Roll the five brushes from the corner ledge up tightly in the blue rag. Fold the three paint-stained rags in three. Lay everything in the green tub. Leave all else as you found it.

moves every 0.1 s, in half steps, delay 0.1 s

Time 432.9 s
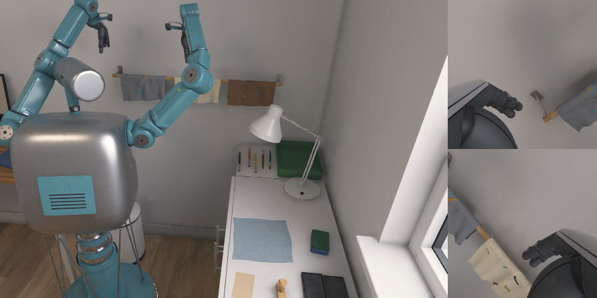C531 R465593610500600500490500600096t515488623i521606624m504606625e483593536 L371588624500600500509500400096t515512623i521394624m504394625e338592562

hold
B500500498
B499501494
B499501488
B499502481
B498503475
B497504469
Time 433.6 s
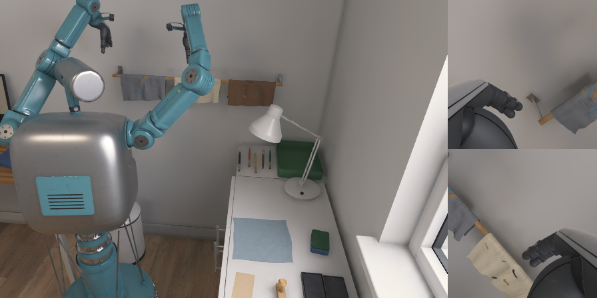C531 R469593607500600500494500600096t515488623i521606624m504606625e483593532 L375588623500600500506500400096t515512623i521394624m504394625e340592563

B497504463
B497505458
B496506453
B496506447
B495506442
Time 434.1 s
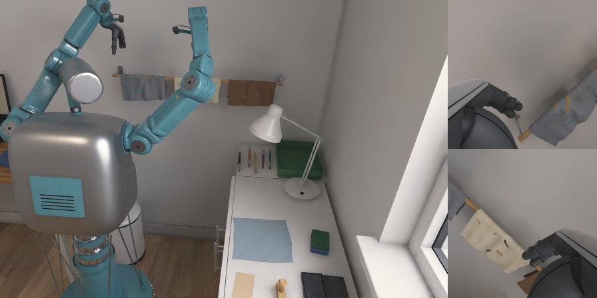C531 R481593590500600500509500600096t515488623i521606624m504606625e484593513 L390589620500600500491500400096t515512623i521394624m504394625e347592565

B495507438
B495508434
B495508430
B494509427
B494509424
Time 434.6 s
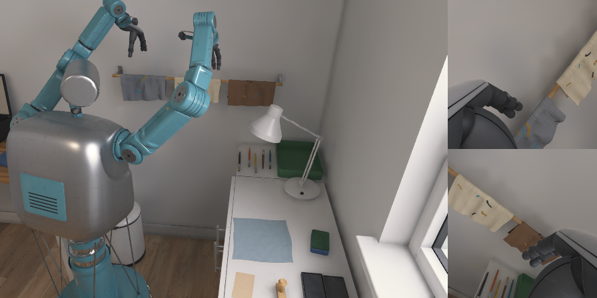C531 R494593562500600500530500596096t515488623i521606624m504606625e480593483 L411589610500600500470500405096t515512623i521394624m504394625e359592566

B494509421
B494509419
B494510417
B494510416
B494510415
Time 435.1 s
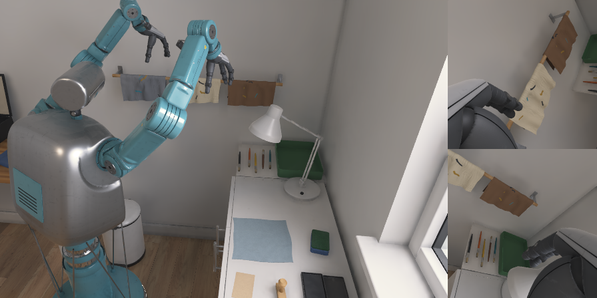C531 R501593515500600500559500581096t515488623i521606624m504606625e465593448 L439589588500600500441500419096t515512623i521394624m504394625e374592564

B493510415
B493510415
B494510416
B494510417
B494510419
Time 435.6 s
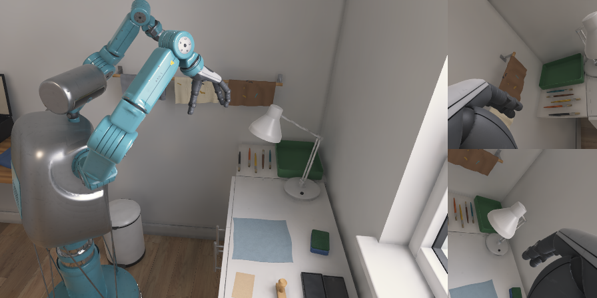C531 R493593470500600500582500558096t515488623i521606624m504606625e437593418 L458588558500600500418500442096t515512623i521394624m504394625e388592556

B494509421
B494509423
B494509426
B494508429
B495508433
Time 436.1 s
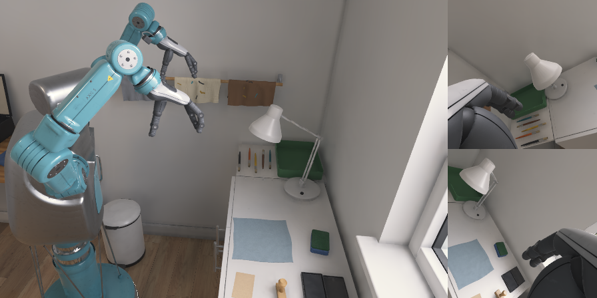C531 R474593432500600500595500531096t515488623i521606624m504606625e405593399 L466589527500600500405500469096t515512623i521394624m504394625e399592545

B495507437
B496507441
B496506446
B496506451
B496505456
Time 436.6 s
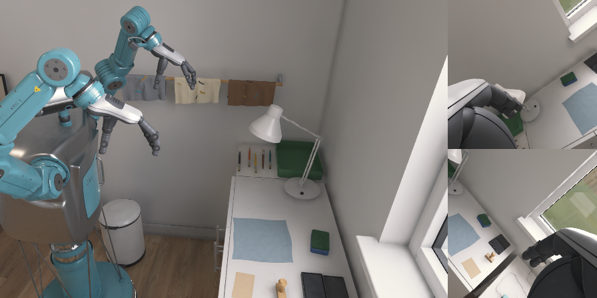C531 R451593407500600500600500508096t515488623i521606624m504606625e376593391 L466588502500600500400500492096t515512623i521394624m504394625e405592535

B497504461
B498504467
B498503474
B498502480
B499501486
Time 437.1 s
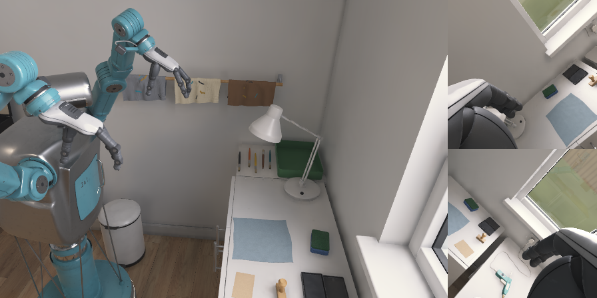C531 R435593395500600500600500494096t515488623i521606624m504606625e359593390 L463589487500600500400500506096t515512623i521394624m504394625e407592529

B499501492
hold
hold
hold
hold
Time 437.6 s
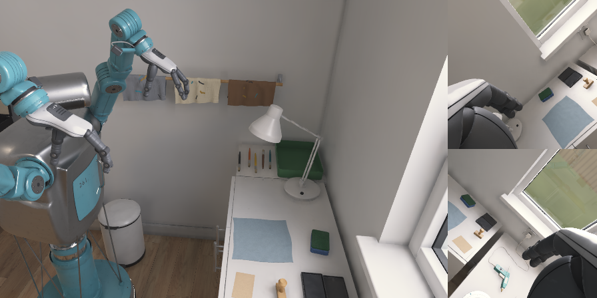C531 R432593393500600500600500491096t515488623i521606624m504606625e355593390 L462588484500600500400500509096t515512623i521394624m504394625e407592527

hold
R498494500 L498492500e493494497
R496480501e498484498 L496480501e478480491
R494464501500500498500e496468501 L492464501500500498500e470462488
R494454501e496456503 L482444503499500496500e467452495
R496444501e497446508 L472426502499500494500e468444501
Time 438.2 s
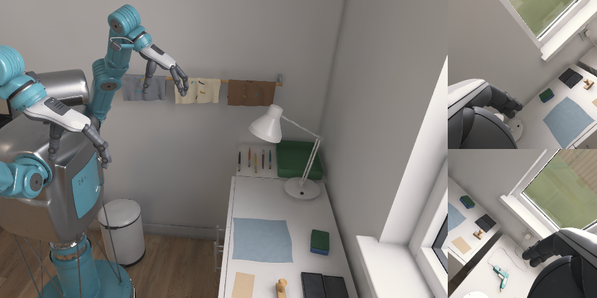C531 R431589393501600500600499491096t515488623i521606624m504606625e355590390 L461584484501600500400500509096t515512623i521394624m504394625e404587526

R500442500e501444510 L468420503499500494500e468442503
R500446500e499446508 L472426502501500496500e472444504
R502452500e499450506 L476432500501500496500e474446502
R502454500e499450504 L478434499e476448501
R502454500e499450504 L478434499502498498500e478448501
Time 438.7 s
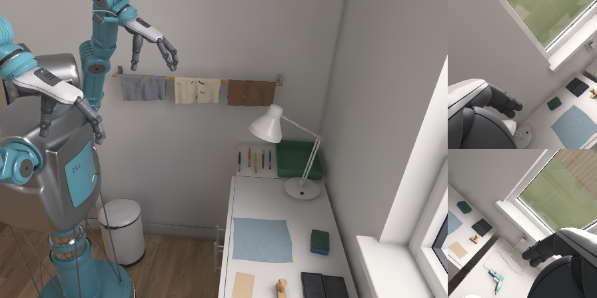C531 R430575393501600500600499491096t515488623i521606624m504606625e354575392 L454566485507600499401507509096t515512623i521394624m504394625e396573526

R502454500e499450504 L478436501502498498500e478448503
R502454500e499450504 L480436501e478448503
R504458499500500500500e498452502 L482440499500500500500e480450501
R504468499e495458497 L486452498500500500500e486454500
R504482499e497472494 L492470499e492468499
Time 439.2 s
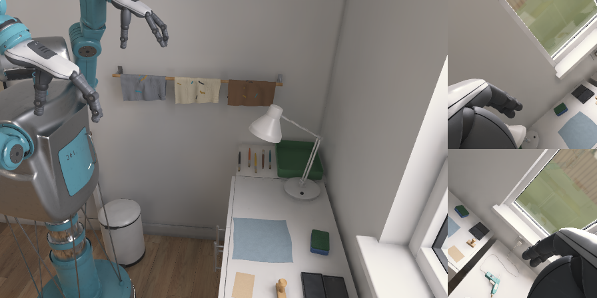C531 R431563393501600500600499491096t515488623i521606624m504606625e354562393 L448550486510599499401510509096t515512623i521394624m504394625e390559527

R504494499e502490498
hold
hold
R498498500500500500500
hold
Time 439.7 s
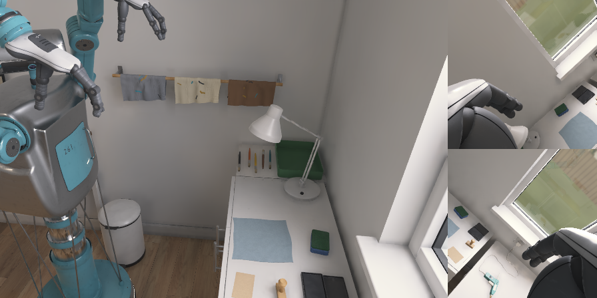C531 R432561393500600500600500491096t515488623i521606624m504606625e354559392 L447546485510600499401510509096t515512623i521394624m504394625e389555527

hold
L502500500
L504504499500502500500
L508508499500506502500
L514514498501508504500
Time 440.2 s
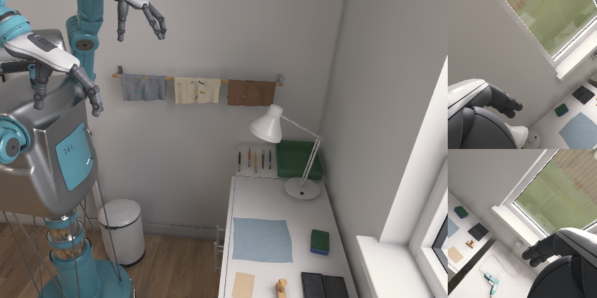C531 R432560393500600500600500491096t515488623i521606624m504606625e353559392 L447546485510600499401510509096t515512623i521394624m504394625e390555527

L520520497501510506500e528508512
L524524499499514508500e537512515
L528530500499518510500e541514518
L532534499498520512500e545520520
L536538501498520512500e550524523
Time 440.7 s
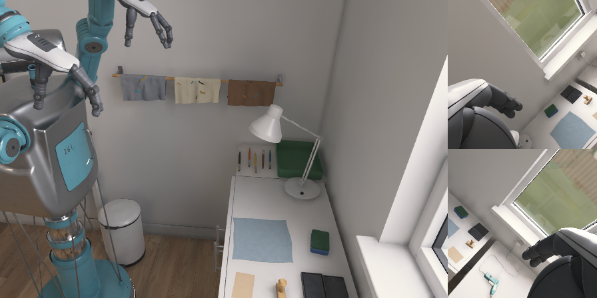C531 R432560393500600500600500491096t515488623i521606624m504606625e353559392 L452552485503600499402504520096t515512623i521394624m504394625e397557530

L541544502496522513500e556532526
L544550508494524511500e565540529
L546554511492526511500e565548533
L549558517490526512500e566554535
L550562521488526512500e566562537
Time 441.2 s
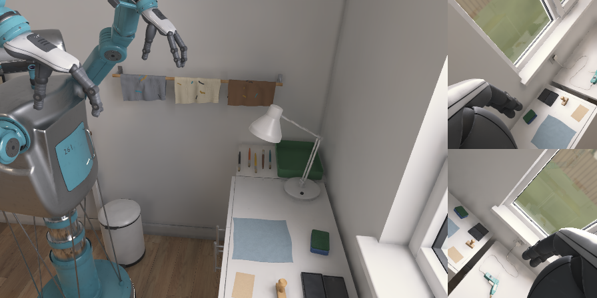C531 R432561393500600500600500491096t515488623i521606624m504606625e354559392 L462564486492600495409495540096t515512623i521394624m504394625e412566536

L551568529485526510500e567574541
L552574537483524509500e565584543
L553580545483522507500
L552584553482518505500
L549592562480516503500e542606552
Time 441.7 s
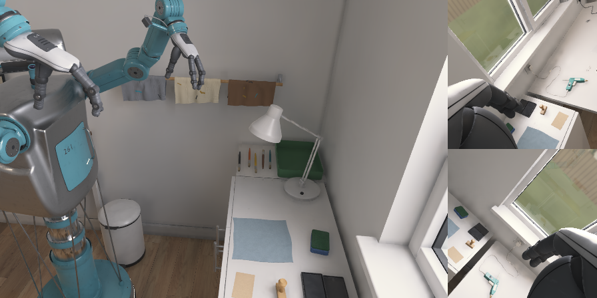C531 R432560393500600500600500491096t515488623i521606624m504606625e353559392 L475582493482597485420494560096t515512623i521394624m504394625e428586547

L545598572480512501500e532618554
L540604581482508499500e520622556
L535610590486504498500e507620560
L526614595487500496500e493622560
L517618601489496494500e480624559
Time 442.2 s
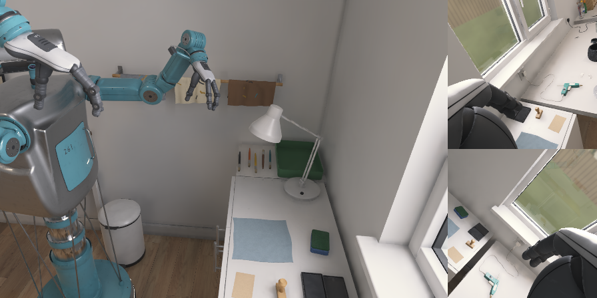C531 R432560393500600500600500491096t515488623i521606624m504606625e353559392 L486607512480594471426505568096t515512623i521394624m504394625e435616562

L507622600491492495500e468622557
L500624597493488497500e457616553
L493624594495486497500e446610548
L485624589498482498500e437604541
L478622586500478500500e429596537
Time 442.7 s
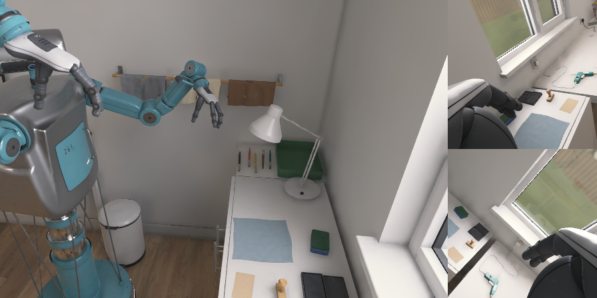C531 R432560393500600500600500491096t515488623i521606624m504606625e353559392 L488638537487592462422514561096t515512623i521394624m504394625e426648576

L472618585500476502500e422588532
L466614586503474504500e417578528
L458610585505474503500e413570527
L452602586508474503500e409562527
R500500500 L444594587510474503500e409552525
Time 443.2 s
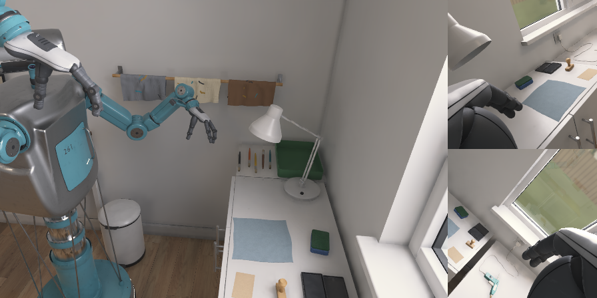C531 R432560393500600500600500491096t515488623i521606624m504606625e353559392 L481669560495592460410513542096t515512623i521394624m504394625e406670585

L440582586514476502500
L435572584517478504500
L435564580517480504500
L434554576517482504500
L436544572519484503500
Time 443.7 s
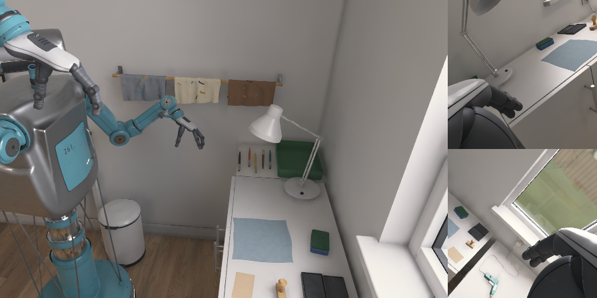C531 R432560393500600500600500491096t515488623i521606624m504606625e353559392 L466690582501596471403508523096t515512623i521394624m504394625e382681591

L437534566521488503500
L442528561519490503500
L445522554516490502500e438498519
L450516548516492502500e442494519
L457510541514494502500e452492515
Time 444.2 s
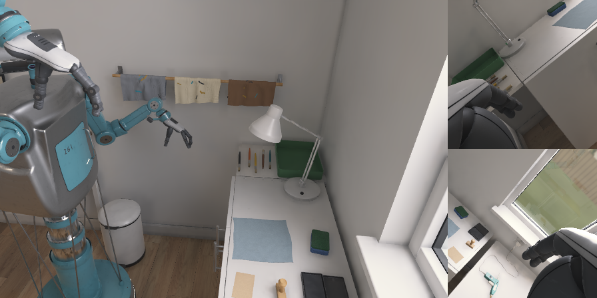C531 R432560393500600500600500491096t515488623i521606624m504606625e353559392 L450699600501599487401503513096t515512623i521394624m504394625e363682596

L462506534512494502500e461492510
L470506529512496502500e469494509
L477504522510498503500e477496507
L484502514506498501500e482496505
L489500510
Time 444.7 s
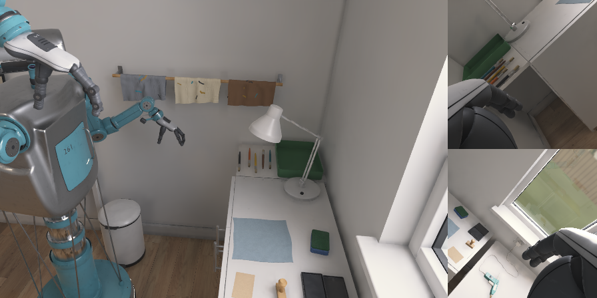C531 R432560393500600500600500491096t515488623i521606624m504606625e353559392 L441701609500600499400500509096t515512623i521394624m504394625e353681599

hold
hold
hold
hold
R499502496
R499508490502500500500
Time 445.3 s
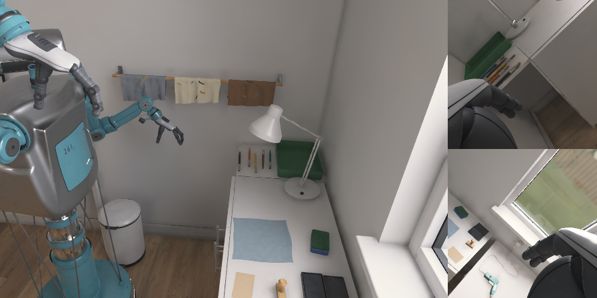C531 R432560393500600500600500491096t515488623i521606624m504606625e353559392 L439701610500600500400500508096t515512623i521394624m504394625e352680599

R495514482502500498500
R495522477503498495500
R494528471503498495500
R493536465505496493500
R495544464507496491500
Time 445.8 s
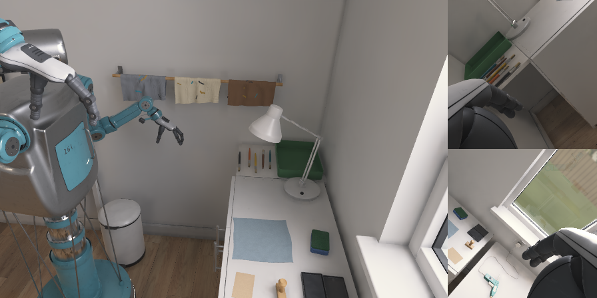C531 R431565389503600502600497492096t515488623i521606624m504606625e351564387 L439701610500600500400500508096t515512623i521394624m504394625e352680599

R497552464507494491500
R499558468506492489500
R502564473508490487500
R505568481508490485500
R509572491508488483500
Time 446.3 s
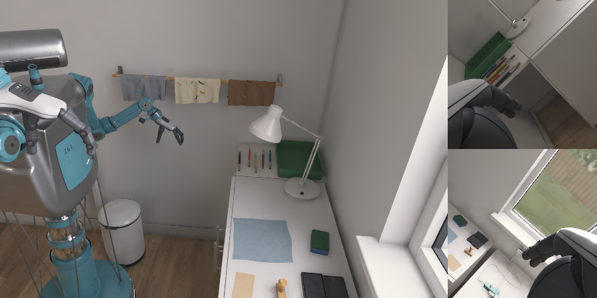C531 R430578381512599508599488498096t515488623i521606624m504606625e346580376 L440701610500600499400500508096t515512623i521394624m504394625e352680599

R515574504509484480500
R524580515509484480500
R533596521506486485500
R542624526501488492500
R547658532496492503500e531628506
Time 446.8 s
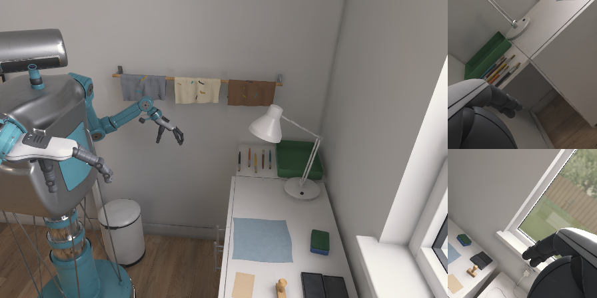C531 R436599382526595517596472508096t515488623i521606624m504606625e348609369 L439701610500600500400500508096t515512623i521394624m504394625e352680599

R546690536494498515500e533632517
R537712543492506525500e531630530
R519716550488510532500e520622540
R503700560486512530500e515614548
R492678572486510526500e510606557
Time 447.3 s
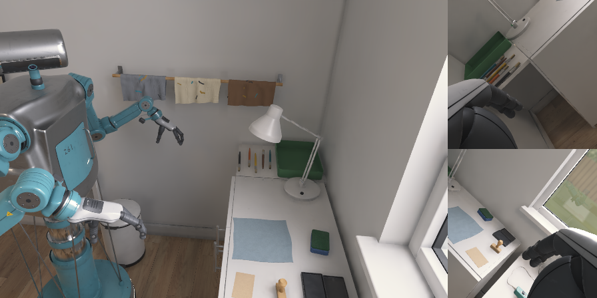C531 R445648392512598512599487510096t515488623i521606624m504606625e355642374 L440701610500600500400500508096t515512623i521394624m504394625e352680599

R488652583487510520500e507598562
R484624587488508514500e504586566
R481600590491508509500e500578567
R481576590493508505500e498568567
R480558588494508501500e495560565
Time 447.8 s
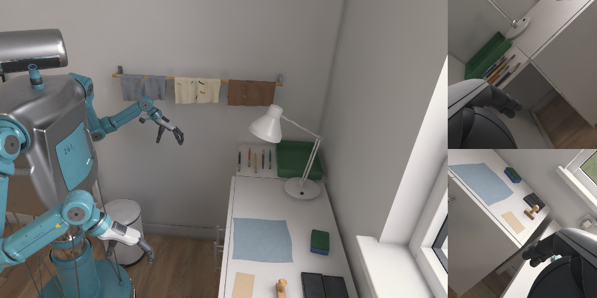C531 R441685413496600502600504502096t515488623i521606624m504606625e357666390 L440700610500600500400500508096t515512623i521394624m504394625e352680599

R484538581496506499500e495550563
R484526571497506496500e494542557
R487516561499506496500e493534551
R489510552501506496500e494526543
R492504542501506496500e495518533 L500500500
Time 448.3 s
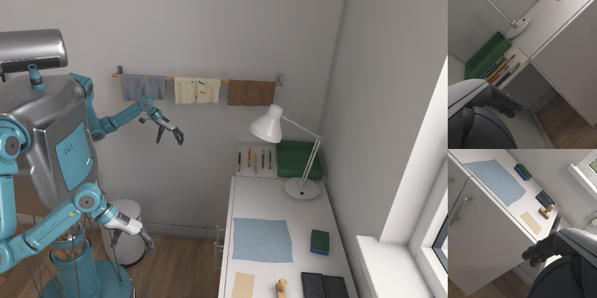C531 R437695433498600499600502495096t515488623i521606624m504606625e356679406 L439701610500600500400500508096t515512623i521394624m504394625e352680599

R494502529e497514523
R496502517
hold
hold
hold
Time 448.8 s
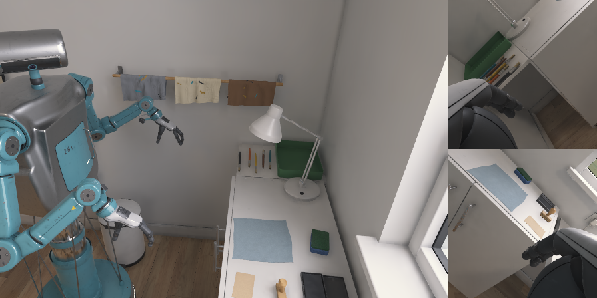C531 R436696440500600500600500492096t515488623i521606624m504606625e355682411 L439701610500600500400500508096t515512623i521394624m504394625e352680599

B502500500
B509500500
B520500500
B532499500
B542499500
B551499500
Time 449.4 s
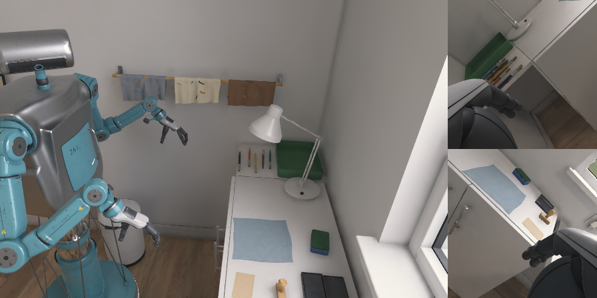C531 R443696439500600500600500492096t515488623i521606624m504606625e363682410 L447701609500600500400501508096t515512623i521394624m504394625e360680598

B558499501
B563499501
R502500500 B565499500
B565499500
B563499500
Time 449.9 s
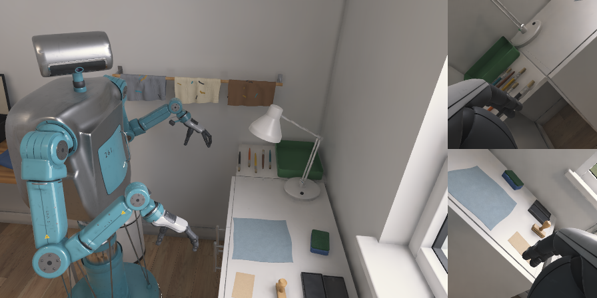C531 R475696436500600500600500493096t515488623i521606624m504606625e395682407 L479701606500600500400500508096t515512623i521394624m504394625e391680595

B558499500
B552499500
B544499500
B534499500
B523499500
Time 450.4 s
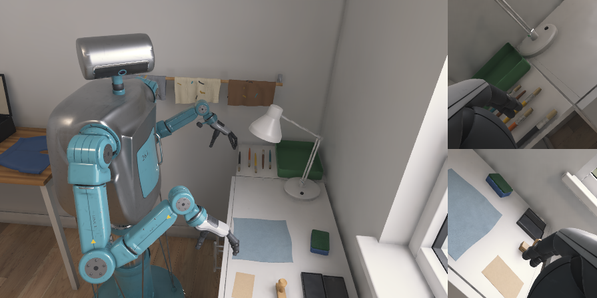C531 R506696432499600500600501493096t515488623i521606624m504606625e425682404 L509701603500600500400500508096t515512623i521394624m504394625e422680592

B512500501
hold
hold
hold
hold
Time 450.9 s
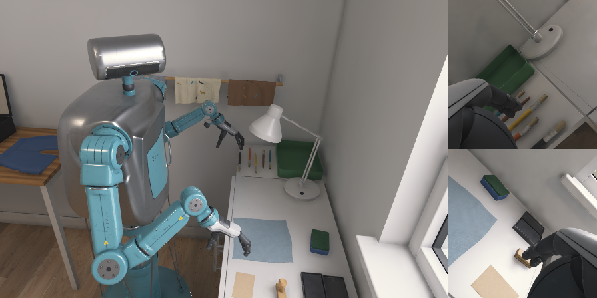C531 R512696432500600500600500493096t515488623i521606624m504606625e432682403 L515701602500600500400500508096t515512623i521394624m504394625e428680591

hold
hold
hold
Lm500502500
Li498500500m500519499
Li496500500m500544485
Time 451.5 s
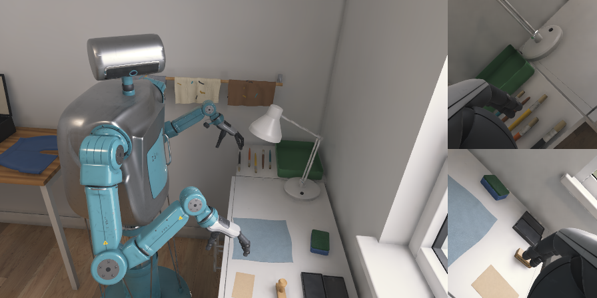C531 R512696432500600500600500493096t515488623i521606624m504606625e432682403 L515701602500600500400500508096t515512623i521394624m504394625e428680591

Li495500500m501555462
Lm502542456
Li498500500m502518468
hold
Lm500501494
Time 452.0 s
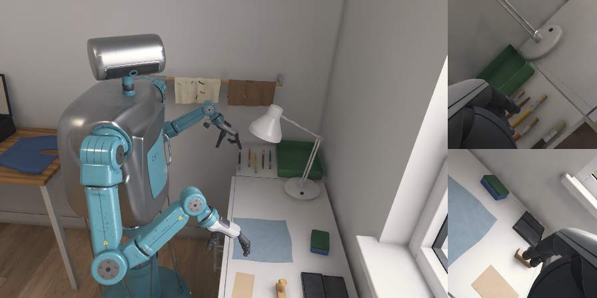C531 R512696432500600500600500493096t515488623i521606624m504606625e432682403 L515701602500600500400500508071t515512623i516396624m506456582e428680591

Li499501500m500500496
L505502505t500499500
L514504512t500487503i500512503m500500497
L523508521t500498501i500506501m500500499
L528512526t500495501i500506501
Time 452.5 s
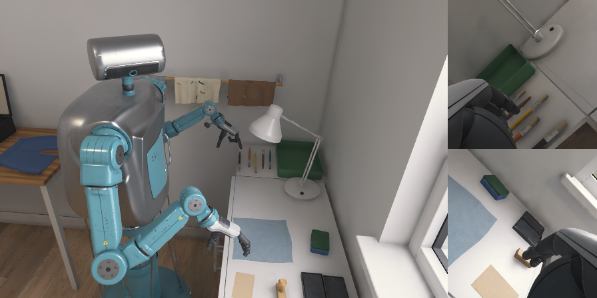C531 R512696432500600500600500493096t515488623i521606624m504606625e432682403 L516701603500600499400500508067t515509624i515398625m506456574e429680592

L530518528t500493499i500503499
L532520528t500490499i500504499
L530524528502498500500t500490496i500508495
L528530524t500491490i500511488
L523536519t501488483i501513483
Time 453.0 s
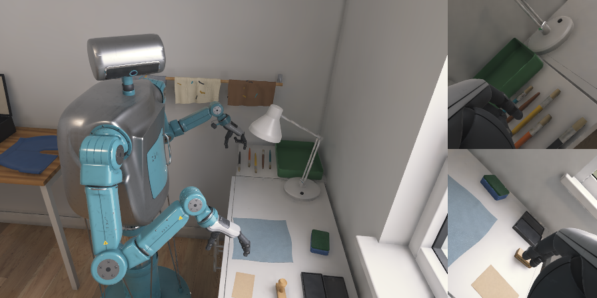C531 R512696432500600500600500493096t515488623i521606624m504606625e432682403 L524706610500600500400500507049t515496623i515409624m506456574e436679595

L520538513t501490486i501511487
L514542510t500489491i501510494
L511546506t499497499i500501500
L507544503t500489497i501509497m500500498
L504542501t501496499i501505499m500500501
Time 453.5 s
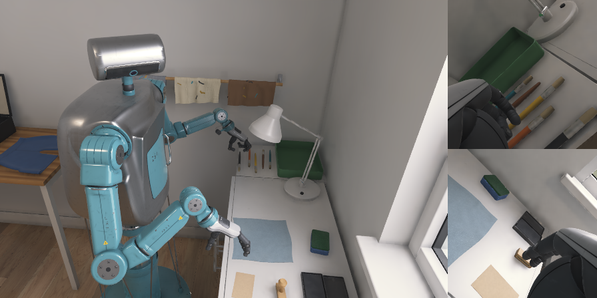C531 R512696432500600500600500493096t515488623i521606624m504606625e432682403 L529716614500600500400500507024t516481607i516427608m506456574e439679594

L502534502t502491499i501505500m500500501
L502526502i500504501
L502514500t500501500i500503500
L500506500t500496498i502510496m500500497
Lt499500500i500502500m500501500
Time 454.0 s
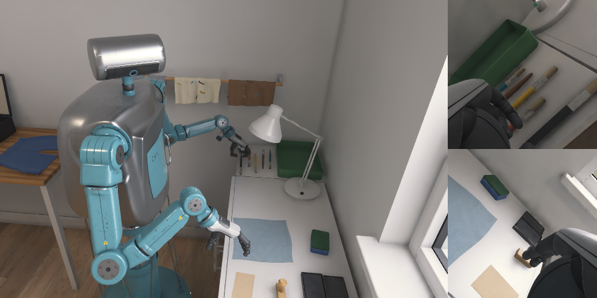C531 R512696432500600500600500493096t515488623i521606624m504606625e432682403 L530724614500600500400500507012t518472606i517434608m506456574e440680592

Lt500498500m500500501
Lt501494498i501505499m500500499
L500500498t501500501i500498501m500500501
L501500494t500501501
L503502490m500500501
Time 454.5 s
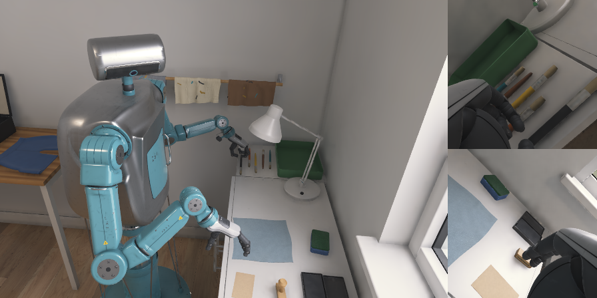C531 R512696432500600500600500493096t515488623i521606624m504606625e432682403 L530724614500600500400500507005t518468605i519440606m506457573e440680592

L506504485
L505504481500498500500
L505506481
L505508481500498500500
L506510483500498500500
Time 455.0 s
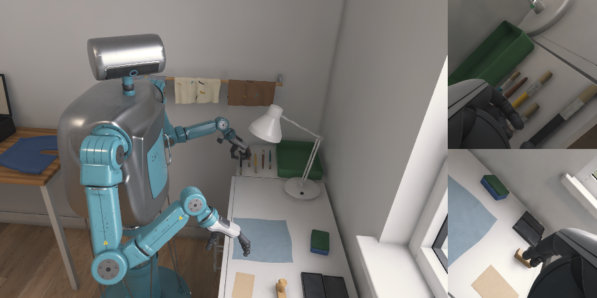C531 R512696432500600500600500493096t515488623i521606624m504606625e432682403 L531725610500600500400500506010t517471606i518435608m506457574e440681590

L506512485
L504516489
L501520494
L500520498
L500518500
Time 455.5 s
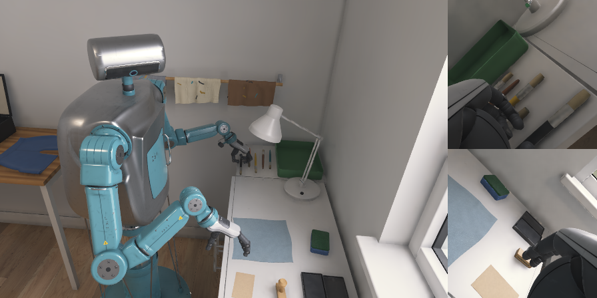C531 R512696432500600500600500493096t515488623i521606624m504606625e432682403 L532729607500600500400500505010t517471606i518435608m506457574e440682588

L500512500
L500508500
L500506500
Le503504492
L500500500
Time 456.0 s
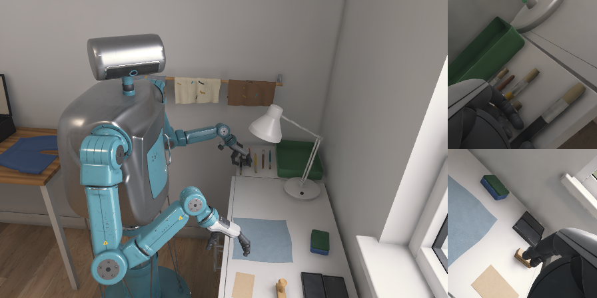C531 R512696432500600500600500493096t515488623i521606624m504606625e432682403 L532732607500600500400500505010t517471606i518435608m506457574e441683587

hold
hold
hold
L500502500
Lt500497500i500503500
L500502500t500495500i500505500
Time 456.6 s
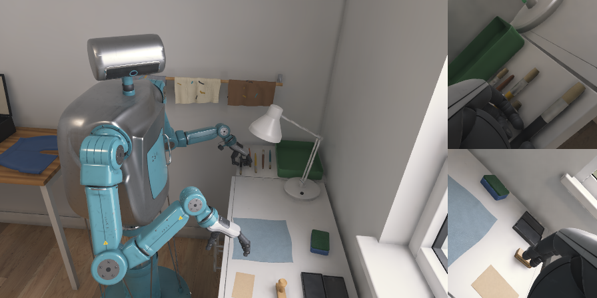C531 R512696432500600500600500493096t515488623i521606624m504606625e432682403 L532732607500600500400500505010t517471606i518435608m506457574e441683586

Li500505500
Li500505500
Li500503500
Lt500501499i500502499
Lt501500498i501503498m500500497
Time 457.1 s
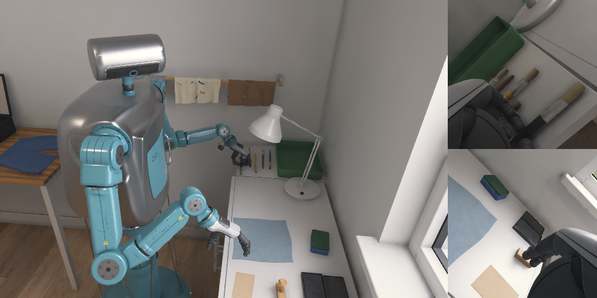C531 R512696432500600500600500493096t515488623i521606624m504606625e432682403 L532732607500600500400500505003t517466607i518440609m506457574e441683586

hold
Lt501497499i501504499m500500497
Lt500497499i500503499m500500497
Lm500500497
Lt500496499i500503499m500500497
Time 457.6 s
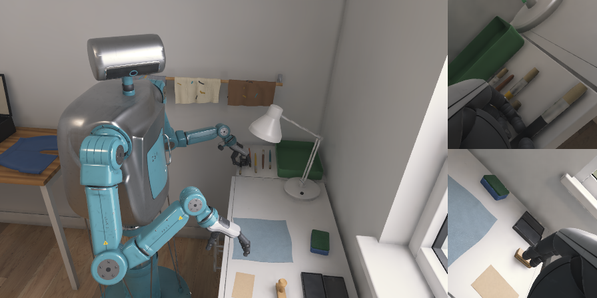C531 R512696432500600500600500493096t515488623i521606624m504606625e432682403 L532732607500600500400500505002t518467606i518442608m506457570e441683586

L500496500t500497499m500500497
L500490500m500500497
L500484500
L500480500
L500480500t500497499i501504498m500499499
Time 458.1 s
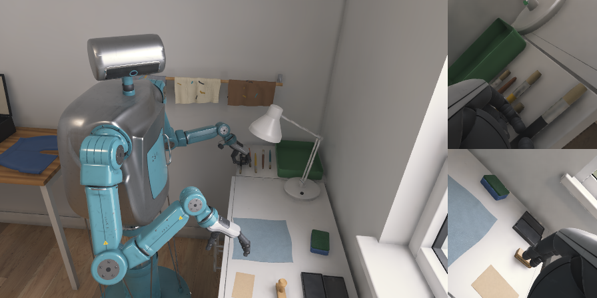C531 R512696432500600500600500493096t515488623i521606624m504606625e432682403 L532730607500600500400500505002t518466606i518442608m506457566e441683586

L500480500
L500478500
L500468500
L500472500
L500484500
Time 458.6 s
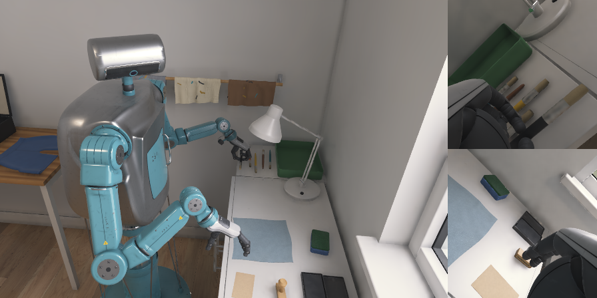C531 R512696432500600500600500493096t515488623i521606624m504606625e432682403 L532723607500600500400500505002t518466606i519442608m506456565e441682588

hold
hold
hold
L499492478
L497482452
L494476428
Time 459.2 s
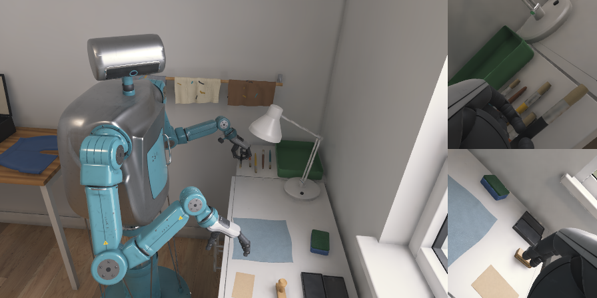C531 R512696432500600500600500493096t515488623i521606624m504606625e432682403 L532722607500600500400500505002t518466606i519442608m506456565e440682588

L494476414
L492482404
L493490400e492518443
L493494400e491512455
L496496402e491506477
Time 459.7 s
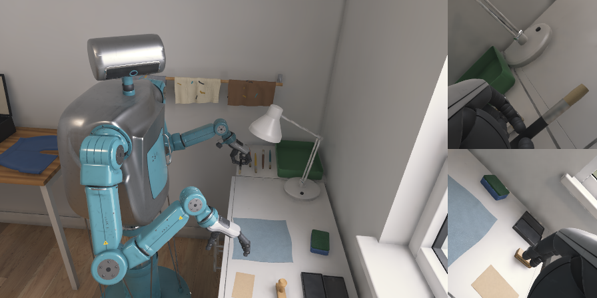C531 R512696432500600500600500493096t515488623i521606624m504606625e432682403 L530717583500600500400500505002t518466606i519442608m506456565e437686577

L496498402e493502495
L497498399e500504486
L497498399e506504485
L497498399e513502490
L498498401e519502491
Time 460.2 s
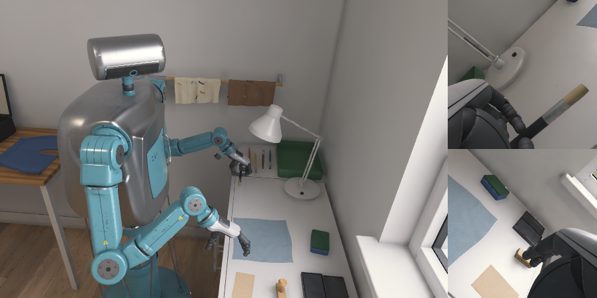C531 R512696432500600500600500493096t515488623i521606624m504606625e432681403 L529716557500600500400500505002t518466606i519442608m506456565e437688572

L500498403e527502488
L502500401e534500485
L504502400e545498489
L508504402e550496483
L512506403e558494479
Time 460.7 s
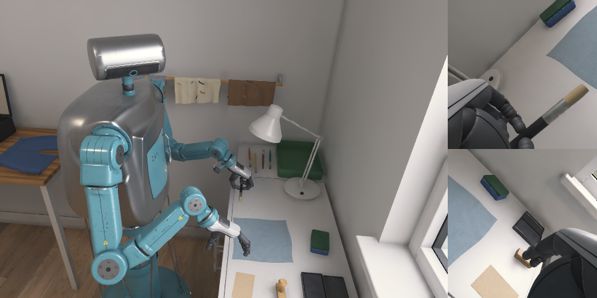C531 R512696432500600500600500493096t515488623i521606624m504606625e432682403 L529716532500600500400500505002t518466606i519442608m506456565e444688569

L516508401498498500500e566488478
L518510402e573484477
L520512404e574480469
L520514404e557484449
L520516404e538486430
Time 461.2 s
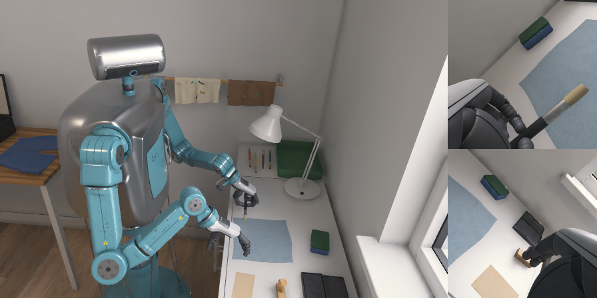C531 R512696432500600499600500493096t515488623i521606624m504606625e432682403 L533718506500600500400500504002t518466606i519442608m506456565e462684562

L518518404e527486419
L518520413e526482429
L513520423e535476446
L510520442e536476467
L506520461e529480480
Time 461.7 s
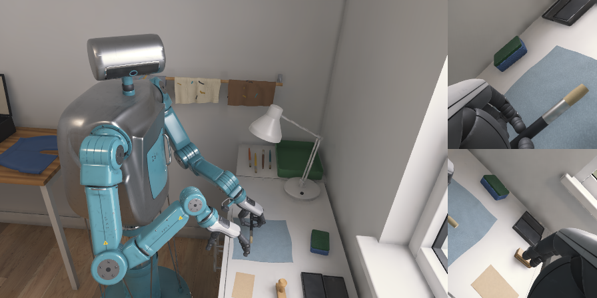C531 R512696432500600500600500493096t515488623i521606624m504606625e432682403 L537723483500600500400500504002t518466606i519442608m506456565e471680545

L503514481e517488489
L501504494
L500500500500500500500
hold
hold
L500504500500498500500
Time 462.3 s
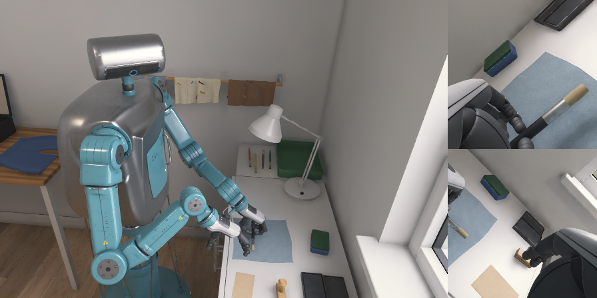C531 R512696432500600500600500493096t515488623i521606624m504606625e432681403 L538726478500600500400500504002t518466606i519442608m506456565e475677542

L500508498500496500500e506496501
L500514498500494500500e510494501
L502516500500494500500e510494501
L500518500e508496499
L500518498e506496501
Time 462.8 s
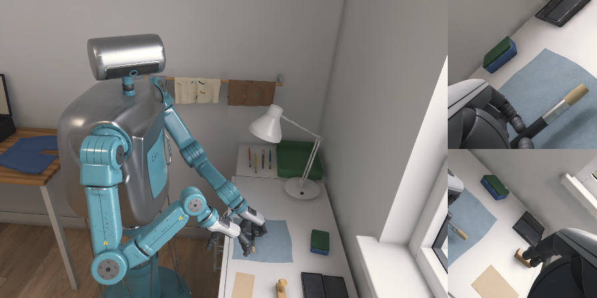C531 R512696432500600500600500493096t515488623i521606624m504606625e432682403 L538728478500600500400500500002t518466606i519442608m506456565e476676541

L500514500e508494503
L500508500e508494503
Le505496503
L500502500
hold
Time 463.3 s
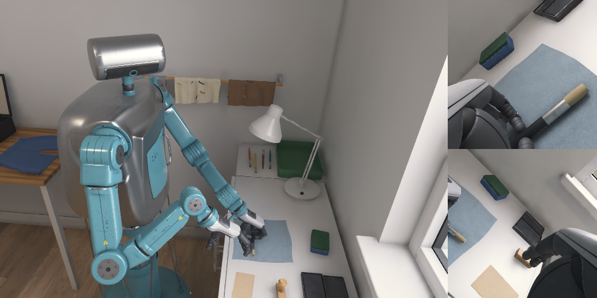C531 R512696432500600500600500493096t515488623i521606624m504606625e432681403 L538731478500600500400500500002t518466606i519442608m506456565e478675542

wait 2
Lt500498499i500502499
Lt500500499i500501500
Lt500501500i500499500
Lt500502500i500498500
Lt500503500i500497499
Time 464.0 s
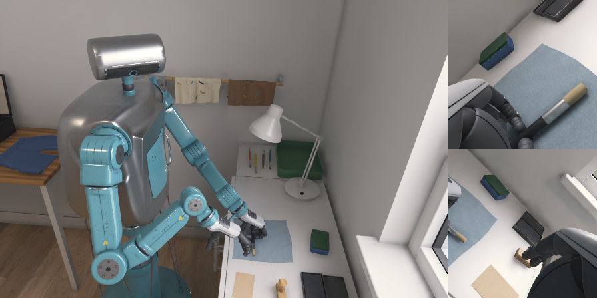C531 R512696432500600500600500493096t515488623i521606624m504606625e432681403 L538731478500600500400500500003t518467606i518441608m506456565e478675542

Lt500503500
Li500497500m500500502
Lt500500501m500501505
L500494500t500499500m500500506
L500486500t500499500i499499500m500500506e509496507
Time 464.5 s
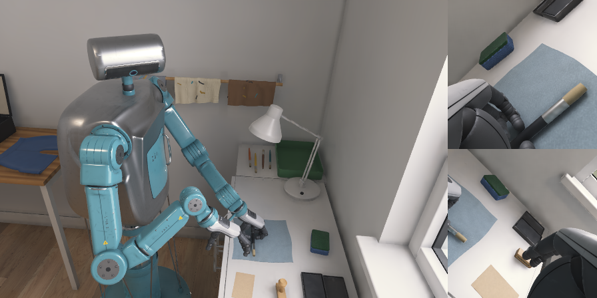C531 R512696432500600500600500493096t515488623i521606624m504606625e432681403 L538731478500600500400500500008t518470606i518438608m506456568e478675542

L498474502t500501500i499498500m500500505e512494512
L497464508e511496519
L491456524
L484454543
L484464545
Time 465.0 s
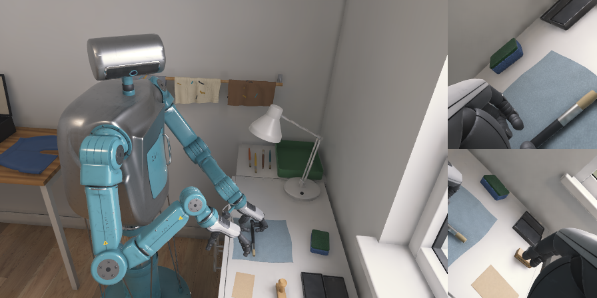C531 R512696432500600500600500493096t515488623i521606624m504606625e432682403 L537723481500600500400500500009t518470606i518435608m506456574e480674546

L492482525
hold
hold
hold
L495496521
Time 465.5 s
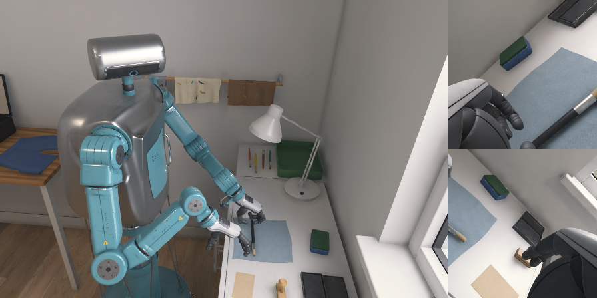C531 R512696432500600500600500493096t515488623i521606624m504606625e432682403 L535719485500600500400500500009t518470606i518435608m506456574e479675552

L491492546
L486490571
L484488585e484502583
L481490592e483498589
L483490591e478494588
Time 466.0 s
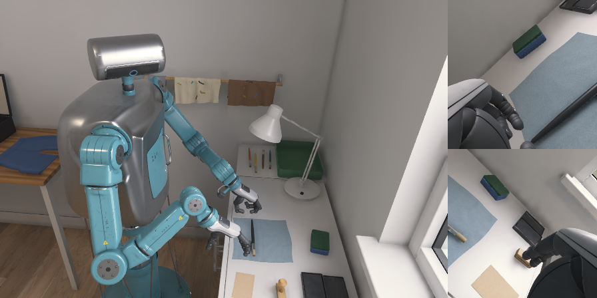C531 R512696432500600500600500493096t515488623i521606624m504606625e432681403 L532717498500600500400500500009t518470606i518435608m506456574e477677565

L485492591e474490587
L489490593e474482585
L491492594e472476585
L493494594e472472583
L497496593e471466579
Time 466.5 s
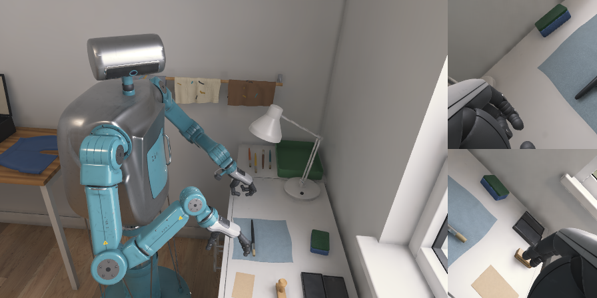C531 R512696432500600500600500493096t515488623i521606624m504606625e432681403 L529715525500600500400500500009t518470606i518435608m506456574e470673588

L502498595e471460575
L506498594e470456571
L508502594e471452567
L510500594e473448563
L512502593e474446558
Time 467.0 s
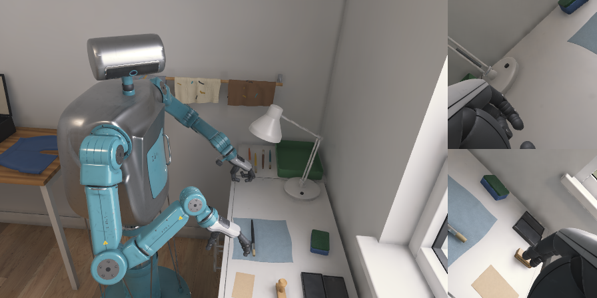C531 R512696432500600500600500493096t515488623i521606624m504606625e432681403 L530715549500600500400500500009t518470606i518435608m506456574e463662607

L512502593500502500500
L512502595
L512502593
L514504593500502500500
L514504593
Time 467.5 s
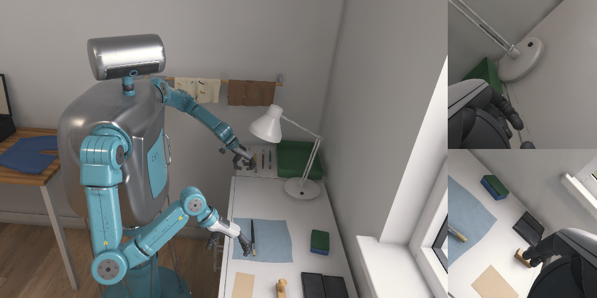C531 R512696432500600500600500493096t515488623i521606624m504606625e432682403 L533715573500600500400500501009t518470606i518435608m506456574e456648620

L516504595500502498500
L516506593
L516508593500502500500
L516508593
L518508592502502500500
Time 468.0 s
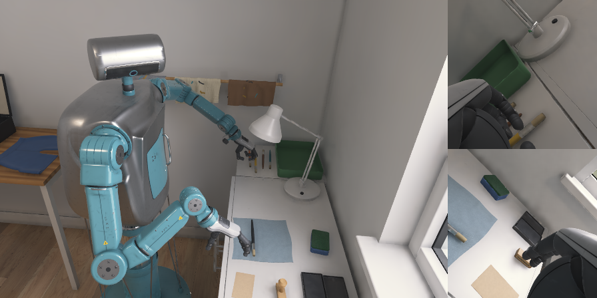C531 R512696432500600500600500493096t515488623i521606624m504606625e432682403 L537717598500600500400500503009t518470606i518435608m506456574e453637626

L519510590
L521512590
L519522578
L517532564
L515534544
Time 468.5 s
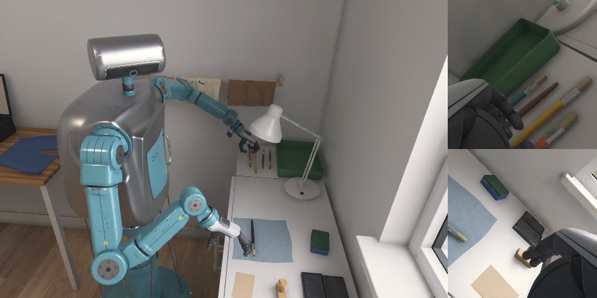C531 R512696432500600500600500493096t515488623i521606624m504606625e432682403 L542721620500600500400500504009t518470606i518435608m506456574e455636626

L512530529
L506518513
L503508504
L500500500500500500500
hold
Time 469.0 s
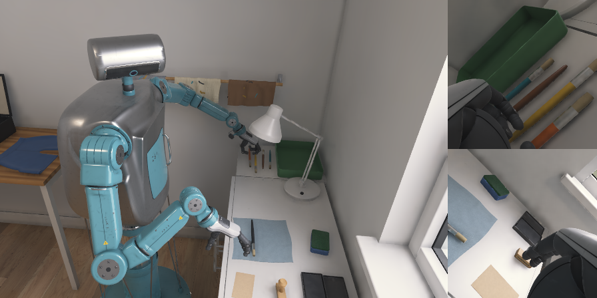C531 R512696432500600500600500493096t515488623i521606624m504606625e432682403 L544726625500600500400500504009t518470606i518435608m506456574e458641623

L500500500
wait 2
L500504500
L500510500
L500516500
L500520500
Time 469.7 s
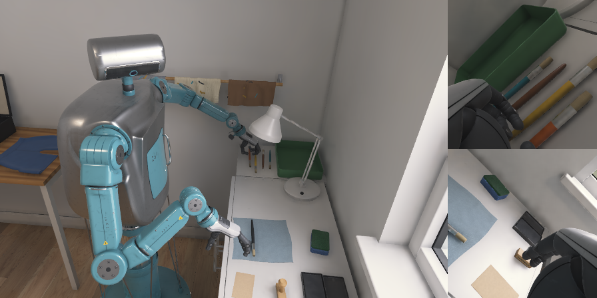C531 R512696432500600500600500493096t515488623i521606624m504606625e432682403 L544727625500600500400500504009t518470606i518435608m506456574e459642622

L500522500
L500520500
L500516500
L498514500
hold
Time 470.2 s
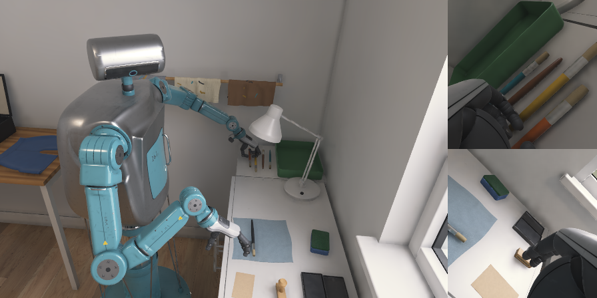C531 R512696432500600500600500493096t515488623i521606624m504606625e432682403 L545731625501600500400501504009t518470606i518437606m506456574e460645621

Lt500495500i500503502
Li500503502
Li500503502
Lt500497500i500504501
hold
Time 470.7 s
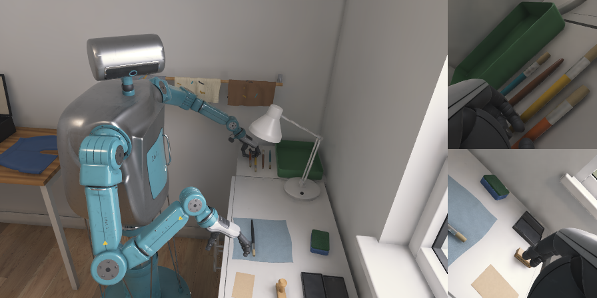C531 R512696432500600500600500493096t515488623i521606624m504606625e432682403 L545730625502600500400502504003t518466607i518439607m506456574e460645621

Lt500498500i501504501
Lt500498500i501505501
hold
Lt500502499i500501499
Lt500499498i500502498m500500498
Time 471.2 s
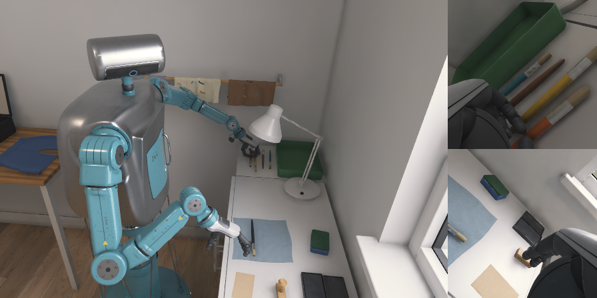C531 R512696432500600500600500493096t515488623i521606624m504606625e432682403 L545730625502600500400502504000t518464607i519442609m506456574e460645621

Li500503498m500500497
Lt500498499m500500497
Lm500500497
Lm500500497
Lm500500497
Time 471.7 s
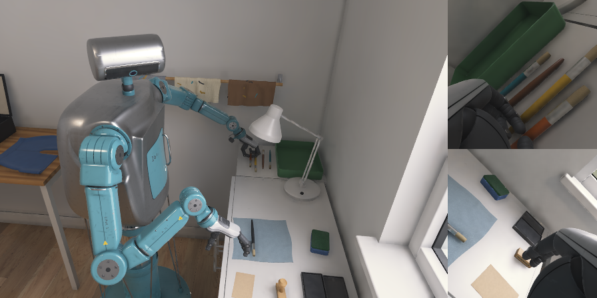C531 R512696432500600500600500493096t515488623i521606624m504606625e432682403 L545730625502600500400502504000t518464606i518442607m507456570e460646620

hold
L494508499t500499500i500501500m500500501
L494502499t500501500i500499500m500500502
L494492499t500502500i500498500
L496482499t500501500i500499500
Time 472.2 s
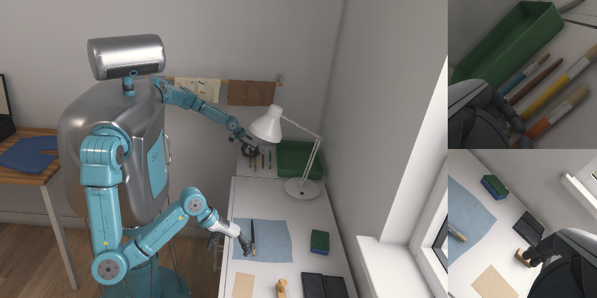C531 R512696432500600500600500493096t515488623i521606624m504606625e432682403 L545730625501600500400501504000t518464606i518442607m507456569e459645621

L500468500t500503500i500497500m500500502
L500460500t500507501i499493500m500500502
L500458500t500507501m500500502
L500466500m500500503
L500480500
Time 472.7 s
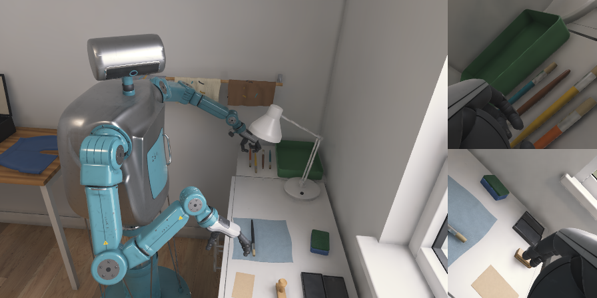C531 R512696432500600500600500493096t515488623i521606624m504606625e432682403 L544722625500600500400500504011t518471606i518435607m507456572e457639624

hold
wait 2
Lt500501501i500498503m500500501
Lt500507509i499491512m499499512
Lt501520517i500476518m498490532
Lt500530516i502469513m498462547
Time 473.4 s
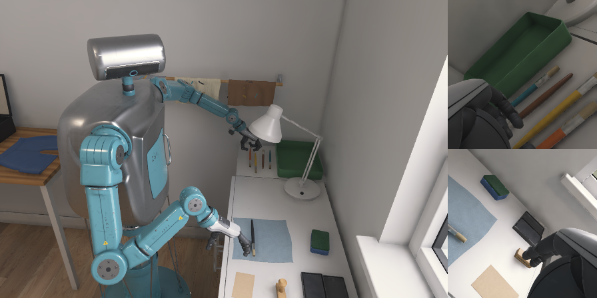C531 R512696432500600500600500493096t515488623i521606624m504606625e432682403 L544720625500600500400500504015t518474609i517431612m506457577e457638625

Lt499530508i504475505m498441537
Lt498520501i504488500m500455519
Lt497511498i503493499m500474502
Lm500488499
hold
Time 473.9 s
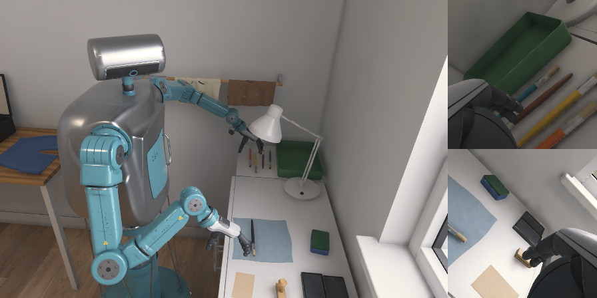C531 R512696432500600500600500493096t515488623i521606624m504606625e432682403 L544720625500600500400500504096t516510624i521397625m504401626e457638625

Lt499500500i500501500m500501500
L500502500i500501500m500501500
L500504500t500495502i500502501m500502501
L500506500t500498501m500503500
L500506500t500493501i500505499m500509500
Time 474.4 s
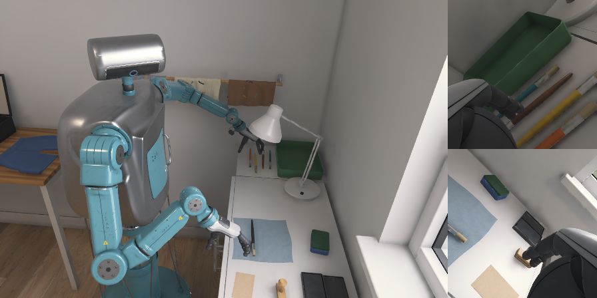C531 R512696432500600500600500493096t515488623i521606624m504606625e432682403 L544720625500600500400500504096t515511623i521400626m504397625e457638625

L500506500t500489501i500509500m500511500
L500506500t500488500i500510499m500512500
L500508500t500490500i500510500m500512500
L500508500t500491500i500510500m500512500
L500506500t500490500i500512500m500512500
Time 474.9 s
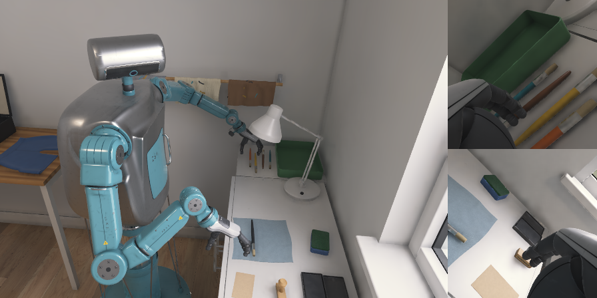C531 R512696432500600500600500493096t515488623i521606624m504606625e432682403 L544722625500600500400500504073t515498625i521410626m504410625e457639624

L500506500t500490500i500511500m500512500
L500506500t500491500i500512500m500512500
Lt500491500i500513500m500512500
L500502500t500490500i500506500m500506500
Lt500489500i500506500m500505500e504494501
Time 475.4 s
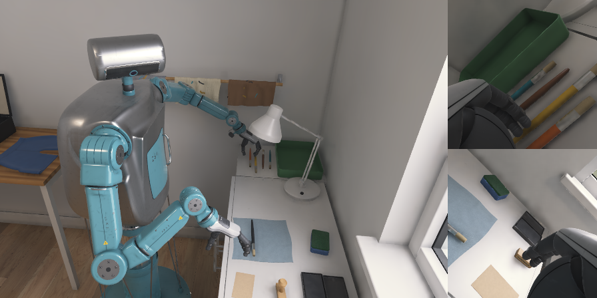C531 R512696432500600500600500493096t515488623i521606624m504606625e432682403 L544724625500600500400500504038t515483625i521430626m504431626e458640624

Lt500498499i500504499m500502499
Lt500499500i500502500m500501500
Lt500499500i500501500m500501500
L500500498500502500500t500499500
L499504496500504500500t500495500
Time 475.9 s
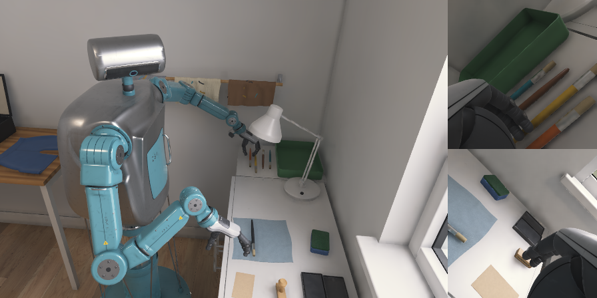C531 R512696432500600500600500493096t515488623i521606624m504606625e432682403 L544724625500600500400500504025t515475625i521435626m504435625e458639624

L499508496500504500500t500495499i500503499m500502499
L499514496500504500500t500498500i500501500m500501500
L500516498t500499500
L500514500i500499500m500499500
L500508500t500496500i500504500m500504500
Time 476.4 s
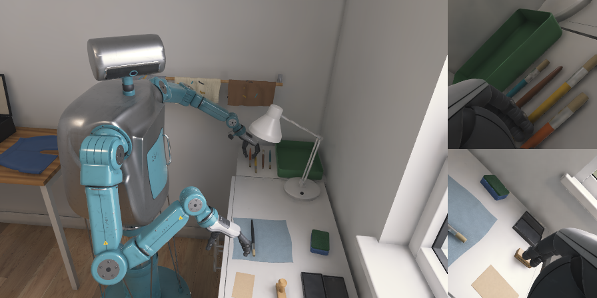C531 R512696432500600500600500493096t515488623i521606624m504606625e432682403 L544727624500600500400500507020t515471624i521437626m504436625e459641623

L502504500t500495500i500505500m500505500
L502502500t500495500i500505500
Lt500495500i500506500m500505500
Lt500495500i500506500m500505500
Lt499500500i500501500m500503500
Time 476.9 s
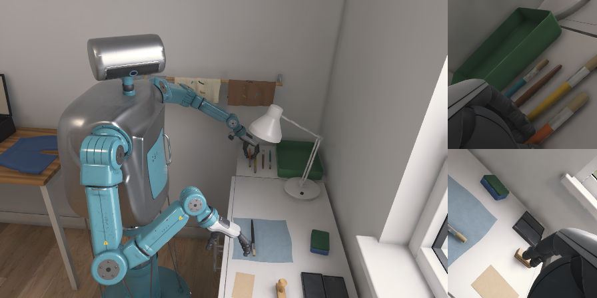C531 R512696432500600500600500493096t515488623i521606624m504606625e432682403 L544727624500600500400500507009t515466625i521442626m504442626e459642622

Lt500495498i500503498m500500499
Lt501492497i500504498m500501499
L500496500
L500488500t500492498i499505499m500503499
L500482500
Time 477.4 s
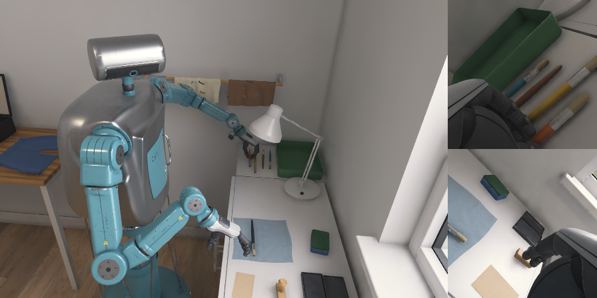C531 R512696432500600500600500493096t515488623i521606624m504606625e432682403 L544727624500600500400500507005t516464624i522444625m504443625e459642622

L500480500t500496499
L500476500t500497499i500502499
L502474500t500497499i500503499m500501500
L502480500t500502502i501501501m500502501
L500490500t500500502i500502501m500503501
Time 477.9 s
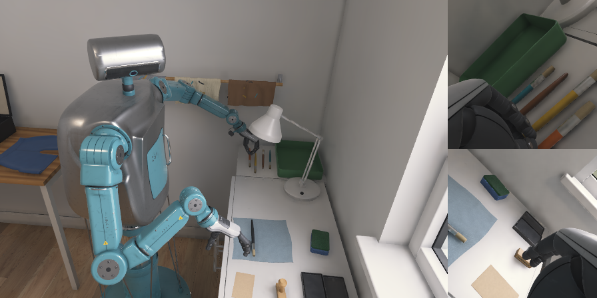C531 R512696432500600500600500493096t515488623i521606624m504606625e432682403 L544721624500600500400500507000t515459623i521447625m504446625e458638624

Lt500499501m500504500
Lt500499500m500501500
Lt500494498i500505498m500502499
Lt501491497i500507497m500502499
Lt501494498i500505498
L500500500t501497499i500503499m500501500
Lt501502501i500496502m500502499
Lt500517503i500480504m501509487
Lt499532503i498462502m502512467
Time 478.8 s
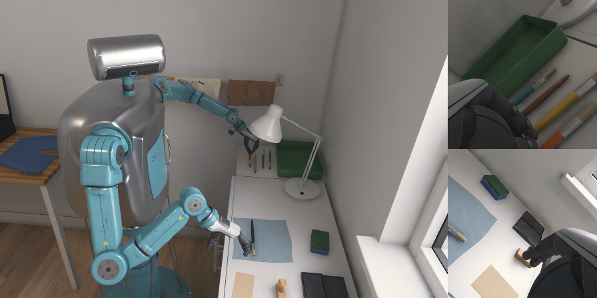C531 R512696432500600500600500493096t515488623i521606624m504606625e432682403 L544720624500600500400500507000t515459624i522448626m504450625e458638625

Lt500542500i494455498m502506458
Lt501533498i494465495m501498468
Lt501525496i496481495
hold
Li499497499m500498496
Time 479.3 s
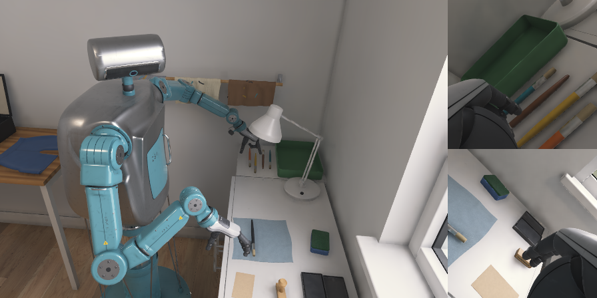C531 R512696432500600500600500493096t515488623i521606624m504606625e432682403 L544720624500600500400500507062t516505625i516398625m506458578e458638625

hold
Lt499496501i499502500
Lt500493502i500505502m500500499
L498500502t500495501i500501500
L499500504t500492500i500503500
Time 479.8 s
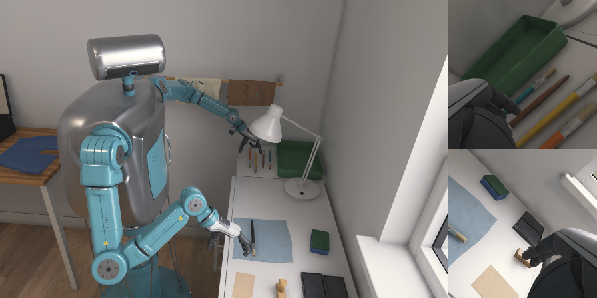C531 R512696432500600500600500493096t515488623i521606624m504606625e432682403 L544720624500600500400500507065t515508624i515399625m506456574e458638625

L499502506500498500500t500490499i500508500
L501504504t500490496i500513495
L500506502t500490490i500512491
L500514500t500488483i500512484
L498524500t500491486i501511487
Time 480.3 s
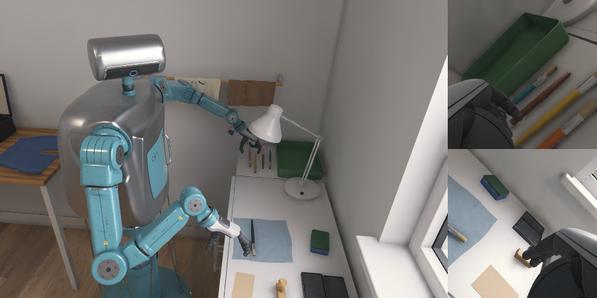C531 R512696432500600500600500493096t515488623i521606624m504606625e432682403 L544721625500600500400500506043t516493621i515414621m506457574e458638624

L498526500t500489491i501511492
L500522500t501489496i501510497
L500518500t502490499i501506499
L500514502t502492500i501505500
L500514500t500498500i500501500
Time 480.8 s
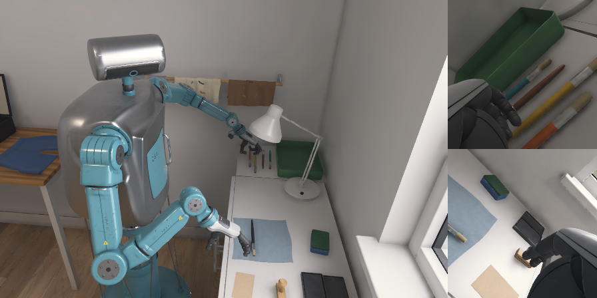C531 R512696432500600500600500493096t515488623i521606624m504606625e432682403 L544726625500600500400500506018t517476606i517430608m506457574e459642623

L500516500t499505499i500502499m500500499
L496516501t499504500i500502500m500500501
L492512501t500498500i500503500m500500501
L486508500t500497500
L484504500t501496500
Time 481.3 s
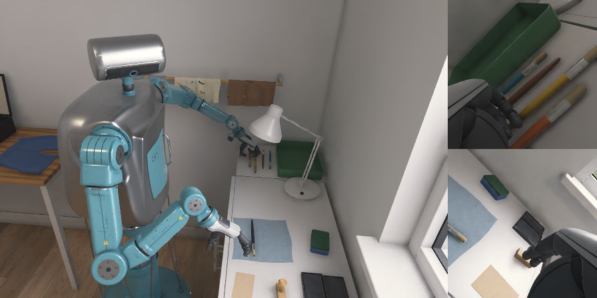C531 R512696432500600500600500493096t515488623i521606624m504606625e432682403 L543730625500600500400500506016t517476606i517433608m506457575e459644622

L482504503t500499499i500502499m500500499
L482506501t501497499i501504499m500500497
L486506500i501505499
L486506500t500497499m500500497
L490504501t500500501i499497501m500500502
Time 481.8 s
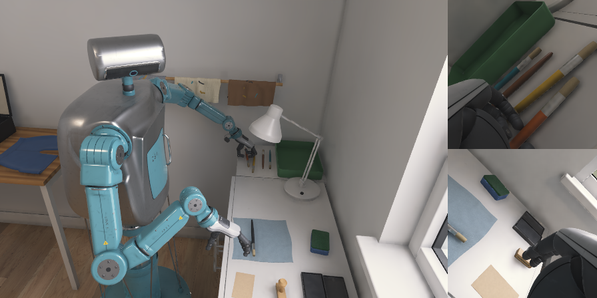C531 R512696432500600500600500493096t515488623i521606624m504606625e432682403 L539731625500600500400500506010t517471605i518437607m506457572e456642623

L492504501
hold
hold
hold
L500500500500496500500
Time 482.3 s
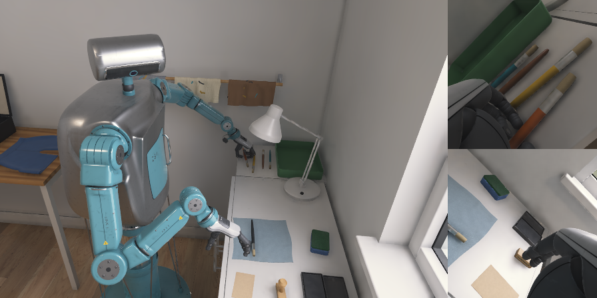C531 R512696432500600500600500493096t515488623i521606624m504606625e432682403 L537732625500600500400500506011t517471606i517434608m506457574e456642623

L500500500500490500500
L502500500500484500500
L502502500500482500500
L502502500500484500500
L502500500500488500500
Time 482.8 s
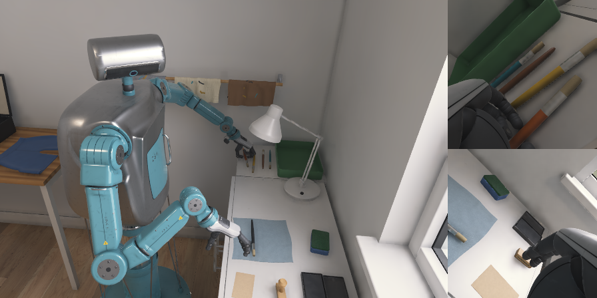C531 R512696432500600500600500493096t515488623i521606624m504606625e432682403 L538732626500600500400500497011t517471606i517434608m506457574e455642624

hold
hold
hold
Lt500497500i500503500
Lt500495500i500505500
Li501505500
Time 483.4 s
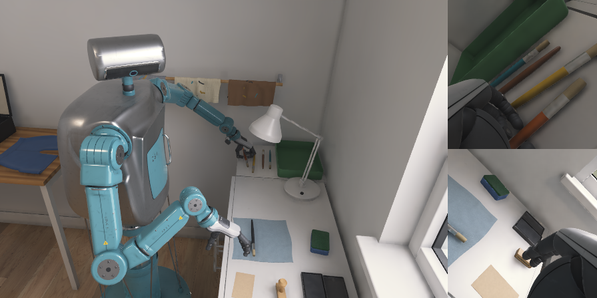C531 R512696432500600500600500493096t515488623i521606624m504606625e432682403 L538732625500600500400500491009t517470606i518436608m506457574e455642623

Li501505500
Li501505500
Li500501500
Lt500501499i500501499m500500499
Lt500499498i500502498m500500497
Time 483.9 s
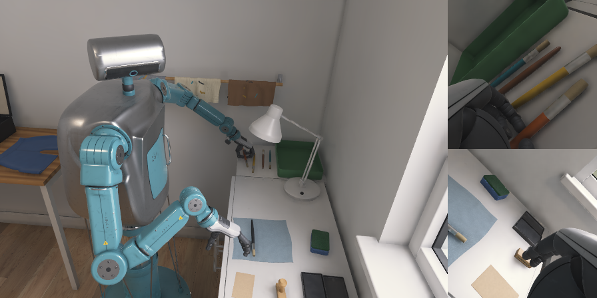C531 R512696432500600500600500493096t515488623i521606624m504606625e432682403 L538732625500600500400500491003t517467607i518440608m506457574e455642623

hold
Lt501497499i501504499m500500497
Lm500500497
Lm500500497
Lt500497499m500500497
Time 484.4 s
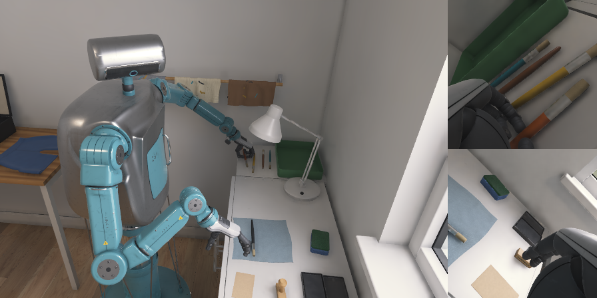C531 R512696432500600500600500493096t515488623i521606624m504606625e432682403 L538732626500600500400500491002t518466606i519442608m506457570e455642624

Li500504499m500500497
Lm500500497
hold
L498502500
L498504500m500499499
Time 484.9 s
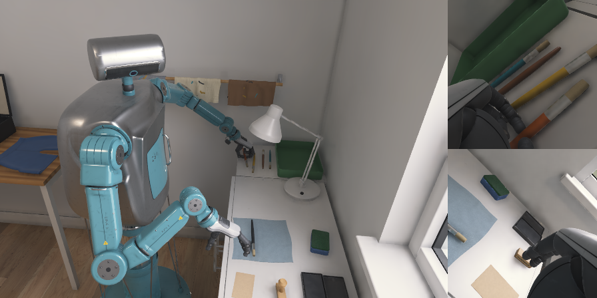C531 R512696432500600500600500493096t515488623i521606624m504606625e432682403 L538732625500600500400500491001t518466606i518442608m506457565e455642624

hold
hold
L500496500
L500488498
L500480500
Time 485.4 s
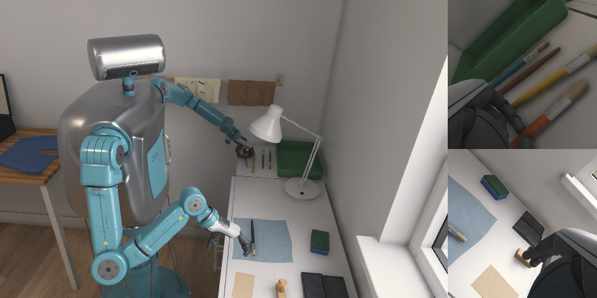C531 R512696432500600500600500493096t515488623i521606624m504606625e432682403 L538732625500600500400500491002t518466605i518442608m506456565e455642624

L500480500
L500480500
L500480500
L500476500
L500474500
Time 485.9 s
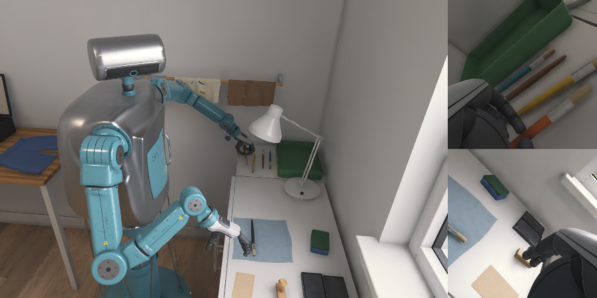C531 R512696432500600500600500493096t515488623i521606624m504606625e432682403 L538727625500600500400500491002t518466606i518443608m506456565e454639625

L500482498
hold
hold
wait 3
L502498502
hold
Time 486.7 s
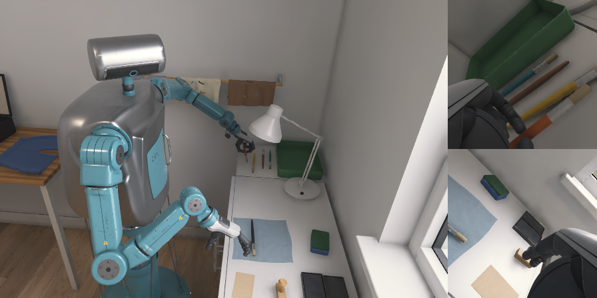C531 R512696432500600500600500493096t515488623i521606624m504606625e432682403 L538724625500600500400500491002t518466606i518443608m506456565e453636626

hold
hold
L499494478
L499488452
L498482428
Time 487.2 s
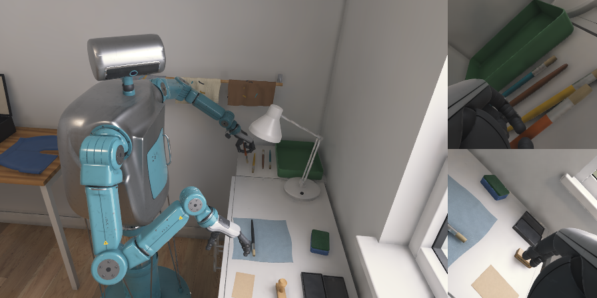C531 R512696432500600500600500493096t515488623i521606624m504606625e432682403 L538723623500600500400500491002t518466606i518443608m506456565e453636626

L496480414
L494480404
L494484402t501498500i501504497e507516493
L494490402e511522490
L494494402e512530486
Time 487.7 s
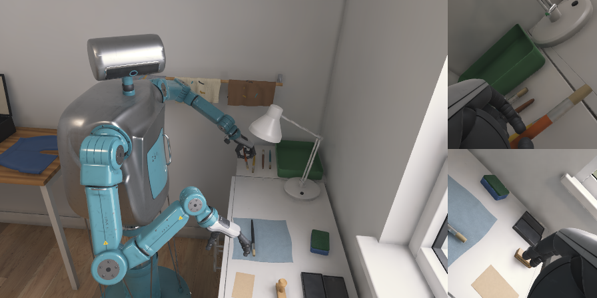C531 R512696432500600500600500493096t515488623i521606624m504606625e432682403 L536718600500600501400500491002t518466606i519443608m506456565e452638626

L492494402e511542480
L490494402498500500500
L490496402
L490496402
L490496402
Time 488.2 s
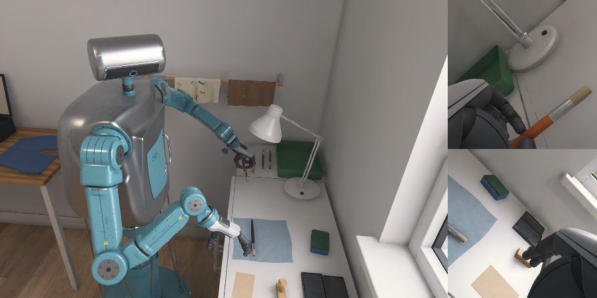C531 R512696432500600500600500493096t515488623i521606624m504606625e432682403 L534716574500600500400500491002t518466607i519443607m506456565e455648621

L490498402
L492498402
L490498402e530550443
L490498402e532546439
L492498402e533544433
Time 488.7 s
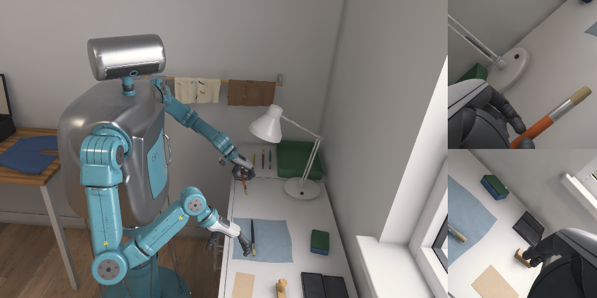C531 R512696432500600500600500493096t515488623i521606624m504606625e432682403 L531716549500600500400500491002t518466607i519443607m506456565e462663608

L494500402
L498504401500502500500
L502506403
L504508402500502500500
L508510402500504500500
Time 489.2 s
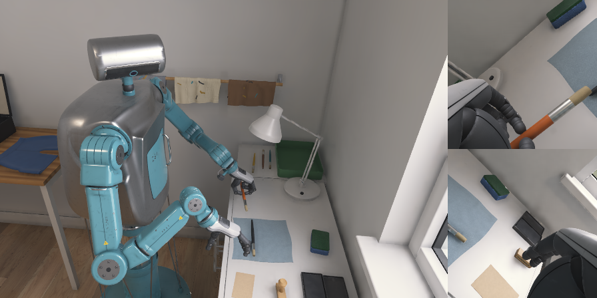C531 R512696432500600499600500493096t515488623i521606624m504606625e432682403 L531716523500600500400500492002t518466607i519443607m506456565e469673588

L510512404500504500500e530512417
L512514405500504500500e528506417
L512516405e524504416
L512520403498504500500t499497499i500503499e518500415
L512522405e514496415
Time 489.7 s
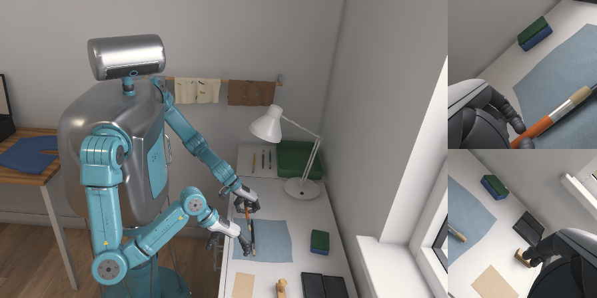C531 R512696432500600499600500493096t515488623i521606624m504606625e432682403 L533720498500600500400500495002t518466607i519443607m506456565e476677566

L510522414e511494420
L507524426500500498500
L504524443
L502520461e507488463
L501512480e510490484
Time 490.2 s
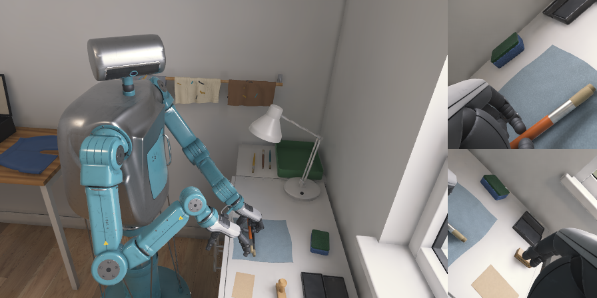C531 R512696432500600500600500493096t515488623i521606624m504606625e432682403 L535726479500600500400500496002t518466607i518443608m506456565e479675546

Le505494495
hold
hold
hold
L503506504
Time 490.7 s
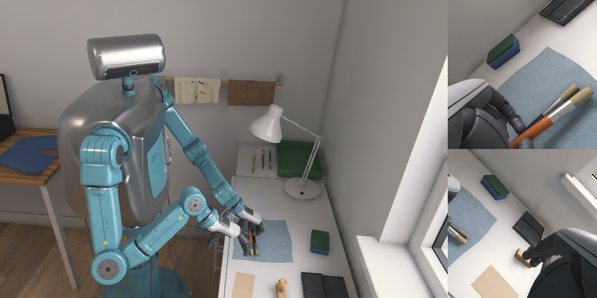C531 R512696432500600500600500493096t515488623i521606624m504606625e432682403 L535727478500600500400500496002t517466607i518443608m506456565e480674544

L505510507
L503508508
hold
L500500500
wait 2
Lt500499499i500501499
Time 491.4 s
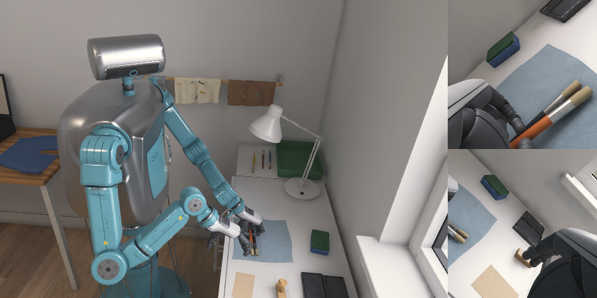C531 R512696432500600500600500493096t515488623i521606624m504606625e432682403 L536729479500600500400500496002t517466607i518443608m506456565e479674544

Lt501500500i500501500
Lt500501500i500499500
Lt500502500i500498500
Lt500503500i500497500
Lt500503500i500497500
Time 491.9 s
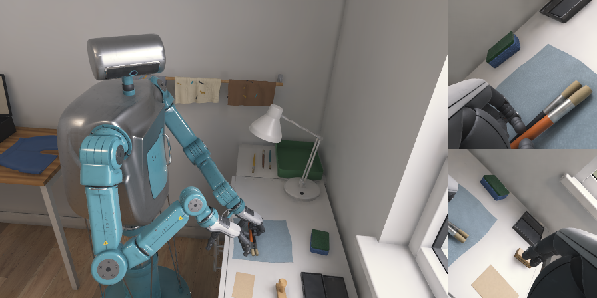C531 R512696432500600500600500493096t515488623i521606624m504606625e432682403 L536729479500600500400500496004t518468606i518441608m506456565e479674544

Lt500501500i499496500m500501504
Lm500500506
L500494500t500501500m500501507
L500486500t500501500i500499500m500500505
L499476504i500498500m500500502
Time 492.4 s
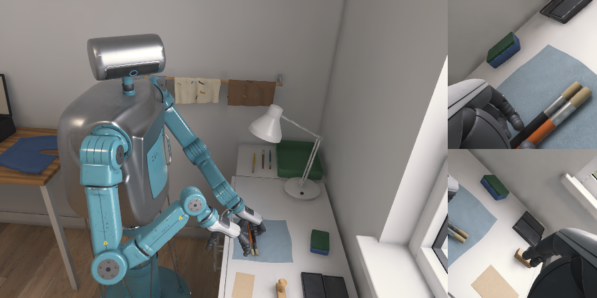C531 R512696432500600500600500493096t515488623i521606624m504606625e432682403 L536728479500600500400500496008t518470606i518437608m506457571e480674544

L496468513m500500502
L490462530t500502500i500498500
L485462549m500500502
L487470548
L492486525
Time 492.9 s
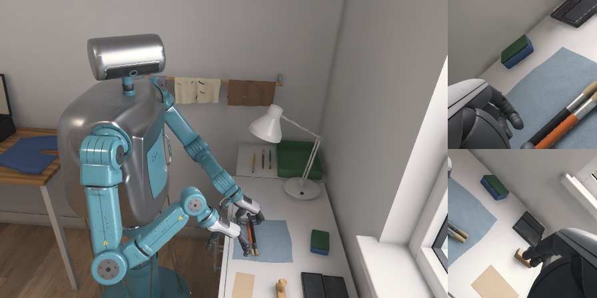C531 R512696432500600500600500493096t515488623i521606624m504606625e432682403 L534719486500600500400500496011t518472606i518434608m506457574e480675551

hold
L500502500
hold
L501498504
L495498523
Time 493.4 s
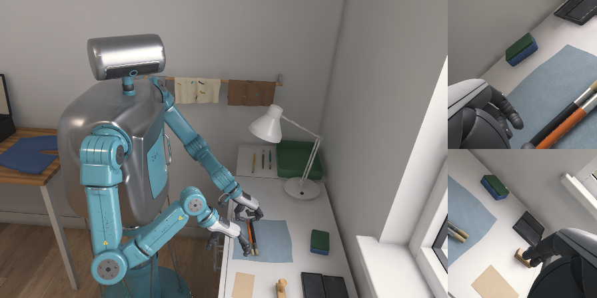C531 R512696432500600500600500493096t515488623i521606624m504606625e432682403 L533718488500600500400500496012t518472606i518434608m506457574e479675555

L491496546e497502547
L486494571
L486494585
L485494593
L488494595
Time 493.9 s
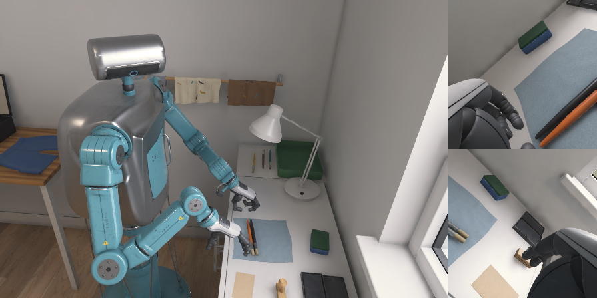C531 R512696432500600500600500493096t515488623i521606624m504606625e432682403 L530717503500600500400500496012t518472606i518434608m506457574e477676568

L491496594e476482588
L496498596e478476588
L498498595
L500498597
L502498597
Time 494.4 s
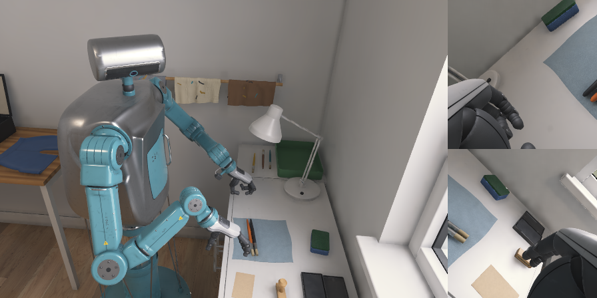C531 R512696432500600500600500493096t515488623i521606624m504606625e432682403 L529716528500600500400500496012t518472606i518434608m506457574e470672591

L506500596
L512500593500504500500
L516502593500506500500e477444566
L520502594500506500500e480440559
L522502594500508500500
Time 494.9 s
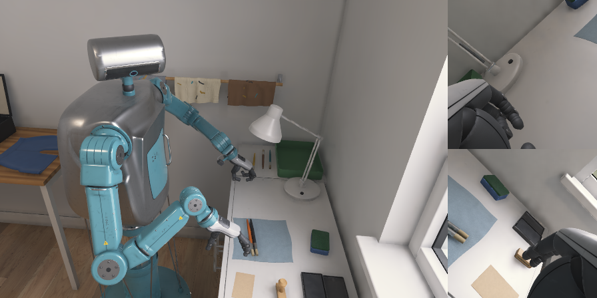C531 R512696432500600500600500493096t515488623i521606624m504606625e432682403 L531716553500600500400500499012t518472606i518434608m506457574e463660609

L526504593500510500500
L528506593500510500500
L529506591500510500500
L529506591500510500500
L529508591502510500500
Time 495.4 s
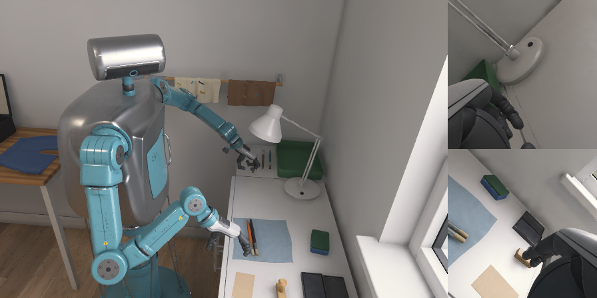C531 R512696432500600500600500493096t515488623i521606624m504606625e432682403 L538717576500600500400500508012t518472606i518434608m506457574e459647620

L529510591502510500500
L529512591500508500500
L527514589
L524520579500502500500
L518526568
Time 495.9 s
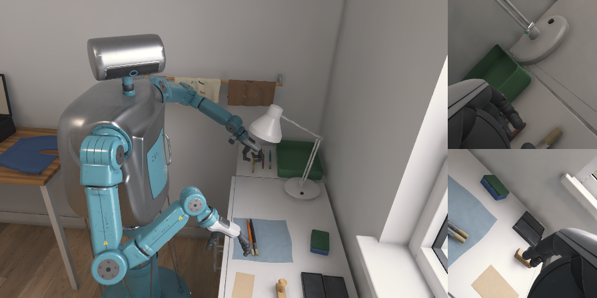C531 R512696432500600500600500493096t515488623i521606624m504606625e432682403 L546720600500600500401500514012t518472606i518434608m506457574e459641623

L514528553
L507526535
L505514518
L501506506
hold
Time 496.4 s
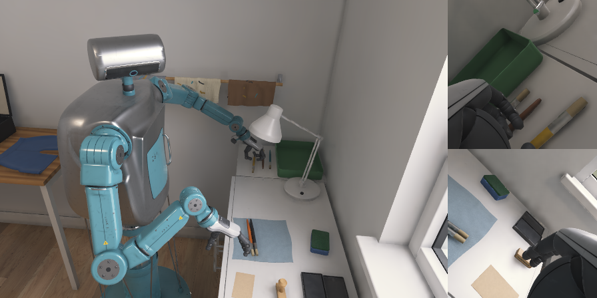C531 R512696432500600500600500493096t515488623i521606624m504606625e432682403 L549726610500600500401500514012t518472606i518434608m506457574e462643621

hold
hold
L500504500
L500508500
L500514498
L500518500
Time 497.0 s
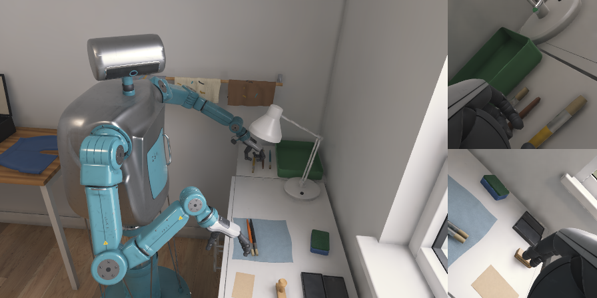C531 R512696432500600500600500493096t515488623i521606624m504606625e432682403 L549727610500600500401500514012t518472606i518434608m506457574e462644620

L498520500
L496518501
L492516501
L488512502
L490508501
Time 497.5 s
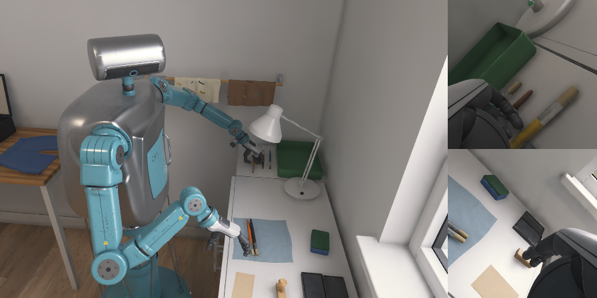C531 R512696432500600500600500493096t515488623i521606624m504606625e432682403 L547731610500600500401500514012t518472606i518434608m506457574e463646619

L492506501
hold
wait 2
Lt500495500i500505500
hold
Li501505500
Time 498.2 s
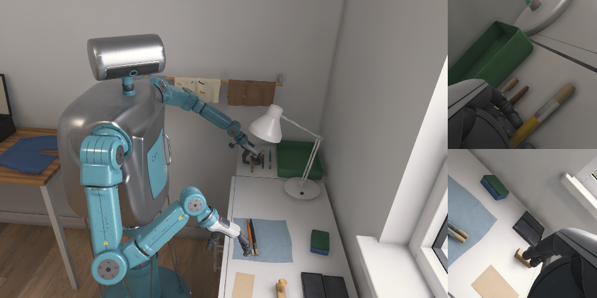C531 R512696432500600500600500493096t515488623i521606624m504606625e432682403 L546732610500600500401500514010t518471606i518435608m506457574e462646619

Lt500498500i501505500
Li501505500
Lt500501500i500501500
Lt500500499i500501499m500500499
Lt500498498i500502498m500500497
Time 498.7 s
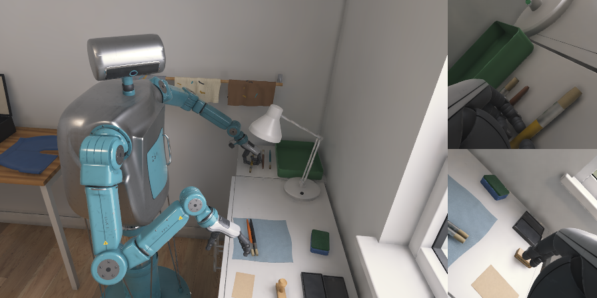C531 R512696432500600500600500493096t515488623i521606624m504606625e432682403 L546732610500600500401500514004t518468607i519441608m506457574e462646619

hold
Lt500497499i500504499m500500497
Lm500500497
Lm500500497
Lt500497499m500500497
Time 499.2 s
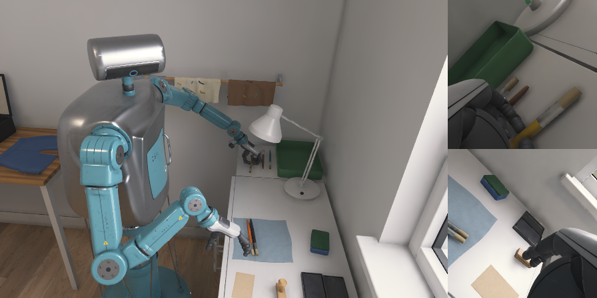C531 R512696432500600500600500493096t515488623i521606624m504606625e432682403 L546732610500600500401500514002t518467606i518442608m507456570e462646619

L500500500i501504498m500500497
L500494500m500500497
L500486500
L500480502m500499498
L500480500
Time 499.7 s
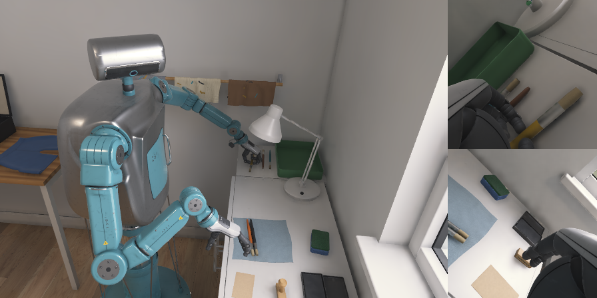C531 R512696432500600500600500493096t515488623i521606624m504606625e432682403 L546731610500600500401500514002t518466606i519443608m507456566e461645620

L500480500
L500478500
L500476500
L500476500
L500484500
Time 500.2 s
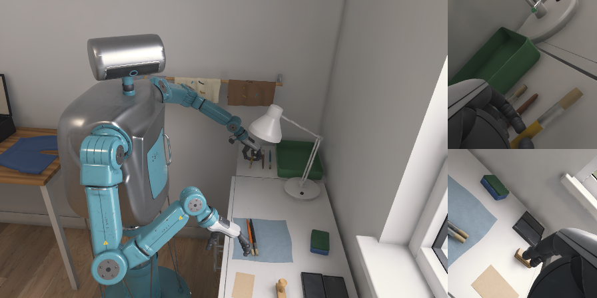C531 R512696432500600500600500493096t515488623i521606624m504606625e432682403 L546725610500600500401500514002t518466606i519443608m507455565e460642622

hold
hold
L500500500
hold
L496496488
L489490469
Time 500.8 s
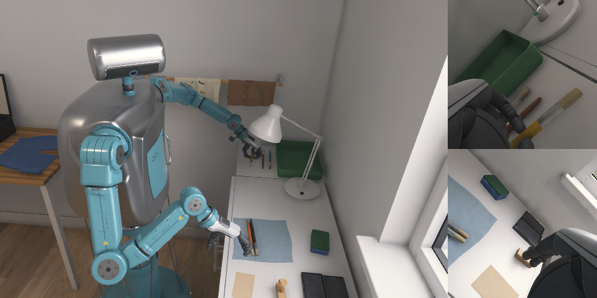C531 R512696432500600500600500493096t515488623i521606624m504606625e432682403 L546723610500600500401500514002t518466606i519443608m507455565e460641623

L482484444
L475480425
L473480411e493494505
L476482406
L482486406
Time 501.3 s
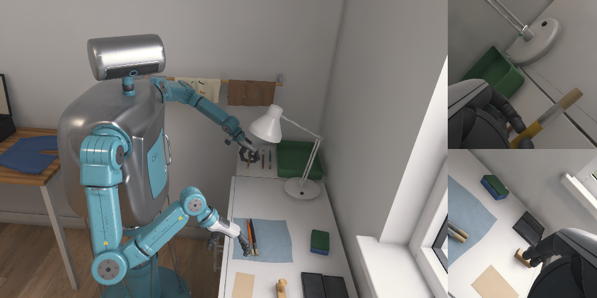C531 R512696432500600500600500493096t515488623i521606624m504606625e432682403 L540719593500600500401500514002t518466606i519443608m507455565e457639624

L484492403
L484494403
L486492403
L486494403
L488496403
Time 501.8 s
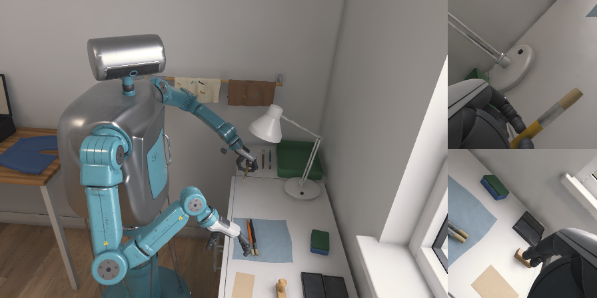C531 R512696432500600500600500493096t515488623i521606624m504606625e432682403 L536717568500600500401500514002t518466606i519443608m507455565e459647620

L488496403
L490496402
L492498404
L492500404e532544441
L496500404500498500500e535542432
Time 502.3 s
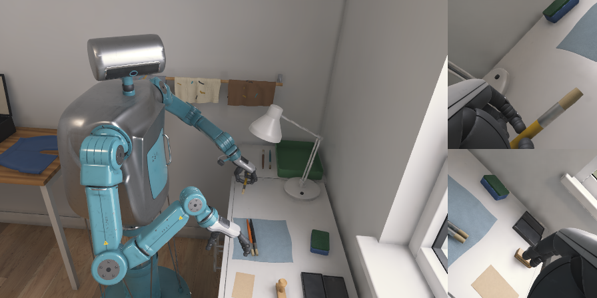C531 R512696432500600500600500493096t515488623i521606624m504606625e432682403 L533716543500600500401500514002t518466606i519443608m507455565e466660608

L502500403500496500500e535542422
L508504402500492500500e536542412
L514506403500488500500e535536406
L521508406500486500500e534530400
L525510405502486500500e531522396
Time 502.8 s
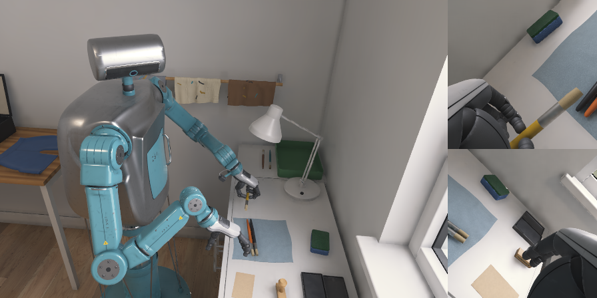C531 R512696432500600499600500493096t515488623i521606624m504606625e432682403 L535717518500600500400500507002t518466606i519443608m507455565e475671587

L525512405502486498500e529514395
L525514405500484498500
L523516408500486500500
L519518408500490500500
L515520411500494498500
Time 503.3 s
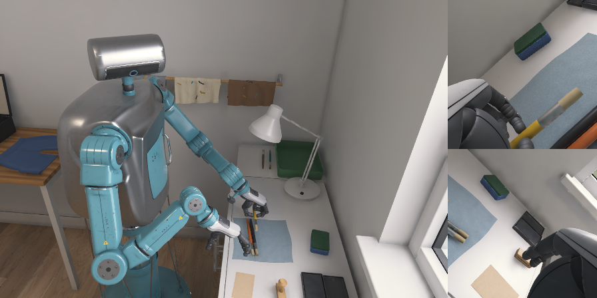C531 R512696432500600499600500493096t515488623i521606624m504606625e432682403 L541720494499600501400499495002t518466606i519443608m507455565e481674560

L508524418500496498500e510482416
L505526435e515476435
L501524453e516476457
L500518474e511484476
L500508488e504492489
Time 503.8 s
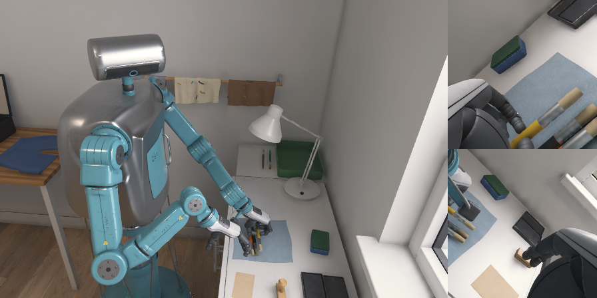C531 R512696432500600500600500493096t515488623i521606624m504606625e432682403 L543726476500600502400500492002t518466606i519443608m507455565e485669540

Le502498498
hold
hold
L498506502
L498512502e504498501
L498510502
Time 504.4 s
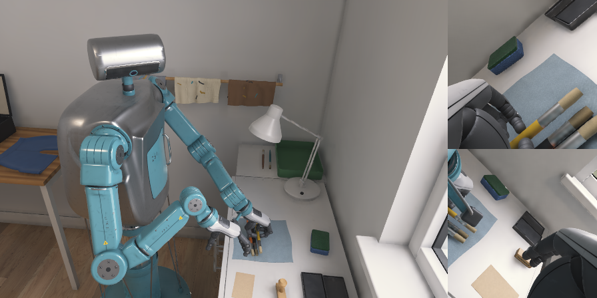C531 R512696432500600500600500493096t515488623i521606624m504606625e432682403 L543727476500600501400500492002t518466606i519443608m507455565e485668539

hold
hold
Lt501498499i500503498
Lt500499500i500501500
Lt500501500i500499500
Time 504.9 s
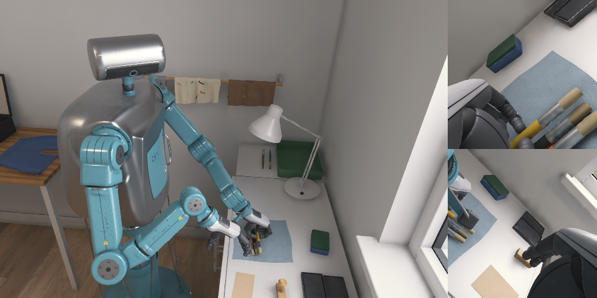C531 R512696432500600500600500493096t515488623i521606624m504606625e432682403 L543728476500600501400500492002t518466606i519443608m507455565e486668539

Lt500502500i500499500
Lt500502500i500498499
Lt500503500i500496500m500500501
Lt500501500m500501505
Lm500500506
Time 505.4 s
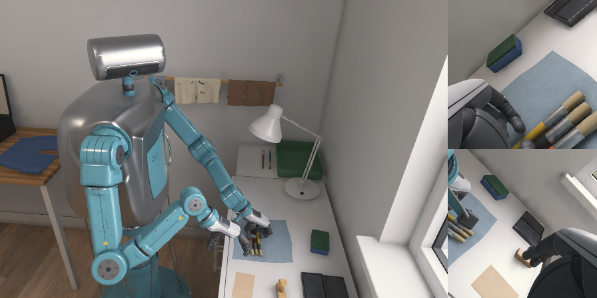C531 R512696432500600500600500493096t515488623i521606624m504606625e432682403 L543729476500600501400500492006t518469606i518440608m507455565e486668539

Li499498500m500500506
L500490500m500500505
L500480502t499502500i499498500e513490508
L495470509e522486523
L489464520i500498500e524486537
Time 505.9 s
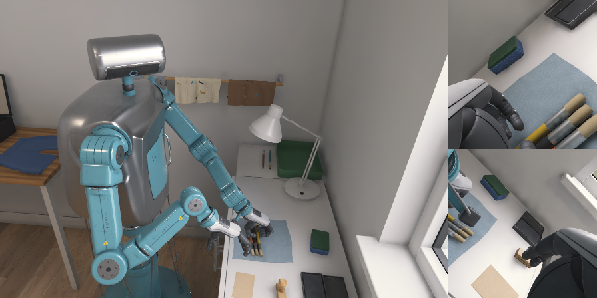C531 R512696432500600500600500493096t515488623i521606624m504606625e432682403 L542727476500600501400500492008t518469606i518436608m507456573e487667540

L475462538t500501500e517498558
L469464553e506504568
L476478542
hold
hold
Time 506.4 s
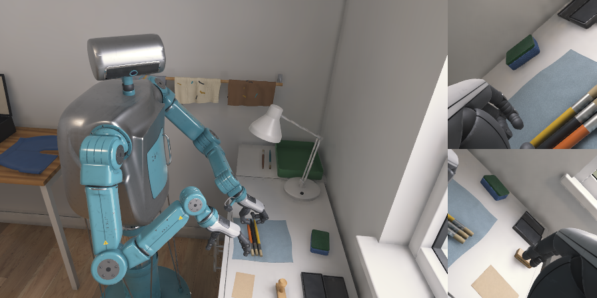C531 R512695432500600500600500493096t515488623i521606624m504606625e432681403 L537718485501600501400501492011t517471606i518434608m507456574e490666553

hold
L500500500
R500498500
R500498500e508510499 L500498500e506508501
R500498500e514518498 Le510516503
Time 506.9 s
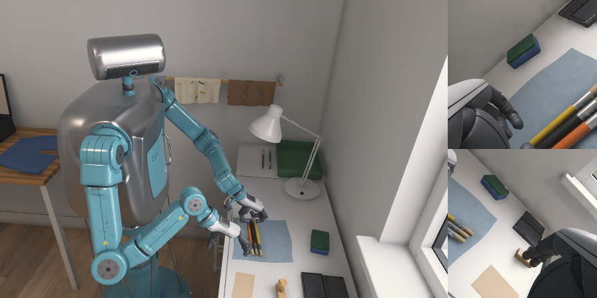C531 R512696432500600500600500493096t515488623i521606624m504606625e432681403 L537718485500600501400500492011t517471606i518434608m507456574e490666553

Re522526497 Le512524502
Re526530498 Le514528502
Re530534498 Le516532502
Re532536499 Le518532501
Re534534499 Le518530499
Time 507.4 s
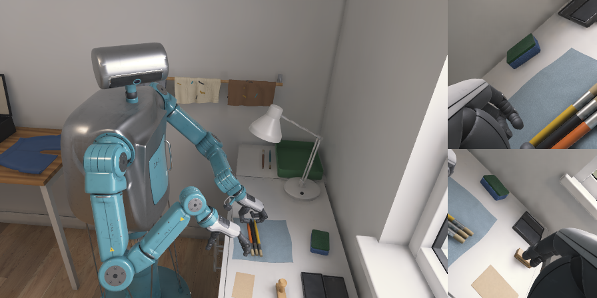C531 R512696432500600500600500493096t515488623i521606624m504606625e437688403 L537718485500600501400500492011t517471606i518434608m507456574e493673554

R500500500e532530499 L500500498e514528498
Re526524498 Le512522498
R500502500 L500502500
L500502500
hold
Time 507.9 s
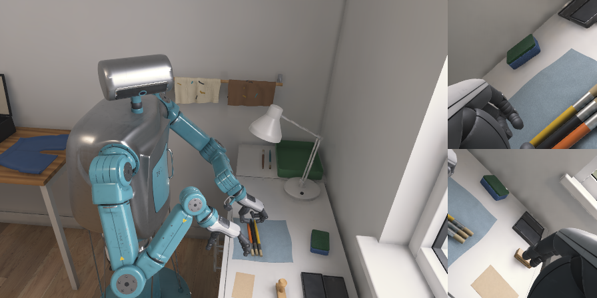C531 R512696432500600500600500493096t515488623i521606624m504606625e444695402 L537718485500600501400500492011t517471606i518434608m507456574e496679554

R500502500
hold
hold
hold
L493498523
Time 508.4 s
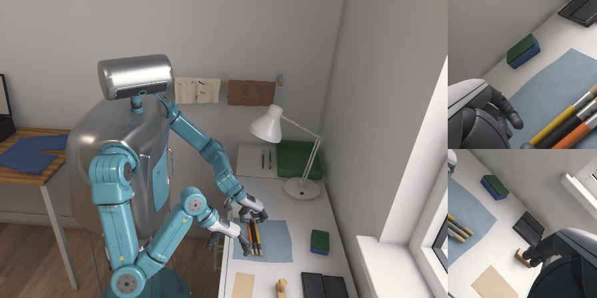C531 R512696432500600500600500493096t515488623i521606624m504606625e443695402 L537718485500600501400500492011t517471606i518434608m507456574e496679554

L487496548
L482494573
L482492587
L483494593e485500591
L486494597e483492593
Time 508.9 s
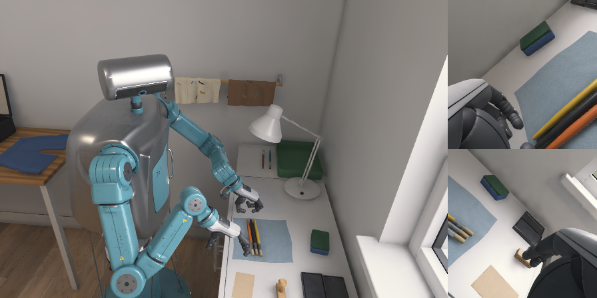C531 R512696432500600500600500493096t515488623i521606624m504606625e443695402 L534717501500600501400500492011t517471606i518434608m507456574e494680567

L488496597e475486593
L490494596e469480591
L494496596e465474590
L498498597e462468588
L502498599
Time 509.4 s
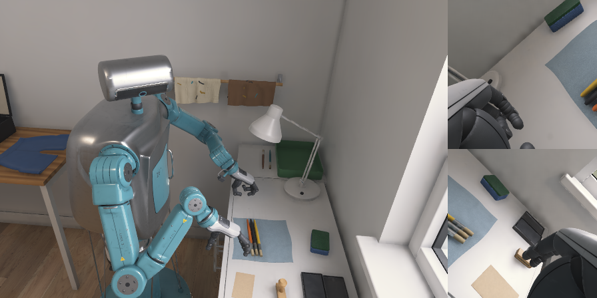C531 R512696432500600500600500493096t515488623i521606624m504606625e444695402 L531715526500600501400500492011t517471606i518434608m507456574e487676592

L504498598
L508500596500502500500
L514502595500504498500
L518502594501506496500
L522502596501506494500
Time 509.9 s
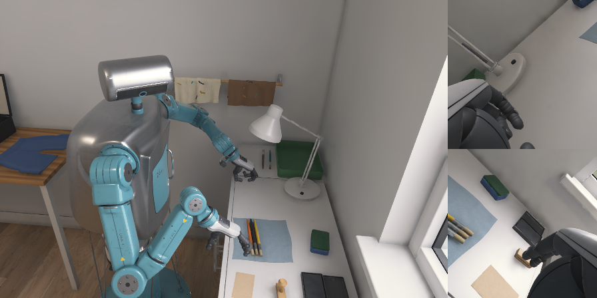C531 R512696432500600500600500493096t515488623i521606624m504606625e444695402 L533715551501600501400501494011t517471606i518434608m507456574e475665613

L526504595499508492500
L528504593499508492500
L530504593499510492500
L532506592499510492500
L534506592499510492500
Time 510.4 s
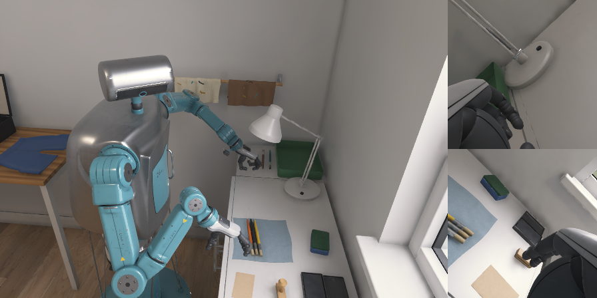C531 R512696432500600500600500493096t515488623i521606624m504606625e444695402 L541716575507600500400507502011t517471606i518434608m507456574e463650625

L535506590499508492500
L535506590499508494500
L535506590499506494500
L535506590
L535508590
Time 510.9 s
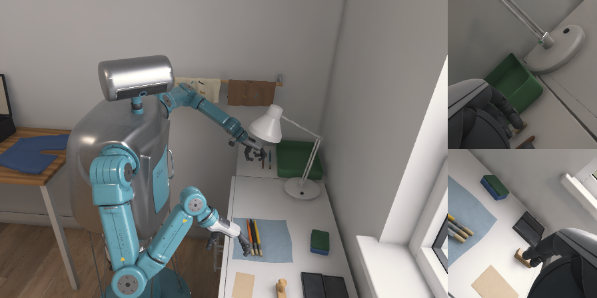C531 R512696432500600500600500493096t515488623i521606624m504606625e444695402 L550718599513599498401513509011t517471606i518434608m507456574e459643628

L537510588
L539514585e527508490
L536518580502502500500
L532520570
L521526549
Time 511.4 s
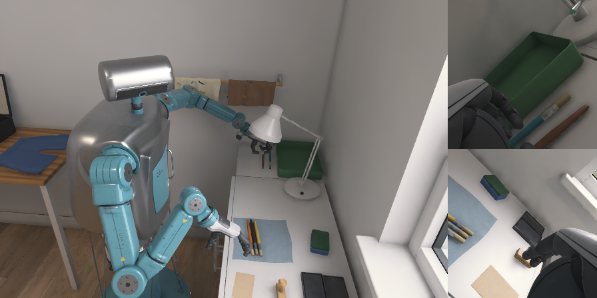C531 R512696432500600500600500493096t515488623i521606624m504606625e444695402 L560721621513599499401513509011t517471606i518434608m507456574e464645626

L513528531
L506520515
hold
hold
hold
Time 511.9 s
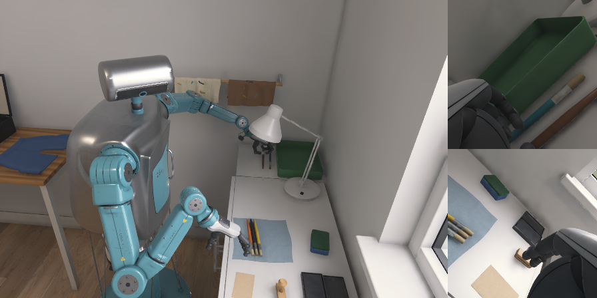C531 R512696432500600500600500493096t515488623i521606624m504606625e444695402 L562726626514599499401514509011t517471606i518434608m507456574e468651623

L500504500
L500508500
L500512498
L500516500
L500518500
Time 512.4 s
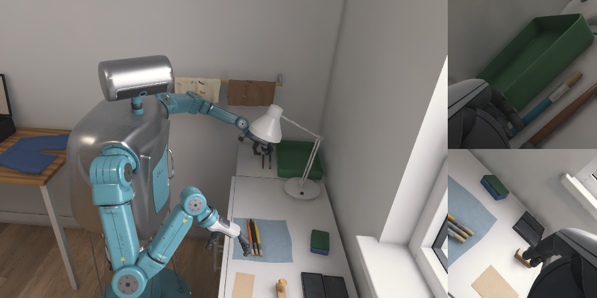C531 R512696432500600500600500493096t515488623i521606624m504606625e444695402 L562727626514599499401514509011t517471606i518434608m507456574e468651622

L498516500
L492512501
L488508502501500504500
L488504502499500508500
L488502500499500510500
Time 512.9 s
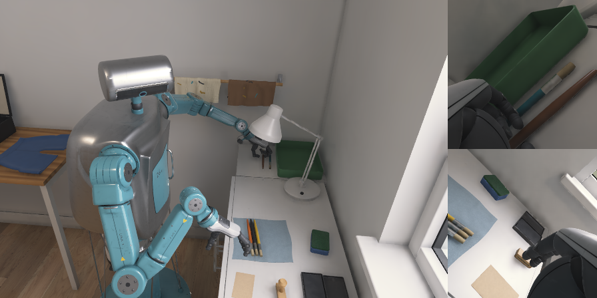C531 R512696432500600500600500493096t515488623i521606624m504606625e444695402 L560731626512599499401512509011t517471606i518434608m507456574e468653622

L490504501502500512500
L492504501502500514500
L494504501502500512500
L494504501501500510500
L494504501
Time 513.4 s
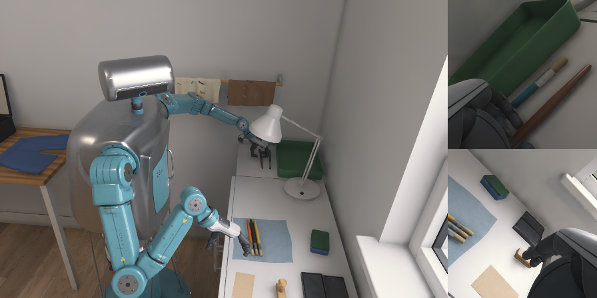C531 R512696432500600500600500493096t515488623i521606624m504606625e444695402 L558732627502600500400501509011t517471606i518434608m507456574e470652621

L494502499
hold
hold
hold
Lt500495500i500505500
hold
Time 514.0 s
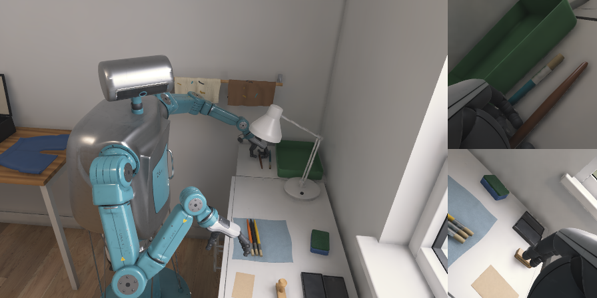C531 R512696432500600500600500493096t515488623i521606624m504606625e444695402 L557732627500600500400500509011t517471606i518434608m507456574e470652622

Li501506500
Li501506500
Li501506500
Lt500502500i500501499
Lt500499498i500502497m500500498
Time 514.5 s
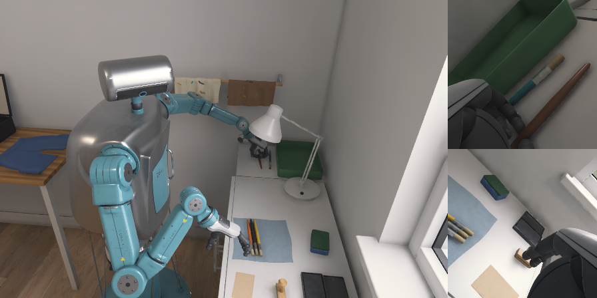C531 R512696432500600500600500493096t515488623i521606624m504606625e444695402 L557732627500600500400500509004t517468607i518442609m507456574e470652622

Lm500500497
Lt501496498i501503499m500500497
Lm500500497
Lm500500497
Li500504499m500500497
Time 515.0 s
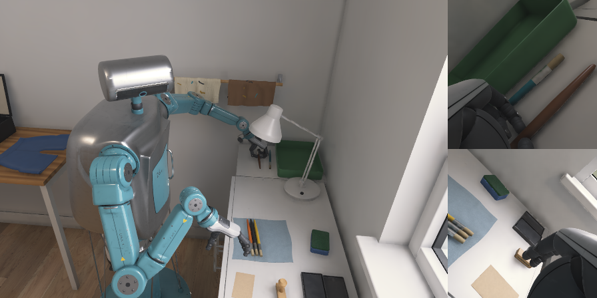C531 R512696432500600500600500493096t515488623i521606624m504606625e444695402 L557732627500600500400500509002t518466605i519442608m507456570e470652622

Lm500500497
Lm500500497
L500494500m500500497
L500486500
L500480502
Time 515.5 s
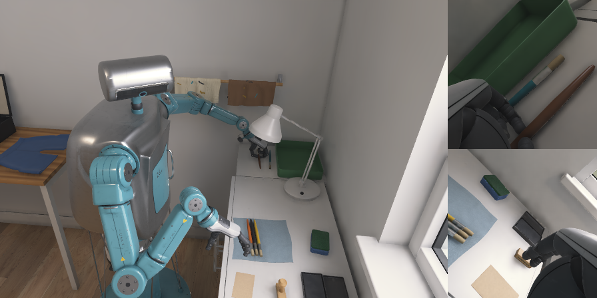C531 R512696432500600500600500493096t515488623i521606624m504606625e444695402 L557731627500600500400500509002t518466606i518442608m507456565e470652622

L500480500
L500482500
L500480500
L500476500
L500474500
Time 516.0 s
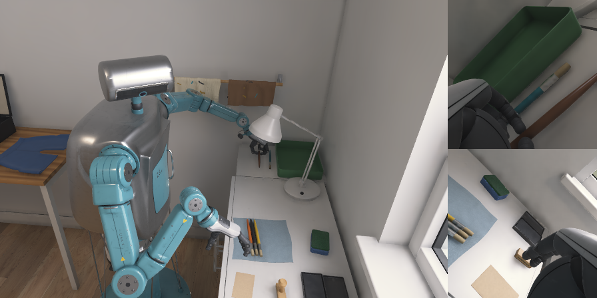C531 R512696432500600500600500493096t515488623i521606624m504606625e444695402 L557726627500600500400500509002t518466606i518443608m507456565e468649623

L500484500
hold
L500500500
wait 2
L493494479
L483488454
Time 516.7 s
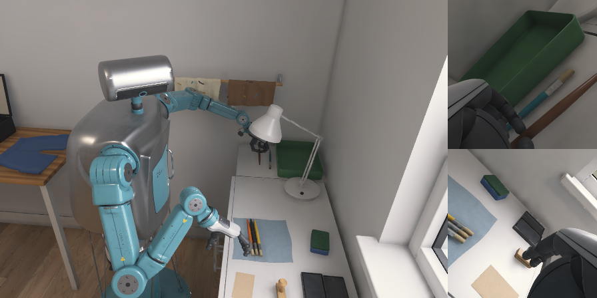C531 R512696432500600500600500493096t515488623i521606624m504606625e444695402 L557723627500600500400500509002t518466606i518443608m507456565e467647624

L474484431
L468482418
L467482410
L468484408
L472488407
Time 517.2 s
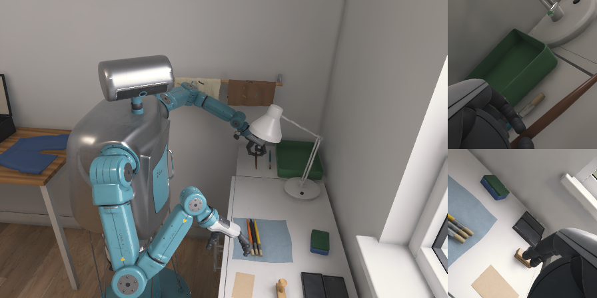C531 R512696432500600500600500493096t515488623i521606624m504606625e444695402 L550720610500600501400500510002t518466606i518443608m507456565e462642627

L474492407
L474492405
L474492405e513510494
L474494405e521512491
L474494407e524522486
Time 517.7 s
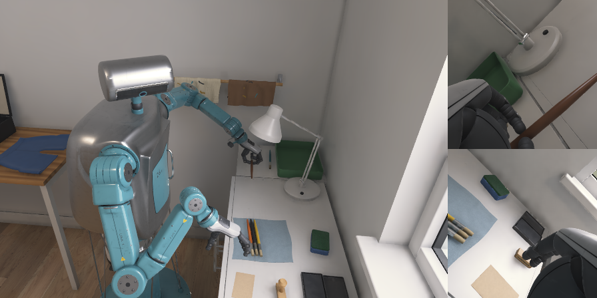C531 R512696432500600500600500493096t515488623i521606624m504606625e444695402 L543717585500600501400500509002t518466606i518443608m507456565e462643627

L474496405e528532482
L474496405
L478496404
L480498404
L482498404
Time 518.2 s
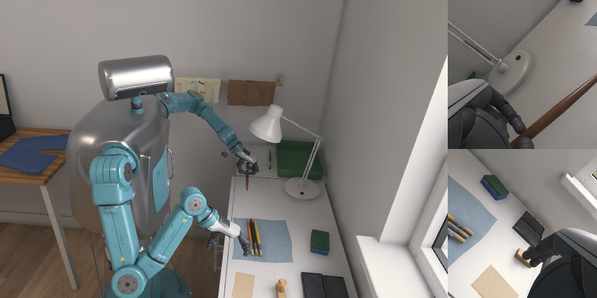C531 R512696432500600500600500493096t515488623i521606624m504606625e444695402 L536716561500600500400500509002t518466606i518443608m507456565e470651621

L486498403
L490500402e554546440
L494500402498498500500e557544431
L502502403498496500500e556544423
L510506404498494500500e552544414
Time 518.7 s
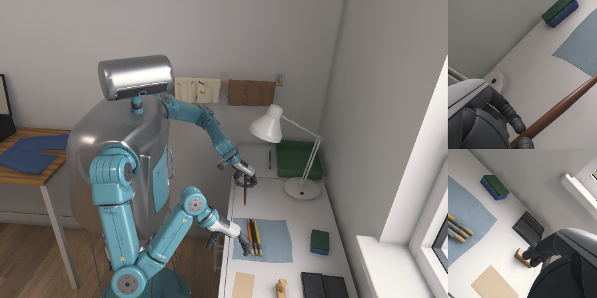C531 R512696432500600500600500493096t515488623i521606624m504606625e444695402 L533715538500600500400500509002t518466606i518443608m507456565e483664607

L518508404498492500500e547538406
L521510406498490500500e540534403
L523512408498490500500e534528402
L525514407498490498500e530522403
L523518406498490498500t499498500i501504498m500499500e524516403
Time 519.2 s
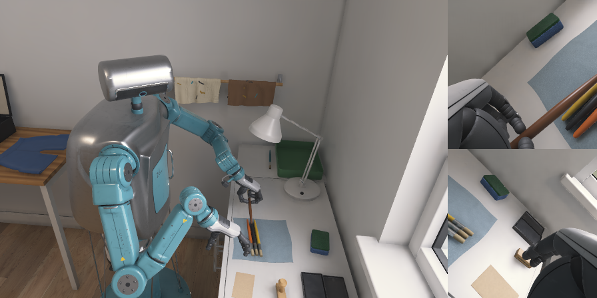C531 R512696432500600500600500493096t515488623i521606624m504606625e444695402 L537717511499600499400499501002t518466606i518443608m507456565e494674583

L519520406498492500500
L512522415498496500500
L507526426
L502526445
L500522462
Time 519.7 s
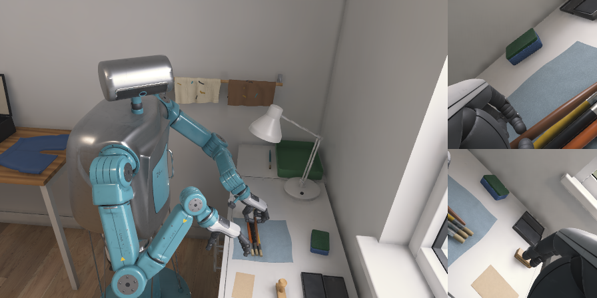C531 R512696432500600500600500493096t515488623i521606624m504606625e444695402 L541723488499600497400499496002t517466607i519443608m507455565e498677560

L499514482
L499506494
hold
hold
L500502500502496500500
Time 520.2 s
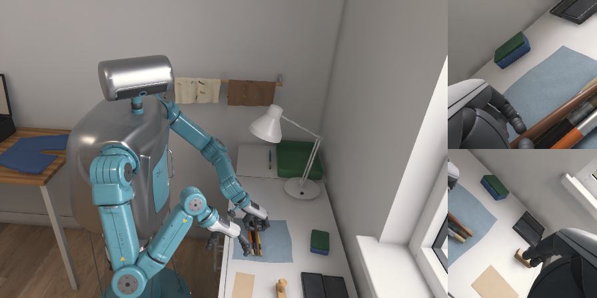C531 R512696432500600500600500493096t515488623i521606624m504606625e444695402 L541726483500600497400500496002t517466607i519443608m507455565e497678555

L500504500504492499500
L500506500504490499500
L498506500504490499500
L498506500
L500508500
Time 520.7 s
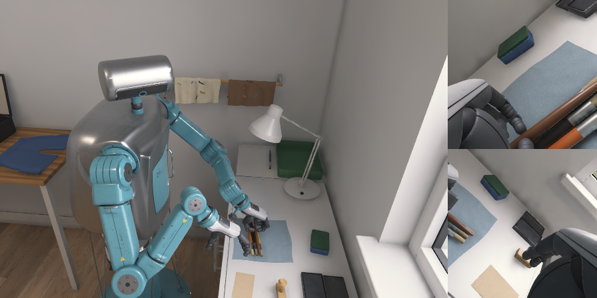C531 R512696432500600500600500493096t515488623i521606624m504606625e444695402 L541727483500600500401500489002t517466607i519443608m507455565e497679552

hold
L500504500
hold
hold
hold
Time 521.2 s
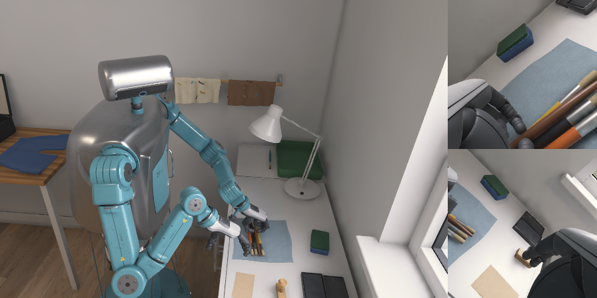C531 R512696432500600500600500493096t515488623i521606624m504606625e444695402 L541728483500600500401500489002t517466607i519443608m507455565e496679552

hold
Lt500499499i500502499
Lt499500500i500501500
Lt500501500i500499500
Lt500502500i500498500
Lt500503500i500497500
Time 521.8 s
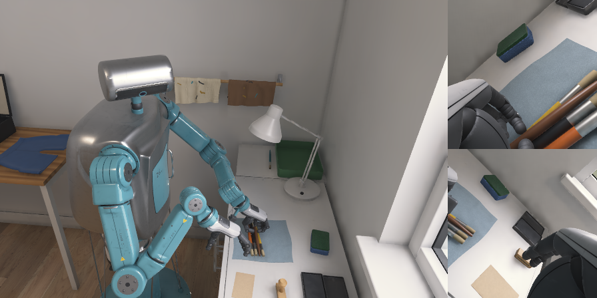C531 R512696432500600500600500493096t515488623i521606624m504606625e444695402 L541728483500600500401500489003t517467607i519442608m507455565e496679552

Lt500504500i499495500m500500501
Lt500501500m500501505
Lm500500506
L500494500i500498500m499500506
L500486500m499501505
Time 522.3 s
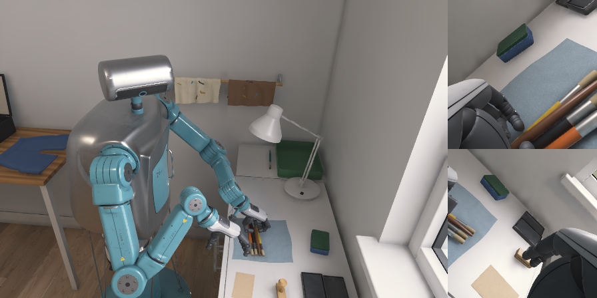C531 R512696432500600500600500493096t515488623i521606624m504606625e444695402 L541728483500600500401500489008t517470607i518437608m507456570e496679552

L499476504t501501500m500500502
L492468513m500500502e511488517
L482462529t500502500i499498500
L471462551
L471470549
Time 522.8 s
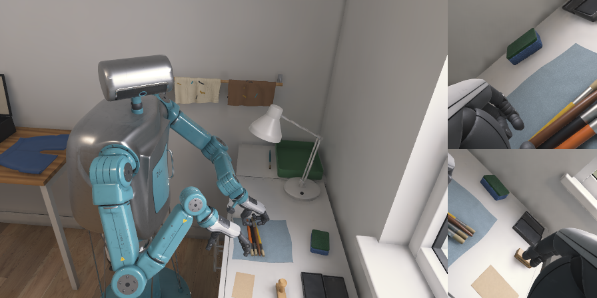C531 R512696432500600500600500493096t515488623i521606624m504606625e444695402 L539721487500600500401500489010t518471607i517435608m506456574e498677555

L484486529
hold
Li500500499
hold
L498498502t500503500i500498500
L493496521t500504500i500497500
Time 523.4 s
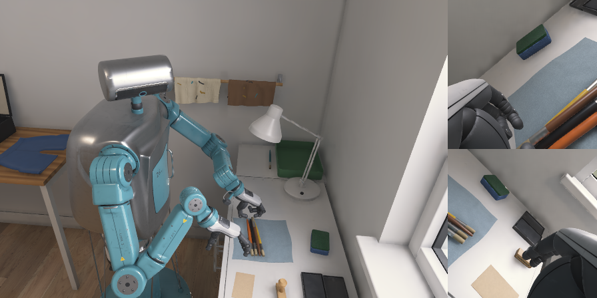C531 R512696432500600500600500493096t515488623i521606624m504606625e444695402 L536718493500600500401500489012t517472607i517434608m506456574e498677562

L488494544t500503500
L486492569t499507501i499493500
L484488585t499502500i499497500e486490583
L485488593t499506500i499493500e481484592
L485488593t500502500i500498500e475480591
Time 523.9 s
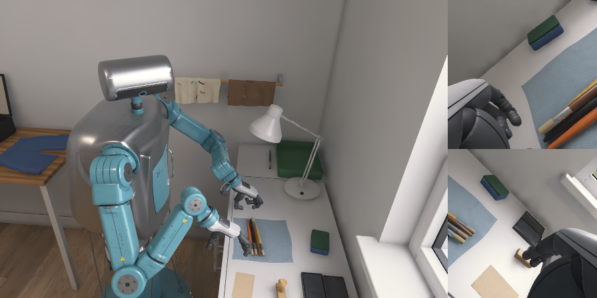C531 R512696432500600500600500493096t515488623i521606624m504606625e444695402 L533716505500600500401500489021t517478607i517428608m506456574e495677575

L490490594t499507502i499493502e469476589
L493490594t500502500i500498500e464472588
L498494595t499507504i499494504e460466587
L502496595t499504504i499498501e456460583
L504498594t499507508i499493509e453456580
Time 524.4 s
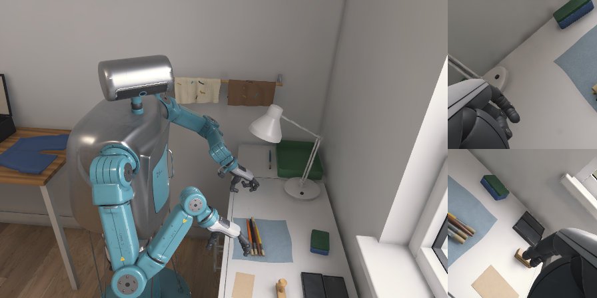C531 R512696432500600500600500493096t515488623i521606624m504606625e444695402 L531713530500600500401500489030t516484608i516422609m506456574e487670598

L508498594500502500500i500496506e450450574
L514500593500506500500t500505508i500493511
L518500594500508500500t500503505i500497505
L522500594500512500500t500504506i500497506
L523500592500514500500i500499501
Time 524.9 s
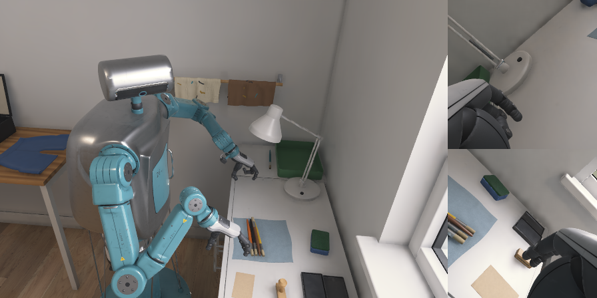C531 R512696432500600500600500493096t515488623i521606624m504606625e444695402 L533713554500600500400500492044t515493619i515412622m506456574e474657617

L525500591500514500500t501505504i500494503
L527500591500514500500t500502502i500498502
L529500591500512500500t502507501i500494501
L531500590500512500500t500502500i501500500
L533500590500510500500t499507500i500495500
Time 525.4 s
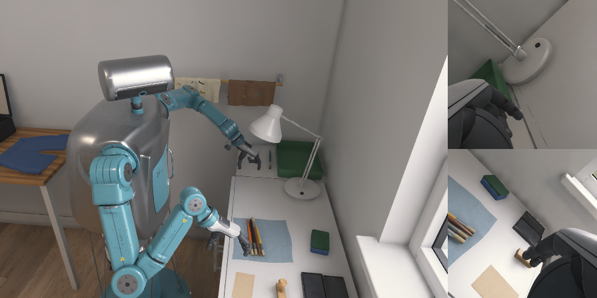C531 R512696432500600500600500493096t515488623i521606624m504606625e444695402 L540713578500600500400500505052t516498624i515407626m506456574e463644626

L533500590500508500500t499510499i500491499
L533502588500506500500t499511498i500489498
L533504588t500507499
L537510586
L538516583
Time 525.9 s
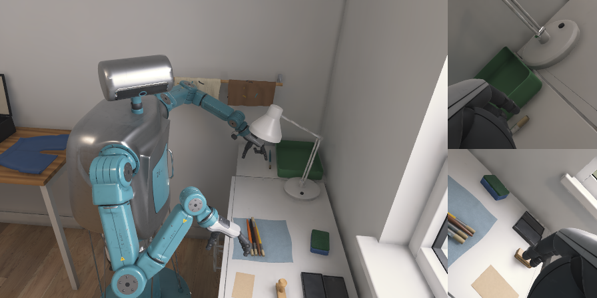C531 R512696432500600500600500493096t515488623i521606624m504606625e444695402 L549714601500600500401500511070t515511623i515395624m506456574e461641628

L537522575
L534526564
L526530543
L518528526
L508518513
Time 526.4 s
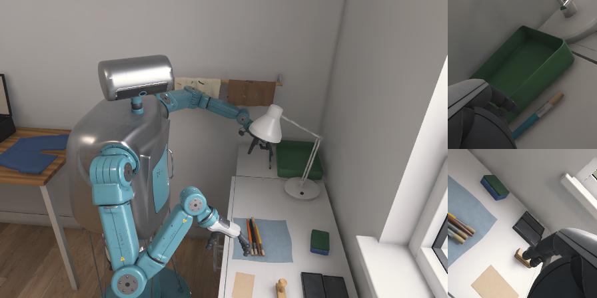C531 R512696432500600500600500493096t515488623i521606624m504606625e444695402 L558719619500600499401500511072t515512623i515394623m506456574e467646624

hold
hold
hold
hold
hold
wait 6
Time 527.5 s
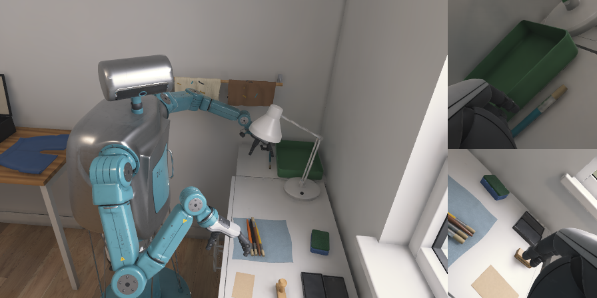C531 R512696432500600500600500493096t515488623i521606624m504606625e444695402 L559722620500600500401500511072t515512623i515394623m506456574e468648623

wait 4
L500502500
L502506500e506496499
L504510499
L504514499
L502520500
L500520500
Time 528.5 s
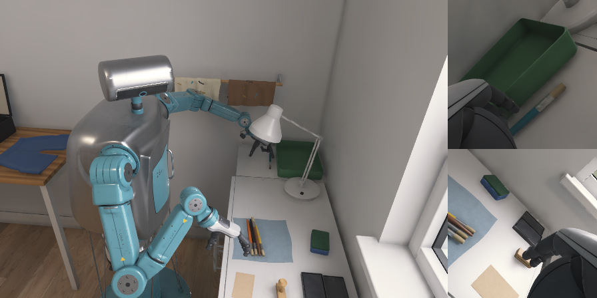C531 R512696432500600500600500493096t515488623i521606624m504606625e444695402 L559724620500600500401500511072t515512623i515394623m506456574e469648623

L498518500
L490512501
L482506501
L478500501
L478500503
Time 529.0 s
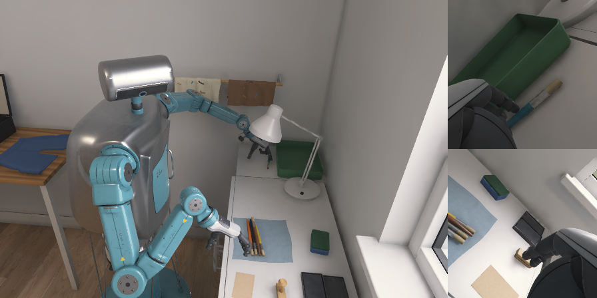C531 R512696432500600500600500493096t515488623i521606624m504606625e444695402 L557727620500600500401500511072t515512623i515394623m506456574e469649623

L478500503
L478502501
L478500503
L478500503
L480500503
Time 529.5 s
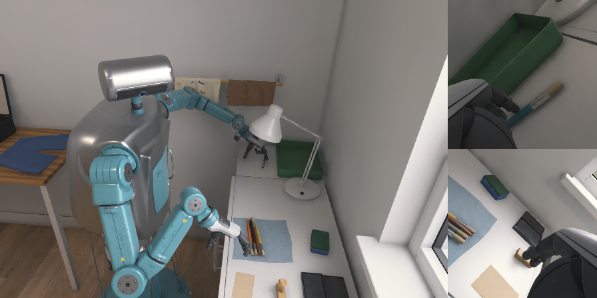C531 R512696432500600500600500493096t515488623i521606624m504606625e444695402 L551727621500600500401500511072t515512623i515394623m506456574e464646625

L482500501
L486500502
L490500501
hold
hold
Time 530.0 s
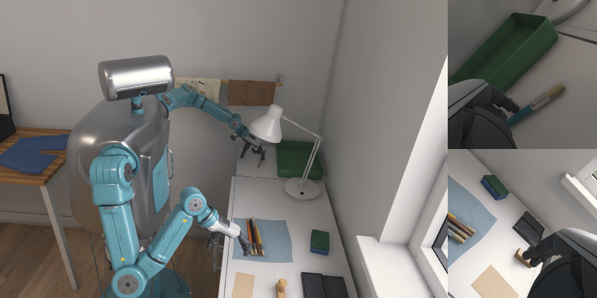C531 R512696432500600500600500493096t515488623i521606624m504606625e444695402 L548727622500600500401500511072t515512623i515394623m506456574e461644627

L500500500
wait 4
L502494500t500496501i500504501
L502488500t500493501i500509502
L502482500t500493502i500509503
L504482499t500492502i500509502m500500498
L506488499500504500500t500495500i500505500m500500501
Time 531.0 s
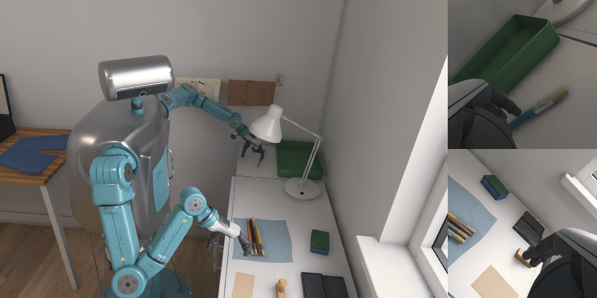C531 R512696432500600500600500493096t515488623i521606624m504606625e444695402 L548725621500600500401500511062t515506624i515401625m506456574e461643627

L508494499500508500500t500494499i500504499
L508498501500510500500t500494498i500506495
L510500501500512500500t500492494i500504497
L510500501500514500500i500506493
L510500501500514500500t500494490i500504492
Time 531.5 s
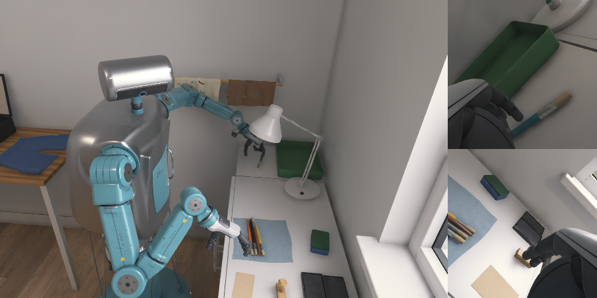C531 R512696432500600500600500493096t515488623i521606624m504606625e444695402 L550723621500600500402500518046t515495623i515412623m506456575e462644627

L512498500500512500500t500495490i500504492
L514498500500512500500t500493489i500505490
L516500500t501492492i501510492
L518504499500504500500t501492495i501506494
L520506499t501490498i501509498
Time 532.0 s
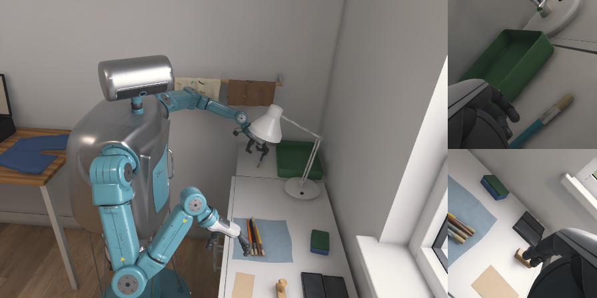C531 R512696432500600500600500493096t515488623i521606624m504606625e444695402 L553723621500600500404500528031t516485608i516422609m506456575e465647625

L520508499t500498499i500501499m500500499
L516508502t500498499i500503499m500500497
L512506500t501500500i500503500m500501500
L508504499t500498501i500504501
Lt500497501i500504501
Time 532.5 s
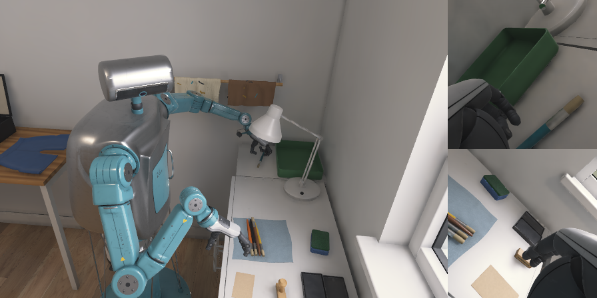C531 R512696432500600500600500493096t515488623i521606624m504606625e444695402 L558725621500600500404500529020t517478606i517429607m506456573e470650622

L500500502t500496500i500503500
hold
Lt500501499
L500502500t500501500i500501500
L502508500
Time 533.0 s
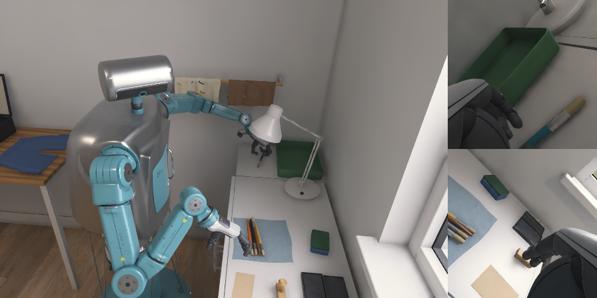C531 R512696432500600500600500493096t515488623i521606624m504606625e444695402 L558725621500600500404500529015t517475606i517433608m506457574e470651622

L504514499t500498499i500503499m500499498
L506520499t500498500i500501500m500499500
L504524499i500502499m500500499
L502524500i500500501m500500501
L500520500t500499500i500502500
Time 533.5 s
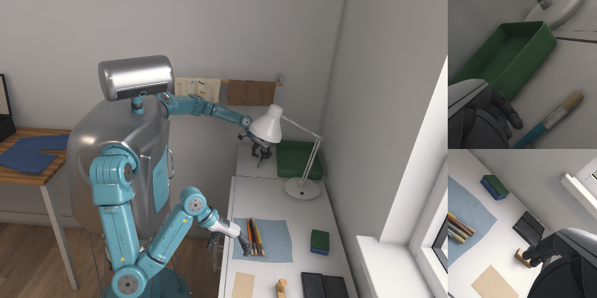C531 R512696432500600500600500493096t515488623i521606624m504606625e444695402 L559730621500600500404500529013t517473606i517435607m506457573e472653620

L500514500i500499500
L500510500
Li500499500
hold
hold
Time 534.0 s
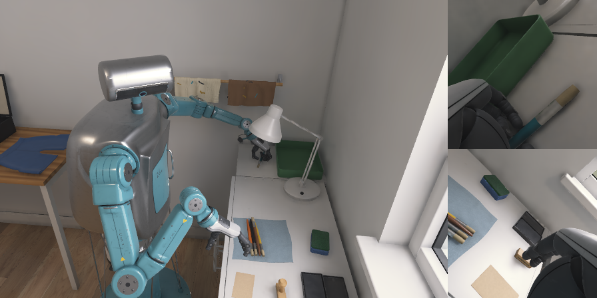C531 R512696432500600500600500493096t515488623i521606624m504606625e444695402 L559732621500600500404500529012t517472606i518434607m506456574e473655619

Lt501495500i501505500
hold
Li500505500
Li500505500
Lt500499500i500505500
Lt500498500i501505500
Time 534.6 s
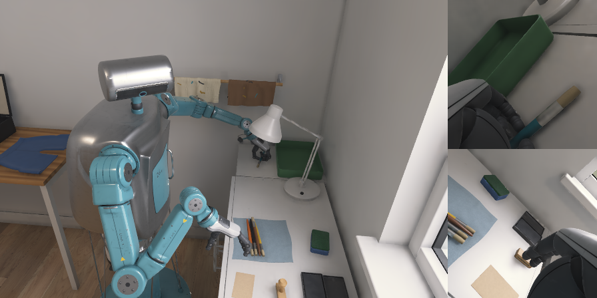C531 R512696432500600500600500493096t515488623i521606624m504606625e444695402 L559732621500600500404500529004t518467606i518440608m506456574e473655619

Lt500501499i500501499
Lt500499498i500502498m500500497
hold
Lt500496499i500503499m500500497
Lm500500497
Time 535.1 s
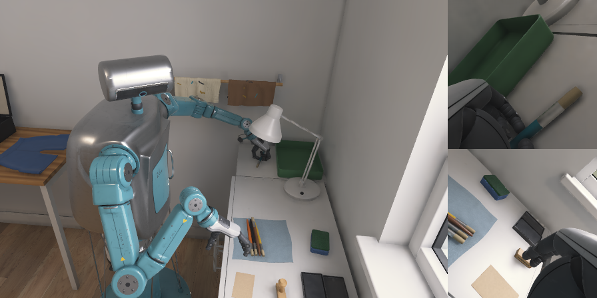C531 R512696432500600500600500493096t515488623i521606624m504606625e444695402 L559732621500600500404500529003t518467605i518442607m506456571e473655619

Lm500500497
Lm500500497
L500500500m500500497
L500492500m500500497
L500486500
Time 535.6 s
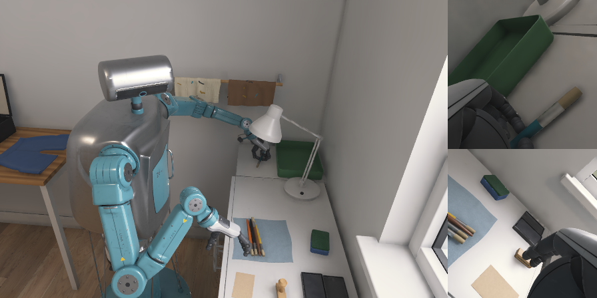C531 R512696432500600500600500493096t515488623i521606624m504606625e444695402 L559732621500600500404500529002t518466606i518442608m506456567e473655619

L500480500t501497499i501504498m500499498
L500480498
L500480500
L500480500
L500476500
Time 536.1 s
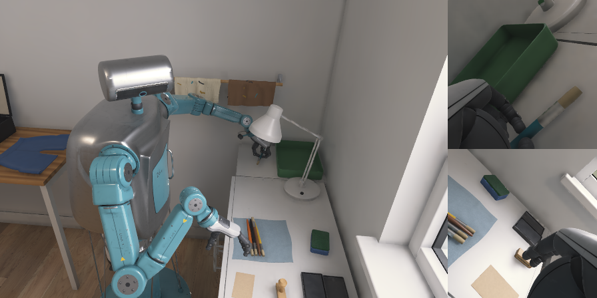C531 R512696432500600500600500493096t515488623i521606624m504606625e444695402 L559727621500600500404500529002t518466606i519442607m506455564e471653620

L500474500
L500484500
hold
L500500500
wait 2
L489494481
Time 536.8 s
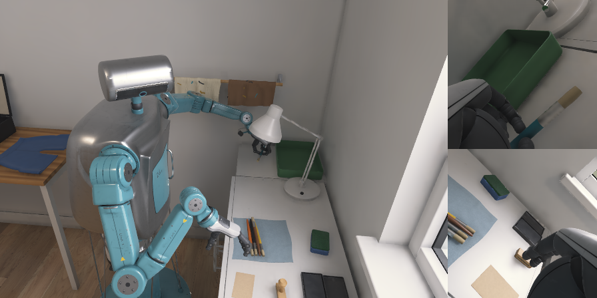C531 R512696432500600500600500493096t515488623i521606624m504606625e444695402 L559723621500600500404500529002t518466606i519442607m506455564e470650622

L478488461
L465482438
L461480425
L460482417
L463484412
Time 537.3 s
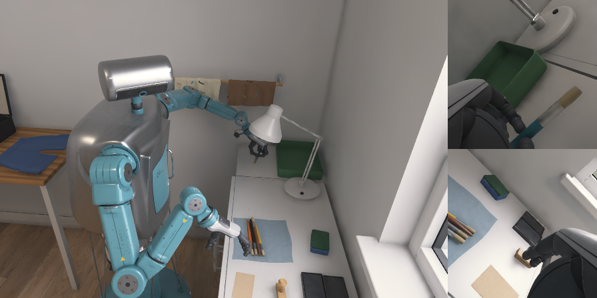C531 R512696432500600500600500493096t515488623i521606624m504606625e444695402 L553720610500600500404500529002t518466606i519442607m506455564e464645626

L467488410
L469490412e498492502
L471490409
L473490409
L473492409
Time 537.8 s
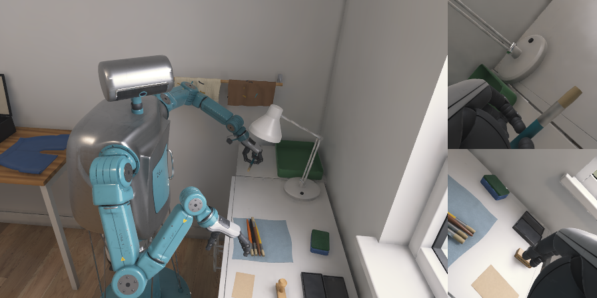C531 R512696432500600500600500493096t515488623i521606624m504606625e444696402 L544717587500600500404500529002t518466606i519442607m506455564e462642627

L475494409
L477494408
L479494408
L479496408
L481498408
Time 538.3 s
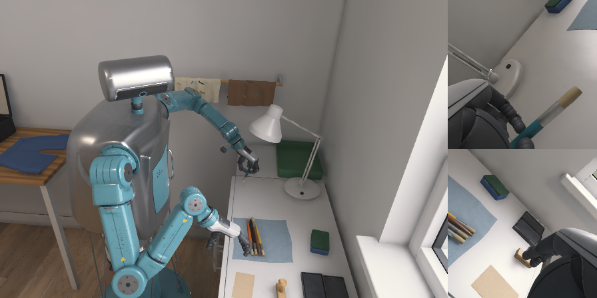C531 R512696432500600500600500493096t515488623i521606624m504606625e444696402 L537715564500600500404500529002t518466606i519442607m506455564e467649624

L482498408e545544461
L486498405e550544454
L490498404500498498500
L494500406499496496500
L498502405498492488500
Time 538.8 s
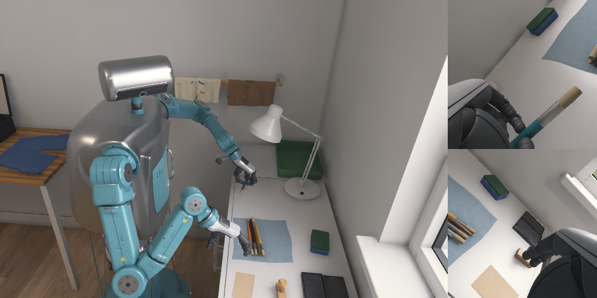C531 R512696432500600500600500493096t515488623i521606624m504606625e444696402 L533714539500600500404500528002t518466606i519442607m506455564e478661613

L501504407499486482500
L503506409499482478500
L508506414499480476500e525556409
L508508418498478474500e519548408
L509508420498478472500
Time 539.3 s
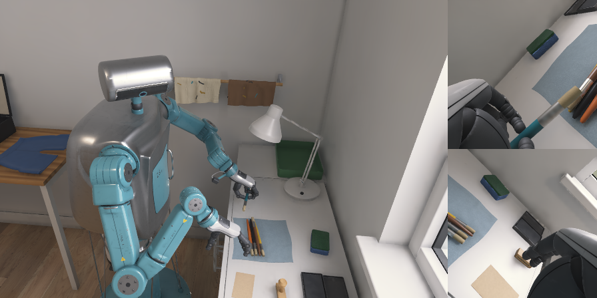C531 R512696432500600500600500493096t515488623i521606624m504606625e444696402 L534715516515599500402515516002t518466606i519442607m506455564e487676592

L508510418496478472500
L510512416496480474500
L509514412499482478500e502526391
L509516410499486482500e502516391
L506518414498490488500e498508403
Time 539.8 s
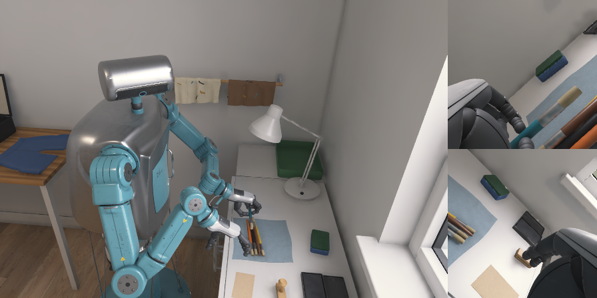C531 R512696432500600500600500493096t515488623i521606624m504606625e444695402 L537718494537593503407537497002t518466606i519442607m506455564e488687565

L503522427499496494500
L502522445
L500520462
L501512480
hold
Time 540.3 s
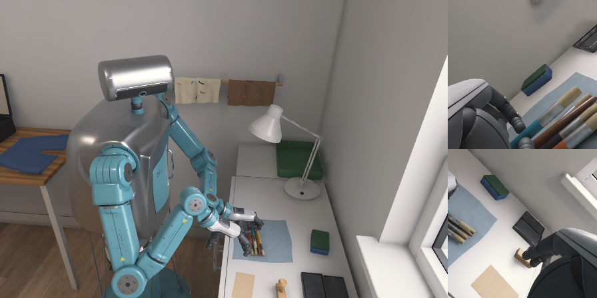C531 R512696432500600500600500493096t515488623i521606624m504606625e444695402 L538723477542591504410542493002t518466606i519442607m506455564e487688546

hold
hold
L500502500
L500506500
L498512500
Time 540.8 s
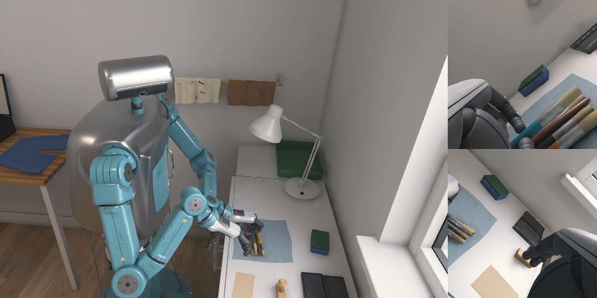C531 R512696432500600500600500493096t515488623i521606624m504606625e444695402 L538724476542591504410542493002t518466606i519442607m506455564e486688546

L498514500
L498510500
L498506500
hold
L500502500
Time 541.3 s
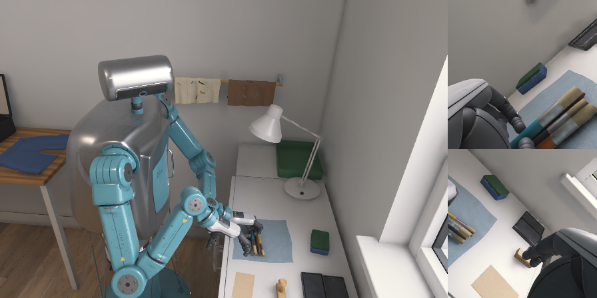C531 R512696432500600500600500493096t515488623i521606624m504606625e444695402 L538726476542591504410542493002t518466606i519442607m506455564e485688546

hold
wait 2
Lt500498499i500502499
Lt501500500i500501500
Lt500501500i500499500
Lt500502500i500498500
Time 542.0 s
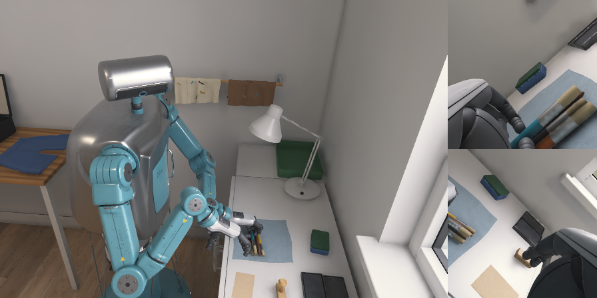C531 R512696432500600500600500493096t515488623i521606624m504606625e444695402 L538726476542591504410542493003t519466606i518442608m506455564e485689545

Lt500503500i500497500
Lt500502500i500497500m500500501
Lm500501505
Lt499500500i499498500m500501507
L500494500t499500500i499498500m500501507
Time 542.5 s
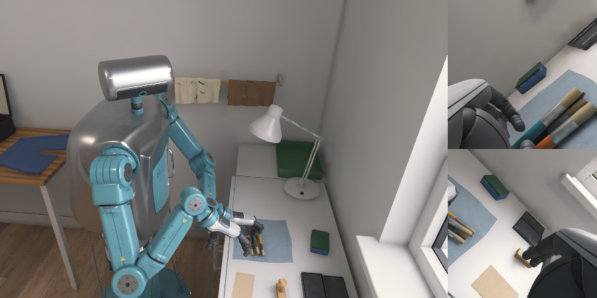C531 R512696432500600500600500493096t515488623i521606624m504606625e444695402 L538726476542591504410542493007t518469606i518438608m506456567e485689545

L498486500
L495476505t500502500i500498500
L488468514m500500502
L478462529t500502500i500498500e509498533
L467460549e505500550
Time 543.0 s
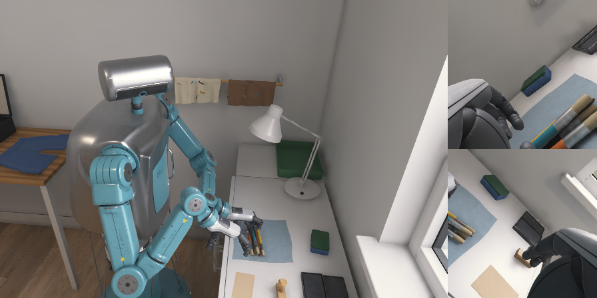C531 R512696432500600500600500493096t515488623i521606624m504606625e444695402 L536721478542591504410542493010t518471606i518435608m506457574e486688547

L469470549e501502548
L482486529
hold
hold
hold
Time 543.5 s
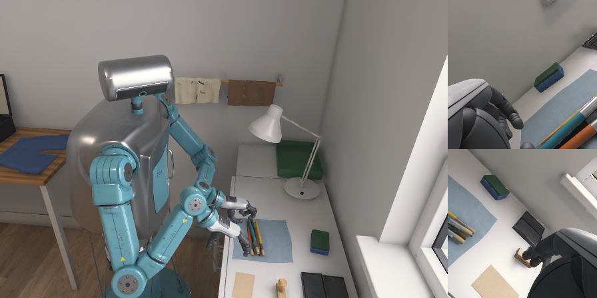C531 R512696432500600500600500493096t515488623i521606624m504606625e444695402 L531716486542591504410542493011t518472606i518434608m506457574e487688556

hold
Lt500503504i499496505m500500504
Lt500513514i499484515m499498520
Lt501525518i501469517m498478542
Lt500533513i503467509m498445545
Lt500528504i505478501m499446529
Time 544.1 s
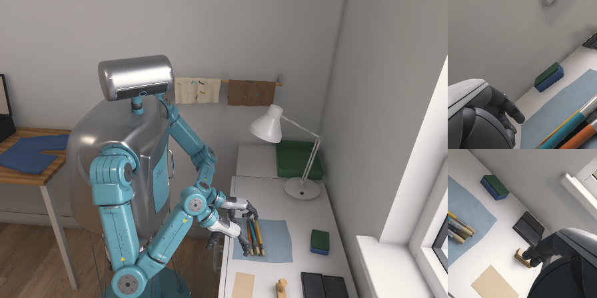C531 R512696432500600500600500493096t515488623i521606624m504606625e444695402 L531716486542591504410542493046t518490623i517409626m505448607e487688555

Lt497515499m500459509
Lt497507498m500481500
hold
Rt500501500 Lt499501499m500498499
R509502505500498500500i500499500m500499500 L503498506499500504500
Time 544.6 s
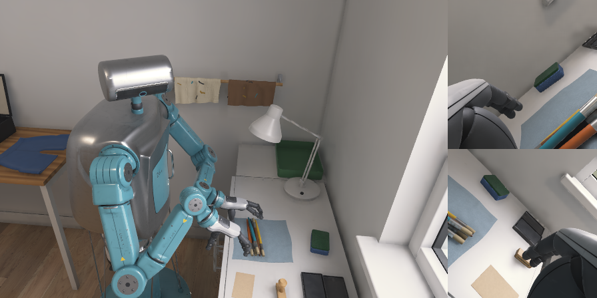C531 R512696432500600500600500493096t515488623i521606624m504606625e444695402 L531716486542591504410542493096t515512623i521395624m504394626e487688555

R520506511500494500500t500502501i500498501m500497500 L506494513499502508500t500498501i500502501m500502500
R529510516500492500500 L509494519499504510500
R533512519500490500500t500503501i500497501 L509494523498504512500t500497501m500503500
R536514523500490500500m500497500 L509494523498504514500i500502501
R536516525500490498500t500504501i500496501 L509494523498504516500t500496501i500504501m500502500
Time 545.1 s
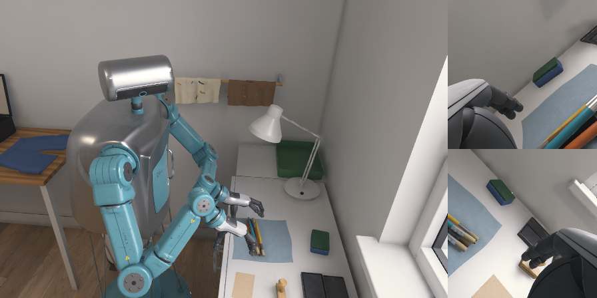C531 R518698435499600499600501499096t515491624i521603625m504604625e448695404 L533715490534594502406534495096t515509624i521396625m504397625e487688560

R536518523502490498500t500505501m500499500 L511494523500506514500t500496501i500502501
R534518523502492500500t500516503i500491502m500496501 L511496519500506514500t500493502i500502501m500502501
R532518526500494500500t500503500i500497500m500496500 L509498517500506514500t500497500i500499499m500504500
R530520526500494500500t500509501i500494501m500496500 L508498515500506514500t500497499m500505500
R528522526500494498500t500493498i500504498m500500499 L510498515500506512500t500500499i500502499
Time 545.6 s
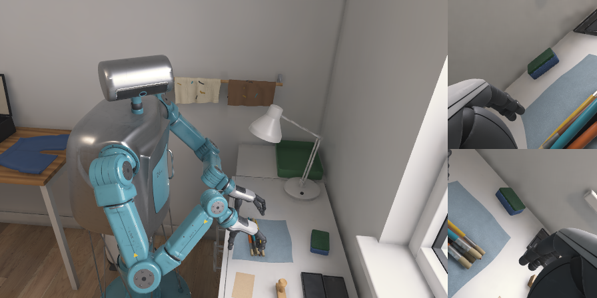C531 R527703442500600500600501506081t515501626i521595627m504598626e453695407 L535714495521598501402521499086t515503625i521402626m504401625e489686566

R528524526t500498499i500500499m500495500 L510498511500508512500t500498499i500503499m500505500
R526524528t500498499 L509500509500508512500t500497500i500504500m500505500e512486514
R524524529t500502499i500496499m500495500 L507502505500508512500t500495500i500505500m500505500
R522526529t500503500i500496500m500496500 L509506505500508512500t500495500i500505500m500504500
R522528527t500503500i500496500m500495500 L507508505499506510500t500495500i500505500m500505500
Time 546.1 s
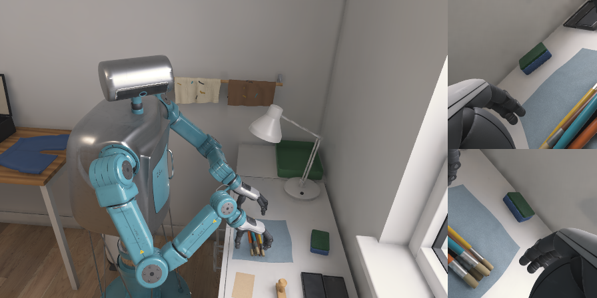C531 R534709449500600499600500508078t515501625i521593625m504593625e456696413 L536714497510599499401511506076t516499624i521407625m504408625e491683569

R520528527t500504500i500495500 L507512503501508510500t500495500i500505500m500505500
R518528528i500495500m500495500 L507514503501508510500t500497500i500502500m500501500
R516528526t500503500i500496500 L508514501501508508500t500493500i500504500m500502500
R513526522t500504500i500497500m500497500 L506512501501506506500t500496500i500504500m500504500
R509522517t500502500m500499500 L504510499501506506500i500502500m500502500
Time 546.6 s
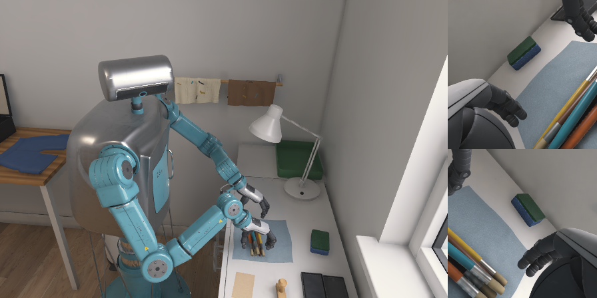C531 R539716456500600500600500508066t515505625i521587625m504586625e458697418 L538717498502600500401502513063t516491624i521413625m504413625e492682571

R506516513t500514500i500491500m500495500 L502508502501504504500t500494500i500504500m500504500
Rt500501500i500499500m500499500 Lt500499500i500501500m500501500
R501502504t500507500i500495500m500497500 L500502500t500496500i500503500m500502500
Rt500495500i500504500m500502500 Lt500503500i501500500
R500500500
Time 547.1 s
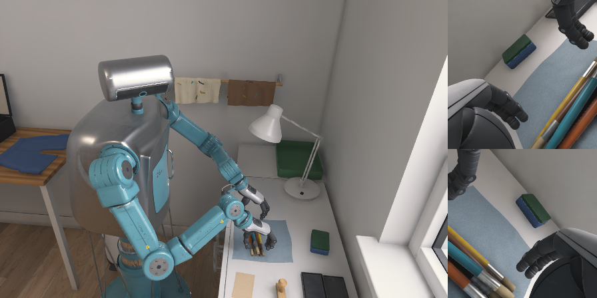C531 R540719458500600500600500508056t515512625i521582625m504583625e459697420 L538719498500600500401500515056t516487624i521417625m504416625e492681571

hold
R500502500 L500502498
R500508500 L500508498i499500500
R500516500 L500516500
R500522500 L500522500
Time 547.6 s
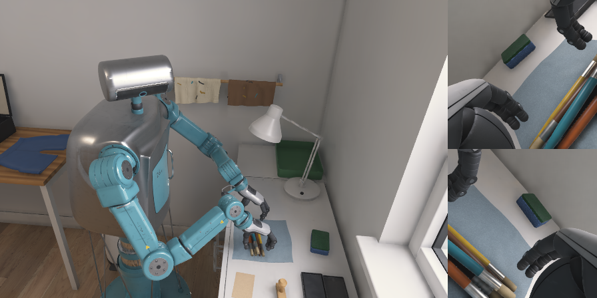C531 R540719458500600500600500508061t515509625i521585625m504585625e458697420 L538719497500600500401500515058t515490624i522417625m504417625e492682571

R500524502 L500524500
R500526502 L500526498
R500522502 L500522498
R500516502 L500516498
Rt500501500i500499500m500499500 L500508498t500498500i500501500m500501500
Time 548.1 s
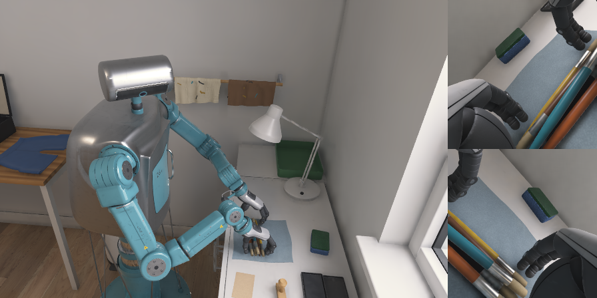C531 R540726459500600500600500508061t515509625i521585625m504585625e456698420 L538726497500600500401500515058t515490624i521417625m504417625e490683571

R500504500t500505500i500496500m500498500 L502504500t500494500i500504500m500502500
Rt500503500i500497500m500497500 Lt500499500i501500500m500501500
Rt500503500m500498500 L504500501t500496500i500503500m500502500
R498500500t500501500i500498500m500498500 Lt500499500m500502500
Rm500499500 L504500499t500498500i500502500m500501500
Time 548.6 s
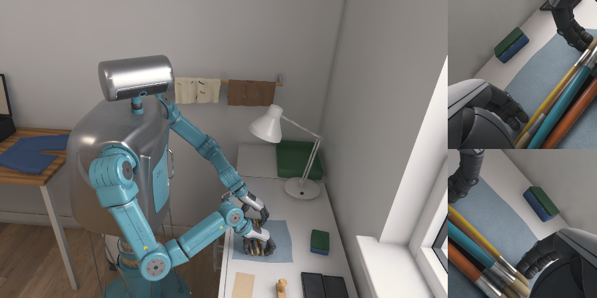C531 R540727459500600500600500508055t515512625i521582625m504582625e456698421 L539727497500600500401500515052t516486624i521419625m504419625e490684570

Rt500505500i500496500m500498500 L504500499t500494500i500504500m500503500
Rt500503500i500497500m500496500 L506500499t499497500m500504500
Rt500504500i500496500m500495500 Lt500497500m500502500
Rm500498500 L504500499t500495499i500504499m500503499
Rt500507499i500495499m500498499 L504500499
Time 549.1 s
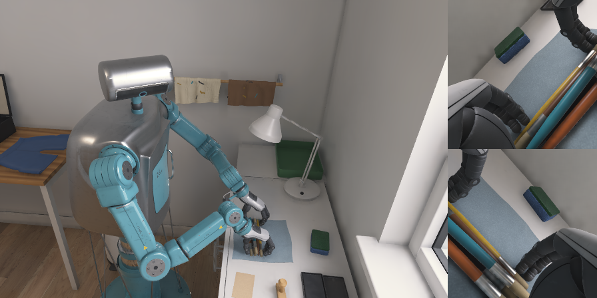C531 R540727459500600500600500508047t515516625i521578626m504578625e456698421 L540727497500600500401500515044t515482625i521423625m504423625e491683570

Rt500507498i500495499m500498499 L504498499t500494499i500504499m500503499
Rt500506499i500495500m500497500 Li500504500m500502500
Rt500504499 Lt500496500m500502500
Rt500503500i500496500m500498500 Lt500497500i500503500m500502500
Rt499497501i500502500m499500500 Lt500497500m500502500
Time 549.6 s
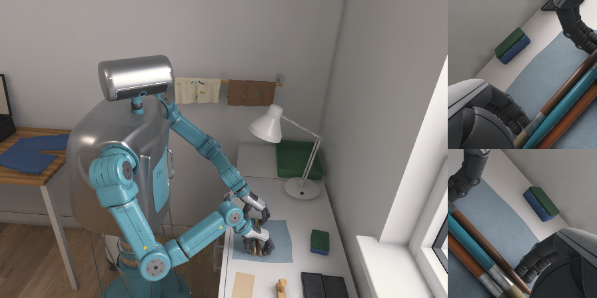C531 R540727459500600500600500508037t516522624i521573625m504575625e456698421 L541726497500600500401500515034t515476624i521428625m504426625e491683570

Rt499496501 Lt500497500i500503500m500502500
Rt499495501m500501500 Lt499504501i500498501m500501501
Rt500499500 Lt499506501
hold
Lt500502500
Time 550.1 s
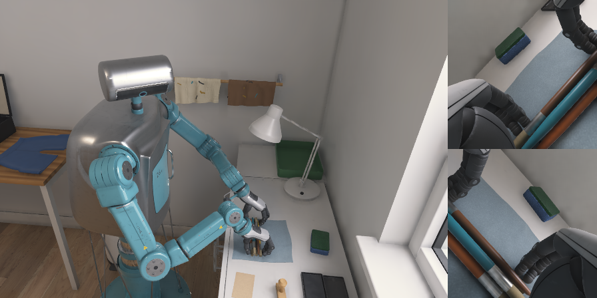C531 R540727459500600500600500508042t515518625i521575625m504575625e456698421 L541726497500600500401500515036t515479625i521428626m504428625e491683570

hold
Lt500499500
hold
Rt500499500
Rt500496500i500504500m500504500 Lt500505500i500495500m500494500
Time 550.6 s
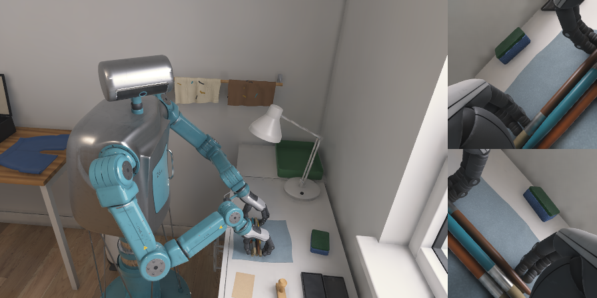C531 R540727459500600500600500508042t515519624i521575625m504575625e456698421 L541726497500600500401500515036t515479625i521427626m505428625e491683570

hold
hold
Rt500498500
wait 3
R500498500
R500490500 L500492500
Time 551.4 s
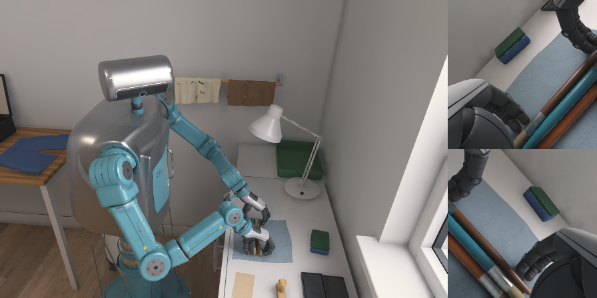C531 R540727459500600500600500508050t515514624i521579625m504579625e456698421 L541726497500600500401500515047t515484625i521422626m504422626e491683570

R498482500 L500482500
R496474501 L498472500
R492468501t500503500i500497500m500498500 L494468503t500497500i500503500m500503500e509488507
R482472501502504498500i500498500m500499500 L484474504500498498500t501494499m500502499e505492507
R472480500501506496500t501509499i500495500m500498500 L474482504499496496500t501489498i500506499m500503499
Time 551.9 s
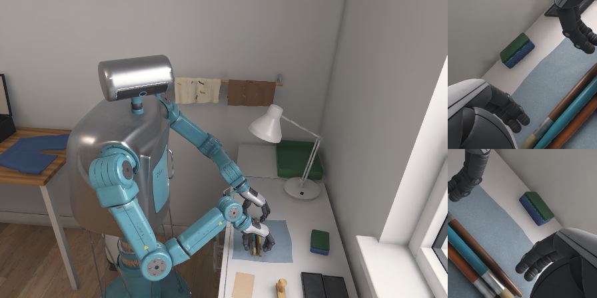C531 R539721459501600500600499508048t515515624i521578625m504578625e457698420 L540721497500600500401500515044t515483625i521424626m504423625e492682570

R464490499t500504500m500496500 L468490503499496496500t500496500i500504500m500504500
R464496501500502498500t500504500i500495500m500493500 L466494505500496498500t500499500m500501500
R464502501t500503500i500495500m500495500 L467502507t500494499i500506499m500503500
R464508501i500495500m500495500 L466506505t500498500i500504500m500504500
R464512501t500504500i500495500m500495500 L466512505t500498501i500505500
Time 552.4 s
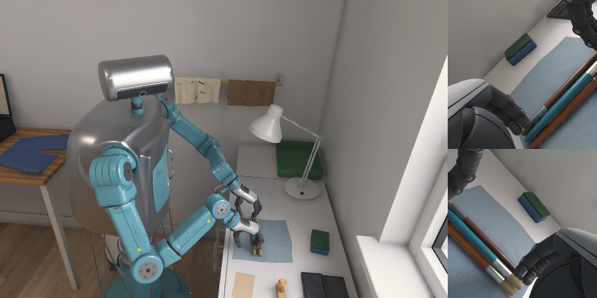C531 R530719459503600500600497505034t515522624i521571625m504572625e450700419 L532719499502600500401502512030t515474623i521431625m505427625e490683573

R468516503i500496500 L470518504t500499501m500504500
R478522501t500503500m500496500 L478522503m500504500
R488526500t500501500m500499500 L486526502t500497499i500503499m500501500
R494524499t500507499i500495499m500498500 L494522501t500499500i501500500m500501500
R496518501t500501500i500499500m499500500 L498518500t500496500i500503500
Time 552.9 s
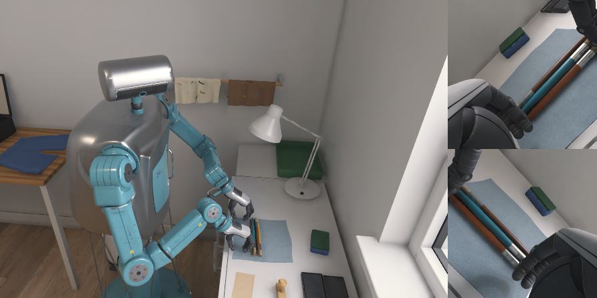C531 R524724459503600500600497505026t516526624i521566625m504567625e443701418 L526724499502600500401502512023t516472624i521435625m505432625e486686574

Rt500507499i500495499m500497500 L500510500t500490498i500506499m500503499
Rt500499500i500502500m500500501 Lt500501500i500499500m500501500
hold
Ri500503501m500501500
hold
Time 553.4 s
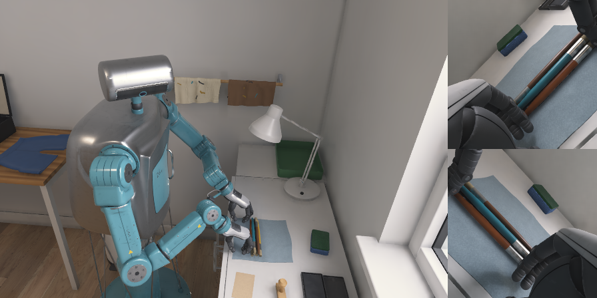C531 R524726459503600500600497505022t515529624i521565625m504566626e442702418 L526726499502600500401502512021t516470624i521435625m505434625e485687574

R500502500 L498502500
R500506500 L496504499
R498508498 L496508499
R498508498 L496508501
R500506500 L498506500
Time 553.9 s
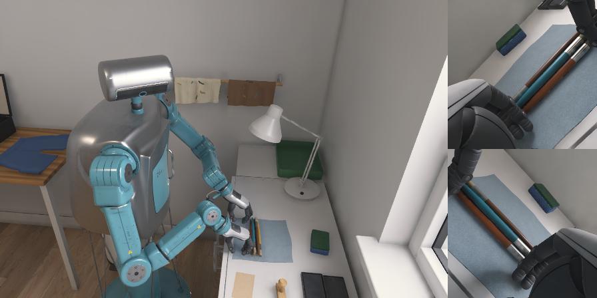C531 R523727459503600500600497505023t515528624i521566626m504566625e441702418 L525727499502600500401502512023t515472624i521434625m505434625e484687574

hold
hold
hold
R500502500 L500502500
R500504500
L500502500
Rt500500501i501501500
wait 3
Rt500503499i499497499m500499499 L502502500
R502506500t501511497i499492498m500496499 L504504499t500496500i500503500m500501500
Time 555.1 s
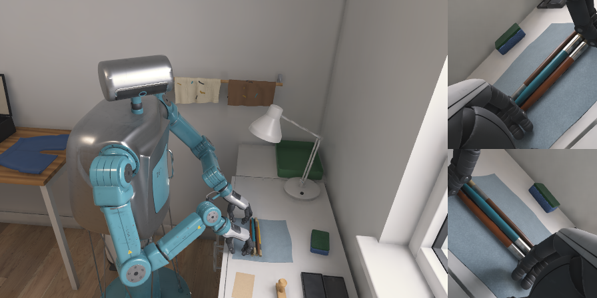C531 R524727459503600500600497505023t515529625i522566626m504566625e441702418 L525728499502600500401502512023t515472624i521434625m505434625e484687574

R504506499t501518494i499488496m500494498 Lt501490497i499506498m500503499
R506504499t501515496i500491498 L506504501t502483495i499511497m500505498
R506502499t501512496i500493498m500496499 L506502501t502483494i499511496m500506498
R506500499 L506500501t501489497i500507498
Rt501507498i499494499m500497500 Li500504499m500503500e506494501
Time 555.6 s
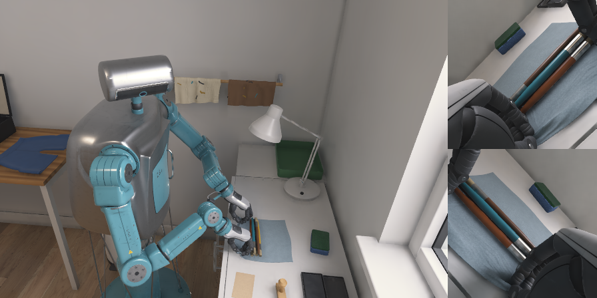C531 R524728459503600500600497505000t516543620i521556623m504559623e441702418 L526728499502600500401502512001t517458620i520444623m505439623e484687574

R506500499t501507498i499494498 L506500499t500494498i500505499m500502500
Rt501507498i499493498m500497500 Lt500493498i500507498m500502500
Rt501507498i500493498m500497500 L502500500m500503500
Lt500492497i500508498
R502502500t501507497i500492497m500497499 L502500500t500491497m500502500
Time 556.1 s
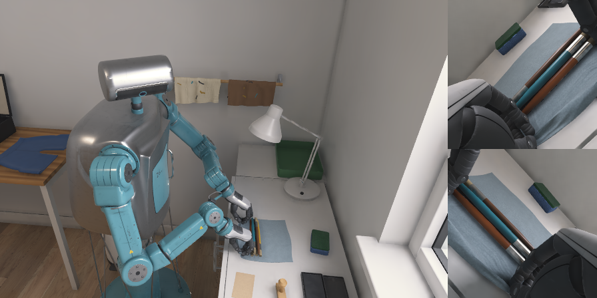C531 R525728459503600500600497505000t516546620i521555624m504556624e442701418 L527728499502600500401502512000t517456621i521443624m505443623e485687574

Rt501508497m500497499 Li499509497m500502500
Ri499492497 Lt501490497i499509497m500502500
Lt501490496m500503499
Ri500491497m501497499 Li499510496
R500502500t501509497 Lt501489496i499511496
R500500500 L500500500
R500498500i499491496m500496498 L500498500
R500496500i498490496 L500494500m500502500
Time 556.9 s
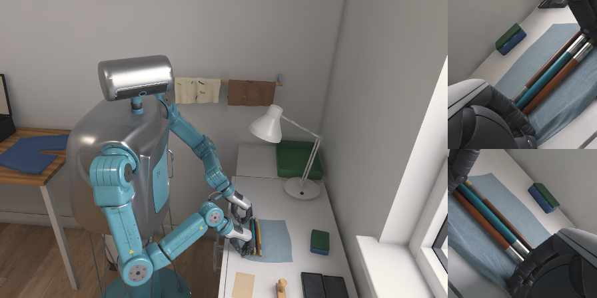C531 R526728459503600500600497505000t516547621i522554624m505555624e442701418 L527728499502600500401502512000t516456622i521444625m505446623e485687574

R500492500t501509496 L500490500
R500490500 L502488500t501488495m500503499
R502488500 L502488500i499512496
R502490500 L502490500
R500492500 L500494500
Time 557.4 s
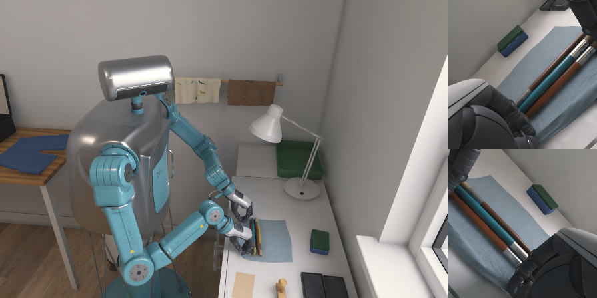C531 R526726459503600500600497505000t515547621i521554624m504555624e443701418 L527726499502600500401502512000t516456622i521444625m504446623e486686574

R500496500 L500496500t501487495i499512495m500503499
hold
hold
hold
R502496500 L502496500
R504492499 L504492499
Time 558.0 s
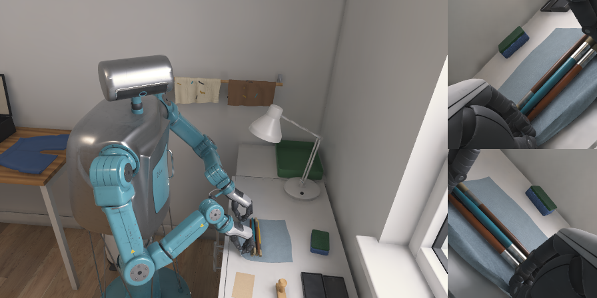C531 R526725459503600500600497505000t515547621i521554624m504555624e444701418 L527724499502600500401502512000t516456622i521445625m504447624e486686574

R508486501 L508488501
R510486501500500502500 L510486501
R512486500 L512486500500500502500
R514488500498500502500 L514486498
R516488500 L516488500500500502500
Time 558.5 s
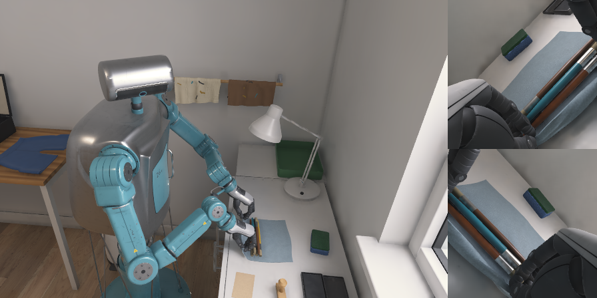C531 R528722459502600500600498505000t515547621i521554624m504555624e447701419 L529722499502600500401502512000t516456622i521445625m504447624e488685574

R516490500500500502500 L516490500500500502500
R518492499501500504500 L518494499501500504500
R520496499499500506500 L520496499501500506500
R520498499499500508500 L520498499501500508500
R520500499499500510500 L520500499501500510500
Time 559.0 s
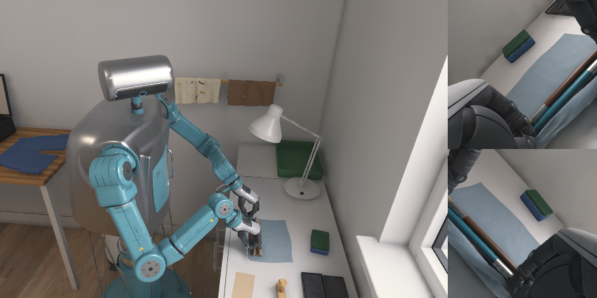C531 R532719459499600500600501505000t515547621i521554624m504555624e453699421 L534719499498600500401498512000t516456622i521445625m504447624e490683572

R520502499499500510500e536486499 L520502499501500510500
R520502499499500510500e537482493 L520502499501500510500i499512495
R520504499499500508500e533482491 L520502499499500510500
R516504500501500508500e527486494 L516504500499500508500
R512504500501500506500e520490497 L512504500501500506500
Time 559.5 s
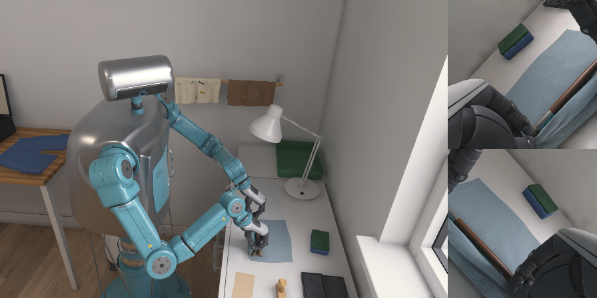C531 R537720459490599499599510505000t515547621i521554624m504555624e461696420 L538720499489599501401489512000t516456622i520445625m504447624e493681569

R508502499501500504500 L508504501501500504500
R504502499 L506502499500500502500
hold
hold
hold
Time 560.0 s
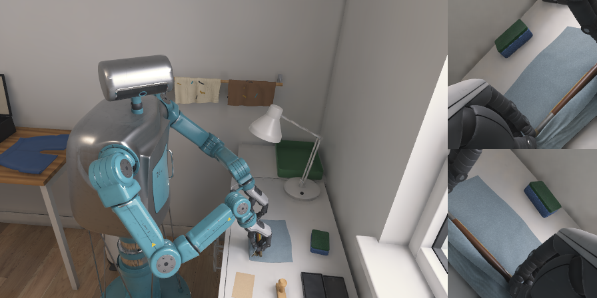C531 R539720459487599500599513505000t515547621i521554624m504555624e464694420 L540721499486599502402486512000t516456623i520445625m504447623e494680568

R504498499500500498500t502508497i500491497m500496499 L502498500499500496500t501488495i500511496m500502499
R506496499499500494500t501500500i500497499m500499500 L506496501499500492500t501496498i500505498m500499500
R510496501500500488500t500487503i500506501m500506501 L510496501498500488500t500509501i500495500m500492501
R510498501500500486500t500488503i500505501m500504501 L510496501498500486500t499509502i500496500m500495502
R512498498500500486500t500484503i500509501m500509501 L512496500500500486500t499515502i500490501m500490502e501498508
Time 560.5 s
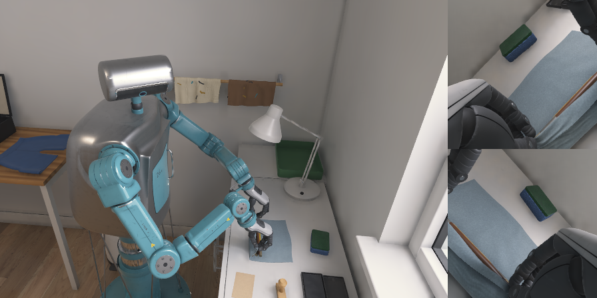C531 R541720459492600500600508505002t515541623i521557625m504558625e463695420 L542720499492600501401492512002t516460623i521443625m504442624e494680569

R510498499500500488500t500488501i500509500m500509500 L510498501500500488500t500512501i500490501m500491501e501496508
R506498499501500492500 L508498499499500492500i500493500
hold
L500500500
hold
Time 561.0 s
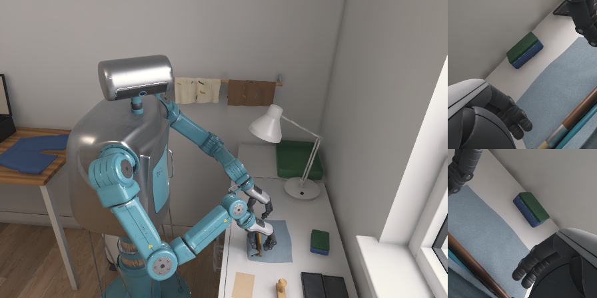C531 R542719459500600500600500505026t515527624i521567625m504568625e461695419 L544719498500600500401500512026t515473624i521433625m504432626e494680570

hold
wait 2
L500496500500500498500
L498490500499500494500
L494484499499500490500
L488482498498500488500
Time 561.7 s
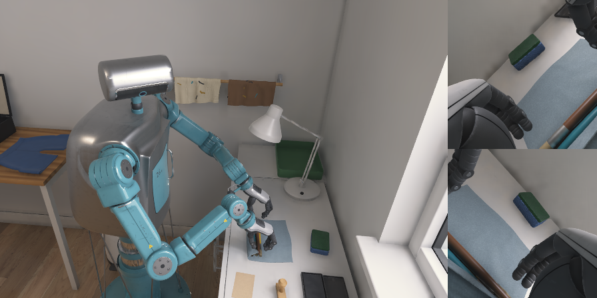C531 R543719459500600500600500505026t515526624i521567625m504568625e461695419 L544718499502600500401502512026t515474624i521433625m504432626e494680571

L482486499498500484500
L478492499499500482500
L476498500499500482500
L476500500497500482500
L473502498497500482500
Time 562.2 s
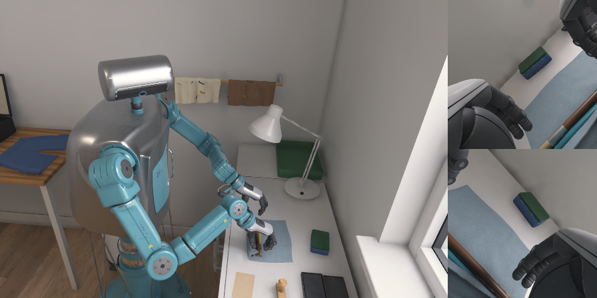C531 R543719459500600500600500505026t515526624i521567625m504568625e461695419 L539715498517599498402517512026t515474624i521433625m504432626e491682573

L473502498497500482500
L476508500500500484500
L480514499500500484500
L486518498498500488500
L492520499499500492500
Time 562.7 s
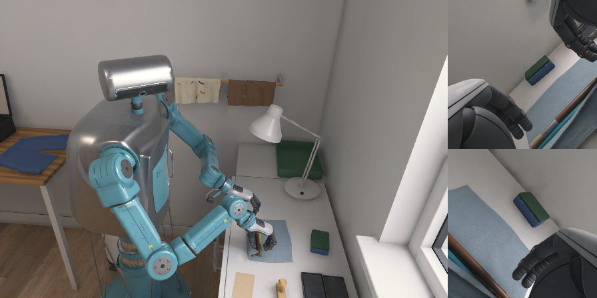C531 R543719459500600500600500505026t515526624i521567625m504568625e461695419 L534717498532595496406532512026t515474624i521433625m504432626e485686575

L498520500e496502503
L506520499
L516512500500500502500
L520504497499500506500
L524498499500500512500
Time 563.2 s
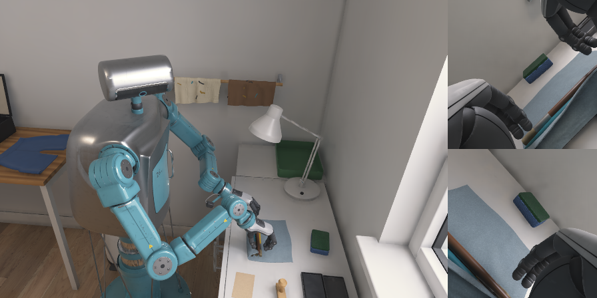C531 R543719459500600500600500505026t515526624i521567625m504568625e461695419 L535721498533594496406533512026t515474624i521433625m504432626e484687576

L526494498503500518500
L524494499503500522500
L522494499503500522500
L518496499503500520500
L516496500503500518500
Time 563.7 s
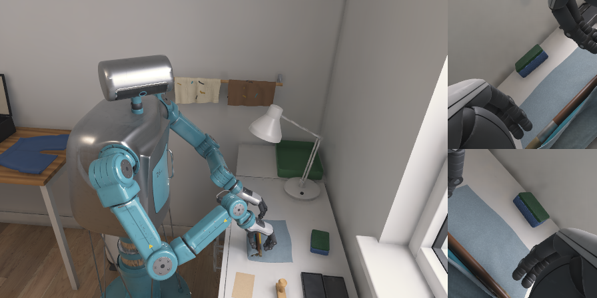C531 R543719459500600500600500505026t515526624i521567625m504568625e461695419 L541720497517599498402517512026t515474624i521433625m504432626e489684573

L510498501500500516500
L506496499500500512500
hold
hold
L502500500
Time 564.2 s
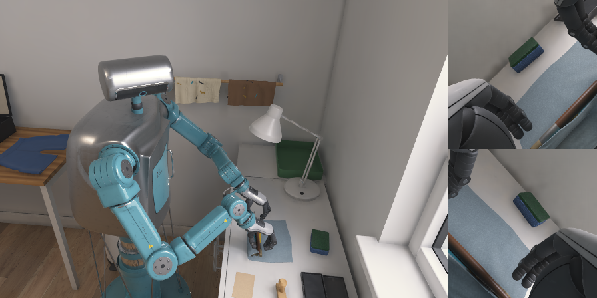C531 R543719459500600500600500505026t515526624i521567625m504568625e461695419 L542720497506600499401507512026t515474624i521433625m504432626e492682571

hold
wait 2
R498496500502500498500
R496492501501500494500
R490488501501500490500
R484488502500500488500
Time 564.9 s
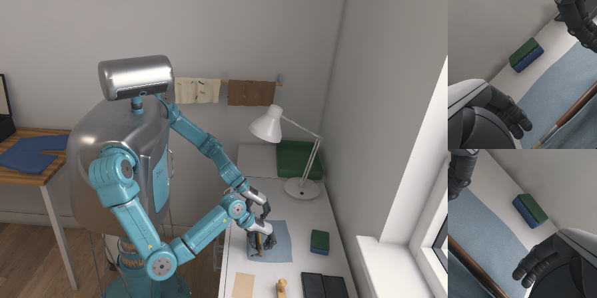C531 R542718459502600500600498505026t515526624i521567625m504568625e461696418 L542720497507600499401507512026t515474624i521433625m504432626e492682571

R478494503500500486500
R476500501500500484500
R476504501501502482500
R476506503501500482500
R482512503502500484500
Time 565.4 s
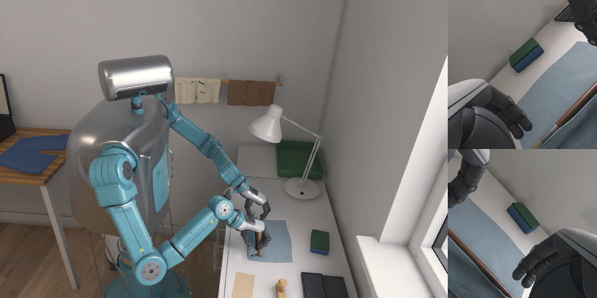C531 R538717459515599501599485505026t515526624i521567625m504568625e452698416 L542720497507600499401507512026t515474624i521433625m504432626e492682571

R490516501500500486500
R500516502501500494500
R508512501500500502500
R518506499499500510500
R524500500498500514500
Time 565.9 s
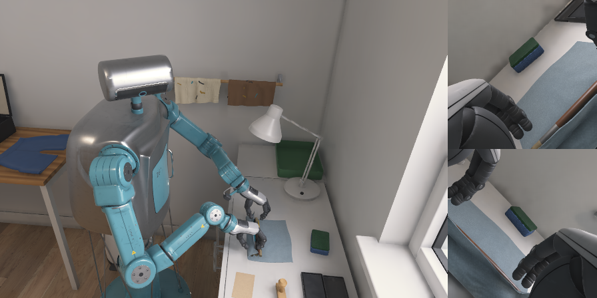C531 R536720460523597501597477505026t515526624i521567625m504568625e446700415 L542720497507600499401507512026t515474624i521433625m504432626e492682571

R524498500499500518500
R520496499499500518500
R514496500500500514500
R510496501499500510500
hold
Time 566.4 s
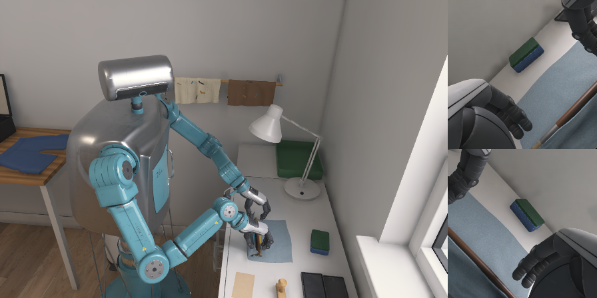C531 R541720460510600500599490505026t515526624i521567625m504568625e456698418 L542720497507600499401507512026t515474624i521433625m504432626e492682571

R502500500500500502500
R500500500
hold
hold
R496502501t500501500 L496502501m500501500
R492504499t500505499i500497499m500499500 L494504501t500496499i500502499m500502499e503496504
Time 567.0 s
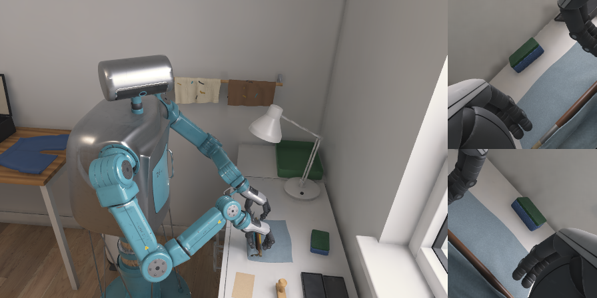C531 R541720460507600500600493505026t515526624i521567625m504568625e457697418 L542720497507600499401507512026t515474624i521433625m504432626e492682571

R490506499t500503500i500498500m500498500 L494506501t500498500i500501500m500503500
R492504499t500505500i500496500m500496500 L494502501t500496500i500503500m500505500
R492502499m500496500 L492502501i500508501
R492500499t500504500i500496500m500496500 L492500501t500497500i500504500m500505500
R494500499t500504500i500496500m500496500 L494500501t500497500i500505500m500505500
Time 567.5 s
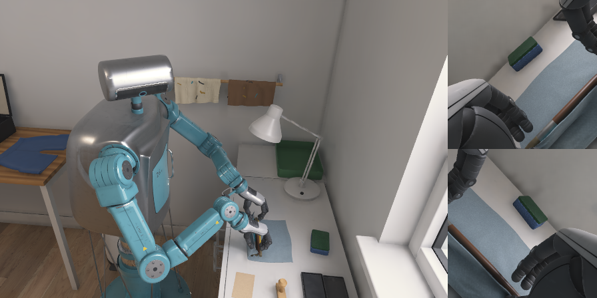C531 R539721460507600500600493505018t515531624i521563625m504564625e455698418 L541721497507600499401507512018t515470624i521436625m504437625e492682571

R496500499t500504500i500496500m500496500 L494500501t500497500i500505500m500505500
Rt500504500i500495500m500495500 Lt500497500m500504500
R498500500i500496500m500495500 Lt499497500
Rt500503499i500498499m500499500 Lt499497501
Rt500508497i500495498m500498499 Lt500496501i500506500m500505500
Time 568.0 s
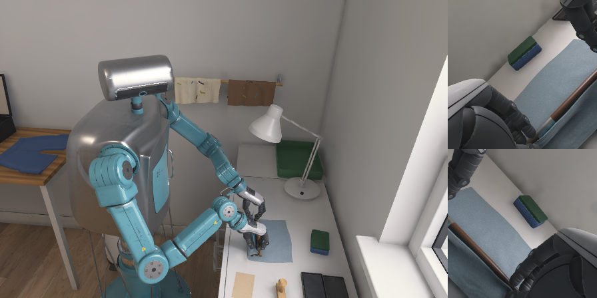C531 R538721460507600500600493505006t516537624i521557625m504558625e455698417 L540721498507600499401507512007t516466624i521444626m504443625e491682572

Rt499504500i500496500m500496500 Lt500495500m500505500
Rt499501501i500498501 Lt500494500i500507499m500506500
Rt500500502i500498501m500496501 Lt500494499i500506498m500506499
Rt500503500i500495500m500495500 Lt500493500m500505500
Rt500505500m500495500
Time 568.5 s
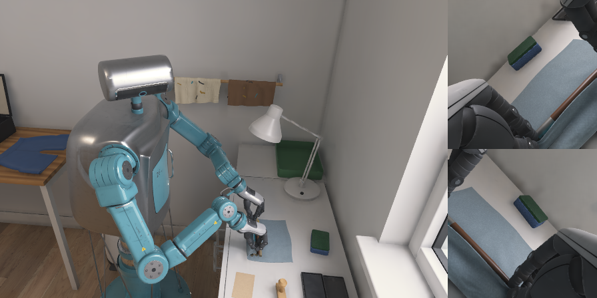C531 R538721460507600500600493505000t515540624i521554626m504553625e455698417 L540721498507600499401507512000t515460625i521450626m504450626e491682572

Rt500506500i500494499m500494500 Lt500493499
Ri500495498 Lt501492497i499504498m500503498
Rt501506497i500494498m500497498 Lt501485495i499510496m500505497
Rt502515495i499491497m501494497 Lt502480492i498514494m501507496
Rt502520493i498488495m501492496 Lt502480493
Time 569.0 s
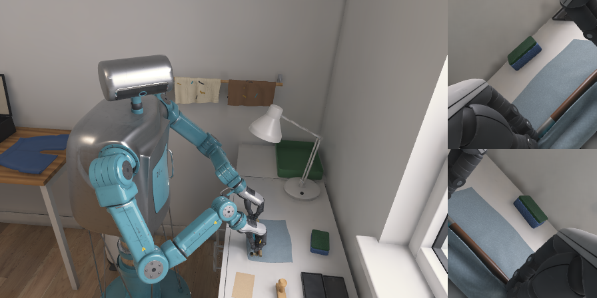C531 R538721460507600500600493505000t514541626i521549625m503549627e455698417 L540721498507600499401507512000t515458625i521450625m504452626e491682572

Rt503520493m501492496
Rt503520493
Ri499487495
hold
hold
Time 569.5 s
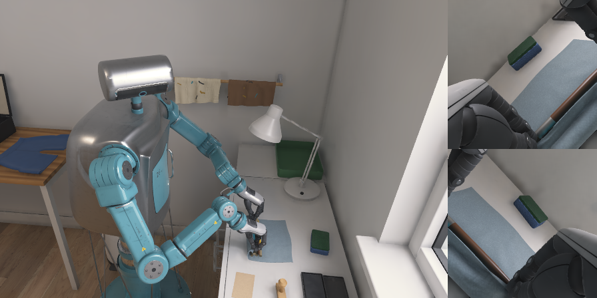C531 R538721460507600500600493505000t514543625i521548625m503548626e455698417 L540721498507600499401507512000t514457625i519450625m505452626e491682572

R502500500499500504500 L502500500501500504500
R504500499499500510500 L504500501501500510500
R506498499500500516500 L506498501502500516500
R508500499499500518500 L508498501503500518500
R508498499499500520500 L508498499503500520500
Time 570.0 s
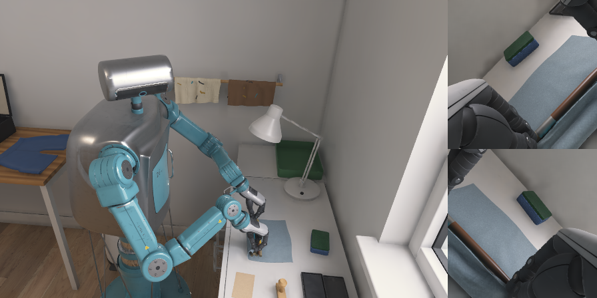C531 R539721459501600500600499505000t514543625i522547625m503548626e458697419 L540721498500600500401500512000t514457625i519450625m505452626e492681571

R508500499499500520500 L508500499503500520500
R508500501499500520500e537482507 L510500499501500520500
R510500501499500520500e542478498 L510500501501500520500
R510500501499500520500e543474492 L508500501503500520500
R510500499499500518500e538476498 L510500501503500520500
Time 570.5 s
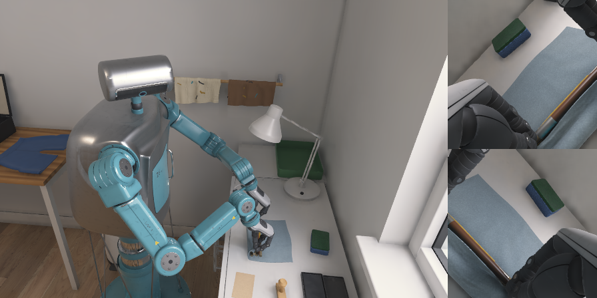C531 R540721459481598499598519505000t514542625i522547625m503548626e467693420 L542720498481598502403481512000t514457625i519450625m505452626e496678567

R510500499499500518500e533476503 L510502499503500518500t501499500i502501500m499497500
R508500501500500516500e529478504 L508502501502500516500t501501499i502499500
R506500501500500512500e524480499 L506500499502500512500m499497500
R504500499499500508500 L504500499501500510500
Lt501497499i500499500m500500499
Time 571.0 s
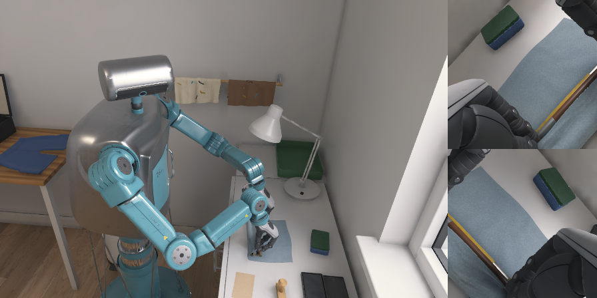C531 R542721459467594498594533505000t514543625i522547625m503548626e476687420 L543721498467594504406467511000t514460625i521450625m504449626e499675562

R500500500500500502500 Lt501493498i500502499m500504499
R500500500 Lt502486496i499507497m500507498
Lt503480494i499511496m501508498
Lt503479493i499510495m501507497
Lt504479493i498510496
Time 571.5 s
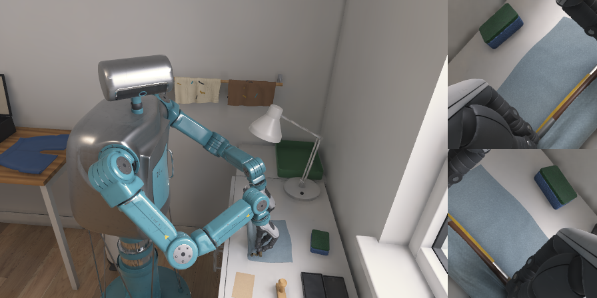C531 R542721459466594498594534505000t514543625i522547625m503548626e477686421 L543720498466594505407466511000t513458625i522453625m504452626e500675561

hold
hold
hold
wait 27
R502500500500500502500 L502500500500500502500
R504500499501500504500 L506500499501500504500
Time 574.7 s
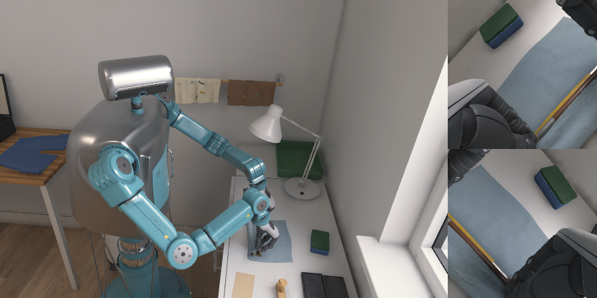C531 R542721459466594498594534505000t514543625i522547625m503548626e477686421 L543721498466594505407465511000t512458625i519451625m504452626e500675561

R508500501499500506500e516486498 L508500499501500506500
R510500501499500508500e520482495 L508502501501500506500
R510502499499500508500e520482495 L508502501501500508500
R508502499501500508500e516482498 L510502501501500508500
R508502499501500506500e516484498 L510502499501500508500
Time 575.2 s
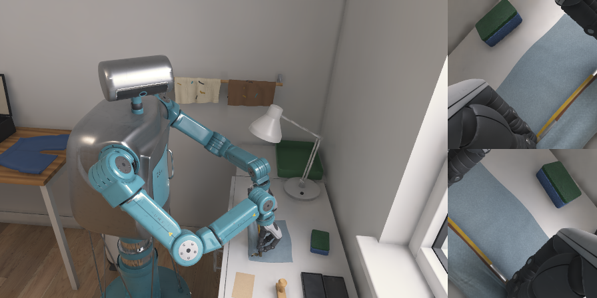C531 R544721459460592498591540505000t514543625i522547625m503548626e481683420 L545721498460592505409460511000t512458625i519451625m504452626e501674559

R508504499499500506500e514484498 L508504499501500506500
Re512488496 L504506499501500504500
R504502501
R502502500500500502500
L502500500
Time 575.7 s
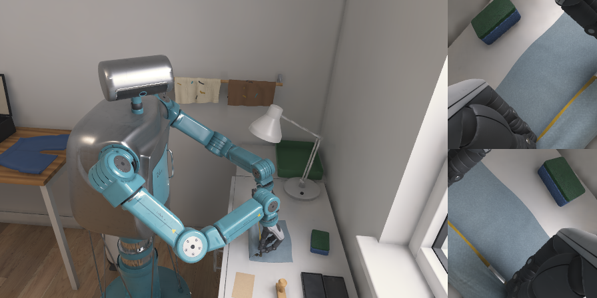C531 R545722459457590497590544505000t514542625i522547625m503548626e484679420 L546721498457590506411456511000t512458625i519451625m504452626e502672557

hold
hold
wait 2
L500500500500500502500
hold
hold
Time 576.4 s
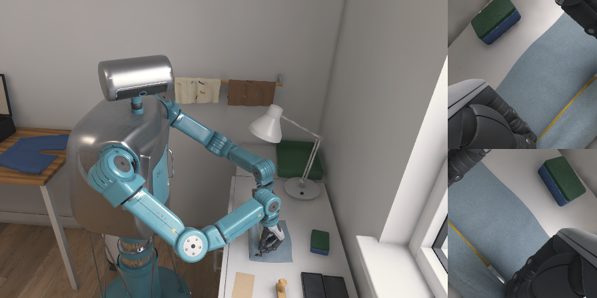C531 R545722459456590498590544505000t514543625i522547625m503548626e484679420 L547722498456590506411456511000t512458625i519451625m504452626e502672556

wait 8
R506504501499500496500t503518494i498491496m501494497 L504504499499500496500t504483494i501511495m501506497
R510508501501500492500t502512496i499495498m501497498 L510508501499500492500t504489496i501507497m501502498
R510508501500500488500t502500498i500504500m501505499 L512508500498500488500t503502499i501496500m500492500
R510506499502500486500t502501499i500502501m500501499 L510506499498500486500t502501499i501497500m500497499
R508506501502500486500t502497498i500507501m500507499 L508506499498500486500t502506500i501493501m500493500
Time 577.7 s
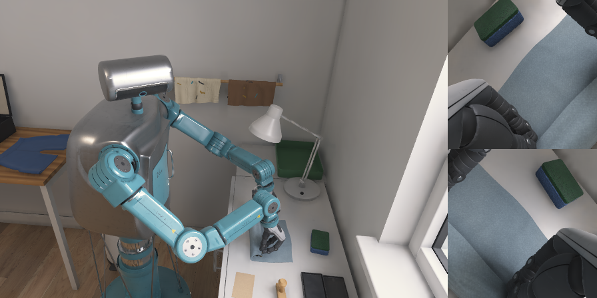C531 R547723459460592498592540505000t513542625i522548625m504549626e483680420 L548723497461592505409460511000t513458625i520450625m504450626e502673557

R508508499500500486500t502492499i500507499m500510500 L508508501498500486500t502510500i501490500m500490500
R506508499500500486500t502491499i500511500m500511500 L506508501498500484500m500491500
R504508499500500486500i500514501e486508484 L504508501498500484500i500494500
R502506502502500488500i500508500 L502506500498500488500
R502502500501500490500t500498501 L502502500499500490500
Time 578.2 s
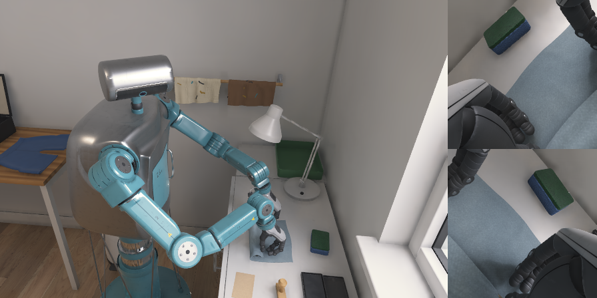C531 R549725459473596498596527505013t515533624i521560626m504561625e480682417 L551725497473596503404473512014t515468624i521439625m504438625e500675560

R500500500501500494500 L500500500
hold
hold
hold
hold
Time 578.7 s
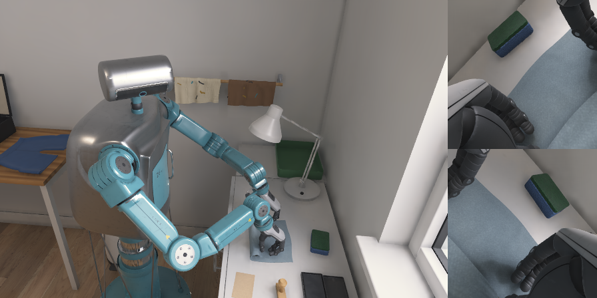C531 R550725459478597499597523505016t515531625i521562625m504562625e478683415 L551725497477597503403477512015t515468624i521438626m504438625e499676561

R502496500499500496500 L504496499499500496500
R506492499501500492500 L506490499499500492500
R508486499500500488500 L508484501498500486500
R508480499500500484500i500501500m500501500 L508480501498500484500t500501500m500499500
R508476499501500482500 L508478501499500482500
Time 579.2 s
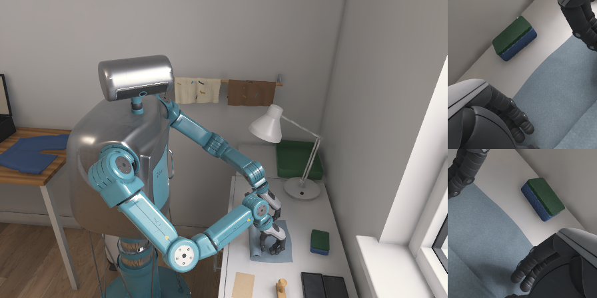C531 R551723459482598499598518505016t515531625i521562625m504562625e478684415 L552723497483598502402482512015t515468624i521438626m504438625e499676562

R510478499501500482500 L508478499499500482500
R514482500502500484500 L512482498498500484500
R516486500500500486500 L516486500498500486500e503494510
R514490500501500490500 L514492502499500490500
R510496499 L510494501
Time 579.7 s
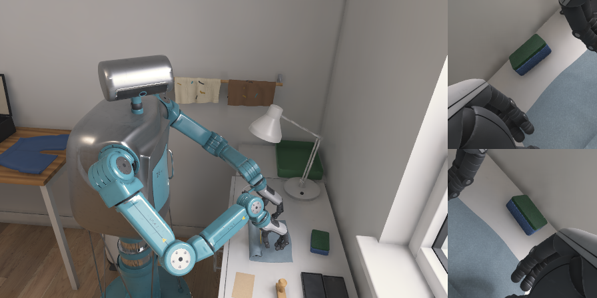C531 R554719459496600500600504505017t515531625i521563625m504563625e475684412 L555718497496600500401496512017t515469624i521438626m504437625e498676565

R506498499500500498500 L506498499500500498500
hold
hold
hold
R506502499 L506500501i500499500
R516502500500500498500t500499499i500501500m500501500 L516502502500500498500t500501500m500499500
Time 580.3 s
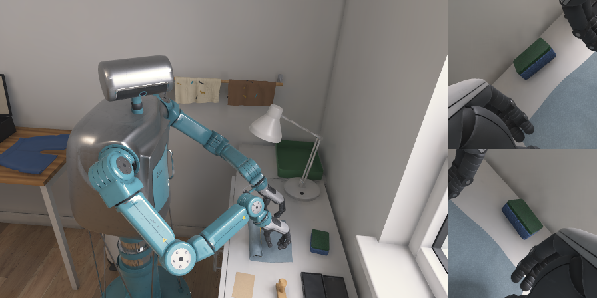C531 R556717459500600500600500505017t515531625i521563625m504563625e476684412 L557718497500600500401500512017t515469624i521438626m504437625e499676565

R526504498501500496500 L524504500499500496500i500499500
R530508498t500499500 L528508500
R530512498500500498500 L529512502500500498500
R530514500500500498500 L529514502500500498500
R528518500 L528518500
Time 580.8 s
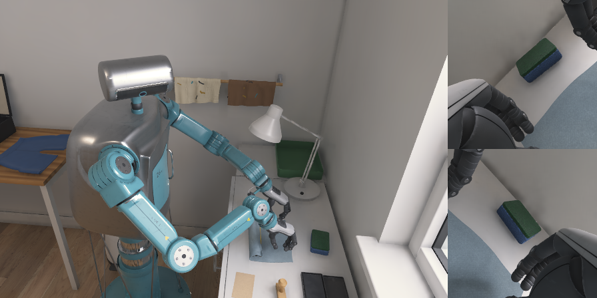C531 R562719458502600500600498505019t515530624i521564625m504564625e478683415 L563719497502600500401502512018t515470624i521437626m504436625e500675563

R524520499 L526520498
R518524499 L518524499
R512524498 L510524501
R504520501 L504520499
R500514500 L502514500
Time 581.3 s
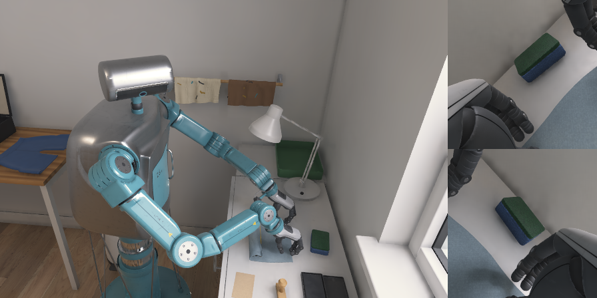C531 R568725458502600500600498505019t515530624i521564625m504564625e480682418 L569725497502600500401502512019t515470624i521437626m504436625e500675560

R500508500 L500508500
hold
hold
hold
R500506500 L500506500
R500510500 L500510500
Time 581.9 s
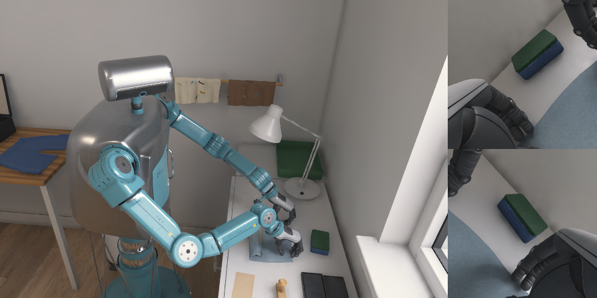C531 R568727458502600500600498505019t515530624i521564625m504564625e480683418 L569727497502600500401502512019t515470624i521437626m504436625e500675560

L500508500
hold
hold
R498504500t500501500i500501500 L498504500t500499500i500502500m500501500
R496504501t501506499i500498500m500499500 Lt500494499i500505499m500502499
R494504499t501510498i499495499m500497499 L496504501t501490498i500507498m500504499
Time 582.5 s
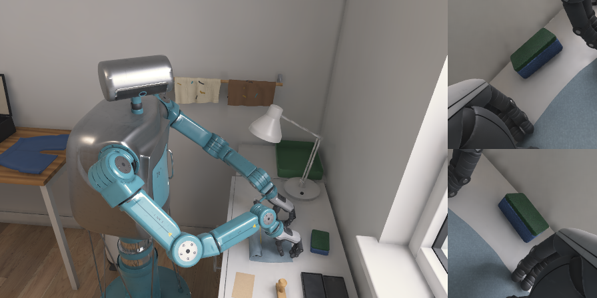C531 R568727458502600500600498505019t515530624i521564625m504564625e480683419 L569728497502600500401502512017t515469624i521438626m504437625e499676559

R494504499t501512497i499493498m500496499 L494502501t501489497i500507498m500504499
R494504499t501509497i500494498m500496499 L494502501i500505498
R494502501i500496499 L494500501t500495498i500504499m500502499
R494502501t500503499 L494500501
R494500501m500499500 L494500501t500498500m500501500
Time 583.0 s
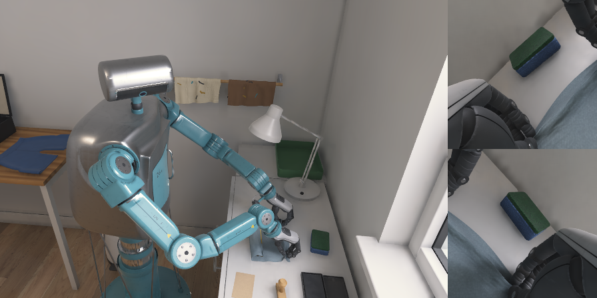C531 R566728458502600500600498505000t516543621i521557623m504559624e479684418 L567728497502600500401502512000t516458621i521445623m504441624e499676560

Ri500499500m500499500 Lm500501500
Rt500502500i500498500 Li499503499
Rm500499500 Lt500497499m500502500
Rm500498500
Rt500503499i500497499
Rm500498500 Li500504499
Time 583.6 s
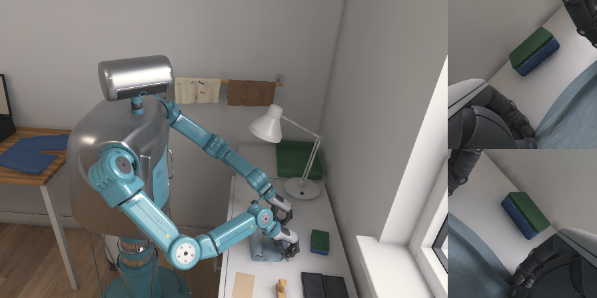C531 R565728458502600500600498505000t516544622i521556624m504557624e478684418 L567728497502600500401502512000t515458622i520445624m504443624e498677561

Lt501496499
R500498500t500503499 L500496500m500501500
R498490500i500496499 L500488500
R498480498 L498480500i500504499
R496472499m500499500 L496472499500500502500m500501500
R492470501500500502500 L492470499i500505499e509486507
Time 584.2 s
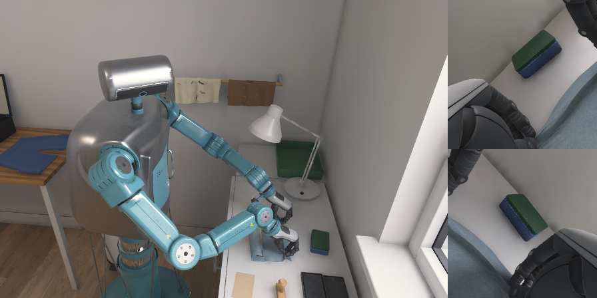C531 R565725458502600500600498505000t515545621i521555624m504556624e478684417 L566725497502600500401502512000t515458622i521446624m504445624e499676561

R488470502501500504500t501503499 L490468499501500504500t501495499
R484470500t500493503i500503501m500500501 L486470500m500501500
R482472501498500502500t500496503i500500501m500498501 L482472501
R480474501i500499501m500497501e500496486 L480474501t501494498i499506498m500502500
R480476501t500502501m500496501 L478476501
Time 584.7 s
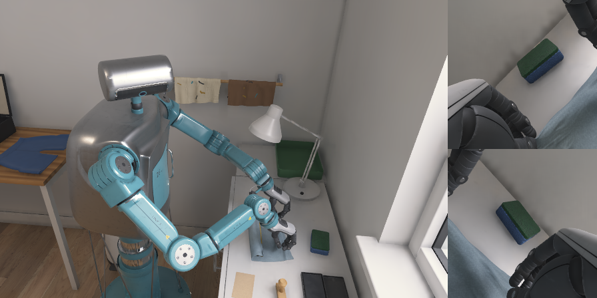C531 R561717459501600500600500505000t515540624i521556625m504554625e479683415 L563717497500600500401500512000t516457622i521446625m504446624e500674563

R478478501t500503500i500497500m500497500 L478478501
R482482501i500496500 L482484501
R490490501 L490492501i500507498
R498498500t500504498i500498499m500498499 Lt501493498
R500502500t500505499
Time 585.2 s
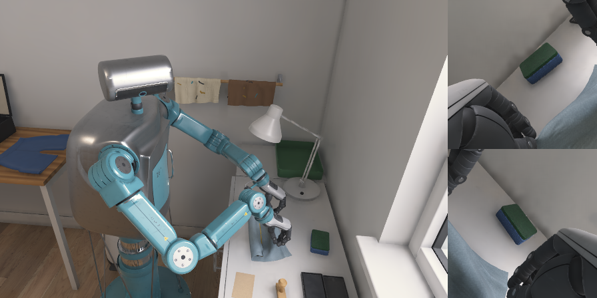C531 R557713459500600500600500505000t515542624i521553626m504551625e478683412 L559713498500600500401500512000t515458623i521447625m504447624e500674566

R502500500 L500500500m500502500
R505500503500494500500t500501500i499500500m500501500
R511500508500488498500t500497500i500501500m500503500 Lt501492497i499507497
R518502512502484498500t500490500i500507500m500510500
R520504513502482498500t500496500i500501500m500504500
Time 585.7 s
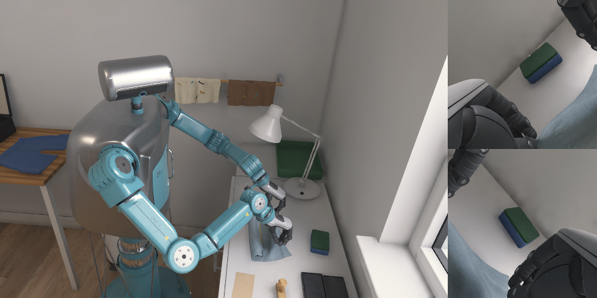C531 R559713460501600499599499511000t515541624i521554625m504552625e478682412 L559713498500600500401500512000t515458623i521447625m504448624e500674566

R522506515502480498500t500493500i500506500m500507500
R520510515500480498500t500497500i500502500m500503500
R518514514500482498500t500492500i500508500m500508500
R516518510502486498500t500491500i500509500m500508500
R509524505i500507500
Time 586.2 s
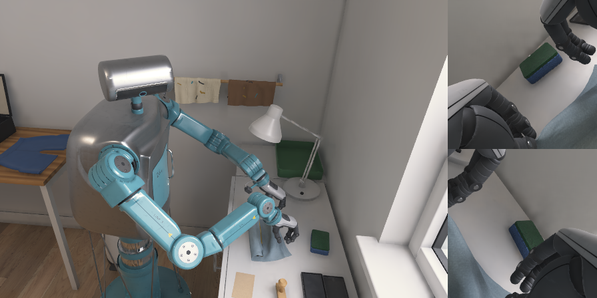C531 R564716463502600500596498527016t515532624i521562625m504563625e481680414 L559713498500600500401500512000t515457623i520447625m504448624e500674566

R502528502500498500500
R498530500
R500530498
R500526500
R500524500
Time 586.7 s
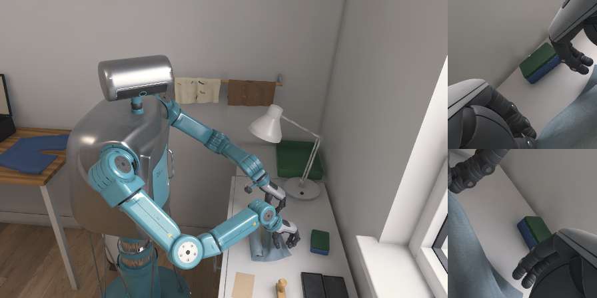C531 R565723464502600501596497529027t515526624i521568625m504567625e480681415 L559713498500600500401500512000t515457623i520447625m504448624e500674566

R500518500
R500512500
R500506500
hold
hold
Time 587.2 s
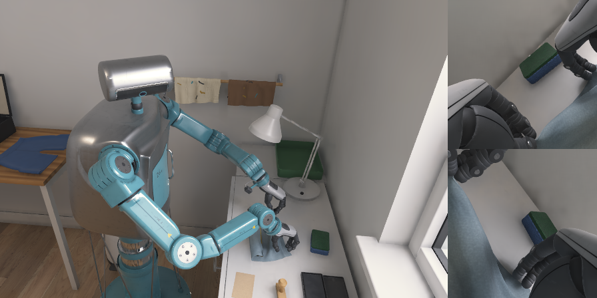C531 R565726464503600501596497529027t515526624i521568625m504567625e480682416 L559713498500600500401500512000t515457623i520447625m504448624e500674566

R500500500
R500506500
R500510500
R500508500
hold
Rt501500500
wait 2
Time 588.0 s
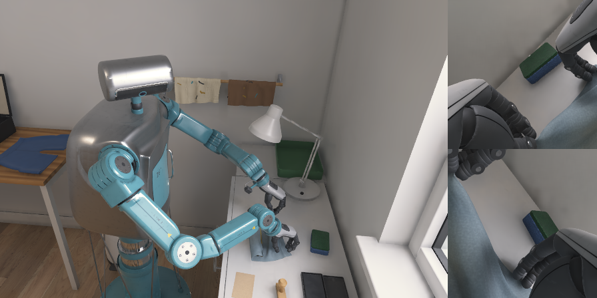C531 R565727464503600501596497529027t515526624i521568625m504567625e480682416 L559713498500600500401500512000t515457623i520447625m504448624e500674566

R498506498498500502500t501503500i500499500
R498506498499500504500t501511498i500494499m500497500
R498506498499500504500t502517495i499490497m500495498
R498504498t502518494i499488496m501494498
R496502499t501513496m500495499
R496500499t500506498i500496499
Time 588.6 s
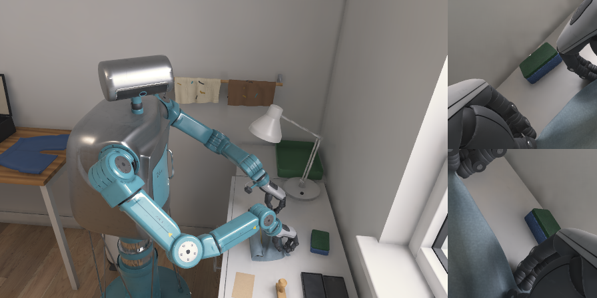C531 R564728463500600500596500529005t517541620i521558623m504563623e480682417 L559713498500600500401500512000t515457623i520447625m504448624e500674566

R496500499t500505499i500496500m500497500
R496500499i500495499
R494500499t500506499i500494499m500497500
Rt501507498i500493498m500497500
R496502499t501508498i500492498m500497500
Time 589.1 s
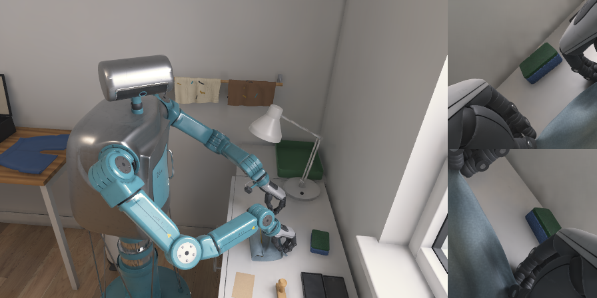C531 R563728463500600500596500529000t516544620i521557623m504558623e479683416 L559713498500600500401500512000t515457623i520447625m504448624e500674566

Rt501508497i500491497m500497499
R498502498t500509497
Ri499490497m500497499
hold
Rt500510496
Rm500498500
Ri499490496
hold
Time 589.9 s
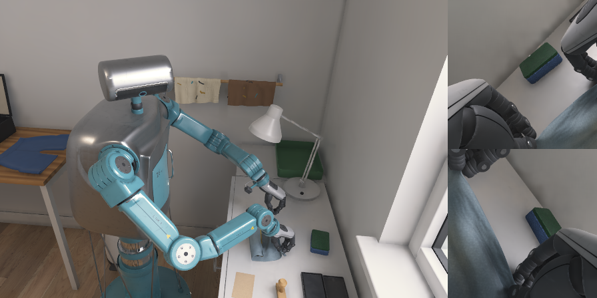C531 R562728463500600500596500529000t516544622i520556624m504554623e479683415 L559713498500600500401500512000t515457623i520447625m504448624e500674566

Ri500489496m500498499
Rt501511496i500489496
hold
R500500500500502502500
R498494498500504502500t501512495m501498499
R495486497500508500500m501497499
R493478493500510498500
R493476493500512500500
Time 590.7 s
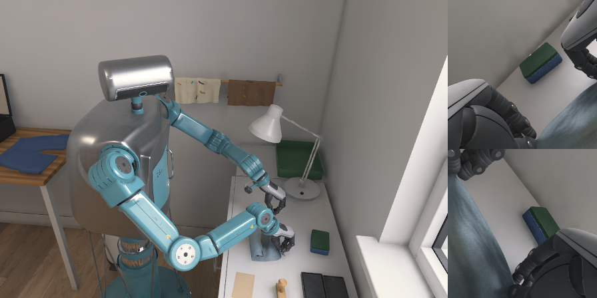C531 R562726462500600500597500525000t517544622i521557625m505554623e479683415 L559713498500600500401500512000t515457623i520447625m504448624e500674566

R493476493500512500500
R491476495500512500500i499488496
R489476494500512500500
R487476494500512500500
R487478494500512500500t501513495
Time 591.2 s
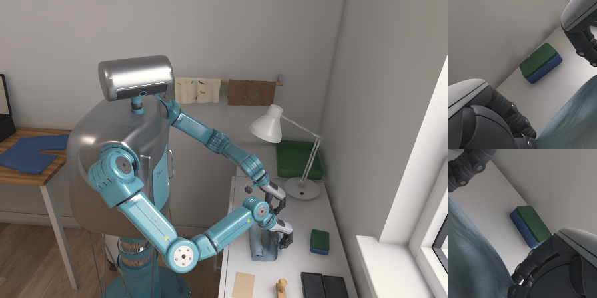C531 R559719461500600500599500515000t517543622i521556625m505553623e477683414 L559713498500600500401500512000t515457623i520447625m504448624e500674566

R487480496500510500500
R489480496500510502500m500497499
R489484496498508502500i499488495
R492488497498506500500
R494494499
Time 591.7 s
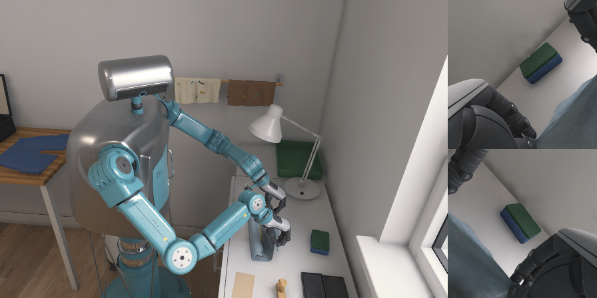C531 R556714459500600500600500506000t517544622i521556625m505553624e477684413 L559713498500600500401500512000t515457623i520447625m504448624e500674566

R498498498
hold
hold
R496496501 L494496501
R492494501 L490492501
R488492500 L484488500
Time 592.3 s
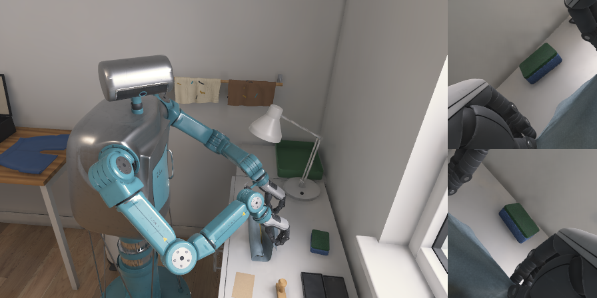C531 R555713459500600500600500505000t517544622i521556625m505553624e476684413 L558712498500600500401500512000t515457623i520447625m504448624e500674566

R484492500 L480488501
R482490501e494498487 L476488501
R482492501 L476490501
R482492501502500498500 L474492502500500498500
R480494499 L474494500
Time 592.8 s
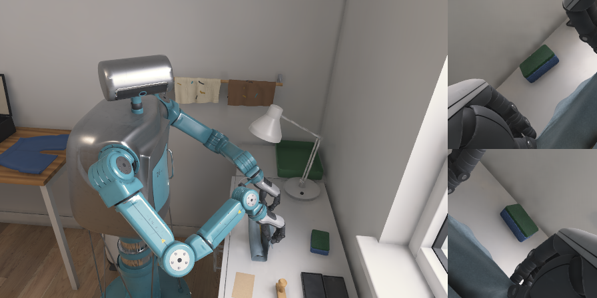C531 R551711460500600500600500505000t517544622i521556625m505553624e475684411 L552710498500600500401500512000t515457623i520447625m504448624e499674567

R478494499499500496500 L474494500499500496500
R478496499499500496500 L474496500499500496500
R476498501501500496500 L472500502499500496500
R476500501501500496500 L472500502499500496500
R476504501499500496500 L474504502499500496500
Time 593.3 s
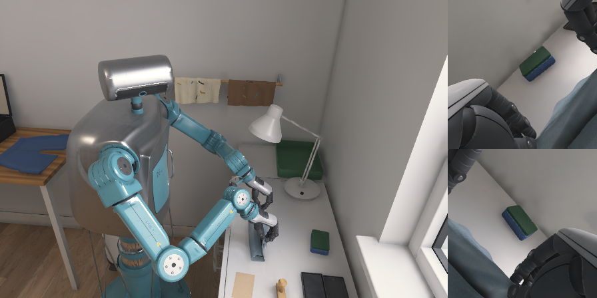C531 R545710460504600501600496505000t517544622i521556625m505553624e471686408 L545709498504600499401504512000t515457623i520447625m504448624e497677570

R476504501499500496500 L474506500499500496500
R476506501499500496500 L474506500499500496500
R476506500501500496500 L474508502501500496500
R476508500501500496500 L474510502501500496500
R478510499499500496500 L476510501499500496500e492506511
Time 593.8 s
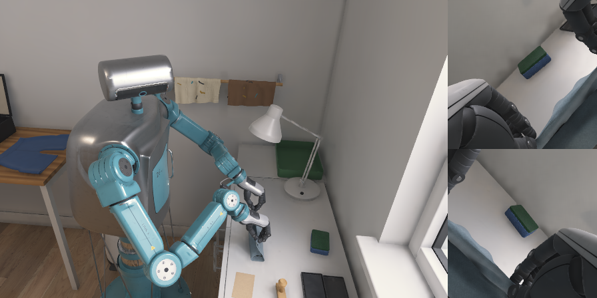C531 R539711460508600501600492505000t517544622i521556625m505553624e466688406 L539710498508600499401508512000t515457623i520447625m504448624e494680572

R478514501499500496500 L476514501499500496500
R480516501499500494500 L478518501499500494500
R482516501 L482518501
R486516500501500496500 L486516500499500496500
R490512499 L490514499
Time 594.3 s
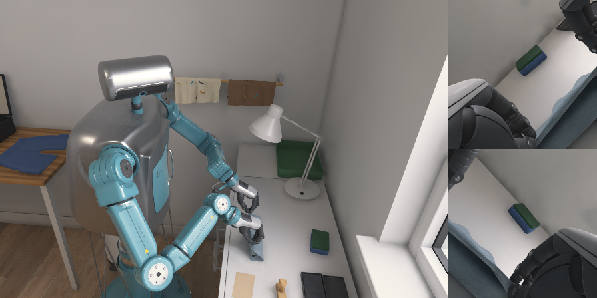C531 R534715460512599500599488505000t517544622i521556625m505553624e460691404 L533714499512599498401512512000t515457623i520447625m504448624e491682574

R492510499500500498500 L492510501500500498500
R496504501500500498500 L496506501500500498500
hold
hold
hold
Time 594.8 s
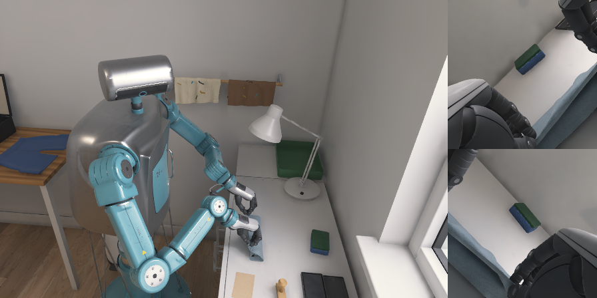C531 R533716460514599501599486505000t517544622i521556625m505553624e457692404 L532716499514599498402514512000t515457623i520447625m504448624e489683574

R496504499 L496502501500500498500
R492506499500500498500 L492506501
R490508499499500496500 L488510502499500496500
R488510500501500494500 L488512502499500494500
R488512502501500492500 L488516500499500494500
R490514499501500492500 L490518499499500492500
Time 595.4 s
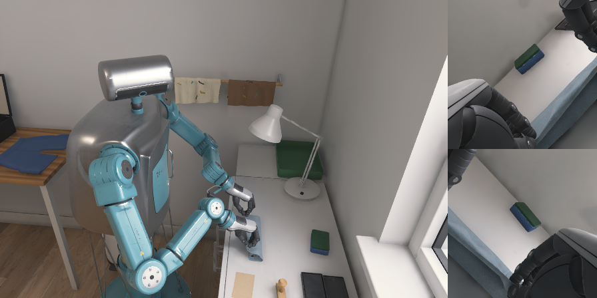C531 R531718460516599501599484505000t517544622i522556625m505553624e454692403 L530718499517599498402517512000t515457623i520447625m504448624e487685575

R492516499501500492500 L492518501499500490500
R492518499501500490500 L494518501501500490500
R494518501501500490500 L494520501501500490500
R494518501501500490500 L496520501499500490500
R496518501501500490500 L498518500499500490500
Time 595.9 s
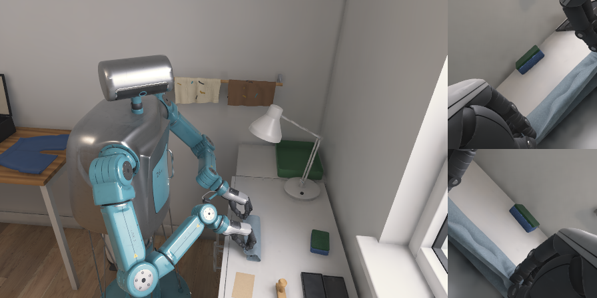C531 R529722460525597501597475505000t517544622i522556625m505553624e448694402 L528722499524597497404525512000t515457623i520447625m504448625e483687576

R498516500501500492500 L500516500499500492500
R500512498499500494500e495500495 L502512500499502494500
R500510498 L502508502
R502506500500500498500 L502504500500500498500
L500502500
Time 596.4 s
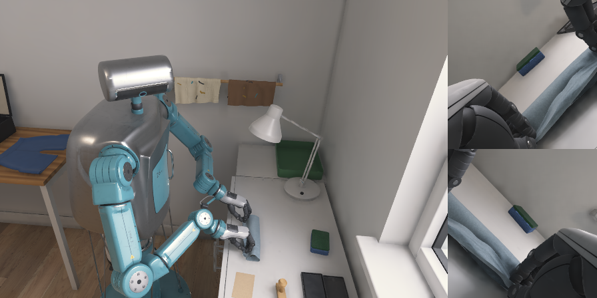C531 R529725460531595501595469505000t517544622i522556625m505553624e445695401 L529726499530595496406531512000t515457623i520447625m504448625e481689577

hold
hold
hold
R496502501t500511496i499489496 L498500500t501494498i500506498
R494502499t500503499i499494498m500501500 L496500501t501499500i500502499m500498500e504496501
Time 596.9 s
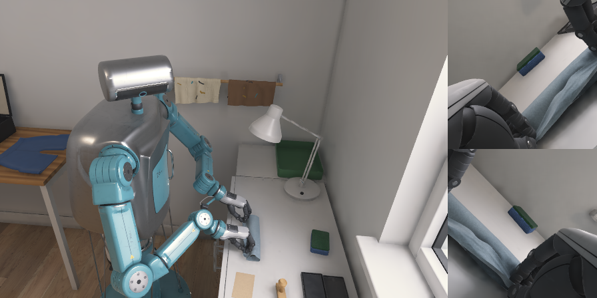C531 R529725460531595501595469505000t517544622i522556625m505553624e445695401 L529726499531595496406531512000t515457623i520447625m504448625e481689577

R492502499t499492501i499502499m500507501 L492500501t500508501i500494500m500493501
R494502501t499489502i500505500m500508502 L494500501t500510501i500492500m500491500
R496502501t499488502i500506501m499508502 L496500501m500493501
Rt499493501i500504501 Lt500505501
R500500500t500498500
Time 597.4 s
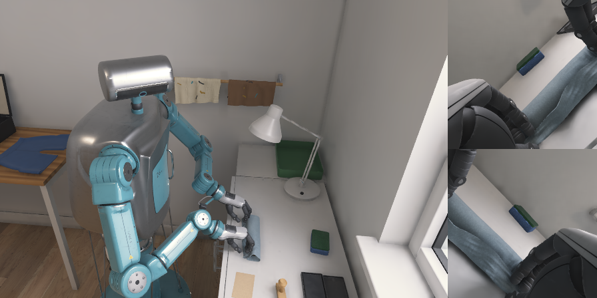C531 R528726460531595501595469505014t515533624i521561626m504561626e444695401 L527726499531595496406531512012t515467624i521439625m504439625e481689577

Rm500501500
hold
hold
R500494500500500502500 L500494498500500502500
R498488500 L500490498
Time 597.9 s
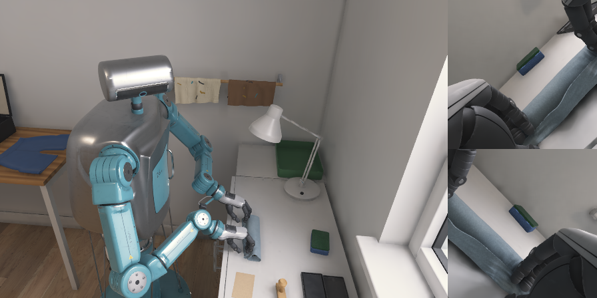C531 R528726460531595501595469505015t515532624i521561626m504563626e444695401 L527726499531595496406531512014t515468625i521439625m504439626e481689577

R498484500501500504500m500499500 L500484500501500504500
R498482500501500506500 L500480500501500506500
R502478500499500506500 L500478500501500508500
R502478500499500508500t500499500i500501500 L502478500501500508500t500501500i500499500m500499500
R504478501499500508500 L506478499501500508500
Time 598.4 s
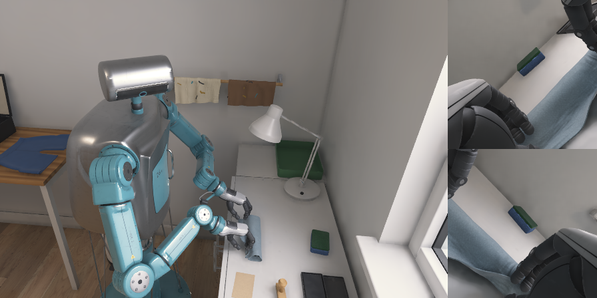C531 R527721460527596501596473505015t515532624i521561626m504562626e446694401 L527721499526596497404526512014t515468625i521439625m504438626e483688577

R506480501499500508500 L508480499501500508500
R506482501499500510500 L508480499501500508500
R506484499499500508500 L506484499501500508500
R506488499499500506500 L506488499501500508500
R504490499501500504500 L506490499
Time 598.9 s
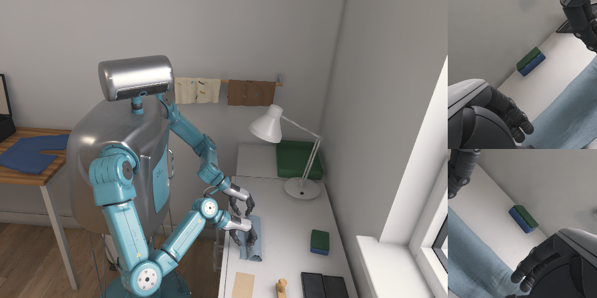C531 R528717460519598501598481505016t515531624i521562626m504562626e452693402 L529717499519598498403519512016t515469625i521438625m504438626e486686576

R502496500501500504500 L504494501500500502500
hold
hold
hold
R501496492 L501498494501498504500t500501500i500499500m500499500
R501492480500502502500 L502496488501494506500t500502500i500498500m500498500
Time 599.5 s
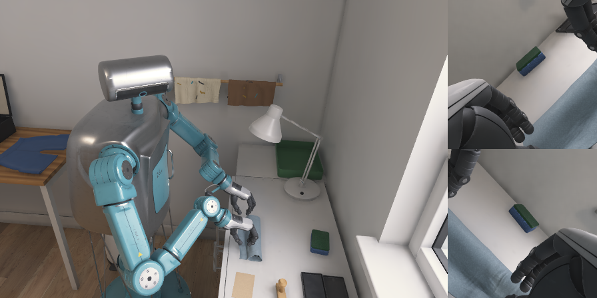C531 R529716460517599501598483505016t515531624i521562626m504562626e453693402 L529716499517598498402517512016t515469625i521438625m504438626e487685575

R502490469499504504500 L505496481499492508500t500502500i500498500e514496472
R500488462499506506500 L507496477499492510500t500502500i500498500m500498500
R500486460501506506500 L509494476502492512500t500502500i500498500m500498500
R500486460501506506500 L508496475502494512500i500498500
R500486462499506506500 L506498473500496512500t500502500i500498500m500498500
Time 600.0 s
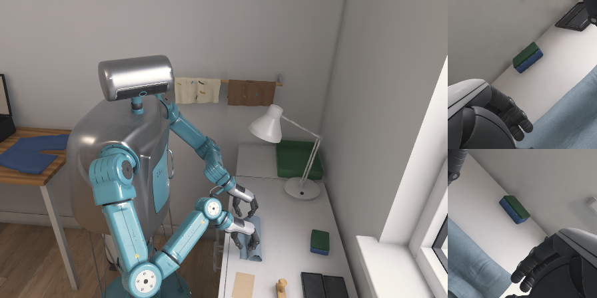C531 R529713451513599500599487501016t515531624i521562626m504562626e453690398 L530715494509600500401509506022t515472625i521435625m504435626e490685568

R500486462499508508500e505482477 L506498473500496514500i500498500m500498500
R500486460501510508500 L506498471500498516500t501502500
R500484460501510508500 L506500469500500516500t501502500i500498500m500498500
R500484462499512508500 L508502469501500518500
R500482462499512508500 L508502469501500520500t500502500
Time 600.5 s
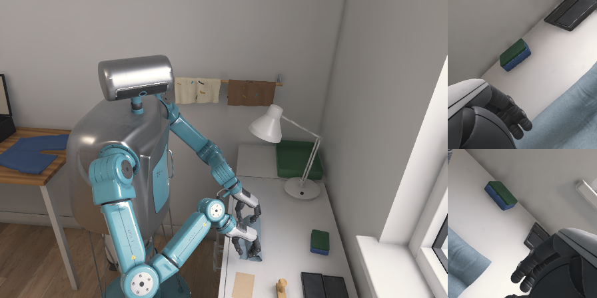C531 R528709441506600500600494493016t515531624i521562626m504562626e453686392 L531714486495600500400495504027t515474625i521432625m504432626e492683558

R500482462501514508500 L507504467501500520500i500499500
R498482462501512508500 L505506467500500516500
R499484466501510506500 L506508471500500512500
R500484470 L505510477499500508500
R501488480 L504514485
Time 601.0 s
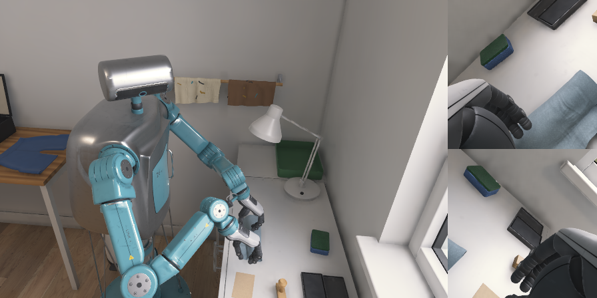C531 R528705432501600500599500483016t515531624i521562626m504562626e454683389 L532716479481598501402481504029t515476625i521431625m504431626e494680547

R500492488 L503514493
L502510498
R500500498
hold
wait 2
L500508500
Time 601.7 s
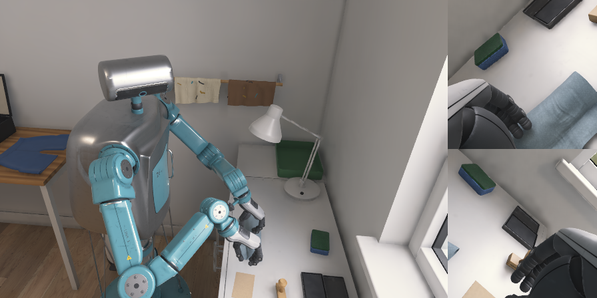C531 R528703429500600500599500483016t515531624i521562626m504562626e453682387 L533718477479598501402479504029t515476625i521431625m504431626e494680545

L500514500
hold
L500504500
hold
hold
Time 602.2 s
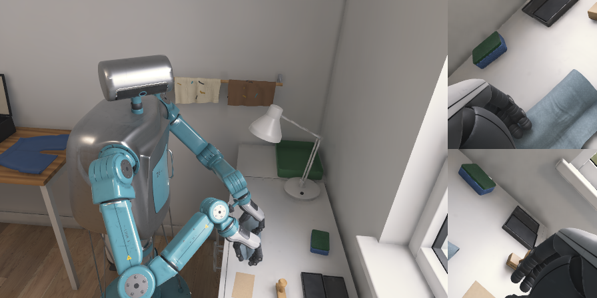C531 R528703429500600500599500483016t515531624i521562626m504562626e453682387 L533720477479598501402479504029t515476625i521431625m504431626e494681545

Lm500499500
hold
hold
R500500500500498500500
R500500498500496500500
R499500496500492500500 L500502500i501499501
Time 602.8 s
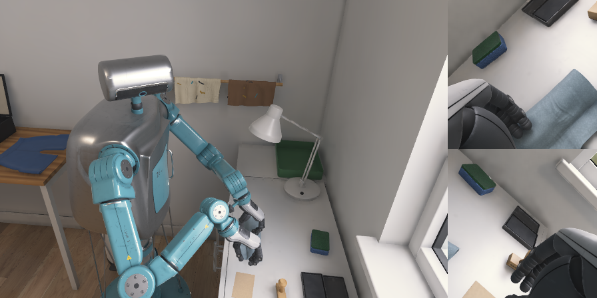C531 R528703429500600500599500483016t515531624i521562626m504562626e453682387 L533720477479598501402479504029t515476625i521431625m504431625e494681545

R499502494500490500500
R497502494500488500500
R497504490500488500500 L500504500
R494506487500490500500
R493508481500492500500 L502504500i500498500
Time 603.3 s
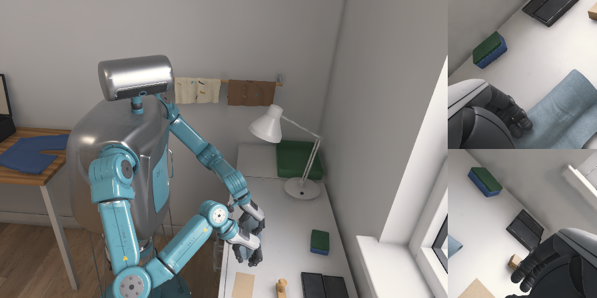C531 R527704428500600500600500492016t515531624i521562626m504562626e451680384 L533720477480598500402480504029t515476625i522432626m504431625e494681545

R491510479500494500500 L504504499
R490512475 L506502499
R490512475 L508502499
R490514475 L510502499
R488516475 L512502498i499497501
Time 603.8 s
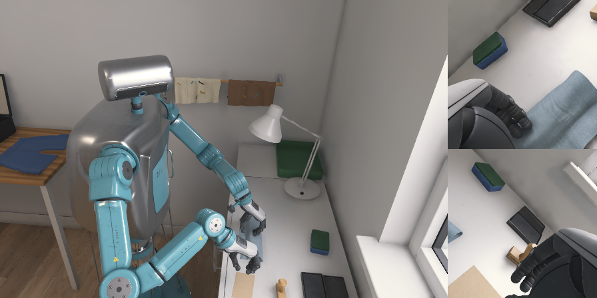C531 R525706422500600500600500496016t515531624i521562626m504562626e445677379 L534720477480598501402480504029t515476625i521432625m504431625e494681545

R490514475 L512502500
R490514475 L512500500
R491514477 L512500500i500501499
R491514477 L512500498i501502499
R493512481 L512500498
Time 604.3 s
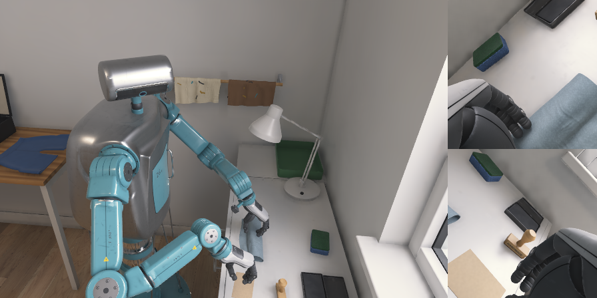C531 R522710416500600500600500496016t515531624i521562626m504562626e438674376 L537720476479598501402479504031t515476625i521429626m504431625e495680544

R496510484 L510498501
R496506488 L508500501
R497504494
hold
hold
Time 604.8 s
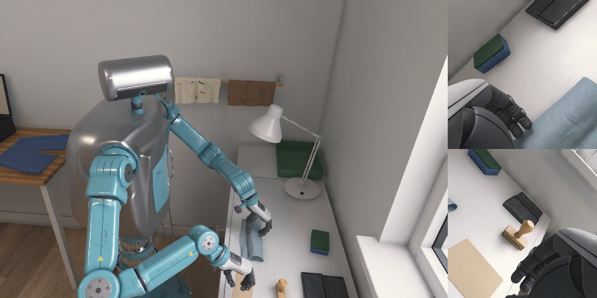C531 R521712413500600500600500496016t515531624i521562626m504562626e435672374 L539720476479598501402479504030t515476625i521431625m504431625e495679544

R500500502m500501500
R506498513502498502500t500497500i500503500m500504500 L498498502t500501500i500499500m500499500
R512498525505496503500m500503500 L499494504t500503500i500498500m500497500
R518498538505496503500t500492500i500508500m500508500 L499492508t500504500i500497500m500497500
R521498545505494503500t500498500i500502500m500502500 L499490508t500502500e508496511
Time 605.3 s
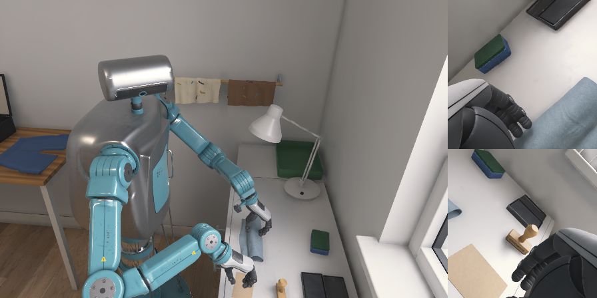C531 R523712416499600502600501498021t515529624i521565626m504565626e437673375 L539719477479598501402479504033t515477625i522429625m504429625e495679544

R521498549507494503500t500494500i500506500m500506500 L497490508500500498500t500503500i500496500m500496500
R521498549507494503500t500498500i500502500m500502500 L497490510t500502500i500498500m500498500
R522498551507494503500t500493500i500507500m500507500 L498492512502500498500t500505500i500496500m500496500
R520498552507496503500t500498500i500501500m500501500 L498494512502500498500t500502500i500499500m500499500
R520498552507496503500t500494500i500506500m500506500 L499496510499500496500t500505500i500495500m500495500
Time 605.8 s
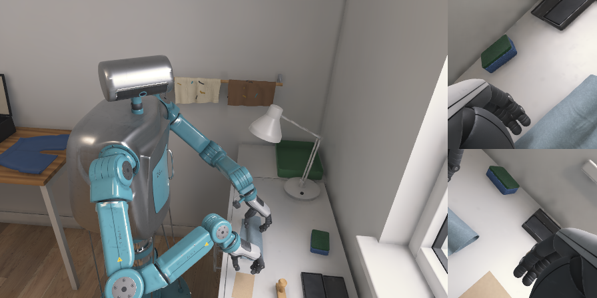C531 R528712429496600507600504503036t515522624i521573626m504573626e447680382 L539717480481598501402481504042t515482625i522425625m504424626e496679547

R517500550506496501500t500498500i500501500m500501500 L500496512t500502500i500498500m500498500
R516502552506496501500t500493500i500507500m500507500 L500498514497502496500t500505500i500495500m500495500
R516502552506498501500t500498500i500501500m500501500 L500498516495502497500t500502500i500499500m500499500
R516502552506498501500t500493500i500506500m500506500 L500500516493504497500t500504500i499496500m500496500
R516502552506498499500t500498500i500501500m500501500 L501500518491504495500t501502500i499498500m500498500
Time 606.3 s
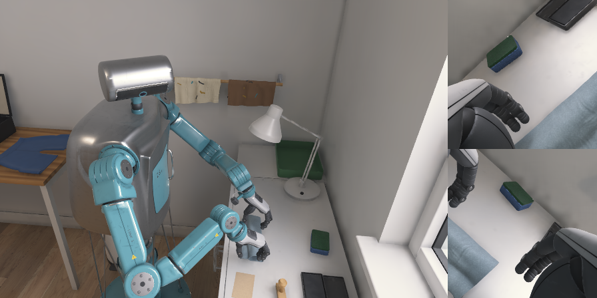C531 R532712443494599512600506506047t515516624i521578626m504578626e456684391 L539716483484599499401484505051t515486625i522420625m504420626e496680552

R513504551504498499500t500493500i500507500m500507500 L501500518489506496500t501504500i500496500m500496500
R514504553504498499500t500499500i500502500m500502500 L501500518489506496500t500502500i500498500m500498500
R514508553504498499500t500494500i500506500m500506500 L501500518487508494500t500504500i500496500m500496500
R513508551506498499500t500498500i500502500m500502500 L499500520487508494500t500502500i500498500m500498500
R511512551506498501500t500494500i500506500m500506500 L501500520485508494500t500505500i500495500m500495500
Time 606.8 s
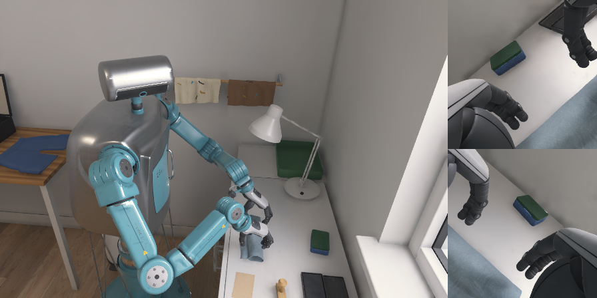C531 R536713456493598516599505509060t515510624i521584626m504584626e462688400 L539716487489599489401490512060t515491625i521415625m504415626e493683561

R513518547504498501500t500498500i500502500m500502500 L501502518485508496500t500503500i500498500m500498500
R511528531503498504500t501494500i500506500m500506500e511502521 L502512514490506499500t500506500i500494500m500494500
R506534513503498506500t501497500i500502500m500502500 L501522506494502503500t500503500i500497500m500497500
R502532502501500506500t500495500i500504500m500504500 L500528502499500506500t500504500i500496500m500496500
R500526500501500506500t500497500 L500524500
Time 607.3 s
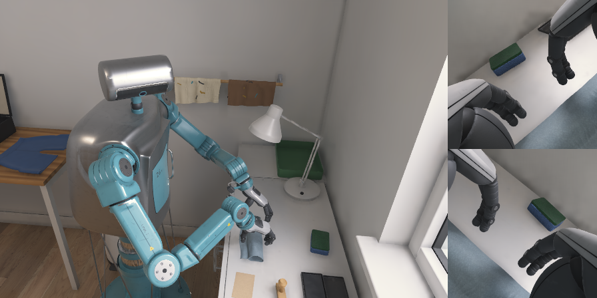C531 R538719464490598519599508510071t515504624i521590626m504590626e465689407 L539719490489598481402492518072t515496625i521410625m504410626e489684569

L502514500
R500504500 L500504500500500502500
L500500500
hold
hold
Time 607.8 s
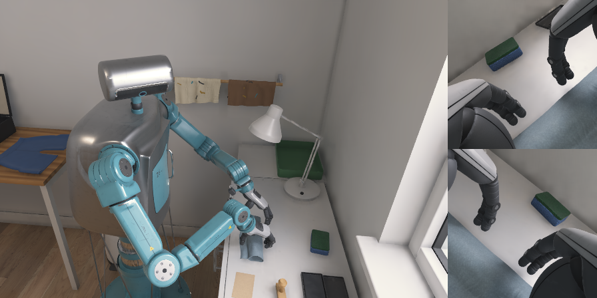C531 R538722464488597519599510510075t515502624i521592626m504592626e465690407 L540722490487597481402490518075t515498625i521408625m504408626e489685569

R500504500 L500504500
R500510500 L500510500
R500516500 L498516500
R500518500500500502500t500503500i500499500m501498500 L500518500500500502500t500499500i500502500m501503500
R500514500501500506500t500505500i500494500m501495500 L502514500501500506500t500493500i500508500m501505500
R502508502499500510500t500507500i500490500m500493500 L502508500499500508500t500490500i500507500m500507500
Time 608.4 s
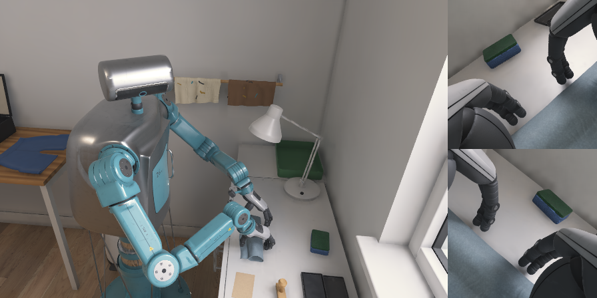C531 R538725464488597519599511510075t515502624i521592626m504592626e464690408 L539724490486597482402489518075t515498625i521408625m504409626e488686569

R502504500501500504500t500511500i500490500m500489500 L500504500498500502500t500490500i500510500m500511500
R498506500499500494500t500511500i500490500m500488500 L498504500499500494500t500490500i500510500m500512500
R494506499498500488500t500501500i500500499m500499500 L494506501500500488500t500492500i500505500m500505500
R492506499500500484500t500505499i500496499m500499499 L494504499500500484500t500498500i500505500m500505500e492506511
R492506499500500484500t500510499i500493499m500497499 L494504501500500484500t500498500
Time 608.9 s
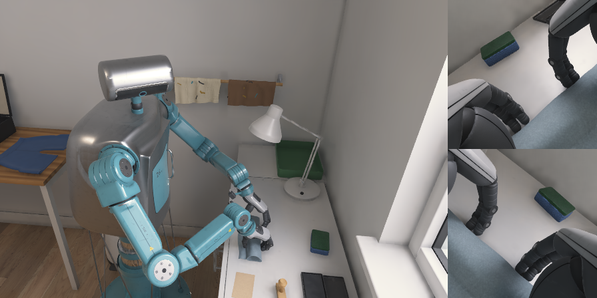C531 R538726465488597519599510510050t515514624i521579626m504579626e464691408 L539726490487597481402490518047t515485625i521422626m504422626e487686569

R494504501500500486500t500512499 L494504501500500486500m500502499
R496502501500500488500i500493499m500495499 L496502501501500490500t500493499i500505499m500503499
R496502501499500492500t500507499i500494499m500495499 L498500498501500492500t501489498i500507499m500504499
R498502500499500496500t500507499i500493499m500496500 Lt501489498i500507499m500505499
L500502500500500498500t500494499m500504500
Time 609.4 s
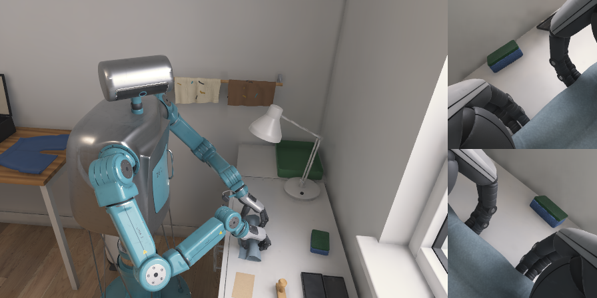C531 R537726465500598519599498510037t515522624i521573625m504575624e458693406 L538727490498598481402502518037t515479624i521428625m504426625e485688571

Rt500503500i500497500 Lt500498500
Rt500500501m500498500 Lt500501500i500501500
Rt500499500m500499500
Rt500499500 Lt500501500
hold
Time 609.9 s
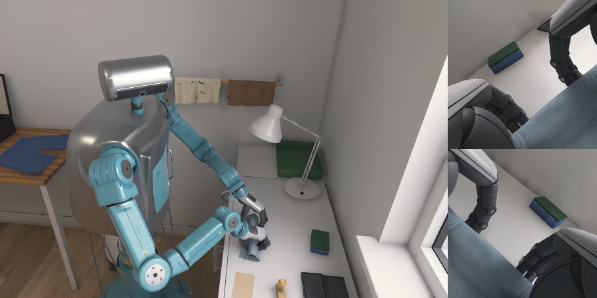C531 R537726465501598519599497510031t516525624i521570625m504571625e458693406 L538727490499598481402503518031t516476623i521431625m504430625e485688571

Ri500499501 Lt499501500i500500501
Rt500500501i500500501
Rm500500501
Lt500500501
Ri500499500m500499501
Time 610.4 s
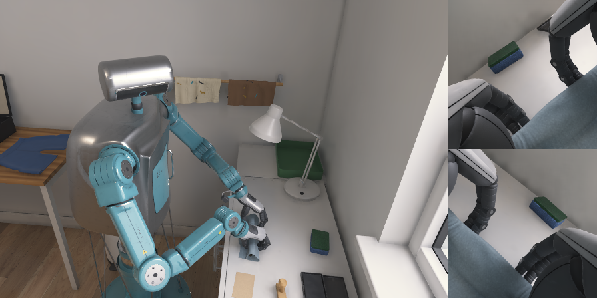C531 R537726465501598519599497510033t516523625i521570626m504571625e458693406 L538727490499598481402502518033t515477624i521430626m504430625e485688571

Ri500498500m500498500
hold
Ri500499500m500499500
R500502500t499502500 L500500500t500495500i500504500m500504501
R500500500t500506499i500496499m500498499 L500498500t500496499i500504499m500501500
Rt500510498i500494499m500497499 Lt500491498i500507498m500502499
Rt500511498i499493499m500496499 Lt500489498i500509498m500503499
Rt500509498
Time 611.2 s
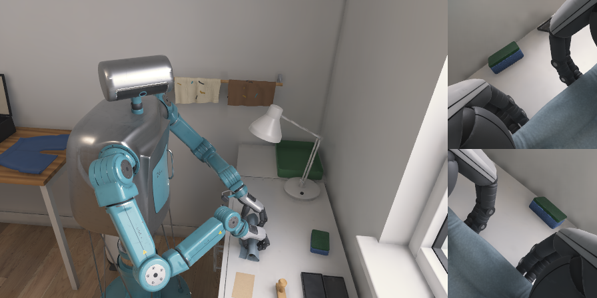C531 R537726465501598519599497510027t516527624i521568625m504569625e458693406 L538726490499598481402503518027t515474624i521433625m504432625e485688571

Rt500504499i500495499 Lt500495499i500504499m500501500
Rt500504499
Ri500495499m500499500 Li499503500m500501500
Lt500497500m500501500
hold
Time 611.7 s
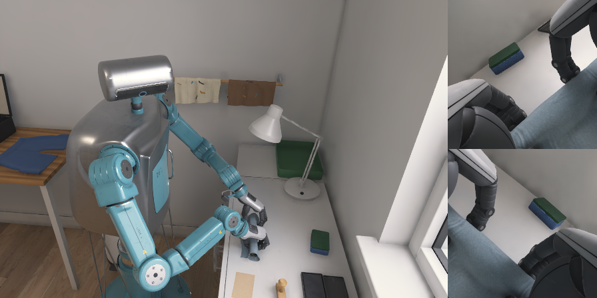C531 R538726465501598519599497510022t516530623i521566625m504566625e458693406 L539726490499598481402503518021t515470623i521435625m504434625e485688571

Li500504499
Rt500505499i500495499m500499500 Lt500495499i500505499m500501500
Rt500506499i500495499m500498500 Lt500497499i500504499
Lt500498499
Lt500499500i500502500
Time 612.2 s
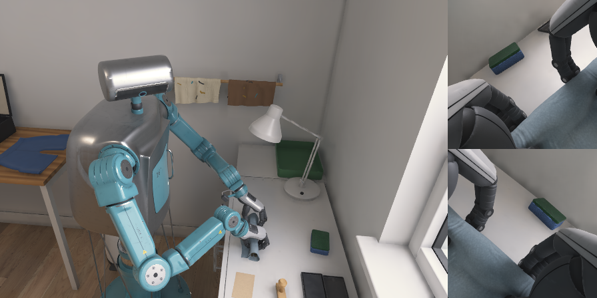C531 R538726465501598519599497510020t516531623i521565625m504566625e458693406 L539726490499598481402503518020t516470624i521436625m504435625e485688571

Rt500504499 Lt500499500m500500501
Rt500502500i499497500 Lt499500500
Rt499501500i500498500m500499500
hold
Rt500501500
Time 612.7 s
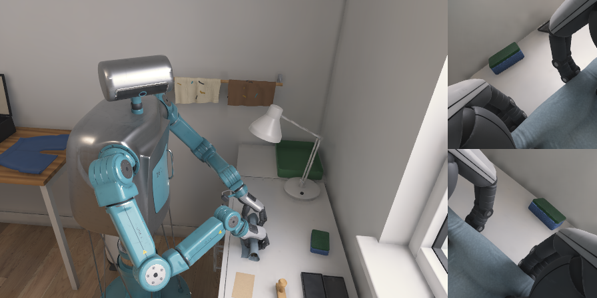C531 R538725465501598519599497510021t516530624i521565625m504566625e458693406 L539726490499598481402503518022t516472624i521436625m504435626e485688571

Ri500498500 Li500501500
R500502498t499500500i500499500 L500498500
R500490498 L502486500t500499500
R508478499500500498500 L508474501500500498500
R518466499499500494500 L518466499499500492500
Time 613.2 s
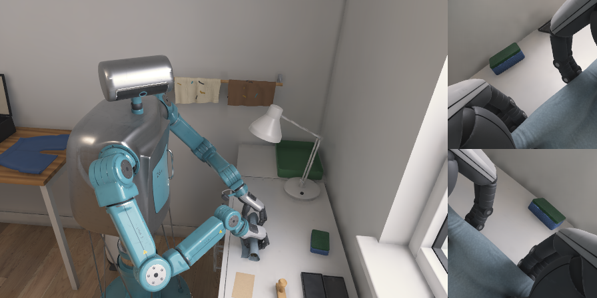C531 R538724464500598519599498510021t515529624i522565625m504565625e458692406 L539724490499598481402502518021t515472624i521436626m504435626e485688571

R524464500500500488500 L524466499500500488500
R528472500499500482500 L528472498499500482500
R530480500499500478500 L530478498499500480500
R530484500499500478500 L530484500499500478500
R532490499499500478500 L532488499499500478500
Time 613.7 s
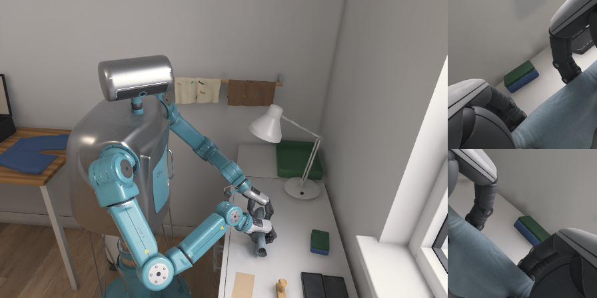C531 R545717464514597518598484510021t515529624i522565625m504565625e460692406 L546717490512597481403516518021t515471624i521436626m504435626e487686571

R536494497499500478500 L534494499499500478500
R538496498499500480500 L538496498499500478500e504496499
R540496498501500480500 L540498498499500478500
R542496500501500480500 L544498500499500480500
R544498498499500480500 L544498498499500482500
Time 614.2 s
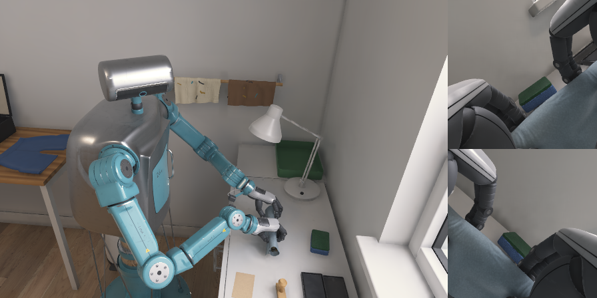C531 R555715464532593518593466511021t515529624i522565625m504565625e460692408 L556715490531593480408534517021t515471624i521436626m504435626e488686571

R542498498499500482500 L542498500499500482500
R540500498500500484500 L538500498500500484500
R532500499500500486500 L532500499500500486500
R524500499501500490500 L526498498499500490500
R514500500499500494500e507498503 L516500500499500494500
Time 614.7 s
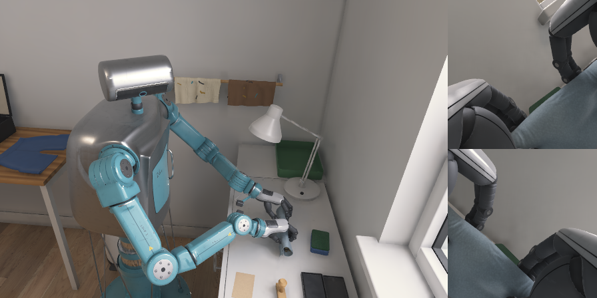C531 R566715463545588517588453511021t515529624i522565625m504565625e463693411 L567715489544588480413547517021t515471624i521436626m504435626e488686568

Re504498499
hold
R500500500
hold
hold
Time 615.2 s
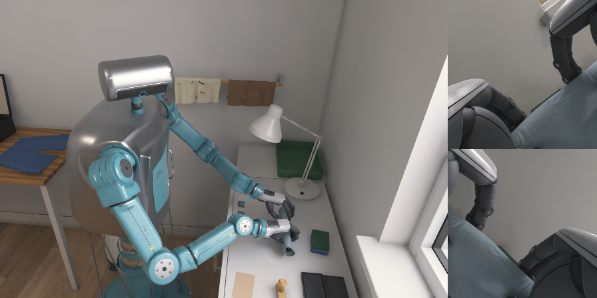C531 R567715463546587517587452511021t515529624i522565625m504565625e463692412 L568715489545587479414549517021t515471624i521436626m504435626e488686567

hold
R500500500501500494500 L500502500499500494500
R502502500500500488500 L500502500500500488500
R500506500499500482500 L500506500500500484500
R500508500499502480500 L502508500499500480500
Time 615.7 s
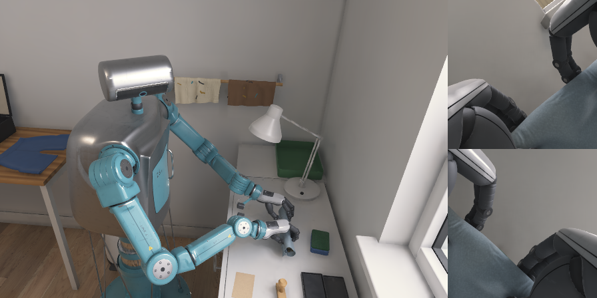C531 R568715463551584517584447511021t515529624i522565625m504565625e462693412 L568715489550584479417553517021t515471624i521436626m504435626e487687567

R500512500499502478500 L500512500499500478500e481516497
R500514500501500478500 L498512500499500478500
R496516501501500478500 L494518501499500478500
R490520501499500480500 L490520501499500480500
R484522502498500486500 L484520500500500486500
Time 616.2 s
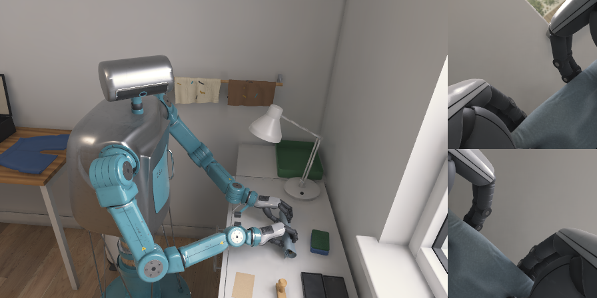C531 R568718463566573517572432511021t515529624i522565625m504565625e454699420 L568718489565573478429568516021t515471624i521436626m504435626e482691566

R480520501 L480518501
R478514499500500500500 L478514499500500500500
R478510499501500506500 L478512499501500506500
R478510501500500512500 L478510501502500512500
R478508501500500516500 L478510501500500516500i500501500
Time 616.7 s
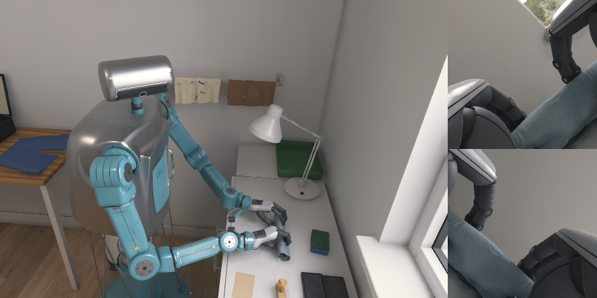C531 R562722463567572516571431511021t515529624i522565625m504565625e447702424 L563722489566572478430569517021t515471624i521436626m504435626e477694566

R478506501501500518500 L478506501501500518500
R480506501501500520500e512486458 L480506501501500520500
R480506501501500522500e516484459 L482504501501500522500
R482506499501500524500 L484504500501500522500
R484504500501500522500 L484506500501500522500
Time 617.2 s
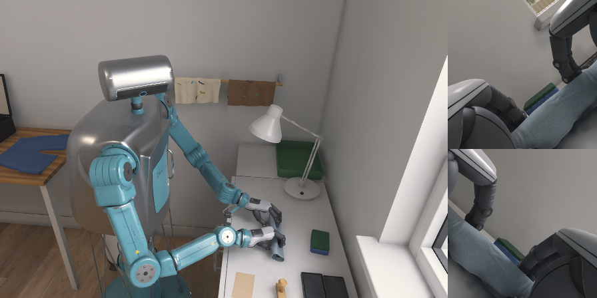C531 R557724464554582517582444511021t515529624i522565625m504565625e448699415 L557724490552583479419556517021t515471624i521437626m504435626e477694568

R486504500501500518500 L484504500501500520500
R488504502500498514500 L488504502500500514500
R490504499500498512500 L492502501499500510500
R494502499
L498500500
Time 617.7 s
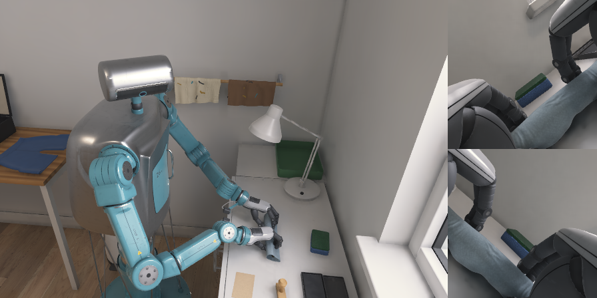C531 R553725464542589518589456511022t515529624i522565626m504566625e452697410 L554725490541589479412544517021t515471624i521436626m504435626e479693570

hold
hold
hold
hold
hold
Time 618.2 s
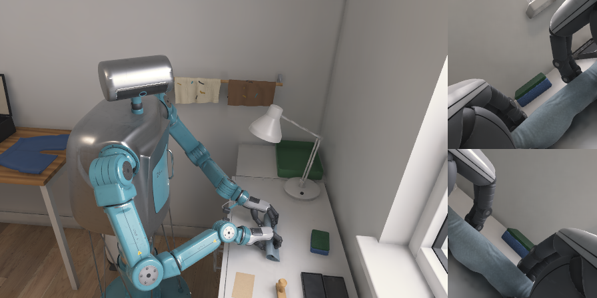C531 R553725464542589518589456511022t515529624i522565626m504566625e452697410 L554725490541589479412544517021t515471624i521436626m504435626e479693570

R504502499499500510500 L506500499501500510500
R510502501501500518500 L510500499501500518500
R514502500501500522500 L512500498501500522500
R512502498501500524500 L512500500501500524500e532478495
R510502499500500524500 L512500500501500524500e534476495
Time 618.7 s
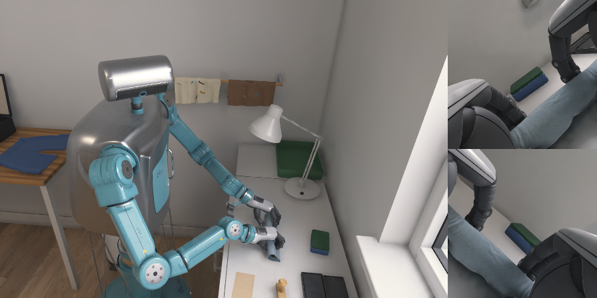C531 R554725464531593518594467511022t515529624i522565626m504566625e457695409 L555726490530593480407533517021t515471624i521437626m504435625e482691569

R510504501499500522500 L512500500501500522500
R506504501500500514500 L506502499500500514500
R502506500501500508500
R500506500 L500504500
hold
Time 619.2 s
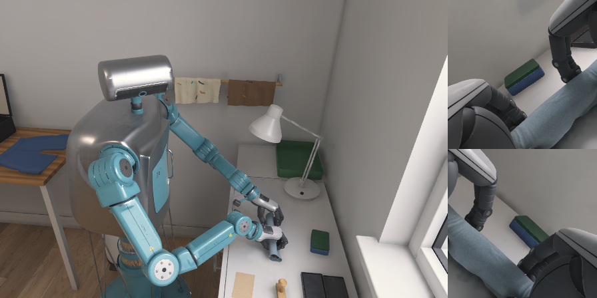C531 R555725464519596518597479511021t515529624i522565625m505565624e464691409 L556725490518596481404521518020t515471624i521437626m504436625e488687568

hold
hold
R500506500t500499500i499500500m500502501 Lt500501500i500499499m500498500
R500502500500502500500t500498500i500501500 L500500500i500498499
R498490500500502498500t500492500i500508500m500508501 L500488500500500498500t500507500i500492500m500492500
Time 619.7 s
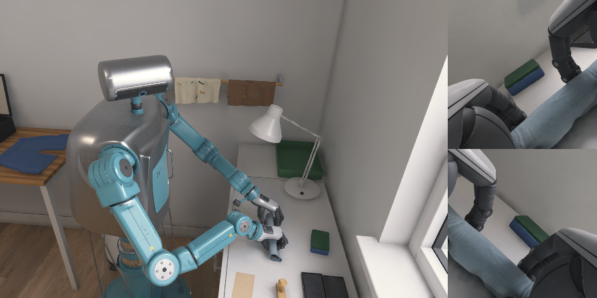C531 R555725464519596518597479511022t515529624i521565626m505565624e464691409 L556725490518596481404521518021t515472624i521436625m504435625e488687568

R498476500501500494500t500496500i500503500m500503501 L500472500499500494500t500503500i500496500m500497500
R496460501501500490500t500493500i500507500m499508501 L496460501499500490500t500507500i500492500m500493500
R492454501500500486500t500490500i500510500m500510500 L492456501500500486500t500511500i500489500m500490500
R490454501500500484500t500485500i500515500m500515500 L488454502500500484500t500515500i500484500m500485500
R488456500499500482500 L486456500499500482500t500512500
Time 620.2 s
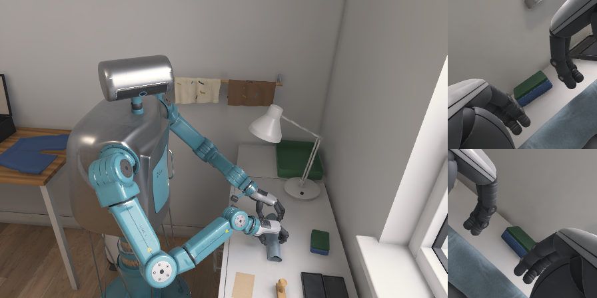C531 R554717464527595518595471510044t515518624i521576626m504577625e462691408 L555717490525595480406529518044t515482624i521424625m504424625e487686569

R486458500499500482500 L486460500499500482500i500494500
R484464500499500482500 L484466500499500482500e494502511
R486474502500500486500 L488472500500500486500
R490480501501500490500 L490480499501500490500
R496490501499500494500 L494490499499500494500
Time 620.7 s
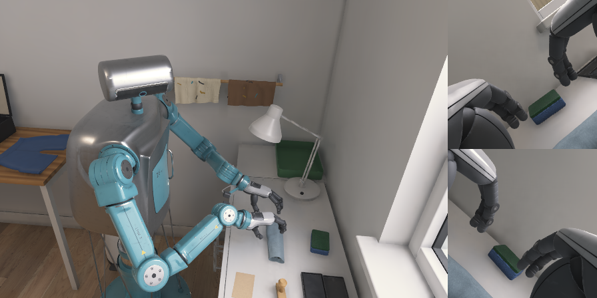C531 R551708464540590517590458510062t515508624i521585626m504585625e457693406 L553707490539590480411542517062t515492624i521415625m504415625e485687572

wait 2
R500500500
hold
R496496501499500496500t501501500m500499500 L498498502501498496500
R492492499498504488500 L493492509500498488500
R484488500499508480500t500503500i500499500 L486486516499496480500t500498500i500502500m500501500
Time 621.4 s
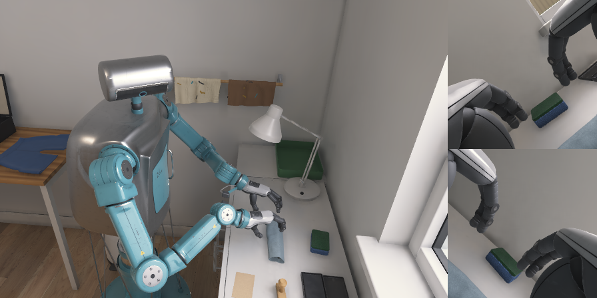C531 R551706464543589517589455510062t515508624i521585626m504585625e456694406 L552706490542589480412545517062t515492624i521415625m504415625e484688572

R480482501498510474500t500507500i500496500m500498500 L483482523500494474500
R478480499498510470500t500501500i499500500m500499500 L481480523500492470500t500497500
R476480500497512468500t500505500i500497500m500498500e443524526 L481480523499492468500t500493500i500504500m500502500
R476480501497512468500t500499500i500499500m500498500 L479480525499492468500t500499500i500501500m500500501
R476478501497512468500 L479480525500492470500t500496500i500503500m500502500e472508518
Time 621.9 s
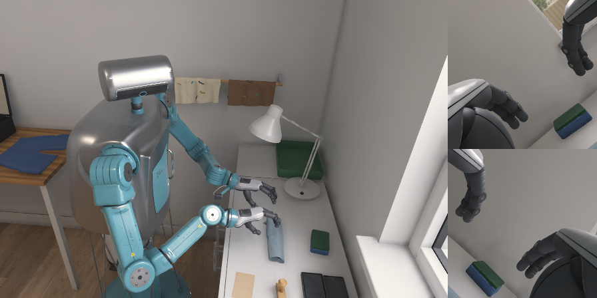C531 R547701463563577511577437504056t515513624i521583626m504583625e444699411 L549701495562577482424564512057t515488624i521417625m504416625e477692577

R478480499497512468500t500501500m500499500 L481480523500492470500t500501500i500501500m500502500e476506516
R478480499497512468500t500505500i500497500m500499500 L481480523499492468500t500498500i500502500m500501500e476506514
R478482499495512468500t500501500i500498500m500498500e445512551 L481480523499492468500t500494500i500504500m500502500
R478480499495514468500t500502500e459506534 L481480525499492468500t500499500i500501500m499500500
R480482499496512470500t500506500i500496500m500497500e478502513 L483482523500492470500t500496500i500503500m500502500
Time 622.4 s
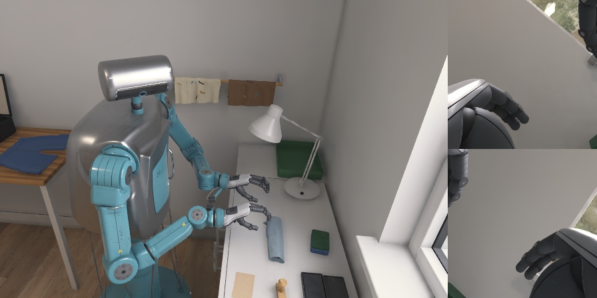C531 R541695463582557502557418499050t515516624i521580626m504581625e428703422 L544695502582556486444583507051t515485624i521421625m504418625e470694581

R482482501498510472500t500501500i500499500m500499500e492498497 L485482520500492472500t500502500i500499500m500503500
R484486500499508476500t500504500i500496500m500498500 L488486516499494476500t499500500i500501500m501500500
R488488500497508480500t500497500i500500499m500499500 L490490514499496482500t500502500i500499500m500502500
R494492499498506486500 L493494509501498490500t500501500
R498494500499502494500i500501500
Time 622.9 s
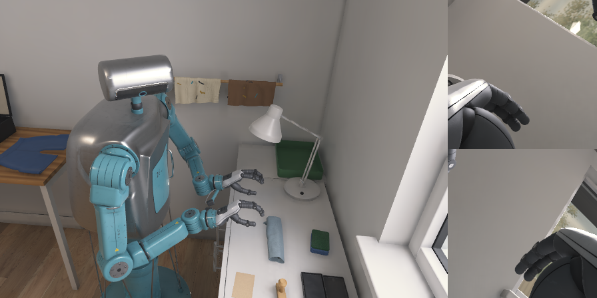C531 R537691463593537493537407497044t515518624i521577625m504578625e425703423 L541690507593536491464593503048t515484624i521422625m505420625e467694583

R500498500 L500500502500498498500
hold
L500500500
hold
B501501505
B504503514
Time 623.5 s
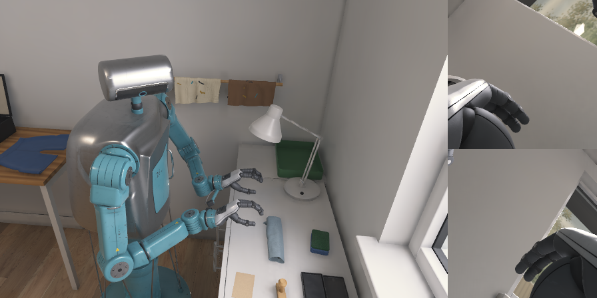C531 R537690463594534492534406497048t515516624i521578625m504578625e425703423 L540690508594534492466594503048t515484624i521421625m504422625e466694583

B507505525
B510507535
B512509545
B514511553
B515513560
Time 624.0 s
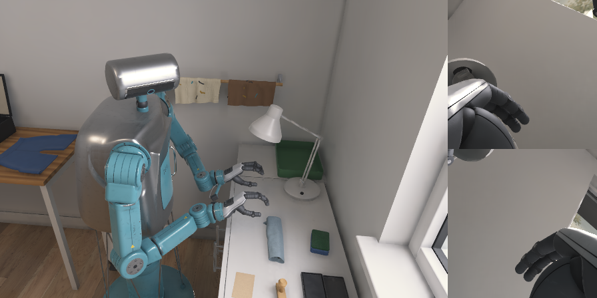C531 R544690478594534502534406501048t515516624i521578625m504578625e437703427 L543690523594534502466594500048t515484624i521421625m504422625e461694591

B517514567
B518515572
B519516576
B520517578
B521517580
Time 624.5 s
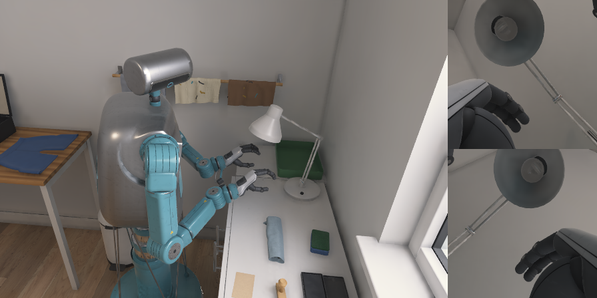C531 R554690519590534525533406509048t515516624i521578625m504578625e464703442 L542690562590534526467594491048t515484624i521421625m504422625e445694606

B521517580
B520517578
B519516575
B518515570
B517514565
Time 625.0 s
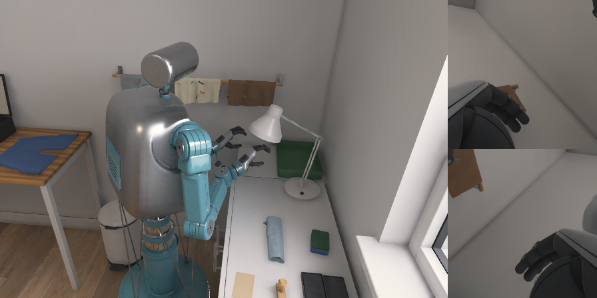C531 R553690568579534551529406519048t515516624i521578625m504578625e489703468 L528690605579534551471594482048t515484624i521421625m504422625e423694619

B515512559
B513510551
L500500498500500500500 B511509542
B508507533
L500500500 B506504523
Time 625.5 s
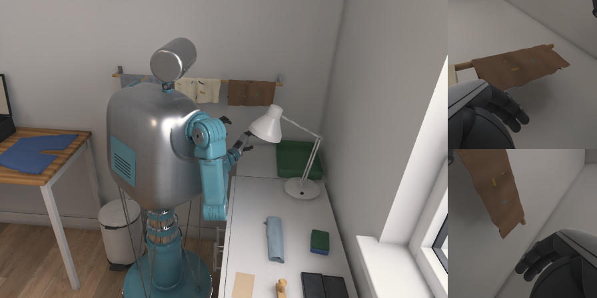C531 R543690601566534566524406524048t515516624i521578625m504578625e502703490 L511690632566534567476594476048t515484624i521421625m504422625e405694624

R500500498 B503502512
hold
hold
hold
hold
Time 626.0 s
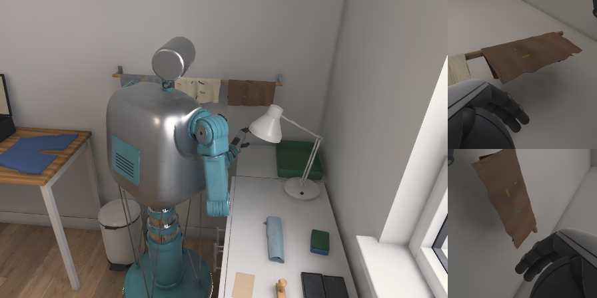C531 R540690607563534569523406525048t515516624i521578625m504578625e504703494 L507690637563534570477594475048t515484624i521421625m504422625e401694624

hold
hold
R507488505505498495500 L504488489505496495500
R516474510511496492500t500499500i500501500m500501500 L509476476511492490500t500501500
R524462515518492487500 L513466466516488486500
R529454518522490485500 L515460461522486483500m500499500
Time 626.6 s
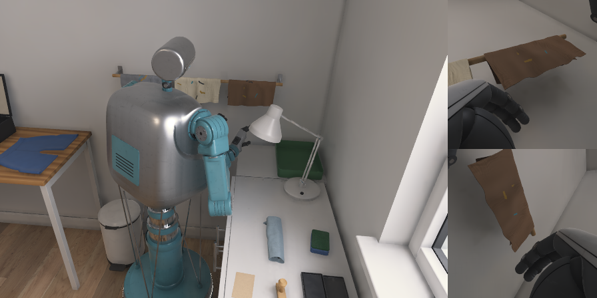C531 R541687608563530571520405522048t515516624i521578625m504578625e507703495 L507687635562530572481596478048t515485624i521421625m504422625e404695622

R531452522523490480500 L515458463524484482500
R529454522523490480500 L516458469524484482500
R529456522523488480500 L517460475524484484500
R527460522523488480500 L516462484526484484500
R528464524523490480500 L515464490526484484500
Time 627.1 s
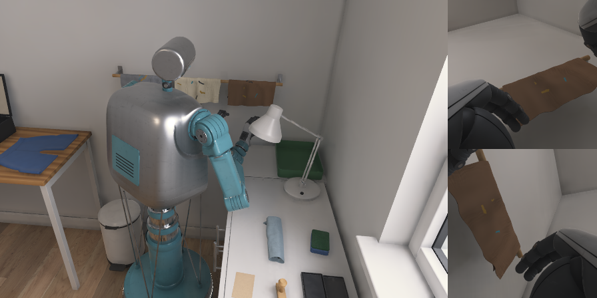C531 R549675614559504581503400503049t515515624i521579625m504579625e523700501 L511676627554505584498600496049t515485624i521421625m504421625e416698615

R526466527523490480500 L514466496526484486500
R526466525523490480500 L514468500527484488500
R524468525523488480500 L515470504529484488500
R522472525523488480500 L513470506529486488500
R522474525521490481500 L511474508527486488500
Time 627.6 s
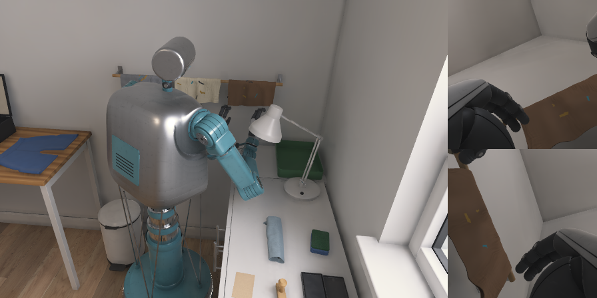C531 R555665620549477584486403482049t515515624i521579625m504579625e536693513 L514666626540477589509597521049t515485624i521421625m504421625e428696614

R520478523519492481500 L510476513525486490500
R517480522518492483500 L510480513523486493500
R513486518514492488500 L508486513517490493500
R508490513511494490500 L505492509512492496500
R505496507 L503494506
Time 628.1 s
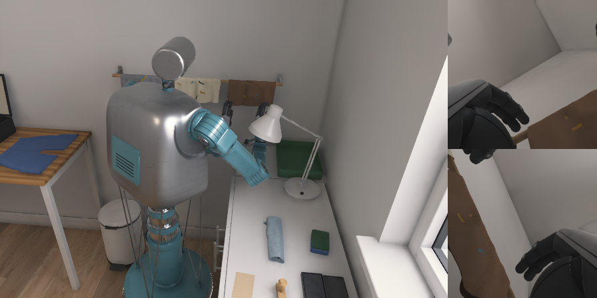C531 R559658626537456582473411464049t515515624i521579625m504579625e541686527 L516660629527456585513590542049t515485624i521421625m504421625e436692616

L500498502502498500500
R500500500
hold
hold
R502500512 L499500510
R501500524 L501502522
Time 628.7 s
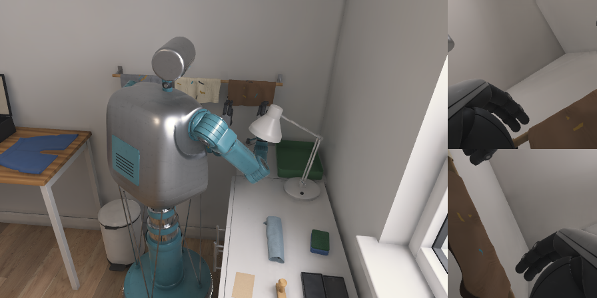C531 R560658627535453581472412461049t515515624i521579625m504579625e541685529 L516659630525453585513588545049t515485624i521421625m504421625e437691617

R501500532 L500502530
R503500534 L500500530
R503498532e498480539 L502498530
R502494528e503476534 L502496528
R503490518e507482519 L503490518
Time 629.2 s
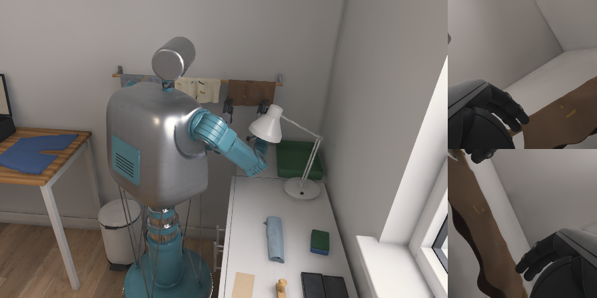C531 R560657634535453581472412461049t515515624i521579625m504579625e540682538 L517659636525453585513588545049t515485624i521421625m504421625e437690620

R501486506e511490504 L501486506
R500484500e513492494 L500484500
R500482498e515494492 L500484498
R499484496 L499482496
R501486494 L499484494
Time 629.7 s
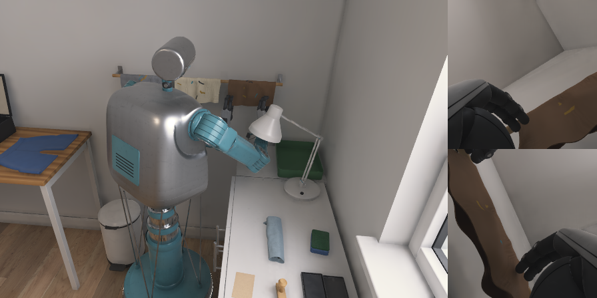C531 R560654636535453581472412461049t515515624i521579625m504579625e542679539 L517655638525453585513588545049t515485624i521421625m504421625e437689621

R501486490 L499484492
R498486488t500501500 L499488490t500499500i500501500m500502500
R500488488t500505500i500497500m500499500 L500488486t500496500i500502500m500501500
R500490488t500502500i500498500m500498500 L500492486t500498500m500502500
R500494484t500502500m500499500 L500494484
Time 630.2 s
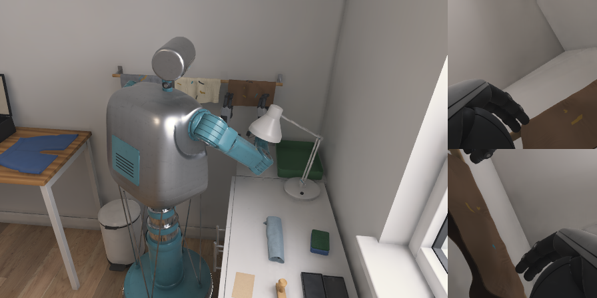C531 R560650634535453581472412462048t515516624i521578625m504579625e545679535 L517652636525453585513588545047t515484624i521422625m504422625e436689622

R500498484t500505500i500496500m500497500 L500498484t500495500i500504500m500502500
R500500484t500504500i500495500m500495500 L500500484t500496500i500505500m500504500
R502500484t500504500i500495500 L498500486t500496500i500505500m500505500
R501500490t500499500i500499500m499500500 L499500490t500501500i500499500m500502500
Rt500504499i500497499m500499499 Lt500496500i500502500
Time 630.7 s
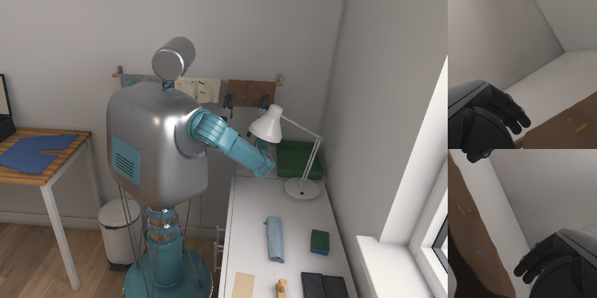C531 R560650630535453581472412462037t515521624i521572625m504574625e547680531 L516651632525453585513588545037t515479624i521428625m504426625e436690620

Rt500501500i500499500m500498500 Lt500499500i500501500m500502500
Rt500502500i500498500m500498500 Lt500498500i500502500m500501500
Rt500505500i500496500m500498500 Lt500494499i500504500m500503500
Rt500499500i500501500m500501500 Lt499500500i501500500m500501500
Rm500499500 Lt500501500i500499500
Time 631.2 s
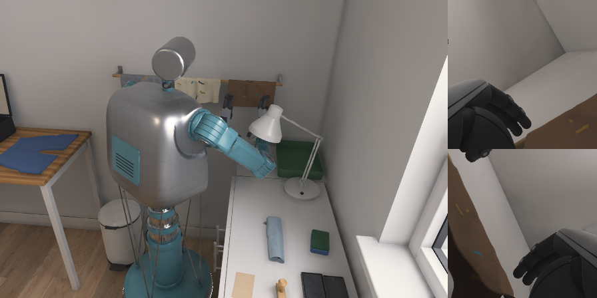C531 R560650629535453581472412461032t515524624i521569625m504572625e547680530 L516651632525453585513588545033t515477624i521429625m504428625e436690620

hold
hold
hold
R500500498t500501500i500499500m500499500 L500500498t500499500i500501500m500501500
R501500496t500502500 L501500496t500498500i500502500
R501502494t500508499i500495499m500498500 Lt501491498i500506499m500503499
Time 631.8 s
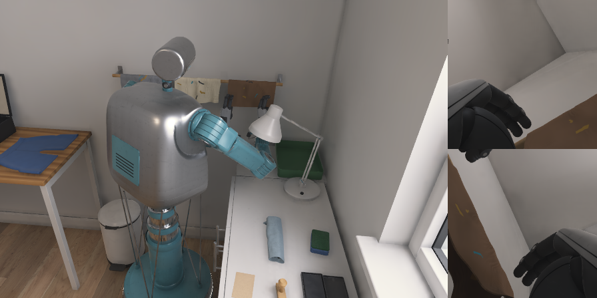C531 R560650629535453581472412461034t515523624i521571625m504571625e547680530 L516651632525453585513588545033t515477624i521429625m504429625e436690620

R501502496t500504500i500496500m500496500 L501502496t500496500i500504500m500504500
R501502496t500503500i500496500m500496500 L499502496t500497500i500504500m500504500
R501504496t500502501i500495501m500496501 L499504496i500503501m500504501
R501504496i500496500m500496500 L499504496t500498500i500504500m500504500
R502504498t500505500i500495500m500495500 L502504498t500495500i500505500m500505500
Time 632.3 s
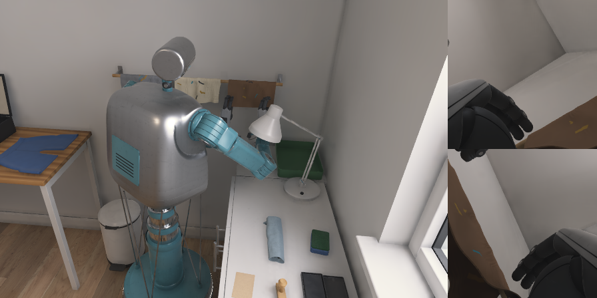C531 R561650628535453581472412461022t515528624i521565626m504566626e547680529 L516652631525453585513588545022t516472624i521435626m504435625e437690620

R502504500i500495500m500494500 L502504500t499492501i500506500m500505500
R502506500t500505500i500495500m500495500 L502504500t499497500i500505500m500505500
Rt500504500i500495500m500495500 L500504500t500496500i500505500m500505500
R500504502t500504500i500495500m500494500 L500504502t500495500i500506500m500505500
Rt500504500i500495500m500495500 L500504502t500496500i500505500m500505500
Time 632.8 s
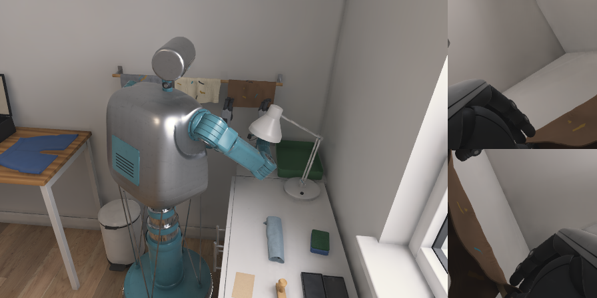C531 R561651628535453581472412461009t516534624i521558625m504558625e547680529 L517653630525453585513588545008t515465624i521443626m504442625e437690619

Rt500504500i500494500m500494500 Lt500496500i500506500m500505500
Rt500504500i500494500m500494500 Lt500495500i500506499m500505500
Rt499505500i500494499m500494500 Li500507499m500505500
Rt499505500i500494499m500495500 Lt500494500m500505500
Rt500506500 Lt500492499m500505499
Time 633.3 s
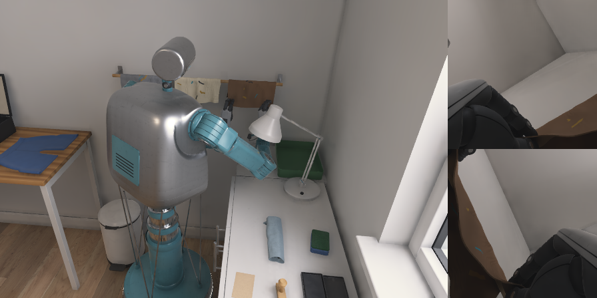C531 R561652628535453581472412461000t515538625i521551626m504549626e547680529 L517653631525453585513588545000t515461625i522448626m504449626e437690619

Rt500507498m500497498 Lt501489496i499507497m500503498
Rt501515495i499491497m500494497 Lt502481493i498512495m500505497
Rt502523491i498486494m501492495 Lt503475490i498517493m501508496
Rt502524490i498485493m501491495
Rm501492496
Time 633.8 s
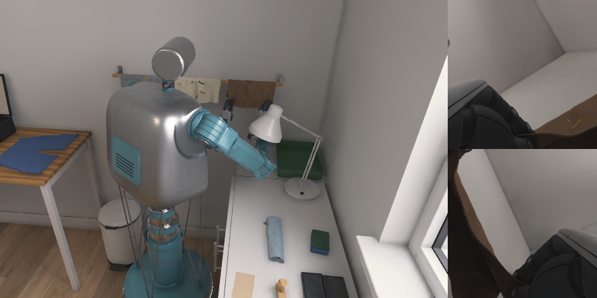C531 R561652628535453581472412461000t515540625i522549625m504547626e547680529 L517653631525453585513588545000t513462626i519450625m505452625e437690619

hold
hold
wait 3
R501504490499498504500 L499502492496500501500
R499508478496494511500 L497506482492500501500
R495512468492492515500 L496510470488498504500
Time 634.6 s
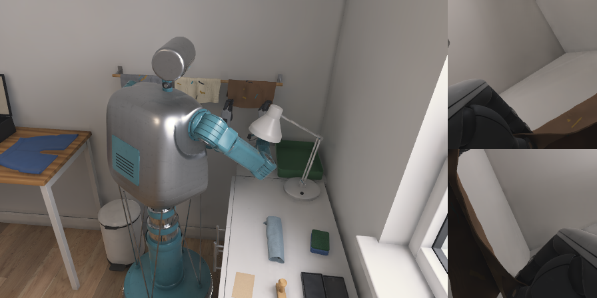C531 R561652627535454581473412462000t514540625i518550625m504547625e547680528 L517653630525454585513589544000t513462626i518450625m505452625e437691619

R495514462488492518500 L495512464484498504500
R494516460486492516500 L495514464482498505500
R494516460486492512500 L495516464480498505500
R496518462483492511500 L495518464479498505500
R497520464481494509500 L495518464479498505500e501512465
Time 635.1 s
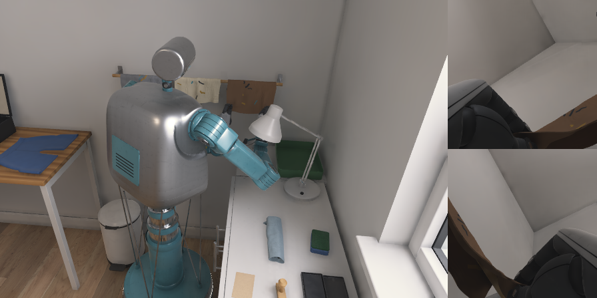C531 R560656618534467588488406470000t514540625i518550625m504547625e550682513 L515657622525467591509594532000t513462626i518450625m505452626e436695611

R497522464479494507500 L495518466479498505500e504506475
R495522464479494505500 L495520468479498507500e507502481
R493520465479496507500 L493520469479498507500e510500484
R493520465479498507500 L493518469479500505500e512498486
R493520465479498507500 L494518471479500505500e512496488
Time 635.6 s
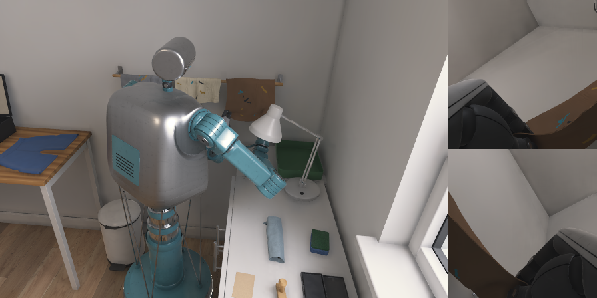C531 R558662609532487594496401487000t514541625i518550625m504547626e552679497 L514663613525487596503599513000t513462625i518450625m505452626e437696604

R495520464480498505500 L494518473479500505500e512496488
R493520467482498505500 L494518475482500505500
R494518473484498504500 L495516479484500504500
R495512479488498504500 L496512484486500502500
R496510484490500503500 L496508488490500501500
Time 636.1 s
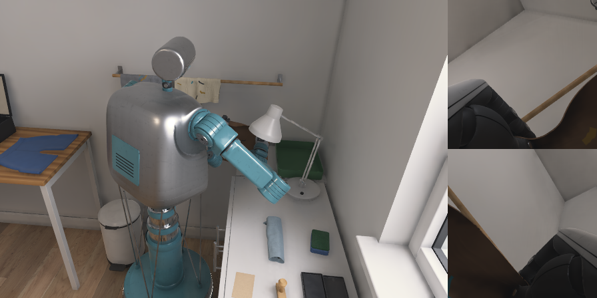C531 R556668601530504595501400504000t514541625i518550625m504547626e553674485 L512668607525504597499600496000t513462625i518450625m505452626e439696600

hold
R500502498
hold
hold
hold
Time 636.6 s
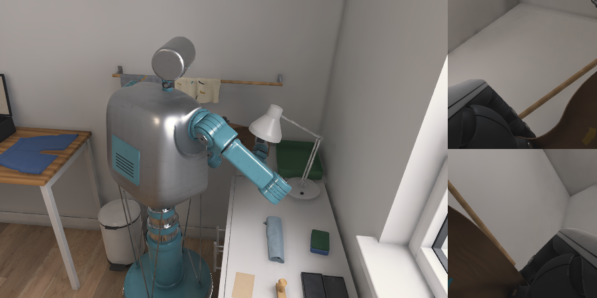C531 R556669599530509595503400508000t514541625i518551625m504547626e554673482 L512669605525508596498600492000t513462625i518450625m505452626e439697598

hold
hold
hold
hold
hold
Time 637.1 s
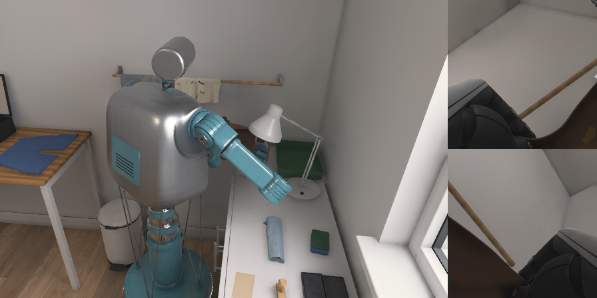C531 R556669599530509595503400508000t514541625i518551625m504547626e554673482 L512669605525508596498600492000t513462625i518450625m505452626e439697598

hold
hold
hold
hold
hold
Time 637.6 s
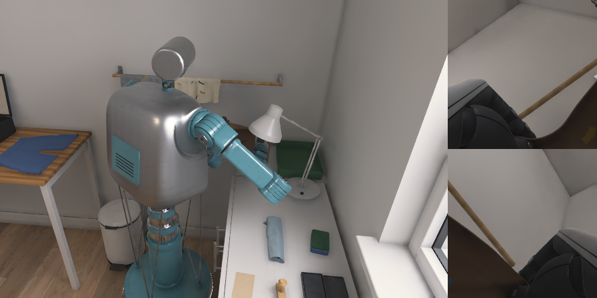C531 R556669599530509595503400508000t514541625i518551625m504547626e554673482 L512669605525508596498600492000t513462625i518450625m505452626e439697598

hold
hold
hold
hold
hold
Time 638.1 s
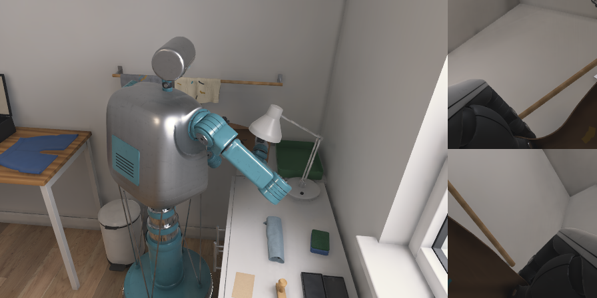C531 R556669599530509595503400508000t514541625i518551625m504547626e554673482 L512669605525508596498600492000t513462625i518450625m505452626e439697598

hold
hold
hold
hold
hold
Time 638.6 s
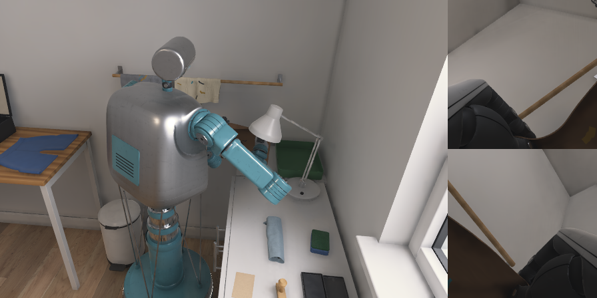C531 R556669599530509595503400508000t514541625i518551625m504547626e554673482 L512669605525508596498600492000t513462625i518450625m505452626e439697598

hold
hold
hold
hold
hold
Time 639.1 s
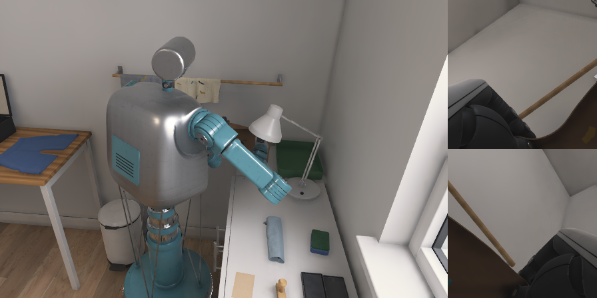C531 R556669599530509595503400508000t514541625i518551625m504547626e554673482 L512669605525508596498600492000t513462625i518450625m505452626e439697598

hold
hold
hold
hold
hold
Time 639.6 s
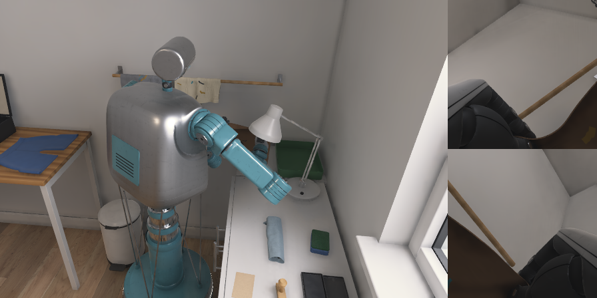C531 R556669599530509595503400508000t514541625i518551625m504547626e554673482 L512669605525508596498600492000t513462625i518450625m505452626e439697598

hold
hold
hold
hold
hold
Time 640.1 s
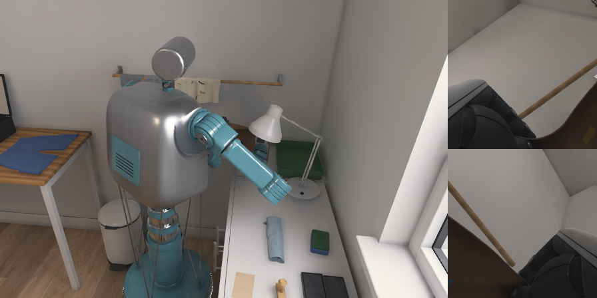C531 R556669599530509595503400508000t514541625i518551625m504547626e554673482 L512669605525508596498600492000t513462625i518450625m505452626e439697598

hold
hold
hold
hold
hold
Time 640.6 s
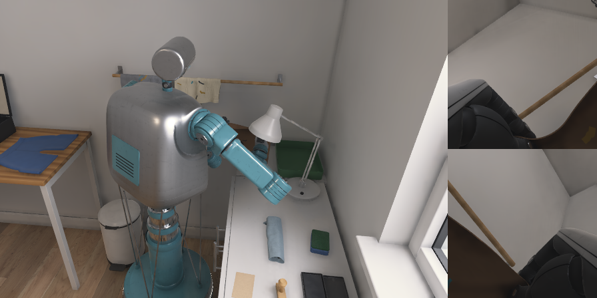C531 R556669599530509595503400508000t514541625i518551625m504547626e554673482 L512669605525508596498600492000t513462625i518450625m505452626e439697598

hold
hold
hold
B495502499
B484507496
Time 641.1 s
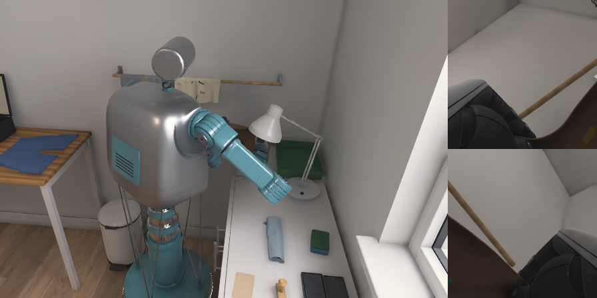C531 R556669599530509595503400508000t514541625i518551625m504547626e554673482 L512669605525508596498600492000t513462625i518450625m505452626e439697598

B471514492
L493498497 B460520490
B452524488
B448526487
B446526486
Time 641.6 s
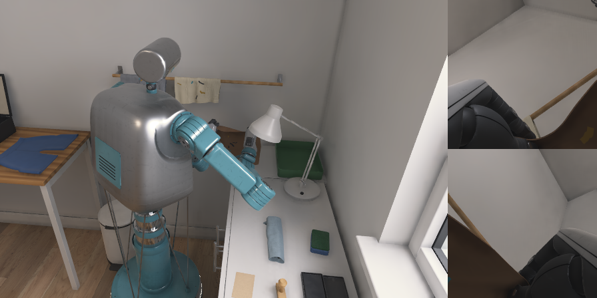C531 R541669588533509594503400508000t514541625i518551625m504547626e535673472 L497669596528508596498600492000t513462625i518450625m505452626e423697591

B448525486
B454523488
B463519490
B473513493
B486506496
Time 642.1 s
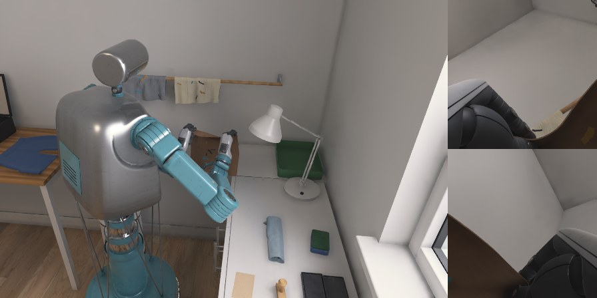C531 R515669573537509592503400508000t514541625i518550625m504547626e504673457 L472669583533508594498600492000t513462625i518450625m505451626e399697581

B496501497
B500498490
B498497480
B495495468
B493494458
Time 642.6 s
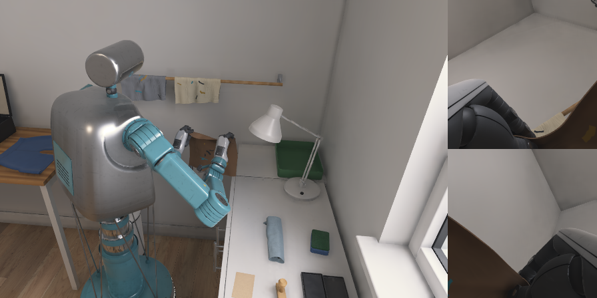C531 R514669567541509591504400508000t514541625i518550625m504547626e499673451 L471669578536508593497600492000t513462625i518450625m505451626e398697579

B492493448
B490492440
B489491434
B488490429
B488490425
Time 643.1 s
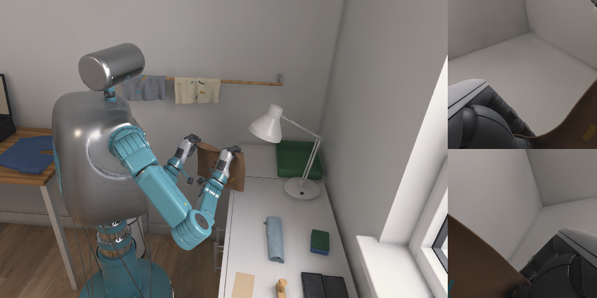C531 R521669535558509581505400507000t514541625i518550625m504547626e482673425 L481669555554508584496600493000t513462625i518450625m505451626e409697570

B488490422
B488490421
B488490422
B488490425
B489490429
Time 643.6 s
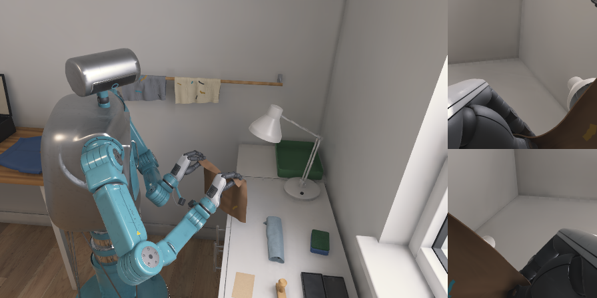C531 R520669488579509561507400505000t514541625i518551625m504547625e451673394 L487669518576508564494600495000t513462625i518450625m505451626e423697554

B490491434
R500500500 B491492441
B492493449
B493494458
B495495468
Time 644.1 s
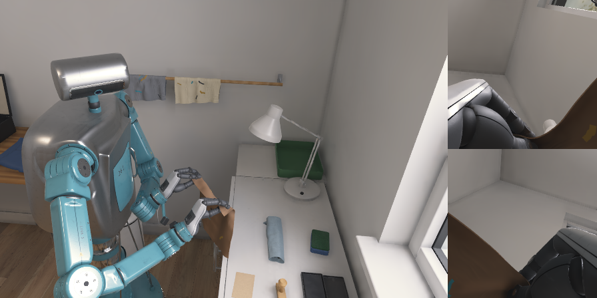C531 R508669451591509540508400504000t514541625i518551625m504547625e419673376 L484669488589508544493600496000t513462626i518450625m505451626e430697539

B497497479
B499499490
hold
hold
hold
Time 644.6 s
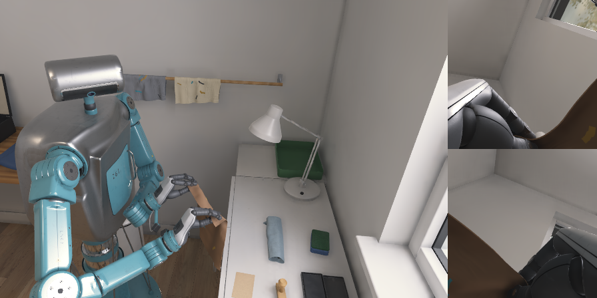C531 R503669441594509533508400503000t514541625i518551625m504547625e409673372 L482669480592508538492600497000t513462626i518450625m505451626e432697534

hold
hold
hold
hold
hold
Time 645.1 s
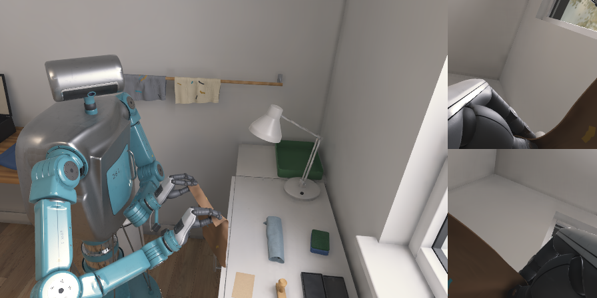C531 R503669441594509533508400503000t514541625i518551625m504547625e409673372 L482669480592508538492600497000t513462626i518450625m505451626e432697534

hold
hold
hold
hold
R507498503498504502500 L513498506498504502500
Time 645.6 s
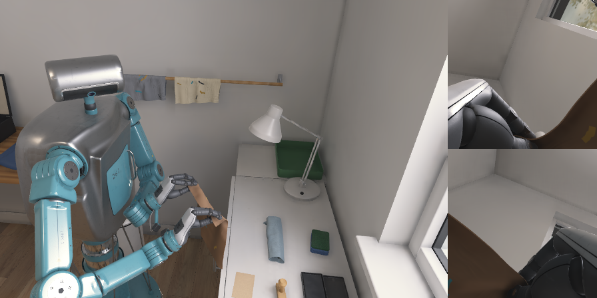C531 R503669441594509533508400503000t514541625i518551625m504547625e409673372 L482669480592508538492600497000t513462626i518450625m505451626e432697534

R513498508499506506500 L526498514497508507500
R520498513497510508500 L542496522497512508500e528496536
R525498517497512510500 L548496527497514508500e535492543
R527496516496514511500 L553496529497514510500
R527496516497514510500 L555498528496514513500
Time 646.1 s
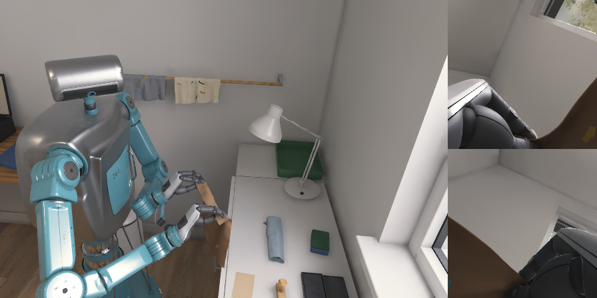C531 R507669443595514527514401504000t515541625i518551625m504547625e411675375 L490669484594514531487599496000t513462626i518450625m505451626e436696541

R527498518497514510500 L554498526497516510500
R527498520498514512500 L554498526497516510500
R527498520498514512500 L555498528497514510500
R527498518499514510500 L555498528497514510500
R527502520499514510500 L552498527499516510500e523482549
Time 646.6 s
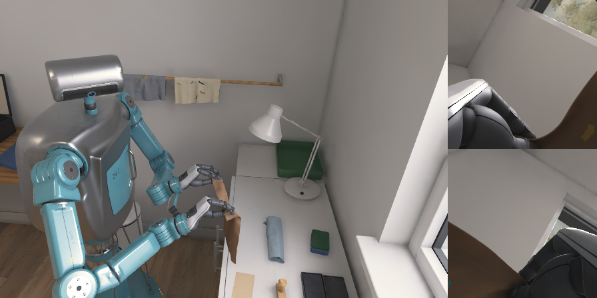C531 R514669447596524515524403503000t515541625i518551625m504547625e416681382 L504669490595524518476597496000t513462625i518450625m505451626e442694553

R527500522499516510500 L554500526499516510500e526480551
R528502524498516512500 L554500526499516510500e521480547
R527502522498516512500 L555502528500514512500e517480546
R527502522499514510500 L554502526498514512500e517476544
R526502525501514510500 L554504526499514510500
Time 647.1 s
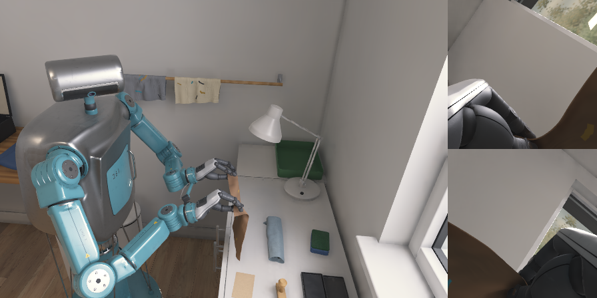C531 R521669452594534502534406501000t515541625i518551625m504546625e424686393 L518669497594534505467594499000t513462625i518450625m505451626e447689565

R526504525499514510500 L550504525499514510500
R524504523499512510500 L544502522499512508500
R517502518501510508500 L535500517499510506500
R512502512501508504500 L526502512501508504500
R507500507500504502500
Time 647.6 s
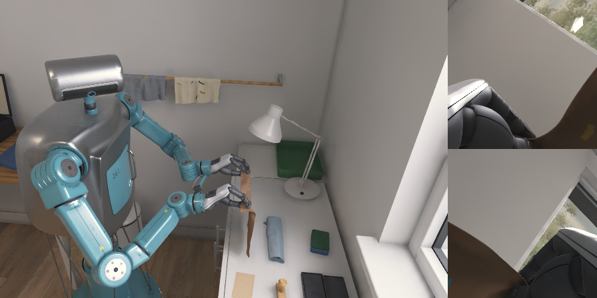C531 R527670458591541491541409496000t515541625i518551625m504546625e431688404 L530670502591541494459591502000t513462625i518450625m505451626e450684574

R502500502 L504500501500502502500
hold
L500500500
hold
hold
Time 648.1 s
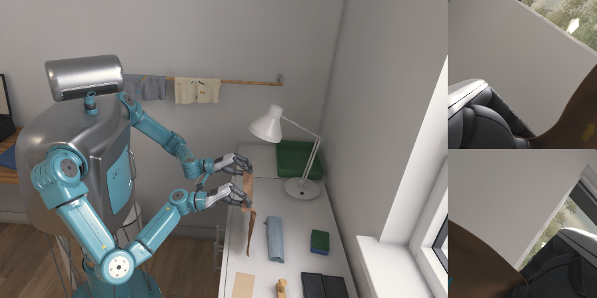C531 R528670458590542490542409495000t515541625i518551626m504546625e432688406 L532670503590542492458591504000t513462625i518450625m505451626e451683575

hold
hold
hold
hold
hold
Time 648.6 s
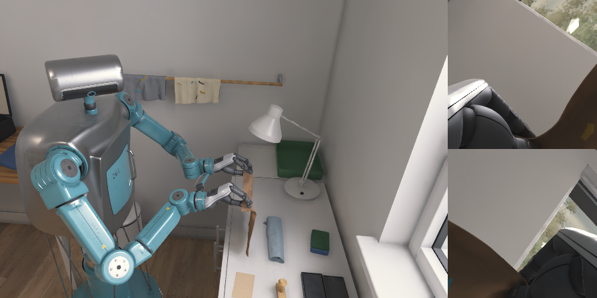C531 R528670458590542490542409495000t515541625i518551626m504546625e432688406 L532671503590542492458591503000t513462625i518450625m505451626e451683575

hold
hold
hold
hold
hold
hold
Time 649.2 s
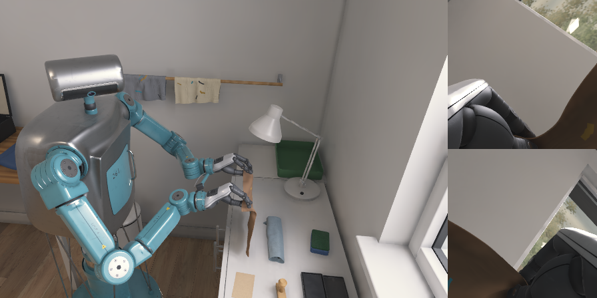C531 R528670458590542490542409495000t515541625i518551626m504546625e432688406 L532670503590542492458591503000t513462625i518450625m505451626e451683575

hold
hold
R496506501500500502500 L496506501500500502500
R490510501501500504500 L492510501
R484514500501500506500 L484514500501500504500
R480514501501500506500 L480514501501500506500
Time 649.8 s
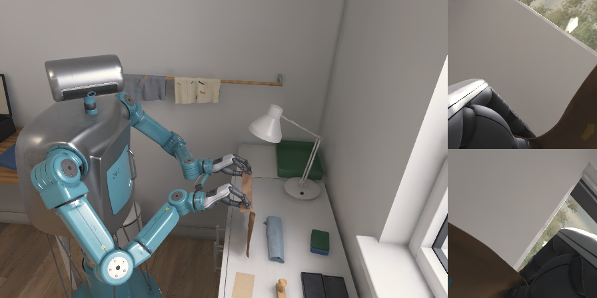C531 R527672458589544490543410495000t515541625i518551626m504546625e431689406 L531672503590543493457590504000t513462625i518450625m505451626e450683575

R476512501501500506500e491504491 L476512501501500508500
R474510502499500506500 L474510502501500508500e495502509
R474508502499500508500 L474508502501500508500
R476510501501500510500 L476508501501500508500
R478514501501500510500 L478514501499500510500
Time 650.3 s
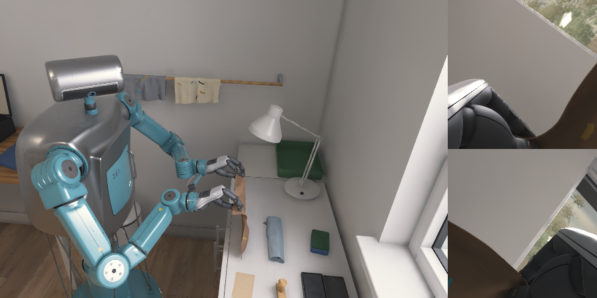C531 R521675459586549490549413495000t515541625i518551626m504546625e428690404 L524675503587549493451587505000t513462625i518450625m505451626e448685577

R480518501501500510500 L480516501500500512500
R482520503502500512500 L482520503502498512500
R484520502502502512500 L484520502502500512500
R484520502500502512500 L484520500500500512500
R482518503500500512500 L482518503499500510500
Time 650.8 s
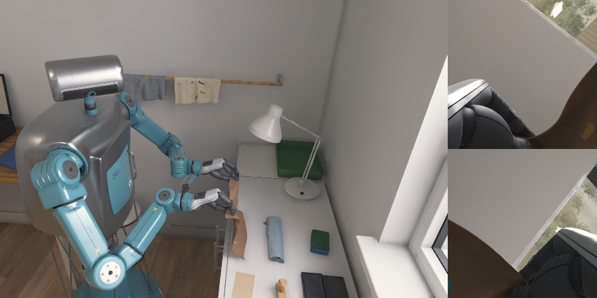C531 R516680459581558491557418493000t515541625i518551626m504546625e425691404 L519680504581558493442582505000t513462625i518450625m505451626e446686578

R482516501501500510500 L482518501501500510500
R486516500501500508500 L486516500501500508500
R488514500501500506500 L488512500501500506500
R492510501501500504500 L492510501501500504500
R496504501
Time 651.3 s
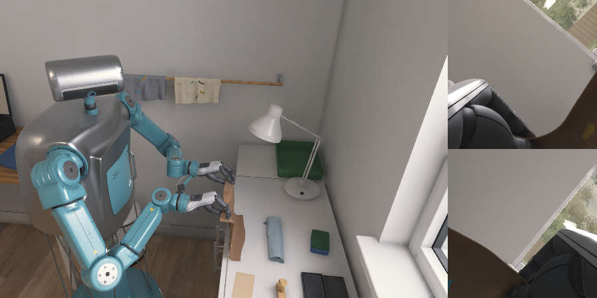C531 R511684460577563491563423493000t515541625i518551626m504546625e423693404 L515684504577563494437577505000t513462625i518450625m505451626e444687578

R498500500500500502500 L498502500500500502500
R500500500 L500500500
hold
hold
hold
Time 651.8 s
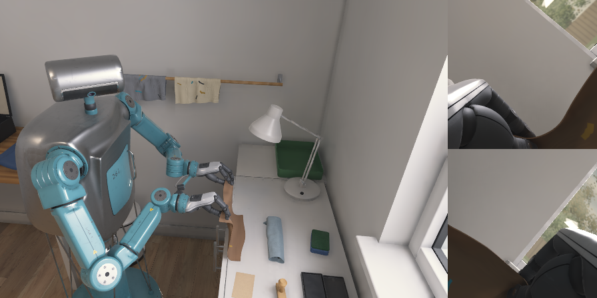C531 R511685460576564491564423492000t515541625i518551626m504546625e423693404 L515685504576564494436577505000t513462625i518450625m505451626e443688578

hold
R492508499500500502500 L492508501500500502500
R484516498501500506500e493500493 L484516502501500506500e495500507
R478520499501500508500 L478520503501500508500e493500507
R480520501501500508500 L478520503501500508500
R478522501501500506500 L478520503499500506500
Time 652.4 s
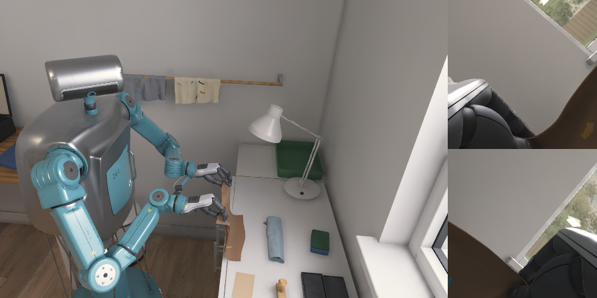C531 R508687459574567492566425492000t515541625i518551626m504546625e421693403 L512687505574567494434575506000t513462625i518450625m505451626e442688579

R478520501499500506500 L480520503499500506500
R478520501499500506500 L480520501501500506500
R482518503501500504500 L480520501
R494522501 L494522501500500502500
R508524499 L510524501
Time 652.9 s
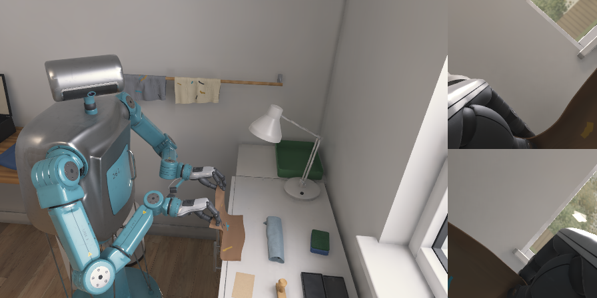C531 R503692460571570492570429492000t515541625i518551626m504546625e417694403 L507693505571570494430571506000t513462625i518450625m505451626e439689580

R520524497 L520524499
R524522497 L522522497
R524520499 L524520497
R524520499 L524520499
R524520499 L524520499e512496496
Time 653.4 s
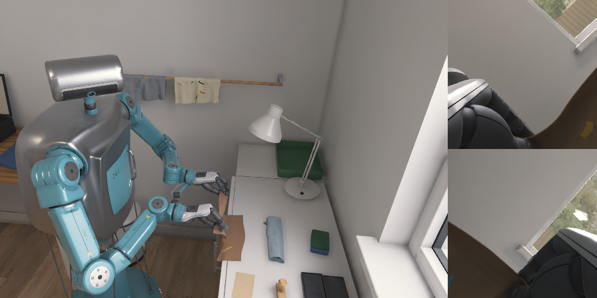C531 R507698459571570492570429492000t515541625i518551626m504546625e417694403 L511698505571571494430571506000t513462625i518450625m505451626e439690580

R522522499 L522522499
R522522499e512496502 L522522499
R522522497 L522522499
R522522497 L522522499
R520522499 L520522499
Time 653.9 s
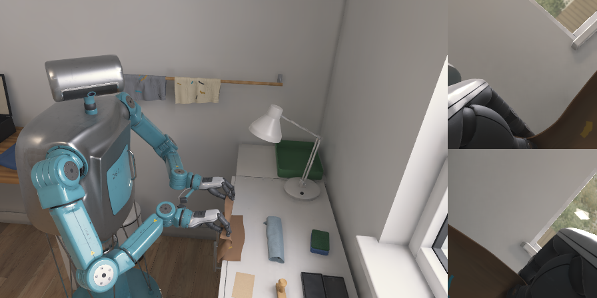C531 R513704459571570492570429492000t515541625i518551626m504546625e420694404 L517704504571571494430571506000t513462625i518450625m505451626e440689578

R514514500 L512514498
L504504499
hold
hold
hold
hold
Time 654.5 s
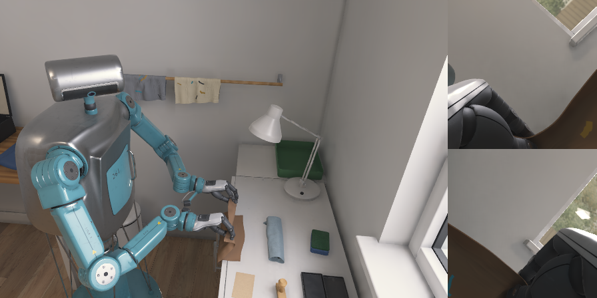C531 R516707459571570492570429492000t515541625i518551626m504546625e421694405 L519707504571571494430571506000t513462625i518450625m505451626e441690577

R504500499 L506502499
R512502498 L514502498
R520504497 L520504499
R524506499 L524504499
R526506498 L526506498
R526506498 L526506498
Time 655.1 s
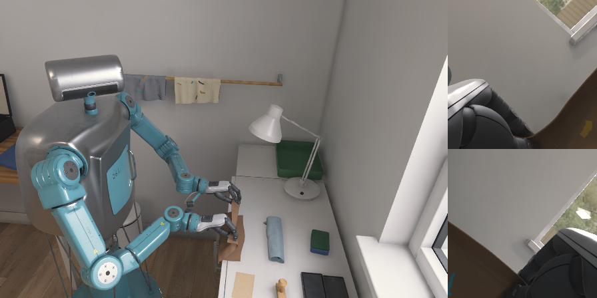C531 R519708459571570492570429492000t515541625i518551626m504546625e422694406 L523708504571571494430571506000t513462625i518450625m505451626e442689576

R526506498 L524506499
R524506499 L524506499
R518504497 L520504497e513494494
R512502498 L512504498
hold
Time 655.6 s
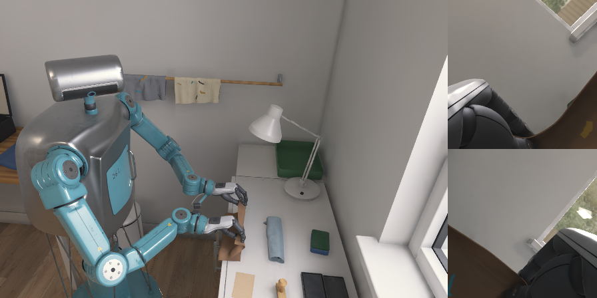C531 R526709458571570492570429492000t515541625i518551626m504546625e426693408 L529709503571571494430571506000t513462625i518450625m505451626e445688573

R502500500
hold
hold
hold
R498506500 L500506500
R498514500 L500512500
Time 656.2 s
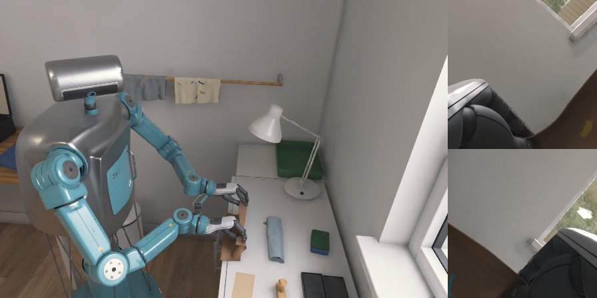C531 R526709458571570492570429492000t515541625i518551626m504546625e426693408 L530709503571571494430571506000t513462625i518450625m505451626e445688573

R496520501e498500500 L496520501
R492522501e496500499 L492522501
R486522502 L486522500500500498500
R482522503500500498500 L482520501499500496500
R480520501499500496500 L480520501
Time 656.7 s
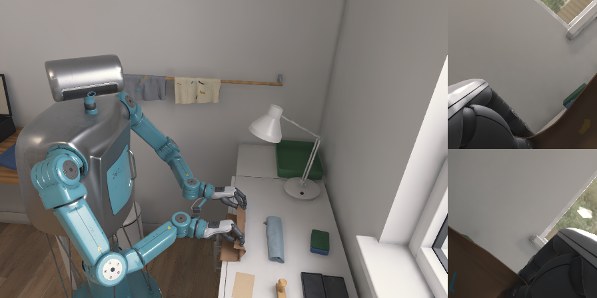C531 R524715458571570492570429492000t515541625i518551626m504546625e425693409 L528714503571570494430571506000t513462625i518450625m505451626e443689573

R480518501499500496500 L480518501499500496500
R480518501499500496500 L480518501499500496500
R480516501499500496500 L480518503499500496500
R480516501499500496500 L480518503501500496500
R478518503499500494500 L478518501501500496500
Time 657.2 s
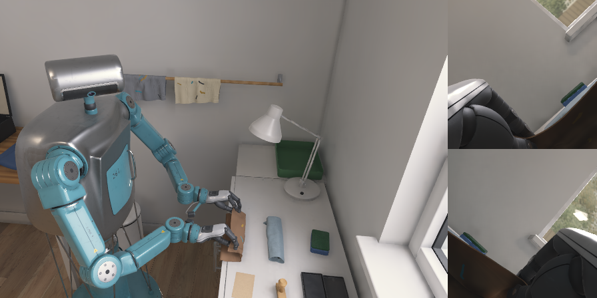C531 R519719458573567492567426492000t515541625i518551626m504546625e420695409 L523719504574567494433574505000t513462625i518450625m505451626e439692573

R480518501499500494500 L480516501499500494500
R480518501499500496500 L480516501499500494500
R482516501 L482516501
R482514503500500498500 L482514501
R486510502 L486510502
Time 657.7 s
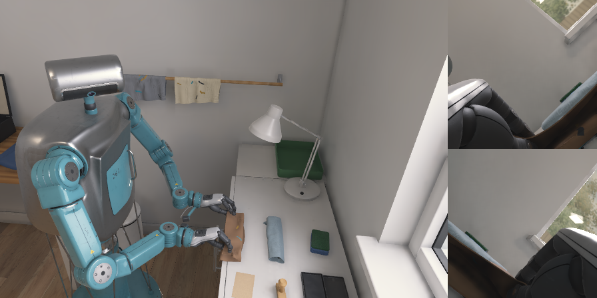C531 R515723459576565492564424493000t515541625i518551626m504546625e416697409 L518723504576564494436577506000t513462625i518450625m505451626e435694574

R490506499 L490506501e500500502
R496504499 L496504501
R498502500
hold
hold
hold
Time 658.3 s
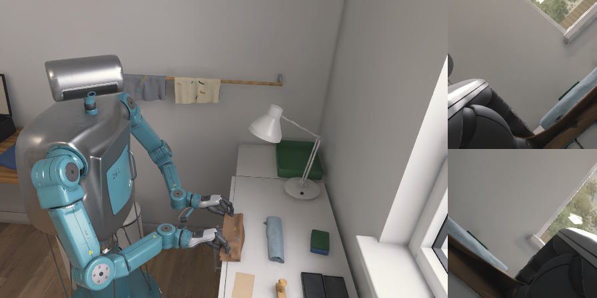C531 R512724459576564492564423493000t515541625i518551626m504546625e415698409 L516724504576564494436576506000t513462625i518450625m505451626e435694574

R504496499t502519493i502485494m501495497 L502498500t504477491i502515494m499506496
R506494499t501512496i502490496m500499498 L504494499t504485495i502509496m499502497
R506492499t499498499i502504500m500509500 L506492499t503499498i503498499m499493498
R502492500t497500499i498502499m500506500 L502492500t503497499i504498500m500497499
R494492501t498494500i499507499m500512501 L494492501t502504499i502493499m501492500
R486492500t499497500i500504499m500505500 L486494502t502503500m500496501
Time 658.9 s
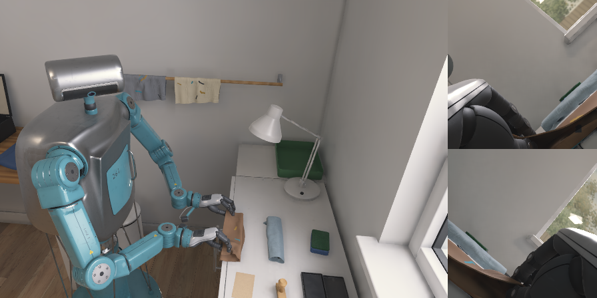C531 R513723459576564492564423493000t515540624i521553626m504552625e415697409 L517723504576564494436576506000t514461624i520447625m504447624e435694574

R474492502t500492500i500509500m500508500e490500489 L476492503t501509500i501490500m500492501
R466492503t500497500i500503501m500502500 L466490503t500504500i500497500m500497500
R460486504t500493500i500507501m500507500 L458484502t500507500i500494501m500493500
R458476502500500498500t500497500i500502500m500503500 L456476502500498498500t500503500i500498500m500497500
R466464501501500490500t500492500i500507500m500508500 L462466502501498490500t500507500i500493500m500493500
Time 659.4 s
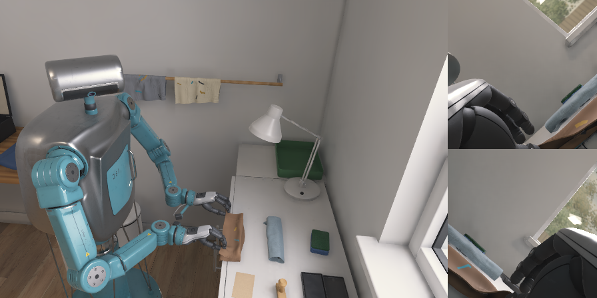C531 R506721460576564492564423493013t515533624i521561626m504561625e411698406 L510720505576565494436576505014t515468624i521439625m504439625e432694577

R478452501499498482500t501498500i500501500m500502500 L469456498501496482500t500502500i500498500m500498500e492502501
R486438500500494474500t501494500i500506500m500506500 L469442494502494471500t500507500i500493500m500493500e493504497
R486426498501492465500t500498500i500502500m500502500 L467432495501492465500t500502500i500498500m500498500e493506491
R486422498500492462500t500493500i500507500m500507500 L465428493503492463500t500508500i500493500m500493500e492508489
R488424500500494462500t500498500i500502500m500502500 L469430494503492463500t500503500i500498500m500498500e498506486
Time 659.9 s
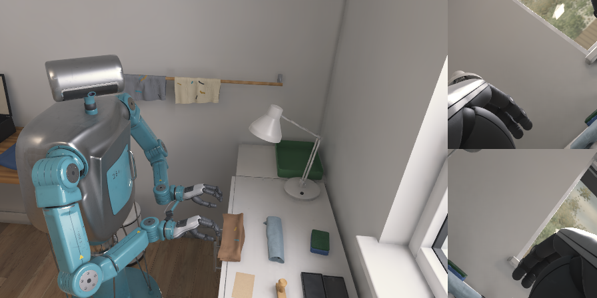C531 R500706460587550495549413494028t515526624i521568625m504568625e408696401 L501707505587549498451587504029t515475624i522431625m504431625e429696578

R492428499500494462500t500493500i500507500m500506500 L477432493502492461500t500507500i500493500m500493500
R496432499500494462500t500491500i500508500m500508500 L485436494502492461500t500508500i500493500m500492500
R499436496500492462500 L491440493502492461500m500493500
R502438498500492462500 L497442494503492463500
R504440497501492464500e531484489 L501444494503492463500
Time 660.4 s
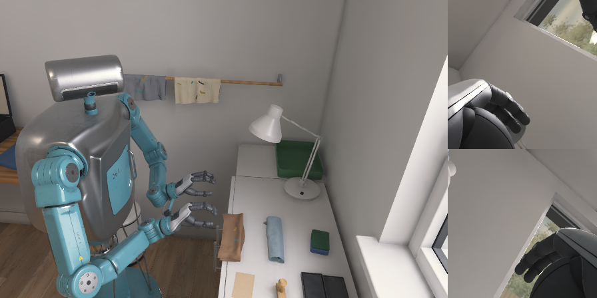C531 R499686459598518500518402496047t515516624i521578626m504578625e410694397 L496688503598518505482598503047t515484624i522422625m504421625e429697574

R508440497501494464500 L501446494502492461500
R512442496500494462500 L501448494502492461500
R514444496500494462500 L501448494503492463500
R516448498500492462500 L503450495503492463500
R518450497501492464500 L503454495503492463500
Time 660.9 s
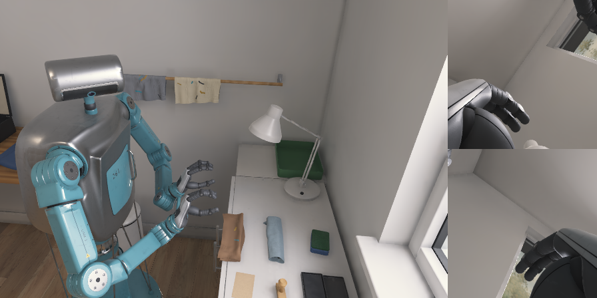C531 R501670459598484506484401496050t515514624i521579625m504579625e418690396 L496673502598484512515599505050t515486624i522421625m504420625e435695569

R520456497501494465500 L505460495503492465500
R520462497502494469500 L505466495502494469500
R516470498500496476500 L506474497502496475500
R512480498500496484500 L504480499502496484500
R508490499501498492500 L502490500501498492500
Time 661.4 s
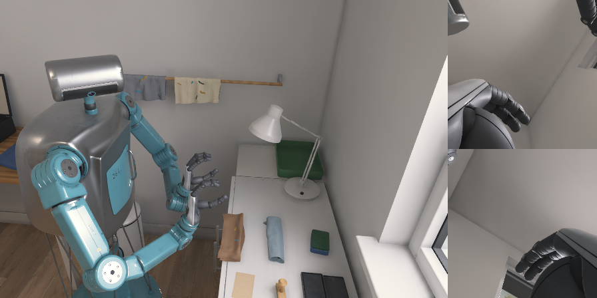C531 R505658459589456512457410494050t515514624i521579625m504579625e429687399 L497662501588457517543590509050t515486624i522421625m504420625e443693564

hold
hold
L498500498500500500500
hold
L500500500 B500500503
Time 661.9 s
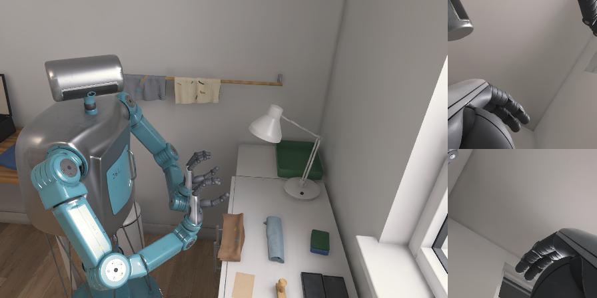C531 R506657458587453513454412493050t515514624i521579625m504579625e430686400 L497660501586453518546588510050t515486624i522421625m504420625e444692563

B501501511
B503501522
R500500502 B505502534
B506503545
B507503555
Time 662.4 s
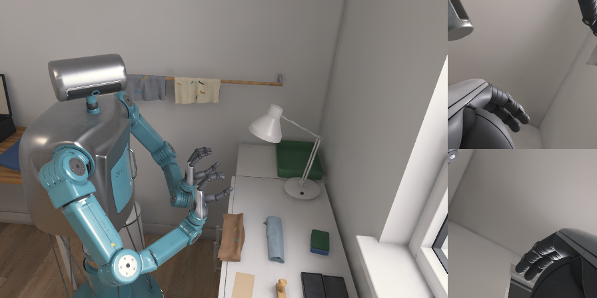C531 R510657469586453519454412490050t515514624i521579625m504579625e437686403 L497660511585453525545588513050t515486624i522421625m504420625e440692568

B508504563
B509504569
B509505574
B509505577
B510505577
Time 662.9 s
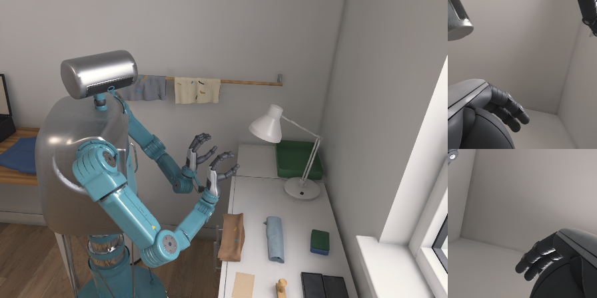C531 R516657504579453541458412478050t515514624i521579625m504579625e462686422 L494660542576453545540588524050t515486624i522421625m504420625e425692582

B510504576
B509504573
B508504568
B508504561
B507503553
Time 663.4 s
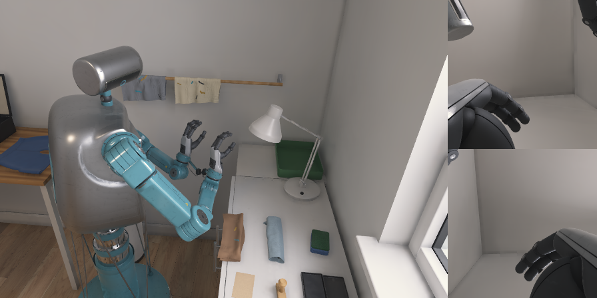C531 R513657543564453560466412468050t515514624i521579625m504579625e484686449 L481660573561453564532588534050t515486624i522421625m504420625e404692593

B505503544
B504502533
B503501522
B501500510
B502499508
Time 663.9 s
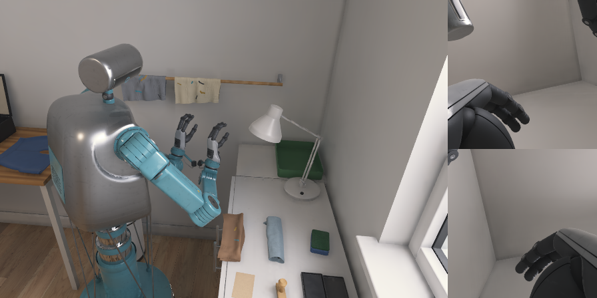C531 R508657561556453568471412464050t515514624i521579625m504579625e492686467 L472660587552453572527588538050t515486624i522421625m504420625e391692596

B507497516
B512494531
B517491544
B522489556
B526487564
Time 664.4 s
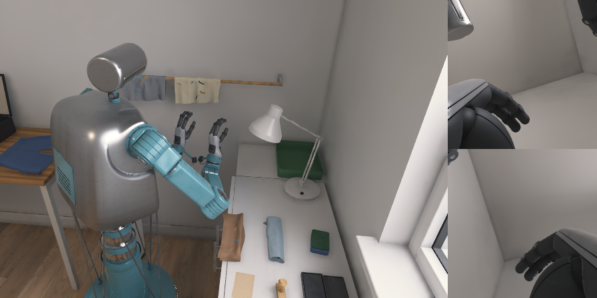C531 R507657574548453574475412461050t515514624i521579625m504579625e500686477 L469660596544453577523588541050t515486624i522421625m504420625e388692597

B528486570
B529486573
B528487573
B527487570
B525488564
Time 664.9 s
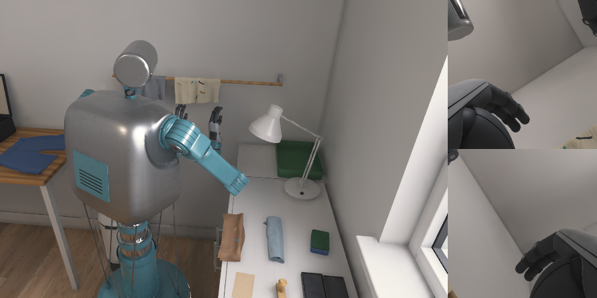C531 R500657607527453584486412455050t515514624i521579625m504579625e519686510 L458660618522453586511588545050t515486624i522421625m504420625e380692597

B522489555
B517491544
B512494531
B506497517
hold
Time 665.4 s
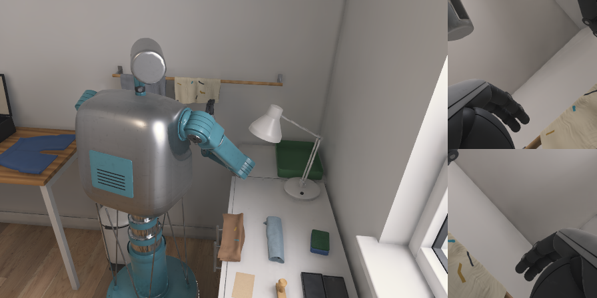C531 R492657627512453588494412454050t515514624i521579625m504579625e527686537 L448660630507453588503588547050t515486624i522421625m504420625e374692596

hold
hold
hold
hold
hold
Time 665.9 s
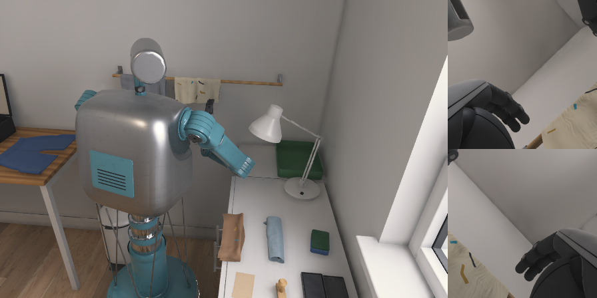C531 R491657627512453588494412454050t515514624i521579625m504579625e527686538 L448660630506453588503588547050t515486624i522421625m504420625e373692596

R504500512 L504500514
R509500523500502500500 L508500527
R511498531 L511500535500502500500
R509498531500502500500 L509500533
R507498531 L505500534
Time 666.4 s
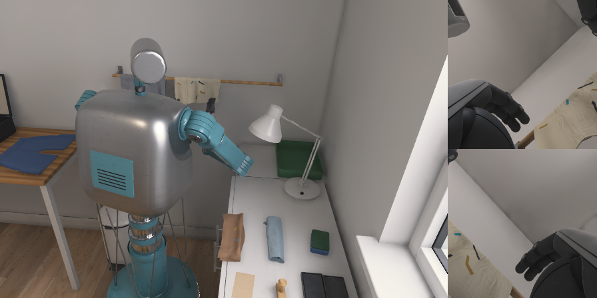C531 R493657631513453587493412454050t515514624i521579625m504579625e526686541 L449660635507453588504588547050t515486624i522421625m504420625e375691597

R505498534 L503500534
R503498534 L503498536
R503496532 L503496532
R501490520 L503490520
R501486508 L501484506
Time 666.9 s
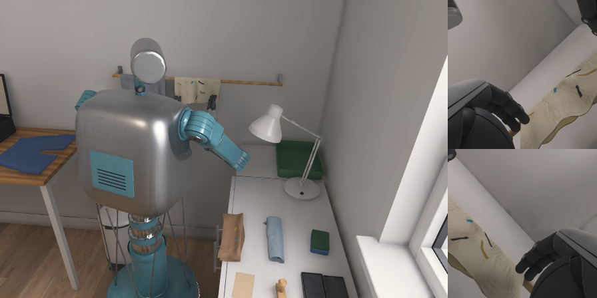C531 R494656640513453587493412454050t515514624i521579625m504579625e523684547 L450660644507453588504588547050t515486624i522421625m504420625e377689600

R500484500 L500482500
R500484498 L500484498
R499484496 L499484496
R499484492 L499486494
R499486490 L499486492
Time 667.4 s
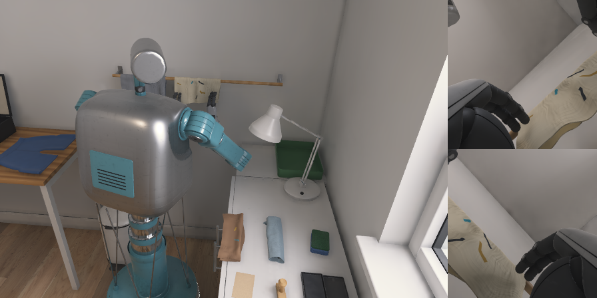C531 R494652640513453587493412454050t515514624i521579625m504579625e524683548 L450656643507453588504588547050t515486624i522421625m504420625e377688601

R499488490t500502500i500499500m500498500 L499488490t500499500
R500488488t500506500i500497500m500499500 L498488488t500493500i499503500m500502500
R500490486t500503500i500498500m500498500 L500490486t500497500i500502500m500503500
R500494486t500503500i500498500 L500494484t500497500i500502500m500501500
R500496484t501508499i500494499m500496499 L500498484t501492499i500505499m500503499
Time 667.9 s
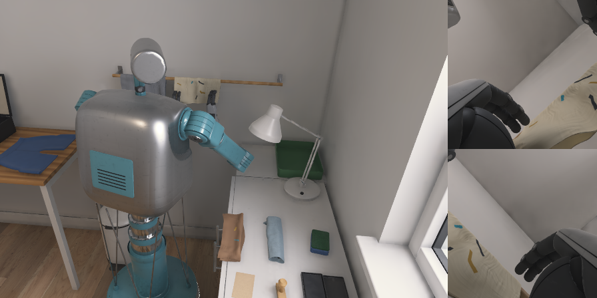C531 R494649636513453587493412454044t515518624i521577626m504578625e526683545 L450653640507453588504588547044t515482624i521423625m504423625e375688601

R500500484t500504500i500495500m500496500 L500500484t500496500i500505500m500505500
R498500484t500503500i500495500m500496500 L500500484t500497500
R498502488t499502500i500496500m500496500 L498500488t500498501i500503501m500504501
Rt500503500i500495500m500496500 L499500492i500504500m500505500
R499502496t500503500i500495500m500496500 L499502496t500497500i500505500m500506500
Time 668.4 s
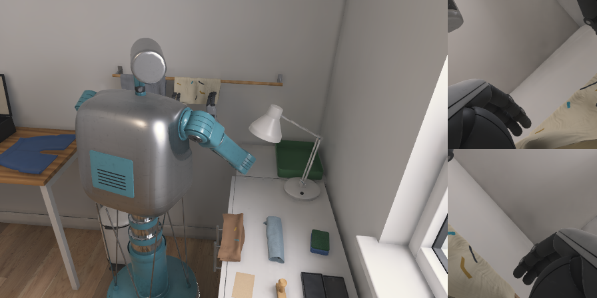C531 R493648633513453587493412454034t515523624i521570625m504573625e528684542 L450653637507453588504588547034t515477624i521428625m504427626e374689600

Rt500503500i500496500m500496500 L499502496t500495500i500505500m500506500
R501502496t500503500i500495500m500496500 L499502496t500495500i500505500m500506500
R501502496t500506500i500495500m500494500 L499502496t500495500i500505500m500506500
R499504496t500503500i500495500 L500504498t499495500i500505500m500506500
R500504498t500504500i500495500m500496500 L500504498t499495500i500505500m500506500
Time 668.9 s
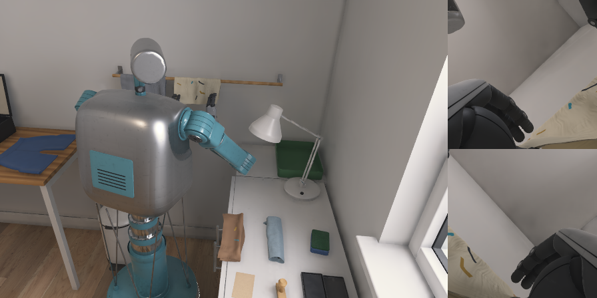C531 R493649632513453587493412454020t515529624i521562625m504565625e528684542 L450653636507453588504588547018t516470625i521437625m504437626e374689599

R500506500t500503500i500495500m500496500 L500506500t500495500i500505500m500505500
Rt500504500i500495500m500496500 Lt500495500i500505500m500506500
R500504502t500504500i500495500m500496500 L500504502t500495500i500505500m500506500
R500504502t500504500i500495500m500496500 L500504502t500495500i500506500m500506500
Rt500504500i500494500m500496500 Lt500495500i500506500m500506500
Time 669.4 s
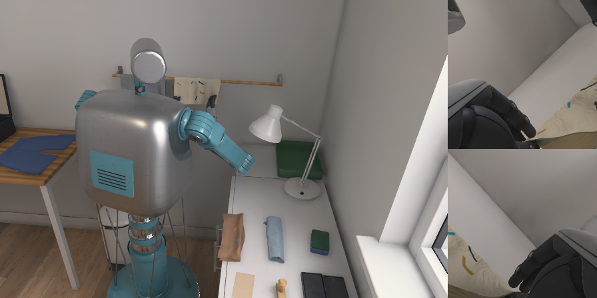C531 R493650632513453587493412454008t516534624i521555626m504559625e528684541 L450654636507453588504588547003t515463625i521444626m504446626e374690599

Rt499504500i500494499m500496500 Lt500495499i500506499m500506499
Rt499504500i500494498m500495500 Lt500494499i500507498m500505499
Rt500504500m500495500 Lt500492499
Rt500506500m500495500 Lt501492497i499505498m501503498
Rt500507499m500495500 Lt502484494i498509496m501506496
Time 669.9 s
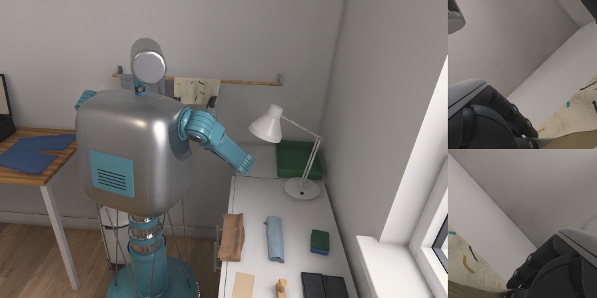C531 R493650632513453587493412454000t515537625i521550625m504553625e528684542 L450654636507453588504588547000t514461626i522449626m504451627e375690599

Rt500502499m500494500 Lt503477490i498514494m501509495
Rt501510497m500497498
Rt502518494i499491497m501496497
Rt503525491i498487495m501495496
Ri498486494
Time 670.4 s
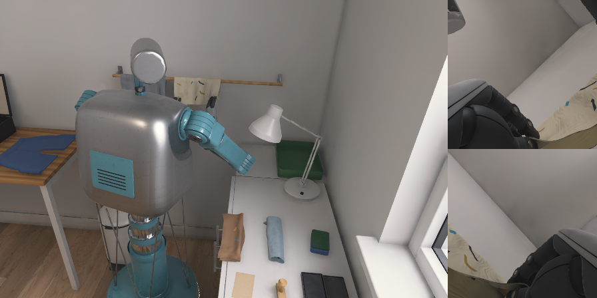C531 R493650632513453587493412454000t514539625i522551626m504550625e528684542 L450654636507453588504588547000t515460625i523451625m504451626e375690599

hold
hold
hold
hold
hold
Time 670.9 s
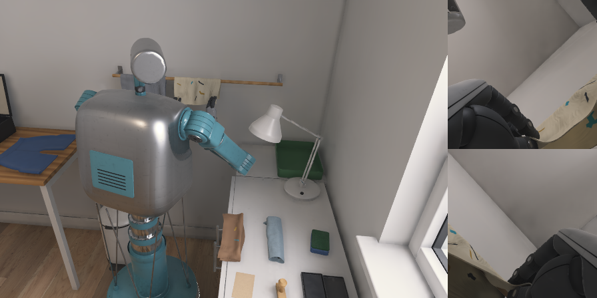C531 R493650632513453587493412454000t514540625i522550625m504551625e528684542 L450654636507453588504588547000t515460625i523451625m504451626e375690599

hold
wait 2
R499502492496500501500 L501502490496500501500
R499506482492500501500 L499504480492500501500
R500512472488500502500 L498508470488500500500
R499514466484500502500 L497512466486500500500
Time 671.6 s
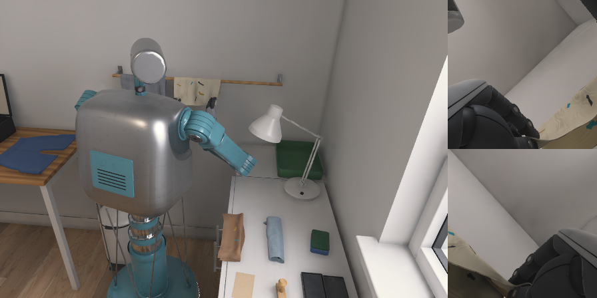C531 R493651630513457589494410457000t514540625i522550625m504551625e529685539 L450655633507457590503590543000t515460625i523451625m504451626e374690598

R497516464482500503500 L499514464484500500500
R497516464482500503500 L497514464482500503500
R497518466482500503500 L497514464480500501500
R497518466480500501500 L495514466480502501500
R497520468480500503500 L497514468480502501500
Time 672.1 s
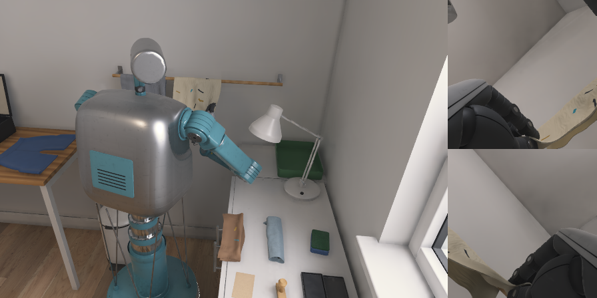C531 R493656621514472595496404472000t514540625i522550625m504551625e533685528 L449659624508472596503596528000t515460625i523451625m504451626e372695591

R497520468480500503500 L498516470480502503500
R495520468480500503500 L498516472480502503500
R495520466480500503500 L496514472480502501500
R497520466482502503500 L496514472480502501500
R495518466482502503500 L496512474482504503500e495508480
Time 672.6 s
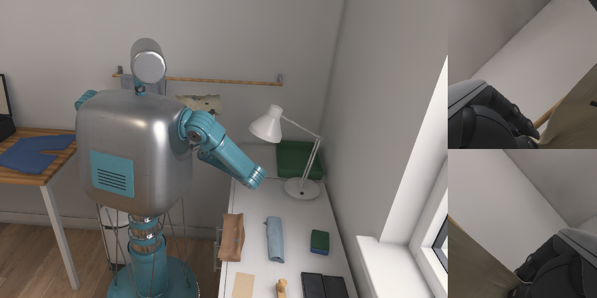C531 R492662612515490598499401490000t514541625i522550625m504551625e536685517 L448664617510490599501599510000t515459625i523451625m504451626e371699583

R495518468482504503500 L497512478484504502500e494506485
R494516471482504503500 L495510480486504502500
R497510480
R499504492496500501500
hold
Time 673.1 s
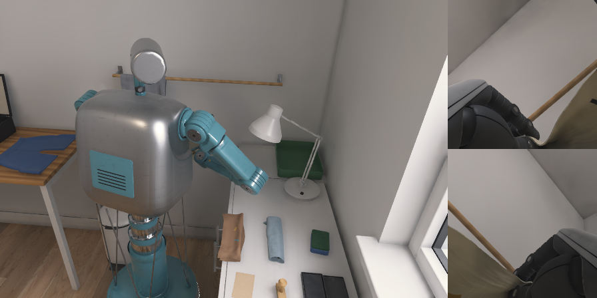C531 R491666606517503598500400503000t514541625i522550625m504551625e537684509 L447666612513501599500600499000t515459624i523451625m504451626e369700578

hold
hold
hold
L500500500
hold
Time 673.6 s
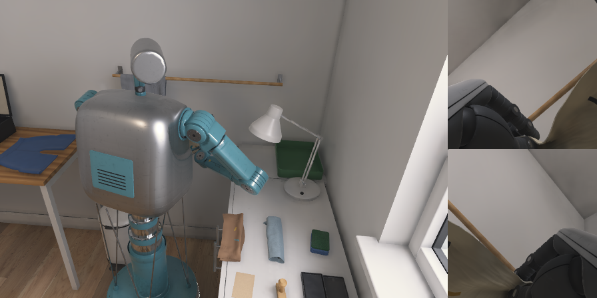C531 R491666606517503598500400503000t514541625i522550625m504551625e538684509 L447667612513501599500600499000t515459624i523451625m504451626e369700578

hold
hold
hold
hold
hold
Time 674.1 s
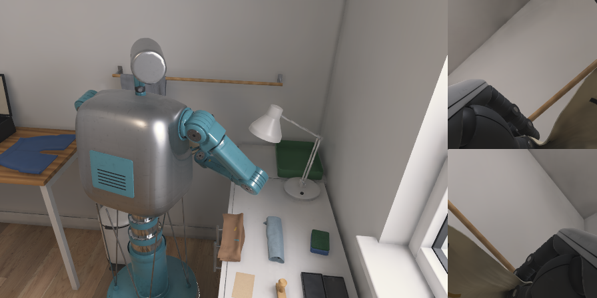C531 R491666606517503598500400503000t514541625i522550625m504551625e538684509 L447666612513501599500600499000t515459624i523451625m504451626e369700578

hold
hold
hold
hold
hold
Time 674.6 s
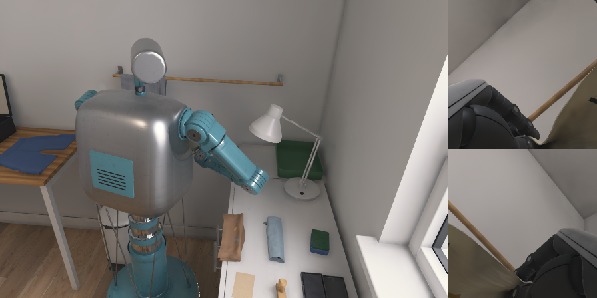C531 R491666606517503598500400503000t514541625i522550625m504551625e537684509 L447666612513501599500600499000t515459624i523451625m504451626e369700578

hold
hold
hold
hold
hold
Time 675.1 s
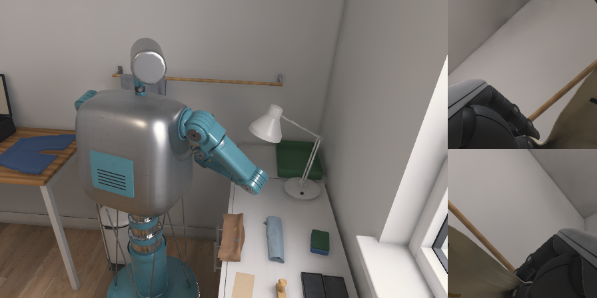C531 R491666606517503598500400503000t514541625i522550625m504551625e537684509 L447666612513501599500600499000t515459624i523451625m504451626e369700578

hold
hold
hold
hold
hold
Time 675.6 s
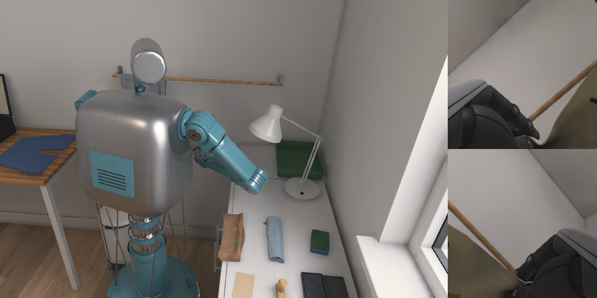C531 R491666606517503598500400503000t514541625i522550625m504551625e537684509 L447666612513501599500600499000t515459624i523451625m504451626e369700578

hold
hold
hold
hold
hold
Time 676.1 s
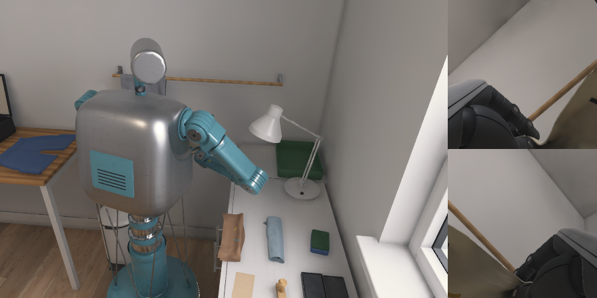C531 R491666606517503598500400503000t514541625i522550625m504551625e537684509 L447666612513501599500600499000t515459624i523451625m504451626e369700578

hold
hold
hold
hold
hold
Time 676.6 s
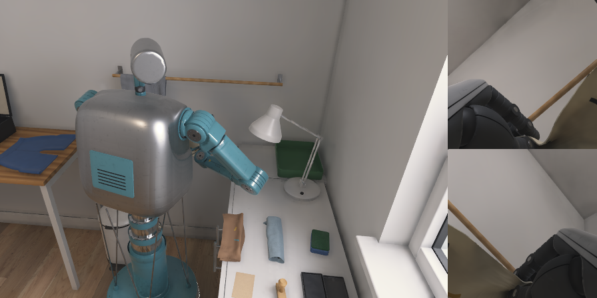C531 R491666606517503598500400503000t514541625i522550625m504551625e537684509 L447666612513501599500600499000t515459624i523451625m504451626e369700578

hold
hold
hold
hold
hold
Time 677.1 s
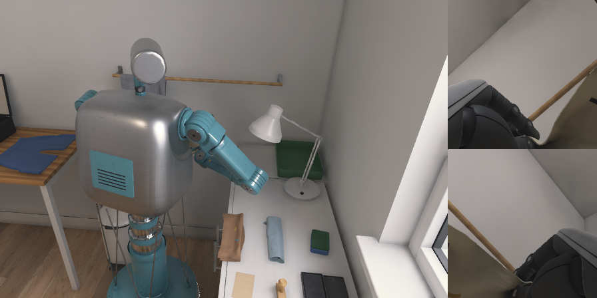C531 R491666606517503598500400503000t514541625i522550625m504551625e537684509 L447666612513501599500600499000t515459624i523451625m504451626e369700578

hold
hold
hold
hold
B500500499
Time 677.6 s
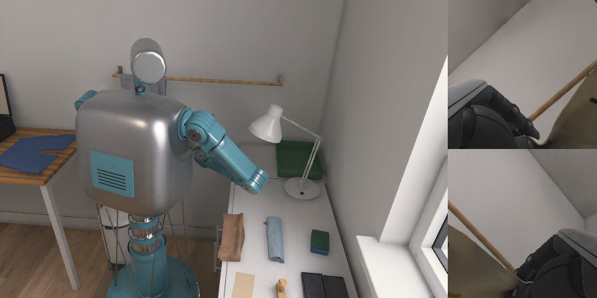C531 R491666606517503598500400503000t514541625i522550625m504551625e537684509 L447666612513501599500600499000t515459624i523451625m504451626e369700578

B498500495
B496500488
B494501480
B492501471
B490501463
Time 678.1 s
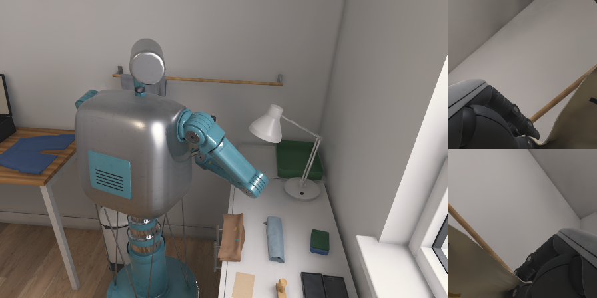C531 R494666601521503598501400503000t514541625i522550625m504551625e537684504 L451667610517501598499600499000t515459624i523451625m504451626e370700579

B488501456
B486501450
B485501444
B483502438
B482502432
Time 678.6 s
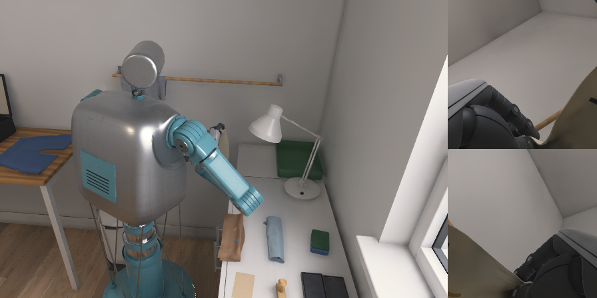C531 R505666580539503592501400503000t514541625i522550625m504551625e530684479 L464667596535501594499600499000t515459624i523451625m504451626e379700581

B480502428
B479503424
B478503421
B478503419
B478503418
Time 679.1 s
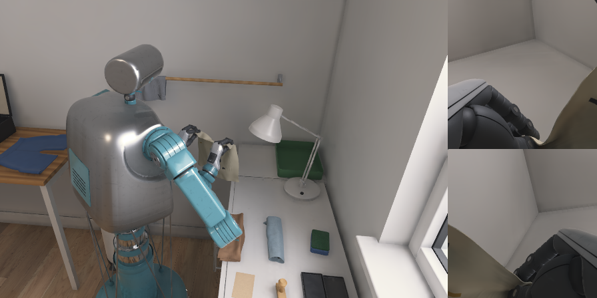C531 R513666545563503577502400502000t514541625i522550625m504551625e509684441 L479666572560501580499600500000t514459624i523451625m504451626e393700581

B478503418
B478502418
B478502419
B478503421
B479503425
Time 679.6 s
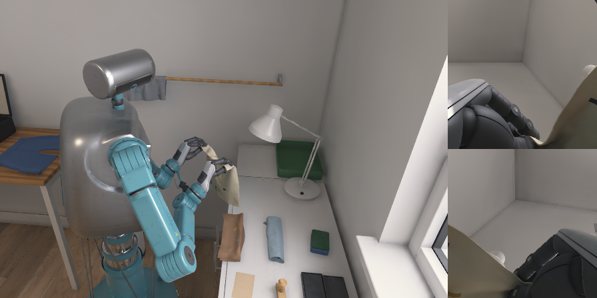C531 R512666505584503554503400502000t514541625i522550625m504551625e476684408 L487667542582501558499600500000t514459624i523452625m504451626e408700577

B480502428
B481502432
B483502437
B485502443
B486501449
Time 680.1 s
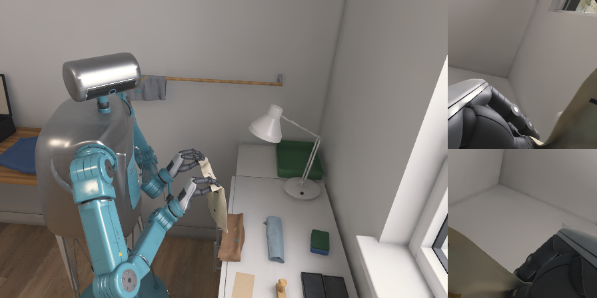C531 R500666474595503531503400501000t514541625i522550625m504551625e439684389 L486666516594501535499600500000t514459624i523452625m504451626e419700570

B488501456
B490501463
B492500471
B494500479
B496500487
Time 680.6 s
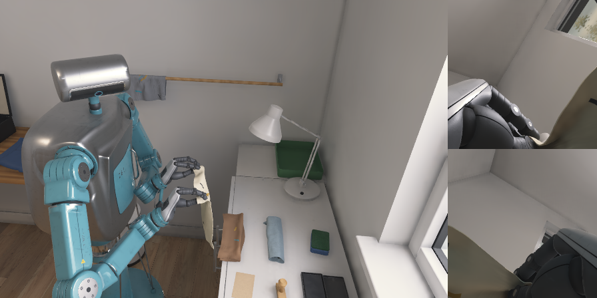C531 R491666458599503516503400501000t514541625i522550625m504551625e416684383 L483666502598501521499600500000t514459624i523452625m504451626e424700565

hold
hold
hold
hold
hold
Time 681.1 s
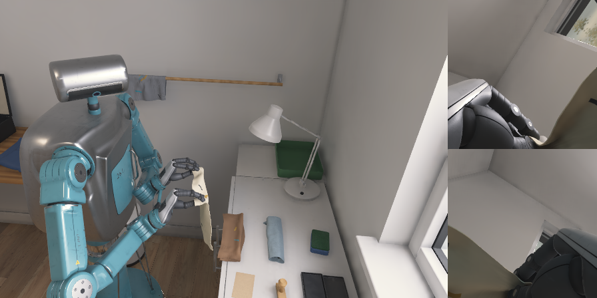C531 R489666457599503515503400501000t514541625i522550625m504551625e413684382 L482667500598501519499600500000t514459624i523452625m504451626e425700564

hold
R510500501501502504500 L514500502501502504500
R523500503499504508500 L531500502499504508500
R537498503499506510500 L545498504500508512500
R543498504500508512500 L553498504498510514500
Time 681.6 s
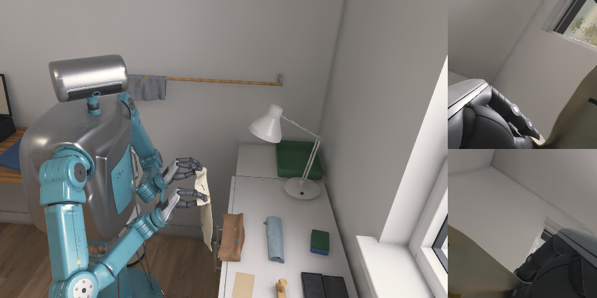C531 R492666457599507513507400501000t514541625i522550625m504551625e413685383 L486667500598505517495600500000t514459624i523452625m504451626e426700564

R545500504500510514500 L559498505498510514500
R545500504500510516500 L559498504498510514500
R545500504498510516500 L559498504500510514500
R545498504498510514500 L559498505500510516500e530484514
R547498503500510514500 L559500505498510516500e530484514
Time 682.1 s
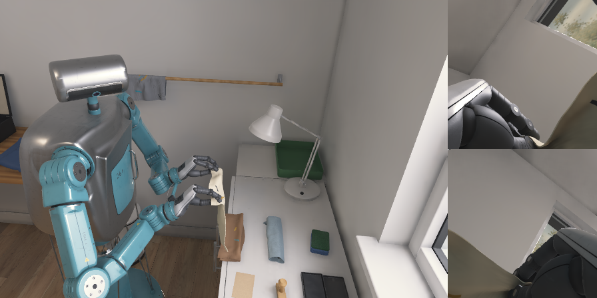C531 R504667458598519504519402500000t514541625i522550625m504551625e419688389 L501667501598517509482598500000t514459624i523452625m504451626e432697567

R547498503500508514500 L559498505498510514500e528484512
R545500504500508514500 L559498504498510514500e528484510
R545498504500510514500 L559498504498510516500e528482510
R547500505500510516500 L559498505498510516500e530480510
R545498504500508514500 L559498505500510514500
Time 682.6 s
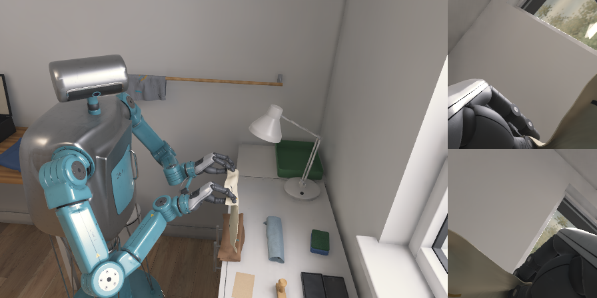C531 R516667458595531496531405498000t514541625i522550625m504551625e427690396 L517667502595531500469595501000t514459624i523452625m504451626e439693570

R543500504500508514500 L555500504500508514500t503479492
R537500503500508512500e531492522 L549498503500508512500
R529498502499506510500 L537498503499506510500
R520498501499504506500 L527500504499504508500
R512500500 L514500502
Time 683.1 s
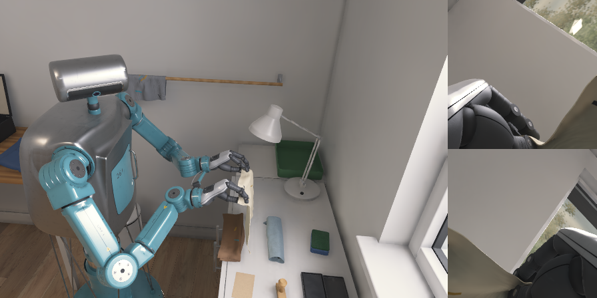C531 R526667459590542490541409495000t514541625i522550625m504551625e435688403 L529667503591541494459591503000t514458624i523451625m504450627e446688572

hold
hold
hold
hold
hold
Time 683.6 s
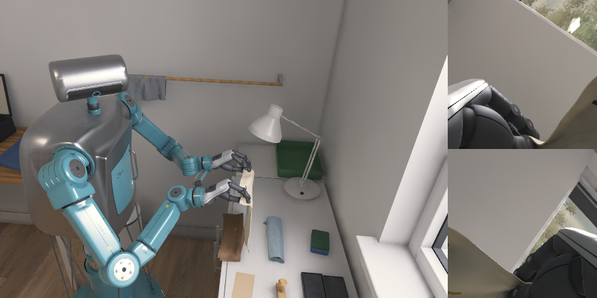C531 R527667459590542490542409495000t514541624i522550625m504551625e436688404 L530667503590542493458591503000t514458624i523451625m504450627e447688572

hold
hold
hold
hold
hold
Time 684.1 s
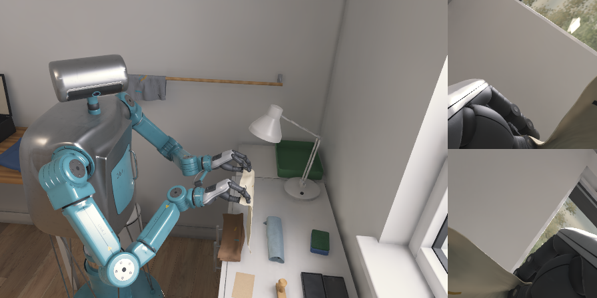C531 R527667459590542490542409495000t514541625i522550625m504551625e436688404 L530667503590542493458591503000t514458624i523451625m504450627e447688572

hold
hold
hold
hold
hold
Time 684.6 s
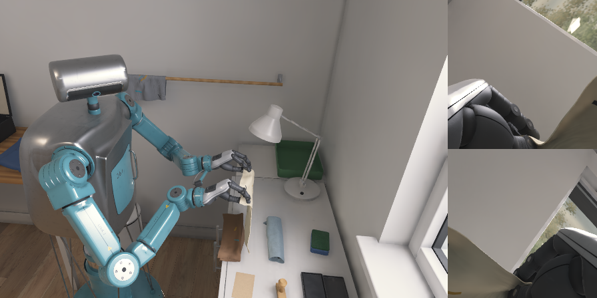C531 R527667459590542490542409495000t514541624i522550625m504551625e436688404 L530667503590542493458591503000t514458624i523451625m504450627e447688572

hold
hold
hold
hold
hold
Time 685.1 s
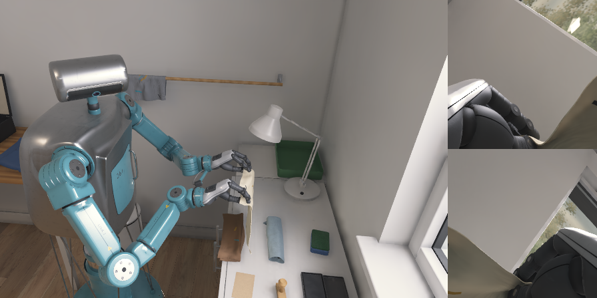C531 R527667459590542490542409495000t514541624i522550625m504551625e436688404 L530667503590542493458591503000t514458624i523451625m504450627e447688572

hold
hold
hold
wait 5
R496506501500500502500 L496506501
R492512499 L492512501500502502500
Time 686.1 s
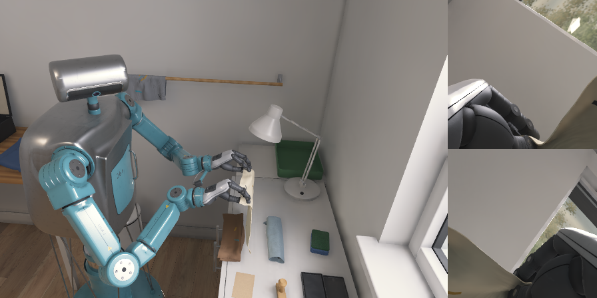C531 R527667459590542490542409495000t514541624i522550625m504551625e436688404 L530667503590542493458591503000t514458624i523451625m504450627e447688572

R486516500501500504500 L486518502501502504500
R482518499501500506500 L482520503501500506500
R478518501501500506500 L480518501501500506500
R476514501501500506500 L476512501501500506500
R476510501501500508500 L474510502501500508500e493502507
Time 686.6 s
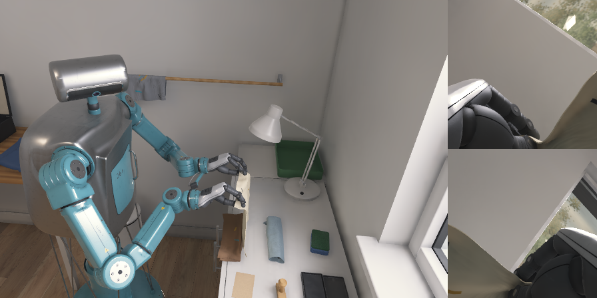C531 R522671459588546490545411495000t514541624i522550625m504551625e433690403 L526671503589546493454589504000t514458624i523451625m504450627e444689573

R474510502499500510500 L474510504499500510500
R476512501499500510500 L478514503499500510500
R480518501502500512500 L480518501500500512500
R482520501502502512500 L482520501502500512500
R484520502502502512500 L484520500502500512500
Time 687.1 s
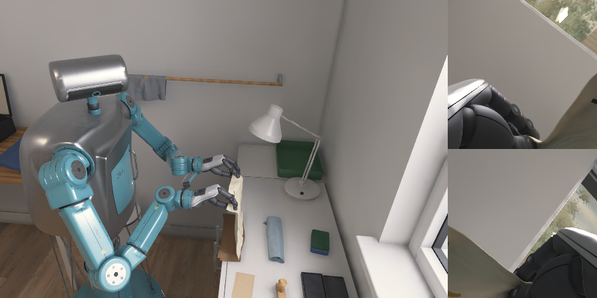C531 R516675459584554491553416494000t514541624i522550625m504551625e429691402 L520675504584554493446584504000t514458624i523451625m504450627e441690575

R484520502502500512500 L484522500502500512500
R482520503502500512500e495500495 L482520501500500512500
R484520500499500510500e495500495 L484518500499500510500
R486516500499500508500 L486516502501500510500
R488514500501500508500 L488514502
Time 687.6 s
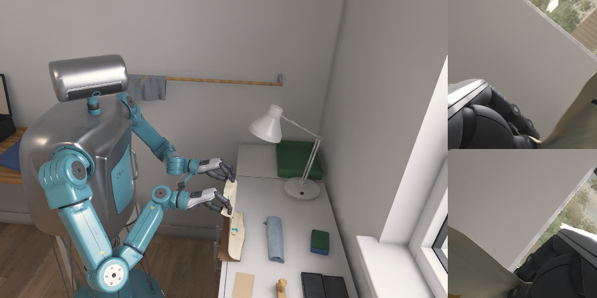C531 R512681460578562491561421493000t514541624i522550625m504551625e428692402 L515681504578562493438579505000t514458624i523451625m504450627e439692575

R492508501 L492508501501500504500
R496504501500500502500 L496506501
R498502500500500502500 L498502500
hold
hold
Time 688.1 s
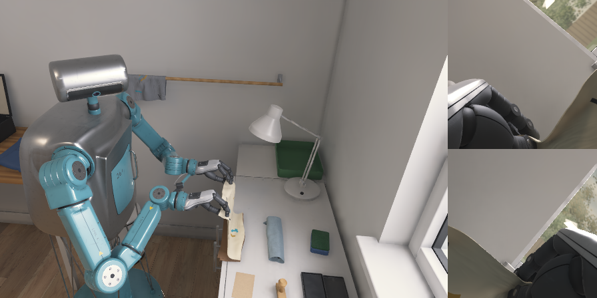C531 R510682460576564491564423493000t514541624i522550625m504551626e426693402 L514682504577564494436577505000t514458624i523451625m504450627e437692575

hold
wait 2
R494508501500500502500 L494508501501500504500
R486516502501500506500 L486514500501500506500
R482520503501500508500 L482518501501500508500
R482518501501500506500 L482518501501498508500
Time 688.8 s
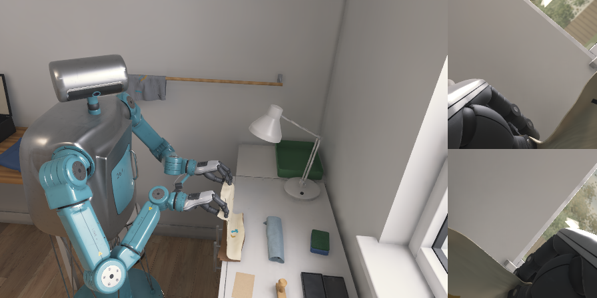C531 R509684460575566491565425492000t514541624i522550625m504551626e425693402 L512684504575566494435575506000t514458624i523451625m504450627e437693576

R482518501501500506500 L482520503499498506500e493502505
R482518501501500506500 L482518501499500506500e493502507
R482518503501500506500 L482518503
R484518502 L484520502501500504500
R498520500498500502500 L498520500
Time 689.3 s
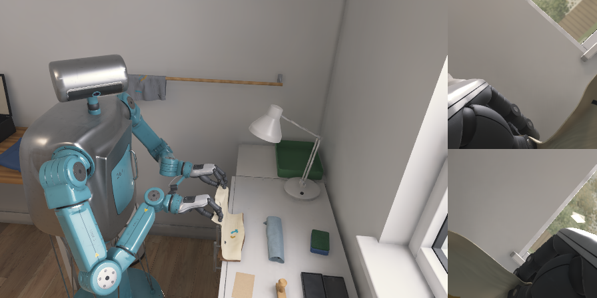C531 R504689460571570492569428492000t514541624i522550625m504551626e422694402 L507689505571570494430572505000t514458624i523451625m504450627e434694576

R514522498 L514522498500500502500
R524522499500500502500 L526522498
R526520498 L528520498
R526518498e512494498 L526520498
R528520496e514494498 L526520498
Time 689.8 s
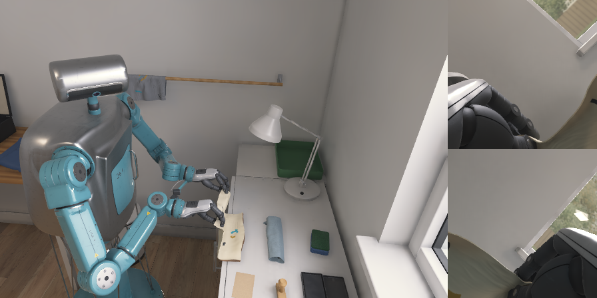C531 R507694460570571492570429492000t514541624i522550625m504551626e422695403 L511694504571571494430571506000t514458624i523451625m504450627e434694576

R528520496 L526520498
R526520498 L526520498
R524520499 L526518498
R526520498 L526518498
R526520498 L526520498
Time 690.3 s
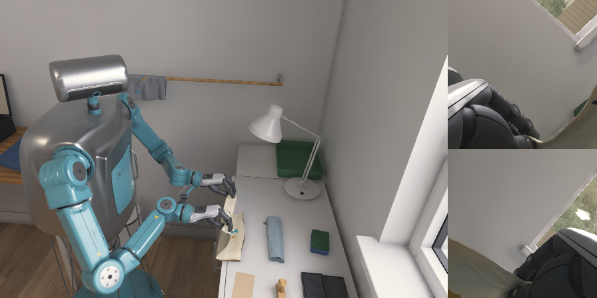C531 R514700459570571492571430492000t514541624i522550625m504551626e424694403 L517700504571571495430571505000t514458624i523451625m504450627e435694575

R526520498 L526522498e514494496
R526520498 L524520499
R526520496 L524520499
R524520499 L526520498
R524518499 L526518498
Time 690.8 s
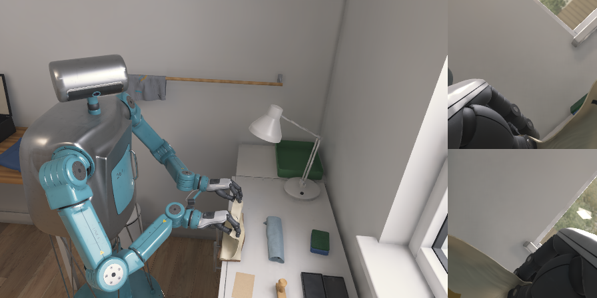C531 R520704459570571492570429492000t514541624i522550625m504551626e426694405 L523704503571571494430571505000t514458624i523451625m504450627e438693573

R516512498 L516510498
hold
L500500500
hold
hold
hold
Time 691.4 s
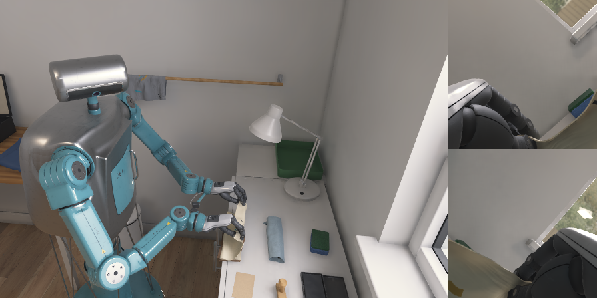C531 R524707459570571492571430492000t514541624i522550625m504551626e428694406 L528707503571571494430571505000t514458624i523451625m504450627e439693571

hold
R502506502 L502506500
R506514501 L504514499
R504520499500500498500e502500502 L502522500
R498524500e498502500 L498524500
R490526499500500498500e490504501 L492524501500500498500
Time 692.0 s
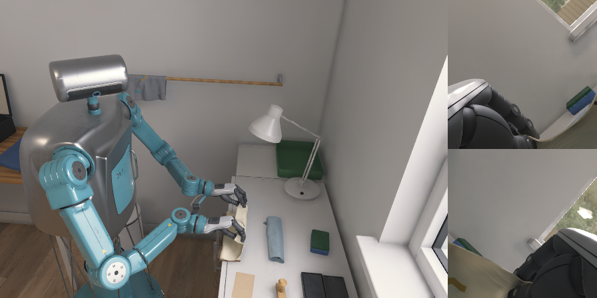C531 R525710459571570492570429492000t514541624i522550625m504551626e428694406 L528711503571571494430571506000t514458624i523451625m504450627e439693571

R484524500499500496500e484506502 L486524500499500496500
R480522503e484508500 L480522501499500494500
R478520503499500496500e484508500 L478520501499500494500
R478520501499500494500 L478520501499500496500
R478518501499500494500 L478518501501500496500
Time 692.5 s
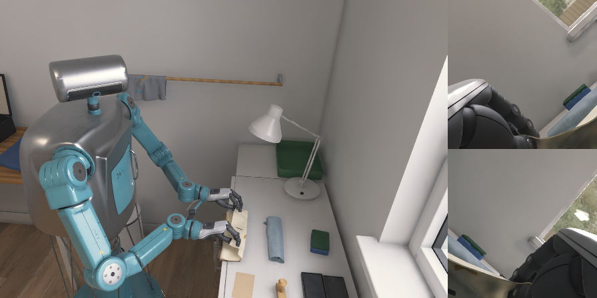C531 R520716459573568492568427493000t514541624i522550625m504551626e424695406 L524716503573568494432573505000t514458624i523451625m504450627e435695571

R478520501499500494500 L476520501501500494500
R478520501499500494500 L476520503499500494500
R478518501 L480518503499500496500
R482514501500500498500 L482514501500500498500
R486512502 L486512500
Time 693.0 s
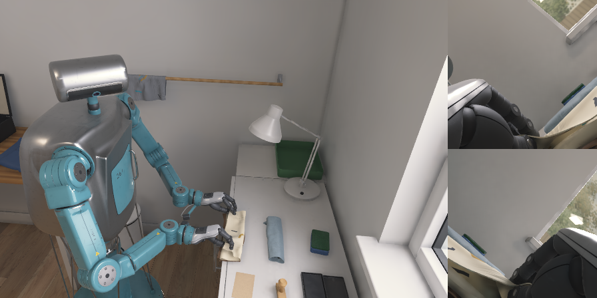C531 R515721459576565491564424493000t514541624i522550625m504551626e420697406 L518721504576565494436576505000t514458624i523451625m504450627e430697572

R490508501 L490510501
R494504501
L498502500
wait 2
L500498500
R498500500 L498498500
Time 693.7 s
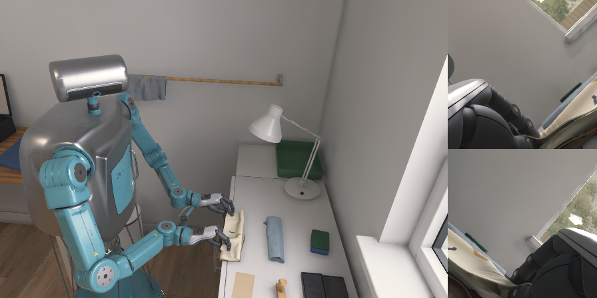C531 R513722460576564491564423493000t514541624i522550625m504551626e418697406 L516722504576565494436576505000t514458624i523451625m504450627e429698572

R494500499 L494500501
R494500499t503518493i498489495m500494497 L494498501t503482493i497510496m501508496
R498496500t502509496i498497498m500499498 L498494500t502492496i497503498m501501497
R504492499t502500499i499504499m500504499 L504492499t501500499i498497500m501497498
R504490499t501490500i499512500m500511500 L504492499t501510500i499487501m500488499
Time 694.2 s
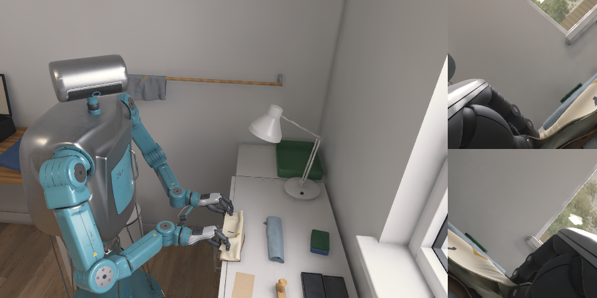C531 R512722460576564491564424493000t514542624i522550625m504551625e417697406 L515722504576565494436576505000t514458624i523451625m504450627e428698572

R500492500t502494501i500506500m500505501 L500492500t502505501i499494500m500496499
R490494501t501490501i500509501m500508501 L490494501t502509501i499491500m500492500
R480494501t500495500i500504500m500503500 L480494503t501504500i499497500m500497500
R470492502t500491500i500508500m500508500 L470492502t500508500i500492500m500492500e488500512
R462488504t500497500i500502500m500502500 L462488502t500503500i500497500m500497500e484500516
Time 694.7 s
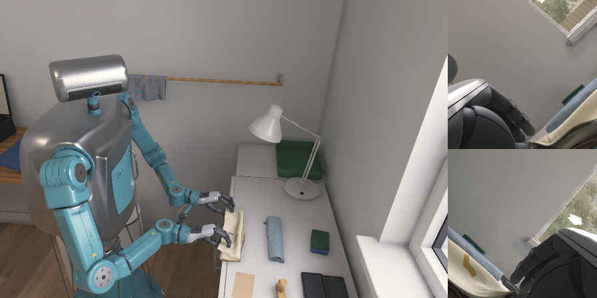C531 R510720460576564491564424493015t515532625i521562626m504562626e416697405 L514720504576565494436576505013t515467625i521439626m504439625e427698573

R456482502t500494500i500507500m500507500 L456482502t500507500i500493500m500493500e480500517
R462470504499500494500t500497500i500503500m500503500 L462472504499500494500t500503500i500497500m500497500
R475460506500500486500t500492500i500508500m500508500 L472462504500500486500t500508500i500492500m500492500
R487450510499500476500t500497500i500502500m500503500e501498496 L483450507500498476500t500503500i500497500m500497500
R490438512498500470500t500493500i500507500m500507500 L483440509499498468500t500508500i500493500m500493500
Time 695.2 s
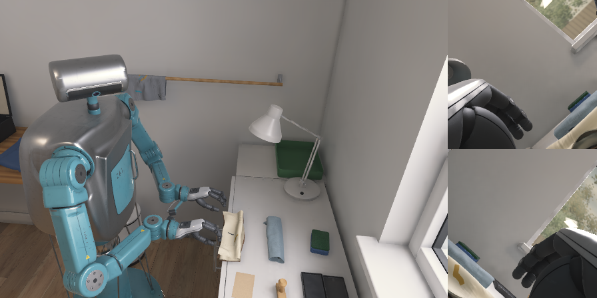C531 R501713461579561491561421493030t515525624i521569625m504569626e411698403 L505714505579561494439579505028t515474624i521432626m504432625e423698577

R492428511497498464500t500497500i500503500m500503500 L483434509499498464500t500503500i500498500m500498500
R491428509496498462500t500493500i500507500m500506500 L485432510498498462500t500508500i500493500m500493500
R493430509496498462500t500497500i500502500m500502500 L489434510498498462500t500503500i500497500m500497500
R496434511496498462500t500496500i500504500m500504500 L493438509498498462500t500505500i500495500m500495500
R499438510496498462500 L497440507498498462500e521494503
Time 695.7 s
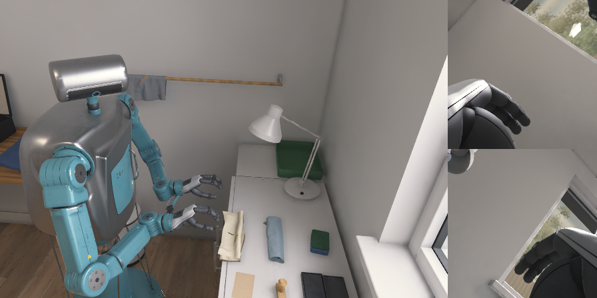C531 R499695463593534491534406496045t515517625i521577625m504577626e413697403 L502696508594534495466594503044t515483625i521424626m504423625e422697580

R503442508496498462500 L499444506498498462500e527492502
R505444507498498462500 L503446506498498462500
R507444507498498462500 L505448507499498464500
R511446506496498462500 L509450507499498464500
R515448506496500462500 L511450506498498462500
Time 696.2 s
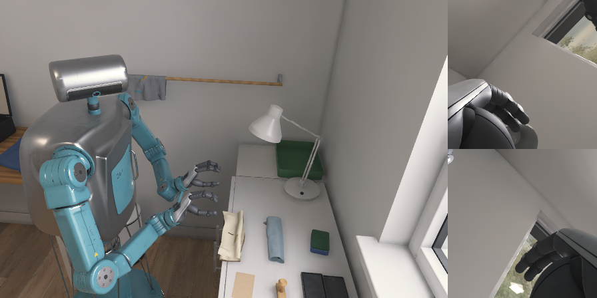C531 R500678465600501492501400499049t515515625i521579625m504579626e419696404 L502680509600501496499600501049t515485625i521421626m504421625e427695580

R519452505497500464500 L513454504498498462500
R521452505497498464500 L517456504498498462500
R523456503497498464500 L519458503499498464500
R523462503497498466500 L521462503497498468500
R521470503498498472500 L519470503498498474500
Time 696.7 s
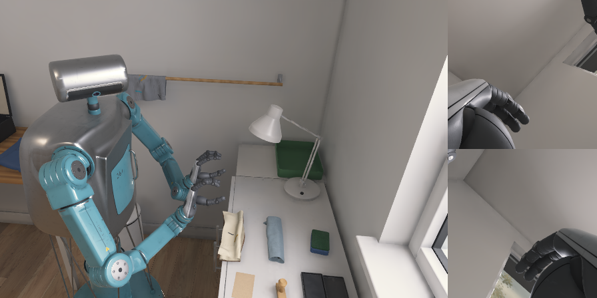C531 R505664467595468494468405502049t515515625i521579625m504579626e430693407 L505667511595468498532595500049t515485625i521421626m504421625e436692577

R516478502499500480500 L514478502499498480500
R510486501498500488500 L508488501500500488500
R504492501499500494500 L504494499499500494500
R502498500 L500500500
L500500500500500500500
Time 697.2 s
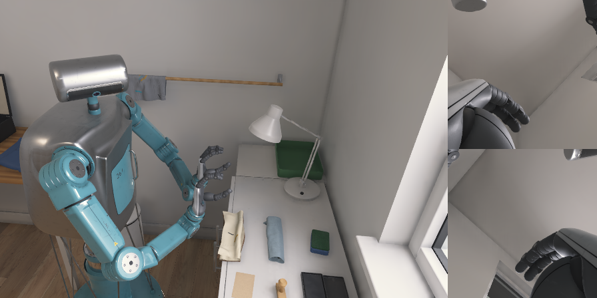C531 R508658467588453495453412503049t515515625i521579625m504579626e437690410 L508661511588453499547588500049t515485625i521421626m504421625e442691573

hold
hold
B500500504
B501500510
B502501517
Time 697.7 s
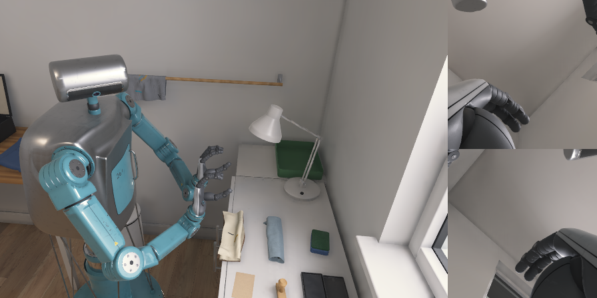C531 R508659468588453495453412503049t515515625i521579625m504579626e437690410 L508661512588453500547588500049t515485625i521421626m504421625e442691574

B502501524
B502501531
B503502538
B504502544
B504502550
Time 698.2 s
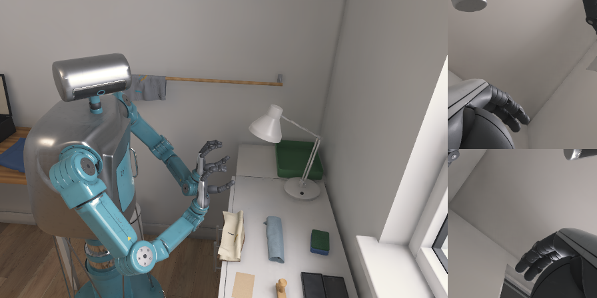C531 R511658481588453504453412498049t515515625i521579625m504579626e446690417 L506661524588453508547588505049t515485625i521421626m504421625e434691580

B504503556
B505503561
B505503566
B505503570
B506503574
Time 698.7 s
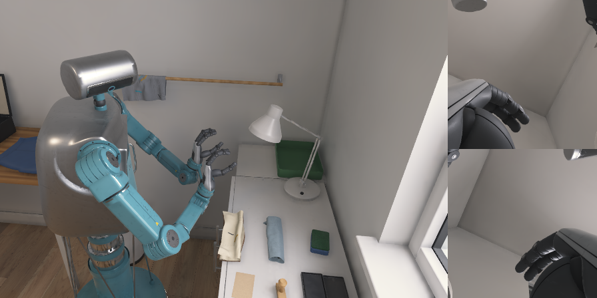C531 R513659511585453523454412488049t515515625i521579625m504579626e464690434 L499661552584453527545588514049t515485625i521421626m504421625e417691590

B506503577
B506504579
B506504581
B507504583
B507504584
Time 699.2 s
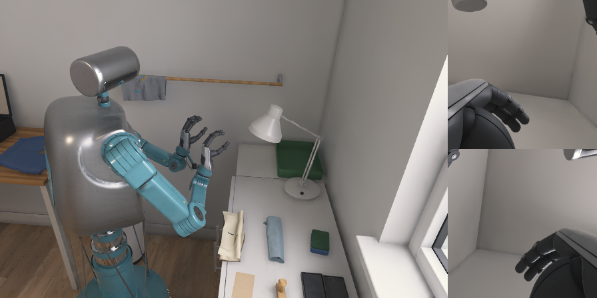C531 R506659550575453547460412475049t515515625i521579625m504579626e480690462 L480661585573453550538588527049t515485625i521421626m504421625e390690598

B506504584
B506504583
B506504582
B506503580
B506503578
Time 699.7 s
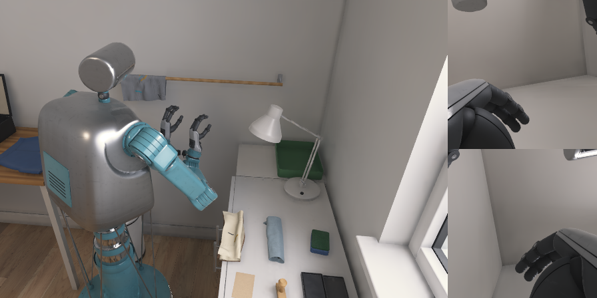C531 R485659587556453568470412464049t515515625i521579625m504579626e489690496 L449661613553453571528588538049t515485625i521421626m504421625e360690597

B506503576
B506503572
B506503568
B505503564
B504503559
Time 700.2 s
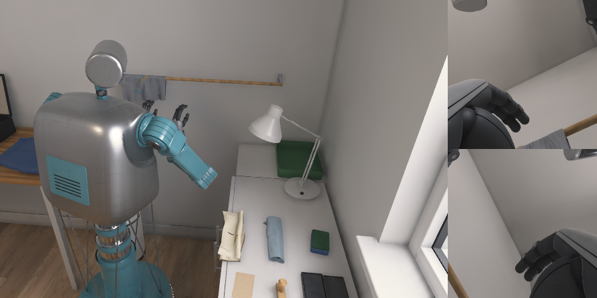C531 R458659614535453581481412457049t515515625i521579625m504579626e487690527 L417661629531453583516588544049t515485625i521421626m504421625e335690588

B504503553
B504502547
B503502541
B503501535
B502501529
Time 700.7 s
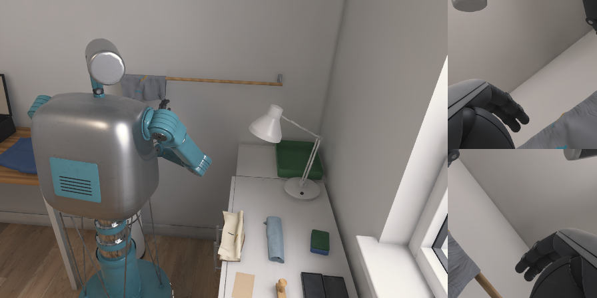C531 R435659627519453586490412454049t515515625i521579625m504579626e480690548 L392661634514453587508588546049t515485625i521421626m504421625e320691578

B502501522
B501501514
B501500507
hold
hold
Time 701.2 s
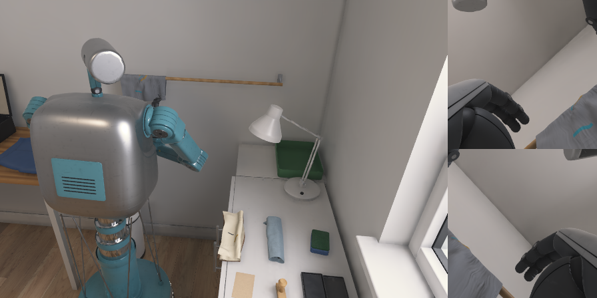C531 R426659631512453587493412453049t515515625i521579625m504579626e477690555 L382661634508453588504588547049t515485625i521421626m504421625e315691573

hold
hold
R496500511 L498500512
R493498523 L496500525
R492496529 L494500531500498500500
R494496529500498500500 L494500531
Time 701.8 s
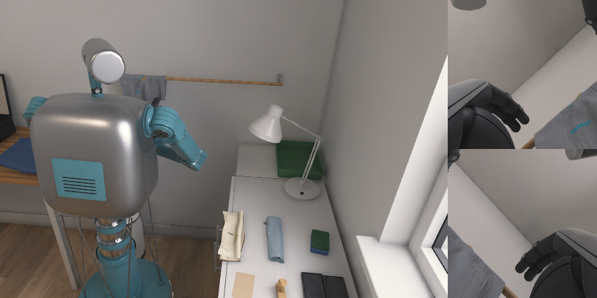C531 R425658633512453587493412453049t515515625i521579625m504579626e476690557 L382661637508453588504588547049t515485625i521421626m504421625e315690575

R496498527 L496500531
R496498529 L498500531
R498498531 L500500530
R500498530 L500500530
R502496530 L502498530
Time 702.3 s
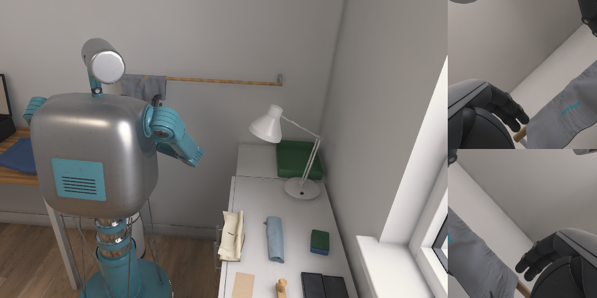C531 R424658641512453587494412453049t515515625i521579625m504579626e472688561 L381661645507453588504588547049t515485625i521421626m504421625e318688578

R502496528 L502496528
R501490518 L503490518
R501486506 L501486506
R500484500 L500484500
R500484498 L500482498
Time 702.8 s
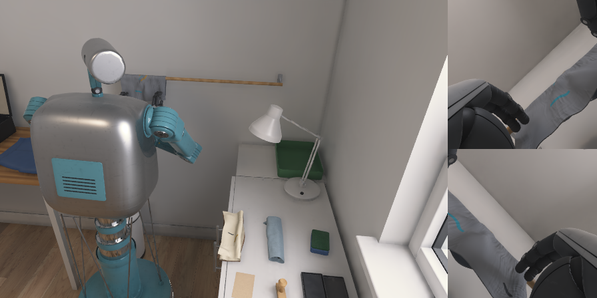C531 R424656646512453587494412453049t515515625i521579625m504579626e470686565 L381659650507453588504588547049t515485625i521421626m504421625e320687581

R499484496 L499484496
R501484494 L499484494
R501486490 L499486492
R499488490t501502500m500499500 L499488490t500498500
R498490488t501501500i500498500m500498500 L498490488t500499500i500502500m500502500
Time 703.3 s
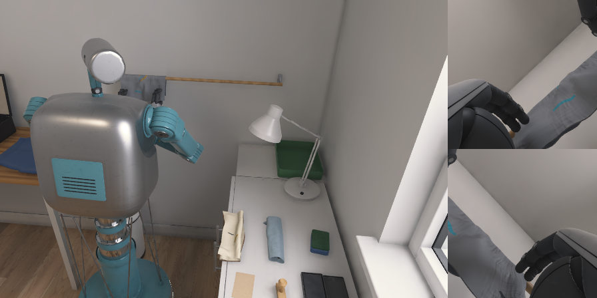C531 R424652645512453587494412453049t515515625i521579625m504579626e472686564 L381655649507453588504588547049t515485625i521421626m504421625e318686581

R498490486t500503500i500497500m500497500 L498490486t500496500i500503500m500503500
R500494484t500503500i500498500m500499500 L500492484i500502500m500501500
R500496484t500509499i500495499m500497499 L500496484t501491499i500505499m500502499
R500498484t500504500i500495500m500495500 L500500484t500496500i500505500m500505500
R498500486t500504500i500495500m500495500 L498502484t500496500i500505500
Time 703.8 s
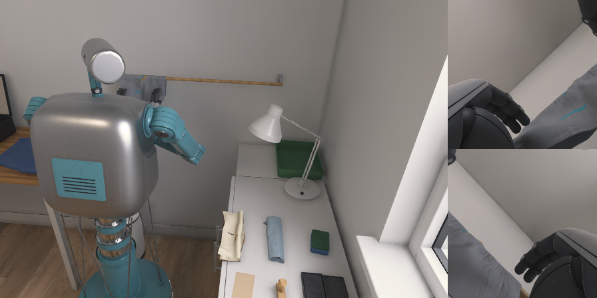C531 R424650641512453587494412453042t515519624i521576625m504577625e474687562 L381653645507453588504588547042t515480624i521424625m504423625e316687579

R498502488t500503500i500496500m500495500 L498502488t500497500i500504500m500504500
Ri500495500m500495500 L499502494i500505500m500505500
R499502496t500504500i500495500m500495500 L501502496t500496500i500505500m500505500
R499502496t500503500i500496500m500495500 Li500505500m500505500
R499502496t500503500i500495500m500495500 L499502496t500497500i500505500m500505500
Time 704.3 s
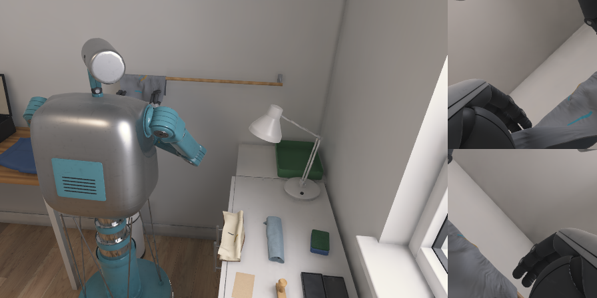C531 R424650639512453587494412453028t515525624i521568625m504569625e475687561 L381654643507453588504588547028t515475624i521432625m504431625e315687578

R501502496t500504500i500496500m500495500 L499502496t500496500i500505500m500505500
R500504498i500496500m500495500 L499502496t500496500i500505500m500505500
R500504498t500504500i500495500m500495500 L500502498t500496500i500505500m500505500
R500504500t500504500i500495500m500495500 L500504500t500496500i500505500m500505500
R500504500t500504500i500495500m500495500 L500506500t499496500i500505500m500505500
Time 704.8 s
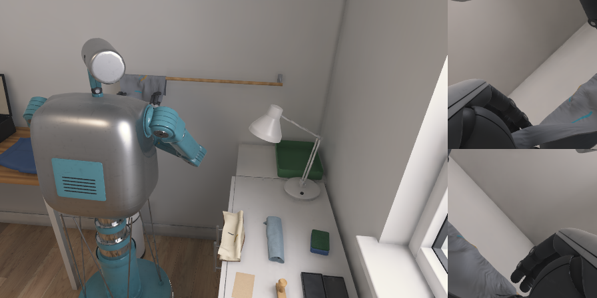C531 R424651638512453587494412453016t516530624i521562625m504561625e475688561 L381654642507453588504588547016t516469624i521440625m504438625e314688578

R500504502t500504500i500495500m500495500 L500504502t499496500i500506500m500505500
Rt499504500i500495500m500494500 L500504502t500496500i500506500m500505500
R500502500t499504500i500495500m500494500 Lt500495500i500506500m500505500
Rt500504500i500494500m500494500 Lt500495500i500506499m500505500
Rt500505500i500494499m500494499 Lt500495500i500506498m500505500
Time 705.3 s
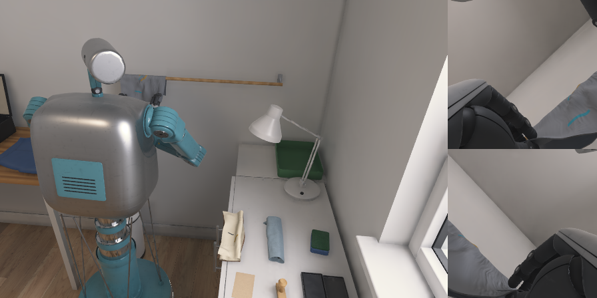C531 R424651638512453587494412453003t515536624i521554626m504553626e475688561 L381655642507453588504588547002t515464624i521447626m504446625e315688578

Rt500505500i500494498 Lt500494500m500506500
Rt500505500 Lt500495499i500503499m500503499
Rt500506499i499497499m500499499 Lt502489497i499507498m500503498
Rt501510496i499494498m501496498 Lt503481493i498513495m501506496
Rt502518493i498489496m501493497 Lt503476490i498516493m501507496
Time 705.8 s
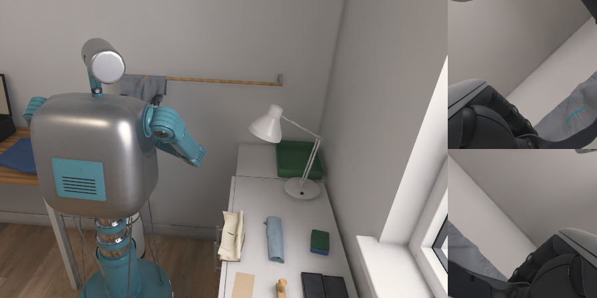C531 R424652638512453587494412453000t515538625i522551625m504549626e475688560 L381655642507453588504588547000t514462625i521449626m504450626e315688578

Rt503522491i498486494m501492496
hold
Lt504477491
hold
hold
R499502494496500501500 L499502494498500500500
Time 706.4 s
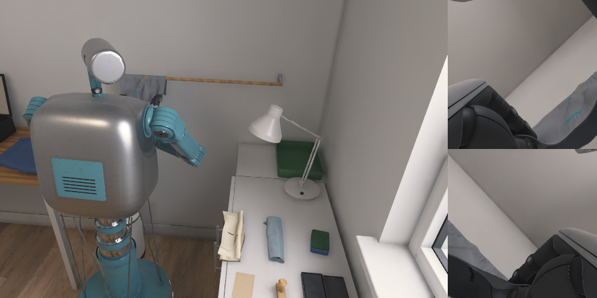C531 R424652638512453587494412453000t514539625i522549625m504547625e475688560 L381655642507453588504588547000t513462625i519450626m504451625e315688578

R500504486494500501500 L500504484494500501500
R499508476490500501500 L498506474488500502500
R498510470486500502500 L497508466484500500500
R497512466482500503500 L497510464482500501500
R499514466480500503500 L499512464482500501500
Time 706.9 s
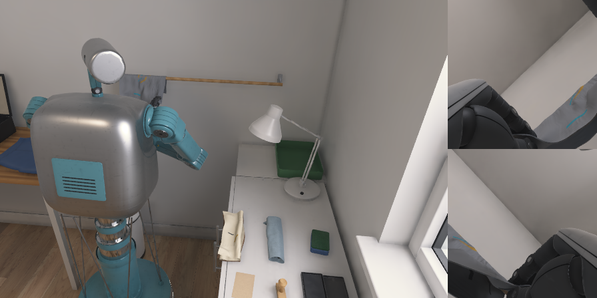C531 R424653634512459590495409460000t514539625i522549625m504547625e477690556 L380657638507460591503592540000t513462625i519450626m504451625e312689574

R499518466480500501500 L499512464482500501500
R497518468478500501500 L497512466480500501500
R497518468478500503500 L497512468478500503500
R497518468478500503500 L499514468478500503500
R499518468478500503500 L499514468478500501500
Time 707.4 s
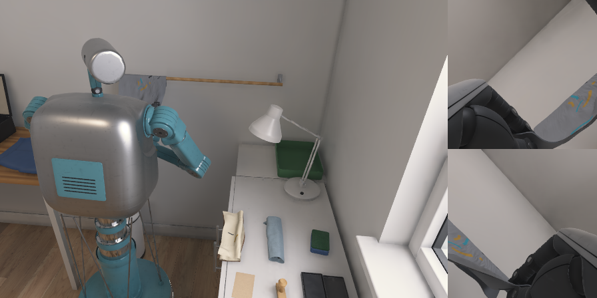C531 R423658626513477597497403478000t514540625i522549625m504548625e480694546 L380660629508477597502597523000t513461625i519449626m504451625e307692565

R499518468478500503500 L500512470478500501500
R499518468478500503500 L498512472478502501500
R497516468478502503500 L498512472478502501500
R498514470478502503500 L498510474478502501500
R498514472480502503500 L499508478480504503500
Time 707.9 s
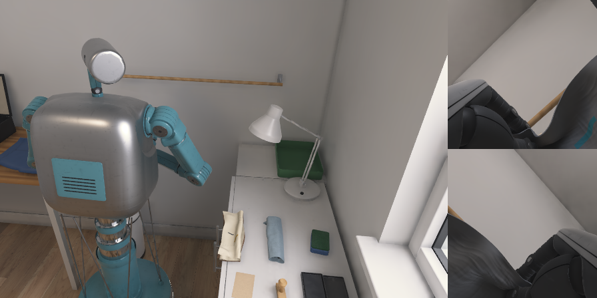C531 R423664617514497599500400497000t514540625i522549625m504548625e482696536 L379665621509497600500600503000t513461625i519449626m504451625e303694557

R499512478484502502500 L499508482484504502500
R498510484488502502500 L498506486488502502500
R499506490
R499502496498500500500 L500502498498500500500
hold
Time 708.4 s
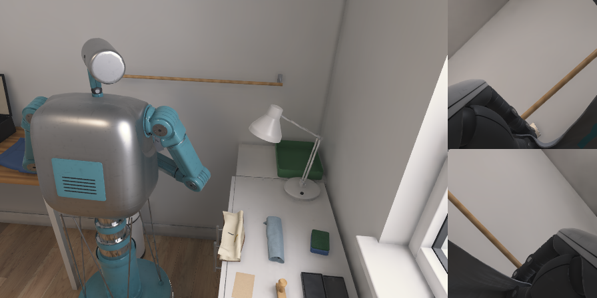C531 R422667612515510598502401510000t514540625i522549625m504548625e480698530 L379667617511510599498599490000t513461625i519449626m504451625e301695553

L500500500
hold
hold
hold
hold
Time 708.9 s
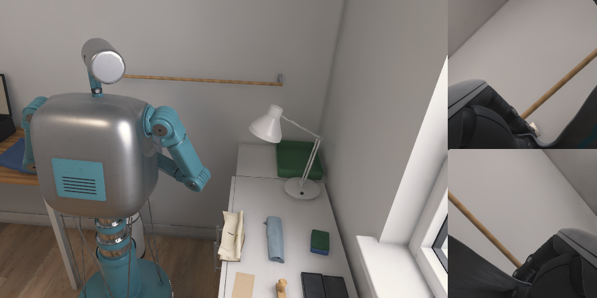C531 R422667612515510598501401510000t514540625i522549625m504548625e481698530 L379667617511510599499599490000t513461625i519449626m504451625e301695553

hold
hold
hold
hold
hold
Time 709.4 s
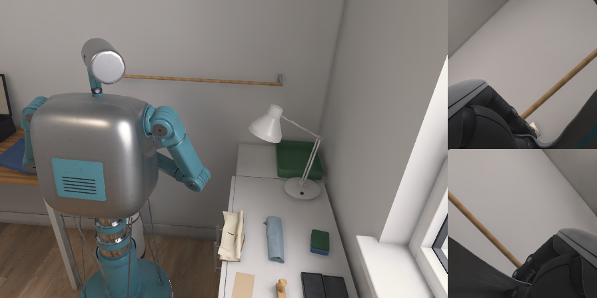C531 R422667612515510598501401510000t514540625i522549625m504548625e481698530 L379667617511510599499599490000t513461625i519449626m504451625e301695553

hold
hold
hold
hold
hold
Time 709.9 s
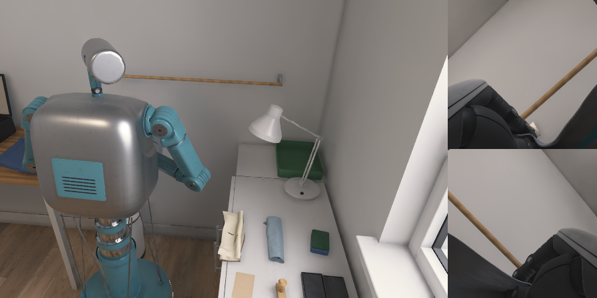C531 R422667612515510598501401510000t514540625i522549625m504548625e481698530 L379667617511510599499599490000t513461625i519449626m504451625e301695553

hold
hold
hold
hold
hold
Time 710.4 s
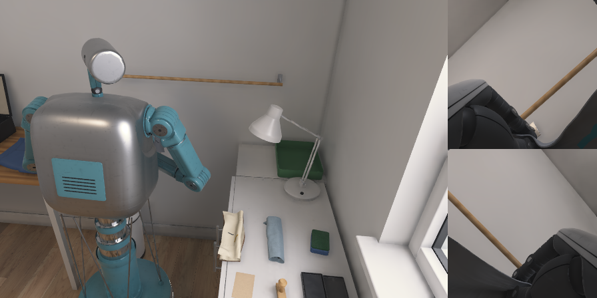C531 R422667612515510598501401510000t514540625i522549625m504548625e481698530 L379667617511510599499599490000t513461625i519449626m504451625e301695553

hold
hold
hold
hold
hold
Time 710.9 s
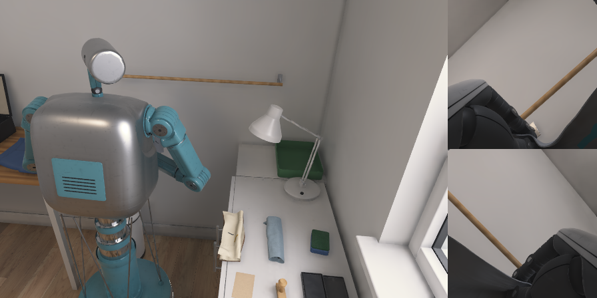C531 R422667612515510598501401510000t514540625i522549625m504548625e481698530 L379667617511510599499599490000t513461625i519449626m504451625e301695553

hold
hold
hold
hold
hold
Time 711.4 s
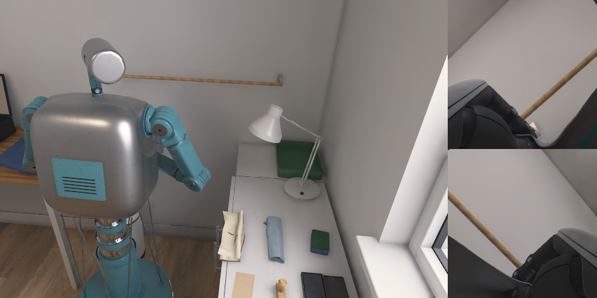C531 R422667612515510598501401510000t514540625i522549625m504548625e481698530 L379667617511510599499599490000t513461625i519449626m504451625e301695553

hold
hold
hold
hold
hold
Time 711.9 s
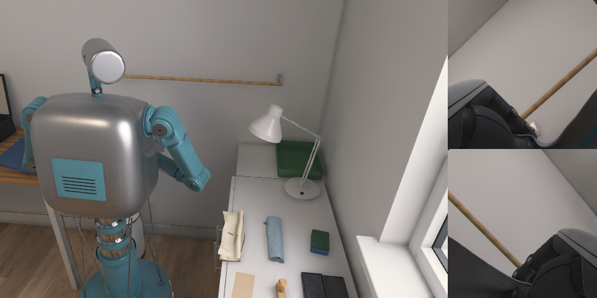C531 R422667612515510598501401510000t514540625i522549625m504548625e481698530 L379667617511510599499599490000t513461625i519449626m504451625e301695553

hold
hold
hold
hold
hold
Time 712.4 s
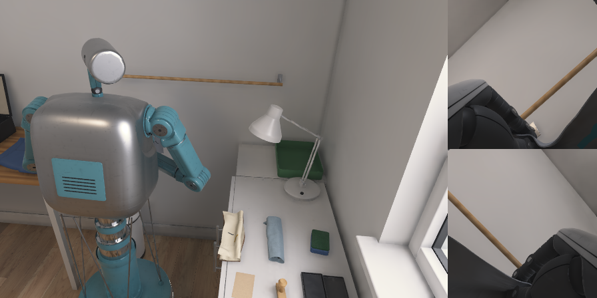C531 R422667612515510598501401510000t514540625i522549625m504548625e481698530 L379667617511510599499599490000t513461625i519449626m504451625e301695553

hold
hold
hold
hold
hold
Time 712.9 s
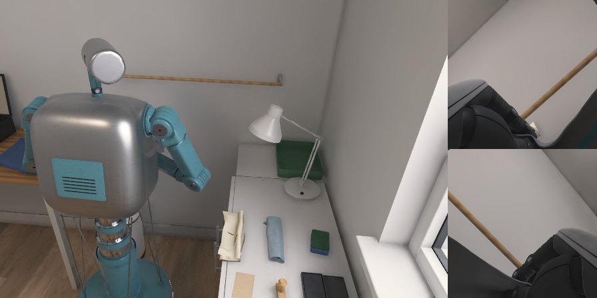C531 R422667612515510598501401510000t514540625i522549625m504548625e481698530 L379667617511510599499599490000t513461625i519449626m504451625e301695553

hold
hold
hold
hold
B500500498
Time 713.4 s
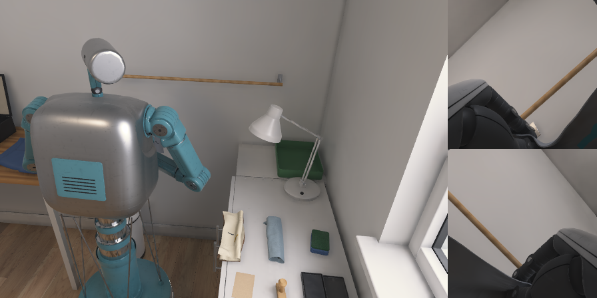C531 R422667612515510598501401510000t514540625i522549625m504548625e481698530 L379667617511510599499599490000t513461625i519449626m504451625e301695553

B500500493
B499499486
B498498479
B498498472
B498498465
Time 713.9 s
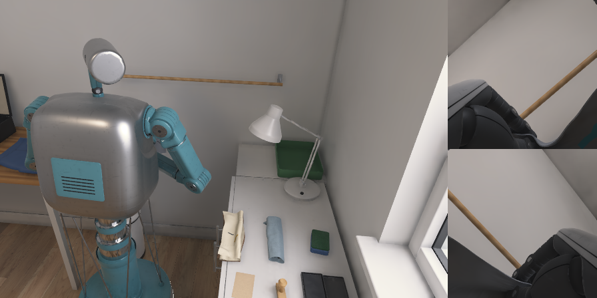C531 R427667610519510598502401510000t514540624i522549625m504548625e482698526 L384667617515510598498599490000t513461625i519449626m504451625e303695556

R500500500 B498498459
B497498453
B496497448
B496497442
B496497437
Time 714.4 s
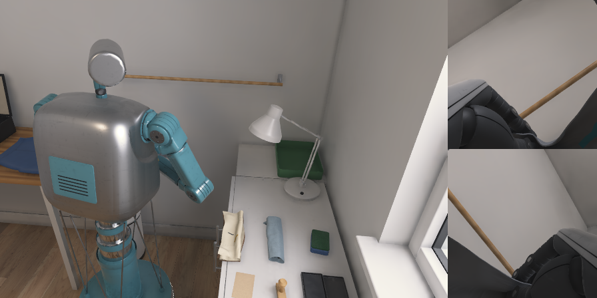C531 R444667601534510593503401510000t514540624i522549625m504548625e484698510 L402667615530510595497599490000t513461625i519449626m504451625e313695568

B496496432
B496496429
B495496425
B495496422
B495496420
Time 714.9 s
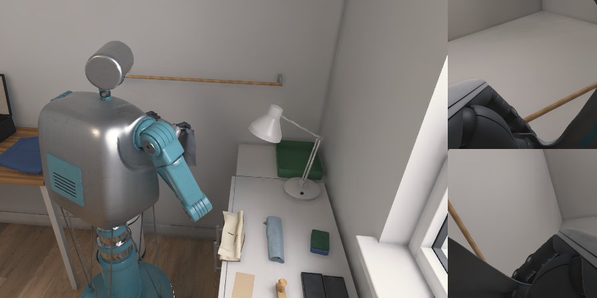C531 R468667582557510581506401509000t514540624i522549625m504547625e483698483 L431667606554510584494599491000t513461625i519449626m504450625e333695583

B495496418
B494495417
B494495416
B495495416
B495496417
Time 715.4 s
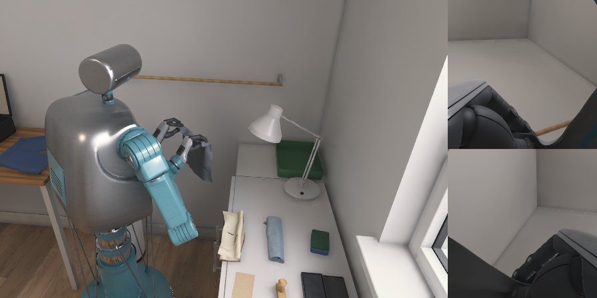C531 R488667551579510560508401506000t514540624i522549625m504547625e472698452 L461667585577510563492599494000t513461625i519449626m504450625e360695594

B495496418
B495496420
B495496422
B495496425
B495496429
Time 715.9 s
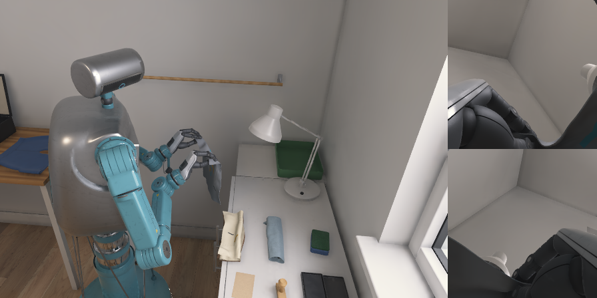C531 R498667516594510533510401503000t514540624i522549625m504547625e453698427 L482667557593510536490599496000t513461625i519449626m504450625e389695596

B495496433
B496496437
B497497441
B497497447
B497497453
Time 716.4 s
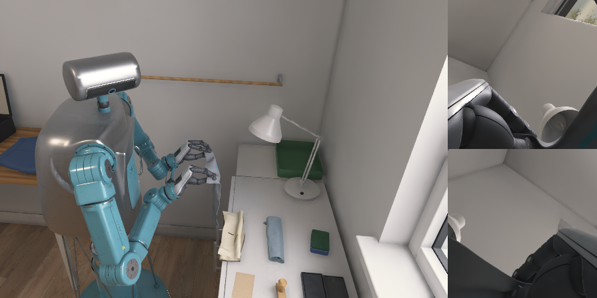C531 R498667486599510508510401501000t514540624i522549625m504547625e432698411 L493667530599510512490599499000t513461625i519450626m504450625e413695591

B497498459
B497498464
B498498471
B499499478
B499500486
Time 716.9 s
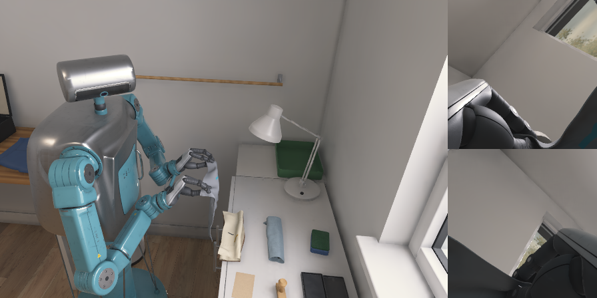C531 R494667469599510493510401499000t514540624i522549625m504547625e417698404 L495667512599510497490599501000t513461625i519450626m504450625e425695585

B500500493
hold
hold
hold
hold
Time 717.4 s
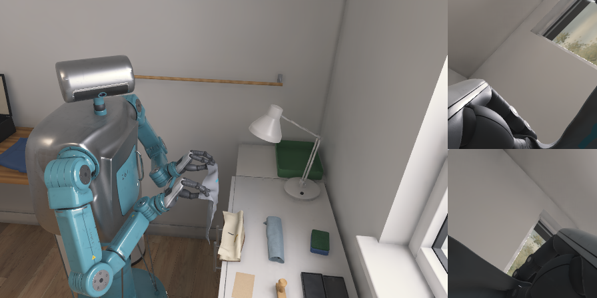C531 R493667466599510490510401499000t514540624i522549625m504547625e415698404 L496667509599510494490599501000t513461625i519450626m504450625e428695584

hold
hold
hold
R509494495501500506500 L511494494501502506500
R522488487502500514500 L525486488500502514500
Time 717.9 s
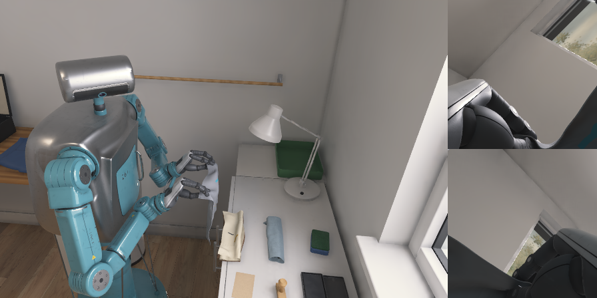C531 R493667466599510490510401499000t514540624i522549625m504547625e415698404 L496667509599510494490599501000t513461625i519450626m504450625e428695584

R537482478501500520500 L540480484501502520500
R545480477501500522500 L548480483501502522500
R550484483503500520500 L554486484501502520500
R553490488503500518500 L557492488501502518500
R555496490501500518500 L557496492501502518500e542492482
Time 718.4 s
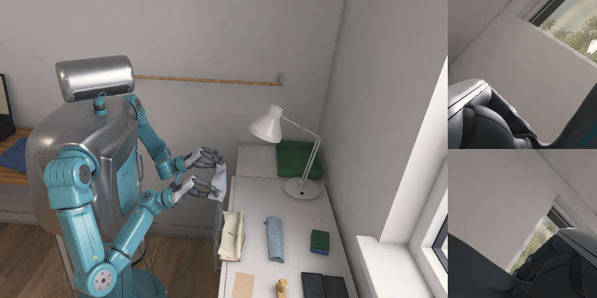C531 R503663461596526491526403497000t514541624i522549625m504547625e419697403 L506663506596526493474597502000t513461625i519450626m504450625e434696578

R557498492500498516500e541488502 L557498492502500516500e542488484
R558500494502498514500e541486502 L558500494502500514500
R558502494502498512500e539486502 L558502494502500512500
R552504494501500510500e535488503 L552502496499500510500
R548504495501500508500 L546504495499500506500
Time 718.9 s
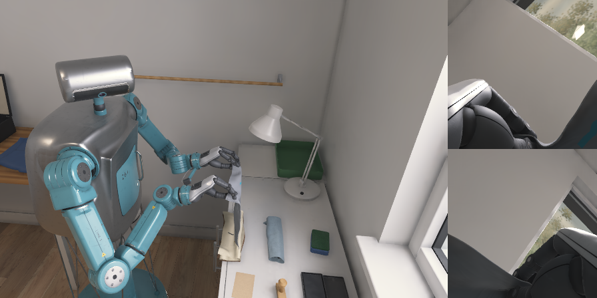C531 R517663459592539492538408497000t514541624i522549625m504547625e428695405 L521664504592539493461592503000t513461625i519450626m504450625e444693573

R538504495 L536504497501500504500
R526502496500498502500 L526504498
R512502498 L514500500
hold
R500500500
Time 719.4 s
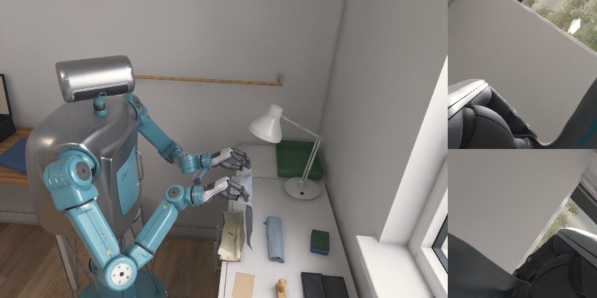C531 R526665458590542493542409496000t514541624i522549625m504547625e433693405 L530665503591542493458591504000t513461625i519450626m504450626e448692571

hold
hold
hold
hold
hold
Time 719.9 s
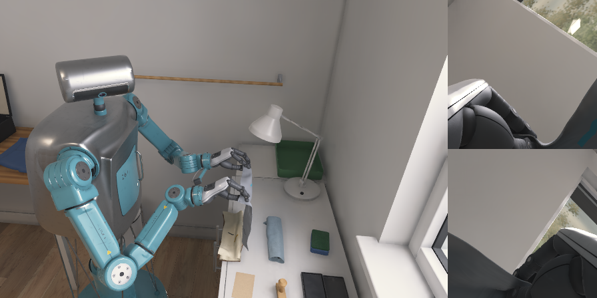C531 R526665458590542493542409496000t514541624i522549625m504547625e433693405 L530664503591542493458591503000t513461625i519450626m504450626e448692571

hold
hold
hold
hold
R494512501500500502500 L494512499501500504500
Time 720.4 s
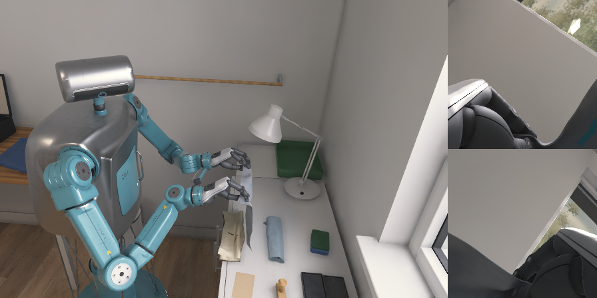C531 R526665458590542493542409496000t514541624i522549625m504547625e433693405 L529665503591542493458591503000t513461625i519450626m504450626e448692571

R488522502501500504500 L486522500501500506500
R480524503501500506500 L480524501499500506500
R476520501499500508500 L476520503499500506500
R472516502499500510500 L474516502501500508500
R470514502501500510500 L472512502501500510500
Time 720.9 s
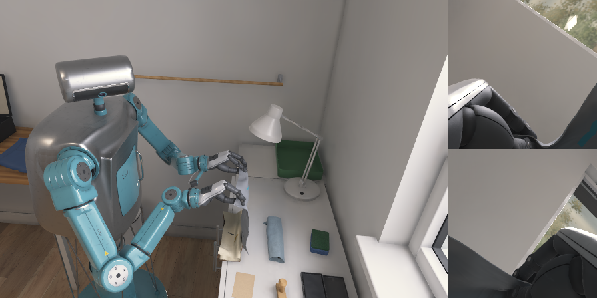C531 R522669459589546493545411496000t514541624i522549625m504547625e430694405 L526669503589546493454589503000t513461625i519449626m504450626e445693572

R474516502502500512500 L474516502502500512500e491502505
R478520501500500514500 L476520501502500514500e493502505
R480524503500500514500 L480524501502500514500e492502503
R482524503500500514500 L482524503500500514500
R482522503502500514500 L482524503500500514500
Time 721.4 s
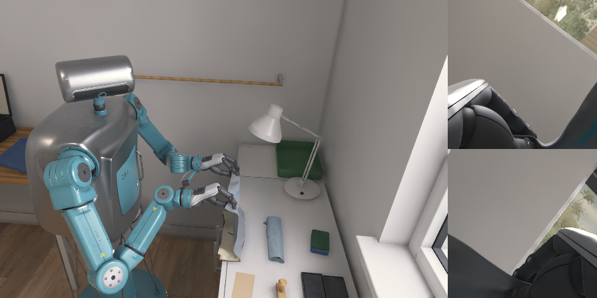C531 R516674459583555493555417496000t514541624i522549625m504547625e426695405 L519674503583555494445584505000t513461625i519449626m504450626e442694573

R480524501502500514500 L480522501500500514500
R478524501502500512500e492502497 L480522501502500512500
R478522501500500512500 L478522501502500512500
R478522501499500510500 L478524501501500510500
R478524501501500510500 L478524501501500510500
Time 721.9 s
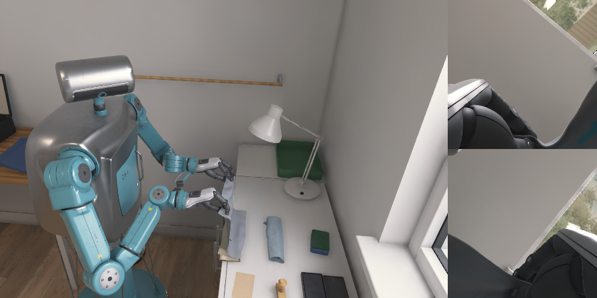C531 R510680460576564494564423495000t515541624i522549625m504547625e424696404 L514680504576564494436577505000t513461625i519449626m504450626e438696573

R478524501501500508500 L478524501501500508500
R480522501501502508500 L478522501501500508500
R478524501499502506500 L480522503499500506500
R482522503501500506500 L482524503499500506500
R496524501 L496524501
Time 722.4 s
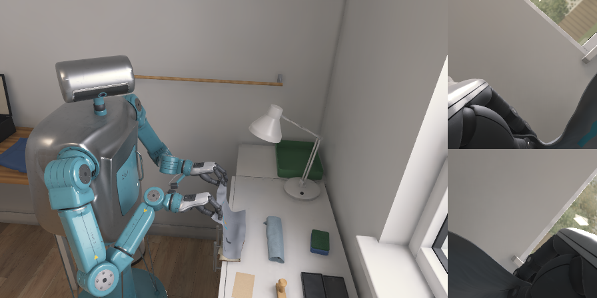C531 R504687460572570494569428494000t515541624i522550625m504548625e419698405 L508687504572570494431572506000t513461625i519449626m504450626e434697574

R514522498 L514522498
R524522497 L526522498e512494500
R528520498 L526520498
R526520498 L526520498
R526520498 L526518498
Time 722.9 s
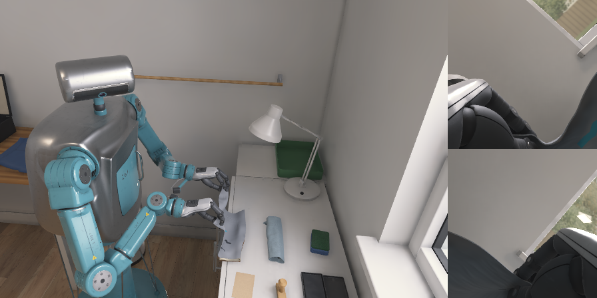C531 R507693460570571495571429494000t515541624i522550625m504548625e418698404 L511693504570571494429571506000t513461625i519449626m504450626e434697575

R526520498e514496498 L526520498
R526520498 L526520498
R526520498 L526520498
R526520498 L524520499
R524520499 L524522499
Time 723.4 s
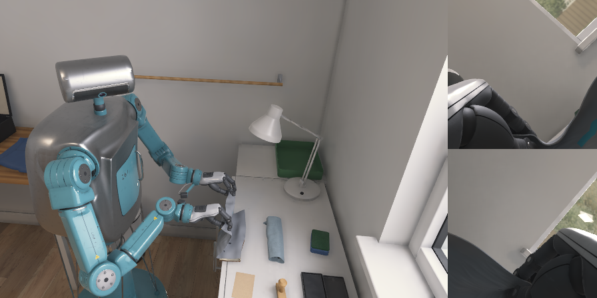C531 R514698459571571495570429494000t515541624i522550625m504548625e421697404 L518698504570571494430571506000t513461625i519449626m504450626e436696574

R524520499 L526520498
R526520498 L526520498
R526520498 L526520498
R526520496 L524520499e513496494
R524520497 L522518499e513496494
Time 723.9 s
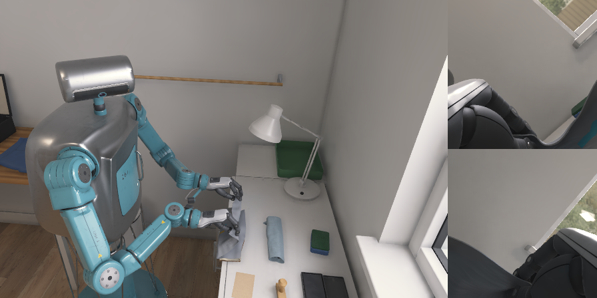C531 R521703459570571495571429494000t515541624i522550625m504548625e423697406 L524703503570571494430571506000t513461625i519449626m504450626e438696572

R514512498 L516512498e510498497
hold
R500500500
hold
hold
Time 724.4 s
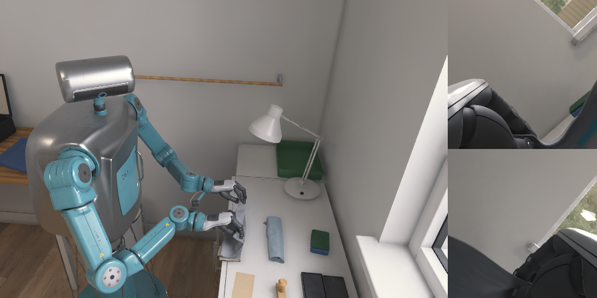C531 R524706459570571495571429494000t515541624i522550625m504548625e425697407 L527706503571571494430571506000t513461625i519449626m504450626e440696571

hold
R504504499 L502506502
R506510499 L506512501
R506518499 L506518499
R500524502 L502522498
R494524501500500498500e494502501 L494524499502500498500
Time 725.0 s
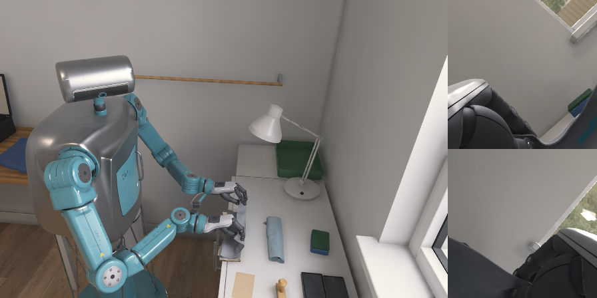C531 R525708459570571495571429494000t515541624i522550625m504548625e425697407 L528708503570571494429571506000t513461625i519449626m504450626e440696571

R486522502499500496500e490502497 L486522502501500496500
R484520500499500496500 L482520503499500496500
R480520503499500496500 L482520501499500496500
R480518501499500496500 L482518501499500496500
R480518501499500496500 L480516501499500496500
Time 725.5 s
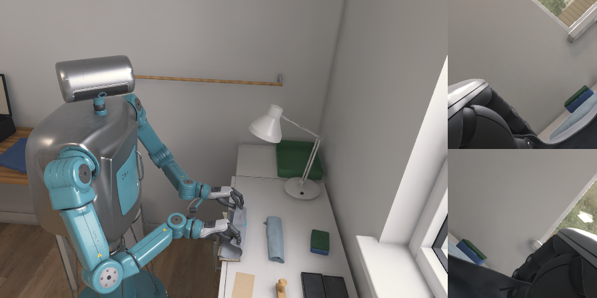C531 R521714459573568494568427495000t515541624i522550625m504548625e422698407 L525714503573568494432573506000t513461625i519449626m504450626e436697571

R480518501499500494500 L478518503499500496500
R480518501499500494500 L480518503499500494500
R480518501499500496500 L480518501499500494500
R480514501499500496500 L478516501499500494500
R478514501 L478512501
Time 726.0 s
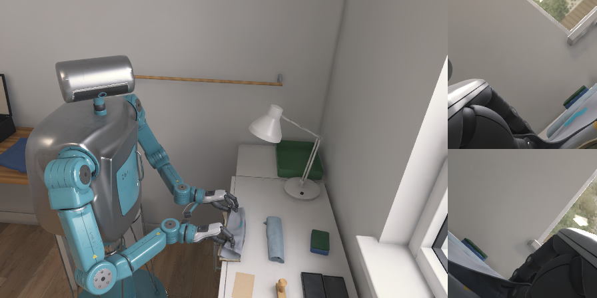C531 R516718459576565494565424495000t515541624i522550625m504548625e417699407 L520718503576565494435576505000t513461625i519450626m504450626e431699572

R480510503 L482510501
R486508502 L486508500
R490506501 L490506501
hold
L498500500
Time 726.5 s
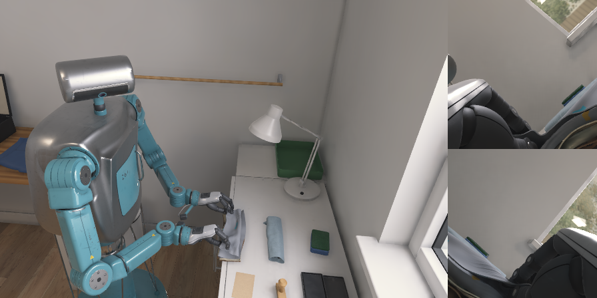C531 R512720460576565494564424495000t515541624i522550625m504548625e413700407 L516720504576564494436577505000t513461625i519450626m504450626e428699572

hold
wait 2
R502496500t502517493i498489495m500495497 L504496499t504480492i500514494m500506497
R506492499t502511496i498494497m500499498 L506494499t503487496i501508497m500502498
R506492499t501497499i499507500m500509500 L506492499t503500499i502493501m500493500
R502492500t500498500i499504500m501506500 L502492500t502499500i502498500m500497500
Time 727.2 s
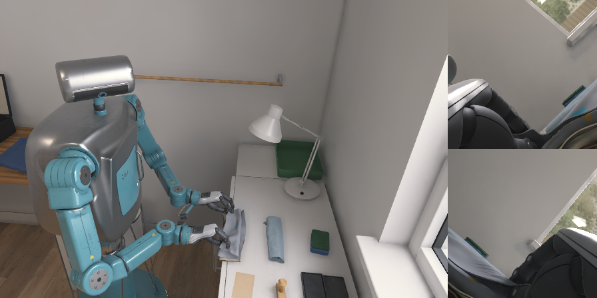C531 R513719460576565494564424495000t514542624i522551626m504549625e414700407 L516719504576564494436577505000t513461625i520449626m504449626e428699572

R494492501t501492501i499508500m501511501 L494492501t502505500i501492499m500492500e503496506
R486494500t501494501i499505500m500505501 L486494502t501503500i501496499m500497500
R474494502t500491500i499508500m500508500 L474494502t501507500i500492500m500493500
R466490503t500498500i500502500m500501500 L466492503t500502500i500498500m500498500
R458484502t500494500i500506500m500506500 L460484504t500507500i500494500m500494500
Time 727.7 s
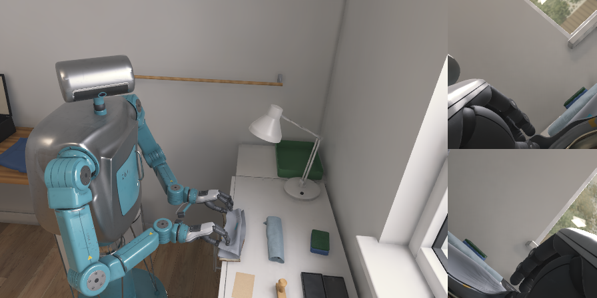C531 R509718460576565494564424495013t515533624i521561625m504561625e412699406 L513718504576564494436577505010t515465624i521440625m504441625e427699574

R458480504t500490500i500510500m500510500e478498487 L458478504t500510500i500490500m500490500
R472486502t500486500i500514500m500514500 L472484502t500515500i500485500m500485500
hold
L500500500i500494500
hold
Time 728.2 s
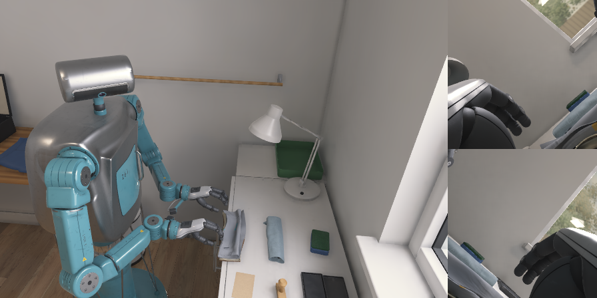C531 R502714460576565494564424495040t515519624i521574625m504575625e407699404 L506714505576564494436577505039t515480625i521425625m504426625e423699576

hold
hold
R500506500499496496500t500498500i500501500m500502500 L502508498500494498500t500502500i500498500m500499500
R502514498501490494500i500502500 L501516494501488496500m500498500
R501524496501486494500t500496500i500504500m500504500 L501524490501486494500t500504500i500496500m500496500
R503530495499484492500t500498500i500502500m500502500 L503528490501484492500t500502500i500498500m500498500
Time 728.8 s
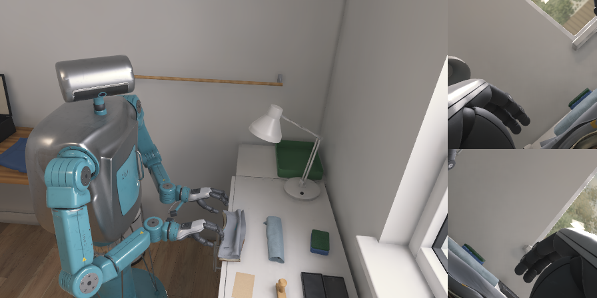C531 R503716460578563496563422497045t515517624i521576625m504577626e407699403 L506716504577563497437578503044t515483625i521423625m504424625e422700573

R504532497499488492500t500496500i500504500m500504500 L505532491501488490500t500505500i500496500m500496500
R506532499501492492500t500498500i500502500m500502500 L505532495501494492500t500502500i500498500m500498500
R510530501501496492500t500495500i500505500m500504500 L508530497499498492500t500505500i500495500m500495500
R512528498501500492500 L512530498499500494500i500497500
R514524498 L518526497
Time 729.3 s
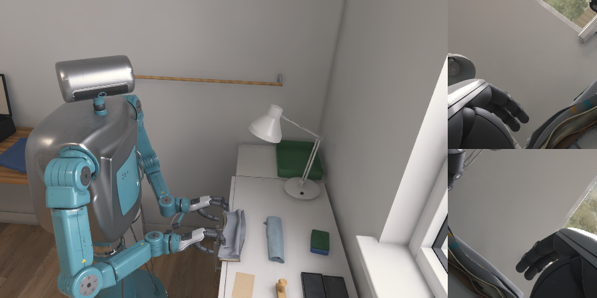C531 R504723460582557504557418503054t515513624i521581625m504581626e409698400 L508723503582557504443582498053t515487625i521419625m504419625e422702566

R514522498500500500500t501500500i501500500 L522520499t500501500m501500500
R512518500i500499500 L520518501
R510518499500500502500t500502500i500499500 L516518500t500499500
R506516499t500501500m500499500 L510516499500500502500i500501500m500501500
R502514500 L504514499
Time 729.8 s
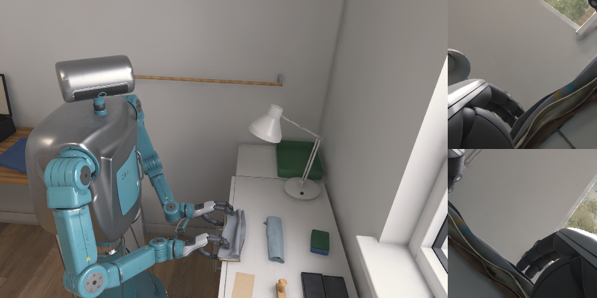C531 R507729460583556504556417502057t515511624i521583625m504583626e411698403 L512729503583556503444583498058t515490625i521417625m505417625e425702563

hold
hold
R500500500
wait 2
R500504500 L500504500
R500506500 L500508500
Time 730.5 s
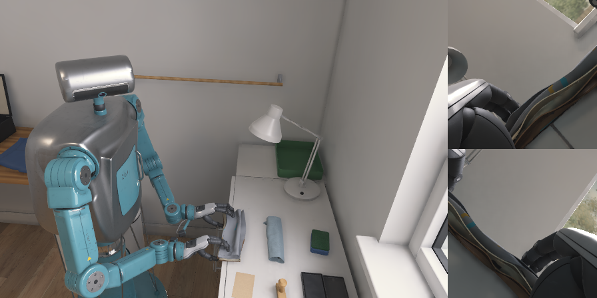C531 R508731460583556504556417502056t515512624i521583625m504582626e412699404 L513731502582557503444582498056t515489625i521418625m504417626e426702562

R500508500 L500508498
R500508500 L500508500
R500506500
L500502500
hold
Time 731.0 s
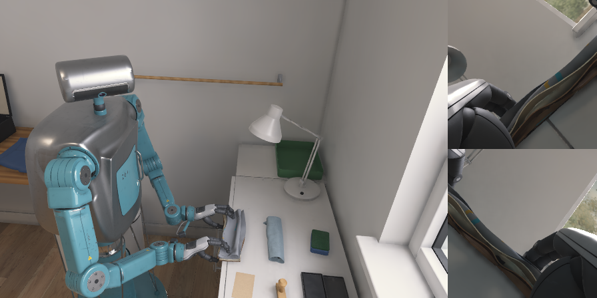C531 R508732460583556504556417502056t515512624i521583625m504582626e412699404 L513732502582557504444582498056t515489625i521418625m504417626e426702561

hold
R500504500 L500504500
R500506500 L500508500
R500506500
hold
hold
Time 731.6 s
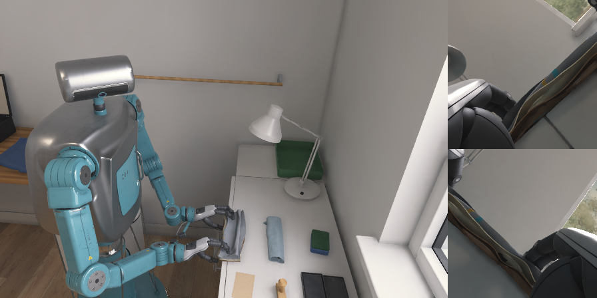C531 R508733460583556504556417502056t515512624i521583625m504582626e412699405 L513733502582556504444583498056t515489625i521418625m504417626e426702561

hold
R500502500 L500502500
R500504500 L500504500
R496504501 L496504501m499501500
R492504501i500499500 L492502501
R490502501m500499499 L490502501
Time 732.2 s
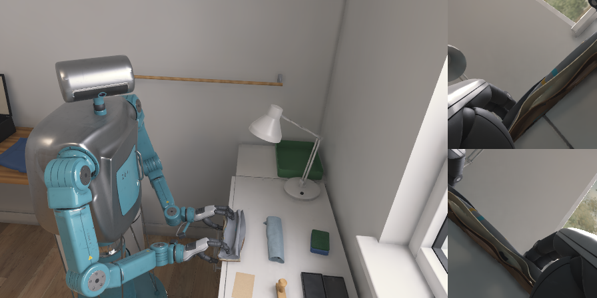C531 R507734460583556504556417502057t515512624i521583625m504583626e412699405 L512734502583556503444583498057t515489625i521418625m504417626e426702561

R490502501m500498499 L490502501m500502499
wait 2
Ri500499500
Rm500498500
hold
Lm501501500
R500500498 L498500500
R498500498m500498501 L494500501
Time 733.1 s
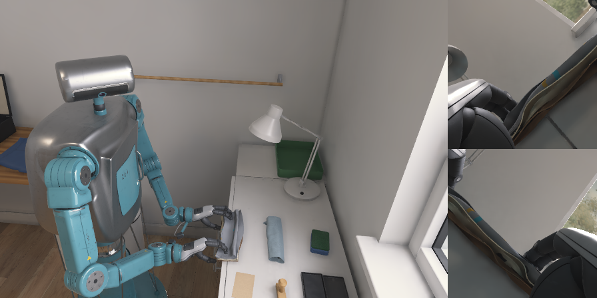C531 R506734460583556504556417502056t515512624i521582625m504583625e411699405 L511734503582556504444583498056t515489625i521418625m504418625e425702561

R496500501i500499500 L492500499
R496500501 L492502499m500502501
R496502501 L492502501e503500504
R496502501 L492500501
R498500500499500496500t500502500i500499500m500498499 L496500501499500496500t500499500i500501500m500501500
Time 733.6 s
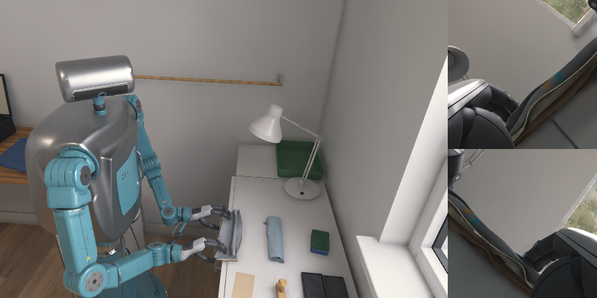C531 R505734460583556504556417502056t515512624i521582625m504582626e410699404 L509734503582556504444583498056t515489625i521418625m505418626e424703562

R502500500500500488500t500507500i500496500m500497499 L500500500500500488500t500495500i500504500m500502499
R506500499501500482500t500505500i500495500m500494499 L504498499501500482500t501491499i500506500m500504499
R508498501501500482500t500501500i500499500m500499500 L506498499501500482500t501487499i499509500m500505499
R506498501500500484500t500504500i500496500m500497500 L506498501500500484500t500499500i500502500m499502500
R506496501500500486500i500495500m500496500 L506498501500500486500t499499500i500503500m499504500
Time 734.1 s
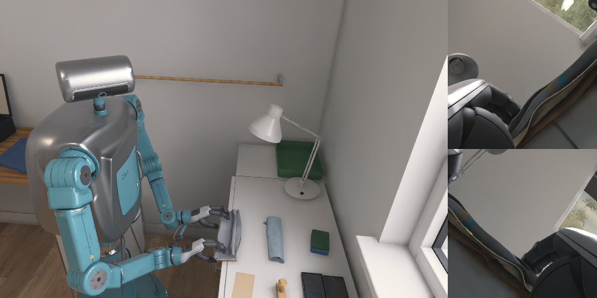C531 R506733460589546504546411502048t515516624i521579625m504579625e412700406 L509733503589546504454589498040t516479624i521425625m505422625e425702560

R506494499502500486500m500495500 L506496499500500486500t499498500i500505500m500504500
R506496499502500488500t500504500i500495500m500495500 L504494499500500486500t500497500i500505500m500505500
R504496501501500490500t500504500i500495500m500495500 L504494499501500490500t500497500i500505500m500504500
R504494501i500495500m500495500 L504494499t500497500i500505500m500504500
R504492499500500500500t500504500i500494500m500495500 L504494501t500497500i500505500m500505500
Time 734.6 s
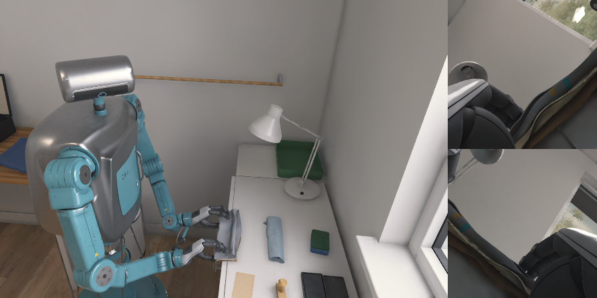C531 R507732460593536504536407501034t516522624i521571626m504572625e415700409 L511732503593536504464593498033t515477624i521430625m504428625e428702557

R502492500499500506500t499504500i500494500m500495500 L502492502501500506500t500497500i500505500
R502492500500500512500t499509500i500494500m500495500 L502490500500500512500t500492500i500505500m500505500
R502490500499500518500t500504500i500495500m500495500 L502490500498500516500t500496500i500505500m500504500
R502492500498500516500t500505500m500495500 L500492500498500514500t500496500m500504500
Rt500501499m500499500 L500496500499500508500t500496500m500504500
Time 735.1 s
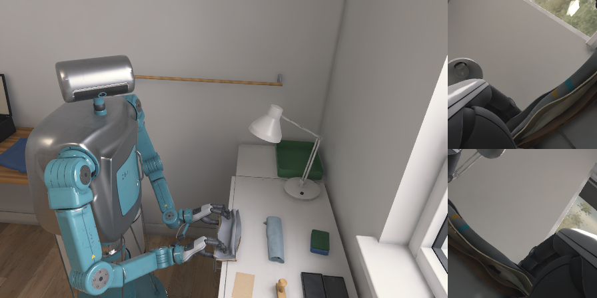C531 R508730460589545504545410502019t515529625i521563626m504564625e414699406 L511730503590544504456590498020t515471624i521438626m504435625e427702560

Rt501507498i500495498m500499499 Lt500499500m500499500
R500500500t500501500i500498500m499500500 Lt500495499i500505499m500501500
Rt500505499i500496499m500498500 Lt500499500i500501500
Rt500508498i500494498m500497499 Lt500494499i500504499m500503500
Rt500499500i500501500m500499500 Lt499500500i500499500m500501500
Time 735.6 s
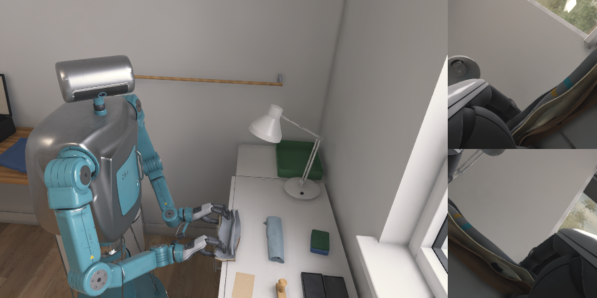C531 R508730460589546504546411502013t515533624i521560625m504562625e413699406 L511730503589546504454589498016t515469624i521440626m504437625e426702561

Rt500500501i500498500 Lt500498500i500502500
Rt500504499i499495499m500499500 Lt500499500i500499500m500501500
Rt501511497i499491497m500497499
Rt500499500i500502500m500499500
Rt499497501 Lt500498500m500501500
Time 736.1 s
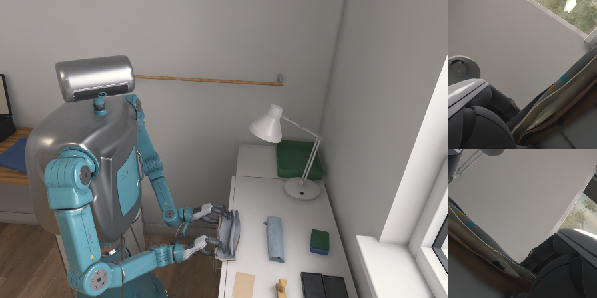C531 R508730460589546504546411502008t516536623i521558625m504561625e413699406 L511730503589546504454589498015t515468625i521439626m504438625e426702561

Ri500504501m500500501 Lm500501500
Rt499498501
Ri500501500 Lm500502500
Ri500499500
Rt500501500
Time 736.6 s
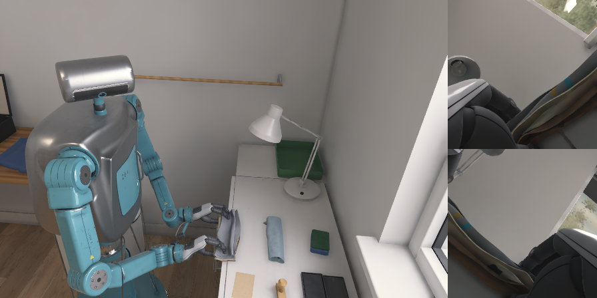C531 R508730460589546504546411502016t515531625i521562625m504561626e413699406 L511730503589546504454589498014t515468625i521439625m504439625e426702561

hold
Lt500498499
R500500500500500502500t500503499i500498499m500499499 L500500500501500504500t500497499
R502496500501500508500t501508498i500495499m500497499 L502496500501500508500t500493498i500504499m500502499
R502494500500500512500t500506500i500496500m500495500 L502494502500500512500t500496500i500504500m500504500
R502492500498500514500i500496500 L502494502500500514500t500496500i500505500m500505500
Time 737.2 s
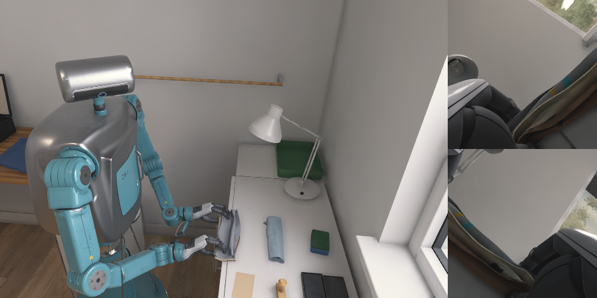C531 R508729460587549504549413502010t516535624i521559625m504560625e412699405 L511729503587549504451587498010t515465624i521440625m504440625e426702562

R500492500500500512500t499504500i500495500m500495500 L500494502500500512500i500505500m500505500
R500494500t500507499i500494499m500493499 L500494500499500508500t500494499i500507499m500507499
R498496500500500502500t500508499i500493499m500493499 L500496500t500498499i500507499m500507499
R500498500t500503499i500492499m500492499 Li500508499m500503499
Rt500509497i500493498m501495498 L500500500t500495499i499504499m500503498
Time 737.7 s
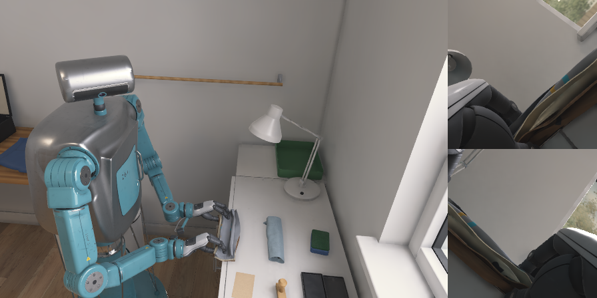C531 R508728460583555503555416502006t516536626i521557626m503556627e411699404 L511728503583555504445583498008t515467625i522444626m504444627e425702564

Rt500517495i499489496m501493496 Lt501489497i499506497m501505497
Rt501524492i499487494m501491495 L500500500t501483495i499509496m501507497
Lt500496499i500503499m500502499
Lt501491497i499507498m500504498
Lt501486495i499511496m500506497
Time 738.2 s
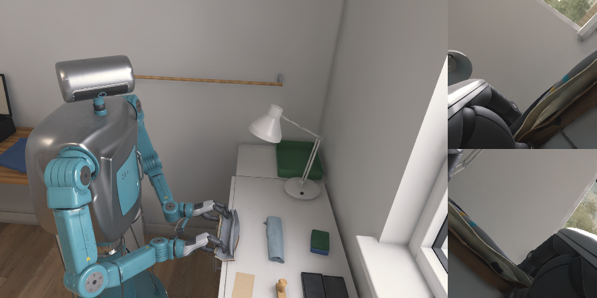C531 R508728460584555503555416502005t516536626i523555626m504555627e411699404 L511728503583555504445583498007t515466625i522445626m504444626e425702564

Lt502481494i499513495m500507497
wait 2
Lm501507497
R500500500
R500494500 L500496500500500500500
R502486500 L502488500
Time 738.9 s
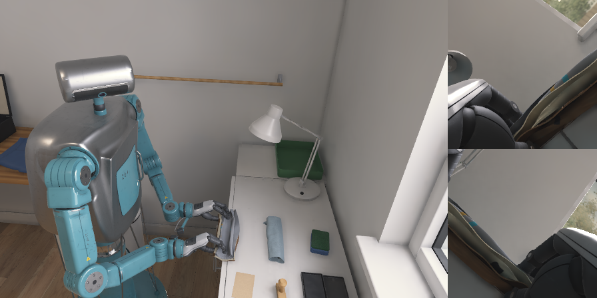C531 R508728460584555503555416502005t516536626i523555626m504555627e411699404 L511728503583555504445583498005t515465625i523445626m504444626e425702564

R504478499 L504478499
R506474499 L508472501500500498500
R510472499 L510472501
R514472498 L514472498500500500500
R518472499 L516474498500500502500
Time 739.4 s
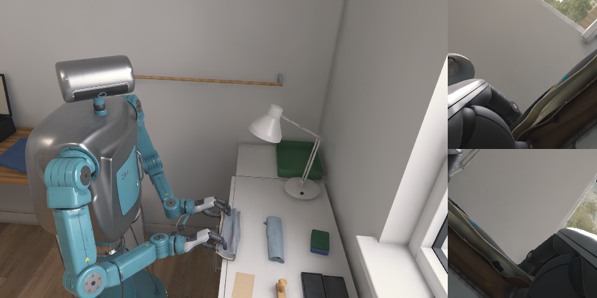C531 R509722460583555504555417502004t516536626i523555626m504555627e411698402 L513722503584554504446584498004t515464624i523446626m504444626e425702565

R518474499e515494494 L518474499500500502500
R518474499500500502500 L518474499
R518474499 L518474499500500502500
R518474499500500502500 L516474498
R516474500 L516472500
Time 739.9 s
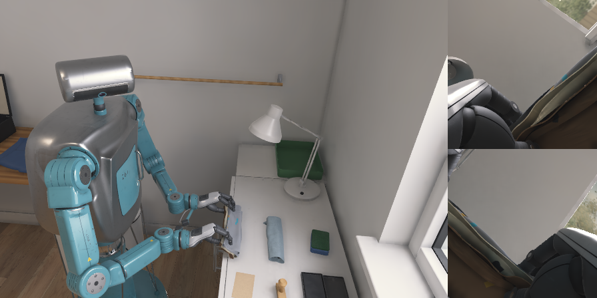C531 R513716460583556503556417502004t516536626i523555626m504555627e414697401 L517716503583556504444583498004t515464624i523446626m504444626e428701564

R514474500500500502500 L516472500500500502500
R514472500 L516474500
R516472500 L516474500
R516474502498500502500 L516472502498500500500e517496504
R516474502 L514472502498500502500e517494504
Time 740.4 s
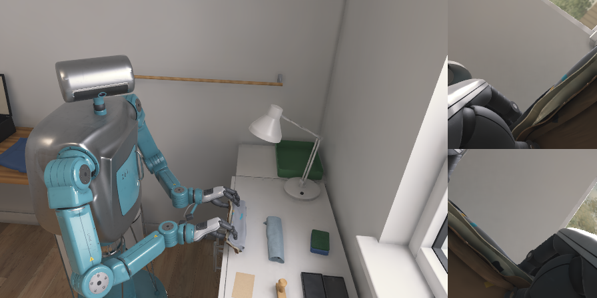C531 R517709460582557503557418502004t516536626i523555626m504555627e417697401 L521709502582557504443582498004t515464624i523446626m504444626e430701564

R514472502500500502500 L514474502
R514474502 L514476502500500502500
R512478502 L512478502
R510484501 L510482503
R506488501500500502500 L508486501
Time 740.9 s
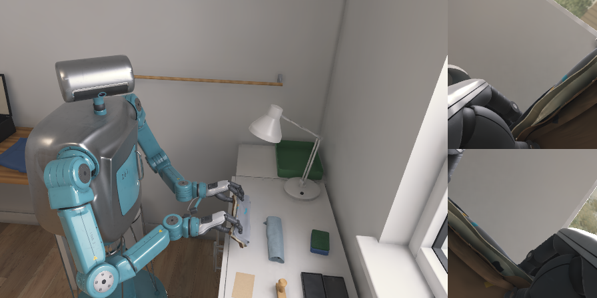C531 R521702460581558503558419502004t516536626i523555626m504555627e421696402 L525702503581559504441581498004t515464624i523446626m504444626e434699564

R504492501
R502496500
hold
hold
hold
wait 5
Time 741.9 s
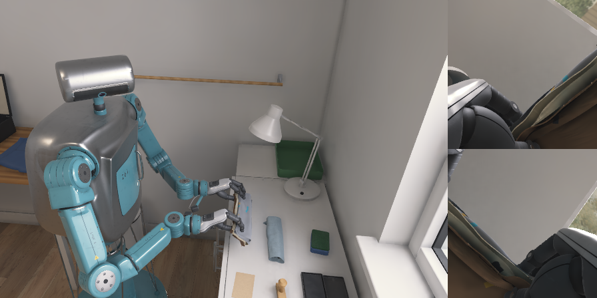C531 R522701460581559503559419502004t516536626i523555626m504555627e422695402 L526701503581558503442581498004t515464624i523446626m504444626e435699564

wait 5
R507498505501504504500 L511498504501504504500
R512496512501508508500 L524496509501508510500
R519492519502510512500 L537492515502512514500
R522492523502514514500 L541490516502514514500
R522490523502516516500e537502547 L545490516502516516500
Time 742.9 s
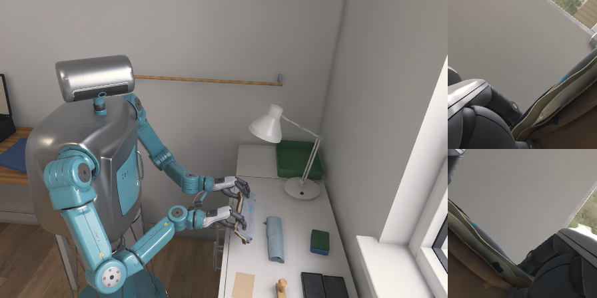C531 R525700463577564499564423498004t516536626i523555626m504555627e425696406 L531700505577564499436577502004t515464624i523446626m504444626e438698566

R522492523502516516500 L545490516502516516500
R524490523502514516500i497486495 L545490518502516516500
R524490525502516516500 L545490518502516516500
R524490525502516516500 L547490515502516516500
R524490523502516516500 L547490515502516516500
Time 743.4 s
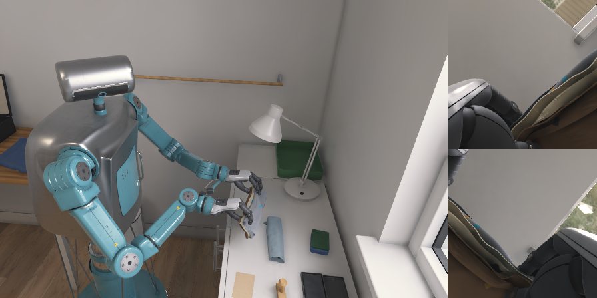C531 R531698469566574491573433486004t516536626i521556627m504554626e434696419 L542698509566574491427567514004t515464624i523446626m504444626e448690574

R523490521502514516500 L545492518505516518500e549450529
R522490523504516516500 L545492516505516518500e548446527
R524490523504516516500 L545490516502516516500e546446522
R524492523502516516500e543470546 L545490516500514516500e543446518
R521492521502514516500e546466536 L543492516502514516500
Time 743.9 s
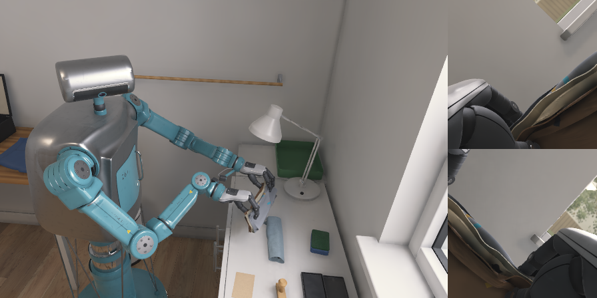C531 R536696474553583485579445474004t515536626i520556627m504554626e443692434 L554696512553583485421555526004t516464624i523446626m504444626e460678580

R519492519502512514500e539466531 L538492513502514514500
R514494514501510510500e530472524 L530494510501510510500
R510496511501508508500e522478515 L519496507501506508500
R505498505 L511498504
hold
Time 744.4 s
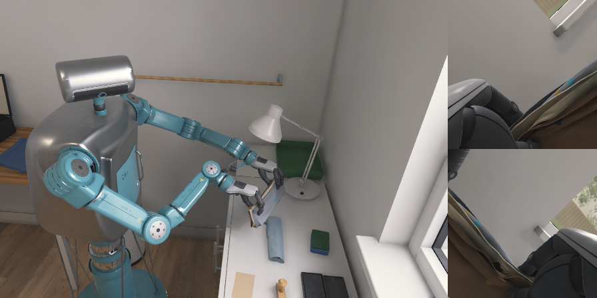C531 R540695478543588481581453465004t515536626i520556627m504554626e452685442 L561695515543588482419547534004t516464624i523446626m504444626e468667582

hold
hold
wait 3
Le495508497
L500500498e490526485
Le484540474
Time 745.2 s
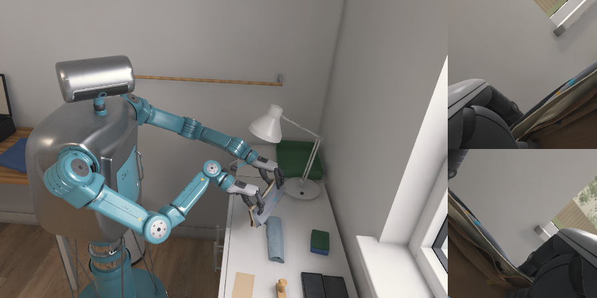C531 R540695478543588481581453465004t515536626i520556627m504554626e452684442 L562694515543588482419547534004t516464624i523446626m504444626e468667582

Le481546468
Le481546464
Le480544458
Le479542455
Le481538450
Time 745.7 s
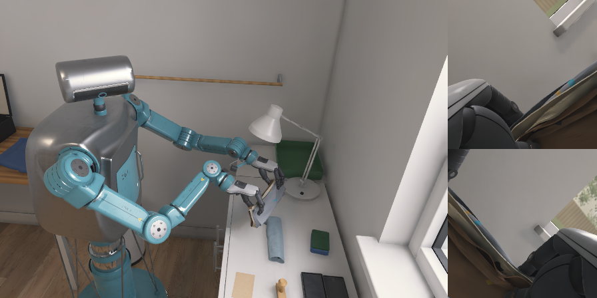C531 R540695478543588481581453465004t515536626i520556627m504554626e452684442 L562694515543588482419547534004t516464624i523446626m504444626e464678574

L500502500500500500500e482534448
Le486522462
hold
L500498502
hold
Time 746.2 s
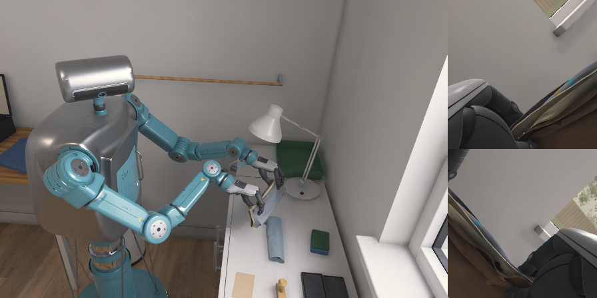C531 R540695478543588481581453465004t515536626i520556627m504554626e452684442 L562695515543588482419547534004t516464624i523446626m504444626e460684564

hold
hold
L500500500 B501503504
B505513516
B509526532
B513539547
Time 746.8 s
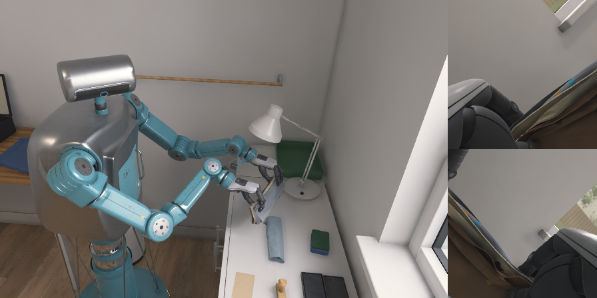C531 R542694485544588483582453468004t515536626i520556627m504554626e454684445 L562694523544588484418547532004t516464624i523446626m504444626e460684567

B515549559
B517554566
B517556568
B516554566
B514548559
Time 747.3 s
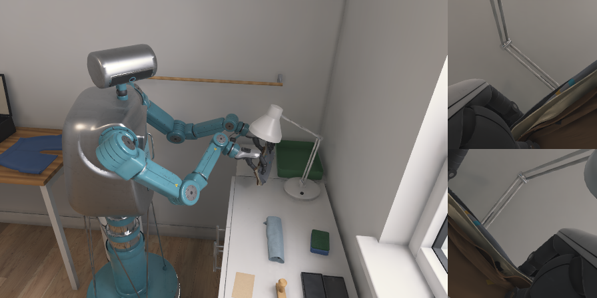C531 R548695549546588493588453488004t516536626i520556627m504554626e472684486 L559695591547588494413547512004t516464624i523446626m504444626e450684607

B512538547
B509526533
B504512516
hold
hold
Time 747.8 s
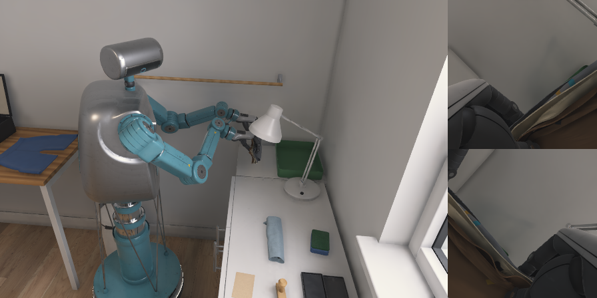C531 R545695585547588499588453500004t516536626i520556627m504554626e478684518 L550695628547588500412547500004t515464624i523446626m504444626e438684633

hold
hold
hold
hold
hold
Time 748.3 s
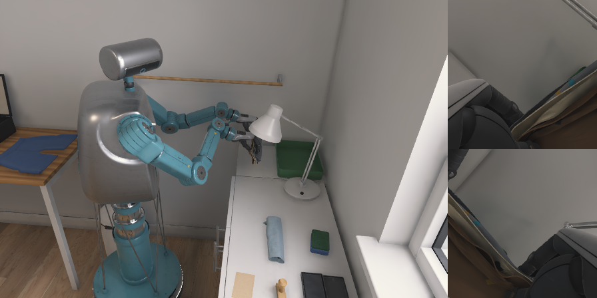C531 R545695584547588499588453499004t516536626i520556627m504554626e478684517 L551695626547588500412547501004t515464624i523446626m504444626e438684633

hold
B502499500
B509497501
B522493504
B536488506
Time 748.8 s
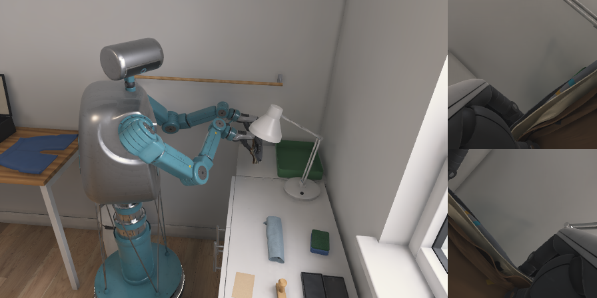C531 R546694584547588499588453499004t516536626i520556627m504554626e479684517 L552694626547588500412547500004t515464624i523446626m504444626e439684633

B548484508
B554482509
B556482509
B554483509
B548484508
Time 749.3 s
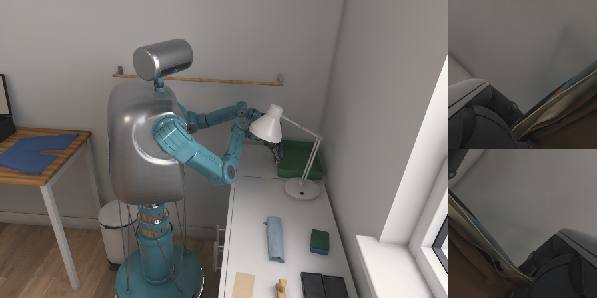C531 R574695589547588501588453502004t516536626i520556627m504554626e506684520 L579695632547588502412547498004t515464624i523446626m504444626e463684634

B538487506
B525491504
B511496502
hold
hold
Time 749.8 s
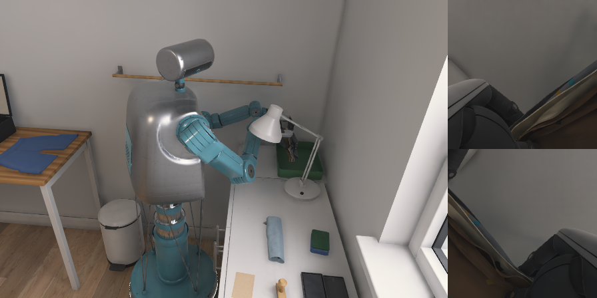C531 R590695592547588502588453504004t516536626i520556627m504554626e526684522 L593695635547588502412547496004t515464624i523446626m504444626e480684636

hold
hold
hold
hold
R508502501 L508502501
R520506501e518490495 L520506501
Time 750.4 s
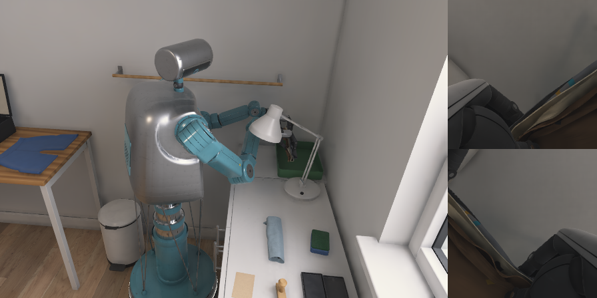C531 R589695592547588502588453504004t516536626i520556627m504554626e525684522 L593694635547588502412547496004t515464624i523446626m504444626e480684635

R531508502e529482492 L530508500
R536512499e533478491 L535512501
R536514501500500498500e531476491 L535514501500500498500e524478499
R536516501e529476494 L535516501e523474505
R535518501e525476494 L533518503e525476502
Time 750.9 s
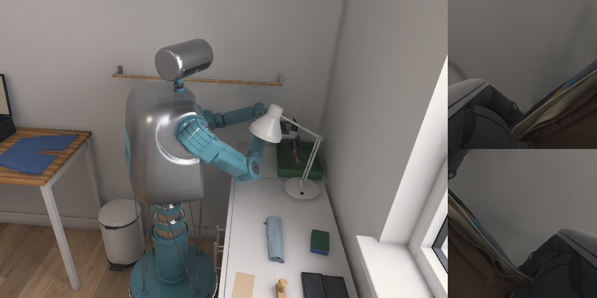C531 R595697592547588502588453504004t516536626i520556627m504554626e532680521 L599697635547588502412547496004t515464624i523446626m504444626e485681634

R535520501502500500500e524478497 L533520503500500498500
R534522499502500498500e520478499 L533522501
R532524499e514482502 L533524501
R529526502e511484504 L530526500500500498500
R527528502e511484506 L527528502
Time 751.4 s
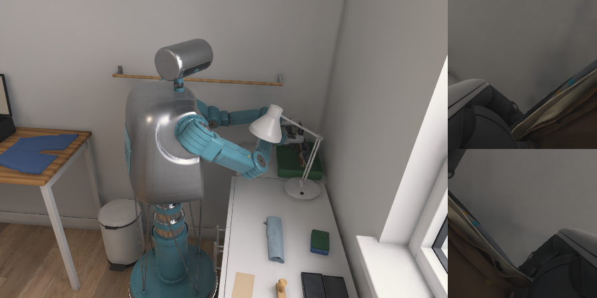C531 R605702593549587502587451503004t516536626i520556627m504554626e537674520 L609702635548588502413548496004t515464624i523446626m504444626e492675632

R522526501500500498500e511482506 L522526501500500498500
R518524499e507482507 L520524501
R514520500500500498500e505486507 L514522500502500498500
R510514501e503490506 L510516501
R506510499
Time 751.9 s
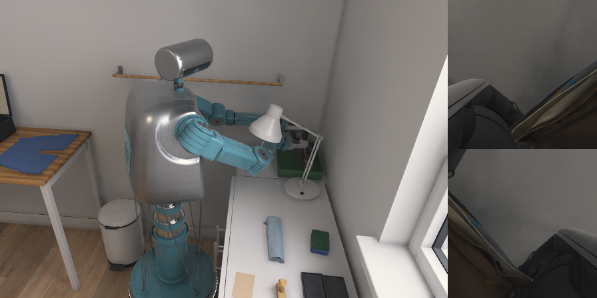C531 R611709593550587502587450504004t516536626i520556627m504554626e540669523 L614709636550587502413550496004t515464624i523446626m504444626e499669628

hold
hold
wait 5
R498504500 L498504500
R496510501e502498500 L496510501
R492516501e502498500 L492516501
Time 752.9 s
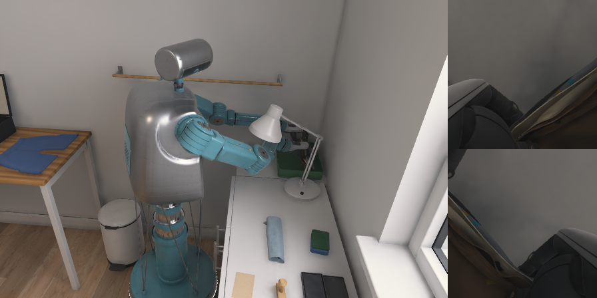C531 R612710593550587502587450504004t516536626i520556627m504554626e540669523 L615710636550587503414550496004t515464624i523446626m504444626e500668628

R490514499e502498500 L488516502
R486514500e500500498 L486516502
R484514502e500500498 L484514502
R484514502 L484514500
R484512502500500502500e502500498 L484512502498500502500
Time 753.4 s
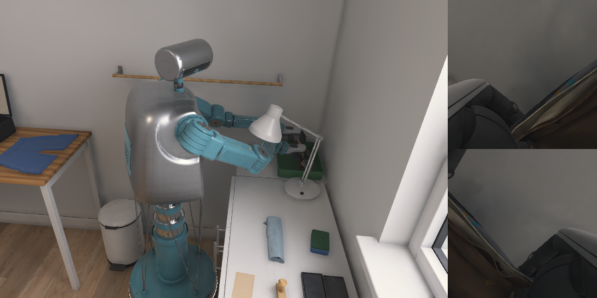C531 R608714593550587502587450504004t516536626i520556627m504554626e540669523 L612714636550587503413550496004t515464624i523446626m504444626e497672629

R482512501501500504500e502496498 L484510502
R484510500501500504500e502496498 L482510503501500504500
R482510501499500506500 L482510501501500506500
R482510501499500508500 L482510501499500508500
R482508501499500510500 L482508503499500510500
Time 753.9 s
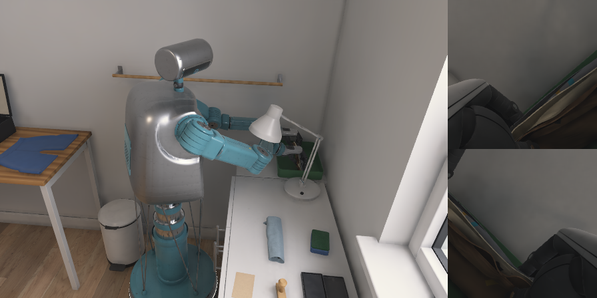C531 R604717594547588502588453504004t516536626i520556627m504554626e540669523 L608717636547588502412548496004t515464624i523446626m504444626e493676630

R482508501499500510500 L482508503499500510500
R484506502499500510500 L484504502499500510500
R486504502499500510500 L486504500500500512500
R488502502499500510500 L488504500499500510500
R492502499499500508500 L492504501499500508500
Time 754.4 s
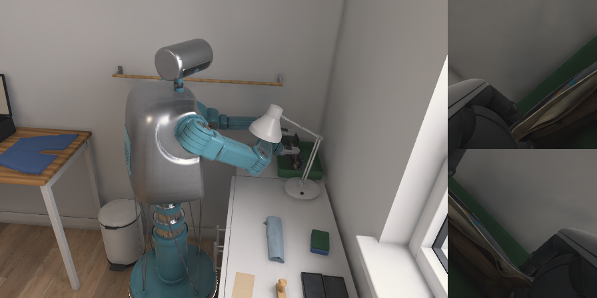C531 R599719594539592502592461504004t516536626i520556627m504554626e540670522 L603719637539592502408539496004t515464625i523446626m504444626e490678631

R496502501 L496502501
hold
hold
hold
hold
Re490516499
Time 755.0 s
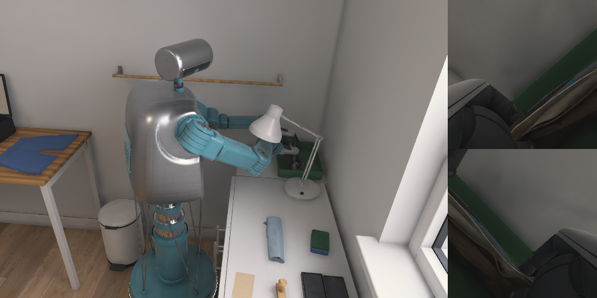C531 R598720594536593502593464504004t516536626i520556627m504554626e540670522 L602720637536593502407536496004t515464625i523446626m504444626e490677632

Re480528501
Re474530502
Re472528504
hold
Re488510502
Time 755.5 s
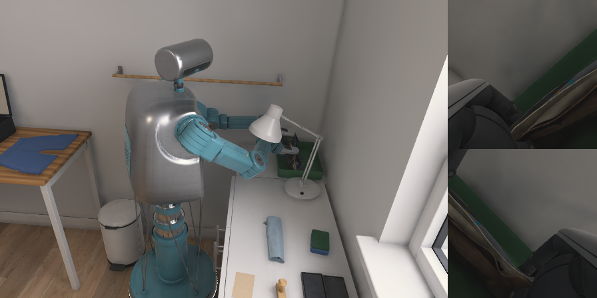C531 R598720594536593502593464504004t516536626i520556627m504554626e535675522 L602720637536593502407536496004t515464625i523446626m504444626e490678632

R500500500500500500500
hold
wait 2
Rt501520493i500487495m501493497 L498500500t501484495i498511496
R498500500500500502500t500513496i500492497m501496498 L496500501498500502500t501491497i498505498m500503498
R496500499501500504500t499502498i500501498m500504499e510492497 L496500501499500504500t500499499i499497499m500498499
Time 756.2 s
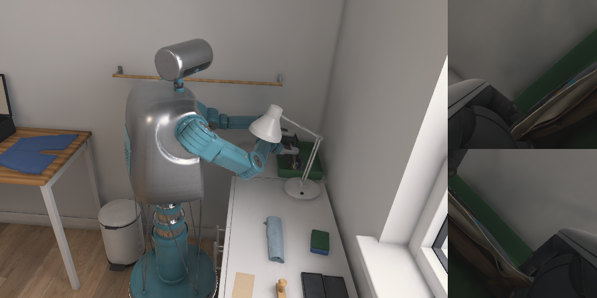C531 R598720594536593502593464504004t516536626i521556627m504554626e534676523 L602720637536593502407536496004t515464625i522446626m504444626e490678632

R494500499499500504500t499503499i500499499m500501499e514490496 L496500501501500504500t500500499i499497499
R496500499499500504500t499497499i500505499m500506499e512490496 L494500501501500504500t500504500i499493499m500494500
R496500501501500504500t499499499i500502499m500503499e508492499 L494502501501500504500t500502500m500496500
R494498501501500504500t499493499i500508499m500508499e508492497 L496500501501500504500t500506500i500492500m500493500
R494498501501500504500t499498499i500502500m500502500e508492499 L496500499499500504500t500503500i500497500m500498500
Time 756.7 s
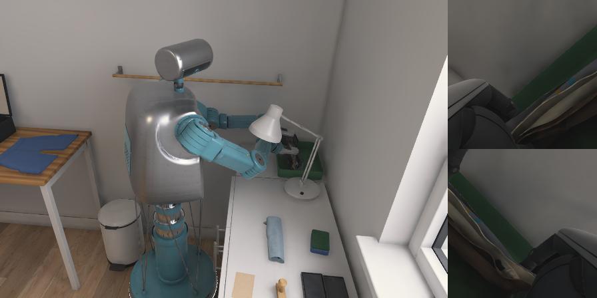C531 R597720594533594501594467504010t515534625i521559625m504560625e536674522 L600720637533594502406533496014t515467624i521439625m504438625e490677632

R496500501501500504500t500494500i500506500m500506500e508492499 L494498499499500504500t500505500i500496500m500496500
R496500499499500506500t500497500i500503500m500503500e508492499 L494498501501500504500
R494500499t500494500i500506500m500506500e510492497 L494500499501500506500t500505500i500496500m500495500
R494498499501500504500e508492499 L494500499
R496498501501500504500e504494499
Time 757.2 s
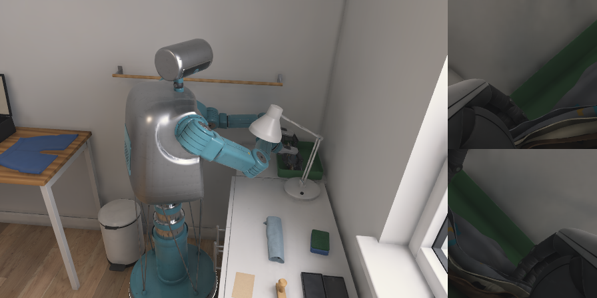C531 R595720594529596501596471504024t515528624i521566625m504567625e538672521 L599720637529596502404529496025t515473624i521433625m504433625e490677633

Re502498500
hold
hold
R500500500
hold
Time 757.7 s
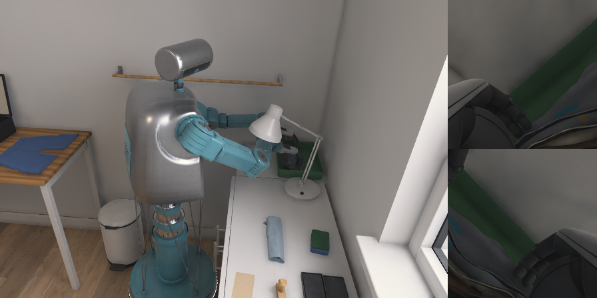C531 R595720594527596501596473504030t515525624i521569625m504569625e539672521 L598720637528596502404528496030t515476624i521431625m504430625e490678633

hold
L500500498
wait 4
R498500500500500502500 L498500500499500504500
R496498501499500506500 L496498501499500508500
R494494501499500510500 L494494501499500510500
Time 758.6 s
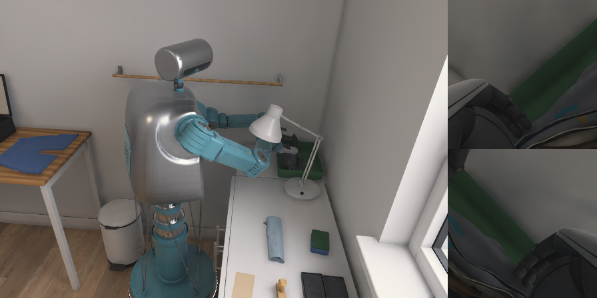C531 R594720594527596501596473504030t515525624i521569625m504569625e539672521 L598720636527596501404527496030t515476624i521431625m504430625e490678633

R490490501499500510500 L490490501499500510500
R486486500 L486486502
R482484501500500500500 L482484501500500500500
R480482501499500496500 L480482503499500496500
R480482501501500494500 L480482503501500494500
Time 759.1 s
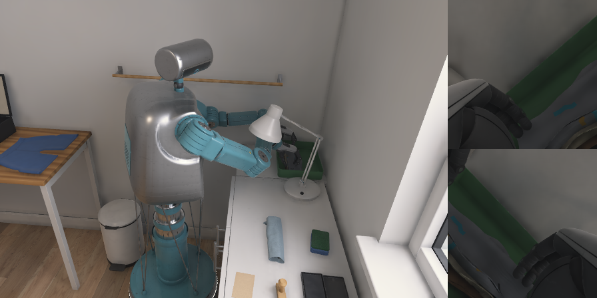C531 R591717594522598501598478504030t515525624i521569625m504569625e539671521 L595717637522598501402522496030t515476624i521431625m504430625e489677635

R482484501501500490500 L480484501501500490500
R482486501500500488500 L480484501500500488500
R482486503500500488500 L482484503500500488500
R484486502500500488500 L484486502500500488500
R484486500500500486500 L486488500500500488500
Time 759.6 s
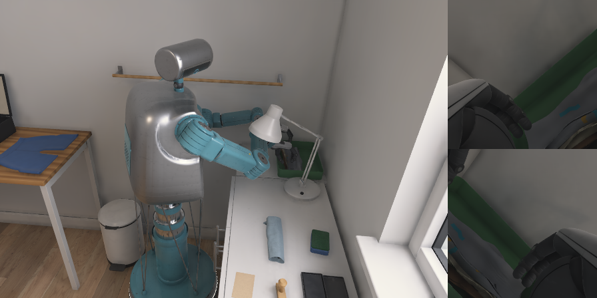C531 R587713595530595502595470504030t515525624i521569625m504569625e539673519 L590712637530595501405530496030t515476624i521431625m504430625e481682638

R484488500500500486500 L486488500500500488500
R486490502500500488500 L486490500500500488500
R488490502500500488500 L486492502500500486500
R488492502500500488500 L488492502502500488500
R490494501501500490500 L490492501501500490500
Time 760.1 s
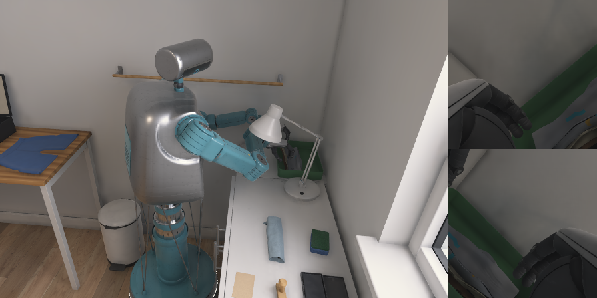C531 R583709595541591502591459504030t515525624i521569625m504569625e538674519 L587709637541591502409541496030t515476624i521431625m504430625e474686639

R492496501501500492500 L494494499501500492500
L496498501501500494500
R498498500500500498500
R500498500500500498500
hold
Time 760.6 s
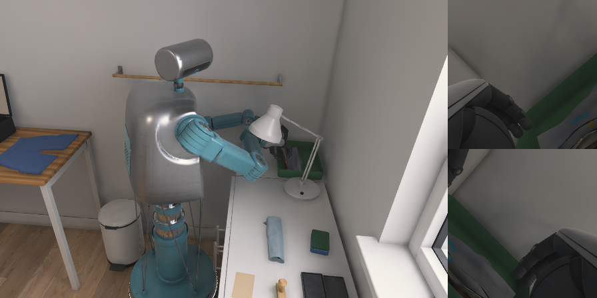C531 R582708595546589502588454504030t515525624i521569625m504569625e537675519 L585708638547588503412547496030t515476624i521431625m504430625e470688639

hold
B499500500
B492503499
B479507496
B465511493
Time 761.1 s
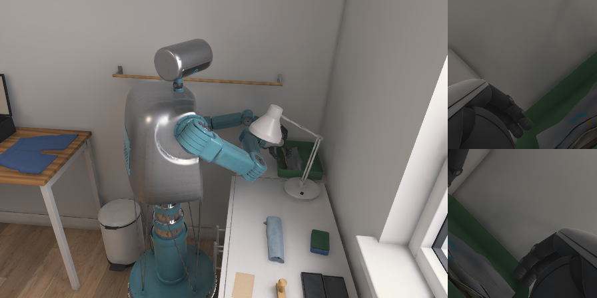C531 R580709595547588502588453504030t515525624i521569625m504569625e536675519 L584709637546589502412546496030t515476624i521431625m504430625e469688639

B454515491
B447517490
B445518490
B447517490
B453515491
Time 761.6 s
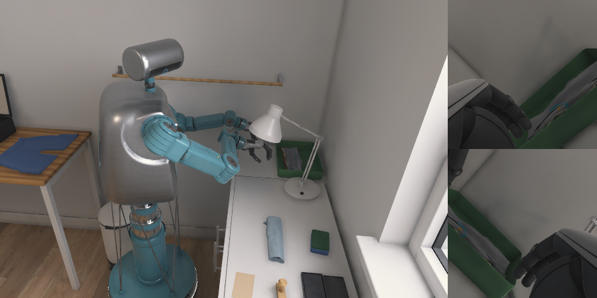C531 R554708588547588500588453501030t515525624i521569625m504569625e509675515 L559708631547588501412547499030t515476624i521431625m504430625e447688637

R502502500 B463512493
B476508496
hold
hold
hold
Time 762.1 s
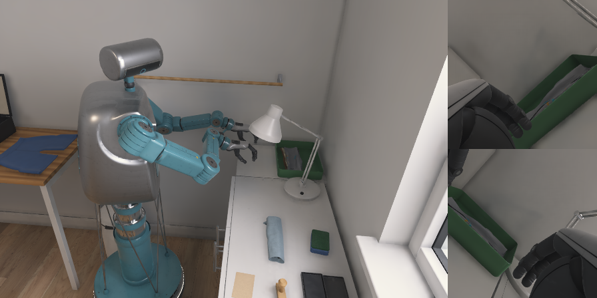C531 R539708586547588500588453499030t515525624i521569625m504569625e490675512 L545708628547588500412547501030t515476624i521431625m504430625e430688636

hold
hold
hold
hold
hold
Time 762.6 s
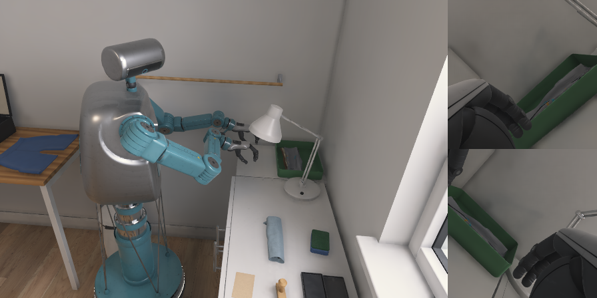C531 R540708586547588500588453499030t515525624i521569625m504569625e491675512 L546708628547588500412547501030t515476624i521431625m504430625e431688636

hold
B500497496
B498487486
B495473471
B492459456
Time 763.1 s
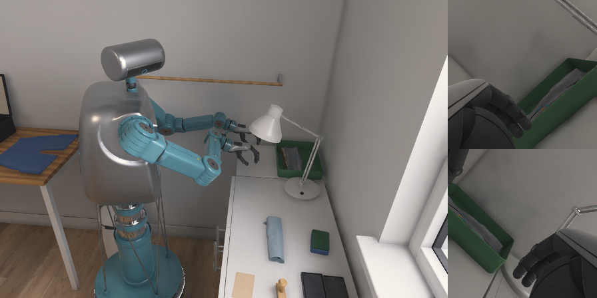C531 R542708579547588498588453497030t515525624i521569625m504569625e491675509 L549709621547588498412547503030t515476624i521431625m504430625e433688633

B490449445
B489443439
B488442437
B488444440
B490450446
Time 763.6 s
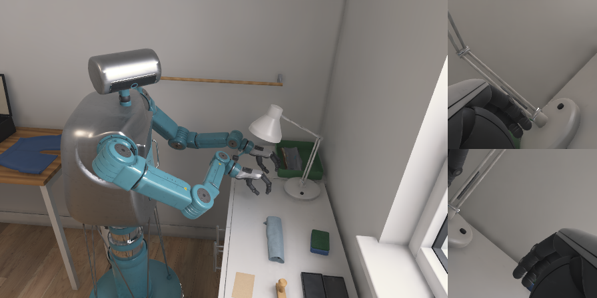C531 R549708517545588488585453478030t515525624i521569625m504569625e485675464 L565708557545588489414547523030t515476624i521431625m504430625e454688597

B492459455
B495472468
B497486484
hold
hold
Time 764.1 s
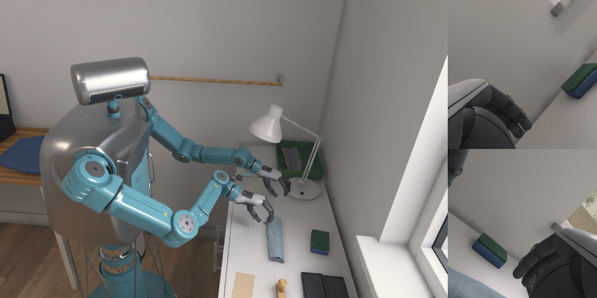C531 R547708482544588483582453467030t515525624i521569625m504569625e475675432 L568708520544588484418547533030t515476624i521431625m504430625e464688569

hold
hold
hold
hold
Rt501499500i500501500m500501500 L500500498i500499500
R503502492503496504500t501498500 L497502490501496504500t500501500i500498500m500499500
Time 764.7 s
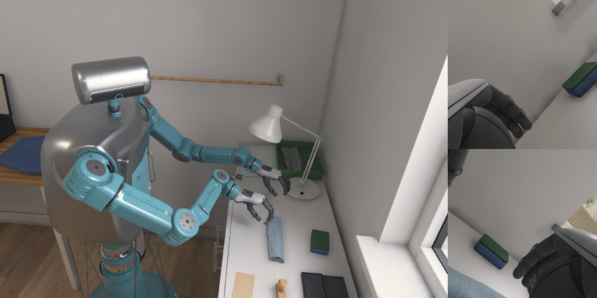C531 R547708484544588483582453467030t515525624i521569625m504569625e475675433 L568708521544588483418547533030t515476624i521431625m504430625e463688570

R508506483505490507500t500496500i500503500m500503500 L495506482501492508500t500503500i500497500m500497500
R510508474506484511500 L494508475502490512500
R512510470508482513500t500497500i500503500m500503500 L491508469502488514500t500503500i500498500
R513510468508480515500t500497500i500503500m500503500 L491508465502486514500t500503500i500497500m500498500
R515510467508480515500i500503500m500503500 L491510463502484514500m500498500e511500462
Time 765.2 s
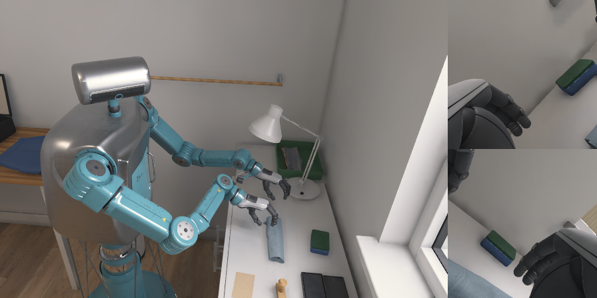C531 R549710479538592492589461475037t515521624i521573625m504573625e475675424 L566710515537592487412539526036t515479624i521428625m504428625e464689563

R515508467510480515500t500497500i500503500m500503500 L491510465502484516500t500503500i500497500m500497500e516492473
R513510468510480515500t500497500m500503500 L489510465502486516500e521488479
R513510468508480513500t500496500i500503500m500503500 L491508465502486514500t500504500i500497500m500496500e521486481
R515510467508480513500 L491510465502486514500t500503500m500498500e523484480
R515510467510480515500t500496500i500504500m500503500 L491510467502486516500t500504500i500496500m500496500e525480478
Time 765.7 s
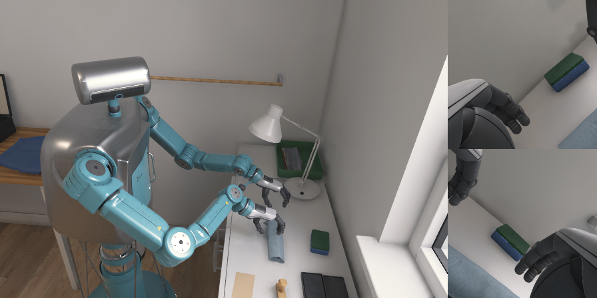C531 R553713471526596505596475490046t515516624i521577625m504578625e475673411 L563713506526596493405527515045t515483624i521424625m504423626e468688556

R513510468510480515500 L491510467502486516500i500498500m500498500e525480476
R515510467508480515500t500496500i500504500m500504500 L491510465502486516500t501504500i500496500m500496499e521482467
R515510467508480515500t500498500i500502500m500502500 L491512467502486514500t501502500i500498500m500498499
R514510472508482513500t500497500i500503500m500503500 L491510467502488514500t500503500i500496500m500497500
R512508474508484511500 L492510471502488512500t500502500i500498500
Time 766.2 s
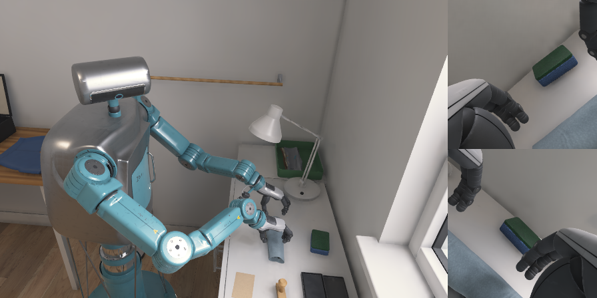C531 R556716463511598515599488506055t515512624i521582625m504582625e474668402 L560716498513599498401513503053t515487624i521419625m504419625e474683548

R509506480507488509500t501497500i500502500m500503500 L495506477501490510500t500503500i500497500m500497500
R506504485505492507500 L496504484501494506500m500498500
R503502492m500501500 L497502492501498504500
hold
hold
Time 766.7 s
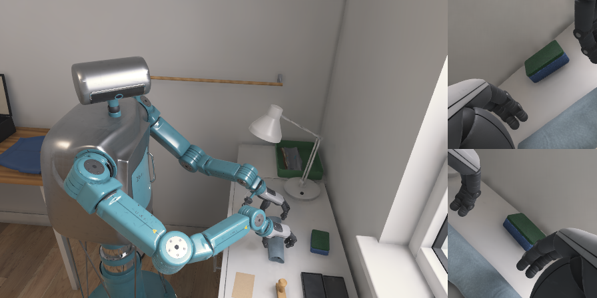C531 R557717459504598520599493513060t515509624i521584625m504584625e475666399 L559717494507600499400507497059t515490624i521416625m504416625e476681541

hold
hold
hold
R500502502 L502500502
hold
R500500502
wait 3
R500506500500498502500i500501500m500501500 L502504500500500502500t500502500i500498500m500498500
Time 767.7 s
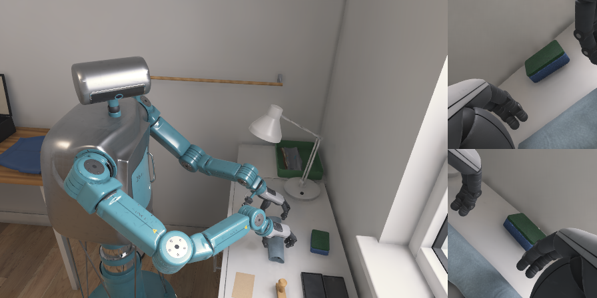C531 R557717459504598520599494513060t515509624i521584625m504584625e475666400 L559717494507600499400507497059t515490624i521416625m504416625e476681541

R500510500501498506500t500499500i500502500 L504510499501500506500
R500518500501500508500 L506518499501500508500t500503500i500497500m500497500
R502522500499502508500m500501500 L506522501501500508500
R500526500 L504524501
R500524500 L502524500e505496503
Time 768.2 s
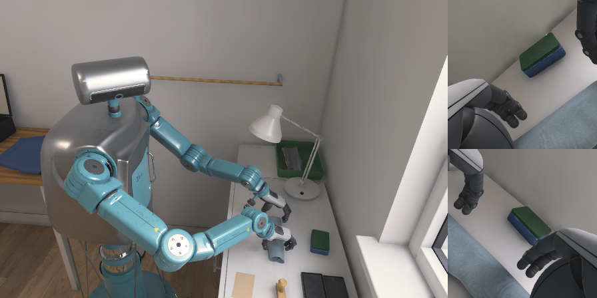C531 R557721459498598520599499513062t515509624i521585625m504585625e476666402 L560721494501600500400501497065t515493624i521413625m504413625e477679539

R500524498 L500526498e505496507
R500522498 L502522500e503496508
R500518500500500498500 L500518500
R500512500 L500512502
R500506500
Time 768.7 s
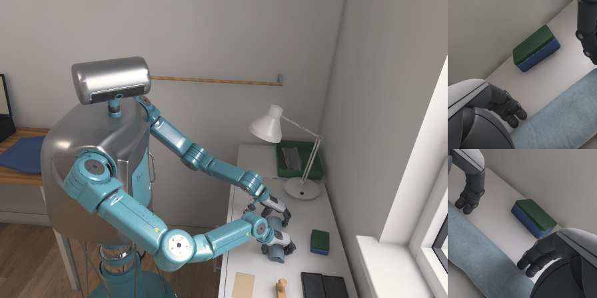C531 R557726459499598520599498513062t515508624i521585625m504586625e475668403 L560726494501600500400501497065t515493624i521413625m504413625e478678540

L500502500
hold
hold
Rt500502500i499498500m500499500 L500500500500500498500t500498500i500502500m500501500
Rt500504500 Lt500496500i500503500
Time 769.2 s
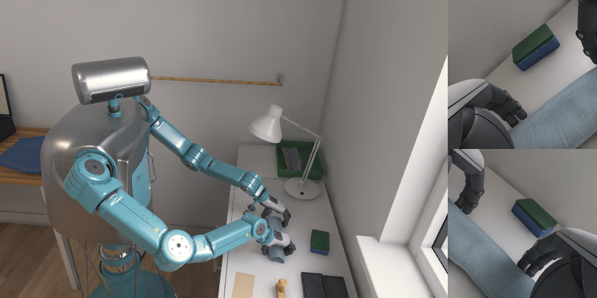C531 R557727459499598520599498513062t515509624i521586625m504586625e475668404 L560727494502600500400502497065t515493624i521413625m504413625e478679540

Rt500507500i500496500m500498500 Lt500494500i500504500m500502500
R500500500500500498500t500505500i500495500m500495500 L498500500i500505500m500505500
Ri500495500m500495500 L498500500500500498500t500496500i500505500
Rt500504500i500495500m500495500 Lt500496500i500505500m500505500
Ri500495500m500495500 Lt500496500i500505500m500505500
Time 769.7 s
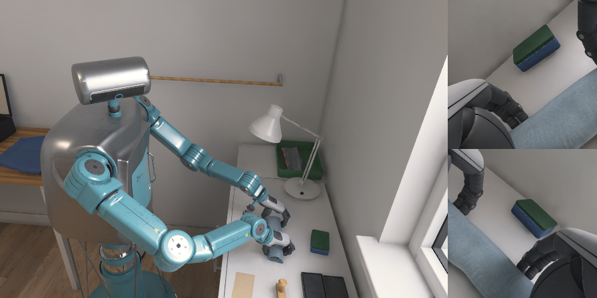C531 R557727459500598520599497513053t515514624i521582625m504581625e475669403 L560727494503600500400503497054t515487624i521419625m504417625e477679540

R500502500500500498500m500495500 L500500500t500496500i500505500m500505500
R500502500t500504500i501500500m500495500 Lt500496500i500505500m500505500
Ri500501500m500495500 L498500500500500498500t500496500i500505500m500505500
Rt499500500 Lt500501500m500505500
Rt500502500i500497500m500499500 Lt500502500i500505500m500505500
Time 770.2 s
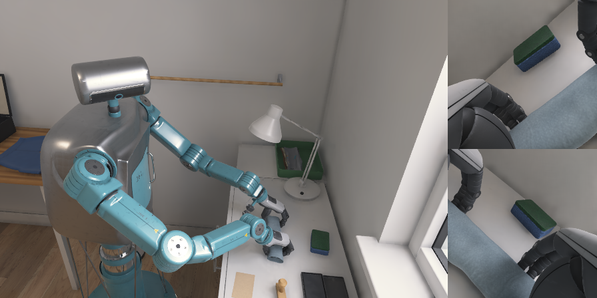C531 R557727459501598520599496513046t516517624i521581625m504574625e475669403 L560727494504600500400504497043t515483624i521426625m504424625e477680540

R500498500502498498500t500505500i500495500m500499500 Li500504500m500505500
L500500500500500498500i500504500m500505500
R500500500500500498500t500505500i500496500 Li500504500m500505500
Rt500505499i500496499m500498499 Lt500497500i500501500m500501500
Rm500497499 Lt500492499i500502499m500501499
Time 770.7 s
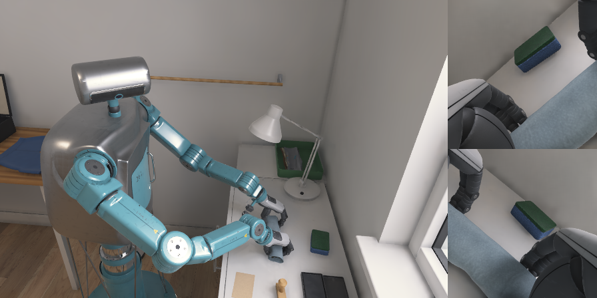C531 R557727459502598520599495514040t516520624i521576625m504573625e474669403 L560727494505600500400505497040t515486624i521432625m504431625e476680541

Li500502499m500501499
Lt500494500i500503500
Lm500502500
Lt500497500
Lt500495499i500504499m500503500
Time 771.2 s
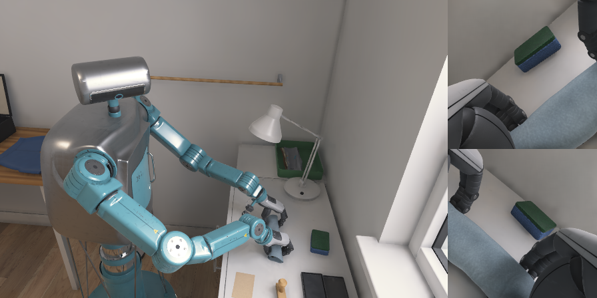C531 R557727459502598520599495514038t516521624i521574624m504573625e474669403 L560727494505600500400505497032t515480624i521433625m504432625e476680541

hold
hold
Li500503500m500502500
hold
Lt500497500
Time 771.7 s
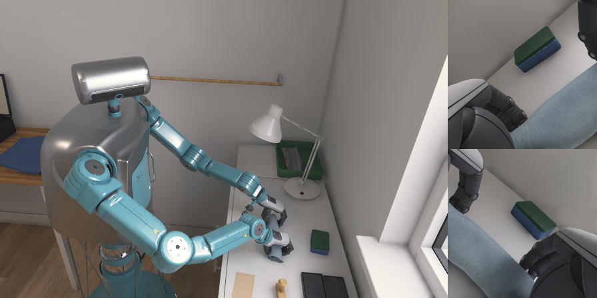C531 R557727459502598520599495514038t516521624i521574624m504573625e474669403 L560727494505600499400505497028t515477624i521435625m504434625e476680541

Lt500496500i500504500
Lm500502500
Lt501495500i500504499m500503500
Li500505498
Lt500495499m500503499
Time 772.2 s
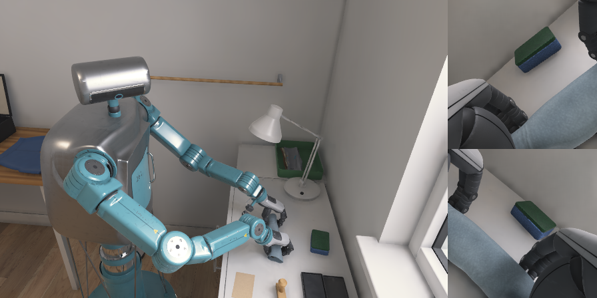C531 R557727459502598520599495514038t516521624i521574624m504573625e474669403 L560726494505600499400505497026t515476624i521436626m504436626e476680541

Li500504499m500503499
hold
Lt500497500
hold
Rt500504500i500498501m500497500 Lt500499500
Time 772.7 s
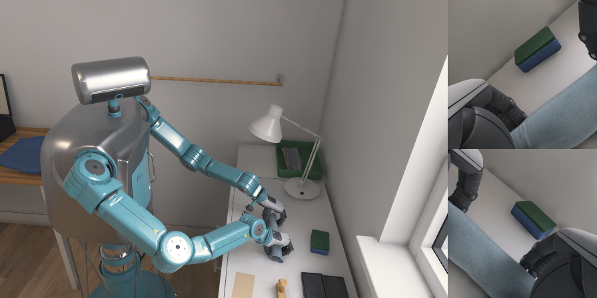C531 R557727459502598520599495514036t516522624i521574624m504572625e474669403 L560727494505600499400505497020t515474624i521438625m504438625e476680541

Rt500507499i500496500m500496500 Li500502500
Rt500508499i500495500m500495500 Lm500501500
Rt500508499i500495499m500495499 Lt501500500i500501500
Rt500506499i500495499m500496499
Rt500506499m500496499
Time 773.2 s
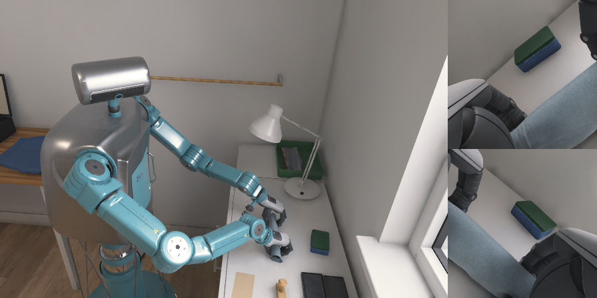C531 R557727459502598520599495514026t516528623i521570625m504569625e474669403 L560727494505600499400505497020t515474624i521439625m504439625e476680541

Ri500496500
Ri500496500m500495500
Rt500507498i500495499m500495499
hold
Rt500505499i500497499
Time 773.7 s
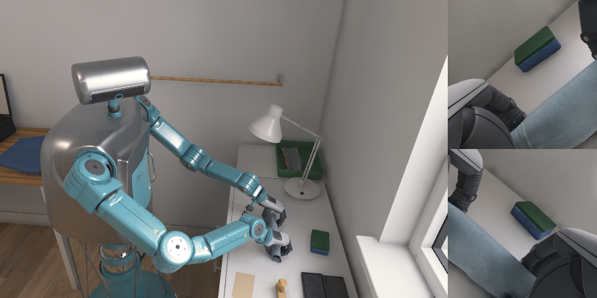C531 R557726459502598520599495514023t516529623i521567625m504566625e474669403 L560727494505600499400505497021t515474624i521439625m504439625e476680541

Rt500503500i500499500m501497500
hold
hold
Ri500498500
Rt500504499m500497499
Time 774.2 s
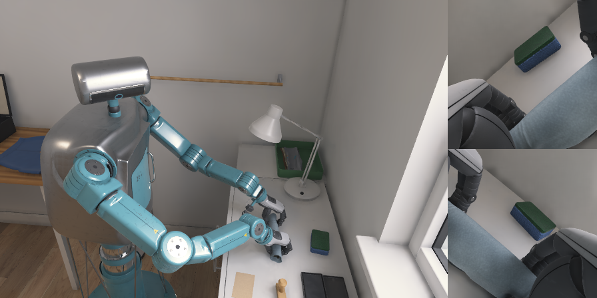C531 R557726459502598520599495514023t516529624i521567625m505566625e474669403 L560727494505600499400505497021t516474624i521439625m504438625e476680541

hold
Rt500505499
hold
hold
hold
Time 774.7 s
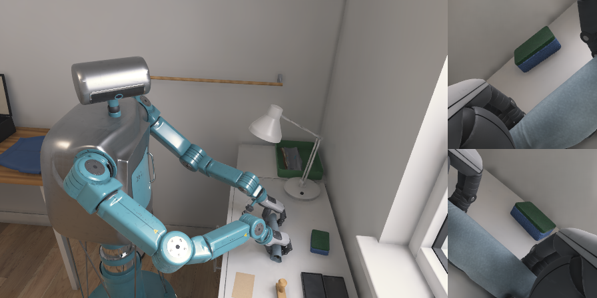C531 R557726459502598520599495514023t516529624i521567625m504565625e474669403 L560727494505600499400505497021t516474624i521439625m504439625e476680541

hold
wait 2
R496498499500500498500i499497500m500497500e499496492 L494496499500500498500
R490494499499500496500e494498485 L486490500501500496500
R482494501501500496500m500496499e489504479 L476490501501500494500
R474496502501500496500e485508478 L472494502499500494500
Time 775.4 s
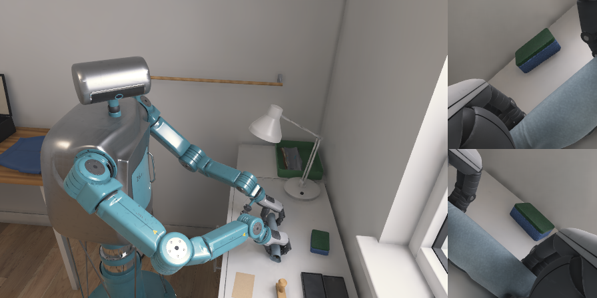C531 R556726459504598520599493514021t516530624i521566625m504565626e474669401 L558725494507600500400507497021t516474624i521439625m504439625e475681542

R470496500499500496500t499502500i500499500 L470498502499500496500
R468498503499500496500t499501500m500498500 L470498500
R468500501i501500500 L468500501500500498500
R468500501 L470500500
R470500500 L470500500
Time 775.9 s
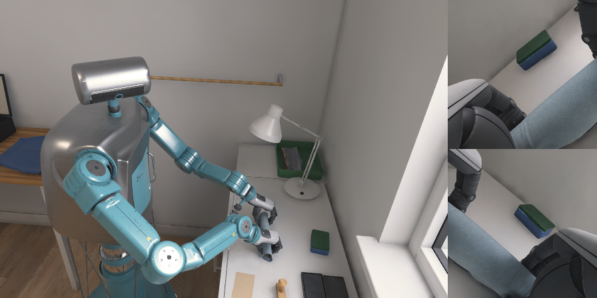C531 R548725460507598520599490514019t515530624i521565625m504563625e469671396 L550725494510599499401510497020t516474624i521439625m504439625e470687546

R470502502500500502500 L470502502502498502500
R470504502501500504500t499500500 L470504500501500504500
R470506500 L470504500501500504500
R472506500499500506500 L472504502501500506500
R476506500499500506500 L476506501501500506500
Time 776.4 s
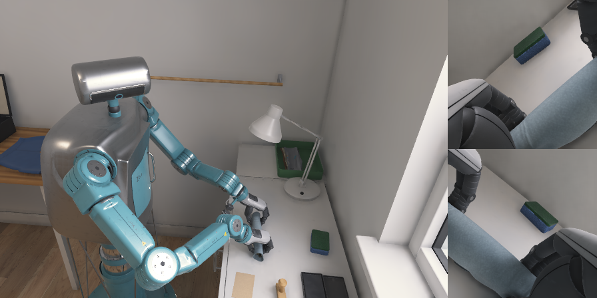C531 R541725460506598520599491514020t515529624i522566625m504563625e466673392 L542725495509600500400509497020t516474624i521439625m504439625e466690549

R480506501t500501500 L482506501
R486508500501500504500 L486506500501500504500
R492506501t500501500
L496506501
hold
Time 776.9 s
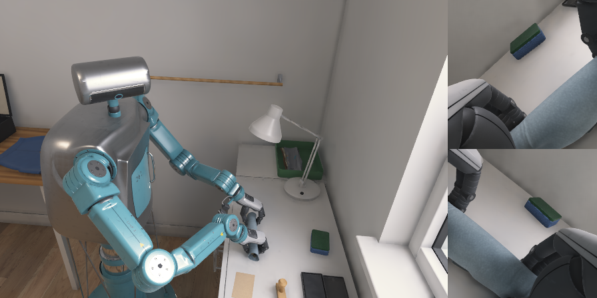C531 R537726460503598520599494513021t515529624i522566625m504563625e464673391 L538726495506600500400506497020t516474624i521439625m504439625e464691549

L500502500
hold
hold
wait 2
L502500500500500498500i500497500m500497500
L504500499499500494500t499502500i500493500m500493500
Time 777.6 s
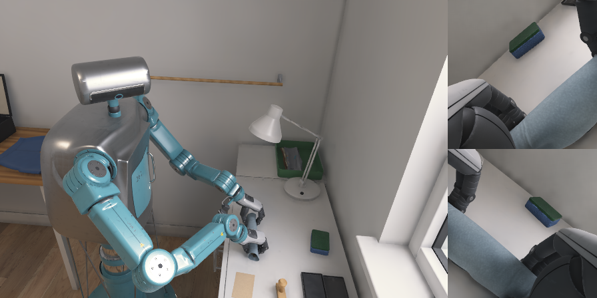C531 R537726460502598520599495513021t515528624i522566625m504563625e464673391 L538726495506600500400505497021t516474624i521439625m504438625e464691549

L502500500499500490500t499500500
L500498500499500482500t500503500i500492500m500493500e488506516
L496494501500500472500t500502500i500496500m500496500
L496494501499500468500t500503500i500496500m500496500
L494496501499500466500
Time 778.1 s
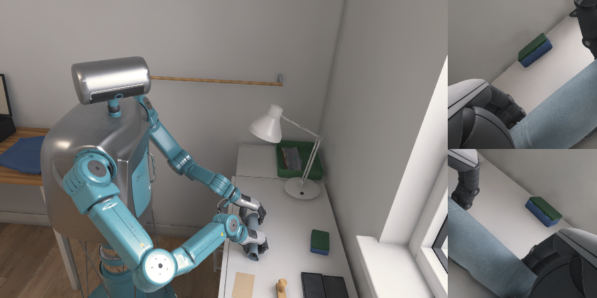C531 R537726460502598520599495514021t515528624i522566625m504563625e464673391 L539725495521598499402521497032t515477624i521430625m504429625e461693552

L494496501499500466500
L494496501499500466500t500502500i500499500m500499500
L494496501499500466500
L494496499499500466500i500499500m500499500
L492496499499500466500
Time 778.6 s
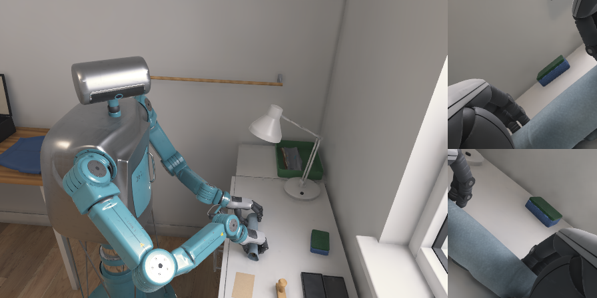C531 R537726460502598520599495514021t515528624i522566625m504563625e464673391 L538724495550587498413550496037t515479624i521428625m504427625e453697556

L492496501499500466500e479508509
L490498501499500466500e483506509
L490500499499500466500t500498500i500502500m500502500
L488502498498502472500t501497500i500501500m500501500
L490502499499500478500t500498500m500501500
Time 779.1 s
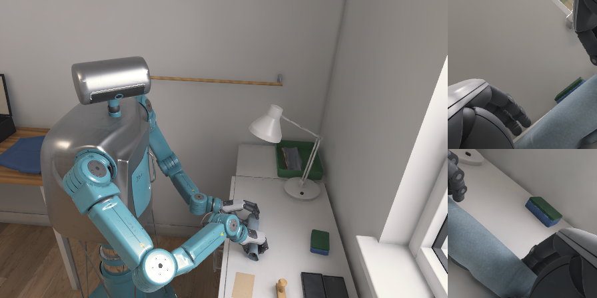C531 R537726460502598520599495514021t515529624i522566625m504563625e464673391 L537722495573568498432573496036t515479624i521428625m504427625e447699558

L496504501499500496500
L502504500500500512500t500496500i500502500m500502500
L506502501502500526500i500504500m500504500
L506504501503500532500m500504500
L506504499501500532500t500497500i500503500m500504500
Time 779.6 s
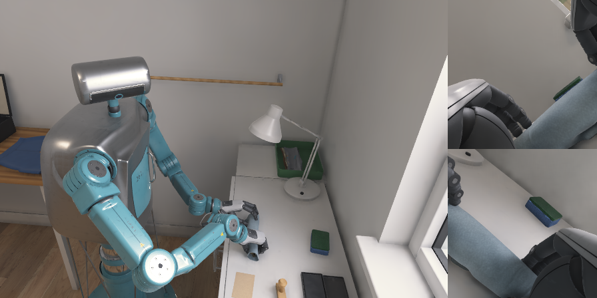C531 R537726460502598520599495514021t515528624i522566625m504563625e464673391 L536723495569572497428569496029t515475624i521430625m504430625e446700558

L504504499500500528500t500497500i500504500m500504500
L504502499501500522500t500501500i500499500m500499500
L502500500500500516500t500497500i500502500m500501500
Lt500492498i499505499m500503499
Lt501490498i499507499
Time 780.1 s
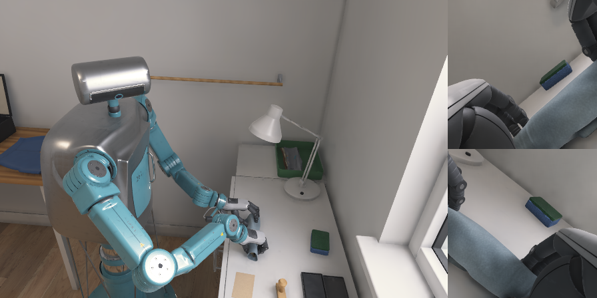C531 R537726460502598520599495514021t515528624i522566625m504563625e464673391 L537724495553585498415553496024t515472624i521433625m504433625e449699556

Lt501491498m500504499
Li500504499
Lt500496499i500503499m500502500
Lm500502500
Lt500498500i500501500
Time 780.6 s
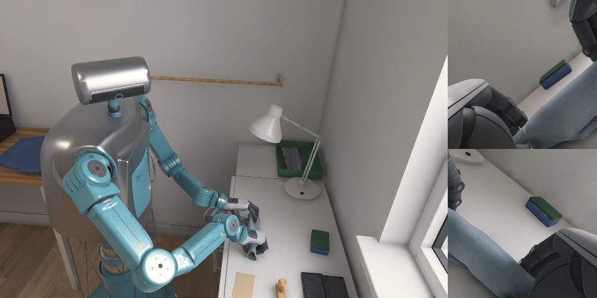C531 R537726460502598520599495513021t515528624i522566625m504562625e464673391 L537724495553585498415552496011t516464622i521439624m504437624e449699556

Lt500501500
Lt500502501i500500501m500500501
Li500499501
Lt500502501
hold
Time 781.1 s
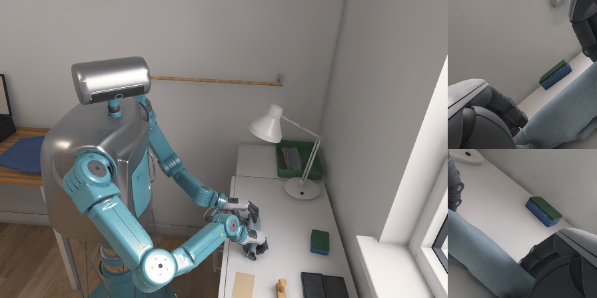C531 R537726460502598520599495513021t515528624i522566625m504562625e464673391 L537724495553585498415553496013t516466623i521438625m504438625e449699556

Lm500501500
hold
hold
hold
hold
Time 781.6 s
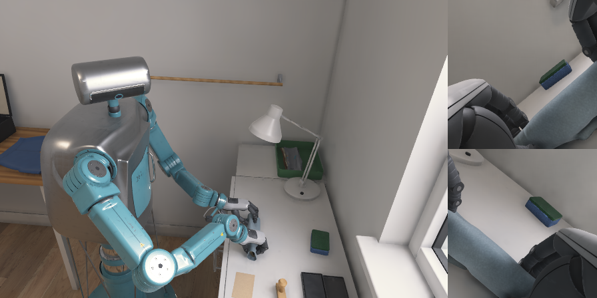C531 R537726460502598520599495513021t515528624i522566625m504562625e464673391 L537724495553585498415553496014t515467624i521438625m504439625e449699556

hold
hold
hold
R500500500500500498500t500501500i499500500
R500500500499500496500t500499500m500502500
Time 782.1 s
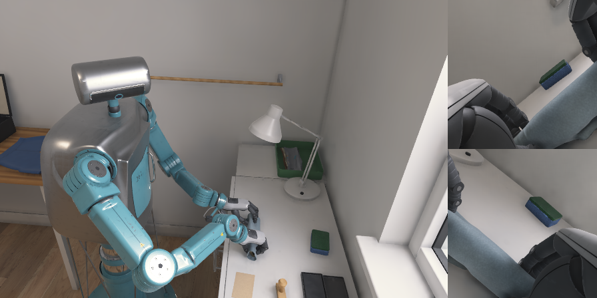C531 R537726460502598520599495513021t515528624i522566625m504562625e464673391 L537724495553585498415553496014t515467624i521438625m504439625e449699556

R500498500500500488500t500496500i500503500m500507500
R500496500499500480500t500498500i500501500m500505500
R498496498498500474500t500495500i500504500m500506500
R496496499499500468500t500498500i500501500m500502500
R494496501499500466500t500497500i500503500m500503500
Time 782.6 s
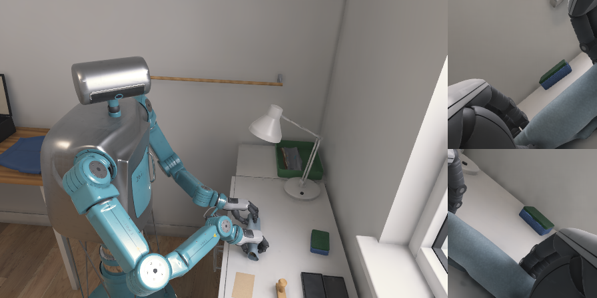C531 R537725460518597519597480514030t515524625i521569626m504569625e460676390 L537724495553585498415553496014t515467624i521437625m504439625e449699556

R494496501499500464500e461528496
R494496501499500464500t500498500i500502500m500502500
R494496501499500464500i500502500m500502500
R494494501499500466500
R492496501499500466500t500498500i500502500m500502500
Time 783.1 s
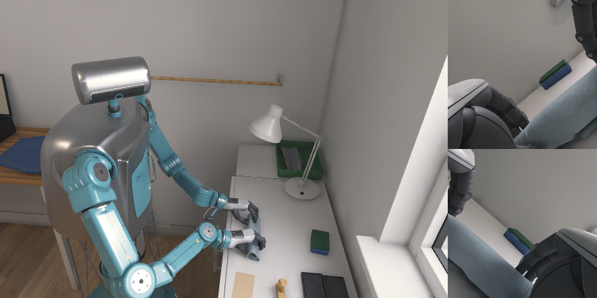C531 R537724460547586519586451514036t515521625i521572626m504572625e450684389 L537724495553585498415553496014t515467624i521437625m504439625e449699556

R492496501499500464500i500501500
R492496499499500464500t501500500
R490498499499500464500e455530523
R490502499497500466500t500503500i500497500m500497500e461526522
R490502501498500474500t500504499m500499499
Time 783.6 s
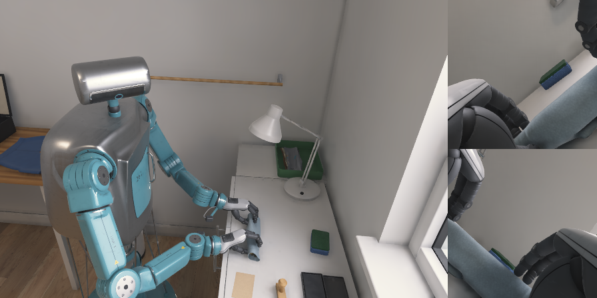C531 R535722460571568518567427514038t515521625i521573626m504574625e437693394 L537724495553585498415553496014t515467624i521437625m504439625e449699556

R494502501500500486500t500503500m500498500
R498502500501500504500
R504502499499500520500t500505499i500497499m500498500
R508502501500500530500i500496499
R506504501501500534500
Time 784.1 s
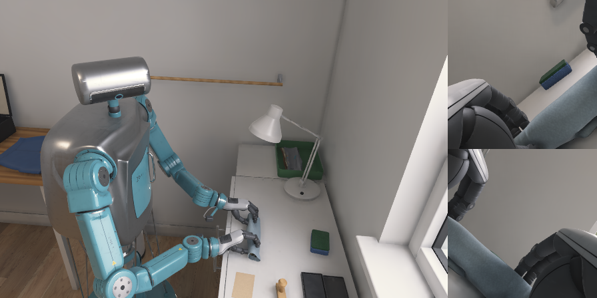C531 R535723460571569517567427515030t515525624i521570625m504571625e435695396 L537724495553585498415553496014t515467624i521437625m504439625e449699556

R504504499501500534500m500499500
R504502499500500530500t500502500
R504502499501498524500
R502502500500498516500i500499500m500499500
R502500500499500510500t500502500i500498500
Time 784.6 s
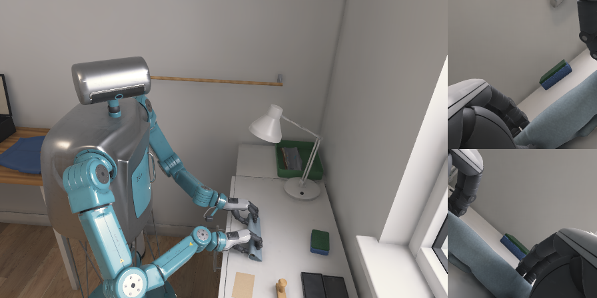C531 R535724460551584519583446514025t515528623i521567625m504570625e444689391 L537724495553585498415553496015t515468624i521437625m504439625e449699556

Rm500499500
Rm500499500
Rt500502500i500497500m500498500
R500502500
hold
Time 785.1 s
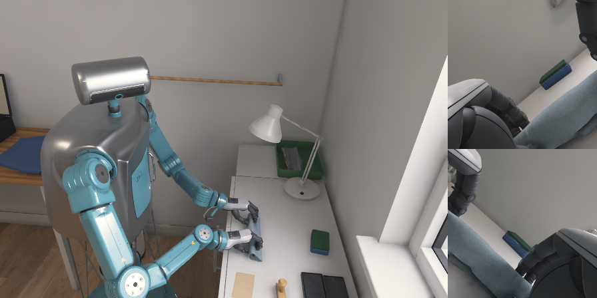C531 R535724460549585518585449514023t515529624i521567625m504568625e445688391 L537724495553585498415553496015t515468624i521437625m504438625e449699556

Rt500503500i500496500m500498500
Ri500496499
L502502500
R500502500500500500500m500498500
Rt500502500m500499500
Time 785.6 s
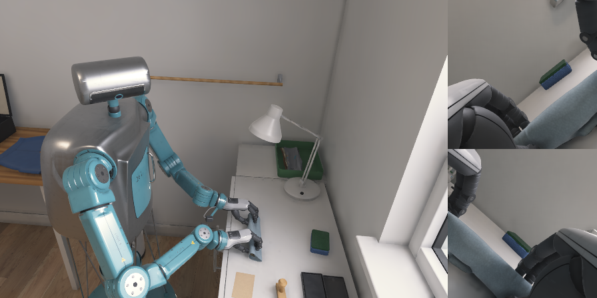C531 R535724460549585519585449514021t515530624i521566625m504566625e445688391 L537724495553585498415553496015t515468624i521437625m504438625e449699556

Rt500501500i500498500
hold
hold
L500500500500500502500
R504502499501500506500t500500499 L502500502501500508500
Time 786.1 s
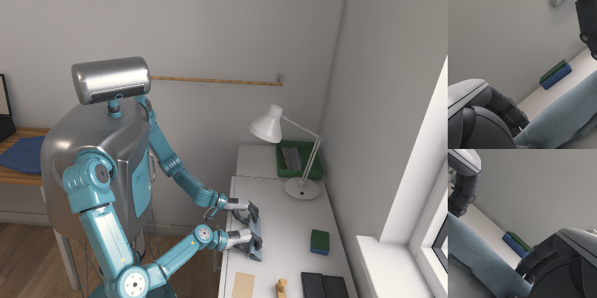C531 R535724460549585519584448514021t515530624i521565625m504565625e445688391 L537724495553585498415553496015t515468624i521437625m504438625e449699556

R506500499500500514500 L506498501500500514500
R508500499501500520500 L510496501501500520500t500501500m500499500e525488494
R510500501500500526500t500501500 L512496500501500524500t500503500i500499500m500497500e531486491
R510500501500500528500t500500501i500499500 L512498500502500528500t500504500i500497500m500496500e532486487
R510498501500500528500t500499501i500501500m500501500 L510500499500500528500e530486485
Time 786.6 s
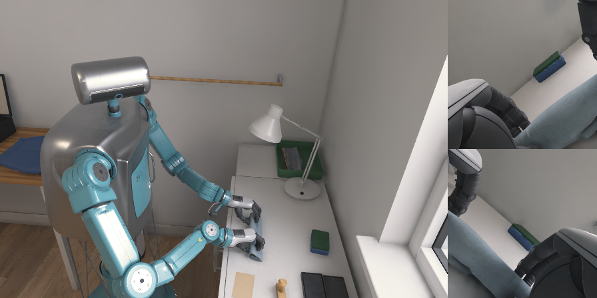C531 R536724460535592519592462514021t515530624i521564625m504565625e451684390 L538724495539592499408539497018t515469624i521437625m504437625e453697555

R510496499502500526500t500498500 L510496499500500526500t500503500i500497500m500498500
R510498499502500526500t500498500i500502500m500502500 L508496499502500526500m500498500
R510500501502500528500 L510498501502500528500
R510500501500500528500t500499500i500501500 L510500501500500528500i500499500
R510500499500500528500i500501500 L510502501500500528500i501499500
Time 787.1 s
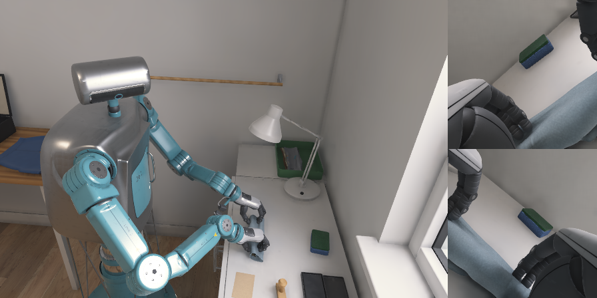C531 R538724460512597520598485514025t515527624i521566625m504567625e460677390 L540724495515599500401515497024t515473624i521434625m504433625e461693551

R508502499500500528500t500499500i500502500m499502501 L508502499502500528500t500501500i501498500
R508504501502500528500i500501500 L510502499502500526500
R508504501502500528500i500501500 L510502499500500526500i500498501
R508506499502500528500e531478520 L510504501500498526500
R508508499500500528500m500503502 L508504501502498528500i500498501m500499500
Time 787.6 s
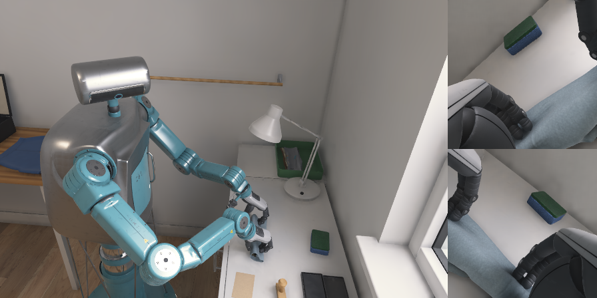C531 R539723460488597521599509514027t515525625i521568625m504566624e468671394 L541724495491600500400491497026t515473624i521433625m504433625e469688545

R508512499500500528500m500504502 L508506501502500528500
R506514499500500528500 L510508501502500528500
R504516499500500528500m500506503 L508510501500500528500e536460483
R502516500500500528500t500502500i500498500m500503503 L506510499500500528500t500499500i500499500m500501500e539456488
R500518500502500528500t500505499m500503502 L502512500502500526500t500497500i500502500e535458491
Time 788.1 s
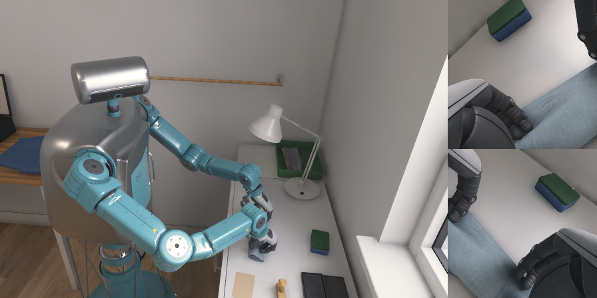C531 R541723460466592522594531514026t515526624i521568625m504564623e475666401 L542724495467595501405467497024t515473624i521435625m504434625e477679539

R498518500501500524500t500506499i500497500m500502502 L500512500501500522500t500499500i500500501m500500501e527462490
R496518499501500518500t500506499i500498500m500503502 L500512500500500516500t500499500i500499500e519472491
R496516499498500514500 L498512500500500512500t500496499i500501499m500498501e513480494
Ri500499500m500504503 L498514500t500500501i500496501m500496502
Lm501494502
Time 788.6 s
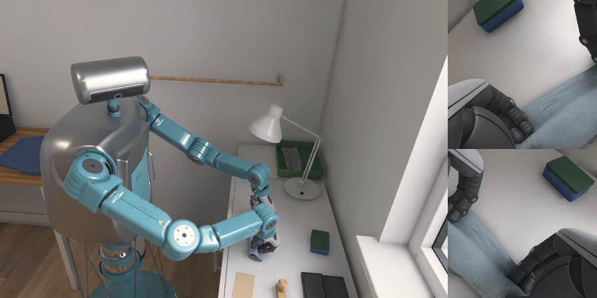C531 R540723460453585522588545515013t515532624i521562624m505557621e480664408 L542724494455589502411455496016t515470624i521439624m504440623e484670537

R497514496 Li500494502m501493503
Li500494501m501492503
Li500493501m500492503
Rt500500501i500502501 L496514503501500504500m500492503
hold
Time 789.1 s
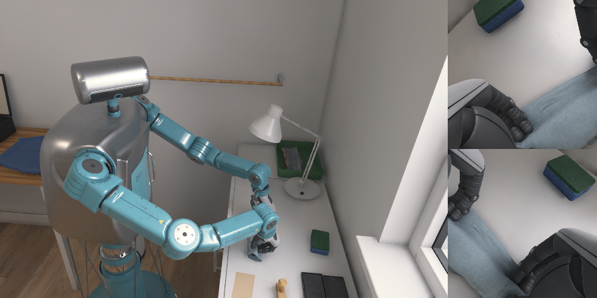C531 R540723460452585522588545515012t515532624i521561624m505557622e480664409 L542723494455589502411455496020t515472625i521437625m504437624e484669537

Li501494502m500493503
Rt500501500i500501501m499505504 Lm500493503
Ri500501500
Rt500502499
Ri500501500m500505503
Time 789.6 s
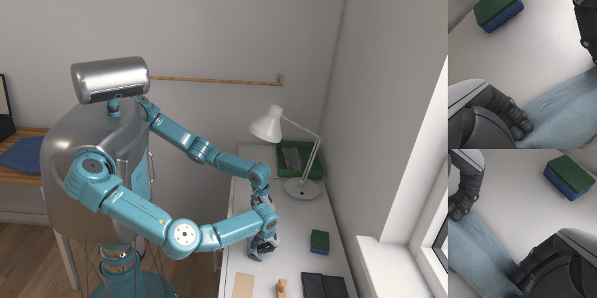C531 R540723461452585522588545515012t515531625i521561625m504556622e480664409 L542723494455589502411455496022t515472625i521435626m504435626e484669537

Lm500494501
hold
Li500495500
hold
R499510496499502504500t500501500m499507503 L498516502501500506500t500501499i500493500m500493501
R501508496499502508500t499500500i500502501 L501512504499500510500t500500499i500494501
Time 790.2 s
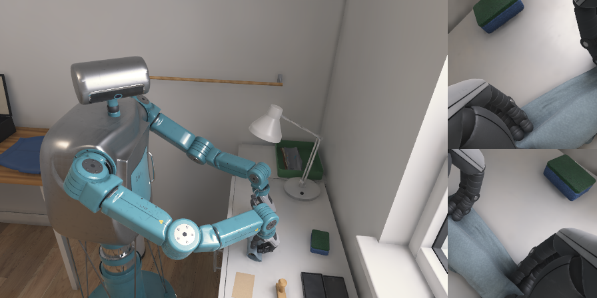C531 R540723461452585522588546515012t516532624i521561625m505555622e480664409 L542723494455589502411455496022t515472625i521435625m504435625e484669537

R503504495499500510500t499494500i500507501m500512503 L501508504500500512500t500503500i500491501m500490502
R504502497499500508500t500499500i500502500m500507503 L499506504502498512500t500502500e511478494
R500502498t500494500i500507500m500514503 L496506503501498506500t500505500i500489500m499490501
R496506499500500498500t500499500i500503500m500510503 L497510505500500500500t500502500i500493501m499493501
R496508499499500492500t500494500i500506500m500517503 L492512503499500496500t500505500i500490500m500491500
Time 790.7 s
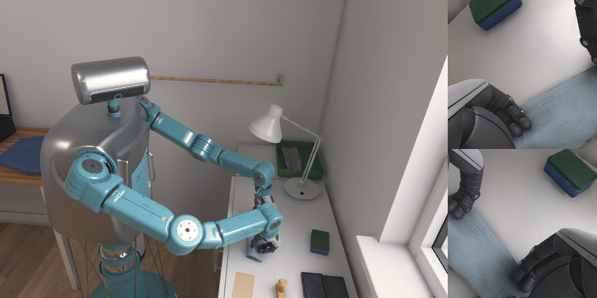C531 R540723460447582522585551514019t515529624i521565625m504560623e482662412 L542722494450586502414450496031t515475624i521429625m504428626e487665536

R492512499498500488500t500499500i500500501m499513503 L490514503501500490500t500502500m500493500e490522528
R490514499499500482500t500494500i500505500m499519502 L489516506502498484500t500503500i500490500m500492500e483534539
R488518498499502476500t500499500i500501500m499516503 L487518506501498478500i500492501m500495501e476542544
R486520498498502474500t500496500i500504499m499520503 L486520504500500474500i500493501
R486522498498500472500t500499500i500501500m499517504 L488520504500500472500t500499500m500496501
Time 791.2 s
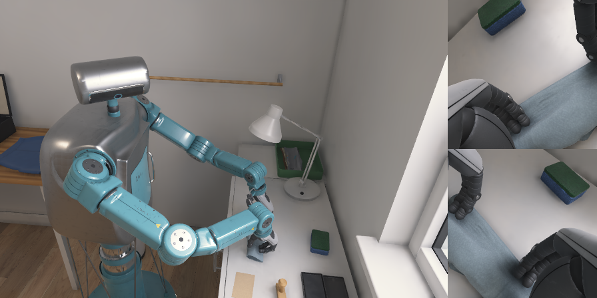C531 R539722460460589522591538514032t515523624i521571626m504568622e477665404 L540723494461592501408461496039t515479624i521425625m504423625e483672543

R488524498500500472500m499516504 L490520503500500472500i500502501m500504500
R490526499500500474500t500502500m500514504 L492520503500500474500t500498500i500504500m500505500
R492526499499500480500i500497500m500502503 L494520503501500478500t500497500i500504500m500505500
R492524499498500486500t500503500i500496500m500499502 L498514502500500484500t500496500i500504500m500505500
R494522499499500492500t500503500i500495500m500498502 L498510500499500490500i500503500m500505500
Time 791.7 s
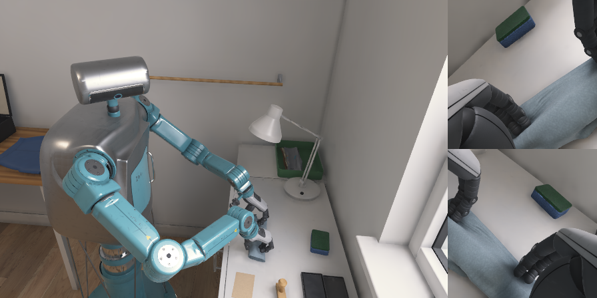C531 R538724460484596521598513514035t515523624i521572626m504574623e470670395 L539725495485599501401485497033t515477624i521430625m504428625e477680552

R494520499499500496500t500503500i500496500m500498502 L498508500499500492500i500501500m500501500
Rm500500503 Lt500501500i500499500m500500501
R497516496500500500500i500498500m499505503 L500506500502500498500t500499500m500501500
R497516496t500505499i500495499m499504502 Lt500495499i500502500m500502500
Rt500506499m499504502 L502504500500500500500
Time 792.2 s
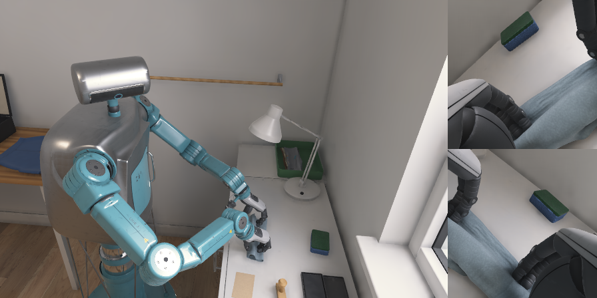C531 R538724461490597521599507514026t515525624i521567626m505564623e468671394 L539726495492600500400492497028t515475624i521432625m504432625e475682553

Li500503500
R497516496 Lt500497500m500502500
Rt501505499i500498500m500503502 Li500502500
L500504500m500502500
hold
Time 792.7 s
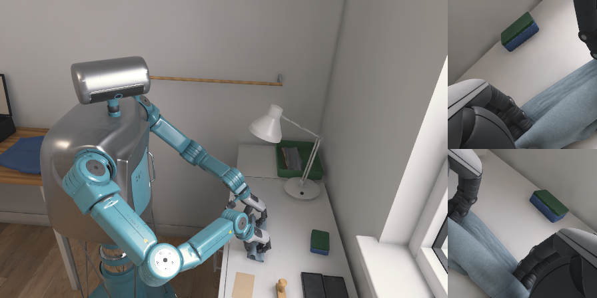C531 R538725460490597521599507514022t515528624i521564625m504565623e468671394 L539726495492600500400492497020t515470624i521435625m504434625e475682553

Lt500499500
Rt500503500
Rt500502500i500499500 Lt500499500
Lt500499500
hold
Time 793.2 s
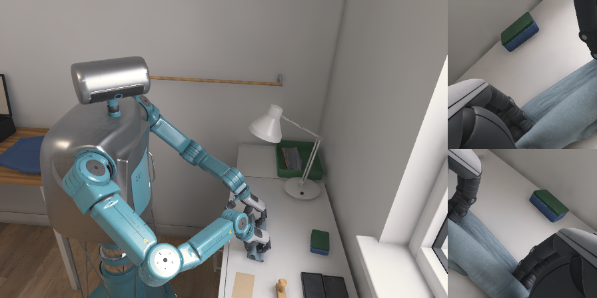C531 R538725460490597521599507514021t515528624i521563625m505564623e468671394 L539726495492600500400492497020t515471624i521436625m504435625e475682553

R498512498500500498500t500502500 L500504500500500498500t500499500
R496510499499500492500 L498500500499500490500
R496506499499500482500 L498496500499500480500
R494502499498500472500t500501500i500501500 L496494501500500472500t500500499i500499500m500499500
R494498499499500468500t499499500i500503500e469518480 L494492501499500468500t500502500i500497500m500498500
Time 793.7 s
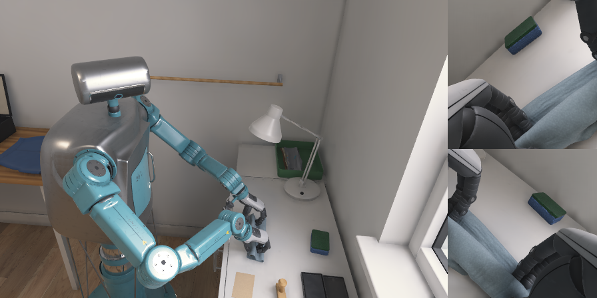C531 R537725460496598521599501514022t516528625i521564625m505565624e466672392 L539725495499600500400499497020t515470624i521436625m504436625e473683555

R494496499499500466500t499498500i500503500 L494492499499500466500t500503500m500497500
R494496501499500464500t499497500i500504500m500502501 L494496499499500464500t500504500i500497500m500497500e477516522
R492496501499500464500 L492498499499500464500t500503500
R490498501499500464500t500497500i500503500m500502501 L492498501499500466500t500503500i500497500m500497500
R490500501499500464500m500502500 L492500501499500466500
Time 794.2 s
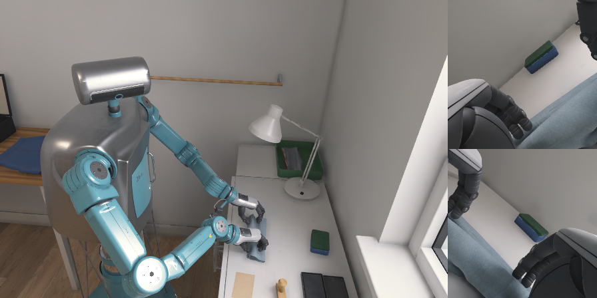C531 R537724460526595519595471514028t515526625i521568625m504568625e457679389 L539724495530595499405530497027t515474624i521432625m504432625e467688560

R492502501499500464500t500497500i500502500m500503500 L492502499499500466500t500503500i500497500m500497500
R492502501499500464500 L490504499499500464500
R490502501499500466500t500497500i500503500m500503500 L490504501499500466500t500503500i500497500m500497500
R490502499499500468500e456530515 L490504499497500468500m500498500
R492504499500500472500t500498500 L492504501498500474500t501504500m500498500
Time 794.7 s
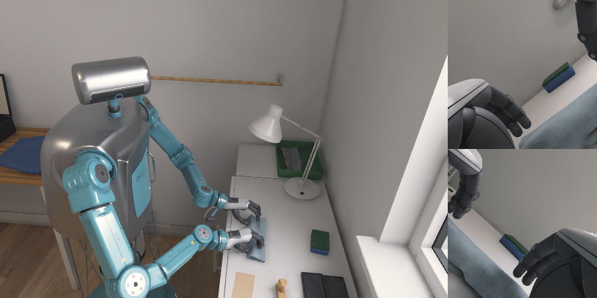C531 R536723460554582518581444514035t515522625i522571626m504572625e444688391 L537723495557582498418557496033t515477624i521429625m504428625e460692562

R494504501499500478500 L494504499499500480500
R496502501500500486500 L496502501500500486500t500502500
R498502500
R500502500500500498500
Rt501498500
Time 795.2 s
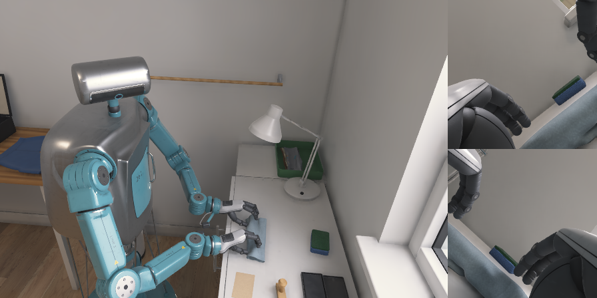C531 R535723460567572518571431514037t515521624i522573626m504573625e437693394 L536723495570571497428570495038t515480624i521427625m504426625e457694562

Lt500499500
Rt501497500i500501500m500501500 Lt500501500i500498500m500499500
R500498500500500502500t501496500 L500498502500500502500
R498496500501500504500m500501500 L498496502501500504500t500502500i500497500m500498500
R498492500499500508500t500495500i500502500m500502500 L499494504501500508500t500503500i500497500m500497500e507494509
R498490500500500512500t500497500 L499492506500500512500i500498500m500498500e510492513
R500488498500500514500t499497500i500504500m500504500 L501490510500500512500t500504500i500497500m500496500
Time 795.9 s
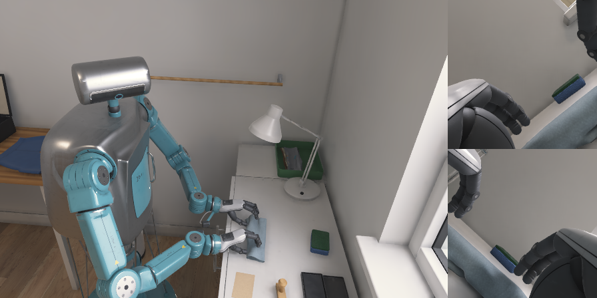C531 R534723460564574518573433515042t516518624i522574626m504575625e438692393 L536723495568574497426568496043t515482624i521424625m504424625e457694563

R502490498500500512500t499500500i500502500m500502500 L504488512500500512500t500502500i500499500m500498500
R506488497502500512500t500497500i499504500m500504500 L506490511502500512500t500504500i500496500m500496500
R508490497502500512500t500499500i499501500m500501500 L508490513502500512500t500502500i500498500m500499500
R509490495500500512500t500495500i500505500m500505500 L508490513500500512500t500504500i500496500m500496500
R511492494500500512500t500499500i500501500m500501500 L510492515500500512500t500501500i500499500m500499500
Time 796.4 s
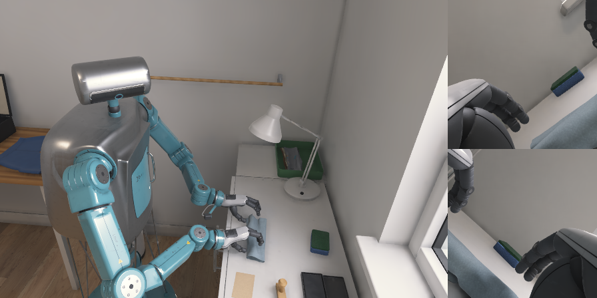C531 R535720460556581519580442514050t515515624i521579626m504579626e443688390 L537720498559581498419559496051t515486624i521420625m504420625e460692566

R515492492500500512500t500496500i500505500m500504500 L515496518500500512500t500504500i500496500m500496500
R517494491501500510500t500499500i500501500m500501500 L517500518500500512500t500501500i500499500m500499500
R515498492501500508500t500497500i500503500m500503500 L514502514t501503500i500497500m500497500
R511500494501500506500 L511502508501500504500
L507502505m500499500
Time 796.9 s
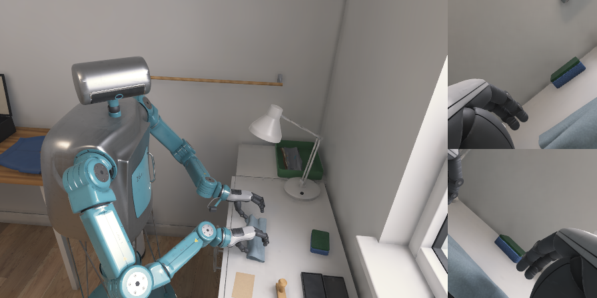C531 R538719458548586519585450514057t515511624i521583626m504583626e449684388 L540720502551586498414551496057t515489624i521417625m504417625e462689569

hold
R500500500 L500500502
hold
hold
R500504500 L500502500
R500506500 L500504500
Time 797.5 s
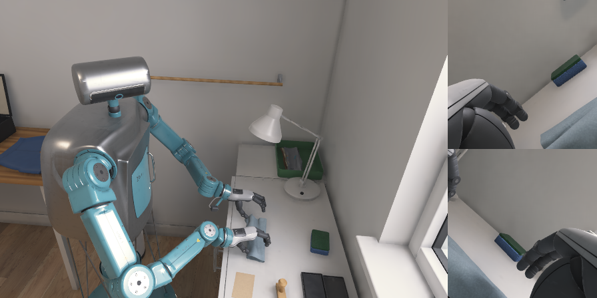C531 R539719457547586519586451514059t515510624i521584626m504584626e449683388 L541720503550586498414550496060t515491624i521416625m504416625e462689569

R500510500 L500508498
R500512500 L500510498
R500512500 L500510500
R502512500 L500508500
R502512500 L500508500
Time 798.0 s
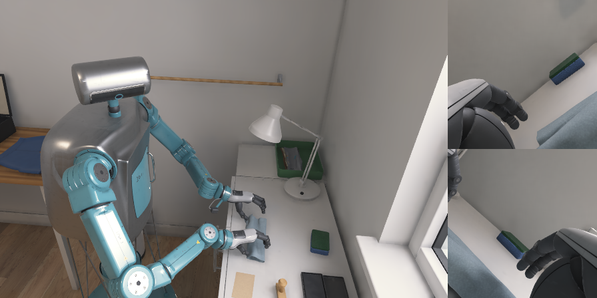C531 R539721458547586519586451514059t515510624i521584626m504584626e449684388 L541722503550586498414550496060t515491624i521416625m504416625e462689569

R500512500 L500510500
R500510500 L500508500
hold
Rt500498500 L500506500500500502500t499501500
hold
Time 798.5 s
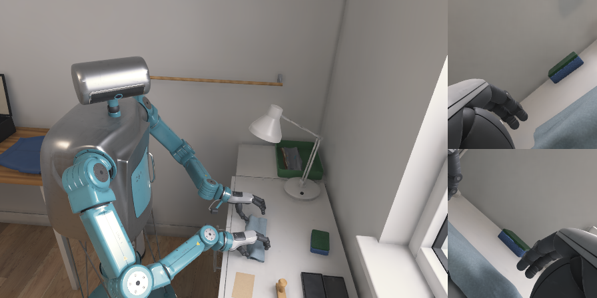C531 R539723457547586519586450514058t515511624i521584626m504584626e448685389 L541723503550586498414550496059t516490624i521416625m504416625e461690569

L500504500
Rt500497501 Lt500503501
Rt500496501
hold
Rt501496500 Lt500504500
hold
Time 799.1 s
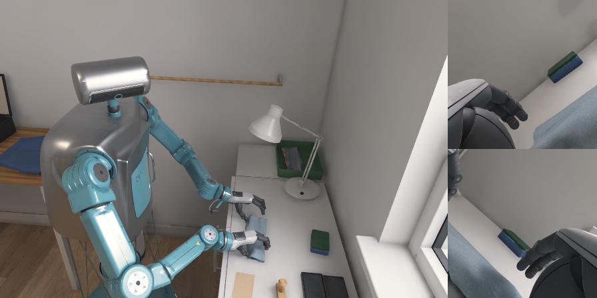C531 R539723457547586519586451514058t515511625i521584626m504584626e448685389 L540723503550587498413550496058t515489625i521416625m504416625e462690569

Rt501495500 Lt499505500
hold
Rt501495500
R500508502
Rt500494500 Lt500505499
Rt500494499 Lt500506499
R500508500
Rt501494499
hold
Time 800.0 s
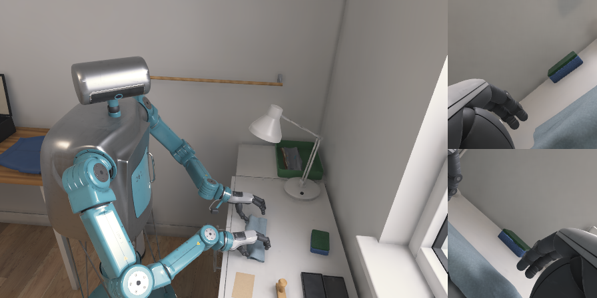C531 R539723458547586519586451514059t515510624i521584626m504584626e449685389 L541723503550587498413550496059t515490624i521416625m504416625e462690569

Rt501494500
hold
hold
Lt499505500
Rt500494501 Lt499506501
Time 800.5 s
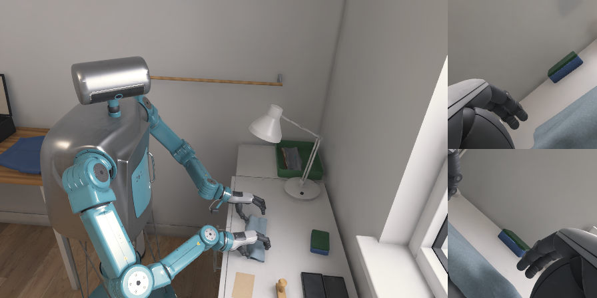C531 R539723457547586519586450514059t515510624i521584626m504584626e448685389 L541723503550587498413550496060t515491624i521416625m504416625e462690569

hold
Rt500493501
Lt500506500
hold
hold
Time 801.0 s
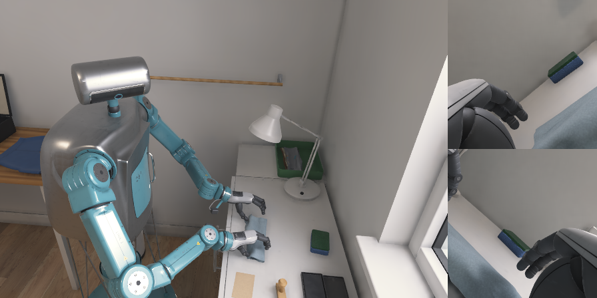C531 R539723458547586519586450514059t515510625i521584626m504584626e449685389 L541723503550587498413550496060t515490625i521416625m504416625e462690569

Rt501493499
hold
Lt500506499
hold
Rt500492500
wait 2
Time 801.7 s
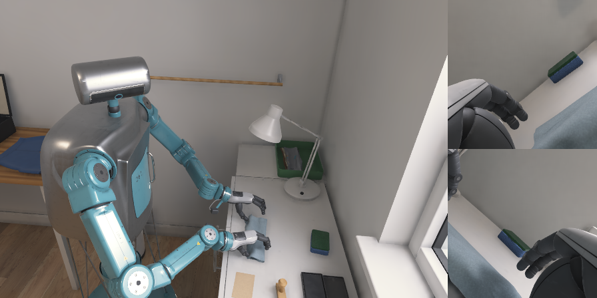C531 R539723457547586519586450514060t515510624i521584626m504584626e449685389 L541723503550587498413550496060t515491624i521416625m504416625e462690569

hold
hold
hold
Rt500492499
hold
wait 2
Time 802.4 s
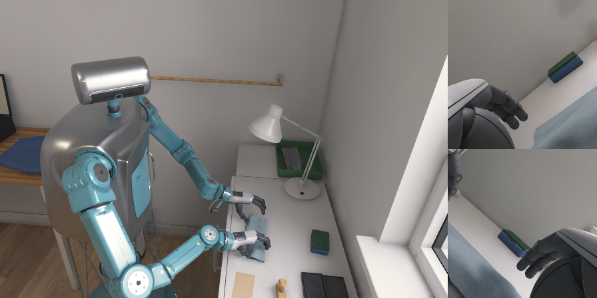C531 R539723457547586519586450514060t515509624i521584626m504584626e449685389 L541723503550587498413550496060t515491624i521416625m504416625e462690569

hold
Rt500493500
hold
hold
hold
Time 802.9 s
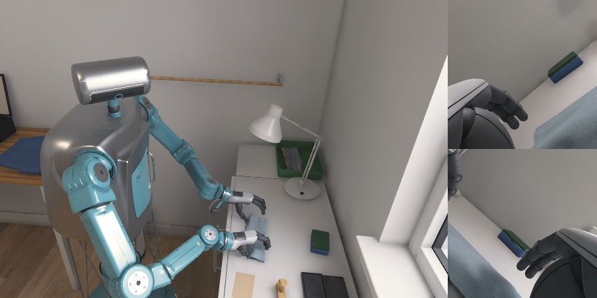C531 R539723458547586519586450514060t515509624i521584626m504584626e449685389 L541723503550587498413550496060t515491624i521416625m504416625e462690569

hold
R496508501 L496506501t500505500
R492506501 L494506501
R488506500 L490506499
R486506500 L486506500
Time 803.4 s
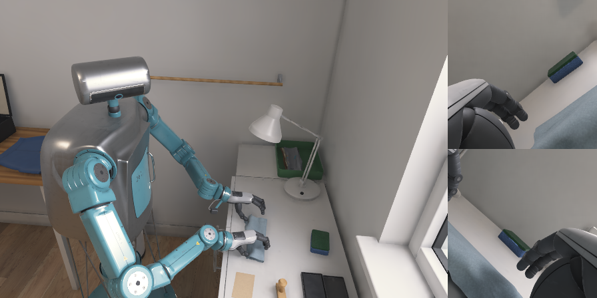C531 R538723458547586519586450514061t515509624i521584626m504584626e448685389 L540723503550587498413550496060t515491624i521416625m504416625e461690569

R486506500 L484506502
R486506500t500495501 L484506502
R486506498 L486506502e497500507
R486506498 L486506502
R488508498 L488504502
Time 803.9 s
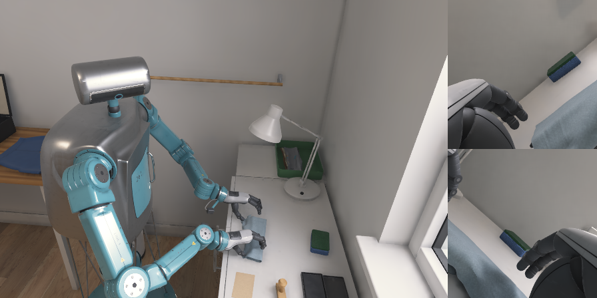C531 R535722458547586519586450514060t515509625i521584626m504584626e446685388 L536723503550587498413550496060t515491624i521416625m504416625e460690570

R492508499t500494499
Rt500494499
L498506500t499505500
R498506500
hold
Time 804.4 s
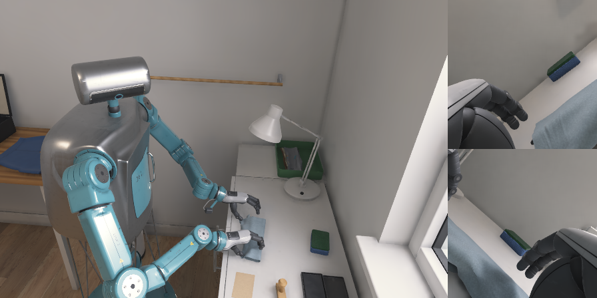C531 R534723458547586519586450514060t516510624i521584626m504584626e445686388 L535723503550587498413550496060t515491624i521416625m504416625e459690571

hold
Lt499505500
R496506501t499494500
R492506501 L496504503
R488506500e497496494 L492504503
R484504500e495496493 L490504503
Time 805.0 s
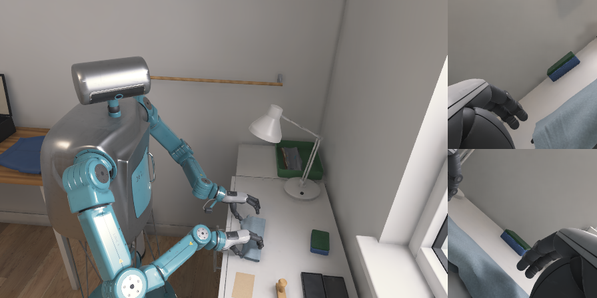C531 R533723458547586519586450514060t515509624i521584626m504584626e444686388 L535723503550587498413550496060t515491624i521416625m504416625e459691571

R482504501e491500495 L488504502
R480506501e487504496 L488504502
R480506501e487504496 L488504504
R480506501t500495499e488504498 L488504504
R482506501e488504498 L488504504t499504500
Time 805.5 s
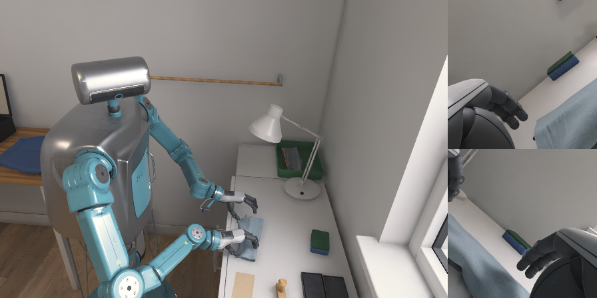C531 R528722458547586519586450514061t515509625i521584626m504584626e443686386 L532723504550587498413550496061t515491624i521416625m504416625e458691572

R482506503 L488504504
R484504502 L490504503
R488504500t500496500 Lt500503500
Rt500497500 L496506501
R496504501
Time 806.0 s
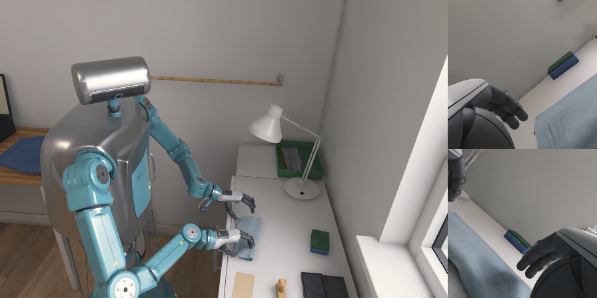C531 R525723458547586519586450514061t515508624i521584626m504584626e440686385 L530723504550587498413550496061t515492625i521416625m504416625e457691573

Rt500498500 Lt500503500
L498504500
R500504500
Rt500500501 Lt500501500i500501500m500501500
R496504501497502496500t500505501i500497500m500498500 L496504501501502494500t500497500i500504500
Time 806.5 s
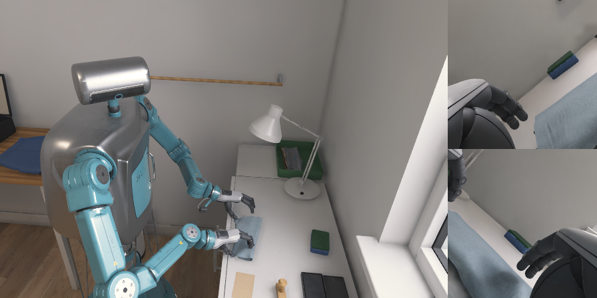C531 R525723458547586519586450514060t515509624i521584626m504584626e440686385 L530723504550587498413550496060t515491625i521416625m504416625e456691573

R494504499497504490500t500503501i500498500 L494504499503502490500t500499500i500503500m500502500
R492504499498506486500t500502500 L492504499502504486500t500499500
R492504499498508484500t500506499i500496499m500497499 L493502497504506483500t500494500i500505500m500504500
R492504499498508484500t500502500i500496500m500496500 L492504499504506483500t500497500i500503500m500504500
R492502499496508486500t500503500i500497500m500497500 L492504499504506487500t500496500i500503500m500502500
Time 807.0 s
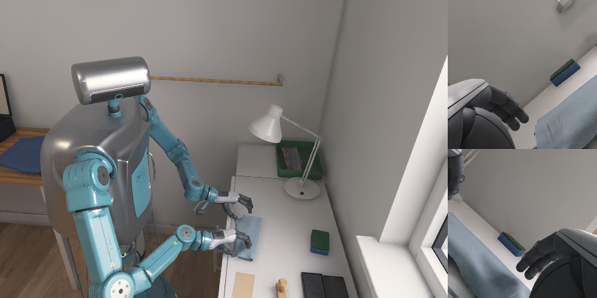C531 R523723458555582515581443511049t515516624i521580625m504581625e436689387 L528723504559581498419559500050t515485625i521421625m504419625e454692574

R492502499496508488500t499500500 L492502499503504492500t500499500i500502500m500502500
R492502499499508492500t500503500i500495500m500495500 L494502499503504493500t500499500i500501500m500501500
R494502499499506494500t500501500i500498500m500499500 L494502499503504493500t500494499i500504500m500503500
R494502501499506494500t500506499i500495499m500497499 L494504499503504495500t500496500i500504500m500505500
R494504501497506494500t500503500i500496500m500496500 L496504499i500504500m500505500
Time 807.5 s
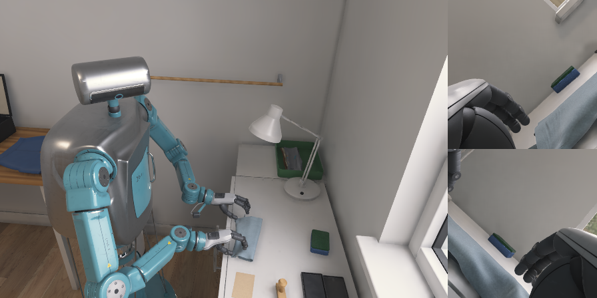C531 R522723458563577510577437507042t515519624i521576625m504576625e431693391 L527723504564577498424564505041t515480624i521424625m504422625e452692575

R496504501497508496500t500501500i500498500m500499500 L496504499502502498500t500497500i500504500m500505500
R498504498498508498500t500505500i500496500m500498500 L496504499502504498500i500504500m500505500
R498504500498506502500t500502500i500497500m500496500 L498506500502504502500i500501500m500501500
R500506500497506510500t500503500i500496500 L502504500501502510500i500501500m500502500
R504504499499506520500t500502500i500496500m500496500 L504504499501502520500t499497500i500504500m500505500e517488506
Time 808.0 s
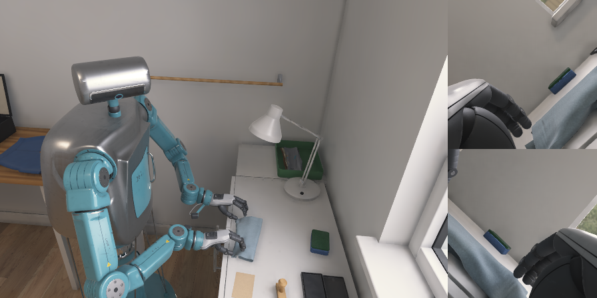C531 R521724457564577504577436504031t516525624i521570625m504572625e429695394 L526724503564577497424564508031t516475624i521429625m504429625e452692576

R506504499498506527500m500495500 L504504501502502526500
R506504501498506531500t500501500i500499500m500499500 L506504501502500530500t500498500i500504500m500504500
R504504501499504533500t500506499i500496499m500498499 L506504499502500530500i500501500m500501500
R504504499499504533500t501512497i500492498m500496499 L506504499502502530500t500496499i500503499m500502499
R506504499498502531500t501512497i500491498e539490504 L504504499502502530500t500502501i500499500m501500500
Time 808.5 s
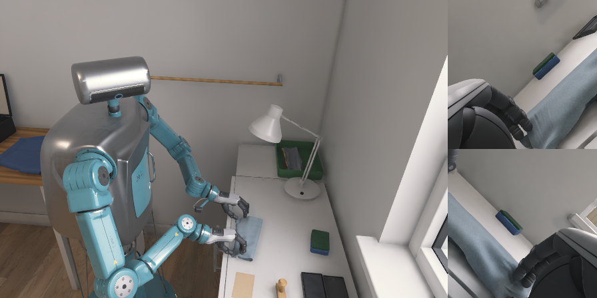C531 R521726457543590500590457501021t516531623i521565625m504567625e435694396 L526726503544590498411544510022t515471623i521434625m504434625e457690576

R506502501500502530500t501510497i500493498m500496499 L506504499500500530500t500498500i500502500m500502500
R506504501501502532500i500496499m500497499 L506504499500500530500t501493498i500506499m500503499
R506504501501500532500t498489503i500507502m500501501 L506504499500500530500t501488496i499510497m500506498
R506502501500500530500t498487504i500508503m500502502 L506502499500500528500t501489497e529482492
R506502499500500526500i500508503 L504502499502500526500i500505499
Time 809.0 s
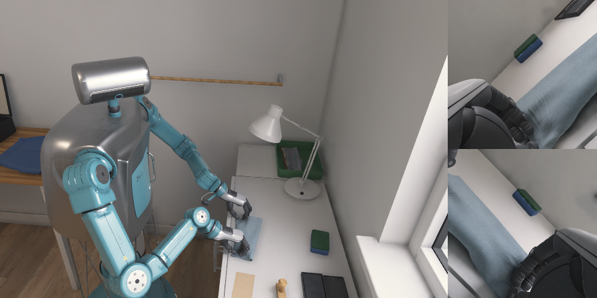C531 R522727457516599500599484500011t516537622i521560624m504564624e445692398 L527727503519598499402519511006t516462621i521442623m504439624e463687574

R504504499499500520500m500501501 L504502501501500520500m500502500
R504502499500500514500i500503501 L504502501500500514500t499513504i501492503m500495502
R502502500
R500502500501500504500 L502500498500500502500
Ri501502500
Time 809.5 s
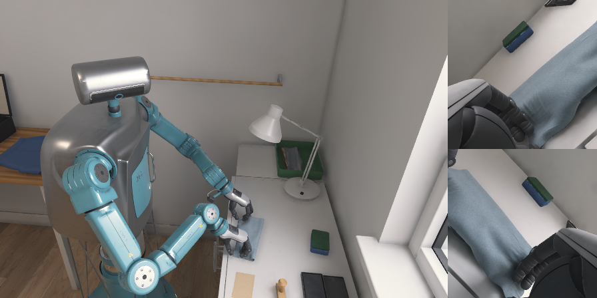C531 R522727457503600500600497500021t515529624i521565626m504565626e450690400 L527727503506600500401506511016t515468624i521437625m504437625e467684573

hold
Rm499500500
R500500500
Ri500501500m500499500
hold
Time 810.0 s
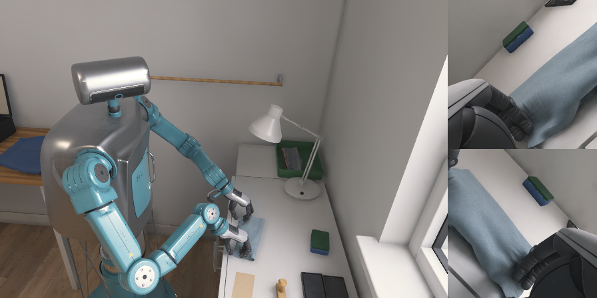C531 R522727457502600500600498500022t515529624i522566625m503565626e450690400 L527727503506600500401506511020t515471624i521436625m504436625e467684573

hold
R502502500499500496500 L502502500500500502500t500498500i500501500m500502500
R504504499499500492500m500499499 Lt500497500m500501500
R504504499499500492500t501505499i499497499m500497499 L504502499500500502500t500492498i499504499m500502499
R506502499t501510497i499493498m500496498 L504502499t501490497i499506498m500502499
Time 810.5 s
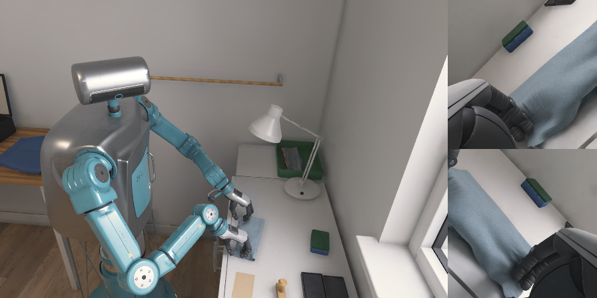C531 R522727457506600500600494500021t515529624i521565625m504564625e450690400 L527727503505600500401505511017t515469624i521437625m504437625e468684572

R506502499499500496500t502515495i499491497m500495498 L506502499t501487496i499508498m500504499
R506502501t501512497i500493498 L504500499500500498500t501490497i500507498
R504502501
R504500499i500498500m500498500 L502500500500500498500t501494498i500505498m500502499
R504500499500500498500t500503499i500497500m500497500 L504500499500500498500m500502500
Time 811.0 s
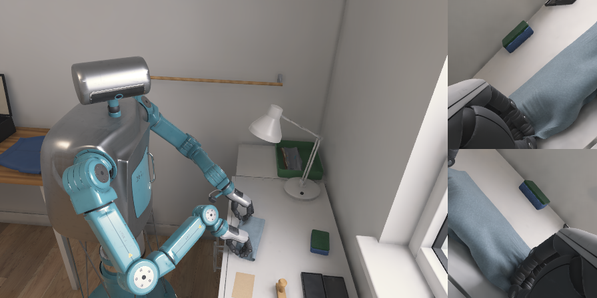C531 R524727457508600499600492500000t517543621i521556623m504559623e450690400 L528728503505600500401505511000t516458621i521444623m504441624e468684572

R504500499 L504500499500500498500i500505499
R502500500t500503499i500497499m500497500 L502500500499500496500t500495499m500502500
R504500499t500504499i500496499 L502500500t500494499
Rm500498500 L502500500499500496500i500506498m500502499
R502500500 Lt500493498i500507498m500502500
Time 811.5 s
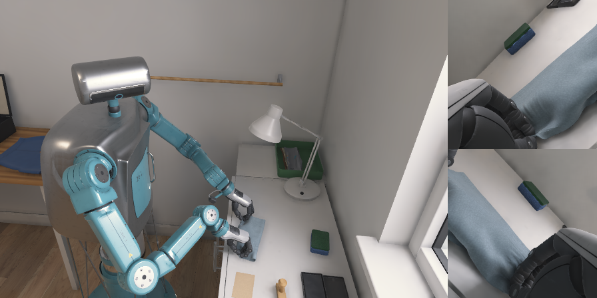C531 R525727457509600499600491500000t516545620i521554623m504556624e450690400 L529728503508600499401508511000t516457622i521443624m504443624e468684572

Rt501504499i500496499m500498500 L500502500502500498500m500502500
Lt500493497i499508497
Rt501505499i499495499m500498500 Lt500492497i499508497m500502499
Rm500498499
Rt501506498i499494498m500498499 Lm500501500
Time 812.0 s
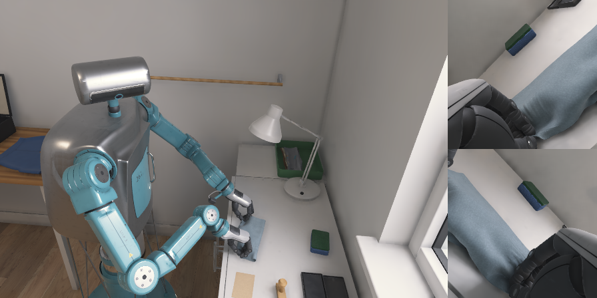C531 R525727457509600499600491500000t515545621i521554624m504554624e450690400 L529728503509600500401509511000t516457622i521444624m504446623e467684572

Rm500498499
hold
hold
Li499509497m500501500
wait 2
Lt501491497
hold
R502500498t502506498 L500500498
hold
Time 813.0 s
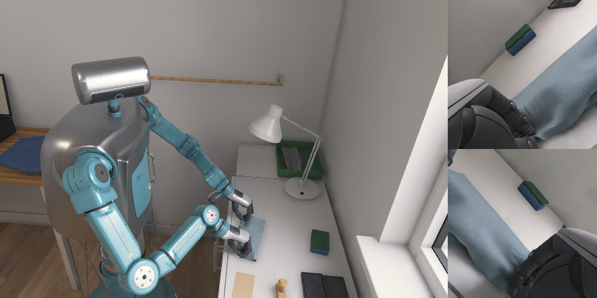C531 R525727457509600499600491500000t515545621i520554624m504552623e450690400 L529728503509600500401509511000t516457622i521444625m504447623e467684572

Ri500494498 Li500510497m500501500
Rm500498500
Lt501490497
Lt501490496m500501499
R500498500502500498500t502507498i499493498 L500498500500500498500i499510496
R500496500501500496500 L500496500499500496500t501490496m500501500
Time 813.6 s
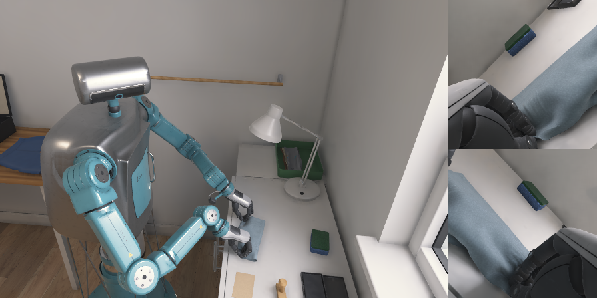C531 R525727457509600499600491500000t515545621i521554624m504551623e450690400 L529728503509600500401509511000t516457623i522444625m504448623e467684572

R500492500501500494500 L500492500499500492500
R500488500499500490500t502508497i500492497m501498499 L500486500499500490500
R500486500498500488500 L498484500498500488500
R500484500500500488500 L498484500500500488500
R500484500500500488500 L498484498500500488500
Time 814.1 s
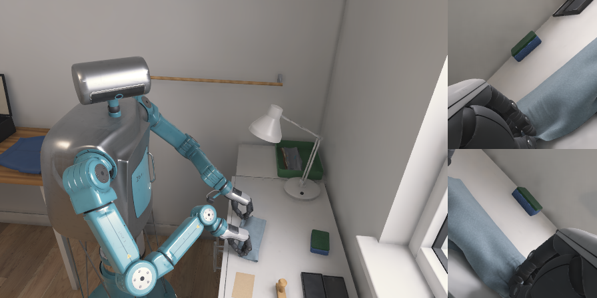C531 R525725457516599499599484500000t515546622i521554625m504551624e448691399 L529725503516599499402516511000t516456622i522444625m504448623e466685573

R500484500500500488500 L500484500500500488500
R500488500499500490500 L500486500501500490500
R500492500499500492500 L500492500499500492500
R502496500 L500496500499500496500
hold
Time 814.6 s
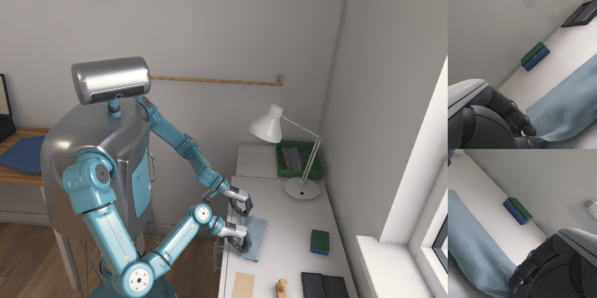C531 R525721457525597499597475500000t515546622i521554625m505551623e446691398 L529721502525597499404525511000t516456622i522444625m504448623e465685574

hold
hold
R500492500499500496500 L502490500500500498500
R502484500499500494500 L504480499499500494500
R506478499501500492500 L508472501501500492500
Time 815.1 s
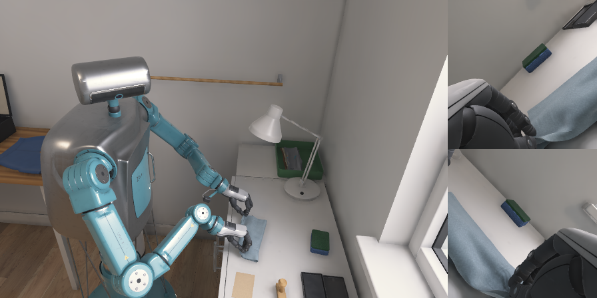C531 R526720457527596499596473500000t515546622i521554625m505551623e446691398 L530720502527596499404527511000t516456622i522444625m504448623e465685574

R510474501501500492500 L510470501501500492500
R514472500501500492500 L514468498499500492500e512490502
R516472500499500492500 L516468498499500492500e514488502
R518474499499500492500t500497503i500497501m499498502 L520470499499500494500
R520476499m499499502 L524472500499500494500
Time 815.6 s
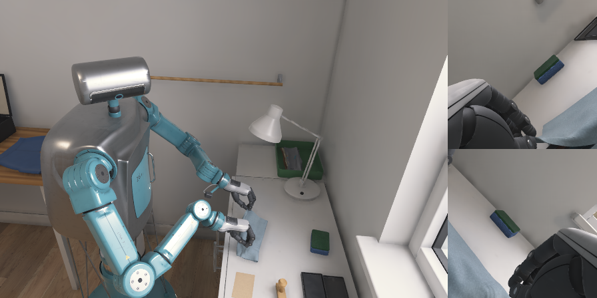C531 R529713457534594499594466500000t515546622i521554625m505551624e448691398 L533712502534594499406534511000t516456622i522444625m504448623e467683574

R524480499499500496500t500497501i500498499m500501501 L526476500
R528482498t501506498i499493497m500498499e522488501 L528478500501500496500
R528484500500500498500t500504499i499496499m500499500 L530480500
R518490499t500504499i499496499m500498499 L518488499500500498500
Rt501504499
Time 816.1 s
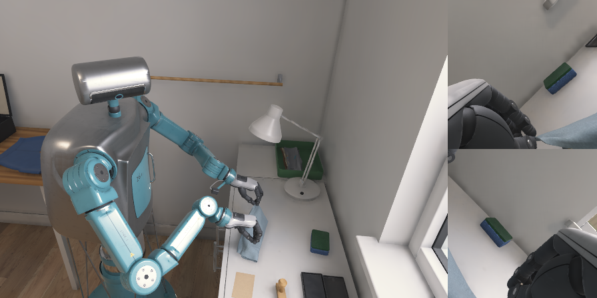C531 R536708456536593498593464500000t515543624i521553626m504550625e452688399 L540706502537593499408537511000t516456622i522444625m504448623e471681573

Rt501503499m500499499
Rt501504499 L500500500
hold
hold
Rt501503499i500497499
hold
hold
hold
hold
hold
hold
Ri500497499
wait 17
Rt500502498
hold
hold
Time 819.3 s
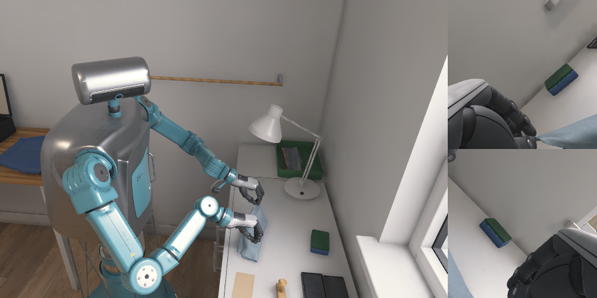C531 R536708456537593498593463500000t515543624i522552626m504550625e453688399 L541706502537593498408537510000t516456622i522444625m504448623e471681573

R496500503502500498500t500502499i500499499
R491502505503502495500t500499500i500501499m500502500
R487504508505504491500t500493500i500507500m500507500
R483506511506506489500t500496501i500504501m500504501
R481508511506506489500t500492501i500508501m500508501
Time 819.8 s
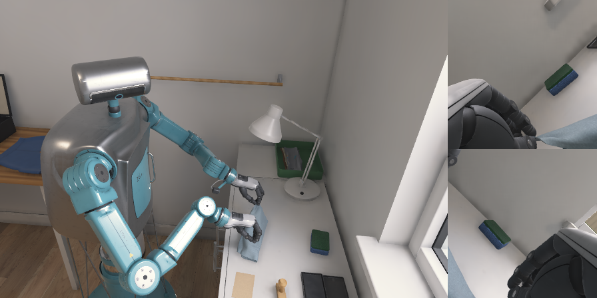C531 R535708457540592500592460498000t514540623i522554625m504552625e451689399 L541706502537593498408537510000t516456622i522444625m504448623e471681573

R480510513506504489500t500497501i500502500m500503501
R482510515506504489500t501494500i500505499m500507500
R484512514506504489500t501499500i500500499m500501500
R484512514504506489500t501495500i500505500m500506500
R484512514504506489500t500499500i500501500m500501500
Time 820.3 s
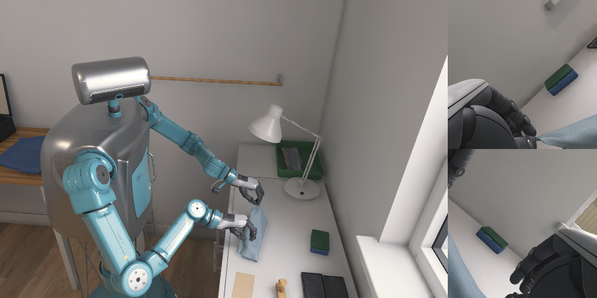C531 R530711461549587503587452491013t515533624i522561625m504560625e444694401 L541706502537593498408537510000t516456622i522444625m504448623e471681573

R486512516504504489500t500494500i500506500m500506500
R488514516504504489500t500499500i500501500m500501500
R490514516503504492500t500494500i500506500m500506500
R490516518503504492500t500499500i499501500m500501500
R490516518503506492500t500494500i499506500m500506500
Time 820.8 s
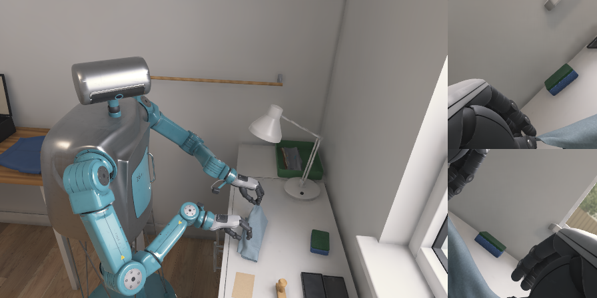C531 R527714465557582504582444486022t515528624i522565625m504565626e439697405 L541706502537593499408537510000t516456622i522444625m504448623e471681573

R490518518503506492500t500499500i500501500m500501500
R493518519503504492500t500494500i500506500m500506500
R493522519503504492500t500499500i500501500m500501500
R493522519503504492500t500494500i500506500m500506500
R494520517501504494500t500499500i500501500m501501500
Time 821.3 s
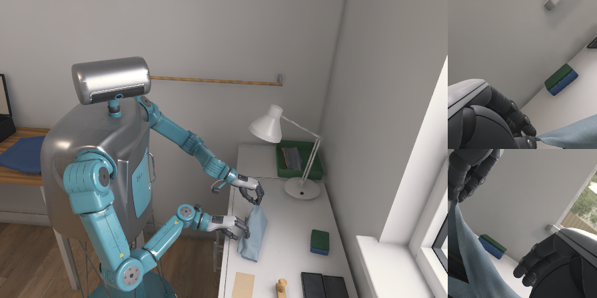C531 R525718469563578503577439481034t515523624i521571625m504571626e435700411 L541706502537593499408537510000t516456622i522444625m504448623e471681573

R496516515501502496500t500495500i500505500m501505500
R497512510i500503500m500503500e503500510
R499508506500502498500e505500505
hold
R500500502
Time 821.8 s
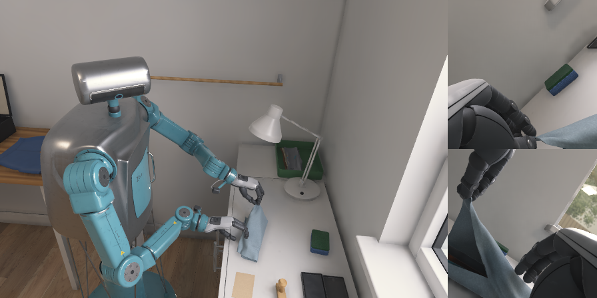C531 R524722473566575503574436479043t515518624i521576625m504576626e434701415 L541706502537593499408537510000t516456622i522444625m504448623e471680573

hold
hold
R501496508500496498500
R502494516500494498500t500501500i500499500m500499500
R503490524500490498500
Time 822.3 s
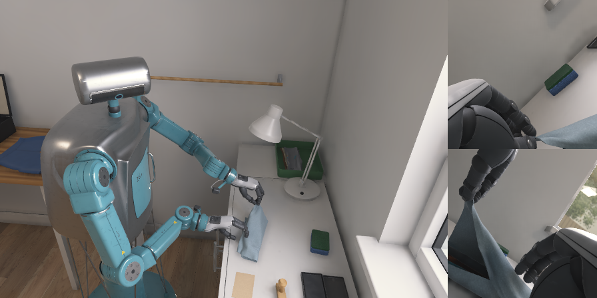C531 R525721474567574503573435480044t515518624i521576625m504576626e434701415 L541706502537593498408537510000t516456622i522444625m504448623e471681573

R506488529500488498500
R509486531499488496500i500499500m500499500
R509488531499488496500
R511490531500488498500t501505500i500497500m500498500
R515490530500488500500t500501500i500499500m500499500
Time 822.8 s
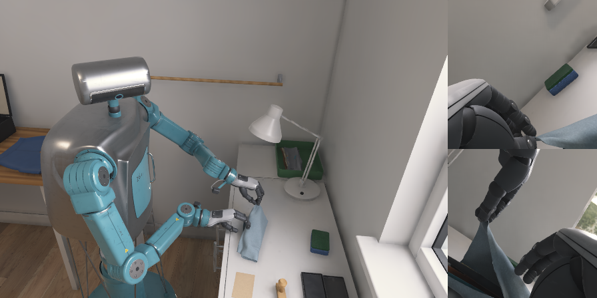C531 R526718482568573509573433488041t515519624i521575625m504575626e437701417 L541706502537593499408537510000t516456622i522444625m504448623e471681573

R520492529500488500500t501504499i500497499m500497499
R524496525500490500500t500499500i500499500m500499500
R529496520500492500500i500500501e529490508
R532496513500494500500i500502500e529488506
R535494505t500500501i501500500e527490504
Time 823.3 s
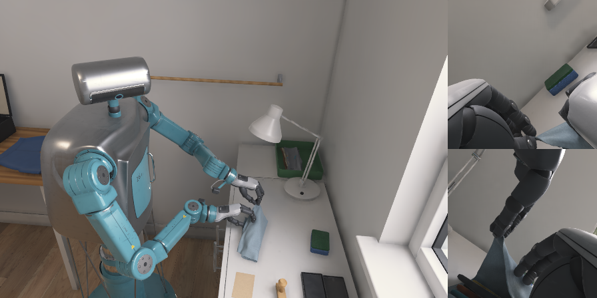C531 R533717489567573515574433494038t515521624i521573626m504573625e443699419 L541706502537593499408537510000t516456622i522444625m504448623e471681573

R534496495i500499500e520492501
R526496486t500504499i500496499m500498499
R519496477500502500500t500502500i499500500m500499500
R508498471498504500500i500499500
R499498468498506500500i500501500
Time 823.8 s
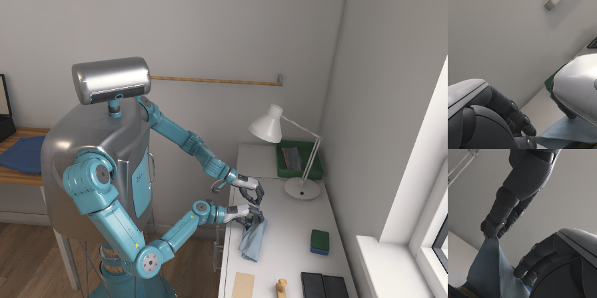C531 R539716486567573515574433494034t515523624i521571625m504572625e448697419 L541706502537593498408537511000t516456622i522444625m504448623e471681573

R495500464498506500500
R493500463498506500500i500499500m500499500
R493500465496506501500
R493500465496506501500t500501500m500498500
R493500467498506500500m500499500e493498477
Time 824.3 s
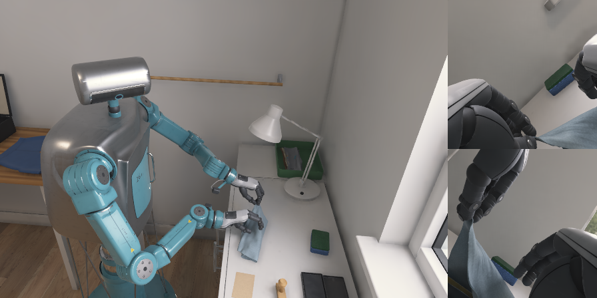C531 R538716476567574510574433492034t515523625i521571625m504571625e445697414 L541706502537593498408537511000t516456622i522444625m504448623e471681573

R493500465498506498500i500499500m500499500e492496475
R491500469498506498500
R492502471498504500500t500501500i500499500m500499500
R493502479498504500500
R496502484
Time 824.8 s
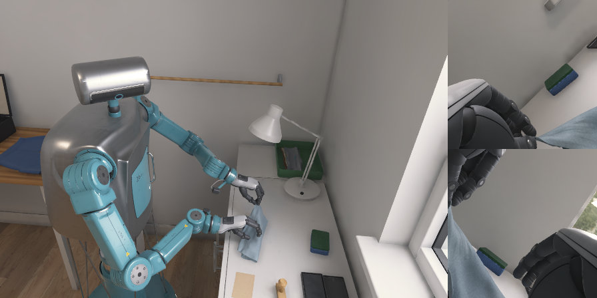C531 R536716468568573506574433490031t515524625i521570625m504570625e442697408 L541706502537593498408537510000t516456622i522444625m504448623e471680573

R497500492
hold
hold
hold
R496498503496500501500 L504498499
R490494503492500501500 L508496499
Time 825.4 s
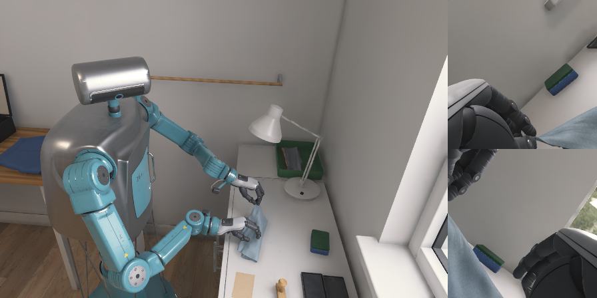C531 R535716466568573504573433490031t515524625i521569625m504569625e441697407 L541706502537593499408537510000t516456622i522444625m504448623e471680573

R485490506490498501500 L512494498
R481490507488498502500 L516494496
R479492507490500501500 L520494495
R477494507492500501500 L521496495
R477498509 L523496495500500498500
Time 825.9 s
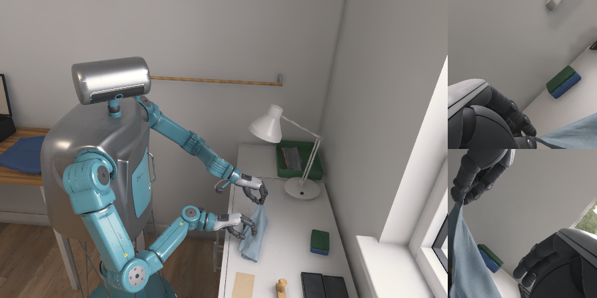C531 R531714468567574498574433496031t515524625i521569625m504569625e441697407 L545704501537593499408537510000t516456622i522444625m504448623e473680571

R479502507 L523496495
R483506507 L521498495
R487508506 L520498497
R491508505 L516498498
R492508503 L512498498
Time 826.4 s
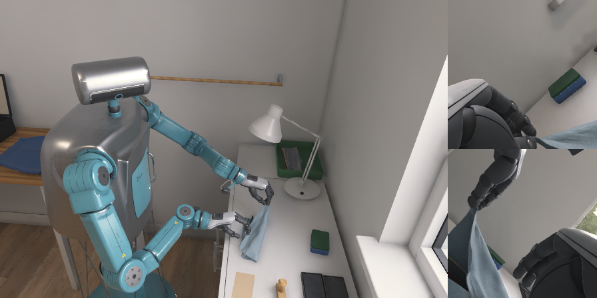C531 R526715470567574498574433497031t515524625i521569625m504569625e438698408 L550704500538593498408538510000t516456622i522444625m504448623e475678569

hold
L502500500
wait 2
R503500506504498499500t500499500i500501501m500501500e508498499 L500498498
R506498513508498499500t500498500i500502501m500503500e508498501 L502494498
R509498521512496498500i500502500 L502490498
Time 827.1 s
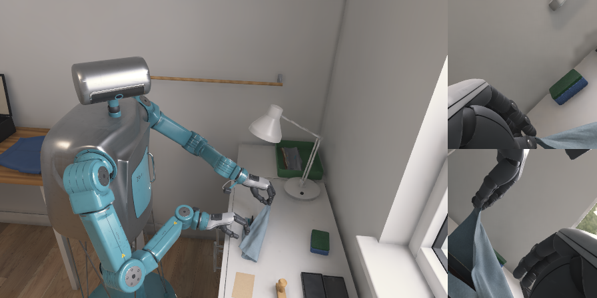C531 R526715470567574499574433497031t515524625i521570625m504570625e438699408 L551704500538593498408538510000t516456622i522444625m504448623e476678568

R512498525516494500500m500501500 L502488498
R514498526518494499500t500498500i500502500m500502500 L502488498
R516500526518496497500m500501500 L504490497
R516500526516496498500t500498500i500502500m500502500 L504490497
R517502522514496498500 L502492498
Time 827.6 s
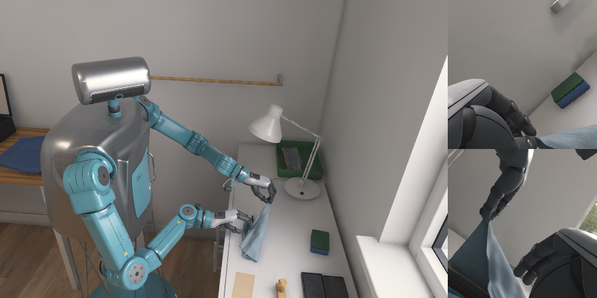C531 R529715477568573511574433491037t515521625i521573626m504573625e439699411 L552701499538593498408538510000t516456622i522444625m504448623e477677567

R515502518512496498500 L502494498
R510502511 L500496500
R503502506
R500500502
hold
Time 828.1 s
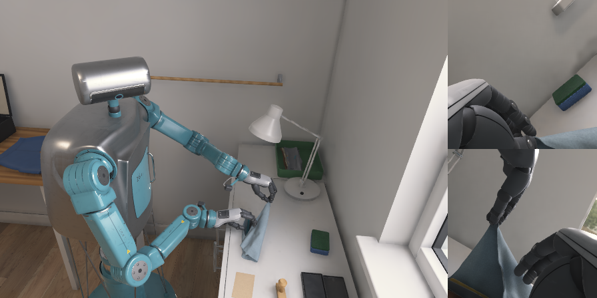C531 R532715481568571519573433487039t515520625i521574626m504574625e441699414 L552699499538593498408538510000t516456622i522444625m504448623e477677567

R500500500502500500500
hold
hold
hold
R506500501t500499500i500501500m500501500
R513502504t500498500
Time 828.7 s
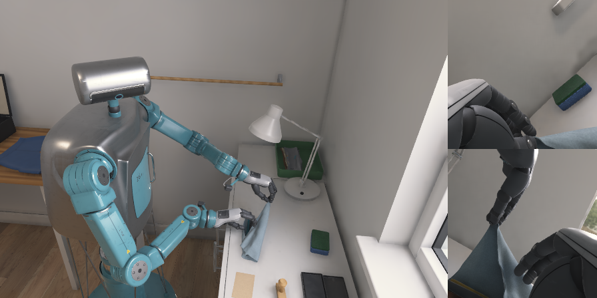C531 R532715481568571519573433487039t515520625i521574626m504574625e440699414 L552699499538593498408538510000t516456622i522444625m504448623e477677567

R519502505
R523502507
R525500504
R525502502e521492505
R524502500
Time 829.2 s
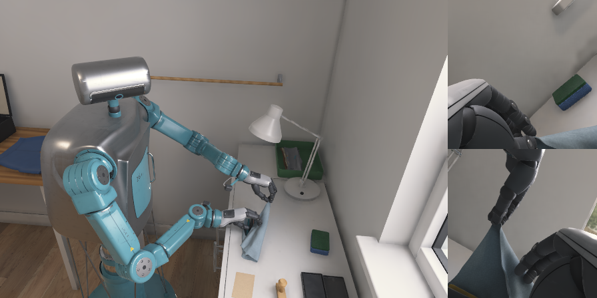C531 R537716482568571519573433487042t515519625i521575626m504575626e444698416 L552699499538593498408538510000t516456622i522444625m504448623e477677567

R526500498
R524502499
R522500499
R516500500
R512500498
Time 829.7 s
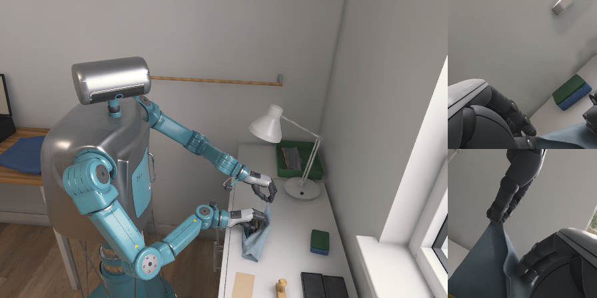C531 R543716482568571519573433487042t515519625i521575626m504575626e448697418 L552699499538593498408538510000t516456622i522444625m504448623e477677567

hold
hold
hold
R503502504499506496500t500501500i500499500m500499500
R507504507497512492500t500504500i500497500m500497500
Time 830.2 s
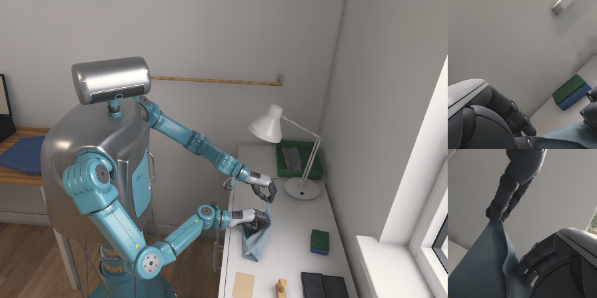C531 R545716482568570519573433486042t515519625i521575626m504575626e449696418 L552699499538593498408538510000t516456622i522444625m504448623e477677567

R508504511496516488500t500506499m500498499
R510504511496516486500t500503500m500498500
R511506506496514488500t500503500i500498500m500499500
R512506502497512490500t501506499i500495499m500498500
R514504502499508492500t500504500i500495500m500496500
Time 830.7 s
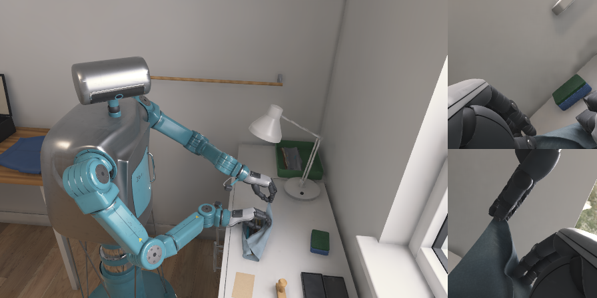C531 R547717484577564508564426480033t515524625i521571626m504572625e449697427 L552699499538593498408538510000t516456622i522444625m504448623e477677567

R514502502499506494500t500504500i500495500m500495500
R510502499i500496500m500495500
R504502499t500504500i500495500m500495500
Rm500495500
R502500498t500504499m500499500
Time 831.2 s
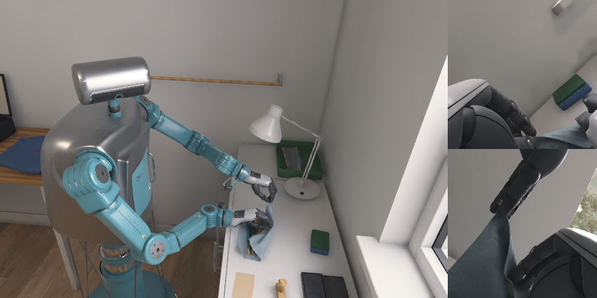C531 R550718484579561504560424478020t515530624i521563625m504565625e451696431 L552699499538593498408538510000t516456622i522444625m504448623e477677567

R500500498500500502500t501510497i500494498m500497499
R499500496t501516495i500490497m500495498
R499502496501500504500t501513496
R499502496501500506500
R499500496503500506500i499496499m500498500
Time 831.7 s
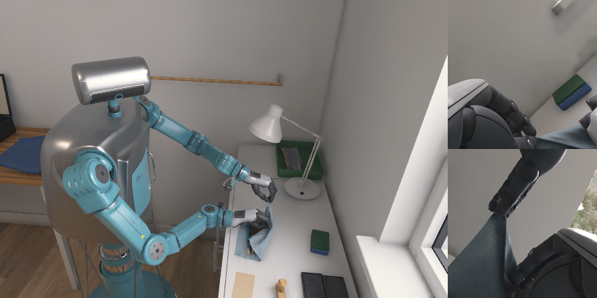C531 R550718483578563505562425478001t516542621i521556624m504559624e451696430 L552699499538593498408538510000t516456622i522444625m504448623e477677567

R499500494503500506500t500506499
Rt500506498i499495498m500498500
R499500496501500504500t501507498i500494498
Ri500493498m500498500
Rt501507498
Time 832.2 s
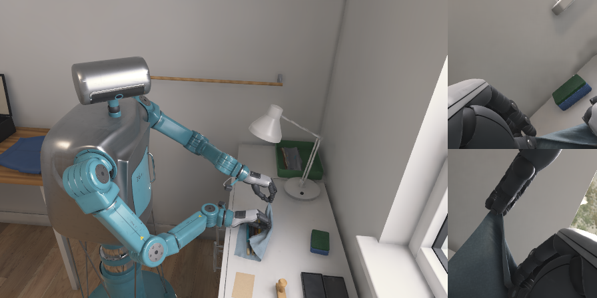C531 R550718482575566506565428476000t516542622i521556624m504557623e450696429 L552700499538593498408538510000t516456622i522444625m504448623e477677567

hold
Rt501508497i499492497m500498499
hold
Rt501508497
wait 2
R502492498502498500500 L504500499496502503500
R501484494504496501500 L506500499492506503500
R504478489504494501500 L510500501486508504500
R506474487506490501500 L514504500484510504500
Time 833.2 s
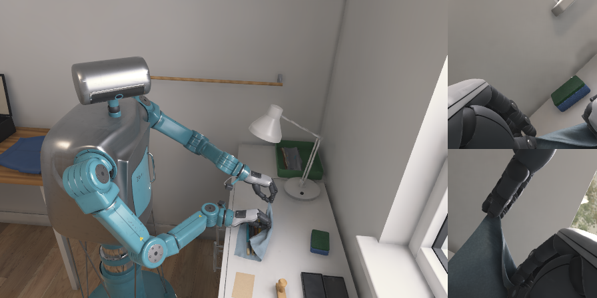C531 R550716481575566507566428476000t516543622i520556624m504554623e450696428 L553700499537593495408537511000t516456622i522444625m504448623e477676567

R510472484508488501500 L518506499481514507500e501490520
R514474484508488501500 L522508499481514507500e503488522
R518478483508490501500 L526508500479514507500
R519482481510490503500e515488467 L528512500481514507500
R518486483510490503500 L528510500483512507500
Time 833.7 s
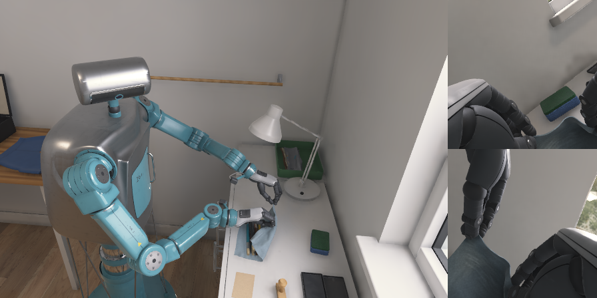C531 R553710478573566519569431478000t516543622i520556624m504554623e451695420 L557701498530593477407534516000t516456622i522444625m504448623e477674572

R518490487508492501500 L526510498487510506500
R515494492504494501500 L520510499489508506500
R511496494 L514506500492506503500
R505498495502498500500 L506502499
R502500498502500500500
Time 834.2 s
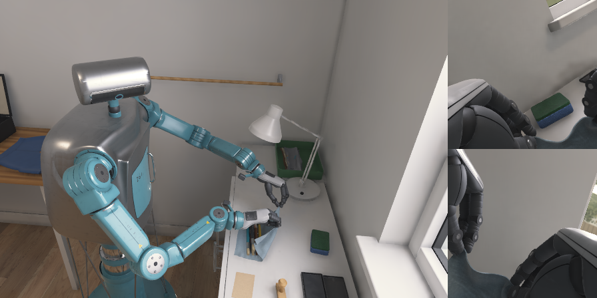C531 R557708475570566527571433479000t516543622i520556624m504554623e454693415 L563703497522591464407531520000t516456622i522444625m504448623e479672572

hold
hold
hold
hold
hold
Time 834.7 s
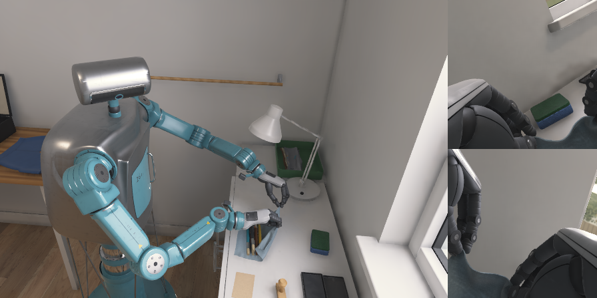C531 R557708475570566527571433478000t516543622i520556624m504554623e454693415 L563703497522590464407531520000t516456622i522444625m504448623e479672572

hold
R506500497498500502500 L508504499
R511502494499500504500 L514508496502500502500
R517506491499502508500 L520514495505500503500
R521508489499502508500 L523516495505500503500
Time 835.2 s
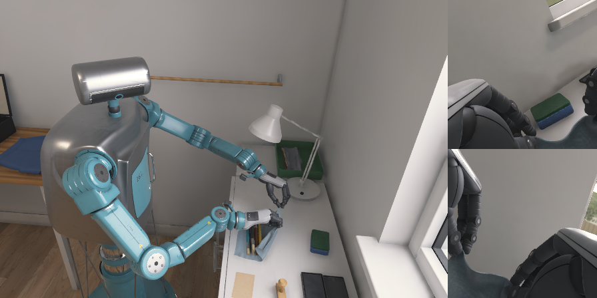C531 R558708474569567527572434478000t516543622i520556624m504554623e455692415 L564704497522591464407531520000t516456622i522444625m504448623e480671571

R521508489497502508500 L523516495504500501500
R521512489497502508500 L523518495504500501500
R521512491499502508500 L521520493504500501500
R521514493499502508500 L521522495504500499500
R519514493499502508500 L520522495504500499500
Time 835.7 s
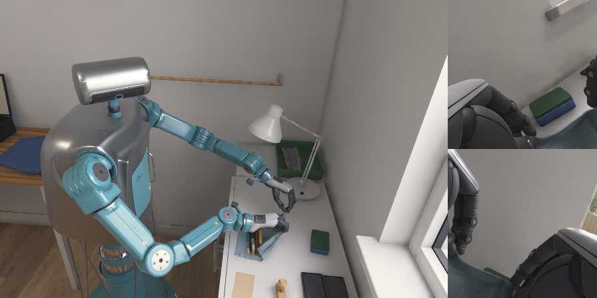C531 R563711472565572525576439478000t516543622i520556624m504554623e459690416 L570709495520593468406528522000t516456622i522444625m504448623e483670565

R519516493499502506500 L520524495
R517520491499502506500 L519524493502500500500
R517522493499502506500 L517524493
R515522494501502506500 L516524496504498497500
R514524496501502506500 L514526496
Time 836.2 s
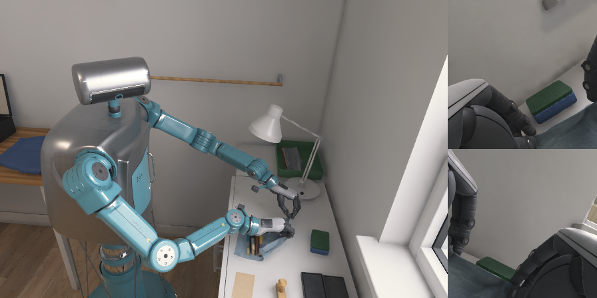C531 R568716470560576523580444477000t516543622i520556624m504554623e462688418 L575715494520593470406527522000t516456622i522444625m504448623e485669558

R513524494499502506500 L512528496502498500500
R514524496497502507500e514488510 L512528496502498500500
R510524497497502507500 L510526497504500499500
R508524497497502505500 L508522497
R506518497499502504500 L504518497502500500500
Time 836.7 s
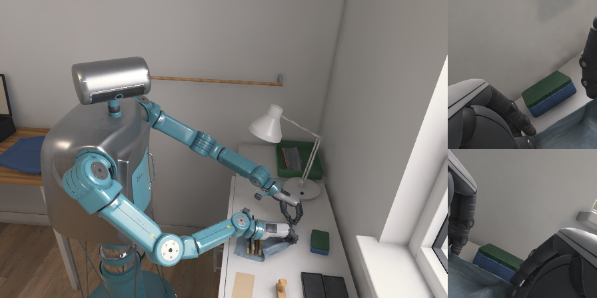C531 R571722469556580521582448476000t516543622i520556624m504554623e465686421 L578722493521594472406528522000t516456622i522444625m504448623e486668550

R504512499499502504500 L504514497
hold
hold
hold
R500500500500498500500
R500502500502496500500t501508497
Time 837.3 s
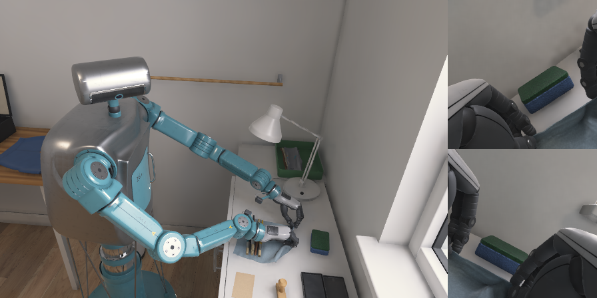C531 R572725468554582520583450476000t516543622i520556624m504554623e466685423 L579725492521594473406528522000t516456622i522444625m504448623e486668547

R500500498502496498500t501505498i500494498m500501501
R500500498502496498500t500497501i501500500m500504502
R500498498502494500500t499492502i501504501m500506502
R500498498t499490502i501506501m500506502
R500496498504498499500t500490502i500507501m500505501
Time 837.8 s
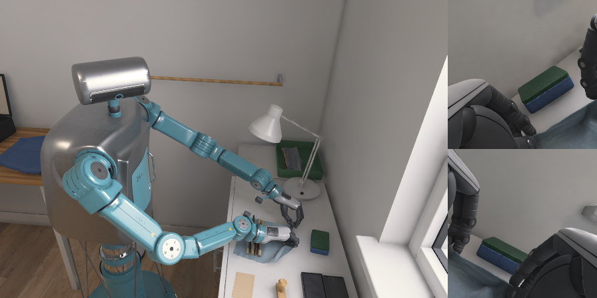C531 R571725468554581523584450478002t515540623i521556625m504557624e466685422 L579725492521594473406528522000t516456622i522444625m504448623e486668547

R500496500504498499500t500495501i500503501
R499494496t500495500i500504500m500504500
R499492494500500502500t500498500i500501500m500502500
R497488490503502504500t500496500i500504500m500504500
R497486490503502506500t500498500i500502500m500502500
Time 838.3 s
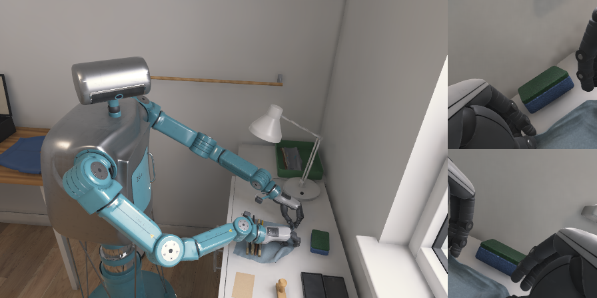C531 R571724467554581525584451479019t515530624i521564626m504564625e466685419 L579725492521594473406528522000t516456622i522444625m504448623e486668547

R496484486501502508500t500495500i500505500m500505500
R494482485501502510500t500498500i500502500m500502500
R491484483501504510500t500495500i500505500m500505500
R492486485502506512500t500498500i500502500m500501500
R490488485503510518500t500494500i500505500m500505500
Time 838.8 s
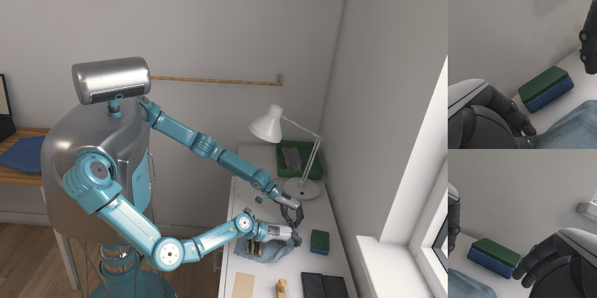C531 R570720464549584525587457476028t515525624i521568626m504569625e466684414 L579725492521594473406528522000t516456622i522444625m504448623e486668547

R488488484501514522500t500498500i500501500m500502500e513484490
R484490486500518524500t500495500i500504500m500505500e516484500
R484492488500520526500t500498500i500502500m500502500
R487494492501520524500t501496500i500504500m500503500
R489496492501518522500t501498500i500502500m500501500
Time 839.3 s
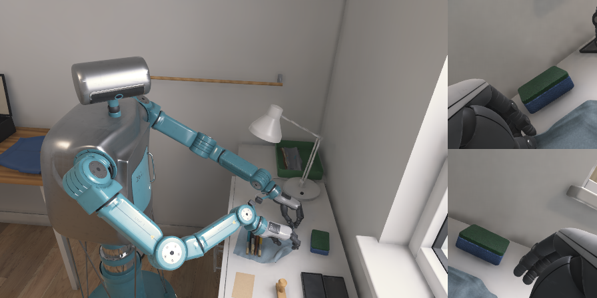C531 R566717460535591521589474463039t515520624i521573626m504574625e469680413 L579725492521594473406528522000t516456622i522444625m504448623e486668547

R491498493500514516500i500502500m500502500
R493498495500510512500t500499500
hold
hold
hold
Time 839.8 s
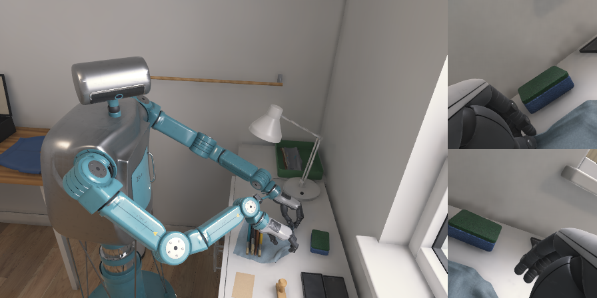C531 R563717458525595518587486453044t515518624i521576626m504576625e471679416 L579725492521594473406528522000t516456622i522444625m504448623e486668547

hold
R500500500498502502500 Lt501491497
R500502500499502504500 L500500502t500498499i499505498m500498500
R500502502499504504500 L500500502498500500500t500505502i499500500m500495502
R500502502499504506500 L502500502t500509502i500498500m500493502
R502504502499504508500 L502500502496502501500t500511502i500495500m500493502
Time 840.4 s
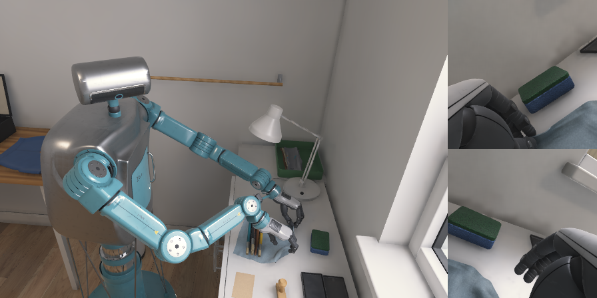C531 R563717458523596517587488452044t515518624i521576626m504576625e472678417 L579725493521594473406528522000t515459623i521444625m504445624e486668547

R502504500499506508500 L500498502t500506501i500497500m500497500
R500506500499506508500 L501496504496500501500t500506500i500495500m500496500
R501506504499506510500 L499494504496500503500t500502500i500498500m500498500
R501506504498508512500 L497490508496500503500t500505500i500495500m500495500
R503506504498508512500 L496484511496500503500t500502500i500498500m500498500
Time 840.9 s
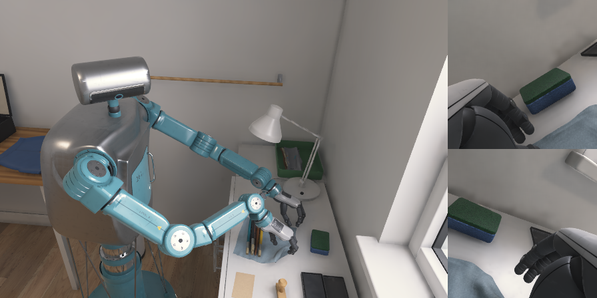C531 R563719459515598515585495447044t515518624i521576626m504576625e474676421 L579724493520593470406527522015t515468624i521438625m504439625e486668548

R501508504498508512500 L494480511495500505500t500505500i500495500m500495500
R501510504500508512500 L492478511495500505500t500502500i500498500m500498500
R501510504500508512500 L490478512497498505500t500505500i500495500m500494500
R501510504500508512500 L486480514499498506500t500502500i500498500m500498500
R499508504498508512500 L482478517501498506500t500505500i500495500m500495500
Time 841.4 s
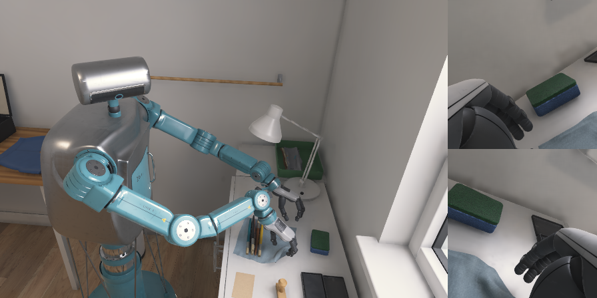C531 R563721460505599514581504441044t515518624i521576626m504576625e477673427 L577719496517593466405524520026t515474625i521433625m504433625e486668555

R497510507500506512500 L478480515503498506500t500502500i500498500m500498500
R497510507499506510500 L476482516503496506500t500505500i500495500m500495500e495498535
R497510505499506510500e508480515 L474486514503496508500t500502500i500498500m500498500
R495510507499506508500e512480512 L471490512503496508500t500505500i500495500m500495500
R495510507501506506500e508484511 L469496511505498505500t500502500i500499500m500498500
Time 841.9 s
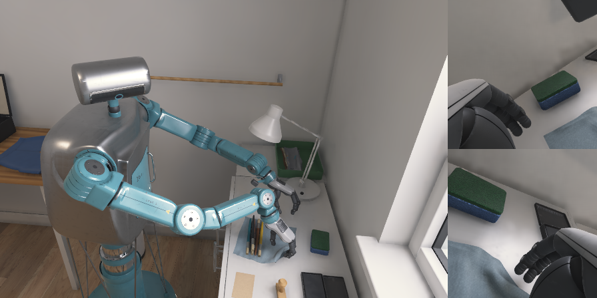C531 R562724461496599513577511437044t515518624i521576626m504576625e480668434 L571714500512594469403519518035t515478624i521428625m504428625e484668564

R493510509501504504500e504490512 L471498508505498505500t500505500i500496500m500495500
R493506509501504504500e504490512 L475498506505500505500t500502500i500498500m500499500
R495506509e503492510 L478500501505500503500t501504500i500496500m500497500
R497504507498502500500e503494506 L484500500504500501500m500498500
Re502498502 L492500501
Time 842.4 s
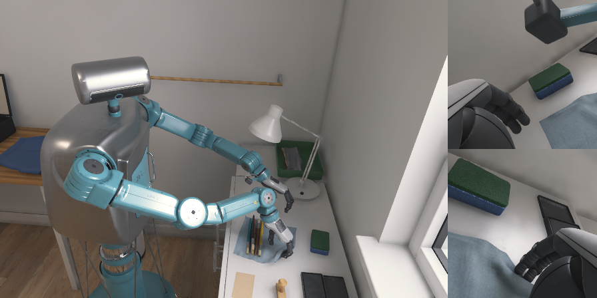C531 R560726463493599513574514434044t515518624i521576626m504576625e482665436 L564714502510596473403515517045t515483624i521423625m504423625e482669569

Lt500501500
hold
hold
R500502500500500502500
R498504502
R499504504498500502500
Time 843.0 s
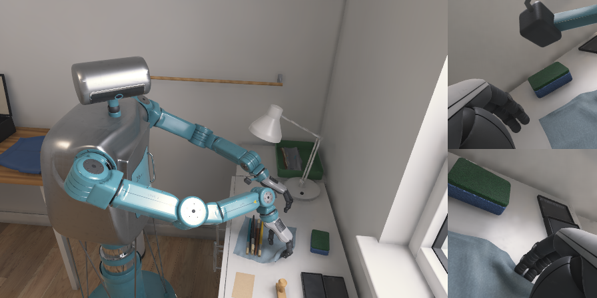C531 R560726463493599513574514434044t515518624i521576626m504576625e482664437 L563714502509596474403514517048t515484624i521422625m504422625e482669570

Re504492501
hold
hold
R501502496500496500500 L500500500
R501502494500492500500
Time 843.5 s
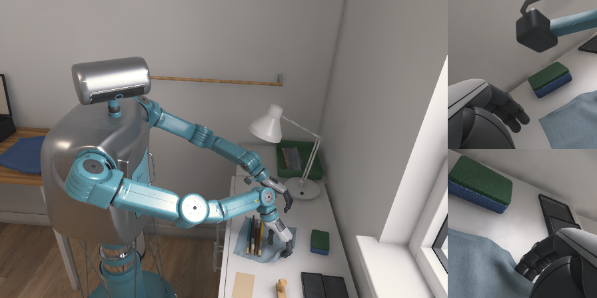C531 R560726464492599512574514434044t515518624i521576626m504576625e483663437 L563714502509596474403514517048t515484624i521422625m504422625e482669570

R504502489500488500500e503498477
R506502487500484500500i499501499e504496473
R508502485498482498500m501501500
R506502487500482498500
R506502487500482498500
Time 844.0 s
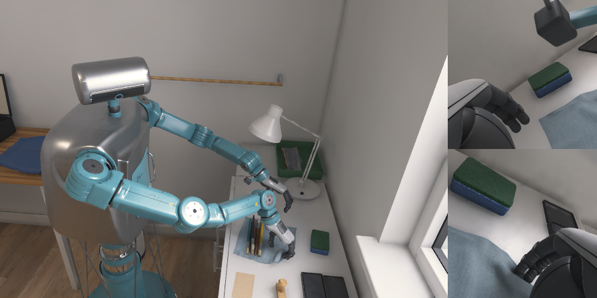C531 R561726461492599510581513442044t515518624i521576625m504576625e483663432 L563714502509596474403514517048t515484624i521422625m504422625e482669570

R508502489500482500500i501500501
R510502488500482500500m500502501
R510502488500482498500
R508502489500482498500m499502501
R507502491500484498500
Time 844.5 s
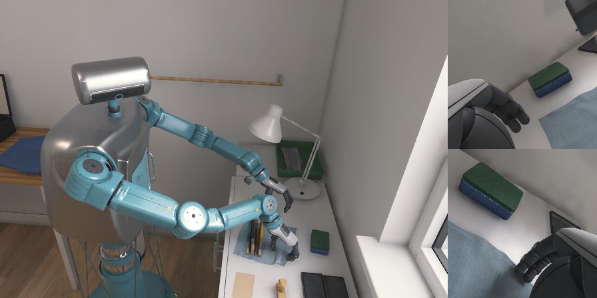C531 R563727458492599508589511456044t515518624i521576626m505576625e483664428 L563714502509596474403514517048t515484624i521422625m504422625e482669570

R507502493500486500500
R505502495500490500500
hold
Rm500502500
Ri499500500
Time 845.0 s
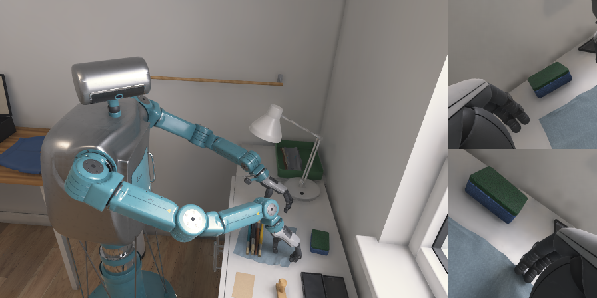C531 R565727457492599507593510466044t515518624i521576626m504576625e483664425 L563714502509596474403514517048t515484624i521422625m504422625e482669570

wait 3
R502502498500498500500
R506502497500496500500
R507502495500494500500m500501501
R508502497500492502500i501501499
R509502495500492502500
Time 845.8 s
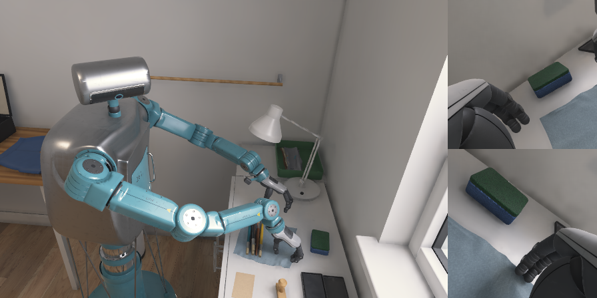C531 R566727456492599506594510469044t515518624i520576625m504576625e483664425 L563714502509596474403514517048t515484624i521422625m504422625e482669570

R510502497500492500500
R508502497500494500500i500501501
Ri500500501
R502502500502498500500m500503501
hold
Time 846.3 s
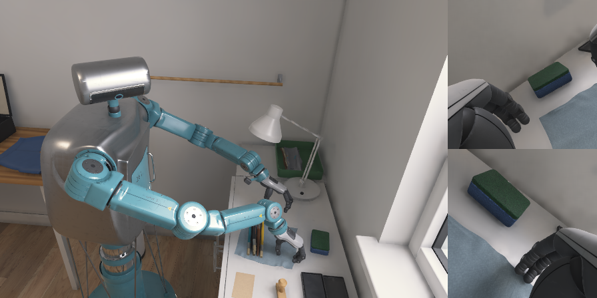C531 R567727455491599506596510474044t515518624i521576625m504576625e483662426 L563714502509596474403514517048t515484624i521422625m504422625e482669570

hold
R500496498502498498500t500499500i500501500m500504501 L496500503502500500500t500502500i500499500m500499500
R498490498501498494500t500497500i500503500m500506501 L491500507506498499500t500503500i500498500m500498500
R494482499503496490500m500506500 L485500510508498499500t500504500i500496500m500496500
R486478502504492485500m500501499 L481500511510500499500t500502500i500498500m500498500
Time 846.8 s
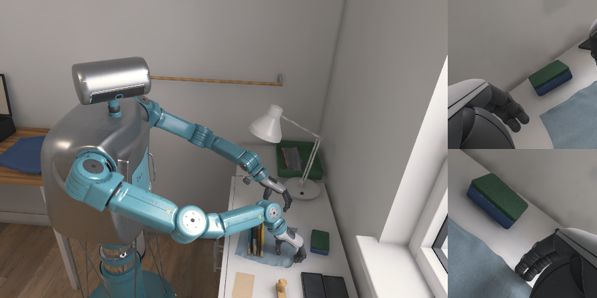C531 R567725455494600507597507475048t515516624i521578626m504580626e483663423 L562714503510597476402514517051t515486624i521421625m504420625e482669570

R478474501504490485500t500497500i500503500m500500499 L479500511508500501500t500503500i500496500m500496500
R472476502504490489500t500497500e481510442 L479502511506500501500i500498500m500498500
R466478505505490491500t500496500i500504500m500503500 L481502509506502501500t500504500i500496500m500496500
R460480506505490491500i500502500m500502500 L483504509507502503500t500502500i500498500m500498500
R456482506505490493500t500496500i500504500m500504500 L485504508507500503500t500503500i500497500m500497500
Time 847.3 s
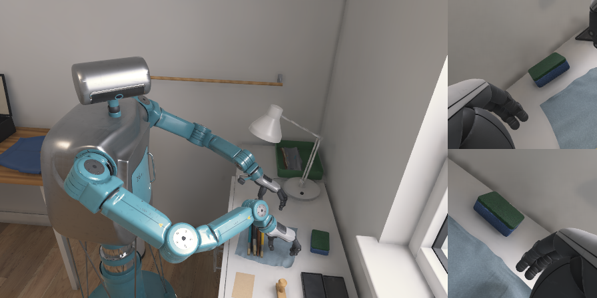C531 R561719456505599510599497484056t515512624i521582626m504582625e478667409 L557714506510598483403513519060t515490625i521416625m504416625e480670574

R457484508503492493500t500498500i500502500m500502500 L485504508505500503500
R457490510503492495500t500495500i500505500m500505500 L483504509504500501500t500504500i500497500m500497500
R457494512503492495500t500498500i500502500m500502500 L481506509506500501500t500503500
R456496515503492495500t500495500i500505500m500505500 L481506509507500503500t500504500i500496500m500496500
R454498517504492497500t500497500i500502500m500502500 L483506509507500503500
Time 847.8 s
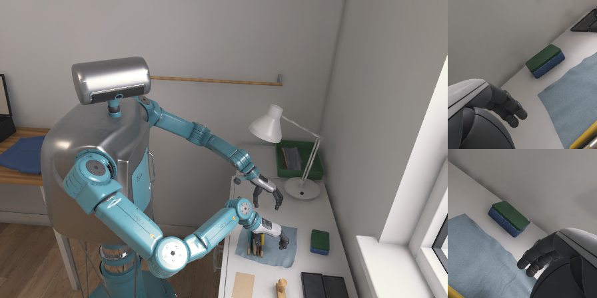C531 R550716459510599514599492491065t515507624i521587626m504587625e472671400 L553715509508599488402510519067t515494625i521412625m504412625e478670576

R456498519504492497500t500495500i500504500m500504500 L485506506505500503500t500503500i500497500m500497500
R460498518t500497500e488504486 L487506506504500501500t500503500i500498500m500497500
R470498515502496500500t500497500i500503500m500503500 L488504504502500502500m500498500
R479500511 L492504503502500502500
R489502506500498500500
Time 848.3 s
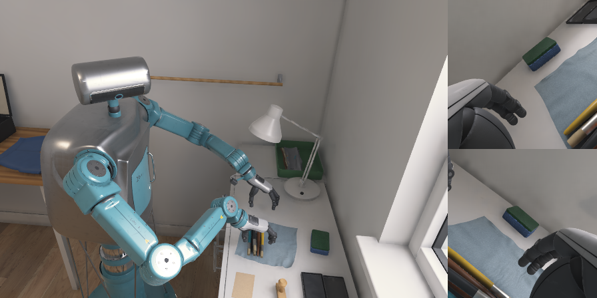C531 R540715463511598517599490496074t515502624i522591626m504591625e468673395 L549717510506599491402508519075t515498625i522408625m504408625e477670578

hold
hold
R500502502502502502500 L502502500
L506506497500498500500
R500504502502504502500 L508512497498498500500
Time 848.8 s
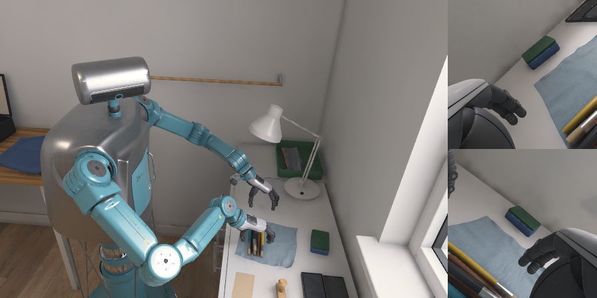C531 R539715464511598517599490496076t515502624i522592626m504592625e467673395 L549717510506599492402507519075t515499625i522408625m504408625e477671578

R502506502505506503500 L509514495498498500500
R500508502505506503500 L509514493498498500500
R500510500503506504500 L509516493498496500500
R502512500503506506500 L507516493
R502514500503504506500 L507516491500496500500
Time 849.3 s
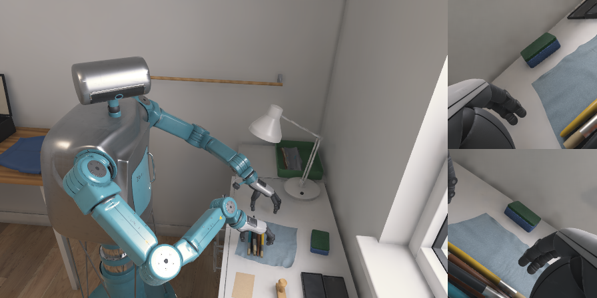C531 R539717464509598520599493491076t515502624i522592626m504592625e467675397 L551721509505599490402507517075t515499625i522408625m504408625e478672575

R500516500501504506500 L505514491
R500518500501504506500 L503512492500496500500
R502516502501502506500 L501506490
R502514500501500504500 L500502484
R500510500501500504500 L500500484
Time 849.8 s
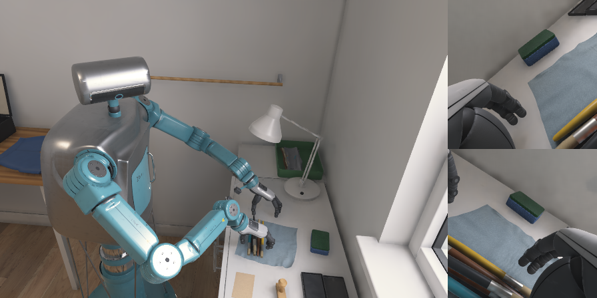C531 R539721464504598521599498488076t515502624i522592626m504592625e467676399 L552724507505599490401507514075t515499625i522408625m504408625e478673571

R500508500 L500500484
L498500488
L499500492
L499500496
Le504494501
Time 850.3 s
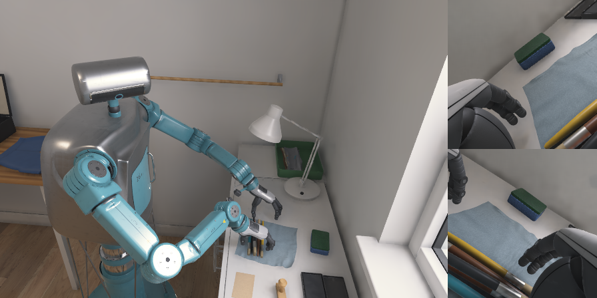C531 R539723464503598521599500488076t515502624i522592626m504592625e467676399 L552724503505599490401507514075t515499625i522408625m504408625e479674568

hold
hold
hold
R500502500 L494496503498502500500
R500504500502502498500 L489494506496502503500
R500506502502504498500 L482492503494504503500
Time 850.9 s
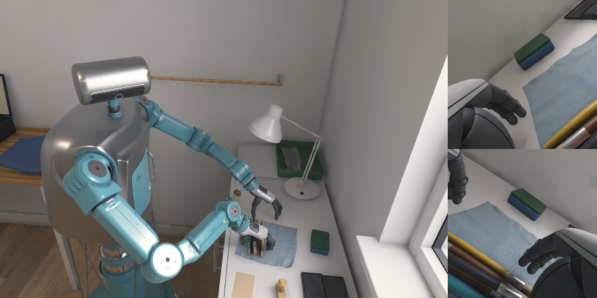C531 R539723464503598521599500488076t515502624i522592626m504592625e467676399 L552723503505599490401507514075t515499625i522408625m504408625e479673569

R502506500504504497500 L480492499493504505500i500499500
R502504500 L480496491491506505500
R502504498502502500500 L483500482491506505500
R500504498502502500500 L486502476490504503500
R500506498502502500500 L488504475492504503500
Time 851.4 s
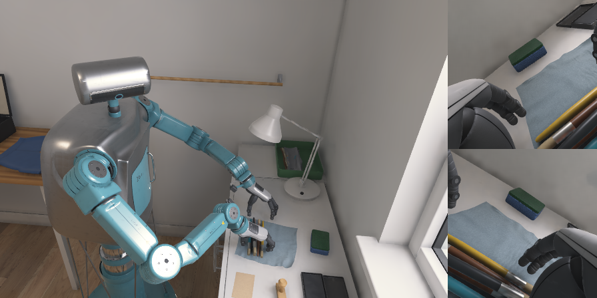C531 R540724464505597523599499485076t515502624i522592626m504592625e466677399 L547722501501599483402504518076t515499625i522408625m504408625e477674573

R500506498502502500500 L490508475492504503500
R500506498502504498500 L493510477492504501500
R502508498 L498514484492502501500
R502508500502502498500 L499516492
R502506500502500498500 L499516496
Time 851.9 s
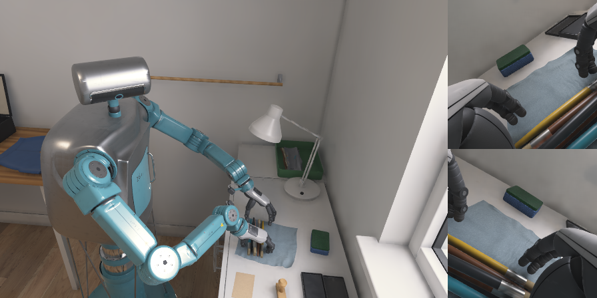C531 R540726464506597524598498483076t515502624i522592626m504592625e465678399 L545724495498597476402504521076t515499625i522408625m504408625e477676570

R500504500 L500514498
hold
R500502500 L500502500
hold
hold
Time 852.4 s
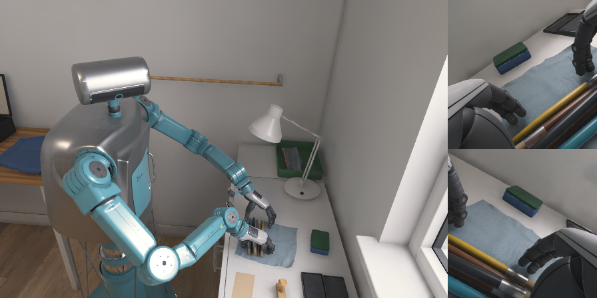C531 R540727464507597525598497483076t515502624i522592626m504592625e465679399 L544727495498597476402503521076t515499625i522408625m504408625e476677570

hold
Rt500502500i499499500m500499500 L504500499i500501500
R502500500t501510500i499495500m500497500 L506500499t500498500i500502500m500502500
R504500499500502500500t500501500i499500500m500499500 L510500497500502500500t500496500i499503500
R506500497t501513500i500492500m500494500 L512500496t501484500i499510500m500506499
R506500497500502498500t501525497i500483499m500489499 L514500496500502500500t500497500i500503500m500503500
R504500497500502498500t502529496i500480499m500488499 L514500496500502500500t500490500i500507500m500505500
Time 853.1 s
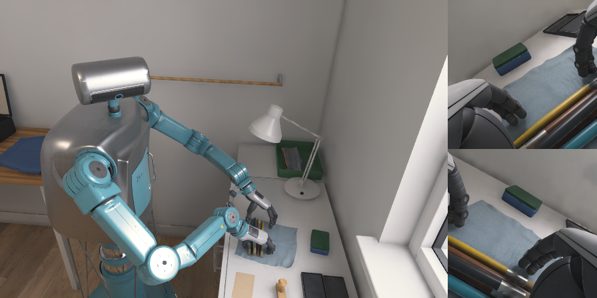C531 R541727463508597525598497482067t515507625i521589626m504590625e465679400 L546727494498597476402503522067t515494625i521412625m504410625e477676568

R504500497t499493500i500502500m500499500 L513500494t500503500i500499500m500502501
R504502497500502500500t499486501i500504500m500500501 L511500494500502500500t500500499i500502500m500502500
R504506497500504500500t499483501i500506500m500501501 L510500497500504500500t500499500i500502500m500501500
R504502497500504500500t500495500i500501500m500498500 L510500497t500490499i500507499m500504499
R504500497t500501500i500499500 L508500497500504498500t501476497i500516498m500508499
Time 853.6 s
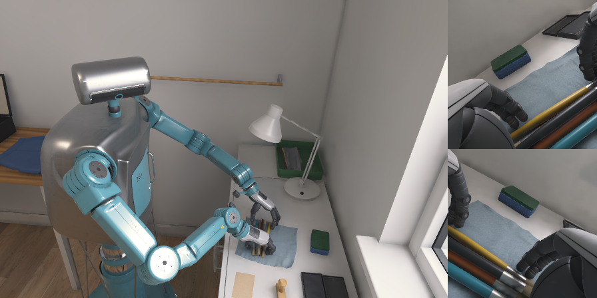C531 R542727463509596525598496480057t515511625i521582626m504582625e465679400 L549727493497597476403503524059t515490624i521417625m504415625e479675566

R504500497500502500500t500510500i500496500m500498500 L508500497t500499500i500501500m500504500
R504500499500502500500t501522497i500488499m500494499 Lt500507501
R502500500500502500500t502534492i500479496m500489497 L502502500500502500500t499511501i500494501
Rt500496500i500501500m500501500 Lt500507500
Rt500491501 Li500499500
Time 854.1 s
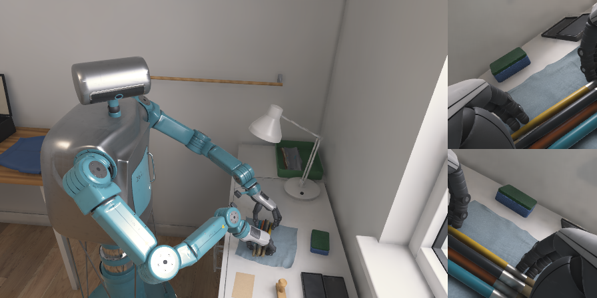C531 R543727462510596525597496478042t515521624i521578625m504577624e465679400 L551727493498597476404504526052t515487625i521420625m504419625e479674565

Rt500490501m500505502 Lt500502500i500501500
Rt500494500i500502500m500502501 Lt500499500
Rt500499500 Lt500497500
Rt500501500i500499500 L500500500
Rt500505500i500497500m500496500 Lt500497500i500503500m500503500
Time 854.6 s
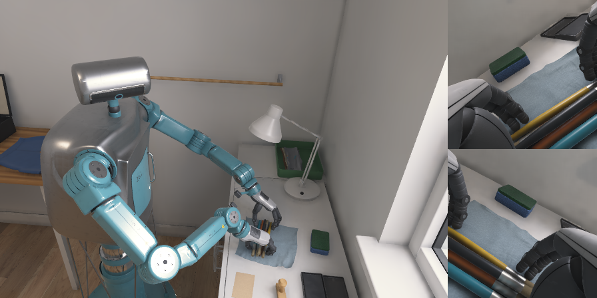C531 R543727462510596525597496478055t515511624i521581625m504581626e465679400 L551727493498597476404504526054t515489625i521420626m504419625e479674565

Rt500506500i500495500m500495500 Lt500499500i500501500m500501500
R500502500500500502500 L498500500500500502500t500496500i500503500m500501500
Ri500498500m500499500 Lt500497500m500503500
Rt500505499i500496499m500498499 Lm500501500
Rt500506499 Lt500496500i500503500m500501500
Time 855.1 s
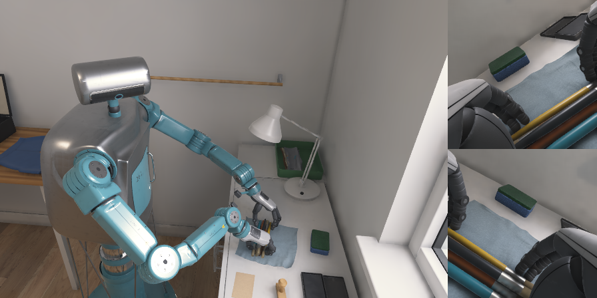C531 R543727462509596525597496478047t515515625i521578626m504577626e465679401 L551727493497597476404503526049t515486625i521422626m504422625e480674565

hold
R498500500499500496500i500497500m500498500 L500498500499500496500t500494499i500504499m500502499
R498498500499500492500 L500498500499500492500i500505499m500503499
R498498500497500490500 L498498500497500490500m500503500
R498498500497500490500 L498498500497500492500t499500500i500498500m500500501
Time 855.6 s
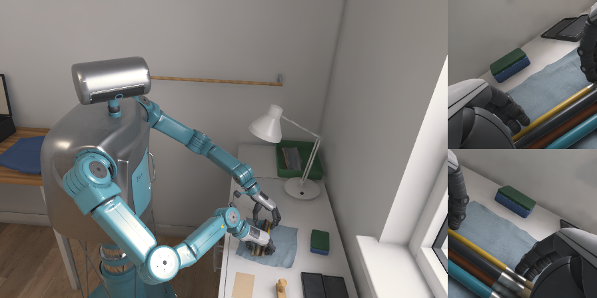C531 R542727462512596524597494478047t515516624i521577625m504577625e465679400 L551727493499597475404506526043t516482624i521425625m504423625e479675566

R498498500499500490500 L498500502499500492500m500500501
R498498500499500490500 L498498500499500490500
R498500500499500490500t500506500i500496500 L498498500497500490500
R498500500497500490500m500498500 L498500500497500492500
R498498500497500490500 L498500500497500492500
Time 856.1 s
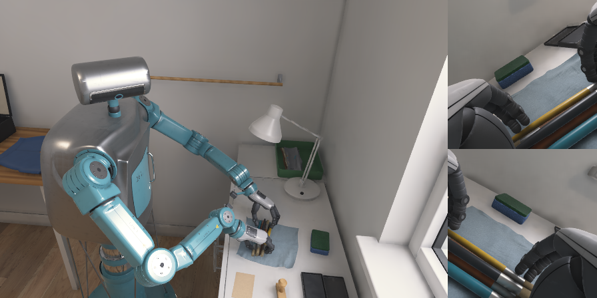C531 R542726462520595522596485478044t515517624i521576625m504576625e462681400 L550726493507596473405514526045t515483624i521424625m504423626e476677568

R498498500499500490500t500501500i500499500m500499500 L498498500499500490500m500502499
R496500501499500490500 L496500501499500490500
R496500501499500490500t499501500 L496500503497500490500
Lm500502500
Rt499503500 L500500500t500499501
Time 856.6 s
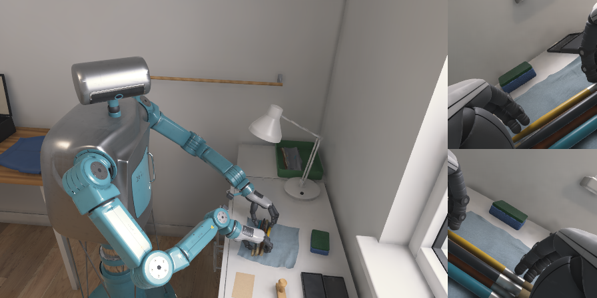C531 R542725462528594520595476478045t516517625i521576626m504576625e460683399 L550725493515595471406522526045t515483624i521423625m504424625e473680570

Ri500498500
hold
Rt500504499i500498499 Lm500500499
L502502500t500503499i500496500m500496499
Ri500498499 L504502499502500502500t500500499i500500501m500499499
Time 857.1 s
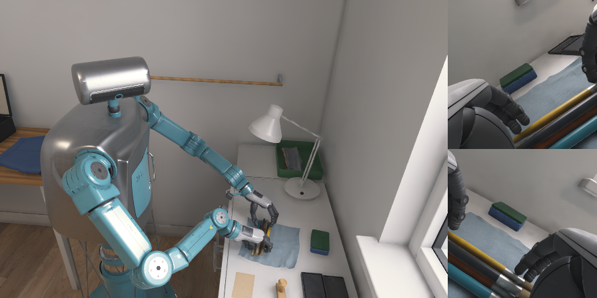C531 R542725462529594520594476478044t515517625i521576626m504576625e460683399 L550725493515594470406523526044t515483625i521423625m504424625e473680570

L506504499503500508500t499505499i500495500m500494500
Ri500499500 L508502497504500512500t500504500
Ri500500501 L508504497504500516500m500496501
L506504497507498517500
Rt499501500 L504504497509498517500
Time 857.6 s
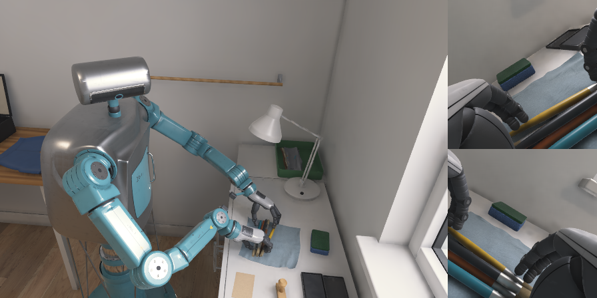C531 R542725462529594520594476478041t515519624i521575625m504576625e460683399 L551726493508596473405516526055t515488624i521418625m504418625e476677568

Rt499501501 L502508498511500517500
L502510500508500513500
hold
Rm501499499
hold
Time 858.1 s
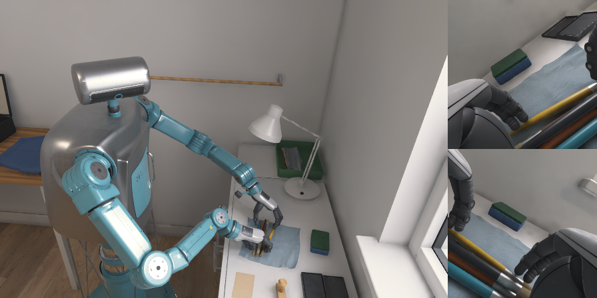C531 R542725462529594520594476478041t514519625i521575626m504576625e460683399 L552725492499598479403504526055t515489624i521418625m504419624e480674564

Rt501500500 L496512503501500504500m500498502
Rm500499500
Ri500500499 Lm500497502
hold
Rt500499499i500501500 Lt500499500i500501500m500497501
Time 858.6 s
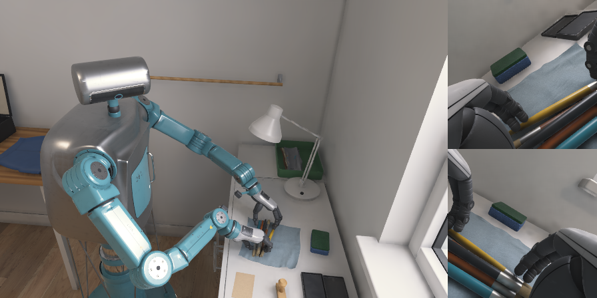C531 R542725462529594520594476478041t515519625i521575625m505575625e460683399 L551726492498598479403504526055t515489624i521418625m504421625e480674564

R500502500t500498499m499500500 L498510500
R498502500t500500499i500500501m499499500 L496510501m500499501
R496502501498500498500t500501500i500499500 L494510501t500495499i500503500m500501500
R496502501t500500501m500500501 L494508503500500500500t500494499i500504500m500502500
R496502501499500496500t500504500i500497499m500499500 L494508503t500494500
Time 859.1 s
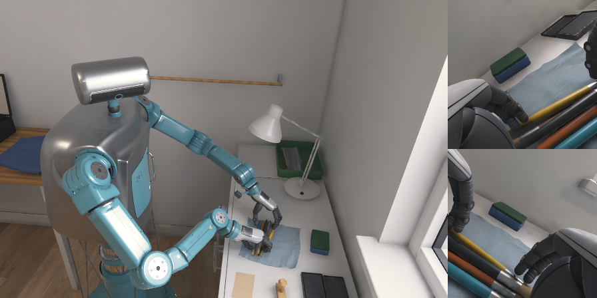C531 R541725462529593520594475478042t515518624i521575626m504575625e460683399 L551726492498598479403504526053t515487624i521418625m504421625e480674564

R496502501499500496500t500505500i500497500 L492506503500500498500t500496500i500505500m500502500
R498500500499500496500t500506499i500497499 L492506501499500494500t500495500i500505500m500503500
R498500502t500505499i500497500m500497500 L494504501499500492500
R498500502499500496500t500505499i500496500 L494504501497500490500t500496500i500504500m500502500
R498500500i500497500m500497500 L494502503497502490500t500496500i500504500m500503500
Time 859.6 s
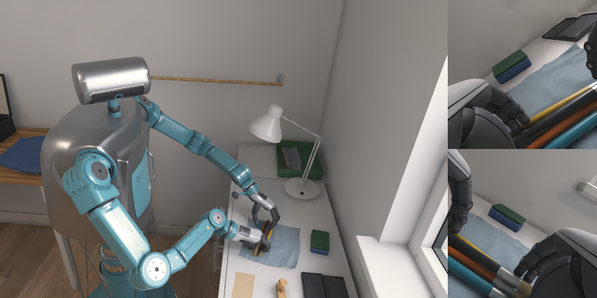C531 R540725463532593519594472478035t515523624i521571625m504574625e458684399 L550726493503598478404508526041t515480624i521423625m504425625e478676566

Rt500504500i500497500m500497500 Lt500503500i500501500m500500501
Rt500496501i500503500m500499500 L498500500500500498500
Lt500505500e502496502
Rt500494501 Lt500502501
Rt500498500
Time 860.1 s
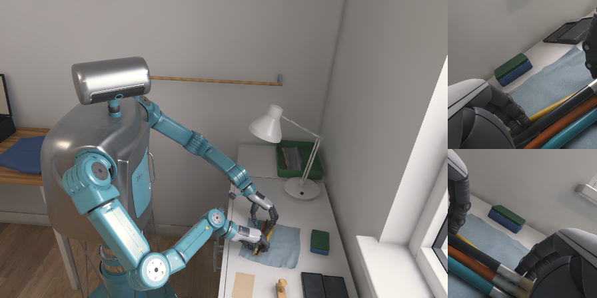C531 R540725463533592519593471478033t515524624i521571625m504571625e458684399 L549726493507597477404513526041t515482624i521426625m504425626e476677568

Lt500499500
Rt500501500
hold
hold
hold
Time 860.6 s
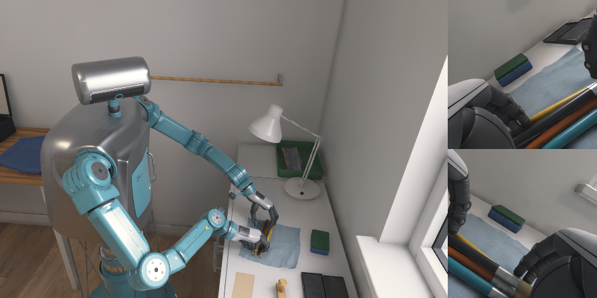C531 R540725463533592519593471478035t515522624i521572625m504571625e458684399 L549726493507597477404513526041t515482624i521425625m504425626e477677568

hold
L498498500499500492500t500501500i500498500m500498499
L498496500496500484500t500503500i500497500m500497499
L498496502496500484500i500497500m500497500
L500498502496500488500t500503500i500497500m500497500
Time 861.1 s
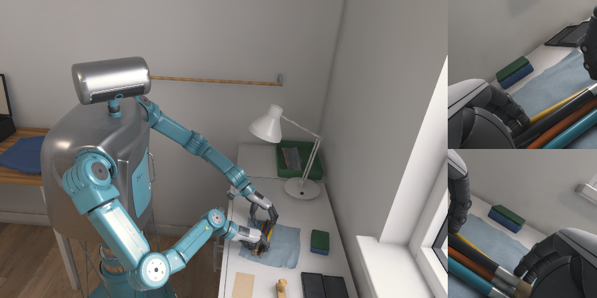C531 R540725463533592519593471478035t515522624i521572625m504571625e458684399 L549726493512596475405518526044t515482624i521424625m504424625e475678569

L502498500t500503500i500497500m500497500
L502498498
L504498497500500502500t500504500i500496500m500497500
L506500499t500503500i500498500
L508500499t500504500i500496500m500496500
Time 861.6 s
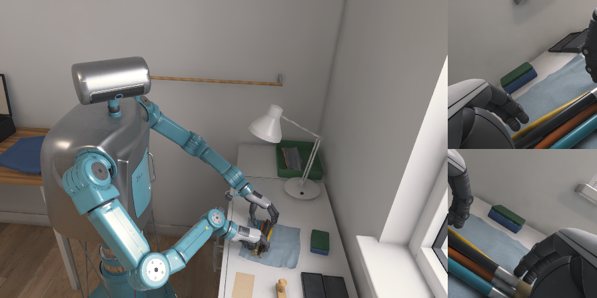C531 R540725463533592519593471478035t515522624i521572625m504571625e458684399 L550725493516595474406523525052t515487624i521420625m504419625e474679569

L508500499500500502500t500502500i500498500m500498500
L506500499t500504500i500495500m500496500
L506500499502500502500t500502500i500498500m500498500
L506500499503500504500t500505500i500496500m500495500
L506500497t500502500i500499500m500498500
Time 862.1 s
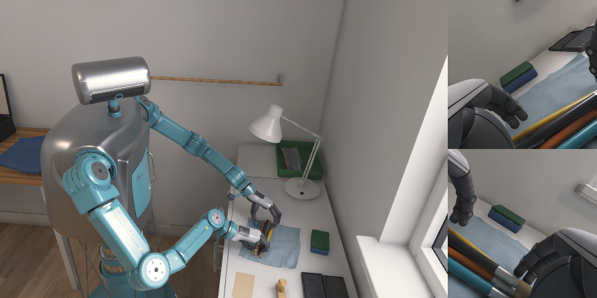C531 R540725463533592519593471478035t515522624i521572625m504572625e458684399 L551725493515596474406521525062t515491624i521414625m504415625e475678568

L506502497501500506500t500505500i500495500m500495500
L506502497501500508500
L506504499504500516500
L506508499505500521500
L506508499505500520500
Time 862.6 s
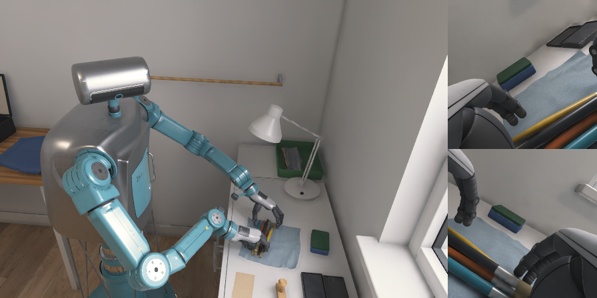C531 R540725463533592519593471478035t515522624i521572625m504572625e458684399 L552726492508597476404514526072t515497624i521410625m504409625e478676566

L502506498504500516500
hold
L500500500
hold
L502500502500500500500
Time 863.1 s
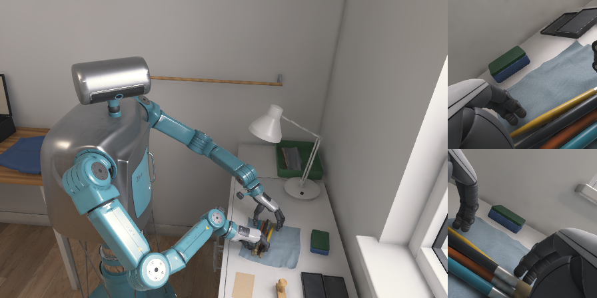C531 R540725463533592519593471478035t515522624i521572625m504572625e458684399 L553727492497598479403502526073t515497624i521409625m504409625e481673562

hold
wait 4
Lt500499500i500502500m500501500
L498500500t500496500i500503500
L498500500500500498500t501492500i500506500m500503500
L496500501t500499500i500502500m500501500
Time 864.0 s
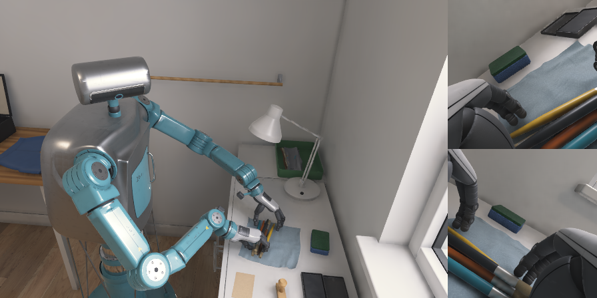C531 R540725463533592519593471478035t515522624i521572625m504572625e458684399 L553727492497598479403502526071t515496624i521411625m504410625e481673562

Lt500495500i500504500m500503500
L496500501t499500500i500501500m500503500
Lt500498500i500502500
L496500501t500498500i500502500m500501500
L496500501t500493500i500505500m500501500
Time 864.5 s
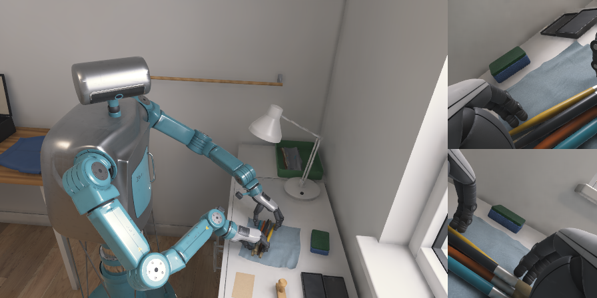C531 R540725463533592519593471478035t515522624i521572625m504572625e458684399 L552727492498598479404503526062t515491624i521415625m504414625e481673563

L496500501t500499500i500501500
L496500501t500496500i500503500m500503500
L496502501t500494500i500504500m500504500
L496502503i500505500
hold
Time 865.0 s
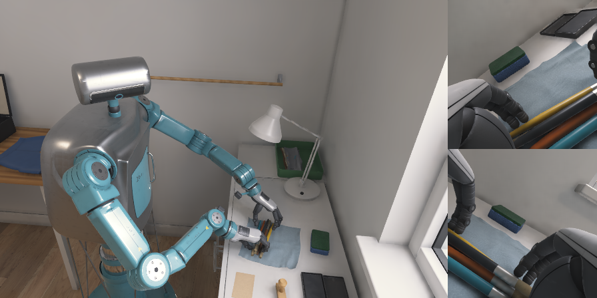C531 R540725463533592519593471478035t515522625i521572625m504572625e458684399 L551727492498598479404503526054t515486624i521419625m504416625e480674564

L496500503t500495500i500505500m500503500
L496500501500500498500t500495499m500504500
L496500501t500502500i500499500m500502500
Rm501499500 Lt500503500i500499500m500503500
L496500501t500502500
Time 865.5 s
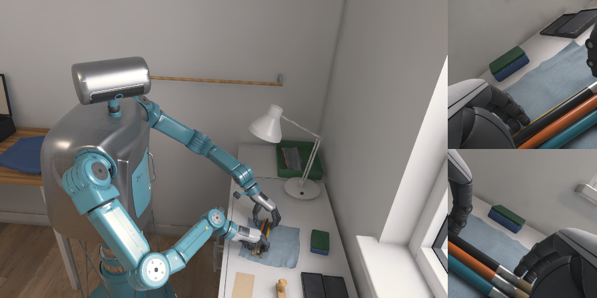C531 R540725463533592519593471478035t515522625i521572625m504572625e458684399 L550727493499598479404504526043t515480624i521424625m504421625e480674565

Rm500499500 Lt500498500i500502500m500501500
L496500501t500493500i500505500m500501500
L496500501t501490499i500507500m500502500
Lt500494499i500504500m500501500
Lt500503500i500499500m500503500
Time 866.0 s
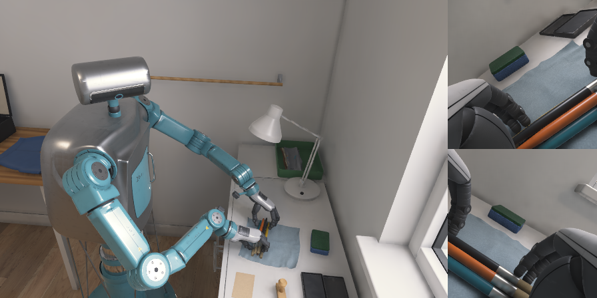C531 R540725463533592519593471478035t515522625i521572625m504572625e458684399 L549727493499598479404504526038t515477624i521427625m504423625e479675565

Lt499506501
hold
hold
hold
R500498500 L500498500
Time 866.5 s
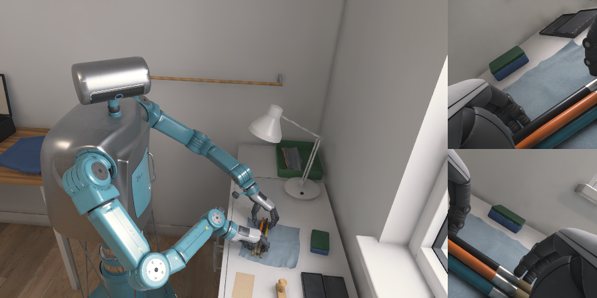C531 R540725463533592519593471478035t515522625i521572625m504571625e458684399 L549727493498598479404504526040t515481625i521426625m504426625e479675566

hold
R502496498 L502496500
R504498497 L504496497
R505498495 L505498495
R507500495 L507500495
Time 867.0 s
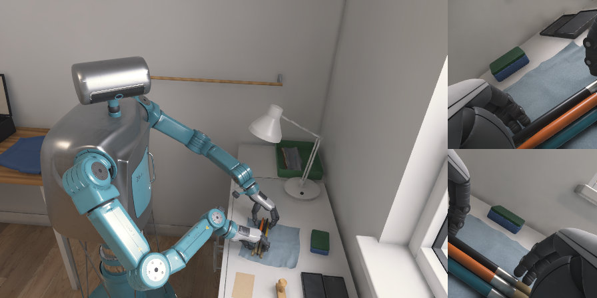C531 R540725462533592519593471478035t515522625i521572625m504571625e458684399 L549726493498598479404504526040t515481625i521426625m504426625e479674565

R507500495 L507500495
R507500495 L507500495
R507500495 L507500495
R507500495 L507500495e507492495
R505500495 L505502495
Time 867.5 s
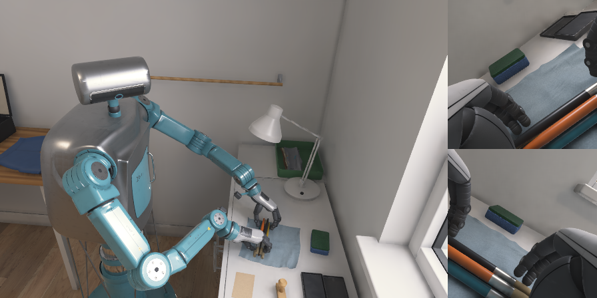C531 R542725461533592519593471478035t515522625i521572625m504571625e458684398 L551726492498598479404504526040t515481625i521426625m504426625e480674563

R503502495 L505502495
R502504498
L502504500
hold
hold
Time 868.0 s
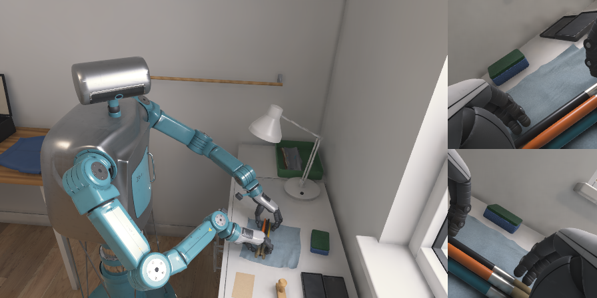C531 R543725460533592519593471478035t515522625i521572625m504571625e459684398 L552727491498598479404504526040t515481625i521426625m504426625e481673562

hold
R502500500 L502500500
R504500499 L504498499
R506500497 L506498497
R506500497 L506500497
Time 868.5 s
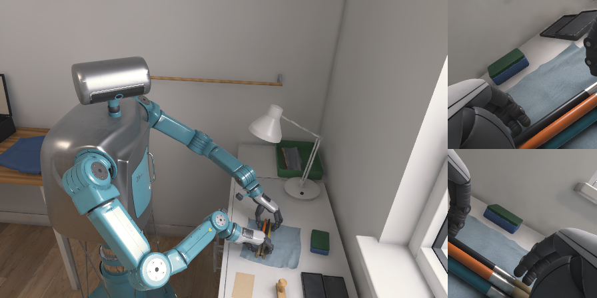C531 R543725460533592519593471478035t515522625i521572625m504571625e459683398 L553727491498598479404504526040t515481625i521426625m504426625e481673562

R504500497 L504500497
R504500497 L504500497
R504500497 L506500497
R504500497e506494497 L506500497
hold
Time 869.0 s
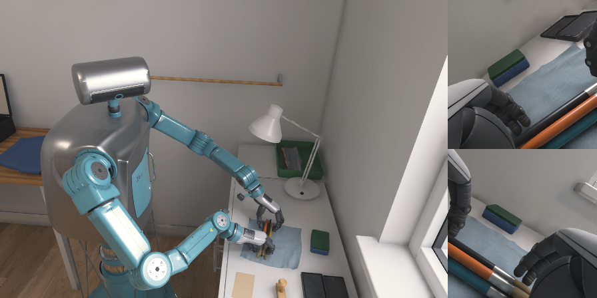C531 R544725460533592519593471478035t515522625i521572625m504571625e459683398 L554727490498598479404504526040t515481625i521426625m504426625e482673560

R502502500
hold
hold
hold
R502498500 L502502500
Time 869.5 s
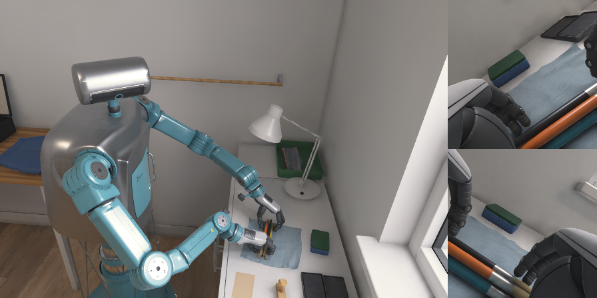C531 R545725459533592519593471478035t515522625i521572625m504571625e460683398 L554727490498598479404504526040t515481625i521426625m504426625e482672560

R504498499 L504502499
R506500499 L506500499
R508500499 L508500499
R508500497 L508500499
R510500497 L510500497
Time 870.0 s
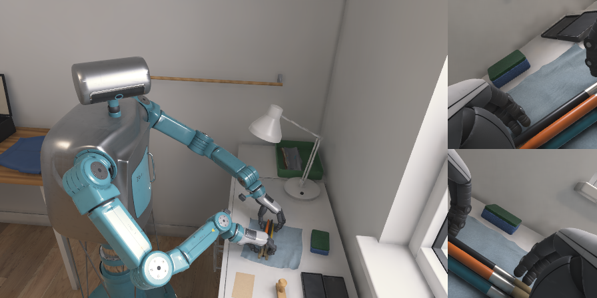C531 R546725459533592519593471478035t515522625i521572625m504571625e460682398 L555727490498598479404504526040t515481625i521426625m504426625e483672559

R510500497 L510500497
R510500499 L510500497
R508500497 L508500499
R508500497 L508500499
R508500497 L508500499
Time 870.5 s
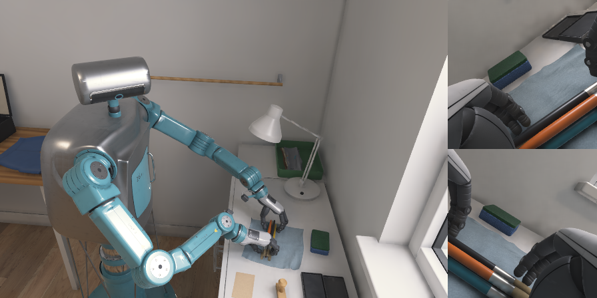C531 R548725459533592519593471478035t515522625i521572625m504571625e461682399 L558727489498598479404504526040t515481625i521426625m504426625e484671557

R506500499 L506500497
R504500499
hold
hold
hold
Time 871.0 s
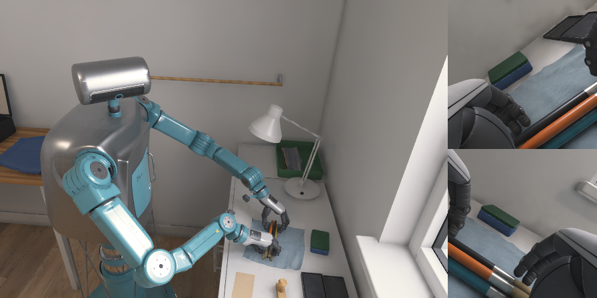C531 R550725458533592519593471478035t515522625i521572625m504571625e462681399 L559727489498598479404504526040t515481625i521426625m504426625e484671556

Rt500499500m500501500
Ri500501500m500502500 Lt500501500i500499500m500499500
Rt500497500i500503500m500503500 Lt500502500i500498500m500497500
R500500500500500502500t500497500m500503500 L500500500500500502500t500503500i500497500
R500500500501500504500 L500498500i500498500
R502494500501500508500t500497500i500503500m500503500 L500492500500500498500t501503500i500497500m500497500
R502488500502500512500 L498486500499502496500m500498500
R502480500498500514500t500497500m500503500 L494478501501504492500t500502500i500498500m500498500
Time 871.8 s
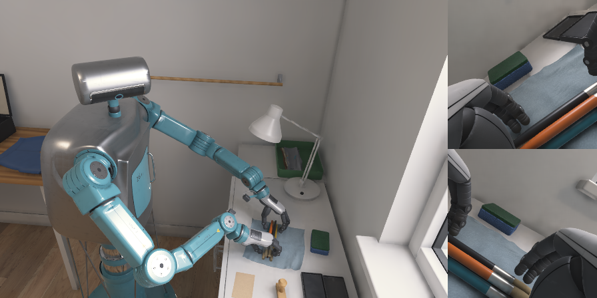C531 R549725458531593519594474478042t515519625i521575625m504575625e463681399 L559726488498598479404504526046t515484625i521423625m504422625e484671556

R498476500496498515500t500499500i500500501m500500499 L492470501500506488500t500499500i500501500m500501500
R492474503497496508500i500499500m500499500 L488470504500506486500t500499500i500501500
R486478504496496503500t500503500i500498500m500497500 L483474507500506488500t500497500i500503500m500502500
R482484505496498501500t500505499i500498499m500499500 L479482507501504492500t500495499
R480490505496498501500t501514498i500492499m500497499e501494492 L477488507501502494500t501485497i500509499m500504499
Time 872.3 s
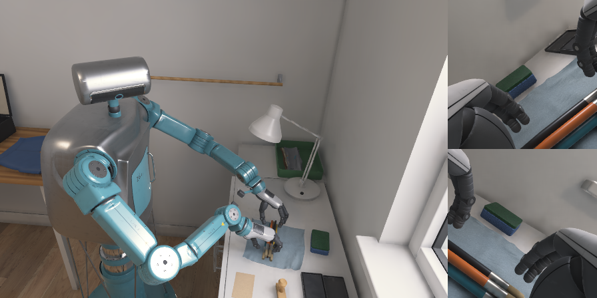C531 R548719459522596518596481481044t515517625i521576625m504576625e466677398 L556720489507598479406513530047t515484625i521422625m504422625e482671562

R477496507496496499500t500502500i500499500m500499500 L475494508501504494500t500497500i500503500m500504500
R475500506494496499500t501512498i500492499m500495499 L471500510503504492500t500492499i500506499m500504500
R471504508493496497500t500497501i500500501m500499501 L469504513503506492500t499503501i500500501m500501500
R469508507492498497500t500501500i500499500m500499500 L467508511501506492500t499499500i500503500m500504500
R469512507494498499500t501513497i500492498m500495499 L469512511501506494500t500501501e482508527
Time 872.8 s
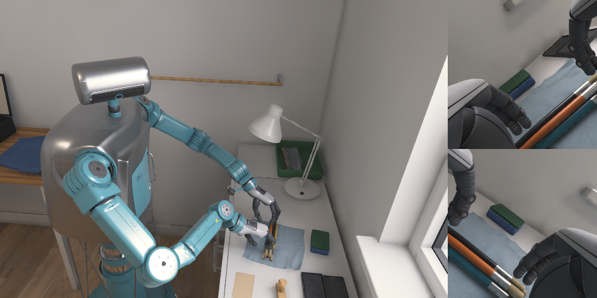C531 R542718460523596514597479484027t516528623i521569625m504572625e464677397 L550718492513597480408519534031t516474624i521430625m504427625e478674569

R473516506496498501500t500500501i500497500m500496500 L471518510502504498500t500498501i500503500m500504501e487504520
R480520503497498510500t500504499i500497500m500498500 L479520507507502507500t500498500i500502500m499500500
R488520502499500520500t500510497i500493498m500496499 L488520504511500517500t501486497i499509498m500504499
R496516501501500520500t499497501i500502501m500501501 L496516501509500519500t500498500i500501500m500501500
R498512500500500516500t500501500i500499500m500499500 L498512500506500515500t501490497i500506498m500504499
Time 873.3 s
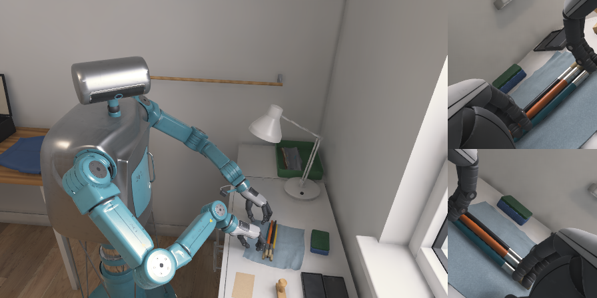C531 R535722461517598511598485486017t516534622i521564624m504568624e463679397 L543722494510598484409516537024t515472624i521434625m504431625e476675573

R500506500t499490503i500505502m500500501 L498506500505500509500t499506501i500497501m500501500
R500500502501500504500 Lm500501500
Rt500494501 Lt499507502
hold
hold
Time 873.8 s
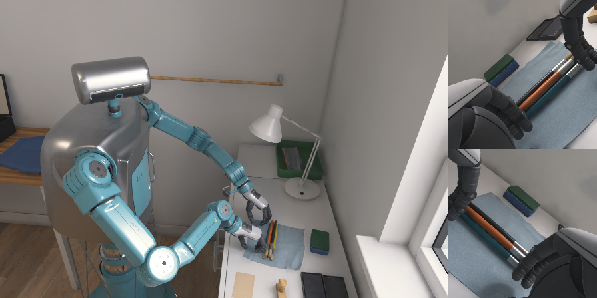C531 R535724461509599511599493486024t515528625i521566625m504567625e464678398 L543724494503599488408507538024t515472624i521434625m504433625e478673571

L498500502
R500502498 L495500505500498502500
R500504500500500502500 L491500505503498504500
R500506500 L491502505503498506500
R502506500498500502500 L491502505505498507500
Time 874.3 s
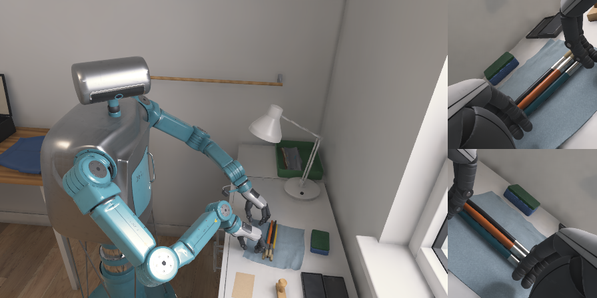C531 R535725461508599511599493486025t515527624i521567625m504567625e464678398 L542724495501599489407505537025t515473625i521434625m504433625e478673571

R502506500498500502500 L491502507505498507500t500499500
R500508500 L491504507505500507500
R500510500500500502500 L495510507505500507500
R500510500498500502500 L499510504505500505500
R502506500 L498510502
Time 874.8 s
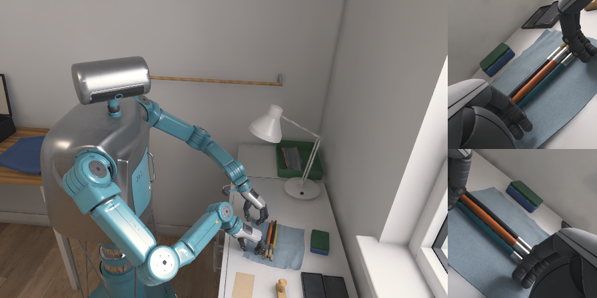C531 R535727461506599510599495486025t515527624i521567625m504567625e465678399 L539726497495600493407498536024t515473625i521434625m504433625e479672571

R500504500 L498510502502500502500
R500504500500502502500 L500508502
L500504500
R500504500500500500500
hold
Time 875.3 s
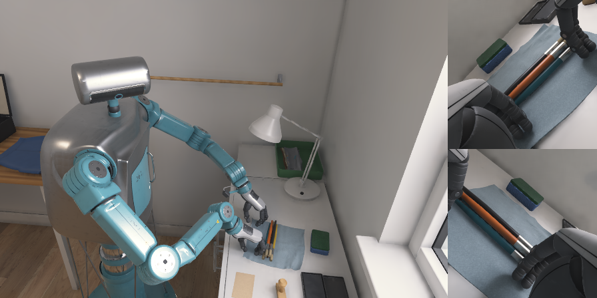C531 R535727461505599510599496486025t515527624i521567625m504567625e465679400 L539727497494600494407496536024t515472625i521434625m504433625e479673570

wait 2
R498504500 L498500500500498500500
R496504501500498500500 L496500499
R494504501500496500500 L492500499500498500500
R494504499500496500500 L490500499500496500500
R492504499500496500500t499499501 L488500502500494500500
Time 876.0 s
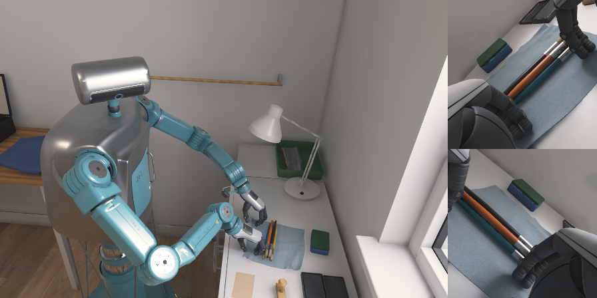C531 R535727461506599510599496487024t515528624i521567625m504567625e465679399 L538727497494600494406497535024t515472625i521434625m504433625e479673570

R490504499500494500500 L486500500500494500500
R488504500500494500500t499498501 L482500501502494500500
R488504498500492500500 L480500501500494500500
R486504500500492502500t499496500e498494486 L480500501500492500500
R486504500500492502500 L480500499500492500500
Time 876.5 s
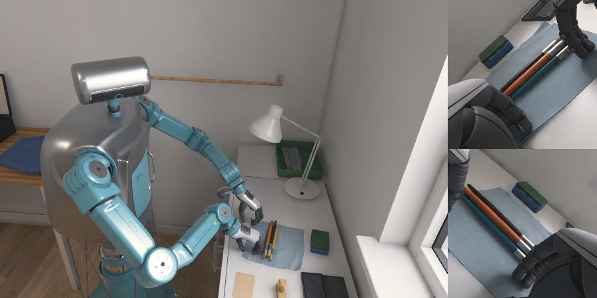C531 R533727461506599510600495492023t515529624i521567625m504567625e463678397 L534727498495600494405497530024t515472625i521434625m504433625e477675572

R486504498500492500500 L478500499500492500500
R486504498500492500500t499496501 L478500499500492500500
R486504500500492500500 L478500499500492502500
R488504500500492500500 L480500499500492502500
R486504500500492500500 L480500499500492500500e497504505
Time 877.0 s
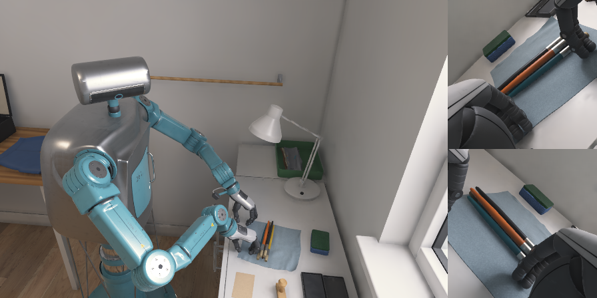C531 R529727461505599511600495499025t515527625i521567625m504567625e462677394 L529727498495600494403496523024t515472625i521434625m504433625e474677572

R486506500498492500500t500497500 L480500499500494500500
R488506500498492502500 L482502501500494500500
R490504499500494502500 L484502500500494500500
R490504497500494500500 L486500500500494500500
R490504499 L488500500
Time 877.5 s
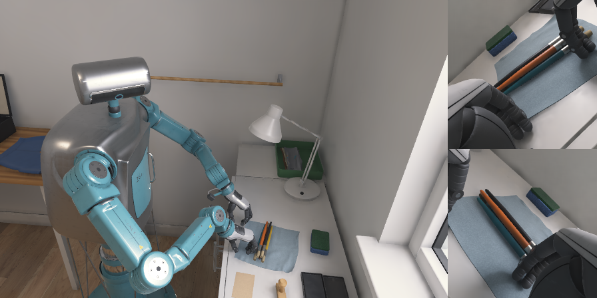C531 R527727461503599511600496505026t515526624i521567625m504567625e462677392 L524727498495600493401497517024t515472625i521434625m504433625e473679573

R492504499500496500500 L490500499500496500500
Rt500498501
L496500499
hold
Rt500498500
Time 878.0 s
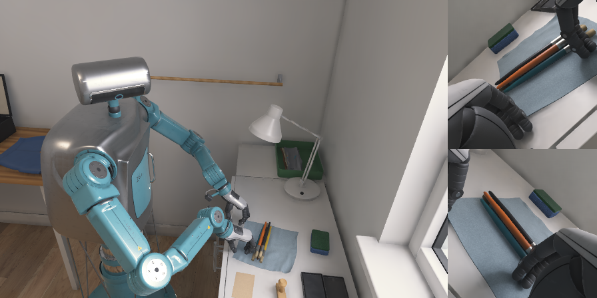C531 R526727461504599511600496508026t515526625i521567625m504567625e461677391 L521727497496600493401497514024t515472625i521434625m504433625e472680573

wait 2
R498504500500500502500 L502494502498502502500i500501500m500501500
L504486501498504502500t500499500
R498502500501500504500 L510482501496506503500t501495499i500502500
R500502500499500504500 L516482500496510503500t500499500i501500500
R500502500499500504500t500499501 L522488501496512503500
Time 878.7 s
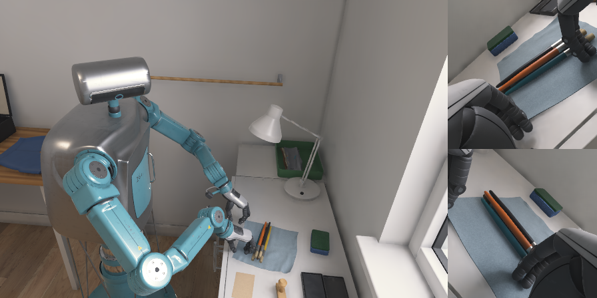C531 R525727461502599511600497508026t515526624i521567625m504567625e461677391 L522725497494599492402495517022t515471624i521435625m504434625e473678574

R500502502 L528494498498512502500t500502500
R500500500501500504500 L528500498500512502500
R502500500501500506500 L530500496500512502500
L528502496500514502500i499500500
R502500502499500504500t500500499m500501501 L526506496500516502500
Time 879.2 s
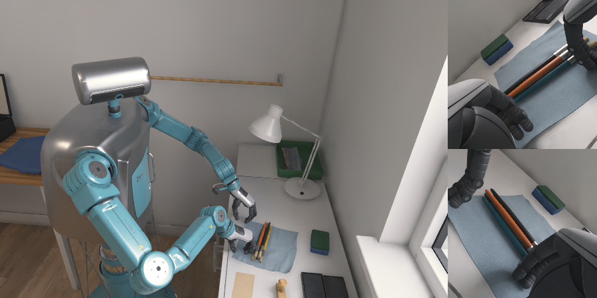C531 R525727461498599511600501508026t515526625i521567625m504566625e462676391 L529724497491599492404493527022t515472624i522434625m504434625e476675573

R500500500499500504500t500501499 L520512497500512502500
R500500500 L512516498500508502500
R500500500500500502500 L504516499
Rm500502500 L502512500
R502500500500500502500 L500508500
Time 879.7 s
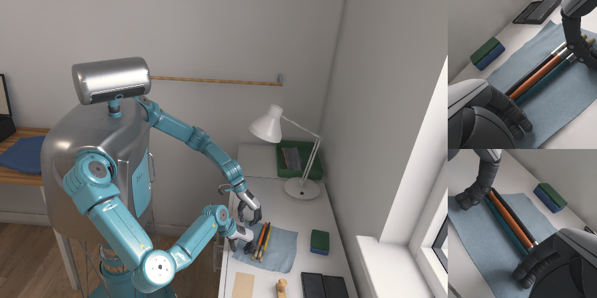C531 R526727461495599510600504508025t515526624i521567625m504567625e463676392 L533726496488599493407492536022t515472624i521434625m504434625e478674572

hold
hold
Lm500500501
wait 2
Rm500499500 L498502500500498502500
L494502501
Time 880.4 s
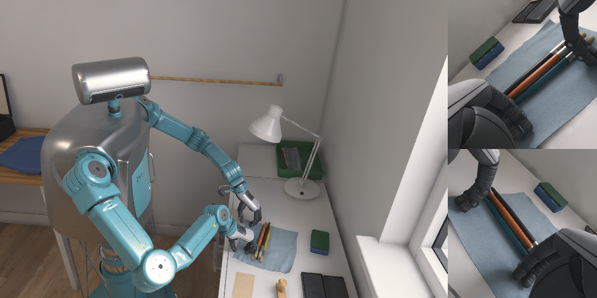C531 R526727461495599510600505508026t515527624i521567625m504568625e464675392 L533727496489599493407492536022t515472624i521434625m504435625e478674571

L490502501500496500500
L488502502500494500500
L486502500500492500500e497500505
L484502500500492500500
L482502501500492500500
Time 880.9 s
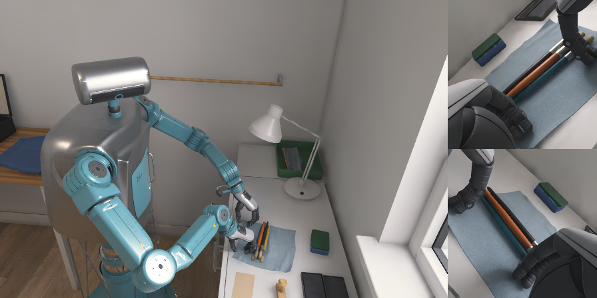C531 R526727461495599510600505508025t515527624i521567625m504567625e464675392 L530727497489599493405492531022t515472624i521434625m504435625e477675572

L480502499500492502500
L480502499500490502500
L482502499500490500500m499499501
L482502499500492500500
L484502498500492500500
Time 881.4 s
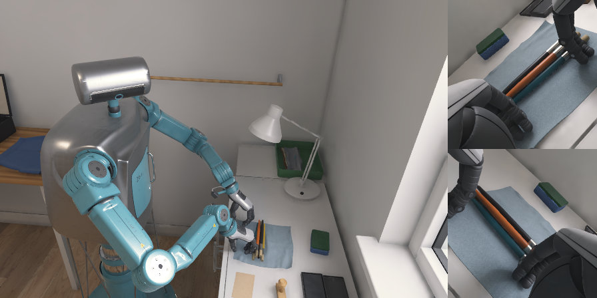C531 R526727461495599510600505508025t515527624i521567625m504567625e463675392 L526727496490599492403492524022t515472624i521434625m504435625e475677573

L486504498500494502500
L490504497500496502500
L492504499m501500500
L494504499500498500500
hold
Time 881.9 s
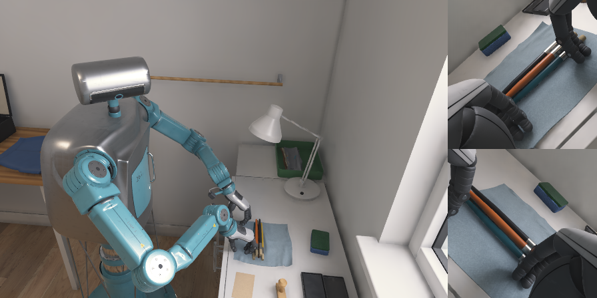C531 R526727461495599510600505508025t515527624i521567625m504567625e463675392 L523727496490599491402492520022t515472624i521434625m504435625e474678573

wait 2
L502498500500500500500m500499500
R500498498500500498500i500499500 L504496497500498498500t500501500m500498500
R497494496i500499500 L507492495499498496500
R497494494501500496500 L509490493499496494500
R499496494t500501500m500499500 L511492492m500501500
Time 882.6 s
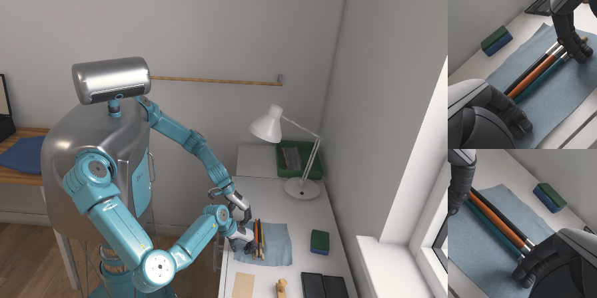C531 R526726461495599510600504508025t515527624i521566625m504567625e463675392 L523726496491599491402493518023t515472624i521434625m504433625e474678572

R499500492499500496500t500499500m500501500 L511498490499498496500m500501500
R499500490499500496500t500504499i500497499m500499499 L513502490499498496500
R496502488501500496500t500501500i500500499m500499500 L509504491499498494500
R497504492501500494500i500501500 L505506493499498492500
R497508496499500494500 L499510496497500490500
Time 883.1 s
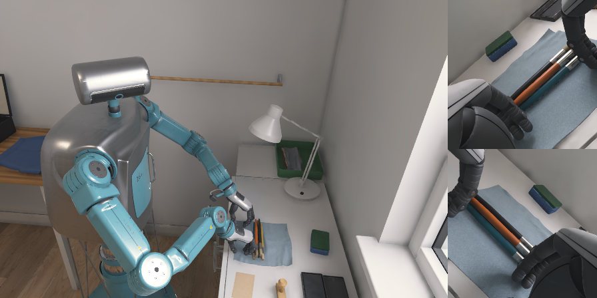C531 R525726459499599511600500508022t515529624i521564625m504566625e461675389 L526726493496599491401497516023t515472624i521434625m504434625e474679570

R498508500499500496500 L500512500497500492500
R498506500499500496500 L498510502499500494500
hold
R500502498 L500504500t500499500
Lt501494499i500504499m500502499
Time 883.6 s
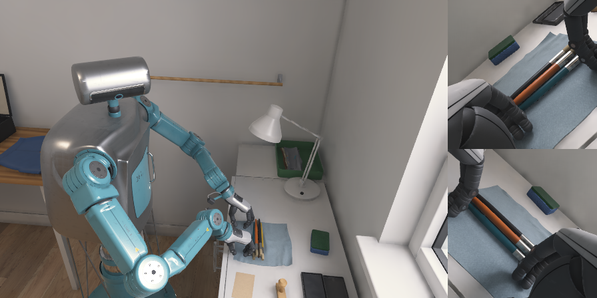C531 R525727458503599510600496508023t515528624i521566625m504566625e459676389 L526727493502599489401504516023t515472624i521434625m504434625e472680570

L500504500t501488497i500508498m500504499
Lt501486496i500509497m500505498
Lt500491498i500505499
Lt500499500i500501500m500501500
Lt500504502i500498501m500500501
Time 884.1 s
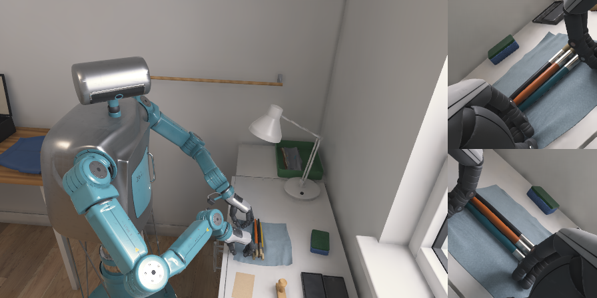C531 R525727458503599510600496508023t515528624i521566625m504566625e459676389 L526728493502599489401503516003t516459621i521443623m504439623e472681570

Rt499499501 Lt499506502i500497501
Lt499505502
Lt499504501i500498501
Rt499500500
Rt500503499i500499500 Lt500503501m500499501
R502504500t500508498i500496499m500498499 L502502500t500504501i500498501m500498501
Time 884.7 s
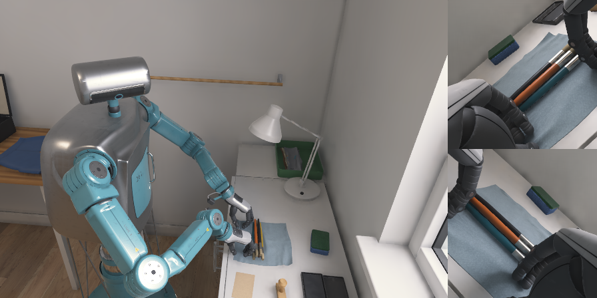C531 R525727458503599510600496508023t516529625i521566625m504566625e459676389 L526728493502599489401504516011t515465623i521439625m504439624e472680570

Rt500503500i500496500m500496500 L502502500500500498500t500500501i500499500m500499500
R504502501t500503500i500498500m500499500 L504502499t500493499i500504499m500501500
R504502501502500498500t500508498i500495499m500497500 Lt501487496i500508497m500504499
Rt501514495i499491497m500495498 Lt501487496i500508498m500504499
R502502500t501513496 L502502500500500498500i500506498m500504499
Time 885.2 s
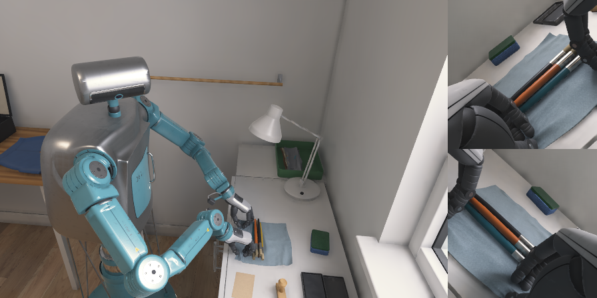C531 R525727458503599511600496508013t516535624i521562625m504563625e459676389 L527728493503599489401504516004t516460622i521442624m504439624e472681570

R502500500500500498500 L502500500
L502500500500500498500
R502500502i500496499m500499500 L504500499500500498500t501494498i500506499m500502500
R502500502502500498500t501505498i500495499m500498500 L504500499499500496500
R502500502501500496500 Li499506498
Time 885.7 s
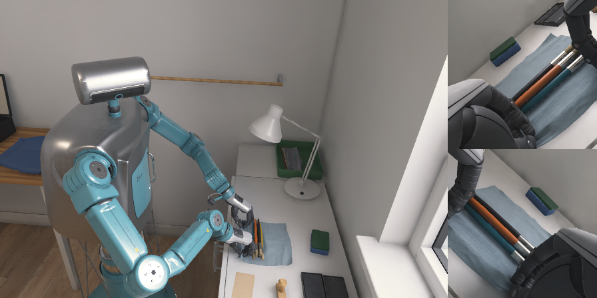C531 R526728458505599511599494508000t516543621i520557624m504558623e459677389 L528728493504599489401506516000t516456621i521444624m504444623e472681570

R502500500t501506498i500494498 L500500500500500498500t501494498i499506498m500502500
Rm500499500 Li499506498
Rm500499500
Rt500507498 Lt501493497i500507497m500502499
Ri500494498m500499500
hold
Ri500493498m500498500
Rt501507497
Lt501493498
Rt501508497i499492497m500498499
hold
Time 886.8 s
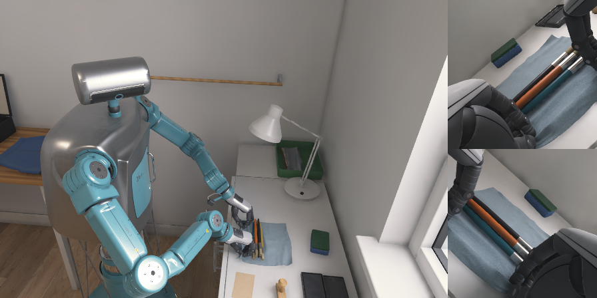C531 R526727458507599511599492508000t516544622i521557624m504556624e459677389 L528728493506599489402507516000t516455622i521445624m504445624e472681570

Li499507498m500503499
R502496500498500502500 L502498500500500502500t501493497
R504494499499500506500 L504494499501500506500
R506490499499500510500 L506490499501500510500
R506488501499498510500e521482503 L508488499502500512500
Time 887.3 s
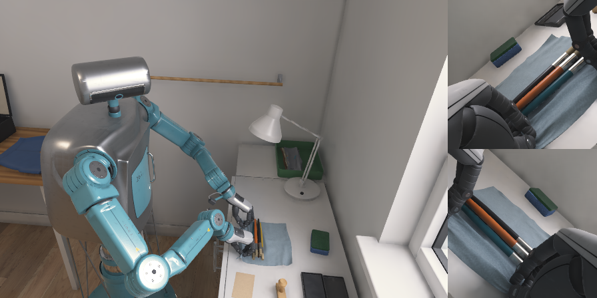C531 R527727458504599511600495508000t516544622i521557624m504555623e460676389 L528727493503599489401505516000t515455622i521447624m504445624e473680570

R508486501499500510500 L508486499501500510500
R508488501499500508500 L508486499501500508500
R508490501 L508488501
R508490501501500504500 L510490501501500504500
R506492499 L508492499
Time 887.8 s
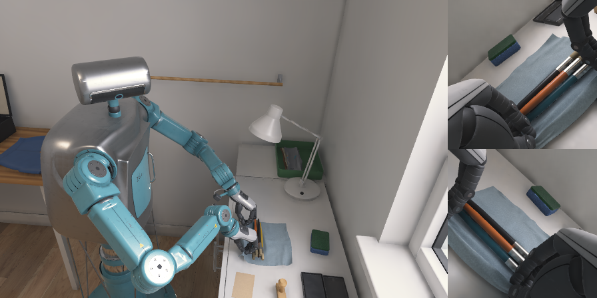C531 R528724458497599510600502509000t516544622i521557624m504555623e464673390 L530724492496599490401498516000t515455622i521447624m504445624e476678568

R506496499 L506496499
L502498500
hold
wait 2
R502496500 L502498500e506492501
R506494499 L506494499500500502500
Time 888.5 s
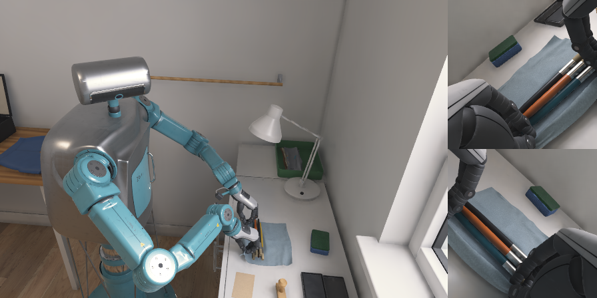C531 R529723458496599511600503508000t516544622i521557624m504555623e465672390 L531723492495599490401497516000t515455622i521447624m504445624e477677567

R510490499498500502500 L510492501
R512490500 L512490500500500502500
R512490500500500502500 L514490500
R512492500 L516492500500500502500
R514494500500500502500 L516494500
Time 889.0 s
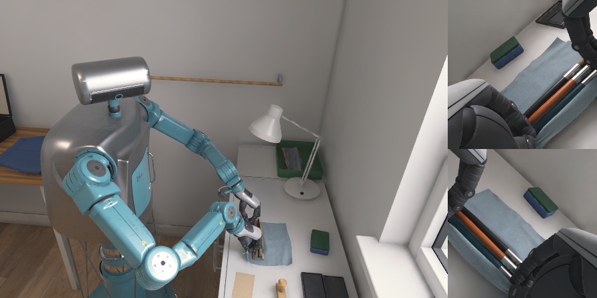C531 R532721458495599510600505508000t516544622i521557624m504555623e466671391 L534721492494599491401496516000t515455622i521447624m504445624e479675567

R516496500 L518494499500500502500
R516496500500500502500 L518496499
R514496500 L516498500500500502500
R514496500500500502500 L516498500
R514498500 L518498499
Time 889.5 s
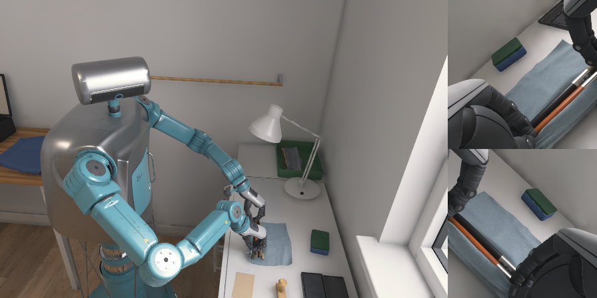C531 R535720458493599510599506508000t516544622i521557624m504555623e469670393 L538720492492599491401494516000t515455622i521447624m504445624e481673565

R514500500 L518500499
R514502498 L516500500
R514502498 L514502500
R512502498 L514502500
R510500501 L510502499
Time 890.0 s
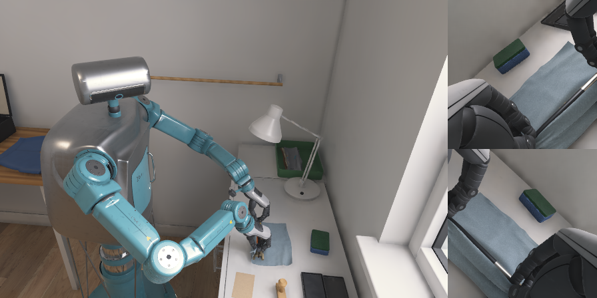C531 R539720458492599510599507508000t516544622i521557624m504555623e470669395 L542720492492599491401493516000t515455622i521447624m504445624e482672562

R506500501 L508500499
hold
R502500500
hold
R500500500
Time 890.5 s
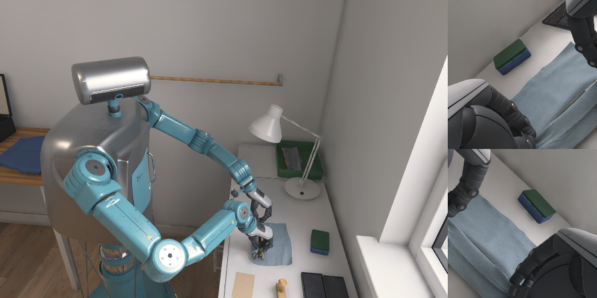C531 R541720458492599510599507508000t516544622i521557624m504555623e471669396 L544720492492599491401493516000t515455622i521447624m504445624e483671561

hold
hold
hold
R502502500 L502502500
L504502499
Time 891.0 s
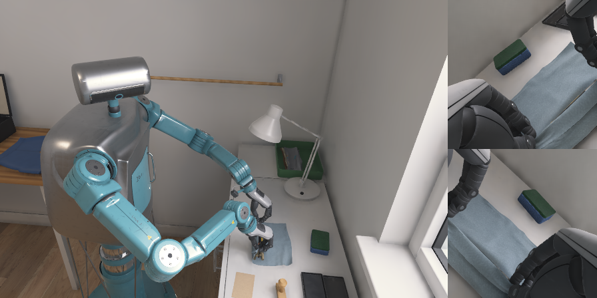C531 R541720458492599510599507508000t516544622i521557624m504555623e471669396 L544720492492599491401494516000t515455622i521447624m504445624e482671561

R504502499 L504502499
R506502499 L506502501
hold
R504500499 L504500499
R502500500
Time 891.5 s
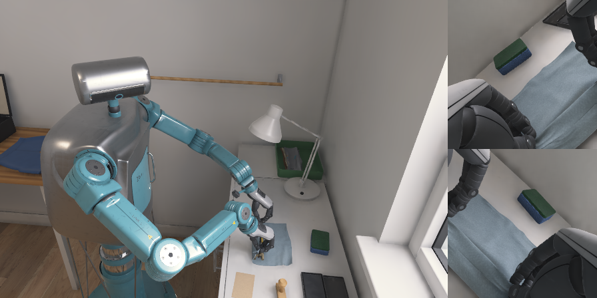C531 R542720458492599510599507508000t516544622i521557624m504555623e471669396 L545720492492599491401493516000t515455622i521447624m504445624e483671561

hold
hold
R500500500500500498500
R500500500499500494500t501508497i500493498
R500498498499500494500t500504498i500495498m500499500
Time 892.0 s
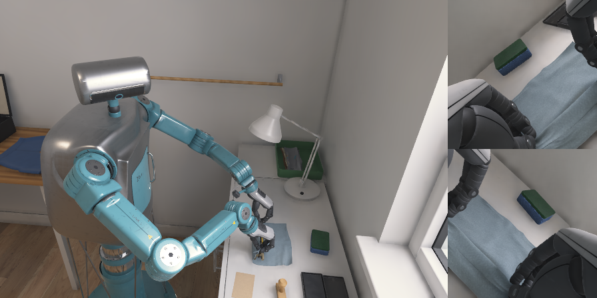C531 R542720458493599510599506508000t516544622i521557624m504555623e471669396 L545720492492599491401494516000t515455622i521447624m504445624e483671561

R500498498501500494500t500496501i499500500m500503501
R500498500502500498500t499490502i500503501m500505502
R498498500500500502500t499489502i500505501m500506501
R498498500501500506500t500490502i500506501m500505501
R496498501501500506500t500495501i500503500
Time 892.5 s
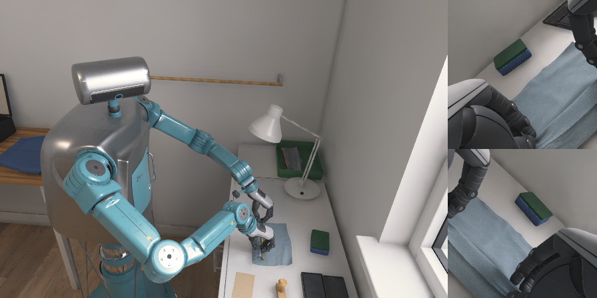C531 R542720457495599510600504508011t515535624i521560625m504561625e470670395 L545720492492599491401494516000t515455622i521447624m504445624e483671561

R494498501501500506500t500495500i500504500m500504500
R494498501501500506500t500498500i500502500m500502500
R494498499502500502500t500495500i500505500m500504500
R494496499502500498500t500497500i500502500
R490498499503500492500t500495500i500505500m500505500
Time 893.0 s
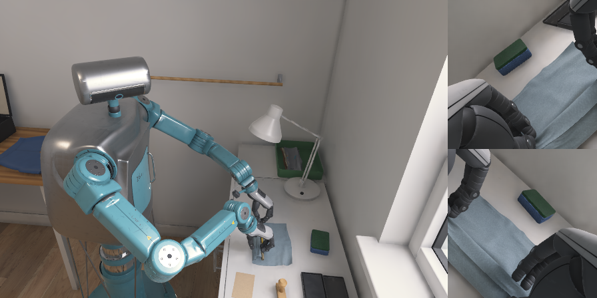C531 R540719457492599512599507508023t515528624i521566625m504565625e471669395 L545720492492599491401494516000t515455622i521447624m504445624e483671561

R490498499502500488500t500498500i500502500m500502500
R488498498502500486500t500496500i500505500m500504500
R490496499502500486500i500502500m500502500e483504480
R490498499502500488500t500496500i500503500m500504500
R494500501503500490500
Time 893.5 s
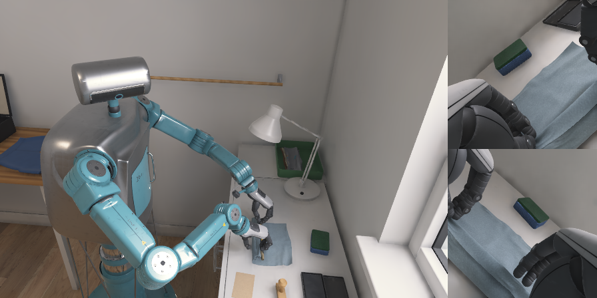C531 R538718457503599514600496508032t515523624i521571625m504570625e467671391 L545720492492599491401494516000t515455622i521447624m504445624e483671561

R496500501
hold
hold
R500500500500500500500
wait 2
R502500500500500498500m500499500
R502500500498500498500t500501500 L502500502
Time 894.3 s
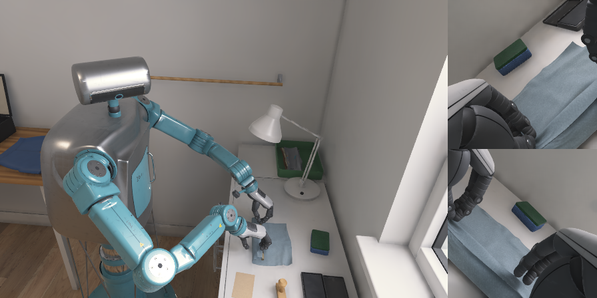C531 R537718458507599515599492508036t515521624i521572625m504573625e465672390 L545720492492599491401494516000t515455622i521447624m504445624e483671561

R502500500498500498500 L502500502500500498500t501496499i500504499m500501500
R504500501497500496500 L502500502499500496500t500505501i500498500m500498501
R504500499499500494500t501504500i500497500m500498500 L500498500499500496500t500511502i500494501m500495501
R502500500499500494500t500501500i500498500 L498498500499500496500t500511502m500496501
R504500499501500494500t501504500i500497500 L496496501499500496500t500510502i500493501m500495501
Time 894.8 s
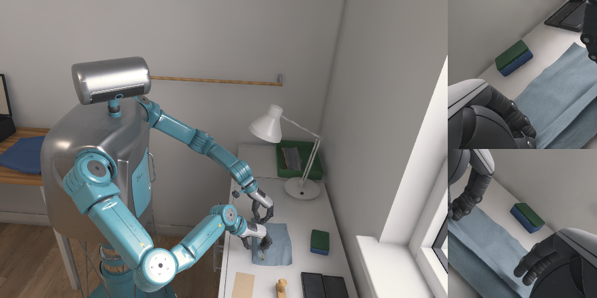C531 R538718458509599513599489509034t515523624i521571625m504572625e465672390 L546720492494599491401496516000t515459623i521445624m504443625e482672561

R504500501501500492500t500499500i501500500 L494496501499500496500t500505501i500496500
R504502501501500492500t500499500i500499500 L494496501499500496500t500505500i500495500m500495500
R504502499501500492500t499500500 L494498501499500494500t500502500i500498500m500498500
R504502499501500492500t500501500m500499500 L492498501499500490500t500505500i500496500m500495500
R502500500499500492500t500499500m500499500 L492498501498500486500t500503500i500498500m500498500
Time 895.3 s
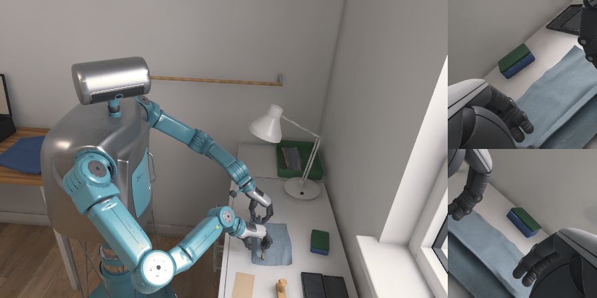C531 R539718458516598514598483508031t515524624i521569625m504570625e463673390 L545719492498599490401500516018t515469624i521437625m504437625e481672563

R502500502499500490500t501500500 L490498501497500480500t500505500i500495500m500495500
R504500501499500490500 L490500499496500474500m500497500
R504502499499500490500t500501500 L492502499496500474500
R504500499499500490500t499500500 L494502501497500476500e480516517
R502502500501500492500t500501500 L496502501497500480500
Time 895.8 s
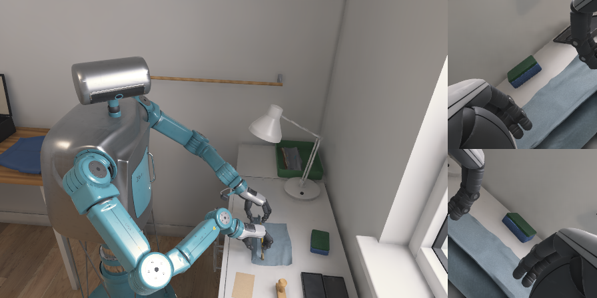C531 R541718458524596513596475509030t515524624i521569625m504569625e461675390 L543719492516598487403518515028t515475624i521431625m504432625e477677567

L498502500498500484500
R500502500500502498500
hold
R500500500 L500500500
hold
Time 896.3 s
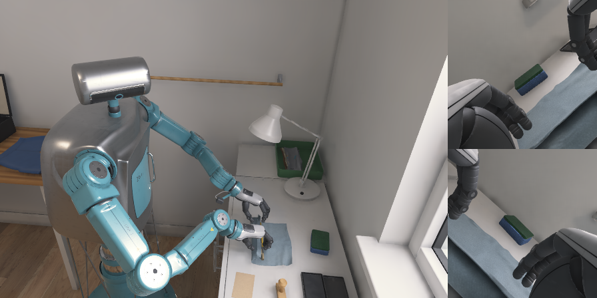C531 R541719458528595513595471508029t515525624i521569625m504569625e460677390 L543719492527595485405529515028t515475624i521431625m504432626e474679569

hold
R502500500500500502500t500501500i500499500 L502500500t500499500i500501500m500501500
R506500499501500504500t500506499i500496499m500498499 L506500501500500502500t500497500i500502500m500503500
R508502499499500506500t500501500i500499500m500499500 L510500501501500504500t501497500i500501500m500501500
R506502499499498508500t500504500i500498500m500498500 L510500501501500506500t501493499i500503499m500502499
R506502499499500510500t500500501i500500501 L508502501501500506500t500497500i500504500m500503500
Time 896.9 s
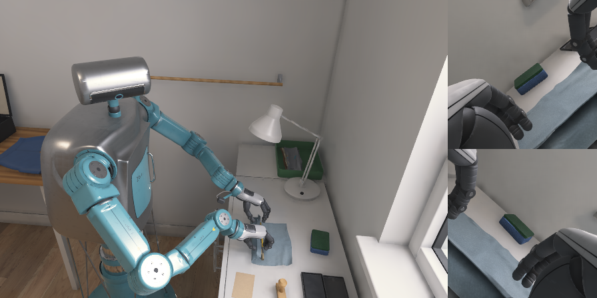C531 R542719457526596512596473508024t515528624i521566625m504568625e461676390 L544719492525596486405528515025t515473624i521433625m504433626e475679569

R506500501499500510500t500503500i500496500m500495500 L508502501501500506500t500498500i500502500m500502500
R506500501499500510500t500504500i500495500 L506500499501500508500t500501500i500499500
R506500501499500508500t500505500i500495500m500495500 L506500499501500508500t500497500i500504500m500505500
R506500499499500508500i500495500m500495500 L506502497501500510500i500504500
R504502499499500510500i500498500m500499500 L504502497501500510500m500505500
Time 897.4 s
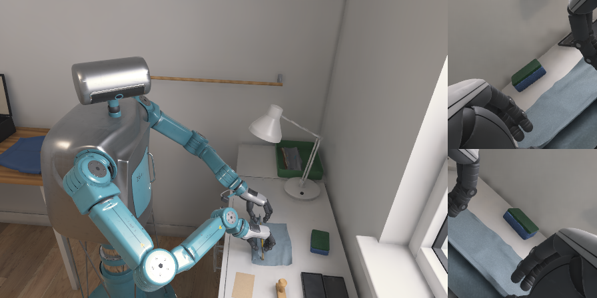C531 R543719457517598512598482508016t515532624i521562625m504563625e465674392 L545719492520597487404521515019t515469624i521435625m504436625e477677567

R504502499500500512500t500507498i500495498m500498499 L504500499502500512500t500497500i500504500m500504500
R504500501500500512500t500504500i500495500m500496500e517484508 L504500499502500514500t500497500i500504500m500505500
R503500504498500514500t500504500 L504500499503500518500t500497500i500504500m500505500
R503500504498500514500m500496501 L502500498503500520500t500497500i500504500m500505500
R500500502498500514500t500503500i500495500m500495500 L502500498502500516500t500497500i500504500m500505499
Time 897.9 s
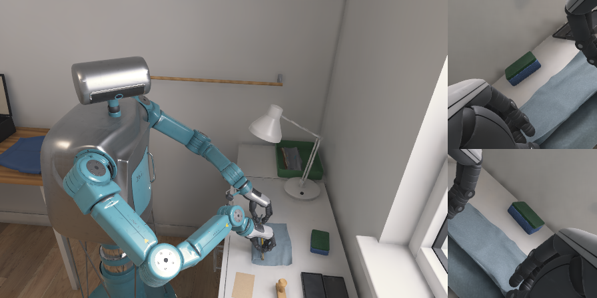C531 R544719457507599511599492508004t516538624i521556625m504558625e468671394 L546720492508599489402509516006t516464624i521442625m504444626e480674564

R502498502499500510500t500504500i500495500m500495500 L502500498502500512500t500497500i500504500m500506499
Ri500494499m500494499 Lt499496500i500505500m500505500
Rt499504501i500494499m500495500 Li500505500m500504500
Rt500505500m500495500 L500500500500500502500t500496500i500505499m500503500
Rt500507499 Lt500494500i500506499
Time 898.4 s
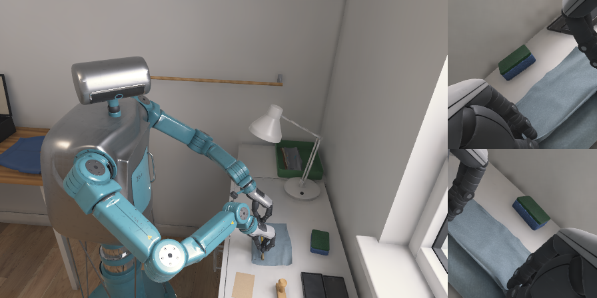C531 R544719458499599511600500509000t515540625i521551626m504551625e471669396 L546720491499599490401500516000t515461625i521447626m504451626e482672562

Rt500507497m500497498 L500500500
Rt501513495i499492497m501496497 Lt500492497m501503498
Rt501519493i498488495m501494496 Lt501486494i498510496m501505497
Lt502481492i498514494m501507496
Ri498488495 Lt502481493i498513495
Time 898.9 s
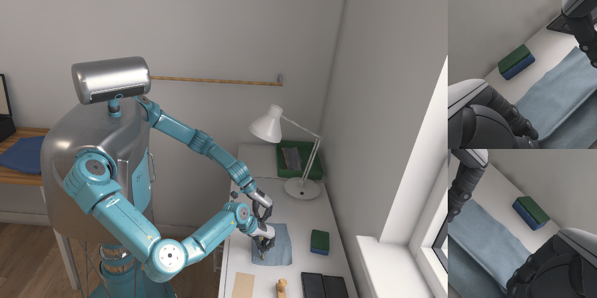C531 R544719458500599511600500508000t515542625i522550626m504550626e471669396 L546720491498599490401500516000t515461625i522449626m504452626e482672562

Rt502517493 Lm500506497
hold
hold
R502500500500500502500 L502500500
R504500499 L506500501
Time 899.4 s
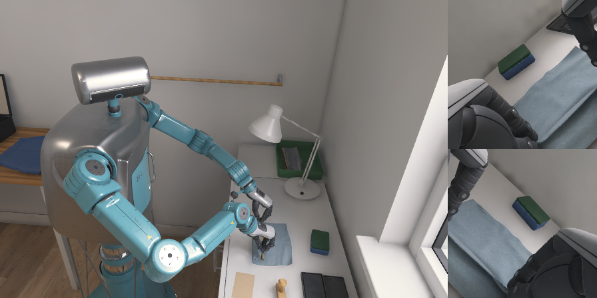C531 R544719458500599511600500508000t515543625i520551626m504550626e471669396 L546720491498599490401500516000t514461625i521450625m504453625e482672562

R508500499500500502500 L508500501500500502500
R510500499499500504500 L510500499501500504500
R510500501499500504500 L510500499501500504500
R510502501499500504500 L510500499501500504500
R510502501501500506500 L510502501501500506500
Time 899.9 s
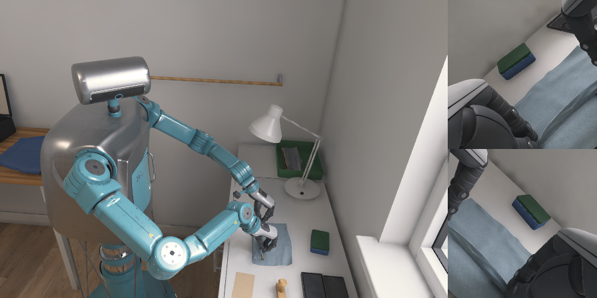C531 R545719458497599510600502508000t515543625i520551626m504550626e472668397 L548720491496599490401498516000t514461625i521450625m504453625e483671560

R510502499501500506500 L510502499501500506500
R508502499499500504500 L508504501501500506500e509488493
R506504501499500504500 L506504499
R506504501 L506502499501500504500
R504502499501500504500 L504504499
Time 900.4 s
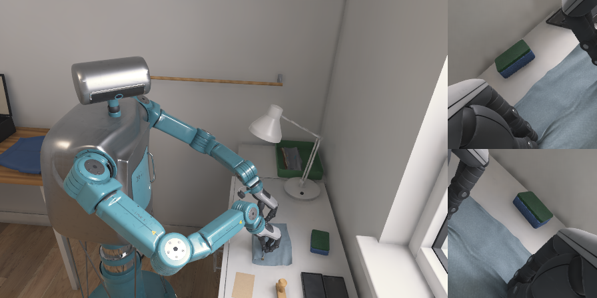C531 R547720458493599510599507509000t515543625i520551626m504550626e474667400 L550720491491599491401493516000t514461625i521450625m504453625e485669558

hold
R500500500
hold
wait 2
R502502500 L502500500
R504502499 L504500499500500502500
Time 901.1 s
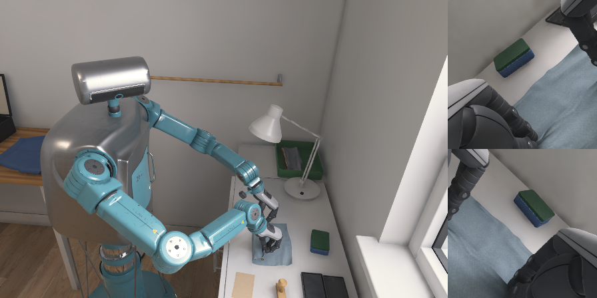C531 R548720458490599510599509508000t515543625i520551626m504550626e475667400 L550721491490599491402492516000t514461625i521450625m504453625e485669557

R504504499 L506502499
R506504501500500502500 L506502501500500502500
R506504501 L506504501500500502500
R506502501498500502500 L506504499500500502500
R506504499498500502500 L504504499500500502500
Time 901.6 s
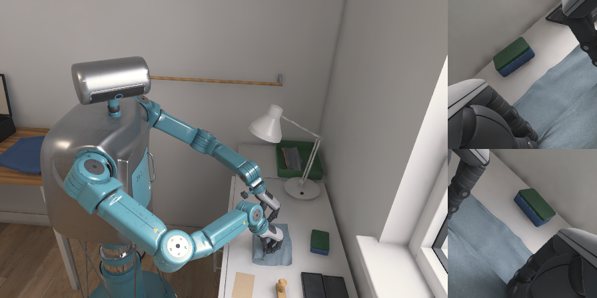C531 R549721458489599510599510508000t515543625i520551626m504550626e475667402 L552722491488599491402490516000t514461625i521450625m504453625e486668556

R504506499501500504500 L504504499500500502500
R504504499 L502504500500500502500
R502502500 L502504500
hold
hold
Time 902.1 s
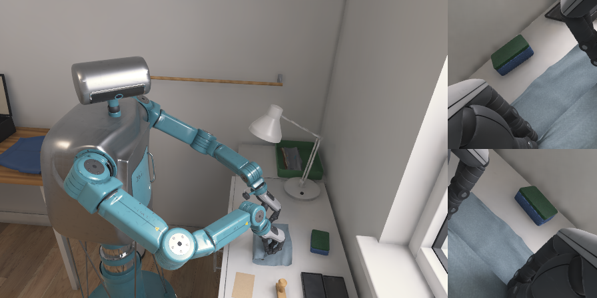C531 R550722458487599510599512508000t515543625i520551626m504550626e476666403 L552723491487599492402488516000t514461625i521450625m504453625e486668554

hold
R500502500500500498500t502515494i500489495m500495497 Lt503483494i499510496m501504498
R502500500499500496500t501509497i500494498m500498499 L500500500499500496500t502489497i500506498m501500499
R504500497499500494500t501496499i500504499m500506499 L502500500499500494500t501500499i500495500m500491500
R504500499501500492500t500498500i500502500m500503500 L504500501499500492500t501498499i501497500m500495500
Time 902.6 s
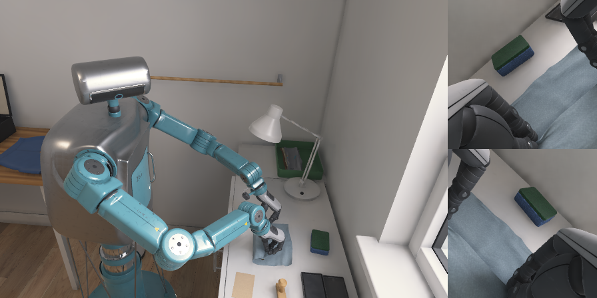C531 R550722458489599510599510509000t515543625i521552626m504550626e476667403 L552723491488599491402490516000t514461625i521450625m504452625e486668554

R506500499501500492500t500492500i500507500m500508500 L508500501499500492500t501504499i500491499m500490500
R510498499501500492500t500497500i500503500m500503500 L508500501499500492500t502500499i501493499m500497500
R514494498501500492500t500493500i500507500m500507500 L512496500499500490500t502506499i500485498m500494500
R516492498501500490500t500498500i500502500m500501500 L514492500499500490500t500502500i500495500m500498500
R518488499501500490500t500493500i500507500m500506500 L520488499499500490500t500507500i500494500m500493500
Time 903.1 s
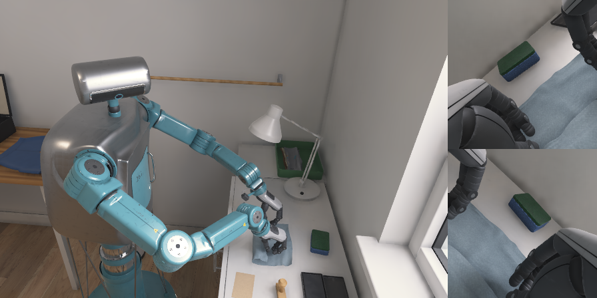C531 R553722457496599510600503509008t515536624i521558626m504559625e475668402 L555722491496599490401498516009t516464624i521439624m504442625e485669556

R522486499501500492500t500498500i500502500m500502500 L524486500499500492500i500499501m500495500
R526490498501500494500t500495500i500505500m500505500 L526490500499500492500t500505500i500497500m500495500
R528498496501500496500t500498500i500502500m500502500 L528496500m500497500
R528502498501500496500t500497500i500503500m500503500 L528502500497500496500i500499500
R530504498501500496500 L530504500t500502500i500499500
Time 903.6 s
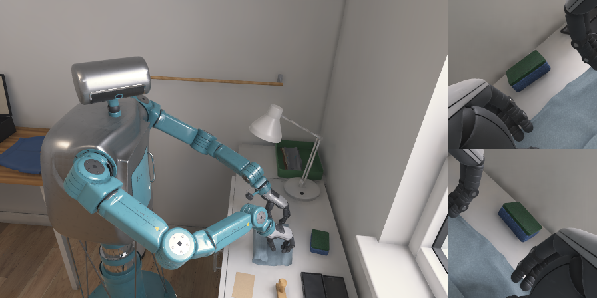C531 R560720457502599511600497509018t515530624i521564626m504563625e476667404 L562720491502599489401504516020t515470624i521435625m504435625e486668554

R528506498502500498500t501498500m500502500 L528506500498500498500
R528506496502500498500t501498500i500501500 L528506500498500498500m500499500
R526508496502500498500i500501500m500501500 L526508500
R522510497i500501500m500501500 L522508501i500499500
R514510500t500499500 L514510500
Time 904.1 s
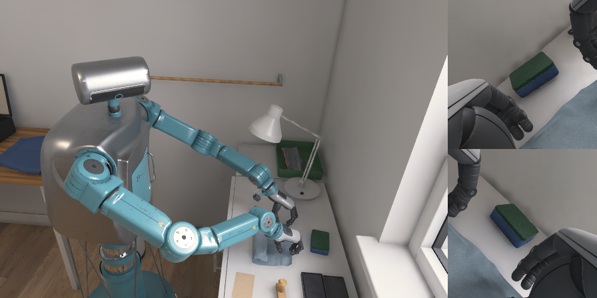C531 R567721456504599512599495509023t515528624i521566626m504566625e479666409 L569722491503599487401505516023t515472624i521435625m504434625e487666548

R510510499 L508510499
L504506499
hold
hold
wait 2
R498504500 L500504500
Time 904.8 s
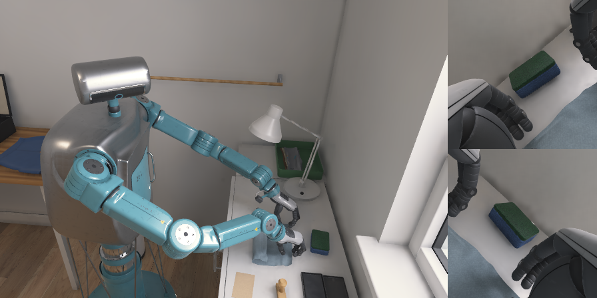C531 R568723456505599512599494509024t515527624i521566626m504566625e480666411 L571723491503599487401505516023t515472624i521434625m504434625e488665545

R498506500500500502500 L498506500t500501500i500499500
R496508501 L498508498t500497500i500501500m500501500
R496508501 L498510500500500502500t500500501i500500501m500500501
R496512499e501500496 L498512500t500496500i500502500m500501500
R496512499t500501500m500499500 L496512501t500501500i500501500
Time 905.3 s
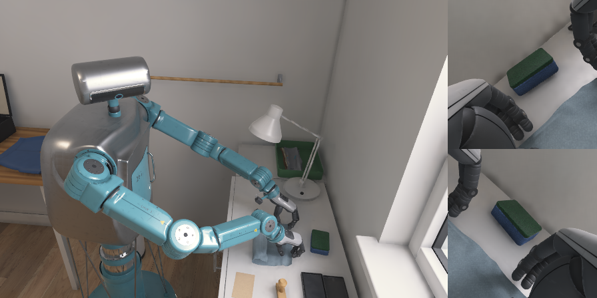C531 R568725456504599513600495509024t515527624i521566626m504566625e479666412 L570725491503599487401504516022t515471624i521434626m504434626e488665544

R496510499500500502500 L496512499t500501500
R496510501 L498510500500500502500
R496508501 L498508500
R498506500 L500504500
Lm500499500
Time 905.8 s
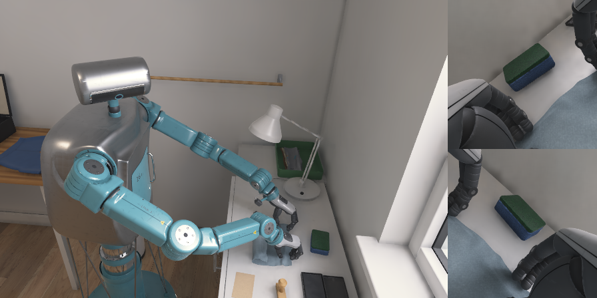C531 R567727456503599513600496509023t515528624i521566626m504565625e479666411 L570727491502599488401504516021t515471624i521435625m504435625e487666544

hold
Lt500501500
hold
Rm500501500
R498502500t500502500i500497500m500499500 L498504500t500499500i500501500
R498502498t500508498i500494498m500497499 Lt501493499i500505499m500502500
R496502499t501514496i499490497m500495499 L496504501t501487497i499508498m500504499
Rt501514496i499491497m500495499 L496504501500500498500t501486496i499509498m500505499
R496502501500500498500 L494502501t501489497i500507498m500504499
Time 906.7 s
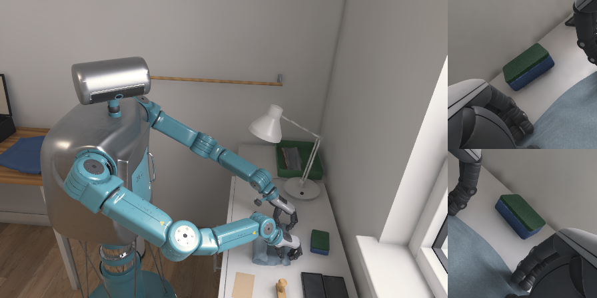C531 R566727456503599513600496509011t516535623i521560624m504563624e479667411 L569728491502599487401504516013t516466623i521439624m504436624e487666544

R496500501i500497499m500498499 Lm500503500
R496500501t500503499i500497499m500498499 L496502501t500496499i500503499m500503500
R496500499i500497500 L496502501500500498500i500503499
R496500499500500498500t500503499m500498500 L496502501t500496499i500504499m500502500
L496500501500500498500m500502500
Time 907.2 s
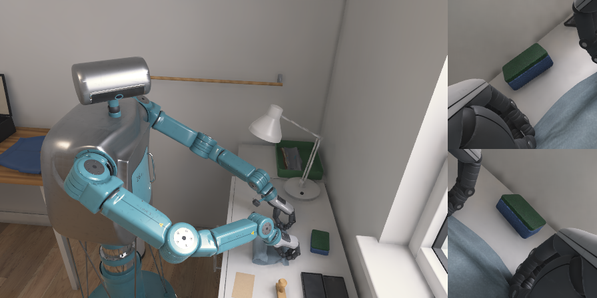C531 R565728456504599513600495509000t516544620i520554623m504559623e478668409 L568728491503599487401505516000t516456621i521445623m504442624e486668546

R496500501501500496500t501504499i500496499m500498500 L496500501500500498500
R496500501 L496502501499500496500t500496499i499505499m500502500
Rt500504499i500496499m500498500 L496500503t500495499
R498500500500500498500 Lm500502500
Rt501505499i500495498 L500502500t501494498i500506498
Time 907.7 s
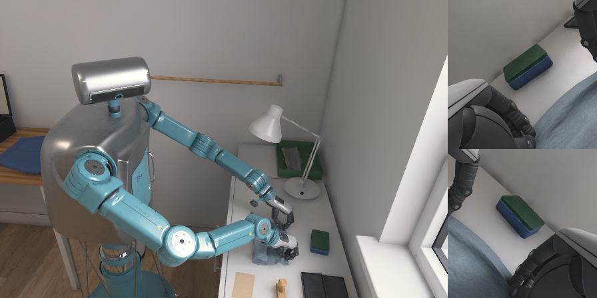C531 R564727455506599513599493508000t516545620i521554624m504556623e477669408 L567728492506599487402508516000t516455621i521446624m504444624e486669548

Rm500499500 Lm500502500
Ri500495498m500499500 Li500507498
Rt501505498m500498500 Lt501493498
Ri499494498
Lm500502499
Lt501492497i499507497m500503499
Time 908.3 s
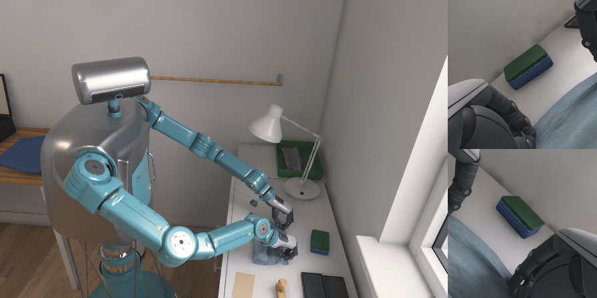C531 R564727456507599513599492508000t515546621i521554624m504554623e476669407 L567728492506599487402508516000t515455622i521446624m504445624e486669548

Ri500494498
Ri500493498
R500500500500500502500
R502498500501500504500t502506499 L500498500501500504500
R502494502499500506500t502506498m500499500 L500494498501500508500
R502488502499500510500 L502490498501500510500
R500486502499500510500t502507497i499492497m500498499 L502484500501500510500
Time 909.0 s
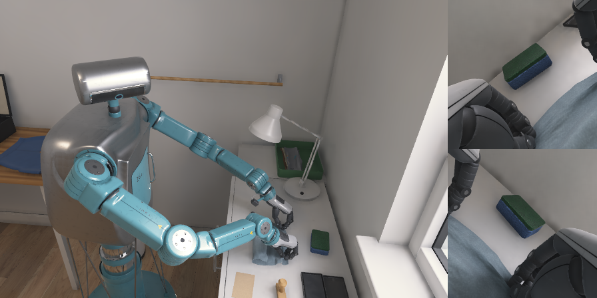C531 R564727456504599513600495508000t515546621i521554624m504554623e477668408 L567727491502599488401504516000t515455622i521447624m504446624e486668547

R498484502499500508500 L500484500
R496486501 L498484500e507488507
R496484501t501493503i500500501m500501502 L496484499
R494486499t501496503i500498501m500499502 L494486501
R496490501i500497501m500498502 L494492501500500502500
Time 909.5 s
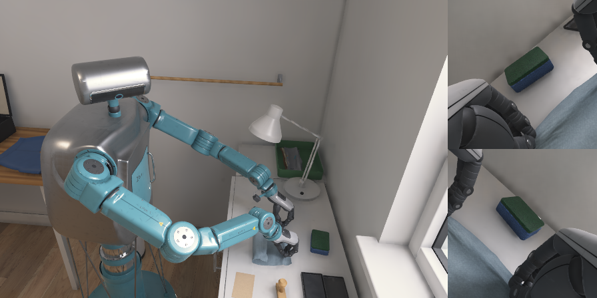C531 R563723456499599512600500508000t515543623i521554625m504553624e479665408 L567723491499599488401501516000t515455622i521447624m504446624e488665548

R498494500t500502501m500497501 L496494501
R498496500t501504499i500495498m500498499
Rt501511496i500491496m501496498
R500500500t501509497i500493497
Rt501504499i500496499m500499500
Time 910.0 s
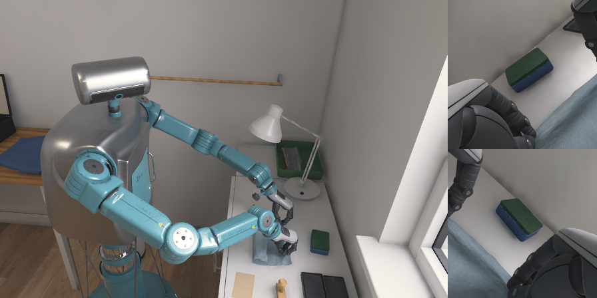C531 R563722456499599512600500508000t515543624i522551625m504550625e479665407 L566722491498599488401500516000t515455622i521447624m504446624e488665549

hold
Rt501503499i499496499
R502500500500500498500t501501499i499498499m500501500
R504500499499500496500t500499500i499501499m500503500
R504502501499500494500t500494500i500507500m500508500
R504502501499500494500t500497500i500503499m500504500
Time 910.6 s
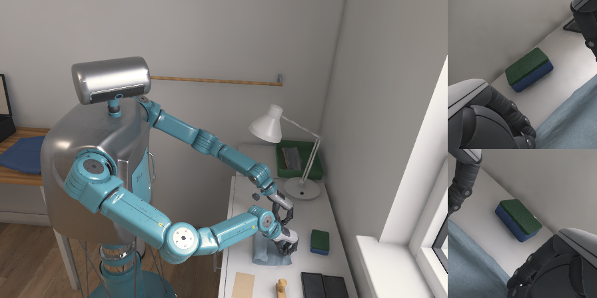C531 R563722456500599512600499508000t515541624i521552626m504551625e478665407 L566722491498599488401500516000t515455622i521447624m504446624e488665549

R504504501499500494500t501493500i500507500m500507500
R506504499499500494500t501497500i500503500m500503500
R504504499t500493500i500507500m500506500
R502504500t500497500i500503500m500503500
R500506502t500494500i500506500m500506500
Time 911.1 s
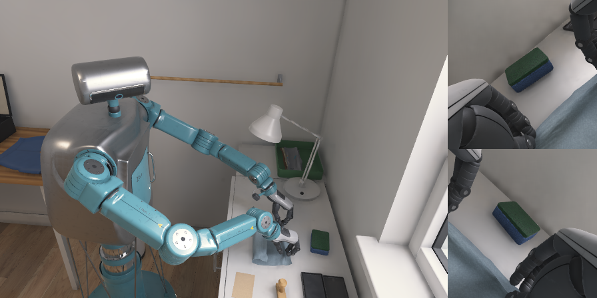C531 R565722456505599511599494508010t515534624i521559625m504560625e478666407 L566722491498599488401500516000t515455622i521447624m504446624e488665549

R500506502498500500500t500497500i500503500m500503500
R500508502t500494500i500506500m500505500
R500508502498500500500t500497500i500503500m500503500
R500512500496500503500t500496500i500504500m500504500
R498512500
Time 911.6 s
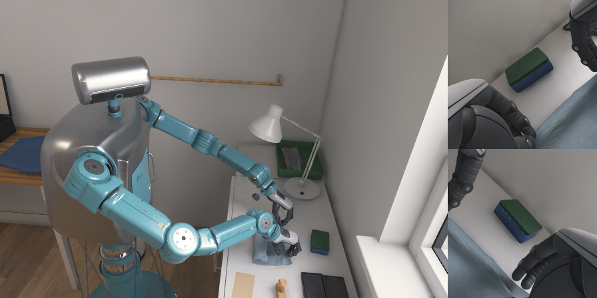C531 R565724456505599510599494508024t515527624i521567625m504566625e478667409 L566722491498599488401500516000t515455622i521447624m504446624e488665549

R498512502496500503500
R500514500
R500510500498500502500
R500508500
hold
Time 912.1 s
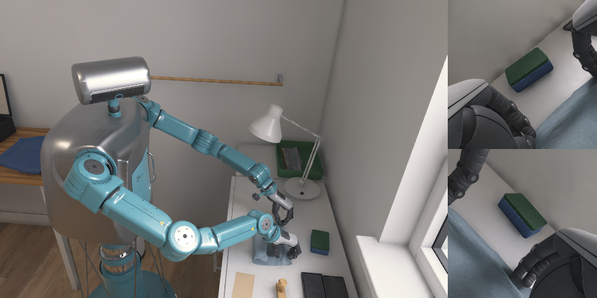C531 R564727456503600508600497509029t515525624i521569625m504569625e479667411 L566722491498599488401500516000t515455622i521447624m504446624e488665549

hold
hold
R498502500t501502500i500499500
Rt501508498i500495499m500498499
R496502501t501514497i500492498m500496499
Rt501514496i499492498m500495499
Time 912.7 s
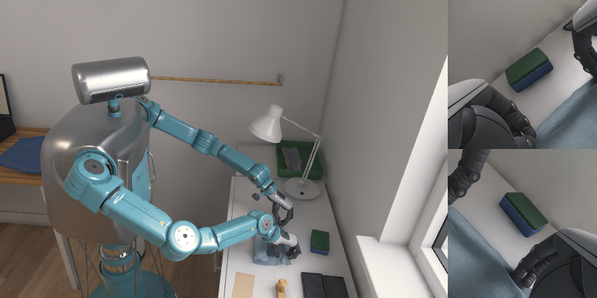C531 R564727456502600508600497509022t515530623i521566625m504568624e479667411 L566722491498599488401500516000t515455622i521447624m504446624e488665549

R498502498i499494499
R498500498500500498500t501506499m500497500
R496500501i500497500m500498500
Rt500503500i500497499m500497500
R498500500500500498500t500503499i500496499m500497499
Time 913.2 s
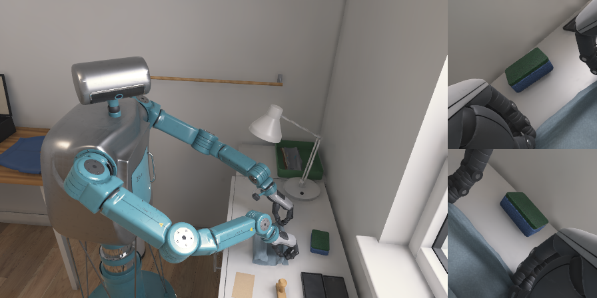C531 R563728456503600507600496509003t517542620i520558623m504562624e478668410 L566722491498599488401500516000t515455622i521447624m504446624e488665549

R498500498t500503499m500497499
R496500499500500498500m500498500
R496500499500500498500t500504499i500496499m500498500
R498500500501500496500
R498500500i500495499m500498500
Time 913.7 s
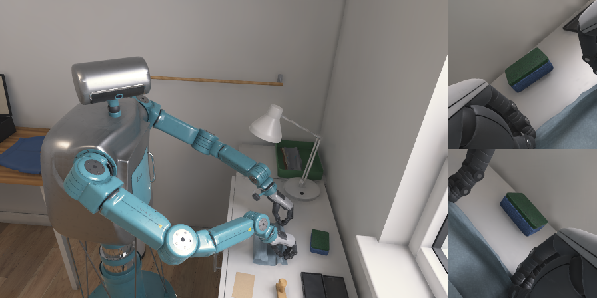C531 R563728456505600507599494509000t516543621i520557623m504559623e477668409 L566722491498599488401500516000t515455622i521447624m504446624e488665549

Rt500505499
hold
Ri500494498m500499500
Rt500506498m500498500
Ri500493498
hold
Rt500507498
Ri500493498m500499500
hold
Rt501507497i499492497m500498500
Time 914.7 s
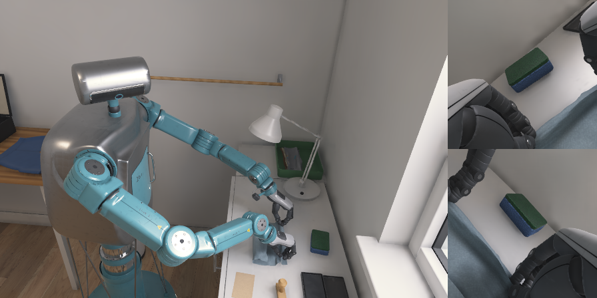C531 R562728456506600508599493509000t516544622i522557625m504555623e477669408 L566722491498599488401500516000t515455622i521447624m504446624e488665549

Rt501508497i499491497
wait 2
R500498500
R502496500501500504500m500498499
R504492501501500508500
R504488501501500510500
R502486502501500508500
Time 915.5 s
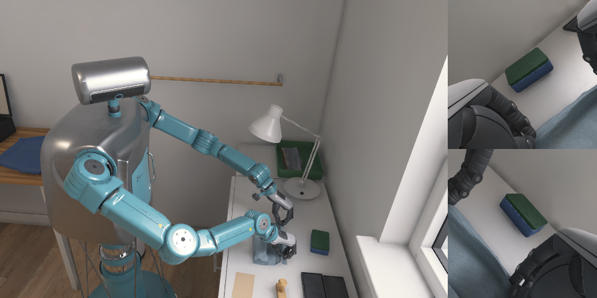C531 R563727456503600508600497509000t515544622i521556625m504554623e477668409 L566722491498599488401500516000t515455622i521447624m504446624e488665549

R502484500501500506500
R500486500
R498486500
R496488499502500500500
R494488499
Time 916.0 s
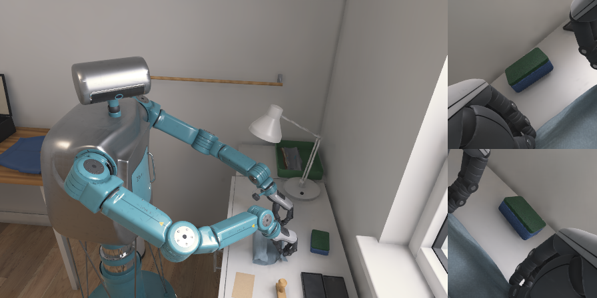C531 R563723457499600509600500509000t516544622i521556625m504554623e479666409 L566722491498599488401500516000t515455622i521447624m504446624e488665549

R494492499502500500500
R496494501
hold
hold
R498496500502500500500 L500496500
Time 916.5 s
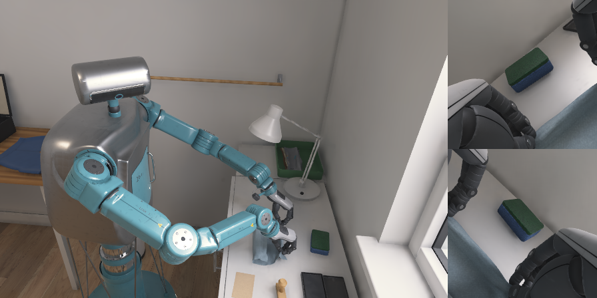C531 R562721456499599510600500509000t516544622i521556625m504554623e478666407 L566722491498599488401500516000t515455622i521447624m504446624e488665549

R496492501 L498490500500500498500
R494490499502500498500 L496484501499500496500
R492488499501500496500 L492482501499500496500
R490488499501500496500 L492482499499500496500
R488486500502500498500 L490482499
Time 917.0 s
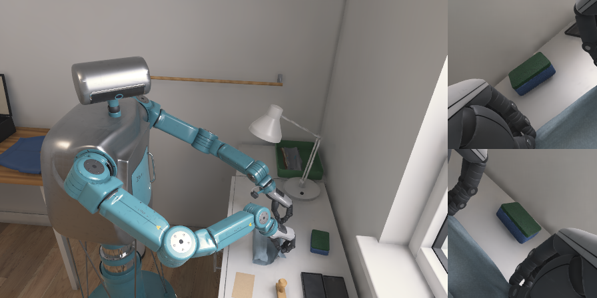C531 R560719456502599512600497509000t516544622i521556625m504554623e477666405 L565719491500599488401502516000t515455622i521447624m504446624e488665551

R488486502502500498500 L490484501500500498500
R488488502502500498500 L488484500497500496500
R488490500502500498500 L486486500
R488488500500500498500 L486486500500500498500
R486490500500500498500e496496484 L484488500500500498500
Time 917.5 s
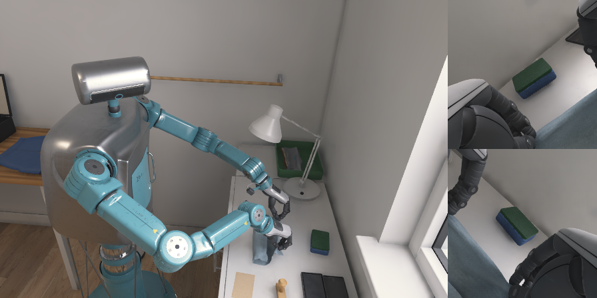C531 R557716457504599513600495509000t516544622i521556625m504554623e475667401 L562715491503599487401505516000t515455622i521447624m504446624e487666556

R486492500499500496500e493496483 L484490500500500498500
R484492500501500496500 L482490501499500496500
R482492501501500496500 L482492501499500494500
R482494501501500496500 L480494501499500494500
R482496503499500494500 L480494501499502494500
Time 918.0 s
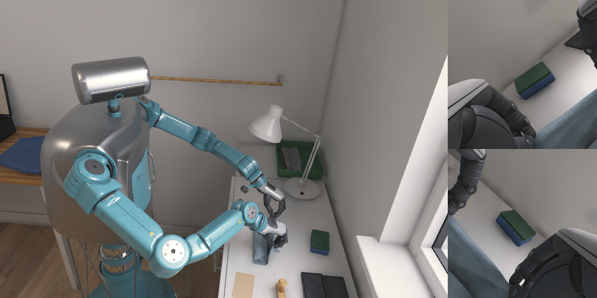C531 R553713457507599513599491508000t516544622i521556625m504554623e473667397 L558712492507599486402509515000t515455622i521447624m504446624e485668560

R484498500499500492500 L480494501499500494500
R484498500501500492500 L480496501499500494500
R482498501501500494500 L482498499499500492500
R484498500501500494500 L482500501499500494500
R488498500501500494500 L486500502499500496500
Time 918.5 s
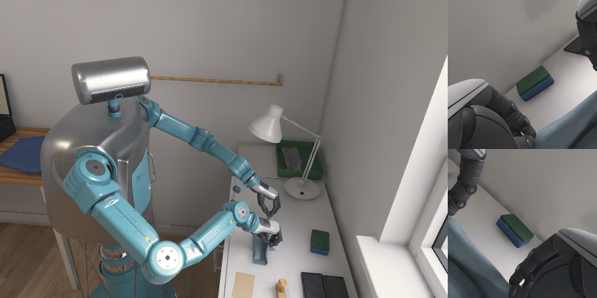C531 R549712457514598513599485508000t516544622i521556625m504554623e470669393 L553711492513598485402515516000t515455622i521447624m504446624e483670564

R492500499 L490498501499500496500
hold
hold
hold
hold
R498498500500500498500 L498498498500500498500
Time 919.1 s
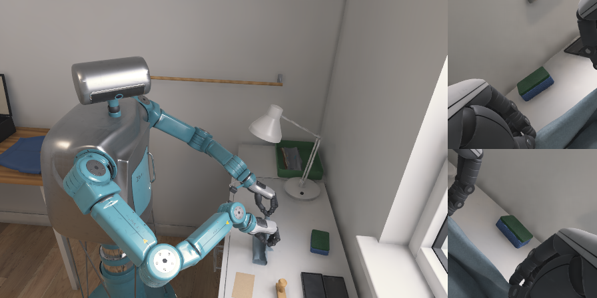C531 R548712457516598514598483508000t516544622i521556625m504554623e468670392 L551711492515598485403517516000t515455622i521447624m504446624e481672566

R496496501499500496500 L496496499499500496500
R494496501499500496500 L494496501499500496500
R492496501501500494500 L494494501499500494500
R490496499501500494500 L492494501499500494500
R490496499501500492500 L490496499499500492500e496500511
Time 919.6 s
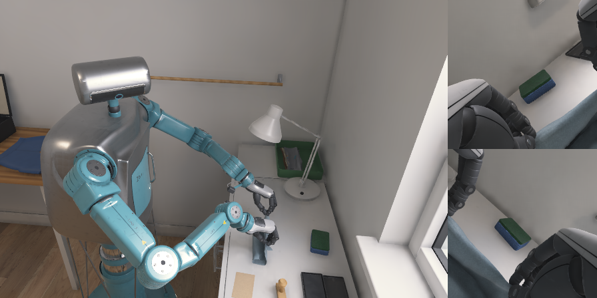C531 R546711457520597514597479508000t516544622i521556625m504554623e467670391 L550710492519597485403521515000t515455622i521447624m504446624e480672567

R490496501501500492500 L488498500499500492500e496502511
R488500502501500492500 L488498500499500492500
R490502499501500492500 L488500502499500492500
R490500499501500492500 L490502501499500492500
R490502499501500492500 L490504499499500492500
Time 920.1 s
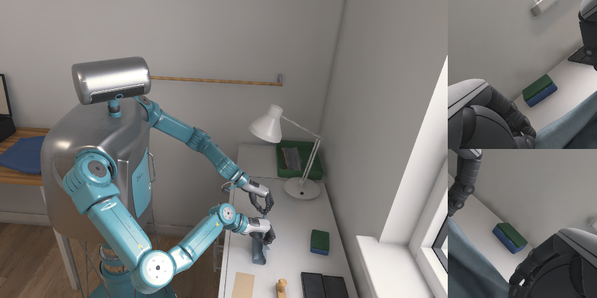C531 R544711457527595515596472508000t516544622i521556625m504554623e464673389 L547709492525595484405528515000t515455622i521447624m504446624e479674569

R490502501501500494500 L490502499499500494500
R492504501499500496500 L492502499499500496500
R496502501499500496500 L496502501499500496500
R498502500
hold
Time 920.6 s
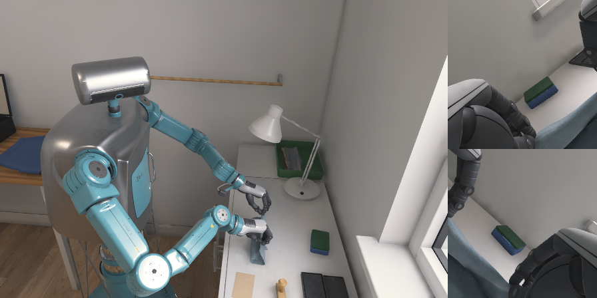C531 R542711457531594515594467508000t516544622i521556625m504554623e461675388 L546710492530594483407532515000t515455622i521447624m504446624e476676571

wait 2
R496502499500500498500 L496500503499500496500
R493502497501500494500 L494502503499500494500
R490504497501500490500 L490504503499500490500
R488504498500500488500 L488506502498500488500
R488506500502500488500 L486506502498500488500
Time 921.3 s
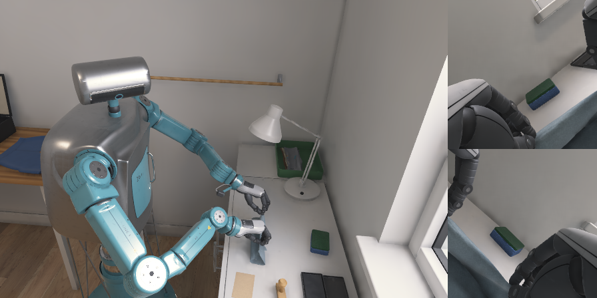C531 R541712457535592515593464508000t516544622i521556625m504554623e459676387 L545710493534592482408536515000t515455622i521447624m504446624e475677572

R488504500502500488500 L488506502498500488500
R488506498501500490500 L488506502498500488500
R490506499501500490500 L488506500498500488500
R490506499501500490500e485508496 L488506500499500490500
R488506500501500490500 L488508502499500490500
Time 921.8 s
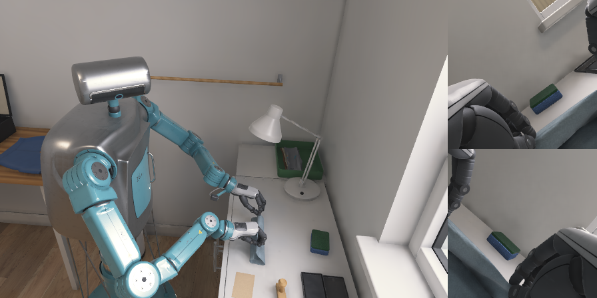C531 R538713457544588516589454508000t516544622i521556625m504554623e453680386 L542711493543588481412546514000t515455622i521447624m504446624e470681573

R490506499501500490500 L490508501499500492500
R492506501501500492500 L492506501499500494500
R494504501 L494504501499500494500
R496504501500500498500 L494504501
R498502500500500498500
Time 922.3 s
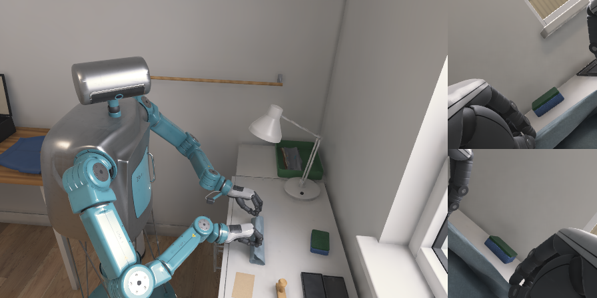C531 R536714457551585517585448507000t516544622i521556625m504554623e450682386 L540713493549585480416552513000t515455622i521447624m504446624e467684574

hold
hold
hold
R508496499501500508500 L508496499501500506500
R516492500500500514500 L518492497502500514500
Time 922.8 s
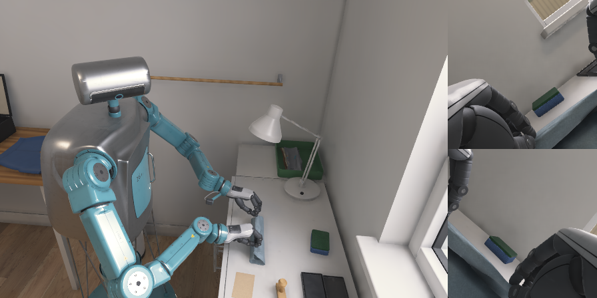C531 R536714457551584517585447507000t516544622i521556625m504554623e449682386 L539713493549585480416552514000t515455622i521447624m504446624e466684574

R526490498497500523500 L528488498503500522500
R530490500496500527500 L532488499504500528500
R533490501498500529500 L534490499504500528500e544460485
R533496501498500529500 L534496497504500528500
R534498499498500527500 L536500497504500528500
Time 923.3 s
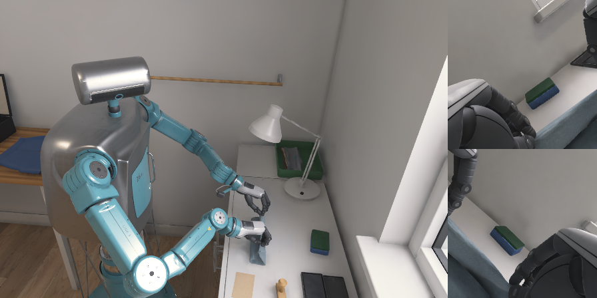C531 R543713457532594515594467508000t516544622i521556625m504554623e459676388 L546711493531593483407534515000t515455622i521447624m504446624e475677572

R534500499498500525500 L536500499504500526500
R534502499499500520500 L534500497503500520500
R532504499499500518500e535474521 L534504497503500518500
R530506500498500514500 L532508497502500514500
R529508502498500512500 L532510499502500512500
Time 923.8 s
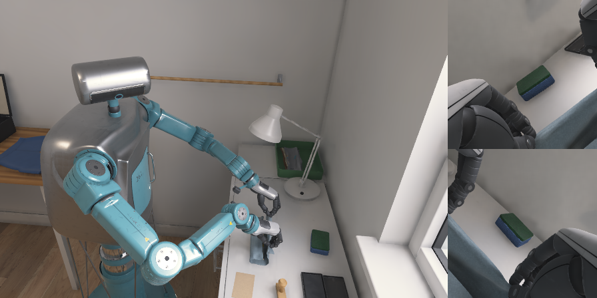C531 R551713456513598513599486508000t516544622i521556625m504554623e469669393 L554712492512598486402514516000t515455622i521447624m504446624e483670565

R528512500499500510500 L530514500501500510500
R526512500499500508500 L530516498501500510500
R526514498499500508500 L528518498501500510500
R524516500499500510500 L526520498501500508500
R524520500499500508500 L522522501501500508500
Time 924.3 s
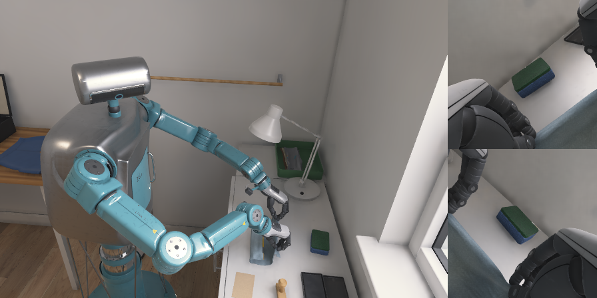C531 R557717456504599512600495509000t515544622i521556625m504554623e475666400 L562716491502599487401504516000t515455622i521447624m504446624e487666557

R520522499499500506500 L522524501501500506500
R518522497501500504500 L520526499501500504500
R516522500500500502500 L516528498500500502500
R512522498 L512526500
R508520501 L508524501
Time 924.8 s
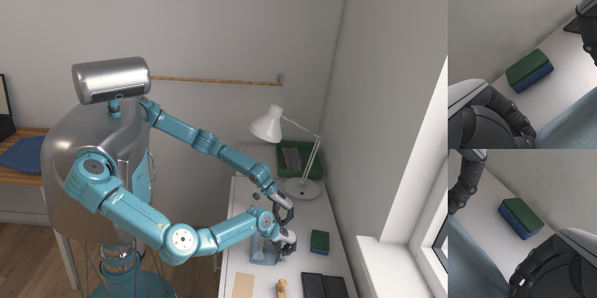C531 R562723456499599512600500509000t515544622i521556625m504554623e478665406 L566722491498599488401500516000t515455622i521447624m504446624e488665549

R506518499 L506520499
R504514499 L504514499
L502508500
hold
hold
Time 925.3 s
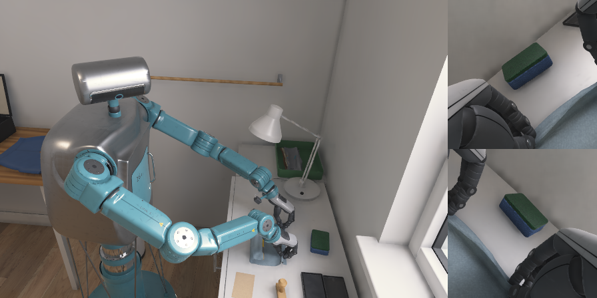C531 R563726456499599512600500509000t515544622i521556625m504554623e478666409 L568726491498599488401500516000t515455622i521447624m504446624e488665545

R502500500 L502500500t502493497
R502500500500500498500 L502500500500500498500t502494498i500506498m500502499
R502500502501500496500t501505499i499494498m500500501 L504498499499500496500t501498499i500503499m500501500
R502500500501500496500t500496501i500500499m500504501 L502500502499500496500t501505501i500498500m500497500
R502498500501500496500t500490502i500503500m500507501 L500498500499500496500t500511502i500493501m500494501
R500494500499500496500t500490502m500505501 L498494500i500495501m500495501
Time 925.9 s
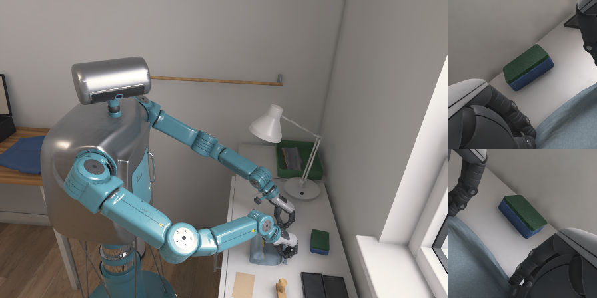C531 R564726456501599513600498509000t515543622i521557625m504554624e478667409 L568726491500599487401502516000t515456622i521446624m504446624e487666546

R494486501t500491501i500505501m500504501 L494486499500500498500t500508501i500495501m500495501
R488480502t500496501i500503501 L488480500t500504501
R484482502 L482482501i500498500
R482488503500500502500i500499500 L478488501m501500500e500500524
R480494503501500504500t500501500i500499500 L474494502500500502500m500501500e498500525
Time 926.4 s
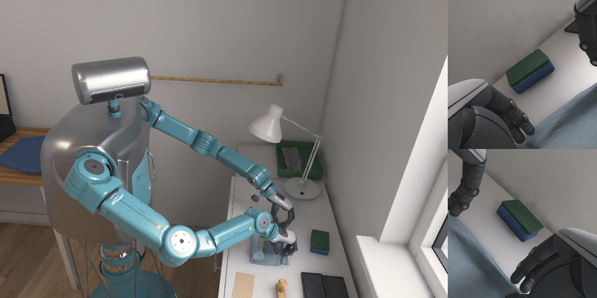C531 R562722456503599512600496509014t515532625i521561625m504561625e477667406 L566723491502599487401504516013t515467624i521439625m504439625e487667550

R478498501t500502500 L474498502501500504500t500499500i500501500m500502500e497504521
R478502503499500504500i500499500m500499500 L474502502501500506500t501495499i500502500m500501500
R480504503m501500500 L478504499t500498500m500501500
R486502502501500504500i500499500m500499500e499496492 L482504501501500504500t500496499
R490504499m500499500 L486502500t500501500
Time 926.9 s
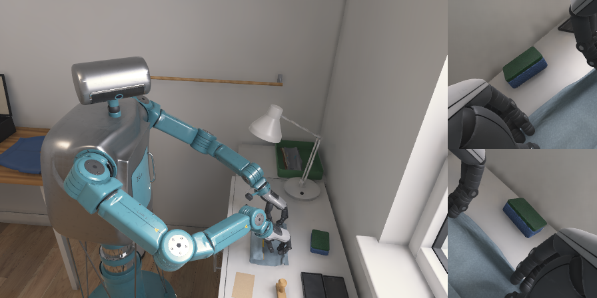C531 R556722457500599512600499509011t515534625i521560625m504560625e475668403 L560722492499599488401501516009t515465624i521441625m504440625e486668555

R494500501
hold
R500500500
hold
hold
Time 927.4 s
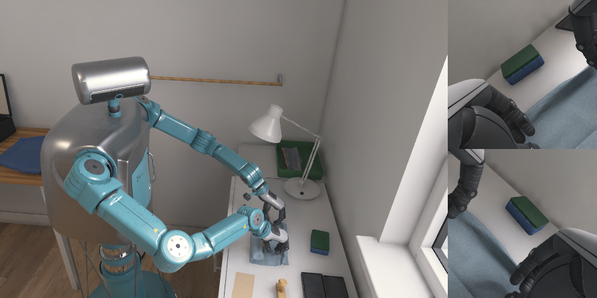C531 R555722457499599512600500508011t515534625i521559625m504559625e475667402 L558723492498599488401500516010t515465624i521441625m504440625e485668556

R498502502500500502500t500501500i500499500m500499500 L498502500t500498500i500501500
R494502503t500502500i500498500m500498500 L496504501500500502500t501491497i500506498m500503499
R492504503499500504500t500507498i500496499m500498499 L494506501501500504500t500497500i500502500m500501500
R492506503499500506500t500502500i500498500m500498500 L492506501501500506500t501488496i499507497m500504498
R493508505499500506500t500505499i500497499m500499500 L492508499501500506500t499504501i500498501m500501500
R494510503499500506500t501511496i499493497m500496499 L494510501501500506500t500496498i500503499m500502499
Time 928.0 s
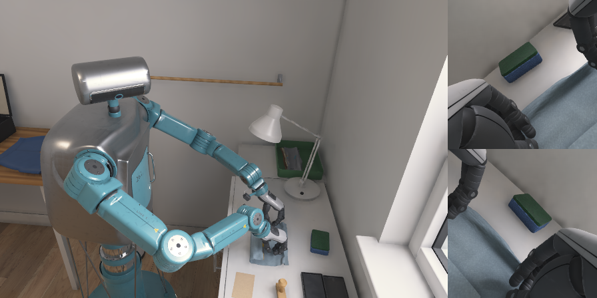C531 R553723458496599512600503508004t515538624i521556625m504557625e475667402 L557723492496599488401498516000t516459623i521445624m504442625e485668556

R496512501t500499500i500500501m500499500 L496512501501500506500t501493497i500506498m500502499
R498512500500500502500i500502501 L498512500501500508500t500502501i500499501m500499501
R498512500500500502500 L500512500501500508500t501491497i499506498m500503499
R498510500 L502508500501500506500t501497499i500503499m500501500
R498508500500500502500 L502506500501500504500t500505502i500498501m500499501
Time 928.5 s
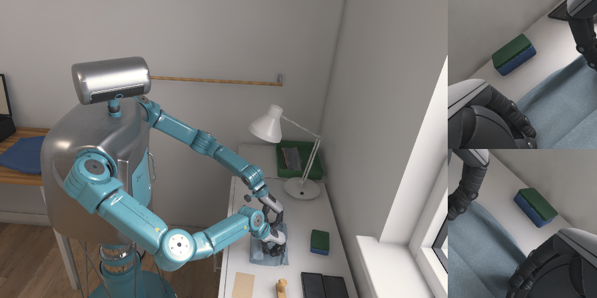C531 R552726458493599512599506508003t515538624i521556625m504556625e476668404 L555726492490599489402491516000t515457622i521446624m504444624e486668554

R498506500 L500504500t500504501i500499500
R500504500 L500504500500500502500t500503501
L500502500t500503501i500499500
Li500498501
Rm500501501
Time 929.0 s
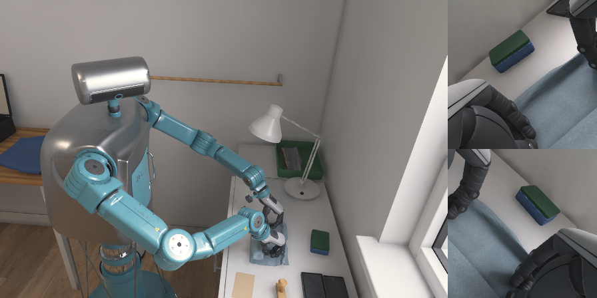C531 R552727458492599512599507508003t515538624i521556625m504555625e475668404 L555727492487599489402489516001t515461623i521445624m504444625e486668552

hold
Rt500498500i500501500m500503501 Lt500502500i500499500m500498501
Ri500502500m500504501 L498502500500500498500i500498500m500497501
R498502500500500498500 L496502501i500499500
R496502501t500498500i500503500m500506501 L496502501499500496500t500503500i500498500m500495501
R494502499500500498500i500501500 L496502501t500501500
R496502499500500498500t500497500i500503500m500508501 L496502501499500496500t500503500i500497500m500494501
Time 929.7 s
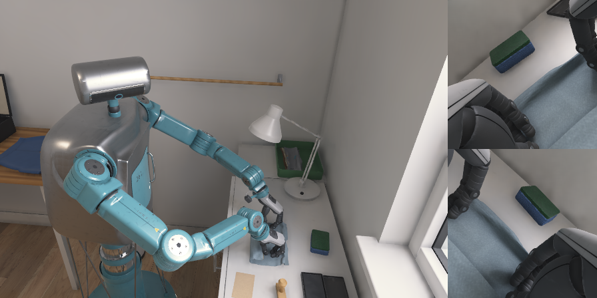C531 R552727458493599512599506508007t515536624i521558625m504558625e475669404 L555727492489599489402491516007t515464624i521442625m504442625e485669553

R496502499i500502500m500506502 L496502501t500501500i500498500
R496502501502500498500t500496501i500504501m500508502 L496502501500500498500t500504500i500496500m500493501
R496502499i500502500m500506502 L496502501500500498500t500502500i500499500
Rt500496500i500503500m500508501 L496502501t500504500i500496500m500492501
R498502498t500499500i501500500m500505502 L496502501500500498500i500498500m500494501
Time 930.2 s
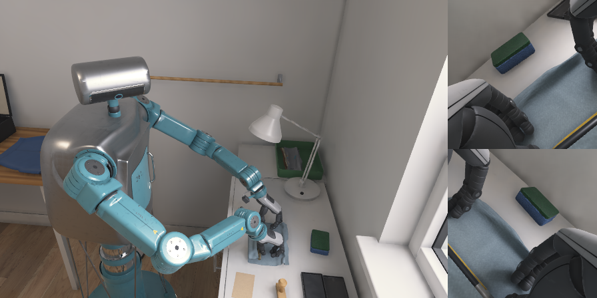C531 R550727458495599512600504508017t515532625i521562626m504564625e474669402 L554727492492599489401493516016t515468624i521438625m504436625e485670555

R496504499500500498500t500496500i500504500m500508501 L496502501t500504500i500496500m500492501
R496504499t500499500i500501500m500505501 L496502501i500498500m500495501
R496504499t500496500i500504500m500508501 L496502501t500504500i500496500m500493501
Rt500496500i500503500 L496504501500500498500
R498502498t500496500 Lt500502501i500498500m500496501
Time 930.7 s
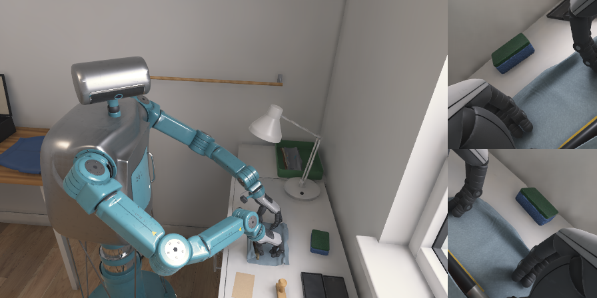C531 R549727458496599512600503508023t515529624i521565625m504569625e473670401 L553727492493599489401495516025t515472624i521434625m504430625e484670557

Rt500498500m500504501
R500504500m500502501 Lm500498501
Lm500499501
Rm499500501
Lm500500501
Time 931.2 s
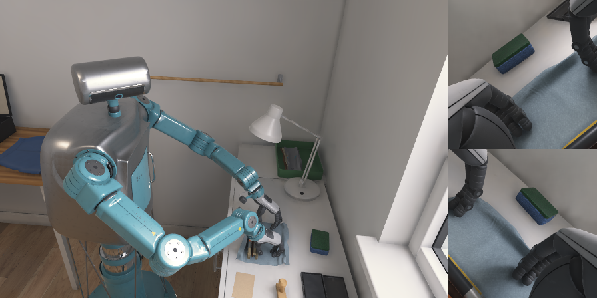C531 R549727458496599512600503508029t515526624i521568625m504571625e473670401 L552727492494599489401496516028t515474625i521432625m504429625e484671557

Rm499499501
Rm500499501 Lm500501501
R500504498m500499501
Rm500499501
Rm500499501 Lm500501501
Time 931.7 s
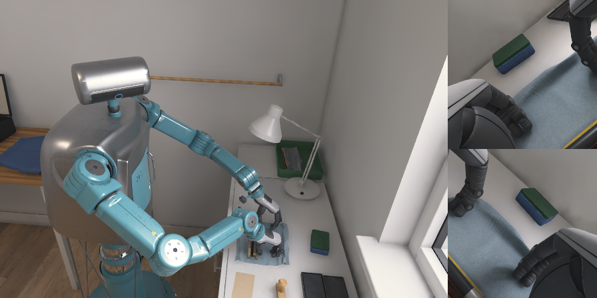C531 R549727458496599512600503508028t515525624i521568625m504570626e473670401 L553727492494599489401496516028t515474625i521432625m504430626e484671557

R500502498t500501500i500499500m500499500 L500502500500500502500i500501500m500502500
R502498500499500504500t501505499i500497499m500497499 L502496502501500504500t501499500m500503500
R502490500499500508500t501506499i500496499 L502490502501500506500i500499500m500502499
R502480502499500508500t501506499i500496499 L504480499501500506500t501494499i500502500m500502499
R502474500t500498501i500502501m501500500 L502474500t500493498i500503499m500502499
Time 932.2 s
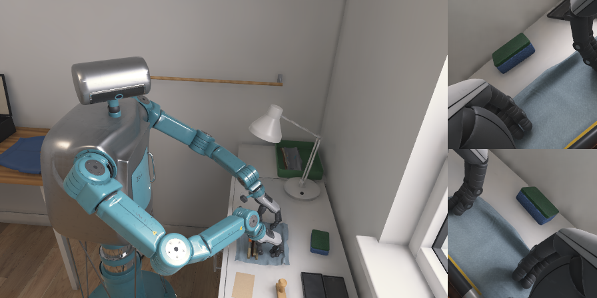C531 R549726458493599512599506508022t515529624i521565625m504567625e474669401 L553726493492599489401494516026t515474625i521433625m504433626e484670557

R498472500500500498500 L496474501499500496500t500496499i500502500m500501500
R492474499501500492500t499495501i500504501m500502500 L490476501499500492500t500503500i500499500m500499500
R484478500501500490500 L486478500499500490500t500506501i500497501m500497501
R480484501501500490500t500496500i500503500m500503500 L484482498499500490500t500508501i500496500m500496500
R478492501501500494500e489500479 L478492499m500497500e493502523
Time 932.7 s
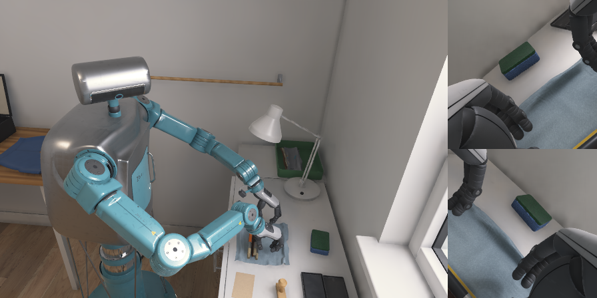C531 R548720458496599512600503508026t515527625i521568626m504568625e473668398 L552720493495599489401497516023t515471624i521433625m504433625e484669560

R476498501t500497500i500502500m500502500 L476498500t500504500i500497500m500497500
R474500502t500497500i500503500m500503500 L476500501t500503500i500497500m500497500
R472500502t500497500i500503500 L474500500t500503500i500497500m500497500
R474500502t500496500i500504500m500504500 L474500500500500500500t500504500i500497500m500497500
R476502501 L475502498i500497500m500497500
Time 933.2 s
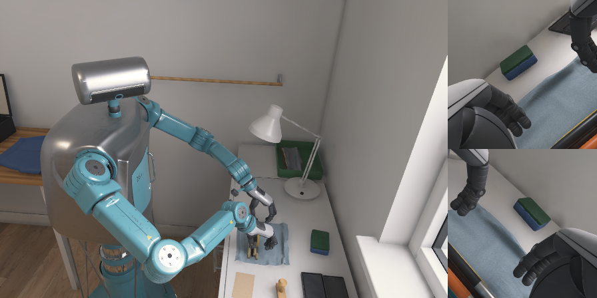C531 R542718459499599512600500508035t515522625i521572626m504572625e470669394 L545719493498599488401500516035t515478624i521428625m504428625e483670564

R480508501500500500500t500496500i500504500m500504500 L479508497500500498500t500504500i500496500m500496500
R484514502500500498500i500502500 L486514498
R488518504t500497500i500503500m500503500 L490520499499500496500t500503500i500497500
R494520501501500496500t501500500i500499500m499500500 L494522501t500501500i500500501m500501500
R500520500i500499500m500499500 L500518500499500496500i500501500m500501500
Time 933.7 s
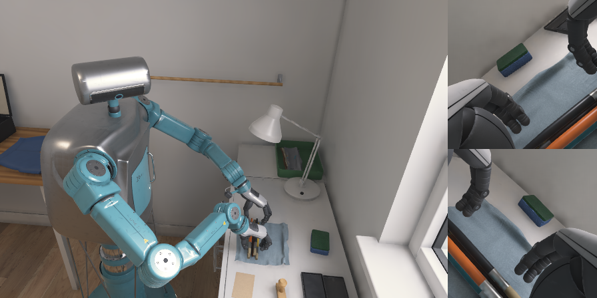C531 R537721459500599512600499508044t515518625i521576626m504576625e468671392 L541721492500599488401502516044t515482624i521424625m504423625e480673566

R504514499500500498500t500503500i500497500m500497500 L502514500t500497500i500503500m500503500
R504506501t500505500m500499500 L504508499t500495500m500501500
R504502501t500501500 L504502499500500498500t500499500i500501500
Rt500502500i500498500m500499500 Lt500499500i500501500m500501500
Rt500499500i500499500m500498500 L502500498t500495499i500504499m500502499
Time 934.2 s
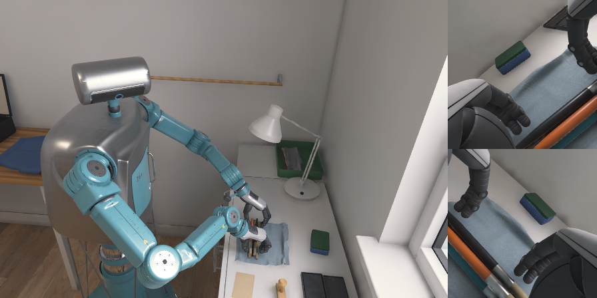C531 R537724459502599512600497508039t515521625i521574626m504575625e467672393 L541724492502599488401504516039t515480624i521426625m504426625e479675566

R502500500t500501500 L502500500t500499500i500501500m499500500
Lt500496500i500503500m500501500
Lt500502501i500499501
hold
Lt500502500i500499500
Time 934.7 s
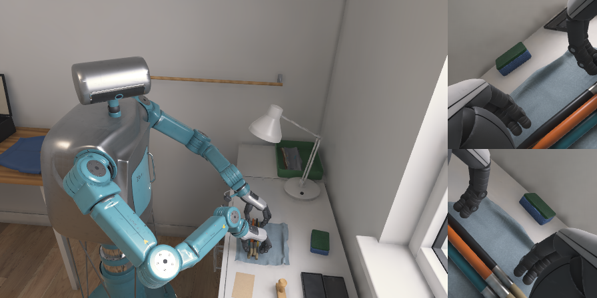C531 R538724459502599512600497508037t515521625i521573626m504573625e467672393 L542724492502599488401504516035t515478625i521428626m504427625e479675566

Rt500499500i500501500m500501500
R498500500 Lt500501500i500499500m500499501
L498500500t500501500i500499500m500499500
R496502501t500497500i500503500m500503500 L496502501t500503500i500497500m500497500
R496502501t500499500i500501500m500501500 L496502501500500502500t500501500i500499500m500499500
R496502499t500495500i500504500m500504500 L496502501t500505500i500496500m500496500
R498504498t500499500i500500499m501500500 L498504500t500501500i500499500m500499500
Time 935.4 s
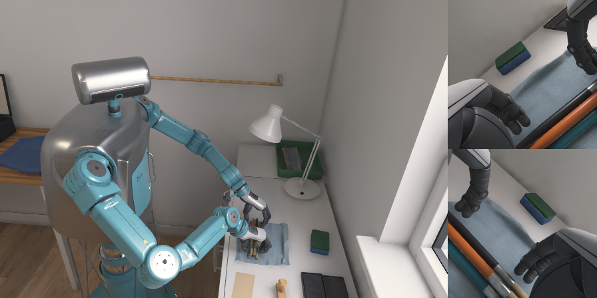C531 R537724459502599512600497508041t515519625i521575626m504575625e467672393 L541724492502599488401504516041t515481624i521425626m504425625e479675566

R498510500t500496500i500504500m500504500 L498508500t500504500i500496500m500496500
R500514502 L500512500t501500500i500499500m500499500
R500512500 L500512500t500503500i500497500m500497500
R500508500 L500510500
Lt500502500
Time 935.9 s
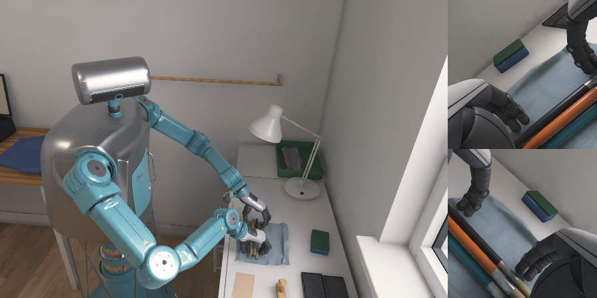C531 R537726459502599512600497508049t515515625i521579626m504579625e466673393 L541726492501599488401503516047t515484625i521422626m504422625e478676566

hold
hold
R502500500m500499500 L502500500m500501500
R506500499500500498500i500499500 Lt500499500i500501500
R508500499 L504500499
R508500501t500501500m500499500
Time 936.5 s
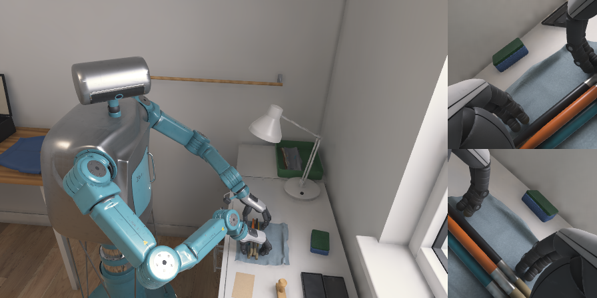C531 R538727459502599512600496508050t515515625i521579626m504579625e466673394 L541727492501599488401503516049t515485625i521421626m504421625e478676565

R508500501 L504500499i500501500m500501500
R508500499i500499500 L504500499500500498500
R508500499 Lt500495500i500503500m500502500
R508500499 L502500500t500499500i500501500m500501500
R508500499t500501500m500499500 Lt500495499i500504499m500502499
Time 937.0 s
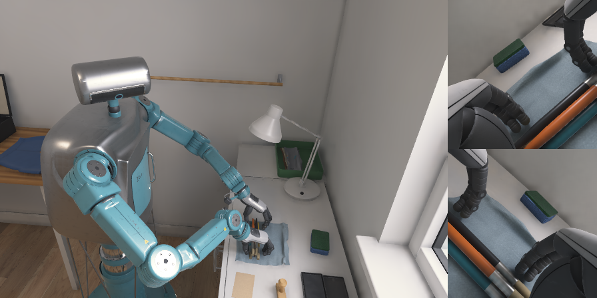C531 R540727459503599512600496508048t515515625i521578626m504578625e467673395 L542727492502599488401504516045t515483625i521423626m504423625e478676565

R508500499i500499500m500499500 L504500499t500501500i500501500m500501500
R508500501t500505500i500496500m500498500 L504500499
R508500501t501510499i500493499m500497500 L504500501t500501500m500499500
R508500501t500501500i500500499m500499500 L504500501m500501500
R508500499i500502500
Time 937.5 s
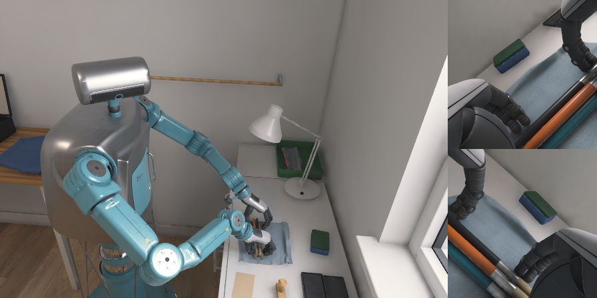C531 R542727459503599512600496508038t516521624i521573625m504576625e468673396 L543727492502599488401504516044t515483624i521424626m504423625e479676565

R506500499m500501500 Lm500501500
hold
hold
hold
R502500500 L502500500
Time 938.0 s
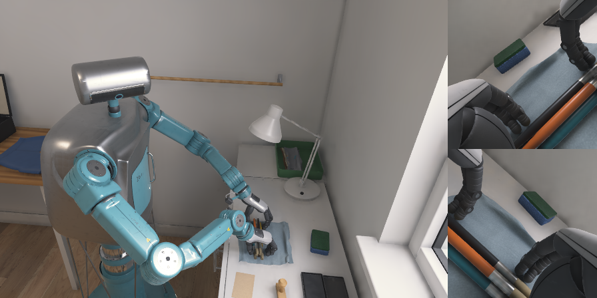C531 R543727459503599512600496508044t515517625i521576625m504576625e468673396 L543727492502599488401504516043t515482624i521424626m504424625e479675565

R504500499
R506500499
R508500499
R508500499
R506500501
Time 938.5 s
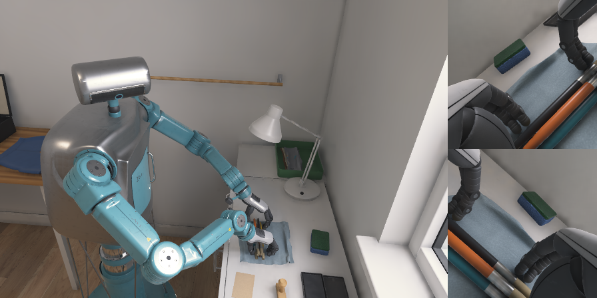C531 R544727459503599512600496508044t515517625i521576625m504576625e469672397 L543727492502599488401504516043t515482624i521424626m504424625e479675564

Re504494499
R502500500
hold
hold
hold
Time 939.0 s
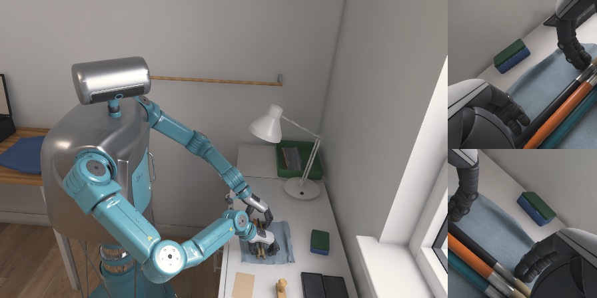C531 R545727459503599512600496508044t515517625i521576625m504576625e470672397 L543727492502599488401504516043t515482624i521424626m504424625e479675564

R498500500t500499500i500502500m500501500 Lt500501500i500499500m500499500
R498498500t500498500m500502500 L500498500t500503500i500497500m500497500
R496492501502500498500t500497500i500503500m500503500 L498490500500500498500
R496484501501500494500m500502500 L496482501499500496500
R494476501501500492500t500498500i500502500m500502500 L496474499499500492500t500502500i500498500m500498500
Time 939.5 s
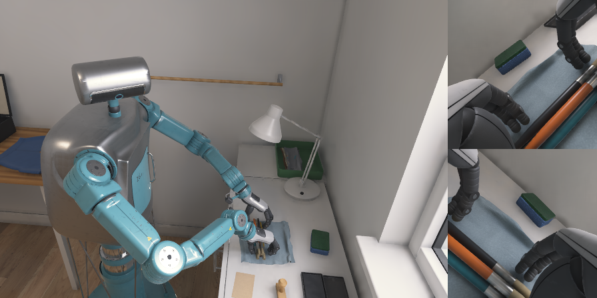C531 R544725459504599513600495508049t515515625i521579625m504579625e469672396 L543726492503599487401505516048t515485624i521422626m504422625e479675565

R492470501501500490500t500501500i500499500m500499500 L494470499499500490500t500499500i500501500m500501500
R488472500501500490500t500501500 L490472501499500490500t500499500i500501500m500501500e497496519
R484478498501500492500t500503500i500497500m500497500 L484478502499500492500t500497500i500503500m500502500e497496519
R482486499t500505500i500497500m500498500 L482486501499500494500t500495500i500503500
R482492499501500496500t501515498i500491499m500495499 L480494501499500496500t501485498i500509498m500504499
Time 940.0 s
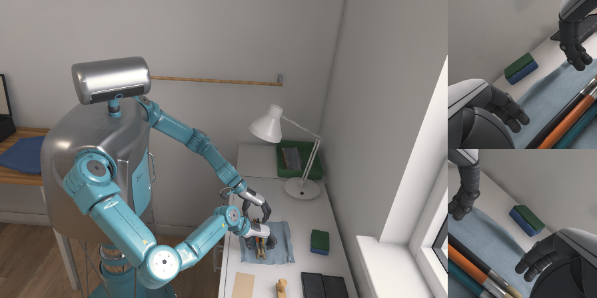C531 R541719459512598513599487508046t515516625i521577625m504577625e467672392 L541719492511598486402513516046t515484624i521423626m504422625e478675568

R480496499501500496500t500503500i500496500m500496500 L478498501499500496500t500497500i500503500m500504500
R478500499499500494500t501511498i500492499m500495499 L476500501499500496500t501490499i500508499m500505500
R473504498499500494500t500498500i500499500m500499500 L472502502499500494500t500503501i500499501m500501501
R471508498501500492500t500502500i500498500m500499500 L470506502499502492500t500500501i500503500m500504500
R473510498501500494500t501514497i499491498m500495499 L470510502499500492500t500497500i500503500m500502500
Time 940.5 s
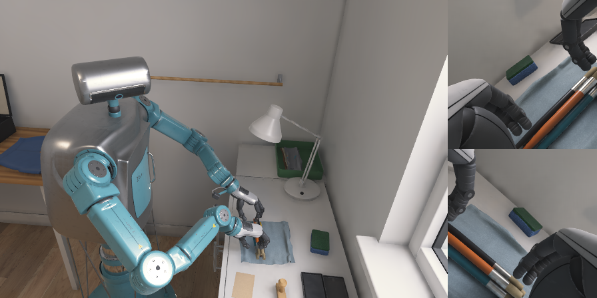C531 R536719458516598513598482508030t516526624i521569625m504572625e463673389 L534719493515598485403517515031t516474624i521430625m504427625e475677571

R476512500t499501501i500497501m500496501 L474512502t501484496i500511497m500506498
R484516498499500506500t499498501m500496501 L482516501501500506500t500499500i500502500m500504500
R490518499496500515500t499499500i500500501m500500501e513492504 L490520499502502516500t500496499i500502500m500502500
R496514501497500519500t500498501i500501500m500498500 L498516500503500520500t501489497i500507499m500504499
R498512500496500515500 L500512500502500516500t499503501i500498501m500500501
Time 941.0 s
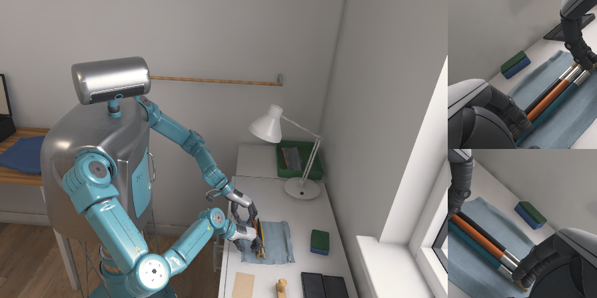C531 R531722458513598512599486508022t515530624i521565626m504568625e460675388 L529723493511598486402514516019t516468623i521436624m504432625e472679573

R500506500497500508500t500497501i500501500 L500504498501500508500t499507502m500501501
R500502500
L500500500
hold
hold
R499500496500496500500t500501500m500499500 Li500501500
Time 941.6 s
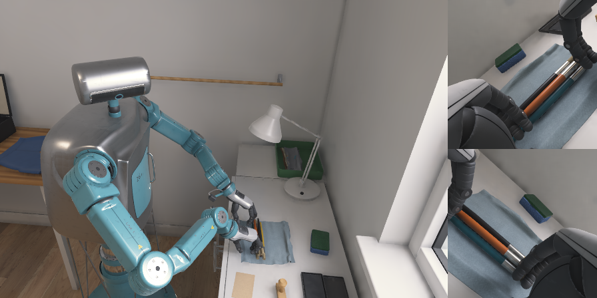C531 R531724458507599511599492508025t515527625i521566625m504567625e462674389 L529724493506599487402508516023t515472624i521434625m504434625e474679572

R501500492500492500500t500502500m500499500 Lt500499500
R502500488500488502500t500501500i500499500m500499500 L500502502500500502500i500502500m500501500
R502502484500486502500t500501500 Li500501500
R502502484498484502500i500498500m500499500 L500504500t500495499i500503499m500502499
R502504484498486500500 L498506498500500502500t500499500i500501500m500501500
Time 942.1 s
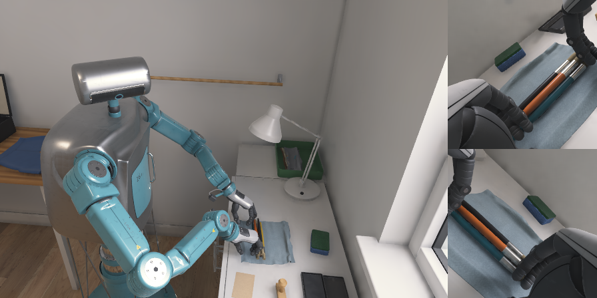C531 R531724456506599511598493516023t515528625i521566625m504566625e462672386 L529724493505599487402507516022t515471624i521435625m504435625e474679572

R502506488496490501500 L498510500501500504500t501495499i500504499m500502499
R501510490496494503500 L500512500501500504500t500501500i500499500m500501500
R501512494494498503500 L500512500i500499500
R501514494494500503500 L500512500500500502500m500500501
R500510498 L500510500500500502500
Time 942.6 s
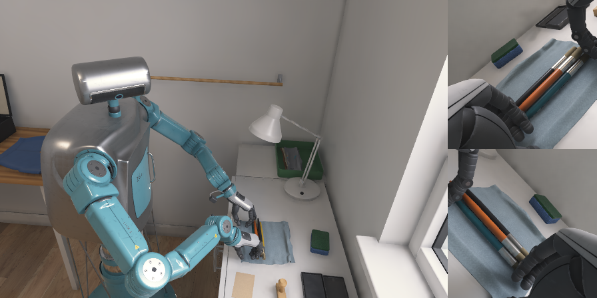C531 R531726453503600508597495524021t515529625i521564625m504565625e462670384 L529726493503599487401505516017t515469624i521437625m504436625e473679571

R500508500498500500500 L502506500500500502500e506494499
R500504502498500500500 L500504500500500502500
R500504500 Lt500501501m500499500
R500504500
hold
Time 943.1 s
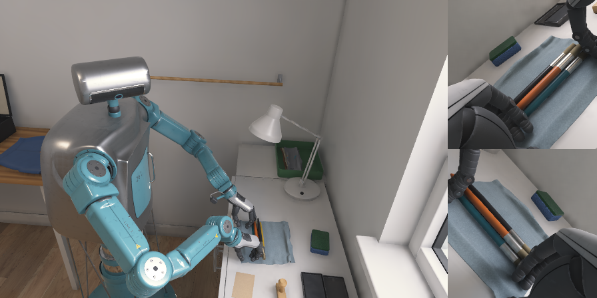C531 R531727452502600506597496524021t515529625i521564625m504565625e462670385 L529727493502599487401504516018t515470624i521436625m504437625e474678571

Lm500499500
Rt500504499i500498500m500499500 Lt500499500
Rt501510497i500494498m500497499 Lt501493498i500503499m500502499
Rt501515495i500491497m500495498 L502504500t501487496i500507498m500504498
R502502502t501511497 L502504500500500498500t501485495i500509497m500505498
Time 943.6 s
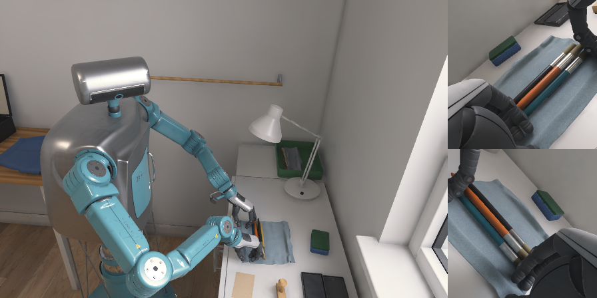C531 R531727452502600506597496524012t516535623i521560624m504563625e462670385 L529728493502599487401504516014t516466624i521438625m504437625e474678571

Rt500501500i500499500m500499500 L502502500
R502500502500500498500t500496502i500503501m500501501 Li500503499
R502500500i500502501 L502500502m500501500
R502500500502500498500t500499501i500500501 L502500500500500498500m500501500
Rm500499500 Li499504499m500502500
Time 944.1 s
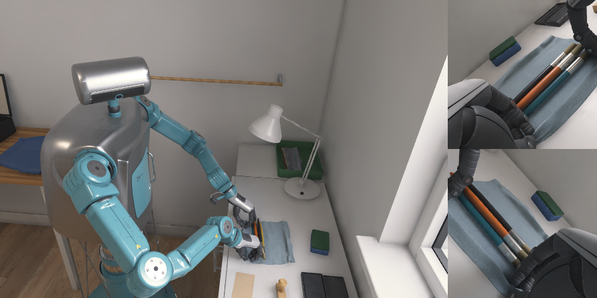C531 R532728452503600506597495524007t516538623i521559624m504561624e462671386 L529728493502599487401505516000t516456621i521443623m504441623e474679571

R502500500502500498500t500502500i500498500 L502500500500500498500t501496499
Ri500498499m500498500 L502500500500500498500
R502500500500500498500t500503499i500498499 L502500500499500496500t501495499m500501500
R500500500500500498500 Li500505499m500501500
Ri500499500m500499500
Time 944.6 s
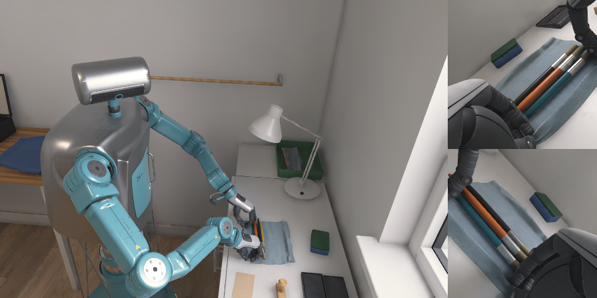C531 R532727452505600507597494524002t516540622i521556624m504559624e462671385 L530728493505599487402507516000t516456621i520442623m504443623e474679571

Rt500502500 Lt501494498m500502500
Ri500498500 Li500506498
Rt500503500m500499500 Lm500502500
Rt500503499i500497499m500498500
Rt500504499i500496499 Lt501493498
Rm500498500 Li499507498
Rt500505498i499495499m500498499 Lm500502499
Rt500506498m500498499
Ri499495498m500498499 Lt501492497
Rt500507498i500495498 Li500508497
Ri500494498
R500498502t500508497m500498499 L500498500
R502496502500500498500 L502494500
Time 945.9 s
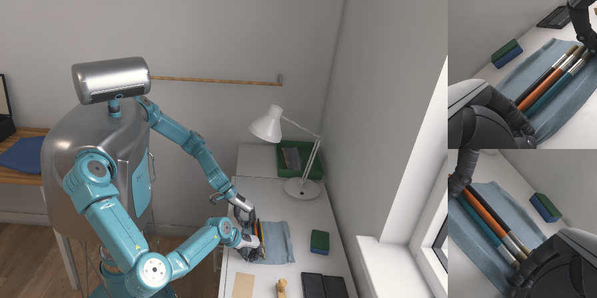C531 R532727452505600507597493524000t516541623i521556625m504556624e462671385 L530728493505599487402507516000t516456622i521443624m504444624e473679571

R502492502501500496500i500493498 L502490500500500498500
R502490500501500496500t501509497 L502490500499500496500m500502500
R500488500501500494500m500499500 L502490502499500494500
R502490500501502492500i499492497m500498500 L502490502499500492500
R502492498503504492500t501510497 L502490500499500490500m500502499
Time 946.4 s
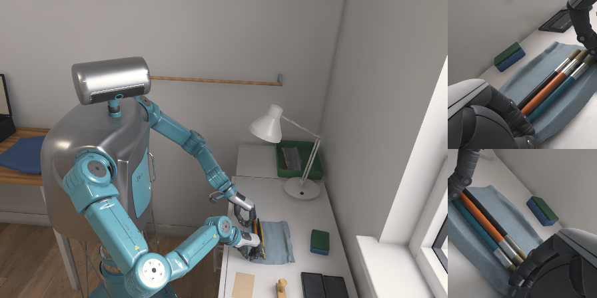C531 R532725453509599507597490524000t516542623i521556625m504555623e461671385 L531726493508599486402510516000t516456622i521443624m504445624e473679571

R502494498503504490500i499491497 L502490500498500488500
R502494498502504488500t501511496m500498499 L502492500498500488500
R502494500502506488500i499490496 L502496500498500488500
R502496500503506492500t501512495i499489496m500497499 L502498500499500492500
R502498500501502494500 L502498500499500494500
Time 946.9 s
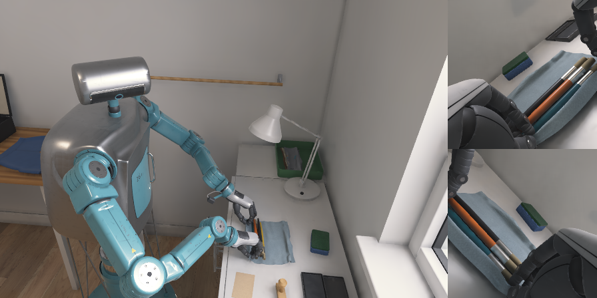C531 R533724452517598509596481521000t516542623i521556625m504554624e458673384 L531723493516598485403519516000t516456622i521443624m504445624e472680573

hold
hold
R500500500502502500500
R502498500501502496500 L502498502499500496500
R504496499501502492500e496502499 L504496501499500490500
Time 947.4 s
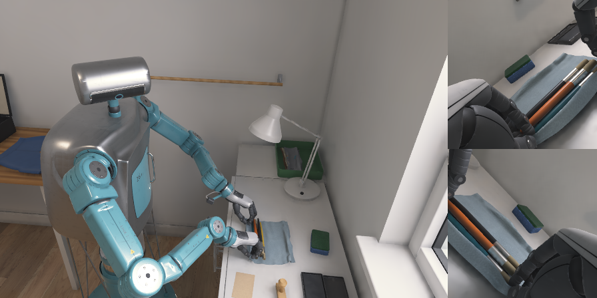C531 R534723452521597509596477518000t515542623i521555625m504553624e457674384 L532723493520597485404522516000t516456622i521443624m504445624e471680573

R506496501502504488500 L506496501498500486500
R506496499504506485500 L508496499498500484500
R506496499504506483500 L508496499498500484500
R508496499501506482500 L508496501497500482500
R508498501501506482500 L508500501497500482500
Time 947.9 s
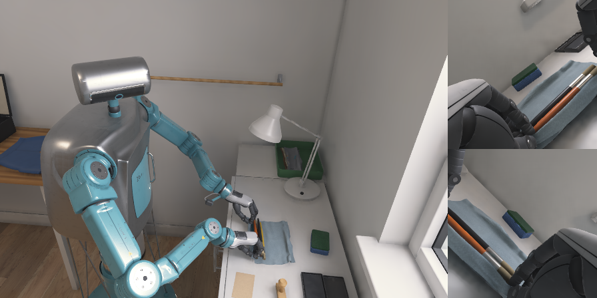C531 R536722452532594511593467514000t515542623i521555625m504553624e454677384 L534722493531594483407533515000t516456622i521443624m504445624e469682573

R508500501502506484500 L508500501497500482500
R508500501502506484500 L508500499498500484500
R506500501502506486500 L508502501498500486500e494504501
R506500499503504490500 L508500501497500490500
R504500499501502492500 L506500501499500492500
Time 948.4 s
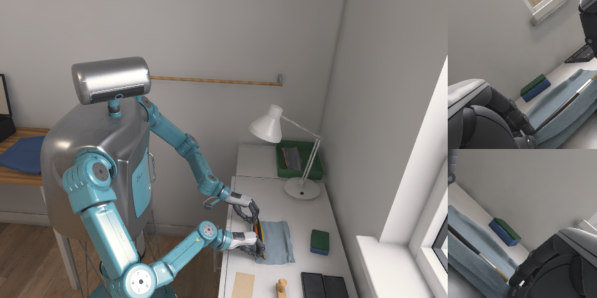C531 R538721452546588510588453509000t515542623i521555625m504553624e451682387 L537722493544588481413547514000t516456622i521443624m504445624e466685574

hold
hold
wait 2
L500498498
L500496498501500504500
L500494498t500496499i500506499m500501500
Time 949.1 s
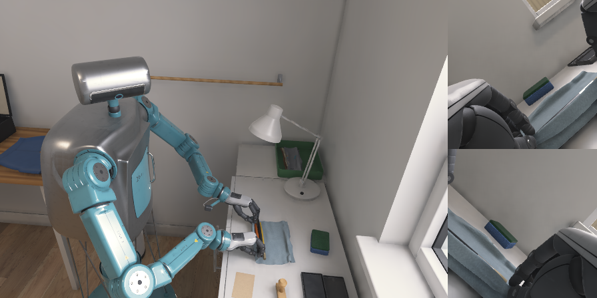C531 R539721452549586510586450508000t515542623i521555625m504553624e450683387 L537722493547586480414550514000t516456622i521443624m504445624e466685574

L502492500501500506500t500504501i500501500m500497501
L502492500501500506500t499510502i500497501m500495501
L500492498501500506500t499510502m500495501
L498496498501500506500t500510502i500494501m500495501
L498496498501500508500t500505500i500497500
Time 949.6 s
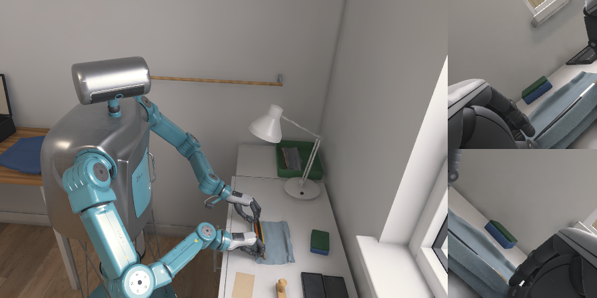C531 R539721452549586510586450508000t515542623i521555625m504553624e450683387 L537720492543588481412546514007t515464624i521441625m504441625e467683573

L498496500501500508500t500505500i500496500m500496500
L498496500501500506500t500501500i500499500m500498500
L498496500501500506500t500504500i500496500m500496500
L498498498501500506500t500502500i500498500
L498498498501500504500t500503500i500496500m500497500
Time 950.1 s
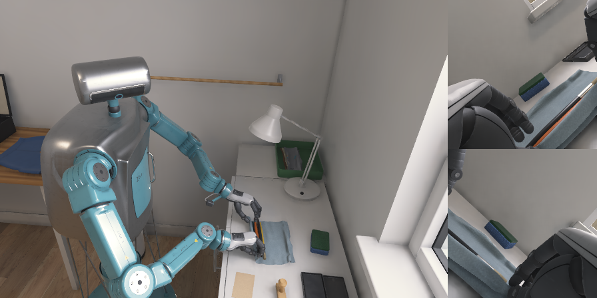C531 R539721452549586510586450508000t515542623i521555625m504553624e450683387 L537719492537591482410540515019t515470624i521437626m504436625e469682573

L498500500501500504500t500502500i500498500
hold
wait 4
Lt500502500i500498500m500498500
L498500502t500503500m500497500
L497500505500500502500t500504500i500497500m500497500
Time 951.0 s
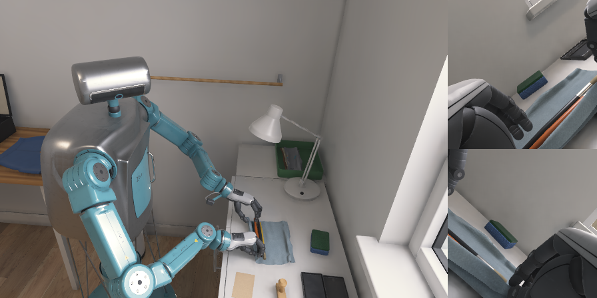C531 R539721452549586510586450508000t515542623i521555625m504553624e450683387 L536719492535592482409537515025t515473624i521433625m504433625e469682573

L497502505
L497502505500500502500t500504500i500496500m500497500
L497502505t501502500i500498500
L497502507t501504500i500496500m500496500
L497504507t500502500i500498500
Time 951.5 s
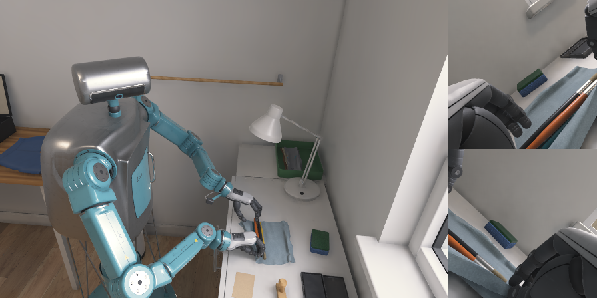C531 R539721452549586510586450508000t515542623i521555625m504553624e450683387 L535719493534593482408536515035t515478624i521428625m504428625e469681574

L497504505t500505500i500495500m500495500
L497504505t500502500i500498500m500498500
L497504507t500505500i500495500m500496500
L497504507500500498500t500502500i500498500m500498500
L497506507499500494500t500505500i500495500m500495500
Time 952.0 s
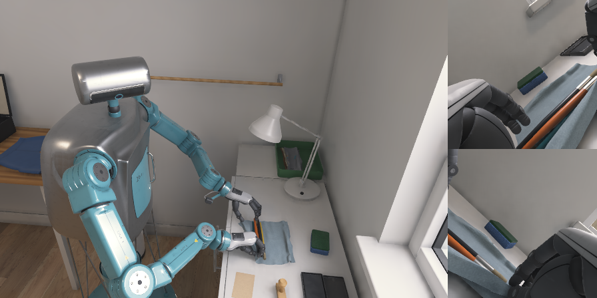C531 R539721452549586510586450508000t515542623i521555625m504553624e450683387 L534720495534593482408536515044t515483624i521424626m504424625e468682576

L497508507499500492500t500502500i500498500m500498500
L497510507499500490500t500505500i500495500m500495500
L497510507498500488500t500502500i500498500m500498500
L501510506498500488500t500505500i500496500m500496500
L505510503499500490500t500502500i500499500m500498500e492504503
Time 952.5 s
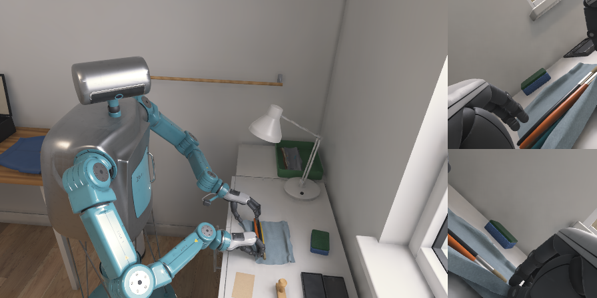C531 R539721452549586510586450508000t515542623i521555625m504553624e450683387 L534722497540590481411543515055t515488624i521418626m504418626e465684577

L508506501499500494500t500502500i500498500
L512502500499500496500i499500500
L512502498i499500500
L512502498t500499500i500501500m500501500
L512500498
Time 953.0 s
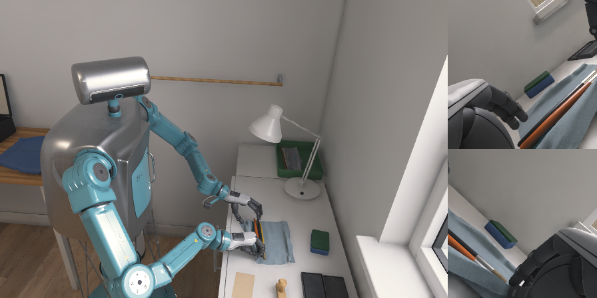C531 R539721452549586510586450508000t515542623i521555625m504553624e450683387 L536723497545587481413548514059t515490624i521416626m504416625e464684577

L512500498500500498500i501500500
L508498499i500501500
L504498499500500498500
hold
hold
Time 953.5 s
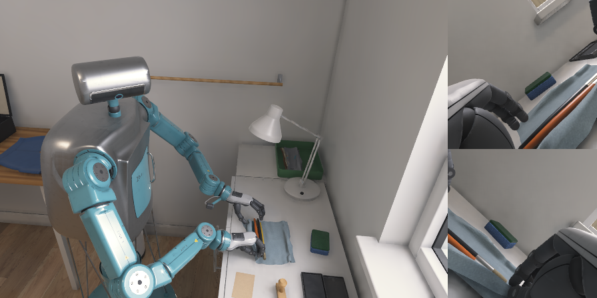C531 R539721452549586510586450508000t515542623i521555625m504553624e450683387 L539723497546587480414549514057t515489624i521417626m504417626e465684576

hold
L498492498501500504500
L495486497501500508500i500499500
R502500500500500502500 L492482489499500508500
R502500500501500506500 L489484481497502508500
R500500500503500508500 L490490473497502508500
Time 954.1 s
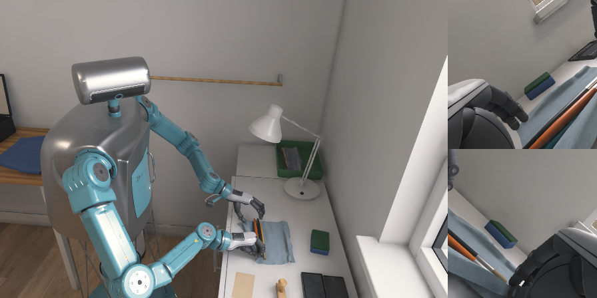C531 R539721452549587510587450508000t515542623i521555625m504553624e450683387 L538721496542588480412545514057t515489624i521417626m504417626e466683576

R500498500503498510500 L492494471497502507500t500501500
R500498498504498512500 L493498469495502505500e510500482
R502498498504498512500 L493498469494504503500
R500500500504498512500 L495500468494504501500
R500500500504498512500 L497498468494502501500m500499500
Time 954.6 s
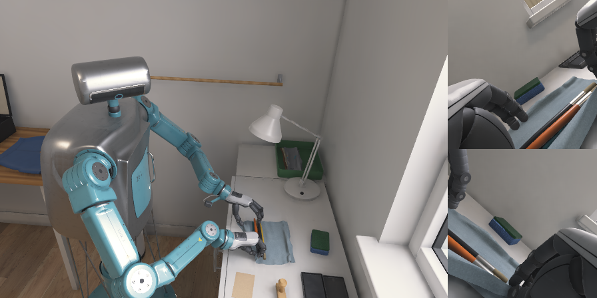C531 R539721452541590513590458507000t515542623i521555625m504553624e452680386 L535719488537590476410541515058t515490624i521417626m504417626e468683572

R502498500504498512500 L499500468494500499500
R502498498503498510500e513482492 L499502468494502499500
R500498498503498510500 L500504470494502499500
R500500498503498510500 L499504468494502499500
R500500500505498509500 L499504468494502499500
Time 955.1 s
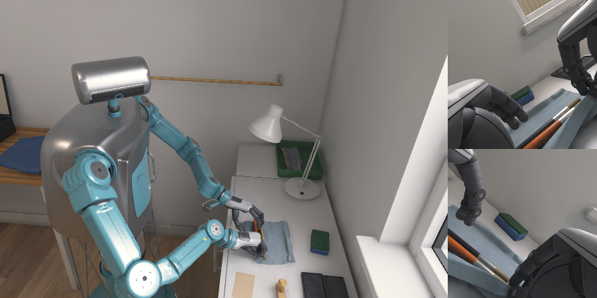C531 R538721452532593516594466508000t515542623i521555625m504553624e455676384 L535719480537588471410542514058t515490624i521417626m504416625e468685566

R502500500505498509500 L499504468494502499500
R502498498504498512500 L502506469493502497500e503504477
R502498498504498514500 L504508471493502497500
R502500500506498515500 L506510475493502495500
R502498500506500515500 L507510479493502495500
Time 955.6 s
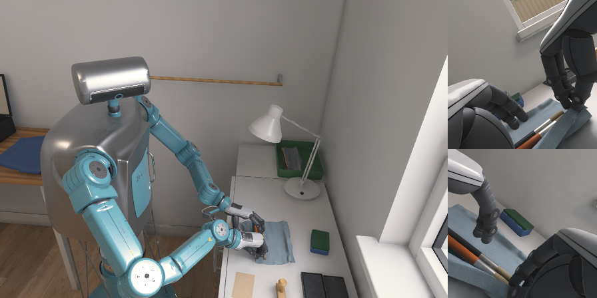C531 R538721452522595521597475508000t515542623i521555625m504553624e457673383 L535721471538586465411545513058t515490624i521417626m504416625e468687560

R500498500504500512500 L506510487495502497500
R500498500501500508500 L505506491496502499500
hold
R500500500500500502500 L500502500
L500502500
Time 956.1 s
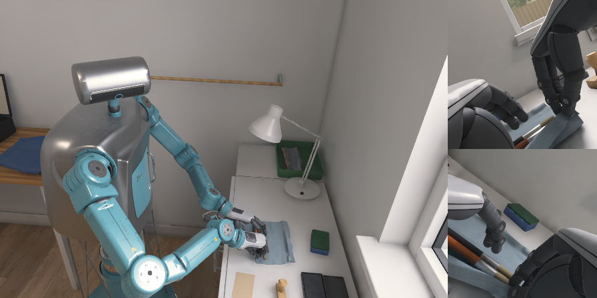C531 R538721452514596523598484508000t515542623i521555625m504553624e459671383 L536723468540583461413547513058t515490624i521417626m504416625e467688557

hold
hold
L502500498496500501500t500502500i500498500m500499500
L503500495492500503500t500503500i500497500m500498500
L505502495489500506500
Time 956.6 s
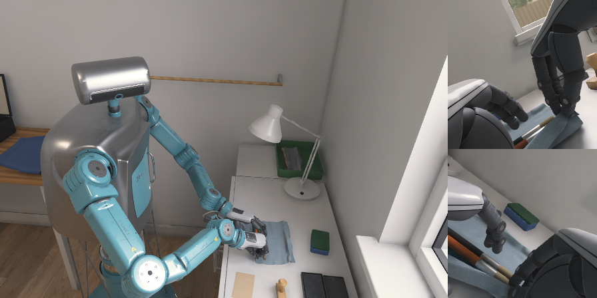C531 R538721452513596524598484508000t515542623i521555625m504553624e460671383 L537723467539583460413547512060t515491624i521416626m504416625e467688557

L507502493487500506500t500502500i500498500m501498500
L509502493486498504500t500502500m501498500
L509502491488498504500i500498500
L509504493488498502500
L509504493488496502500t500502500m500499500
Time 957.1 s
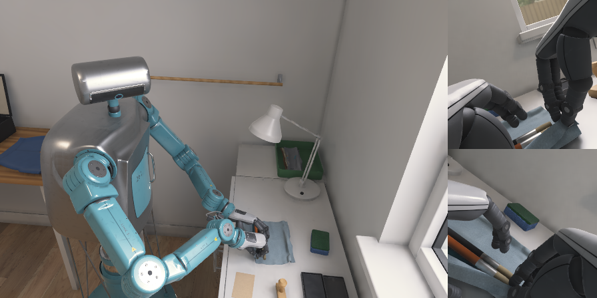C531 R538721452513596524598484508000t515542623i521555625m504553624e460671383 L538723465536579451411544506065t515493624i521413626m504413625e466689555

L509504495490496501500
L511504492492496501500t500502500
L514502496
L514502498
L514502500
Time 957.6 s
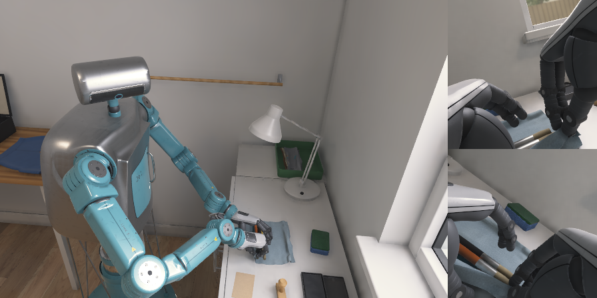C531 R538721452513596524598484508000t515542623i521555625m504553624e460671383 L541723463536576447410543500067t516495624i521412626m504412625e466690553

L512502500
L512500500
L510500501t499499500i500501500m500501500
L506498499t498499500e508494501
L502496500t498498500
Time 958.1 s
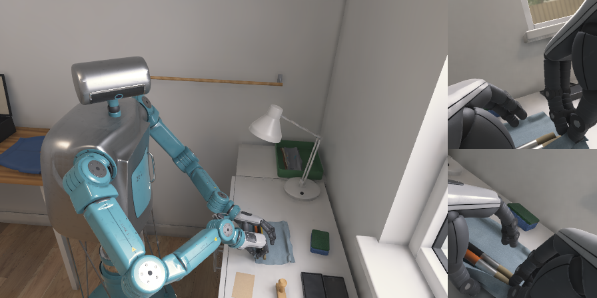C531 R538721452513596524598484508000t515542623i521555625m504553624e460671383 L544723463537576447410543500067t516495624i521412626m504413625e467689551

hold
R500500500 Lt500499500
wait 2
L498498500
L496498501
L494498501498500500500
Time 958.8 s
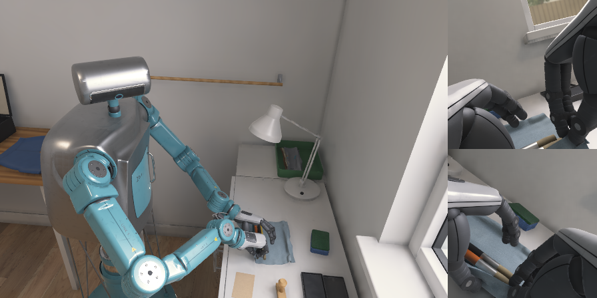C531 R538721452513596524598484508000t515542623i521555625m504553624e460671383 L544722463537576447410544500065t515493624i521413626m504413625e468689552

L492496501
L492494501498502500500
L492494501
L494494501500502500500
L496494501498502500500
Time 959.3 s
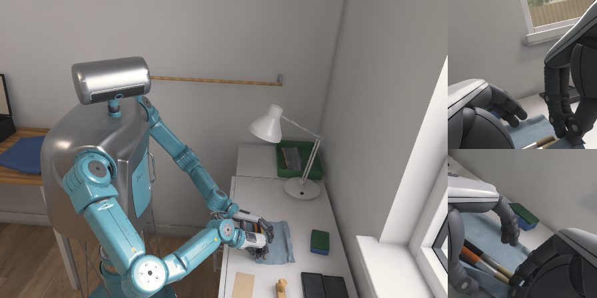C531 R538721452513596524598484508000t515542623i521555625m504553624e460671383 L542721464536576446410544501065t515493624i521413626m504413625e467689553

L496492501498504498500
L498492500
L498492500498502500500
L500490500498502500500
hold
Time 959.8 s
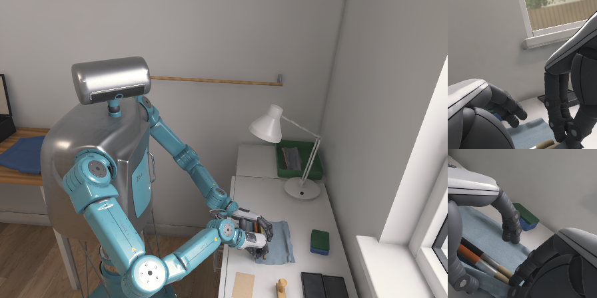C531 R538721452513596524598484508000t515542623i521555625m504553624e460671383 L541719464535575444410544502065t515493624i521413626m504413625e467689555

L500496500
L500498500
hold
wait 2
L498500502
R502500500 L497502505
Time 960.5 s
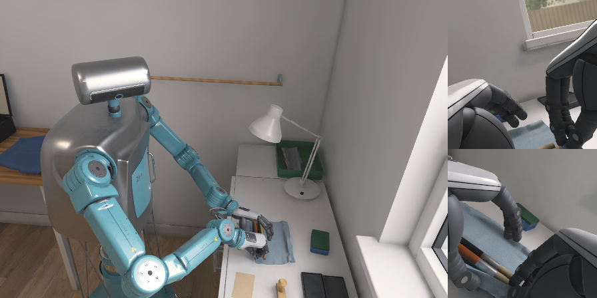C531 R538721452513596524598484508000t515542623i521555625m504553624e460671383 L541718464535575443410544502065t515493624i521413626m505413625e468688556

L495502507
R502498500500500498500 L493502507
R502498500 L493502507502500500500
R504498499500500498500 L493504507
R504498499 L493506507
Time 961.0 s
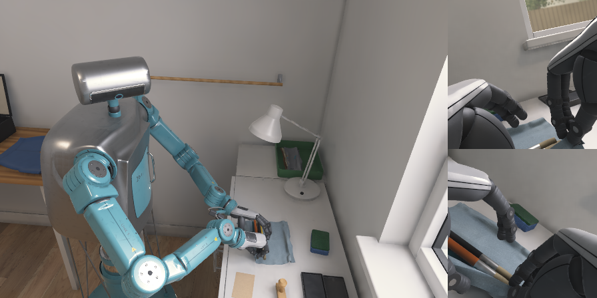C531 R539721452514596523598484508000t515542623i521555625m504553624e460671383 L540719465535575444410544503065t515493624i521413626m504413625e467689557

R504496499502500498500 L495506507502498500500
R504496499 L495506505504498501500
R504498499500500498500 L494508503
R504496501500500498500 L495508505504500499500
R504496501 L497508505
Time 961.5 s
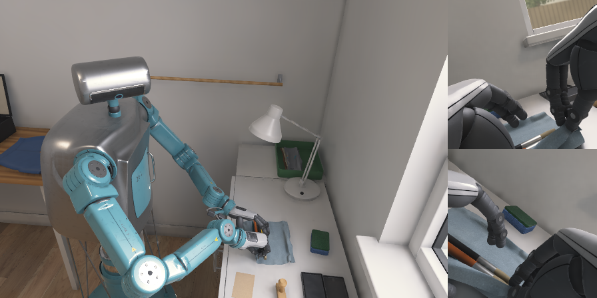C531 R540720452516596524598482508000t515542623i521555625m504553624e460671383 L538721467535576446410544503065t515493624i521413626m504413625e466689558

R506496501500500498500 L496508503504500499500
R506496499499500496500 L498508502504498499500
R506496499 L498506502
R502498500502500498500 L498504502
R502498500 L500502500500500498500
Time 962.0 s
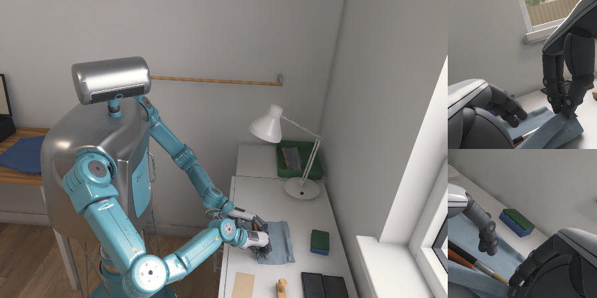C531 R541719452518595524598480508000t515542623i521555625m504553624e460671384 L538723468536578448410544503065t515493624i521413626m504413625e465690558

hold
L500500500
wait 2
L502500498t500501500
L505502495i500499500m500499500
L507502491498502500500
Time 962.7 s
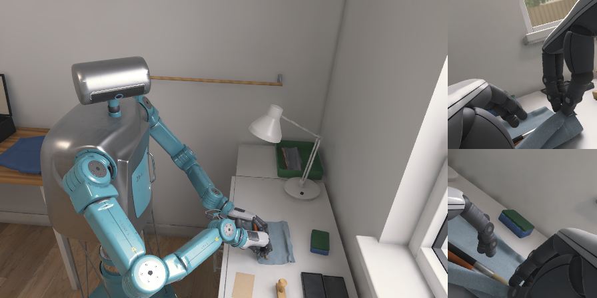C531 R541719452518595524598479508000t515542623i521555625m504553624e460671384 L538723468537577448411545503065t515493624i521413626m505413625e464690558

L509502493496502501500
L511502492496502501500e509494495
L513502494
L513502494498502500500
L514502496496502501500t500501500
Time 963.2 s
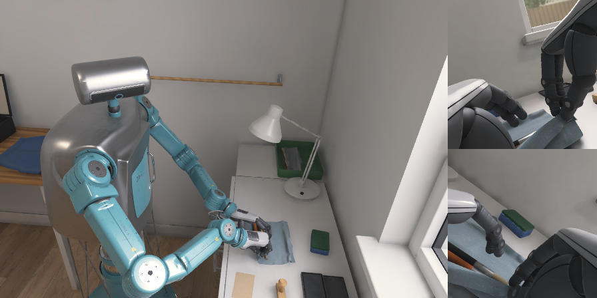C531 R541719452518595524598479508000t515542623i521555625m504553624e460671384 L541723466536576446411545504067t515494624i521412626m504412625e466689556

L516502498
L514500498t500498500i500502500m500502500
R496500501 L512498500500500498500t500496500i500501500m500501500
R492500501 L508494501t500491500i500504500m500503500
R490500499 L502490500t500487500i500507500m500504500
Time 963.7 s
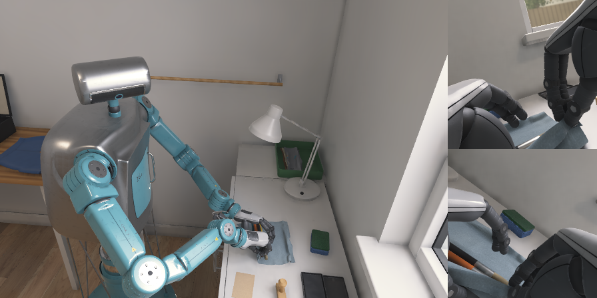C531 R541719452518595524598479508000t515542623i521555625m504553624e460671384 L544723465536575444411545504063t516492624i521413626m505413625e467689555

R492500499 L496488501t500488499i500508499m500505499
R494500499 L494490501t499502500i500502500m500504500
R494500501 L494490501t500499500i500502500
L494490501t499504500m500503500
L492490501502500498500t500499500i500503500
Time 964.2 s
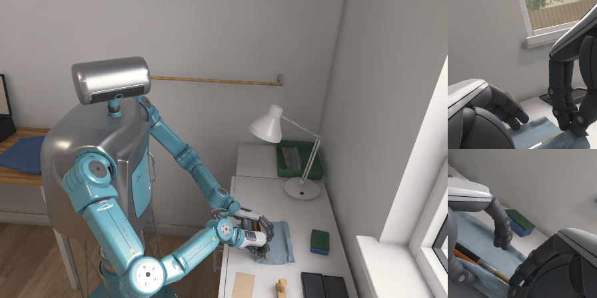C531 R539719452518595524598479508000t515542623i521555625m504553624e458672383 L543720465536575444411545503049t515483624i521420625m505419625e468688556

L494492503502498498500t500499500i500501500m500501500
L494494503502498498500t500494500i500504500m500501500
L494494503t500498500m500504500
L494494503502500498500t500497500m500502500
L496494501502500498500t500499500i500502500
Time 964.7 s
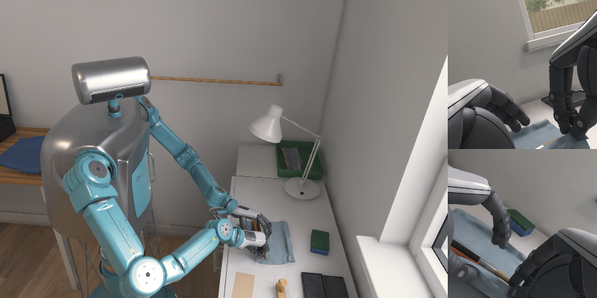C531 R539719452518595524598479508000t515542623i521555625m504553624e458672383 L542718466537575446412546503042t515480624i521424625m505422625e467689557

L498496500502498498500t500498500i500503500m500505500
L498496500502498498500t500497500m500502500
Lt500499500
Lt500499500i500502500m499500500
Lt500493499i500505499m500503500
Lt500499500i500501500m500501500
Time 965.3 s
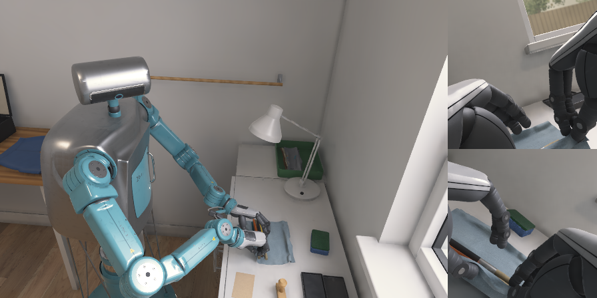C531 R539719452518595524598479508000t515542623i521555625m504553624e458672383 L541717466539575447412548503036t515478624i521428625m504425625e467689557

Lt500502500i500499500m500502500
hold
L500500500500500502500t500501500i500501500m499500500
L498502500501500504500t500494500i500504500m500501500
L498502500501500504500t500499500i500502500m500502500
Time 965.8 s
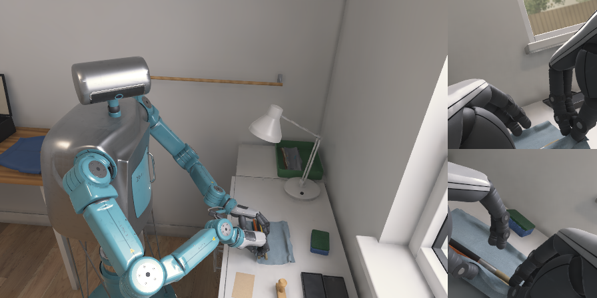C531 R539719452518595524598479508000t515542623i521555625m504553624e458672383 L541717466539575447412548503035t515478624i521429625m504428625e467689557

L496502501t500497500i500502500m500505500
L494502501t500497500i500502500m500502500
L494504501t500499500m500501500
L494504501t500496500i500504500m500505500
R502500500 L494502501500500498500t500496500i500504500m500505500
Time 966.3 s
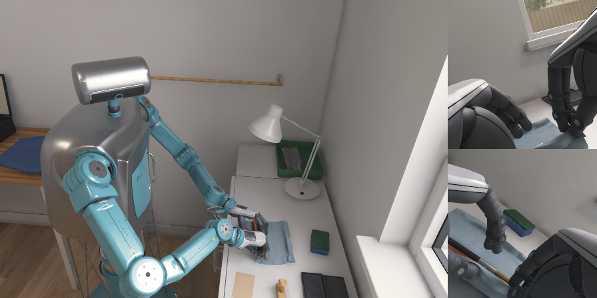C531 R539719452518595524598479508000t515542623i521555625m504553624e458672383 L540718466538576447411546503026t515473624i521433625m504431625e466689558

L494502501i500505500m500505500e501500504
L494502499t500496500i500505500m500505500
L496504499500500498500t499497500i500505500m500505500
L494504499t499497500i500504500m500505500
L494502501500500498500t500496500i500505500m500505500
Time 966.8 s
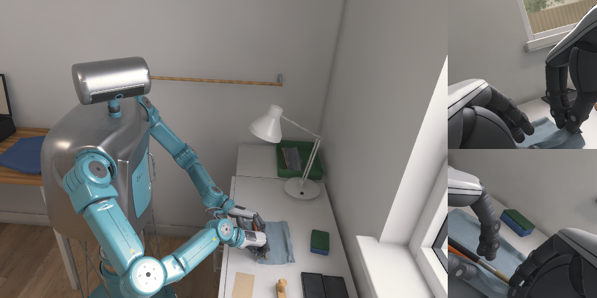C531 R539719452518595524598479508000t515542623i521555625m504553624e459672383 L538719466539575447412547503014t515468624i521440625m504439625e466689558

L494502501499500496500t500496500i500505500m500505500
L496502501t500496500i500505500m500505500
L496502499t500496500i500506500m500505500
L498500498500500498500t500496500i500506500m500505500
Lt500496500i500506499m500505500
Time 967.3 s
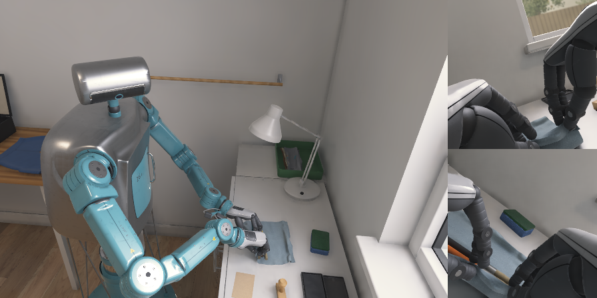C531 R539719452518595524598479508000t515542623i521555625m504553624e459672383 L537719467540574447413549503001t515463624i521447626m504446625e464691558

Lt500495500i500506498m500506500
Lt500495499i500503499m500503499
Lt501490497i499508497m500503498
Lt502484494i498511495m501505497
Lt502480493i498514494m501506497
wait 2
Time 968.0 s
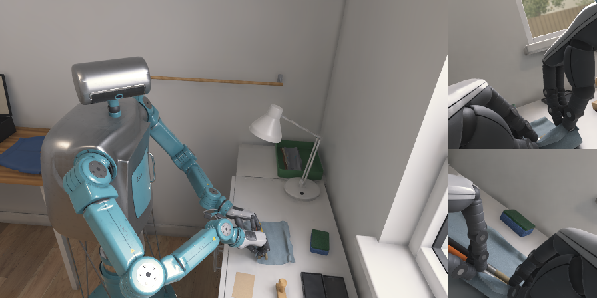C531 R539719452518595524598479508000t515542623i521555625m504553624e459672383 L537719466541574447413550503000t514462625i520450625m504451626e464691558

R500500500499500496500
R500500500501500492500
R500500498500500488500t501508497i500492497m501499500
R500500498500500488500t500499500i500498499m500503501
R500500498500500488500t500494501i500502500m500505501
R500498498501500490500t500493501i500503500m500505501
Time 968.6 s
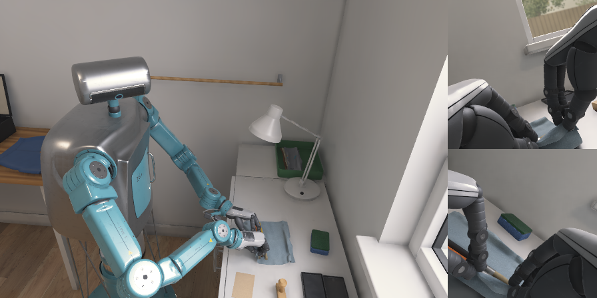C531 R539719452525594524596472508000t516542623i521556625m504553624e456674383 L537719466541574447413550503000t514462625i521450625m504451626e464691558

Rt500491501i500506500m500506501
Rt500496500i500503500m500503500
R498498500t500496500i500504500m500504500 L500498500
hold
R496498499t500496500i500504500m500504500 L502496500
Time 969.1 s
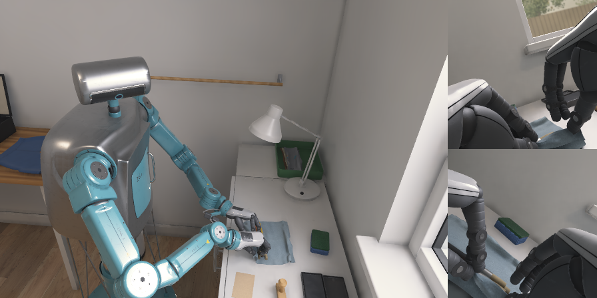C531 R539718452529592525594468508013t515533624i521560625m504561625e455675382 L537719466541574447413550503000t514462625i521451625m504451626e464691558

R496498499 L502496500
R496498499t500496500i500504500m500504500 L502496500
R496498499 L502496500
R496498499502500498500t500496500i500504500m500504500 L502496500
R496500499 L502496500
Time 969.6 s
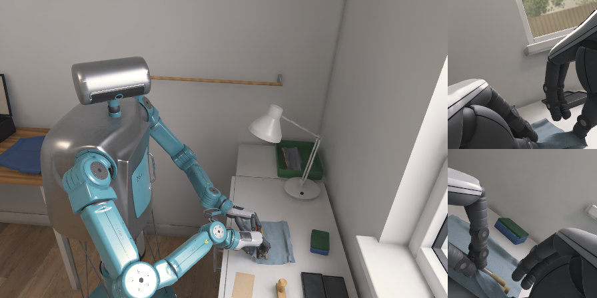C531 R538718451529592525594468508023t515528624i521566625m504566625e454675381 L537718466541574447413550503000t514462625i521451625m504451626e464690558

R496500501500500498500t500497500i500503500m500503500
R498500500500500498500 L502498502
hold
L500498500
hold
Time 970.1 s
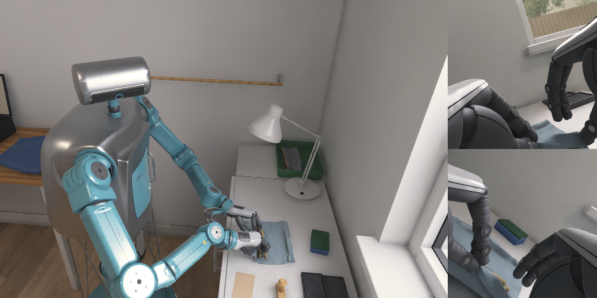C531 R538717451531592525594467508030t515525624i521569625m504570625e453675381 L538718467541574447413550503000t514462625i521451625m504451626e465690559

hold
hold
R498500500502500498500t500498500i500501500m500501500
R496500501503498495500t500497500i500503500m500503500
R494502501505498495500t500496500i500503500
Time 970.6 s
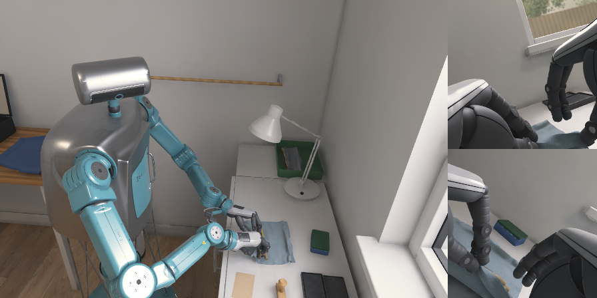C531 R537717451532591526594465508032t515524624i521570625m504570625e452675381 L538717467541574447413550503000t514462625i521451625m504451626e465690559

R496504503505500493500i500503500m500503500e490504497
R496506503507500491500t500496500i500503500m500503500
R498510502509500491500
R500510502511498490500t500496500i500503500m500503500
R501512504512498488500
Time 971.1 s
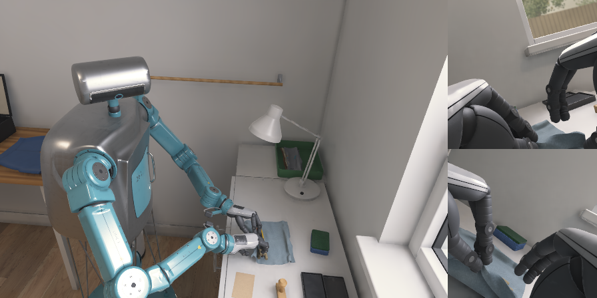C531 R537719452537587532591459506041t515519624i521575625m504575625e449678381 L538717467541574447413550503000t514462625i521451625m504451626e465690558

R501514506512500488500t500497500i500503500m500503500
R503514506510500488500
R507512505i500502500m500502500
R510510503503500495500
R512506502
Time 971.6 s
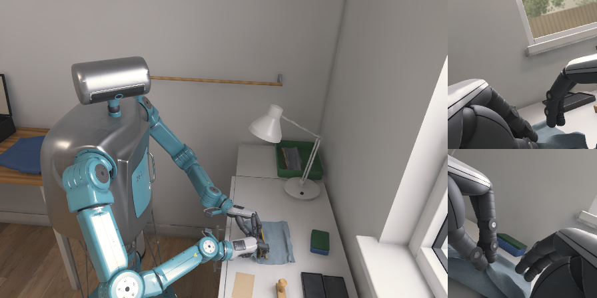C531 R538722454544581539587451503048t515516624i521578625m504578625e443684384 L538717466541574447413550503000t514462625i521451625m504451626e465690558

R514504502500500498500
R514500502
R514498502t501501500i500498500m500498500
R512494502t501505500i500497500m500499500 L498500500
R508490501t500502500i500498500m500498500 L496500501
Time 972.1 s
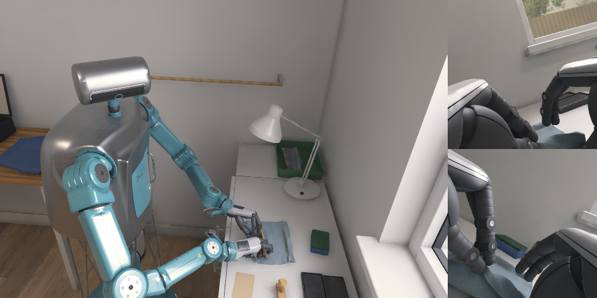C531 R542722454545580539586450503047t515516624i521577625m504578625e445685386 L538717467541574447413550503000t514462625i521451625m504451626e465690558

R502490500500500502500t500502500i500499500
R496490499t500506499i500496499m500497499
R494490499500500502500t500503500i500496500m500496500
R494490501t500503500i500498500m500499500
R496488501t500499501m500499501
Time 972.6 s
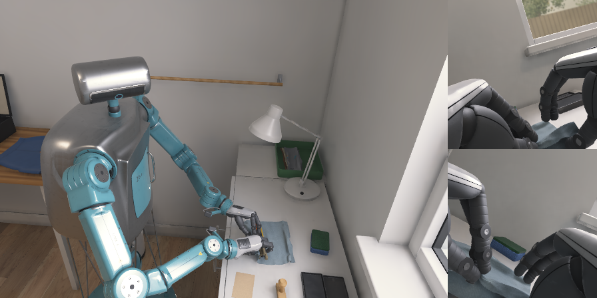C531 R541720454544581539587451503037t515522624i521573625m504574625e446683385 L537717467541574447413550503000t514462625i521451625m504451626e464690559

R496490501t500503500i500496500m500496500 L502500500
R496492501
R496494499t500504500i500496500m500495500 L504498499
R498494498t500502500i500499500m500499500
R498496500t500507499i500496500m500498500
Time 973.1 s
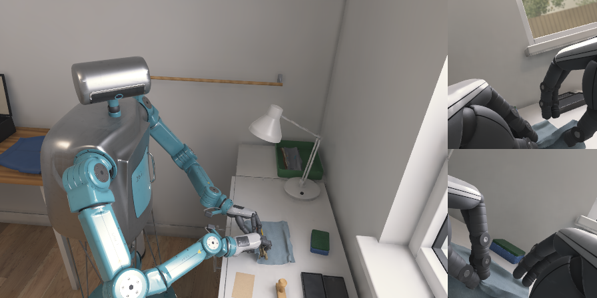C531 R540717454544581539587451503030t515525624i521569625m504569625e446682384 L538717467541574447413550503000t514462625i521451625m504451626e464690559

Rt500499500i500501500m500499500 L502500500
Rt500505499i500497499m500497499
Rt500498500i500501500m500499500
Rt500504500i500497500m500499500
Rt500508498i500494499m500498499
R500500500500500502500t500500501i500498501m500498501
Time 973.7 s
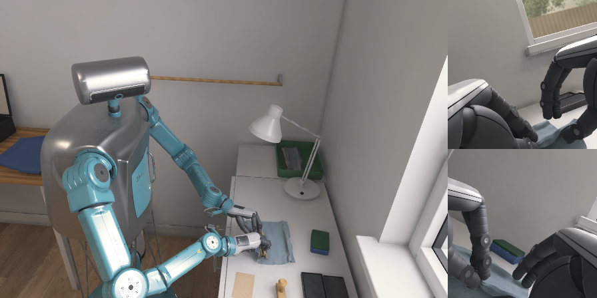C531 R540717454544581539587451503025t515528624i521567625m504567625e446682384 L538717467541574447413550503000t514462625i521451625m504451626e465690558

Rt500501500i500499500m500498500
R498502498498500502500t500497502i500501501m500500501
R496502499t500499500i500499500m500499500
R494502501500500500500t500504499i500496499m500498499
R494504501500500498500t500503500i500496500m500495500
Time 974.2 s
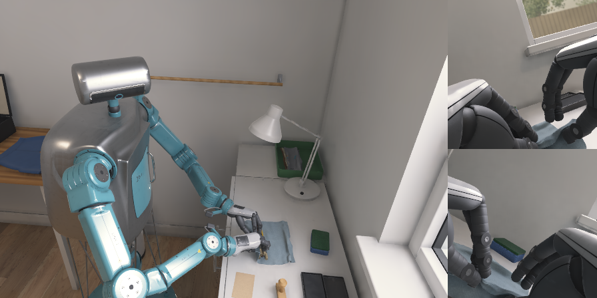C531 R540717454543581539588452503020t515530624i521564625m504566625e446681383 L538717467541574447413550503000t514462625i521451625m504451626e465690558

R494504501t500503500i500496500
R496502499500500498500t500502501i500497501m500496501
R496502499501500496500t500503500i500496500m500495500
R496502499t500503500i500496500m500495500
R494504501500500498500t500504500i500494500m500494500
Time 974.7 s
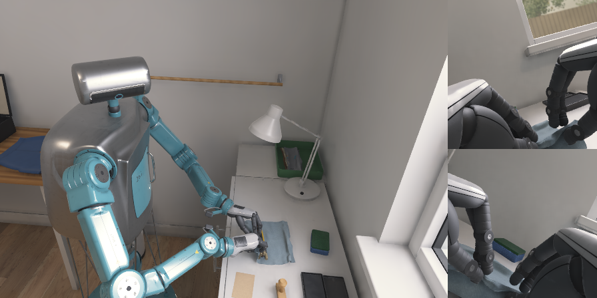C531 R539718454545580539587450503010t516534624i521558626m504559626e444683383 L538717467541574447413550503000t514462625i521451625m504451626e465690558

R498500500499500496500t500504500i500495500m500495500
Rt499504500i500494500m500494500
Rt499504500i500494499m500494500
Rt500504500i500494498m500494499
Rt500505500
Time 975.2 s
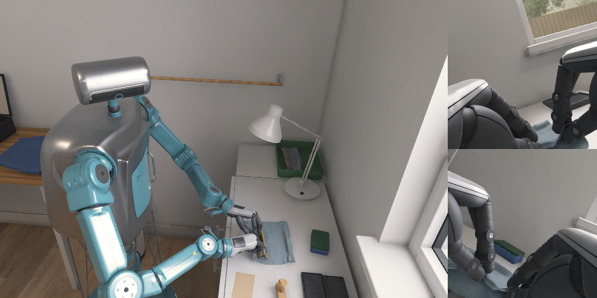C531 R538718454547579539586448503000t515539625i521552626m504551626e443684384 L538717467541574447413550503000t514462625i521451625m504451626e465690558

Rt500506500
Rt501508497i499495498
Rt502514495i498491497m501495498
Rt502519492i498487495m501493496
hold
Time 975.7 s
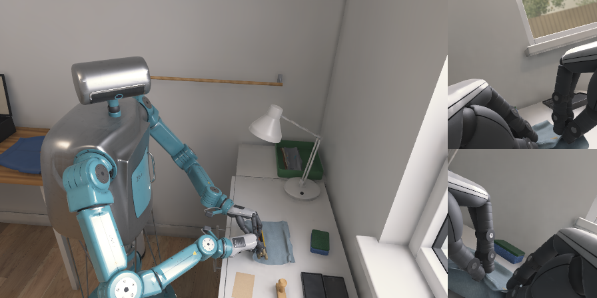C531 R538718454546579539586448503000t515539625i521549625m504548626e443684384 L538717467541574447413550503000t514462625i521451625m504451626e465690558

hold
R500498500 Lt503481493
R502496500 L500502502500500502500t503485495i500509496m500503498
R502496500 L501506504t502495498i500499499m500496499
R502496500 L503506506t501497499i500497500m500496500
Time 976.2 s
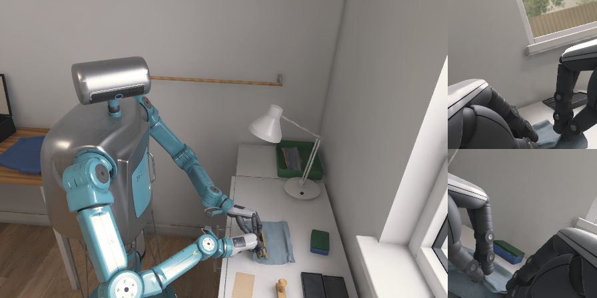C531 R538718454547579539586448503000t515539625i522548625m504548625e443684384 L538718467540574447413549503000t514460625i521453624m504450626e465690558

R500494500 L503506506t501506500i501489501m500491500
L501504506502498498500t501503500i500494501m500495500
R498496500 L499504506503496495500t501508500i500491500m500492500
R498496498 L499502504503494495500t500502500i499497500m500498500
L499504504503494495500t500507500i500494500m500494500
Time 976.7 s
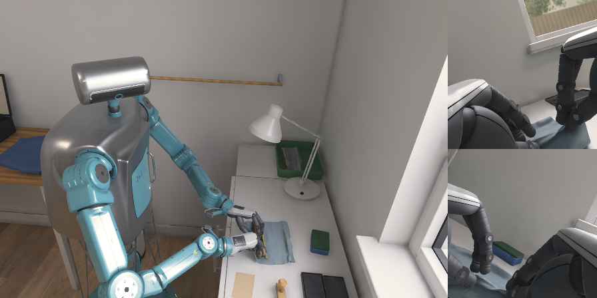C531 R538716454546580539586448503000t515539625i522548625m504548625e443683383 L539719468543574449414551502009t515465624i521441625m504440625e464691559

L499504506506492497500t500502500i500498500m500498500
R500498500 L499504510508490499500t500506500i500495500m500495500
R498498500 L500502512508490501500t500502500i500498500m500499500
L498502512510490501500t500504500i500495500m500496500
R498500500 L498502512510490501500i500498500m500498500
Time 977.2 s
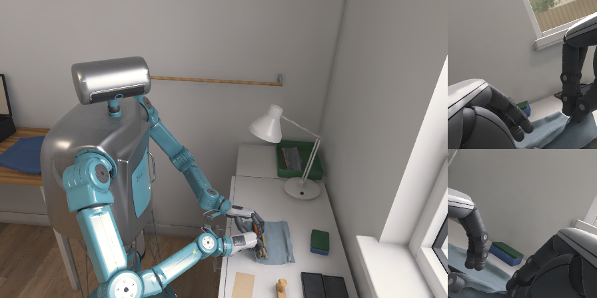C531 R538716454546580539586448503000t515539625i522548625m504548625e443683383 L539720471547577457415552499020t515471624i521436625m504436625e462692557

L498504512510492501500t500503500i500497500m500497500
R498500500 L498502512510492501500i500498500m500498500e506496499
L498502512510492501500t500502500i500498500m500498500
L500500514510492501500t500502500i500498500m500498500
L500500514510492501500
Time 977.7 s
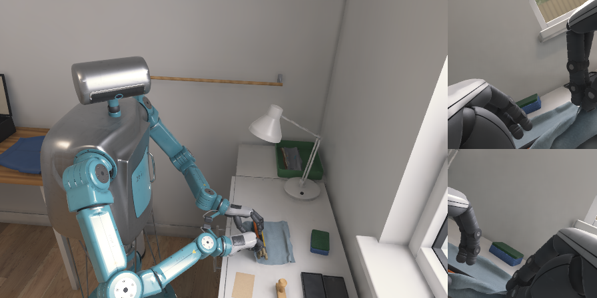C531 R537716454547580539586448503000t515539625i522548625m504548625e443683383 L538721475550580468415552497027t515474624i521432625m504432625e463692557

L498500512510492501500
L498502512508494501500
R498500500 L499502510506496501500
Re503496495 L499500510506496499500
L499500506504496499500
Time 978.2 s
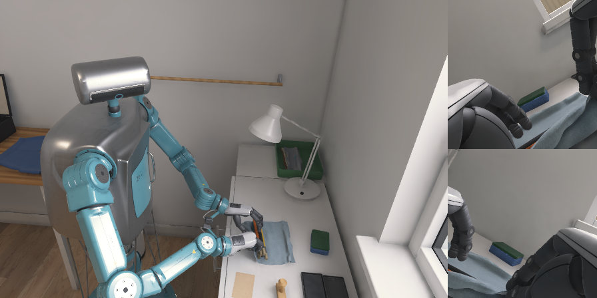C531 R537716454546580539586448503000t515539625i522548625m504548625e443683383 L538721478551583476415552496029t515475624i521431625m504431625e462692556

hold
hold
L497498505504502501500t500501500i500499500m500499500
L490496512507504503500
L484494518507506505500
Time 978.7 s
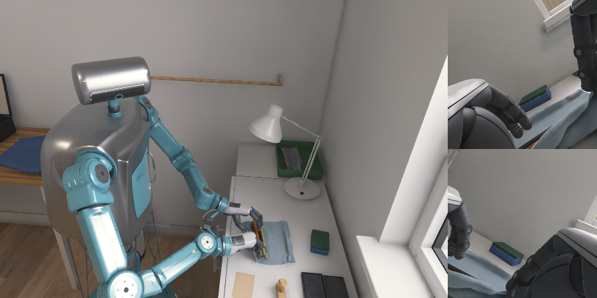C531 R537716454546579539586448503000t515539625i522548625m504548625e443682382 L537721480551583479414552497030t515475624i521431625m504430625e462692556

L483496523507506507500
L485496522508508513500
L487496522507510517500m500501500
L489496522505510520500
L491498522505508520500i500501500
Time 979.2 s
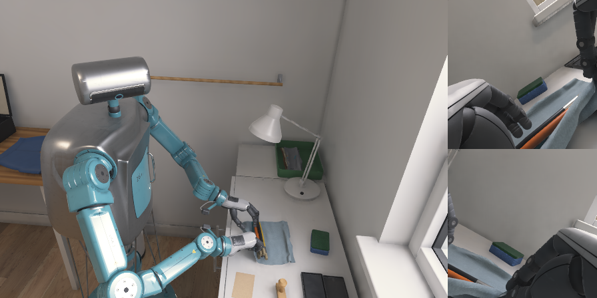C531 R537716454547579539586448503000t515539625i522548625m504548625e443682382 L533720485541589481410542506030t515476624i521430625m504430625e463690564

L492498517505508520500
L492498515505508520500e521476519
L492500515507508521500e521476517
L494500515507508521500e520480513
L496502513507506521500e518482510
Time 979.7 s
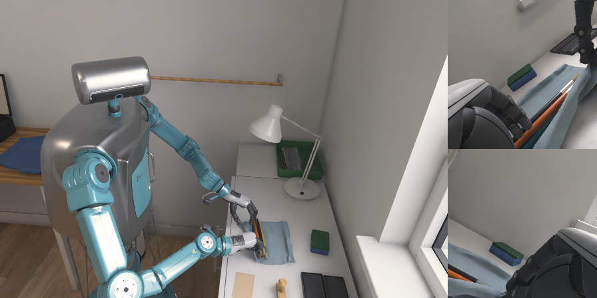C531 R537716454547579539586448503000t515539625i522548625m504548625e443682382 L530720490523596484404525515030t515476624i521431625m504431625e467685569

L496502511505506520500
L495502509505506520500
L497504508505504518500
L499502506504502514500
L499502504503502510500
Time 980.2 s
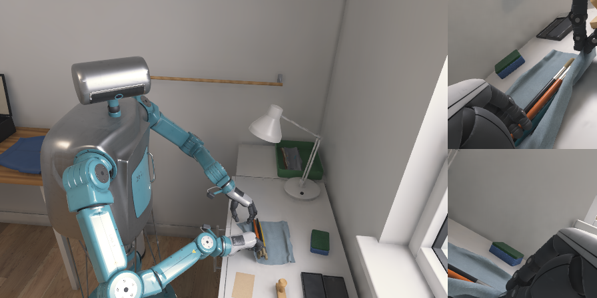C531 R537716454547580539586448503000t515539625i522548625m504548625e443682382 L528721492506599488402508520030t515476624i521431625m504431625e471681571

hold
hold
hold
L502502502502504500500t500499500i500501500m500501500
L503506504504508499500t501494499i500504499m500502499
L503510506506510499500t500499500i500501500m500501500
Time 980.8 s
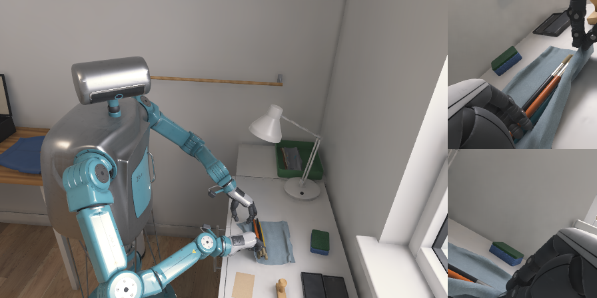C531 R537716454546580539586448503000t515539625i522548625m504548625e443682382 L528721493503599489403505522029t515476624i521431625m504431625e472680571

L501512506506510499500t500496499i500503499m500502499
L501514506506512501500t500500501i500500501m500501500
L501514506504512501500t500497500i500502500
L503514504504510499500t501492498i500505499m500503499
L500514500504508499500t500501500i500499500m500500501
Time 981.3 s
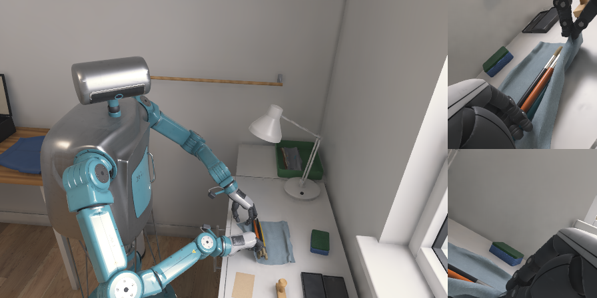C531 R537716454546580539586448503000t515539625i522548625m504548625e443682382 L529724495502600494405504532023t515472624i521434625m504433625e473679572

L500514498502506500500i500498501m500500501
L500514500i500497501m500499501
L500510500500502500500
L500506500
L500504500
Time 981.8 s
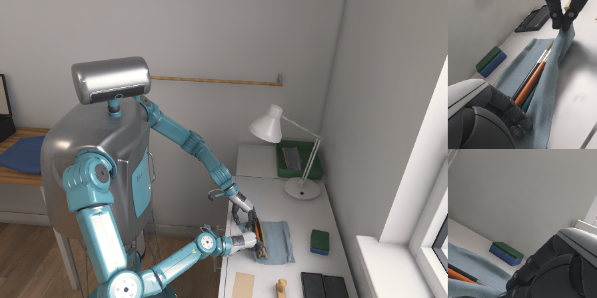C531 R537716454546580539586448503000t515539625i522548625m504548625e443682382 L529727495502600495407503536023t515472624i521434626m504434626e472679572

hold
hold
Li500501500m500501500
L500504500500500498500t500497499i500503499m500502499
Lt501491498i500507498m500504499
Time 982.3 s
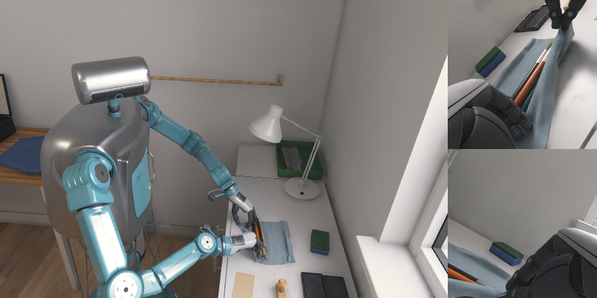C531 R537716454547580539586448503000t515539625i522548625m504548625e443682382 L529727495502600495407503536023t515472624i521434626m504434626e472679572

L500504500500500498500t501485496i500509497m500505498
Lt501487497i499508498
L502500500498500498500m500503499
Lt501496499i500503500m500502500
L502500500500500498500t500497500i500503500m500502500
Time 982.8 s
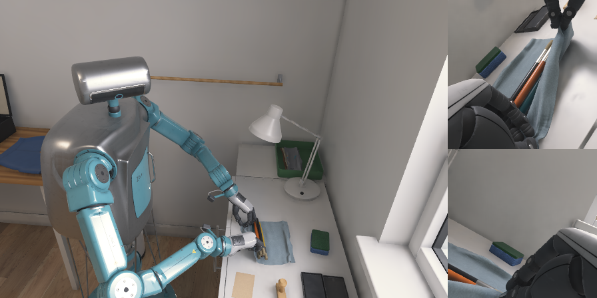C531 R537716454546580539586448503000t515539625i522548625m504548625e443682382 L529728495503600495407505536001t516458621i520444623m504439623e472680572

Lt500497499i500503499m500503500
L500500500500500498500t500496499i500504499
Lt500496499i500504499m500503500
L500500500499500496500
Lt501496499i500504499m500502500
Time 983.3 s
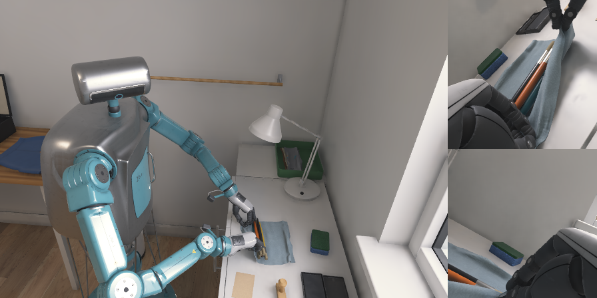C531 R537716454547580539586448503000t515539625i522548625m504548625e443682382 L529728495505600494407507536000t516455620i521446623m504443624e472680572

Lm500502500
Lt501495499i500505499
Lm500502500
Lt501495498i499506498
Lt501494498i499507497m500502499
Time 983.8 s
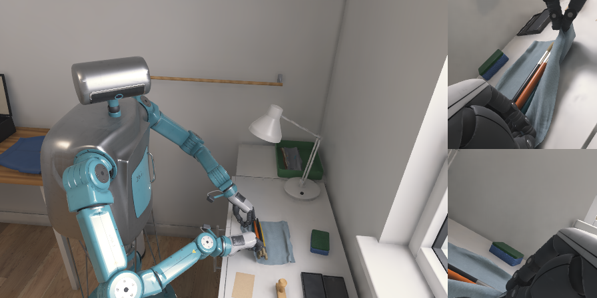C531 R537716454546580539586448503000t515539625i522548625m504548625e443682382 L529728495506600494407508536000t515455621i521446624m504446624e471680573

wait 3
L500500500498500500500
L502496500
L502492502496500499500
L503488504494500499500
L503488504490500499500
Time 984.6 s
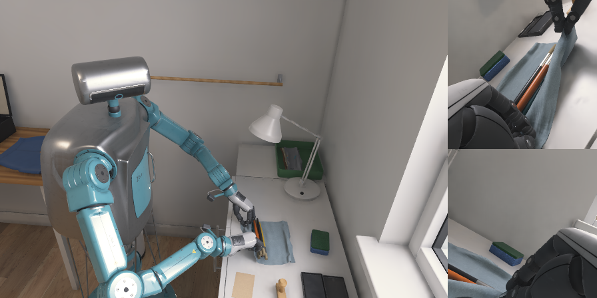C531 R537716454546580539586448503000t515539625i522548625m504548625e443682382 L530727495507599492407509536000t515454621i521446624m504447623e471680573

L507488505488500500500t502494498
L507488505486498500500t501507503i500498501m500498502
L507488507484498502500t501504503i500501501m500501502
L509488509484498502500m500502502
L509490507484498500500t500498501i500503501m500504501
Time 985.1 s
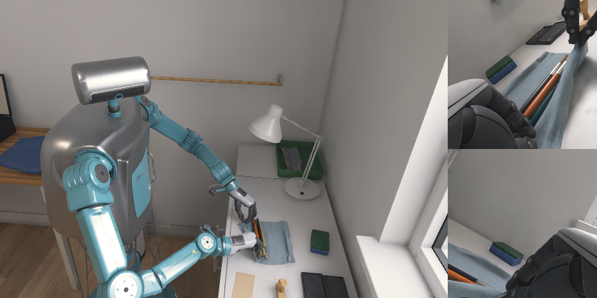C531 R537716454546579539586448503000t515539625i522548625m504548625e443682382 L531724496506598480407512534000t515459624i521446625m504447625e469680577

L509490507484496500500t500498500i500501500m500501500
L509492507484496500500t501491497i500506497m500503498
Lt502485494i499511495m501505497
Lt502486495i499510497
Lt501496499i499504499m500501500
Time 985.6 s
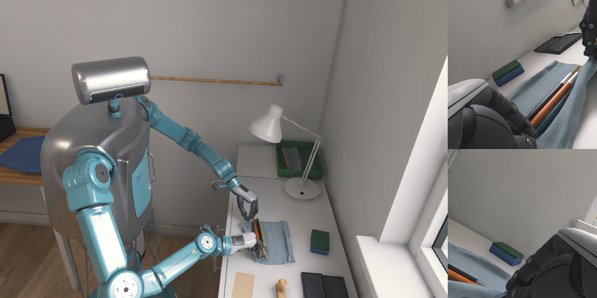C531 R537716454546580539586448503000t515539625i522548625m504548625e443682382 L533722497506595470406516530000t515456624i521448625m504450624e467680580

Lt501498499i500503499
L498500500502502500500t500498499i500502499
L495500497506506501500
L493500495510510501500t500498499m501500500
L493502493512514502500t500501500i500499500m500498500
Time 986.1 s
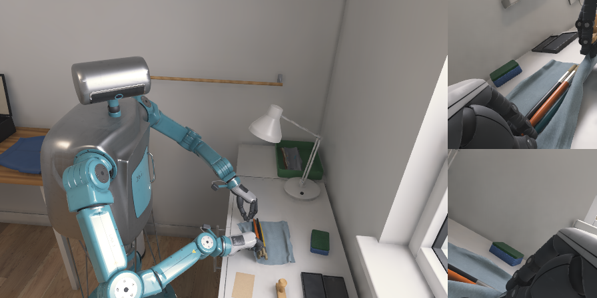C531 R537716454547580539586448503000t515539625i522548625m504548625e443682382 L533722496505596472407515533000t515457624i521448625m504450625e468679580

L491504493514516502500t500505500i500496500m500494500
L493502493516516502500t500508500i500494500m500492500
L493504493514514500500t500506500m500494500
L495504493512512500500t501506501i500495500m500494501
L495504493510512501500t501504501i500496500m500495501
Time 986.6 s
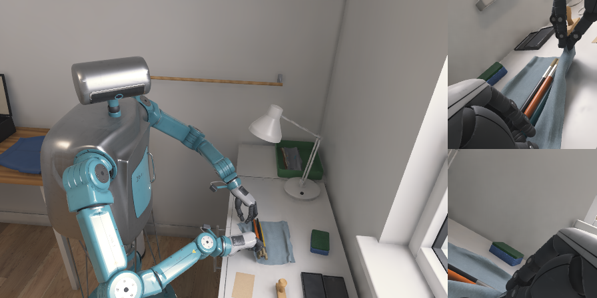C531 R537716454547580539586448503000t515539625i522548625m504548625e443682382 L530723495502599484412509547007t514464624i521442625m504442625e472676579

L497504494508510501500t500504500i500496500m500495500
L497504494506510501500t500504500i500496500m500496500
L497504494506508499500t500504500i500496500m500497500
L497506494506508499500t500504500i500496500m500497500
L499508496506508499500t500504500i500496500m500496500
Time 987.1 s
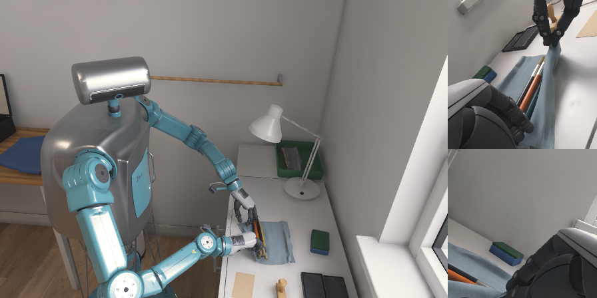C531 R537716454546580539586448503000t515539625i522548625m504548625e443682382 L530724494501600491416506555019t515470624i521436625m504436625e474675577

L499508496506510499500t500504500i500497500m500496500
L499508494508510499500t500504500i500497500m500496500
L501510494506508499500i500497500m500497500
L501510496504504499500t500502500
L500512498502502498500
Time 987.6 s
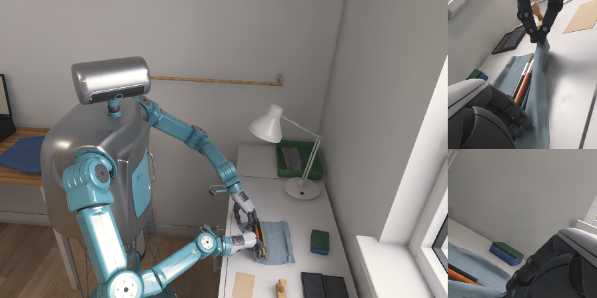C531 R537716454547580539586448503000t515539625i522548625m504548625e443682382 L530726493501600496421503561030t515475624i521431625m504430625e476674574

L500510500
L500506500
L500504500
Lt500501500
hold
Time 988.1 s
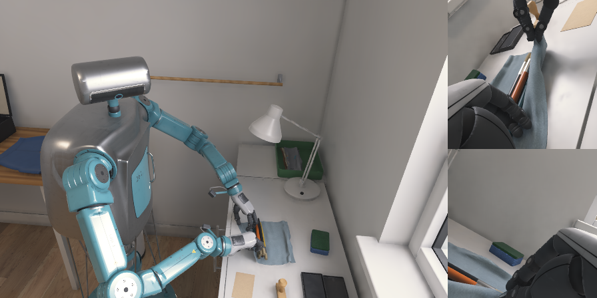C531 R537716454547579539586448503000t515539625i522548625m504548625e443682382 L530727492502600497421504561031t515476624i521430625m504430625e476675574

Lt501501500
hold
Lt501498500i500502500m500502500
Lt501494499i500503499
L500504500498500500500t501488498i499507499m500504499
Lt501484496i499509497m500505498
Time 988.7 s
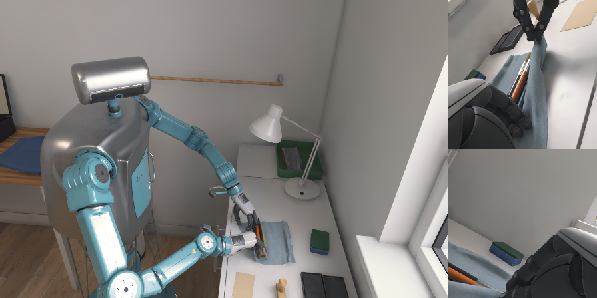C531 R537716454547580539586448503000t515539625i522548625m504548625e443682382 L530727492502600497421503562029t515475624i521432625m504431625e476675574

Li499508498
L502502500500500498500t501492498i500506499m500504499
Lm500503500
Lt500497500i500503500m500503500
Lt500497500i500503500m500503500
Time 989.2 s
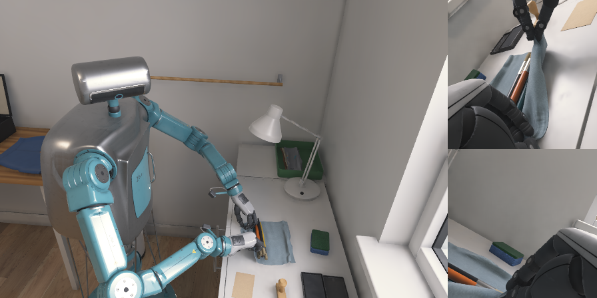C531 R537716454546579539586448503000t515539625i522548625m504548625e443682382 L530728492503600496421504562004t516459620i521442623m504437623e476675574

L502500498498500498500t500497500i500503500m500503500
Lt500497499i500504499m500503500
Lt500496499i500504499m500503500
L500500500500500498500m500503500
Li500503499
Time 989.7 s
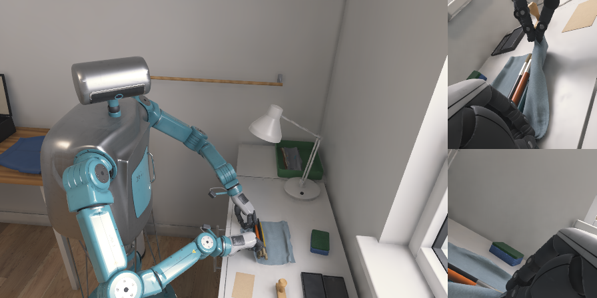C531 R537716454547580539586448503000t515539625i522548625m504548625e443682382 L530728492503600495421506561000t516456620i521446623m504442624e475675574

L502500500498500498500t500496499i500504499m500502500
L502500500498500498500
L500500500497500496500m500502500
L500500500t501495499i500505499
hold
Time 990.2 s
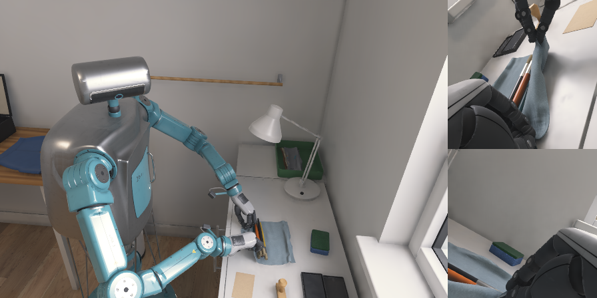C531 R537716454546580539586448503000t515539625i522548625m504548625e443682382 L530728492505600493422508561000t515455621i521446623m504445624e475676574

Li499506498m500502499
Lt501494498
Li499507498
hold
Lt502494498m500502500
Li500507497
hold
Lt502493497i499508497m500502499
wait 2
L500496500
L498494500i500507497
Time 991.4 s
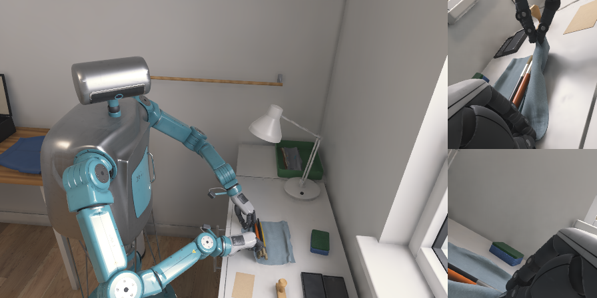C531 R537716454547580539586448503000t515539625i522548625m504548625e443682382 L530728492506600493422509561000t514454621i520447624m504448623e474676575

L498490500
L500490502
L500490502
L501490504
L503490504t501507503i500499501m500498502
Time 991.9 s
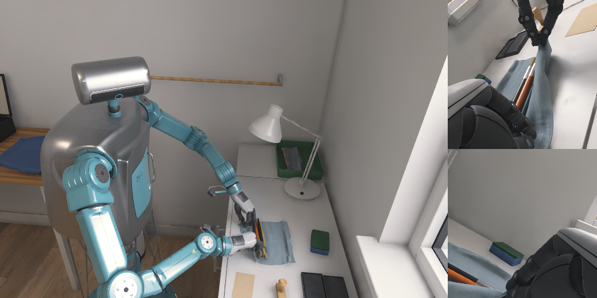C531 R537716454546580539586448503000t515539625i522548625m504548625e443682382 L530726492506600493422509561000t514454621i521447624m504448623e475675575

L505492503t501504503i500502501m500501502
L505492503m500502502
L505492505t501499501i500504500
L505492503t501495498i500505498m500502499
L505494503t502488496i499509497m500504498
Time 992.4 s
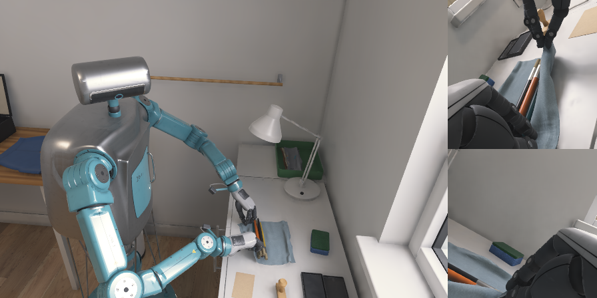C531 R537716454546580539586448503000t515539625i522548625m504548625e443682382 L531723493506600493422509561000t514459624i521448626m504449626e475674576

L502496502t501494498i499505498m500502499
Lt501497500i499503499
hold
L500500500500498498500t501497499i500503499m501500500
R498500500 L500500498495494497500t501499499i500501499m500498500
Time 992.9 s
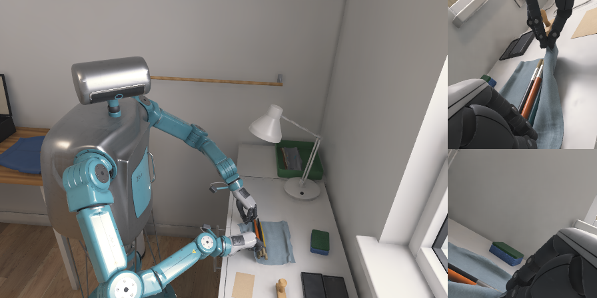C531 R537716454546580539586448503000t515539625i522548625m504548625e443682382 L532722494506600493422509561000t514458625i521449626m504450625e475674577

R496502501 L497500496493490493500t501503500i500497500m500495500
R496502499 L497500496490486489500t501506500i500494500m500494500
R494502499 L497500494490482487500t501505500i500496500
R494502501 L497500494490480487500t500505500i500495500m500496500
R494504501 L497500494492480487500t500504500i500496500m500496500
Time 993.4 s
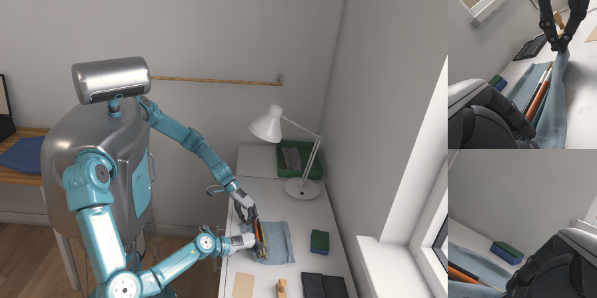C531 R536716454546580539586448503000t515539625i522548625m504548625e442683382 L532722493515598487416519551004t515463624i521444626m504443625e471678577

R494504501 L495502495492480487500
R494504501 L495502497494480487500t500504500i500496500m500496500
R494504499 L495502497496480486500
R494504499 L495504497496478488500t500503500i500497500m500497500
R492504501 L495506497497476490500
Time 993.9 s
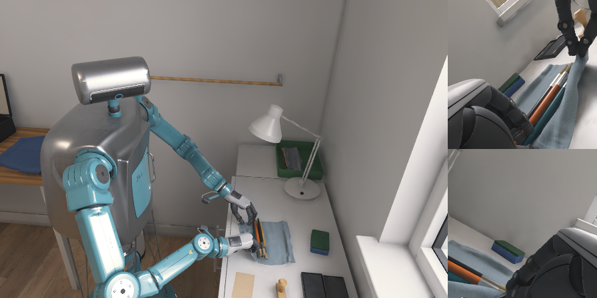C531 R535717454546579539586448503000t515539625i522548625m504548625e441683382 L531723491529595486411532534015t515468624i521438625m504438625e464686573

R492504501 L493508497497478490500t500502500i500498500m500498500
R492506501 L493510497498478488500
R492506501 L496510499498480488500t500502500
R490508501 L498510498499482490500i500499500m500499500
R488508502 L500510500499486494500i500498500m500498500
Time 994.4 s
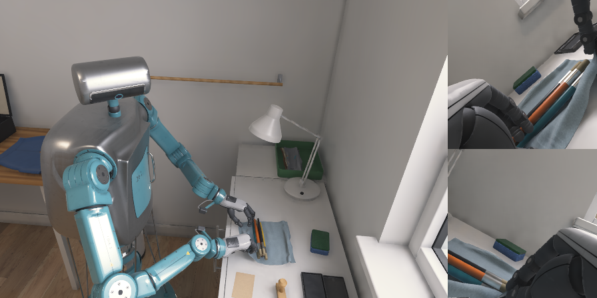C531 R533719454547579539586448503000t515539625i522548625m504548625e439684382 L530724491540591490410541515019t515470624i521436625m504436625e457693567

R488510502 L498510502t501501500e497504490
R492508501 L499506506500496502500t501502500i500498500m500498500e504498499
R494506501 L499504510501498510500
L497502510503498518500t500504501i500498500m500498500
L498502512503500520500i500499500m500499500
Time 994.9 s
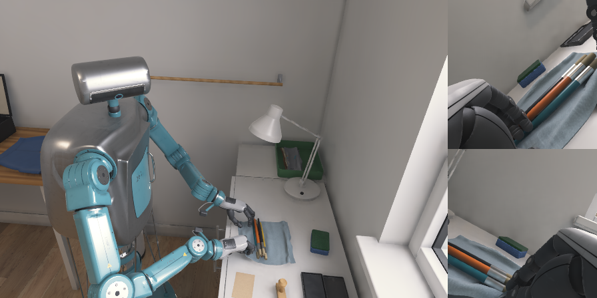C531 R530721454546580539586448503000t515539625i522548625m504548625e437685383 L530726492538592492408538510022t516471624i521434625m504433625e456694565

L499502510503500518500t499505501i500499500m500499500
L499504508502500514500t499505501
L501504506501500508500t499505500
L501502504501500504500t498506500
hold
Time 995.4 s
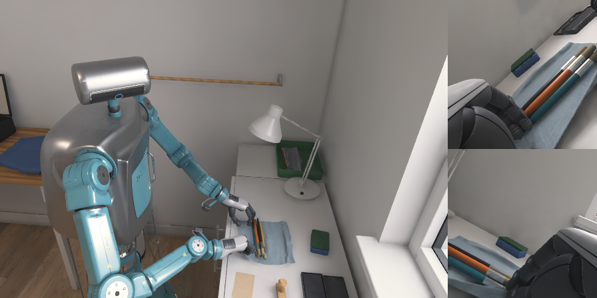C531 R530721454546579539586448503000t515539625i522548625m504548625e437685383 L530726494526596494404527510025t516473624i521432625m504432625e459692565

hold
Lt498505501
hold
L498502500t497504501
L496496501497502496500
L494490499495502493500
L489484496490502489500
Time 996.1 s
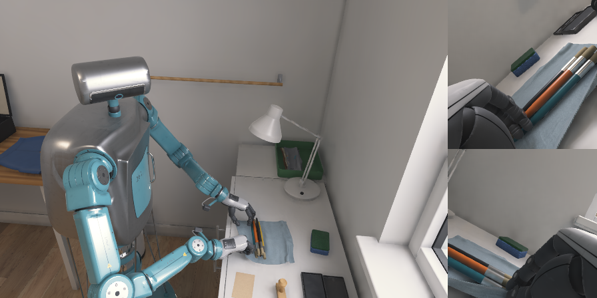C531 R530721454546579539586448503000t515539625i522548625m504547625e437685383 L529726494526596493404527510029t515476625i521432625m504432625e459692566

R500500500 L486484488488502486500t500498500
L485486480486502486500t501497500
L484492476484502488500t502497500
L488494473484502488500
L490498473486502488500e485508494
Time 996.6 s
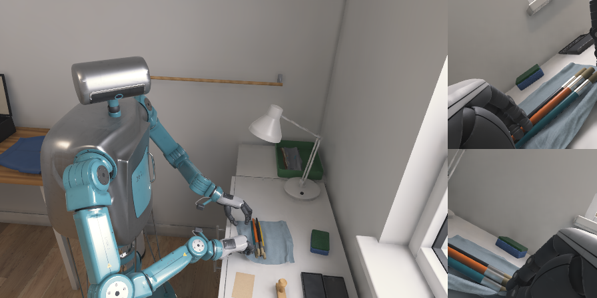C531 R530721454547580539586448503000t515539625i522548625m504547625e437685383 L526722491536591482408538508028t514476625i521432625m504432625e454695567

L492500471486502490500
L494504471487502492500
L496506470487504492500
L496506472489504492500
L496506472491502493500
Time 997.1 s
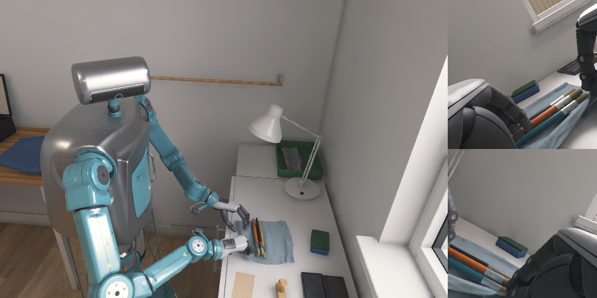C531 R530721454547580539586448503000t515539625i522548625m504547625e437685383 L525722483543585471412547505028t515475625i521432625m504432625e450697564

L497506476491502495500
L497506482493502497500
L498506488
hold
hold
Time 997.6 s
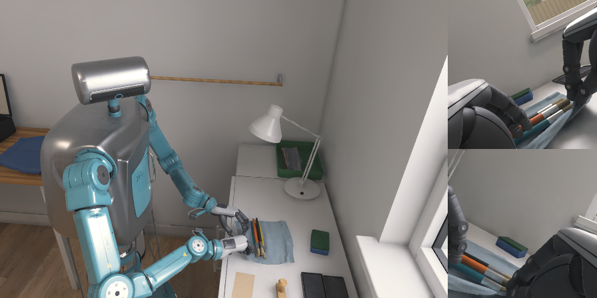C531 R530721454546580539586448503000t515539625i522548625m504547625e437685383 L524724477546581465414550503028t515475625i521432625m504432625e447699561

hold
L501502496496502499500
R502498500 L501502492
R504496499 L502502488494504501500
R506496499 L502502484492504501500
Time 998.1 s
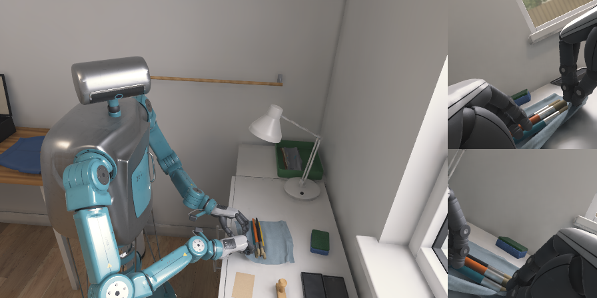C531 R531720454547579539586448503000t515539625i522548625m504547625e437685383 L524724476546580462414551503028t515475625i521432625m504432625e447699560

R506496499 L504502483492504501500
R506496499 L504504483492504501500
R506496499 L506504483492504501500e510498497
R506496501 L506504483494504501500
R506494501 L506502487494504501500
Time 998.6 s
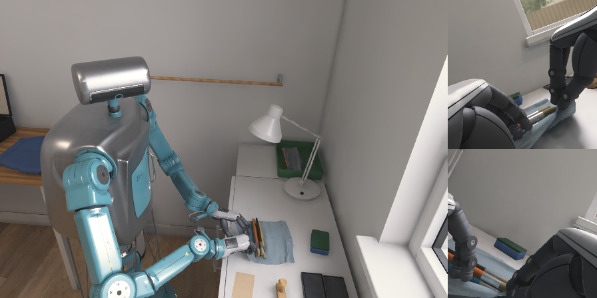C531 R532719454546580539586448503000t515539625i522548625m504547625e438685383 L525725471544578455414550503028t515475625i521432625m504432625e448699559

R506494501 L506502487t500499499
R504496499 L507502491496502501500
L505502491
hold
R500500500
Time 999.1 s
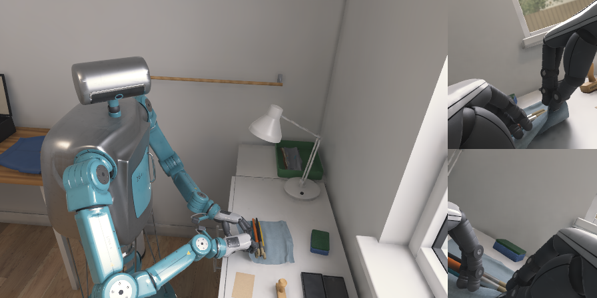C531 R533718454547580539586448503000t515539625i522548625m504547625e440684382 L526725468542577452413550503026t515474624i521432625m504432625e450699557

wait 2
L500500500499500496500t500502500i500499500m500499500
R502500500 L500498500499500492500t500504500i500497500m500497500
R502498500 L502496500501500490500i500497500m500497500
R502498500 L504496499500500488500t500504501i500497500m500497500
L504496499499500490500t500504501i500497500m500497500
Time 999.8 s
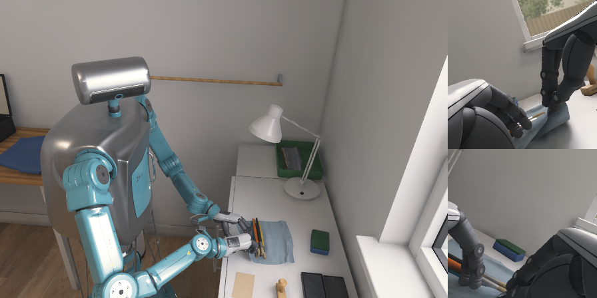C531 R533718454546579539586448503000t515539625i522548625m504547625e440684383 L526725468546575452416554503031t515476624i521430625m504430625e448699556

R502500500 L504498497499500494500i500497500m500497500
L506498497t500505500i500496500m500496500
R502498500 L508498499t500503500i500498500m500498500
R502498500 L508498499t500506500i500496500m500496500
L508498499498502502500i500498500m500498500
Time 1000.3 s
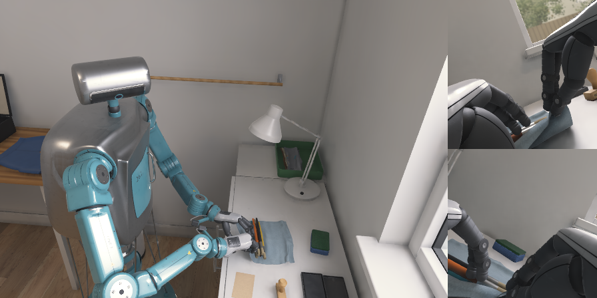C531 R534718454546580539586448503000t515539625i522548625m504547625e440684383 L528724468549572451418558503041t515481625i521425626m504425625e448699555

L508498497t499508499i500495500m500495500
R502500500 L508498497499500504500t500505500i500498500m500498500
L508500497499500506500t499508499i500496500m500496500
L508500497499502506500
L506500499t500508500i500496500m500497500
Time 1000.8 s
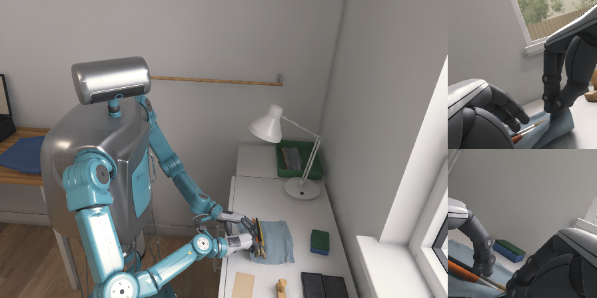C531 R534718454547580539586448503000t515539625i522548625m504547625e440684383 L530723467547573450417555503051t515487624i521421626m504421625e450699555

L504500499501500504500i500498500m500498500
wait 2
Lt500504500
hold
Lt500503500
L502502500
L506502497500500502500
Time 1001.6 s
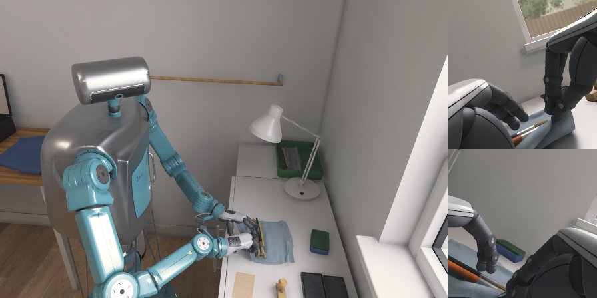C531 R534718454547580539586448503000t515539625i522548625m504547625e440684383 L531723467544574450415553503058t515491624i521418626m504418625e452698555

L510504497499500504500i500499500m500499500
L514504496499500506500t499502501
L516504498501500506500t499501501
L518504497
L518504497500500502500t498500500
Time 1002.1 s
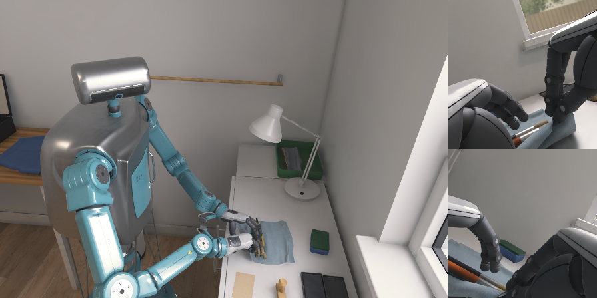C531 R534718454547579539586448503000t515539625i522548625m504547625e440684383 L533723466541576450413549503060t516492625i521417626m504417625e455697554

L520504499t498500500
L520504499t497499500
L518502499
L516502500498500498500t497499499
L518502499
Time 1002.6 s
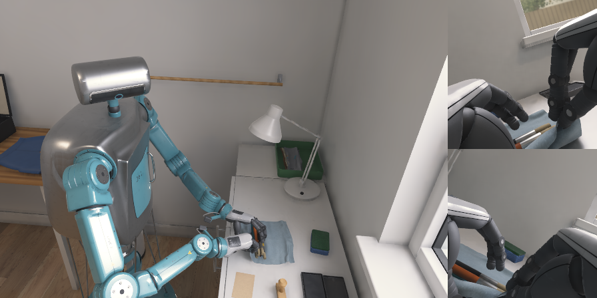C531 R534718454547579539586448503000t515539625i522548625m504547625e440684383 L537723466540577450412548504059t516491625i521417626m504417625e458695553

L515502504e512492498
R496502501 L511500506504496499500t498500500e510494503
R492504501 L506498511506494501500e504498501
R490506501 L502498512506492501500e500502500
R492504501 L500498514508492499500
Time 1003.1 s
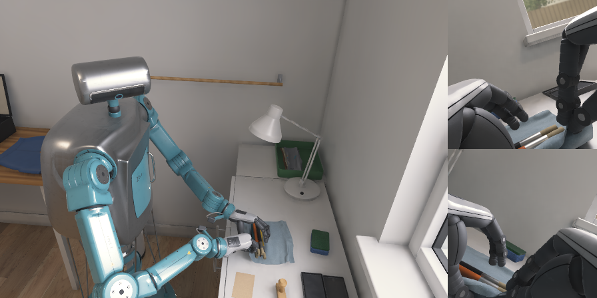C531 R533718454546580539586448503000t515539625i522548625m504547625e440684383 L540723467541577451412548502057t514489624i521417626m504417625e460694552

R492506501 L498500514508492499500t501500500
R494504499 L498498514508492501500
R496502501 L496498515508492501500t502500500
R498502500 L496500513508492501500t501500500
R498502500 L496500513508492501500
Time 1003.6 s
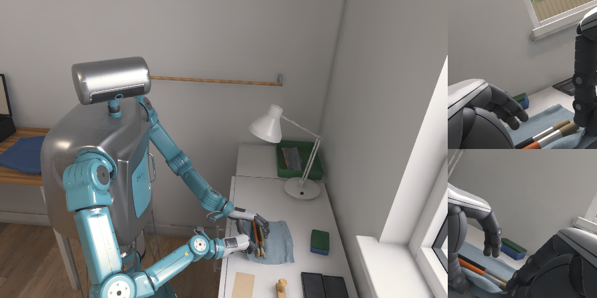C531 R532719454546580539586448503000t515539625i522548625m504547625e438685382 L540723470544580459412548499058t514490624i521417626m504417625e459695553

R498502498 L498498512508492501500
R498502500 L498500514508492501500
R498502500 L498500514508494501500
R498502500 L496500513506494499500
L497500510506494499500
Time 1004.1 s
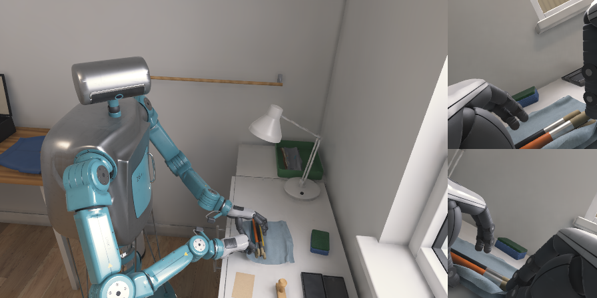C531 R531720454547579539586448503000t515539625i522548625m504547625e438685383 L539723475546583469412547497058t515490624i521417626m504417625e458695553

L499500506
L501500504504498499500
L500500502
hold
hold
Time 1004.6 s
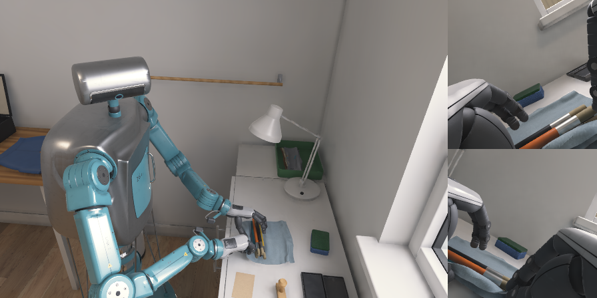C531 R531720454547579539586448503000t515539625i522548625m504547625e437685383 L539723477547584473412548496058t515490624i521417626m504417625e457695552

R500502500 L492500497
R498504500 L483500496500502498500t500499500
R496506501 L473500496502504498500i500501500m500501500
R494506501 L470498500504504497500t500498500i500502500m500502500
R494506501 L468494505506504501500t500496500e494500517
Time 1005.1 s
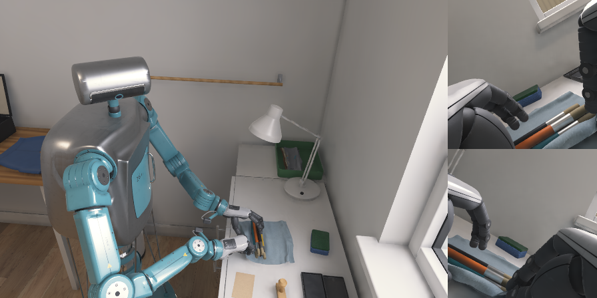C531 R530721454546580539586448503000t515539625i522548625m504547625e437686383 L535723476548584473413549498057t515489624i521417626m504417625e456696553

R494506501 L471490508509504505500t500498500i500502500m500502500
R496508501 L477490511510504511500t500498500
R496508501 L484494514512502512500t500494500i500505500m500503500
R496504501 L491496520512502516500t500496500m500505500
R496502499 L493496523511502519500i500502500m500502500
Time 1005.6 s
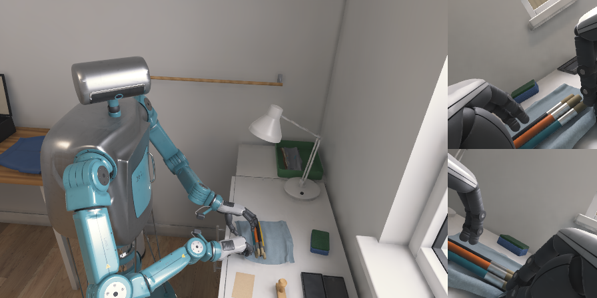C531 R529723454546580539586448503000t515539625i522548625m504547625e435687383 L529721479541589479410543504048t515484624i521421626m504420625e455696557

R498502498 L498498529511502521500t500492499i500505499m500504499
R498502500 L500500530511502523500t500496500i500505500m500504500
L502500530512500525500t500496500i500505500m500505500
R498502500 L502500528512500525500t500498500i500504500m500504500
L504504526511500521500t499500500i500501500m501500500
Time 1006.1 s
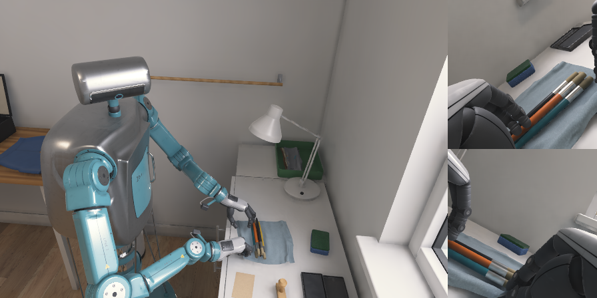C531 R529723454547580539586448503000t515539625i522548625m504547625e435687383 L528721487522597488403524509036t515478624i521428625m504427625e460693560

R500502500 L503508522511500519500t500495499i500503499m500501500
L502510516508500515500t500501500i499500500
L501506510506500511500t501496500i500503500m500502500
L501502506t500500501i500500501
Lt500497500i500501500
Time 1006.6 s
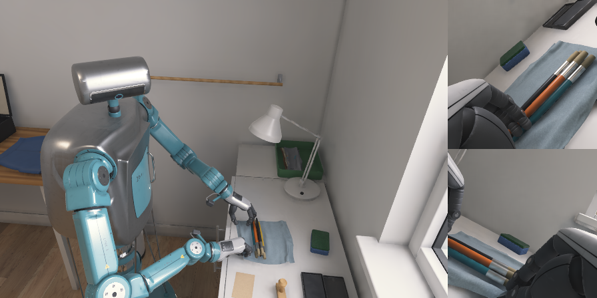C531 R529723454547580539586448503000t515539625i522548625m504547625e434687384 L528723491509599495401510510030t515475624i521431625m504429625e464690560

Lt500491498i500505499m500504499
Lt500501500i500500499m500502500
Li500499500
L502502502500500502500m500499501
L502504502501500504500
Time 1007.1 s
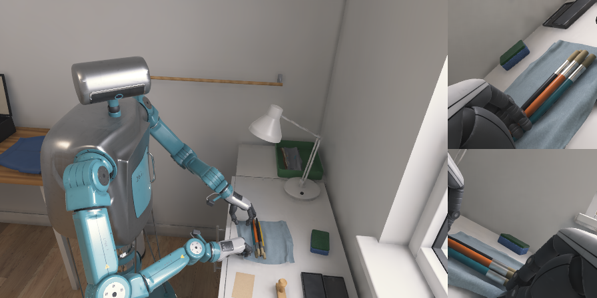C531 R529723454547580539586448503000t515539625i522548625m504547625e434687384 L528723492509599495401509510028t515474624i521432625m504431625e464690560

L503506504501498504500
L503510504501498506500e506496501
L503512504501498506500e506496501
L503512504
L500512502500500502500
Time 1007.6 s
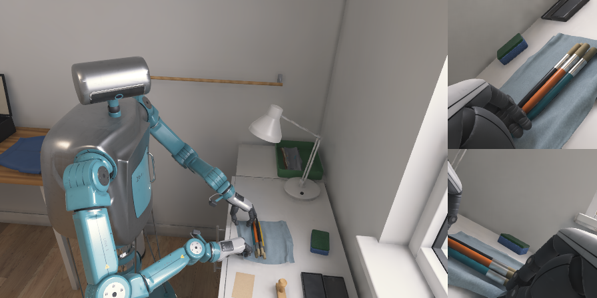C531 R529723454546580539586448503000t515539625i522548625m504547625e434687384 L528725493505600496401505509030t515476624i521431625m504430625e465690560

L500512502500500502500
L500512502
L500508500
L500504500
L500504500
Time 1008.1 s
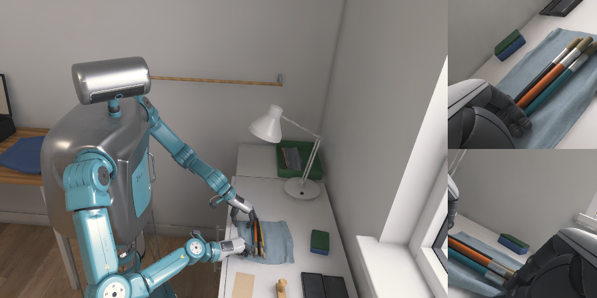C531 R529723454547579539586448503000t515539625i522548625m504547625e434687384 L528727493504600496400504509030t515476624i521431625m504430625e465690560

hold
hold
hold
hold
hold
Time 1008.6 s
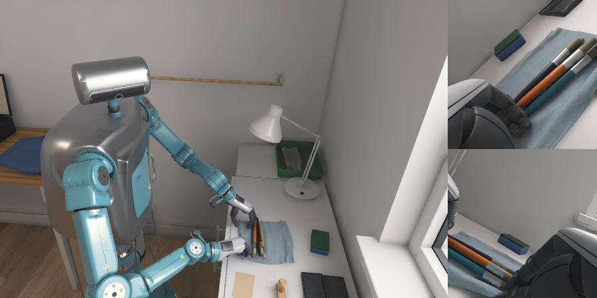C531 R528723454547580539586448503000t515539625i522548625m504547625e434687384 L528727493503600496400504509030t515476624i521431625m504430625e465690560

hold
hold
hold
hold
Lt500499500i500499500m500501500
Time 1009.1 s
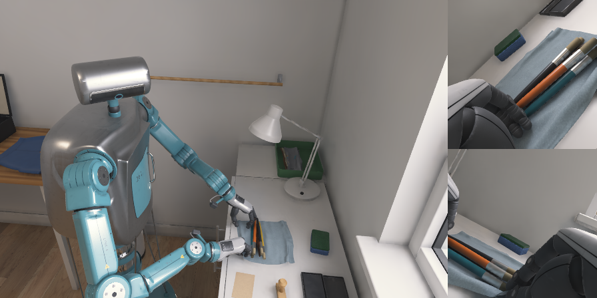C531 R528723454547579539586448503000t515539625i522548625m504547625e434687384 L529727493503600496400504509030t515476624i521431625m504430625e465690560

L502504500t500497500i500501500
Lt501491498i500504499m500503499
Lt501485496i500508498m500504498
L504504499500500498500t501485496i500509498m500505498
hold
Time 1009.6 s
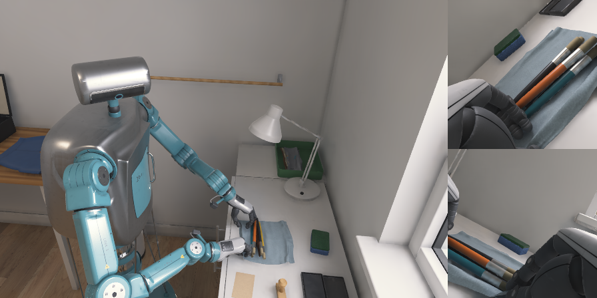C531 R529723454546580539586448503000t515539625i522548625m504547625e434687384 L529728493503600496400504509015t516465622i521436624m504434624e465690560

L502500500t500495499m500503500
L502500500t500497500i500502500
L504500499500500498500t500497500i500503500m500503500
L504500499m500503500
L502500502500500498500t500497500i500503500m500503500
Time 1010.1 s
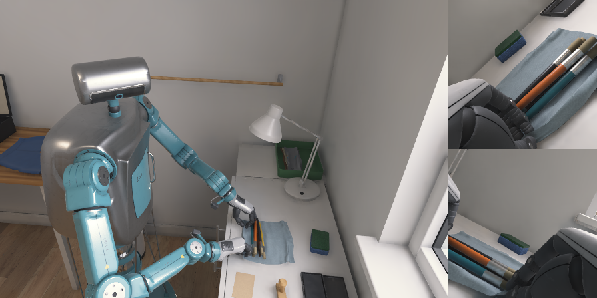C531 R529723454547580539586448503000t515539625i522548625m504547625e434687384 L530728493505600496401505509002t516457621i521442623m504439623e465690560

L502500502500500498500t500496499i500504499m500503500
L502500500500500498500m500503500
L502502500499500496500t500495499i499505499m500503500
L502502500499500496500
L502500500t500494498i499506498
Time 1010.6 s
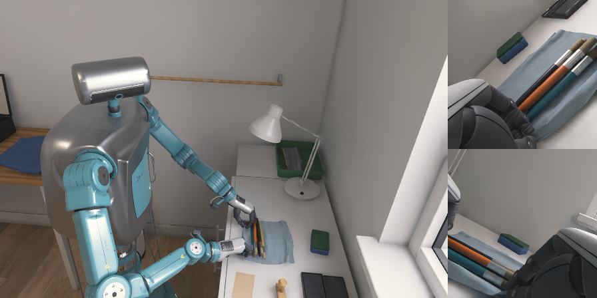C531 R529723454547580539586448503000t515539625i522548625m504547625e434687384 L530728493507600496401508509000t516457621i521443624m504443624e464690560

Lt501493498i500507498m500502500
hold
hold
Lt501492497i500508497m500502499
hold
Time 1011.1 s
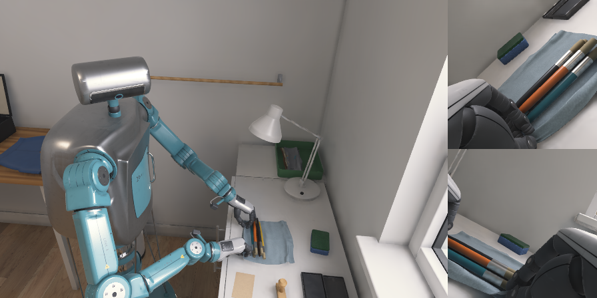C531 R529723454547580539586448503000t515539625i522548625m504547625e434687384 L531728493508600496401508509000t516456622i521443625m504445624e464690560

Lm500502499
hold
hold
hold
hold
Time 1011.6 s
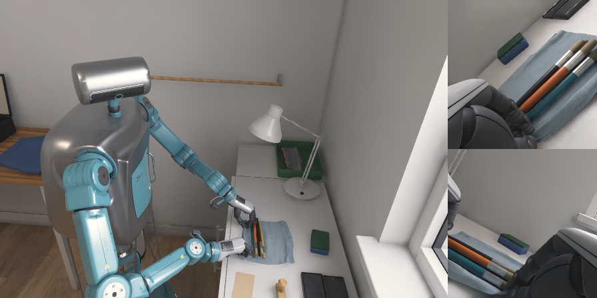C531 R529723454547580539586448503000t515539625i522548625m504547625e434687384 L531728493508600496401508509000t516456622i521443624m504445623e464690560

hold
R502498500499500504500 L500498500
R504496501497500508500 L500496500500500498500
R506492501496502513500 L500492500
R506490501496502517500e539472488 L500490500500500498500
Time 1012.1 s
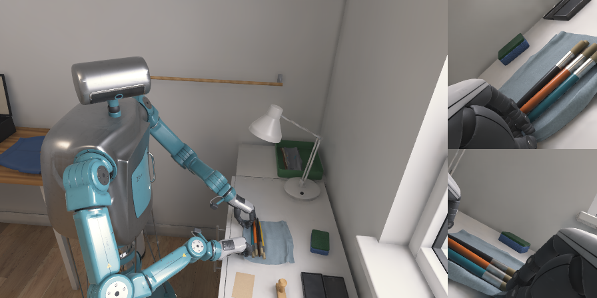C531 R529723455543582538588452504000t515539625i522548625m504547625e436686383 L531727493509600496401509509000t516456622i522443624m504445623e464690560

R510490501494504517500e541472490 L500486500499500496500
R512490502492504515500 L502486500499500492500
R512492502492502513500 L502488500497500492500
R512492502492502511500 L504488499497500492500
R512494500492504511500 L506488501497500492500
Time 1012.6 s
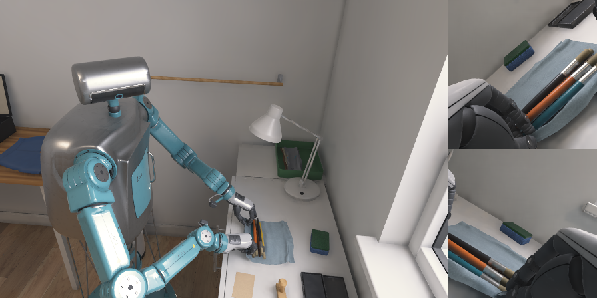C531 R531721455533589532593464503000t515539625i522548625m504547625e446680381 L531724493513599494401514509000t516456622i522443624m504445623e464690561

R514494502492504511500 L508488501497502492500
R516494500490502512500 L510490501497502492500
R516494500490502512500 L512492500497500492500
R516496500492502511500 L512494500497500494500
R516496502492502511500 L512494500
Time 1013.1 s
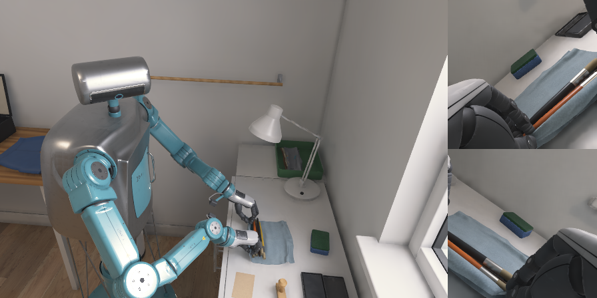C531 R535720454525594524596474503000t515540625i522548625m504547625e454677384 L534721493520598491403521509000t516456622i522443624m504445623e463690562

R516498502492502511500 L512496500500500498500
R516498502494502511500 L512496500500500498500
R516496500494502511500 L512498500500500498500
R516494500492500511500 L512498498
R516496502494500513500 L512498498
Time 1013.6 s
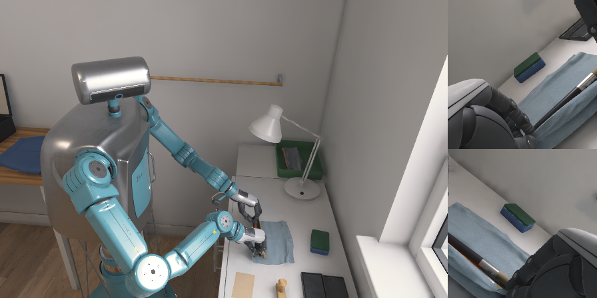C531 R539719454515597517599484503000t515540625i522548625m504547625e460674387 L537720493522597491403522509000t516456622i522443624m504445623e464689562

R516496500494500511500 L514498500
R514494500495500509500 L514498500
R512494500497500508500 L512496500
R510496501499500506500e517486506 L508496501
R506498499499502504500 L506498501
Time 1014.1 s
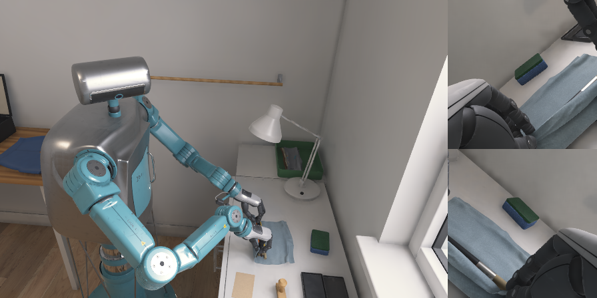C531 R542718454506599513600493504000t515540625i522548625m504547625e466671391 L540720493522597491403522509000t516456622i522443624m504445623e466689561

R504498499 L504500499
hold
hold
R500500500
hold
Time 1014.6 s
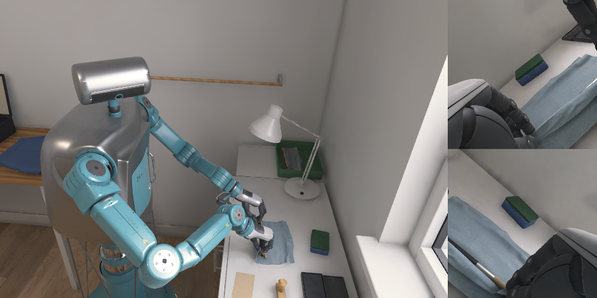C531 R543718454505599512600495503000t515540625i522548625m504547625e468670391 L541720492522597491403522509000t516456622i522443624m504445623e467688560

hold
hold
hold
hold
R502500500499500504500 L502500500501500504500
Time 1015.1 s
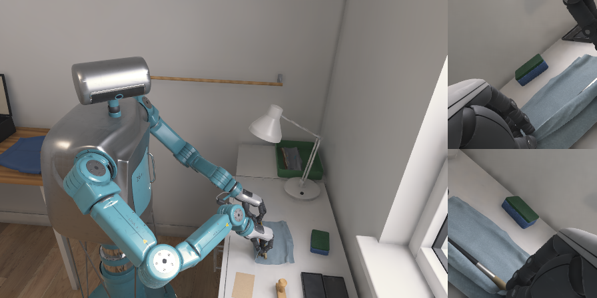C531 R543718454505599512600495503000t515540625i522548625m504547625e468670391 L541720492522597491403522509000t516456622i522443624m504445623e467688560

R506502499499500510500 L504502501501500506500
R510504501500500514500 L508502501501500510500e516486496
R510504501500500516500 L508502501502500512500
R510504501499500518500 L508502499500500514500
R510504499499500518500 L506502499500500514500
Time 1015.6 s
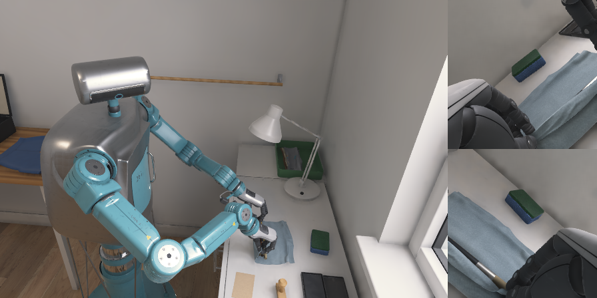C531 R544718454495599512600505503000t515540625i522548625m504547625e471668394 L542720493514599492402515509000t516456622i522443624m504445623e469686559

R510504501499500518500 L508502499502500514500
R510504499499500518500 L506502499502500512500
R506504501500500514500 L504502499501500510500
R504502499499500508500
L502500500500500502500
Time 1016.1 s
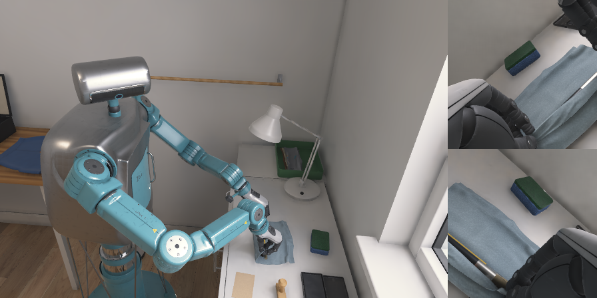C531 R546719454480597512598520503000t515540625i522548625m504547625e475665400 L543721492504600493401504509000t516456622i522443624m504445623e473684557

hold
hold
hold
hold
hold
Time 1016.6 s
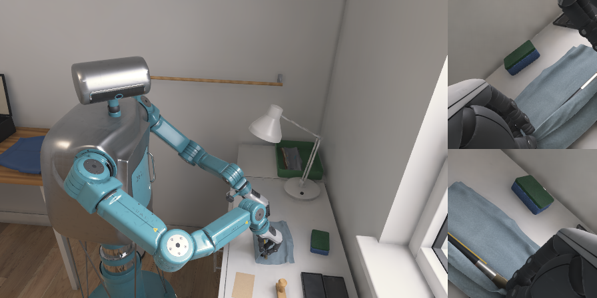C531 R546719454479597511598520503000t515540625i522548625m504547625e476665400 L543721492503600493401504509000t516456622i522443624m504445623e473683556

L502498500
L504498499
L506496499500500498500t500496498i499506498m500501500
L506492499499500496500t499504501i499501500m500497501
L506490497499500494500t499509502i500498501m500495502
L504490497499500492500t499511503i500495501m500493502
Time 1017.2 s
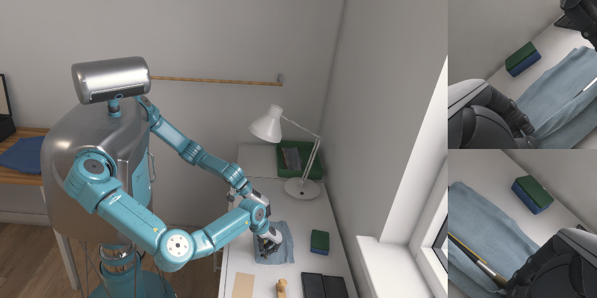C531 R546719454479597511598520503000t515540625i522548625m504547625e476665400 L544720492504600493401505509000t516457622i521443624m504445624e473683556

L502490500499500490500t499510502i500495501
L500490500498500488500t500505501m500497500
L498492498498500488500t500504500i500497500m500497500
L494494499501500490500t500501500i500499500m500499500
L492492499500500488500t500504500i500496500m500496500
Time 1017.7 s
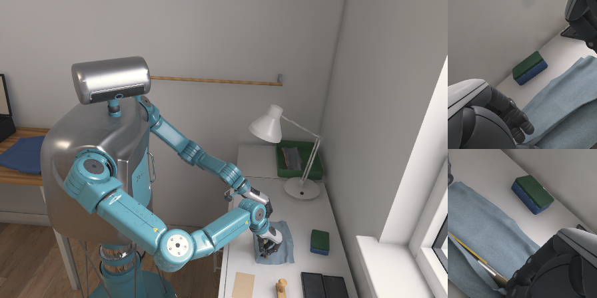C531 R546719454479597511598520503000t515540625i522548625m504547625e476665400 L545717492513599491401514509016t515469625i521438626m504438625e472684557

L492492499500500488500t500502500i500498500m500498500
L488496498498500486500t500505500i500495500m500495500
L486500498498500484500t500501500i500499500m500498500
L481504497497500482500t500505500i500495500m500495500
L479506497499500480500t500502500i500499500m500499500
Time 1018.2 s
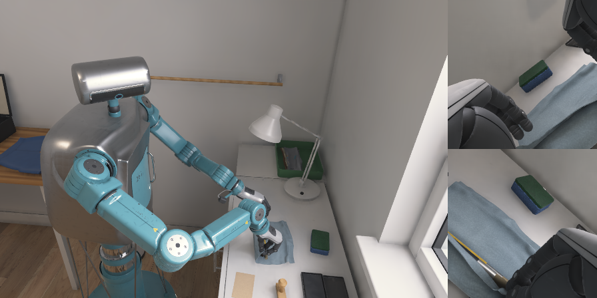C531 R546719454479597511598520503000t515540625i522548625m504547625e476665400 L543716491525596491404526509025t515473625i521433626m504433625e468687560

L485510496499500482500t500505500i500495500m500496500e479514511
L492512497498500484500t500502500i500499500m500499500
L496512499498500488500t500503500i500497500m500497500
L498510498i500498500m500498500
R500500500 L500506498500500498500
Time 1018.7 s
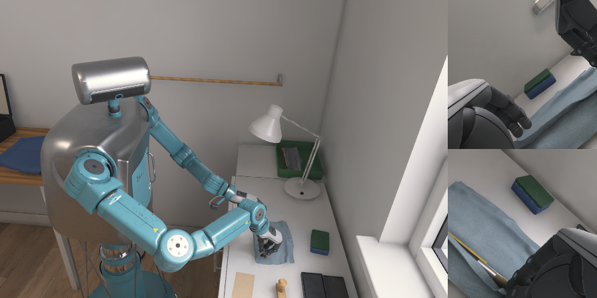C531 R546720454479597511598520503000t515540625i522548625m504547625e476665400 L540718491539591489409540508033t515477625i521429626m504429625e463691562

L500502498
hold
hold
Li500501500
L506498499502498502500i500500499
L510498501503498506500t501499500i500501500m500501500
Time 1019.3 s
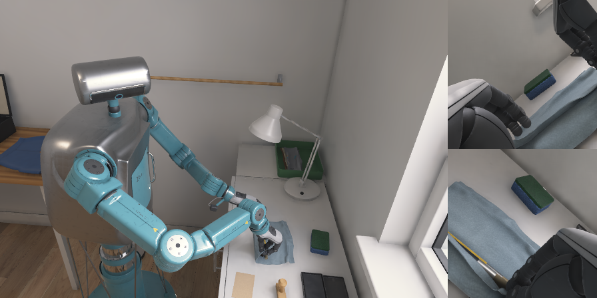C531 R546720454479597511598520503000t515540625i522548625m504547625e476665400 L540719490540591489409541508036t515479625i521428626m504428626e462691562

L516498500504496512500
L520498501504496516500t500498500i500502500m500502500
L522498499503498520500t500496499
L518500497503500522500t500492498i500504499m500503499
L516502498503500522500t500499500i500500501m500501500
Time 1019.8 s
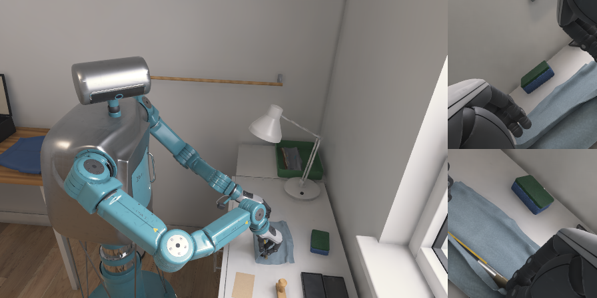C531 R546720454479597511598520503000t515540625i522548625m504547625e476665400 L544718490528596493404528507031t515476624i521430625m504429625e467689558

L516504498503500522500t500497500i500502500m500502500
L514506498503498520500t500502501i500501500
L510504499502498516500t500497501i500506500m500505500
L506502499502500514500t500501500i500501500m500501500
L504502501501500510500t501495499i500503499m500502499
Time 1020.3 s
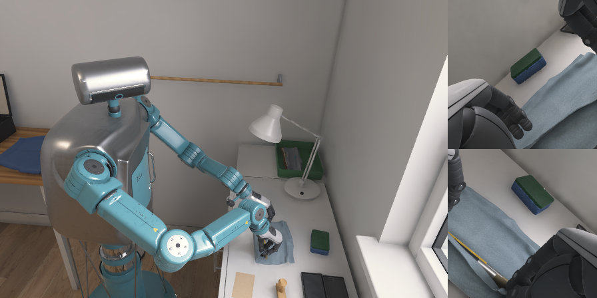C531 R546720454479597511598520503000t515540625i522548625m504547625e476665400 L547720490511599496401512507024t515473625i521434626m504433625e473684553

L504500499499500506500t500498500i500503500m500502500
L500502500501500506500t500498500i500502500m500501500
L500502500501500504500t500494499i500504500m500502500
L500500500501500504500t500497500i500503500m500504500
L498500500t500497500i500504500m500505500
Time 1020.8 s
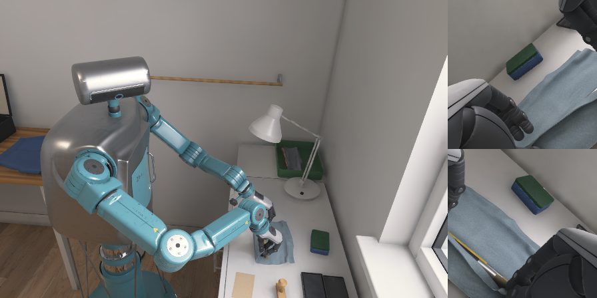C531 R546720454479597511598520503000t515540625i522548625m504547625e476665400 L547720490505600496400506507016t515468624i521438625m504435625e475683551

L496500501500500498500t500498501i500504500m500504500
L496502503499500496500t500497500i500505500m500505500
L498500502499500496500t500497500i500505500m500505500
L498500500499500496500t500496500i500505500m500505500
Li500505500m500505500
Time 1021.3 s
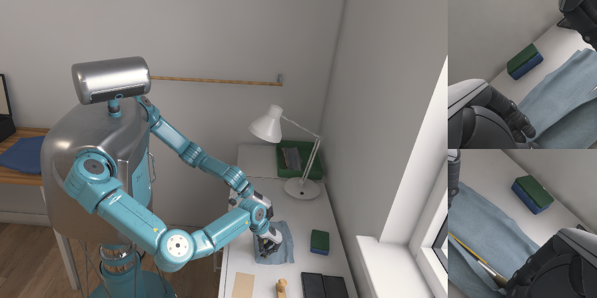C531 R546720454479597511598520503000t515540625i522548625m504547625e476665400 L546720490507600496401507507006t516464624i521444625m504443625e474683552

Lt499496500i500505500m500505500
Lt499496500i500505500m500505500
Lt500495500i500506499m500505500
Lt500494500m500505500
Lt500493499
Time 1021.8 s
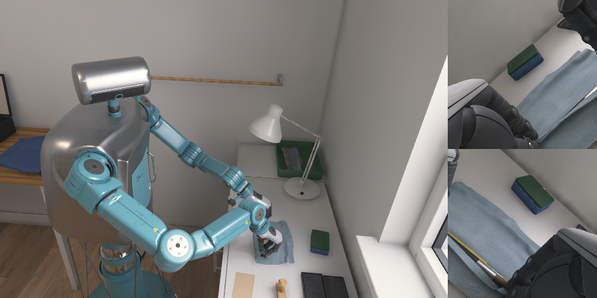C531 R546720454479597511598520503000t515540625i522548625m504547625e476665400 L546720490508600496401508507000t515461625i522449626m504450626e474683552

Lt501492498i499506498m500502499
Lt502486495i499510496m500505497
Lt502480492i498514494m501507496
hold
hold
hold
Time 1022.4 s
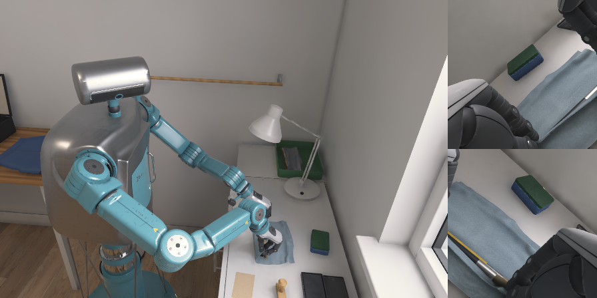C531 R546720454479597511598520503000t515540625i522548625m504547625e476665400 L546720490508600496401508507000t514460625i522451625m504451626e474683552

hold
hold
hold
hold
L502500500501500504500
L504500499501500508500
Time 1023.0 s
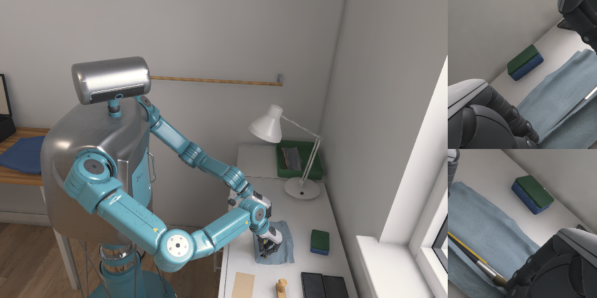C531 R546720454479597511598520503000t515540625i522548625m504547625e476665400 L546720490508600496401508507000t513459625i522452625m505451626e474683552

L506500499502500512500
R502502500 L506502499500500516500e519480489
R502502500498498500500 L508502501501500518500
L508502501501500518500
R500500500498500500500 L508502499503500518500
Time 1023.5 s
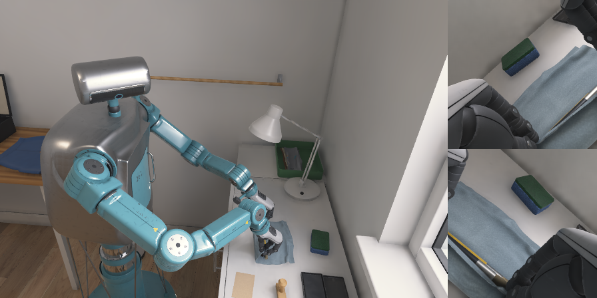C531 R546720454479597511598520504000t515540625i522548625m504547625e476665401 L547720490496600497400497507000t513459625i522452625m505451626e477680549

R502500500498500500500 L508502499502500516500
L510502499500500514500
R502502502498500500500 L508502501500500514500
R502500502498500500500 L506502499501500510500
L504502499501500506500
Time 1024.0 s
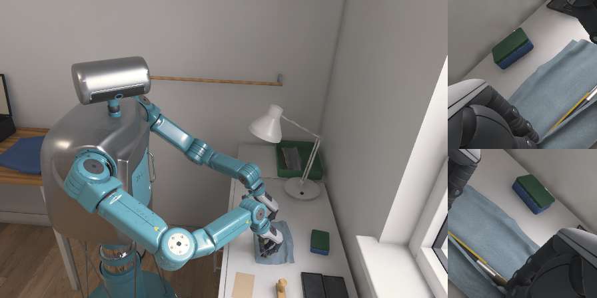C531 R546720454479597509598521503000t515540625i522548625m504547625e477665401 L549721490482598498402482507000t513459625i522452625m505451626e481675544

R500500500
hold
hold
hold
R502500500500498498500t502517494i498491496m500495498 L502502502498500500500t504484494i498510496m500505497
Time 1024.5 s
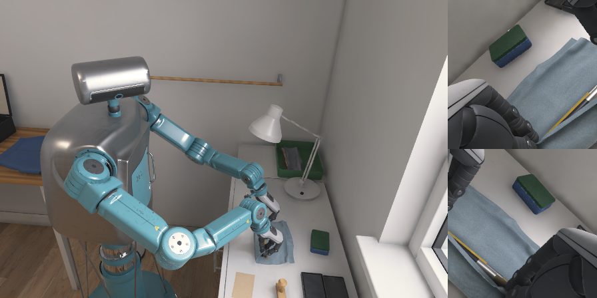C531 R546720454479597509598521503000t515540625i522548625m504547625e477665402 L549721490479598498402480507000t513459625i522452625m505451626e482674543

R502500500502498498500t501511496i499496498m500499499 L504500501496502499500t503490497i499504498m500502498
R504502499504498497500t500499499i500506500m500508500 L505500503493502497500t502502499i500493500m499494499
R506502499505500495500t500501499i500503500m500505500 L505502503491500495500t502500499i500495500m499497499
R508502499506500497500t500494500i500509500m500510500 L507502503492500497500t503506500i500488500m500493499
R508502501508500497500t501496500i499505500m500505500 L506502501492500499500t502504500i500493500m500497500
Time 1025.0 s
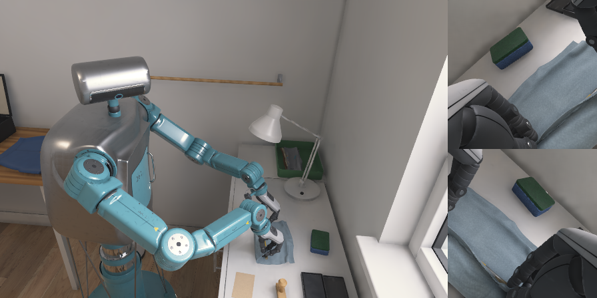C531 R547720454481598510598518505000t514540624i522553625m504553625e476665401 L550721490481598494402482508000t514460624i521448625m504446625e481675545

R508504501506500499500t501492500i499509499m500507500 L506502499492498499500t501507500i500493500m500494500
R508504499506502499500t500497500i500503500m500502500 L506502499492498499500t500503500i500498500m500497500
R508500501506502497500t500497500i500503500m500503500 L506502499493498497500t500504500i500498500m500497500
R508500501505500495500 L504504501493500497500m500498500
R508500501505500495500 L504504499495500497500
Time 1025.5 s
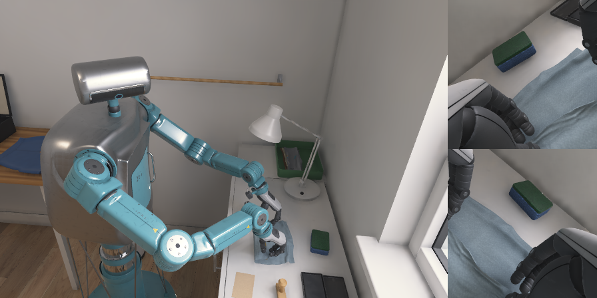C531 R550721455483597516599516505012t515533624i521561625m504560625e476666401 L552722490483598487402484509011t515466624i521440625m504440625e481676546

R508502499503502495500t500499500m500501500 L506504499495500495500i500499500m500499500
R508504499503502495500 L506504499495498495500m500499500
R508504501503500495500 L504506501495498495500
R508504501503500495500 L504506499497500496500
R508504501 L504506499499500496500
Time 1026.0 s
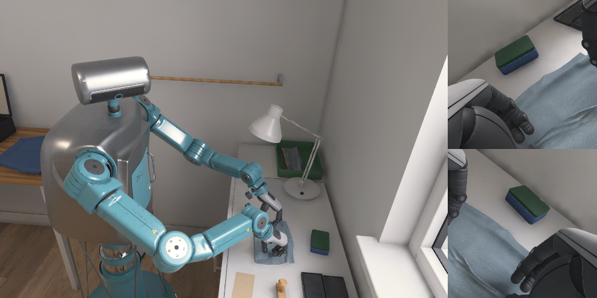C531 R552721455487597519599512505014t515532624i521561625m504561625e475667401 L553723490487598482401488509014t516468624i521439625m504438625e479677547

R506506499 L504504497
R504506501 L502504500
R504504501 L502502500
R502504500
hold
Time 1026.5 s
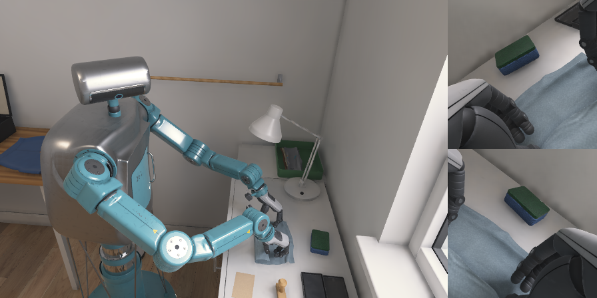C531 R553722455488597520599511505014t515532624i521561625m504561625e475667402 L554724489488598482401490509014t516468624i521439625m504438625e479678547

hold
R500500500
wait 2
R504498501499498494500t500499500i500501500m500501500 L504498499499504496500t500501500i500499500m500499500
R508496501499498490500t500498500i500502500m500502500 L508496499501506492500t500503500i500497500m500498500
R512494500498498486500t500498500 L512494500502506486500
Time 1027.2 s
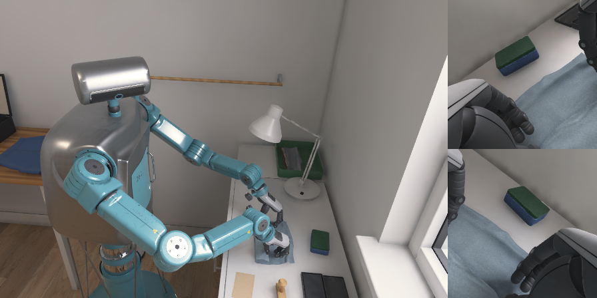C531 R554723455490597520599509506015t515532624i521562625m504562625e475667402 L554724489489598482401491510014t515468624i521439625m504438625e479678547

R514492500497498482500t500497500i500503500m500503500 L514490500501504482500t500503500i500497500m500497500
R512490500497498480500 L512488502499502482500
R508488503497500480500t500497500i500503500m500503500 L510486503499500482500t500503500i500497500m500497500
R508488503497500480500t500497500 L509486505501500480500
R508486503497500480500t500497500i500503500m500503500 L509484505501500480500t500504500i500497500m500497500
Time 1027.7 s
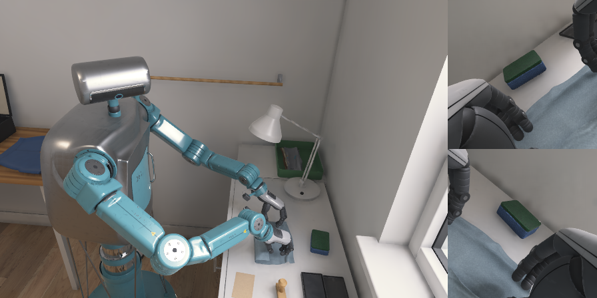C531 R557720455504598518600495507022t515528624i521565625m504565625e473669400 L558721490503598483401505512022t515472624i521434625m504434625e478679550

R508488503497500480500e493504491 L507484505499500480500
R507490503499500480500t500498500i500503500m500503500 L507488505499500480500i500498500m500498500
R505494503500500484500 L505492505500498484500
R502494502500500488500 L502492502500498488500
hold
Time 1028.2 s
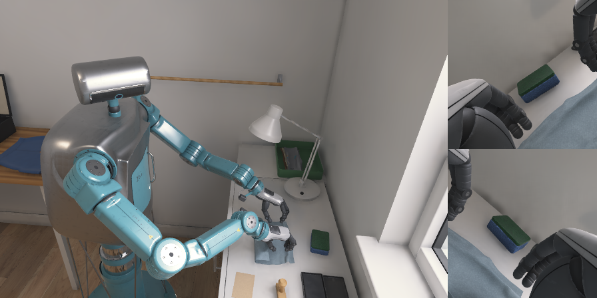C531 R560717456521597516597478507029t515525624i521569625m504569625e471671398 L561718491520597483403522512029t515475624i521431625m504431625e475682553

hold
hold
R504504501498502502500 L504502501500500502500
R508504501499502506500 L508504501501500506500
R512506500499500508500 L514506502501500508500
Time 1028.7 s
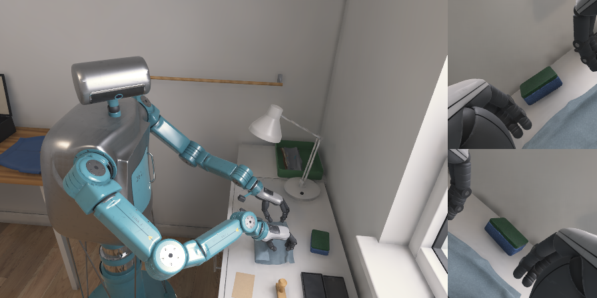C531 R561717456523596515597476507030t515525624i521570625m504570625e470672398 L561717491522596483404524512029t515475624i521431625m504431625e474683553

R514508500499500508500 L516508500501500510500
R514510500499502510500 L516510500501498510500
R514510500499502510500 L514510502501498510500
R512510500499502510500 L514510502501498508500
R512510500499502510500 L512512500501500508500
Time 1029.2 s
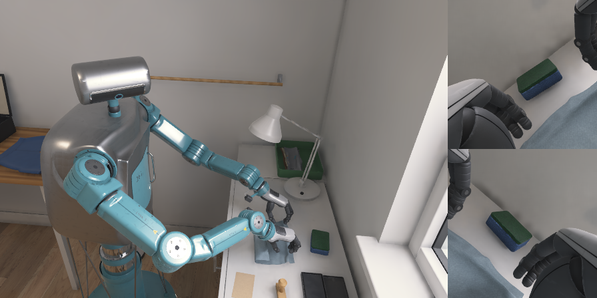C531 R564720456514598515599485506030t515525624i521570625m504570625e474669403 L565720491513598484402515511029t515475624i521431625m504431625e478679549

R512510500499502508500 L512514500501498510500
R510512501499502508500 L512512500499498510500
R508514501499502510500 L512514500501498510500
R508514501499502510500 L510514503501498510500
R508514501 L508514501501498508500
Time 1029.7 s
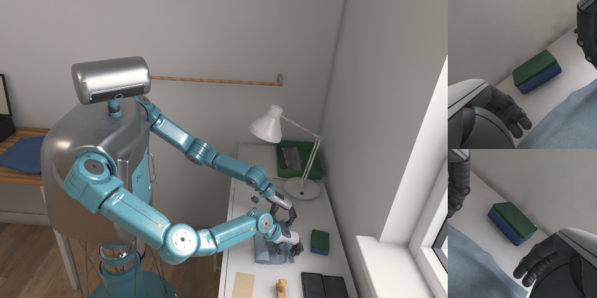C531 R566723456506599514600494504030t515525624i521570625m504570625e478667408 L568723491505599486401507510029t515475624i521431625m504431625e481675545

R504516499501500504500i500501500 L506514501
R502514500i500499500 L504514499500500502500
R502514500 L502514500
R500512500 L500510500
R500508500 L500508500500500498500
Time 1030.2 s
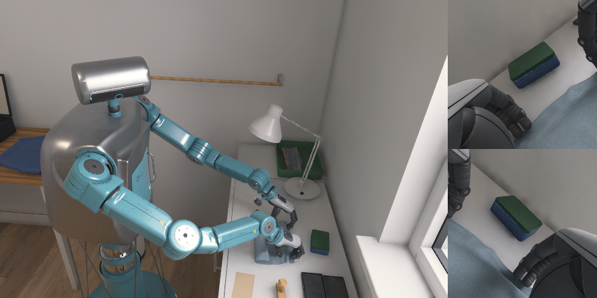C531 R567727456503599514600496504030t515525624i521569625m504570625e479667412 L569727492502599486400503509029t515475624i521431625m504431625e483672541

R500504500
Rm501499500
L500504500m500499500
Rm500499501
Rm500500501 Lt500501501
Li500499500
R498504500t501506499i500497499m500499499 L498504500t500494499i500503500m500502500
R496504501t501512498i500493499m500497499 L496504501t501488497i500507499m500505499
R494504499t502515496i500491498m500496498 L494504501t501485496i500510498m500506499
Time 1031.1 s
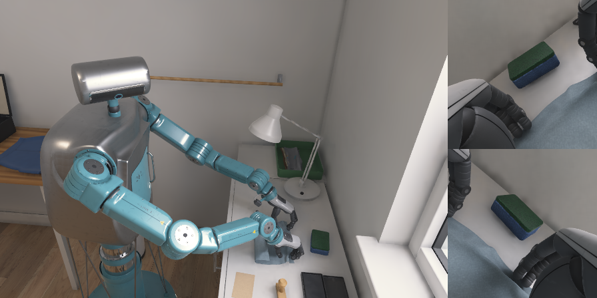C531 R567727456504599514600496504028t515526624i521568625m504568625e479667412 L569727492503599486401504509029t515475624i521431625m504431625e482673541

R496502499500502498500t501512497m500496499 L494504501t501488497m500505499
R496500499t501508498i500495499m500496500 L494502501500500498500t501493498i499505498m500504499
R496500501 Lt500498500i500502500m500502500
R496500501t500503499i500497499m500497500 L496502503t499508504i500498503m500501502
R496500501500500498500t500503500i500497500m500497500 L496500501t499507504m500501502
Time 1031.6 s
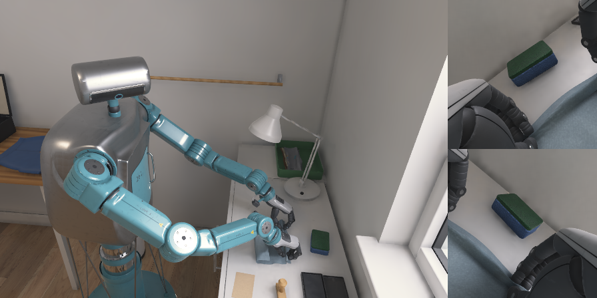C531 R566728456505599514600495503004t517541621i521558623m504563624e478668411 L567728492504599486401505509005t517459620i521441623m504438623e481675542

R496502499i500497500m500497500 L494502501500500498500t499504503i500500502m500502502
R496502499t500503500i500497500 Lt500498501i500505500m500504501
R496500499500500498500t500505499i500495499m500497500 L494504501500500498500t500499500i500502499m500501500
R496500501m500497500 L494504501500500498500t500493498i500506498m500502499e497504510
R496502501501500496500t500505498i500495498 L494504501499500496500t501487496i500509497m500504498e496506513
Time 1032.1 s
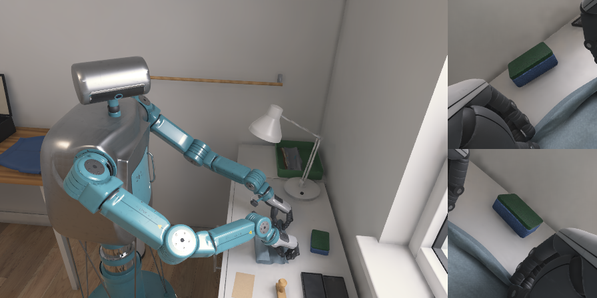C531 R565728456506599514600493503000t517543621i521557624m504559624e477669409 L566727492505599485401507509007t516464624i521442625m504441625e480676544

R496502501t500506498i499494498m500497500 L496504501t501485495i499510497m500505498
Lt501489496
Lt501489496
Rt500507498i500493498 Li500509497
hold
Rm500498500 Lm500502500
Rt501508497i499492497m500498499 Lt501488496
hold
Rm500498499 Lm500503499
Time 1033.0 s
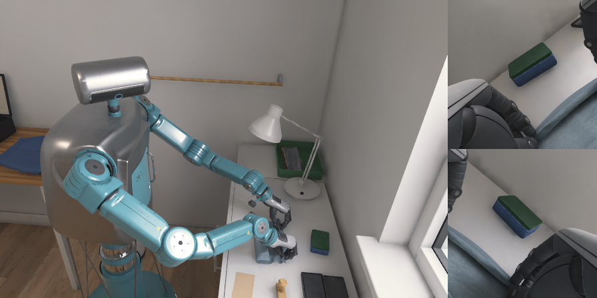C531 R564727456508599514600491503000t516543622i520556624m504555624e476670408 L566728492507599485401509509000t516458623i521445625m504445624e480677546

Rt501508497 Lt501488495i499510496
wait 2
R502500500 L500500500
R502496500 L500498500
R502494500 L502494500
R502490500 L502492500
R502490500 L504490499
R502490500 L504490501
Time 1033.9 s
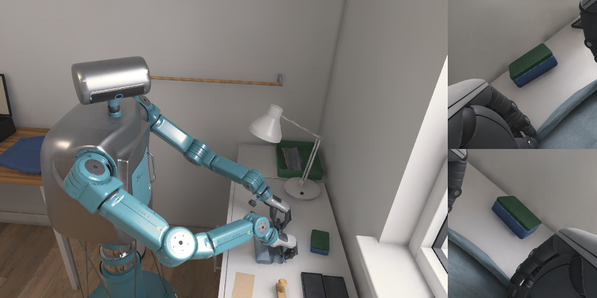C531 R564727456508599514600492503000t516543622i520556624m504554624e476670408 L566727492507599485401508509000t516458623i521445625m504446624e480677546

R504490499 L504490501
R504490499 L502490502
R502492500 L502492500
R502496500 L502496500
L502498500
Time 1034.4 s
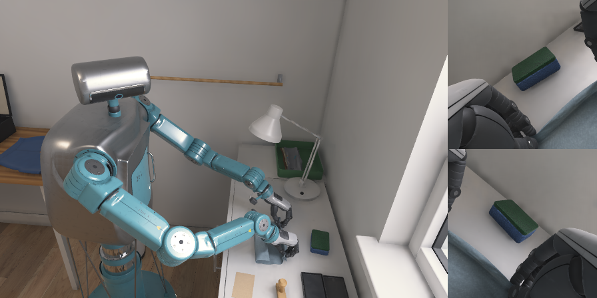C531 R565724456508599515600491503000t516543622i520556624m504554624e476669408 L566724492507599485401509509000t516458623i521445625m504446624e480676546

hold
hold
hold
R498496500 L498496500
R498492500 L496490501
R496488499 L494486501
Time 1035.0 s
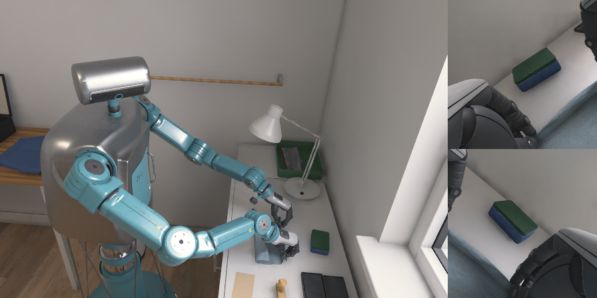C531 R565724456508599514600492503000t516543622i520556624m504554624e476669408 L566724492507599485401509509000t516458623i521445625m504446624e481676546

R494488499e502492488 L494484501
R492486499 L492482501
R492486499 L490482501
R490484501500500498500 L490484501
R490484499 L490484501500500498500
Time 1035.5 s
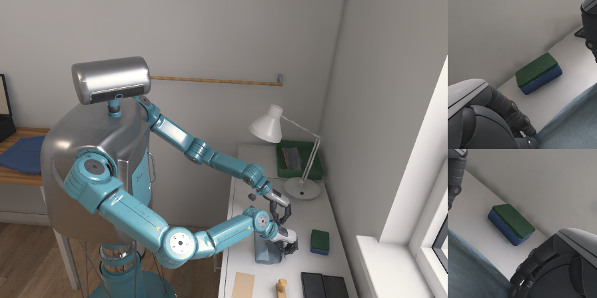C531 R563720456508599514600491503000t516543622i520556624m504554624e476667405 L565720492507599485401509509000t516458623i521445625m504446624e480676548

R488486500500500498500 L488484500
R486486500500500498500 L486486500501500496500
R486486500499500496500 L484488500
R486488500499500494500 L484488500499500496500
R484490500499500494500 L484488502499500494500
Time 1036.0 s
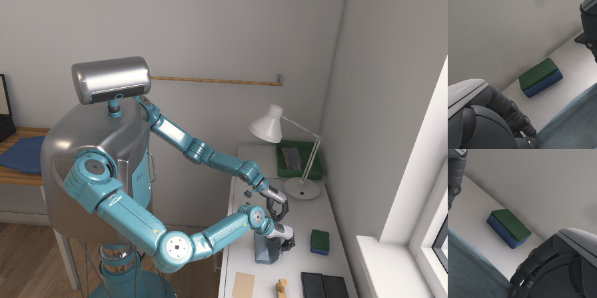C531 R560716456511598514599489503000t516543622i520556624m504554624e475668401 L561716492510598485401511509000t516458623i521445625m504446624e479678551

R484490500499500494500 L482488503499500492500
R484490500501500492500 L480490501499500492500
R482492499501498492500 L482490501501500492500
R480494499499500490500 L482494501501500490500
R480494501498500488500 L482494501500500488500
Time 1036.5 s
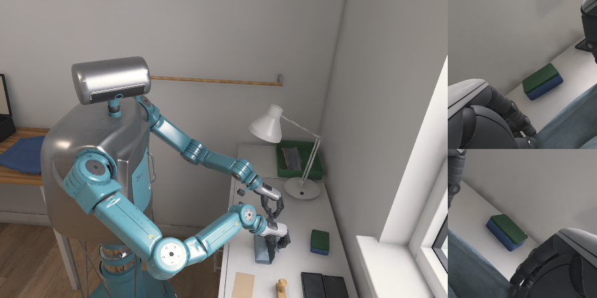C531 R556714456517597514598482504000t516543622i520556624m504554624e471669397 L557713493516598485402518509000t516458623i521445625m504446624e475682555

R480496501500500488500 L478496503500500488500
R482496501500500488500 L478496503500500488500e483512519
R482500499498500488500 L480498501500500488500
R484500498498500488500 L484498500498500488500
R486500500501500490500 L486500502499500490500
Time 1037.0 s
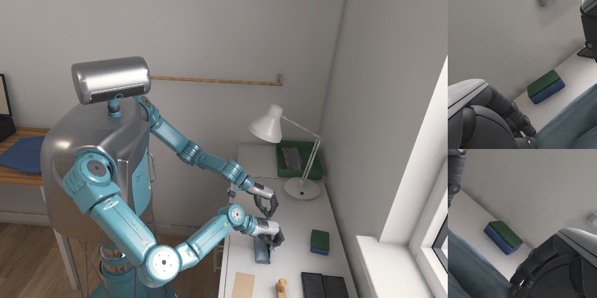C531 R552712456528595513596472504000t516543622i520556624m504554624e466673393 L552711493527595485405528509000t516458623i521445625m504446624e470685559

R490498499501500492500 L490500501501500492500
L494500501
L498498500500500498500
R500502500
hold
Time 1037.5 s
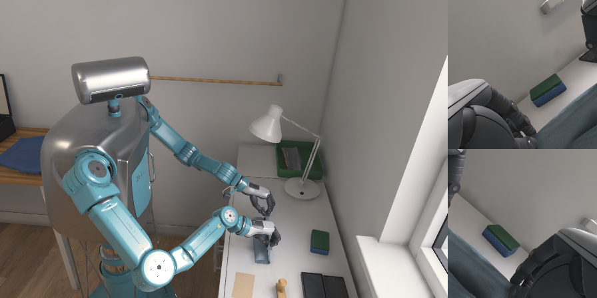C531 R550712456533593513594466504000t516543622i520556624m504554624e463675392 L550711493533593484406534509000t516458623i521445625m504446624e467687560

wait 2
R498498498500500498500 L498500500500500498500
R494496499499500496500 L494498501499500496500
R490496499499500494500 L490496501501500494500
R488498500499500492500 L488496502501500494500
R488498500501500492500 L486498502499500492500
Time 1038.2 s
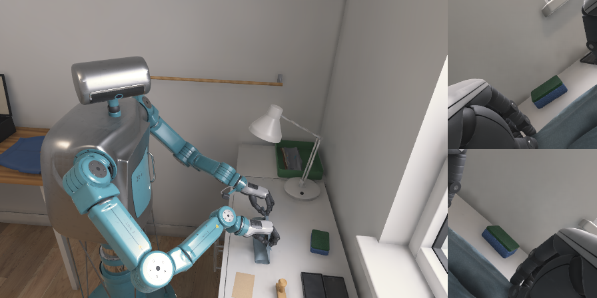C531 R548712456535593513593464504000t516543622i520556624m504554624e462676391 L549711493535592484407536509000t516458623i521445625m504446624e466688561

R488498500501500492500 L486500502499500492500
R488498500499500490500 L486500500501500490500
R488500500499500490500 L486500500501500490500
R488504500501500490500e487506494 L486502500499500490500
R488502500501500492500 L488502502499500492500
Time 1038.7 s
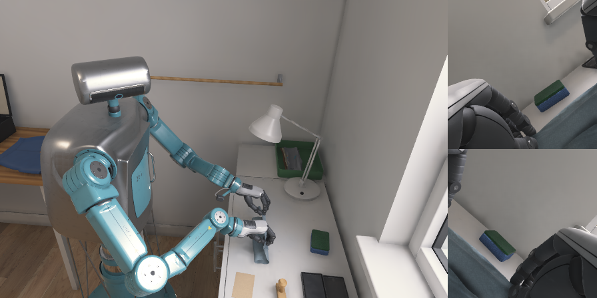C531 R546711456543590513590457504000t516543622i520556624m504554624e458678390 L546710493542589484410544509000t516458623i521445625m504446624e462691563

R490504499499500494500 L492502501501500494500
R494502501499500496500 L494502501501500496500
R498502500
R500500500500500498500
hold
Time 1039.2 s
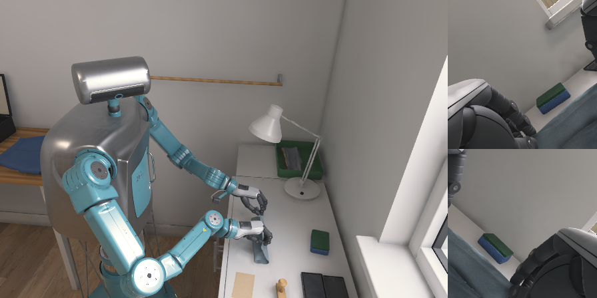C531 R544712456547587513588452504000t516544622i520556624m504554624e456679389 L544711493546587484413548509000t516458623i521445625m504446624e459692563

hold
R504498499501500504500 L506498501500500502500
R510498499501500506500 L510496501499500504500
R516496498499500510500 L516496500499500508500
R520496499500500512500 L520496499500500512500
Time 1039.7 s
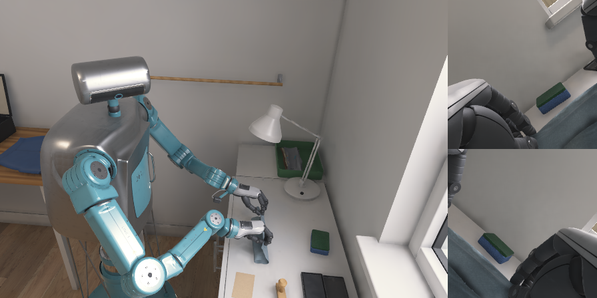C531 R545712456546588513588453504000t516544622i520556624m504554624e457679390 L545711493545588484412547509000t516458623i521445625m504446624e460692563

R522498499500500512500 L524496500502500514500
R522500499500500514500 L524498500500500514500
R522500499500500514500 L522500501500500514500
R522500499500500514500 L522500501500500514500
R520500497502500514500 L522500499502500514500e529480492
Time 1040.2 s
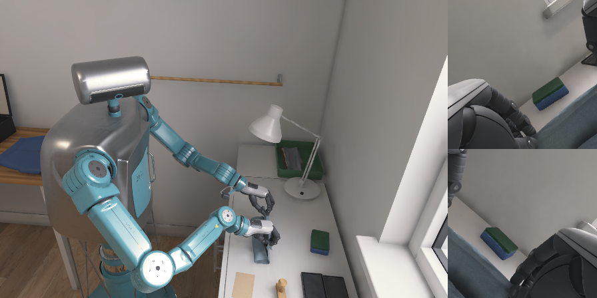C531 R550711456535593513593464504000t516543622i520556624m504554624e463675392 L550710493534593484407536509000t516458623i521445625m504446624e467688560

R520500497502500512500 L522502499502500512500e527480492
R518502499499500510500 L520504499499500510500
R516502500499500508500 L516504502499500508500
R512504498501500506500 L512504502501500506500
R510504499501500504500 L510502501501500504500
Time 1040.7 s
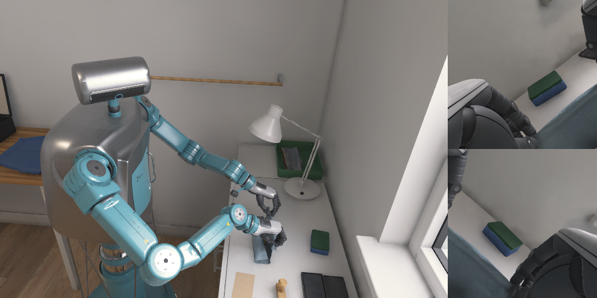C531 R554712456526596513596474504000t516543622i520556624m504554624e468671394 L555711493525596484404526509000t516458623i521445625m504446624e473684558

R506502499 L506502499
hold
hold
hold
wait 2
R498498498 L496498501
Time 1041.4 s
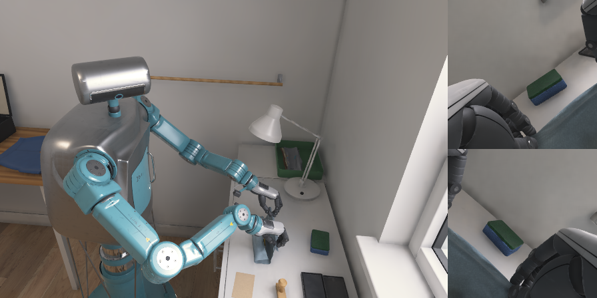C531 R555712456524596514597475504000t516543622i520556624m504554624e469671395 L556712493523596485404525509000t516458623i521445625m504446624e474683557

R494496499499500496500 L492494501499500496500
R490496499499500494500 L488492502499500494500
R488496500501500492500 L486492502501500492500
R486496500501500492500 L484496502501500492500
R484496500499500492500 L484496500501500492500
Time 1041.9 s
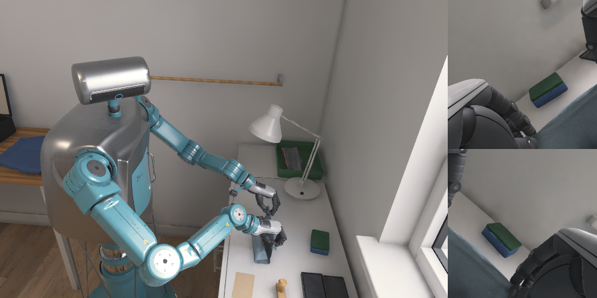C531 R553711456528595514596471504000t516543622i520556624m504554624e467672394 L554710493527595485405529509000t516458623i521445625m504446624e472684558

R484498500499500492500 L484496500499500492500
R486498500499500492500e488504490 L484498500499500494500
R486498500501500494500e490502489 L484498502499500494500
R484498500501502494500 L482498501499500494500
R484500500499500494500 L482498501501500494500
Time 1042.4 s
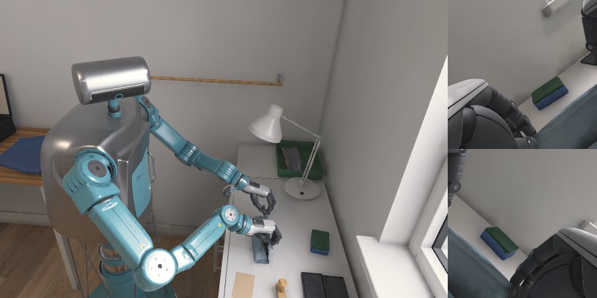C531 R550711456534593514594465504000t516543622i520556624m504554624e464674391 L550709493533593484407535509000t516458623i521445625m504446624e468687561

R486498500499500494500 L484496500501500494500
R486498500499500494500 L484498502499500494500
R486498500499500494500 L484498502499500494500
R488498500499500496500 L484498500499500496500
R490500499499500496500 L486496500501500496500
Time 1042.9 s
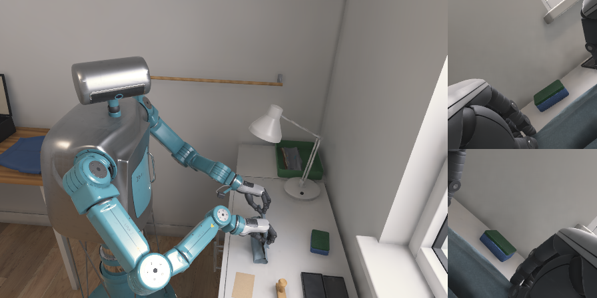C531 R546710457539591513592460504000t516543622i520556624m504554624e461676390 L546709493538591484409540509000t516458623i521445625m504446624e464689563

R492500499 L490496501
R494500499500500498500 L492498501500500498500
hold
hold
R500500500
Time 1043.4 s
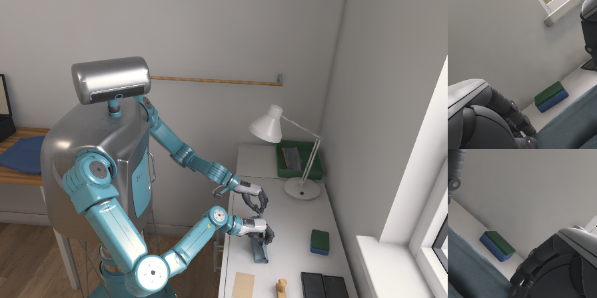C531 R545710456541590513591458504000t516543622i520556624m504554624e459677389 L544708493540590484410542509000t516458623i521445625m504446624e462691563

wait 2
R496500501499500496500 L494500501499500496500
R490502499501500494500 L490502501501500494500
R486504500501500492500 L484504502501500492500
R484504498499500492500 L480506501499498492500e483508511
R482506501499500492500 L478506501499500492500
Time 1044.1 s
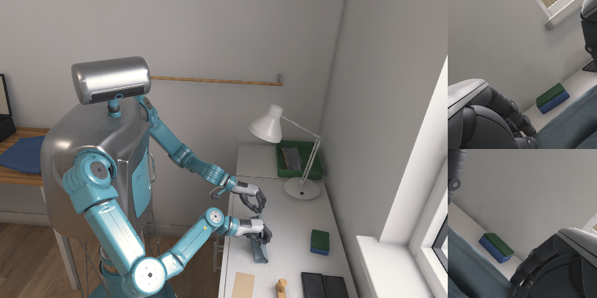C531 R543710457545588513589454504000t516544622i520556624m504554624e457678389 L542708493544588484411546509000t516458623i521445625m504446624e460692564

R480506501499500492500 L480506501501500492500
R482510499501500492500 L480508501501500492500
R482510499501500492500 L480510501499500492500
R482512501499500492500 L482512501499500492500
R484512500499500492500 L484512502501500492500
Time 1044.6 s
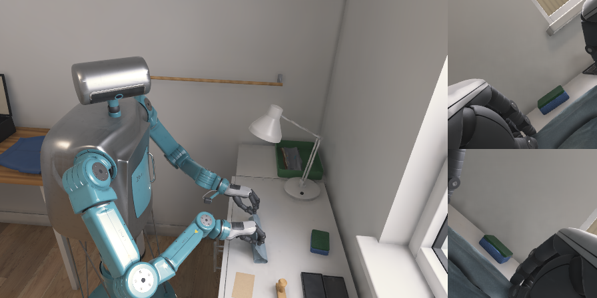C531 R538712457551585513585448504000t516544622i520556624m504554624e452681388 L537710493550585484415552508000t516458623i521445625m504446624e455694566

R486512500499500492500 L484514502501500492500
R486514500501500492500 L484514500499500492500
R488514500501500492500e486508500 L484516500499500492500
R488516500499500492500 L486516502501500492500
R490516499499500494500 L490516501501500494500
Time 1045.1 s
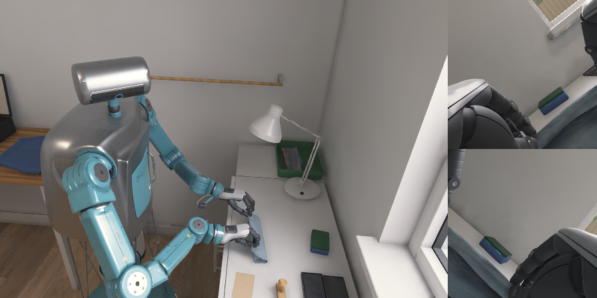C531 R535715457557581513581442504000t516544622i520556624m504554624e447684388 L533714493556581483419558508000t516458623i521445625m504446624e449697567

R490514499499500494500 L492516501499500494500
R494510499 L492512501
R496508499499500496500 L494508501500500498500
R500504500
L500502500
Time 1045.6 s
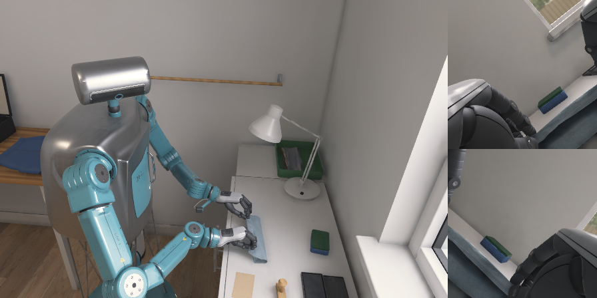C531 R533718457561579512579439505000t516544622i520556624m504554624e445686388 L531717494559579483421561508000t516458623i521445625m504446624e446698567

hold
hold
hold
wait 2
R498504498 L498504500
R496506499500500502500 L496508501
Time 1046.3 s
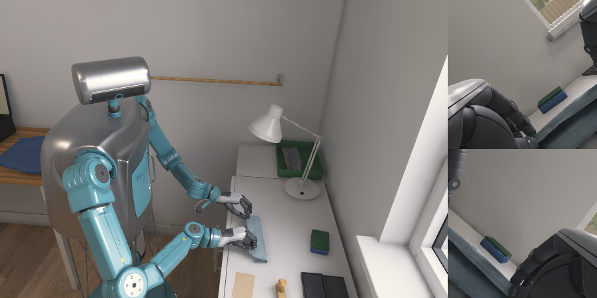C531 R533718457561579512579438505000t516544622i520556624m504554624e444686389 L531717494559579483421561508000t516458623i521445625m504446624e446698567

R496510499 L494512501
R496512499500500502500 L494514501500500502500
R496514501500502502500 L496516501
R498514500501502504500 L500516500501500504500
R502514500501500504500 L502516502
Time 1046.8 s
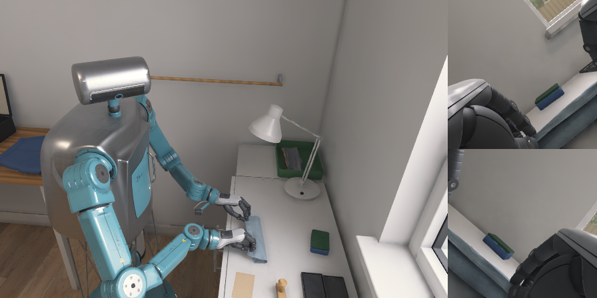C531 R532721457560579512580440504000t516544622i520556624m504554624e444687389 L530720494559579483421560508000t516458623i521445625m504446624e444699567

R504512499 L504514501500500502500
R504510499500500502500 L504514501500500502500
R502508500 L504512501
R502506500 L504510501
R502504500 L504506501
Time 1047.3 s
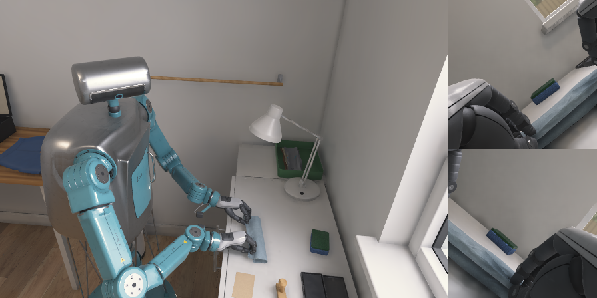C531 R532724457558581512581441504000t516544622i520556624m504555624e444688390 L531724494557581484419559508000t516458623i521445625m504446624e444699566

L504502499
hold
hold
hold
L498502502t501489496i499509497
R500502498 Lt500496498i499504498m501499500
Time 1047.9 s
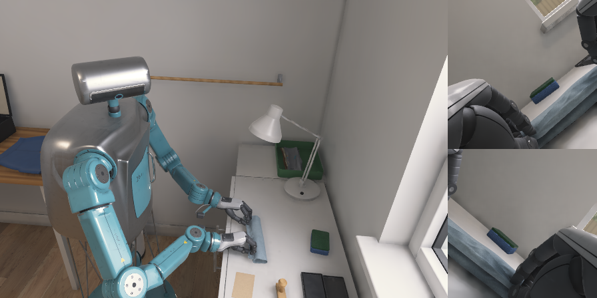C531 R533724457558581512581441504000t516544622i520556624m504555624e444688390 L531724493557581484419559508000t516458623i521445625m504446624e445699566

R498502498500500502500t500504499i500494499m500499500 L498502500500500502500t499504501i500499500m500497502
R496502499501500504500t500496501i501500500m500503501 L496500501501500504500t499507501i500497500m500495501
R494500501499500506500t499491502i501504501m500506501 L496500501501500506500t499509501i500494500m500494501
R494500501499500506500t499490502m500505501 L496500499499500506500t500506500i500496500m500497500e509496505
R494500501501500508500t500490502i500506501m500506501 L496498499499500508500t500505500i500495500m500496500
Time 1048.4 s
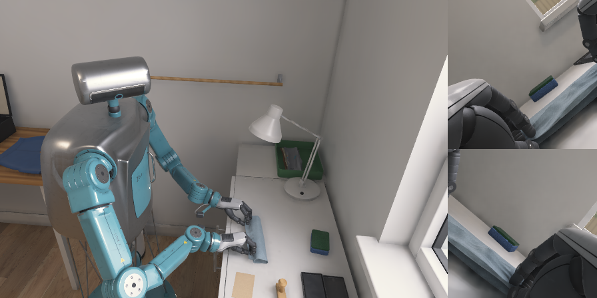C531 R532725457556582512582443504002t515540623i521557625m504557624e444687390 L531725494555582484418557508007t515464624i521442625m504441625e445699566

R494498501501500510500t500495501m500503501 L494498501499500510500
R494496501500500512500t500495500i500505500m500505500 L492498501500500512500t500504500i500495500m500495500
R492496501500500514500t500499500i500501500m500501500e515484490 L490496499500500514500
R488494500500500516500t500496500i500504500m500504500 L488494500500500516500t500504500i500496500m500496500
R482494501500500514500t500498500i500502500m500502500 L484494500502500514500t500504500m500497500
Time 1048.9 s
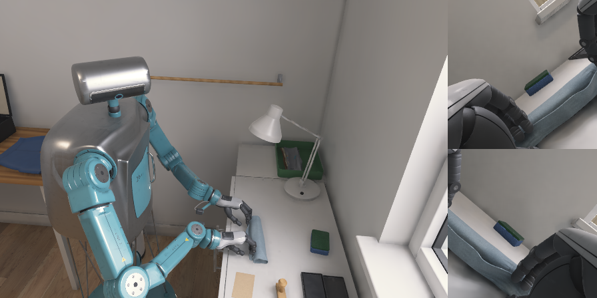C531 R530724457548587513587452504019t515530624i521564625m504564625e446685388 L529725494547587484413549508020t515470624i521435625m504436625e447698567

R478494501500500512500t500496500i500504500m500504500 L480494501502500512500
R480492501499500510500t500498500i500501500m500501500 L480492499499500510500i500498500m500498500
R484490500501500508500t500498500i500502500m500502500 L482490501499500508500
R486490500501500506500 L486490500501500506500
R488492500501500504500 L490492501501500504500
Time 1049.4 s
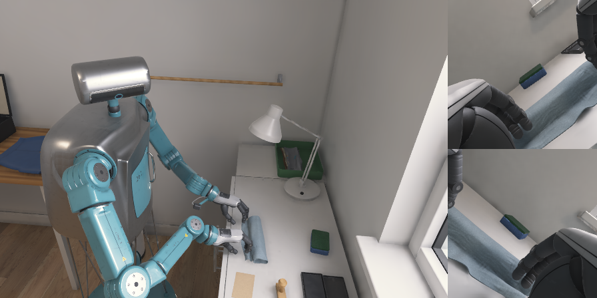C531 R525723457539591513592461504026t515527625i521567625m504567625e447683386 L524723494538591484408539508027t515474624i521432625m504432625e447697568

R492492501 L492494499
R496496501 L496496501
hold
hold
hold
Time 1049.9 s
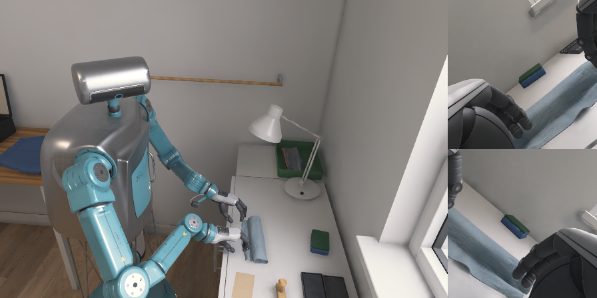C531 R523721457537592513593462504027t515526624i521568625m504568625e447683385 L522721494536592484408538509027t515474624i521432625m504432625e447697568

R502498502500498500500t500498500i500502500m500502500 L502498500502496500500t500502500i500499500m500499500
R506496501500494500500 L506496499504494501500t500504500i500497500m500497500
R510494503502492502500t500496500i500504500m500504500 L510494499506490501500
R512492502502492502500t501498500i500502500m500502500 L514492498506488499500t500504500i500497500m500497500
R512492502502492500500t501495500i500504500m500504500 L514492498506488499500t500503500i500497500m500497500
R512494502500492500500t500498500i500501500m500501500 L514494498506488499500t500503500i500497500m500497500
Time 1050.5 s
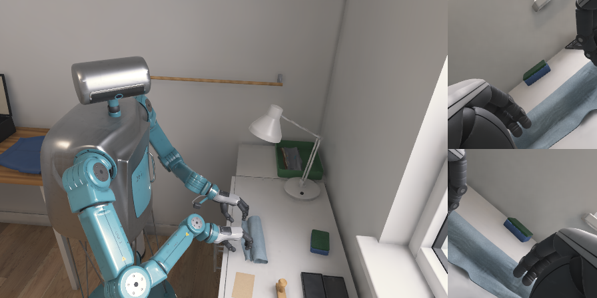C531 R525720458536592516593463508034t515523624i521572626m504572625e448681384 L524720494537592490407537504034t515478624i521429625m504429625e448698564

R514494502500492502500t500494500i500505500m500505500 L514494498506490499500t500504500i500496500m500496500
R514496502500492502500t500498500i500502500m500502500 L516494498504492501500
R516496502502494502500t500494500i500506500m500506500 L518494499504492501500t501504500i500496500m500496500
R516498502t500498500i500501500m500501500 L518498499
R518498501500498502500t500494500i500505500m500505500 L516498500502496500500t500504500i500496500m500496500
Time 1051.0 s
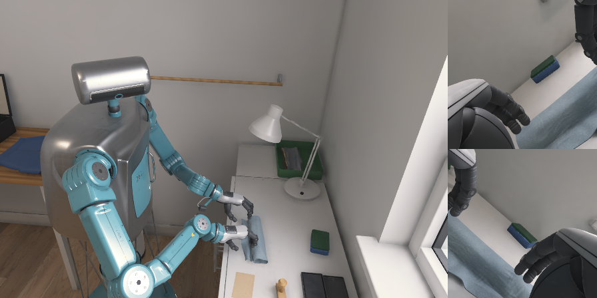C531 R528719458534592519592464514044t515518624i521576626m504576625e451679383 L528719494537593497407537498044t515482624i521424625m504424625e451698558

R516498502t500498500i500501500m500501500 L516498500i500498500m500498500e518494495
R518500499501500504500t500494500i500506500m500506500 L518500499500500502500t500505500i500496500m500496500
R518500499501500504500t500498500i500502500m500502500 L520502499501500504500t500503500i500498500m500498500
R520498499501500506500t500494500i500506500m500506500 L522500499501500506500t500505500i500495500m500495500
R520502499501500508500t500498500i500502500m500502500e521484505 L520500499499500508500t500502500i500498500m500498500
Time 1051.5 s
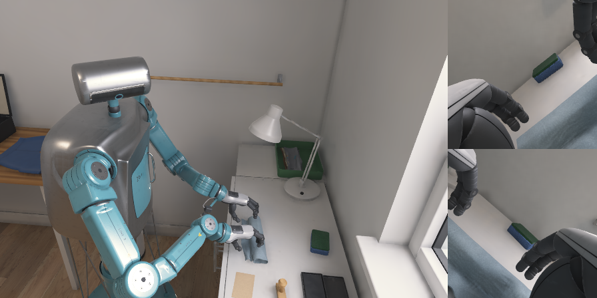C531 R533718459531593519593466514055t515512625i521582626m504582625e454677385 L532719494536593499407536496054t515488624i521419625m504419625e455696556

R524500499501500508500t500494500i500506500m500506500 L522500499499500510500t500505500i500495500m500495500
R524502499499500510500t500498500i500502500m500502500 L524500499500500512500t500502500i500498500m500498500
R526504500500500514500t500494500i500506500m500506500 L526504498500500514500t500505500i500495500m500495500
R526506500501500518500t500497500i500502500m500503500 L526506500501500518500t500501500i500499500m500499500
R524514499501500520500t500495500i500504500m500504500 L522514501501500520500t500504500i500496500m500496500
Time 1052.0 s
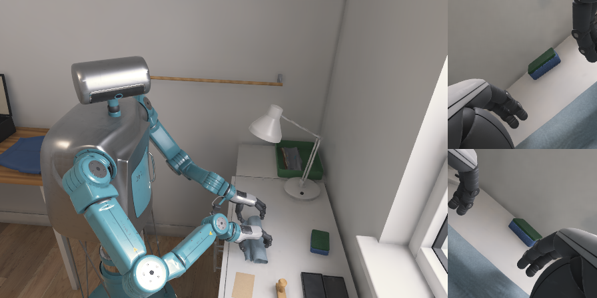C531 R538719458523595519596474514066t515507625i521587626m504587625e460674387 L538719493527596499404527496064t515493624i522414625m504414625e460693553

R518520499501500520500t500498500 L518520499501500522500t500501500i500499500m500499500
R512522498501500520500 L514524498501500520500t500503500i500498500m500497500
R508520499501500518500m500499500 L508522499501500518500t500501500m500499500
R504516499500500514500t501504500i499498500m500498500 L504518501500500514500
R502512500499500510500t501500500i499500500m500499500 L500514500499500510500
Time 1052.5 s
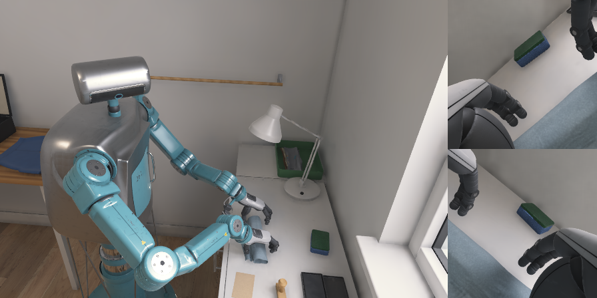C531 R542724458505598520599491514074t515503625i522591626m504591625e466670391 L542724493509600500400509496070t515496624i522411625m504410625e466690548

R500506502501500506500m500501500 L500508500499500506500
Rt500498500m500501500
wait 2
Ri500501500 Lt500499500i499501500m500501500
R500502498t500504500i500499500m500498500 Lt500497500i499503500m500503500
R500502498500500502500t500501500i501500500 L502502502500500502500t501495500m500501500
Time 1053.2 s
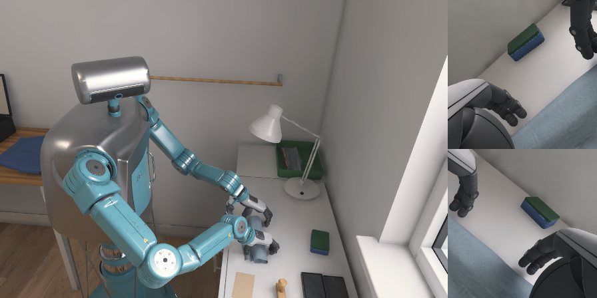C531 R542725458501598521599496514073t515503625i521591626m504591625e468670392 L542726493504600499400503497070t515496624i521411625m504410625e467689547

Rt500504500i501497500m500496500 Lt501493500i500504500m500502500
R502500500i500497500 Lt500499500i500501500m501500500
Rt500504500i500497500m500496500 Lt500496500i500504500m500503500
Ri500497500 Lt500499500m500502500
R500502500498500502500t500503500i500497500m500496500 Lt500497500i500504500m500505500
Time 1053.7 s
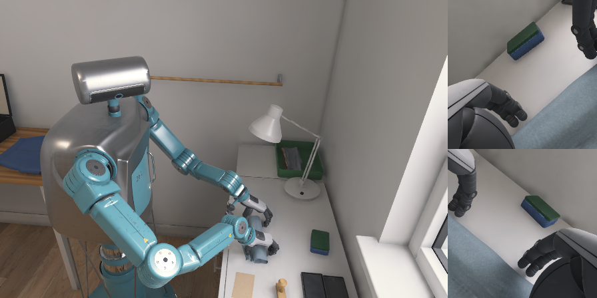C531 R542726458500598521599497514065t515507625i521588626m504586625e468670392 L542726493503600500400503497062t515491624i521415625m504413625e467689547

Rt500503500i500497500 L500502500m500505500
Ri500496500 L502502500t500496500i500502500m500501500
Ri500499500 Lt500494500i500504500m500501500
Rt500504500i500498500m500498500 Lt500499500i500501500m500501500
Rt499500500i500500499m500499500 Lt500502500m500502500
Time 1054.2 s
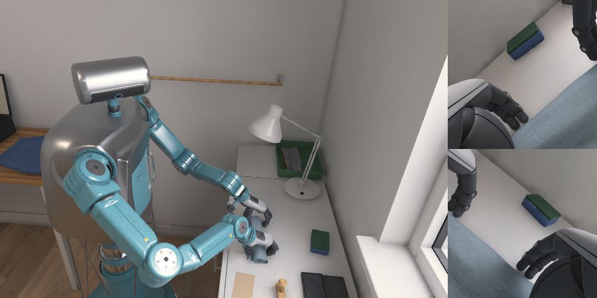C531 R542726458499598520599498514058t516511625i521584626m504583626e468669392 L542726493503600500400503497052t515486624i521420625m504417625e467689547

Rt500504500i500497500m500498500 Lt500501500i500501500m500502500
R502500500t500501500i500498500 Lt500498500m500501500
R502502500t500502500 Lt500495500i500503500
Rt500504500i500496500m500497500 L500502500t500498500m500504500
Rt500503500 Lt500497500i500502500m500502500
Rt500503500 L502502500t500499500m500502500
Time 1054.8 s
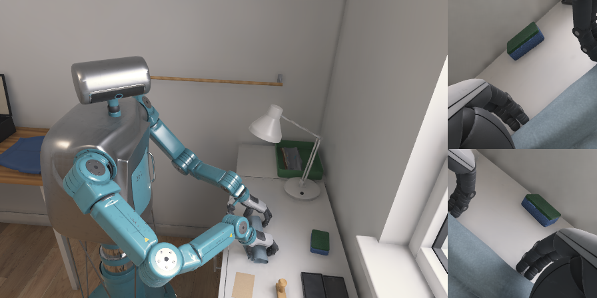C531 R543726458499598520599498514051t515514625i521580626m504580626e468670392 L542727493503600499400503497047t515483624i521422625m504420625e467689547

Rt500505499i500497499m500497499 Lt500501500
R502502502502500498500t500505499i500496499 Lt500497500i500503500m500502500
Rm500497500 Lt500496500
R500500500t500503500m500498500 Lt500495500i500503500m500502500
Rt500503500i500498500m500498500 Lt500496500i500503500m500502500
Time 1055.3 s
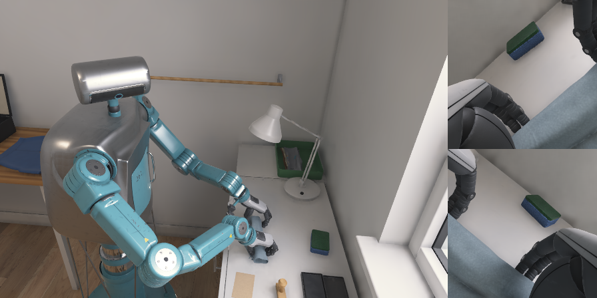C531 R543726458500598521599497514041t515520624i521575625m504576625e468670392 L542727493503600499400503497042t516481624i521425625m504423625e467689547

Ri500497500m500498500 Lt500496500m500503500
Rt500503500 Li500503500
Rt500503500i500497500m500498500 Lt500496500i500504500m500503500
Rt500504500m500498500 Lt500496499
Ri500497500m500498499 Lt500495499i500504499m500503499
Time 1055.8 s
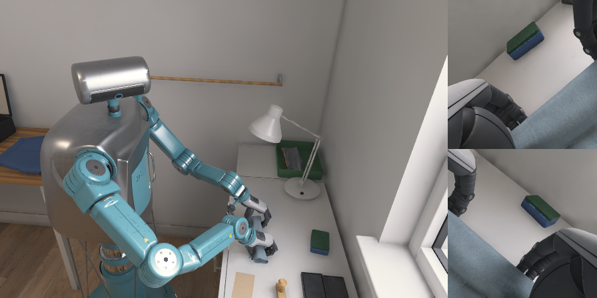C531 R543726458500598521599497514038t516521624i521574625m504574625e468670392 L542727493503600499400503497036t515478624i521427625m504426625e467689547

Rt500504499i500496500m500498500 Li500505499
Rm500498500
Rt500503499i500497500
Rt500502500i500498500
Ri500499500
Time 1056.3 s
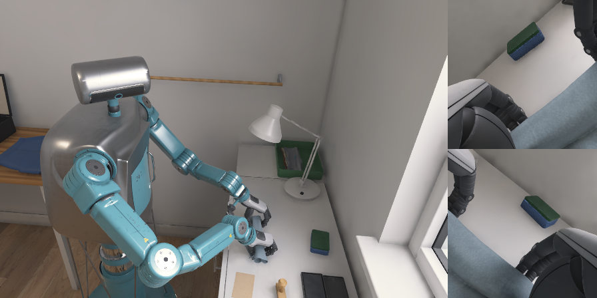C531 R543726458500598521599497514037t516521624i521573625m504573625e468670392 L542726493503600499400503497034t515477624i521428625m504428624e467689547

Rt500501500m500499500
Rt500503500i500498500m500498500
Rt500505499i500497499
Rt500506499
hold
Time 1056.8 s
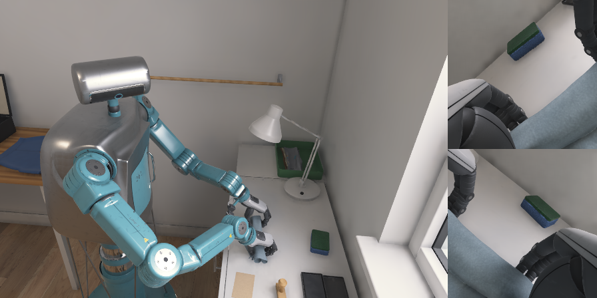C531 R543726458500598521599497514037t516521624i521573625m504572626e468670392 L542726493503600499400503497034t515477624i521428625m504428624e467689547

Ri500497500
Rm500497499
hold
hold
hold
hold
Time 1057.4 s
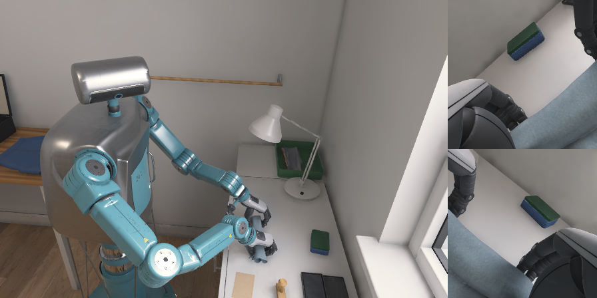C531 R543726458500598521599497514036t516521624i521572625m504572625e468670392 L542726493503600499400503497034t515477624i521428625m504428624e467689547

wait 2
R500496500 L500496500
R500490500 L500488500
R500480500 L500480500
R500472500500500498500 L500474500501500496500
R500468500499500492500t500503500i500498500m500498500 L500470500501500492500t500498500m500501501
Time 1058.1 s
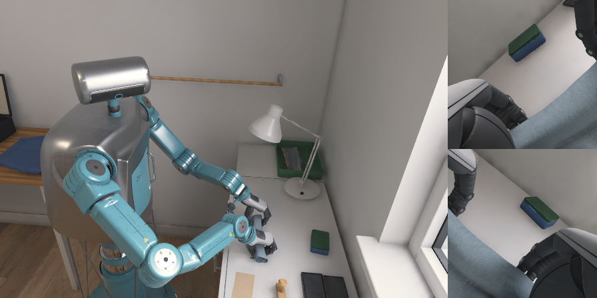C531 R543724458500598521599497514031t516524624i521570625m504571625e468669392 L542724493503600499400503497029t515474624i521431625m504429624e467689547

R498470500499500490500e498492486 L498470498501500490500t500498500
R498472500500500488500t500502500i500498500e496492484 L498472500498500488500i500501500m500501500
R498472500500500488500t499499501i500500501 L498472500498500488500t500498500i500502500m500502500
R498470500500500488500t499500500i500500501 L498472500500500488500t500501501i501501501m500504500e500500512
R498472500500500488500t500503500i500498500m500498500 L498472498500500488500t500499500m500501500e502500512
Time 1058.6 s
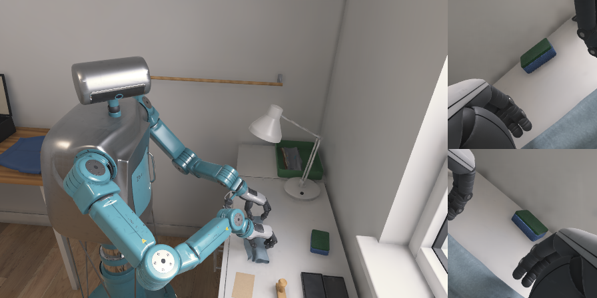C531 R543716458509598520598488514026t516527624i521568625m504569625e467667388 L542717493512599499401512497025t516472624i521433625m504430625e467689548

R498482500499500492500t500499500i500499500m500499500 L500482500t499501500m500502500
hold
L500500500
hold
R500500500t500498500i500502500m500502500 Lt500503501i500498500m500498501
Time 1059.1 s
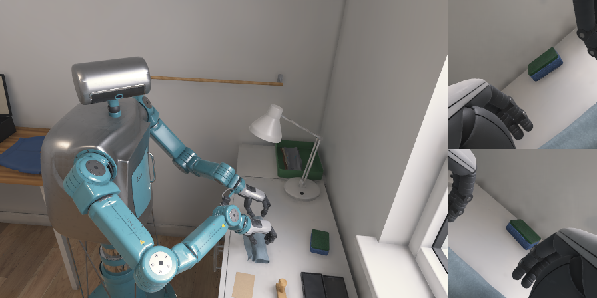C531 R542712458514597520598483514027t515526624i521568626m504568625e466667387 L542713493517599499402517497024t515473624i522433626m504433625e467689550

R500500498500500502500 L500500500500500502500m500498501
R502500498501500504500t500496500i500504500m500504500 L502500498501500504500t500504500i500496500m500496500
R504502497501500506500t500497500 L502500498501500506500
R504502497501500508500t500496500i500504500m500504500 L502502498501500508500t500503500i500497500
R502504498499500508500 L502504498499500508500t500504500i500497500m500497500
R502504498499500508500t500496500i500503500m500503500 L502504498499500506500i500497500m500496500
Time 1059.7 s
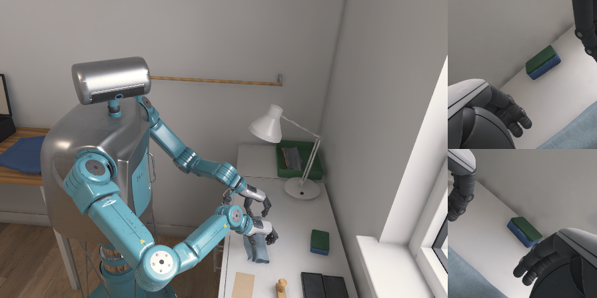C531 R543712458510597520598487514035t515522624i521572626m504572625e467666387 L542713493513599500401513497033t515477624i522429626m504429625e468688549

R502508498501500506500i500503500m500503500 L502506498501500506500t501504500i500496500m500496500
R502508498501500506500t500496500i500503500m500503500 L502506498501500506500m500497500
R502510498501500506500t500496500i500504500m500504500 L502508498501500506500t500504500i500496500m500496500
R502510498499500506500 L502510500499500506500
R502514500499500506500t500496500i500504500m500504500 L502512500499500506500t500505500i499496500m500496500
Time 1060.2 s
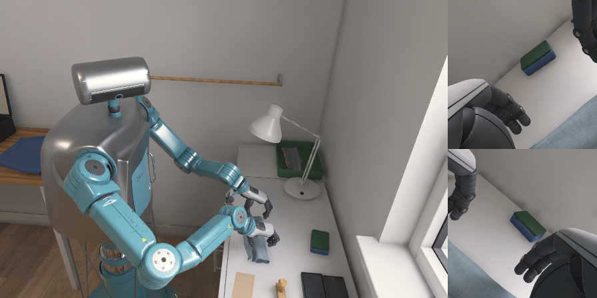C531 R543714457504598521599493514045t515517624i521577626m504577625e468666388 L543715492508600500400508497043t515482624i522424626m504424625e470687547

R502518500501500504500m500503500 L502518500501500506500t500503500
R500528500501500504500t501496500i500504500m500504500 L500528500501500504500t500505500i500496500m500496500
R500536500501500504500 L500536500501500504500t500503500
R500536500t500497500i500503500m500503500 L500536500501500504500t500503500i500497500m500497500
R500530500500502502500t500500501i500499500m500499500 L500530500t500499500i500500499m500501500
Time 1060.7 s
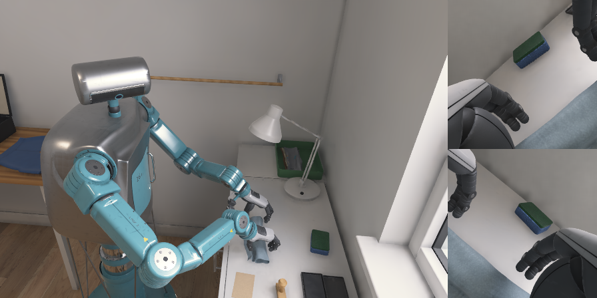C531 R543720457500598521599497514055t515512624i521582626m504582625e469667390 L543720492503600500400503497054t515488624i521419626m504419625e469688546

R500516500t500501500 L500516500t500499500i500501500m500501500
R500504500500500500500t500504500i500496500m500496500 Lt500497500i500503500m500503500
Rt500504500i500499500m500499500 L500500500t500495500m500501500
Rt500501500i500499500m500499500 Lt500499500i500501500m500501500
Ri500499500 L500500500t500499500i500501500m500501500
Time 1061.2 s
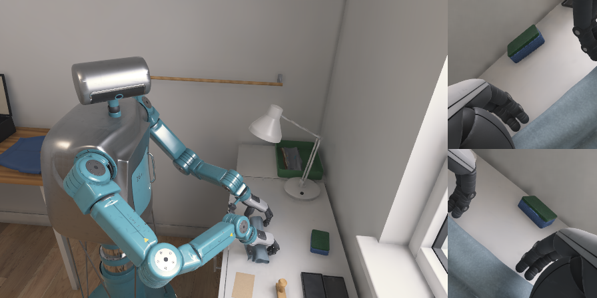C531 R543724457499598521599498514051t515514625i521580626m504580625e468669391 L543724492502600500400502497050t515485624i521420625m504420625e469688545

R500500500500500498500t500504500i500496500m500498500 Lt500496500i500504500m500503500
Rt500504500m500496500 Lt500497500m500504500
Rt500505500i500495500m500495500 Lt500496500i500505500m500505500
Rt500504500i500495500m500495500 Lt500496500i500505500m500505500
Rt500504500i500494500m500495500 Lt500496500i500505500m500505500
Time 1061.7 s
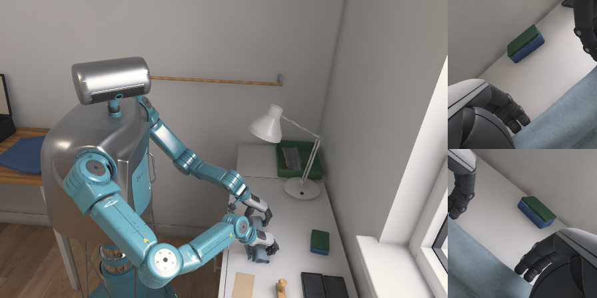C531 R543724457500598520599497514043t515518625i521575626m504576625e468669391 L543724492502600500400502497042t515482624i521425626m504425625e468688545

Rt500504500m500495500 Lt500496500i500504500m500505500
Rt500504500i500495500m500495500 L500500500500500498500t500496500i500505500m500505500
R498500500500500498500t500504500m500496500 Lt500496500
Rt500503499i500496499m500499500 Lt500496500i500503500m500503500
Rt500507499i500494499m500498500 Lt500497499i500503499
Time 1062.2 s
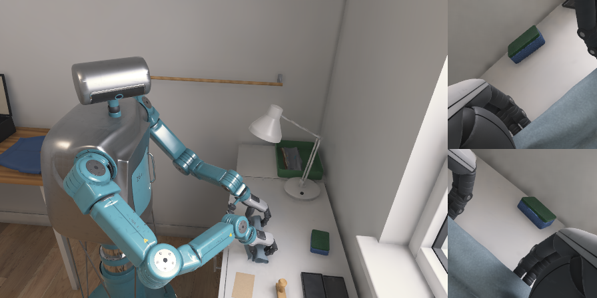C531 R543724457501598520599496514030t516524625i521568626m504569625e468669391 L543724492503600500400503497029t515476624i521432626m504432625e468688546

Rt500511498i500492498m500497499 Lt500493499i500505499m500503499
Lt501490498i500507499m500504499
Ri499492498m500497499 Li500506499
Rt500510498i499491498 Lt501491498i500507498m500503499
Rm500498500 Lt500490498m500504499
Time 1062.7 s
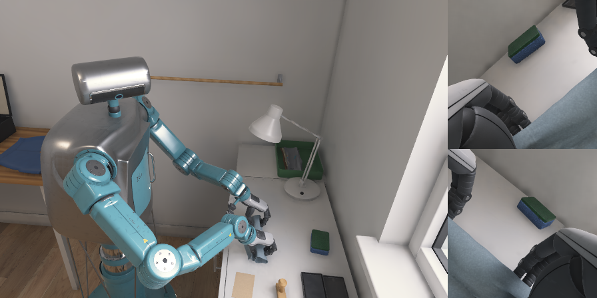C531 R543724457501598520599496514025t516527624i521567625m504566624e468669391 L543724492503600500400503497023t516473624i521435625m504435625e468688546

Rm500498500 Li500506499
Rt500507498i500494499m500498500
Rm500498500 Lt500495499i499505499m500502500
Lt501494499
Rt500507498i500494498m500497500 Li500505499m500502500
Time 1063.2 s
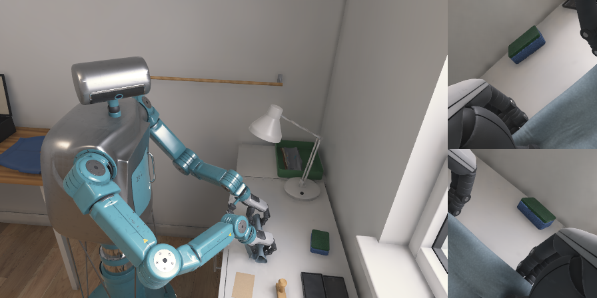C531 R543724457501598520599496514017t516532623i521562625m504564624e468669391 L543724492503600500400503497013t515467623i521439625m504439624e468688546

Rt500506499i500495499m500498500 Lt501493498i500506499m500502500
Rt500506499i500495499m500497500 Lm500503500
Rt500507498
Rt500508498i500494498 Lt501493498i500506498m500503499
R500504500m500496499
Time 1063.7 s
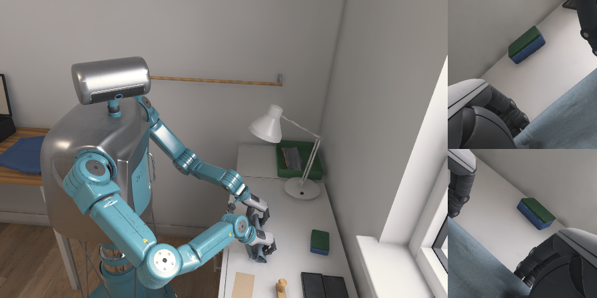C531 R543724457501598520599496514015t516532623i521561625m504564625e468669391 L543724492503600500400503497011t515466623i521440625m504440625e468688546

Li500506498
Rm500497499
hold
hold
hold
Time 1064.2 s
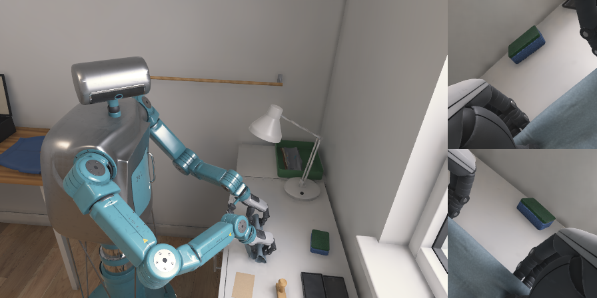C531 R543723457501598520599496514015t516532624i521560625m504562624e468669391 L543724492503600500400503497011t516466623i521441625m504440625e468688546

hold
Ri499494499
hold
hold
R500504500t500509498i500494498m500498500 L500500500
R500502500 L500498500
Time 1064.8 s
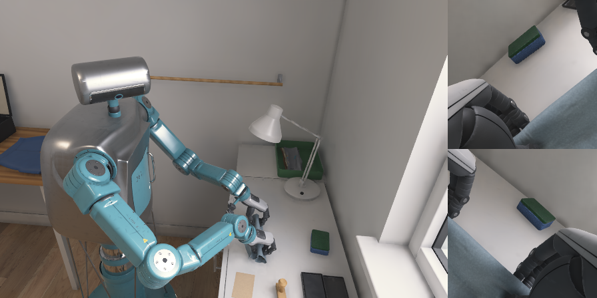C531 R543723457501598520599496514014t516532624i520560625m504562624e468669391 L543724492503600500400503497011t516466623i521441625m504440625e468688546

R500500500i500494498
Rt500510497i500494498m500497499 L502498500t500492498
R500498500i500493498 L502496500
R500496500 L500494500
R500494500 L500494500i499506498m500503499
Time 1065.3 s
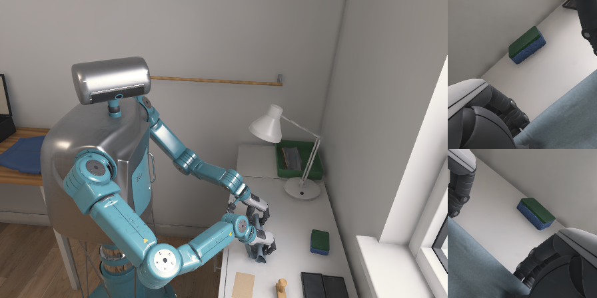C531 R543723457501598520599496514014t516532624i521559625m504561625e468669391 L543724492503600500400503497011t515467624i521441625m504440625e468688546

R500494500 L500494500
R500496500
R500496500 L500496500
R500494500 L500494500
R500494500 L500494500
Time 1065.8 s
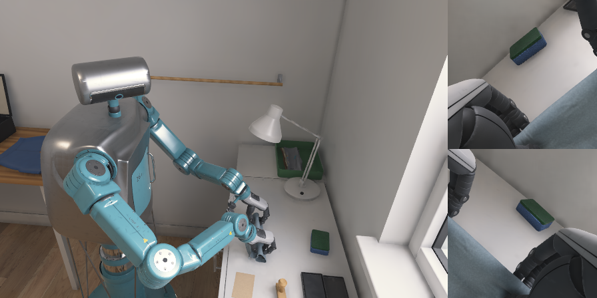C531 R543722457501598520599496514013t516532624i521559625m504561624e468668391 L543722492503600500400503497011t515467624i521441625m504440625e469688546

R500494500 L500494500
R500494500
R500494500 L500494500
R500496500 L500494500
R500494500 L500494500
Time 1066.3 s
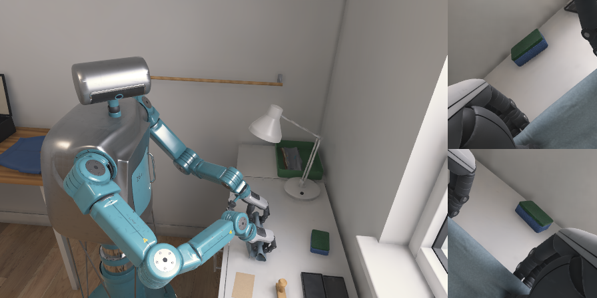C531 R543721457501598520599496514013t516532624i521559625m504561624e468668390 L543721492503600500400503497011t515467624i521441625m504440625e469688546

R500494500 L500494500
R500492500 L500494500
R500494500 L500494500
R500496500 L500496500
hold
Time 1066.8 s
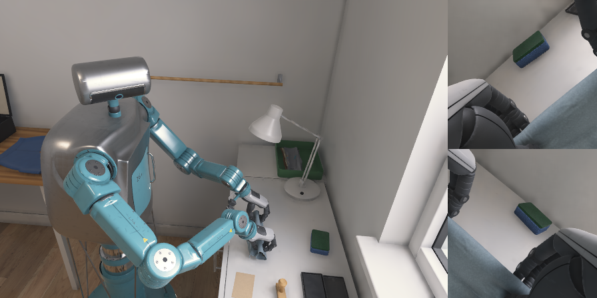C531 R543719457501598520599496514013t516532624i521559625m504561624e468667390 L543719492503600500400503497011t515467624i521441625m504440625e469687546

hold
R496492501499500496500 L498492500499502496500
R492484503501502492500 L496484503499504492500
R487476506501504490500 L493478505500504488500
R485474508500506486500e492500489 L493474507500504486500
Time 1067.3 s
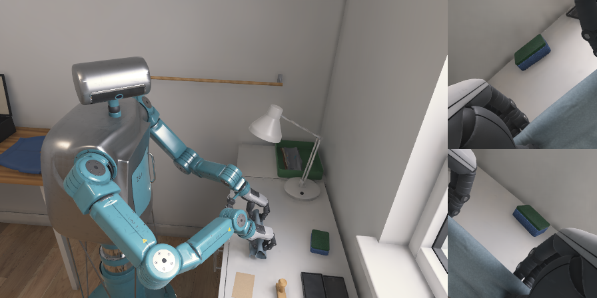C531 R542717457504598520599494513013t516532624i521559625m504561624e468668389 L542718493505600500400505498011t515467624i521441625m504440625e469688547

R485474508498506486500e490502489 L493474507500506486500
R483476509498506484500e489506494 L491476507498506486500
R481478509498506486500 L491480509498506484500
R481480509498506484500 L491480507498508484500
R481482511498506484500 L491482509500508486500e490504532
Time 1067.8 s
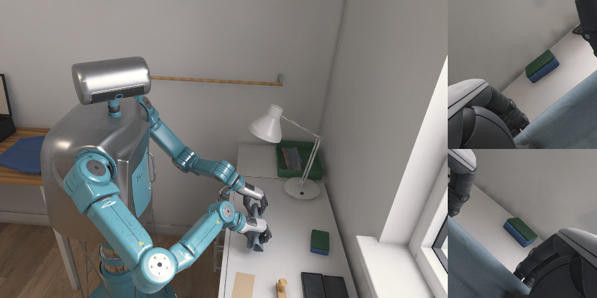C531 R539711459517597519598481508013t516532624i521559625m504561624e465669387 L541711494518598498402518503011t515467624i521441625m504440625e466690553

R481482511498506486500 L491482509500506486500e492504531
R481482511498506486500 L491482509498506484500
R481484511498508486500 L489484510496508484500
R479484511498508484500 L489484510498508486500
R479486511498508484500 L491486509498508486500i500506498
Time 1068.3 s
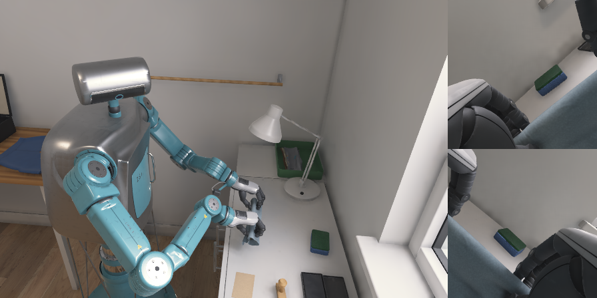C531 R535706462531594515595468502013t516532624i521559625m504561624e463673388 L539707497531595495406532509011t515467624i521441625m504440625e463691561

R479486511496508486500 L491488509498508486500
R480488513496508486500 L489490510496508486500
R480490513496508486500 L489490510496508486500
R478492513496508486500 L489490510496510486500
R480494513496508488500 L491492509496508486500t501491498
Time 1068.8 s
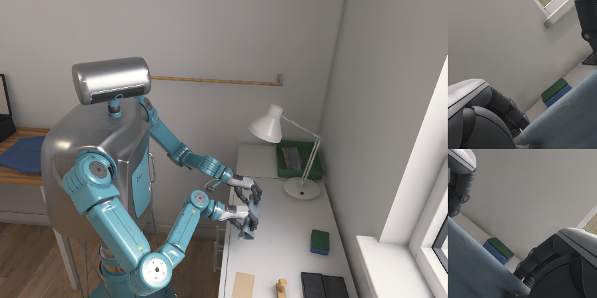C531 R530702464544589510590456496013t516532624i521559625m504561624e461677391 L537703499542590490411543514011t515467624i521441625m504440625e458692568

R482494513496506488500 L491496509496508488500
R485496508499506492500 L493498507499506492500
R489498506499504494500 L495498505499504494500i500507498
R494500503 Lm500503499
hold
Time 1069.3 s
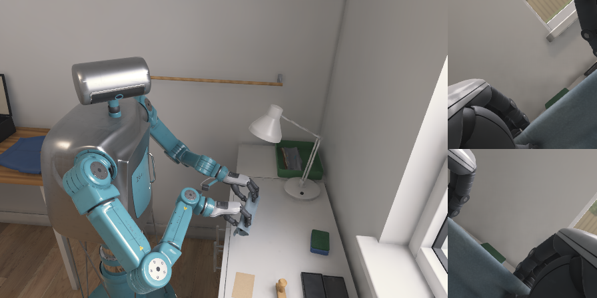C531 R526701467552585506585448492013t516532624i521559625m504561624e459681395 L535702501549586485416552519011t515467624i521441625m504440625e454693574

Lt501490497
Lm500504499
hold
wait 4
B500501501
B500502503
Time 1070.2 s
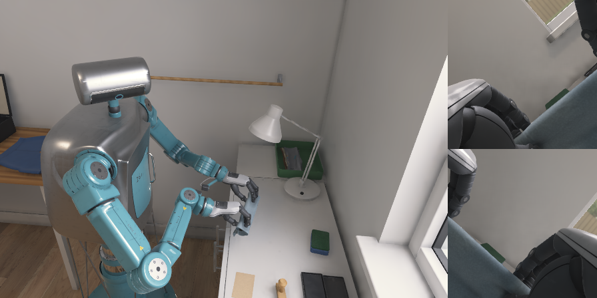C531 R526701467553585505585448492013t516532624i521559625m504561624e459682396 L535702501550585485417552519011t515467624i521441625m504441625e454693574

B501504504
B501505505
B501506507
B501507508
B501508509
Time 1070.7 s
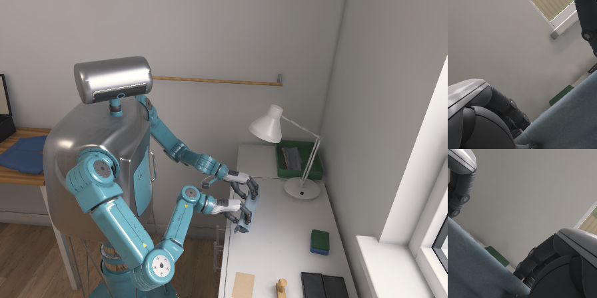C531 R526701471552585506585448493013t516532624i521559625m504561624e461682399 L535702505550585485416552517011t515467624i521441625m504441625e453693577

B501509510
B502510511
B502510511
B502510511
B501510511
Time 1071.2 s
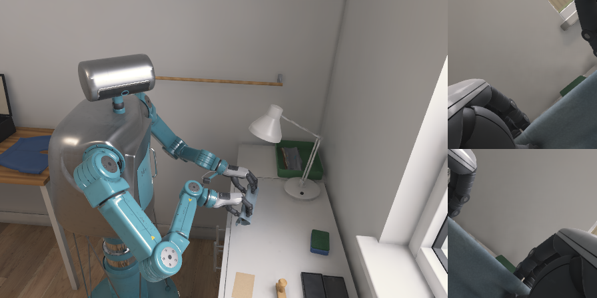C531 R528701481552585508585448497013t516532624i521559625m504561624e466682406 L535702516550585487416552514011t515467624i521441625m504441625e450693584

B501510511
B502510511
B502510511
B501509511
B501508510
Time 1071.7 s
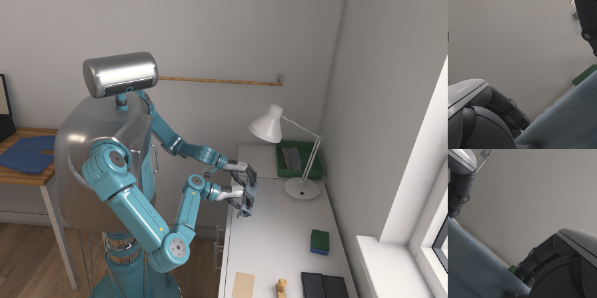C531 R529701492552585510585448500013t516532624i521559625m504561624e470682414 L535702527551585490415552510011t515467624i521441625m504441625e447693591

B501507508
B501507507
B501506506
B501504505
B501503504
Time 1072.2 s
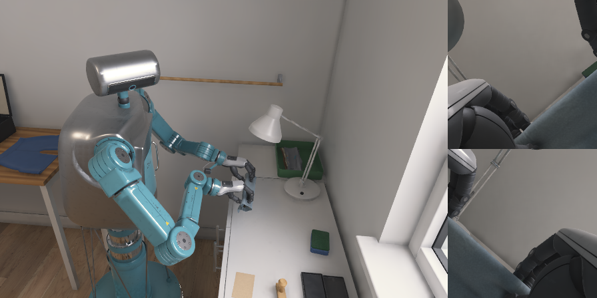C531 R530701500551585512585448503013t516532624i521559625m504561624e473682420 L535702535551585491415552508011t515467624i521441625m504441625e445693597

hold
hold
B500501501
B500502502
B500503504
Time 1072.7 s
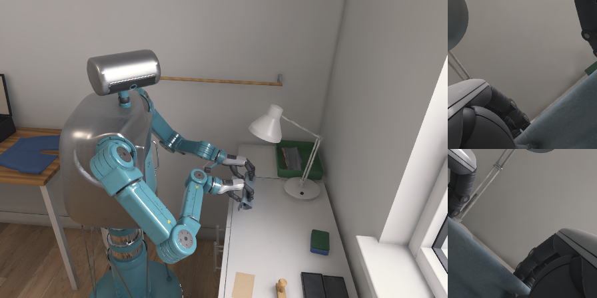C531 R530701502551585513585448504013t516532624i521559625m504561624e474682422 L535702537551585492415552507011t515467624i521441625m504441625e444693598

B501505505
B501506506
B501506507
B501507508
B501508509
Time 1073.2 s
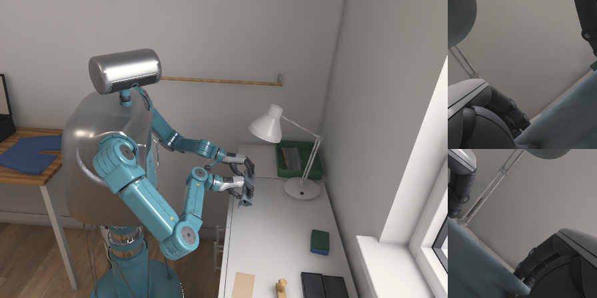C531 R530701507551585513585448505013t516532624i521559625m504561624e476682426 L534702542551585493415552505011t515467624i521441625m504441625e442693601

B502509510
B502510511
B502510511
B501510511
B501510511
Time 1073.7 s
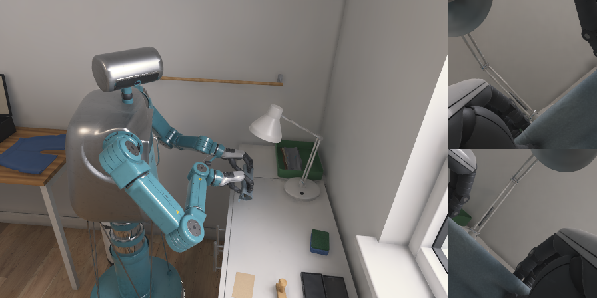C531 R531701517550585515585448509013t516532624i521559625m504561624e479682434 L533702552552585495415552502011t515467624i521441625m504441625e439693608

B501510512
B502510512
B502510511
B502510511
B501509510
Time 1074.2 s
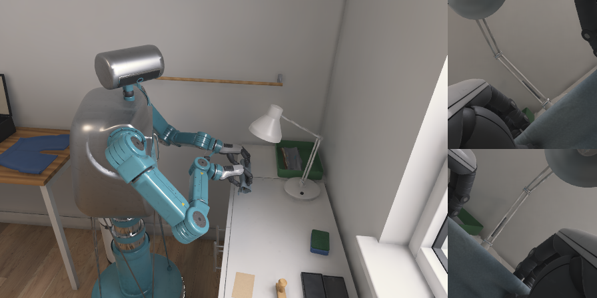C531 R530701528550585518584448512013t516532624i521559625m504561624e483682443 L531702563552585497415552498011t515467624i521441625m504441625e435693615

B501509509
B501508508
B501507508
B501505507
B501504506
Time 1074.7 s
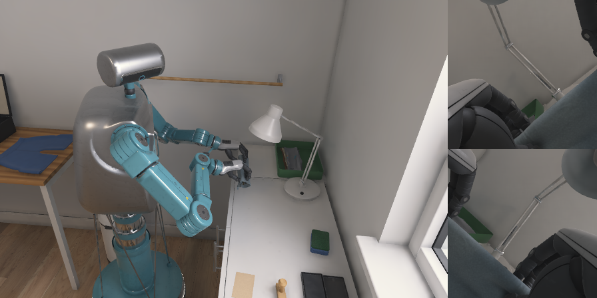C531 R530701537549585519584448515013t516532624i521559625m504561624e485682450 L529702572552585499415552495011t515467624i521441625m504441625e431693620

B501504504
B501503503
hold
hold
B500502501
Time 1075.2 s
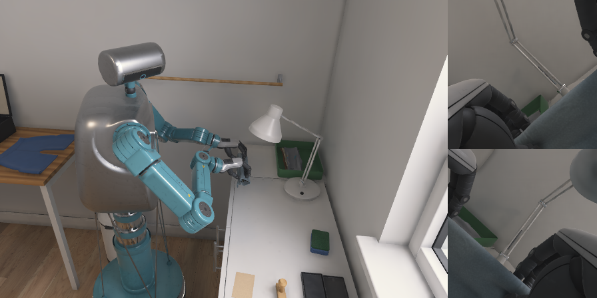C531 R529701541549585520584448516013t516532624i521559625m504561624e486682453 L529702576552585499415552494011t515467624i521441625m504441625e430693623

B500504504
B501505506
B501507508
B501508509
B501509510
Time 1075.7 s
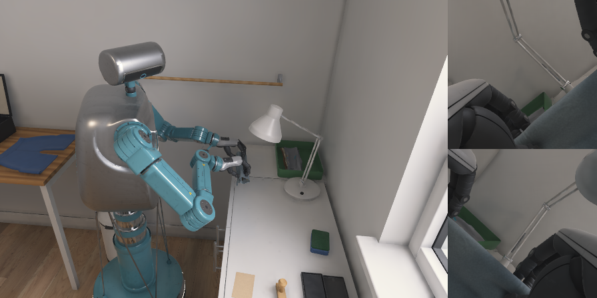C531 R529701544549585521584448518013t516532624i521559625m504561624e487682457 L528702580552585500415552493011t515467624i521441625m504441625e428693625

B502510511
B502510511
B502509511
B501509510
B501509509
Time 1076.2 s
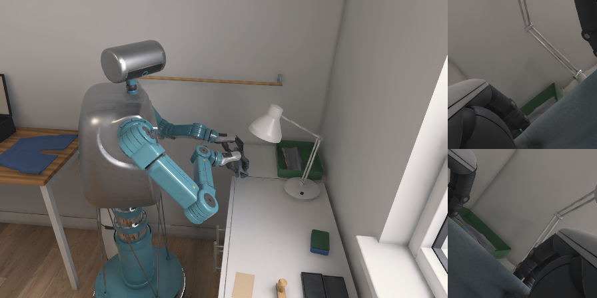C531 R528701555548585523583448521013t516532624i521559625m504561624e490682465 L525702590552585502415552489011t515467624i521441625m504441625e424693631

B501508508
B501506507
B501504505
B500502503
hold
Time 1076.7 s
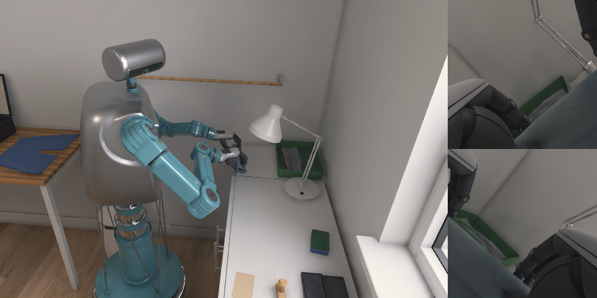C531 R526701562547585524582448524013t516532624i521559625m504561624e491682472 L523702597552585504416552487011t515467624i521441625m504441625e420693636

B501500501
B503500501
B504499501
B505498500
B507498501
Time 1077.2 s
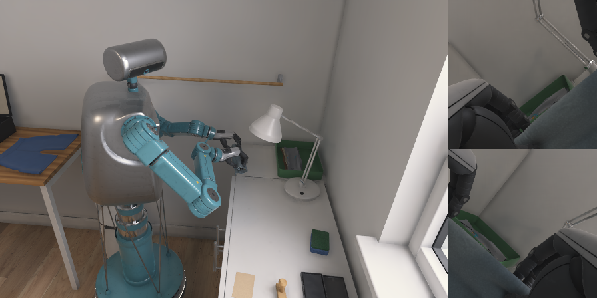C531 R527701563547585524582448524013t516532624i521559625m504561624e492682472 L523702598552585504416552486011t515467624i521441625m504441625e421693636

R500500500 B508498501
B508497502
B509497502
B510497502
B510497501
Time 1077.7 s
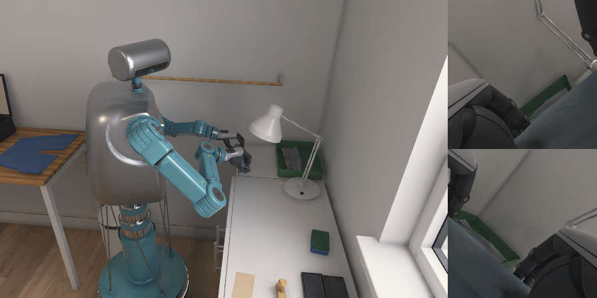C531 R531701564547585525582448524013t516532624i521559625m504561624e497682473 L527702599552585504416552486011t515467624i521441625m504441625e425693636

B509497501
B509497502
B509497502
B508497501
B507498501
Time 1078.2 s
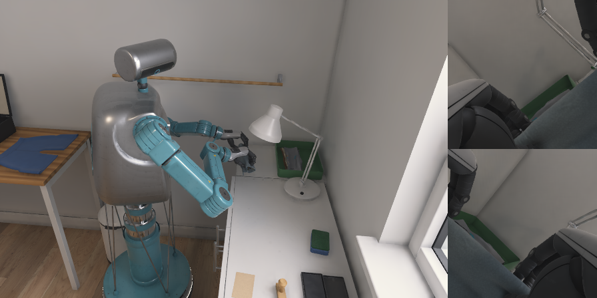C531 R537701565547585525582448525013t516532624i521559625m504561624e503682473 L532702600552585505416552485011t515467624i521441625m504441625e430693636

B505498501
B504498501
hold
hold
B501500500
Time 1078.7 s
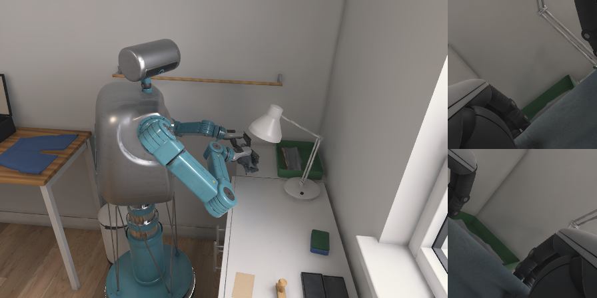C531 R540701565546585525582448525013t516532624i521559625m504561624e506682474 L535702600552585505416552485011t515467624i521441625m504441625e432693636

B502500500
B504499501
B505498501
B507498501
B508498501
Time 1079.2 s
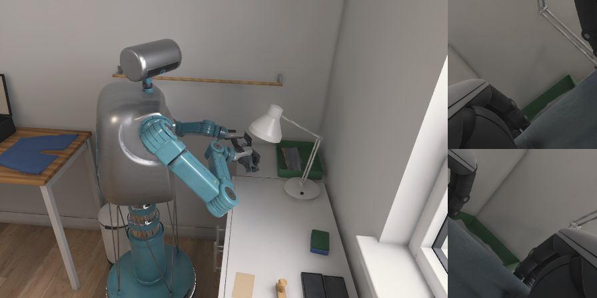C531 R541701565546585525582448525013t516532624i521559625m504561624e507682474 L536702600552585505416552485011t515467624i521441625m504441625e433693636

B508497502
B509497502
B509497502
B510497501
B510497501
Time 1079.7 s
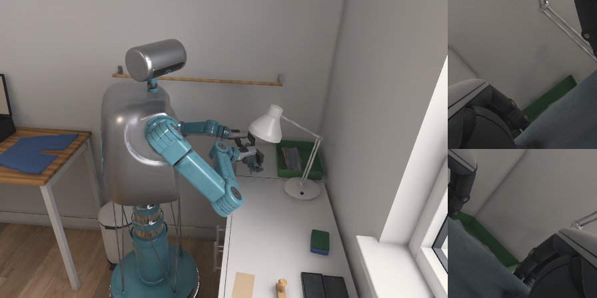C531 R546701566546585525581448526013t516532624i521559625m504561624e512682475 L541702601552585505416552485011t515467624i521441625m504441625e438693637

B509497502
B508497502
B508497501
B507498501
B505498501
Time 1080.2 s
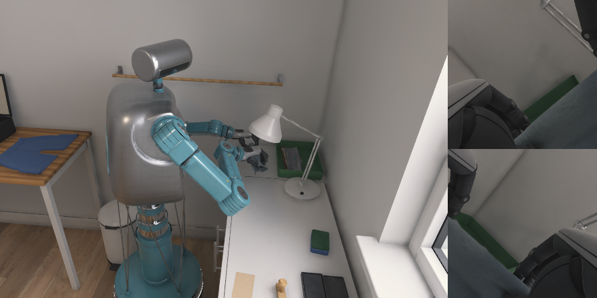C531 R551701567546585526581448526013t516532624i521559625m504561624e518682475 L546702602552585505416552484011t515467624i521441625m504441625e442693637

B504499501
B503499501
hold
hold
B502499500
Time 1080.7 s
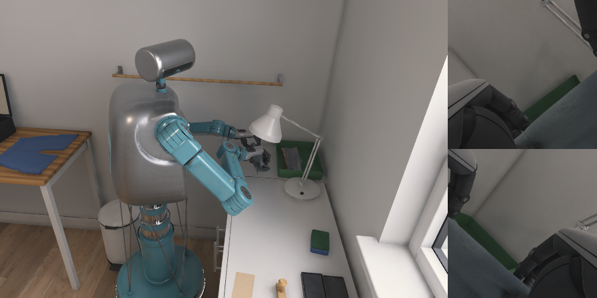C531 R553701568546585526581448526013t516532624i521559625m504561624e520682476 L548702603552585506416552484011t515467624i521441625m504441625e444693637

B504499500
B505498501
B506498501
B508498501
B509497501
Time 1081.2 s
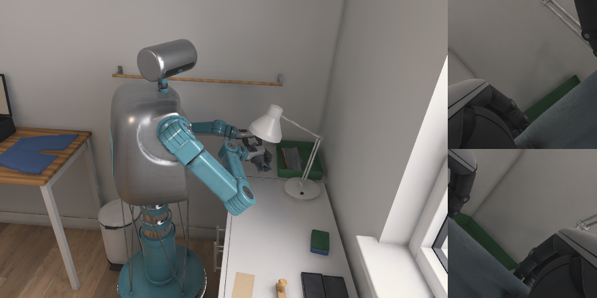C531 R555701568546585526581448527013t516532624i521559625m504561624e523682476 L550702603552585506416552484011t515467624i521441625m504441625e446693637

B509497502
B509497502
B509497502
B510497502
B510497502
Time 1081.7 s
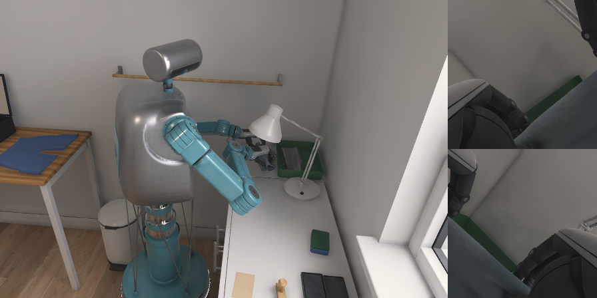C531 R560701569546585526581448527013t516532624i521559625m504561624e528682477 L554702604552585506416552483011t515467624i521442625m504441625e451693638

B509497501
B507497501
B506498501
B505499501
B504499501
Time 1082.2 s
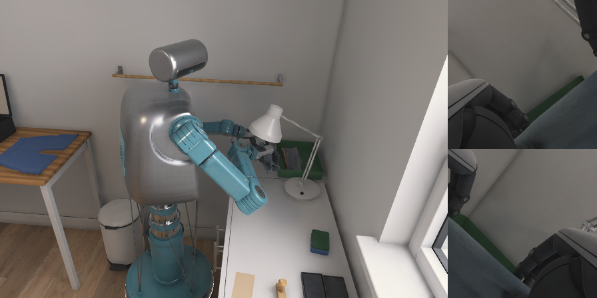C531 R564701570546585526581448527013t516532624i521559625m504561624e533682477 L559702605552585506416552483011t515467624i521442625m504441625e455693638

hold
B501499500
B502499500
B505499501
B507498501
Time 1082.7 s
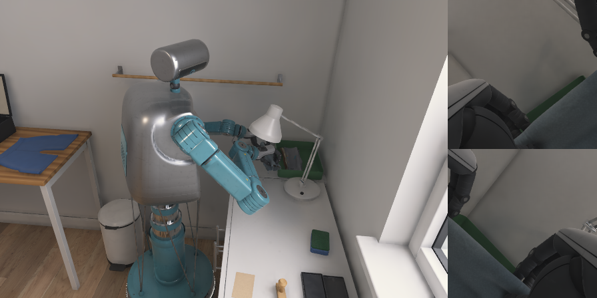C531 R566701570546585526581448528013t516532624i521559625m504561624e535682478 L560702605552585506416552483011t515467624i521442625m504441625e456693638

B508497501
B507498501
B504499501
hold
hold
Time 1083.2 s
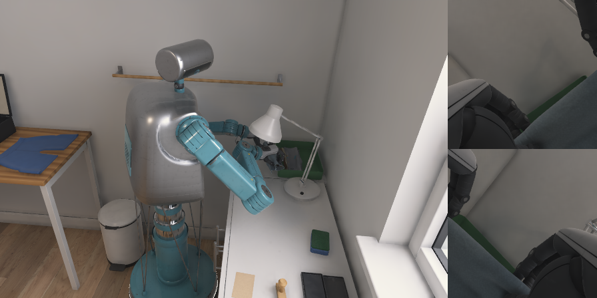C531 R569701571546585527581448528013t516532624i521559625m504561624e539682478 L564702606552585507416552482011t515467624i521442625m504441625e459693638

hold
hold
hold
hold
R501498508500502500500 L503498508500502500500
R503496518500504500500 L507496517500504500500
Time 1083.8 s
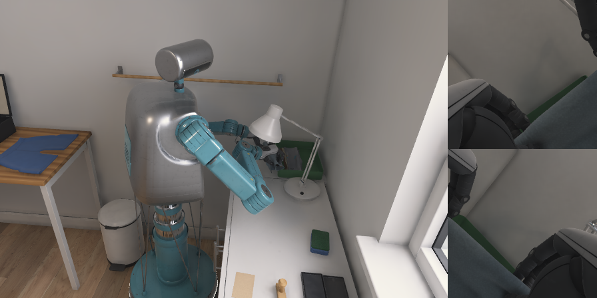C531 R569701571546585527581448528013t516532624i521559625m504561624e538682478 L563702606552585507416552482010t515467624i521442625m504441625e459693638

R506494527500504500500 L512494527500506500500
R508494529500506500500 L515494532500506502500
R509494531500506500500 L519494534500506502500
R511496533500506500500 L519494534500506500500
R513496531500508502500 L521496531498508500500
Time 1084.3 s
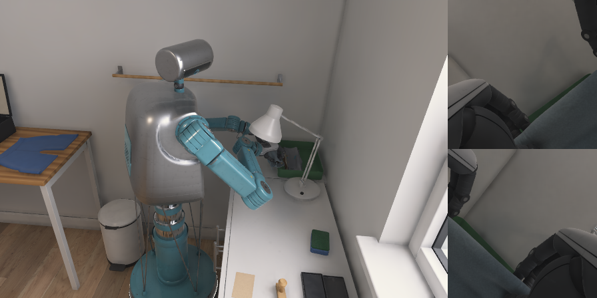C531 R571700577547585525582448524013t516532624i521559625m504561624e539683487 L567701612551586505415551486010t515467624i521442625m504441625e460689644

R514496528500508502500 L520496529498508500500
R514496528500506500500 L522496529500506500500
R516498528500506500500 L524498529500506500500
R518498528500506500500e505490534 L526498527500506502500
R518500526500504500500 L528500526500506502500
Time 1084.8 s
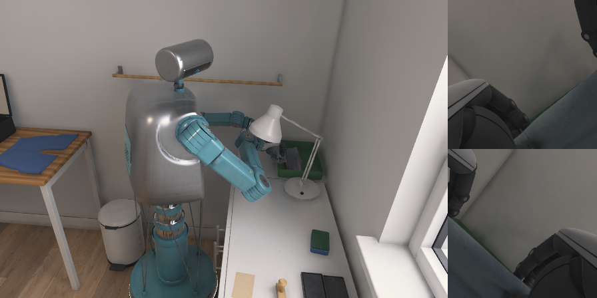C531 R574699584547585521584449519013t516532624i521559625m504561624e538683497 L572700620551586501414551491010t515467624i521442625m504441625e462684649

R520500523500504500500 L528500524500506500500
R522502523500504502500 L527502522500506500500
R524502523500504502500 L529502522500504502500
R525502521500504500500 L531500520500504502500
R527500518500504500500 L533500517500504500500
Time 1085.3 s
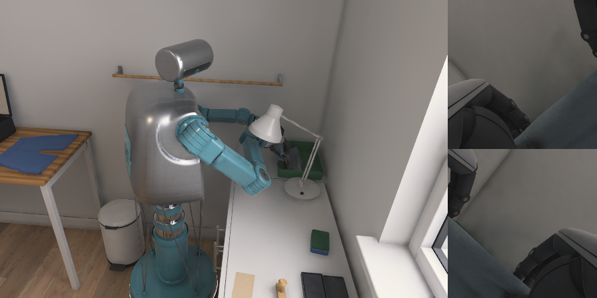C531 R580699591547586519585450515013t516532624i521559625m504561624e539680504 L580700626550587499413550496010t515467624i521442625m504441625e467679652

R527500516500504500500 L533502517500504500500
R529502516500504502500 L533502517500504500500
R531504516500504502500 L535500515500504500500
R533504515500504500500 L537502515500504500500
R532504513500504500500e507486517 L536504513498504500500
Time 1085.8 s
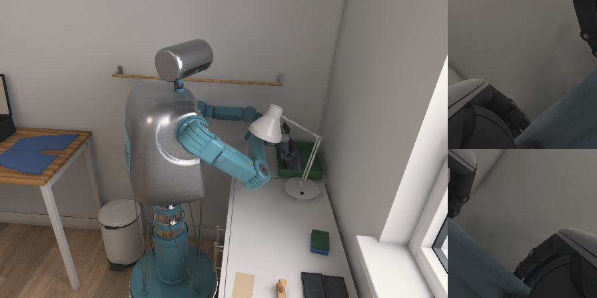C531 R587699595547586517586451512013t516532624i521559625m504561624e539678510 L588701630549587497413549499010t515467624i521442625m504441625e474674652

R530504510500504500500e506486515 L536504509500504500500
R531504508e506488513 L535504507500504500500
R531506506500502500500e504490512 L535506505
R531506504500504500500 L537506503500504500500
R533506503 L537508503
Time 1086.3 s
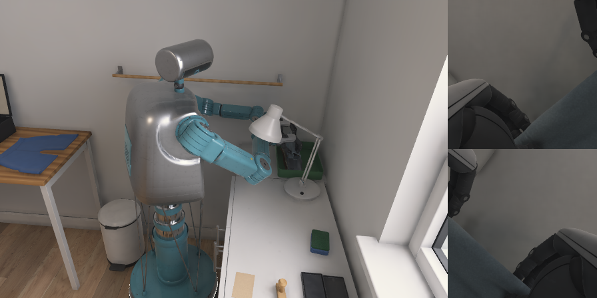C531 R595701597548587516586451509013t516532624i521559625m504561624e540675514 L598702632549587495413549502010t515467624i521442625m504441625e482670650

R533506503502502500500 L537508503500502500500
R533510501502502500500 L535510501500502500500
R532512499 L534512499500502500500
R530516500 L532516497
R528518500 L530520498
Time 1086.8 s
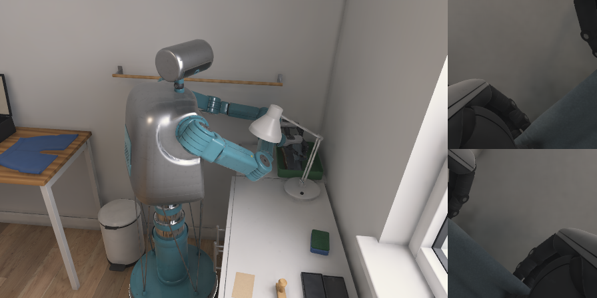C531 R604703598548586515587451507013t516532624i521559625m504561624e541673517 L607704633549587494413549504010t515467624i521441625m504441625e492664645

R524520499 L524524497500502500500
R518522499 L518522499
R512520500 L514516502500500500500
R508516499 L510512501i499507498
R504508499 L504508499
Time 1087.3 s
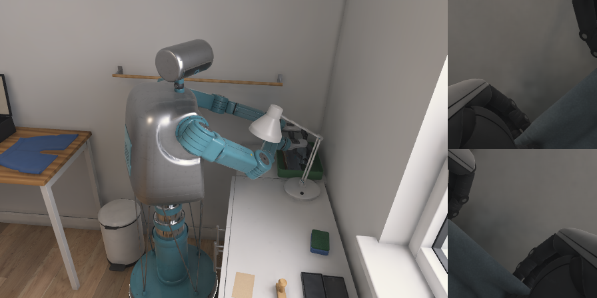C531 R610708597548586515587451507013t516532624i521559625m504561624e540672519 L613710633549587494413549505010t515467624i521441625m504441625e500659638

hold
L500500500
hold
hold
hold
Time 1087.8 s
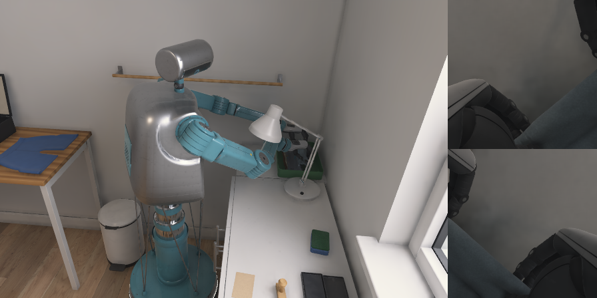C531 R610710597548586515587451507013t516532624i521559625m504561624e540672520 L613711632549587494413549504010t515467624i521442625m504441625e501660636

hold
Le499508494
Le497516490
Le494520489
Le496520488
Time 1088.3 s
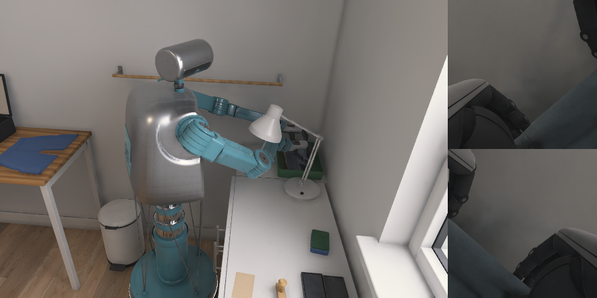C531 R610710597548586515587451507013t516532624i521559625m504561624e540672519 L613710632549587494413549505010t515467624i521442625m504441625e500661635

Le496518488
Le498518486
Le498516484
Le499516482
Le499514482
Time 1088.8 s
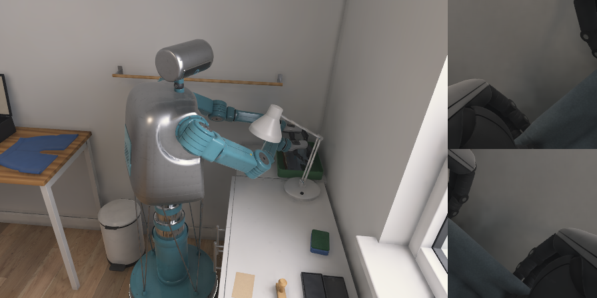C531 R610710597548586515587451507013t516532624i521559625m504561624e540672519 L613710632549587493413549504010t515467624i521442625m504441625e499666632

L500500500500498500500
hold
hold
R500500500499502496500 L502500502499500496500
R502500500499502492500 L504500501499500494500
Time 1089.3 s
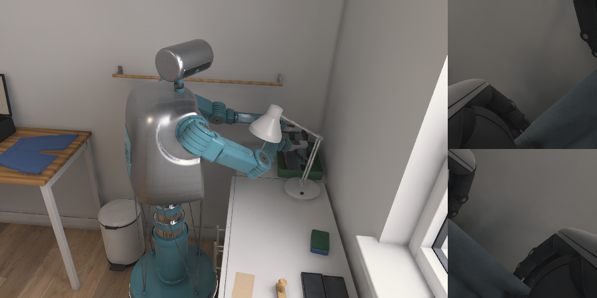C531 R610709597548586515587450507013t516532624i521559625m504561624e540672519 L613711632549587494413549504010t515467624i521442625m504441625e499668630

R504500499499500490500 L504500499499500490500
R504500499498498488500 L504500499498500488500
R502500500498500488500 L504500499498500488500
R500500500498500488500 L502502500498500488500
R498504500499500490500 L496506501499500490500
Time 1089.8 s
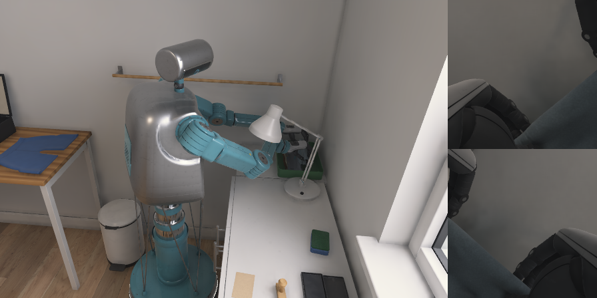C531 R611709597556581514581442507013t516532624i521559625m504561624e539673520 L615710632557582493418557503010t515467624i521442625m504441625e499669628

R494508501 L492508501
R490508501500500498500 L490506501502500498500
R488508502500500498500 L490508501502500498500
R490508499 L490508499
R490508499500500498500 L490508499500500498500
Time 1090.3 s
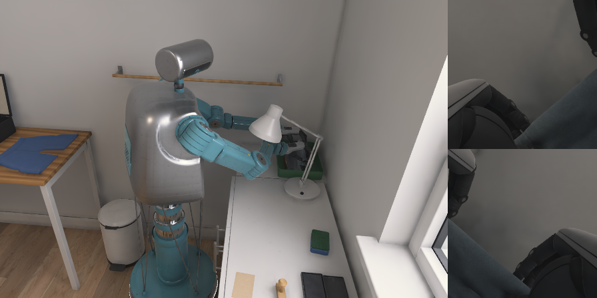C531 R609711598560579513579439507013t516532624i521559625m504561624e537674521 L613712633560579493420561503010t515467624i521442625m504441625e496673628

R490506501 L490508501
R488506502 L490506501500500498500
R490506501500500498500e502498500 L490506501
R490506499e506494499 L490506499500500498500
R494504501e506492499 L492504499
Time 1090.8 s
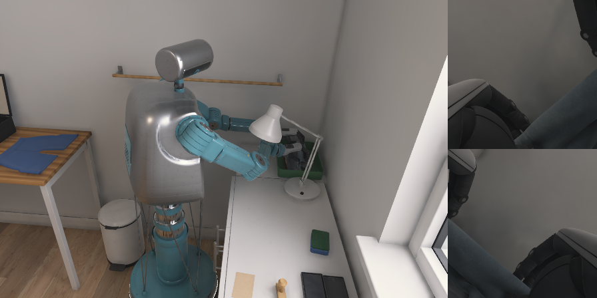C531 R607713598561578513578438507013t516532624i521559625m504561624e537675520 L610714633561579493421562503010t515467624i521442625m504441625e493676629

R494502501e504494499 L494502501
Re504498499 L498500500
hold
hold
R500500500
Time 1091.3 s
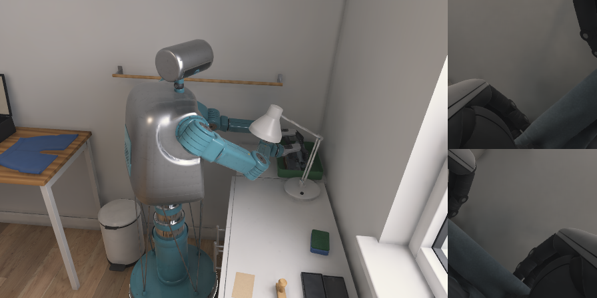C531 R606713598561578513578438507013t516532624i521559625m504561624e538674520 L609715633562578493422562503010t515467624i521442625m504441625e492677630

hold
R498502500 L498500500
R496502501501500504500 L494502501501500504500
R490502501501500508500 L490502501501500508500
R488502500499500510500 L488500500499500510500
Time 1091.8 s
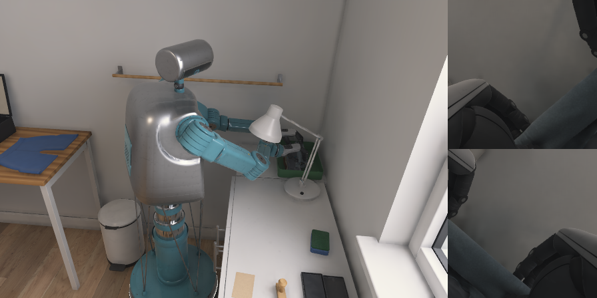C531 R605713598560579513579439507013t516532624i521559625m504561624e538674520 L608715633560580493420561503010t515467624i521442625m504442625e491678630

R486502500500500512500 L486502500500500512500
R486504502502500512500 L486502500500500512500
R486504502502500512500 L486502500502500514500
R486502500502498514500 L486502500502500514500
R486502500502498514500 L486502502502500514500
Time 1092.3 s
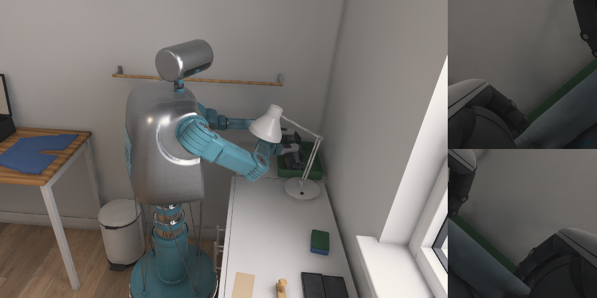C531 R601715598551585514585448507013t516532624i521559625m504561624e538675519 L605716633551586494414551504010t515467624i521442625m504442625e489679632

R486502502502500512500 L486502502502500512500
R486502502501500510500 L486502502501500510500
R486502502501500510500 L486502502501500508500
R490502499501500508500 L488502502501500508500
R492502501 L492502501499500506500e497496508
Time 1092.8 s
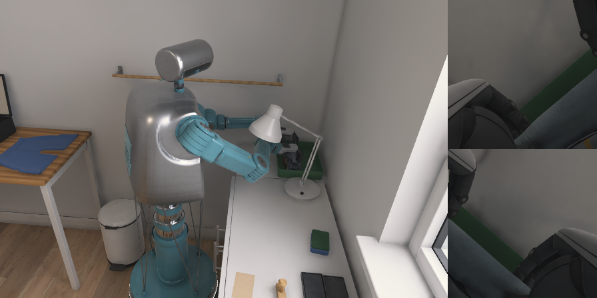C531 R597715598542589516590457506013t516532624i521559625m504561624e538676518 L601716633543590495410543504010t515467624i521442625m504442625e487680633

R496502501498500502500 L496500501
hold
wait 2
R498500500 L498502500500500502500
R496502501500500502500 L496504501
R496506499501500506500 L496504499501500504500
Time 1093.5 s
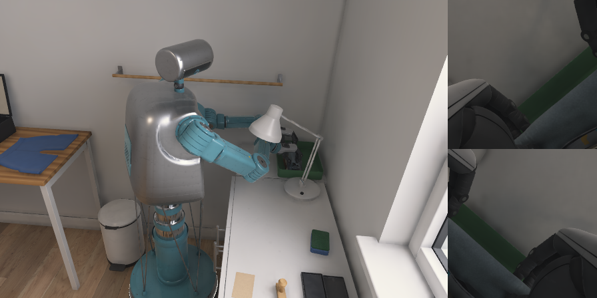C531 R597716599541590515591458506013t516532624i521559625m504561624e538676518 L600717634541591495409541504010t515467624i521442625m504442625e487679634

R498508498501500506500 L498506500501500506500
R500508500501500508500 L502506500501500508500
R502508500501500508500 L504508499501500510500
R506506499501500510500 L504506499501500510500
R508506499501500510500 L506504499501500510500
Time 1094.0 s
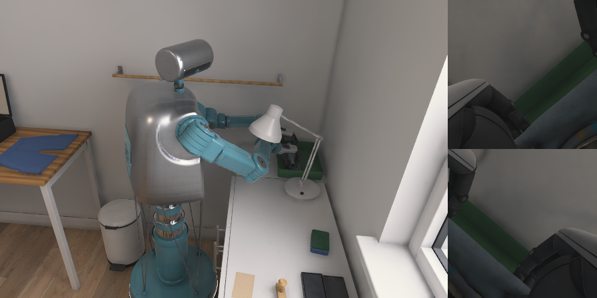C531 R596718599535592516593464506013t516533624i521559625m504561624e538676518 L599718634535593495407536505010t515467624i521442625m504442625e488678634

R506504499501500508500 L506504499501500508500
R506504499501500506500 L508502499501500506500
R506502499501500506500 L506502499501500506500
R506500501
L502502500500500502500
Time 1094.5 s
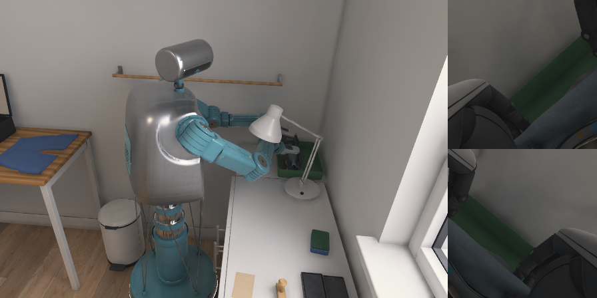C531 R598719598529594517595470505013t516533624i521559625m504561624e538675518 L601719633529596496404529505010t515467624i521442625m504442625e492675632

hold
hold
hold
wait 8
R500502500t500508498i500494498m500498500 Li500506498
R500502500500500502500t500504499i500498499m500500501 L502500500t500495499i500502499m501500500
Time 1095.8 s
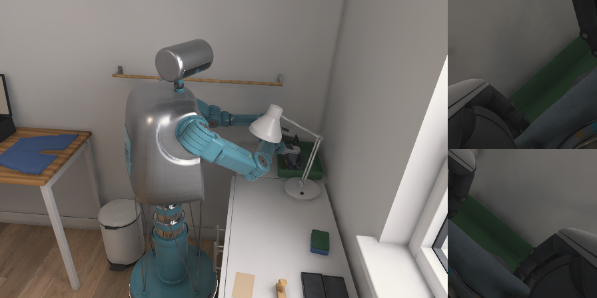C531 R598719598528594517595470505013t516533624i521559625m504561624e539674519 L601720633528596497404528505010t515467624i521442625m504442625e493674632

Rt500499501i500502500m500502501 Lt500501500i500497500m501496500
R502500500t499497500i500505500m500504500 L502500500500500502500t500502500i500496500m500496500
R504498499500500502500t499496500i500505500m500504500 L502500500t500505500i500494500m500494500
L502498500500500502500t500504500m500497500
R502500500500500502500t500497500i500503500m500503500 L502498500500500502500t500505500i500496500m500496500
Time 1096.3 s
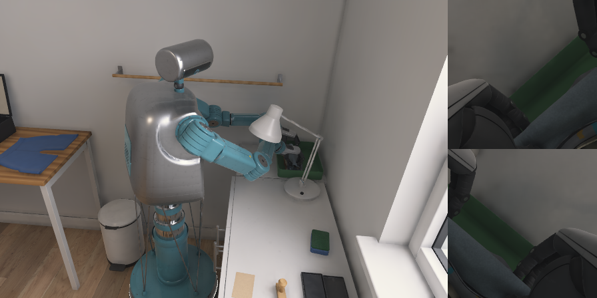C531 R598719598527595517596472505019t515530624i521564625m504564625e539674519 L601720633527596497404528505016t515469624i521438625m504438625e494674632

R502500500500500502500t500497500i500503500 L502498500501500504500t500503500
R502498500501500504500t500497500m500503500 L504500499t500503500i500497500m500496500
R502498500501500504500t500497500i500502500 L504498499501500504500
R502498500501500504500t500497500i500503500m500503500 Lt500503500i500496500m500497500
R502498500501500504500t500497500m500503500 L502496502501500504500t500503500m500497500
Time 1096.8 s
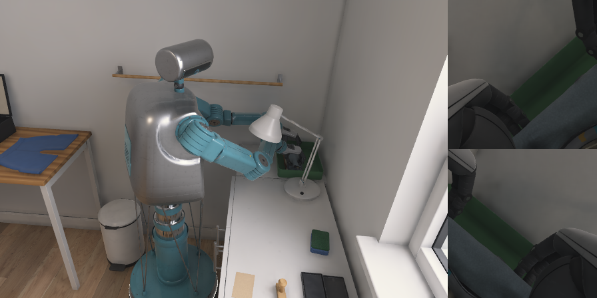C531 R599719598525595517596474505027t515526624i521568625m504568625e539674519 L602719633525597497403525505027t515474624i521432625m504432625e495672631

R502496500t500496500i500503500m500503500 L502496500t500504500i500497500m500497500
R504492499500500502500i500503500m500503500 L502492500501500504500i500498500m500497500
R502488500500500502500t500496500i500503500m500503500 L500490500t500504500i500497500m500497500
R502486500500500502500i500503500m500503500 L502486502
R500482500t500497500i500503500m500503500e510490497 L502482502t500503500i500496500m500497500
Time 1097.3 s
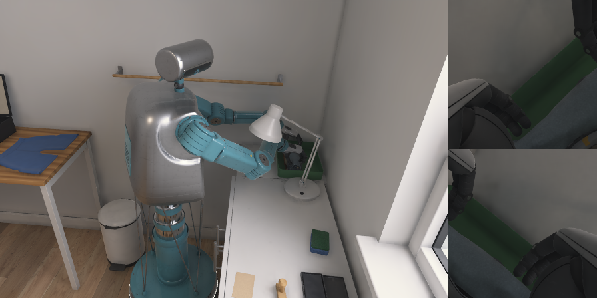C531 R599717598522596518597477505036t515521624i521572625m504572625e540673519 L602718633522598497403522505035t515478624i521428625m504428625e497670631

R500478500500500498500 L500476500500500498500
R500476500t500498500i500502500m500502500 L498474500499500496500t500502500m500497500
R498476500499500496500 L498476500499500496500
R498476500499500494500 L500476500499500494500m500499500
R498476500499500494500 L498478500499500494500
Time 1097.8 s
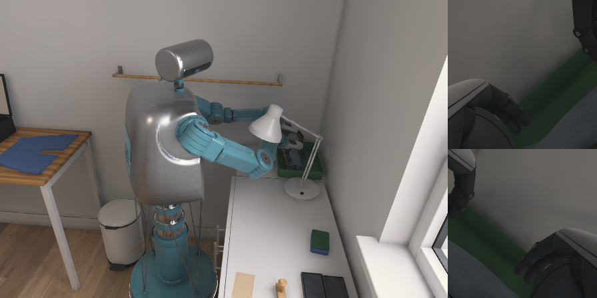C531 R599711598523596518597475505043t515518624i522576625m504576625e542671518 L602712633524597497403524505043t514482624i521424625m504424625e496670633

R496476501499500494500 L494478501499500494500
R492476501499500492500 L492478499499500492500
R490478501499500490500 L490478499499500492500
R488478502499500490500 L490478501499500492500
R488480502499500492500 L490480501499500492500
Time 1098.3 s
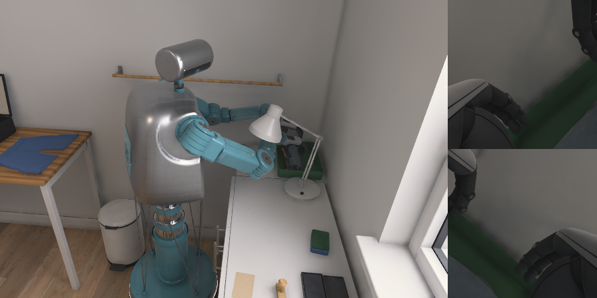C531 R598705598530594517595469505043t515518624i522576625m504576625e542671517 L601706633530595496405530505043t514482624i521424625m504424625e492673636

R490482499499500492500 L490482501499500492500
R492488499499500494500 L490488501499500492500
R494492501499500496500 L492492501
R496496501 L496496501
R498498500
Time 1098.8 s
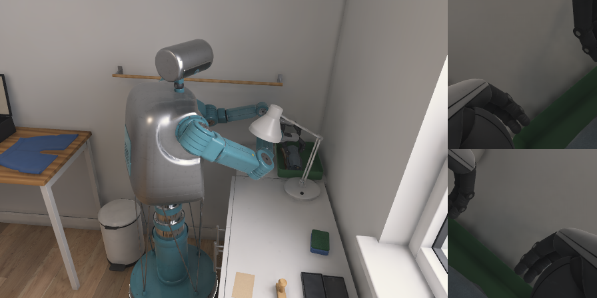C531 R596701598536592516593463506043t515518624i522576625m504576625e542671517 L599702634536593496407536505043t514482624i521424625m504424625e488676638

hold
hold
R498500500499500496500t501498501i500502500m500502500 L498500500499500496500t501502500i500498500m500499500
R496500501499500492500t501497501i500503500m500503500 L496500499499500492500t501503500i500497500m500497500
R494502501499498490500t500496500i500504500m500504500 L492502499499500490500t500504500i500496500m500496500
R492500499498498488500t500498500i500502500m500502500 L490500499498498488500i500498500m500498500
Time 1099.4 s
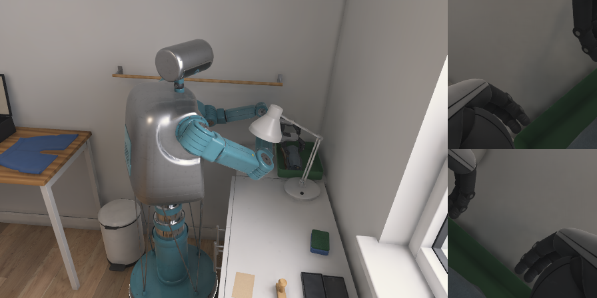C531 R595701598538591516592461506047t515516625i522577625m504578625e542672516 L598702634538592495408538505046t515483624i521423625m504423625e486677638

R490500497498498488500t500496500i500504500m500504500 L488502500498498488500t500505500i500496500m500496500
R486500498499498490500t500498500i500502500m500502500 L486502498498498488500t500503500i500498500m500498500
R486500498499498490500t500495500i500505500m500505500e503502492 L483500496499498490500t500505500i500495500m500495500
R485500496501498492500t500498500i499502500m500502500 L483500496499498492500t500502500i500498500m500498500
R487500496499498494500t500494500i499505500m500505500 L481500497499498494500t500505500i500494500m500495500
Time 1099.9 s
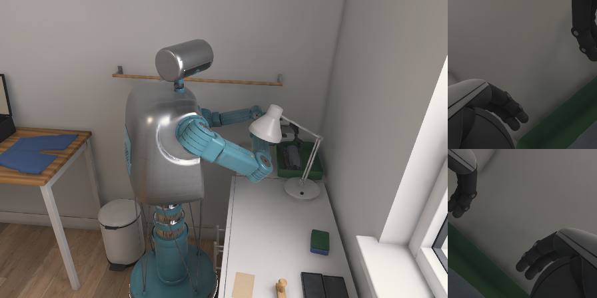C531 R592701598546587516587452508056t515512625i522582625m504582625e541673515 L595702633547588495412548502056t515489624i521418625m504418625e480682638

R485500496499496496500t500498500i500502500m500502500 L481500495499496496500t500502500i500498500m500498500
R483498494499496496500t500494500i500506500m500506500 L479500493501496496500t500506500i500494500m500494500
R480498491500496498500t500497500i500503500m500502500 L476500489500496498500t500502500i500499500m500498500
R478498487500496500500t500494500i500506500m500506500 L472498488500496498500t500506500i500494500m500494500
R476498485500496500500 L472496486500496500500
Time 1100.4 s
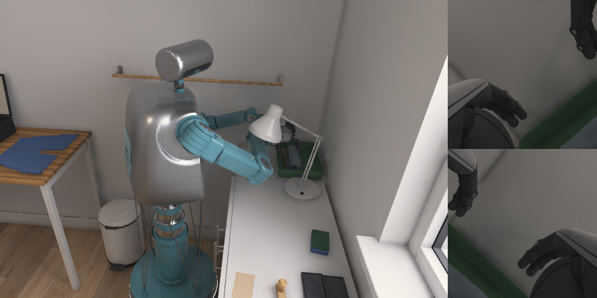C531 R588700597550585517585448511068t515506625i521589626m504589625e542675512 L590701632551586496414551500068t515494624i521412625m504411625e474687637

R484498488 L480498491500496500500
R493500497500498498500
R500500500
hold
hold
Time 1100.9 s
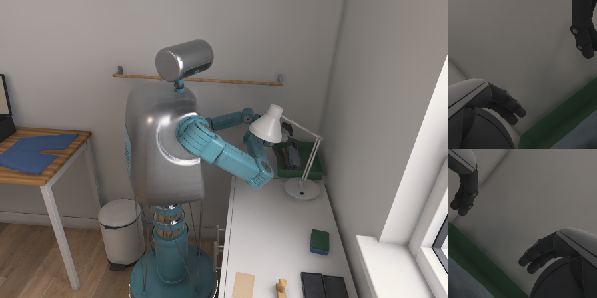C531 R585700595550585518584448513076t515502625i521592626m504593625e541676509 L586701630551586497414551497076t515498624i521408625m504408625e471690636

hold
R489498492500498500500t500497500i500503500m500502500 L484498490500498500500t500502500i500498500m500498500
R477498483500496500500t500496500m500503500 L469496480500496498500
R470496476500494500500t500495500i500504500m500504500 L460496476500494498500t500505500i500496500m500495500
R468496474500492500500e503504467 L460496476500492500500t501502500i500498500m500498500
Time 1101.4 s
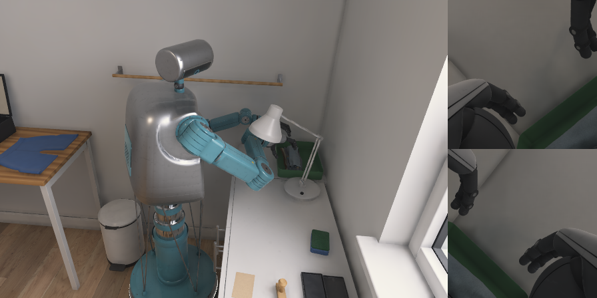C531 R582699592550585519584448514081t515499625i521595626m504595625e541677507 L582700627552585498415552496079t515500624i521406625m504406625e468692634

R468498472500492500500t500496500i500504500m501505500e505502465 L460498474500492500500t501505500i500495500m500495500
R468498472500492500500 L459498472500492500500t500502500i500498500m500498500
R470498472500492500500t500496500i500504500m500505500 L459498470500492500500t500505500i500495500m500495500
R469498470498492500500i500503500 L461498469500492500500t500502500i500498500m500498500
R471500468498492500500t501496499i500503499m500504500 L461500467500492502500t500505499i500496499m500495500
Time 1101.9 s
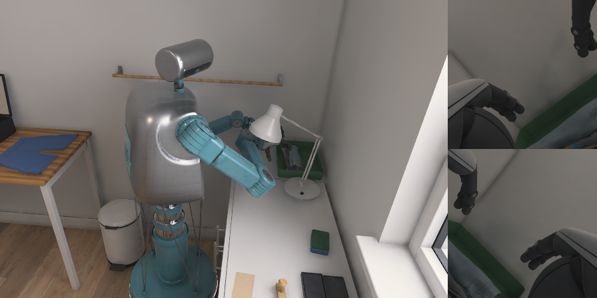C531 R574699585548585523583447520094t515493624i521602626m504601625e542678498 L571700621552585502415552490092t515507624i521399625m504400625e459698627

R471500468500492500500 L461498465500492502500t500502500i500499500m500498500e472516472
R475500469500492500500t500497499i500503499m500503500 L465498467500492500500t500504499i500496499m500496500e473510484
R478498473500494500500 L470500472500494500500t500501500i500499500m500499500e477506493
R483498478500496500500t500498500m500502500 L476502477500494500500t500502499i500498499m500497500e483504492
R488500484500496500500i500503499 L484500484e488504490
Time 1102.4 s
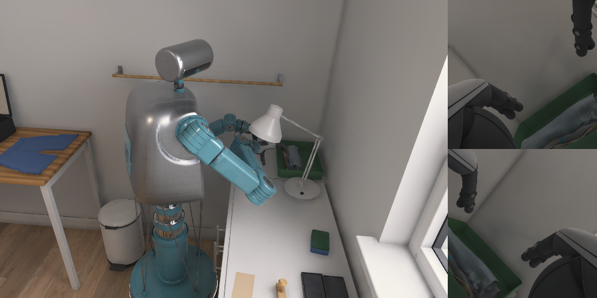C531 R567698578547585526581447526096t515489623i521604625m504605625e542679488 L562699613552585505416552484096t515511623i521396625m504396625e452701621

L491500491
Lt500501500
R500502500 L500500500
hold
hold
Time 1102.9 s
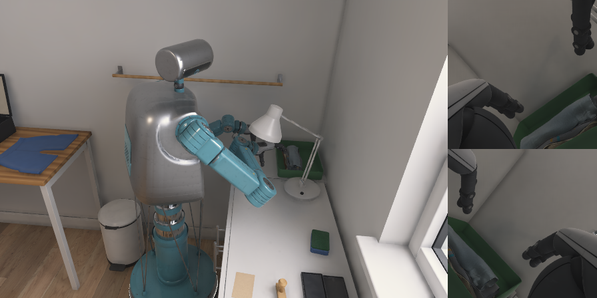C531 R566698576546585526581447527096t515488623i521606624m504606625e541679486 L560699611552585506416552483096t515512623i521398625m504394625e451702619

hold
hold
hold
hold
hold
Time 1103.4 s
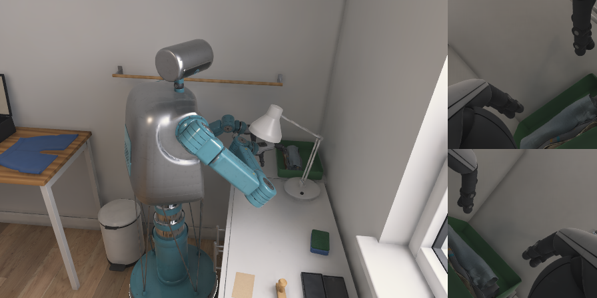C531 R566698576546585526581447527096t515488623i521606624m504606625e541680486 L560699611552585506416552483096t515512623i521398625m504394625e451702619

hold
hold
hold
hold
hold
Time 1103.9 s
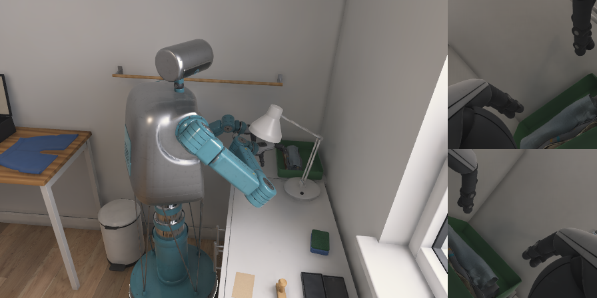C531 R566698576546585526581447527096t515488623i521606624m504606625e541680486 L560699611552585506416552483096t515512623i521398625m504394625e451702619

done
